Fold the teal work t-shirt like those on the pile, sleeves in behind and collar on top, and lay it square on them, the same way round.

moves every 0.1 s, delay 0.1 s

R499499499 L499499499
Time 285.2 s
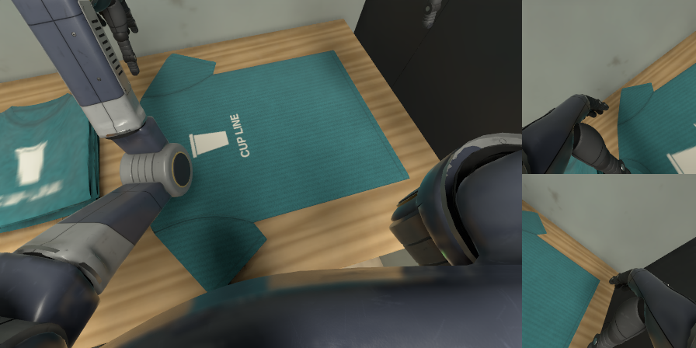C565 R567564366500600500474500596096t515488623i521606624m504606625r487607622l472604602e614563296 L440578354500600500526500404096t515512623i521394624m504394625r488393622l472396602e456594297 E484565

E509499
E533495
E566491
E598486
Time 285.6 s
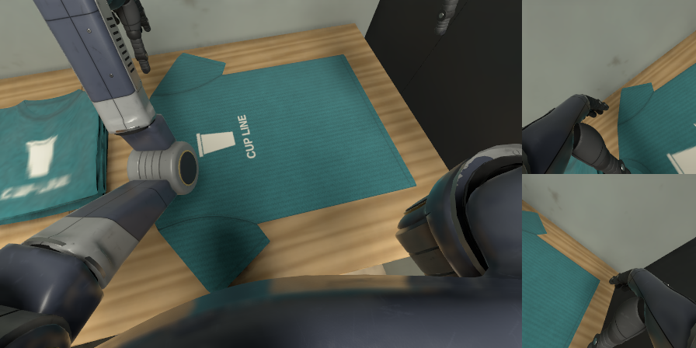C564 R581565357500600499485501599096t515488623i521606624m504606625r487607622l472604602e620563282 L455578360500600500515500401096t515512623i521394624m504394625r488393622l472396602e464594301 E491564

R499499498 L499500498 E621483
E632481
E627482
E608485
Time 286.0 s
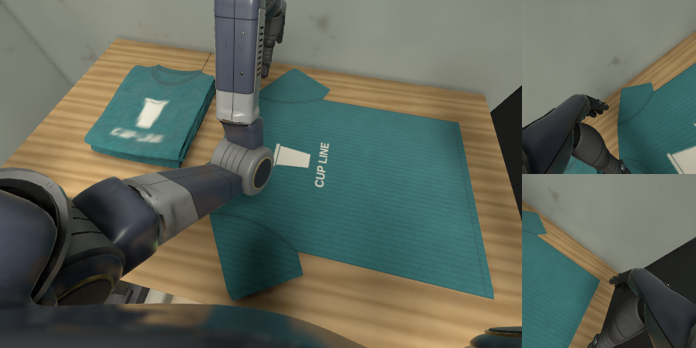C560 R632566297500600500538501592096t515488623i521606624m504606625r487607622l472604602e627564213 L525579365500600500462500408096t515512623i521394624m504394625r488393622l472396602e502596309 E522559

E577490
hold
hold
hold
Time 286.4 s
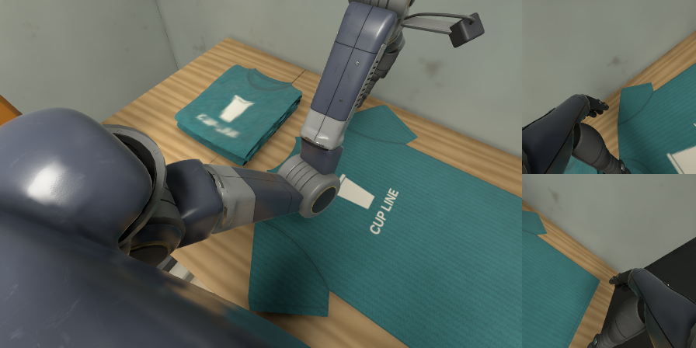C558 R644566260499600500561501579096t515488623i521606624m504606625r487607622l472604602e617565180 L558580353500600500439500421096t515512623i521394624m504394625r488393622l472396602e522596306 E537557

hold
hold
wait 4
Re499499499 L499500500e498499498
R499500500e498498499 Le496498497
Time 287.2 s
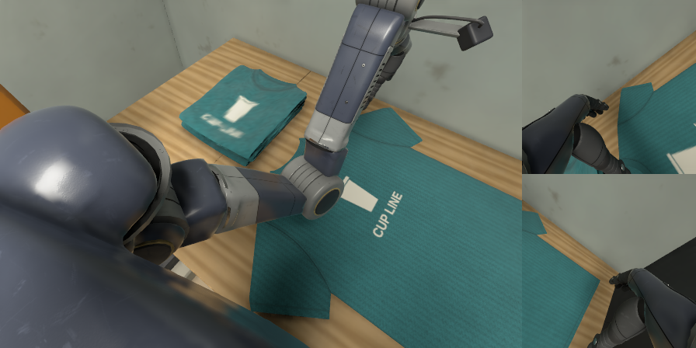C558 R644567259499600500561501579096t515488623i521606624m504606625r487607622l472604602e616565180 L559580353500600500439500421096t515512623i521394624m504394625r488393622l472396602e522596305 E537557

Re498498498 Le495498496
R498500499e498498498 L498501499e495498495
Re497497498 Le494497495
Re496496498 Le492496494
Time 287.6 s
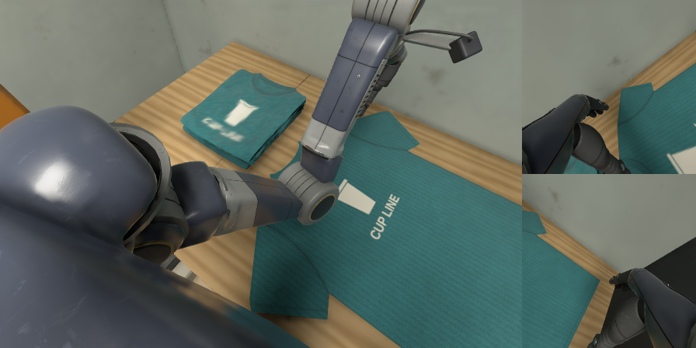C558 R644572259499600500561501579096t515488623i521606624m504606625r487607622l472604602e615569178 L559585353500600500439500421096t515512623i521394624m504394625r488393622l472396602e520600303 E537557

Re496495497 Le492495493
Re495495497 Le491495493
Re495495498 Le490494493
Re494494498 Le490493492
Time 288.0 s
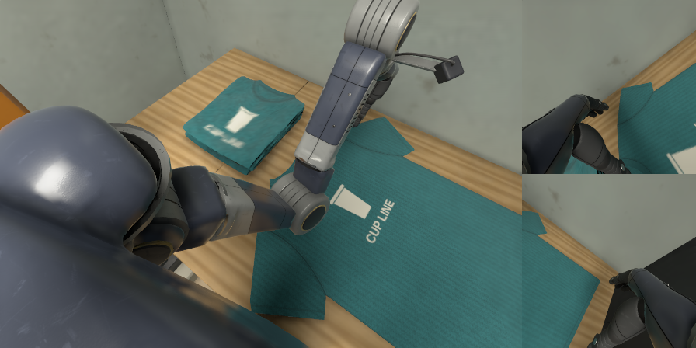C558 R644580259499600500561501579096t515488623i521606624m504606625r487607622l472604602e613575177 L559594353500600500439500421096t515512623i521394624m504394625r488393622l472396602e516606301 E537557

Re494494497 Le490493492
Re494494498 Le490492493
Re494494498 Le490492493
Re494493498 Le490491493
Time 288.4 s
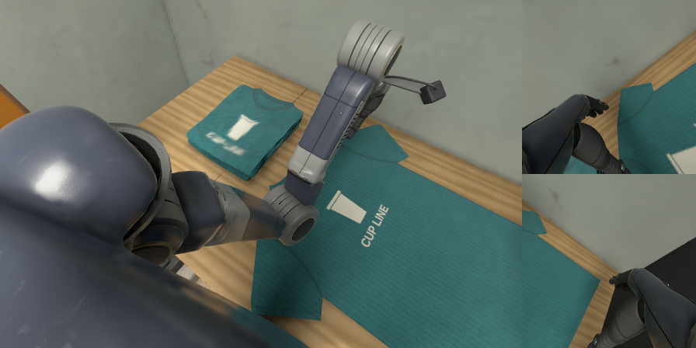C558 R644589259499600500561501579096t515488623i521606624m504606625r487607622l472604602e610581176 L559603353500600500439500421096t515512623i521394624m504394625r488393622l472396602e511612297 E537557

Re493493499 Le489491493
R498499500e493493499 Le489490493
Re493493499 Le490490494
Re494494499 Le492491495
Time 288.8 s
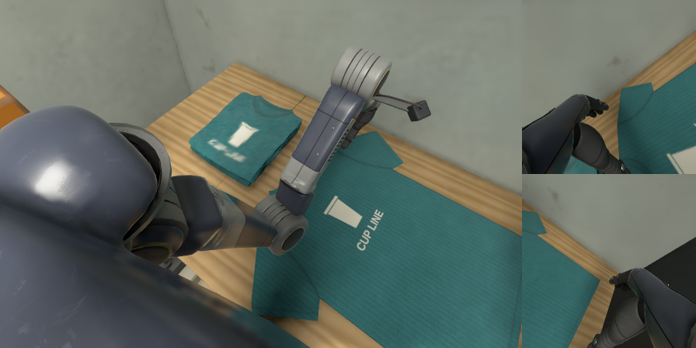C558 R644598259499600500561501579096t515488623i521606624m504606625r487607622l472604602e607587175 L559612353500600500439500421096t515512623i521394624m504394625r488393622l472396602e507616294 E537557

Re496495500 Le494493496
R499498500e497496500 L499499500e496494497
Re498497500 Le497495498
hold
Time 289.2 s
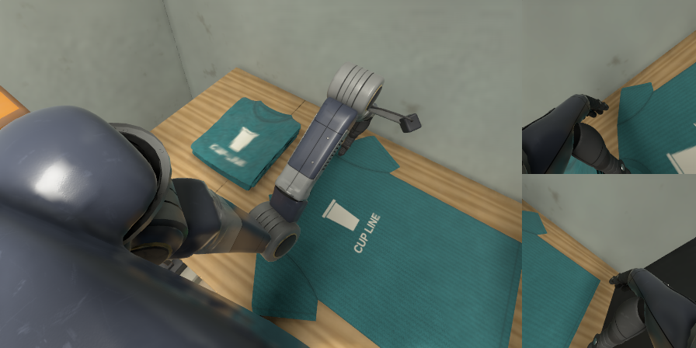C558 R644603259499600500561501579096t515488623i521606624m504606625r487607622l472604602e605590174 L559617353500600500439500421096t515512623i521394624m504394625r488393622l472396602e504619293 E537557

hold
hold
R498498500 L498498500
hold
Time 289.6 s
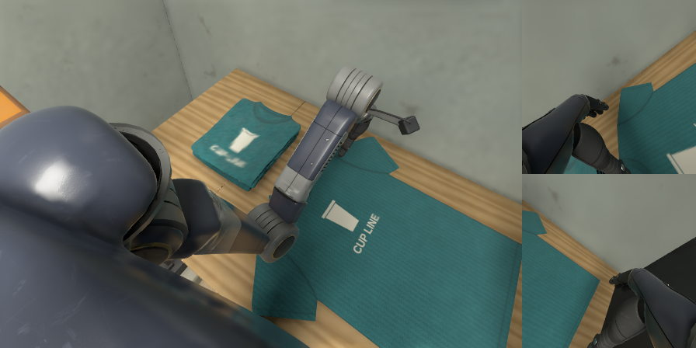C558 R644604259499600500561501579096t515488623i521606624m504606625r487607622l472604602e605591174 L559617353500600500439500421096t515512623i521394624m504394625r488393622l472396602e504619293 E537557

hold
hold
R497499501 L498499500 B500499500
R496499502 L496499501 B500497500
R495499502 L495499503 B500495500
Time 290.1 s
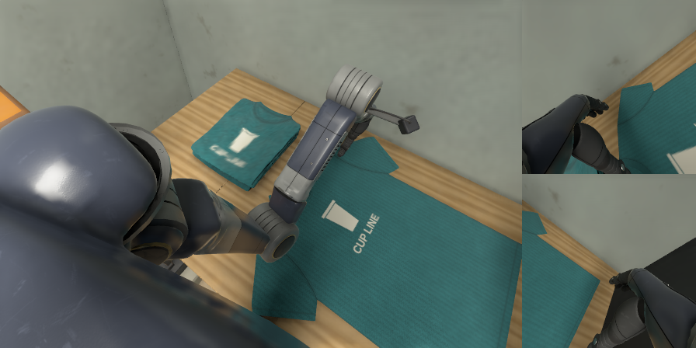C558 R643604259500600500561501579096t515488623i521606624m504606625r487607622l472604602e605591174 L558617353500600500439500421096t515512623i521394624m504394625r488393622l472396602e504619293 E537557

R494499503 L494500503 B500494500
R492500504 L492500504 B500492500
R491499506 L490499506 B500490500
R490499507 L489499507 B500488500
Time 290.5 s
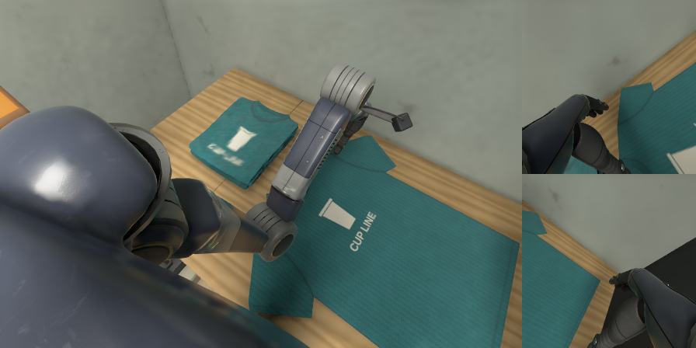C558 R641604261499600500561501579096t515488623i521606624m504606625r487607622l472604602e606591176 L555617356500600500439500421096t515512623i521394624m504394625r488393622l472396602e503620294 E537557

R489499507 L489499507 B500487500
R488499508 L488499508 B500487500
R487499509 L487499508 B500486500
R485499509 L486500509 B500485500
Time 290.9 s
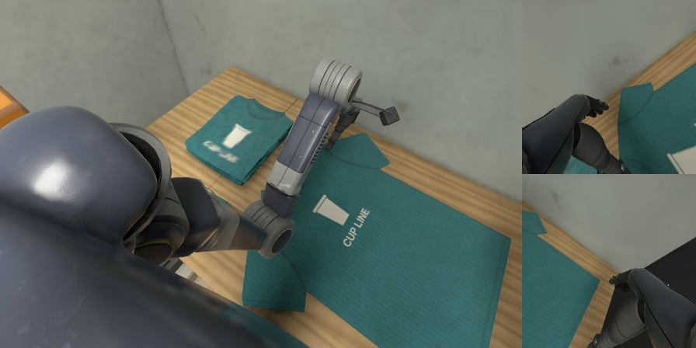C558 R636604265500600500561501579096t515488623i521606624m504606625r487607622l472604602e607591178 L551617359500600500439500421096t515512623i521394624m504394625r488393622l472396602e502620295 E537557

R485499509e504497505 L486500510 B500484500
R486499509 L487499509 B500484500
R487499509 L487499509 B500484500
R486499509 L486500509 B500484500
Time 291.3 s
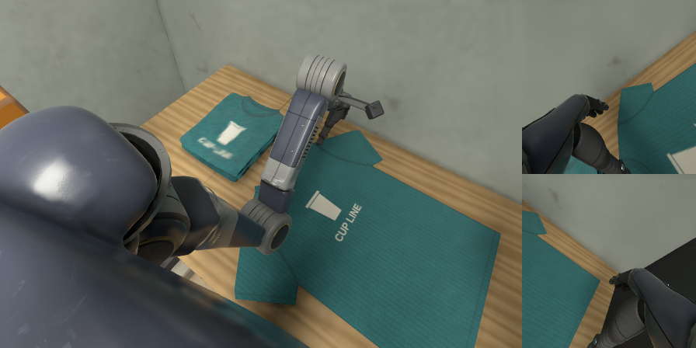C558 R631604269500600500561501579096t515488623i521606624m504606625r487607622l472604602e608591180 L545617363500600500439500421096t515512623i521394624m504394625r488393622l472396602e501620297 E537557

R486499509 L486499509 B500485499
R487499509 L487499508 B500486499
R488499508 L488499508 B500486500
R488499507 L488500508 B500487500
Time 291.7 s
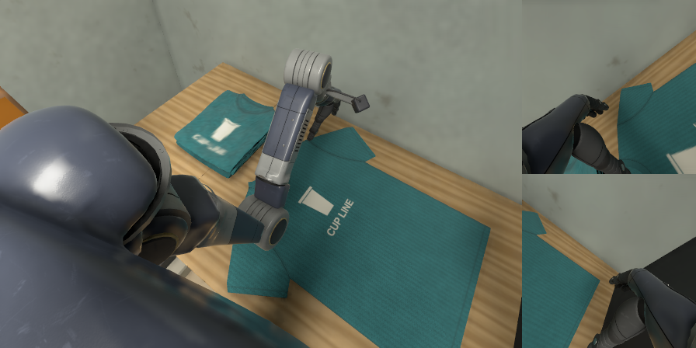C558 R625604273500600500561500579096t515488623i521606624m504606625r487607622l472604602e610591184 L540617367500600500439500421096t515512623i521394624m504394625r488393622l472396602e500620299 E537557

R490499506 L490500506 B500489500
R491499506 L491499505 B500491500
R492499505 L492499505 B500492500
R493499503 L493500504 B500494500
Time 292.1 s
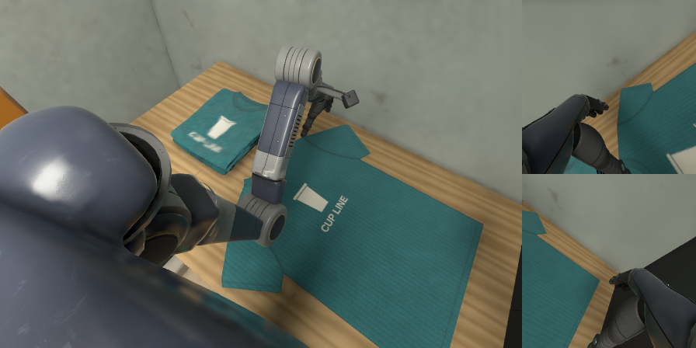C558 R622604276500600500561500579096t515488623i521606624m504606625r487607622l472604602e611591187 L537617370500600500439500421096t515512623i521394624m504394625r488393622l472396602e499620300 E537557

R495499502 L495500502 B500496500
R496499501 B500497500
hold
L498499500
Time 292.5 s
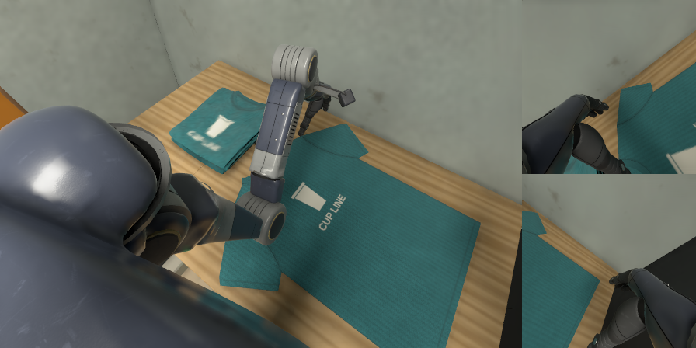C558 R621604276500600500561501579096t515488623i521606624m504606625r487607622l472604602e611591187 L536617370500600500439500421096t515512623i521394624m504394625r488393622l472396602e499620300 E537557

hold
hold
hold
hold
E499500
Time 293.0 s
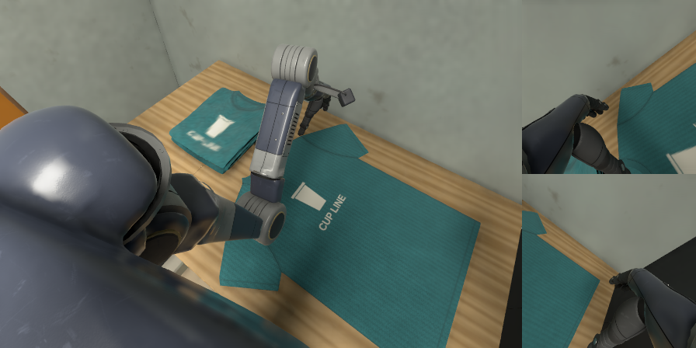C558 R621604276500600500561501579096t515488623i521606624m504606625r487607622l472604602e611591187 L536617370500600500439500421096t515512623i521394624m504394625r488393622l472396602e499620300 E537557

E485502
E458506
E425511
E398515
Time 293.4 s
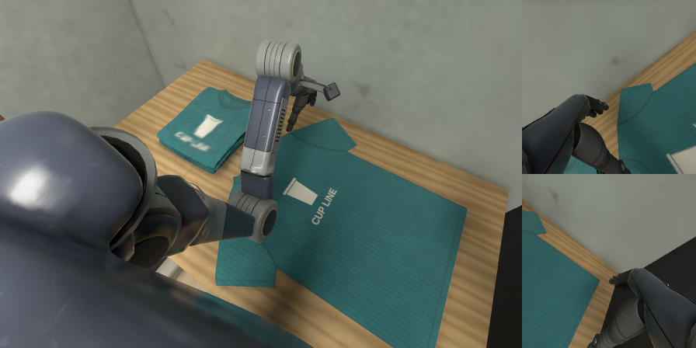C559 R614603294500600500549501587096t515488623i521606624m504606625r487607622l472604602e617590204 L516617375500600500451500413096t515512623i521394624m504394625r488393622l472396602e489619300 E529559

E388517
E398516
E426512
hold
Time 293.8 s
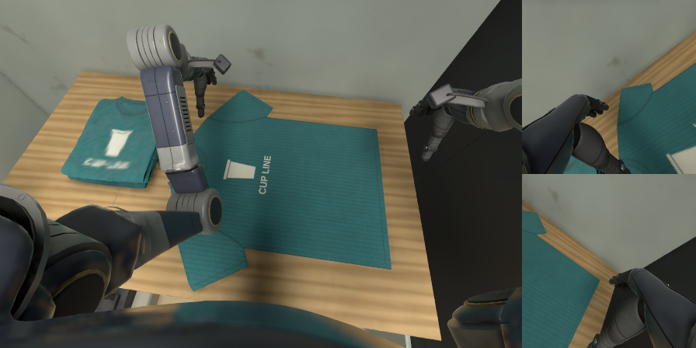C563 R577602338500600499507501600096t515488623i521606624m504606625r487607622l472604602e619589258 L454616369500600500493500400096t515512623i521394624m504394625r488393622l472396602e462618290 E504562

hold
hold
hold
hold
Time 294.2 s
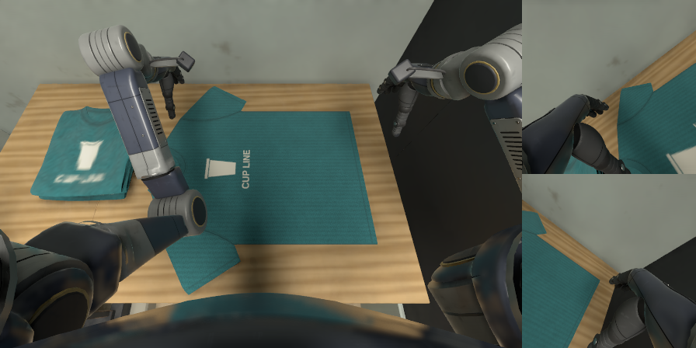C563 R571602342500600499501501600096t515488623i521606624m504606625r487607622l472604602e617589265 L446616366500600500499500400096t515512623i521394624m504394625r488393622l472396602e459618288 E500563

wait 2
R500505496m500499500r500499500 L497504493i500501500m500501500r500501500
R500511492t500501500m500499500r500498500l500499501 L495509488t500499500m500501500r500502500l500501501
R501515490t500507502i500497501m500498500 L493512484t500492502i500504501m500503500
R501517489t500502501m500498500r500498500l500498501 L493514482t500498501i500501501r500502500l500502501
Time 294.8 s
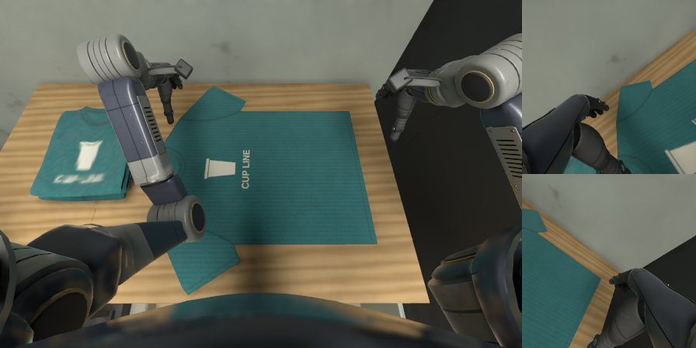C563 R572607340500600499501501600096t515490624i521605624m504605625r488605622l472603603e616593261 L445619362500600500499500400096t515509624i521396625m504395625r488395622l472397603e458621283 E500563

R502520488m500498500 L492516480
R502522488t499500500i500498500m500497500r500498500 L491517479t500501500i500501500m500502500r500502500l500501501
R502523487t500506501i500497500m500499500e493514476 L490518478
R502523486t500503500m500497500r500498500e492513474 L491519477t500497500i500502500m500503500r500503500
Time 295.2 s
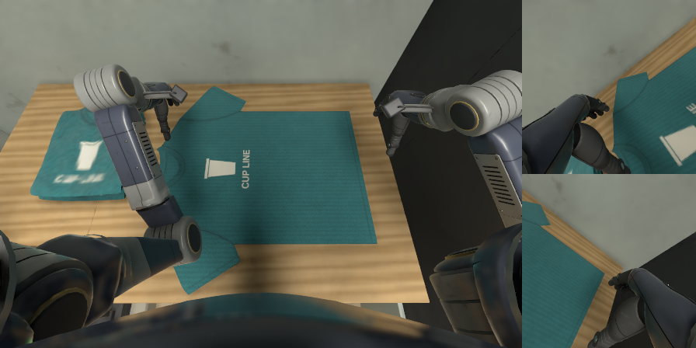C563 R573616335500600499501501600093t515493625i521601625m504602625r488603622l472602603e613600251 L441627353500600500499500400096t515509624i521398625m504398625r488397622l472398604e456626273 E500563

R502525485t500507501i500496501r500498500l500498501e489515472 L490520476t500493501i500503501m500501500r500502500l500501501
R502526485t500500499i500499500m500497500r500497500l500501500e487515470 L490521475t500497500i500503500m500503500r500503500l500502501
R503527485t500504500i500497500m500499500l500498501e486513469 L489521474t500493501i500506501m500503500
R503527485t500499500i500499500m500497500r500497500l500501500e485511469 L489521474t500500499i500502500m500503500r500503500
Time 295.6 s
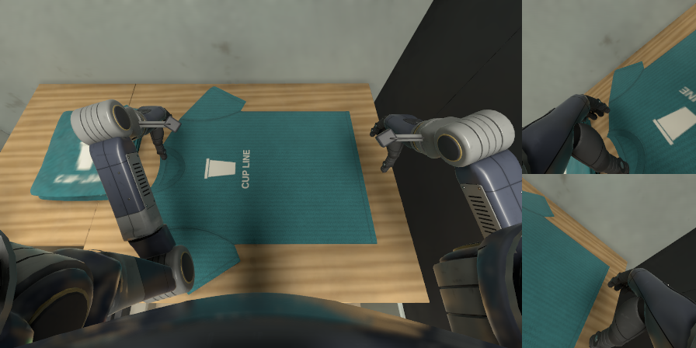C563 R574628329500600500501500600086t515498624i521597626m504600625r488600622l472601604e608606238 L437636343500600500499500400086t515503625i521403626m504401625r488400622l472401605e452630258 E500563

R503527485t500504501i500498500l500496502e486508470 L489522474t500495500i500502500l500501501
R503527485501500500500t500500499m500496500r500497500l500501500e496495471 L489522474t500488501i500505501m500504500r500503500l500503501
R503527485t500506500i500497500m500499500l500496502e518472477 L490521474t500497500i500499500m500501500
R503527485t500500499m500497500r500497500l500501500e530457486 L491521474t500503499i500500499m500503500r500503500l500501501
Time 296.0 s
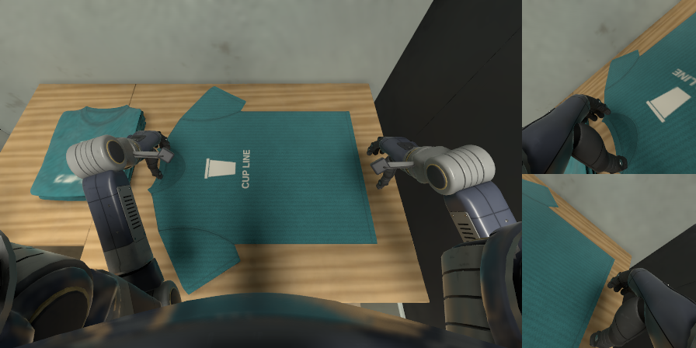C563 R576640323500600500501500600080t515500625i521595626m504596625r488596622l472600605e608602226 L433645332500600500499500400073t515494625i521406626m504404625r488404621l473406607e449630241 E500563

R503526485t500507501i500496500m500496500l501496502e527458493 L491521475t500501499i500499499m500501500
R503525485t500499500i500499500m500497500r500498500l501499501e518467495 L490520477t500502499m500503500r500502500l500499500
R502524486l500496502e512476498 L490519478t500501500i500502500
R502522487t500498500r500498500l500497501e509481500 L491517478t500501500i500503500m500502500r500502500l500502501
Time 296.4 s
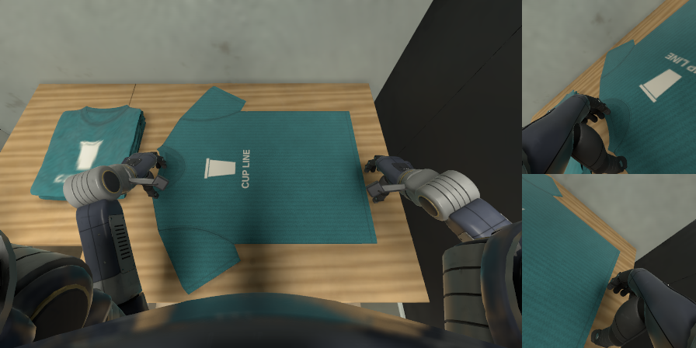C563 R577652317500600500501500600075t515502625i521593626m504593625r488594622l473596607e616588224 L428654322500600500499500400076t515498624i521406625m504407625r488406621l473406607e446627226 E500563

R502520488t500505500i500497500m500498500e506487500 L492516480
R501518489500499500500t500501500i500498500r500498500l500499501e504491500 L493515482t500499500i500502500m500502500r500502500
R501516491t500508500i500496500m500497500e503494501 L494513484
R501513492t500498500i500500499m500499500e502496501 L495511487
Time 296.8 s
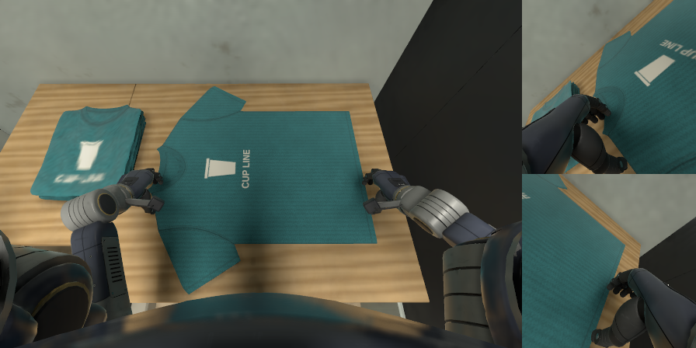C563 R578660313500600500500500600070t515505625i521590626m504591625r488592622l472593608e618583224 L425661314500600500499500400074t515498624i521409625m504409625r488408621l472407608e445623216 E500563

R501508495i500501500 L496507492
hold
hold
hold
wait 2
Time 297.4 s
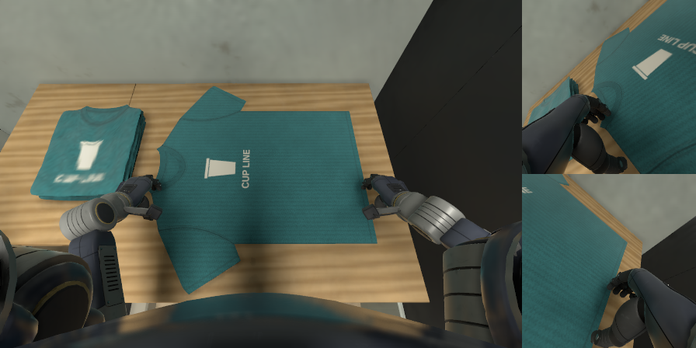C563 R578662312500600500500500600073t515503625i521591626m504590625r488592622l473591608e618583224 L425662312500600500499500400073t515497624i521409625m504409625r488408621l472407608e445622214 E500563

R499499499
hold
R499499499
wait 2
R500503500e501499503 L500503499
R500507500e502500505 L501507499
R499510499e501502506 L501510499
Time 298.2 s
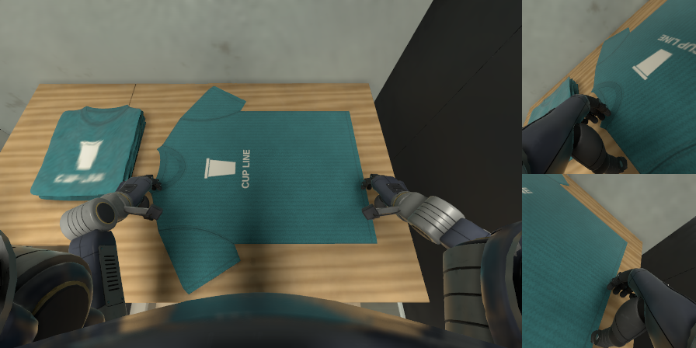C563 R578663312500600500500500600073t515503625i521591626m504590625r488592622l473591608e619583225 L425664312500600500499500400073t515497624i521409625m504409625r488408621l472407608e445622214 E500563

R500511499e500503505 L501511500
R500512500500501500500e500504505 L502512500
R500513500e499505505 L502513499
R499512499e499505505 L502513499
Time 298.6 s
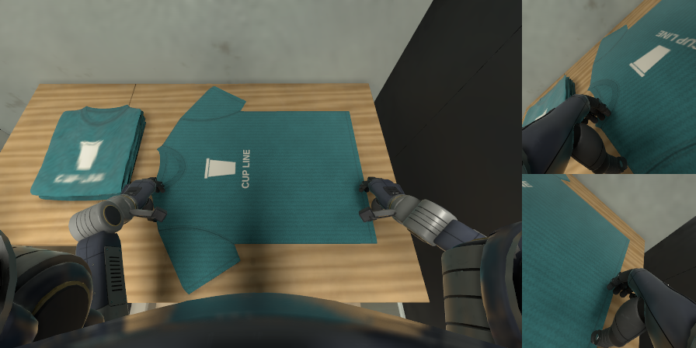C563 R578669312500600500501500600073t515503625i521591626m504590625r488592622l473591608e619585227 L426669313500600500499500400073t515497624i521409625m504409625r488408621l472407608e445622213 E500563

R499511499e500504505 L502511499
R500510500e500503505 L501510500
R500508500e500502505 L501508500
R499504499e500501503
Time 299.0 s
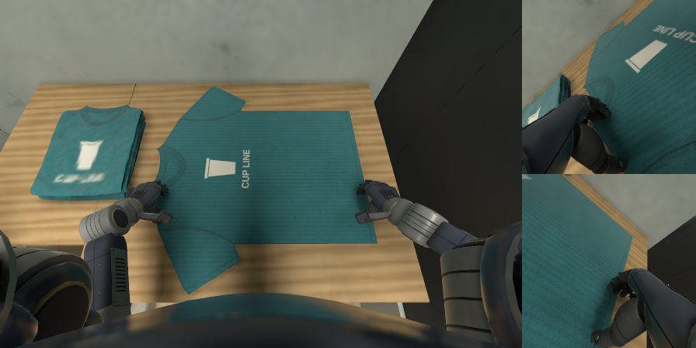C563 R578674312500600500501500600073t515503625i521591626m504590625r488592622l473591608e619586229 L426674313500600500499500400073t515497624i521409625m504409625r488408621l472407608e445622212 E500563

R499501499e500501501 L500501499
hold
hold
hold
hold
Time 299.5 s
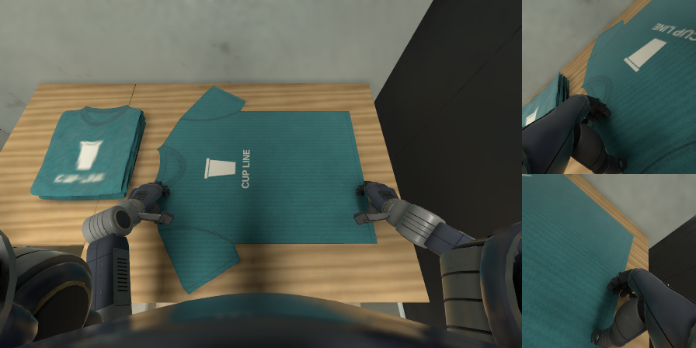C563 R578674312500600500501500600073t515503625i521591626m504590625r488592622l473591608e619586229 L427674313500600500499500400073t515497624i521409625m504409625r488408621l472407608e445621212 E500563

R500500499 L499500499
R500501499 L499501499
L499502499
R499501500 L500502500
R499501500
L500501499
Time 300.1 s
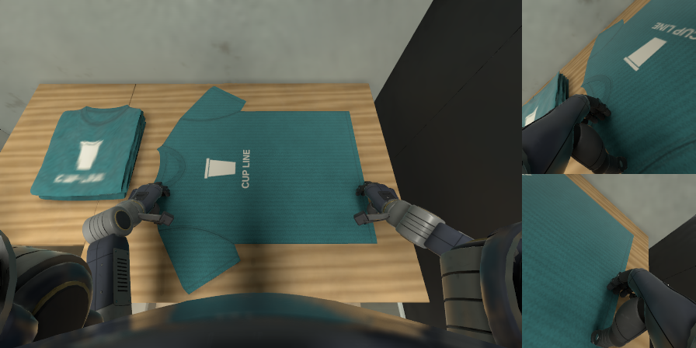C563 R578675312500600500501500600073t515503625i521591626m504590625r488592622l473591608e619587229 L427675313500600500499500400073t515497624i521409625m504409625r488408621l472407608e445622212 E500563

R500501499 L499501499
L499502499
R499501499
R499501500 L500501499
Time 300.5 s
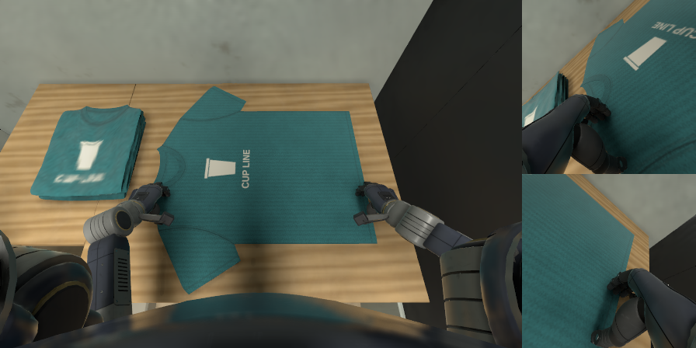C563 R578675312500600500501500600073t515503625i521591626m504590625r488592622l473591608e618587229 L426676313500600500499500400073t515497624i521409625m504409625r488408621l472407608e445621212 E500563

R500502499 L500501499
R500502499 L500502500
hold
Rt500503500i500498500m500498500r500494500l500496501
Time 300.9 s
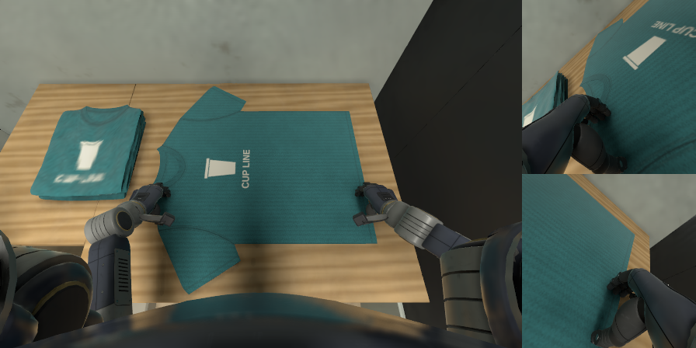C563 R578676312500600500501500600073t515503625i521591626m504590625r488592622l473591608e618588229 L427676313500600500499500400073t515497624i521409625m504409625r488408621l472407608e445622212 E500563

R500500500t501511500i500494500m500496500
Rt501518500i500491501m500495500 L499500499
Rt500512499i500493500m500495500r500496500l499499499
R499500499t500505500l499502499 Lt500495500i500502500m500501500r500506500l500506501
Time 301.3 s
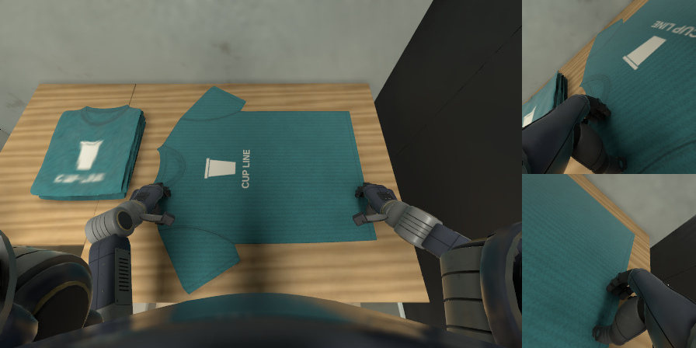C563 R578677312500600500501500600054t516516625i521584626m504586625r488586622l474584611e618588229 L427676313500600500499500400073t515497624i521409625m504409625r488408621l472407608e445622212 E500563

R499501499t500496500i500501500m499500500r499500500l499504499 L500501499t500486500i500507500m500504500
Rt499489500i500505500m500503500r500504500l499508498 Lt501477499i500512500m500507500r500505500
Rt499488500i500506500m500504500r500506500 L499501499i500511500m500508500r500505500l500504500
Rt500489499i500506499m500504500r500504500l499506498 L499502499t500491499i500508500m500508500r500508500l500507500
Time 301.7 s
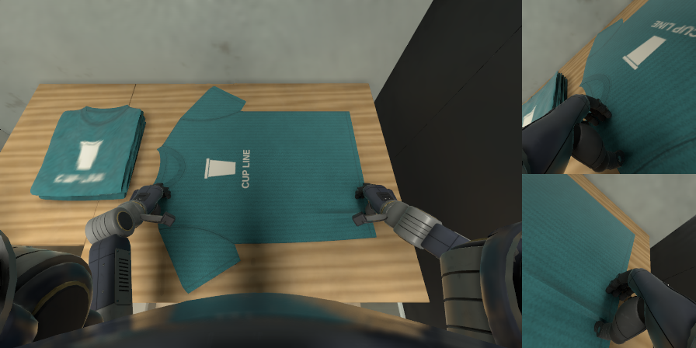C563 R578677312500600500501500600059t515512625i521585626m504586625r488586622l473587610e618588229 L427676313500600500499500400049t516480624i521418625m504414625r488415621l473413609e445621212 E500563

Rt500492499m500503500 Li500506499m500508499r500510500l500510500
Lt499501500m500507500r500509500l500509500
R500501500m500502500 Li500503500r500507500l500506500
Rt500505500i500497500m500499500r500494500l500496500 L499502499t500503500i500501500r500503500l500502501
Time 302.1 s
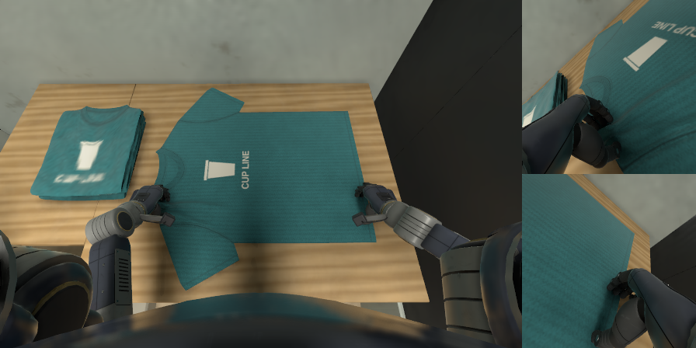C563 R578677312500600500501500600072t515503624i521590625m504589625r487589622l473589609e618588229 L427677313500600500499500400037t516475623i521425625m504423625r488426622l473425609e445621212 E500563

R500501499t501516500i500492500m500496500l500496500 Lt500508501i500496501m500497500r499495500l500495501
R500502499t501526499i500487500m500493500l500498499 Lt500514501i500490500m500492500r500488500l500488501
Rt501524498i500487500m500492500r500496500l499500498 Lt500514500i500488500m500491500r500486500l500487499
Rt501513499m500493500r500493500l499496498 Lt500512500i500489500m500492500r500491500
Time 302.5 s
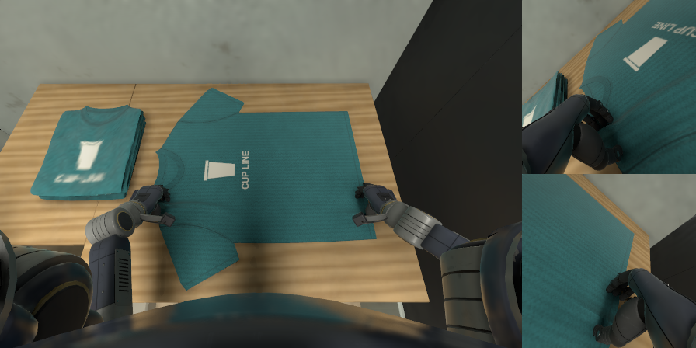C563 R578677312500600500501500600047t515520624i521580625m504583625r487583622l473583610e618588229 L427677313500600501499501400051t515486624i521420625m504418625r488419622l472415610e445621213 E500563

Rt500503500i500493500m500493500r500490500l499492499 L500502500t500508500i500492500m499494500
Rt499498500m500494500r500491500l500491500 Lt500506500m499496501l499496499
R500502499499500500500t499497500m500495500r500493500l500493500
Rt499497501i500498500m500498501r500497500l500497500 Lt500496500i500501500m500500501r500505500l500503499
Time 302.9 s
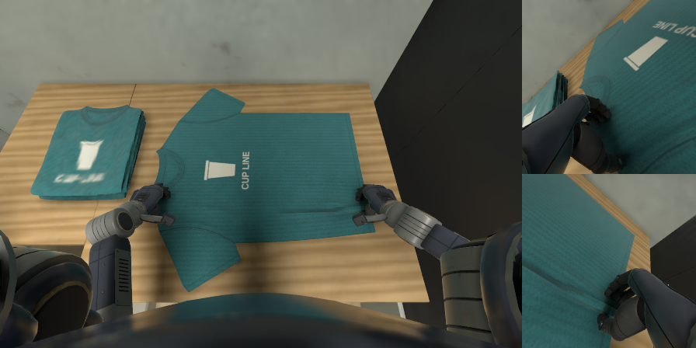C563 R578677312500600501501499600032t516527623i521574625m504575625r487572622l472574609e618588229 L427677313500600501499501400067t515494624i521413625m504412625r487413622l473412610e445621212 E500563

Rt500492501i500503500m500503500r500504500l500504501 Lt500484499i500509500m500503500
Rt500486501i500509500m500508500r500512500l501510501 Lt501472497i500516500m500507500
Rt500485501i500511500m500510500r500513500l501511500 Lt502469494i500518498m500510499r500504500l500502500
Rt499486501i500510500m500508501 Lt501482496m500509499r500507500l500506500
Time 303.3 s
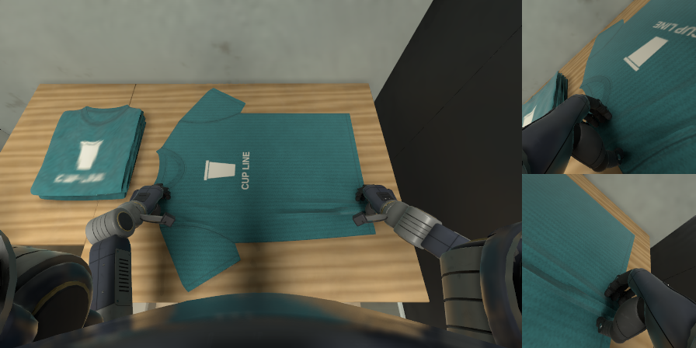C563 R578677312500600500501500600046t515518624i521578625m504579625r487579622l473580610e618588230 L427677313500600501499501400039t516474623i521422625m504418625r488418622l473417609e445621212 E500563

Rt500489500i500507500m500506501l500505499 Lt500497500i500508499m500507500r500510500l500510500
Rt500492500 Lt499505503m500505501r500510500l500510500
Rt500494500 L500502499t499507503i500502501r500507500l500507500
Rt500497500 Lt499506502r500505500l500505500
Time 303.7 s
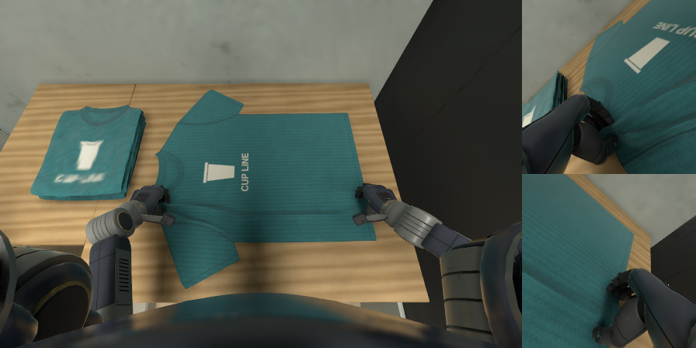C563 R578677312500600500501500600064t515506624i521586625m504584625r487584622l473586609e618588230 L427677313500600501499501400022t516466622i521431624m504428624r488429622l473428609e445621212 E500563

Rt500499500m500502501r500499500l500499500 Lm500501500r500504500l500504500
Rt501512500i500495500m500498500r500496500l500496500 Lt500503501r500503500
Rt501523499i500489500m500495500 Lt500503501
Rt502531496i500485499m500492499r500497500 Lt500503501m500501501r500501500l500501500
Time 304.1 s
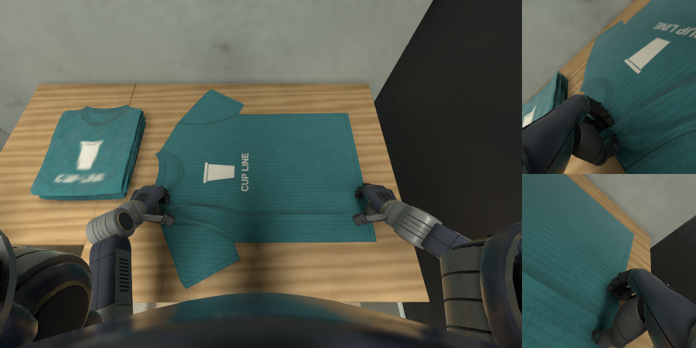C563 R578677312500600500501500600059t515509624i521584625m504584625r487582622l473583609e618588230 L427677313500600501500501400025t515470623i521432625m504429624r488434622l473432609e445621212 E500563

Rt501522496i500488499m500491499r500495500l500495500
Rt501508498i500493499m500495500r500495500 Lt500504501i500499501m500499501r500499500l500499500
R500501499t499492501i500501500m500501500r500499500l500499500 Lt500508501i500494501m500495501r500493500l499493501
Rt499481503i500507501m500506501r500504500l500504500 Lt500514500i500488500m500490500r500488500l500486500
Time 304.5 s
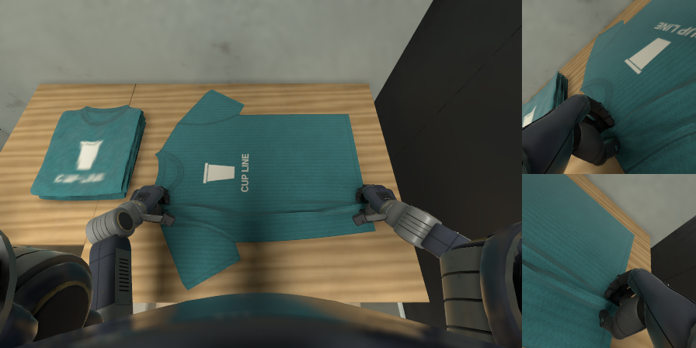C563 R578677312500600500501500600025t516533621i521573624m504575624r487577622l473578609e618588229 L427677313500600501499501400027t515472624i521432625m504429625r488434622l473432609e445621212 E500563

Rt499480503i500509501m500507501r500506500l500506500 Lt500515500i500487500m500489500r500488500l501488499
Rt499484502i500509501m500507502 Lt500513500i501489500m500491500r500490500l500490499
Rt499488501i500506500 L499502500t500509500i501492500m500493500r500494500l500495500
Rt500491500i500504500m499504501 Lt500507500
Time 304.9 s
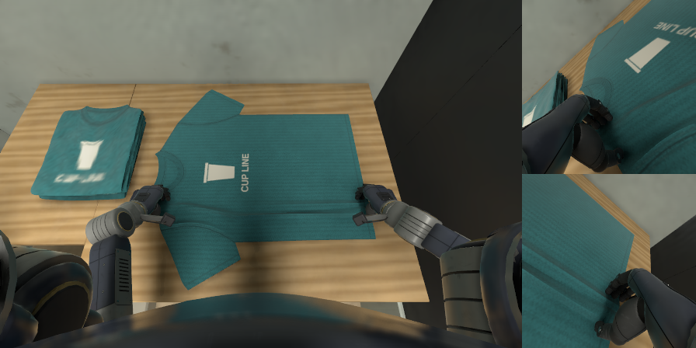C563 R578677312500600500501500600055t515512625i521583626m504581625r487582622l473584609e618588230 L427677313500600500499500400056t515489624i521418625m504418625r487419622l472416609e445621213 E500563

Li500496500m500496501
Rt500504500i500499500m500499500r500495500l500495500 Lt500495500i500501500m500499500r500505500l500505500
Rt501521498i500490499m500495499 Lt501483499i499508500m500503500
R500503500t502536493i500482498m500490498 Lt502470495i499515499m500507500
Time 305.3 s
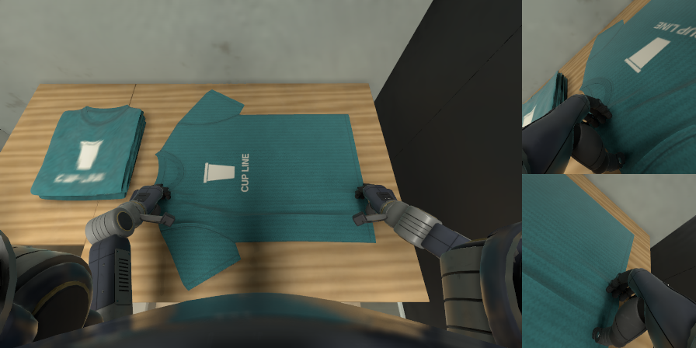C563 R578677312500600500501500600052t515513624i521581625m504580625r487579622l473580609e618588230 L427677313500600500499500400052t515485624i521418625m504417625r487422622l473420609e445622213 E500563

Rt503540488i500479496m500488497r500496500l500497500 Lt503465491i499519498m500510499l500502500
Rt502524492i500484497m500489499r500492500l500492500 Lt502476493i500516498m500511499r500505500l500505500
Rt500503500i500492499m500492500r500490500l500490500 L500502499t500494499i500508498m500508499r500509500l500509500
Rt499490505i500499501m500496501r500491500l500491500 Lt498507504i500502500m500505500r500510500l500509500
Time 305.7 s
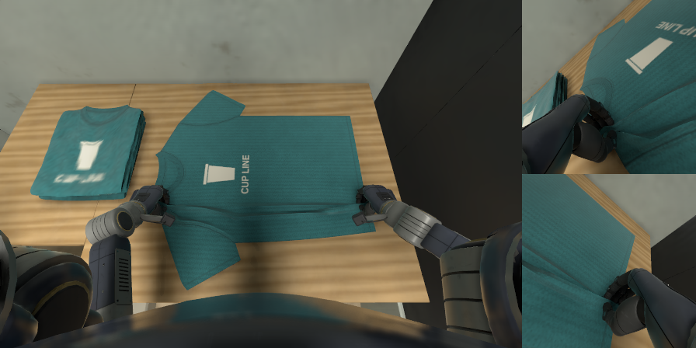C563 R578677312500600500501500600003t517548616i521564623m504567623r488572622l473574609e618588229 L427677313500600500499500400006t518453617i520435624m504429624r487426622l472424609e445621212 E500563

R499502498t499489505m500497501r500492500l500492500 L500502499t498510505m500502501r500508500l500508500
Rt499491504i500501501m500499501 Lt499509503i500499501
Rt499493503m500500501r500497500 L499503499t499507502r500503500l500503500
Rt499494502i500502501m500501501r500499500 Lm500499501r500501500l500501500
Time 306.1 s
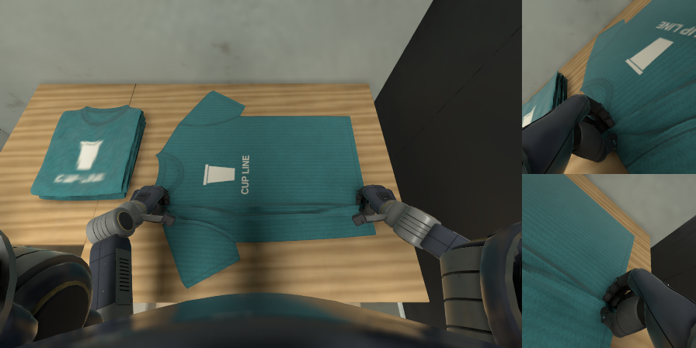C563 R578677312500600500501500600011t516538621i521563624m504564624r487563622l473565609e618588229 L427677313500600500499500400014t516463622i520436624m504433624r487435622l472433609e445622213 E500563

R500503499t499489502i500506501m500505501r500505500l500505500 Lt499509502i501495501m500496501r500496500l500496500
Rt499484502i500510501m500510501r500511500l500511500 Lt499515502i501490501m500493501r500490500l500490500
R500503499t499483502i500511501m500511501r500511500l500512500 L500503499t499517502i500489501m500492501r500489500l500489500
R500503499t500484502i500510501m500509501r500509500l500508500 L500503499t500516502i500491501m500493501
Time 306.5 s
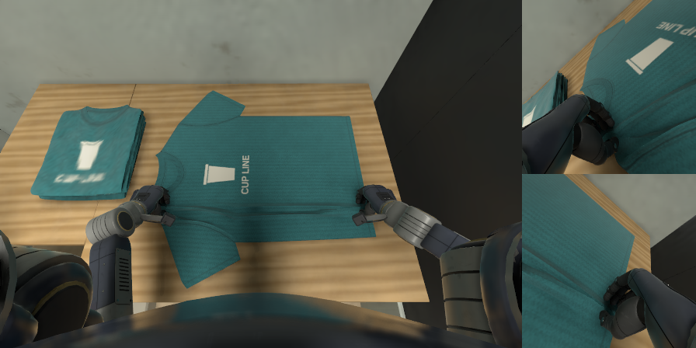C563 R578677312500600500501500600026t515529623i521570625m504570624r487570622l473572609e618588230 L427677313500600501499501400027t515471623i521430625m504429625r487429622l472427610e445622213 E500563

R500503499t500486502i501507501m500507501r500504500l500504500 L500503499t500513501i500493501m500495501
R500502499t500486502i501506501 Lt501511501m500495501
Rt500487502m500504501 Lt501510501
Rt500495501i500502500r500497500l500498500 L499502499t500499500i500500501m500499500r500506500l500506500
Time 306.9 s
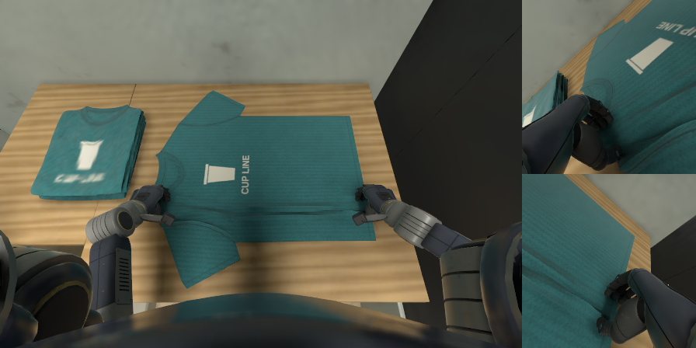C563 R578677312500600500501500600042t515520624i521577626m504577625r487576622l472578609e618588230 L427677313500600500499500400043t515482624i521424625m504424625r487424622l472422609e445622213 E500563

Rt501508499i500495499m500498500r500495500l500495500 Lt501487498i500506499m500503499
Rt502519496i499489498m500495499 L500503499t502475495i500512498m500507499
Rt503528492i499485497m500492498 Lt503470491i499515496m500509498
R500502500t503531489i499483496m500491498r500498500l500498500 Lt502475491i499514496m500509498r500503500l500502500
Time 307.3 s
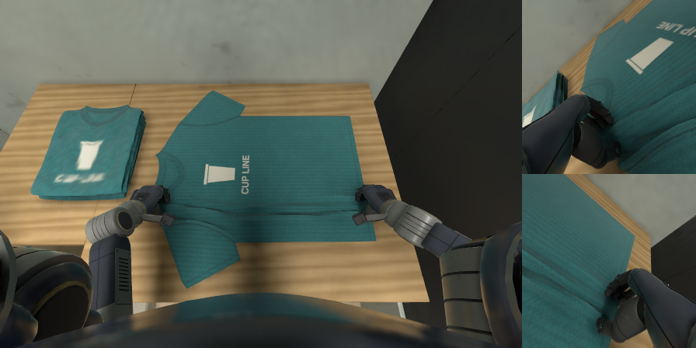C563 R578677312500600500501500600026t516531622i521570624m504574624r487571622l472574609e618588230 L427677313500600500499500400019t516465621i521432624m504429624r487430622l472428609e445622213 E500563

Rt501517494i500489498m500493499r500497500l500496500 Lt500491497i500508498m500506499r500505500l500505500
R500501499t499501501i500496500m500496500r500495500l500494500 L499501499t499504503i500502501m500503501r500506500l500506500
R500501499t499494503i500498500m500499501r500495500l500494500 L499502499t499508504i500500501m500501501
R500502499t499492504i500499501r500495500 Lt499509504m500501501r500504500l500504500
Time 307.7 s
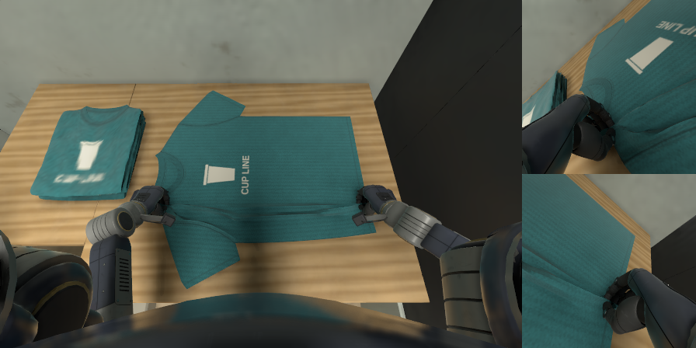C563 R578677312500600500501500600002t517547618i520563623m504566623r487567622l472568609e618588229 L427677313500600500499500400004t517455619i520438623m504435624r487435622l472433610e445622212 E500563

Rt499491504i500501501m500500501l500497500 Lt499507503i500498501m500500501
R500503499t499493503r500498500 Lt499506502
Rt499494502r500498500l500498500 Lt499506502i501497501
Rt499494502i500502501m500501501r500499500l500499500 Lt499506502m500499501
R500503499t499491502i501504501m500502501r500502500l500503500 Lt499508502i500496501m500498501r500497500l500497500
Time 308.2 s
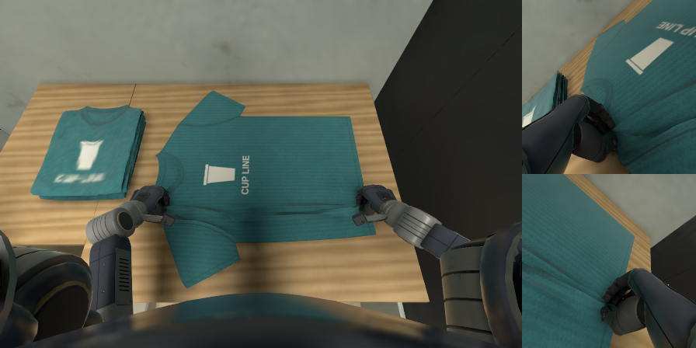C563 R578677312500600500501500600010t516539622i520562624m504566624r488562622l472564609e618588230 L427677313500600501499501400012t516463622i521437624m504435624r487438622l472436609e445622213 E500563

Rt499487502i501506501m500503501r500506500l500507500 Lt499511502i500494501m500496501r500494500l500493500
R500503499t499486502i500507501m500503501r500507500l500507500 Lt499512502i500494501m500495501r500493500l501493500
Rt499487502i500506501m500503501 L500503499t500512502i500494501
R500503499t500488502i500505501m500503501 Lt500511502m499497501
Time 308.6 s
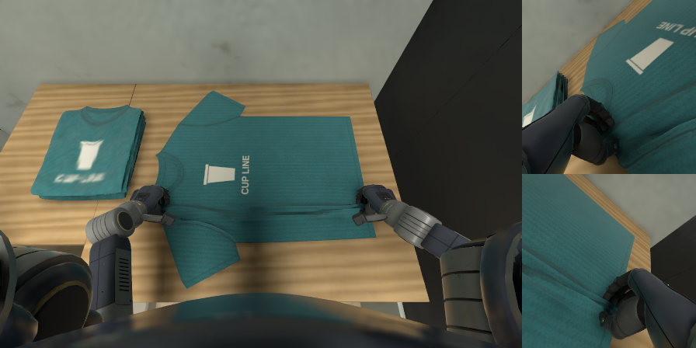C563 R578677312500600500501500600022t515530623i521567625m504568625r487569622l472571609e618588230 L427677313500600500499500400024t515471623i521432625m504432625r487431622l473429610e445622213 E500563

Rt500498501i500501500m500501500r500495500l500494500 L500502499t500507502i500499501m499500501r500501500l500501500
R500503499t501507499i500496499m500499500r500494500 Lt500499500r500505500l500505500
R500502499t502515496i500492498m500496499 L499503499t501489498i500504499m500502499
Rt502522493i500489497m500494498 Lt502484496i500507498m501504498r500504499l500504500
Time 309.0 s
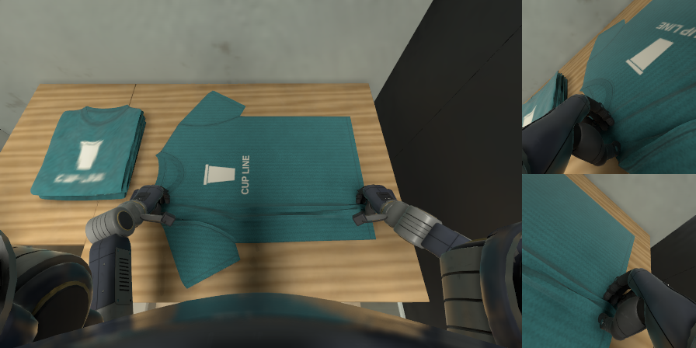C563 R578677312500600500501500600016t516535622i521564624m504567624r487564622l472566609e618588230 L427676313500600500499500400024t515471624i521432625m504432625r487435622l473433610e445622213 E500563

Rt503525490i499487496m500493498 Lt502479493i500510497m501506498
R499502500m500494499r500499500l500499500 Lt502480492i500511497m500506498r500502500
Rt501511496i500491498m500496500r500498500l500498500 Lt501489496i500507498r500502500l500502500
R500502499t501506498i500493499m500498500r500497500l500497500 Lt500497499i500504499m500503500r500502500
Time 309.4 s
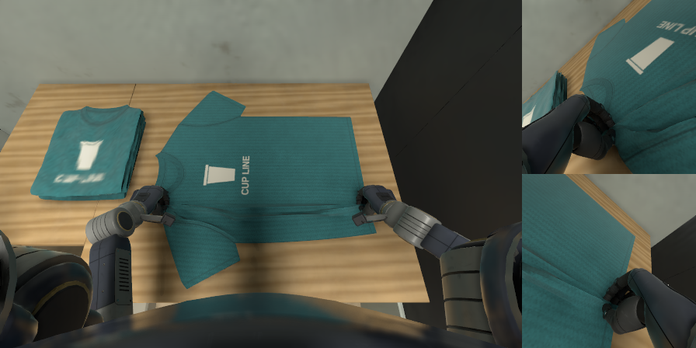C563 R578677312500600500501500600001t516545620i520561623m504561623r488562622l472564609e618588229 L427677313500600500499500400001t517453619i521439623m504437623r487437622l473435610e445622213 E500563

Rt500501501i500496500m500499501r500497500l500497500 L500502499t500501501i500503500m500502500r500502500l500502500
Rt500498501i500497500m500500501r500497500l500497500 Lt499505502i500501500m500501500r500502500l500502500
Rt500496502i500498500 Lt499506503i500500501m500500501r500502500
R500502499t499495502i500499500r500498500l501498500 Lt499507503i500499501l500502500
Rm500501501r500499500 Lt500504502r500501500
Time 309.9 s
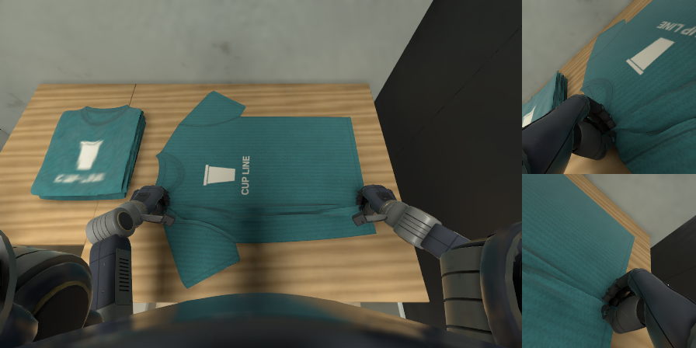C563 R578677312500600500501500600003t516542621i521560624m504561624r488559622l472560609e618588229 L427677313500600501499501400005t516458621i521439624m504438624r487440622l473438610e445622212 E500563

Rt499494502i500501501r500502500l500502500 L500503499t500503501r500502500
Ri500502501m500502501r500499500l500500499 Lt500498500i500501500m500502500l500501500
Rt500500501i500499500m500500501r500499500l500499500 Lt501492497i500505499m500503499
R500502499t501509497i500495498m500498499 Lt502482492i500510497m500506498
Rt502519492i500489496m500495498r500499500 L500502499t504473486i499515494m500509497r500501500l500501500
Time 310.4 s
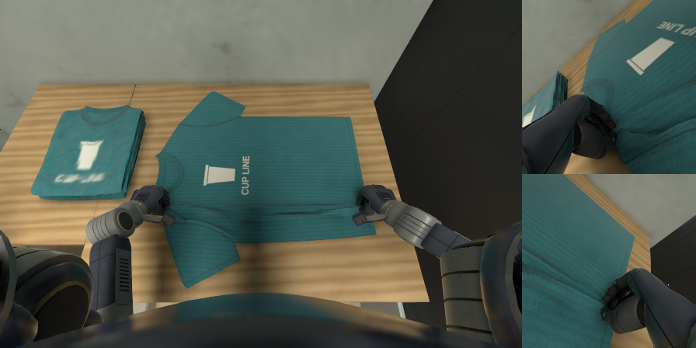C563 R578677312500600500501500600003t516542622i520559625m504560624r488558622l473560609e618588230 L427677313500600501499501400000t516456621i521441624m504440624r487442622l473440610e445622213 E500563

Rt504529484i500483493m500491496l500499500 Lt504473485i499516493m500509497
Rt504530483i499482493 Lt504472484i499518493r500501500l500501500
Rt504530482i499481492m501492497r500499500 Lt504472483i499519492m501510496r500502500l500502500
Rt504530482m501491497l500499500 Lt504472483
Rt504531482i499480492r500498500 Lt505471483i499520492m501511496r500502500l500502500
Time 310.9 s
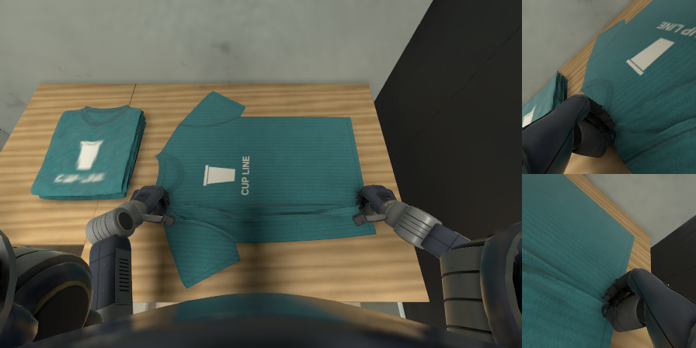C563 R578677312500600500501500600000t516544621i523559624m504559624r488556622l472558609e618588230 L427677313500600500499500400000t515454621i519441624m504441624r487444621l472442610e445622213 E500563

Rl500499500
Ri496480492m500490496l500499500
Rr500499500l500498500 Li503521491r500501500l500501500
Rt504531481i497479491 Lt506471482m501511495
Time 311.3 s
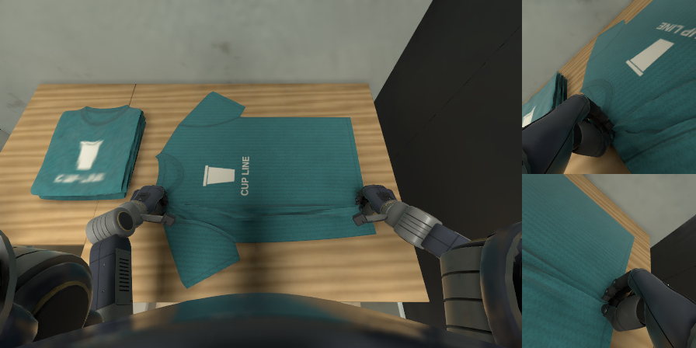C563 R578677312500600500501500600000t515545622i520559625m504558624r488555622l472557609e618588230 L427677313500600500499500400000t515453621i518440625m504442625r487445621l472443610e445622213 E500563

Ri500478491 Li502522491
Rm501490496
hold
Rr500499500 Ll500501500
Rt507532481
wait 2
Re494507493
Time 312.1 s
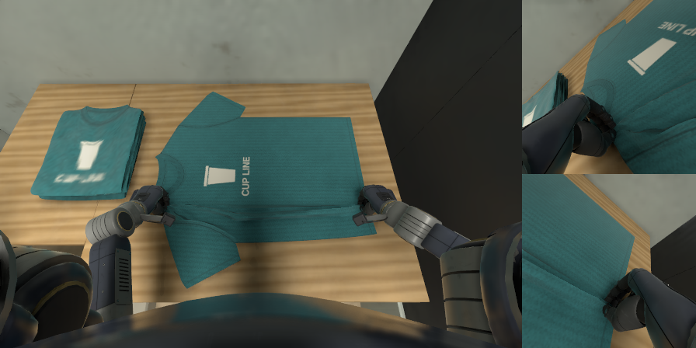C563 R578677312500600500501500600000t514545622i516559625m504558624r488554622l472556609e618588230 L427677313500600501500501400000t517454621i521441625m505442625r487446621l472445610e445622213 E500563

Re491511488
R500500500 L500501499
R500496500 L500496500
R500491501e505492504 L500491501
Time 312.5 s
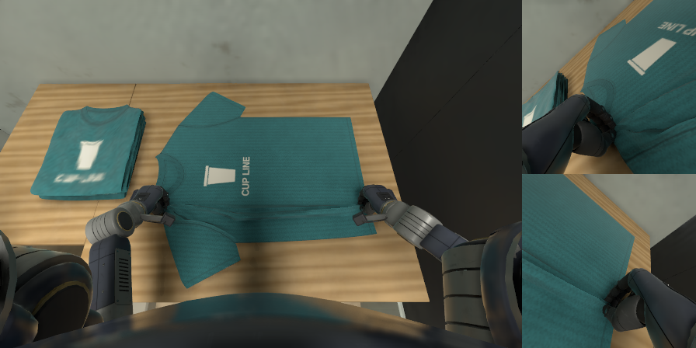C563 R578676312500600500501500600000t514545622i516559625m504558625r488553622l472556609e616590227 L427676313500600500499500400000t517454621i521441625m505442625r487446621l472445610e445622213 E500563

R500486501e510484509 L499487502t504470482r500501500
R500484501l500499500e511482511 L499485501
R500483501e509484508 L499483501
R500481502 L499482501i498523490m500512495
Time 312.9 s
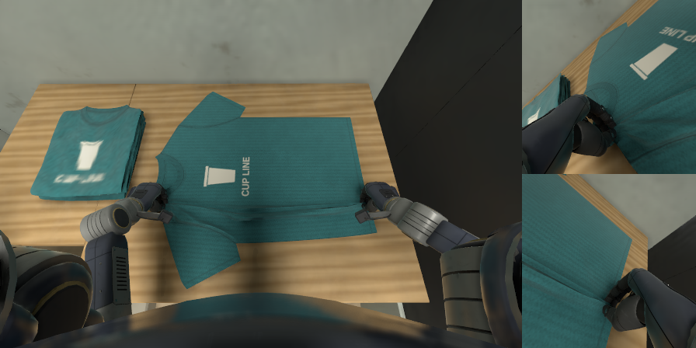C563 R578671312500600500501500600000t514545622i516560625m504558625r488553622l472555609e620583230 L427671313500600500499500400000t517453621i522440625m505442625r487447621l472445610e445622213 E500563

R500481502 L499481502
R500480501m500489495 L499480502l500501500
R500479502 L499479502r500501500
R500478502i503477490 L499479502
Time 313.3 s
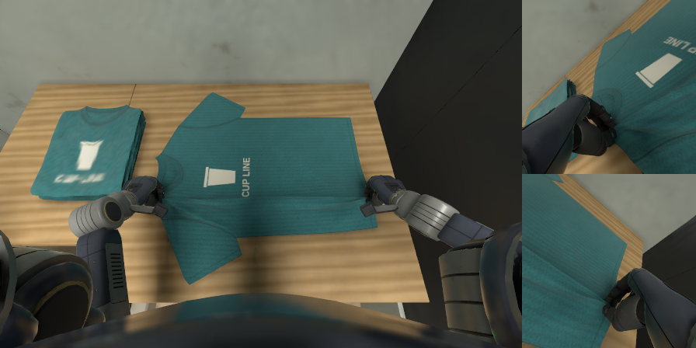C563 R578662313500600500501500600000t514545622i516560625m503558624r488553622l472555609e623577231 L426662314500600500499500400000t517453621i521440625m504443625r487447621l472445610e446623215 E500563

R500478502 L500478503
R501477502r500499500 L500477503
R501477503t504531481 L501477503
R502501499 L502501499t503470482
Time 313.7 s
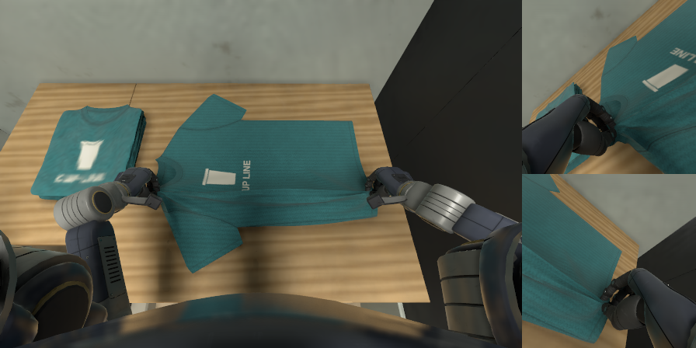C563 R579654315500600500501500600000t517547621i526558625m503556624r488553622l472555609e626571233 L427653316500600500499500400000t517453621i521440626m504443625r488448621l472446610e447626221 E500563

hold
hold
Lt503470481
hold
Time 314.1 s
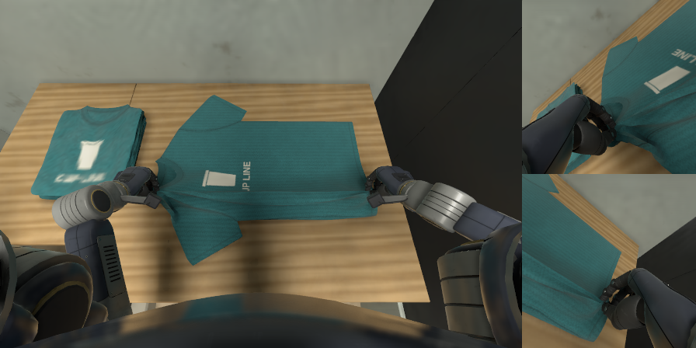C563 R579654315500600500501500600000t517547621i526558625m503556624r488553622l472555609e626571233 L427654315500600500499500400000t517453621i521440626m504443625r488448621l472446610e447625219 E500563

hold
R504500499 L504499499 B500501500
R506500499 L506499499 B500504500
R509501499 L508499499 B500507500
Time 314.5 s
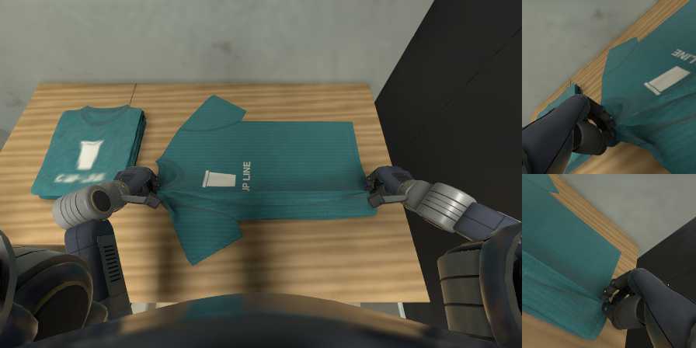C563 R579654315500600500501500600000t517547621i526558625m503556624r488553622l472555609e625571233 L427654315500600500499500400000t517453621i521440626m504443625r488448621l472446610e446625219 E500563

R510500499 L510500499 B500509500
R510499499 L510500499 B500511500
R511499499 L511500499 B500513499
R513499499 L512500499 B500515499
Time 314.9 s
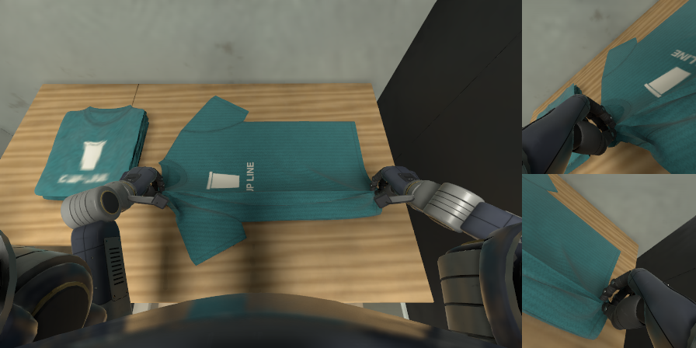C563 R583654315500600500501500600000t517547621i526558625m503556624r488553622l472555609e624567232 L431654315500600500499500400000t517453621i521440626m504443625r488448621l472446610e444624217 E500563

R514499499 L513500499 B500515500
R513500499 L513500500 B500514500
R512500499 L513499500 B500513500
R512499499 L512499499 B500512500
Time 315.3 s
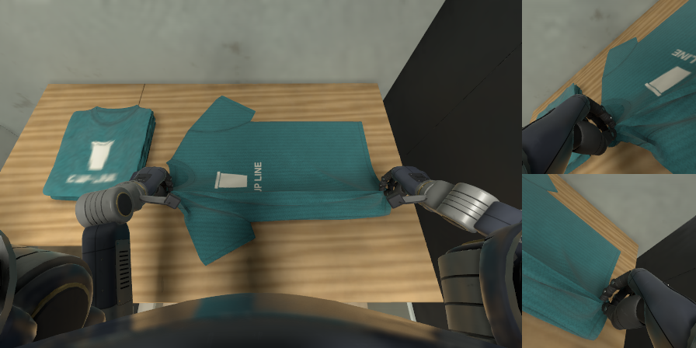C563 R589654315500600500501500600000t517547621i526558625m503556624r488552622l472555609e625562232 L438654315500600500499500400000t517453621i521440626m504443625r488448621l472446610e443623215 E500563

R510499499 L509500499 B500510500
R506500499 L506500499 B500507500
R504500499 L504500499 B500504500
hold
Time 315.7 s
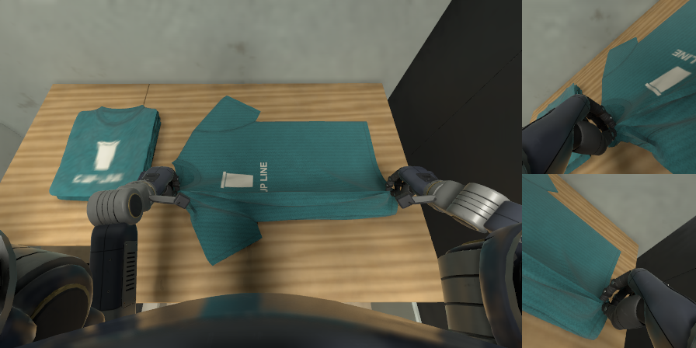C563 R593654314500600500501500600000t517547621i526558625m503556624r488552622l472555609e626560232 L441654315500600500499500400000t517453621i521440626m504443625r488448621l472446610e443623215 E500563

hold
hold
hold
hold
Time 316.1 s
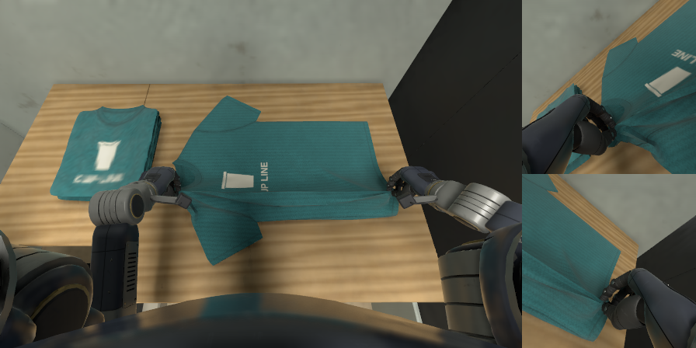C563 R593655314500600500501500600000t517547621i526558625m503556624r488552622l472555609e626560232 L441654315500600500499500400000t517453621i521440626m504443625r488448621l472446610e443623215 E500563

hold
Re498507494
Re496514487
Re493521483
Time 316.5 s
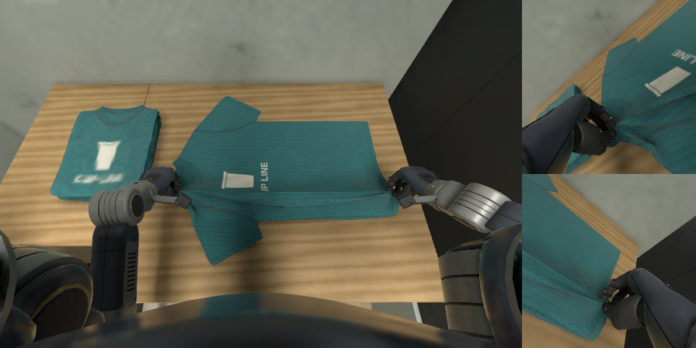C563 R593655314500600500501500600000t517547621i526558625m503556624r488553622l472555609e625563229 L441654315500600500499500400000t517453621i521440626m504443625r488448621l472446610e443623214 E500563

R500499499e492522482
Re491522483
hold
hold
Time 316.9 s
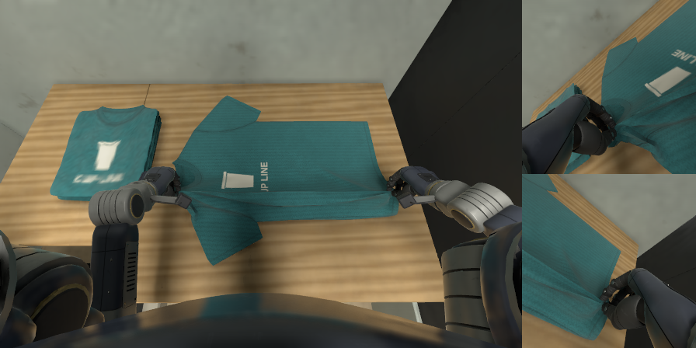C563 R593654314500600500501500600000t517547621i526558625m503556624r488552622l472555609e622571223 L441654315500600500499500400000t517453621i521440626m504443625r488448621l472446610e443623215 E500563

hold
hold
hold
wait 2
Le509500501
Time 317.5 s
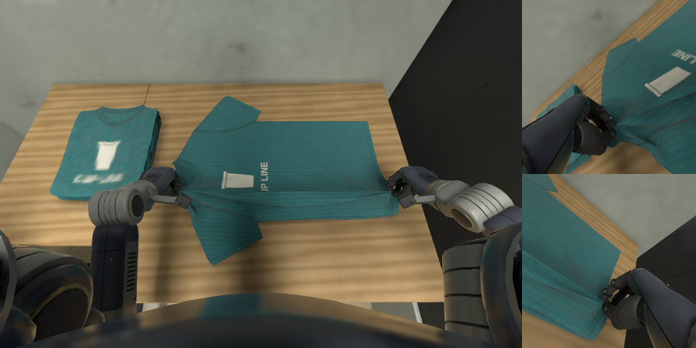C563 R593654314500600500501500600000t517547621i526558625m503556624r488552622l472555609e622570223 L441654315500600500499500400000t517453621i521440626m504443625r488448621l472446610e443623215 E500563

Le517501502
Le520502503
Le519502504
Le519501504
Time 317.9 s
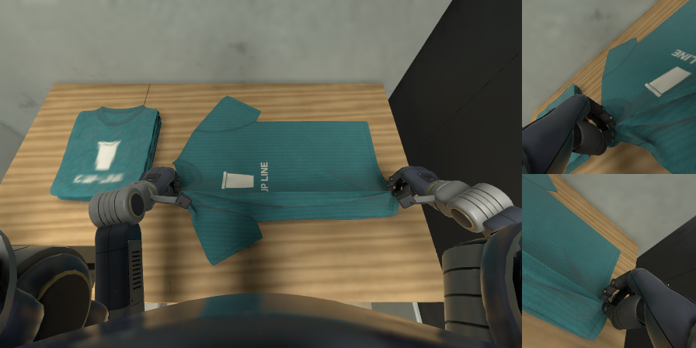C563 R593655314500600500501500600000t517547621i526558625m503556624r488552622l472555609e622571223 L441654315500600500499500400000t517453621i521440626m504443625r488448621l472446610e451623216 E500563

Le519500505
Le518500505
Le518500505
Le518500506
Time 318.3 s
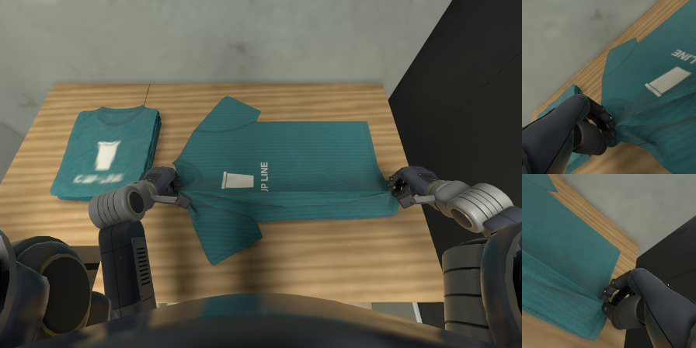C563 R593655314500600500501500600000t517547621i526558625m503556624r488552622l472555609e622571223 L441654315500600500499500400000t517453621i521440626m504443625r488448621l472446610e459623218 E500563

Le518499506
Le519498507
Le519498507
L500500499e519498508
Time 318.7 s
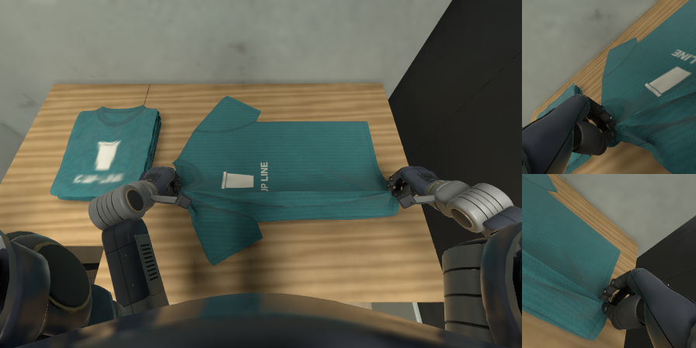C563 R593655314500600500501500600000t517547621i526558625m503556624r488552622l472555609e622571223 L441654315500600500499500400000t517453621i521440626m504443625r488448621l472446610e467623221 E500563

Le520497509
Le520496510
Le520496511
Le521495512
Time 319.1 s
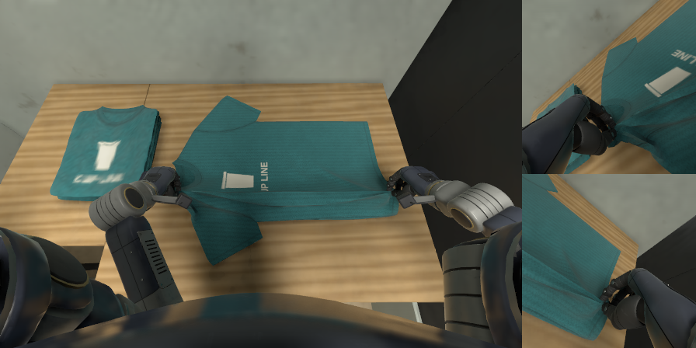C563 R593655314500600500501500600000t517547621i526558625m503556624r488552622l472555609e622571223 L441654315500600500499500400000t517453621i521440626m504443625r488448621l472446610e476621225 E500563

Le522494514
Le522493515
Le522491517
R499498500 L499499500e521491517
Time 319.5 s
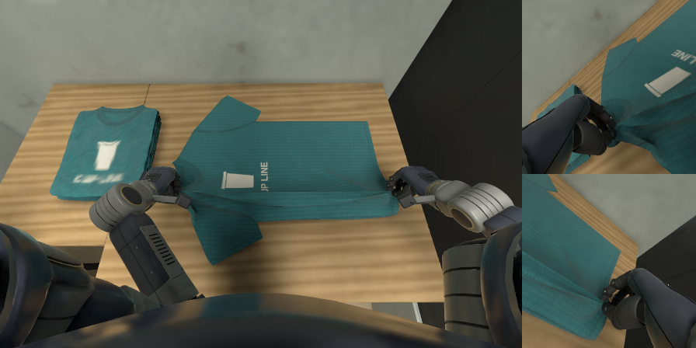C563 R593654314500600500501500600000t517547621i526558625m503556624r488552622l472555609e622571223 L441654315500600500499500400000t517452621i521440626m504443625r488448621l472446610e486618231 E500563

R499496503 L499496503e510497513
R499493506 L499493506e497503508
R499490508 L498491508
R499489508 L498490509
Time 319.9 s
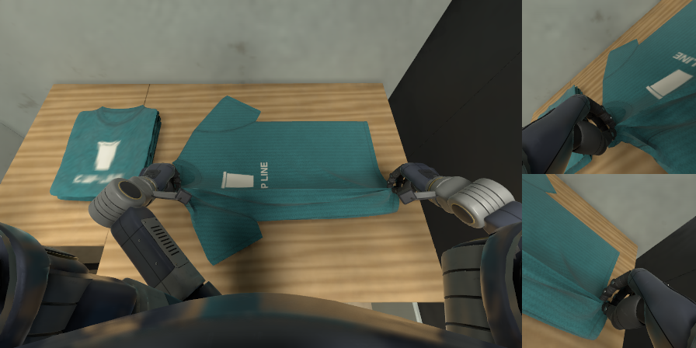C563 R593652317500600500501500600000t517547621i526558625m503556624r488552622l472555609e623569225 L441652318500600500499500400000t517452621i521440626m504443625r488448621l472446610e486619236 E500563

R499489509 L499490509
R500488510 L499489509
R500488510 L499488510
R499487510 L498487510
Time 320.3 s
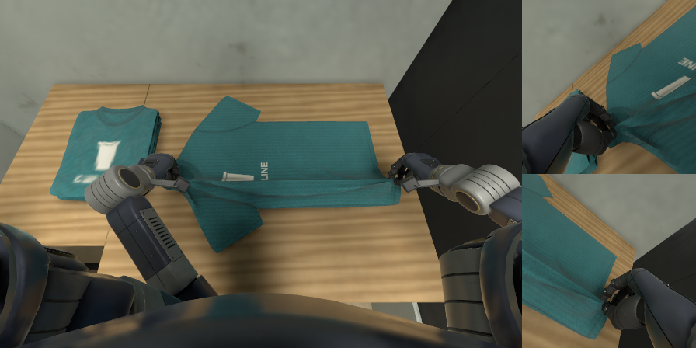C563 R593647322500600500501500600000t517547621i526558625m503556624r488552622l472555609e625566230 L441647322500600500499500400000t517452621i521440626m504443625r488448621l472446610e479623238 E500563

R499486510 L498486510
R499485511 L498485511
R499484511 L499485511e469511509
R499484510 L499485510e460511508
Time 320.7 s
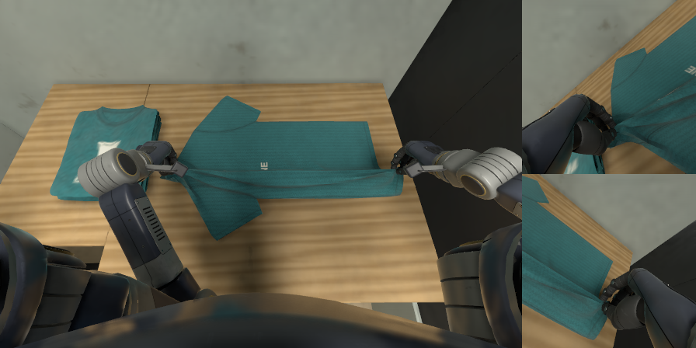C563 R593641327500600499501501600000t517547621i526558625m503556624r488552622l472555609e626561235 L441641328500600500499500400000t517452621i521440626m504443625r488448621l472446610e467628242 E500563

R500483509 L499484509e438510504
R499483509 L499484508e419505504
R499482508501499499500 L498484507e421497509
R499482507 L499482508e437492516
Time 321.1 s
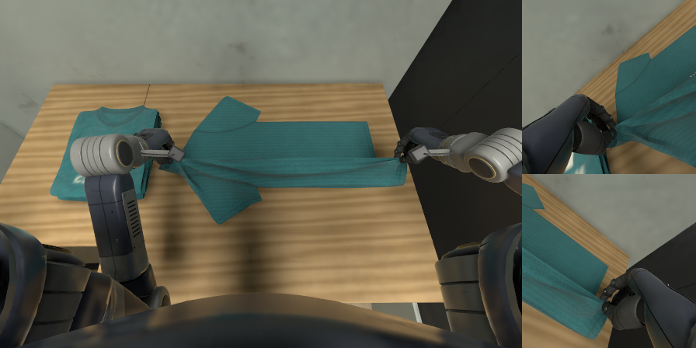C563 R593634331500600500500500600000t517547621i526558625m503556624r488552622l472555609e627556239 L441634332499600499499499400000t517452621i521440626m504443625r488448621l472446610e436630245 E500563

R500481506 L499481506e455490518
R500481505 L500480505e466490519
R500480503 L500480503e469488518
R500479501e499489499 L500480501501500500500e473488518
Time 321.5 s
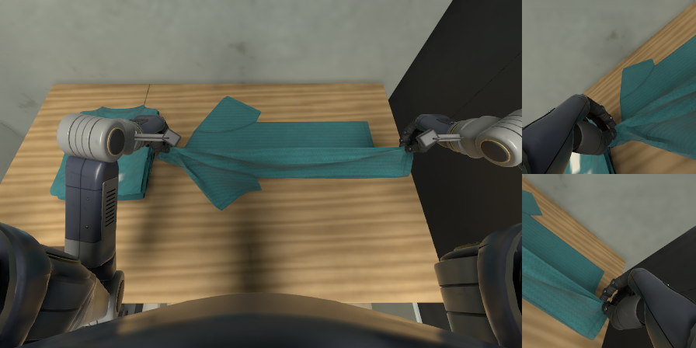C563 R593626334500600500500500600000t517547621i526558625m503556624r488552622l472555609e627549240 L441626334500600500499500400000t517452621i521440626m504443625r488448621l472446610e419625253 E500563

R499479500e499489497 L499479500
R499478500e499487497 L499478500
R499477500501500500500e498484496 L499478500501500499500
R500478500 L499478500
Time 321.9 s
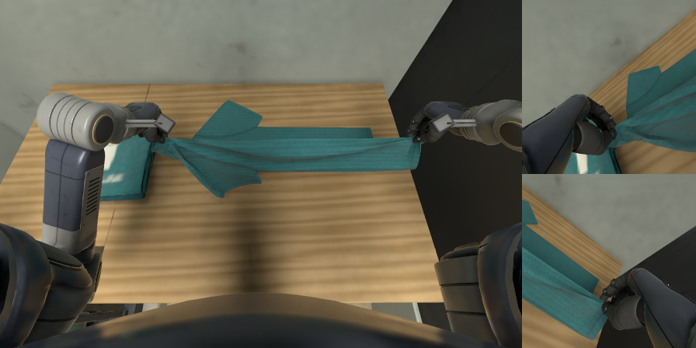C563 R594617334500600501500499600000t517547621i526558625m503556624r488552622l472555609e626543239 L441616335500600501499501400000t517452621i521440626m504443625r487448621l472446610e411620261 E500563

R500477500501500500500 L499477500501500500500
R500476500 L500477500
R500476499501500500500 L500477499501500500500
R500476499502500500500e498496493 L499477499
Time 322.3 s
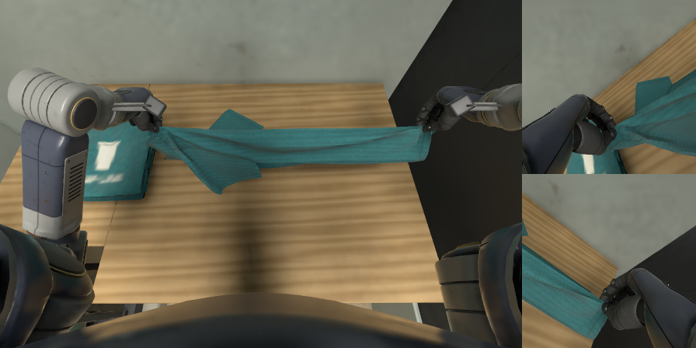C563 R594606334501600502500498600000t517547621i526558625m503556624r488552622l472555609e625538237 L442606335500600502499502400000t518452621i522440626m504445624r487448621l472446610e406614270 E500563

R499476499e500504494 L499476499501500500500e483479517
R499476499501500500500e500503496 L499476500502500500500e479474515
R500477500501500500500e500504497 L499477499e479473514
R500477499501500500500e501507498 L499477499e480472513
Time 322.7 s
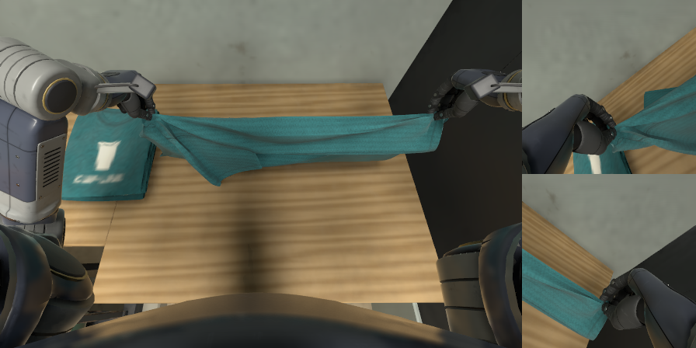C563 R594596335501600504500496600000t517547621i526558625m503556624r488552622l472555609e625539234 L441596335500600504499504400000t518452621i522440626m504446624r488448621l472446610e398604277 E500563

R500477499e500503498 L499477499501500499500e482470511
R500477499501500500500 L499478499i498524490e483470508
R500477498e500501500 L499478498501500500500e484470507
R500478498501500500500e502508501 L499478498e486470506
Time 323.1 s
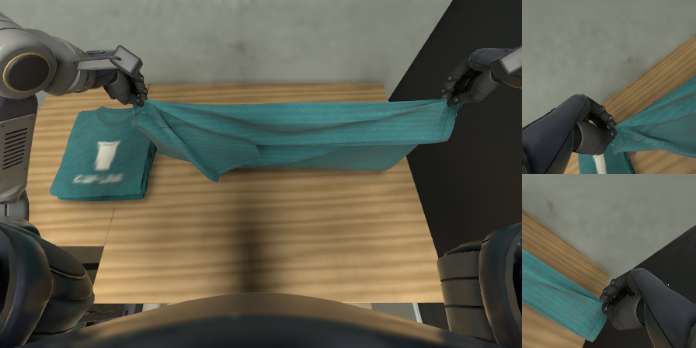C563 R594586335500600506500494600000t517547621i526558625m503556624r488552622l472555609e625540233 L441586335500600506499506400000t518452621i522440626m504447624r487448621l472446610e390590281 E500563

R500479497e501504501 L500479497501500500500l500501500e487470504
R500479496 L500479496m500508496e487470501
R500479494 L499479494e488470499
R499479494501500500500e500501499 L499479494r500501500e489470498
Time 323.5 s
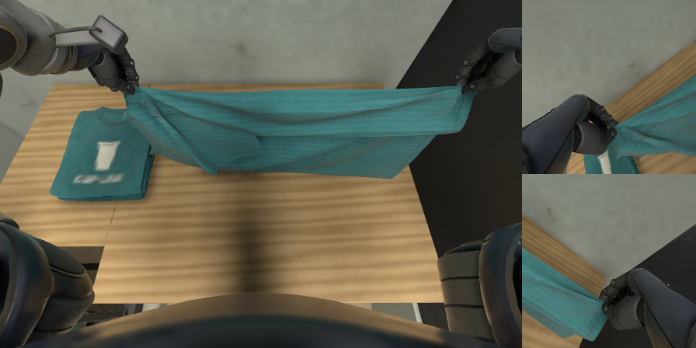C563 R594578333500600506500494600000t517547621i526558625m503556624r488552622l472555609e625539232 L441578334500600506499506400000t518452621i522440626m504449623r488448621l472447610e384577282 E500563

R499479493e502509501 L499480493501500500500t503470481e490471496
R500480492e501506501 L499481492i497524489e490470492
R500481492e501505501 L500481492e491471491
R500482492501500500500e502508504 L500481492e492472492
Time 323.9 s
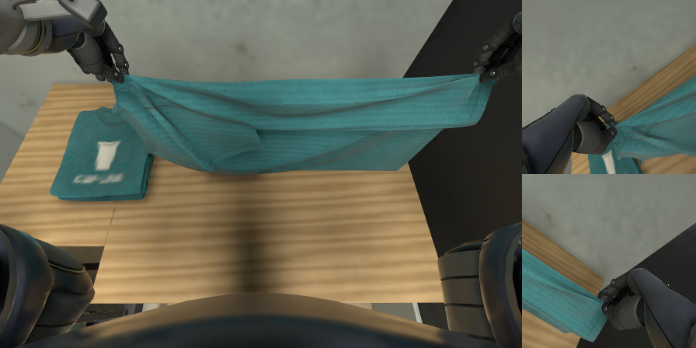C563 R594569331500600507500493600000t517547621i526558625m503556624r488552622l472555609e625542232 L441569331500600507499507400000t519450621i525441626m504451622r488449621l472447609e380564279 E500563

R500482492e503511506 L499482491501500499500e493473489
R500483491e503511507 L499483491t501472482e494474486
R499483491e503510508 L499484491e495475486
R499484491e503509509 L500484491e498480491
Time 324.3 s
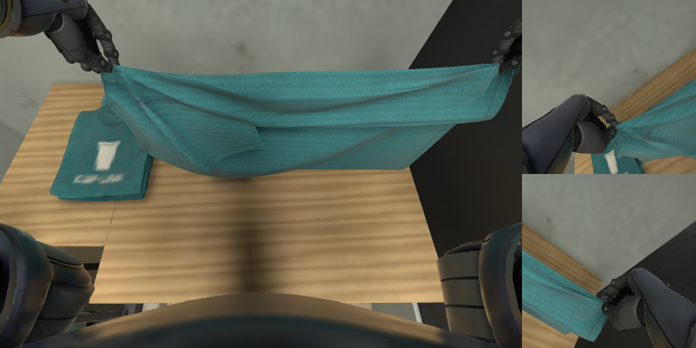C563 R594561328500600508500492600000t517547621i526558625m503556624r488552622l472555609e626547234 L441562328500600508499508400000t520450621i526441626m504451622r488449621l472447609e377552274 E500563

R500485491e502510510 L500485491e500487498
R500485491e502507510 L499485491
R500486491500500500500e501502504 L499486492
R500486492 L499487492501500500500
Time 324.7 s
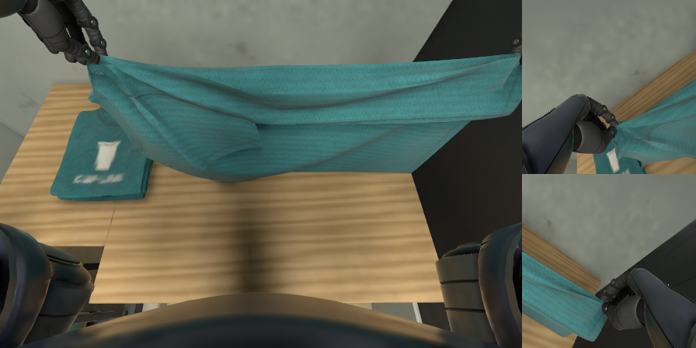C563 R594555324500600509500491600000t517547621i526558625m503556624r488552622l472555609e627550237 L441555325500600508499508400000t520450621i526441626m504451622r488449621l472447609e377547272 E500563

R500487492 L499488491
R499488492 L500488492
R500489492 L500489493e502495504
R500490493501500500500 L500491493e503497506
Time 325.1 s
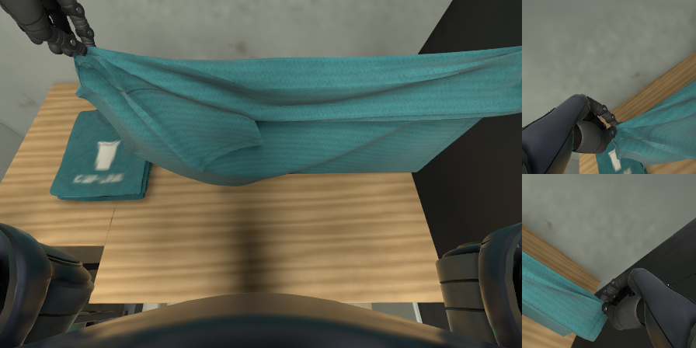C563 R594550321500600509500491600000t517547621i526558625m503556624r488552622l472555609e627547237 L441550322500600509499509400000t520450621i526441626m504451622r488449621l472447609e378545273 E500563

L500494496e502499505
Le502499503
hold
hold
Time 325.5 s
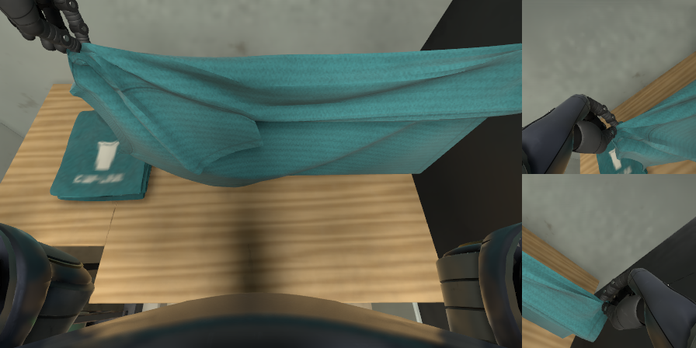C563 R594549321500600509500491600000t517547621i526558625m503556624r488552622l472555609e627547236 L441549321500600509499509400000t520450621i526441626m504451622r488449621l472447609e378545274 E500563

hold
hold
hold
hold
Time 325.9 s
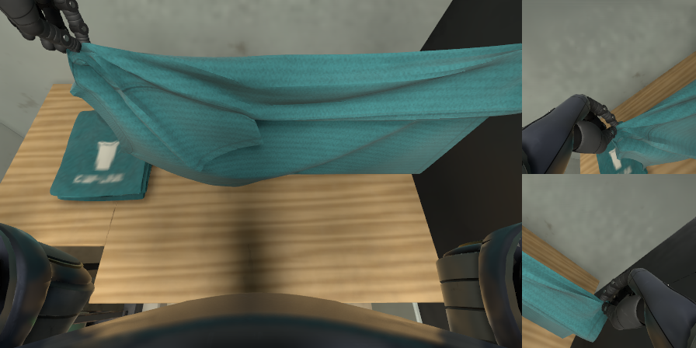C563 R594549321500600509500491600000t517547621i526558625m503556624r488552622l472555609e627547236 L441549321500600509499509400000t520450621i526441626m504451622r488449621l472447609e378545274 E500563

L499499498
R500499498
L499499498
L499499498
hold
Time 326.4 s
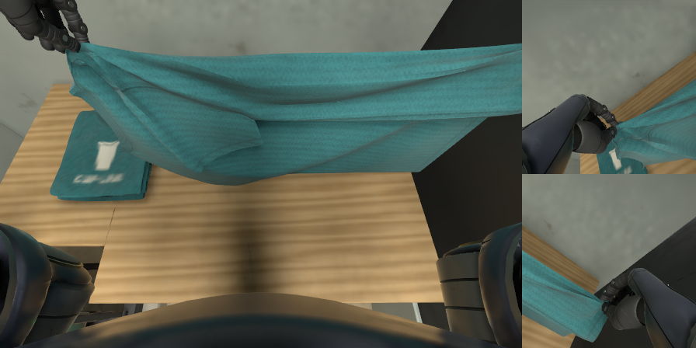C563 R594549320500600509500491600000t517547621i526558625m503556624r488552622l472555609e627547236 L441549321500600509499509400000t520450621i526441626m504451622r488449621l472447609e378545274 E500563

hold
hold
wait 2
R500497498 L499497498
R500490498e500490500 L499491498e500491500
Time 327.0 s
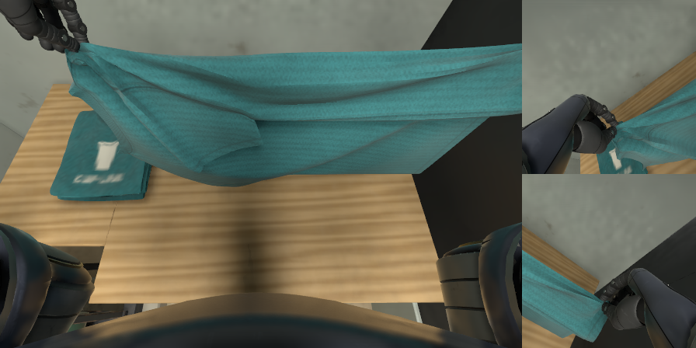C563 R594548320500600509500491600000t517547621i526558625m503556624r488552622l472555609e627547236 L441548321500600509499509400000t520450621i526441626m504451622r488449621l472447609e378544274 E500563

R500482499e500481500 L500483498e500482500
R499478499e500477500 L500478499e500477500
R499479498e500479501 L499479499e500478501
R500482498e500483501 L499482499e500483501
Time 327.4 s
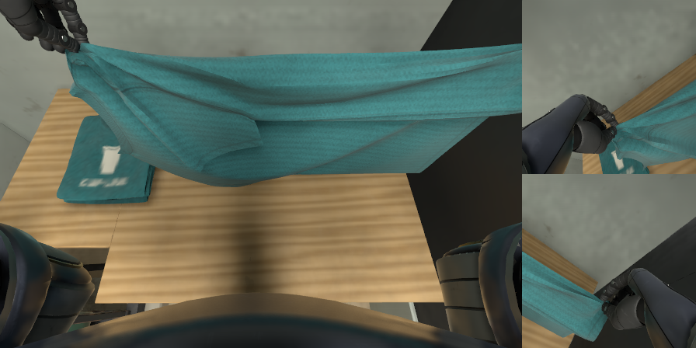C563 R594549320500600509500491600000t517547621i526558625m503556624r488552622l472555609e627547236 L441549321500600509499509400000t520450621i526441626m504451622r488449621l472447609e378545274 E500563

R500490499e500491501 L500490498
hold
hold
L499499499
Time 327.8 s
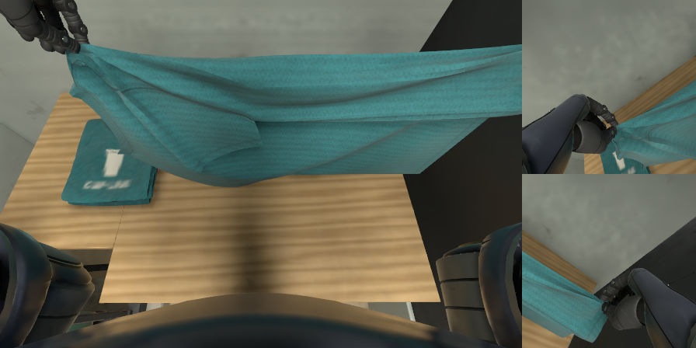C563 R594549320500600509500491600000t517547621i526558625m503556624r488552622l472555609e627547236 L441549321500600509499509400000t520450621i526441626m504451622r488449621l472447609e378545274 E500563

hold
hold
hold
hold
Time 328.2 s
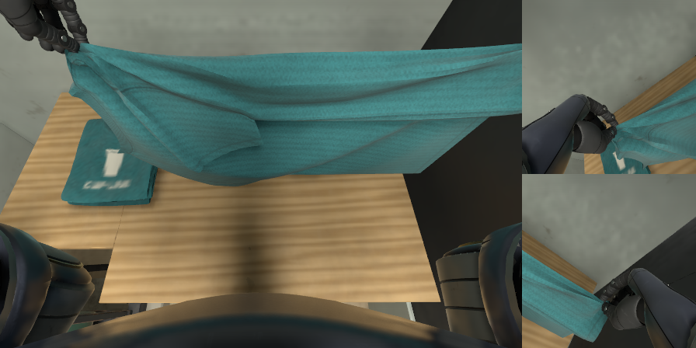C563 R594549320500600509500491600000t517547621i526558625m503556624r488552622l472555609e627547236 L441549321500600509499509400000t520450621i526441626m504451622r488449621l472447609e378545274 E500563

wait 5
R500504499 L500504500e500498496
R499508501e502511506 L500508501e497500492
R499511502e503516510 L500511502501500500500e498501491
R499512503e502516509 L500512504e497502491
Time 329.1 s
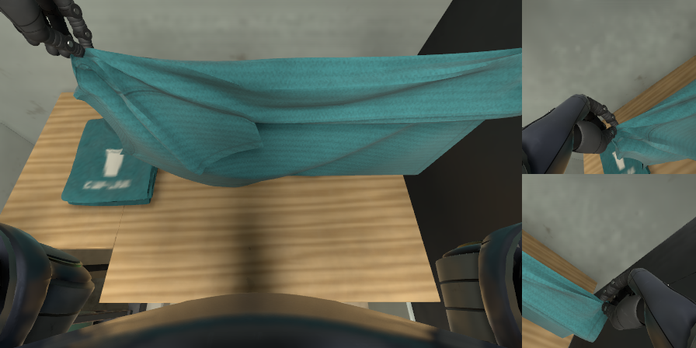C563 R594552321500600509500491600000t517547621i526558625m503556624r488552622l472555609e627551238 L441552322500600509499509400000t520450621i526441626m504451622r488449621l472447609e377545271 E500563

R500513505501501500500 L499513505e497500488
R500513506 L499513505501499500500e496498486
R500514505 L499514506e497501491
R499514506 L500514507501500500500
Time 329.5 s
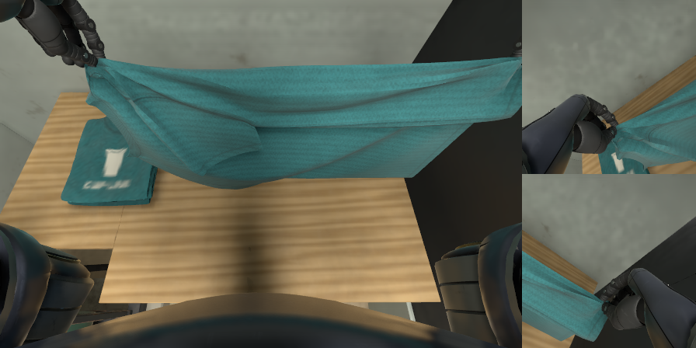C563 R594558324500600510501490600000t517547621i526558625m503556624r488552622l472555609e628556239 L441558325500600510500510400000t520450621i526441626m504451622r488449621l472447609e376545267 E500563

R499514509501500500500 L499514509
R500514511 L499514511501500500500
R500513512501500500500 L500513512
R500513513 L500513513502500500500
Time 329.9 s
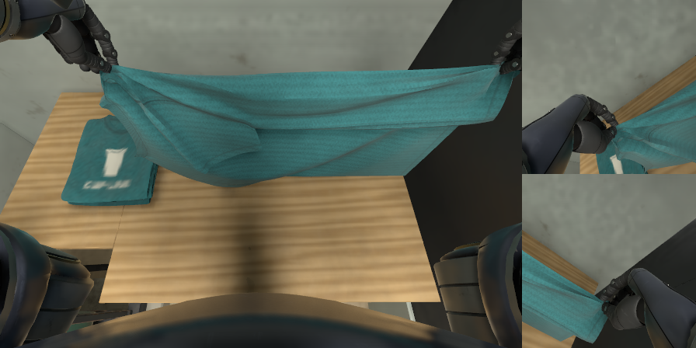C563 R594565329500599511501489599000t517547621i526558625m503556624r488552622l472555609e628561242 L441565330500599510500510401000t520450621i526441626m504451622r488449621l472447609e376549268 E500563

R500512515502500500500 L500513515
R499513516 L499513515
R500513516 L499513516501500500500
R500513516501500500500e499504510 L499513517502500500500
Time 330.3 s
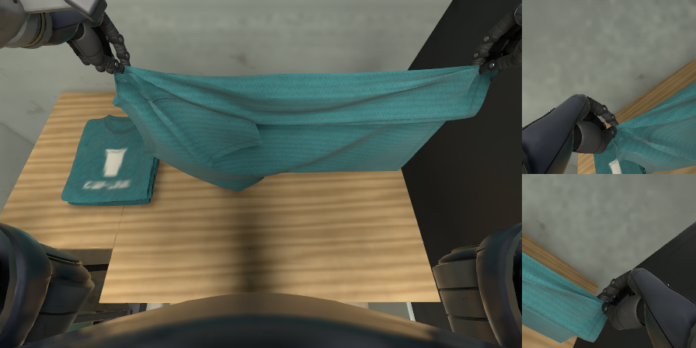C563 R594571337500599512501488599000t517547621i526558625m503556624r488552622l472555609e627564246 L441571337500599512500512401000t520450621i526441626m504451622r488449621l472447609e376553271 E500563

R500513516502500500500e499505508 L499514516e503513509
R499514515e499506508 L500514515
R500514514 L500514514501500500500
R500514514501500499500 L500514514502500500500
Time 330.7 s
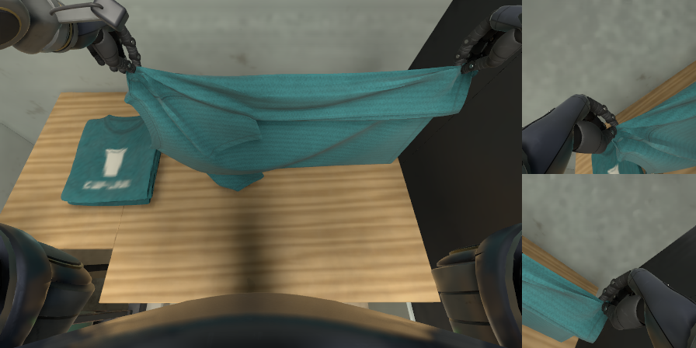C563 R594578344500599513501487599000t517547621i526558625m503556624r488552622l472555609e627567250 L441577345500599513500513401000t520450621i526441626m504451622r488449621l472447609e377558274 E500563

R499514513502500499500 L500515513
R499514512l500499500 L499515512
R500514512 L499514512501500500500
R500514512501500500500 L499514512502500500500
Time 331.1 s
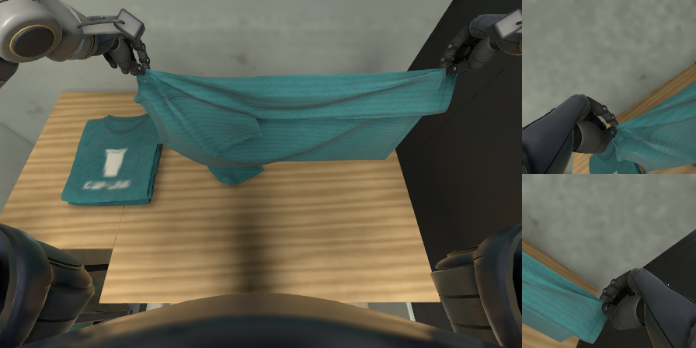C563 R594584350500599515501485599000t517548621i526558625m503556624r488552622l472554609e626571253 L441584351500599515500515401000t520450621i526441626m504451622r488449621l472447609e378563276 E500563

R500514511 L500513511
R500513510502500500500 L500513510
R500512509 L499512509501500500500
R499511509 L499512508e502506502
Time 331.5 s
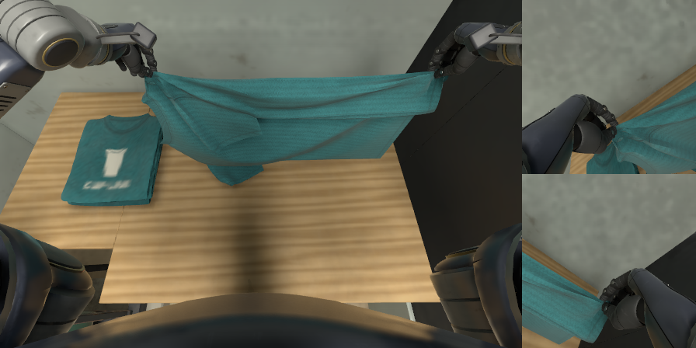C563 R594590356500599516500484599000t517548621i526558625m503556624r488552622l472554609e625575255 L441590356500599516500516401000t520450621i526441626m504451622r488449621l472447609e380567277 E500563

R499510508 L500511508e501502503
R500510507e499503504 L500510507501500500500e502504504
R500509506501500500500e499503502 L499509506
R500507505 L500507505501500500500
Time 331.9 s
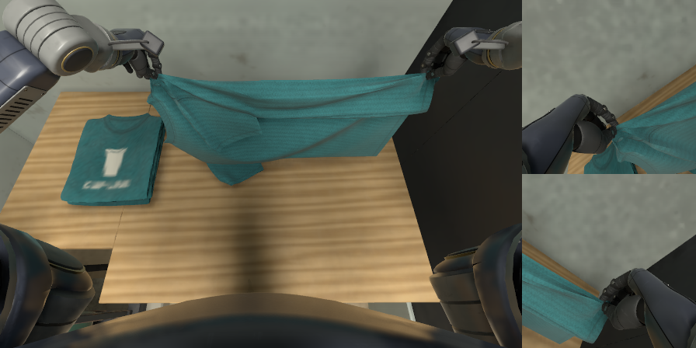C563 R594595359500599517500483599000t517548621i526558625m503556624r488552622l472554609e624576257 L441595360500599517500517401000t519450621i526441626m504451622r488449621l472447609e380569278 E500563

R499504502 L500504502
hold
L499499499
hold
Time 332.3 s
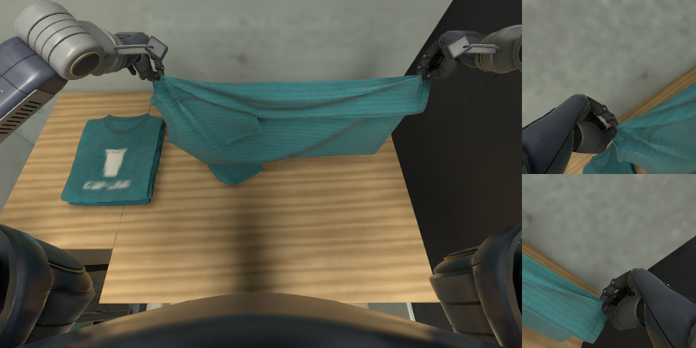C563 R594596360500599517500483599000t517548621i526558625m503556624r488552622l472554609e624577258 L441597361500599517500517401000t519450621i526441626m504451622r488449621l472447609e381570278 E500563

hold
hold
hold
hold
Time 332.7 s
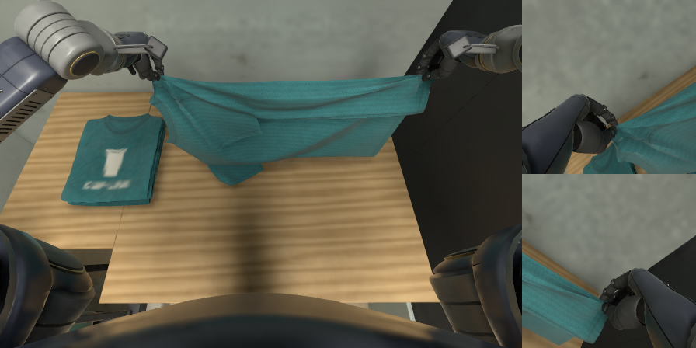C563 R594596360500599517500483599000t517548621i526558625m503556624r488552622l472554609e624577258 L441596361500599517500517401000t519450621i526441626m504451622r488449621l472447609e381570278 E500563

hold
hold
hold
R500499499
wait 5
R500499502 L500499502
R500500507 L500500506
R500501510 L500501510
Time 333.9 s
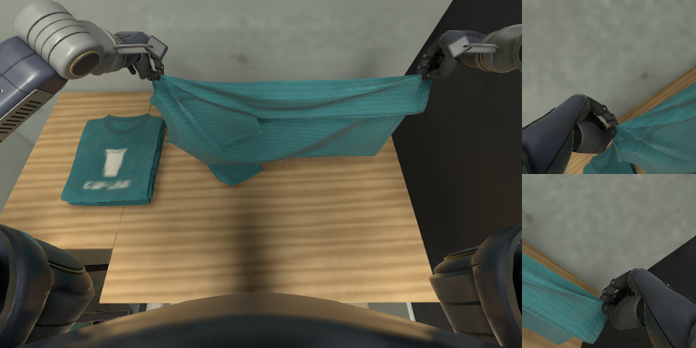C563 R594596361500599517500483599000t517548621i526558625m503556624r488552622l472554609e624577260 L441596362500599517500517401000t519450621i526441626m504451622r488449621l472447609e381570280 E500563

R500502510 L499502511
R500502511501500501500 L499503511
R500503511 L500504511
R500504511 L500504511
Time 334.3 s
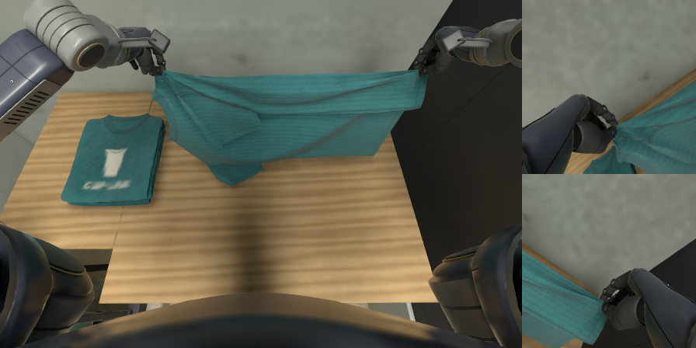C563 R594598367499598517501483598000t517548621i526558625m503556624r488552622l472554609e623578263 L442598367500599517500517401000t519450621i526441626m504451622r488449621l472447609e383571282 E500563

R500505512 L499505511
R499507512 L499507512
R500509512e497499510 L500509512e504501507
R500511512 L500510512
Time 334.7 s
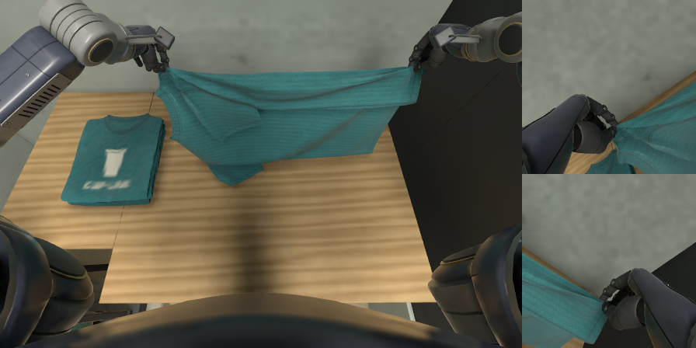C563 R594601372499598517500483598000t517548621i526558625m503556624r488552622l472554609e622578268 L441601373500599517500517401000t519450621i526441626m504451622r488449621l472447609e385572285 E500563

R500512511 L499511511
R499512511 L499513511
R500512511 L500513511
R500512512 L500512511
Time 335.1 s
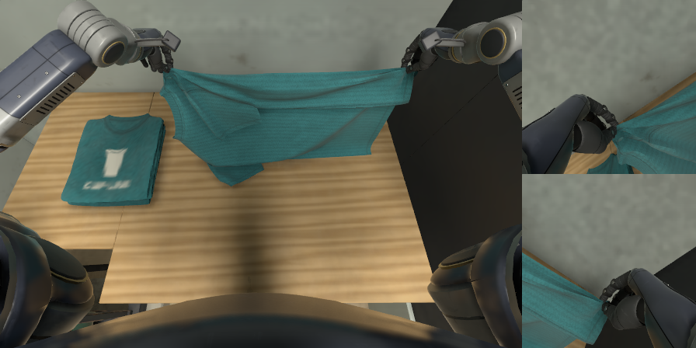C563 R594606378499598518500482598000t517548621i526558625m503556624r488552622l472554609e620580271 L442607379500599517500517401000t519450621i526441626m504451622r488449621l472447609e387574288 E500563

R500512512 L500512512
R499511512 L500511512
R500511511 L499510511
R500510510 L499510510
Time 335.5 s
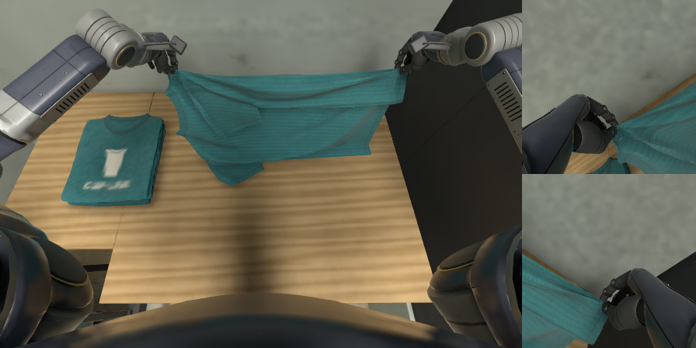C563 R594613385499598517500483598000t517548621i526558625m503556624r488552622l472554609e617582275 L442613385500599517500517401000t519450621i526441626m504451622r488449621l472447609e390577290 E500563

R500510510 L499510510e505502506
R499509509 L500510509e505500507
R499509508 L500509508
R500508508 L499508508
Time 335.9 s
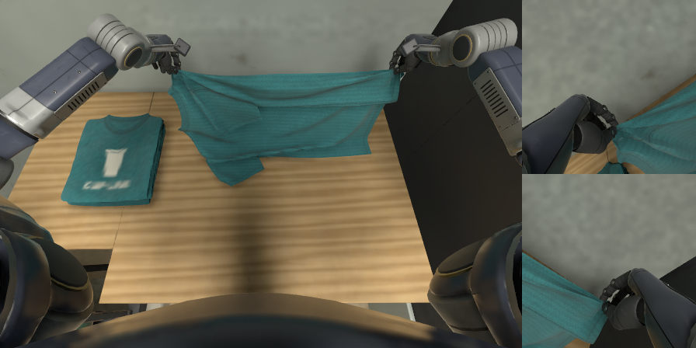C563 R594617389499598518500482598000t517548621i526558625m503556624r488552622l472554609e615583279 L442617389500599517500517401000t519450621i526441626m504451622r488449621l472447609e392577293 E500563

R500507507e496498509 L500507507
R499506506 L500506506
R500505505 L499505505
hold
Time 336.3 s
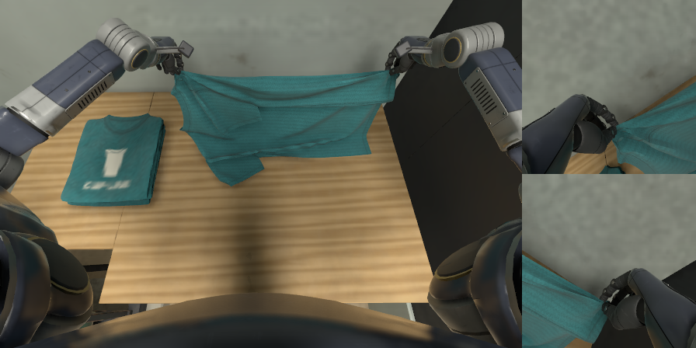C563 R594621393499598518500482598000t517548621i526558625m503556624r488552622l472554609e614583281 L442620393500599517500517401000t519450621i526441626m504451622r488449621l472447609e394578294 E500563

hold
hold
hold
hold
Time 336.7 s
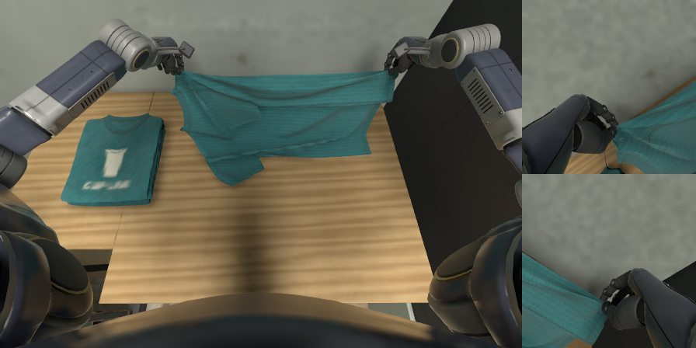C563 R594621393499598518500482598000t517548621i526558625m503556624r488552622l472554609e614583281 L442621393500599517500517401000t519450621i526441626m504451622r488449621l472447609e394579294 E500563

L500500499
hold
hold
hold
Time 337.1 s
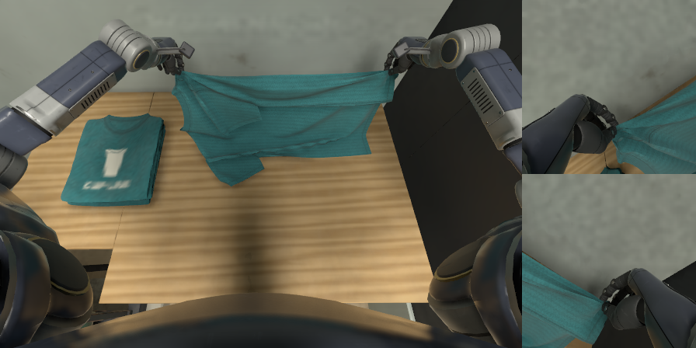C563 R594621393499598518500482598000t517548621i526558625m503556624r488552622l472554609e614583281 L442621393500599517500517401000t519450621i526441626m504451622r488449621l472447609e394579294 E500563

hold
hold
hold
hold
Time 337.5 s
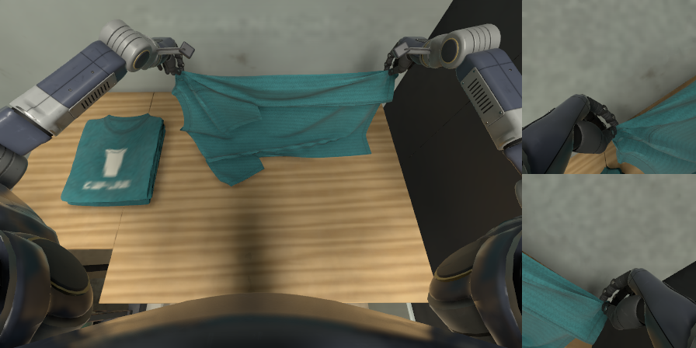C563 R594621393499598518500482598000t517548621i526558625m503556624r488552622l472554609e614583281 L442621393500599517500517401000t519450621i526441626m504451622r488449621l472447609e394579294 E500563

hold
hold
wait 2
R500499500 L499499501
R500499502 L499499504
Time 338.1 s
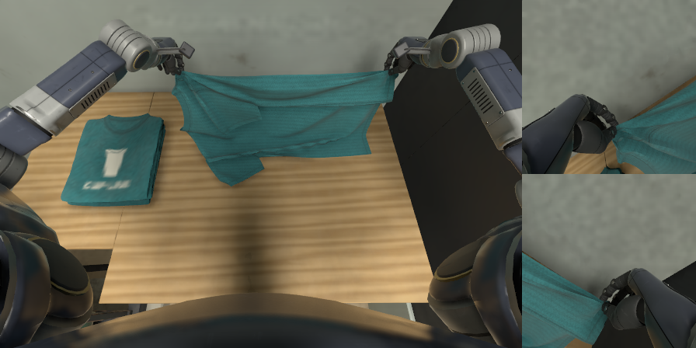C563 R594621393499598518500482598000t517548621i526558625m503556624r488552622l472554609e613583282 L442621393500599517500517401000t519450621i526441626m504451622r488449621l472447609e394579295 E500563

R499499503 L500499506
R499499503 L500499507
R500499503500500499500 L500499507
R500499503 L500499508
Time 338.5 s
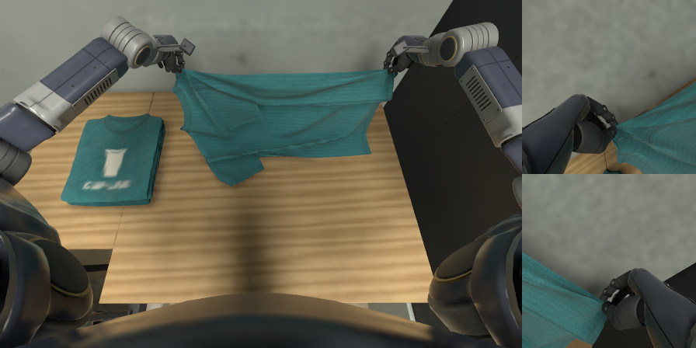C563 R594621394499598518500482598000t517548621i526558625m503556624r488552622l472554609e613583283 L442621396500599517500517401000t519450621i526441626m504451622r488449621l472447609e396578297 E500563

R499499503 L500499508
R499499504 L499499509
R500499504 L499499509
R500499503 L500499508
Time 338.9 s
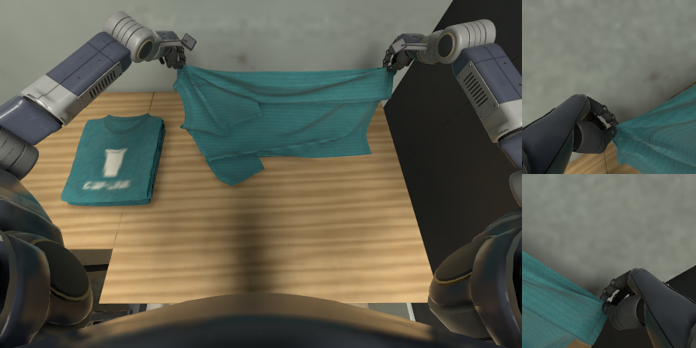C563 R594621397500598517500483598000t517548621i526558625m503556624r488552622l472554609e612582285 L442621401500599517500517401000t519450621i526441626m504451622r488449621l472447609e398577300 E500563

R499498503 L501499507
R499498503 L499499507
R500499502 L499499506
R500499501 L500499504
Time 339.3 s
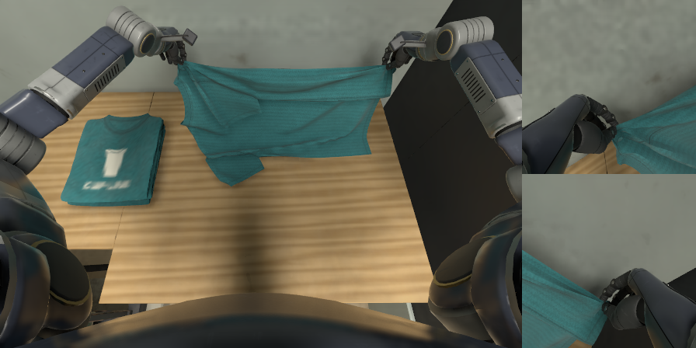C563 R594621399500598517500483598000t517548621i526558625m503556624r488552622l472554609e611582287 L442621405500599517500517401000t519450621i526441626m504451622r488449621l472447609e401577302 E500563

hold
hold
hold
hold
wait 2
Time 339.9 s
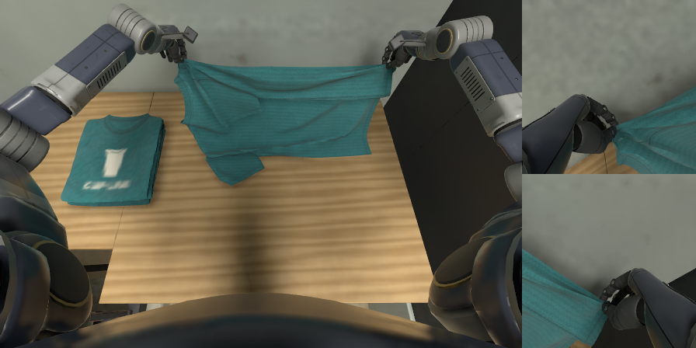C563 R594621399500598518500482598000t517548621i526558625m503556624r488552622l472554609e611582287 L442621406500599517500517401000t519450621i526441626m504451622r488449621l472447609e401577302 E500563

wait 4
R500498500 L500498500
R500497500 L500496501
R499495501 L500494502
R499495501 L499493502e502493504
R500495501 L499493502501501501500
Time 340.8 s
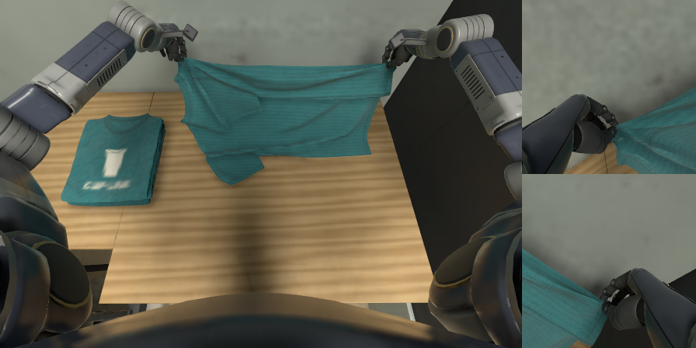C563 R594620400500598518500482598000t517548621i526558625m503556624r488552622l472554609e610581288 L442619407500599517500517401000t519450621i526441626m504451622r488449621l472447609e402575303 E500563

R500494501 L499493502
R500494501 L500494502500500500500
R500495501 L500493502
R500496501 L500494502
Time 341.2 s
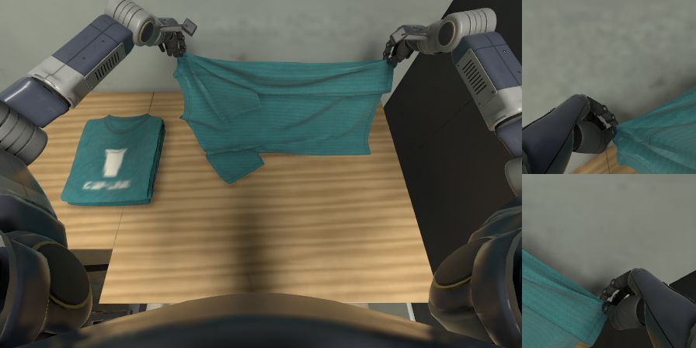C563 R594618401500598518500482598000t517548621i526558625m503556624r488552622l472554609e610580289 L442617408500598518499517402000t519450621i526441626m504451622r488449621l472447609e402574304 E500563

R499496500 L500495501
R499497499
hold
hold
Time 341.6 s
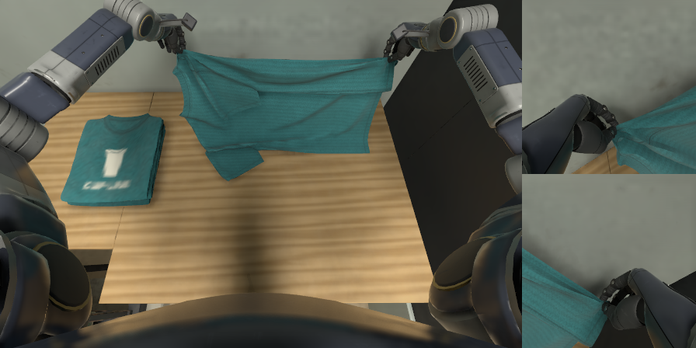C563 R594617401500598518500482598000t517548621i526558625m503556624r488552622l472554609e610579289 L442615409500598518499518402000t519450621i526441626m504451622r488449621l472447609e403573305 E500563

L499499499
R500499499
hold
hold
hold
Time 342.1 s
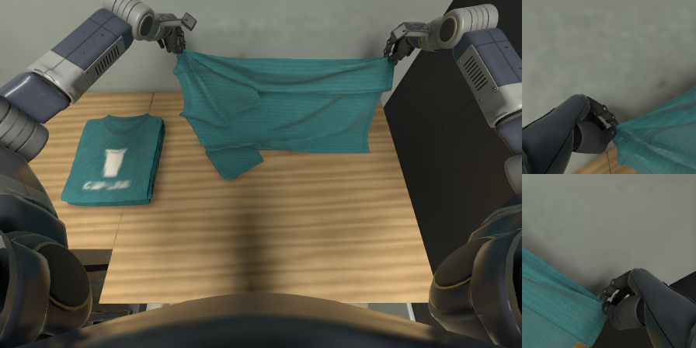C563 R594617401500598518500482598000t517548621i526558625m503556624r488552622l472554609e610579289 L442615409500598518499518402000t519450621i526441626m504451622r488449621l472447609e403573305 E500563

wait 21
R500501497 L500501496
R500503496 L500504493
R499504495499500500500 L499506491
R499505495 L499506491499500500500
R499505494 L499506491
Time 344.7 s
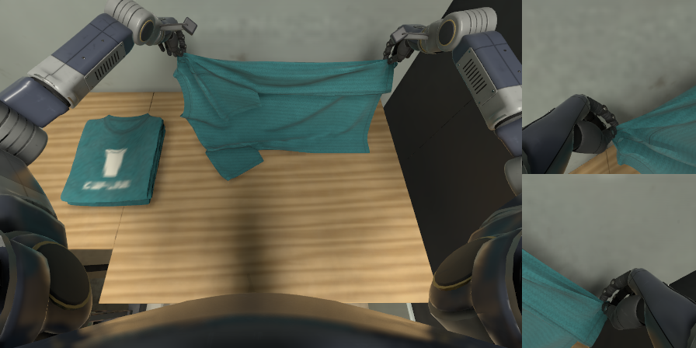C563 R594619400500599517500483599000t517548621i526558625m503556624r488552622l472554609e610580289 L442618407500598517499517402000t519450621i526441626m504451622r488449621l472447609e401575303 E500563

R500506494 L500507490
R500506494 L500507489
R500506493499500500500e501500498 L499507489
R499506493 L500507489499500499500
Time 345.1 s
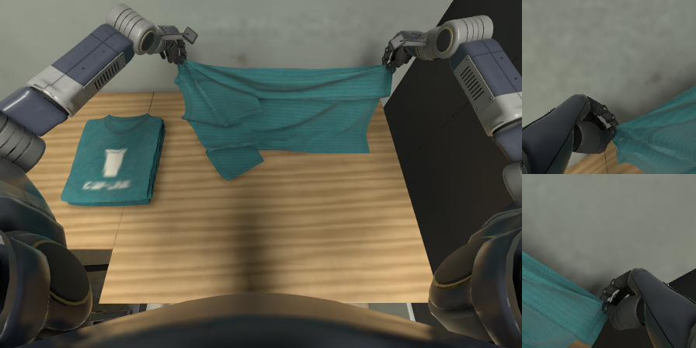C563 R594622398500599516500484599000t517548621i526558625m503556624r488552622l472554609e611582287 L442621403500599517499517401000t519450621i526441626m504451622r488449621l472447609e399577300 E500563

R499506493 L500508488
R500507492 L499508488e496503495
R500507491 L499508487499500500500
R499507490499500500500 L499508487
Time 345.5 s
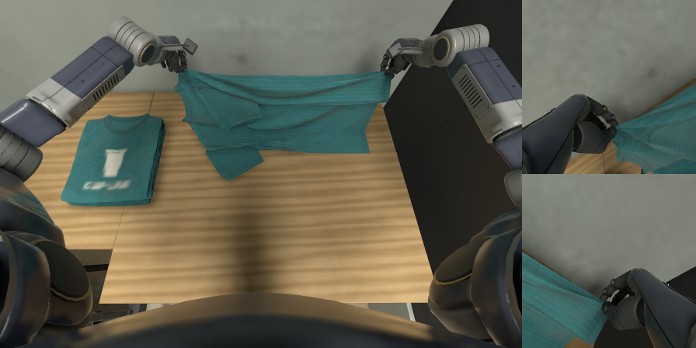C563 R594625395500599516500484599000t517548621i526558625m503556624r488552622l472554609e612584284 L442625398500599516499516401000t519450621i526441626m504451622r488449621l472447609e397579297 E500563

R499507490 L500508487
R500507490 L500508487
R500507489 L499508486499500500500
R500507489499500500500 L499508486
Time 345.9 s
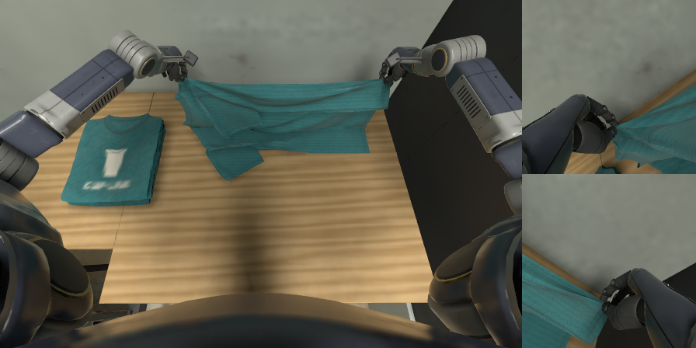C563 R594629391500599515500485599000t517548621i526558625m503556624r488552622l472554609e612587281 L442629392500599514499514401000t519450621i526441626m504451622r488449621l472447609e395583294 E500563

R499507489 L499507486
R500508488 L500508486
R500509488 L500509486499500500500e497504494
R499509488499500500500e502503493 L500510487e497503494
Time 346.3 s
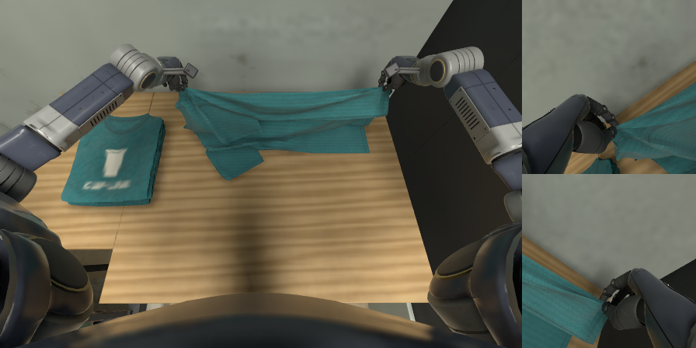C563 R594633387500599514500486599000t517548621i526558625m503556624r488552622l472554609e613590277 L442633387500599514499514401000t519450621i526441626m504451622r488449621l472447609e393585290 E500563

R500508488 L499509487
R500508488 L500509486499500500500
R500509487 L500509486
R500509487499500500500 L500510487
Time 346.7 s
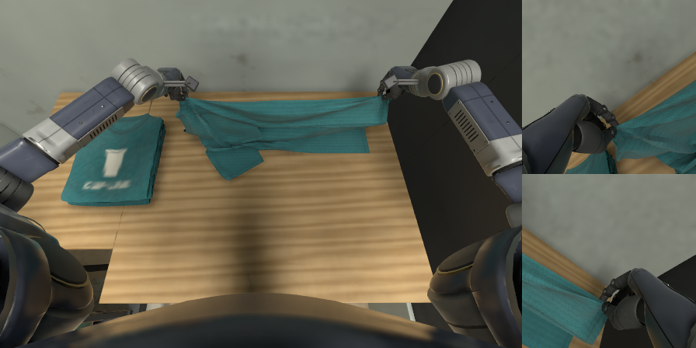C563 R594637382500599513500487599000t517548621i526558625m503556624r488552622l472554609e613592272 L442637382500599513500513401000t519450621i526441626m504451622r488449621l472447609e392588286 E500563

R500509487 L499510487
R499509488 L500509487499500500500
R499508488 L500509488
R499508488499500500500 L500509488
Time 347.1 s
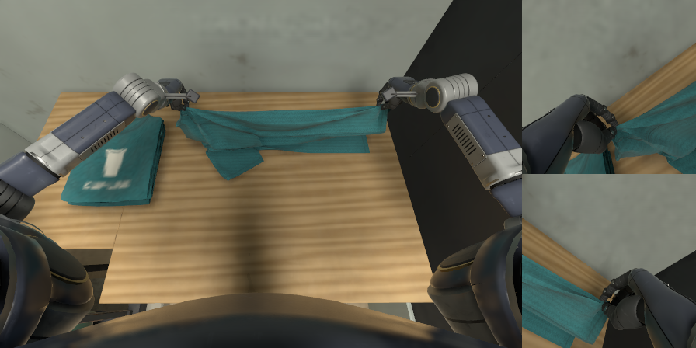C563 R594641377500599512500488599000t517548621i526558625m503556624r488552622l472554609e613595268 L442641377500599512500512401000t519450621i526441626m504451622r488449621l472447609e391592282 E500563

R500509488 L500509488e498504493
R500509488 L499508489
R500508488e501503491 L500507489
R500507489 L500508489499500500500
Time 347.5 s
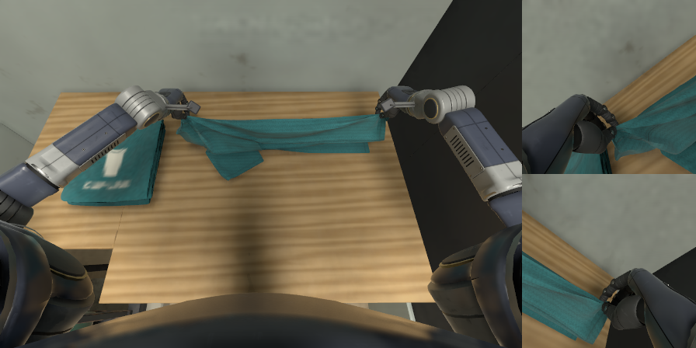C563 R594645372500599511500489599000t517548621i526558625m503556624r488552622l472554609e613597263 L442645372500599512500512401000t519450621i526441626m504451622r488449621l472447609e391594278 E500563

R500507489 L500508490
R499508490499500500500 L500507490
R499507490 L499507490
R500506490 L499507492
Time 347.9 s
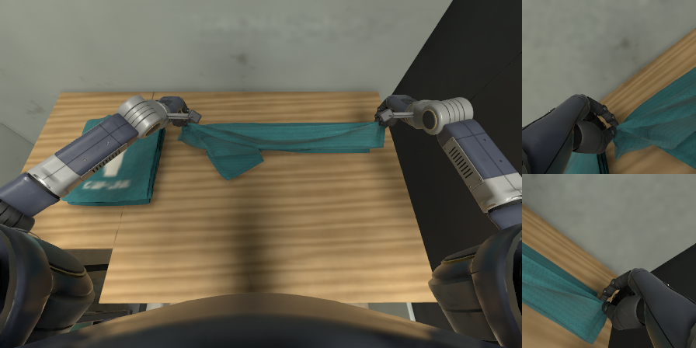C563 R594649368500599511500489599000t517548621i526558625m503556624r488552622l472554609e613599260 L442649368500599511500511401000t519450621i526441626m504451622r488449621l472447609e391596275 E500563

R500506491 L500506493
R500506492 L500505493
R500505493 L500505493499500500500
R500502495
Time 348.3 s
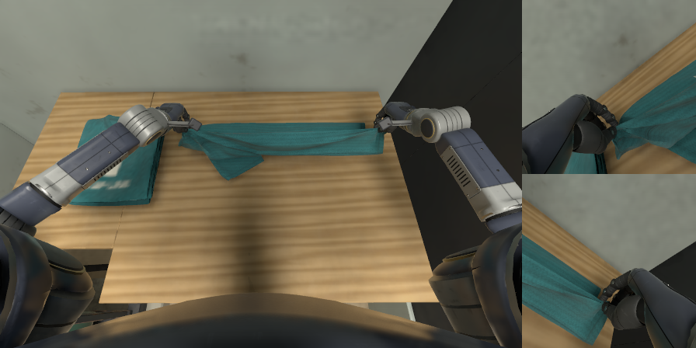C563 R594652365500599510500490599000t517548621i526558625m503556624r488552622l472554609e612601256 L442652365500599511500511401000t519450621i526441626m504451622r488449621l472447609e391598272 E500563

hold
hold
hold
hold
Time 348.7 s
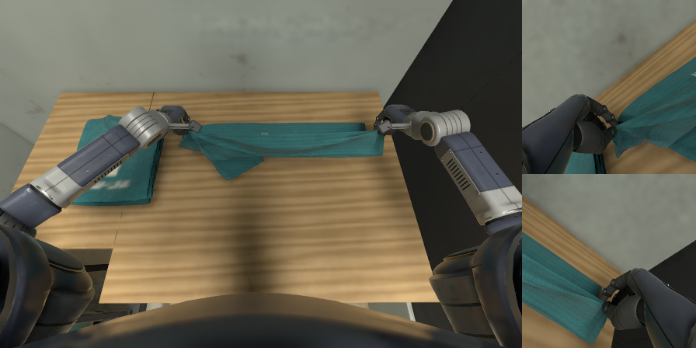C563 R594652364500599510500490599000t517548621i526558625m503556624r488552622l472554609e612602256 L442652365500600510500510400000t519450621i526441626m504451622r488449621l472447609e391598272 E500563

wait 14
R500502497 L500502496
R500505494 L500505494
R500506492499500500500 L499507492
R500507492 L500507491
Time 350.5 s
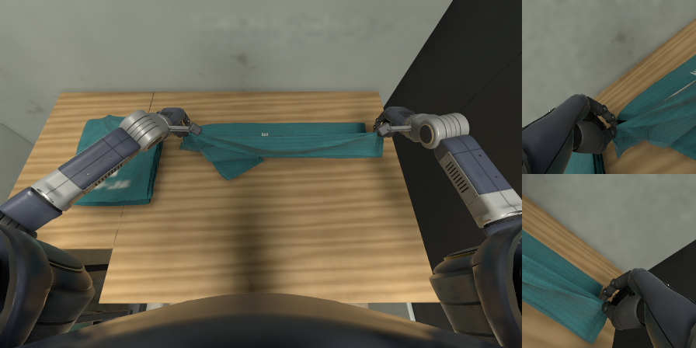C563 R594654362500600510500490600000t517548621i526558625m503556624r488552622l472554609e611602254 L441654363500599510500510401000t519450621i526441626m504451622r488449621l472447609e391599270 E500563

R500508491499500500500 L500508491499500500500
R500509490 L499509491
R500510490499500500500 L499510489499500500500e500502494
R499510489 L500511488e500502494
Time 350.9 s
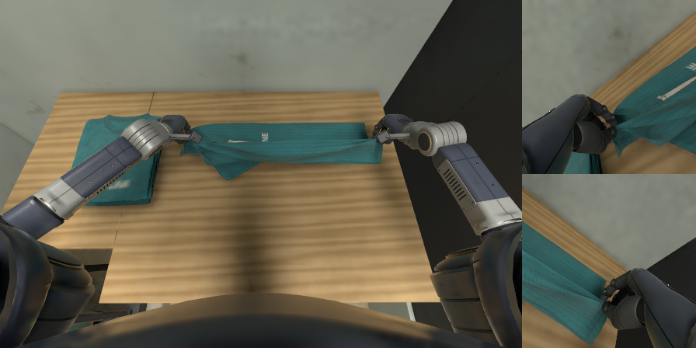C563 R594659359500600508500492600000t517548621i526558625m503556624r488552622l472554609e610604251 L441659359500600509500509400000t519450621i526441626m504451622r488449621l472447609e391601267 E500563

R500510488499500500500 L500511489499500500500e501503493
R500511488 L500511488
R500511488499500500500 L499511487499500500500
R500512488498500500500 L500511488499500500500
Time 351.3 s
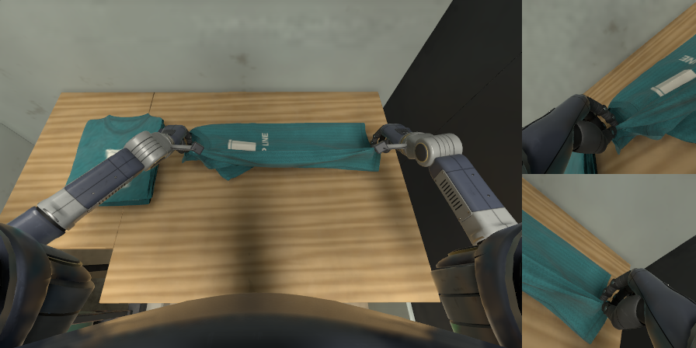C563 R594664354500600507500493600000t517548621i526558625m503556624r488552622l472554609e608606247 L441664354500600507500507400000t519450621i526441626m504451622r488449621l472447609e392603263 E500563

R500512488e500501494 L500512488498500500500
R500512488499500500500 L500512488
R500511487498500500500 L500512487499500500500
R499511487 L500511487499500500500
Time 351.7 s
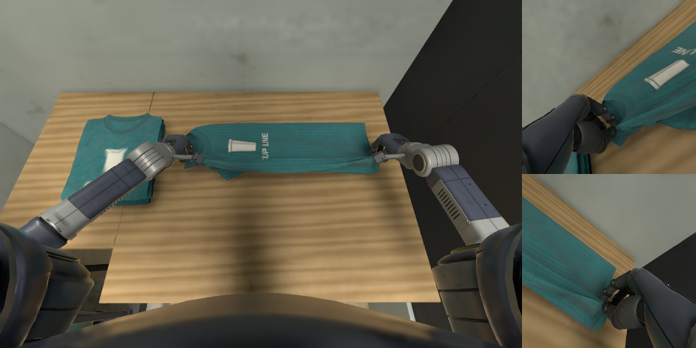C563 R594669349500600504500496600000t517548621i526558625m503556624r488552622l472554609e607607244 L441669349500600505500505400000t519450621i526441626m504451622r488449621l472447609e392605259 E500563

R500510488499500500500 L500511487498500500500
R500511488499500500500 L500511488
R500511488499500500500 L499510489499500500500
R500510489498500500500 L499510489499500500500
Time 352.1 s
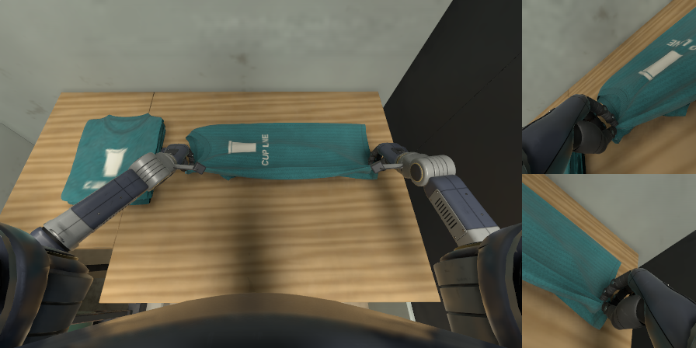C563 R594674344500600503500497600000t517548621i526558625m503556624r488552622l472554609e606609240 L441674344500600503500503400000t519450621i526441626m504451622r488449621l472447609e393607255 E500563

R500509490 L500510489499500500500
R500509490499500500500 L500509490499500500500
R500507490499500500500 L500508491498500500500
R499507491499500500500 L500507491
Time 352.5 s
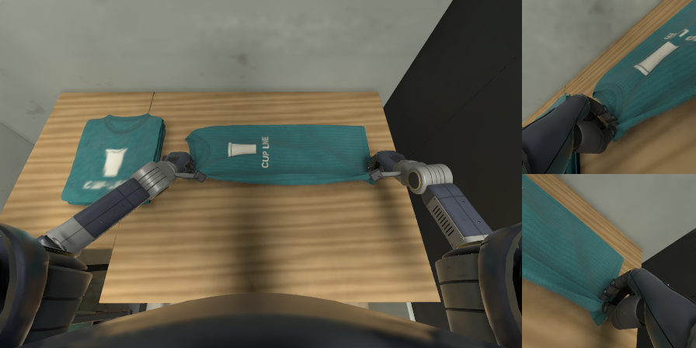C563 R594678340500600501500499600000t517548621i526558625m503556624r488552622l472554609e605609238 L441678340500600501500501400000t519450621i526441626m504451622r488449621l472447609e394608253 E500563

R500506493499500500500 L500506492
R500505493 L500505493
L499503496499500500500
hold
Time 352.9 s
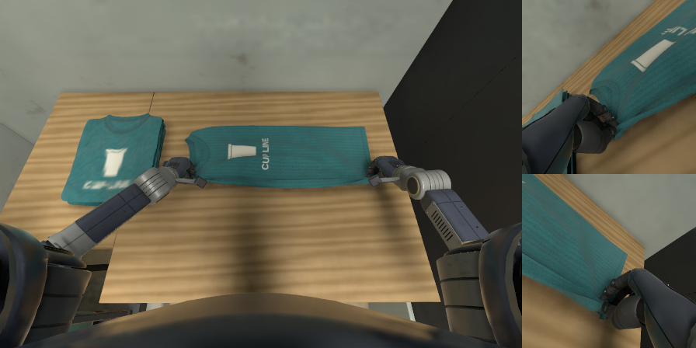C563 R594681337500600500500500600000t517548621i526558625m503556624r488552622l472554609e604609236 L441681338500600500500500400000t519450621i526441626m504451622r488449621l472447609e394608251 E500563

hold
R500500499
R500500499
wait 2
R500500498 L500501497
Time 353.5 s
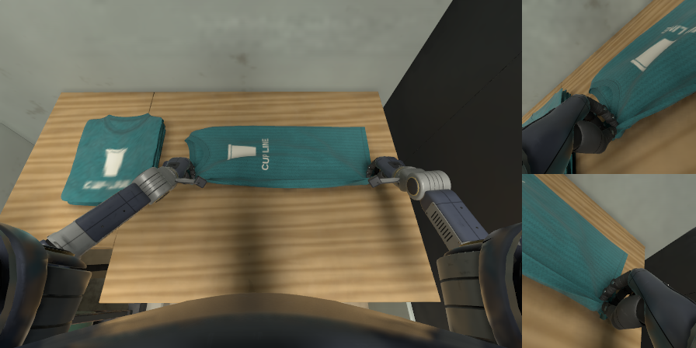C563 R594681337500600500500500600000t517548621i526558625m503556624r488552622l472554609e604610236 L441681338500600500500500400000t519450621i526441626m504451622r488449621l472447609e394608251 E500563

R500502497 L500502496
R499503495 L500503495501500500500
R499504494 L500503494
R500504494 L500504493
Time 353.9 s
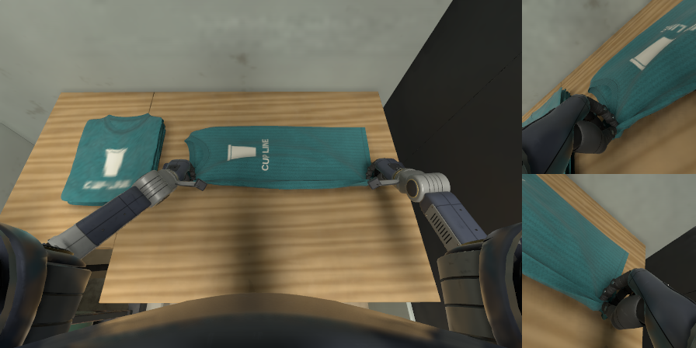C563 R593682336500600500500500600000t517548621i526558625m503556624r488552622l472554609e603610235 L441682336500600501500501400000t519450621i526441626m504451622r488449621l472447609e395609249 E500563

R501504493 L500504493
R500504493e501498497 L499504493
R499503493e504496498 L499504492
R501503493e506494498 L499504492
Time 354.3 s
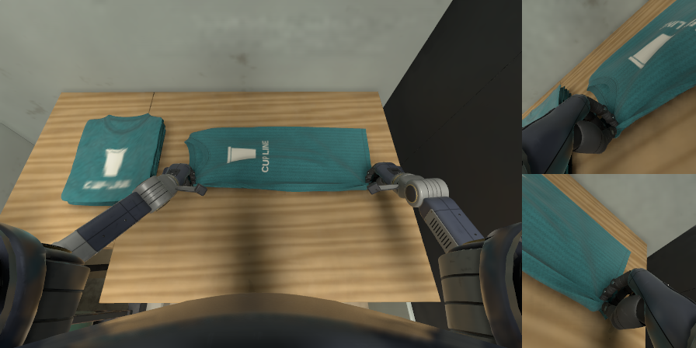C563 R594684333500600500500500600000t517548621i526558625m503556624r488552622l472554609e604609233 L441684333500600501500501400000t519450621i526441626m504451622r488449621l472447609e395609246 E500563

R501503493e506494499 L499503493
R501502494e505494500 L500502494
R500502495e505495500 L500502495
Re503497501
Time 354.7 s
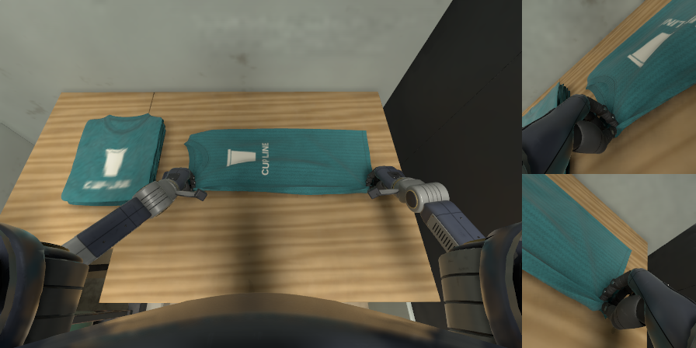C563 R594685331500600500500500600000t517548621i526558625m503556624r488552622l472554609e606607233 L441685331500600501500501400000t519450621i526441626m504451622r488449621l472447609e395609245 E500563

hold
hold
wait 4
R500499498t503528483i494479491m502491496l500501500 L499499498t501474484i494523490
Rt501516492i494486495m502495498r500502500l500503500 Lt499486493i494516494m501499501r500497500l500497500
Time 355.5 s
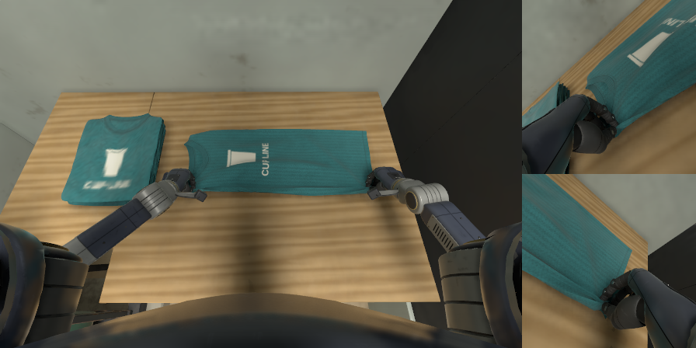C563 R594686331500600500500500600000t517548621i526558625m503556624r488552622l472554609e606606233 L441686331500600501500501400000t519450621i525441626m504451622r488449621l472447609e395609244 E500563

R500499497t499497500i496495498m501500500r500505500l500506500 L500500498t498506501i498507498m500493502r500493500l500494500
R500500497t499486503i498501500m500504501r500508500l501507500 L500500497t498516504i503502499m500491503r500492500l499493500
R500500497t499484503i499502499m500505501r500507500l500507500e503497500 L499499497t497520504i501500499m500488503r500493500l500494500
R500499497t499486503m500505501e505495501 L499499497t497517503i500499499m500491502l501496500
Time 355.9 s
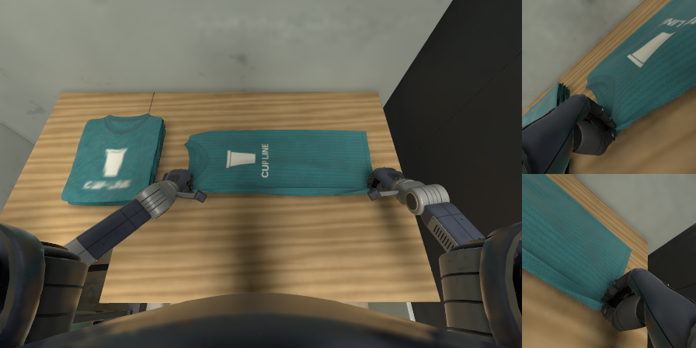C563 R594686330500600500500500600005t515539623i521559625m504559625r488559622l473561609e607606232 L441686330500600501500501400002t516459623i521441626m504444624r488442621l472440609e395609244 E500563

R499499497t500493501i500504500m500504500r500504500l500504500e503497500 L500499497t499508501i500496500m500491501r500495500l501495500
R499499497t500497500i500504500m500504500r500504500l500504500e501499499 L500499497i500497499m500493500l500496500
R500499497t500498500i500504501r500504500l500504500e500499498 L499499497t501502500i500495499m501492500r500496500l500495500
R500499496t500498500i500503500m500503500r500504500l500503500e500499498 L499500496499501500500i500495499m501493500r500496500l500496500
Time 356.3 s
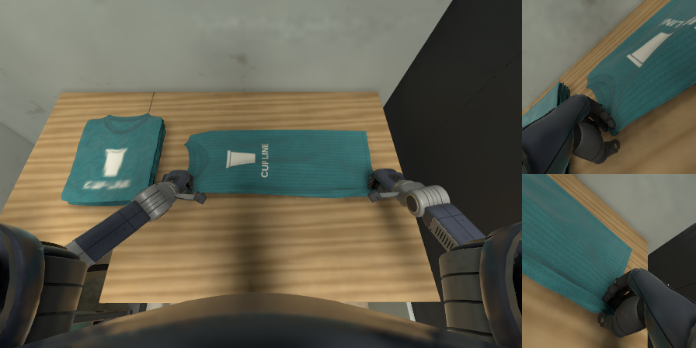C563 R594685329500600500500500600020t515529625i521564625m504564625r488564622l472567609e608605231 L441685329500600501500501400021t515471625i521435625m504433625r487436621l472434610e395609243 E500563

R499499496t500497500i500503500m500503500r500504500l500503500e502497499 L500500496t500503500i499495500m501494500r500496500l500496500
R500499497m500503500l500503500e504496500 L500499496t500505500i499495500m500494500r500495500l500495500
R500499497t500496500i500504500m500504500r500503500l500504500e503497499 L500499496i499496500
R499499496e502498498 L500499496t500505500i500496500m500496500r500496500l500495500
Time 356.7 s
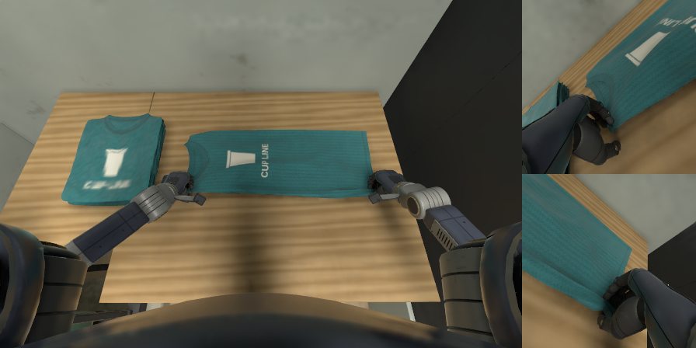C563 R594685328500600500500500600027t515526625i521568625m504568625r487569622l472570609e609603231 L441685328500600500499500400033t515475625i521428625m505426625r487430621l472429610e394608242 E500563

R500498495t500495500i500504500m500504500r500504500l500504500e502496498 L500498496m500498500
R500498495t500497500e504494499 L499498496t500504500i500496500m500497500r500496500l500496500
R500497495t500496500i500504500m500504500r500504500l500504500e505493499 L500497495
R499495494e506492498 L500496494t500505499i499496500m500496499r500495500l500496500
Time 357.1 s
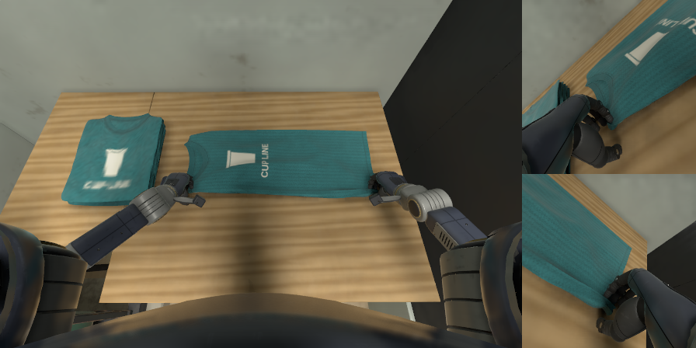C563 R594685326500600500500500600036t515522625i521572625m504572625r487573622l472575609e610601230 L441685326500600500499500400042t515480625i521423625m504422625r487426621l472424610e394607241 E500563

R499493494t500495500i500504500m500504500r500504500l500504500e506491497 L500493494t500504500m500499500r500497500e494494500
R500492494t500497500e506491497 L500492494t500505500i500498500m500499500r500496500l500496500e492491502
R500491495t500495500i500505500m500504500r500505500l500505500e505492497 L500491495i501500500r500497500e493492501
R500490496t500497500i500503500r500503500l500503500e504493497 L500490496t500504500i501498500m500498500r500495500l500495500e495494499
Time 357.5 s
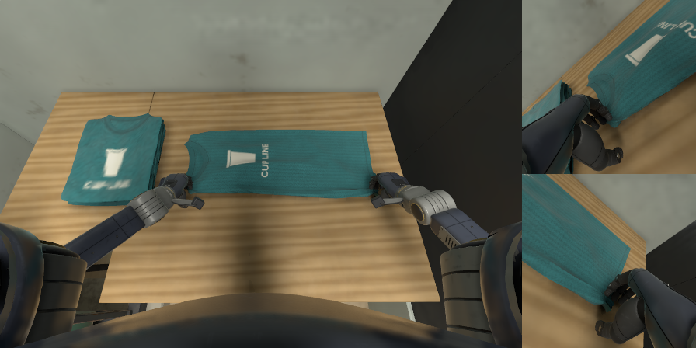C563 R594682324500600500500500600045t514517625i521577625m504577625r487577622l472579609e612598229 L441682324500600500499500400050t515485625i521420625m504420625r487421621l472419610e391605241 E500563

R499489497t501495500i500505500m500505500r500505500l500505500e505492499 L500490497e496495499
R500488499i500503500m500503500r500503500l500502500e507491501 L500489498t500504500i500497500m500497500r500496500l500496500e496496500
R499486500t500495500i500505500m500505500r500505500l500505500e506491501 L500487500t501504500i500497500m500497500r500497500l500497500e495495501
R499485501i500503500m500503500r500503500l500503500e505492500 L500484500i500497500m500497500r500497500e495494502
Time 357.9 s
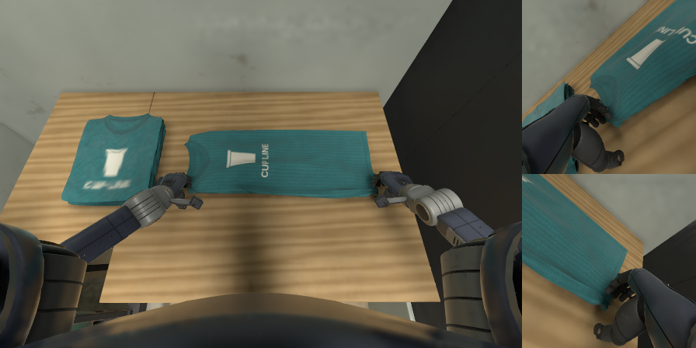C563 R594677323500600500500500600055t515512625i521582625m504582625r487582622l472584609e615594228 L441677323500600500499500400057t514489625i521417625m504417625r487416621l472414610e389602241 E500563

R499483501t500495500i500505500m500505500r500505500l501505499e505492500 L500482500t500504500i500495501m500496501r500496500l501497499e495493502
R498481501l501502500e505492500 L501481500e495494502
R498479503t500494500i500506500m500506500r500506500l501503499e505491501 L501480500t500506500i500495500m500495500r500495500l500496499e495493503
R498480503l500503499e505491503 L501480501t500504500e495494504
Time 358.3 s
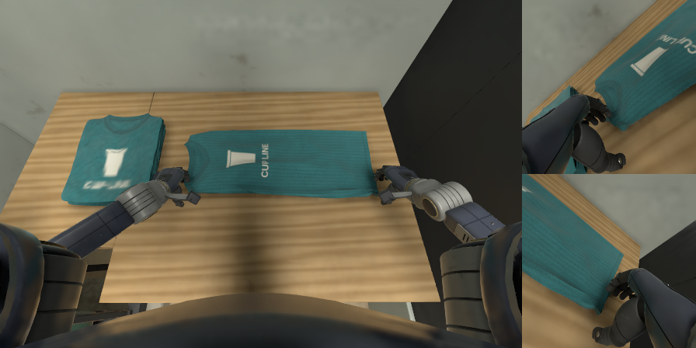C563 R593669324500600500500500600065t515507625i521587625m504587625r487588622l473590609e617590228 L441669324500600500499500400066t515493625i521412626m504413626r487412621l473410609e387600242 E500563

R499487502e504494502 L501488501l500498499e497496503
Re501498501 Le499500502
L500499499
hold
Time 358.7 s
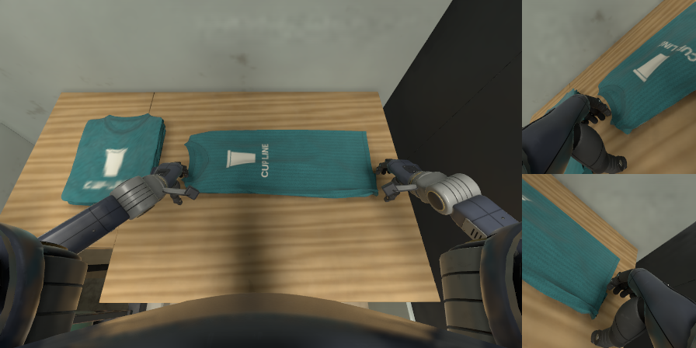C563 R593665325500600500500500600073t515503625i521591625m504591625r487591622l473593608e618589229 L442665324500600500499500400072t515497625i521409625m504410625r487409621l473410609e386599243 E500563

E502500
E515500
E540500
E572500
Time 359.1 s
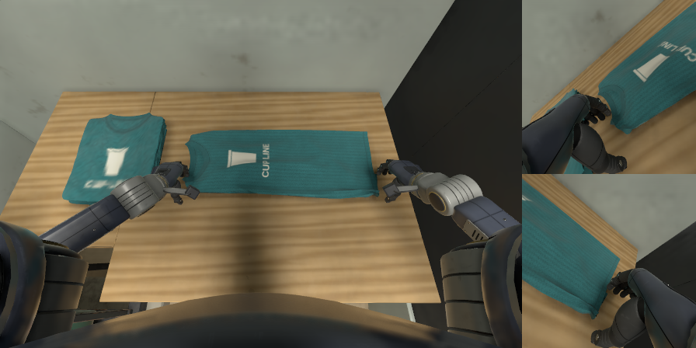C563 R596665322500600500504500600073t515503625i521591625m504591625r487591622l473593608e617589225 L445665326500600500496500400072t515497625i521409625m504410625r487409621l473411609e387599246 E502563

E603500
E628500
E644500
E650500
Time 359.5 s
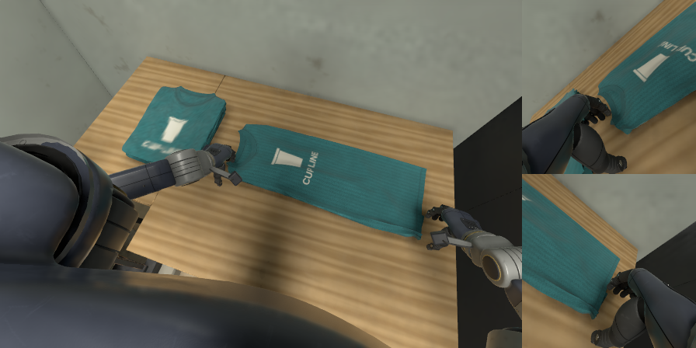C563 R624665272500600500547500588073t515503625i521591625m504591625r487591622l473593608e601589175 L489665341500600500453500412072t515497625i521409625m504410625r487409621l473411609e403599295 E528563

E646500
E631500
E606500
E574500
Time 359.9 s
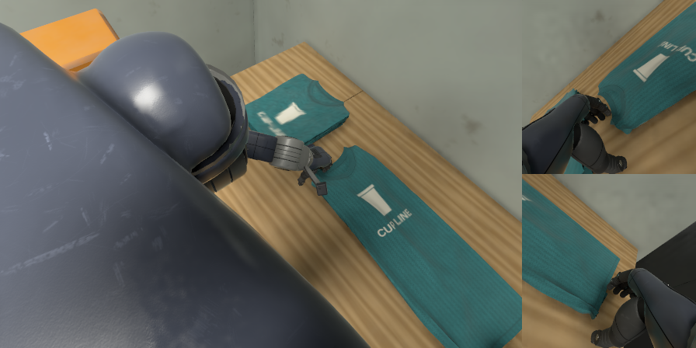C563 R622665194500600500589500545073t515503625i521591625m504591625r487591622l473593608e547589128 L553665328500600500410500456072t515497625i521409625m504410625r487409621l473411609e455599341 E563563

hold
hold
hold
hold
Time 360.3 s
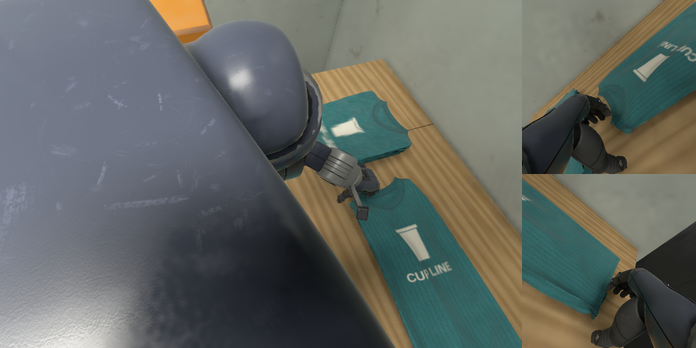C563 R612665171500600500596500527073t515503625i521591625m504591625r487591622l473593608e525589121 L569665316500600500403500474072t515497625i521409625m504410625r487409621l473411609e476599347 E574563

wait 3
E496500
E479500
E451500
E418500
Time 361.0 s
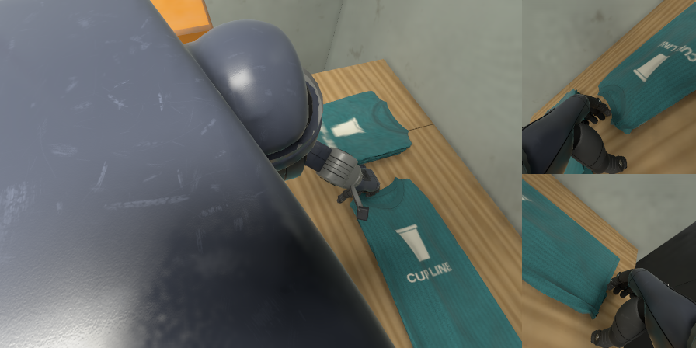C563 R614665176500600500595500531073t515503625i521591625m504591625r487591622l473593608e530589122 L566665319500600500405500470072t515497625i521409625m504410625r487409621l473411609e471599346 E572563

E389500
E366500
E353500
E350500
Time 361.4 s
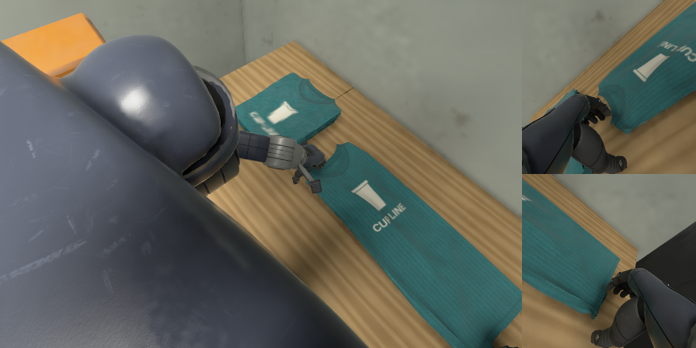C563 R629665236500600500570500572073t515503625i521591625m504591625r487591622l473593608e580589149 L519665340500600500430500429072t515497625i521409625m504410625r487409621l473411609e423599320 E544563

E358500
E376500
E402500
E436500
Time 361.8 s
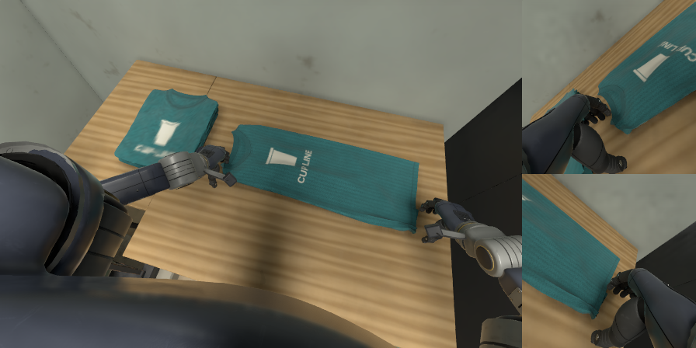C563 R606665309500600500517500599073t515503625i521591625m504591625r487591622l473593608e615589210 L457665333500600500482500402072t515497625i521409625m504410625r487409621l473411609e389599261 E509563

hold
hold
hold
hold
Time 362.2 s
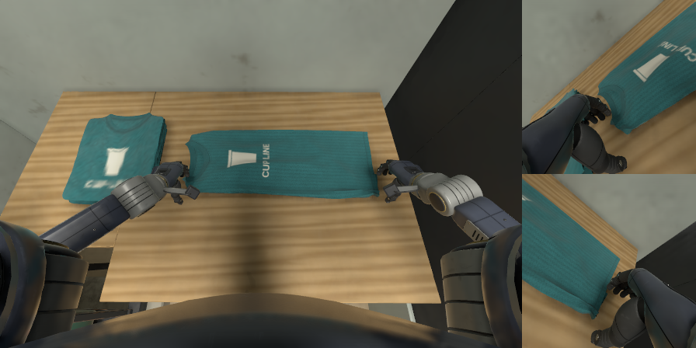C563 R593665325500600500500500600073t515503625i521591625m504591625r487591622l473593608e618589229 L442665324500600500499500400072t515497625i521409625m504410625r487409621l473411609e386599243 E500563

hold
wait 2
B504500506
B512499521
B522499538
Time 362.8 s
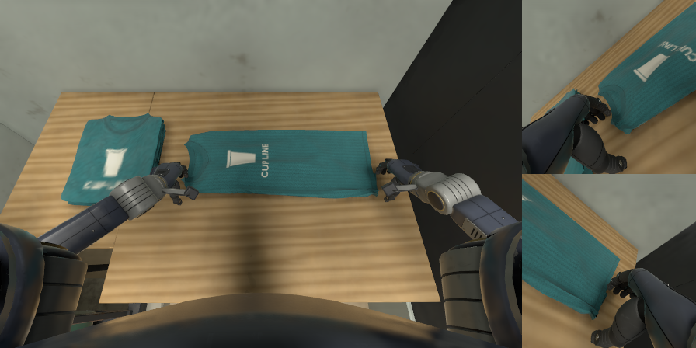C563 R593665326500600500500500600073t515503625i521591625m504591625r487591622l473593608e618589233 L441665325500600500499500400072t515497625i521409625m504410625r487409621l473411609e386599243 E500563

B529499549
B529499550
B523499540
B513499522
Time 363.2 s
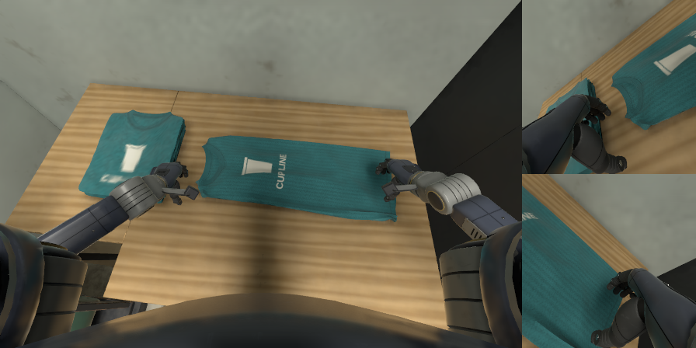C564 R593665325500600500500500600073t515503625i521591625m504591625r487591622l473593608e617589230 L441665323500600499499499400072t515497625i521409625m504410625r487409621l473411609e386599241 E500563

hold
hold
hold
hold
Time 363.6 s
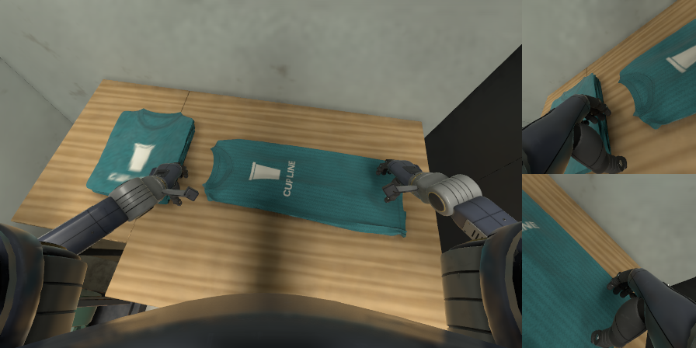C563 R593665325500600500500500600073t515503625i521591625m504591625r487592622l473593608e618589229 L442665324500600500499500400072t515497625i521409625m504410625r487409621l473411609e386598243 E500563

hold
hold
hold
hold
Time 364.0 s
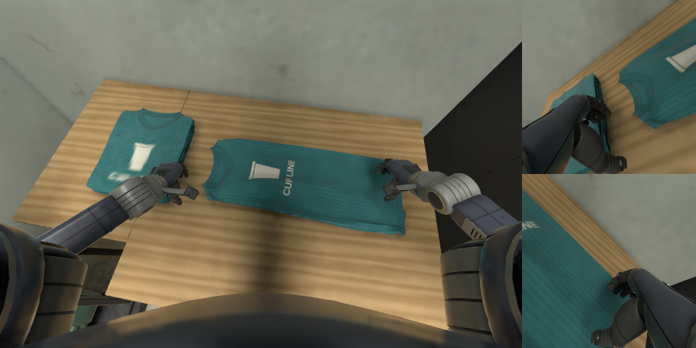C563 R593665325500600500500500600073t515503625i521591625m504591625r487592622l473593608e618589228 L442665324500600499499499400072t515497625i521409625m504410625r487409621l473411609e386599242 E500563

hold
R499499499 L501499499
R498498503500498500500 L505498500500498500500
R496496507500496500500 L510497500500497500500
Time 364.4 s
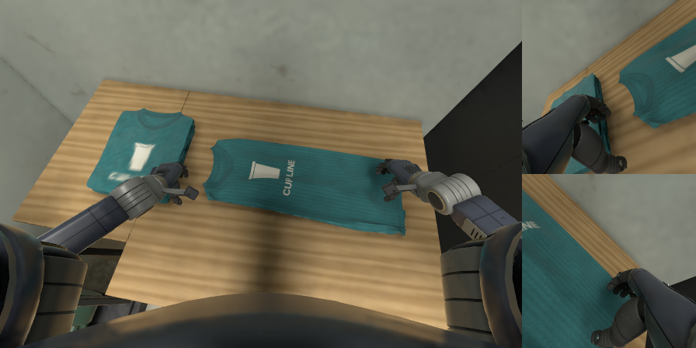C563 R593665326500600500500500600073t515503625i521591625m504591625r487592622l473593608e618588230 L442665324500600500499500400072t515497625i521409625m504410625r487409621l473411609e387600243 E500563

R495495508500494500500 L514496499500496500500
R494495508500493500500 L515495498500495500500
R494495509500493500500 L516494498500495500500
R493494510500493500500 L518494498500495500500
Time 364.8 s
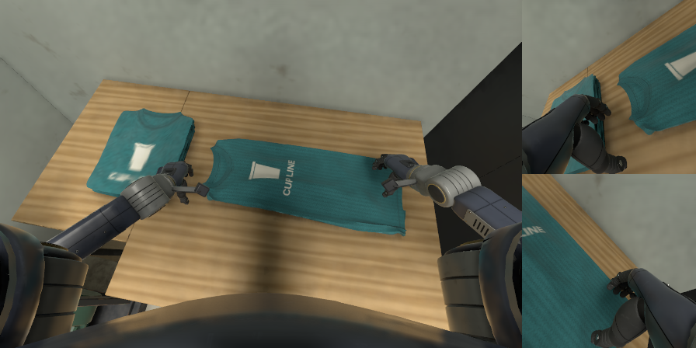C563 R590663330500600500489500599073t515503625i521591625m504591625r487592622l473593608e622584237 L449663324500600500507500400072t515497625i521409625m504410625r487409621l473411609e392606244 E500563

R492493510501493500500 L519494498500494500500
R491493511501492500500 L519494498500493500500
R491493511500491500500 L520493498500493500500
R491493512500490500500 L522493498501493500500
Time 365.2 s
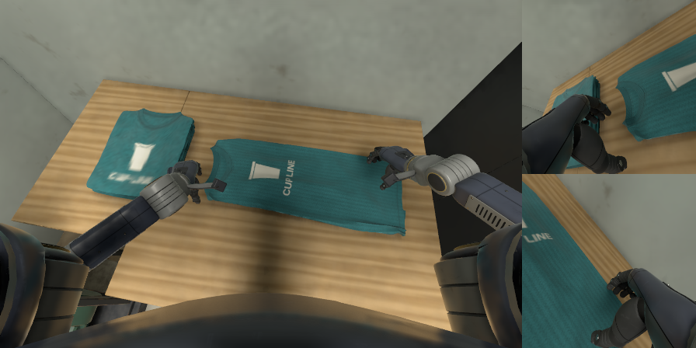C563 R587660335500600500479500598073t515503625i521591625m504591625r487592622l473593608e625578245 L457661323500600500516500401072t515497625i521409625m504410625r487409621l473411609e401614247 E500563

R490494512500490500500 L523494498501493500500
R489494511500490500500 L523494498500492500500
R488493511500490500500 L523493498500492500500
R489493512501490500500 L524493497500492500500
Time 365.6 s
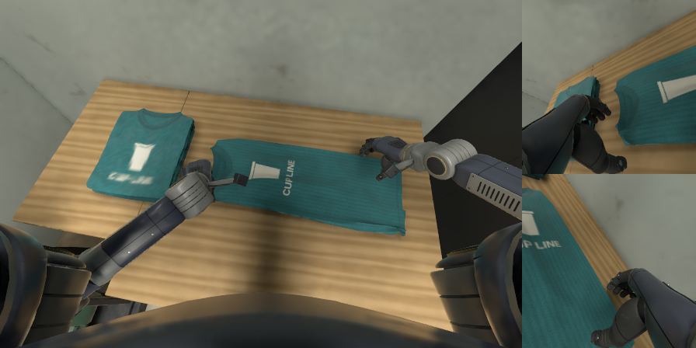C563 R583658340500600500464500593073t515503625i521591625m504591625r487592622l473593608e626570257 L467658323500600500527500404072t515497625i521409625m504410625r487409621l473411609e414623250 E500563

R488493512501489500500 L524494496500491501500
R487493512500488500500 L525494497500491500500
R487494512500488500500 L525494497500491500500
R487494511500489500500e496505513 L525495496500490500500
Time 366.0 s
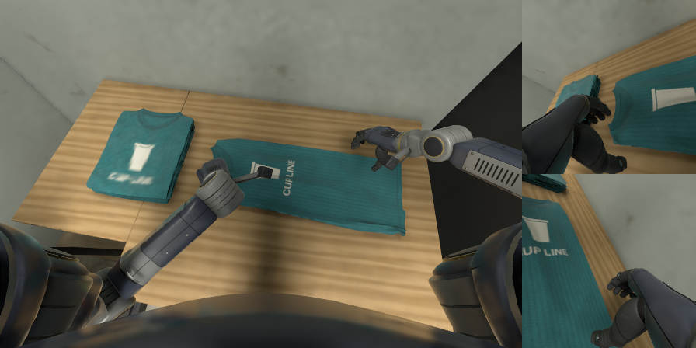C563 R577655346500600500449500586073t515503625i521591625m504591625r487592622l473593608e625568264 L478655322500600500540500408072t515497625i521409625m504410625r487409621l473411609e434630248 E500563

R486494510500488500500e495507513 L525496495500490500500
R485494510501488500500e494510513 L525496495501490500500
R485496510501488500500e494511512 L524496495501490500500
R485496509500488500500e493509515 L524496495500490500500
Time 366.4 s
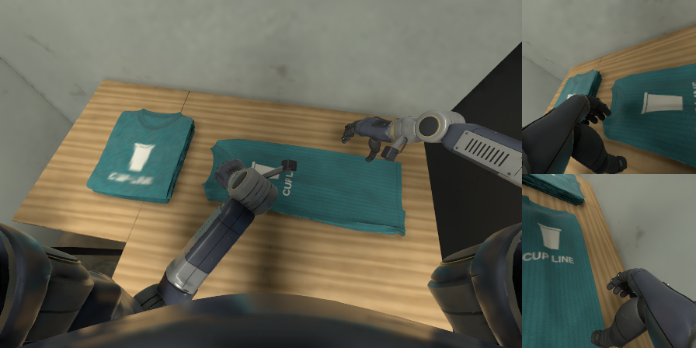C563 R571653351500600500434500575073t515503625i521591625m504591625r487592622l473593608e622572270 L489653320500600500553500415072t515497625i521409625m504410625r487409621l473411609e458630240 E500563

R484496509500488500500 L525496495500490500500
R484496509500488500500 L525496495501490500500
R485496508500488500500 L524496495501490500500
R485496508500488500500 L523496495500490500500e536484495
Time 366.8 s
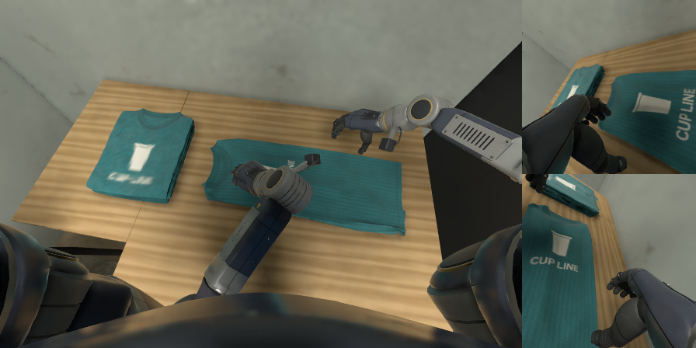C563 R565652355500600500421500561073t515503625i521591625m504591625r487592622l473593608e619575277 L500652318500600500566500425072t515497625i521409625m504410625r487409621l473411609e475625237 E500563

R484496508500488500500 L523496495500490500500e534483496
R484496507501488500500 L523497495500490500500e532482497
R485497507501488500500 L522497495500490499500e531480497
R485497507500488500500 L521497495500490499500e527481499
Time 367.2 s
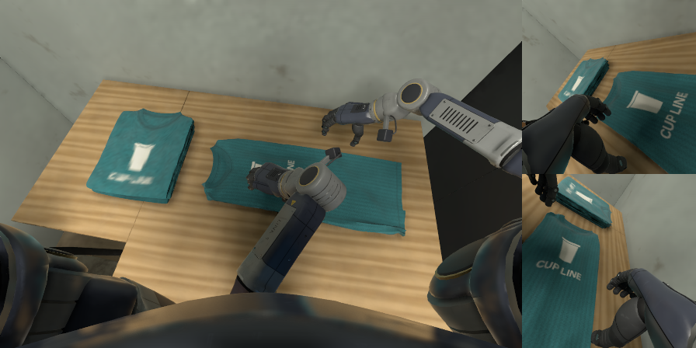C563 R558650359499600500411499546073t515503625i521591625m504591625r487592622l473593608e614577284 L511650316500600500577500436072t515497625i521409625m504410625r487409621l473411609e489617235 E500563

R485497506500489500500 L520498495500491500500e523483503
R485497506500490500500 L519498495500491500500e523482503
R486498505500490499500 L518497496501491500500e523479502
R486498504500490499500 L518497496501491500500
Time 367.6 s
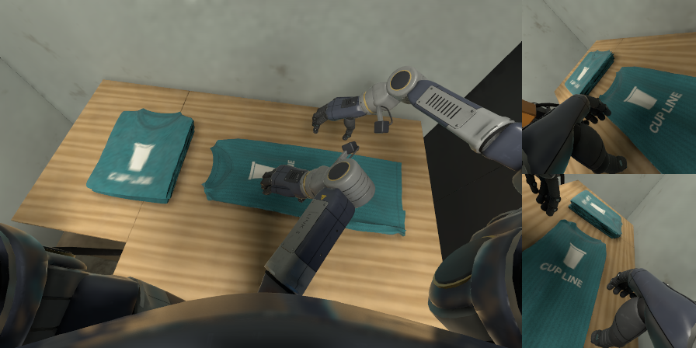C563 R552649362499600500405499530073t515503625i521591625m504591625r487592622l473593608e609578291 L520649314500600500585500448072t515497625i521409625m504410625r487409621l473411609e499608236 E500563

R487498504500490500500 L517498496500492500500
R488498504500491500500 L516499496500492500500
R488498503501492500500 L514499496500493499500
R488499502501492500500 L513499496500494499500
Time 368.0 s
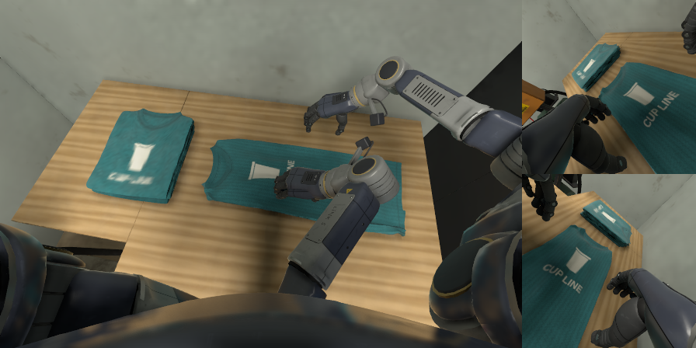C563 R547649365500600500401500516073t515503625i521591625m504591625r487592622l473593608e604579297 L528649313499600500591501459072t515497625i521409625m504410625r487409621l473411609e505602239 E500563

R489499502500493500500 L512499496500494500500
R491498502500494500500 L510499497500494500500
R495499500 L505500499
hold
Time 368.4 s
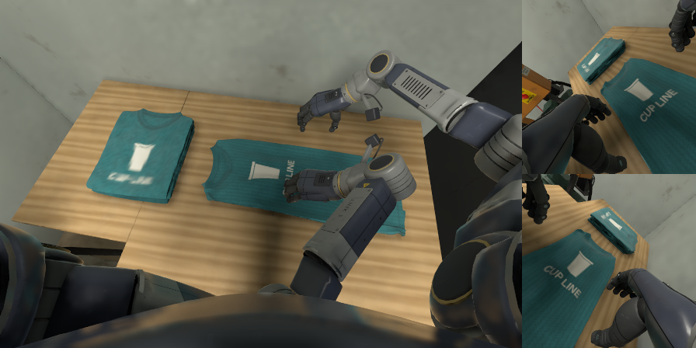C563 R543649366499600500400499506073t515503625i521591625m504591625r487592622l473593608e600579300 L533649312499600500594501467072t515497625i521409625m504410625r487409621l473411609e509599242 E500563

hold
R499499499 L499499498
hold
R499504499e499502502 L499504499e500505501
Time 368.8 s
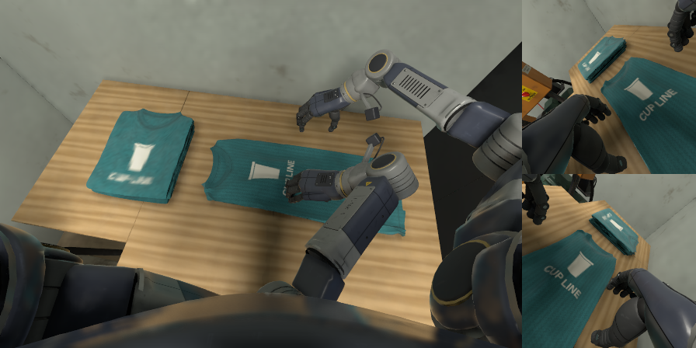C563 R543649366499600500400499506073t515503625i521591625m504591625r487592622l473593608e600579300 L533649312499600500594501467072t515497625i521409625m504410625r487409621l473411609e509599242 E500563

R499511499e499509502 L498512499e500513501
R499519499e498518502 L498519499e500519502
R499524499e497523501 L499524499e500520502
R499523499e498523501 L499523499e500520502
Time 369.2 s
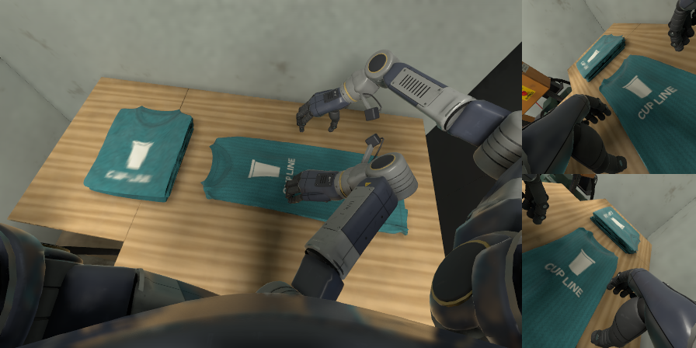C563 R543650366500600500400500506073t515503625i521591625m504591625r487592622l473593608e600580300 L533650312499600500594501467072t515497625i521409625m504410625r487409621l473411609e508600242 E500563

R499519499e499521501 L499520499e501520502
R499518499e499521501 L499519499e501520501
R499519499e499521501 L499520499e501520501
R499517499e500520501 L499517499e501519501
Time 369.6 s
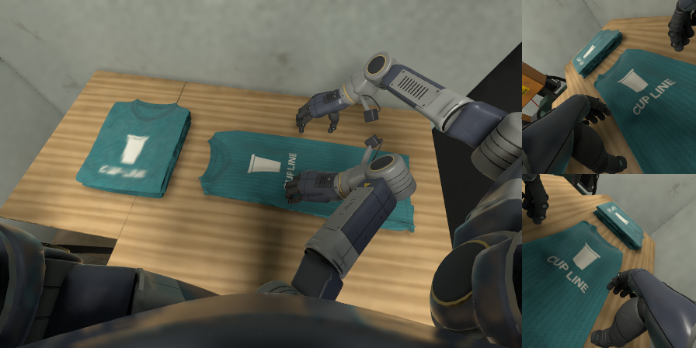C563 R543650366499600500400499506073t515503625i521591625m504591625r487592622l473593608e600580300 L533650312499600500594501467072t515497625i521409625m504410625r487409621l473411609e508600242 E500563

R499509499e501514501 L499509499e502515501
hold
hold
L499500499
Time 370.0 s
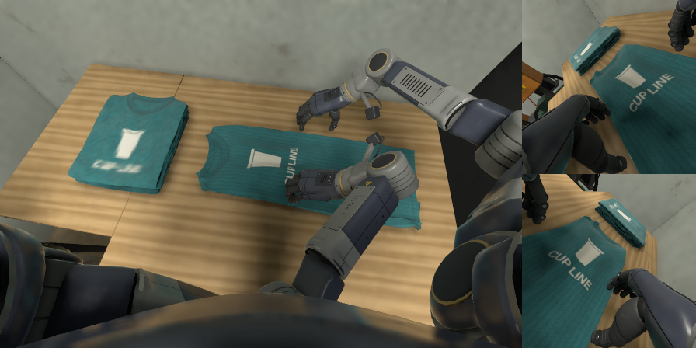C563 R543648366499600500400499506073t515503625i521591625m504591625r487592622l473593608e601578300 L533648312500600500594500467072t515497625i521409625m504410625r487409621l473411609e509598242 E500563

L499501499
hold
R499502499 L499502499
R499506499 L499505499
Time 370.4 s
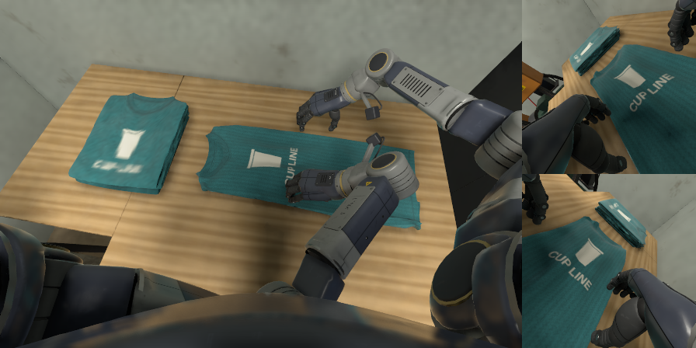C563 R543649366499600500400499506073t515503625i521591625m504591625r487592622l473593608e601578300 L533649312500600500594500467072t515497625i521409625m504410625r487409621l473411609e509599242 E500563

R499509499 L499508500
R499510500 L499511500500499499500
R500512500 L499513500
R500514500 L500513500
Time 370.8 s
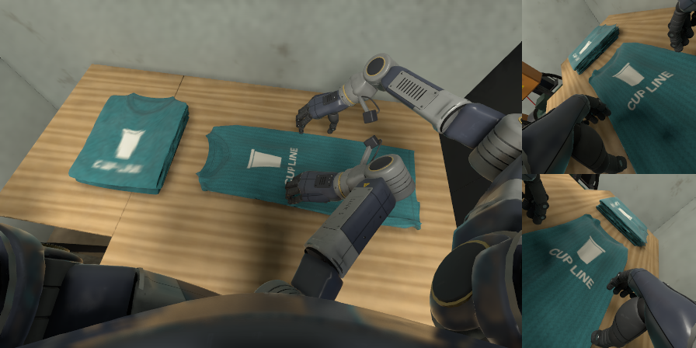C563 R543653366499600500400499506073t515503625i521591625m504591625r487592622l473593608e599581300 L533653312500600500595500468072t515497625i521409625m504410625r487409621l473411609e508600243 E500563

R499514500 L500513500
R500513500500501499500 L500514499
R499513499 L499514499500499500500
R499513499e494503503 L499513500
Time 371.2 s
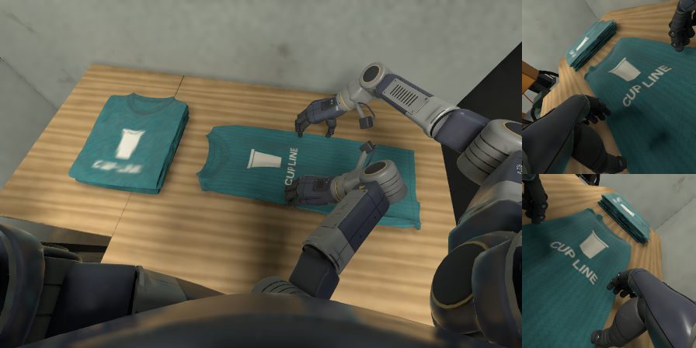C563 R544659367500600500400500507073t515503625i521591625m504591625r487592622l473593608e596585301 L533659312500600500595500468072t515497625i521409625m504410625r487409621l473411609e508600244 E500563

R499511500 L499511500
R500509500 L499509499
R499506499 L499506499
R499502499
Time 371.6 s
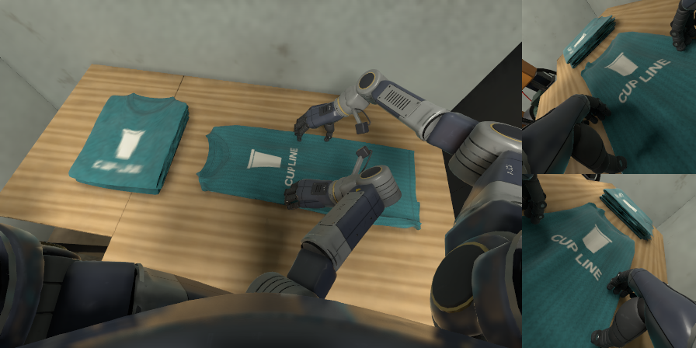C563 R544664367500600500400500507073t515503625i521591625m504591625r487592622l473593608e595586301 L533664312500600500595500469072t515497625i521409625m504410625r487409621l473411609e507601246 E500563

L499500500
hold
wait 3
R499499500
hold
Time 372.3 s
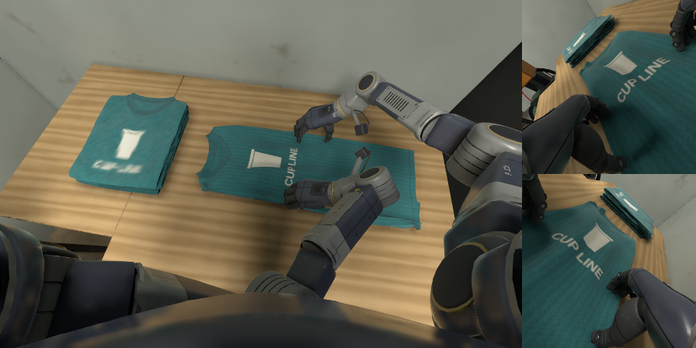C563 R544665367500600500400500507073t515503625i521591625m504591625r487592622l473593608e594586301 L533665313500600500595500469072t515497625i521409625m504410625r487409621l473411609e507601246 E500563

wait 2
L499500499
R499501499 L499501499
R499503499
R499503499 L499501499
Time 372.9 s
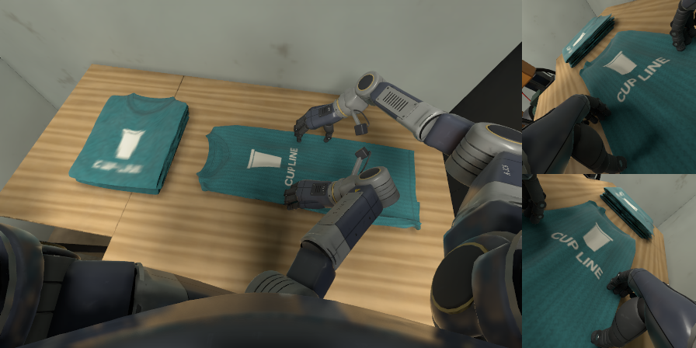C563 R544665367500600500400500507073t515503625i521591625m504591625r487592622l473593608e594587302 L533665313500600500595500469072t515497625i521409625m504410625r487409621l473411609e507601246 E500563

R499503499
hold
L499501499
R499501498
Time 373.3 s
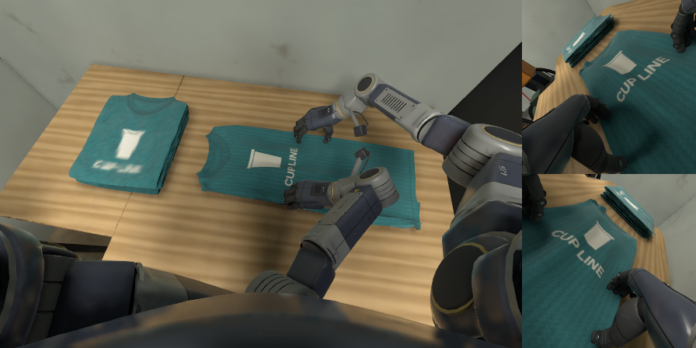C563 R543666367500600500400500507073t515503625i521591625m504591625r487592622l473593608e593587302 L533665313500600500595500469072t515497625i521409625m504410625r487409621l473411609e507601246 E500563

hold
R499501499 L499500499
R499501499 L499501499
R499502499 L499501499
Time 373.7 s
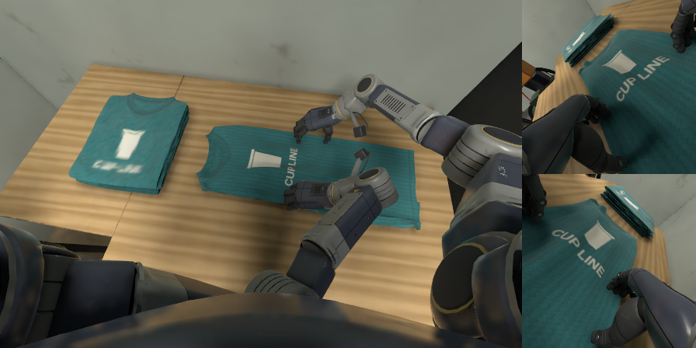C563 R543667367500600500400500507073t515503625i521591625m504591625r487592622l473593608e593588302 L533666313500600500595500469072t515497625i521409625m504410625r487409621l473411609e507601247 E500563

Rr500499500
R499502499 L499501499
hold
Rm501500500
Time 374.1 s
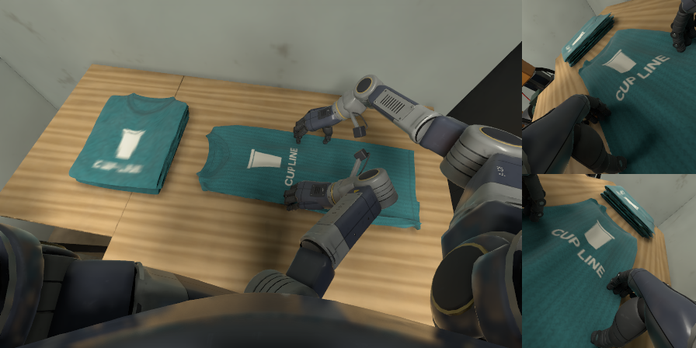C563 R543667367500600500400500507073t515502625i521591625m504591625r487591622l473593608e593588302 L533667313500600500595500469072t515497625i521409625m504410625r487409621l473411609e507601247 E500563

hold
Rt500501499
Ri499500500
Rr501500499
Rt500501500 L499500499
R500502498 L499501499
hold
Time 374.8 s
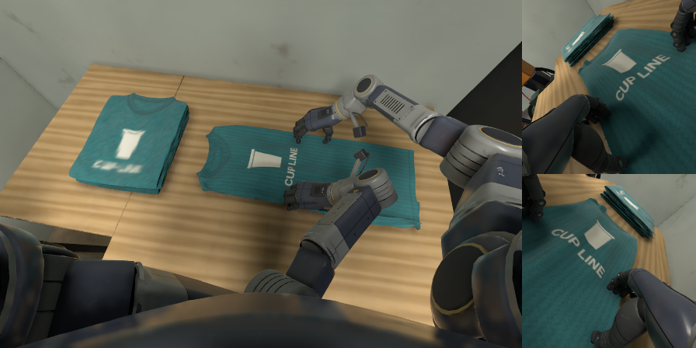C563 R543667367500600500400500507073t515502624i521591625m504591625r488591621l473593608e593588302 L533667313500600500595500469072t515497625i521409625m504410625r487409621l473411609e507601247 E500563

Rt500501501r500500501 L499501500
Rr499500501
Ri500499500
R499503498t500501500m499500500 L500500499
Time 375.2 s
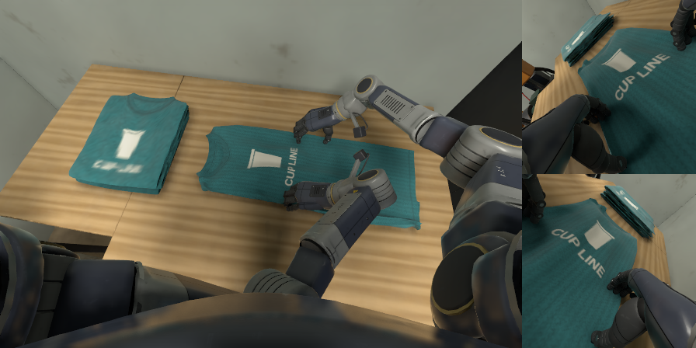C563 R543667367500600500400500507073t515503625i521591625m504591625r487592622l473593608e593588302 L533667313500600500595500469072t515497625i521409625m504410625r487409621l473411609e507601247 E500563

Rt500506500i500497500m500498500r500494500l500495501 L500501499t500495500i500503500m500501500r500506500l499502500
Rt501518500i500491500m500495500 Lt501485500i499509501m500504500
R500502499t502531497i500485500m500491500r500495500l500496501 L499501500t501475498i499514500m500508499r500505500l499501500
Rt502526497i500486500m500492500r500496500l500496500 Li500512499m500508499r500505500l499501499
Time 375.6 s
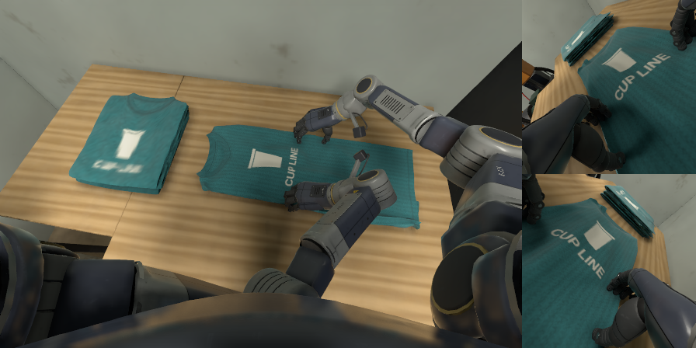C563 R543667368500600500400500507053t515516624i521583625m504586625r487586622l473588609e593588302 L533668313500600500595500469051t516482624i521418626m504414625r487415621l473416611e507601248 E500563

Rt501514497i500489499m500491499r500491500l500491500 L499501499t500490498i500509499m500509499r500509500l499506499
Rt500503500i500491499m500491500r500487500l500488500 L499501499i500506499m500509500r500512500l499509498
Rt499497501i500494499r500489500l500490500 Lt500502501r500510500l500508498
Rt499496501i500496500m500496500r500492500l500493500 L499501499t500504501i500502500m500505500r500507500l500505499
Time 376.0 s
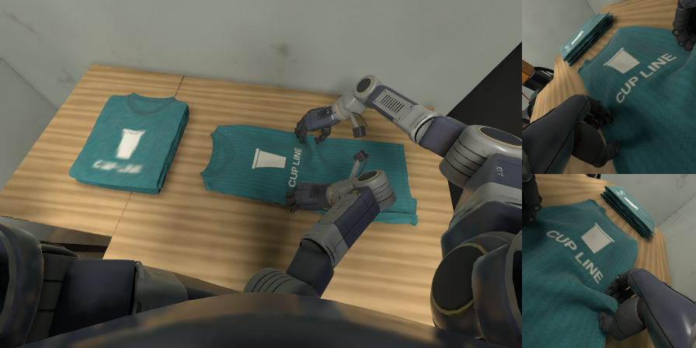C563 R543668367499600500400499507030t516529623i521574625m504575625r487573622l473575609e593588302 L533668313500600500595500469032t516473623i521428624m504424625r487427621l473426609e507602248 E500563

Rt499496501m500497500r500495500l500496500 Lr500505500l500503500
R501503499t499496501l500497500 Ll500503500
L500501499t499502501m500502501
R501502499t499496501r500499500 L500502499t499503501r500501500
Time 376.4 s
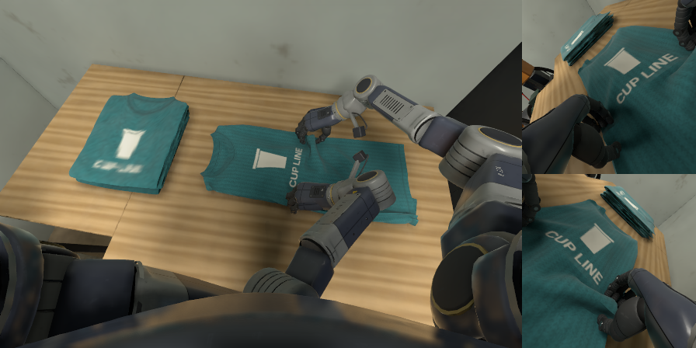C563 R543668367499600500400499507032t516526624i521572625m504573625r487568622l473570609e593588302 L533668313500600500595500469033t515476624i521429625m504426625r487432621l473430609e507602248 E500563

Rr500499500l500499500
Rr500499500 Lt500502500m500502500r500501500l500501500
Rt500496501i500501501m500500501r500501500l500501500 L500501499t500503500i500499501m500501500r500499500l500499500
Rt500490501i500506501m500506501r500509501l500508501 Lt500508500i500493501m500495500r500492501l500493501
Rt499484501i500512500m500511500r500513501l500514501 Lt500514501i500487501m500489501r500486501l500484500
Rt499484500i500513500m500512500r500513500l501514500 Lt500514500i500486500m500488500r500487500l500483499
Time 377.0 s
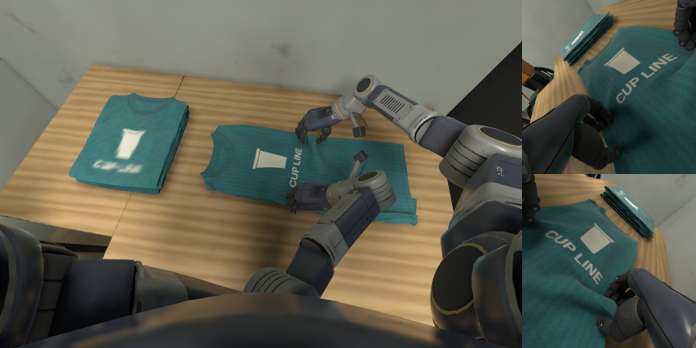C563 R543667368500600500400500507044t515519624i521577626m504578625r487576622l472578610e593588302 L533668313500600500595500469045t515483624i521424625m504422625r487424622l472422610e507601248 E500563

Rt500486500i500511500m500510500r500511499 Lt500512500i501487500m500490500r500489499
Rt500489500i501508500m500507500r500507499l500505499 Lt500510500i501490500m499492500r500493499
Rt501491500m500505500 Li501493499m499494500l500499500
R500502498i501504499 Li500495499
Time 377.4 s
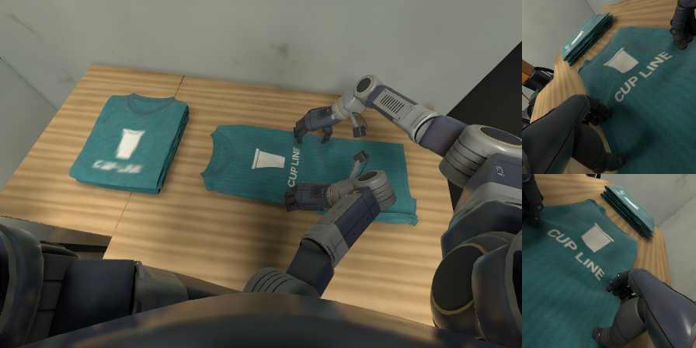C563 R543667368500600500400500507067t515506624i521588626m504588625r487586622l473588609e593588302 L534668313500600500595500469067t515494625i521412625m504413625r487413621l472411609e507601248 E500563

Rt500506500i500499500m500499500r500497500l500497500 Lt500495500i500501500m500500501r500504500l500505500
Rt501523498i499490500m500494500 L499502499t500479498i499511501m500505500
Rt503538493i499481499m500490499r500497500 Lt502464493i499519499m501509499
Rt504540489i499477497m500487498r500496500l500497500 Lt503462490i499522498m501513498r500504500l500503500
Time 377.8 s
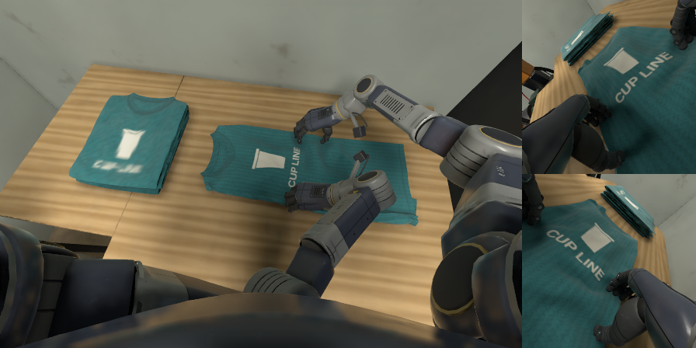C563 R543667367500600500400500507040t516526623i520580625m504582625r487583621l473585609e593588302 L533668313500600500595500469041t516475623i521419625m504418625r487417621l473416609e507601248 E500563

Rt502524493i500482497m500487499r500491500l500491500 Lt502477493i500518497m500513498r500509500l500508500
Rt500504500i500490499m500490500r500488500l500488500 L499502499t500496500i500510499m500510500r500512500l500511500
R500502499t498492505i500496501r500488500l500489500 Lt498508505i500504500m500506501r500512500l500512500
Rt498491505i500498501m500496501r500491500l500492500 L499501499t498511505i500500501r500509500l500508500
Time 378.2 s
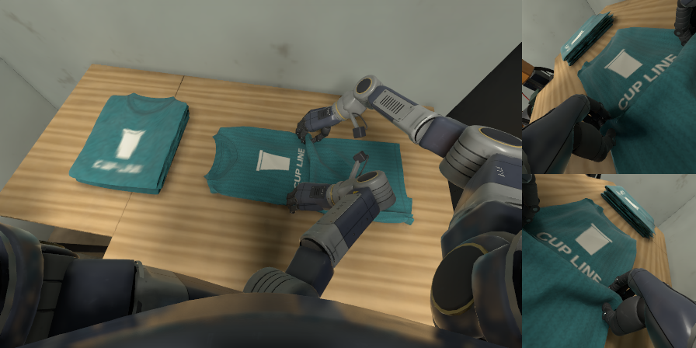C563 R543668367499600500400499507010t517543619i520566624m504570624r487571622l473573609e593588302 L533669313500600500595500469009t517457619i521434624m504432624r487429622l472428609e507602248 E500563

Rt498492504r500494500l500494500 L499502499t499508504m500502501r500507500l500506500
Rt499494502i501500500r500496500l500495500 Lt499506502l500504500
Rt499494501i501501500m500500501r500499500l500499500 Lt499506502i500498501m500500501r500501500l500501500
Rt499488502i500507501m500505501r500506500l499506500 Lt499512502i500493501m500494501r500493500l500493501
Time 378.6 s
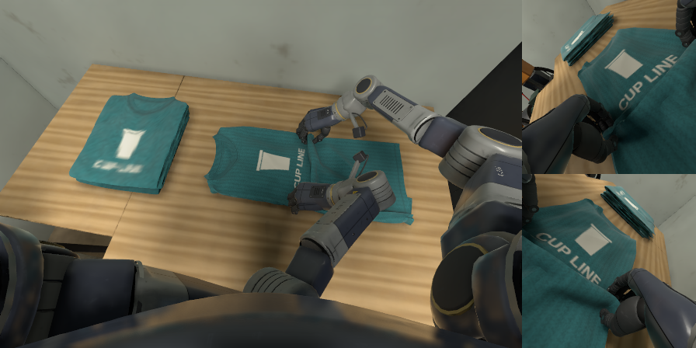C563 R543668367499600500400499507016t516535622i521566624m504568625r487565622l473566610e593588302 L533669313500600500595500469017t516465623i521435624m504433624r487436622l472434609e507602248 E500563

Rt499481502i500512501m500510500r500512500l500513500 Lt499518502i500487501m500489501r500486500l500486500
R501503499t500481502i500513501m500512501r500512500l500513500 Lt500518501i500487501m500488501r500486500l500486500
Rt500483501i500512501m500510501r500510500l500509499 Lt500517501i501489501m500490501r500491500
Rt500486500i500510500m500507500r500505500 L499502500t500513500i501492500m500492500
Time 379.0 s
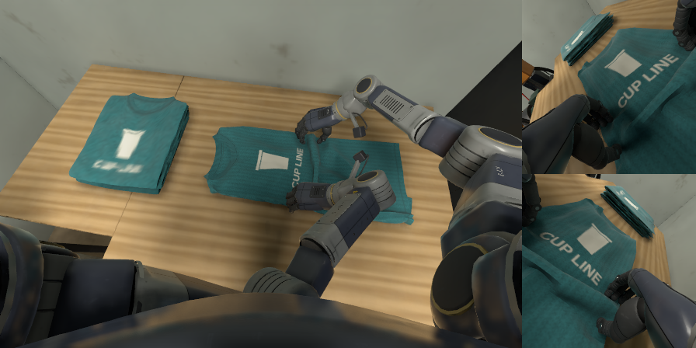C563 R543667368500600500400500507045t515518624i521577625m504579625r487578622l472581609e593588302 L533668313500600500595500469045t515483624i521423625m504422625r487421622l472418610e507602248 E500563

Rt500489500l500502500 Lt500510500i501493500
R500503499t500492500i501505500 Lt500507500i500495500m499495501
Rt500505500i500499500m500500501r500496500l501495500 Lt500494500i500502500m500500501r500505500l500505500
Rt501520498i500491500m500496500 L498502499t501479498i499509500m500504500
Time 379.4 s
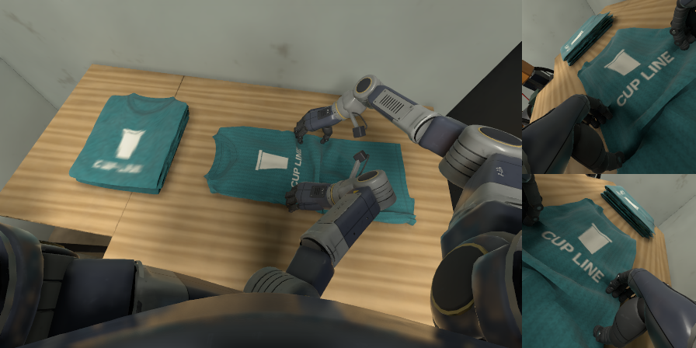C563 R543668368500600500400500507056t515511624i521582625m504582625r487579622l472581609e593588302 L534668313500600500595500469055t515489624i521418625m504419625r487421622l472419610e507601248 E500563

R500502499t502535493i500483498m500491499 Lt503465493i499517498m500508499
Rt504540487i500478496m500488498r500498500 Lt504462488i499521496m500511498r500502500l500502500
Rt503527490i500482496m500489498r500494500l500495500 Lt502477492i500516497m500510499r500505500l500506500
Rt501507498i500491498m500492499r500492500l500492500 Lt500496500i500508499m500507500r500508500l500508500
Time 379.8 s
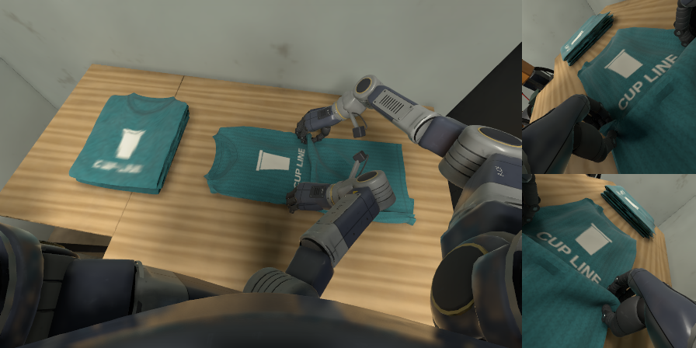C563 R543668367500600500400500507005t517547616i521565623m504571623r487574622l473576609e593588302 L533669313500600500595500469003t518451616i520436623m504430623r487426622l472425610e507602248 E500563

R501502498t499496504i499495500m500496501r500492500l500492500 L500501499t499508505i500503501r500509500l500508500
Rt499492504i499497500m500499501r500494500l500494500 L500502499t498510505i500501501m500502501r500507500l500506500
Rt498492504i500498501m500499501r500495500l500495500 Lt498509504r500505500l500505500
Rt499493503i500499501r500496500 Lt499507503m500501501r500503500l500504500
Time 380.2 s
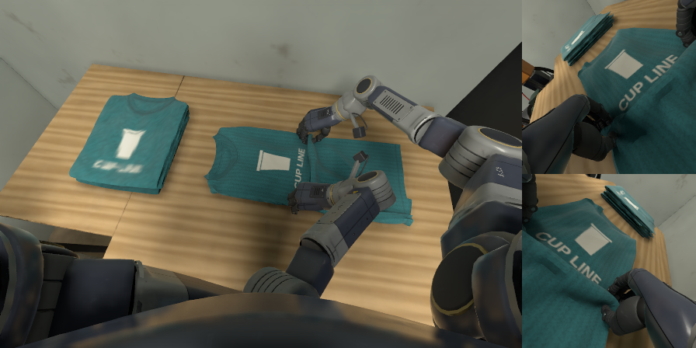C563 R543668367499600500400499507010t516540621i520564624m504567624r487565622l473567609e593588302 L533669313500600500595500469010t516461621i520437624m504433624r487436622l472434610e507601248 E500563

R501503499t499494502i500501500r500499500l500499500 Lt499505502i500499501m500500501r500501500l500501500
Rt499490502i500505500m500503500r500504500l500504500 Lt499509502i501495501m500497501r500496500l500495500
Rt499485502i500508501m500506501r500509500l500509500 L500502499t499515502i501491501m500494501r500490500l500490500
Rt499485502i501509501m500506501r500509500l500509500 L499502499t500515501i500490501m500493501r500490500l501490500
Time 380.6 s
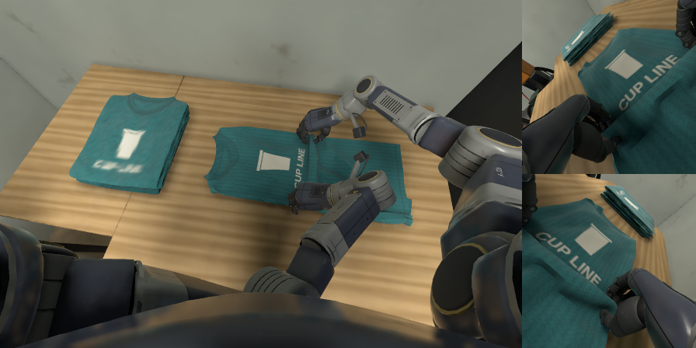C563 R543668368499600500400499507021t515532623i520566624m504569624r487568622l473570609e593588302 L534668313500600500595500469021t515469624i521434625m504432625r487432622l472430610e507601248 E500563

Rt500485502i501509501m500506501l500506500 Lt500513501i500491501m500494501
Rt500488501i501508501 Lt500509500i500493500m500495500
R500503499t500489501i500506501m500503501 Lt500507500i500494500
R500503499t500491501i500505501 Li500495500
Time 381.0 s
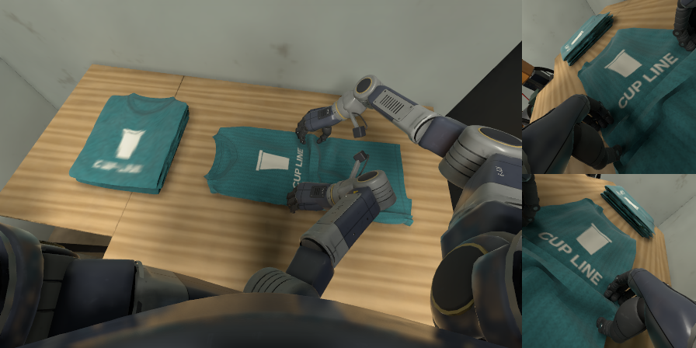C563 R543668368500600500400500507038t515520624i521573625m504574625r487574622l473576609e593588302 L534668313500600500595500469039t515481624i521427625m504426625r487426622l473424610e507601248 E500563

Rt500503500i499500500m501500500r500495500l500495500 Lt501495499i500501500m500500501r500505500l500505500
Rt501518497i500493499m500496499 Lt502480497i500509499m500504500
Rt503530492i500486497m500493498 Lt503466490i500516496m500508498
Rt504533489i500483496m500491498 Lt504464486i499520495m500510497
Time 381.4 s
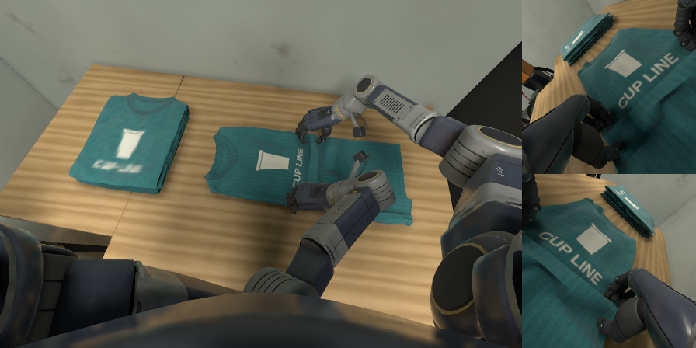C563 R543668367500600500400500507019t516535621i521567624m504571624r487569622l473571609e593588302 L533669313500600500595500469015t516462621i521434623m504430624r487431622l473429610e507602248 E500563

Rt503524490i499485496m500491498r500497500l500497500 Lt502478490i499514496m500509498r500504500l500504500
Rt500509497i499491498m500494499r500495500l500495500 L499501499t500494499i500508499m500505500r500505500l500505500
Rt499501500i500494499m500497500l500495500 Lt500500502i500505500m500503501r500505500l500506500
Rt499497502i500496500m500499501r500496500l500496500 L499502499t499504503i500503500m500502501r500505500l500505500
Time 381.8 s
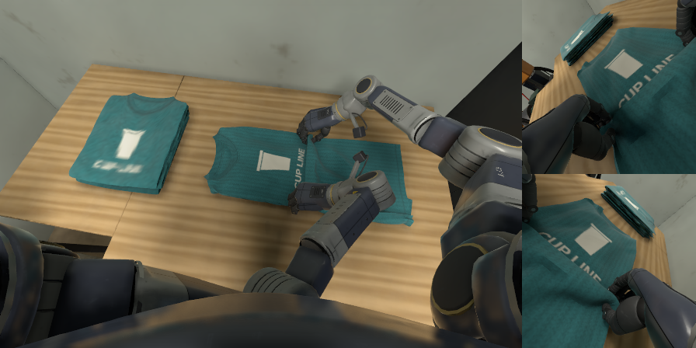C563 R543668367499600500400499507005t517544619i521563624m504565623r487565622l472567609e593588302 L533669313500600500595500469001t517453619i521438624m504436624r487436622l473434610e507602248 E500563

R500503499t499496502i500497500r500498500l500498500 Lt499505503m500501501r500502500l500502500
Rt499492503i500500501m500500501r500501500l500501500 Lt499510503i500499501m500499501r500499500l500498500
R501503499t499488503i500504501m500502501r500504500l500504500 Lt498515503i500495501m500497501r500495500l500495500
Rt499487503i500505501m500503501r500505500l500505500 Lt499515503i501494501m500496501r500495500l500495499
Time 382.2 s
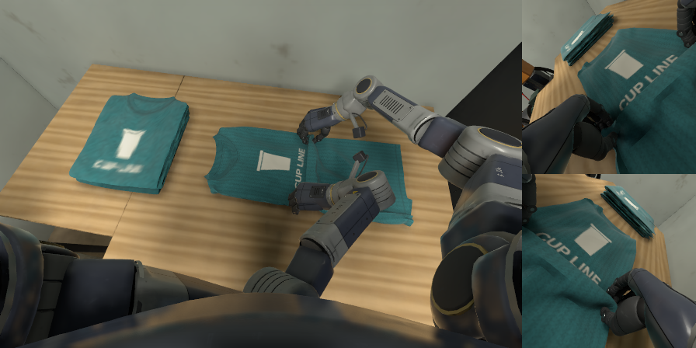C563 R543668367499600500400499507012t516536622i521563624m504565624r487565622l472567609e593588302 L533669313500600500595500469011t516464622i520438624m504436624r487436622l473434610e507602248 E500563

Rt499488502i501505501m500503501r500503500 Lt499512502i501493501m500496501
Rt499489502i501505501 Lt499509502i501494502m500496502
Rt500499501i500501501m500500501r500494500l500494500 Lt500499500i500498501m500499501r500505500l500505500
Rt501509499i500497500m500498500 Lt501489498i500503500m500502500
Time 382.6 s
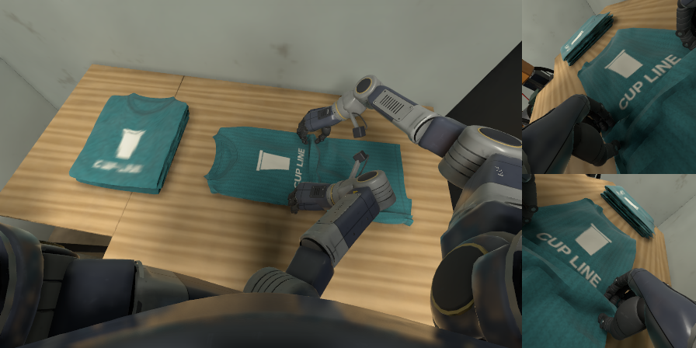C563 R543668368500600500400500507022t515529624i521565625m504566625r487566622l472568609e593588302 L534668313500600500595500469023t515472624i521435625m504434625r487434622l473432609e507601248 E500563

R500503499t502518495i500493498m500496499 L499503500t502480494i499507498m500504499
Rt502520493i500491497m500495498l500498500 L499502499t502480493i499509497m500505498
R501502499t502518493i499490497m500495498r500498500l500498500 Lt503478491i499512496m500507498r500501500l500501500
Rt501513495 L499502499t502485494m500505499r500501500
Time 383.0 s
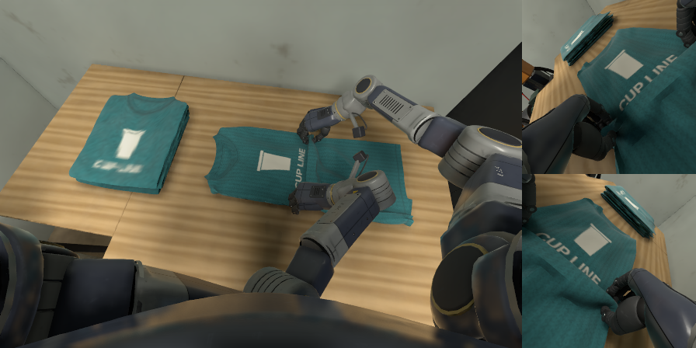C563 R543668367499600500400500507005t516542621i521561624m504563624r487561622l472563609e593588302 L533669313500600500595500469002t516455620i520439623m504438623r487438622l473436609e507602248 E500563

R501502499t502522489i499486495m500493498 Lt503478488i500515495m500507498r500502500l500502500
Rt503525486i500483493m501491497r500499500l500499500 L499502499t503477488i500516495m500508498r500503500l500503500
Rt504527485i500481493m501491497r500498500 Lt503476486i499518493m501509497
R500503499t504527485m501491497l500498500 Lt503474485i499519493m501509497r500502500l500502500
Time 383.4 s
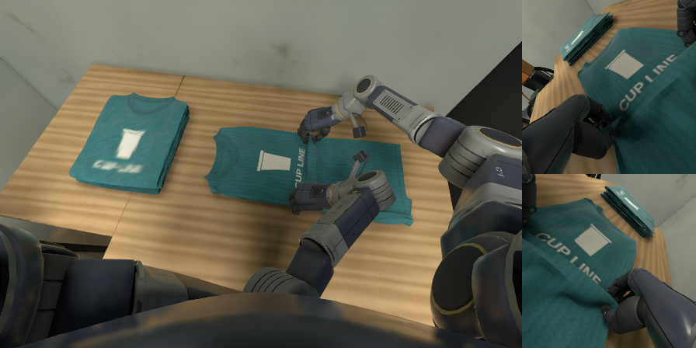C563 R543668368499600500400499507003t517543621i522561624m505562624r487559622l472561609e593588302 L533669313500600500595500469000t516454620i520439624m504440624r487441622l472439609e507602248 E500563

Ri498481493m500490497r500498500 L499503499t503473484i499520492m501509496r500502500l500502500
Rt503529483i498480492r500498500l500498500
R501504499m500490496r500498500 L499503499t504473484m500510496r500502500l500502500
Ri500479492l500499500
R501503499 Li501521492
Rt503530483m500490496r500499500l500499500
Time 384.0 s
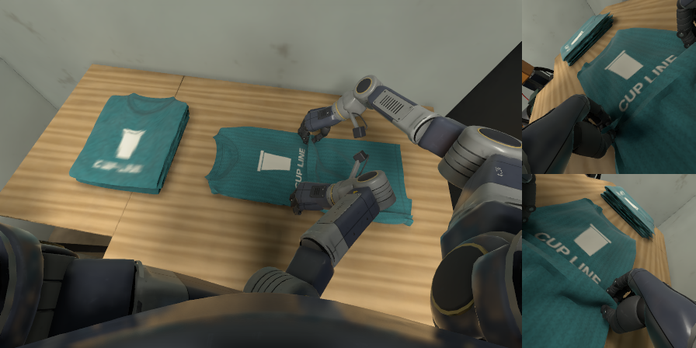C563 R543668368499600500400499507002t518543621i523560625m504560624r487557622l472559609e593588302 L533669313500600500595500469000t516454621i520439625m504441624r487444622l472442609e507601248 E500563

Rm500489496r500498500 Lt504472484
Rt503531482i496479491l500499500 Lm501510496r500501500l500501500
Rl500499500 Li499522491
Ri499478491 L499503500t503472483
R500503500 Lm500511496
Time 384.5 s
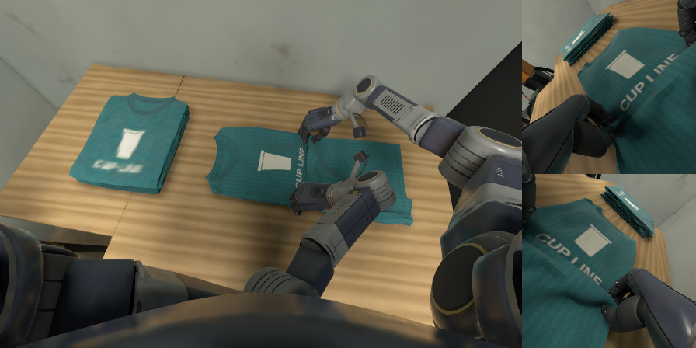C563 R543668367499600500400499507002t515543621i517561625m503559624r487555622l472557609e593588302 L533668313500600500595500469000t517454621i521439625m505441624r487445622l472443609e507601248 E500563

Rm501490496r500499500 Lt503471483r500501500
Rt502532482l501499500
Ll500501500
Rm501489495 Lm501511495
R500503498i494478491r500499500l500499500 L499502500i498523491
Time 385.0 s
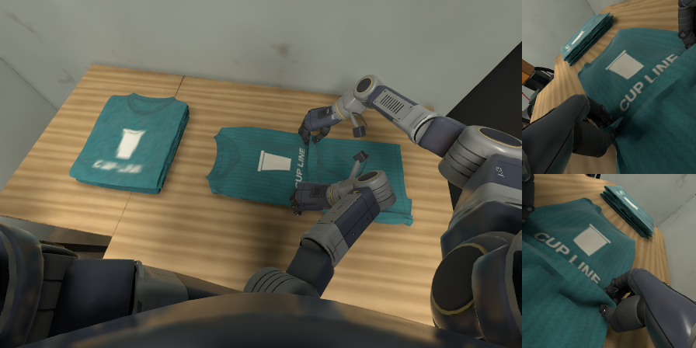C563 R543667368499600500400499507002t520543622i525560625m504559625r487555622l473556609e593588302 L533668313500600500595500469000t517454621i522439625m504441625r487446622l472444609e507601248 E500563

R500499498t501532481 L499498500t503471482
R500495499i498477490 L499494499t504470482r500501500
R500491499 L499490498500500499500i503523490m500511495l500501500
R500487499500500499500i504476490 L499487498
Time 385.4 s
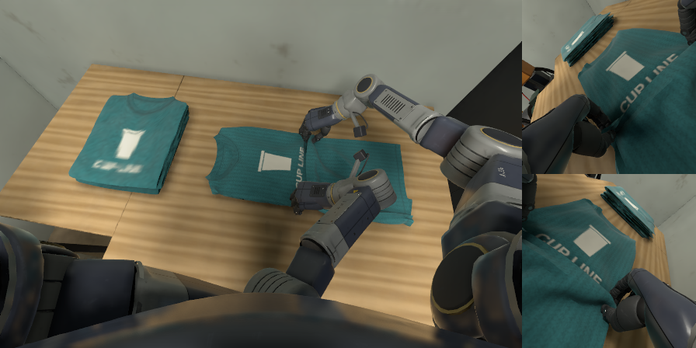C563 R543666367500600500400500507001t517544622i516561625m504558624r487554622l473556609e594587301 L533666313500600500595500469000t515454621i517439625m504442625r487446622l472444609e507601246 E500563

R499485499 L499486499i503524490
R499484499t503532481 L499485499m501511495
R499484499m500490496 L499484500r500501500
R499483499t502532481r500499500 L499483500t504470482
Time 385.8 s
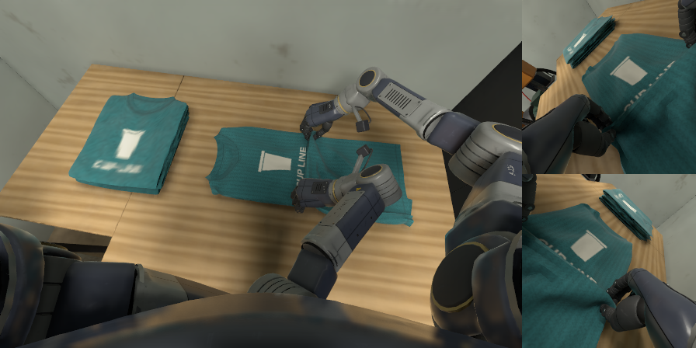C563 R544660367501600500400501507001t519544622i521561626m504558624r487554622l473556609e596584301 L533661313501600500595499469000t516454621i518439626m504443625r487447622l472445609e508600244 E500563

R499482499m500489495e505489502 L498482499
R499481499l500499500 L499482499
R499481499i499475489 L499481499l500501500
R499481499500501500500 L498481499
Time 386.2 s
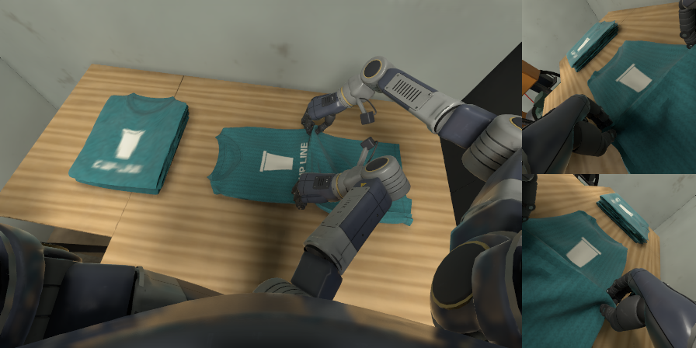C563 R543652367501600500400501507000t519544622i521561626m503558625r487553622l473555609e599580301 L533653313501600500595499469000t516454621i518439626m504442625r487448622l472445609e509598243 E500563

R499481499 L498480500
R499480500 L498480500
R498479500e502488503 L498480500
R498479500e503486502 L498480499
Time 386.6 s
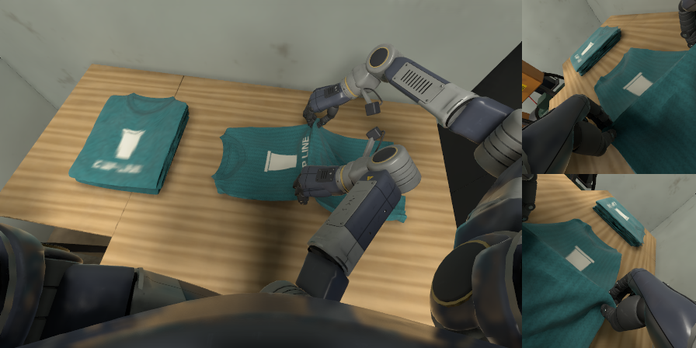C563 R543644367501600500400501508000t517544622i517561625m503557624r487553622l473555609e601575301 L533644313501600500595499468000t516453621i518439626m504442625r487448622l472446609e510596242 E500563

R498480499 L498479500
R499480500 L497480500
R498479500499501500500 L497480500
R498480500 L497480500500501500500
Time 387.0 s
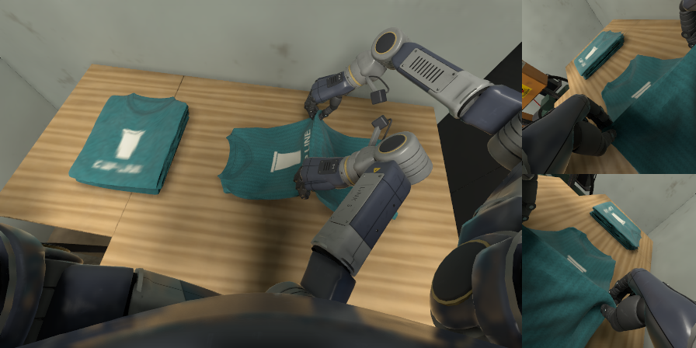C563 R543635368501600500400501508000t517544622i517561625m503557624r487553622l473555609e602571301 L532635314501600500595499468000t516453621i518439626m504442625r487448622l472446609e512593241 E500563

R498480500 L497480500
R498480500 L497481500e502496503
R498481500500501500500 L497481500e502496504
R498482500 L497482500
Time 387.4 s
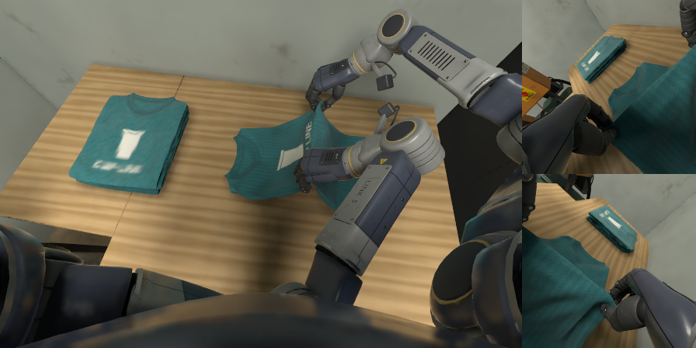C563 R542627368500600499400501509000t517544622i517561625m503557624r487553622l473555609e603567302 L531627314501600500595499468000t516453621i518439626m504442625r487448622l472446609e513591242 E500563

R498483500 L497483500500501500500
R498483500e501489500 L497484500
R498484500501501499500 L497484500
R498485500 L497485500
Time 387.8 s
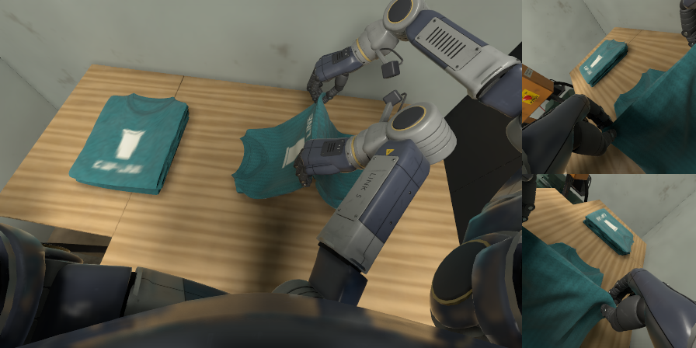C563 R542620368501600499400501509000t517544622i517561625m503557624r487553622l473555609e603562302 L531620315501600500594499467000t516453621i518439626m504442625r487448622l472446609e514589242 E500563

R498486500500501500500 L497486500500501500500
R498487499 L497487500e501499505
R498489499 L497489500e500501505
R498491500 L496492500e500501504
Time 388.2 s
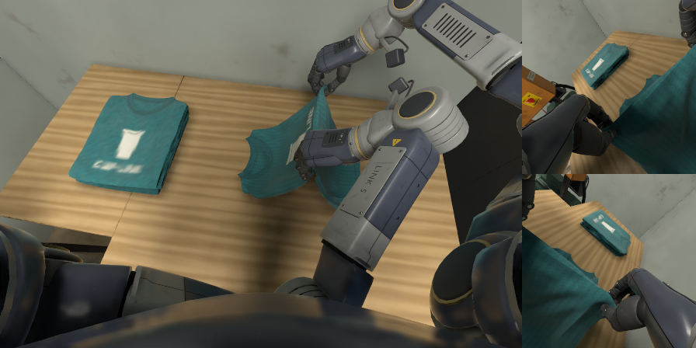C563 R542614369501600499401501511000t517544622i517561625m503557624r487553622l473555609e604560302 L530614315501600500594499466000t516453621i518439626m504442625r487448622l472446609e515588243 E500563

R498494500
R499497499
hold
hold
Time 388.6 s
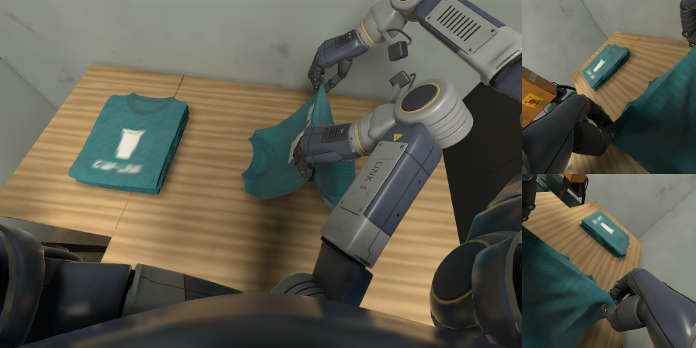C563 R541612369501600499401501511000t517544622i517561625m503557624r487553622l473555609e603559302 L529612315501600500594499466000t516453621i518439626m504442625r487448622l472446609e515588243 E500563

hold
hold
R499497499 L499498499
R499493499e499492501 L499493499e500493501
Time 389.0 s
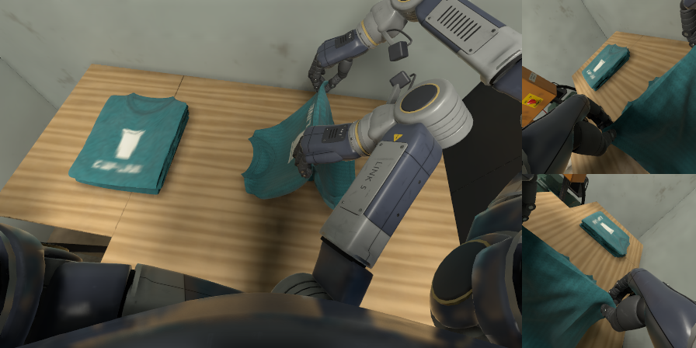C563 R542612369501600499401501511000t517544622i517561625m503557624r487553622l473555609e603559302 L529612315501600500594499466000t516453621i518439626m504442625r487448622l472446609e515588243 E500563

R499486499e499485501 L499486499e500486500
R499480499e499482501 L498480498e500482501
R499475498e500480500 L498475498e501479501
R499476498e500480500 L499477499e501479501
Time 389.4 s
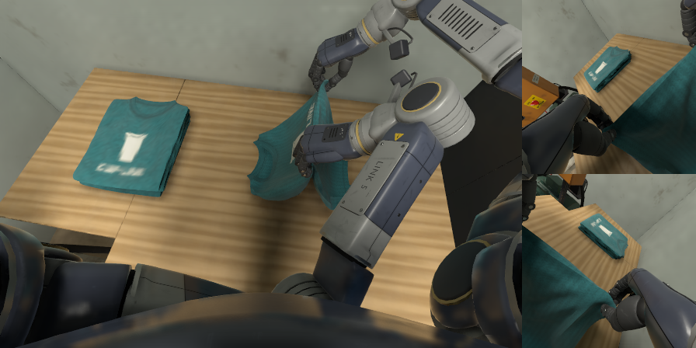C563 R542611369501600499401501511000t517544622i517561625m503557624r487553622l473555609e603558302 L529611315501600500594499466000t516453621i518439626m504442625r487448622l472446609e515587243 E500563

R499480499e499482501 L499480499e500481501
R499482499e499483501 L499482499e499482501
R498481499e499482501 L499481499e500481501
R498481499e499483501 L499482499e500481500
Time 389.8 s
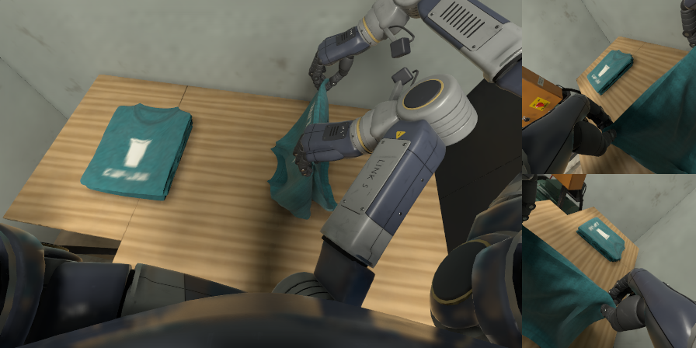C563 R541611369501600499401501511000t517544622i517561625m503557624r487553622l473555609e603558302 L529611315501600500594499466000t516453621i518439626m504442625r487448622l472446609e515587243 E500563

R499480499e499482501 L499481498e500481500
R499480498e500482500 L499480498e500481501
R499480498e500482500 L499480499e500481501
R499481499e499482501 L498482499e500481501
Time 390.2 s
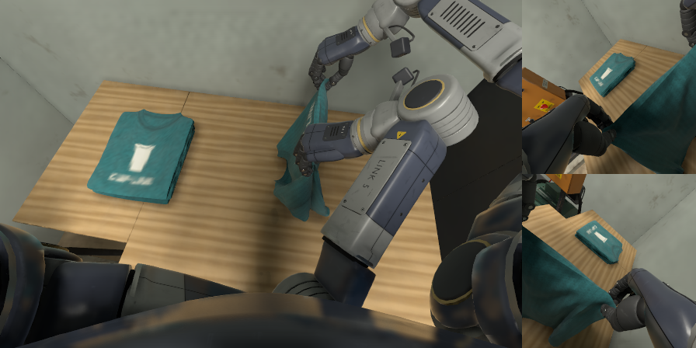C563 R541610369501600499401501511000t517544622i517561625m503557624r487553622l473555609e603558302 L529610315501600500594499466000t516453621i518439626m504442625r487448622l472446609e515587243 E500563

R499481499e499482501 L498482499e499481501
R498480499e499480501 L499480499e500480501
R498481499e499481501 L499480499e500481501
R499485499e499485500 L499485498e499484500
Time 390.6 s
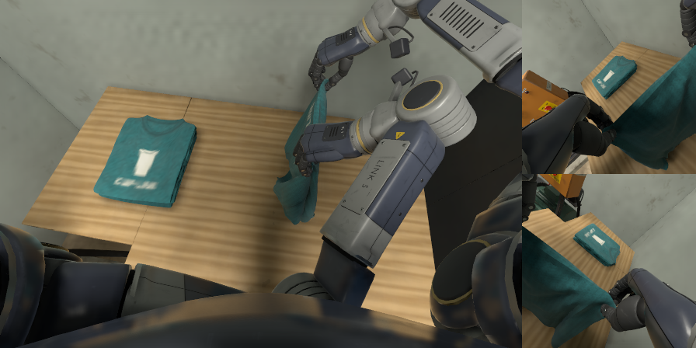C563 R541611369501600499401501511000t517544622i517561625m503557624r487553622l473555609e603558302 L529611315501600500594499466000t516453621i518439626m504442625r487448622l472446609e515587243 E500563

R499492498e499491500 Le498490500
L499498499
R499499499
hold
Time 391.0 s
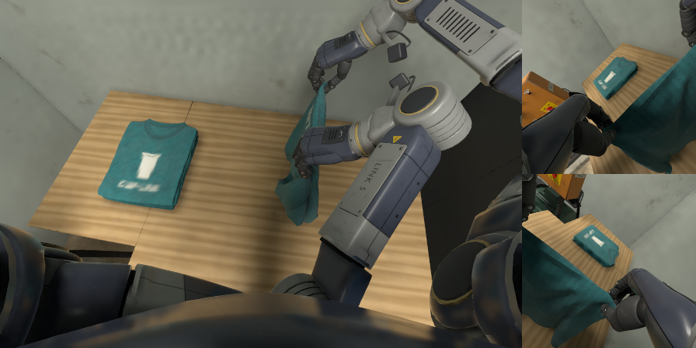C563 R541613369501600499401501511000t517544622i517561625m503557624r487553622l473555609e603559302 L529613315501600500594499466000t516453621i518439626m504442625r487448622l472446609e515588243 E500563

R499498499
hold
hold
hold
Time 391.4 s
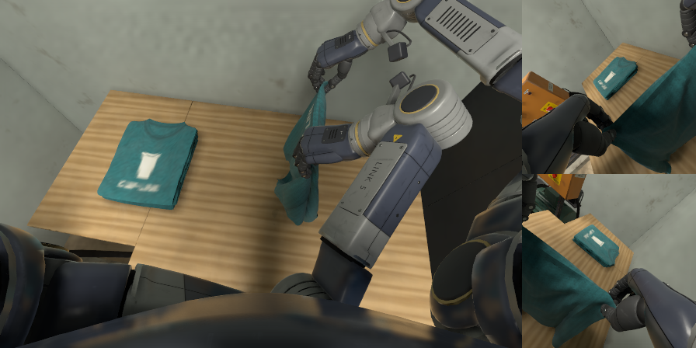C563 R541613369501600499401501511000t517544622i517561625m503557624r487553622l473555609e603559302 L529613315501600500594499466000t516453621i518439626m504442625r487448622l472446609e515588243 E500563

hold
hold
hold
hold
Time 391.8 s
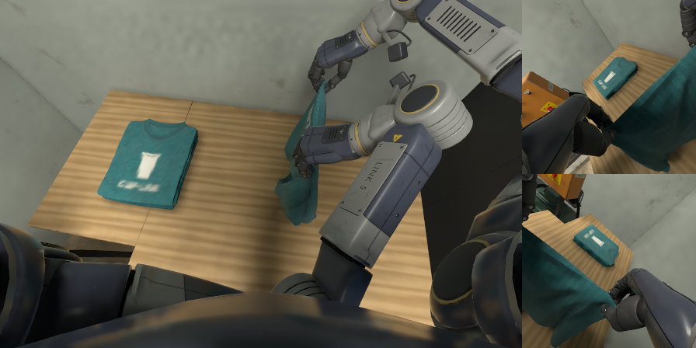C563 R541613369501600499401501511000t517544622i517561625m503557624r487553622l473555609e603559302 L529613315501600500594499466000t516453621i518439626m504442625r487448622l472446609e515588243 E500563

hold
hold
hold
hold
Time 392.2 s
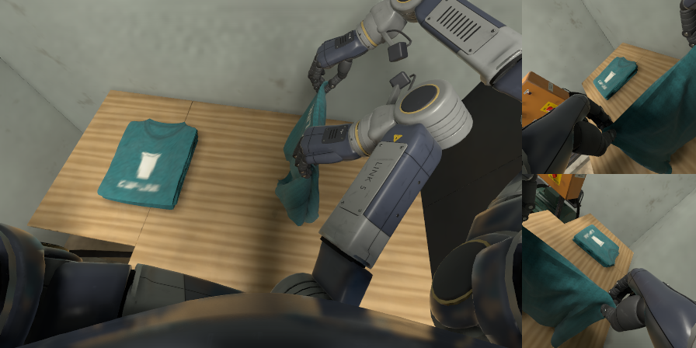C563 R541613369501600499401501511000t517544622i517561625m503557624r487553622l473555609e603559302 L529613315501600500594499466000t516453621i518439626m504442625r487448622l472446609e515588243 E500563

hold
hold
hold
hold
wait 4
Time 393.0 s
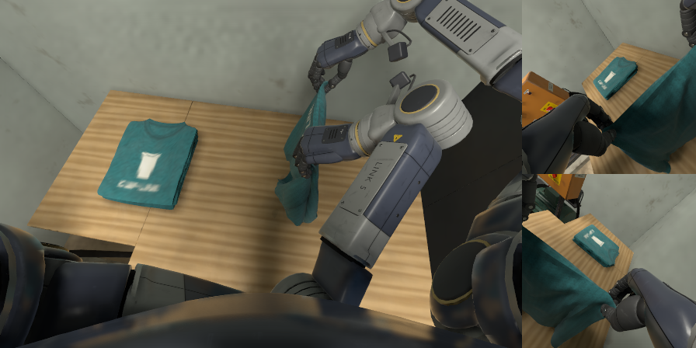C563 R541613369501600499401501511000t517544622i517561625m503557624r487553622l473555609e603559302 L529613315501600500594499466000t516453621i518439626m504442625r487448622l472446609e515588243 E500563

hold
hold
B502503507
B505511522
B508520539
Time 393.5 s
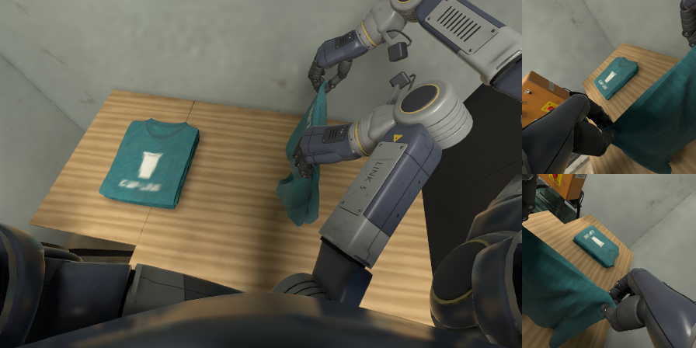C563 R541612369500600500401500511000t517544622i517561625m503557624r487553622l473555609e601559303 L529612315500600500594500466000t516453621i518439626m504442625r487448622l472446609e513588244 E500563

L493500502500500499500 B510526552
B511529557
L495499499 B511527552
B508520540
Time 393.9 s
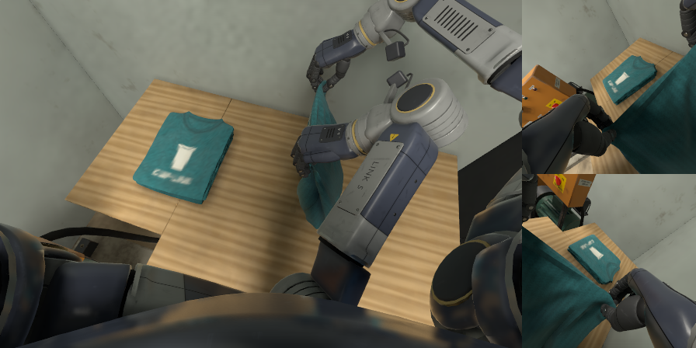C564 R542613368502600499401502510000t518544622i517561625m503557624r487553622l473555609e607559299 L529613315502600500594498466000t516453621i518439626m504442625r487448622l472446609e518588241 E500563

B504511523
hold
hold
hold
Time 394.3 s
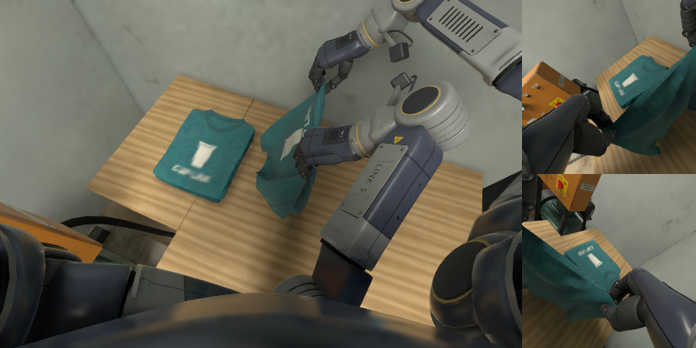C563 R542612369501600500401501511000t518544622i517561625m503557624r487553622l473555609e604559302 L530612315501600500594499465000t516453621i518439626m504442625r487448622l472446609e515588243 E500563

hold
hold
hold
hold
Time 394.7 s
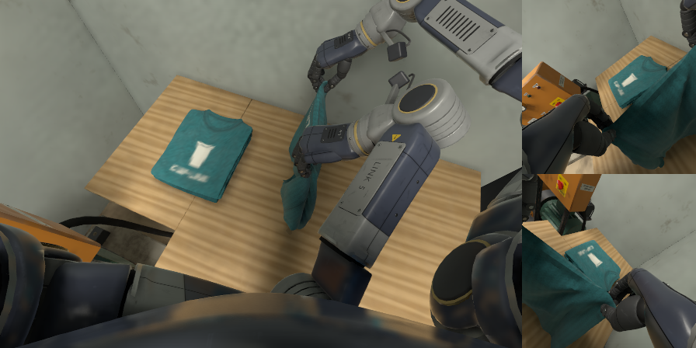C563 R541613369501600499401501511000t518544622i517561625m503557624r487553622l473555609e603559302 L529613315501600500594499466000t516453621i518439626m504442625r487448622l472446609e515588243 E500563

hold
hold
hold
hold
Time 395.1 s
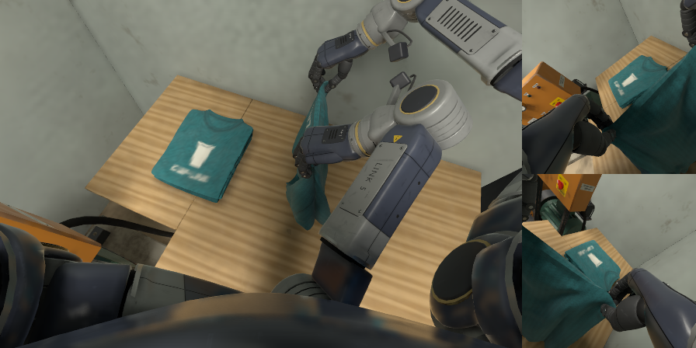C563 R542612369501600500401501511000t518544622i517561625m503557624r487553622l473555609e603559302 L529612315501600500594499466000t516453621i518439626m504442625r487448622l472446609e514588243 E500563

hold
hold
hold
hold
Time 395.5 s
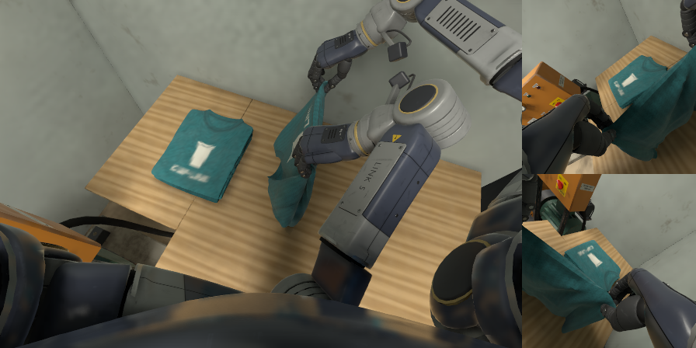C563 R541613369501600499401501511000t518544622i517561625m503557624r487553622l473555609e604559302 L529613315501600500594499466000t516453621i518439626m504442625r487448622l472446609e515588243 E500563

hold
hold
hold
hold
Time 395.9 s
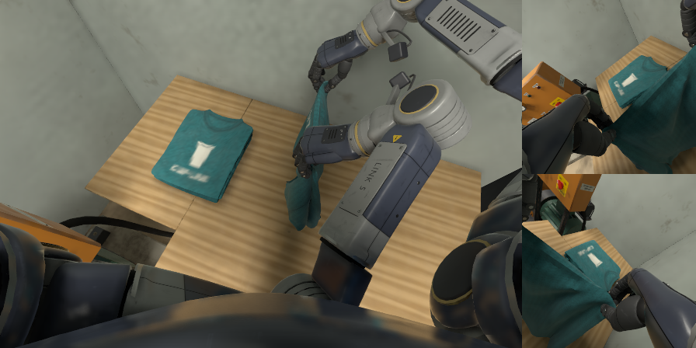C563 R541613369501600499401501511000t518544622i517561625m503557624r487553622l473555609e603559302 L529613315501600500594499466000t516453621i518439626m504442625r487448622l472446609e515588243 E500563

hold
hold
hold
hold
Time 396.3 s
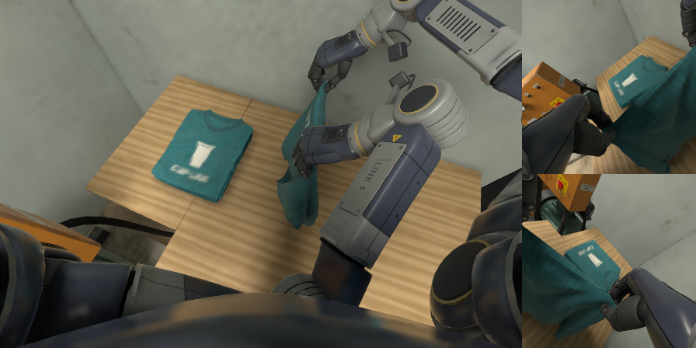C563 R541612369501600499401501511000t518544622i517561625m503557624r487553622l473555609e603559302 L529612315501600500594499466000t516453621i518439626m504442625r487448622l472446609e515588243 E500563

hold
hold
hold
hold
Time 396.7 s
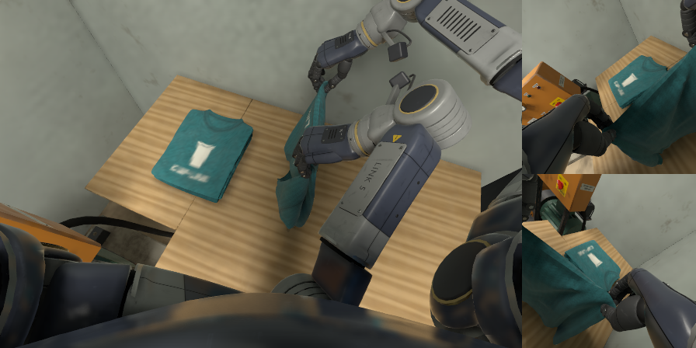C563 R541613369501600499401501511000t518544622i517561625m503557624r487553622l473555609e603559302 L529613315501600500594499466000t516453621i518439626m504442625r487448622l472446609e515588243 E500563

hold
hold
hold
hold
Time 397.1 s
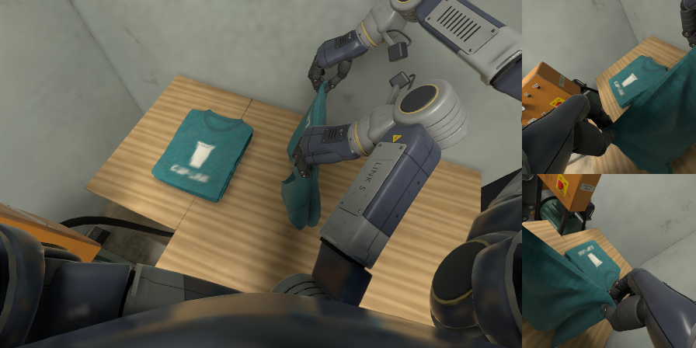C563 R541613369501600499401501511000t518544622i517561625m503557624r487553622l473555609e603559302 L529613315501600500594499466000t516453621i518439626m504442625r487448622l472446609e515588243 E500563

hold
R498499498500501500500 L496499499500501500500
R498498497500502501500 L494499498501502501500e500499496
R499498497500503502500 L493499498501503502500e500498493
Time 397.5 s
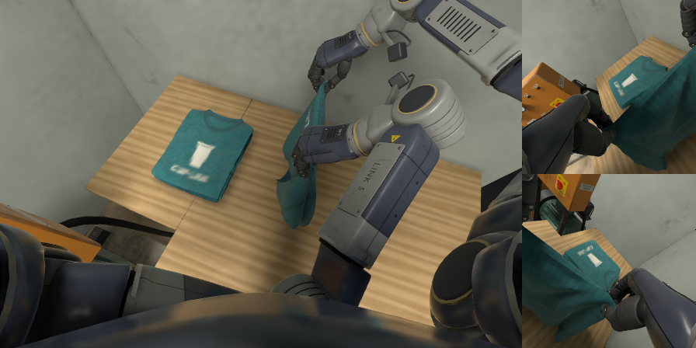C563 R541613369500600499401500512000t518544622i517561625m503557624r487553622l473555609e604559301 L528613315500600500593500464000t516453621i518439626m504442625r487448622l472446609e515589242 E500563

R499498496500504502500 L492498497501503502500e500499494
R498498496501504502500 L491498498501504502500
R498497496501504502500 L490498498501505502500
R498497496501505503500 L489497498501505503500
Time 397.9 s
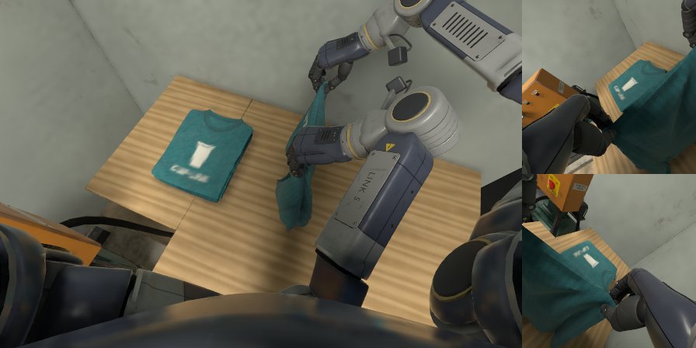C563 R541612368497600500402497518000t518544622i517561625m503557624r487553622l473555609e606560299 L525612315497600502591503459000t516453621i518439626m504442625r487448622l472446609e513590239 E500563

R498497495501505503500 L489497499502505503500
R499497495500506503500 L488498499502505503500
R498497494500506504500 L487498498501506503500
R499497494501507504500 L487498498502507503500
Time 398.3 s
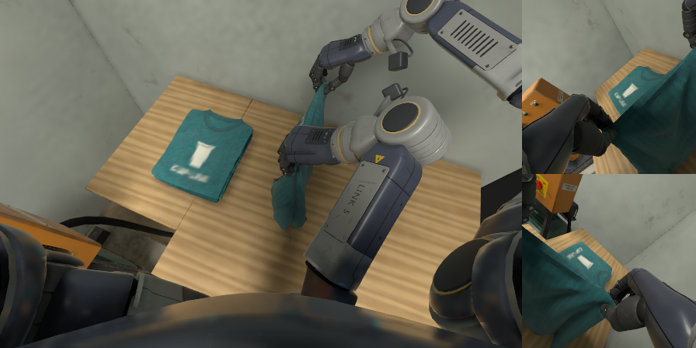C563 R541611366492600501404492526000t518544622i517561626m503557624r487553622l473555609e610562295 L520611315493600504587508451000t516453621i518439626m504442625r487448622l472446609e511594236 E500563

R499497494502507503500 L486498499502507504500
R499497494502507504500 L486497499502507504500
R498497493501508504500 L485497500503508504500
R498497493501509504500e509500487 L484497500503508504500e492509491
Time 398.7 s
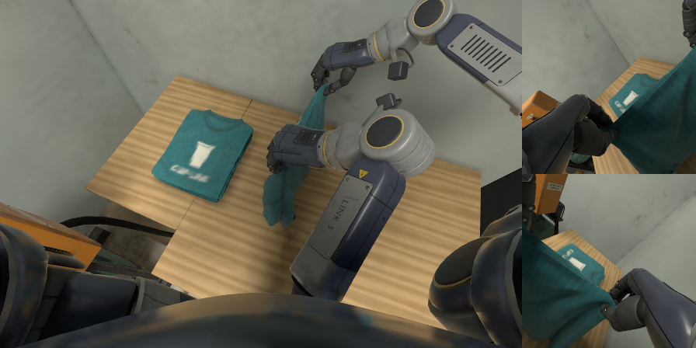C563 R540610364487599505408486537000t518544622i517561626m503557624r487553622l473555609e614563290 L514610316488599509580515442000t517453621i518439626m504442625r487448622l472446609e507599233 E500563

R498497493502508504500e509499486 L484497501503508503500e494505488
R499497492502508504500 L484497501503509503500i501525489e492507489
R499497491502509504500 L484497501503509504500
R498496491503510505500 L484498502504509504500m500512495
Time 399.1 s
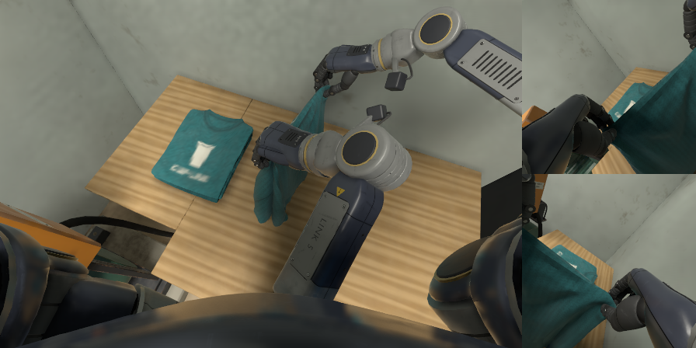C563 R540609361482598510415479548000t517544622i517561626m503557624r487553622l473555609e618562283 L507609317485598515571521433000t519453621i524439626m504442625r487448622l472446609e503602229 E500563

R498497492503510505500 L484498502504509504500
R498498491503510504500 L484497503504509503500t501470481r500501500
R497497491503510504500 L484497504504510503500l500501500
R497497490503510504500 L483498504504510503500e479519502
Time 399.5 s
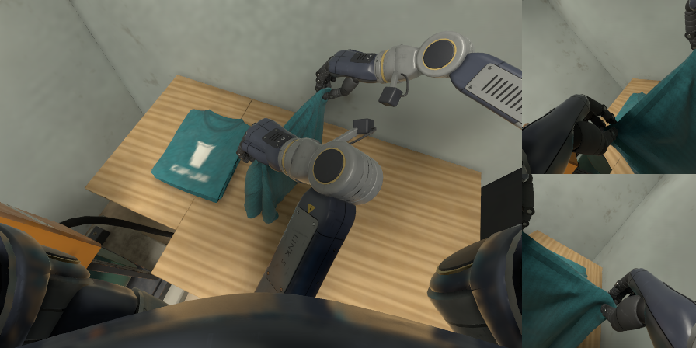C563 R539608358477596518425471559000t517544622i517561626m503557624r487553622l473555609e621561276 L500608319482596523559529425000t520453621i526440626m503444625r487448622l472446609e496609227 E500563

R498497490503510504500 L483498504504510503500e477520504
R498497490504511503500e504474490 L484498504505511503500e477518502
R498498489504511503500 L485498505505511503500m502510495
R497498488503509503500e501479493 L486498505504509502500e483511498
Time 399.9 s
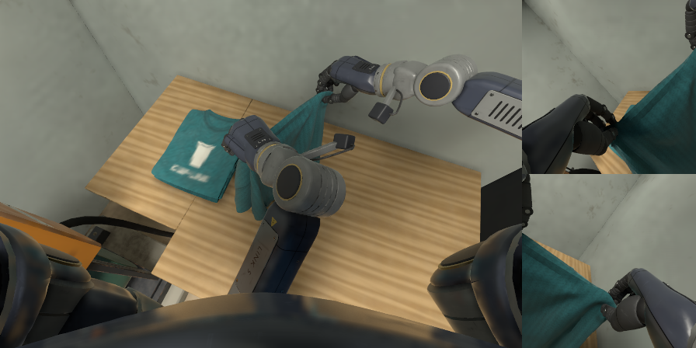C563 R539607355476593527437464568000t517544622i517561626m503557624r487553622l473555609e623550272 L494607322482593532545537418000t520453621i526440626m503445625r487449622l472447609e486617228 E500563

R495498488502508504500 L488498504504508502500e485508498
R496498490503508504500 L488498505504509502500
R497497491504510503500 L488498506504510502500
R496497491504511502500 L487498507504510501500
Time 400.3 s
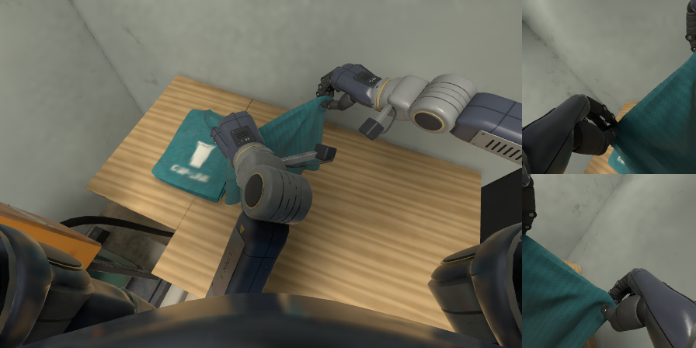C563 R538607351475591534448458574000t517544622i517561626m503557624r487553622l473555609e625565265 L489607326485591540532542415000t521453621i526440626m504445625r487449622l472447609e478621228 E500563

R495497492504510502500 L486498507505509501500
R494497492504509501500e490541489 L486498508505509501500
R494497492504509501500e487537491 L487498508504509501500
R494497493503509501500e486535493 L487498508503508501500
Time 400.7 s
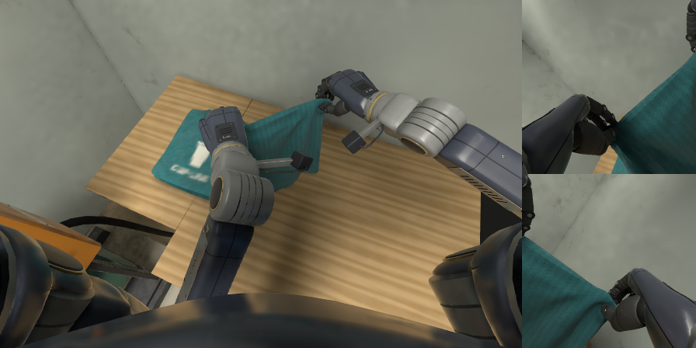C563 R536606348478588543461452578000t517544622i517561626m503557624r487553622l473555609e620586260 L484606330489588547519548415000t521452621i526440626m504445625r487449622l472447609e466627232 E500563

R494497493503508501500e484532496 L489497508503508501500
R493497493503508501500e484529498 L489497507503508500500
R493497494503508501500 L489497507503507500500
R492497494503507501500 L489495508504507500500e455505526
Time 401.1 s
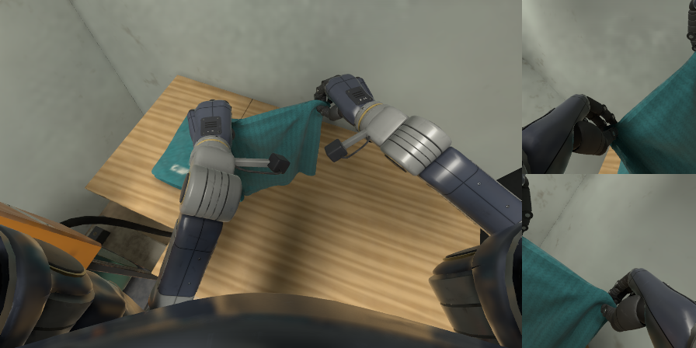C563 R534605346482585549471447580000t517544622i517561626m503557624r487553622l473555609e613599258 L480605334495585552508552415000t521452621i526440626m504446625r487449622l472447609e454630238 E500563

R492497495503506501500 L490496508504507500500e443502534
R492497495502506500500 L490498507503506500500e445497530
R493497495502506500500 L490499505502505500500e457493520
R493497495502506500500 L492498504501505500500e467492511
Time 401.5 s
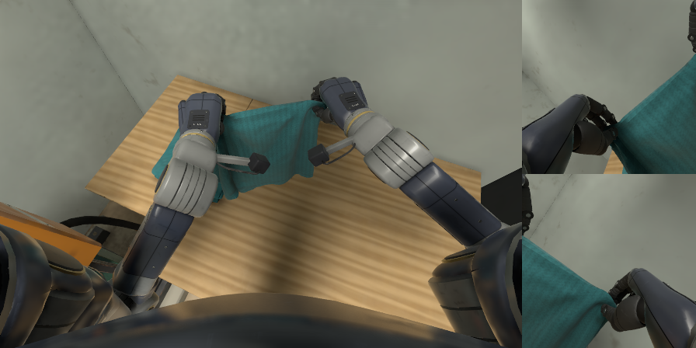C563 R531603344486583554479444580000t517544622i517561626m503557624r487553622l473555609e607607258 L476603338499583556500556417000t521452621i526440626m504446625r487449622l472447609e432629250 E500563

R494498496502505500500 L494497504502505500500e475493506
R495498496502504500500 L494497504502505500500
R496498496501504501500 L494498504501504500500
R496497497501504501500 L495498504501503499500
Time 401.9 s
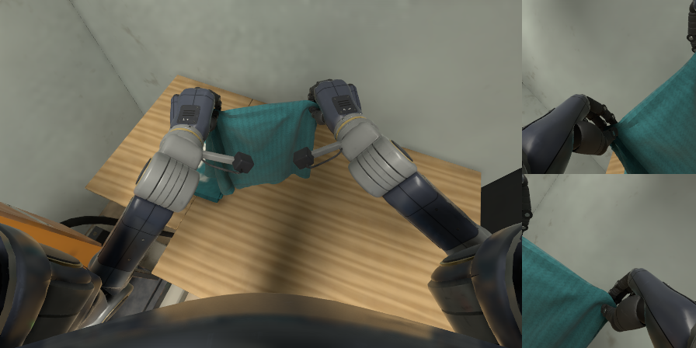C563 R529603344490582557485442580000t517544622i517561626m503557624r487553622l473555609e601612260 L474603340503582558494558418000t521452621i526440626m504446624r487449622l472447609e423626252 E500563

R496498497501503500500 L495499503501503499500
R497499497501502500500 L496499501501502500500
R498499498
hold
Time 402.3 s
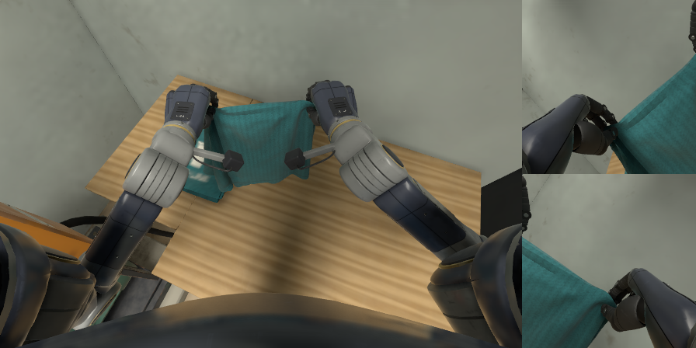C563 R528602343491581558488441580000t517544622i517561626m503557624r487553622l473555609e598614261 L473602342506581558492559419000t521452621i526440626m504446624r487449622l472447609e419625252 E500563

hold
hold
hold
hold
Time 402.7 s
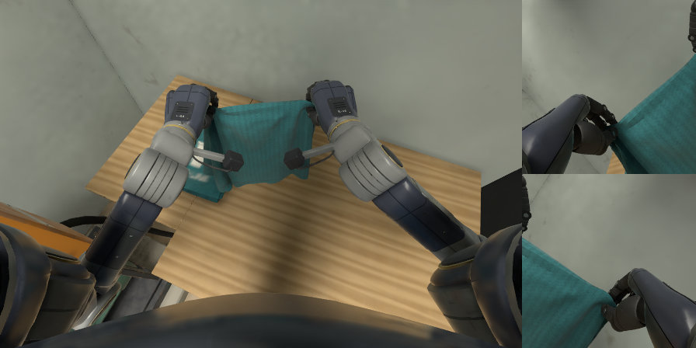C563 R528602343491581558488441580000t517544622i517561626m503557624r487553622l473555609e598614261 L473602342506581558492559419000t521452621i526440626m504446624r487449622l472447609e419625252 E500563

hold
hold
L500499499
hold
hold
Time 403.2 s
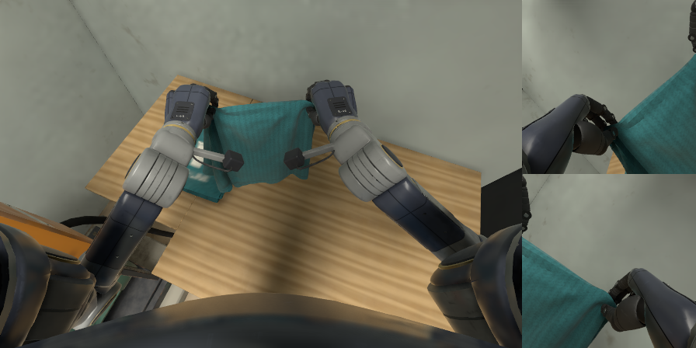C563 R528602343491581558488441580000t517544622i517561626m503557624r487553622l473555609e598614261 L473602342506581558493559419000t521452621i526440626m504446624r487449622l472447609e419625252 E500563

hold
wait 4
R498499499501501500500 L498499501501501500500
R496498500501502500500 L495498503501502500500
R493498500501502500500 L493498505501503500500
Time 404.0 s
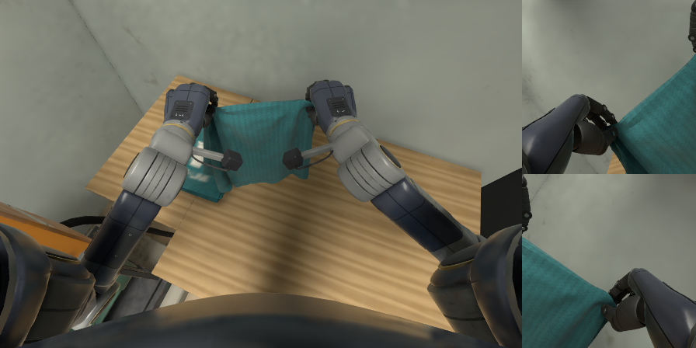C563 R527602343492581559489441580000t517544622i517561626m503557624r487553622l473555609e596615262 L472602343506581559491559420000t521452621i526440626m504446624r487449622l472447609e417624252 E500563

R492497500501503500500 L492498506501503500500
R492497501502504500500 L492497507502503500500
R491497501502504500500 L492497507502504499500
R491497501502504500500 L491497508502504499500
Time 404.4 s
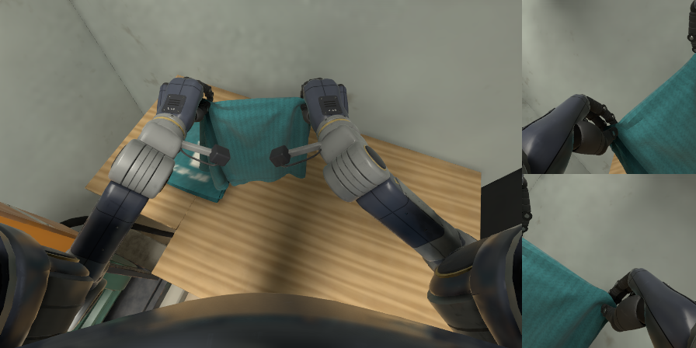C563 R524601344495579561493439579000t517544622i517561626m503557624r487553622l473555609e590618266 L469601346510579560487561422000t521452621i526440626m504446624r487449622l472447609e412621252 E500563

R490497502502504500500 L490496510502504500500
R489497503502504500500 L490496511502504500500
R488497504502504500500 L490497512502504499500
R488496504502505501500 L489497513502505499500
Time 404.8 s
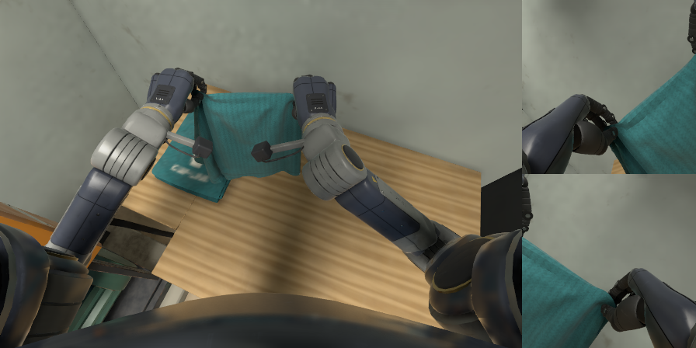C563 R519600346499578563497437578000t517544622i517561626m503557625r487553622l473555609e583620271 L465600352514578561483563424000t521452621i526440626m504447624r487449622l472447609e405617253 E500563

R488496505503505501500 L488496514503505500500
R487497506503504500500 L488496515503504500500
R487497507503504500500 L488497515502504499500
R487497508502504500500 L489498515502504499500
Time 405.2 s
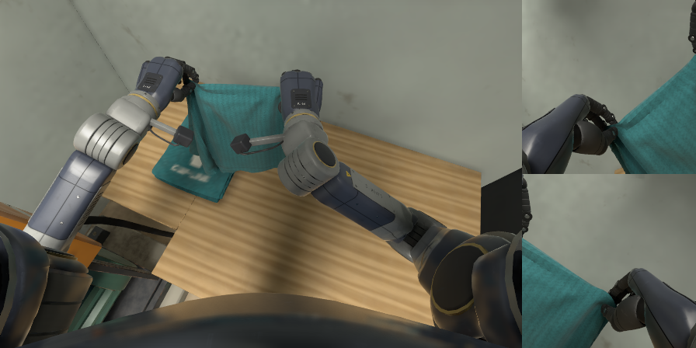C563 R514598350503575566503434575000t517544622i517561626m503557625r487553622l473555609e576620279 L460599359519576562478565427000t521452621i526440626m505447624r487449622l472447609e397610255 E500563

R486498509502504500500 L488498516503504499500
R486498510503504500500 L488498517503504499500
R486498512503504500500 L487498518502503499500
R486498514502504500500e487489521 L487498520502503500500
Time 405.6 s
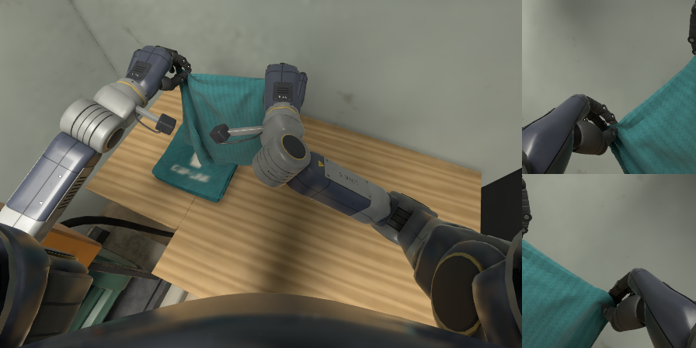C563 R508598355507573568507432573000t517544622i517561626m503557625r487553622l473555609e570617287 L454598367523573564475568431000t521452621i526440626m505447624r487449622l472447609e390602257 E500563

R486498515502503500500e487488521 L487498521502503500500
R486499516502503500500 L488499522502503499500
R487499517502503500500 L488499523502502499500t500471482i494525489
R488498518503503500500 L488498524503502499500
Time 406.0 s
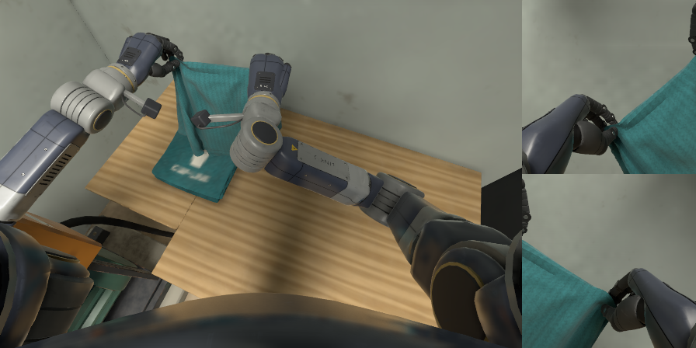C563 R501597363511571569511430571000t517544622i517561626m503557625r487553622l473555609e564613295 L449598377527572565473570434000t520451621i524439626m505447624r487449622l472447609e384591263 E500563

R488499519503503500500 L489498524
R489499520502503500500 L491499524502502500500
R505499490500499500500 L500499499500500500500
L500499500
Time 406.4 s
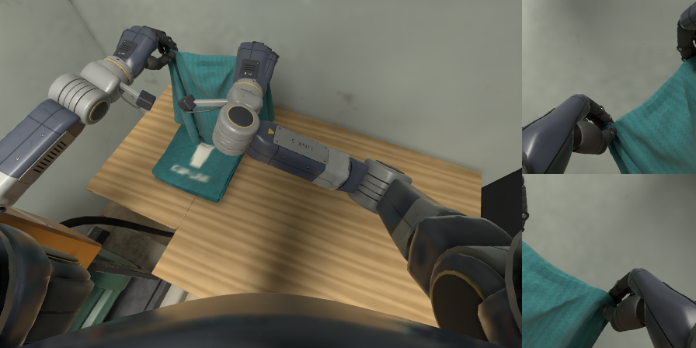C563 R498597367513570570512429569000t517544622i517561626m503557625r487553622l473555609e560611297 L447598380528571565473571435000t519450620i520438626m504448624r487449622l472447609e383588265 E500563

hold
L499500501
R500500500
hold
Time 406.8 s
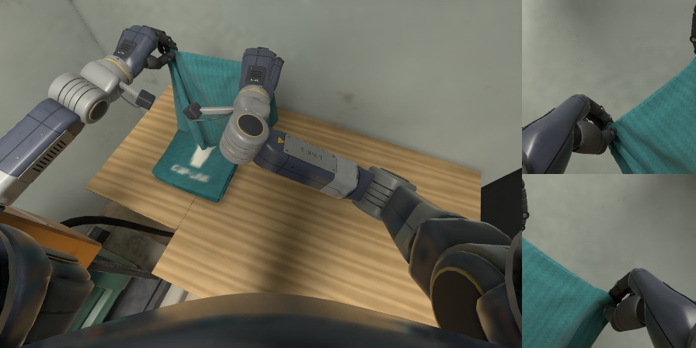C563 R499597365512570570512429569000t517544622i517561626m503557625r487553622l473555609e561612296 L447598381528571565473571435000t519450620i520438626m504448624r487449622l472447609e382587266 E500563

Le497492502
Le495485504
Le494484504
Le495486504
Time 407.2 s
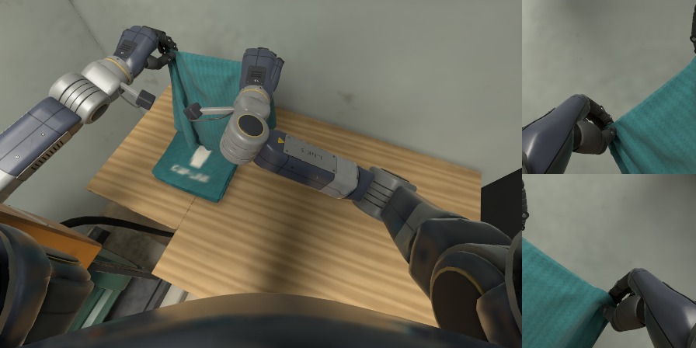C563 R499597365512570570512429569000t517544622i517561626m503557625r487553622l473555609e561612296 L447597381528571565472571435000t519450620i520438626m504448624r487449622l472447609e380582267 E500563

Le496487504
Le497487504
Le497487504
Le498489504
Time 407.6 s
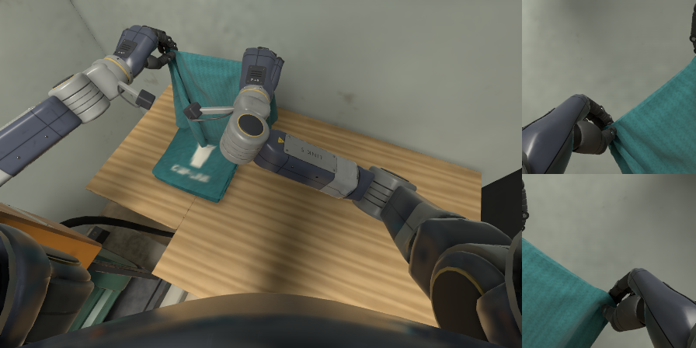C563 R500597365512570570512429569000t517544622i517561626m503557625r487553622l473555609e562612296 L447598381528571565472571435000t519450620i520438626m504448624r487449622l472447609e379576268 E500563

Le498490504
Le498489504
Le498488504
Le498488503
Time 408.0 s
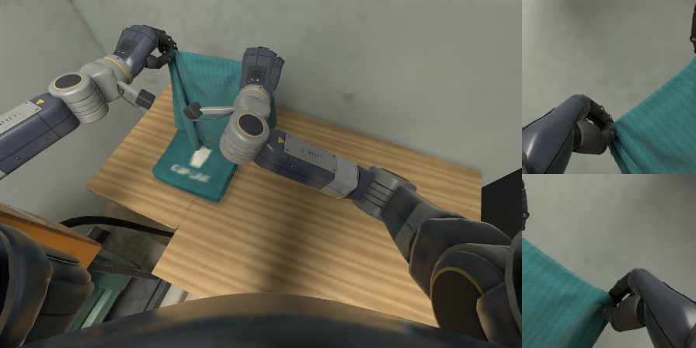C563 R500597365512570570512429569000t517544622i517561626m503557625r487553622l473555609e562612296 L447597381528571565472571435000t519450620i520438626m504448624r487449622l472447609e378571269 E500563

Le499487505
Le498485504
Le499482506
Le500485506
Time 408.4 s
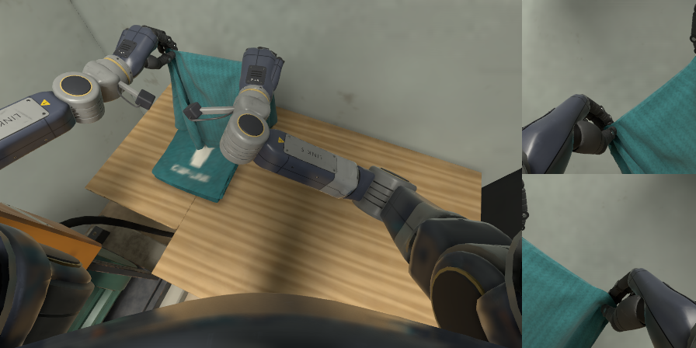C563 R500597365512570570512429569000t517544622i517561626m503557625r487553622l473555609e562612296 L447598381528571565472571435000t519450620i520438626m504448624r487449622l472447609e377565271 E500563

hold
hold
hold
hold
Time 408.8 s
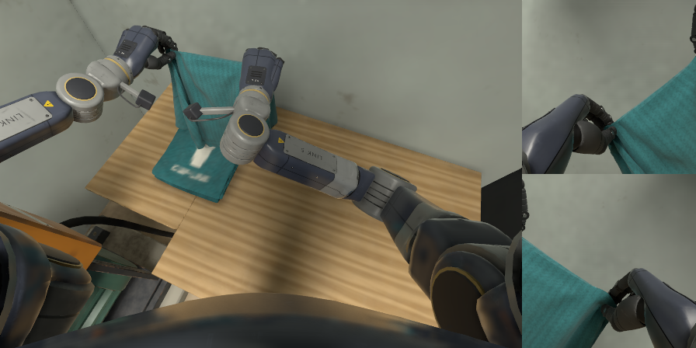C563 R500597365512570570512429569000t517544622i517561626m503557625r487553622l473555609e562612296 L447598381528571565472571435000t519450620i520438626m504448624r487449622l472447609e377563271 E500563

L501499498
hold
hold
hold
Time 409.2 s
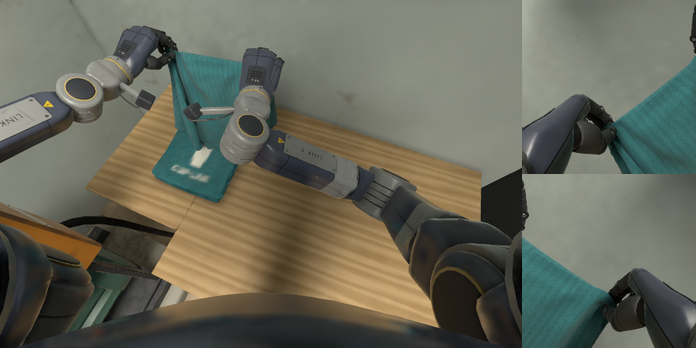C563 R500597365512570570512429569000t517544622i517561626m503557625r487553622l473555609e562612296 L447598381528571565473571435000t519450620i520438626m504448624r487449622l472447609e377563271 E500563

hold
hold
hold
hold
hold
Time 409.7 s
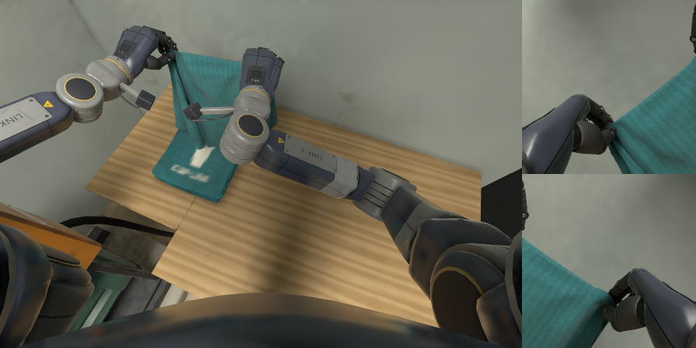C563 R500597365512570570512429569000t517544622i517561626m503557625r487553622l473555609e562612296 L447598381528571565473571435000t519450620i520438626m504448624r487449622l472447609e377563271 E500563

hold
hold
hold
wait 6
Le501504501
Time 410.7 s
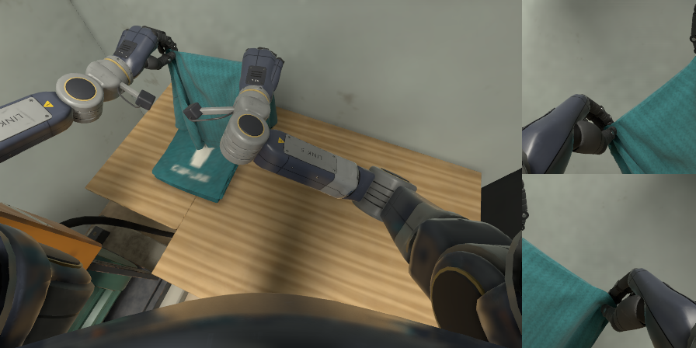C563 R500597365512570570512429569000t517544622i517561626m503557625r487553622l473555609e562612296 L447598381528571565473571435000t519450620i520438626m504448624r487449622l472447609e377563271 E500563

Le501510499
Le501512498
R502499500499500500500 L502498499
R502499501498500501500 L503498501499500501500e501497505
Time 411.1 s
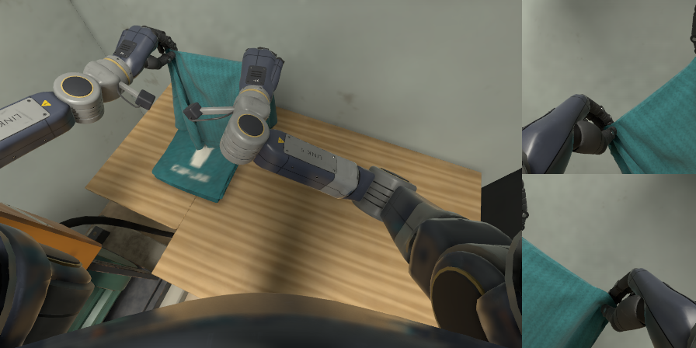C563 R500597365512571570511429570000t517544622i517561626m503557625r487553622l473555609e562612296 L447598381528571565473571435000t519450620i520438626m504448624r487449622l472447609e378566270 E500563

R503499503498500501500 L503498503498499501500
R504499504497501501500 L503499504497499501500
R504498506496501501500 L504499505496499502500
R504498506496500501500 L504498506496499502500
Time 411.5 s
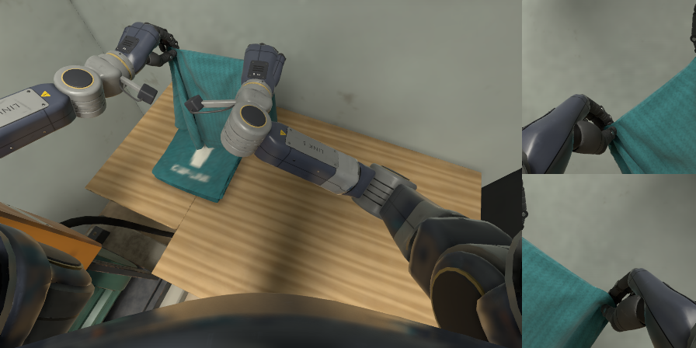C563 R500597368512574566513433573000t517544622i517561626m503557625r487553622l473555609e561611297 L448598383526574562472567431000t519450620i520438626m504448624r487449622l472447609e378559275 E500563

R505498507496501501500t504532481 L504498508496499502500
R505498509495501501500 L505499508496499502500
R505498510495501501500e500492508 L505498509496499502500
R505498510496501501500e501492508 L505498510496499502500
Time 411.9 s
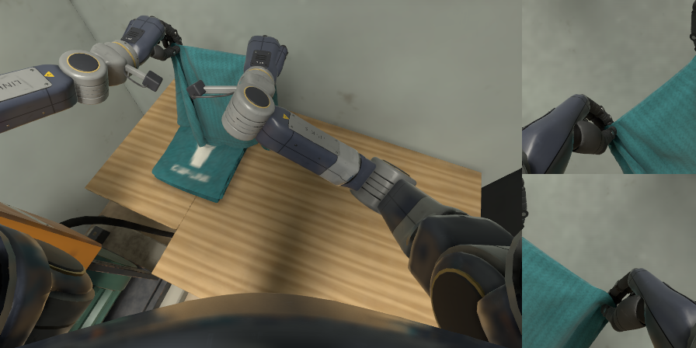C563 R502597372511579560514439578000t517544622i517561626m503557625r487553622l473555609e561609300 L449598387523579557471562427000t519450620i520438626m504448624r487449622l472447609e382549282 E500563

R506499511496501501500 L505497511496499502500
R506499512497501501500 L505498511496499502500
R505499512497501501500 L505498512497498501500
R505499512498501501500 L506498513e512495516
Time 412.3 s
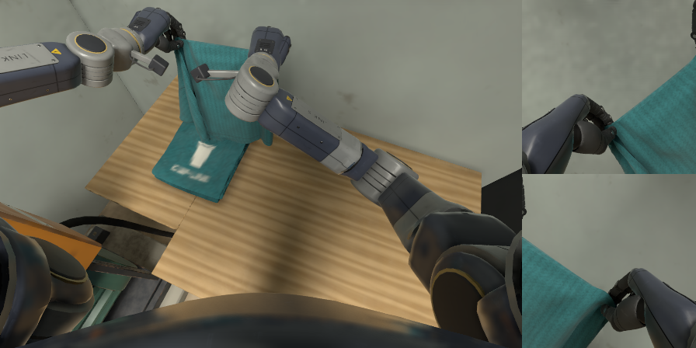C563 R504597377511582556516443581000t517544622i517561626m503557625r487553622l473555609e560606302 L451597392520582553471557423000t519450620i520438626m504448624r487449622l472447609e387540289 E500563

R505498513499502500500 L505498513499499501500e510500514
R505499513 L505499512e509503513
R505499513500501500500 L505499513500499500500
R505499513 L505499514
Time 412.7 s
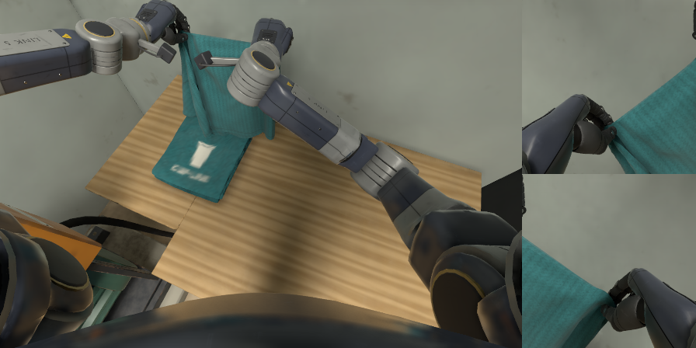C563 R506597384513583554518444581000t517544622i517561626m503557625r487553622l473555609e560604304 L453597400519583552472556422000t519450620i520438626m504448624r487449622l472447609e391540294 E500563

R504500513501501501500 L504499514501499500500
R504500513501502500500 L504499513
R503499513502502500500 L504499513502500500500
R502499512502501500500 L503500513502499500500
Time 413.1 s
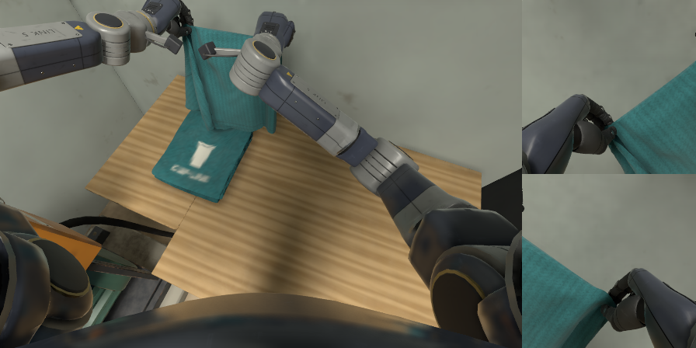C563 R507597390513582555520443580000t517544622i517561626m503557625r487553622l473555609e559602305 L454597405519582554473557423000t519450620i520438626m504448624r487449622l472447609e394543298 E500563

R503500511502501500500 L502500512502499500500
R503500510502501500500 L502499511502500500500
R503500509502501500500 L503499510502500499500
R502500508503501500500 L502499509503500499500
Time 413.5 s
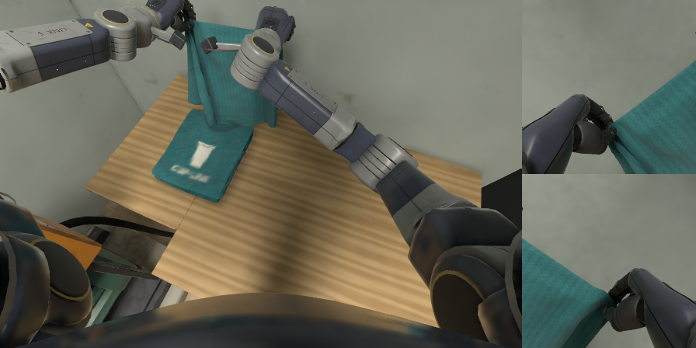C563 R508598395515581557520441578000t517544622i517561626m503557625r487553622l473555609e558601306 L455598411520581556474559424000t519450620i520438626m504448624r487449622l472447609e396547301 E500563

R501499507503501499500 L502500507
R501499506502501499500 L501500506502500500500
R501499503 L501499504
R502500500
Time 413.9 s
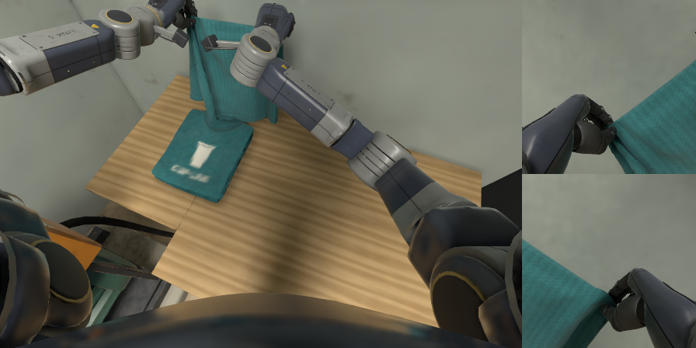C563 R508598398516579559521439577000t517544622i517561626m503557625r487553622l473555609e558600307 L455598415520579558474561425000t519450620i520438626m504448624r487449622l472447609e397551302 E500563

hold
hold
R501499498
hold
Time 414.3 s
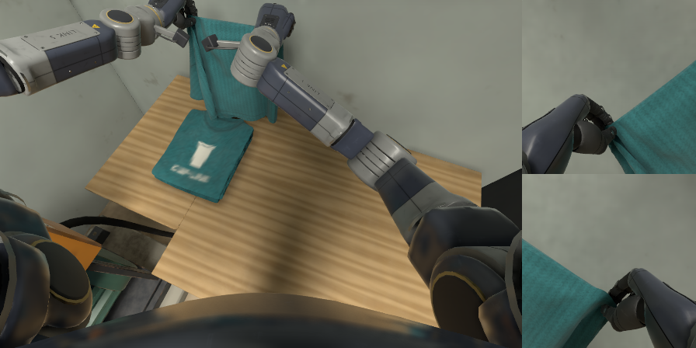C563 R508598399516579559521439576000t517544622i517561626m503557625r487553622l473555609e558600307 L455598415520579558474561426000t519450620i520438626m504448624r487449622l472447609e397551302 E500563

hold
R502499498 L502498499
L503498499
hold
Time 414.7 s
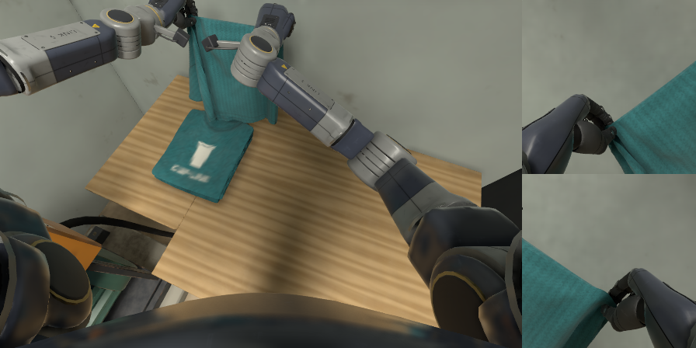C563 R508598398516579559521439576000t517544622i517561626m503557625r487553622l473555609e558600307 L456598415520579558474561426000t519450620i520438626m504448624r487449622l472447609e398551302 E500563

R502499498
Re502497502
hold
R501499499
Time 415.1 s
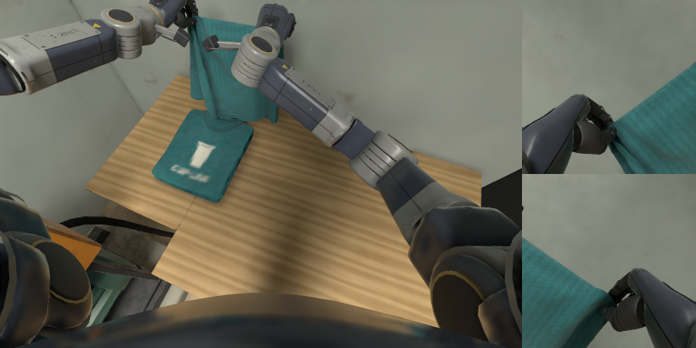C563 R508598398516579559521439576000t517544622i517561626m503557625r487553622l473555609e558600307 L456598415520579558474561426000t519450620i520438626m504448624r487449622l472447609e398551303 E500563

hold
hold
hold
R501499500501501500500 L500499500501500499500
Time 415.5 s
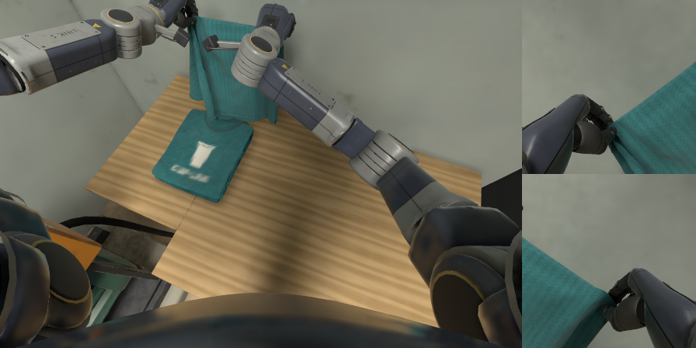C563 R508598398516579559521439576000t517544622i517561626m503557625r487553622l473555609e558600307 L456598415520579558474562426000t519450620i520438626m504448624r487449622l472447609e398551303 E500563

R500499502502501500500 L500499502502500499500
R499499504502500500500 L500499505
R499499505502500499500 L500499506502500500500
R499500507503501499500 L500499507503501499500
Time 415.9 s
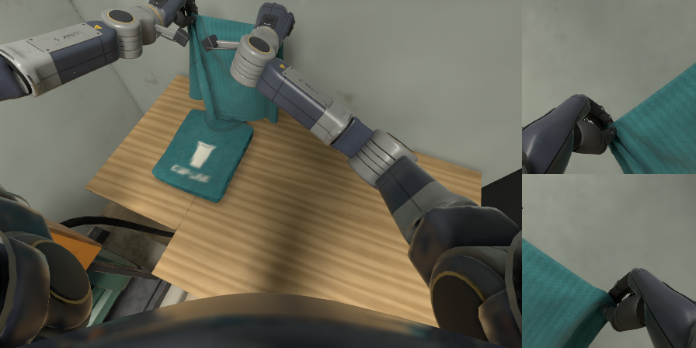C563 R508598401517578561521437575000t517544622i517561626m503558625r487553622l473555609e557599308 L455598417521577560474563427000t519450620i520438626m504448624r487449622l472447609e398555303 E500563

R498500507504501500500 L499500508504501499500
R497500507504501500500 L498500509504500499500
R497500507504501499500 L497501509504500498500
R496501507504501499500 L497500508504501498500
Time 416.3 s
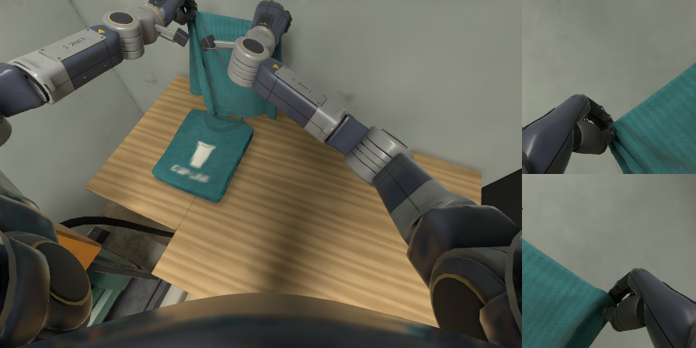C563 R506598405519574565521433571000t517544622i517561626m503558625r487553622l473555609e555598309 L454598422523573564475568431000t519450620i520438626m504448624r487449622l472447609e399566303 E500563

R496502507504501499500 L496501508504501499500
R494501507504501499500 L495501508504501499500
R494501506505501499500 L494502507504501498500
R493502505505501499500 L494501506505501498500
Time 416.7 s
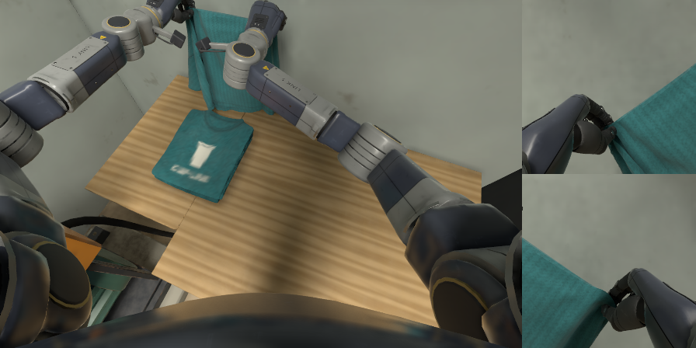C563 R503599409521569569521428566000t517544622i517561626m503558625r487553622l473555609e551596310 L452599426526569567476572435000t519450620i520438626m504448624r487449622l472447609e402576303 E500563

R493503503504501499500 L493502505505501498500
R492502503504501499500 L492502505504501498500
R492502503505501499500 L492502504504501499500
R492503502504501499500 L493502504504501499500e516517503
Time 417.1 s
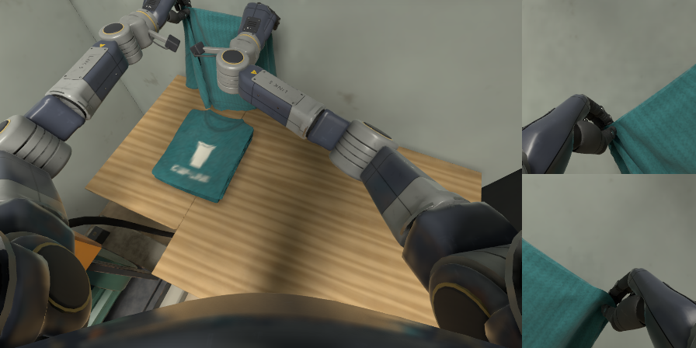C563 R499601411523564573520424561000t517545622i517561626m503558625r487553622l473555609e547595310 L448600430529564571476577440000t519450620i520438626m504448624r487449622l472447609e407585303 E500563

R493503502504501499500 L493504504504501498500
R493503502504501499500 L493504503504500498500
R494504501503501499500 L494502502504500499500
R494503500503501499500 L495502502503501499500
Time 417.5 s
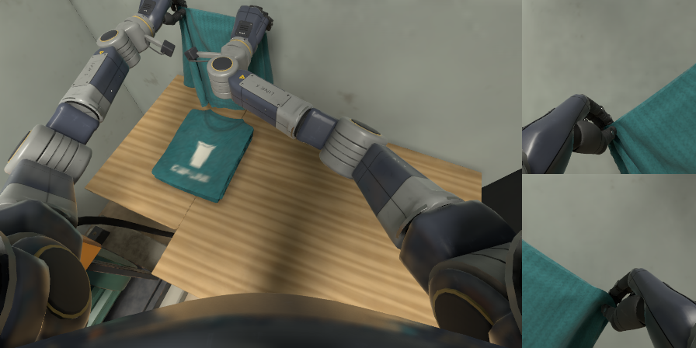C563 R496602413526560575520420557000t517545622i517562626m503558625r487553622l473555609e542593310 L444602432531560574478580445000t519450620i520438626m504448624r487449622l472447609e413590303 E500563

R494502500503501499500 L496501502502501499500
R496501500 L496501501502500499500
R498500499502500500500 L497500500502500500500
R500500499
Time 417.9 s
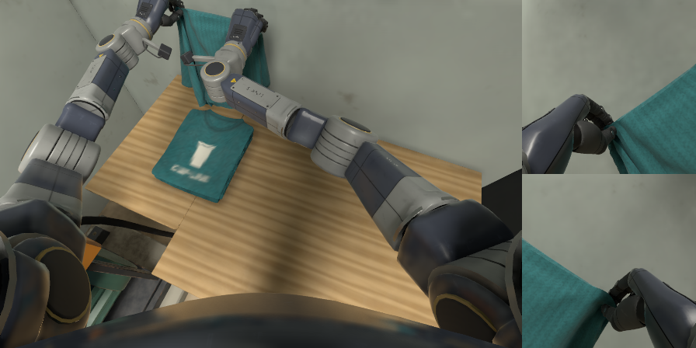C563 R493603413527557577519418554000t517545622i517562626m503558625r487553622l473555609e538592310 L442604433532557576478582447000t519450620i520438626m504448624r487449622l472447609e416591305 E500563

L501498498
hold
hold
hold
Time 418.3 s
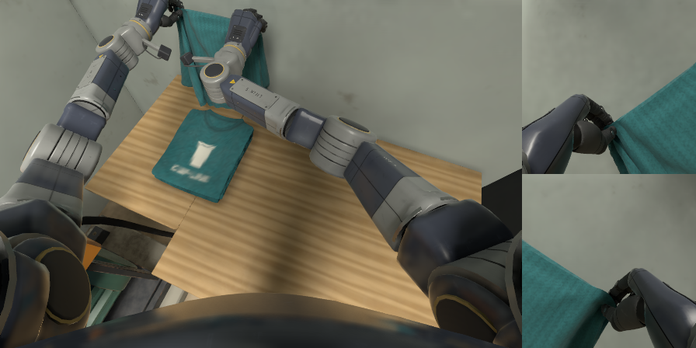C563 R493603414527557578519418554000t517545622i517562626m503558625r487553622l473555609e538592310 L442604433532557576478582448000t519450620i520438626m504448624r487449622l472447609e416591305 E500563

hold
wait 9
L501498497
hold
L501498497
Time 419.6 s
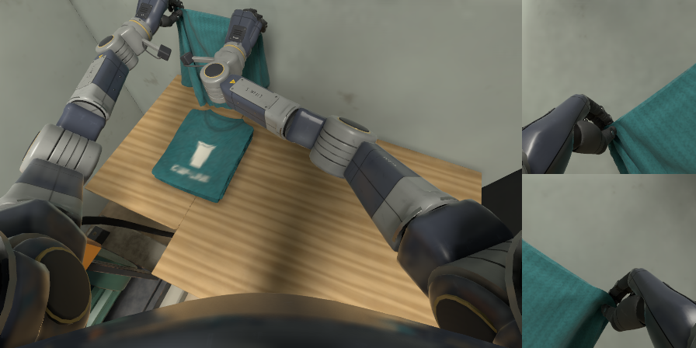C563 R493604414527557577519418554000t517545622i517562626m503558625r487553622l473555609e538592310 L442603433532557576478582448000t519450620i520438626m504448624r487449622l472447609e415591305 E500563

hold
hold
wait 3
Le506501503
Le511505503
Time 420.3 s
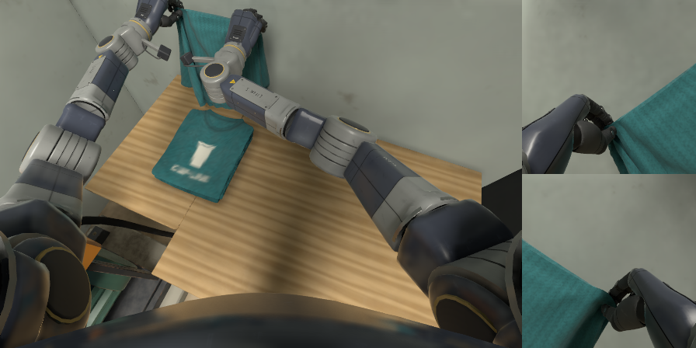C563 R493604414527557577519418554000t517545622i517562626m503558625r487553622l473555609e538592310 L442603433532557576478582448000t519450620i520438626m504448624r487449622l472447609e416591304 E500563

Le513506503
Le512506503
L502498498e513505504
R502498498 Le513505504
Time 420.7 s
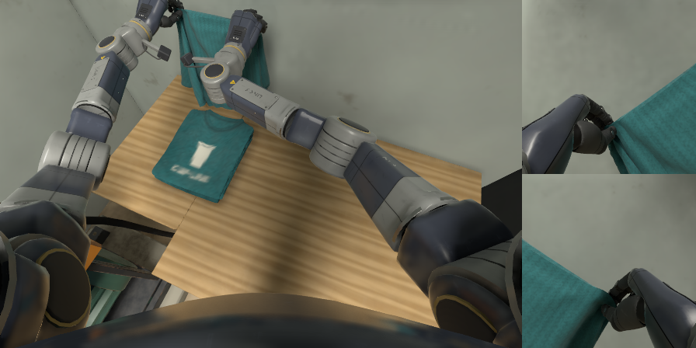C563 R493604414527557577519418554000t517545622i517562626m503558625r487553622l473555609e538592310 L442604433532557576478582448000t519450620i520438626m504448624r487449622l472447609e420595304 E500563

Le514504504
Le514504504
hold
Le507500504
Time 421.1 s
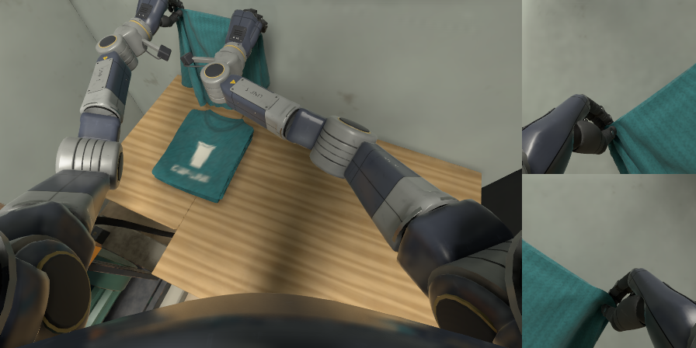C563 R493604414527557577519418554000t517545622i517562626m503558625r487553622l473555609e538592310 L442604433532557576478582447000t519450620i520438626m504448624r487449622l472447609e425597305 E500563

L501498498500500500500
hold
hold
hold
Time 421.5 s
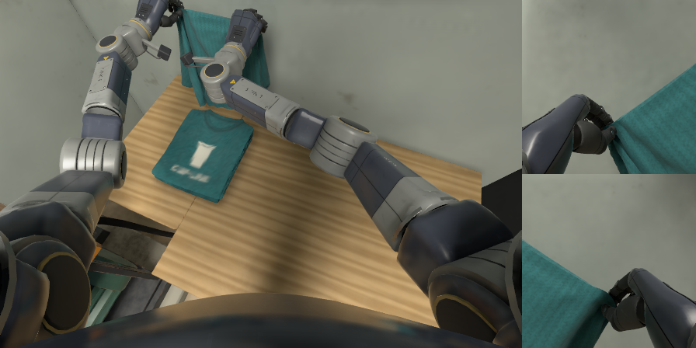C563 R493604414527557577519418554000t517545622i517562626m503558625r487553622l473555609e538592310 L442604433532557575478582447000t519450620i520438626m504448624r487449622l472447609e426598305 E500563

hold
L501498497
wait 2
R501501498 L501501498
R501504498 L501503498
R502507498 L502505498
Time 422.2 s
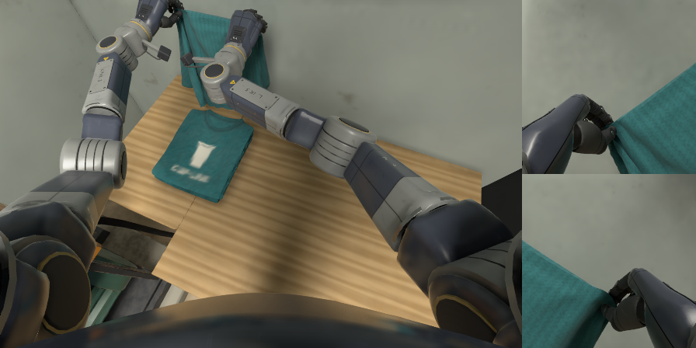C563 R493605414527557577519418554000t517545622i517562626m503558625r487553622l473555609e537592310 L442605433532557575478582447000t519450620i520438626m504448624r487449622l472447609e426598305 E500563

R502507498 L502507497500501500500
R501508497 L501508497
R501508497 L501507497
R501509497 L501508497
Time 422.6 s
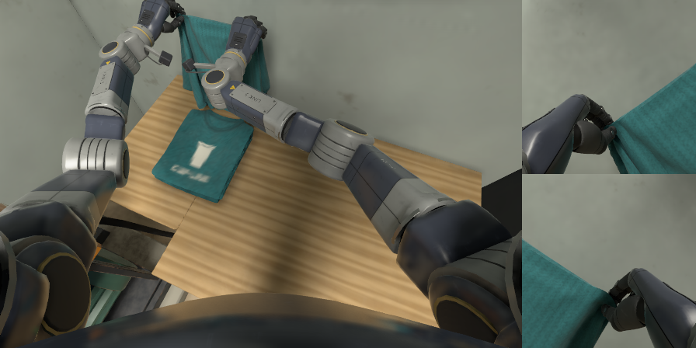C563 R493609413527557577519418554000t517545622i517562626m503558625r487553622l473555609e537593309 L442608433533557575477582448000t519450620i520438626m504448624r487449622l472447609e427598305 E500563

R501509497 L501509497
R501508497 L501508496
R501507496 L501506495
R500506494499500500500 L499505493
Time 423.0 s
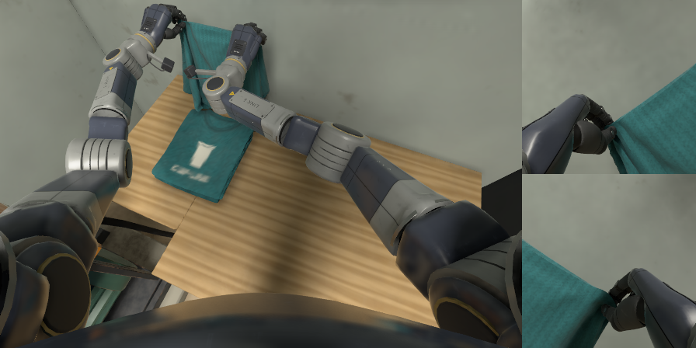C563 R493613413527557578519418554000t517545622i517562626m503558625r487553622l473555609e536594308 L442613432533557575478582447000t519450620i520438626m504448624r487449622l472447609e428598305 E500563

R499505491 L498504491499500501500
R497504489498500501500 L497504489498500501500
R497504487498500501500 L496504487498500501500
R497504486498501501500 L496503486498500501500
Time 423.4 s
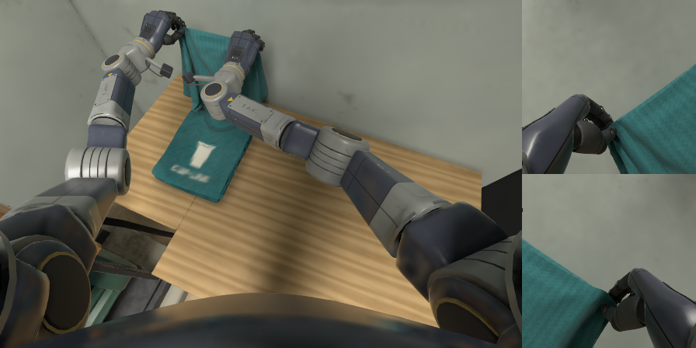C563 R491616409526560576520420556000t517545622i517562626m503558625r487553622l473555609e536597307 L440615429532559574476581446000t519450620i520438626m504448624r487449622l472447609e426602301 E500563

R497504487498501501500 L497503486498500501500
R496503488498500501500 L497503487498500501500
R497504488498500501500 L496504488498500501500
R498504488498500501500 L497504488498500501500
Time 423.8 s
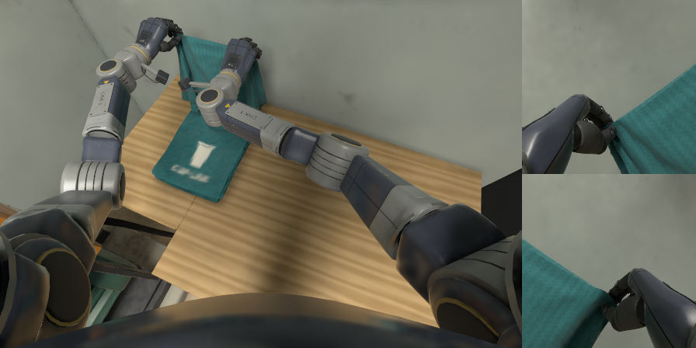C563 R489618404526562574521422559000t517545622i517562626m503558625r487553622l473555609e536599306 L438618424531562572475578443000t519450620i520438626m504448624r487449622l472447609e422606297 E500563

R498504489498500501500 L497503488498501501500
R498504490498500501500 L497503489498501501500
R497504489498500500500 L498503489498500501500
R497503489498500500500e500500500 L498503489498500501500
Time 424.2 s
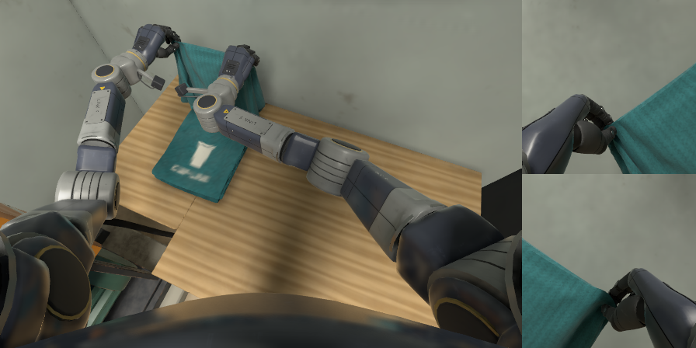C563 R487620400525565572521424561000t517545622i517562626m503558625r487553622l473555609e537601304 L436620420531565570474576441000t519450620i520438626m504448624r487449622l472447609e420608293 E500563

R498503490498500501500 L498503490
R499503492 L498503491498501501500
R498503492498500501500 L498502491
R498502492 L497502491499500501500
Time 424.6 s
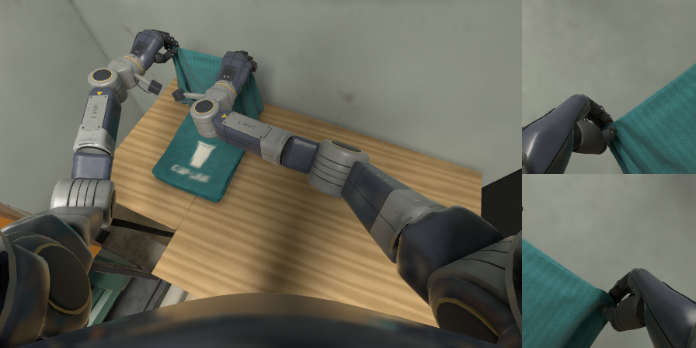C563 R486622396524567570522426564000t517545622i517562626m503558625r487553622l473555609e537601304 L435622416531567568473574439000t519450620i520438626m504448624r487449622l472447609e418609290 E500563

R499502492499499501500 L499502492499500501500
R499502492499499501500 L499501493498500501500
R500502494499500500500 L499501494
R499501495499500500500 L499501495
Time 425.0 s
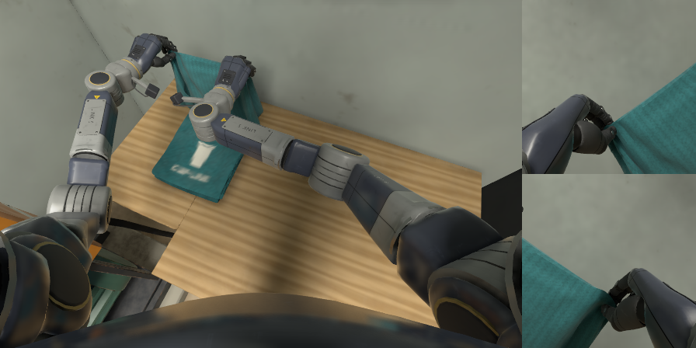C563 R485623394523569569522427565000t517545622i517562626m503558625r487553622l473555609e537603303 L434623414530569566472573437000t519450620i520438626m504448624r487449622l472447609e416610288 E500563

R500500496 L499500495
R500499497
R501499498
hold
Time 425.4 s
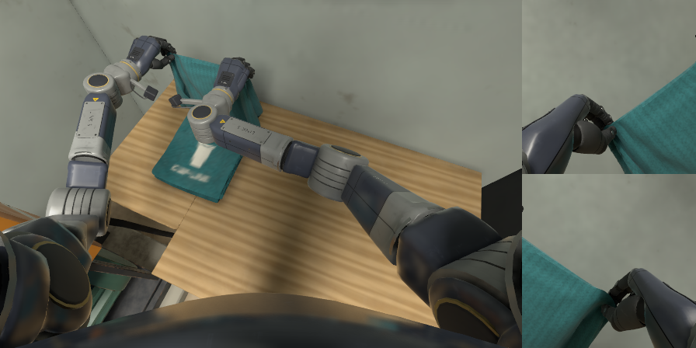C563 R484624393523569568522428566000t517545622i517562626m503558625r487553622l473555609e537603303 L433624413530569566472573437000t519450620i520438626m504448624r487449622l472447609e416611287 E500563

hold
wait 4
Le505500504
Le509501504
Le510502504
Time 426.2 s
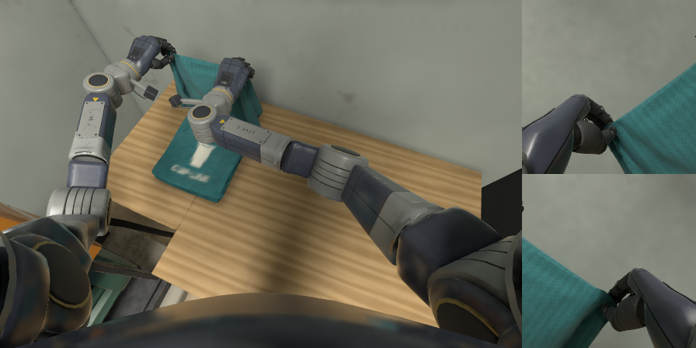C563 R484624393523569568522428566000t517545622i517562626m503558625r487553622l473555609e537603303 L433624413530569566472573437000t519450620i520438626m504448624r487449622l472447609e418612287 E500563

hold
hold
Le503500503
hold
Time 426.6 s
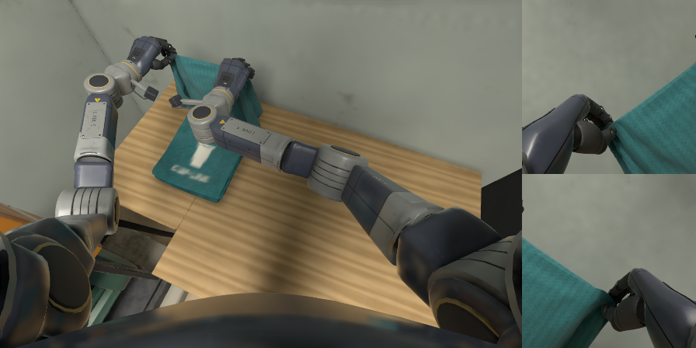C563 R484624393523569568522428566000t517545622i517562626m503558625r487553622l473555609e537603303 L433624413530569566472573437000t519450620i520438626m504448624r487449622l472447609e420612287 E500563

hold
hold
hold
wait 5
R501501496499500501500 L501500497499500501500
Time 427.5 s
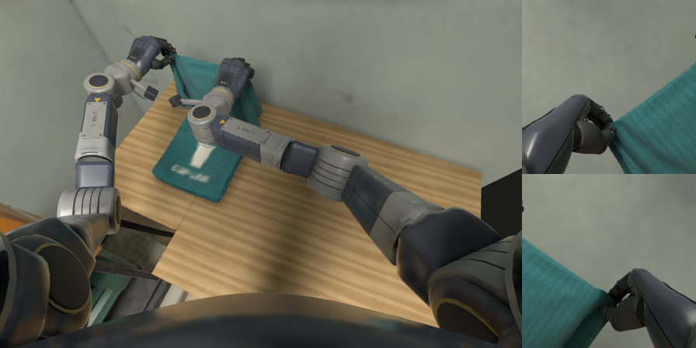C563 R484624393523569568522428566000t517545622i517562626m503558625r487553622l473555609e537603303 L433624413530569566472573437000t519450620i520438626m504448624r487449622l472447609e420613287 E500563

R500502495 L500502495498500501500
R500504494499500501500 L499503494
R499505493498500501500 L499504493498500501500
R499505492497501501500 L499505492498500501500
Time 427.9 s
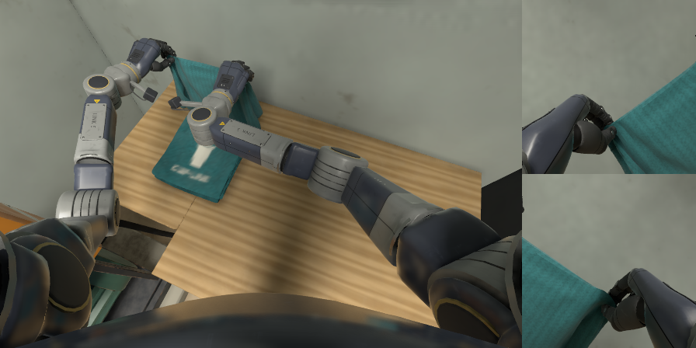C563 R484626391522571567523430568000t517544622i517562626m503558625r487553622l473555609e537604302 L433626411529571564471570435000t519450620i520438626m504448624r487449622l472447609e419613286 E500563

R499505492 L499506491498500501500
R498507491498500501500 L499507491497500501500
R498507490497500501500 L498507491497500501500
R497507490497500501500 L497507490497500502500
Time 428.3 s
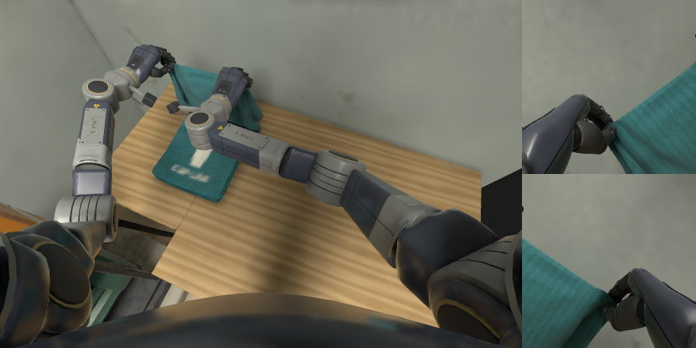C563 R482629387522574564524433570000t517544622i517561626m503558625r487553622l473555609e537605301 L431629407528574561470567433000t519450620i520438626m504448624r487449622l472447609e418614283 E500563

R497508490497500501500 L497508490497500502500
R498509489496500501500 L497509489496500502500
R498510489496500502500 L498509489496500502500
R497510489496501502500 L497509488496500502500
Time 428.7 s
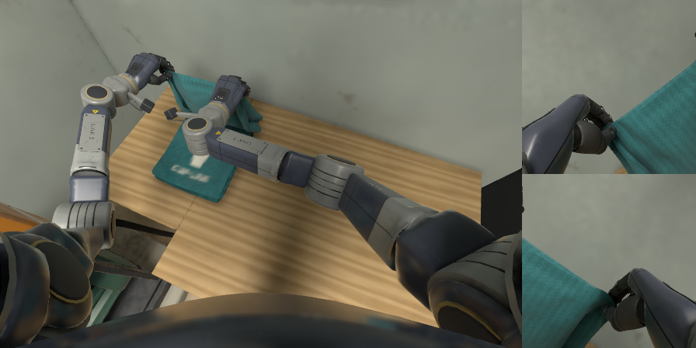C563 R481634383520578559525437574000t517544622i517561626m503558625r487553622l473555609e536606299 L430634403526578557468563429000t519450620i520438626m504448624r487449622l472447609e417616280 E500563

R497510488496501502500 L497510488496500501500
R496510487495500501500 L497510488496500502500
R497511487495500501500 L497510487496500502500
R497511487495500502500 L496510487495500502500
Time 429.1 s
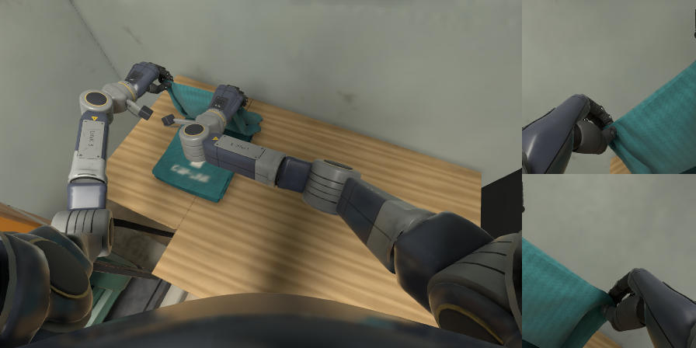C563 R479639378519582554526443578000t517544622i517561626m503558625r487553622l473555609e535608298 L428639398524582552467557425000t519450620i520438626m504448624r487449622l472447609e417617277 E500563

R497511487495500502500 L497511487495500502500
R496511487495500502500 L497511487495500503500
R496512487495500502500 L496512487495500503500
R496512487495500502500 L496512487495500502500
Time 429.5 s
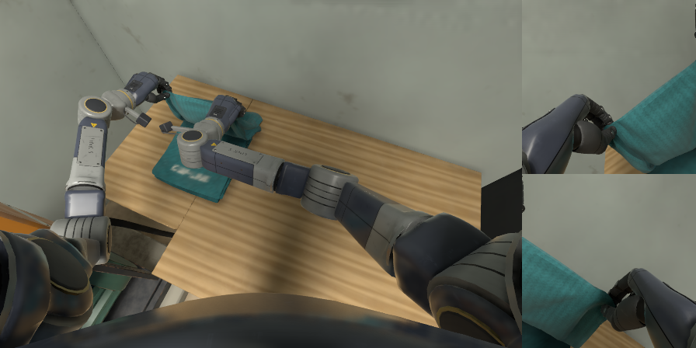C563 R476645373516587547528450582000t517544622i517561626m503558625r487553622l473555609e534609296 L425645393520586546464550421000t520450620i520438626m504448623r487449622l472447609e416618274 E500563

R496512486494500502500 L496512486494500502500
R497511487494500502500 L497511486494500503500
R497511487494500502500 L497511487494500503500
R497512487494500503500 L496511487494500503500
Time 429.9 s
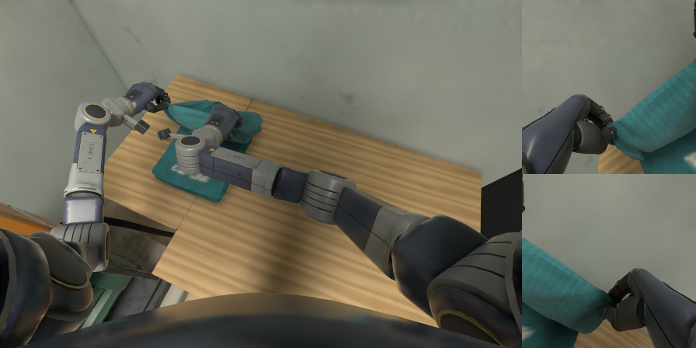C563 R474651367514591539529458586000t517544622i517561626m503558625r487553622l473555609e533611294 L423650387517591538463542417000t520450620i520438626m504448623r487449622l472447609e416619271 E500563

R496512487494500503500 L496511487494500503500
R496512487494500502500 L496512487494501502500
R497511487494500502500 L496512487494501502500
R497511487494500502500 L496511488494500503500
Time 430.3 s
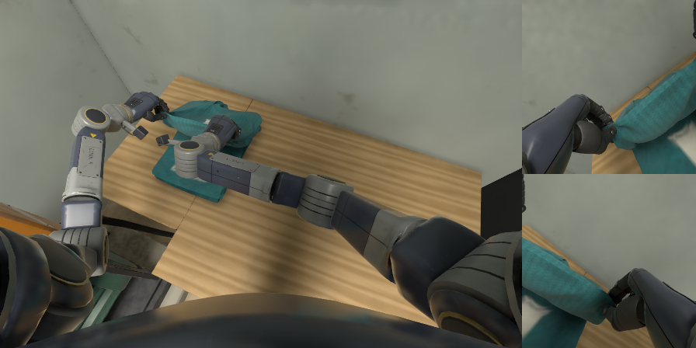C563 R472656362511595531530467590000t517544622i517561626m503557625r487553622l473555609e532612292 L421656382514594530461533414000t520449620i520438626m504448623r487449622l472447609e415619269 E500563

R496511487494499502500e499500500 L497511488494500503500
R497512487495499502500 L497511487495500503500
R497511488495500502500 L496511487495500503500
R497511488494500502500 L497511488495500502500
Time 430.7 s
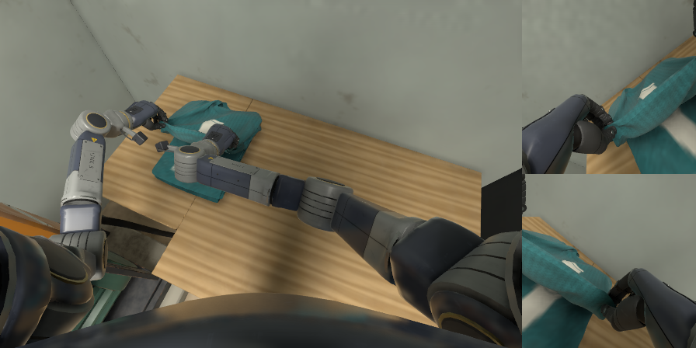C563 R470662356508597523530476592000t517544622i517561626m503557624r487553622l473555609e532613291 L419662376510597522460524412000t520449620i520438626m504448623r487449622l472447609e415620267 E500563

R497511488495500502500 L497511488495500502500
R497511488495500502500 L497511488495500502500
R497510488495500502500 L496510489496500502500
R497510489496500502500 L496510489496500502500
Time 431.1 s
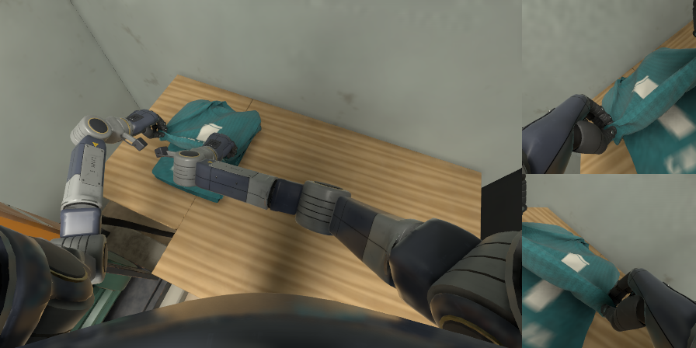C563 R468668351505599514531485594000t517544622i517561626m503557624r487553622l473555609e531614289 L416668371507599514459516410000t520449620i520438626m504448623r487449622l472447609e415620266 E500563

R497510489496500502500 L497510489496500502500
R498510490496500501500 L498509489496500502500
R498509490497500501500 L498509490496500502500
R498508490497500501500 L497508490497500502500
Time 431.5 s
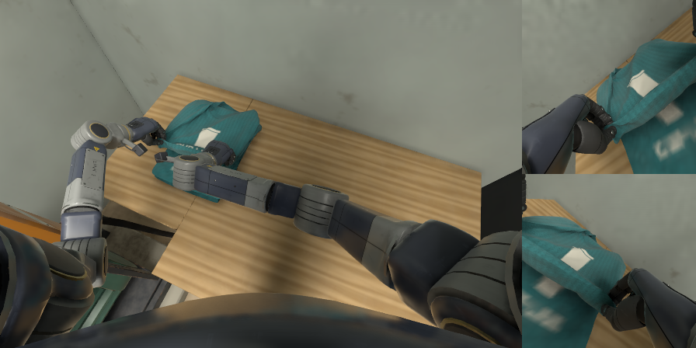C563 R466672347503599510531490594000t517544622i517561626m503557624r487553622l473555609e530614288 L415672367505599509459510409000t520449620i520438626m504448623r487449622l472447609e415621264 E500563

R498508491497500501500 L497508491497500502500
R498507492497500501500 L498507492
R498507492497500501500 L498506492498500501500
R498506493498500501500 L498505493498500501500
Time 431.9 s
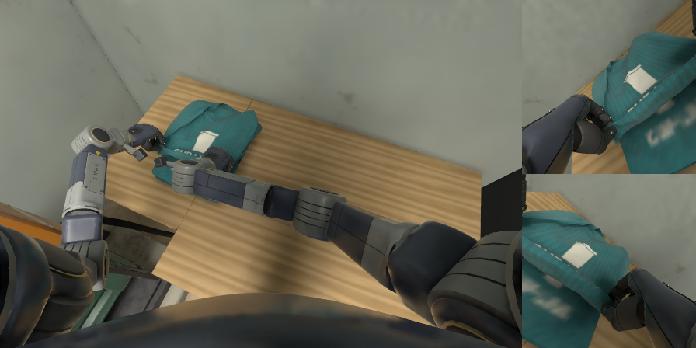C563 R465675344502600505531494595000t517544622i517561626m503557624r487553622l473555609e529614287 L413675364503600506459506409000t520449620i520438626m504448623r487449622l472447609e416622263 E500563

R499505494498501501500 L499505494498500501500
R500504494 L499504494498500501500
R500503495499500501500 L499503495
L500502497499500501500
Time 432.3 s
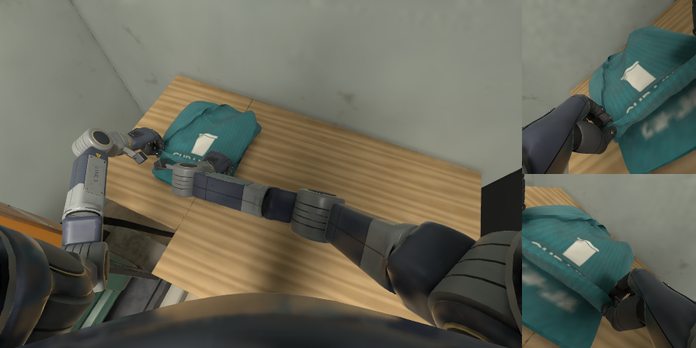C563 R464678341501600503532497595000t517544622i517561626m503557624r487553622l473555609e529615286 L412678362502600503459503409000t520449620i520438626m504448623r487449622l472447609e416622263 E500563

L501500498
hold
hold
R500499499
hold
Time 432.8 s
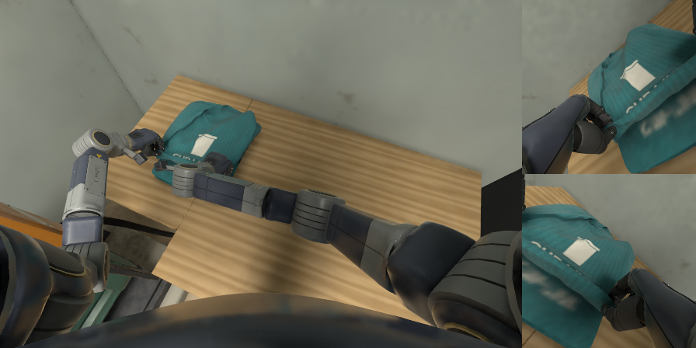C563 R464678341501600503532497595000t517544622i517561626m503557624r487553622l473555609e529615286 L412678361501600502459503409000t520449620i520438626m504448623r487449622l472447609e416622263 E500563

hold
hold
L501499500
R501500499
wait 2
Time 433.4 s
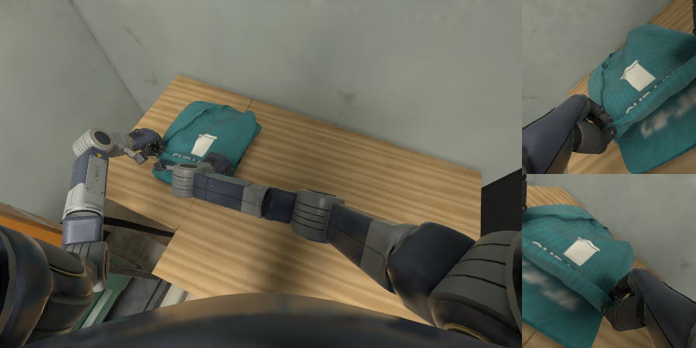C563 R464678341501600503532497595000t517544622i517561626m503557624r487553622l473555609e528615286 L413678362501600502459503409000t520449620i520438626m504448623r487449622l472447609e416622263 E500563

hold
R501500498 L500501498
R500502497 L500502496
R499503495 L499503494
R499504494499500500500 L499504494
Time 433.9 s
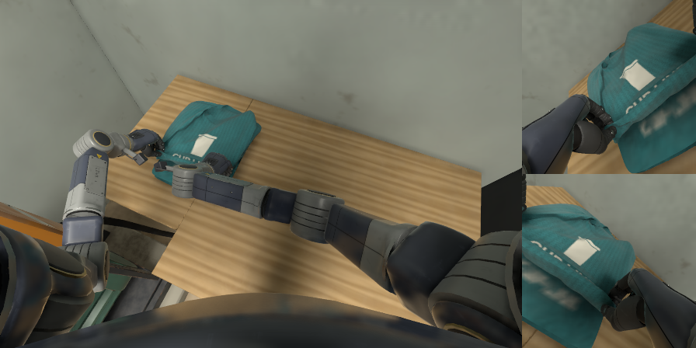C563 R463679341501600503531497595000t517544622i517561626m503557624r487553622l473555609e528615286 L412679361501600503459503409000t520449620i520438626m504448623r487449622l472447609e416622262 E500563

R499505493 L499505493
R499505493499500501500 L498505493499500500500
R499505493 L498505492
R499506492499500500500 L498506492499499501500
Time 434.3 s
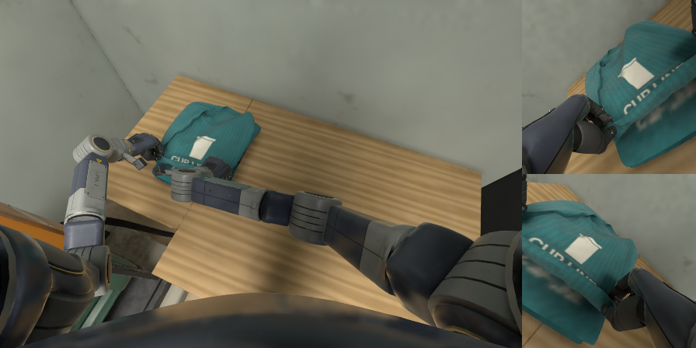C563 R462681338500600502531498595000t517544622i517561626m503557624r487553622l473555609e527615285 L411681359501600502459502409000t520449620i520438626m504448623r487449622l472447609e417623261 E500563

R498506491499500500500 L498506492
R498506492499500501500 L498506492499500501500
R498506492499500501500 L497506491
R498506492498500500500 L497505492498500501500
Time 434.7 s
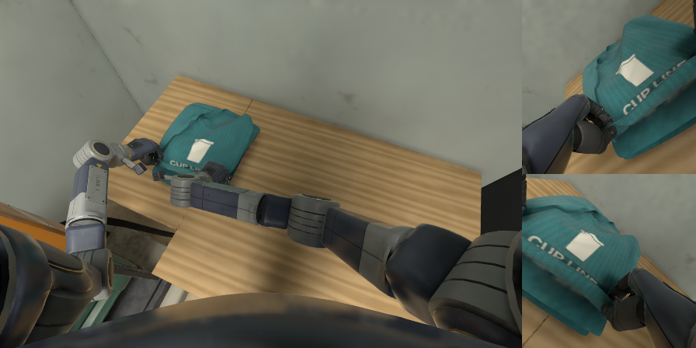C563 R461685335500600500531500595000t517544622i517561625m503557624r487553622l473555609e526615284 L409685355500600500459500409000t520449620i520438626m504448623r487449622l472447609e418624259 E500563

R499506492498500500500 L498505492
R499505492 L498505493
R499505492498500501500 L498505493499500500500
R499506492 L498505494498500501500
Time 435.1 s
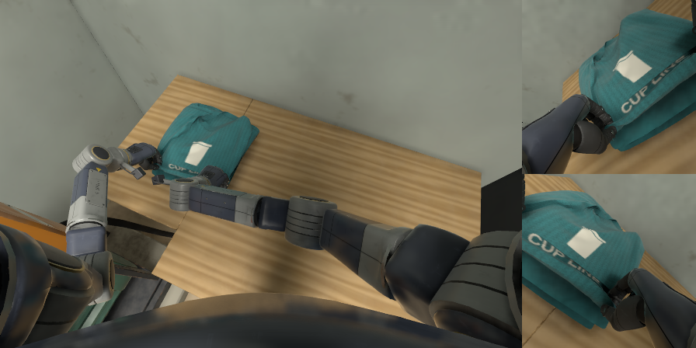C563 R460686333500600499531501595000t517544622i516561625m503557624r487553622l473555609e525615283 L408687353499600499459499409000t520449620i520438626m504448623r487449622l472447609e419624258 E500563

R500506493 L499505494
R500506494498500500500 L499505494
hold
R500506495
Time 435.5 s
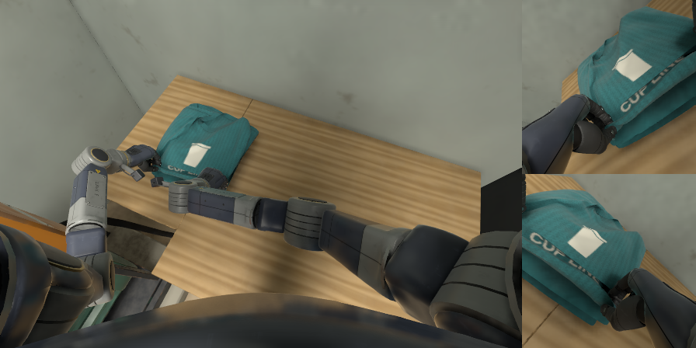C563 R459687332499600498531502595000t518544622i516561626m503557624r487553622l473555609e524615283 L407687352499600499459498409000t520449620i520438626m504448623r487449622l472447609e418624258 E500563

hold
hold
R500500499500500500500 L500500499500500500500
hold
R500501499
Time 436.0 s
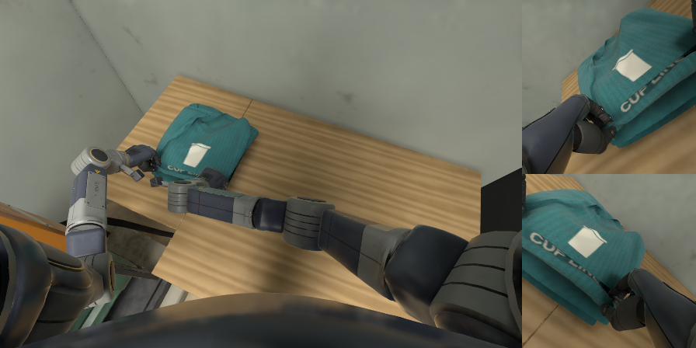C563 R459686332500600499531501595000t518544622i516561626m503557624r487553622l473555609e524615283 L407687352499600499459499409000t520449620i520438626m504448623r487449622l472447609e419624257 E500563

hold
hold
R501499499500500500500 L501499499500500500500
hold
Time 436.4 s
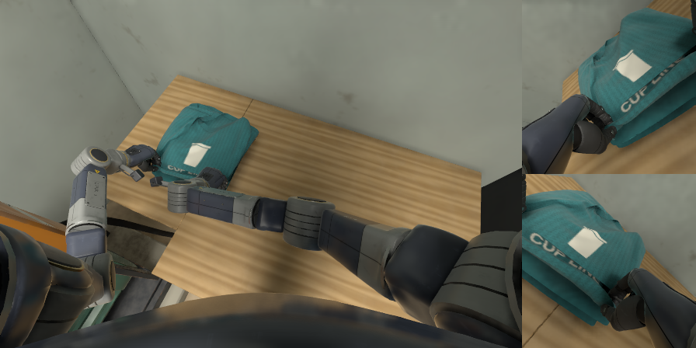C563 R459686332500600499531501595000t518544622i516561626m503557624r487553622l473555609e524615283 L408687352500600499459499409000t520449620i520438626m504448623r487449622l472447609e419624257 E500563

hold
hold
R501499499 L501499499
hold
hold
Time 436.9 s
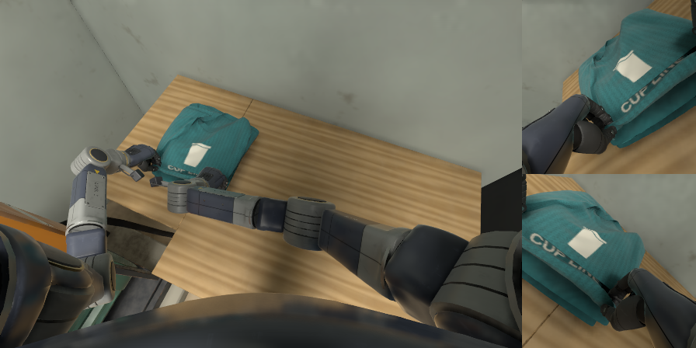C563 R459686332500600499531501595000t518544622i516561626m503557624r487553622l473555609e524615283 L408686352500600499459499409000t520449620i520438626m504448623r487449622l472447609e419624257 E500563

hold
R501504496499500501500 L500503497499500501500
R501507494498501501500t502529484i503477491m501491497 L499506495498501501500t500480488i500523491m500505497r500499500l500499500
R501506494498501501500t501521489i503480493m501494498r500501500l500502500 Lt497497498i501513496m500499500r500496500l500495501
R501505494t499503498i505490497m501500500r500505500l500506500 L499504496t496514504i501504499m500493502r500492500l500493500
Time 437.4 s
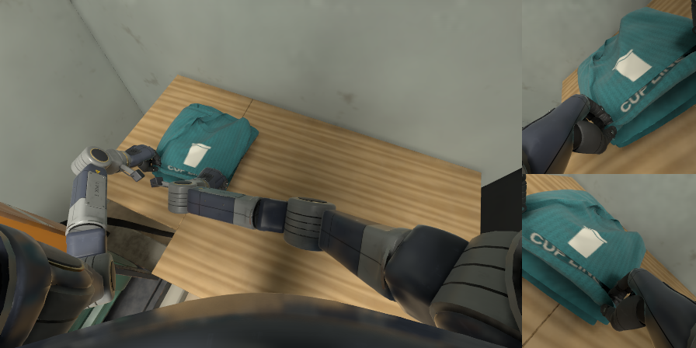C563 R459687332499600498531502595000t517544622i515561626m503557624r487553622l473555609e524615283 L407687351499600498459498409000t520449620i520438626m504447623r487448622l472446609e418624258 E500563

R501504494t498490502i505498499m501503501r500508500l500506500 L499503496t495518504i501501499m500492502r500491500l500493500
Rt496489502i503500499m500504501r500507500l500507500 L500501496498500500500t495517503i500501499m500493501r500495500l500495500
R500503495t496488501i502502500m500506501r500506500l500506500 L500500496t498511501i500497499m500493500r500495500l500494500
R500501495t497491500i502503500m500506500r500504500l500505500 L501499497t499504500m500494500
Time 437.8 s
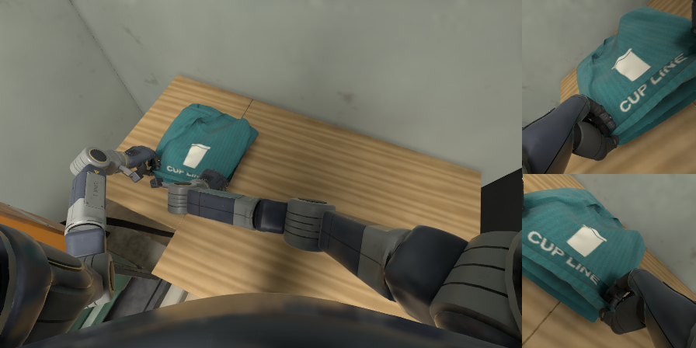C563 R459687331499600497532503595013t516533624i520562625m504560625r487561622l473563609e524615282 L407687350499600497459497409014t515468624i521439625m504439625r487439622l472438609e418624258 E500563

Rt499494500i502504500m500507500r500504500l500504500 L501498498t500503500i500495500m500493501r500495500l500495500
R500500497t501497500i501505500m500507500r500504500l500504500 L500497498500500501500t500503500i500494500m500492501r500495500l500495500
R500499497498500501500i501505500m500507500r500504500l500504500 L500497498t500504500i500494500m500493501r500496500l500496500
R500498497t501497500i500507500m500508500r500505500l500505500 L500497497499500500500t500504500i500494500m500495500r500496500l500496500
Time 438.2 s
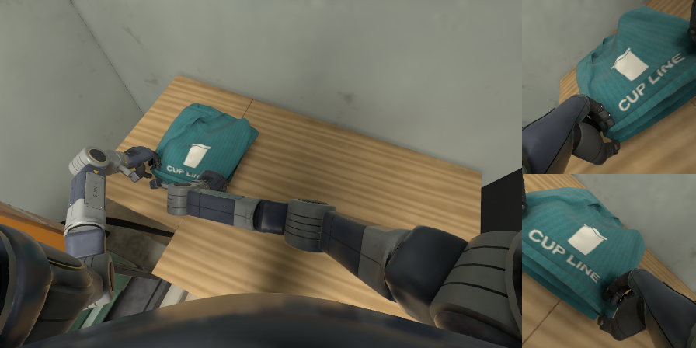C563 R459686329499600497532504595027t515526624i522567625m504569625r487566622l473568609e525616282 L407687350498600496459496409026t515473624i521432625m504430625r487433622l472431609e419624257 E500563

R500498497l500504500 L500496497t500504500i500497500m500499500r500496500l500496500
R500497497t500495500i500507500m500504500r500505500l500505500 L500496497t500505500i500497500m500499499r500495500l500495500
R500496497499500500500m500500501l500504500 L500496497499500501500m500499500
R500496497t500495500i500507500m500501500r500505500l500505500 L500495496t501505500i500497500m500497500r500496500l500496500
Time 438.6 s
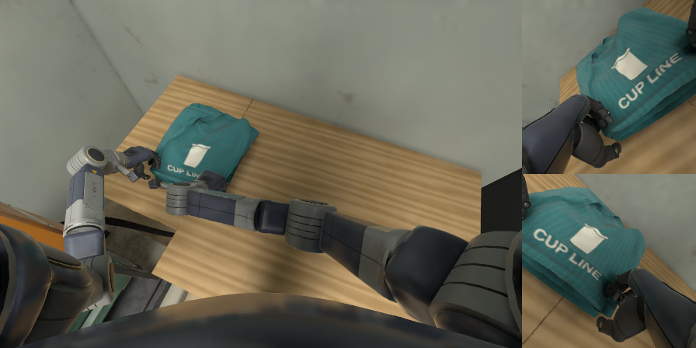C563 R459685328498600495532505595038t515522624i522575625m504575625r487572622l473574609e525616282 L407686349499600495459495409035t514478624i521427625m504428625r487428622l472426609e419624256 E500563

R500495496499500501500t500496500m500501500l500504500 L500494496499500501500t501504500i500497500m500496500r500496500l500496500
R500494495498500501500t500495500i499503500m500503500r500505500l500505500 L500494496t500504500i500497500r500496500l500496500
R500494496t500496500i499500500m500503500 L499493496499500501500t500504500i500496500m500496500r500496500l501496500
R499493497t500495500i499501500m500504500r500505500l500504500 L499493496498500500500t500504500i500496500r500497500l501496500
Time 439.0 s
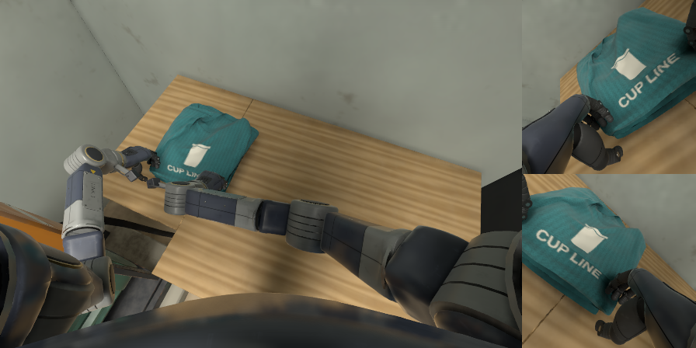C563 R458683327498600493532508594047t515517624i521580625m504577625r487578622l472580609e526616282 L406683347497600494459493409044t515483624i521424625m504423625r487423622l472421609e419624255 E500563

R500492498t500496500m500504500l500503500 L500492498t500505500i500495500m500496500r500496500l500496500
R501491499t500496500i500503500m500504500r500504500l500504500 L501491499m500497500l500497500
R502490499499500500500t500496500i500503500m500504500r500504500l500504500 L501489499t500504500i500496500m500495500r500495500l500497500
R502489499i500503500m500503500 L502488499t500503500l500497500
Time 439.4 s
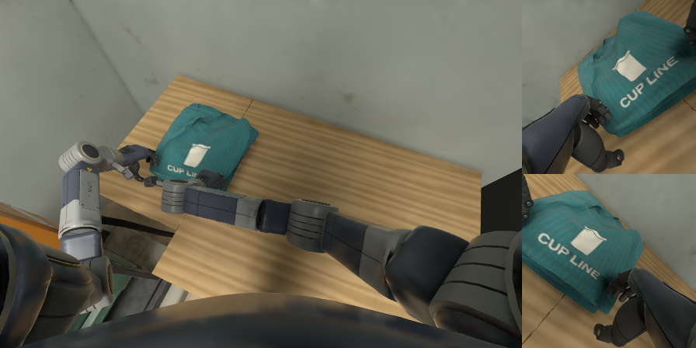C563 R458680326498600492532508594056t515512624i521582625m504582625r487583622l472585609e526616282 L406680347497600492459492409054t515488624i521418625m504419625r487418622l473416609e419624255 E500563

R502487499t500496500i500504500m500504500r500504500l500503500 L502487500t500504500i500496500m500495500r500496500
R503486500 L502486500m500497500l500497500
R504485501t500496500i500504500m500504500r500504500l500503499 L502484501t500505500i500496500m500496500r500496500l500496500
R504484501 L503483501l500496499
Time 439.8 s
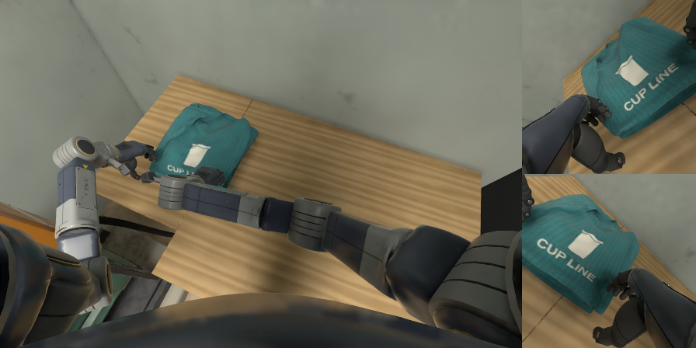C563 R459675326498600492532509594064t515507624i521586625m504587625r487587622l472589609e528617283 L406674347497600492459492409063t515492624i521414625m504414625r487414622l472412609e418624256 E500563

R504483501t500496500i500504500m500504500r500504500l500503499 L503482502t500504500i500496500m500496500r500496500l500497499
R504483501 L503483502
R503489501 L502489501
R502496500
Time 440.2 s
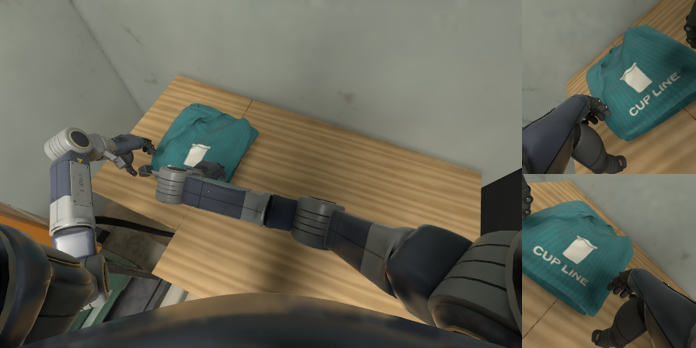C563 R460667327498600492532509594072t515503624i521591625m504591625r487591622l472592608e529617284 L407667348497600492459492409072t515496624i521410625m504409625r487409622l472409609e416623256 E500563

L501499499
hold
R502499499t500499500l500501500
R507496498501498500500
R513493498502496500500t500498500i500502500m500502500r500502500l500502499
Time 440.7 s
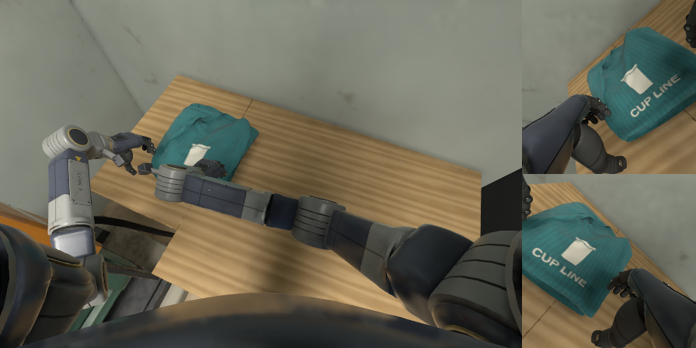C563 R461667327498600492532509595073t514503624i521591625m504591625r487591622l472592608e530617283 L407667348497600492459492409072t515496624i521410625m504409625r487409622l472409608e416623256 E500563

R518491498503495500500
R521489497503495500500t501498500i500502500m500502500r500502500l500503499
R524489497503495499500
R526489497503494499500t500497500i500502500m500502500r500502500l500504498
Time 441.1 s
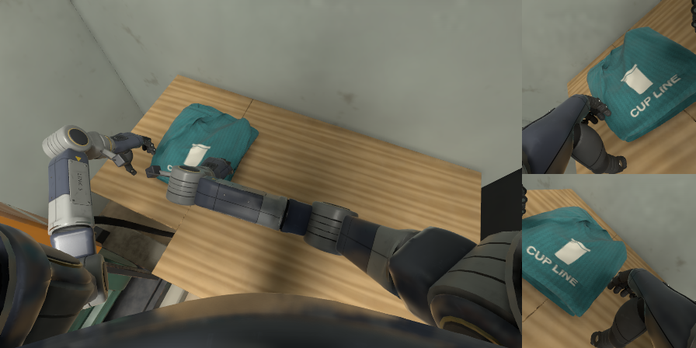C563 R468663327498600496524505597077t515501624i521593625m504593625r487594622l473593608e539622280 L407667348497600492459492409072t515496624i521410625m504409625r487409622l472409608e416623256 E500563

R528489496503494500500t500498500e525510488
R529489495502495500500t500497500i500503500m500503500r500503500l500503499
R531490494502495499500
R533492494503495499500t500497500i500503500m500503500r500503499l499505498
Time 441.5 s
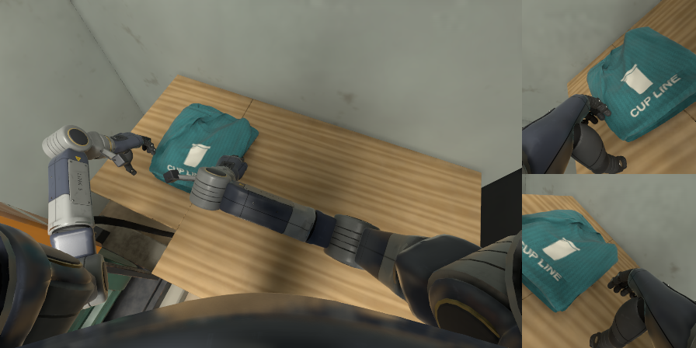C563 R480658325499600499516501599083t515497624i521596625m504596625r487596622l473595607e550627272 L407667348497600492459492409072t515496624i521410625m504409625r487409622l472409608e416623256 E500563

R535493493503496500500
R536493493502496500500t500497500i500503500m500503500r501503500l499503498
R536493492502496499500l500502499
R537494492503496499500t500498500i500503500m500503500r500503500l500503498
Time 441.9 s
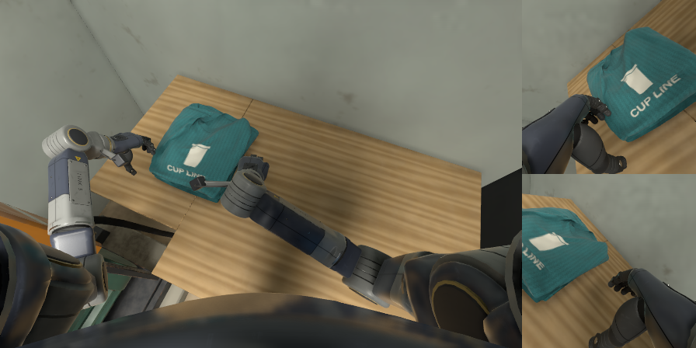C563 R495655323499600503509497600090t515494624i521599625m504599625r488600622l472598606e557631252 L407667348497600492459492409072t515496624i521410625m504409625r487409622l472409608e416623257 E500563

R537494492503497500500
R537495491502497500500t500498500i500502500m500503500r500503500l499504498
R537496491502497499500l499504498
R536496491502498499500t500498499i500502500m500503500r500502500l499504498
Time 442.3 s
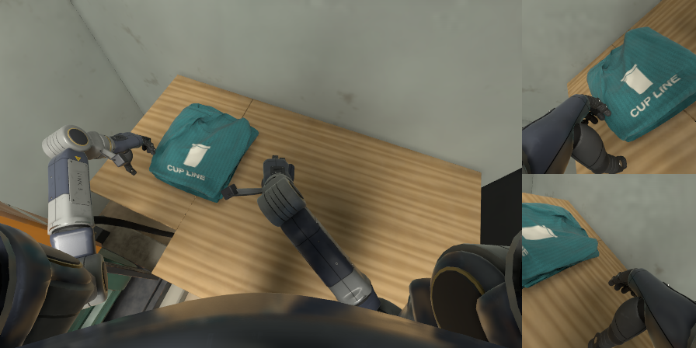C563 R511653320499600506504494600096t515491624i521602625m504602625r487603622l472600605e555628228 L407667348497600492459492409072t515496624i521410625m504409625r487409622l472409608e416623257 E500563

R535496491502498500500
R533497491t500497499i500502499m500502500r500502500l500503499
R531498491501499499500i500501500
R528499492i500502499m500502500r500502500l500502499
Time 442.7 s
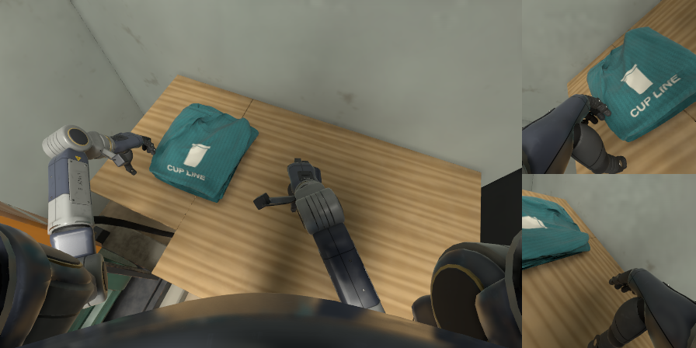C563 R526651316499600508501492600096t515489623i521603625m504605625r487605622l472603603e552623213 L407667348497600492459492409072t515496624i521410625m504409625r487409622l472409608e416623257 E500563

R525499493501500500500
R521500494
R513500496
hold
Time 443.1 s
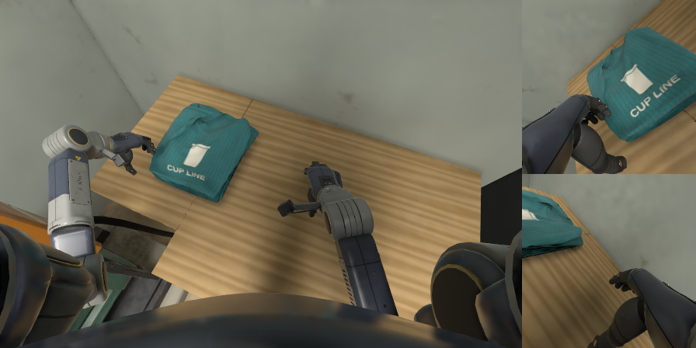C563 R535651314499600509501491600096t515488623i521606624m504606625r487607622l472604602e550619208 L407667348497600492459492409072t515496624i521410625m504409625r487409622l472409608e416623257 E500563

hold
hold
hold
hold
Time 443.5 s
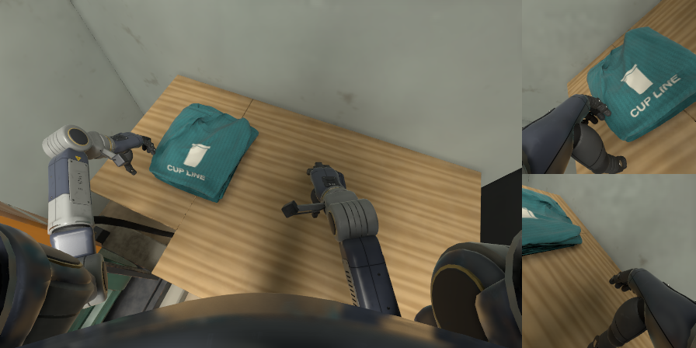C563 R536651314500600509501491600096t515488623i521606624m504606625r487607622l472605602e550619208 L407667348497600492459492409072t515496624i521410625m504409625r487409622l472409608e416623257 E500563

R500500499
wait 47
B500500495
B500500483
R501500499 B500500466
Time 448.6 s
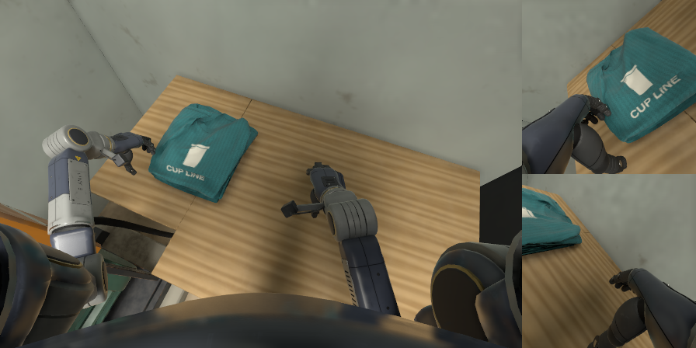C563 R536651314500600509501491600096t515488623i521606624m504606625r487607622l472605602e551620208 L407667348497600492459492409072t515496624i521410625m504409625r487409622l472409608e416623257 E500563

B500500451
B500500441
B500500435
B500500434
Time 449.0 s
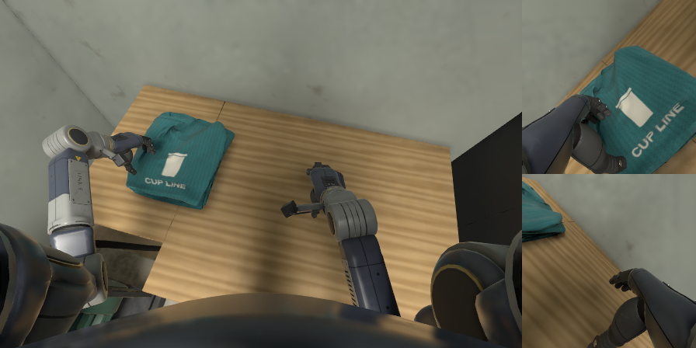C563 R536651314500600509501491600096t515488623i521606624m504606625r487607622l472605602e550620208 L407667348497600492459492409072t515496624i521410625m504409625r487409622l472409608e416623257 E500563

B500500438
B500500448
B500500461
B500500476
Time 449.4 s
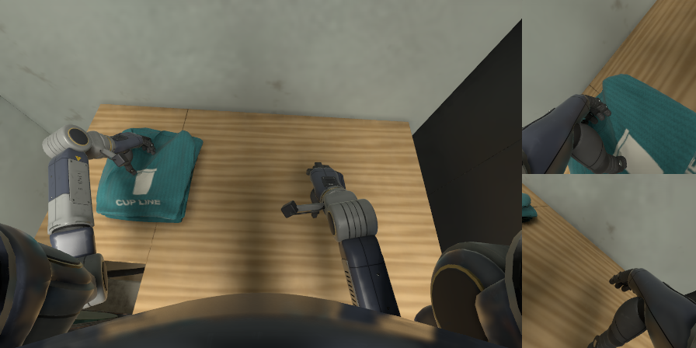C563 R535651314499600509501491600096t515488623i521606624m504606625r487607622l472605602e550619208 L407667348497600492459492409072t515496624i521410625m504409625r487409622l472409608e416623257 E500563

hold
hold
hold
hold
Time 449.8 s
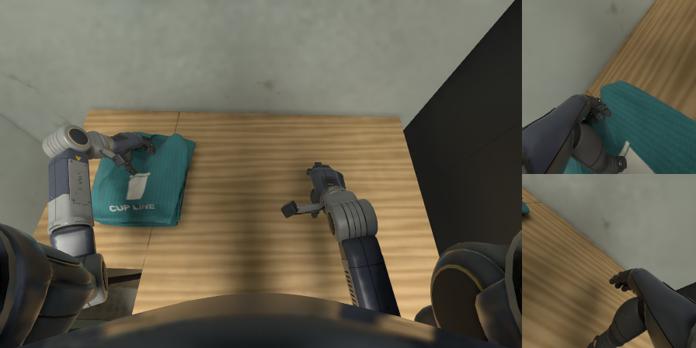C563 R536651314500600509501491600096t515488623i521606624m504606625r487607622l472605602e550619208 L407667348497600492459492409072t515496624i521410625m504409625r487409622l472409608e416623257 E500563

R501500499
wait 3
R501499499
Re500505502 Le499503500
Re500510503 L501498499e498507501
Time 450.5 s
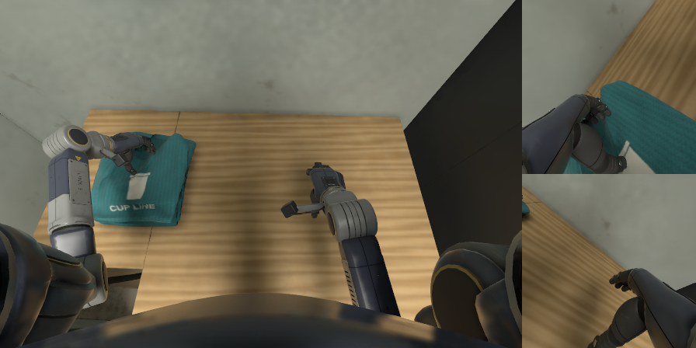C563 R536651314500600509501491600096t515488623i521606624m504606625r487607622l472605602e550620208 L407667348497600492459492409072t515496624i521410625m504409625r487409622l472409608e416623257 E500563

Re501514504 Le497509501
Re501516506 Le496511501
R500498499e501519507 Le496512502
Re501522509 Le495514503
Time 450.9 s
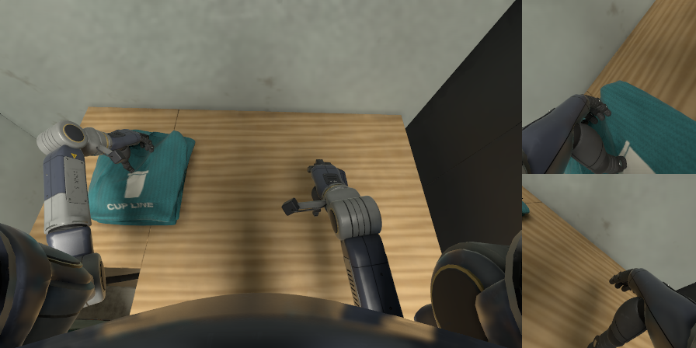C563 R536646314500600509501491600096t515488623i521606624m504606625r487607622l472605602e551622210 L407662348497600492459492409072t515496624i521410625m504409625r487409622l472409608e414623257 E500563

Re501525511 Le494515503
Re502527513 Le493516503
Re502528516 Le493516504
Re502529518 Le493516504
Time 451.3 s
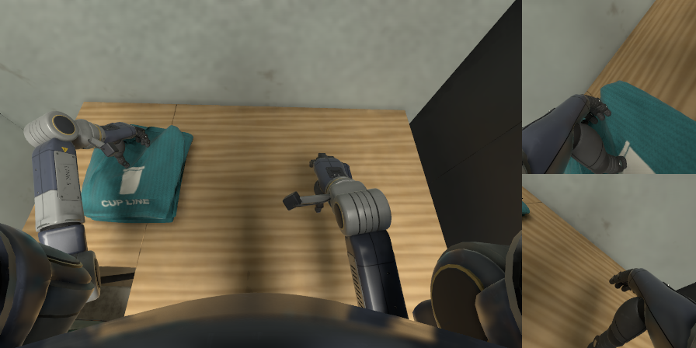C563 R535637314500600509501491600096t515488623i521606624m504606625r487607622l472605602e551625215 L407653348497600492459492409072t515496624i521410625m504409625r487409622l472409608e412622259 E500563

Re502529520 Le493516505
R501500499e503529522 Le492515505
Re503529525 L500499499e492515505
Re504529528 Le492515505
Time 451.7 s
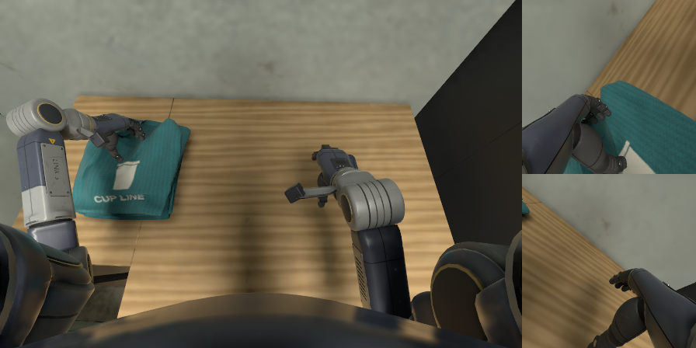C563 R536629314500600509501491600096t515488623i521606624m504606625r487607622l472605602e553628224 L407644348497600492459492409072t515496624i521410625m504409625r487409622l472409608e409620260 E500563

Re504527529 Le493513505
Re503522527 Le494511505
Re503518524 Le494509504
R501501499e503514520 L501500499e495507503
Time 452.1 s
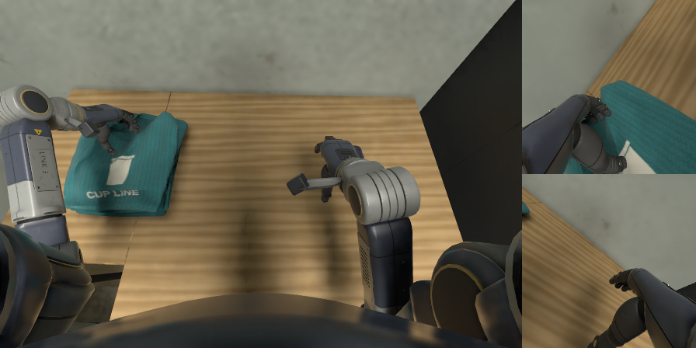C563 R536621314500600509501491600096t515488623i521606624m504606625r487607622l472605602e554630235 L407636348497600492458492409072t515496624i521410625m504409625r487409622l472409608e406617262 E500563

Re502511516 Le497506503
hold
Re500503506
hold
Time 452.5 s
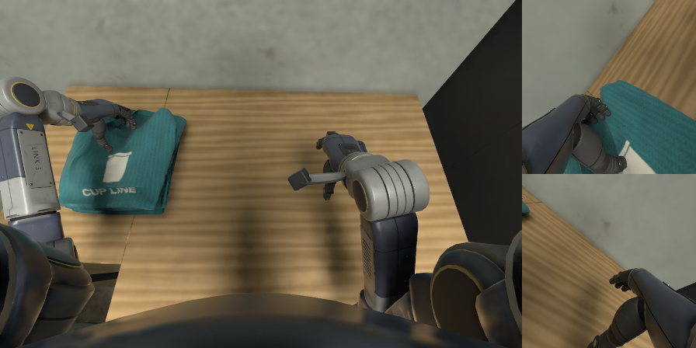C563 R536618314500600509501491600096t515488623i521606624m504606625r487607622l472605602e555631240 L407633348497600492458492409072t515496624i521410625m504409625r487409622l472409608e405616263 E500563

hold
hold
hold
E510495
E535484
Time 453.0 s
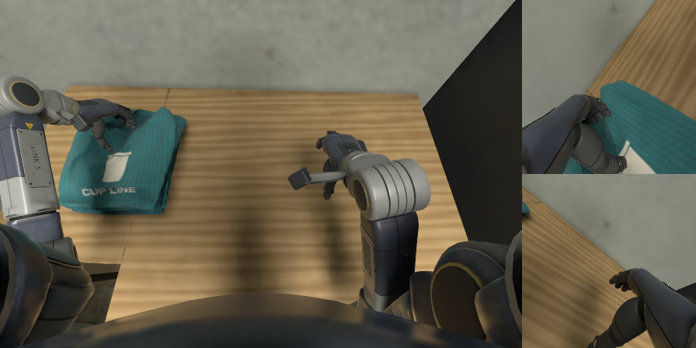C563 R536617314500600509501491600096t515488623i521606624m504606625r487607622l472605602e555630240 L407633348497600492458492409072t515496624i521410625m504409625r487409622l472409608e405615263 E500563

E567469
E593458
E601454
E589460
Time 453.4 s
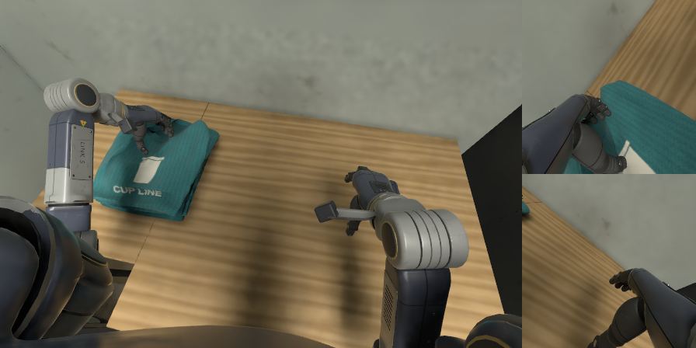C556 R556620298502600509529491595096t515488623i521606624m504606625r487607622l472605602e554632222 L443635368495600493434492425072t515496624i521410625m504409625r487409622l472409608e417617287 E517555

E559474
hold
hold
hold
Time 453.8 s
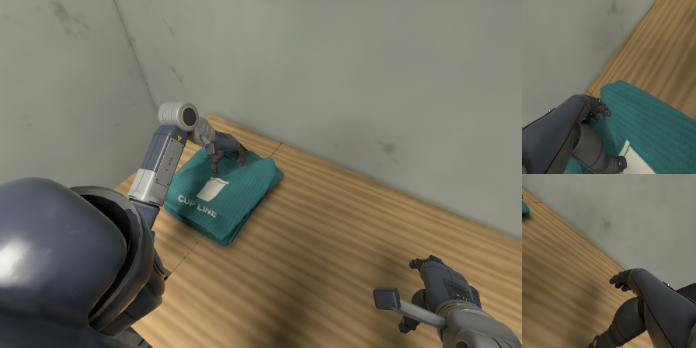C549 R571621281504600508552491585096t515488623i521606624m504606625r487607622l472605602e549634208 L478637377494600495418492444072t515496624i521410625m504409625r487409622l472409608e433619305 E531549

hold
hold
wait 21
L497498503500499500500m500501500
L494498507501497499500t500499500i500502500r500501500l501500500
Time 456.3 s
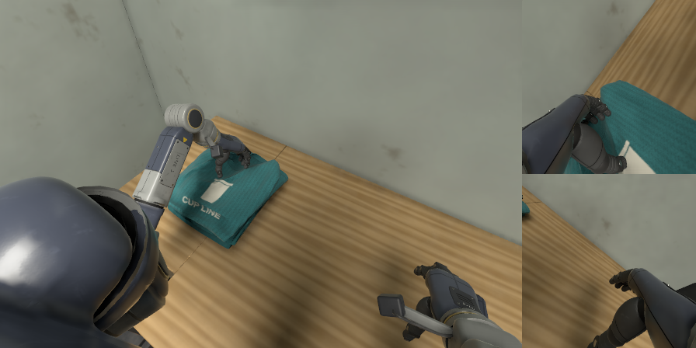C549 R571622280504600508553491584096t515488623i521606624m504606625r487607622l472605602e549634207 L479637377494600495417492444072t515496624i521410625m504409625r487409622l472409608e433619305 E532549

L492497510501497499500i500501500l501500500
L491497511501496499500i500502500r500502500l500501500
L490496513501496499500t500495500i500504500m500502500
L489496513501496499500t500497500i500502500m500503500r500502500l499501500
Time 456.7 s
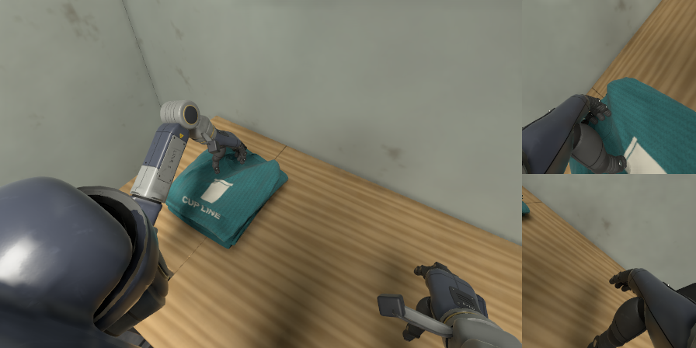C549 R571622280504600508553491584096t515488623i521606624m504606625r487607622l472605602e549634207 L476636382495600495420494440070t515496624i521412625m504410625r487411622l473410609e432618307 E532549

L488496514502495499500t501492500i500505500
L488496515502495499500t500499500i500501500m500502500r500502500l500502501
L488496515502495499500m500502500
L488496515502495499500t500501500i500500501m500502500r500503500l500503500
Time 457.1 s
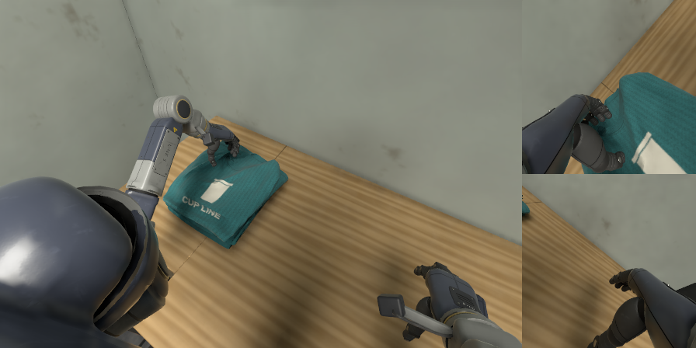C549 R571622280504600508553491584096t515488623i521606624m504606625r487607622l472605602e549634207 L471635389498600497425496434061t515490624i521415625m504413625r487413622l472411609e431615309 E532549

L488496515501495499500m500502500l500502500
L489496514501495499500i500501500m500500501l500501500
L489496513502496500500t500494500i500503500m500501500
L490496512502496500500t500498500i500501500m500502500r500501500l500501500
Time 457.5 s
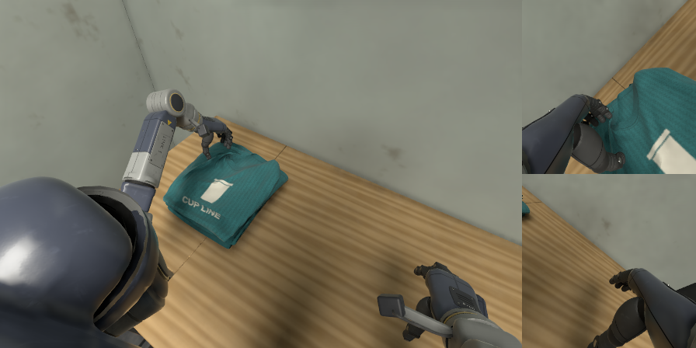C549 R571622280504600508553491584096t515488623i521606624m504606625r487607622l472605602e549634207 L465634396499600498430498429060t515491624i521416626m504415626r487415622l472413609e430613312 E532549

L492496510501496499500t500494500i500503500m500503500
L494498507501497499500t500502500i500500499m500501500
L497498503
Li500499500
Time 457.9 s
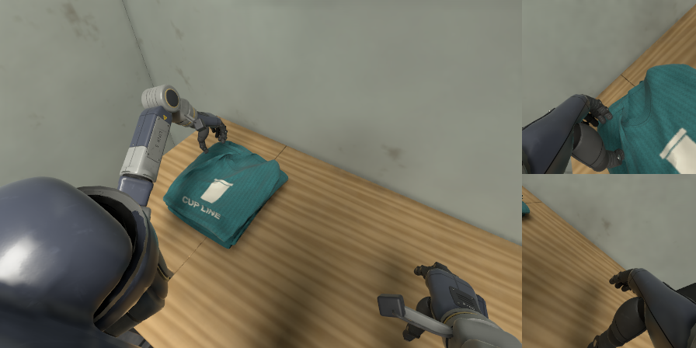C549 R571622280504600508553491584096t515488623i521606624m504606625r487607622l472605602e549634207 L462633401500600500433500426055t515487624i521418625m504417626r487416622l472414609e430611313 E532549

L500499499
hold
hold
L501499502500498500500t500499500m500501500r500501500l500501500
L502500506500497501500r500502500l500502500
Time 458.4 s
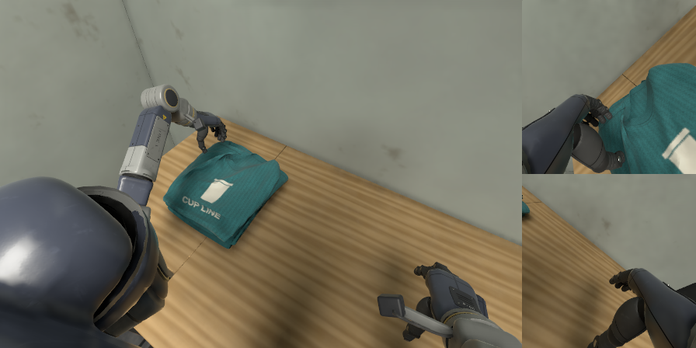C549 R571622280504600508553491584096t515488623i521606624m504606625r487607622l472605602e549634207 L462633402500600500434500425057t515489624i521417625m504417626r487416622l472415609e430611314 E532549

L503500509500496501500t500494500i500503500m500502500
L503501511500495500500t500498500i500502500m500502500r500502500l500501500
L503501512500494500500t500492500i500504500m500503500l500501500
L503501513500494500500t500501500i500501500m500501500r500502500l500502500
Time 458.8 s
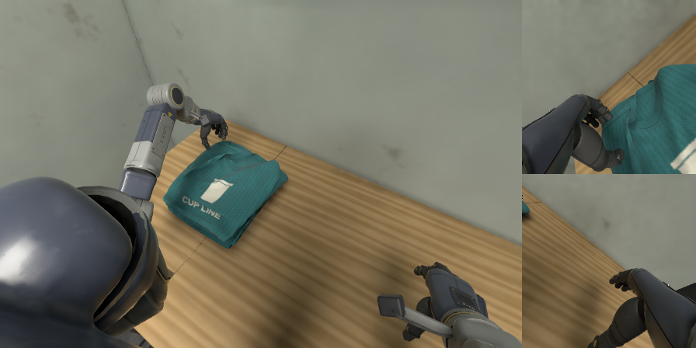C549 R571622280504600508553491584096t515488623i521606624m504606625r487607622l472605602e549634207 L463634407500600499440499420050t515485624i521420625m504420626r487418622l473417609e432609317 E532549

L503501514501494500500t500501500i500501500m500501500
L503501513501494500500t500502500i500501500m500502500r500502500
L503501512501495500500l500501500
L503500511500495500500m500501500r500502500l500501500
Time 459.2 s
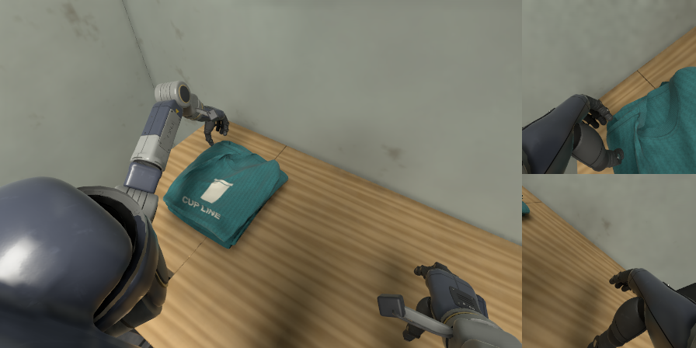C549 R571622280504600508553491584096t515488623i521606624m504606625r487607622l472605602e549634207 L464635413500600500447500415049t515485625i521421625m504422626r487420622l473419609e434607320 E532549

L502500509500495500500t500494500i500503500m500501500
L502500507501496500500t500499500i500501500
L501500504
hold
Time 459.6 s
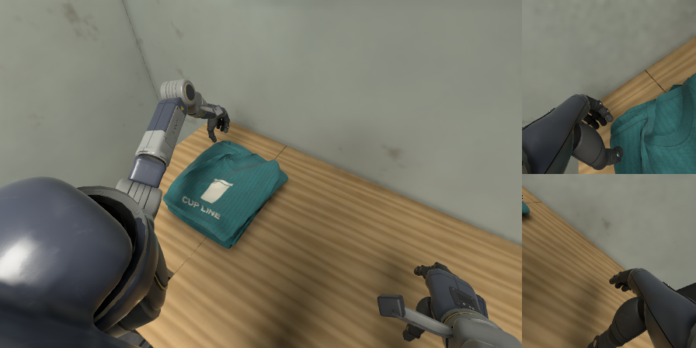C549 R571622280504600508553491584096t515488623i521606624m504606625r487607622l472605602e549634207 L465635417500600500452500412046t515483625i521423625m504422626r487422622l472419609e435605322 E532549

hold
hold
L503501498500499501500t500499500i500501500m500501500r500501500l500502500
L505504498t500497500i500503500m500503500r500503500l500503500
L506506498500499500500t501492499i500504499m500502499
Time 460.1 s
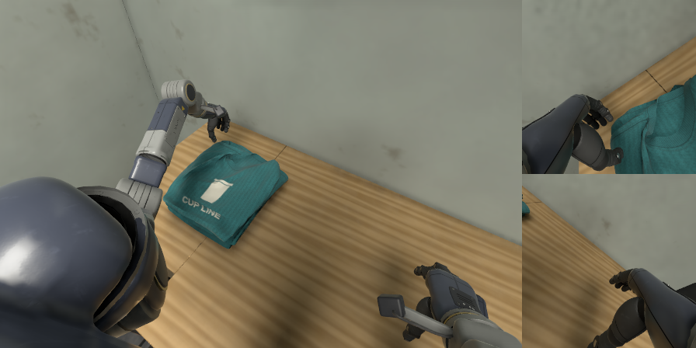C549 R571622280504600508553491584096t515488623i521606624m504606625r487607622l472605602e549634207 L466636417499600500452499412045t515484625i521423625m504423626r487422622l472421609e436606322 E532549

L506507498500498499500t500497500i500503500m500503500r500503500l500502500
L507508498500498500500t500494499i500504500m500503500r500502500l500502500
L507509498500498500500t501486497i500508499m500505499r500503500l500503500
L507510498t500498500i500501500m500501500
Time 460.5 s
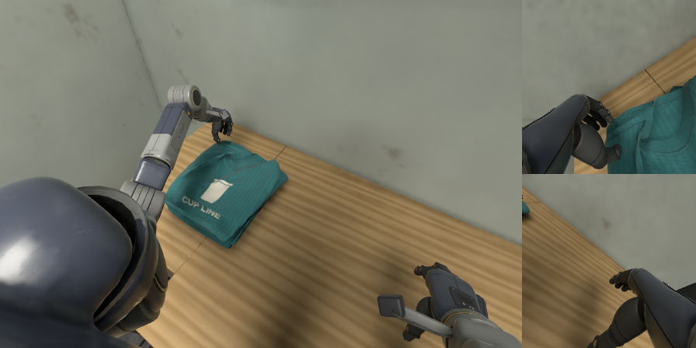C549 R571622280504600508553491584096t515488623i521606624m504606625r487607622l472605602e549634207 L468640417500600500454499411034t515476624i521428625m504427625r487426622l472423609e437608322 E532549

L506511497501499500500t499505501m500501500l500502500
L505512497m500500501
L504512497500499500500
L503511498
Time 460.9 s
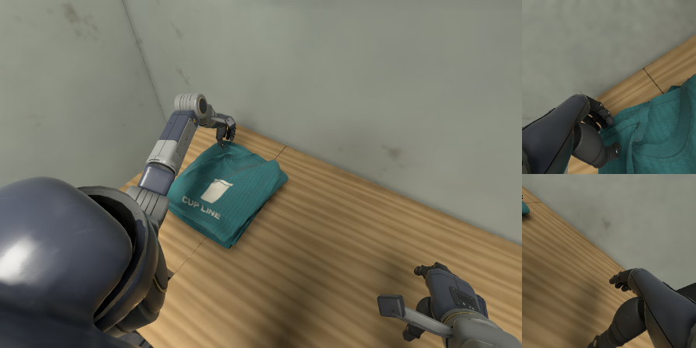C549 R571622280504600508553491584096t515488623i521606624m504606625r487607622l472605602e549634207 L471645416500600500456500410034t515477624i521429625m504429625r487428622l472426609e438610320 E532549

L502512498
L501512498
L501510498
L501509498
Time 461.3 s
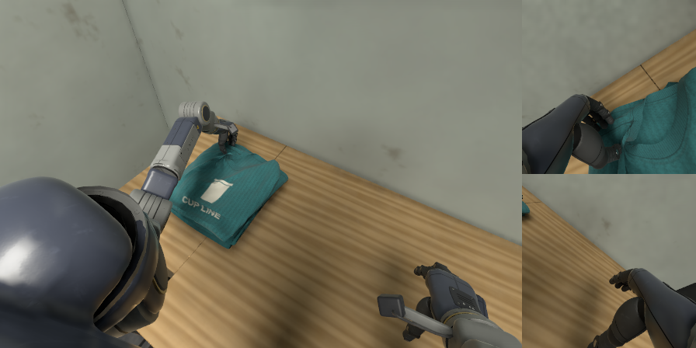C549 R571622280504600508553491584096t515488623i521606624m504606625r487607622l472605602e549634207 L472651416500600500456500410034t515478624i521429625m504429626r487428622l472426609e439612319 E532549

L501508498
hold
hold
L500499499
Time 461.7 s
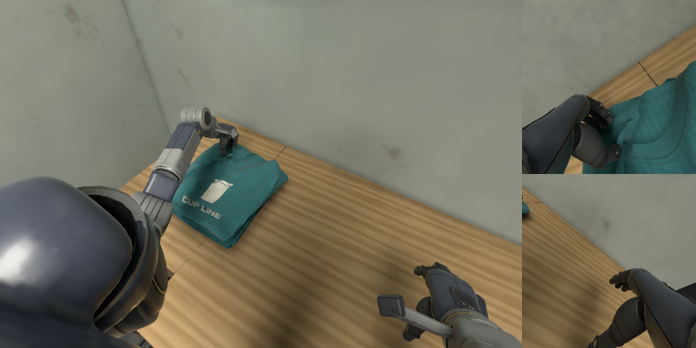C549 R571622280504600508553491584096t515488623i521606624m504606625r487607622l472605602e549634207 L472654416500600500456500410034t515478624i521429625m504429626r487428622l472426609e440612318 E532549

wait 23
L500500498
L500501499
L500501499
L501500499
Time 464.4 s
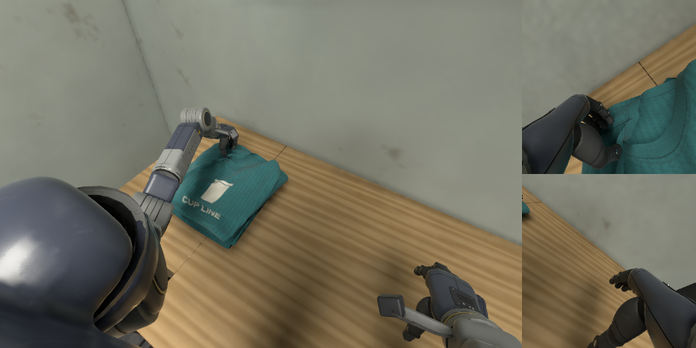C549 R571622280504600508553491584096t515488623i521606624m504606625r487607622l472605602e549634207 L472654416500600500456500410034t515478624i521429625m504429626r487428622l472426609e440612318 E532549

L500501499
Lt500499500m500501499r500502500l500502500
Lm500500499r500501500l500501500
Lr500502500l500502500
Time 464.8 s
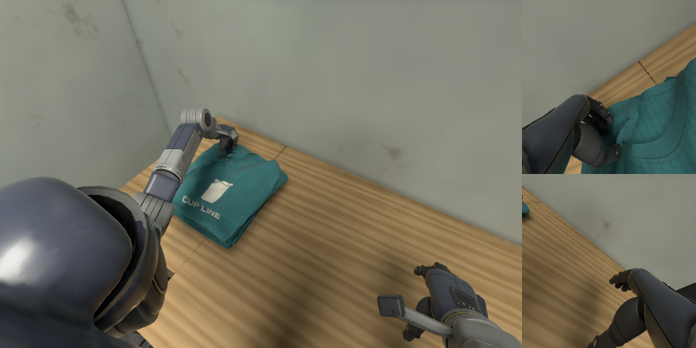C549 R571622280504600508553491584096t515488623i521606624m504606625r487607622l472605602e549634207 L471655416500600500456500410033t515477624i521429625m504430625r487429622l472427609e440612318 E532549

L500499498t501491499i500504500m500502500r500505500l500505500
Lt502482496i500509498m500505499
L500500498t502475493i500513497m500508499r500504500l500504500
Lt501484495r500504500l500504500
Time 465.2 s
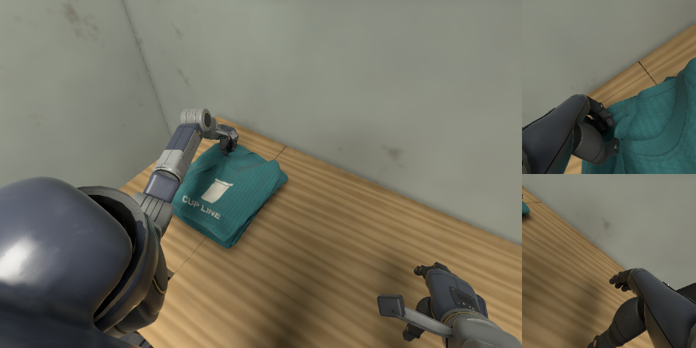C549 R571622280504600508553491584096t515488623i521606624m504606625r487607622l472605602e549634207 L471655415500600500456500410009t516460621i521438623m504434624r487434622l472432609e440612318 E532549

L500499498t500495499i500504500m500504500r500504500l500504500
L500498497t499504502i500500501m500502500r500505500l500505500
Lt499507503i500499501r500504500
L499499497t500504502i500500501m500502500r500504500l500503500
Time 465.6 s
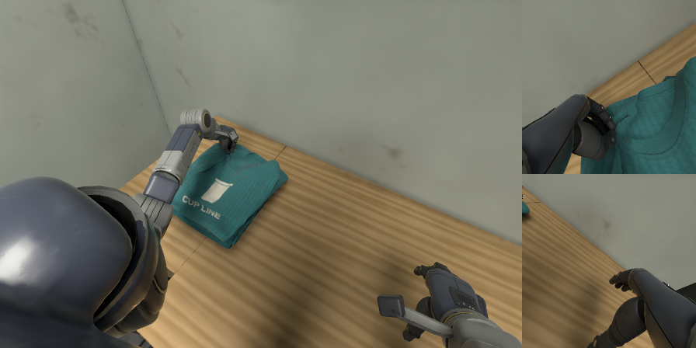C549 R571622280504600508553491584096t515488623i521606624m504606625r487607622l472605602e549634207 L471655415500600500456500410003t516458620i521441624m504438624r487439622l472438609e440613318 E532549

L499499497t500500501i500501500m500502500l500502500
L499499497t500495499i500504499m500503500r500502500l500502500
L499499497t502485494i499509497m500506499r500502500l501502500
L500499496t502480490i499512496m500507498r500502500l501502500
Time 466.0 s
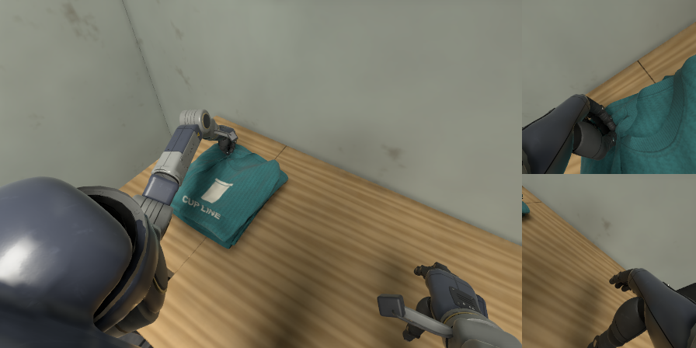C549 R571622280504600508553491584096t515488623i521606624m504606625r487607622l472605602e549634207 L471655414500600500456500410000t516454620i521444623m504442624r487442622l472440609e439613317 E532549

L500499496t503478488i499514495m500508497r500503500l500503500
Lt504479488i500516493
L499499497t505479487i500518492m500507497r500503500l500503500
Lt505479487
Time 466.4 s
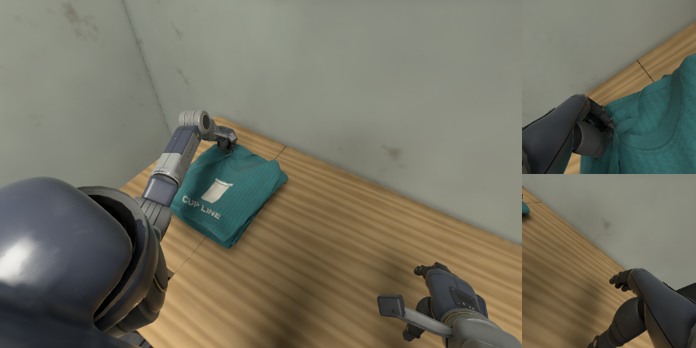C549 R571622280504600508553491584096t515488623i521606624m504606625r487607622l472605602e549634207 L471655413500600500456500410000t516447617i524445624m504448622r487445622l472443609e439614316 E532549

Lt504481489m501506498r500503499l500502500
L500499498t504487492i495511495m501506498l500502500
Lt499519511i497494505m500498504r500506500l500506500
Lt500518511m500499503
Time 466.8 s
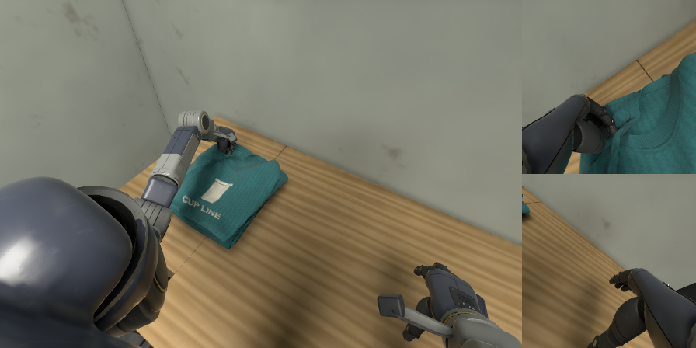C549 R571622280504600508553491584096t515488623i521606624m504606625r487607622l472605602e549634207 L470655413500600500456500410000t514440616i521448624m504449624r487450622l472449610e439614316 E532549

Lt501516510i500499502m500502502
Lt501514508i499504500m500504501
Lt501522507i499497500m500495500r501492499l499489501
L500498499m500493500r501493499l500491500
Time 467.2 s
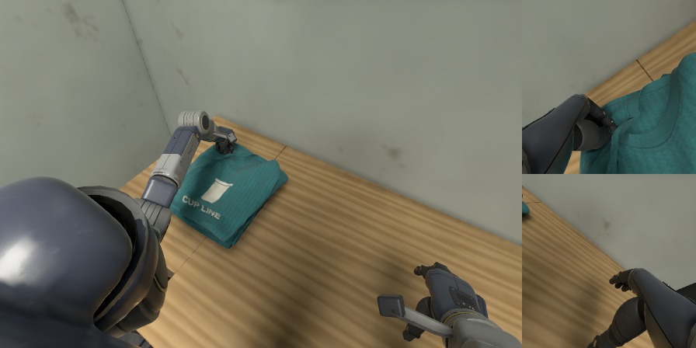C549 R571622280504600508553491584096t515488623i521606624m504606625r487607622l472605602e549634207 L470655413500600500456500410000t513441618i522446626m503450626r487451622l472448610e439614316 E532549

L500497500t502522507i500495500m501493500r500492500
L500496500500499500500t501523508i500495500m500493501r500495501l501497499
Lt501525508i499493500m500491501r500495500l500495500
L501497499i499493501l500496500
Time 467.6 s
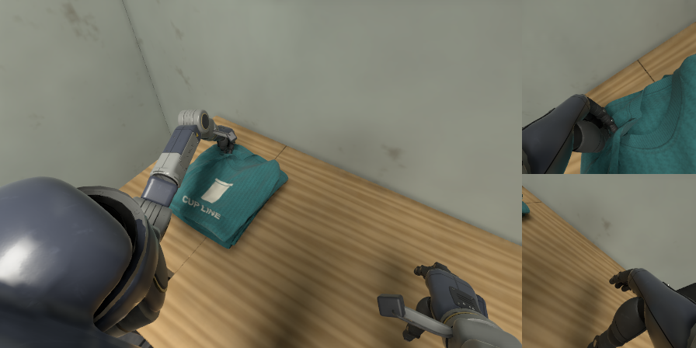C549 R571622280504600508553491584096t515488623i521606624m504606625r487607622l472605602e549634207 L470654413500600500457500410000t514442616i522447624m503448623r488442622l472440609e439614316 E532549

L500497499t501527509i500491502m500490502r500496500l500496500
L500497499501499500500i500491502r500496500l500497500
L500497499t501529510i500489502m500488503r500495500l500496500
L499497499t501530510i500488502m500488503r500496500l500496500
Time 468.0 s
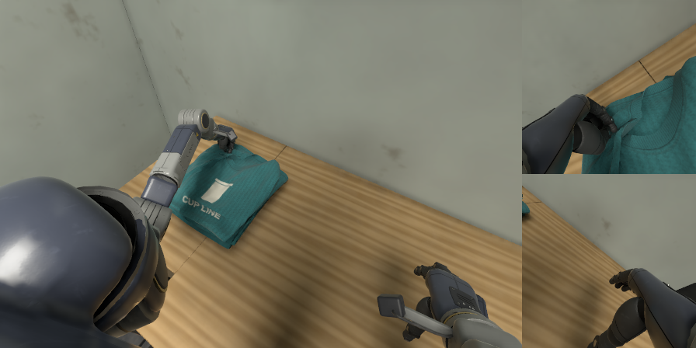C549 R571622280504600508553491584096t515488623i521606624m504606625r487607622l472605602e549634207 L470654413500600500458500409000t514443615i522446623m503445623r488437621l472435609e439614316 E532549

hold
L499497499500499500500t501533510i500484503m500488502r500495500l500495500
L499497499t501516504i499494501m501495501r500498500l500498500
L499497499t500511500i499492500m501492500r500493500l500493500
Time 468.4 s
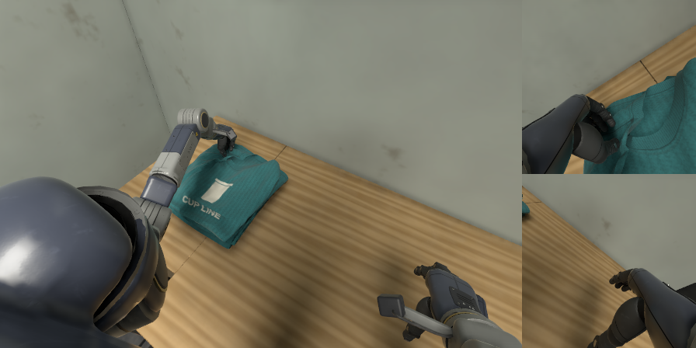C549 R571622280504600508553491584096t515488623i521606624m504606625r487607622l472605602e549634207 L470653414500600500459500409025t515473625i522432626m504432625r488432621l472430609e439614316 E532549

L499497498t500504500i499497500m500497500r500497500l500497500
L498497498t500508500i500492500m500493500r500493500l500493500
L498498498500499500500t500504500i500497500m500497500r500497500l500497500
Lt500506500i500495500m500494500r500495500l500495500
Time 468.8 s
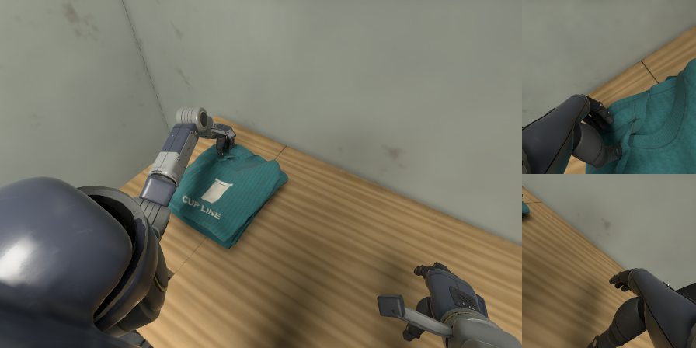C549 R571622280504600508553491584096t515488623i521606624m504606625r487607622l472605602e549634207 L469652414500600500459500409040t515480625i521425626m504426625r488425622l472423610e438614316 E532549

L499499498
hold
L499500498
L499501498
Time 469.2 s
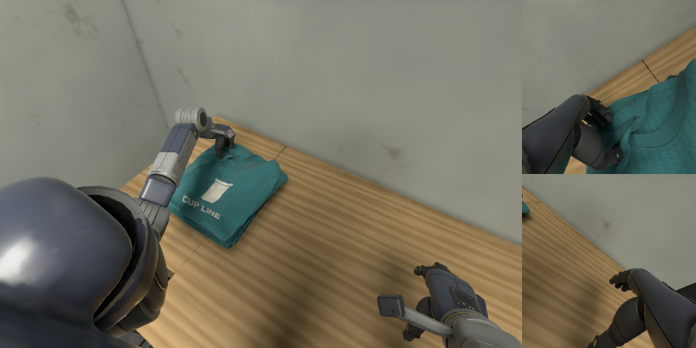C549 R571622280504600508553491584096t515488623i521606624m504606625r487607622l472605602e549634207 L468652413500600500460500409046t515484625i521423626m504422625r488422621l472420610e438614316 E532549

L499502499
L500503499
L500503498
L500504498
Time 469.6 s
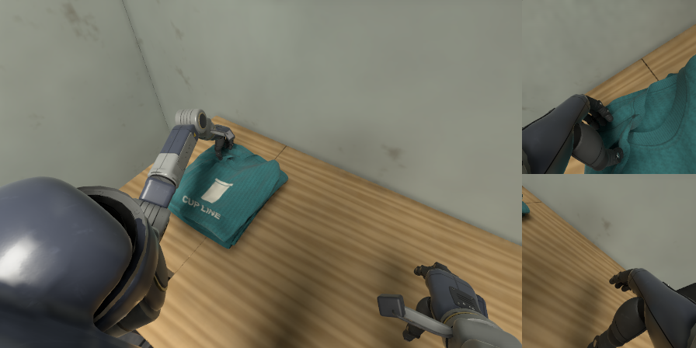C549 R571622280504600508553491584096t515488623i521606624m504606625r487607622l472605602e549634207 L468654413500600500460500409047t515484625i521423626m504422625r488422621l472420610e438614315 E532549

L499503499
hold
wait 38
L500500498
hold
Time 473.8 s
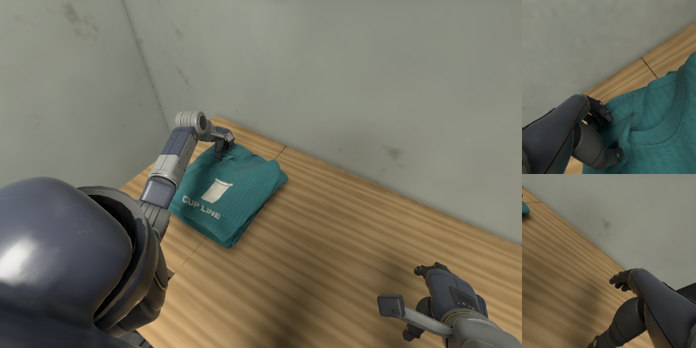C549 R571622280504600508553491584096t515488623i521606624m504606625r487607622l472605602e549634207 L468655413500600500460500409047t515484625i521423626m504422625r488422621l472420610e438615315 E532549

L500500499
L501500499
L501500499
hold
L500501498
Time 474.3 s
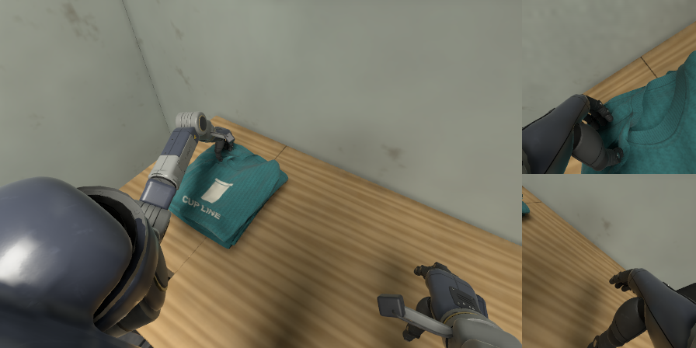C549 R571622280504600508553491584096t515488623i521606624m504606625r487607622l472605602e549634207 L468655413500600500460500409047t515484625i521423626m504422625r488422621l472420610e439615315 E532549

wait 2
L500500499
Lt501501499
L501501499r500499500
hold
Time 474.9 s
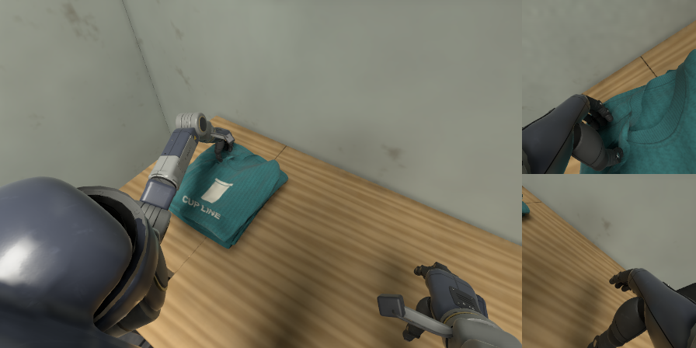C549 R571622280504600508553491584096t515488623i521606624m504606625r487607622l472605602e549634207 L468656413500600500460500409047t515484624i521423626m504422625r488422621l472420610e439615315 E532549

Lr499499500
hold
L500500499t500500501
L500501499
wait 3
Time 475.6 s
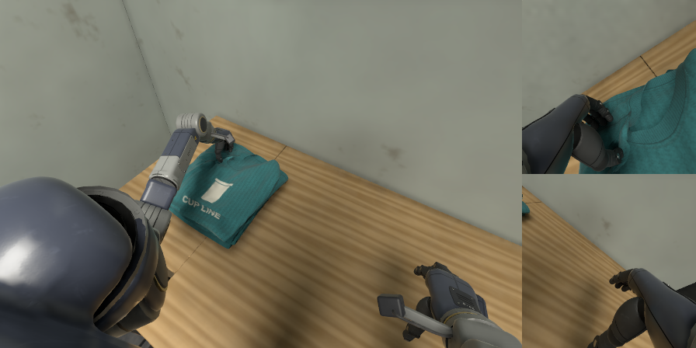C549 R571622280504600508553491584096t515488623i521606624m504606625r487607622l472605602e549634207 L468656413500600500460500409047t515484624i521423626m504422625r487422621l472420610e439615315 E532549

L500500498t501496500i500502500m500501500r501506500l500506500
Lt501486498i500507499m500504499
L499501498t502474494i500514497m500507498r500506500
L499501497t503464488i499520495m500511497r500504500l500503500
Li499516496m500510498r500505500l500505500
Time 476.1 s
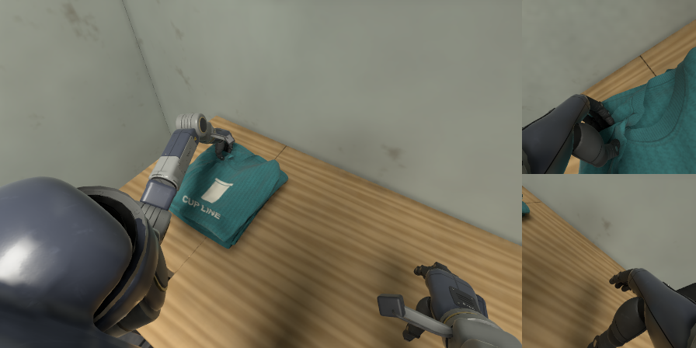C549 R571622280504600508553491584096t515488623i521606624m504606625r487607622l472605602e549634207 L467657413500600500460500409010t517459619i521437623m504430623r487428621l472427610e439615314 E532549

Lt501491498i500508499m500508500r500507500l500507500
L500500498t500499500i500505499m500503500
L500500497t499507503i500500501m500499501r500501500l501500500
L500500497t498516506i500495502m500497502r500498500l500497500
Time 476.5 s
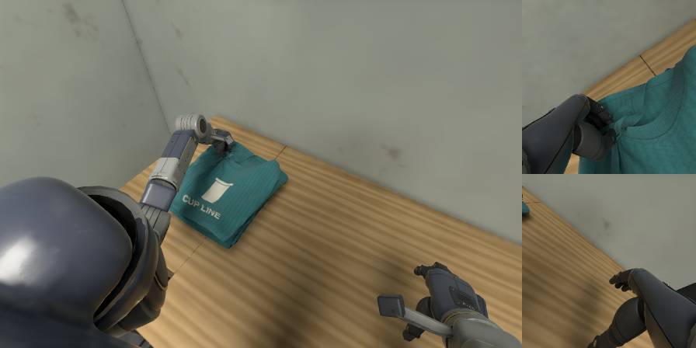C549 R571622280504600508553491584096t515488623i521606624m504606625r487607622l472605602e549634207 L467657412500600500460500409003t517455619i520439623m504435623r487434622l472433610e439616314 E532549

L500500497t498519506i501493502m500497502
L499500498i501496501m500499501r500501500l500500499
L499501498t499510502m500500501l500501500
L499501497t500500501i500501500r500506500l500506500
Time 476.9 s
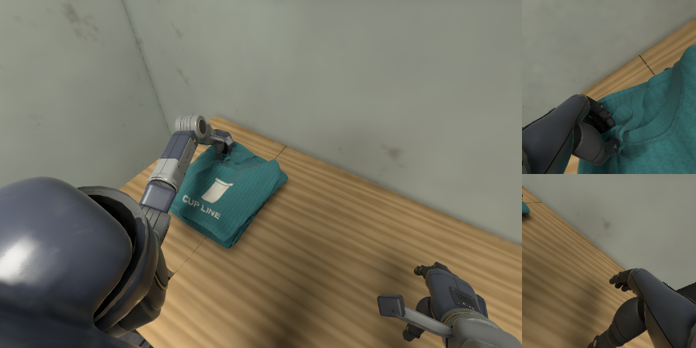C549 R571622280504600508553491584096t515488623i521606624m504606625r487607622l472605602e549634207 L467657412500600500460500409022t515471624i521434625m504434625r487433622l472431609e438616314 E532549

Lt501488497i499506498m500502499
L499501497t502476492i499512497m500506498
L499501497t504466484i499518494m501509496r500502500
Lt504472485i500516494m501509497r500502500l500501500
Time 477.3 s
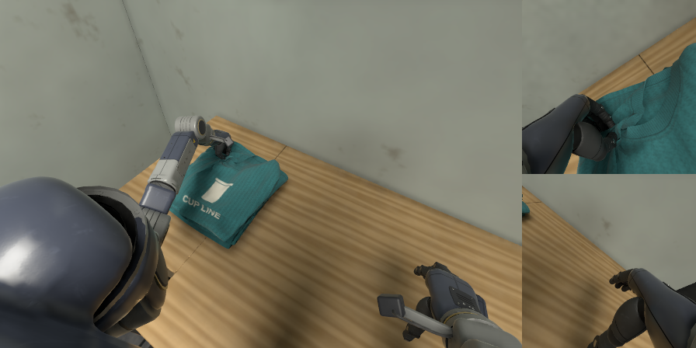C549 R571622280504600508553491584096t515488623i521606624m504606625r487607622l472605602e549634207 L467657411500600500460500409000t516454620i520441624m504439623r487438622l472436609e438616313 E532549

L499501498t504476486i500516493m500507497r500503500l500502500
L499501497t504476486i499517493m500507498r500504500l500503500
Lt503476486i498518493m500507498
L499501497t503475486i498519493m500507498r500503499l500502500
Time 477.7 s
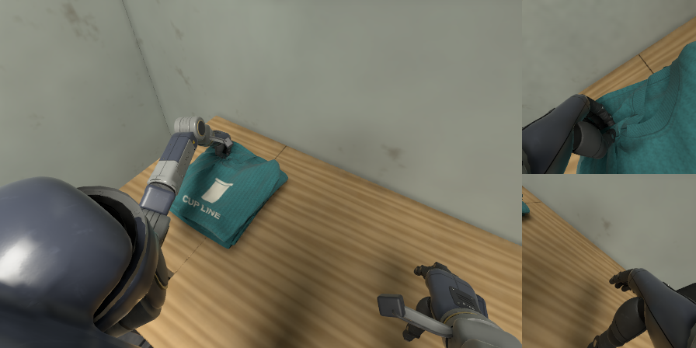C549 R571622280504600508553491584096t515488623i521606624m504606625r487607622l472605602e549634207 L467658411500600501459500409000t516453620i521440624m504441623r487440622l472439609e438617312 E532549

Lt504475485m500508497r500503499l500502500
L499502497i500521492l500502500
L499502497t504474485m501508497r500503500l501502500
hold
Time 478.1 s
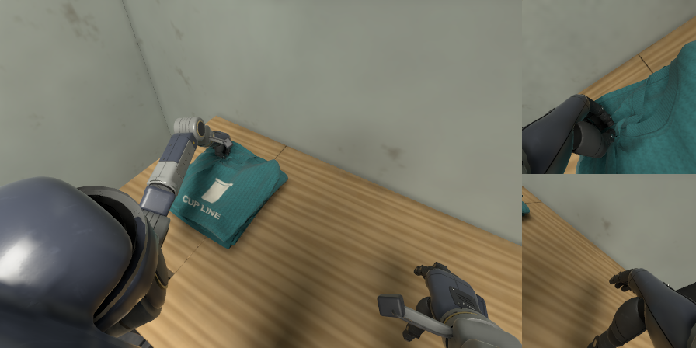C549 R571622280504600508553491584096t515488623i521606624m504606625r487607622l472605602e549634207 L466658411500600501459501409000t517453620i522440625m504442624r487442622l472442609e438617312 E532549

Lt503473484m501509497r500503500l500501500
L500502497i497522491l500501500
Ll500501500
Ll500501500
Lt503472483m500510496r500502500
Ll500501500
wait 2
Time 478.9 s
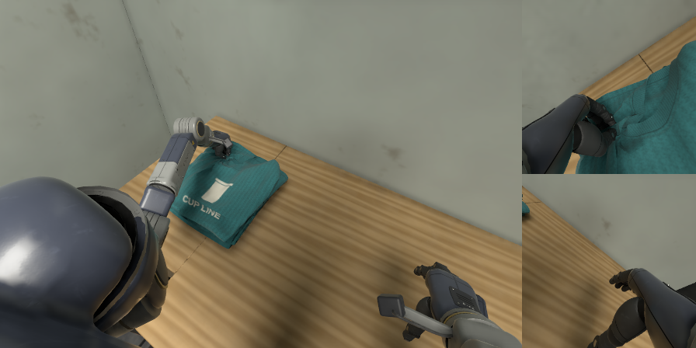C549 R571622280504600508553491584096t515488623i521606624m504606625r487607622l472605602e549634207 L466657411500600501459501409000t518453621i524440625m505442624r487445622l472444609e438617312 E532549

L500498498i496523491
L500496496
L500494496i495523490r500502499l500501500
L500492497t502471483m500510496
L501489497
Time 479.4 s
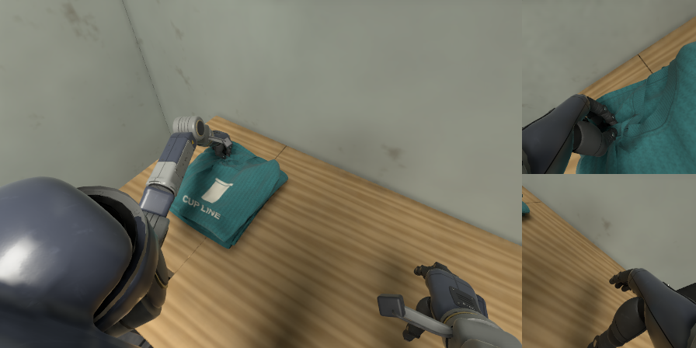C549 R571622280504600508553491584096t515488623i521606624m504606625r487607622l472605602e549634207 L466656409500600500460500409000t520453621i528441626m504443624r487446622l472445609e438617312 E532549

L501488497l500501500
L501488497t500471482m501509495r500501500
L501487497r500502500l500501500
L501487496
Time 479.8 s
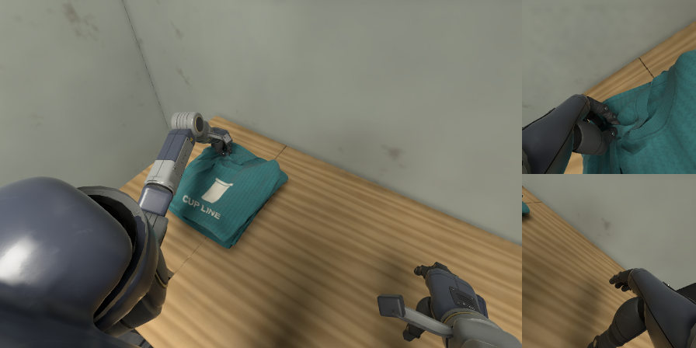C549 R571621280504600508553491584096t515488623i521606624m504606625r487607622l472605602e549634207 L467651409500600500460500409000t520451620i530442626m504446624r487447621l472446609e437617312 E532549

L500487496499500500500
L500488496
L501487497
L501488497m500508496
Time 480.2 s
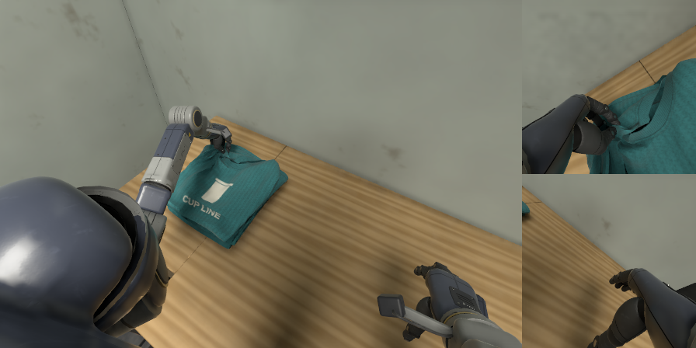C549 R571622280504600508553491584096t515488623i521606624m504606625r487607622l472605602e549634207 L467646407500600499460499409000t519450620i530442625m505446624r487449621l472446609e437616313 E532549

L501489497
L501489497
L501490497
L500492497
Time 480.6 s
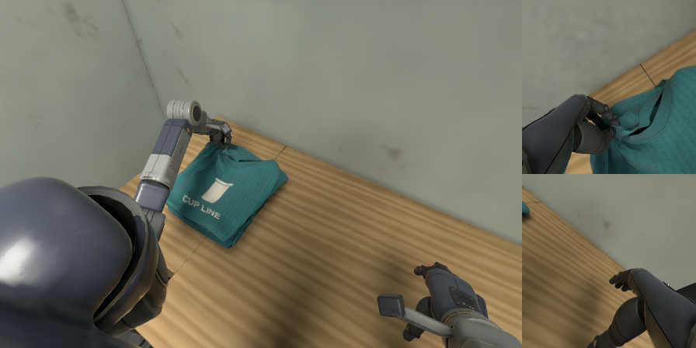C549 R571622280504600508553491584096t515488623i521606624m504606625r487607622l472605602e549634207 L467642407500600499460499409000t519449620i530442625m504446624r487449621l472446609e436615313 E532549

L500493497
L501495498
hold
hold
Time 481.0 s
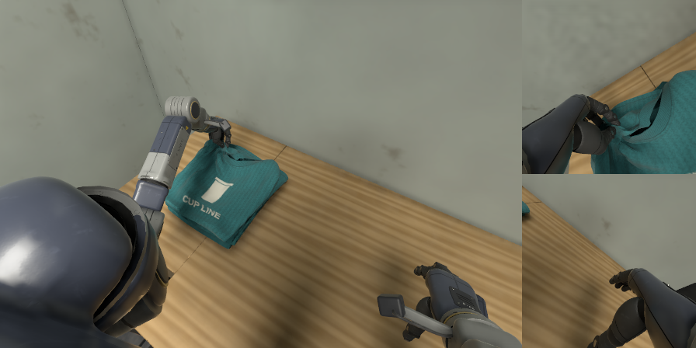C549 R571622280504600508553491584096t515488623i521606624m504606625r487607622l472605602e549634207 L467640406500600499460499409000t519449620i530442625m504446624r487449621l472446609e436615313 E532549

hold
hold
hold
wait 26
L500496497500501500500
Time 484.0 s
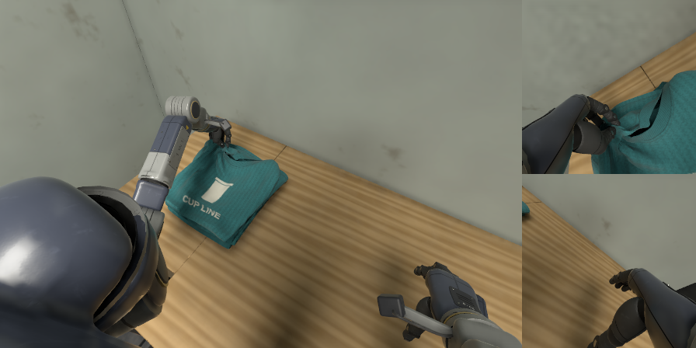C549 R571622280504600508553491584096t515488623i521606624m504606625r487607622l472605602e549634207 L467640406500600499460499409000t519449620i530442625m504446624r487449621l472446609e436615313 E532549

L500494496
L501493495501502500500
L501492495501502500500
L501491494500502500500
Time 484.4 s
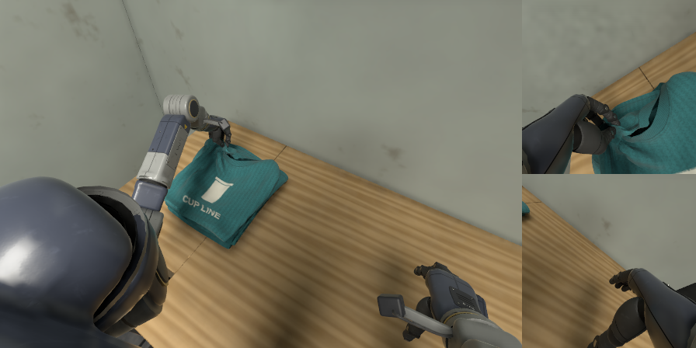C549 R571622280504600508553491584096t515488623i521606624m504606625r487607622l472605602e549634207 L467637405500600500457500410000t519449620i530442625m504446624r487449621l472446609e435615313 E532549

L501491493500503500500
L501491492500503500500
L502491492500503500500
L502491492500503500500
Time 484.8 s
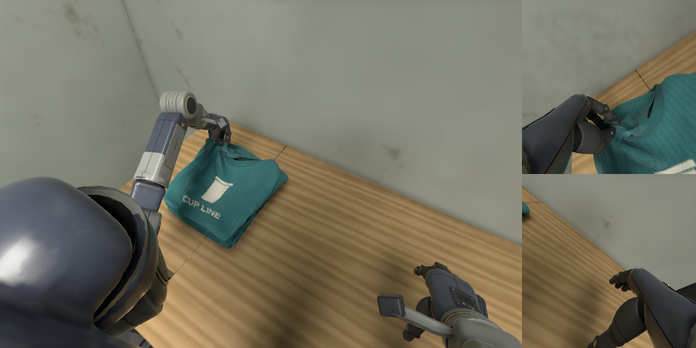C549 R571622280504600508553491584096t515488623i521606624m504606625r487607622l472605602e549634207 L468634402500600500453500412000t519449620i530442625m504446624r487449621l472446609e434615313 E532549

L502491492500503500500
L502491491500503500500
L503491490500503500500
L503492490500503500500
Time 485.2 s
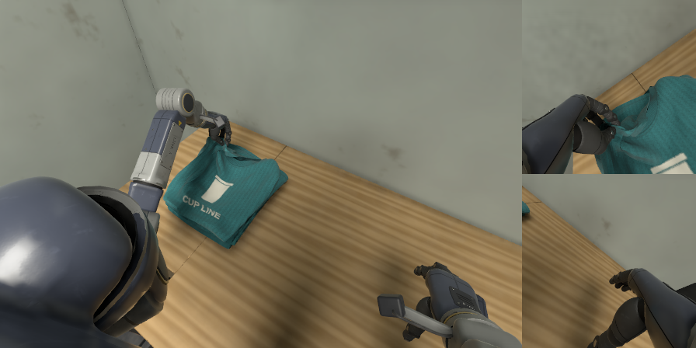C549 R571622280504600508553491584096t515488623i521606624m504606625r487607622l472605602e549634207 L469630399500600500449500414000t519449620i530442625m504446624r487449621l472446609e434615312 E532549

L503492490
L503493490500502500500
L503494491500503500500
L503494491
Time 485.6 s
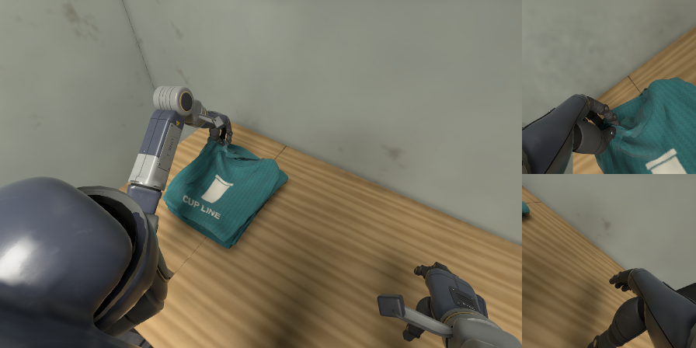C549 R571622280504600508553491584096t515488623i521606624m504606625r487607622l472605602e549634207 L470628395500600500446500416000t519449620i530442625m504446624r487449621l472446609e433615311 E532549

L503495491500502500500
L503496493
L502496494500501500500
hold
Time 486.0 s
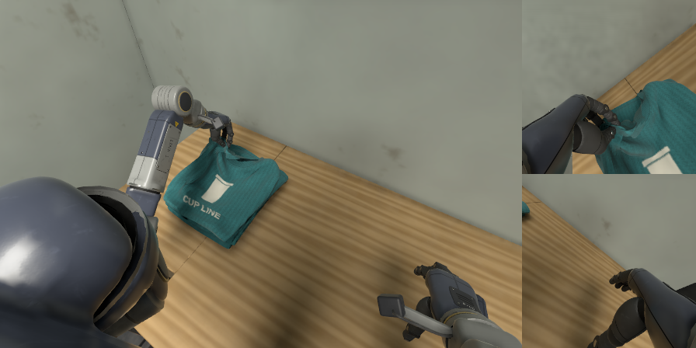C549 R571622280504600508553491584096t515488623i521606624m504606625r487607622l472605602e549634207 L471626392500600500444500417000t519449620i530442625m504446624r487449621l472446609e433616310 E532549

L501498497
hold
hold
L500499499
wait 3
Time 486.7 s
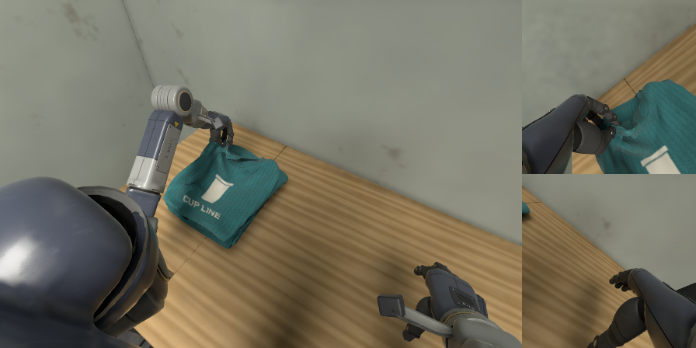C549 R571622280504600508553491584096t515488623i521606624m504606625r487607622l472605602e549634207 L471626392500600500444500417000t519449620i530442625m504446624r487449621l472446609e433616310 E532549

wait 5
L503501497
L506502496500501500500
L508503495
L509504494
L508504494
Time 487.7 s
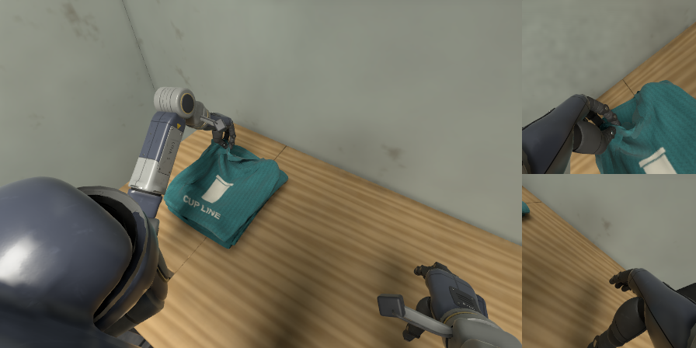C549 R571622280504600508553491584096t515488623i521606624m504606625r487607622l472605602e549634207 L473627391500600500444500417000t519449620i530442625m504446624r487449621l472446609e434617309 E532549

L508504495
L507504496
L507505497
L506506498
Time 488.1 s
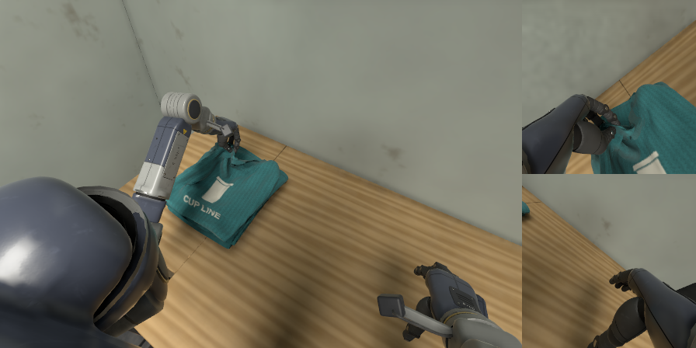C549 R571622280504600508553491584096t515488623i521606624m504606625r487607622l472605602e549634207 L476630389500600500444500417000t519449620i530442625m504446624r487449621l472446609e436619308 E532549

L504506499
L502506500
L501506501
L500507503500499499500
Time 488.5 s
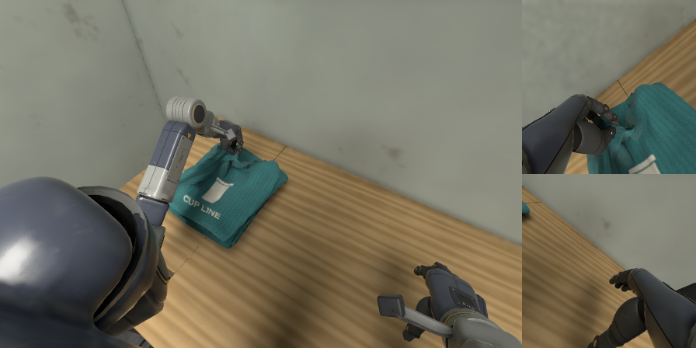C549 R571622280504600508553491584096t515488623i521606624m504606625r487607622l472605602e549634207 L478633390500600500444500417000t519449620i530442625m504446624r487449621l472446609e437620307 E532549

L499508504
L498508505500499500500
L497507507500498500500
L496507508
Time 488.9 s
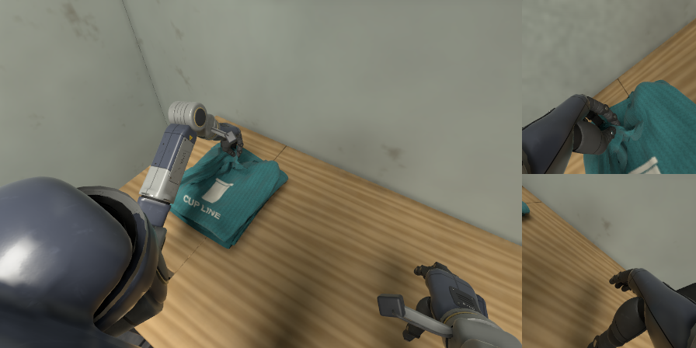C549 R571622280504600508553491584096t515488623i521606624m504606625r487607622l472605602e549634207 L477636392501600500445500416000t519449620i530442625m504446624r487449621l472446609e437620307 E532549

L495507508501498500500
L495507508
L495507508500498500500e497497503
L495505508
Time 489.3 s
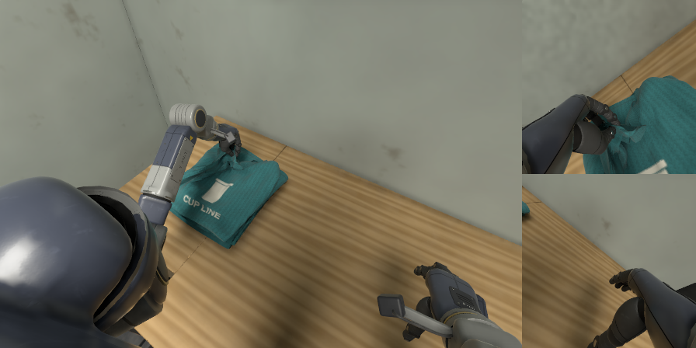C549 R571622280504600508553491584096t515488623i521606624m504606625r487607622l472605602e549634207 L475640396501600500447500415000t519449620i530442625m504446624r487449621l472446609e437619308 E532549

L495504507501499501500
L495504507501499501500
L495504508500498500500
L494503509
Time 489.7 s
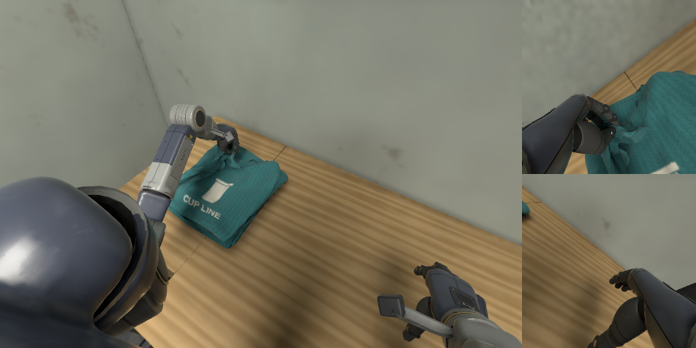C549 R571621280504600508553491584096t515488623i521606624m504606625r487607622l472605602e549634207 L473643400500600500449500414000t519449620i530442625m504446624r487449621l472446609e436618310 E532549

L494503509
L494503508501499500500
L494503508
L493502508500499500500
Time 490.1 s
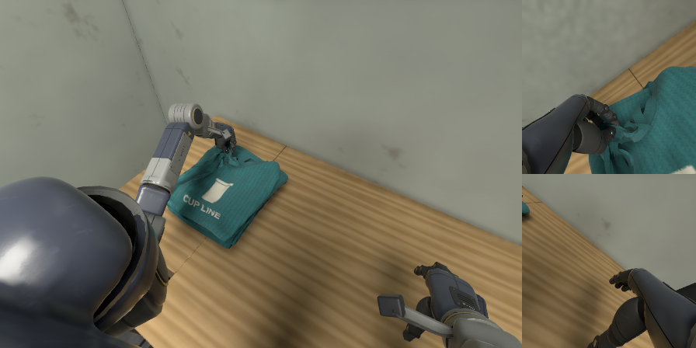C549 R571621280504600508553491584096t515488623i521606624m504606625r487607622l472605602e549634207 L470644404500600500451500413000t519449620i530442625m504446624r487449621l472446609e436616312 E532549

L494502508500498500500
L494502508
L494503507
L494502507501499500500
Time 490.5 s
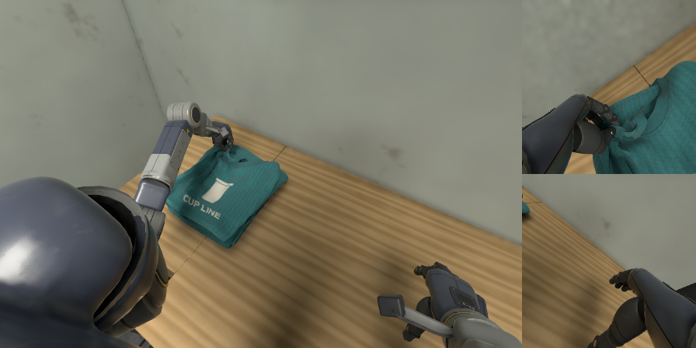C549 R571621280504600508553491584096t515488623i521606624m504606625r487607622l472605602e549634207 L467646409501600500452500412000t519449620i530442625m504446624r487449621l472446609e436614314 E532549

L494502507
L495502507500499500500
L495502506
L495502506500499500500
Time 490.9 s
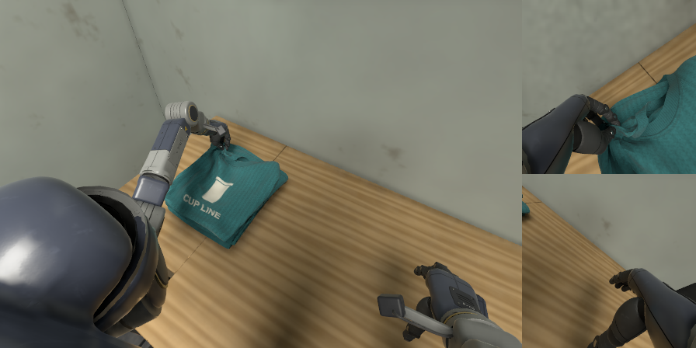C549 R571621280504600508553491584096t515488623i521606624m504606625r487607622l472605602e549634207 L465647412501600500453500411000t519449620i530442625m504446624r487449621l472446609e436612316 E532549

L495502505
L495502505501499501500
L495502505
L496501504500499500500
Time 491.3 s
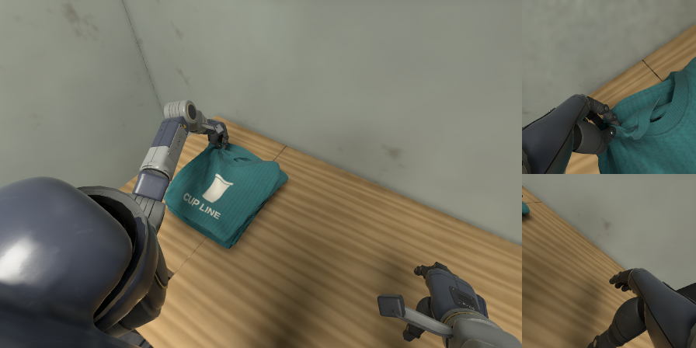C549 R571621280504600508553491584096t515488623i521606624m504606625r487607622l472605602e549634207 L463649415500600500455500411000t519449620i530442625m504446624r487449621l472446609e436611318 E532549

L496501504
L497501504
L498501503
L499499501501499500500
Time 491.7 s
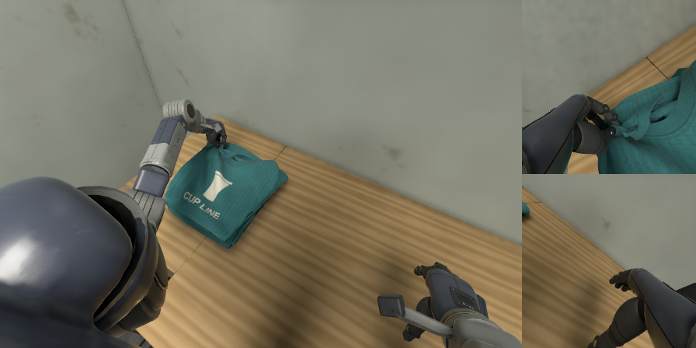C549 R571621280504600508553491584096t515488623i521606624m504606625r487607622l472605602e549634207 L461650417500600500455500411000t519449620i530442625m504446624r487449621l472446609e437609320 E532549

hold
L500499498500500500500
hold
L500499499
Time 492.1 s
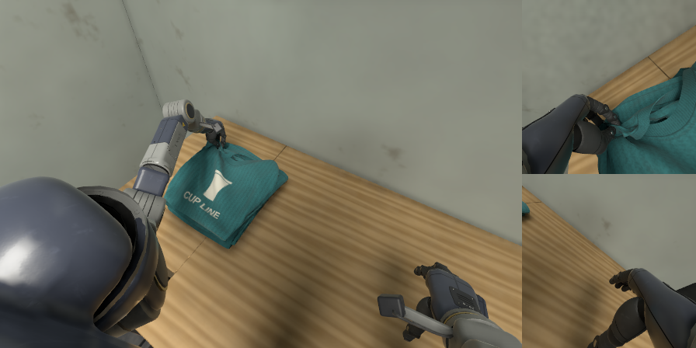C549 R571621280504600508553491584096t515488623i521606624m504606625r487607622l472605602e549634207 L461650418501600500456500410000t519449620i530442625m504446624r487449621l472446609e436610319 E532549

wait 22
L501502498
L502505498
L502506498
L502505498500500501500
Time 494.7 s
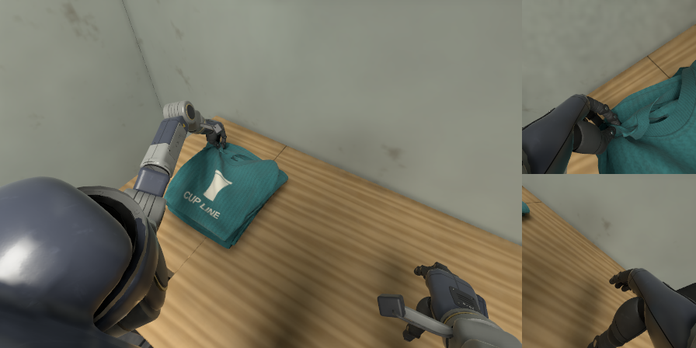C549 R571621280504600508553491584096t515488623i521606624m504606625r487607622l472605602e549634207 L461652418501600500456500410000t519449620i530442625m504446624r487449621l472446609e437610319 E532549

L502504498
L502504498
L501503499
L501502499
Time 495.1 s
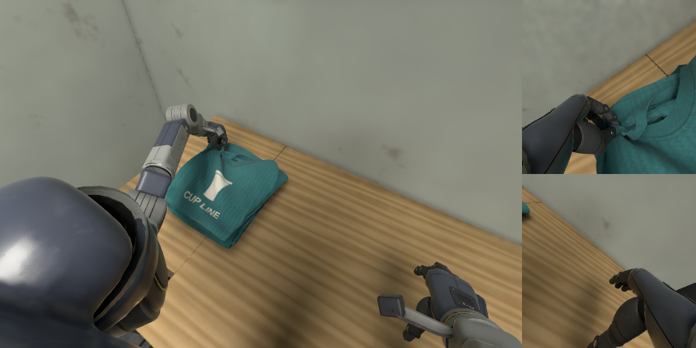C549 R571621280504600508553491584096t515488623i521606624m504606625r487607622l472605602e549634207 L462654417500600500456500410000t519449620i530442625m504446624r487449621l472446609e437611319 E532549

hold
L501500499t502474484i490521491
L501499500t500482490i490518493m500505498r500498500l500499500
L501499501t498501500i491509497m500499500r500494500l500495500
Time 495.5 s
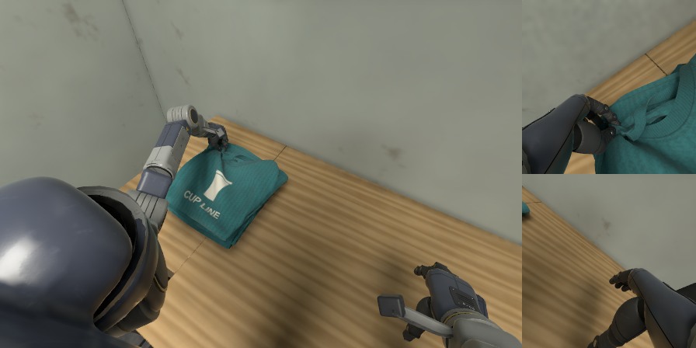C549 R571621280504600508553491584096t515488623i521606624m504606625r487607622l472605602e549634207 L462654418500600500456500410000t518449620i529441626m504446624r487449621l472446609e438611319 E532549

L501499501t498515504i493501499m500496501r500492500l500494500
L502499501t498518505i497501499m501495502r500493500l500494500
L502499501t499520504i498499499m501493501r500494500l500494500
L502499501t499515502i499497500
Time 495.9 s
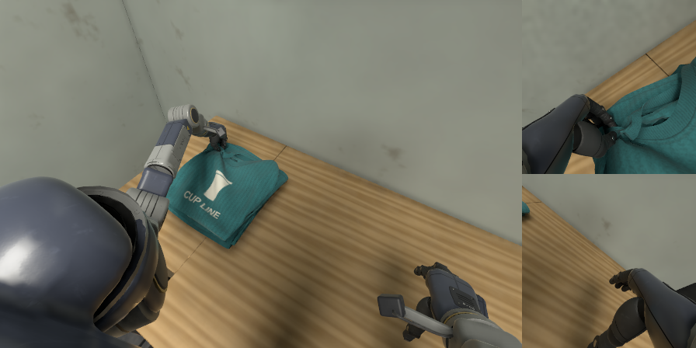C549 R571621280504600508553491584096t515488623i521606624m504606625r487607622l472605602e549634207 L463654419500600500456500410007t515463624i521441625m504441625r487440621l472439609e438610320 E532549

L501499501t500514500i500495500m500495500r500495500l500495500
L501499501
L502499501t500509499i501495500m499496500r500495500l500495500
L502499501t500507500i500495500m499496500r500495500l500495500
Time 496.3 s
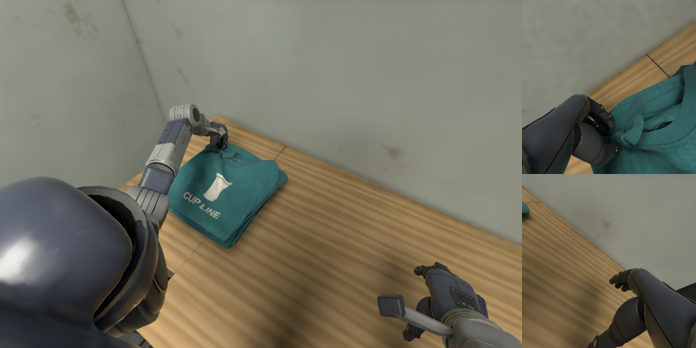C549 R571621280504600508553491584096t515488623i521606624m504606625r487607622l472605602e549634207 L463655420500600500456500410027t515478624i521436625m504435626r487435621l473433609e439609321 E532549

L501499501i500496500m500496500l500495500
L501499501t500505500i500495500m500495500r500495500l500495500
L502499501i500496500l500496500
L502498501t500505499i500495500m500495499r500495500l500495500
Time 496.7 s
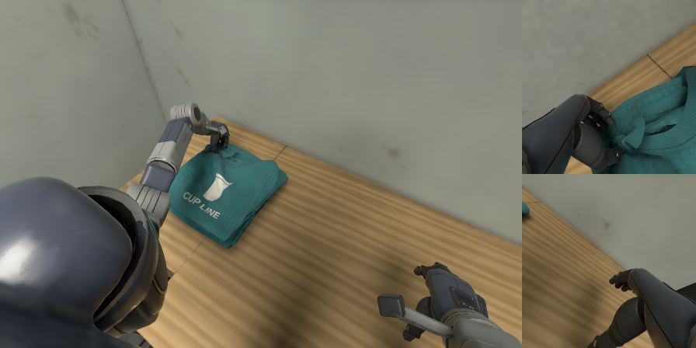C549 R571621280504600508553491584096t515488623i521606624m504606625r487607622l472605602e549634207 L464655421500600500456500410039t515483624i521430625m504429626r487429621l473427609e439608322 E532549

L501498501i500496500m500496500
L501499501t500504500i500495500m500495500r500495500l500495500
L501499501
L501498502t500504500i500496500m500496500r500496500l500496500
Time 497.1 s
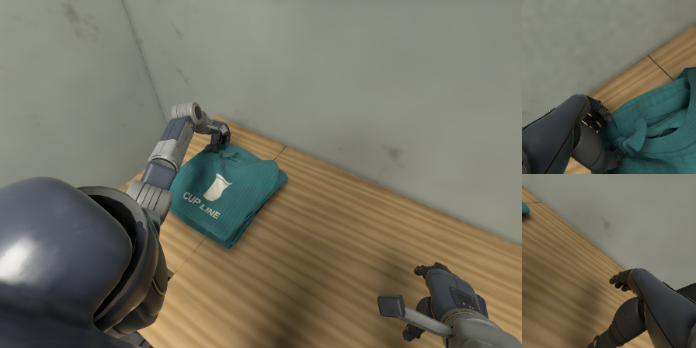C549 R571621280504600508553491584096t515488623i521606624m504606625r487607622l472605602e549634207 L464655422500600500456500410049t515488624i521424625m504424625r487423621l473421609e440607323 E532549

L501498502
L501499501t500502500i500497500m500497500r500497500l500497500
L502499500t500499501
L502498500i500498500m500498500r501498500l500498500
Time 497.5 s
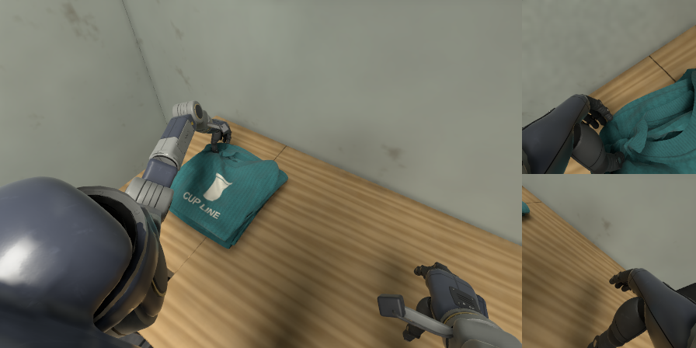C549 R571621280504600508553491584096t515488623i521606624m504606625r487607622l472605602e549634207 L464655423500600500456500410055t515490624i521420625m504420625r487419621l473417609e440606324 E532549

L502498500
L501497501i500498500m500498500r500498500l500499500
L501495501r500499500
L501492500r500499500l500499500
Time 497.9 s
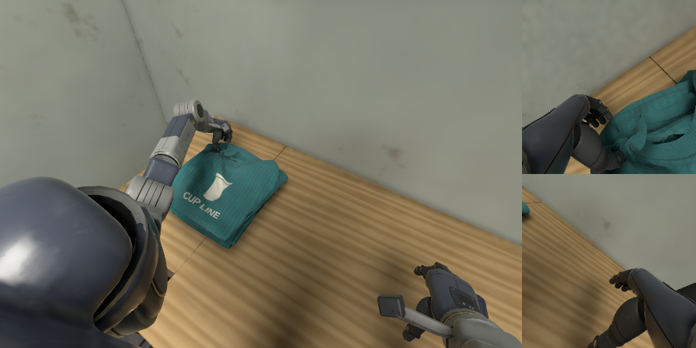C549 R571621280504600508553491584096t515488623i521606624m504606625r487607622l472605602e549634207 L465654424500600500456500410056t515489624i521418625m504418625r488417621l472415609e441606325 E532549

L502490500
L501490500
L501489500
L500489499
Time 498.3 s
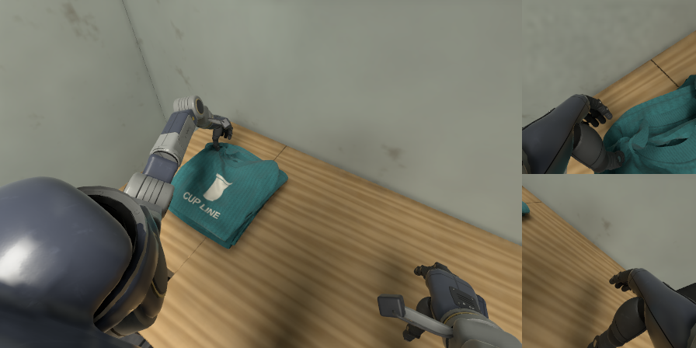C549 R571621280504600508553491584096t515488623i521606624m504606625r487607622l472605602e549634207 L466650424500600500456500410056t515489625i521418625m504417625r488417621l472414609e440604326 E532549

L500488497
L499486496
L499485495500501500500
L499484494
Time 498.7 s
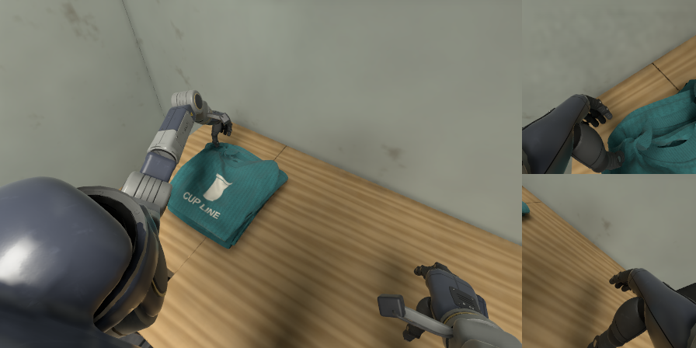C549 R571621280504600508553491584096t515488623i521606624m504606625r487607622l472605602e549634207 L465645424500600500456500410056t515489625i521418625m504417625r488417621l472414609e439604326 E532549

L498482493500502500500
L497481492500502500500
L497481491500502500500
L497482491500502500500
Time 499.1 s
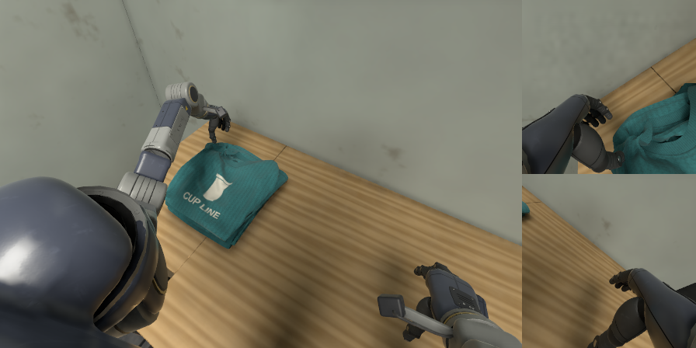C549 R571621280504600508553491584096t515488623i521606624m504606625r487607622l472605602e549634207 L464638421500600500453500412056t515489625i521418625m504417625r488417621l472414609e436604325 E532549

L498488493500502500500
L500495497
hold
hold
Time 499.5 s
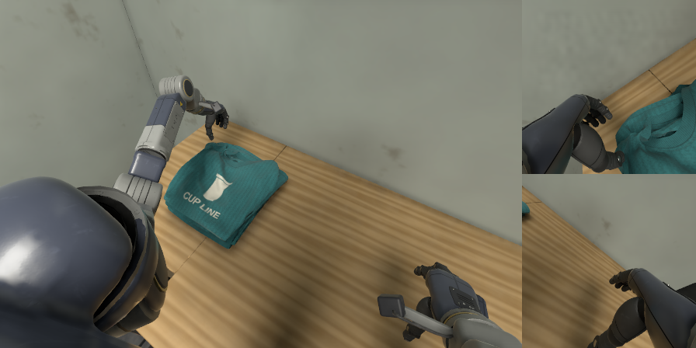C549 R571621280504600508553491584096t515488623i521606624m504606625r487607622l472605602e549634207 L464634419500600500451500413056t515489625i521418625m504417625r488417621l472414609e435603324 E532549

hold
hold
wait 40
L501499497t500498500i500501500m500501500r500501500l500502500
L501500496t501491500i500505500m500502500r500503500l500504500
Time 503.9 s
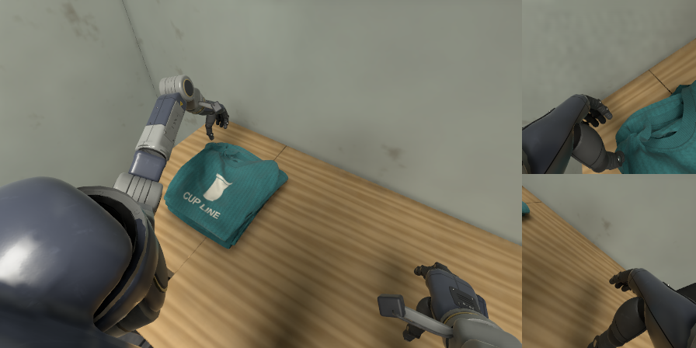C549 R571621280504600508553491584096t515488623i521606624m504606625r487607622l472605602e549634207 L464634419500600500451500413056t515489625i521418625m504418625r488417621l472415609e435604324 E532549

L501501495t500494500i500503500
L502501495t501483497i500509499m500506499r500505500l500504500
L502502494t500499500i500501500m500501500
L502502493t500490498i500507499m500504499r500505500l500505500
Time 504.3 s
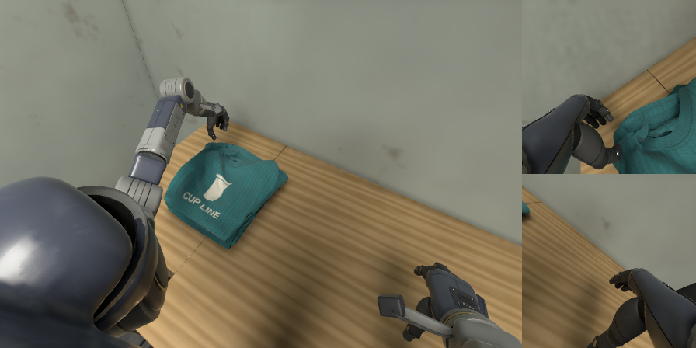C549 R571621280504600508553491584096t515488623i521606624m504606625r487607622l472605602e549634207 L464635417500600500451500413039t516477624i521424625m504422625r488423621l473421609e435605323 E532549

L502502493t499505501i500501500m500503500r500503500l500502500
L503502493t500497500i500502500m500501500r500505500l500504500
L503502493t501485497i500508499m500504500l500504500
L503503493t500498501i500503501m500504501r500505500
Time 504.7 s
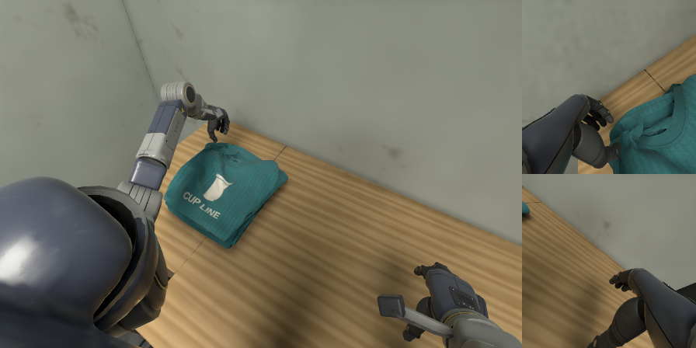C549 R571621280504600508553491584096t515488623i521606624m504606625r487607622l472605602e549634207 L465636415500600500452500413029t516471623i521429625m504425625r488428621l473425609e435607321 E532549

L502502493i500502501r500504500l500504500
L502502493t499504502i500502501m500504501r500504500l500504500
L502502493i500505500m500506500r500504500l500504500
L503502493t500496500i500506500m500506500r500504500l500505500
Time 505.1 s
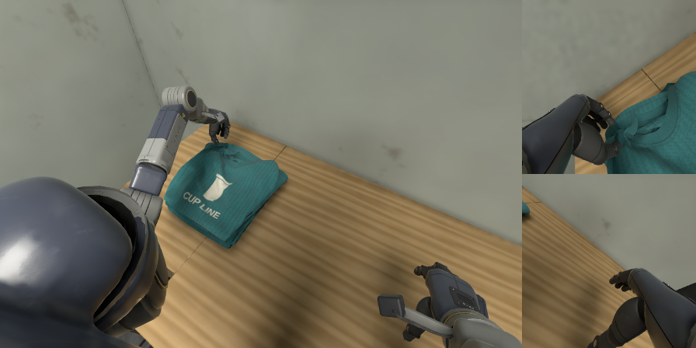C549 R571621280504600508553491584096t515488623i521606624m504606625r487607622l472605602e549634207 L466638412500600500451500413025t515472625i521433626m504431626r488433621l472430609e435610319 E532549

L502502494m500506500r500504500l500505500
L502502494t501493498i500504499m500502499r500505500l500506500
L502502494t502480494i499510497m500506498
L502502494t500498500i500502500m500503500r500504500l500504500
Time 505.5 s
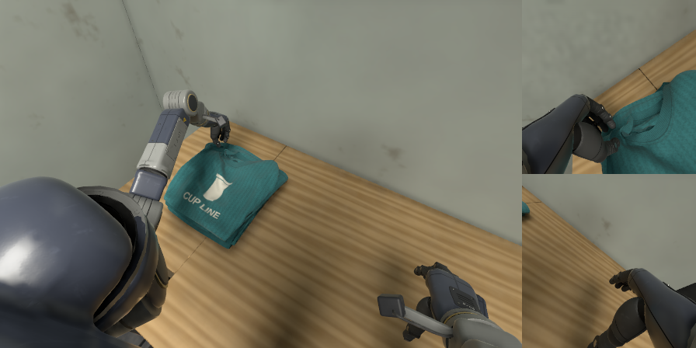C549 R571621280504600508553491584096t515488623i521606624m504606625r487607622l472605602e549634207 L467639410500600500452500413008t516462623i521441624m504437625r488438621l472437610e435611317 E532549

L502501495t500496498i500503499m500503499
L502501496t499507503i501498502m500501501
L501500497t500496499i500502499m500502499
Lt502483493i499509496m500505498
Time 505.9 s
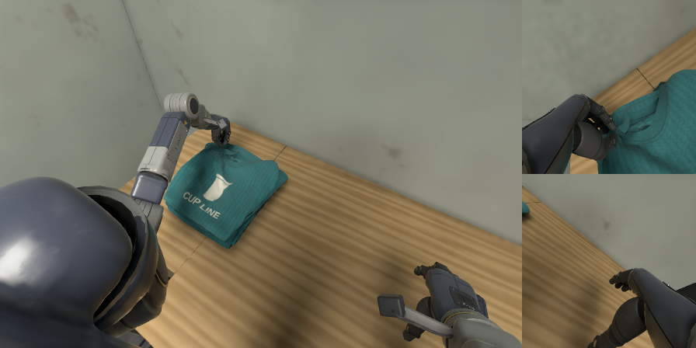C549 R571621280504600508553491584096t515488623i521606624m504606625r487607622l472605602e549634207 L467640409500600500451500413005t516461623i521442625m504440625r488441621l472439609e435612316 E532549

Lt500499500i500501500m500501500
Lt500495498i500504499m500502500
Lt500502501i500502500m500499501
Lt500509503i500497501m500499501
hold
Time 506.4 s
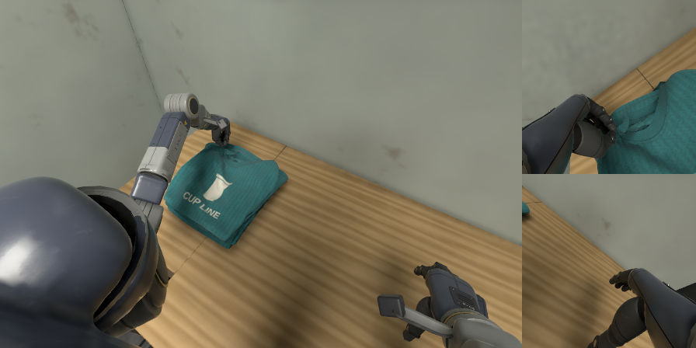C549 R571621280504600508553491584096t515488623i521606624m504606625r487607622l472605602e549634207 L467640409500600500451500413000t515459623i521444624m504442625r488441621l472439609e435612316 E532549

hold
hold
hold
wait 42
L501502499
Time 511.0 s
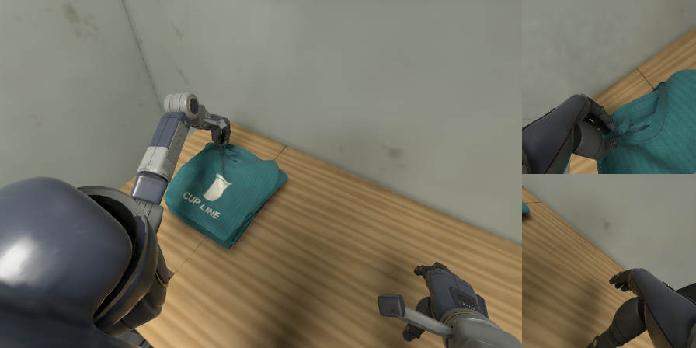C549 R571621280504600508553491584096t515488623i521606624m504606625r487607622l472605602e549634207 L467640409500600500451500413008t515465625i521442625m504441625r488441621l472439609e435612316 E532549

L502505500
L503507501
L503508501
L504509501
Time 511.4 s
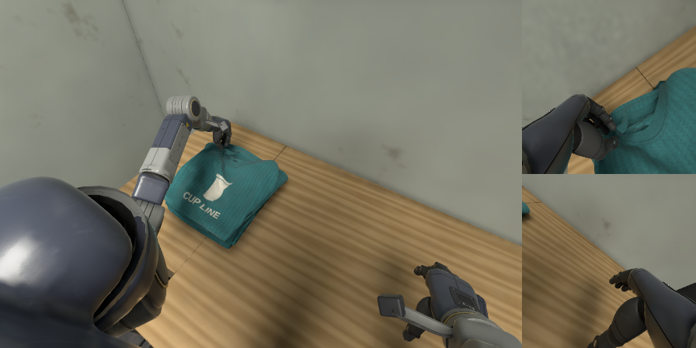C549 R571621280504600508553491584096t515488623i521606624m504606625r487607622l472605602e549634207 L468643410500600500452500413008t515465625i521442625m504441625r488441621l472439609e436613316 E532549

L503510501
L502510501
L502511500
L502511500
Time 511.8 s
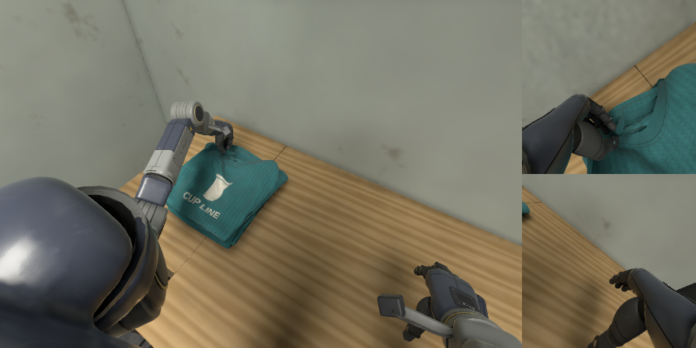C549 R571621280504600508553491584096t515488623i521606624m504606625r487607622l472605602e549634207 L469648411500600500451500413008t515465625i521442625m504441625r488441621l472439609e437614316 E532549

L501510500
L501510499
L501509499
L501507499
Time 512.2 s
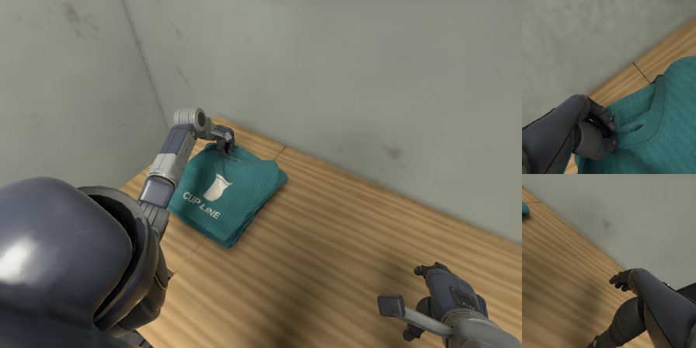C549 R571621280504600508553491584096t515488623i521606624m504606625r487607622l472605602e549634207 L470653411500600500451500413008t515465625i521442625m504441625r488441621l472439609e438615315 E532549

L500506499
hold
hold
hold
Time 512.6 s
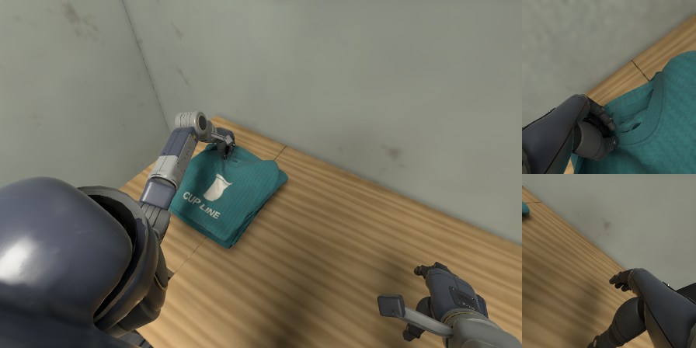C549 R571621280504600508553491584096t515488623i521606624m504606625r487607622l472605602e549634207 L470655411500600500452500413008t515465625i521442625m504441625r488441621l472439609e439615315 E532549

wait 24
L501499499
L501499500
L502499501
L502499502
L502499503
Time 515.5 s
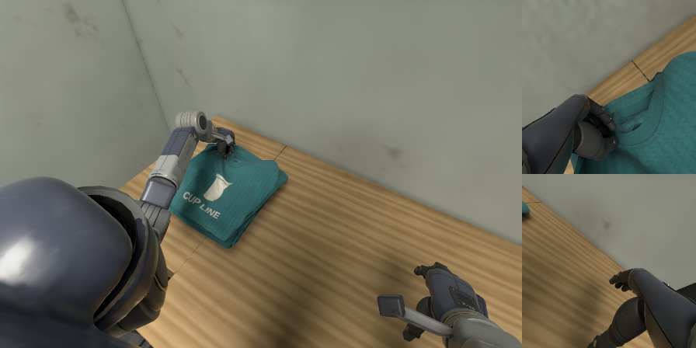C549 R571621280504600508553491584096t515488623i521606624m504606625r487607622l472605602e549634207 L470655412500600500451500413008t515465625i521442625m504441625r488441621l472439609e439614316 E532549

L502499504
L503499504
L503499504
L503499504
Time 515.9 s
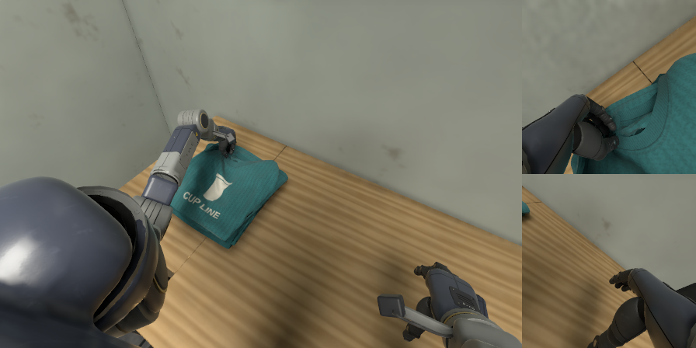C549 R571621280504600508553491584096t515488623i521606624m504606625r487607622l472605602e549634207 L471655414500600500452500413008t515465625i521442625m504441625r488441621l472439609e440613318 E532549

L503499504
L503500504
L503499505
L503499505
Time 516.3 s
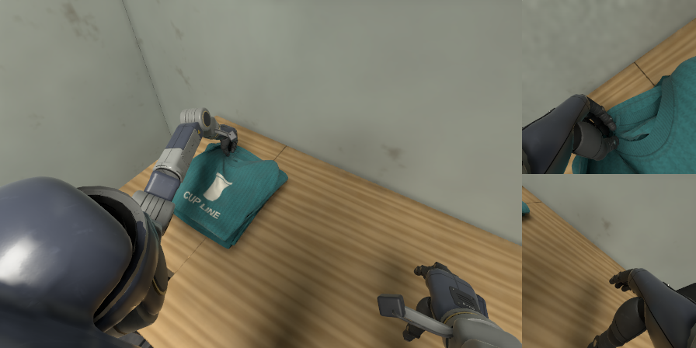C549 R571621280504600508553491584096t515488623i521606624m504606625r487607622l472605602e549634207 L472655416500600500451500413008t515465625i521442625m504441625r488441621l472439609e441611320 E532549

L503499504
L502499503
L502499503
L502499503
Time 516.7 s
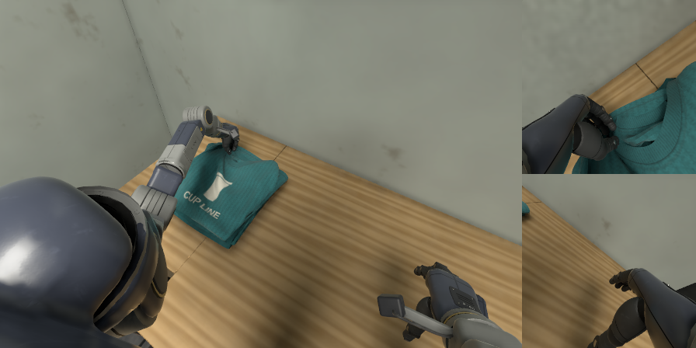C549 R571621280504600508553491584096t515488623i521606624m504606625r487607622l472605602e549634207 L473655419500600500451500413008t515465625i521442625m504441625r488441621l472439609e442610322 E532549

L502499503
L502499502
hold
hold
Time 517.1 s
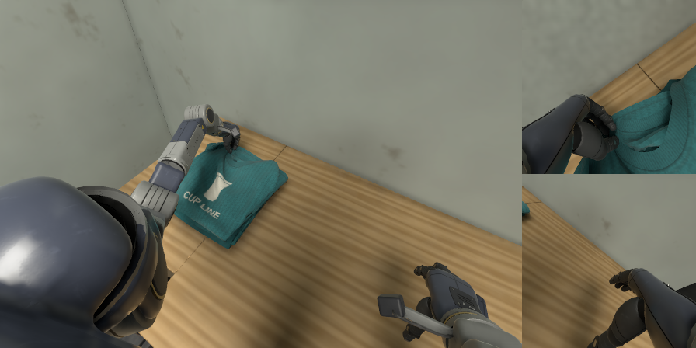C549 R571621280504600508553491584096t515488623i521606624m504606625r487607622l472605602e549634207 L474656420500600500452500413008t515465625i521442625m504441625r488441621l472439609e443609323 E532549

hold
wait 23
L501498503500499499500
L502497506
L502495505
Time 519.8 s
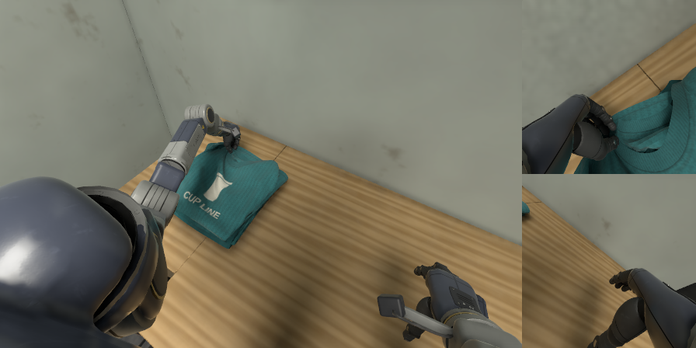C549 R571621280504600508553491584096t515488623i521606624m504606625r487607622l472605602e549634207 L474655421501600500452500412008t515465625i521442625m504441625r488441621l472439609e443608324 E532549

L500492502
L500488500
L500484499
L499483499
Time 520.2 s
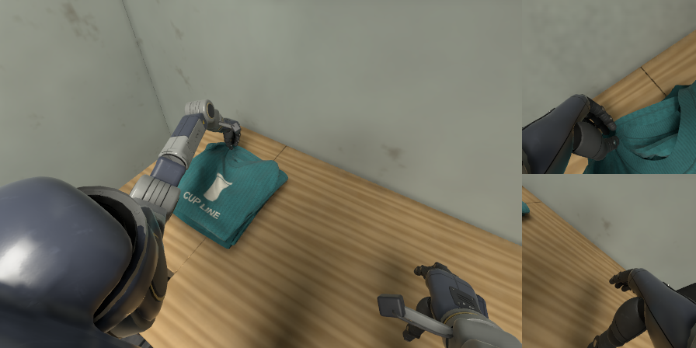C549 R571621280504600508553491584096t515488623i521606624m504606625r487607622l472605602e549634207 L475652423501600500452500412008t515465625i521442625m504441625r488441621l472439609e443606325 E532549

L498484499
L497484498
L497484497
L497484496
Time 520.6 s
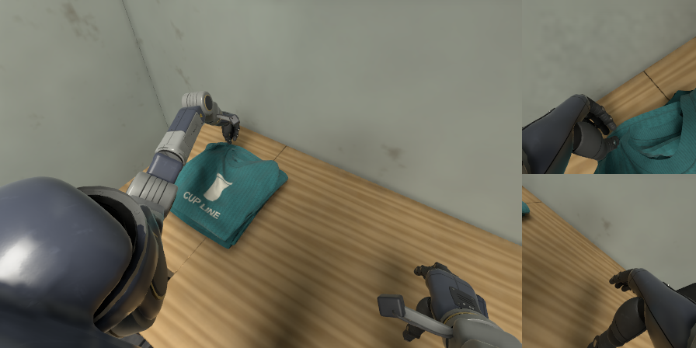C549 R571621280504600508553491584096t515488623i521606624m504606625r487607622l472605602e549634207 L474645422501600500452500412008t515465625i521442625m504441625r488441621l472439609e441605326 E532549

L496484495
L494485494
L494485494
L494486493
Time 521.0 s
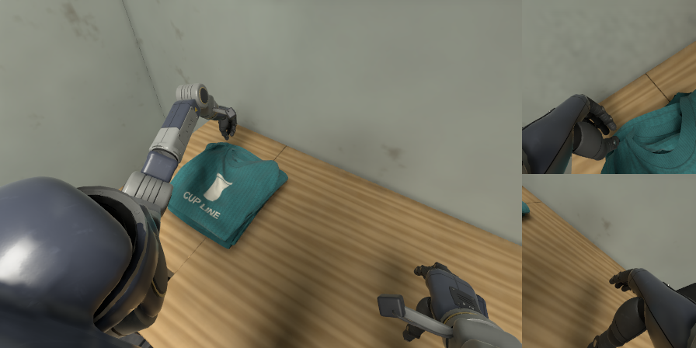C549 R571621280504600508553491584096t515488623i521606624m504606625r487607622l472605602e549634207 L471639421501600500452500412008t515465625i521442625m504441625r488441621l472439609e439604325 E532549

L494487493
L494489493
L494489494
L494491494
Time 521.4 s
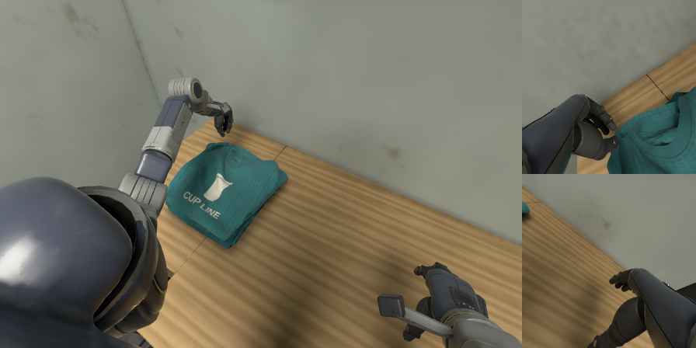C549 R571621280504600508553491584096t515488623i521606624m504606625r487607622l472605602e549634207 L469634418501600500452500412008t515465625i521442625m504441625r488441621l472439609e437604324 E532549

L495492495
L498495496
hold
hold
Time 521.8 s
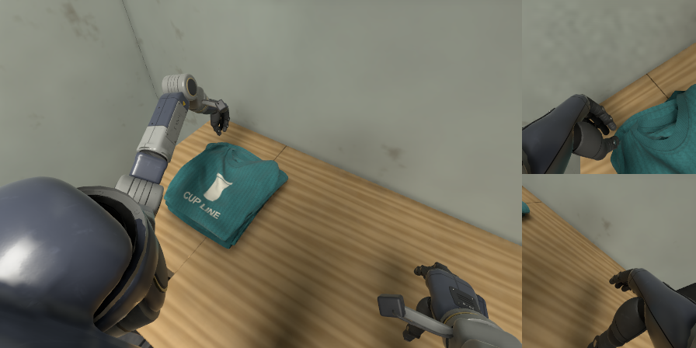C549 R571621280504600508553491584096t515488623i521606624m504606625r487607622l472605602e549634207 L467631417501600500452500412008t515465625i521442625m504441625r488441621l472439609e436604324 E532549

L500499499
hold
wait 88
R500500504500497500500
R500500510500494500500
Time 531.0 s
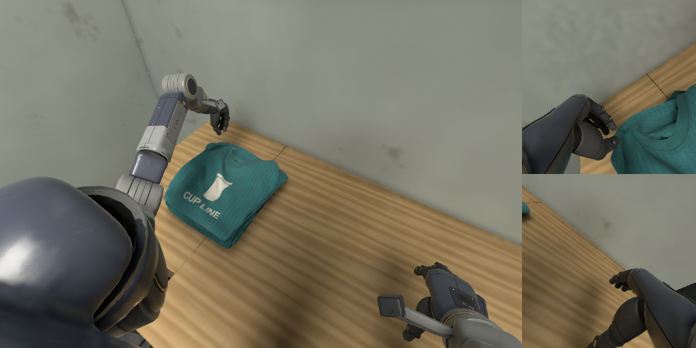C549 R571622281504600508551491585096t515488623i521606624m504606625r487607622l472605602e550634208 L467631417501600500452500412008t515465625i521442625m504441625r488441621l472439609e436604324 E532549

R500501513501493500500
R499501514501492500500
R498501516501491500500
R498501517501490500500
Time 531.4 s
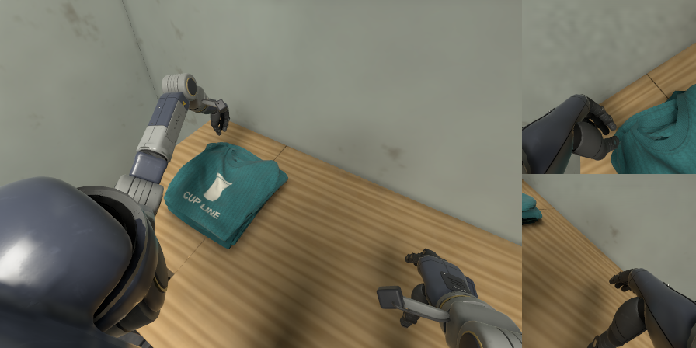C549 R570622288503600509540491591096t515488623i521606624m504606625r487607622l472605602e553635212 L467631417501600500452500412008t515465625i521442625m504441625r488441621l472439609e436604324 E532549

R498502518501489500500
R498503519501489499500
R498504520501489499500
R497504521501489500500
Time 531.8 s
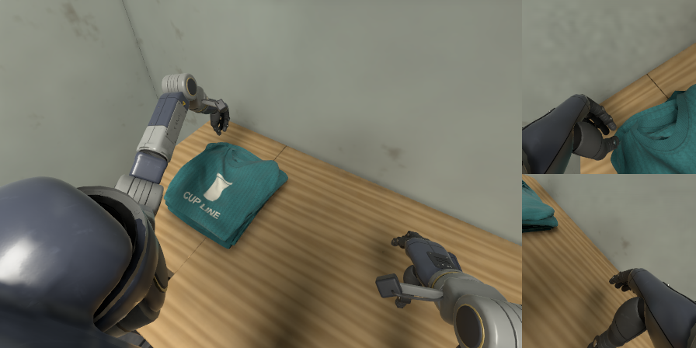C549 R569624297503599510524490596096t515488623i521606624m504606625r487607622l472605602e557635217 L467631417501600500452500412008t515465625i521442625m504441625r488441621l472439609e436604324 E532549

R496504521501488501500
R495505522501488500500
R495505522501488500500
R494506522501487500500
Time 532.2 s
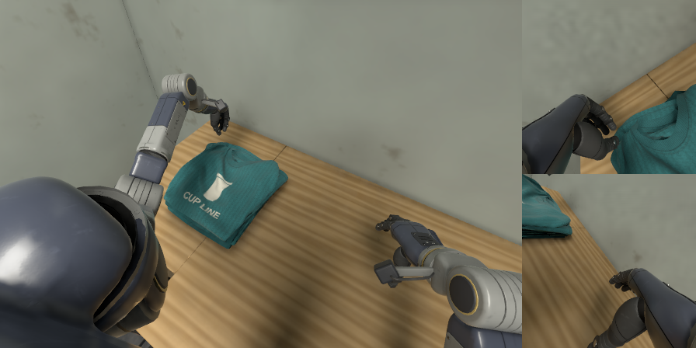C549 R567626307501599511506489599096t515488623i521606624m504606625r487607622l472605602e562634223 L467631417501600500452500412008t515465625i521442625m504441625r488441621l472439609e436604324 E532549

R494507523502487500500
R494507523502487500500
R493507523501488500500
R492507523501488500500
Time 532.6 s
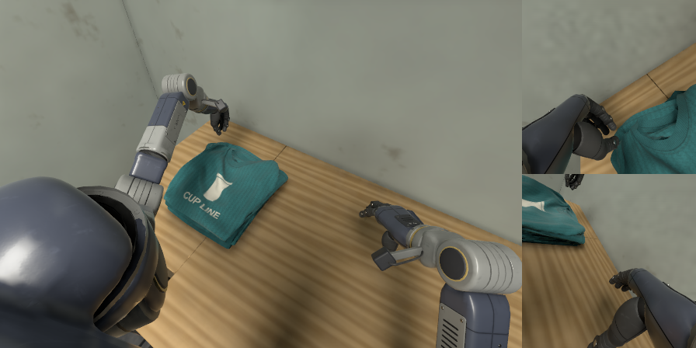C549 R564629318499599512487488598096t515488623i521606624m504606625r487607622l472605602e567632228 L467631417501600500452500412008t515465625i521442625m504441625r488441621l472439609e435604324 E532549

R492508522502487501500
R492508521502487501500
R491508521501488500500
R491508521501489500500
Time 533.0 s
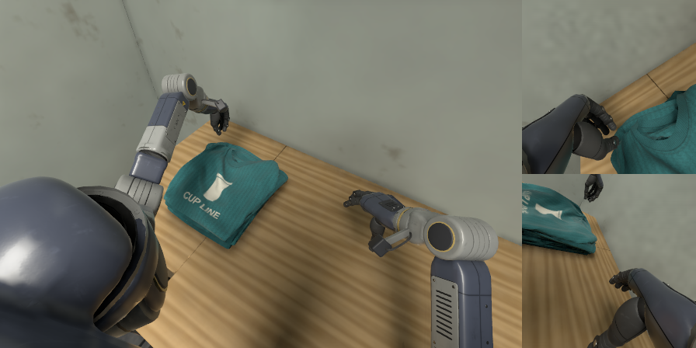C549 R560633328496599512468487594096t515488623i521606624m504606625r487607622l472605602e571629235 L467631417501600500452500412008t515465625i521442625m504441625r488441621l472439609e435604324 E532549

R491509520502489501500 L500499498
R490510520502489501500
R490510519501489500500
R490511518501489500500
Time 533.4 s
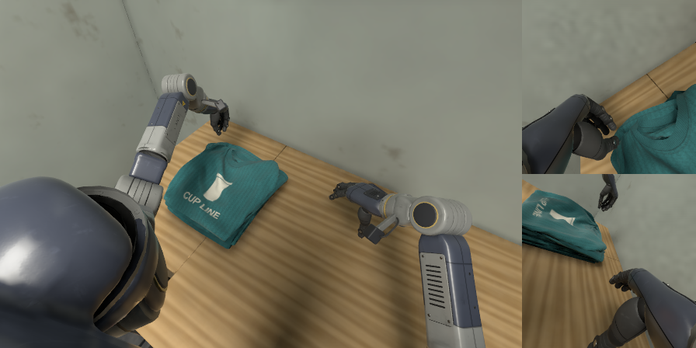C549 R556638338493599512452486587096t515488623i521606624m504606625r487607622l472605602e574626241 L467631417501600500452500412008t515465625i521442625m504441625r488441621l472439609e435604323 E532549

R489512518501490501500
R490512517501491501500
R490511516502491501500
R490511515502491500500
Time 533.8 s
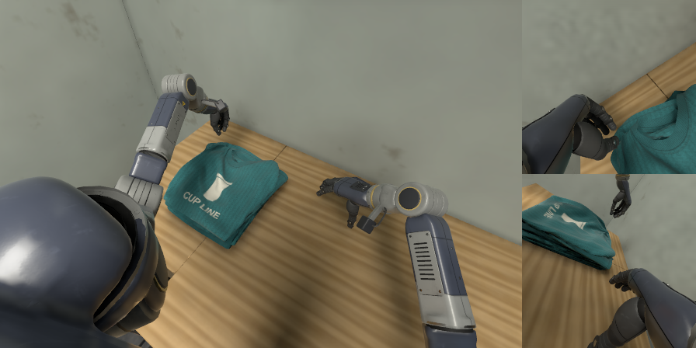C549 R551643346490599512440484578096t515488623i521606624m504606625r487607622l472605602e575622248 L467631417501600500452500412008t515465625i521442625m504441625r488441621l472439609e435604323 E532549

R490511514501492500500
R490511513501493501500
R491510512501494501500
R492510510501494500500
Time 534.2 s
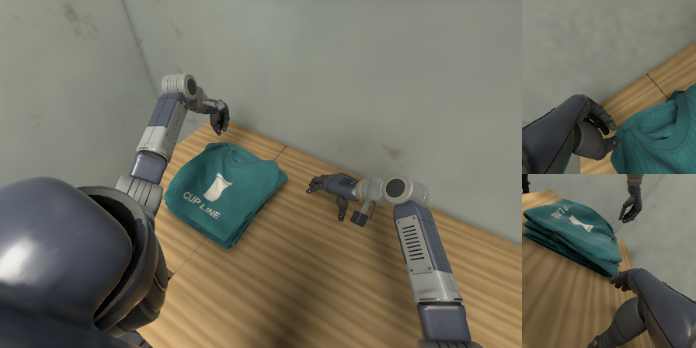C549 R546648352488599512431483571096t515488623i521606624m504606625r487607622l472605602e575619254 L467631417501600500452500412008t515465625i521442625m504441625r488441621l472439609e435604323 E532549

R493508509501494500500
R493507508501495500500
R496504504
hold
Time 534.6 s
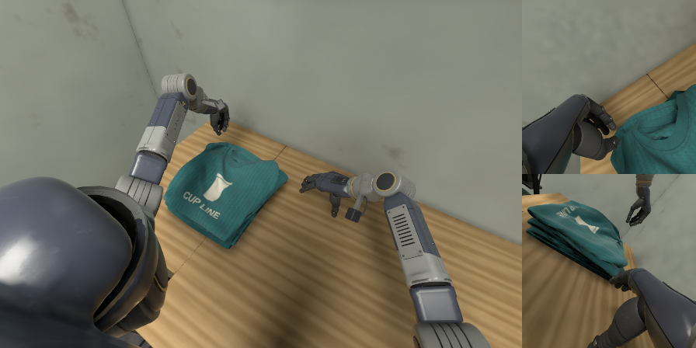C549 R544651356487599512427483566096t515488623i521606624m504606625r487607622l472605602e574616259 L467631417501600500452500412008t515465625i521442625m504441625r488441621l472439609e435604323 E532549

R500499498500500501500
hold
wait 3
R501499498
hold
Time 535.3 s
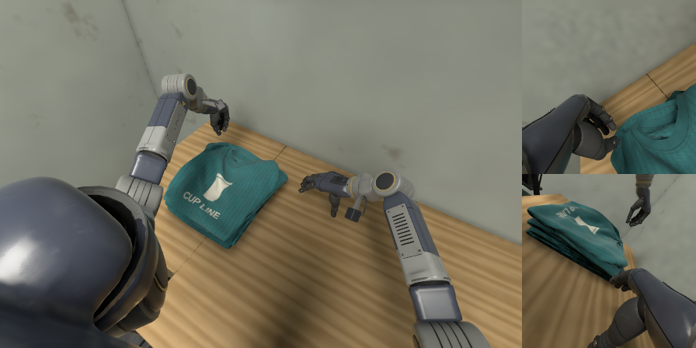C549 R543651356487598512427482566096t515488623i521606624m504606625r487607622l472605602e574616259 L467631417501600500452500412008t515465625i521442625m504441625r488441621l472439609e435604323 E532549

hold
hold
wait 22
R500502500500499500500
R499506502500497499500
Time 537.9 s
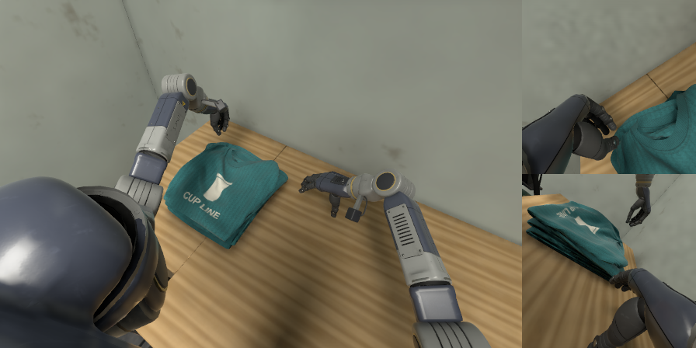C549 R544652356487598511426482565096t515488623i521606624m504606625r487607622l472605602e574616259 L467631417501600500452500412008t515465625i521442625m504441625r488441621l472439609e435604323 E532549

R497508503500496499500
R496509504500496500500
R495509505501496500500
R494510506501497500500
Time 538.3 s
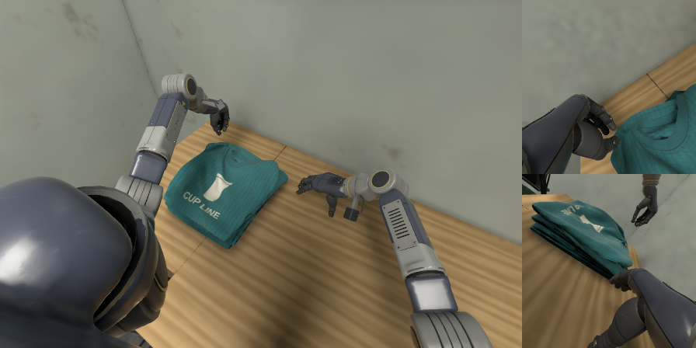C549 R542656358487599510422483561096t515488623i521606624m504606625r487607622l472605602e572613262 L467631417501600500452500412008t515465625i521442625m504441625r488441621l472439609e435604323 E532549

R493510507500497500500
R493509507
R492507508501499500500
R491507507501499500500
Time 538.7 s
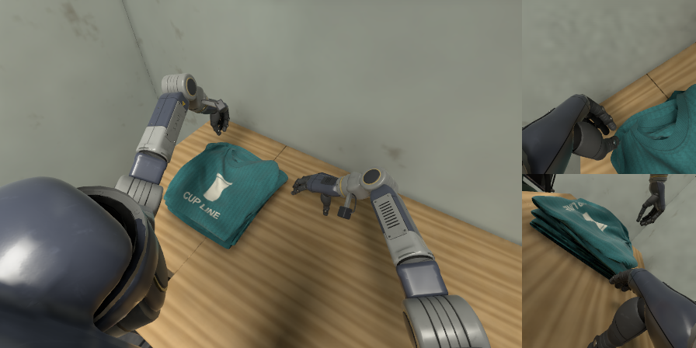C549 R538661362486599510420483558096t515488623i521606624m504606625r487607622l472605602e569609268 L467631417501600500452500412008t515465625i521442625m504441625r488441621l472439609e435604323 E532549

R491506507
R491505508
R491504507
R492502505
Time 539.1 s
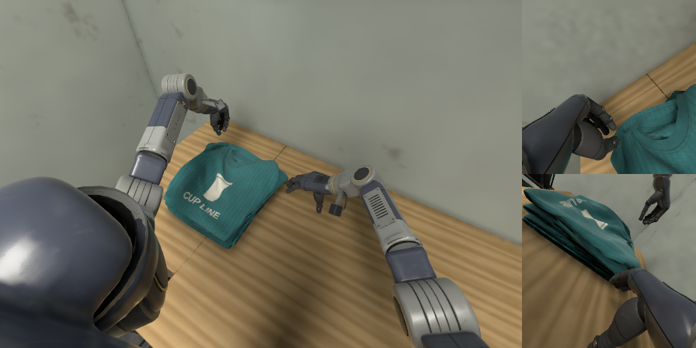C549 R534663366486598510420483558096t515488623i521606624m504606625r487607622l472605602e565604273 L467631417501600500452500412008t515465625i521442625m504441625r488441621l472439609e435604323 E532549

R496501502
hold
hold
hold
hold
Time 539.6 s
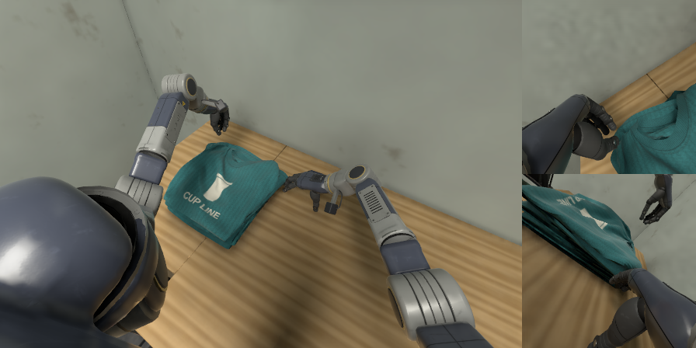C549 R533664367486598510420483558096t515488623i521606624m504606625r487607622l472605602e564603274 L467631417501600500452500412008t515465625i521442625m504441625r488441621l472439609e435604323 E532549

hold
R500498497
hold
hold
hold
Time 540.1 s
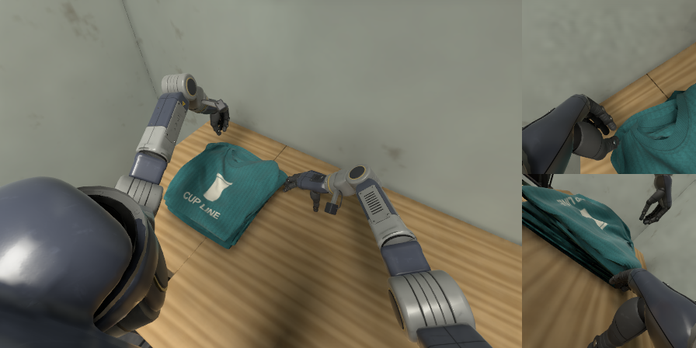C549 R533664367486598510420483558096t515488623i521606624m504606625r487607622l472605602e564603274 L467631417501600500452500412008t515465625i521442625m504441625r488441621l472439609e435604323 E532549

hold
R498499499
R497499500
R496498501
R496498501
R495499501
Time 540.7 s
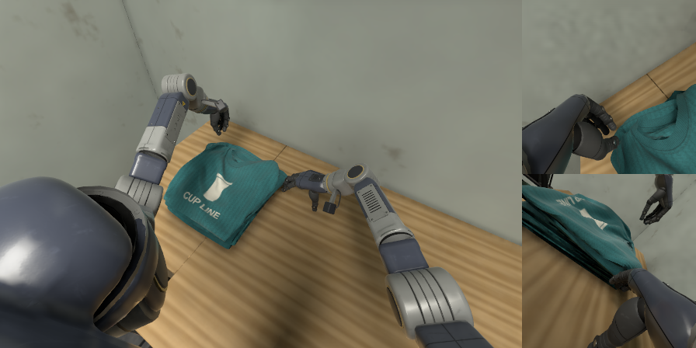C549 R532664368486598510420483558096t515488623i521606624m504606625r487607622l472605602e563602275 L467631417501600500452500412008t515465625i521442625m504441625r488441621l472439609e435604323 E532549

R495499501
R496498501
R496499500
R495500500
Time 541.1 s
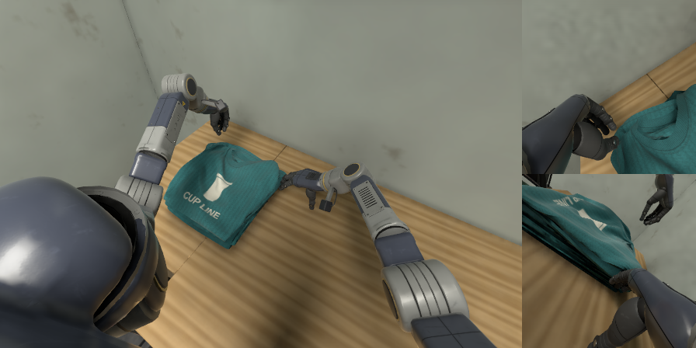C549 R530664369486598510420483558096t515488623i521606624m504606625r487607622l472605602e561599277 L467631417501600500452500412008t515465625i521442625m504441625r488441621l472439609e435604323 E532549

R495499501
R496498501
R496498499
R496498498
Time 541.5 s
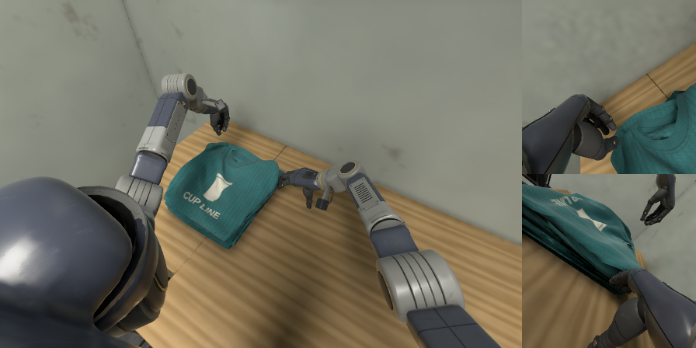C549 R528664371486598510420482558096t515488623i521606624m504606625r487607622l472605602e558596279 L467631417501600500452500412008t515465625i521442625m504441625r488441621l472439609e435604323 E532549

R497498498
R498498498
hold
R499498497
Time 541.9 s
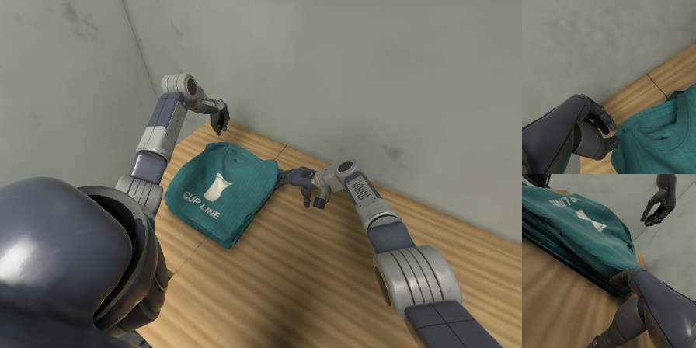C549 R527664371486598510420483558096t515488623i521606624m504606625r487607622l472605602e557595280 L467631417501600500452500412008t515465625i521442625m504441625r488441621l472439609e435604323 E532549

hold
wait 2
Rm501502500
hold
R504499495
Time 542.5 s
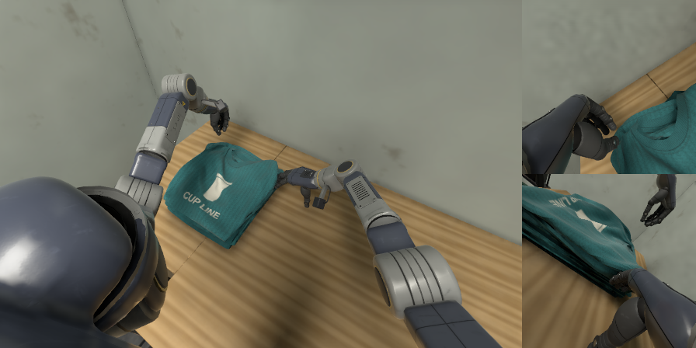C549 R526664371486598510420483558096t515488623i521605624m504606626r487607622l472605602e557595280 L467631417501600500452500412008t515465625i521442625m504441625r488441621l472439609e435604323 E532549

R508499493
R511499491499500500500
R511498489m500499500
R512498488
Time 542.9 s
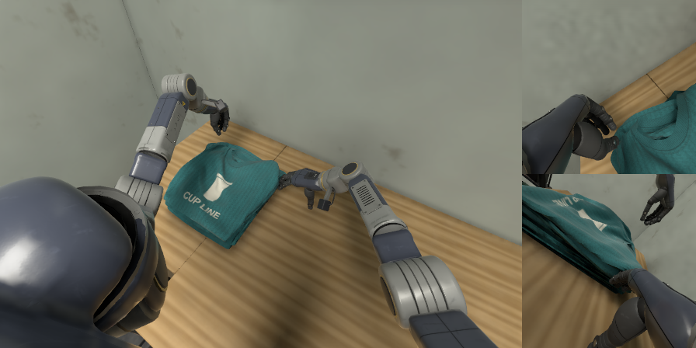C549 R531664369486599510420483558096t515488623i521606624m505607625r487607622l472605602e562601276 L467631417501600500452500412008t515465625i521442625m504441625r488441621l472439609e435604323 E532549

R512497487
R512496487
R512496487
R512496486500501500500e513510487
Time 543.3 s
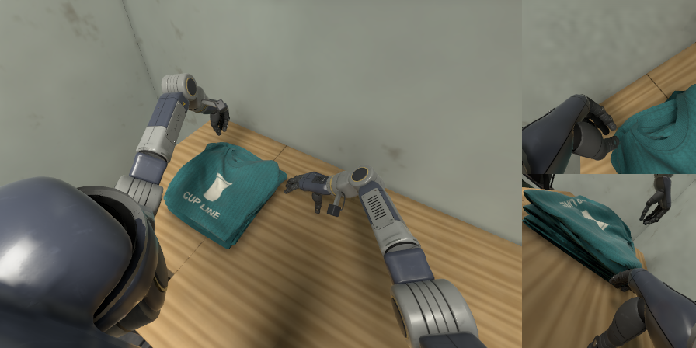C549 R536663364486599510420483558096t515488623i521606624m505606625r487607622l472605602e567607270 L467631417501600500452500412008t515465625i521442625m504441625r488441621l472439609e435604323 E532549

R511494486e513510486
R510492486500502500500
R510491486500502500500
R509490486500502500500
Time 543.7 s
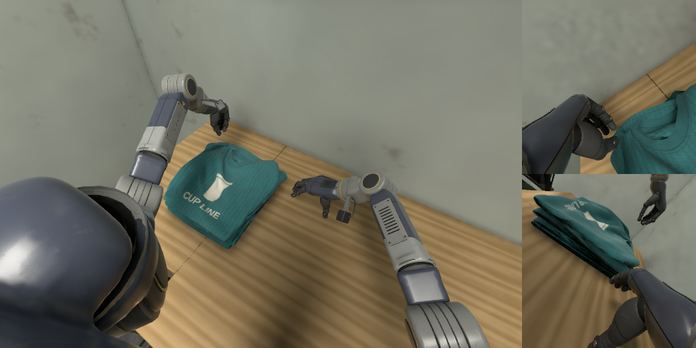C549 R540660358487599510422483560096t515488623i521606624m505606625r487607622l472605602e572613263 L467631417501600500452500412008t515465625i521442625m504441625r488441621l472439609e435604323 E532549

R508490486500502500500
R507490487500502500500
R506489487500503500500
R505489488500503500500
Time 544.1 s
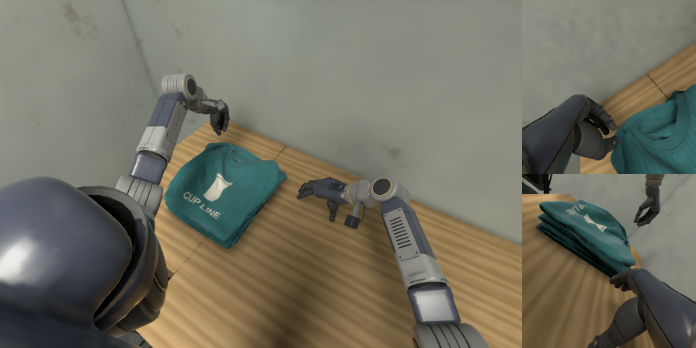C549 R543656353487599511424483563096t515488623i521606624m505606625r487607622l472605602e574617256 L467631417501600500452500412008t515465625i521442625m504441625r488441621l472439609e435604323 E532549

R504489489500502500500
R503490491499502500500
R502492492499502500500
hold
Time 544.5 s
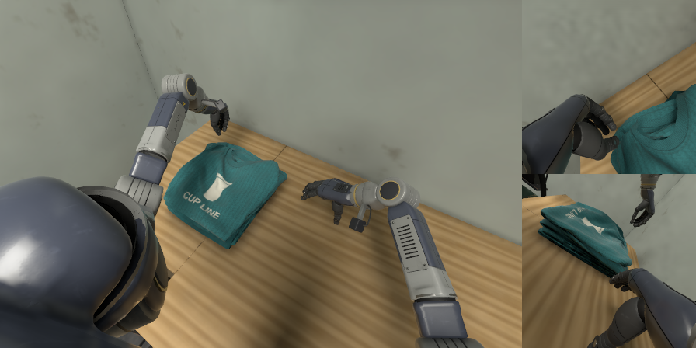C549 R545652349488599511426484566096t515488623i521606624m505606625r487607622l472605602e575619253 L467631417501600500452500412008t515465625i521442625m504441625r488441621l472439609e435604323 E532549

hold
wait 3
R500499499
R500499500
hold
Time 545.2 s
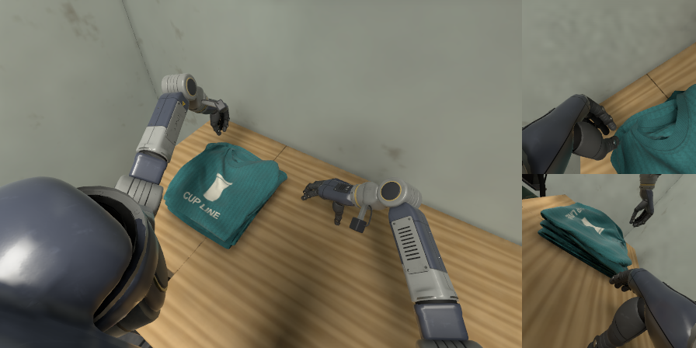C549 R545652349488599511426484566096t515488623i521606624m505606625r487607622l472605602e575619253 L467631417501600500452500412008t515465625i521442625m504441625r488441621l472439609e435604323 E532549

hold
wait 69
L496499499501502500500
L491499499501505500500
L488499499500506500500
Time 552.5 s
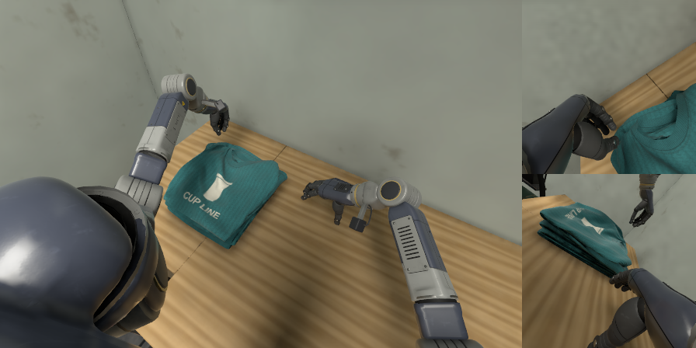C549 R545652350488599511427484566096t515488623i521606624m505606625r487607622l472605602e575619253 L465632417501600500450501413008t515465625i521442625m504441625r488441621l472439609e434604323 E532549

L487499498500506500500
L486499498500507500500
L484500497500507500500
L483500497500508500500
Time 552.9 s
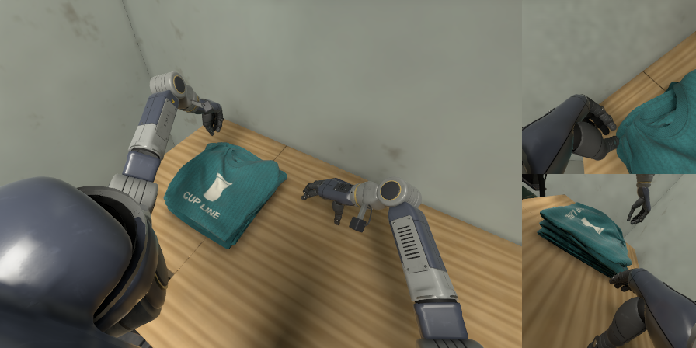C549 R545651350488599511427484566096t515488623i521606624m505606625r487607622l472605602e575619253 L459632417500600500442500419008t515465625i521442625m504441625r488441621l472439609e432602323 E532549

L482500497500508500500
L481500496500508501500
L481501494500508501500
L481501494501509500500
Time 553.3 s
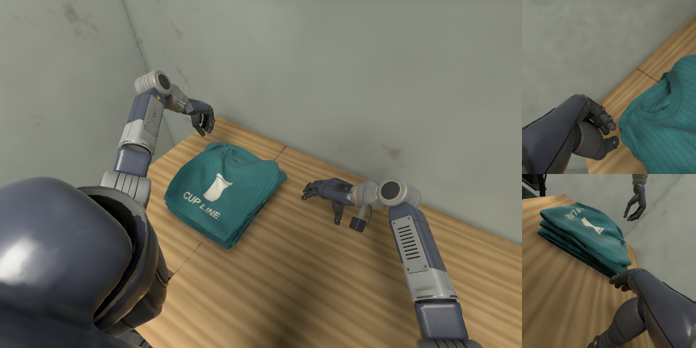C549 R545652350488599511427484566096t515488623i521606624m505606625r487607622l472605602e575619253 L451632416500600500432500426008t515465625i521442625m504441625r488441621l472439609e430600324 E532549

L481501494500509500500
L480502493500508500500
L481502492500508500500
L481502492500508500500
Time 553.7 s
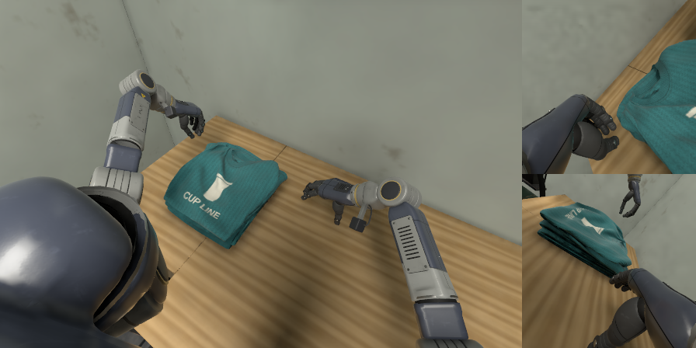C549 R545652350488599511427484566096t515488623i521606624m505606625r487607622l472605602e575619253 L442634414500600501423500436008t515465625i521442625m504441625r488441621l472439609e427597324 E532549

L481502491500508500500
L482502490500507500500
L483502490500506500500
L484502490500506500500
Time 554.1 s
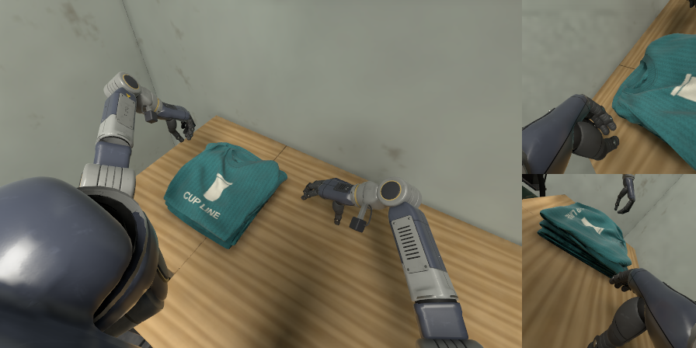C549 R545651350488599511427484566096t515488623i521606624m505606625r487607622l472605602e575619253 L434635410500600501416500445008t515465625i521442625m504441625r488441621l472439609e424594324 E532549

L484503490500506500500
L486503491500506500500
L488502491500505500500
L489501491500504500500
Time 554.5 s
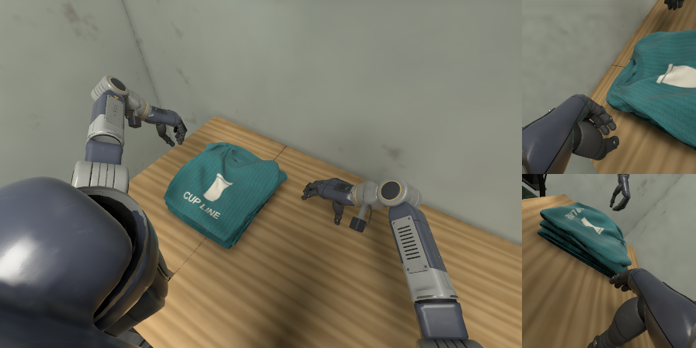C549 R545651350488599511427484566096t515488623i521606624m505606625r487607622l472605602e575619253 L428637407500600501412501453008t515465625i521442625m504441625r488441621l472439609e422592324 E532549

L490501492500503500500
L495500495
L499500497
hold
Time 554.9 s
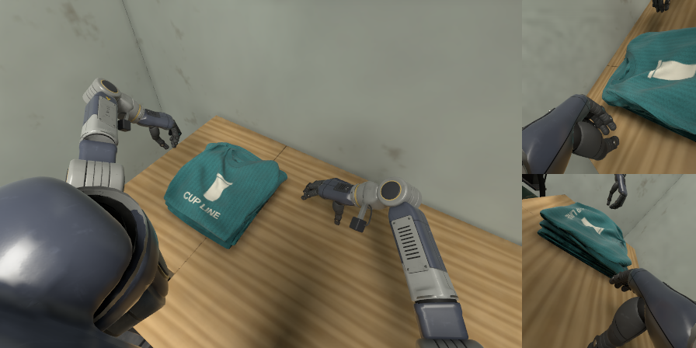C549 R545651350488599511427484566096t515488623i521606624m505606625r487607622l472605602e575619253 L424637405501600501410501456008t515465625i521442625m504441625r488441621l472439609e421591324 E532549

hold
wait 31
Lt507497500i501492502m500498501
Lt531485495i502466501m500482505r499491503l499498500
Lt545468481i504437489m499448503r497464504l495486500
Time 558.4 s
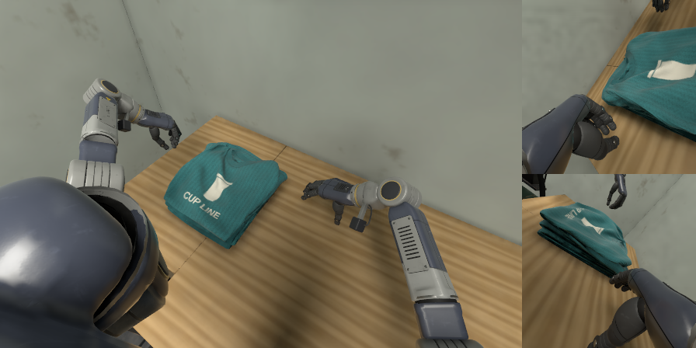C549 R545651350488599511427484566096t515488623i521606624m505606625r487607622l472605602e575619253 L424638405501600501410501456011t521463625i521436627m504439626r488441622l472439610e421591324 E532549

Lt539454466i504438479m500425487r496439493l489463494
Lt513450458i503457476m501432474r496432475l489450483
Lt493461466i502479483r498454474l493462482
Lt490479481i501491492m501486488l497478483
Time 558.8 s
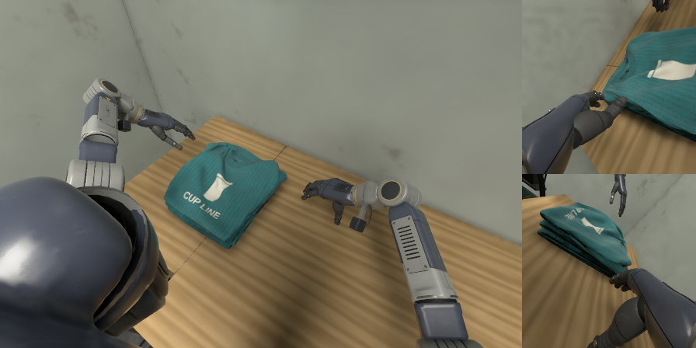C549 R545652350488599511427484566096t515488623i521606624m505606625r487607622l472605602e575619253 L424638405501600501410501456034t567409584i526365605m504356612r483368609l461393599e421591324 E532549

Lt492493496i500494494m500494494r500493493l500490491
Lt496499501i500496496l501494494
hold
Lm500498498
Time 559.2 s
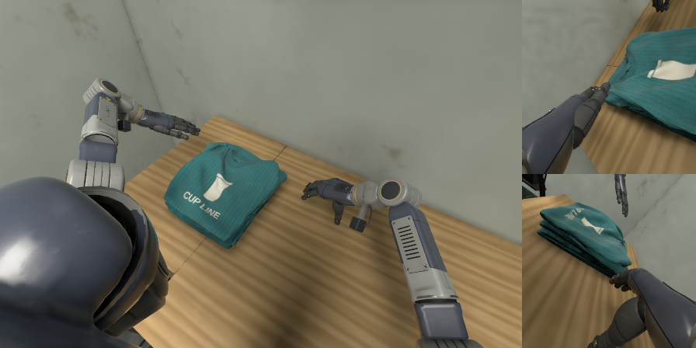C549 R545652350488599511427484566096t515488623i521606624m505606625r487607622l472605602e575619253 L424638405501600501410501456030t556396575i527357597m504346602r483356598l461377586e421591324 E532549

hold
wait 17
L503499497501499499500
L506500497501497498500
L508501496502495497500
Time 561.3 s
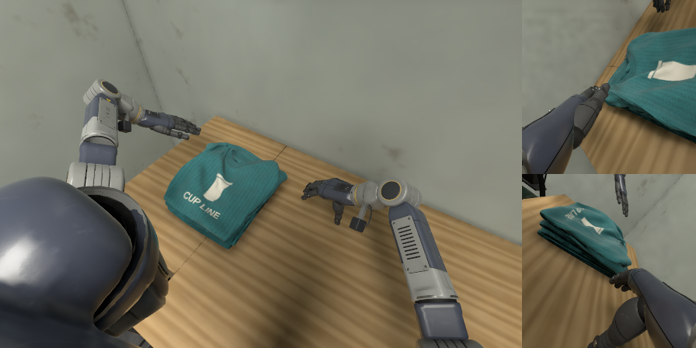C549 R545652350488599511427484566096t515488623i521606624m505606625r487607622l472605602e575619253 L425638404502600501411502454030t556397575i527357597m504346602r483356598l461377585e421593322 E532549

L509501496502494496500
L510502495502494496500
L511502495503494496500
L511503495503494495500
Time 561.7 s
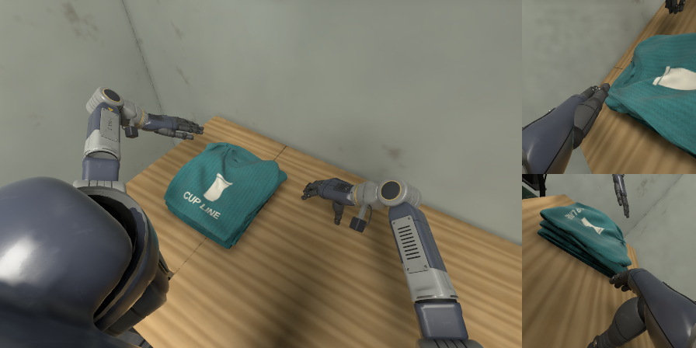C549 R545651350488599511427484566096t515488623i521606624m505606625r487607622l472605602e575619253 L430639403507600505416509446030t556397575i527356597m504346602r483356598l461377585e421601316 E532549

L512503494503493495500
L512503494504493495500
L512504493504493495500
L512505493504493495500
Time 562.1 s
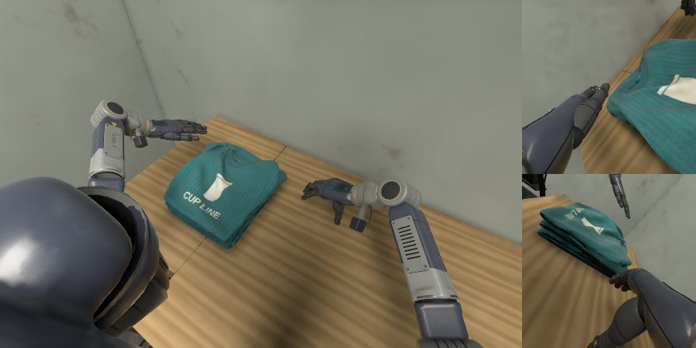C549 R545651350488599511427484566096t515488623i521606624m505606625r487607622l472605602e575619253 L435641402514598512423518439030t556397575i527356597m504346602r483356598l461377585e424610309 E532549

L512506492504494495500
L512506491505494495500
L512506491505494495500
L511507491505494495500
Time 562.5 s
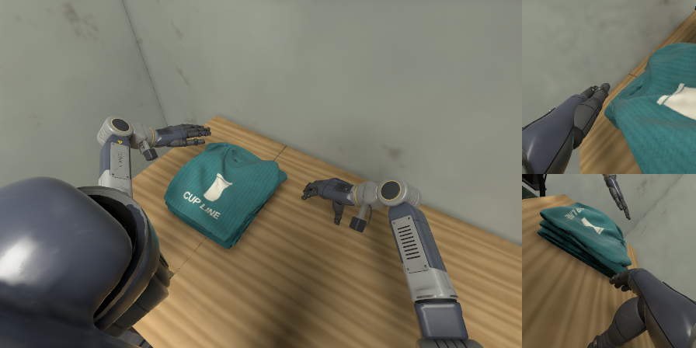C549 R545652350488599511427484566096t515488623i521606624m505606625r487607622l472605602e575619253 L440644399520596520431528433030t556397575i527356597m504346602r483356598l461377585e429619301 E532549

L511508491505494496500
L511509490504494496500
L510509491504495496500
L510509491505495496500
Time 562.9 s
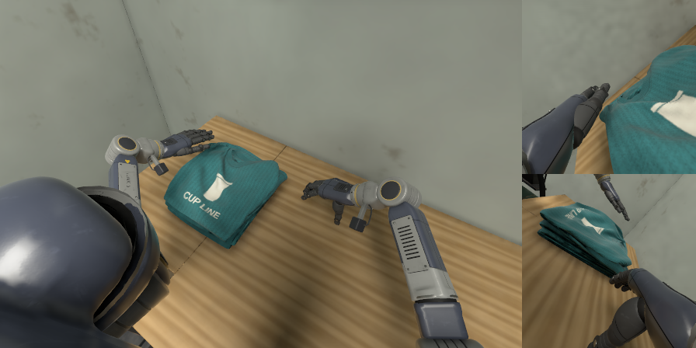C549 R545651350488599511427484566096t515488623i521606624m505606625r487607622l472605602e575619254 L445648396524593528439537429030t556397575i527356597m504346602r483356598l461377585e435626293 E532549

L510509492505495497500
L509509492504496497500
L508509492504496497500
L508508493504497497500
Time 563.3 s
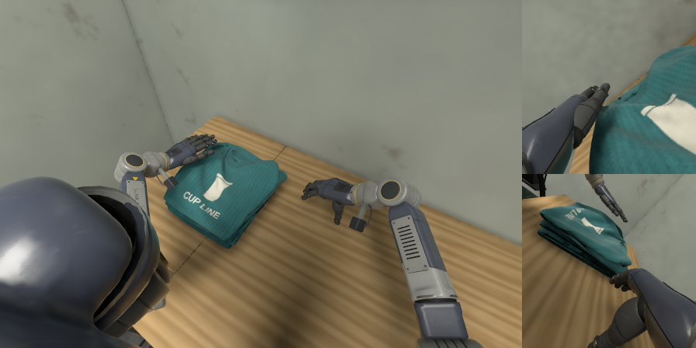C549 R545652350488599511427484566096t515488623i521606624m505606625r487607622l472605602e575619254 L449652393526590536447544428030t556397575i527356597m504346602r483356598l461377585e442630286 E532549

L507507494503497498500
L506507494503497498500
L506506494503498498500
L504503496
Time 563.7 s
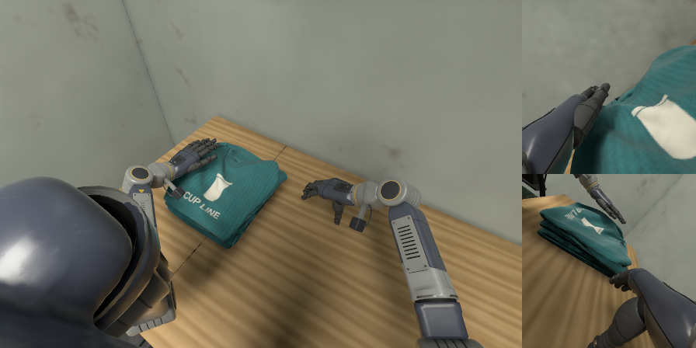C549 R545652350488599511427484566096t515488623i521606624m505606625r487607622l472605602e575619254 L452656391528587541451550428030t556397575i527356597m504346602r483356598l461377585e447632281 E532549

hold
hold
L500500499
L500502499
L500504499
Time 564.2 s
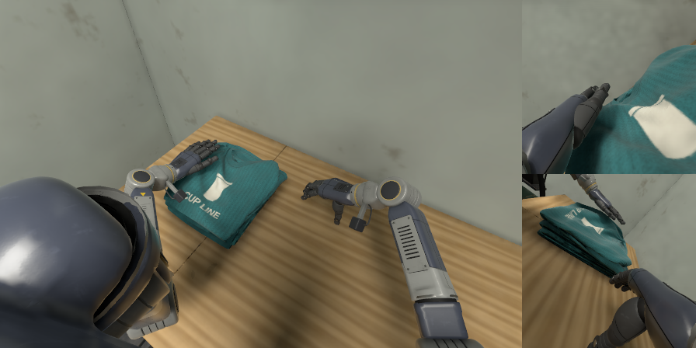C549 R545652350488599511427484566096t515488623i521606624m505606625r487607622l472605602e575619254 L452656391528587541451550428030t556397575i527356597m504346602r483356598l461377585e447632281 E532549

L500505499
L501505499
L501505499
L500505499
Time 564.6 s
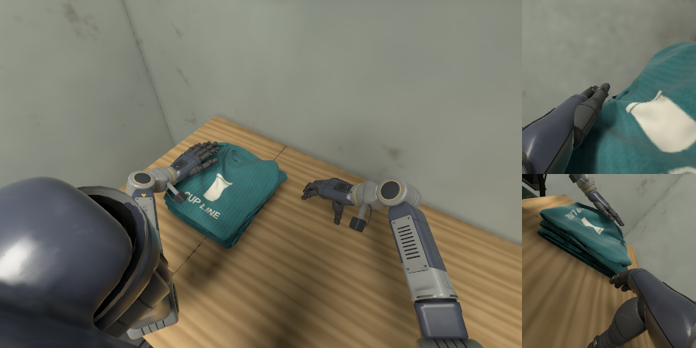C549 R545652350488599511427484566096t515488623i521606624m505606625r487607622l472605602e575619254 L452659391528587541451550428030t556397575i527356597m504346602r483356598l461377585e447632281 E532549

L500504499
L501504499
L501505499
L500505499
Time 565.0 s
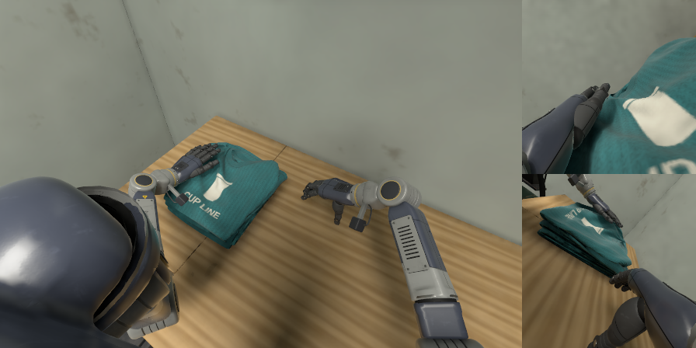C549 R545652350488599511427484566096t515488623i521606624m505606625r487607622l472605602e575619254 L452661391528587541451550428030t556397575i527356597m504346602r483356598l461377585e447632281 E532549

L500504499
L500504499500499500500
L501504499
L501505499500500500500
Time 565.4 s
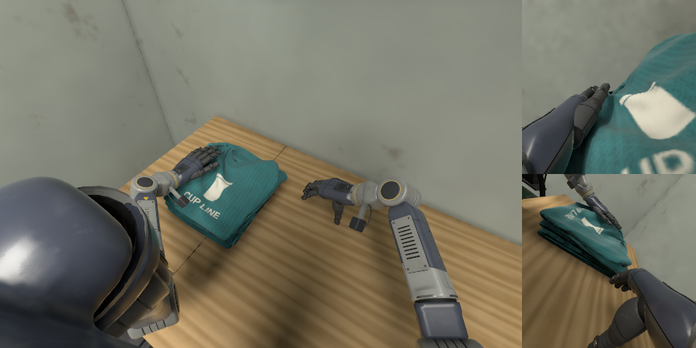C549 R545652350488599511427484566096t515488623i521606624m505606625r487607622l472605602e575619254 L452664391528587541452550428030t556397575i527356597m504346602r483356598l461377585e448633281 E532549

L500505499
L500504499
L500504499
L500505499
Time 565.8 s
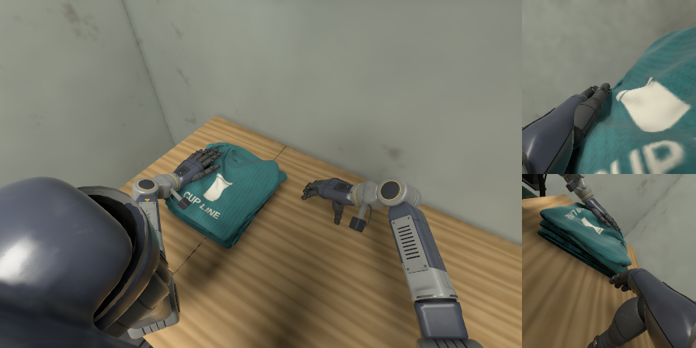C549 R545652350488599511427484566096t515488623i521606624m505606625r487607622l472605602e575619254 L452666391528587541452550428030t556397575i527356597m504346602r483356598l461377585e448632281 E532549

L500505499
L501505499
L501505499
L500505499
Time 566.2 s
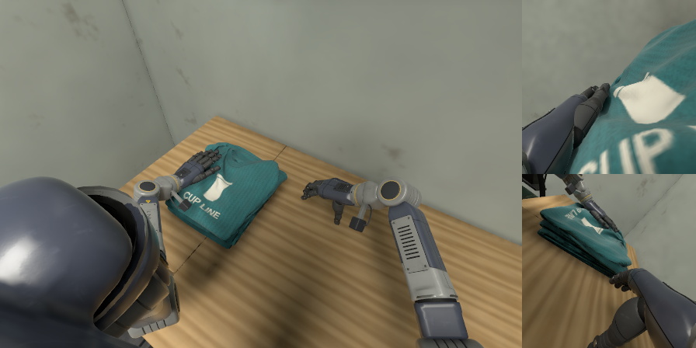C549 R545652350488599511427484566096t515488623i521606624m505606625r487607622l472605602e575619254 L452669391528587541452550428030t556397575i527356597m504346602r483355598l461377585e448632281 E532549

L500505499
L501505499
L501505499m500499498
Lt500499499
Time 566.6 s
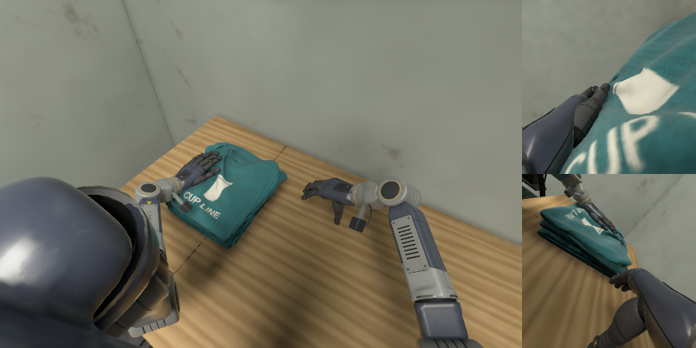C549 R545652350488599511427484566096t515488623i521606624m505606625r487607622l472605602e575619254 L452671392528587541452550428030t556397575i527356597m504346601r483355597l461377585e448632282 E532549

L500501499m500499497
Lm500498497
hold
Lt501500500m500498496
Lt501501501m500498496r499500501
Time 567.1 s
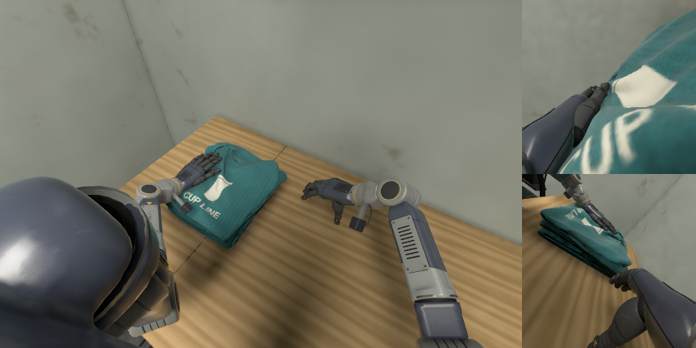C549 R545652350488599511427484566096t515488623i521606624m505606625r487607622l472605602e575619254 L452672392528587541452550428029t556396574i527356597m504347603r483355597l461377585e447632282 E532549

Lt499500501m500498495
Lm500497493
Lm500497493r500501501
Lm500501501
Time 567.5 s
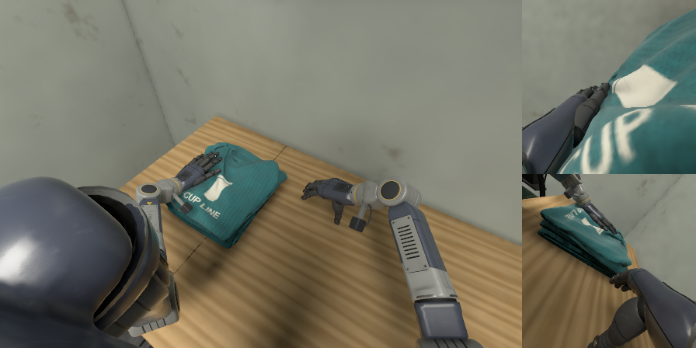C549 R545652350488599511427484566096t515488623i521606624m505606625r487607622l472605602e575619254 L452672392528587541452550428031t556396575i527356597m504344596r482355597l461377585e447632282 E532549

Lm500502504
Lt501501500r501500500
Lm500502504r501500499
Lm500501502r501500499
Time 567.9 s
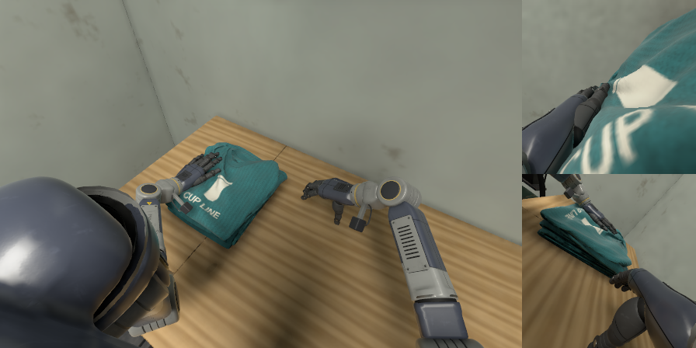C549 R545651350488599511427484566096t515488623i521606624m505606625r487607622l472605602e575619254 L452672392528587541452550428030t556397575i527356597m504346601r483356600l461377585e447632282 E532549

Lr500500498
Lt499499500r500500498
Lr500500497
Lr500499496
Lr499496491
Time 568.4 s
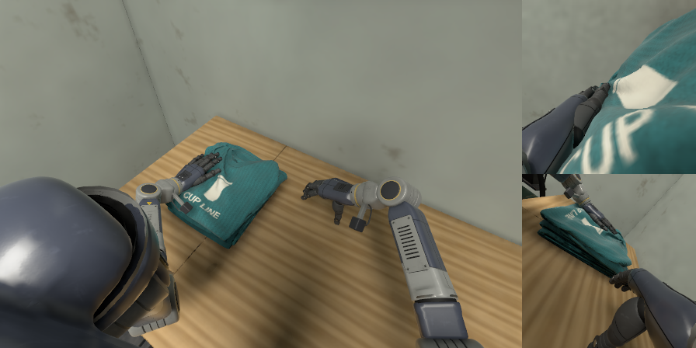C549 R545652350488599511427484566096t515488623i521606624m505606625r487607622l472605602e575619254 L452672392528587541452550428030t556396575i527356597m504346602r483357599l461377585e447632282 E532549

Lt500500499
Lt501500499r500498497
Lt500500499r500501503
Lr500502505
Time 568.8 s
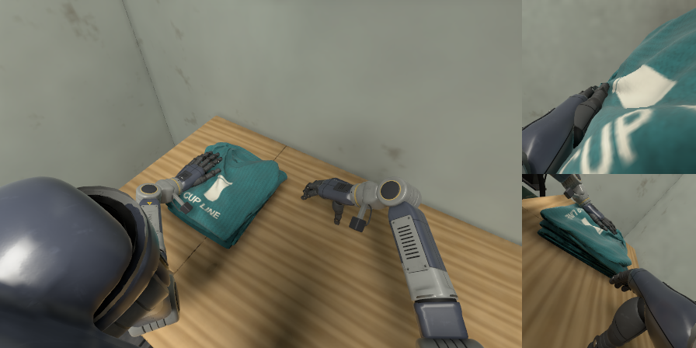C549 R545651350488599511427484566096t515488623i521606624m505606625r487607622l472605602e575619254 L452672392528587541452550428030t556396574i527356597m504346601r482353592l461377585e447632282 E532549

Lt500500501
Lt500500501m500501501r500502504
Lr500501502
hold
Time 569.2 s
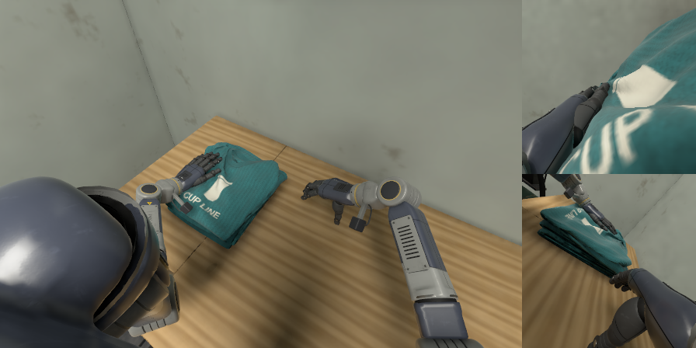C549 R545651350488599511427484566096t515488623i521606624m505606625r487607622l472605602e575619254 L452672392528587541452550428029t556396574i527356597m504347602r482355597l461377585e447632282 E532549

Lt501501500
L501500500r501501501
L501500501t500500501
L501500502t499500500
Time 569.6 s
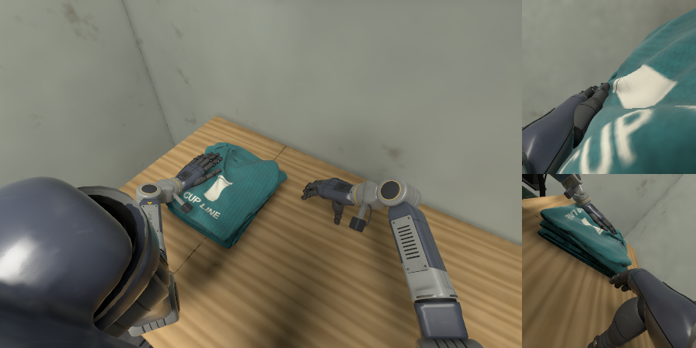C549 R545651350488599511427484566096t515488623i521606624m505606625r487607622l472605602e575619254 L452672392528587541452550428030t556397575i527356597m504347602r483356598l461377585e447632282 E532549

L501500503t499499500
L500500503
L500499504
L500499504r499500500
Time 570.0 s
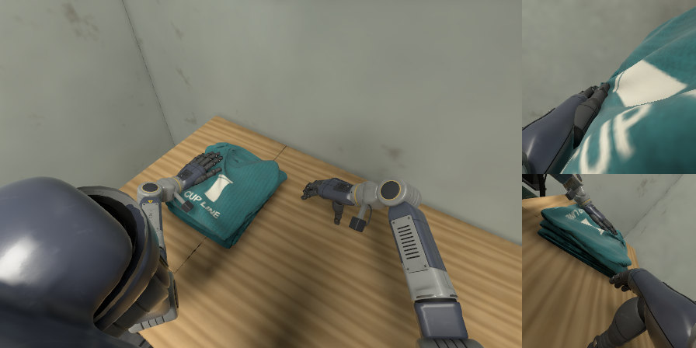C549 R545651350488599511427484566096t515488623i521606624m505606625r487607622l472605602e575619254 L452672394528587541451550428029t556396574i527356597m504347602r483356598l461377585e446632283 E532549

L501500504
L501500504t501500500
L501500504
L500500504t499500500
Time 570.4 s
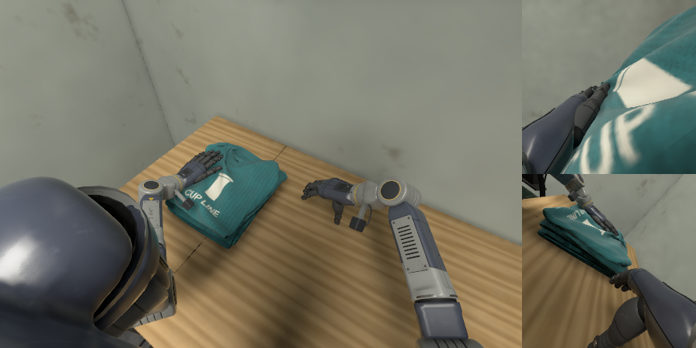C549 R545651350488599511427484566096t515488623i521606624m505606625r487607622l472605602e575619254 L452672396528587541452550428030t557397574i527356597m504347602r482356598l461377585e445631285 E532549

L500500503t497499500r500499500
L500500502t496498500
L501499502t498499500
Lr499500500
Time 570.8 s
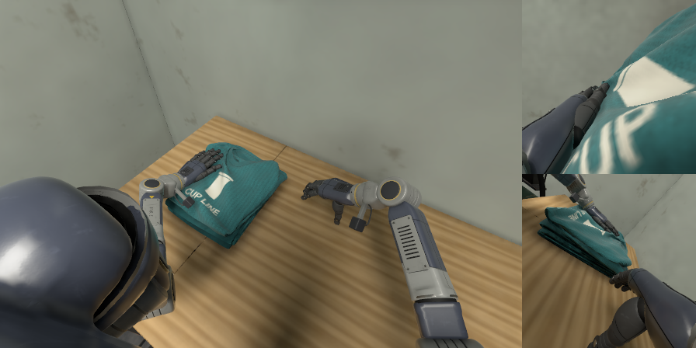C549 R545651350488599511427484566096t515488623i521606624m505606625r487607622l472605602e575619254 L452672397528587541452550428029t555396574i527356597m504347602r482354597l461377585e445631287 E532549

Lr500501501
Lt501500500
Lr500501500
hold
hold
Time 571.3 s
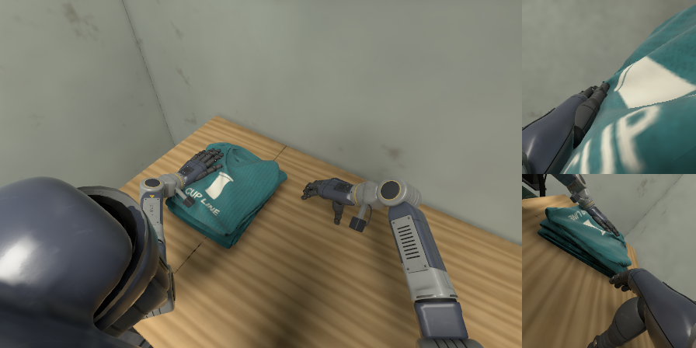C549 R545651350488599511427484566096t515488623i521606624m505606625r487607622l472605602e575619254 L452672398528587541452550428029t555396574i527356597m504347602r482355597l461377585e445631287 E532549

hold
L500496500
L500492500
L500488500
L500486500
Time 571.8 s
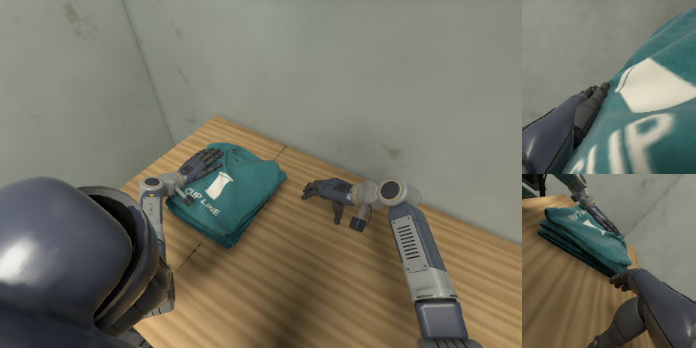C549 R545652350488599511427484566096t515488623i521606624m505606625r487607622l472605602e575619254 L452670398528587541452550428029t556396574i527356597m504347602r482355597l461377585e445631286 E532549

L500485500500500499500
L499484499m500499500
L499483499
L500483499
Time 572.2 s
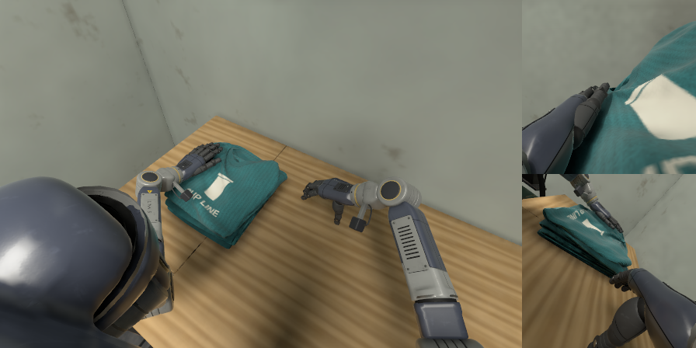C549 R545651350488599511427484566096t515488623i521606624m505606625r487607622l472605602e575619254 L452664398528587541452550428030t556396574i527356597m504346602r482355597l461377585e444631286 E532549

L501483499500500501500m500499499
L501483499499500501500m500499498
L500483499
L500483499499500501500
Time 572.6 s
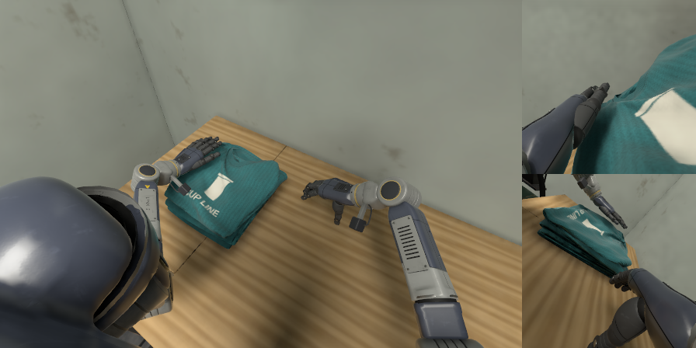C549 R545652350488599511427484566096t515488623i521606624m505606625r487607622l472605602e575619254 L452657398527587540452549427029t556396574i527356597m504346602r482355597l461377585e443630286 E532549

L501484499498500501500m500499498
L501486499498500501500m500499498
L500487498498500501500m500498497
L500487498499500501500
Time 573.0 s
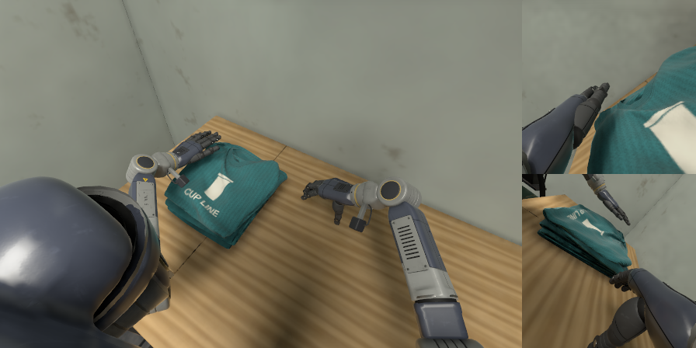C549 R545652350488599511427484566096t515488623i521606624m505606625r487607622l472605602e575619254 L452651398526589538451546426028t556396574i527356597m504349606r482355597l461377585e442630288 E532549

L500489499499500501500m500497496
L501491499499500501500
hold
hold
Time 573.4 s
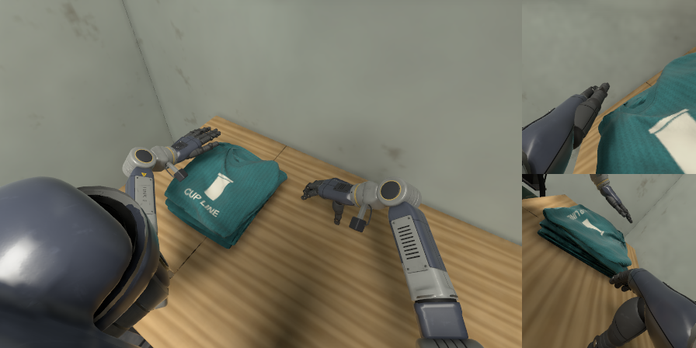C549 R545651350488599511427484566096t515488623i521606624m505606625r487607622l472605602e575619254 L452647398525590536450544425028t556396574i527356597m504349606r482355597l461377585e441629288 E532549

L500498498
hold
L500499499
hold
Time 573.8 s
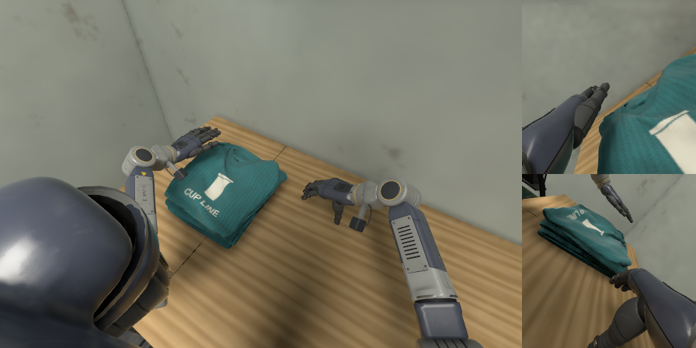C549 R545651350488599511427484566096t515488623i521606624m505606625r487607622l472605602e575619254 L452647398525590536450544425028t556396574i527356597m504349606r482355597l461377585e441629288 E532549

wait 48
Rt501500500
Rt519508502i501507497m499504499r500501500
Rt549539496i502517492m499515497r499509497l499502499
Rt558570479i504530481m500532489r498516493l496506496
Rt533587459i504526480m500537481r496529483l492512490
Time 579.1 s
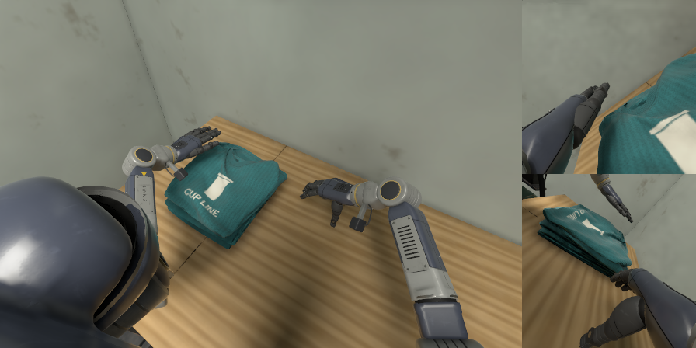C549 R545652350488599511427484566092t553511623i523619618m504618623r487613620l471606601e575619254 L452647398525590536450544425028t556396574i527356597m504349606r482355597l461377585e441629288 E532549

Rt491578456i503517485m501527482l491513488
Rm500513489r497518485l493512487
Rt487518487i501504495m500505495
Rt492506497i501503496r499505494
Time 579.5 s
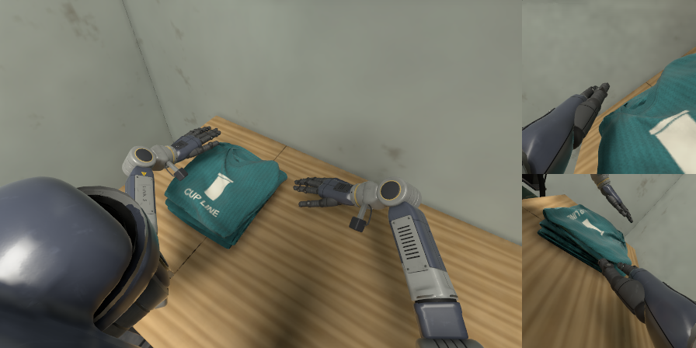C549 R545652350488599511427484566030t560601575i526641600m504652603r482643600l462619590e575619254 L452647398525590536450544425028t556396574i527356597m504349606r482355597l461377585e441629288 E532549

R499499498i501504495r500502498
R495499497501500501500i501504495m500501499l499503496 L501496498
R490499496502500502500t498501500 L502494498499500501500
R487498496502500502500 L502493499
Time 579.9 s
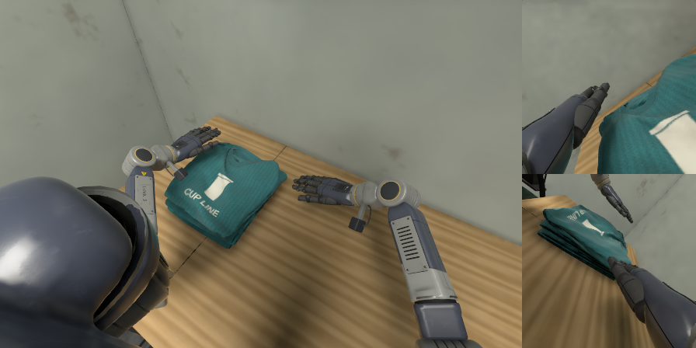C549 R543651349487598512427482566029t556604575i527643598m504653602r482645597l461620589e574620252 L452646398525590536450544425028t556396574i527356597m504349606r482355597l461377585e441629288 E532549

R485498496502500502500t501500500 L502493499499500501500
R483498495502499502500t499500500i500502498 L503492499
R483498495502499502500 L503491499499500501500
R482499495502500503500t497501500i500502497 L503491499
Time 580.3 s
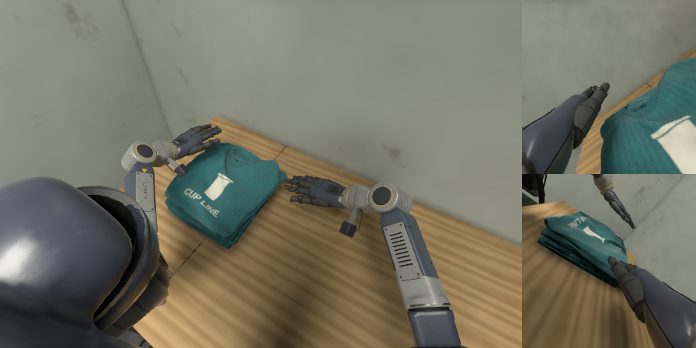C549 R536651348484598514427478565030t557603574i527643598m504654602r482645598l461621588e572622251 L453643398524591535450542424028t556396574i527356597m504349606r482355597l461377585e440629290 E532549

R480499495502500503500t499501500i500502498 L503490499499501501500
R479498495503499503500i500500499 L504490499499501501500
R478498496503499503500t502499500i500499501 L503490499498500501500
R478499496503500503500t501500500 L503489499
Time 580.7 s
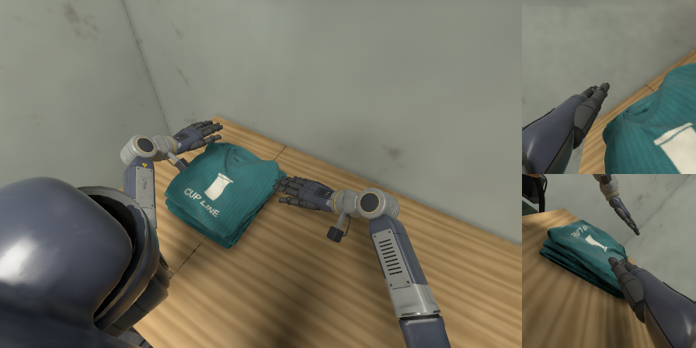C549 R526650347479596518428472563030t556604574i527644596m504654602r482645598l461621588e569624248 L455639398522592532449539424028t556396574i527356597m504349606r482355597l461377585e439628291 E532549

R477499495502500502500t500499500 L504488500499500501500
R476499495502499502500t499500500 L504489499499500501500
R475500495503499503500t497501500 L503489499499500501500
R475500496503499503500t498501500 L503488500499500501500
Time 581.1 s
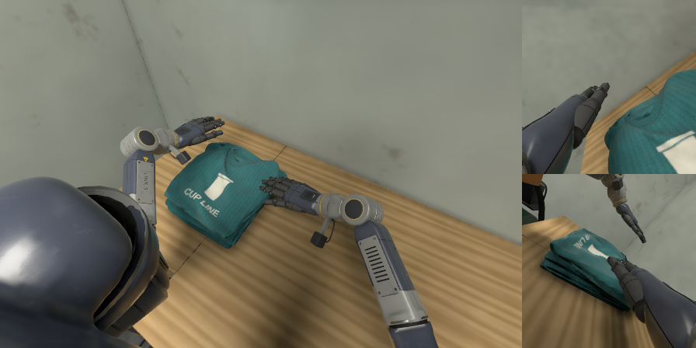C549 R516650346476595521428468562031t557603574i527644597m504654602r482645598l461621588e565626247 L456635398521593531448537423028t556396574i527356597m504349606r482355597l461377585e438627294 E532549

R475499496502499503500t498501500 L504487500498500501500
R474499496502499503500t501500500 L504488500498500501500
R474500496503499503500l499502497 L503488500499500501500
R474500496 L503488499499500501500
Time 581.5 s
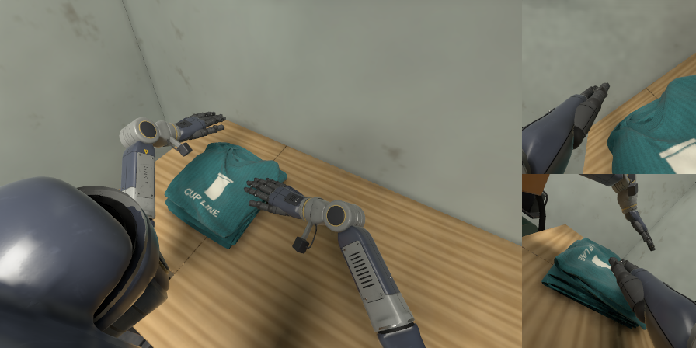C549 R505650344472593524429463559030t556604574i527644597m504654602r482645598l461621588e562627246 L457630399520594528448534422028t556396574i527356597m504349606r482355597l461377585e437625297 E532549

R474500497502500502500t501500500 L503487500499500501500
R474501498503499503500 L504487500499500501500
R474503497502499503500t501500500 L504488500499500501500
R475503497502499502500t499500500 L504488501499500501500
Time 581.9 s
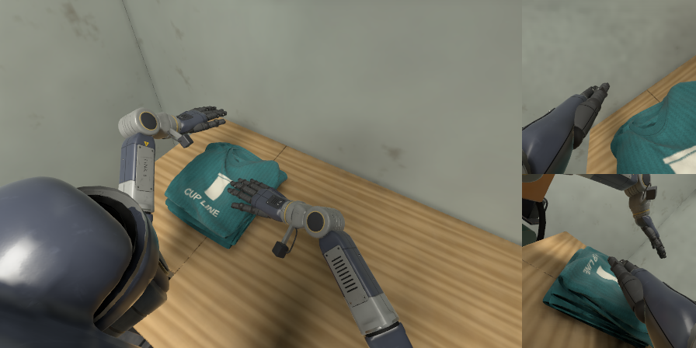C549 R493651344468591526429459558030t557603574i527644597m504654602r482645598l461621588e559627247 L459625399518595527447532421028t556396574i527356597m504349606r482355597l461377585e435623300 E532549

R475503498502499502500 L504488501498500501500
R475504498502499502500t499500500 L503489500
R476504498502499502500 L503489500499500501500
R477505498502499502500 L503489500499500501500
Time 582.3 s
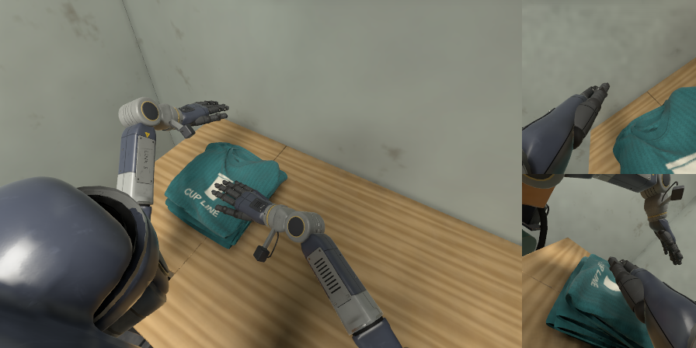C549 R482653344465590528430456555030t556604574i527644597m504654602r482645598l461621588e556626249 L460621400517595524447530421028t556396574i527356597m504349606r482355597l461377585e434620303 E532549

R477505499502499502500 L503489500
R478505499502499502500 L503490500499500501500
R479505499501499502500 L503490501
R481505499501499501500 L503491500
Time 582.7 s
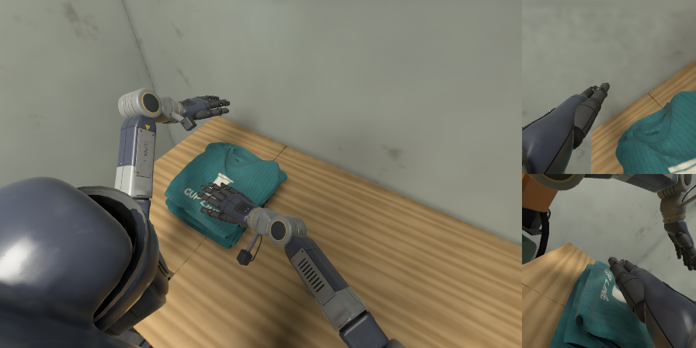C549 R472656344462588529430452553030t555604574i527644597m504654602r482645598l461621588e552624252 L461616400515596523446528420028t556396574i527356597m504349606r482355597l461377585e433618306 E532549

R482504499501499501500 L502491500499500500500
R483504499501499501500 L502491500499500501500
R484504499501499501500 L503492500
R486504499501499501500 L503493500
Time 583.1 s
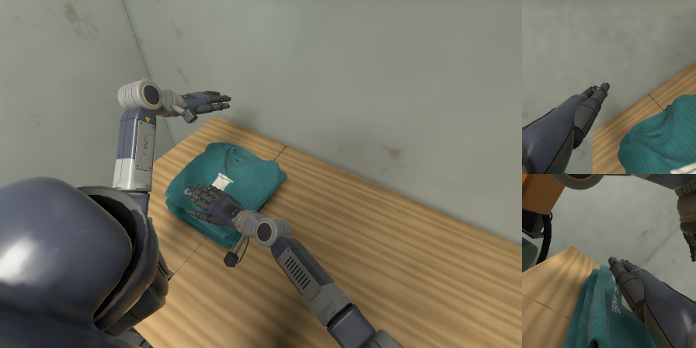C549 R464658344461587529430451552030t555604574i527644597m504654602r482645598l461621588e548622255 L462613401515597522446526420028t556396574i527356597m504349606r482355597l461377585e432616309 E532549

R489503499 L502494500
R494500499501500501500 L501496499499500500500
hold
hold
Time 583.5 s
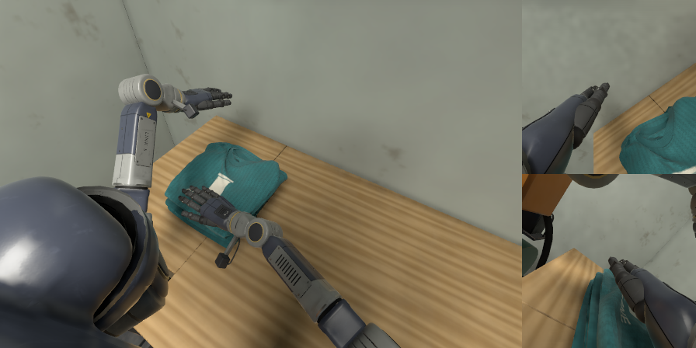C549 R459659344459586530430450551030t555604574i527644597m504654602r482645598l461621588e547622256 L463611401514597521446525420028t556396574i527356597m504349606r482355597l461377585e432615310 E532549

hold
hold
hold
R500501498
R500503498
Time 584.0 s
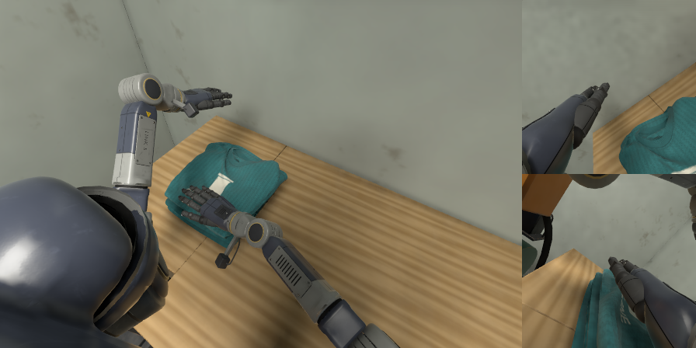C549 R459659344459586530430449551030t555604574i527644597m504654602r482645598l460621588e547622256 L463611401514597521446525420028t556396574i527356597m504349606r482355597l461377585e432615310 E532549

R500504499
R500504499
R500504499
R500505499
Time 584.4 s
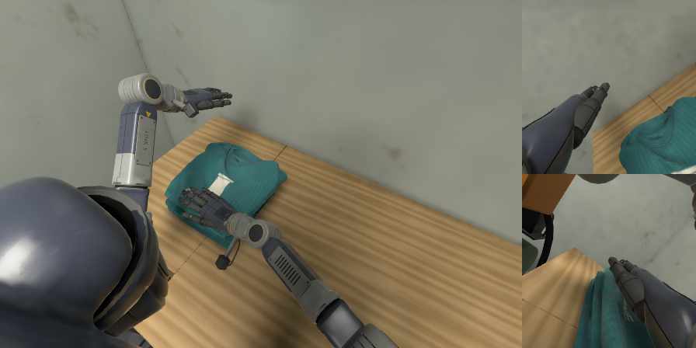C549 R459662344459586530430450551030t555604574i527644597m504654602r482645598l460621588e546622256 L463611401514597521446525420028t556396574i527356597m504349606r482355597l461377585e432615310 E532549

R500505499500500500500
R500505499
R500505499
R500504499
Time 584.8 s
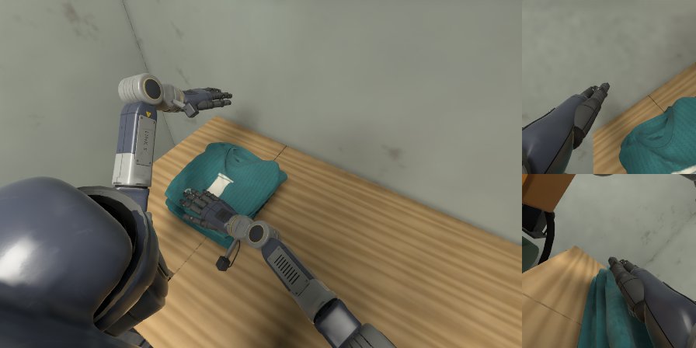C549 R459664344459586530430450551030t555604574i527644597m504654602r482645598l460621588e545621256 L463611401514597521446525420028t556396574i527356597m504349606r482355597l461377585e432615310 E532549

R500504498
R500504498
R500505499
R500505499499500499500
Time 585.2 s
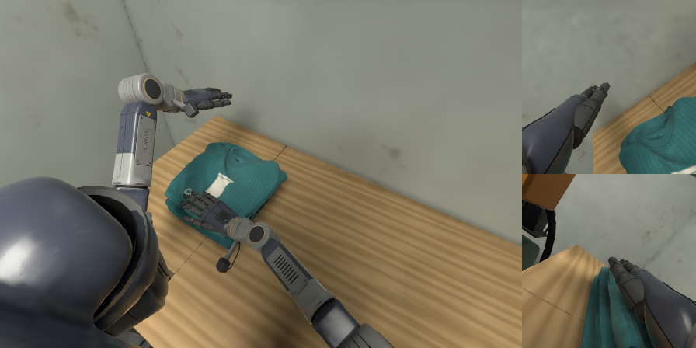C549 R459667345459586530430450551030t555604574i527644597m504654602r482645598l460621587e544621256 L463611401514597521446525420028t556396574i527356597m504349606r482355597l461377585e432615310 E532549

R500505499
R500505498
R500504498
R500504498
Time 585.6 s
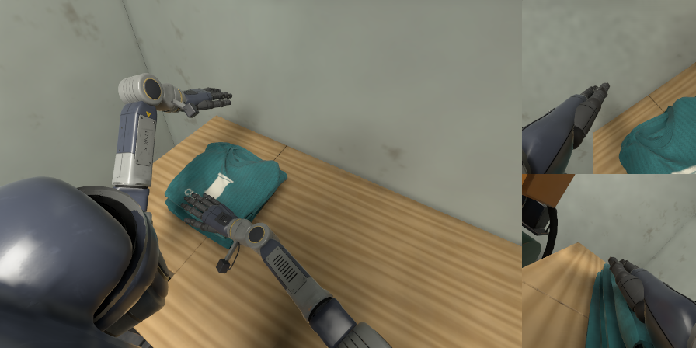C549 R459669344460587529430451551030t555604574i527644597m504654602r482645598l460622587e542621256 L463611401514597521446525420028t556396574i527356597m504349606r482355597l461377585e432615310 E532549

R500505499
R500505499
R500504498
R499504497
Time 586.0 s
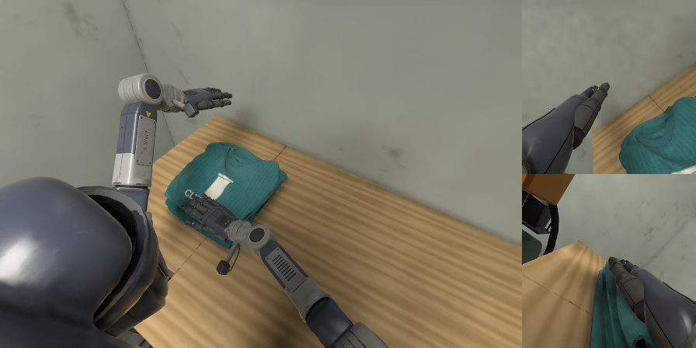C549 R458672344460587529430450551030t555604574i527644597m504654602r482645598l460622587e541621256 L463611401514597521446525420028t556396574i527356597m504349606r482355597l461377585e432615310 E532549

R499504496l500501499
R499504496l500500499
R500504496l500501499
R500502497l500501498
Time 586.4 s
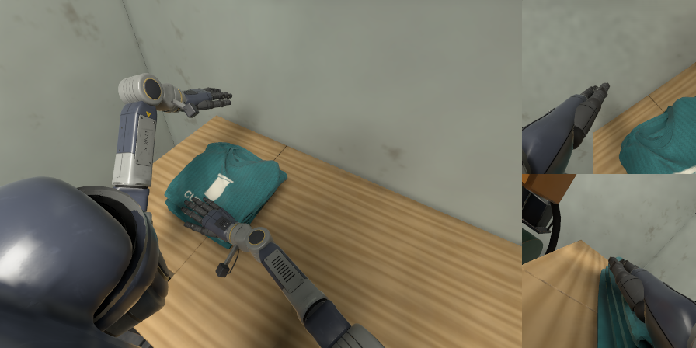C549 R458674343460587529430451551030t556604574i527644597m504654602r482645597l460622586e540621256 L463611401514597521446525420028t556396574i527356597m504349606r482355597l461377585e432615310 E532549

L500499499
Rl500501498
Rr500499500l499502498
R501499499
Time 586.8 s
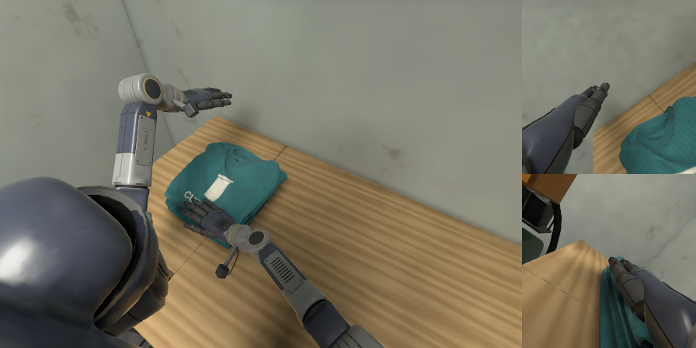C549 R458674343460587529430451551030t556604574i527644597m504654602r482645597l460622587e540621256 L463611401514597521446525420028t556396574i527356597m504349606r482355597l461377585e432615310 E532549

R501494499
R500489499501499501500r500499501l500501498
R500485498r500500501l500501499
R500483498l500499500e511499503
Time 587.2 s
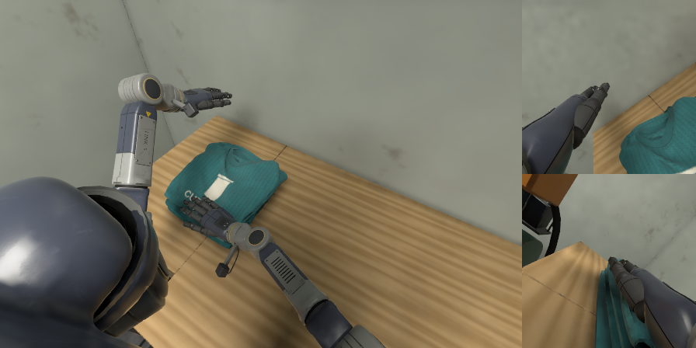C549 R458670343459586529430450550030t556604574i527644597m504654602r482645597l460624584e542622255 L463611401514597521446525420028t556396574i527356597m504349606r482355597l461377585e432615310 E532549

R501481499
R501481499l500499501
R501482498
R501482497
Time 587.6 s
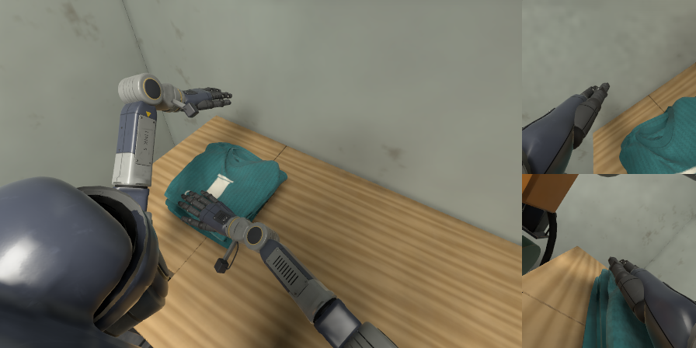C549 R458663343459586529430450550030t556604574i527644597m504654602r482645598l460623585e546621256 L463611401514597521446525420028t556396574i527356597m504349606r482355597l461377585e432615310 E532549

R503482497
R506483495500501500500
R509484494499501499500
R510484492
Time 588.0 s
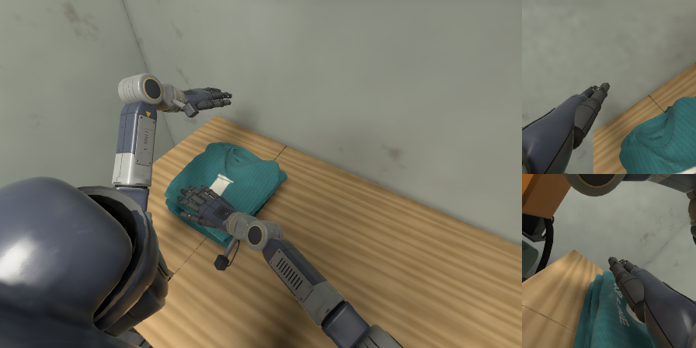C549 R460656342460587529430451551030t556604574i527644597m504654602r482645598l460623585e549623255 L463611401514597521446525420028t556396574i527356597m504349606r482355597l461377585e432615310 E532549

R512485491499501499500
R514487490499501498500
R515488490499501498500
R516489490499502498500
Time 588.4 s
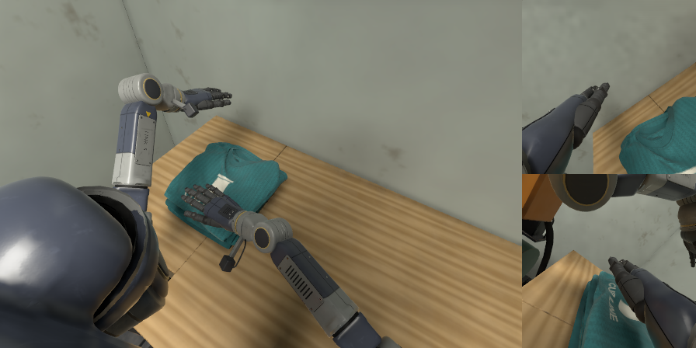C549 R466650338463588528429453553030t556604574i527644597m504654602r482645598l460623585e553625251 L463611401514597521446525420028t556396574i527356597m504349606r482355597l461377585e432615310 E532549

R515491490498502498500
R514492491498501498500
R514494492
R512495492499501499500
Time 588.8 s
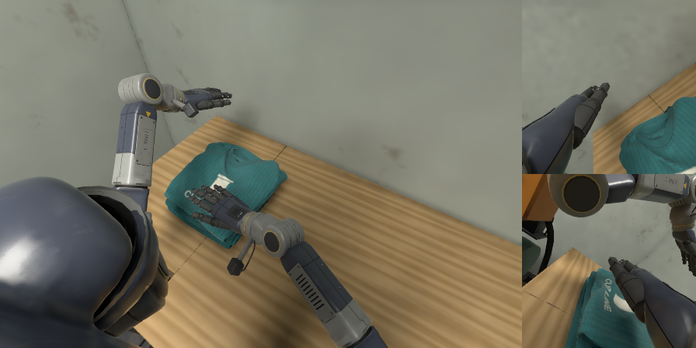C549 R473647335465590527429456555030t556604574i527644597m504654602r482645598l460623585e555628246 L463611401514597521446525420028t556396574i527356597m504349606r482355597l461377585e432615310 E532549

R507497495499501499500
hold
R500499499
hold
hold
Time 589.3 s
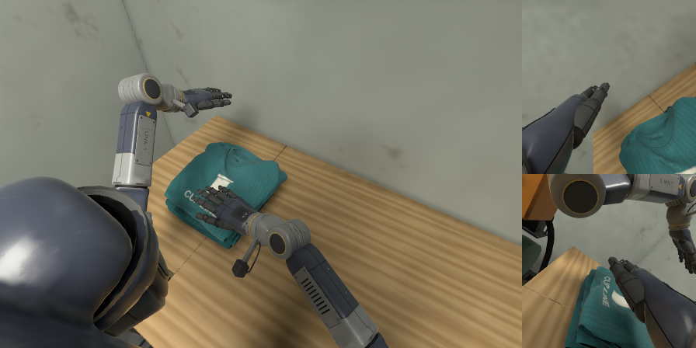C549 R475646334466590527430457557030t556604574i527644597m504654602r482645598l460623585e556628245 L463611401514597521446525420028t556396574i527356597m504349606r482355597l461377585e432615310 E532549

R506498496500501500500
R512496494
R517495493500502499500
R519495493499502499500
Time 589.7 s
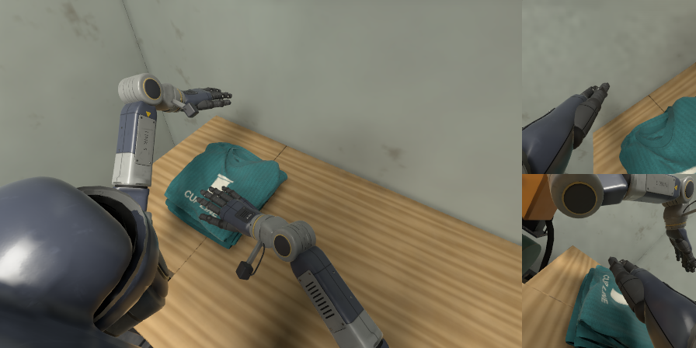C549 R479645332467591527430457558030t556604574i527644597m504654602r482645598l460623585e557629242 L463611401514597521446525420028t556396574i527356597m504349606r482355597l461377585e432615310 E532549

R520495493499503499500
R521494492500503499500
R523493491499503499500
R525493491499503499500
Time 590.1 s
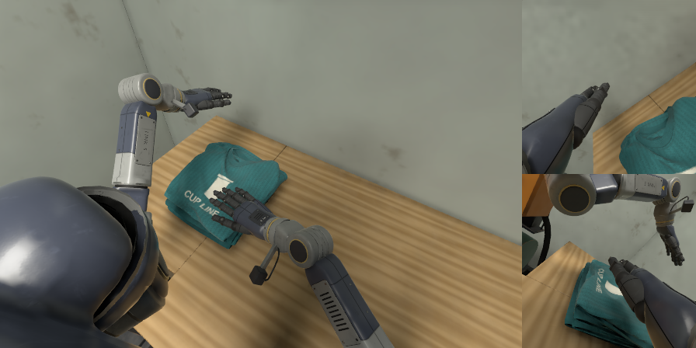C549 R488643329470591528433459561030t556604574i527644597m504654602r482645598l460623585e558631236 L463611401514597521446525420028t556396574i527356597m504349606r482355597l461377585e432615310 E532549

R526493491499503499500
R527493490499503499500
R527492490499503499500
R527492490499504499500
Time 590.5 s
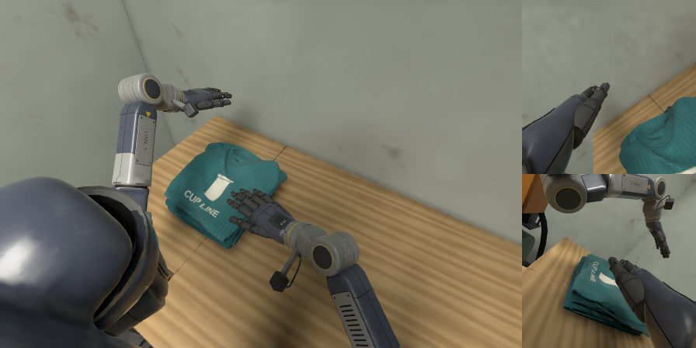C549 R500640325472592528435460565030t556604574i527644597m504654602r482645598l460623585e558633229 L463611402514597521446525420028t556396574i527356597m504349606r482355597l461377585e432615310 E532549

R528493490499504499500
R528493490499503499500
R527492490499503499500
R527492490499504499500
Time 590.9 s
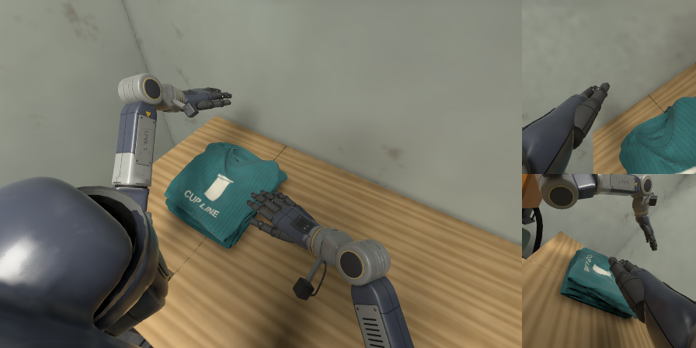C549 R512637321475593528438462569030t556604574i527644597m504654602r482645598l460623585e558634223 L463611402514597521446525420028t556396574i527356597m504349606r482355597l461377585e432615311 E532549

R526493491499504499500
R525494491498503499500
R523493491499502499500
R523494492499503499500
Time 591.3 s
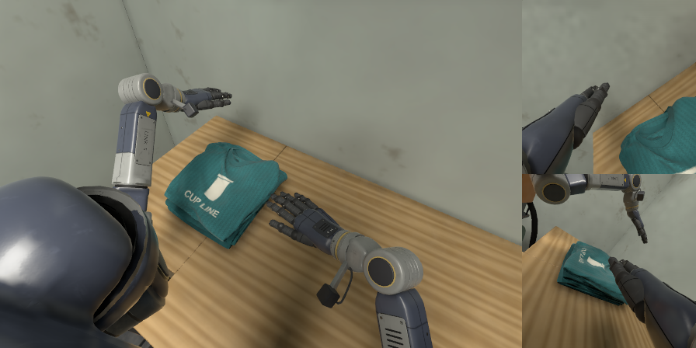C549 R523634318477593528442464573030t556604574i527644597m504654602r482645598l460623585e557634220 L463611402514597521446525420028t556396574i527356597m504349606r482355597l461377585e432615311 E532549

R521495492499503499500
R519495493499502499500
R516495494499502499500
R514496495
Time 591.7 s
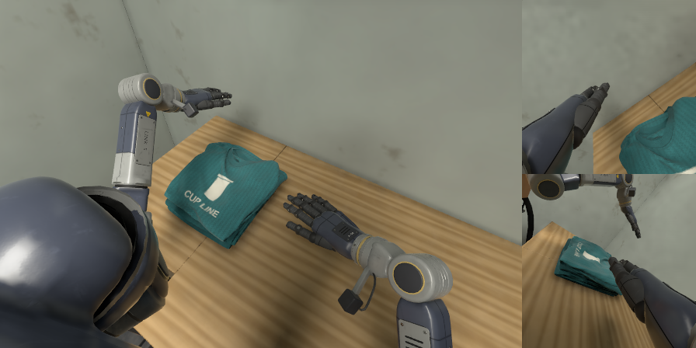C549 R532632315479594528444466575030t556604574i527644597m504654602r482645598l460623585e556635219 L463611402514597521446525420028t556396574i527356597m504349606r482355597l461377585e432615311 E532549

R509497496500501500500
hold
hold
hold
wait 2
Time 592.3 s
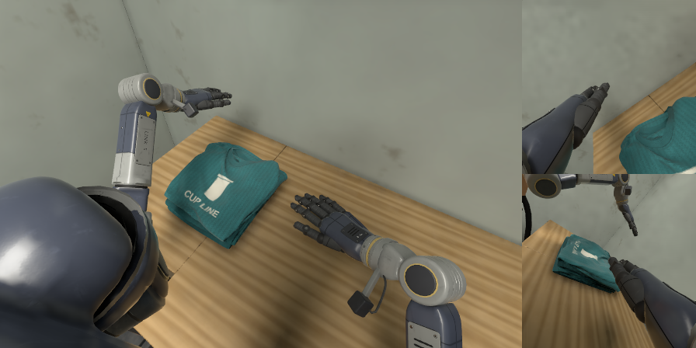C549 R534631315480594528445466576030t556604574i527644597m504654602r482645598l460623585e556635218 L463611402514597521446525420028t556396574i527356597m504349606r482355597l461377585e432615311 E532549

Rt511492505i499495506m500497503
Rt523467521i497488513m500488511r501494505l501499501
Rt513438538i495473522m500472519r503483514l504495507
Rt478417544i496473519m500466518r504475518l508488513
Rt441417528i497480512m500469511r504473516l509486513
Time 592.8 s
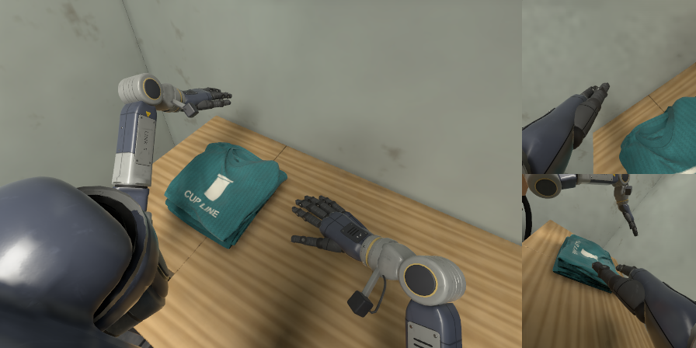C549 R534631315480594528445466576055t575558605i523624615m504632618r484632609l463619590e556635218 L463611402514597521446525420028t556396574i527356597m504349606r482355597l461377585e432615311 E532549

Rt448447510i499487506m500481504r502481509l507491507
Rt470473498r501489504l503496503
Rt489490497l502496503
Rr500498501 Lm500499498
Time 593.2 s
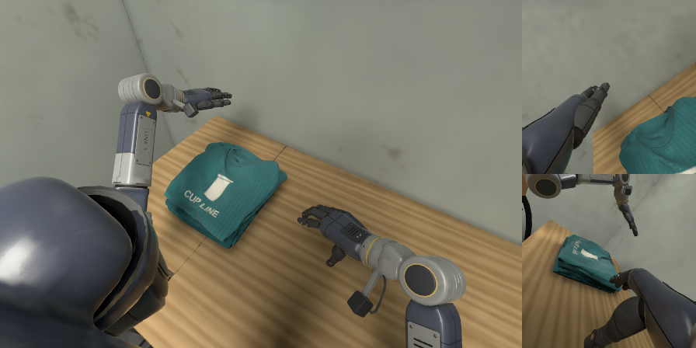C549 R534631315480594528445466576096t518490624i521606624m504607625r487608621l471605601e556635218 L463611402514597521446525420028t556396574i527356597m504349606r482355597l461377585e432615311 E532549

Lt511508504i499505505m500503502r500500501
Rt499500500 Lt523533520i497516515m500509507r501505506l500501501
Lt513562538i496525521m500522513r503513512l503506507
Lt478584544i496530520m500533513r504527519l507512513
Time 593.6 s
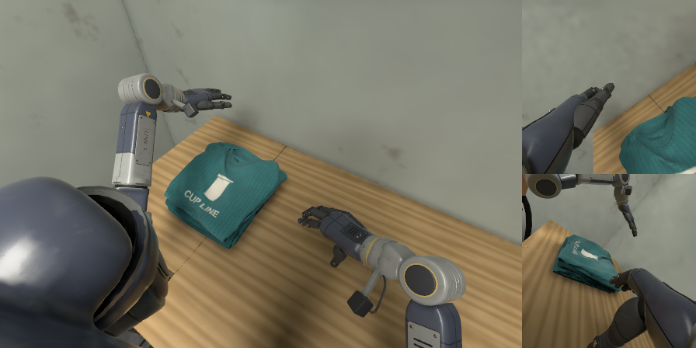C549 R534631315480594528445466576096t515488623i521606624m504607625r487607622l472604602e556635218 L463611402514597521446525420046t577428595i524372612m504363618r483362604l461379588e432615311 E532549

Lt441583528m500531507r504530517l509513513
Lt447553511i499512506l507509508
Lt470527498i499504502r501511504
Lt491510497l502504503
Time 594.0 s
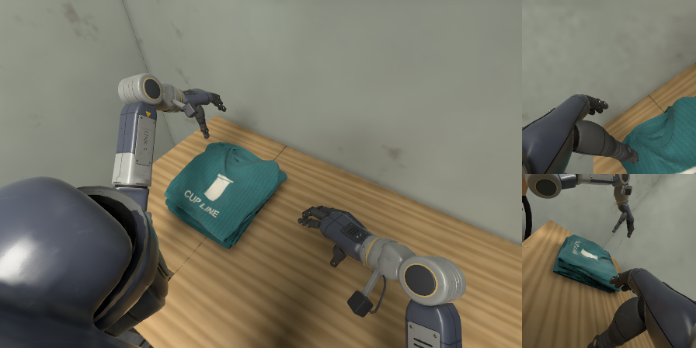C549 R534631315480594528445466576096t515488623i521606624m504607625r487607622l472604602e556635218 L463611402514597521446525420096t522506625i521394624m504393625r487390621l470392600e432615311 E532549

Lt496504499
hold
hold
hold
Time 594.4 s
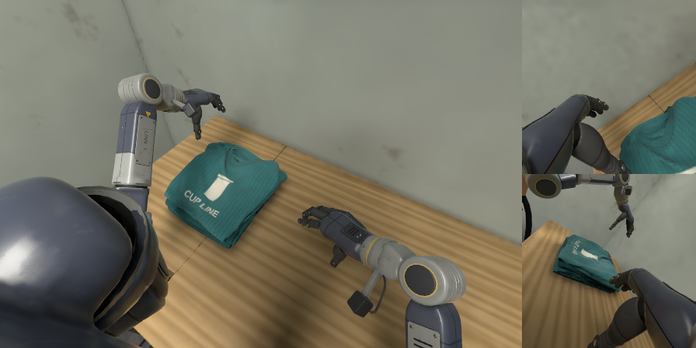C549 R534631315480594528445466576096t515488623i521606624m504607625r487607622l472604602e556635218 L463611402514597521446525420096t515512623i521394624m504393625r487393621l472395602e432615311 E532549

hold
hold
hold
hold
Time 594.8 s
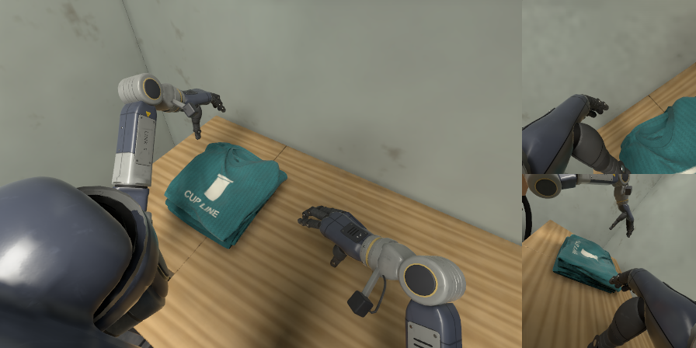C549 R534631315480594528445466576096t515488623i521606624m504607625r487607622l472604602e556635218 L463611402514597521446525420096t515512623i521394624m504393625r487393621l472395602e432615311 E532549

hold
hold
hold
hold
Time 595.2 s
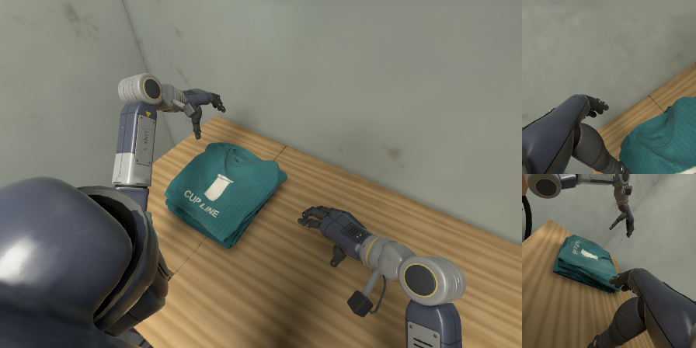C549 R534631315480594528445466576096t515488623i521606624m504607625r487607622l472604602e556635218 L463611402514597521446525420096t515512623i521394624m504393625r487393621l472395602e432615311 E532549

done
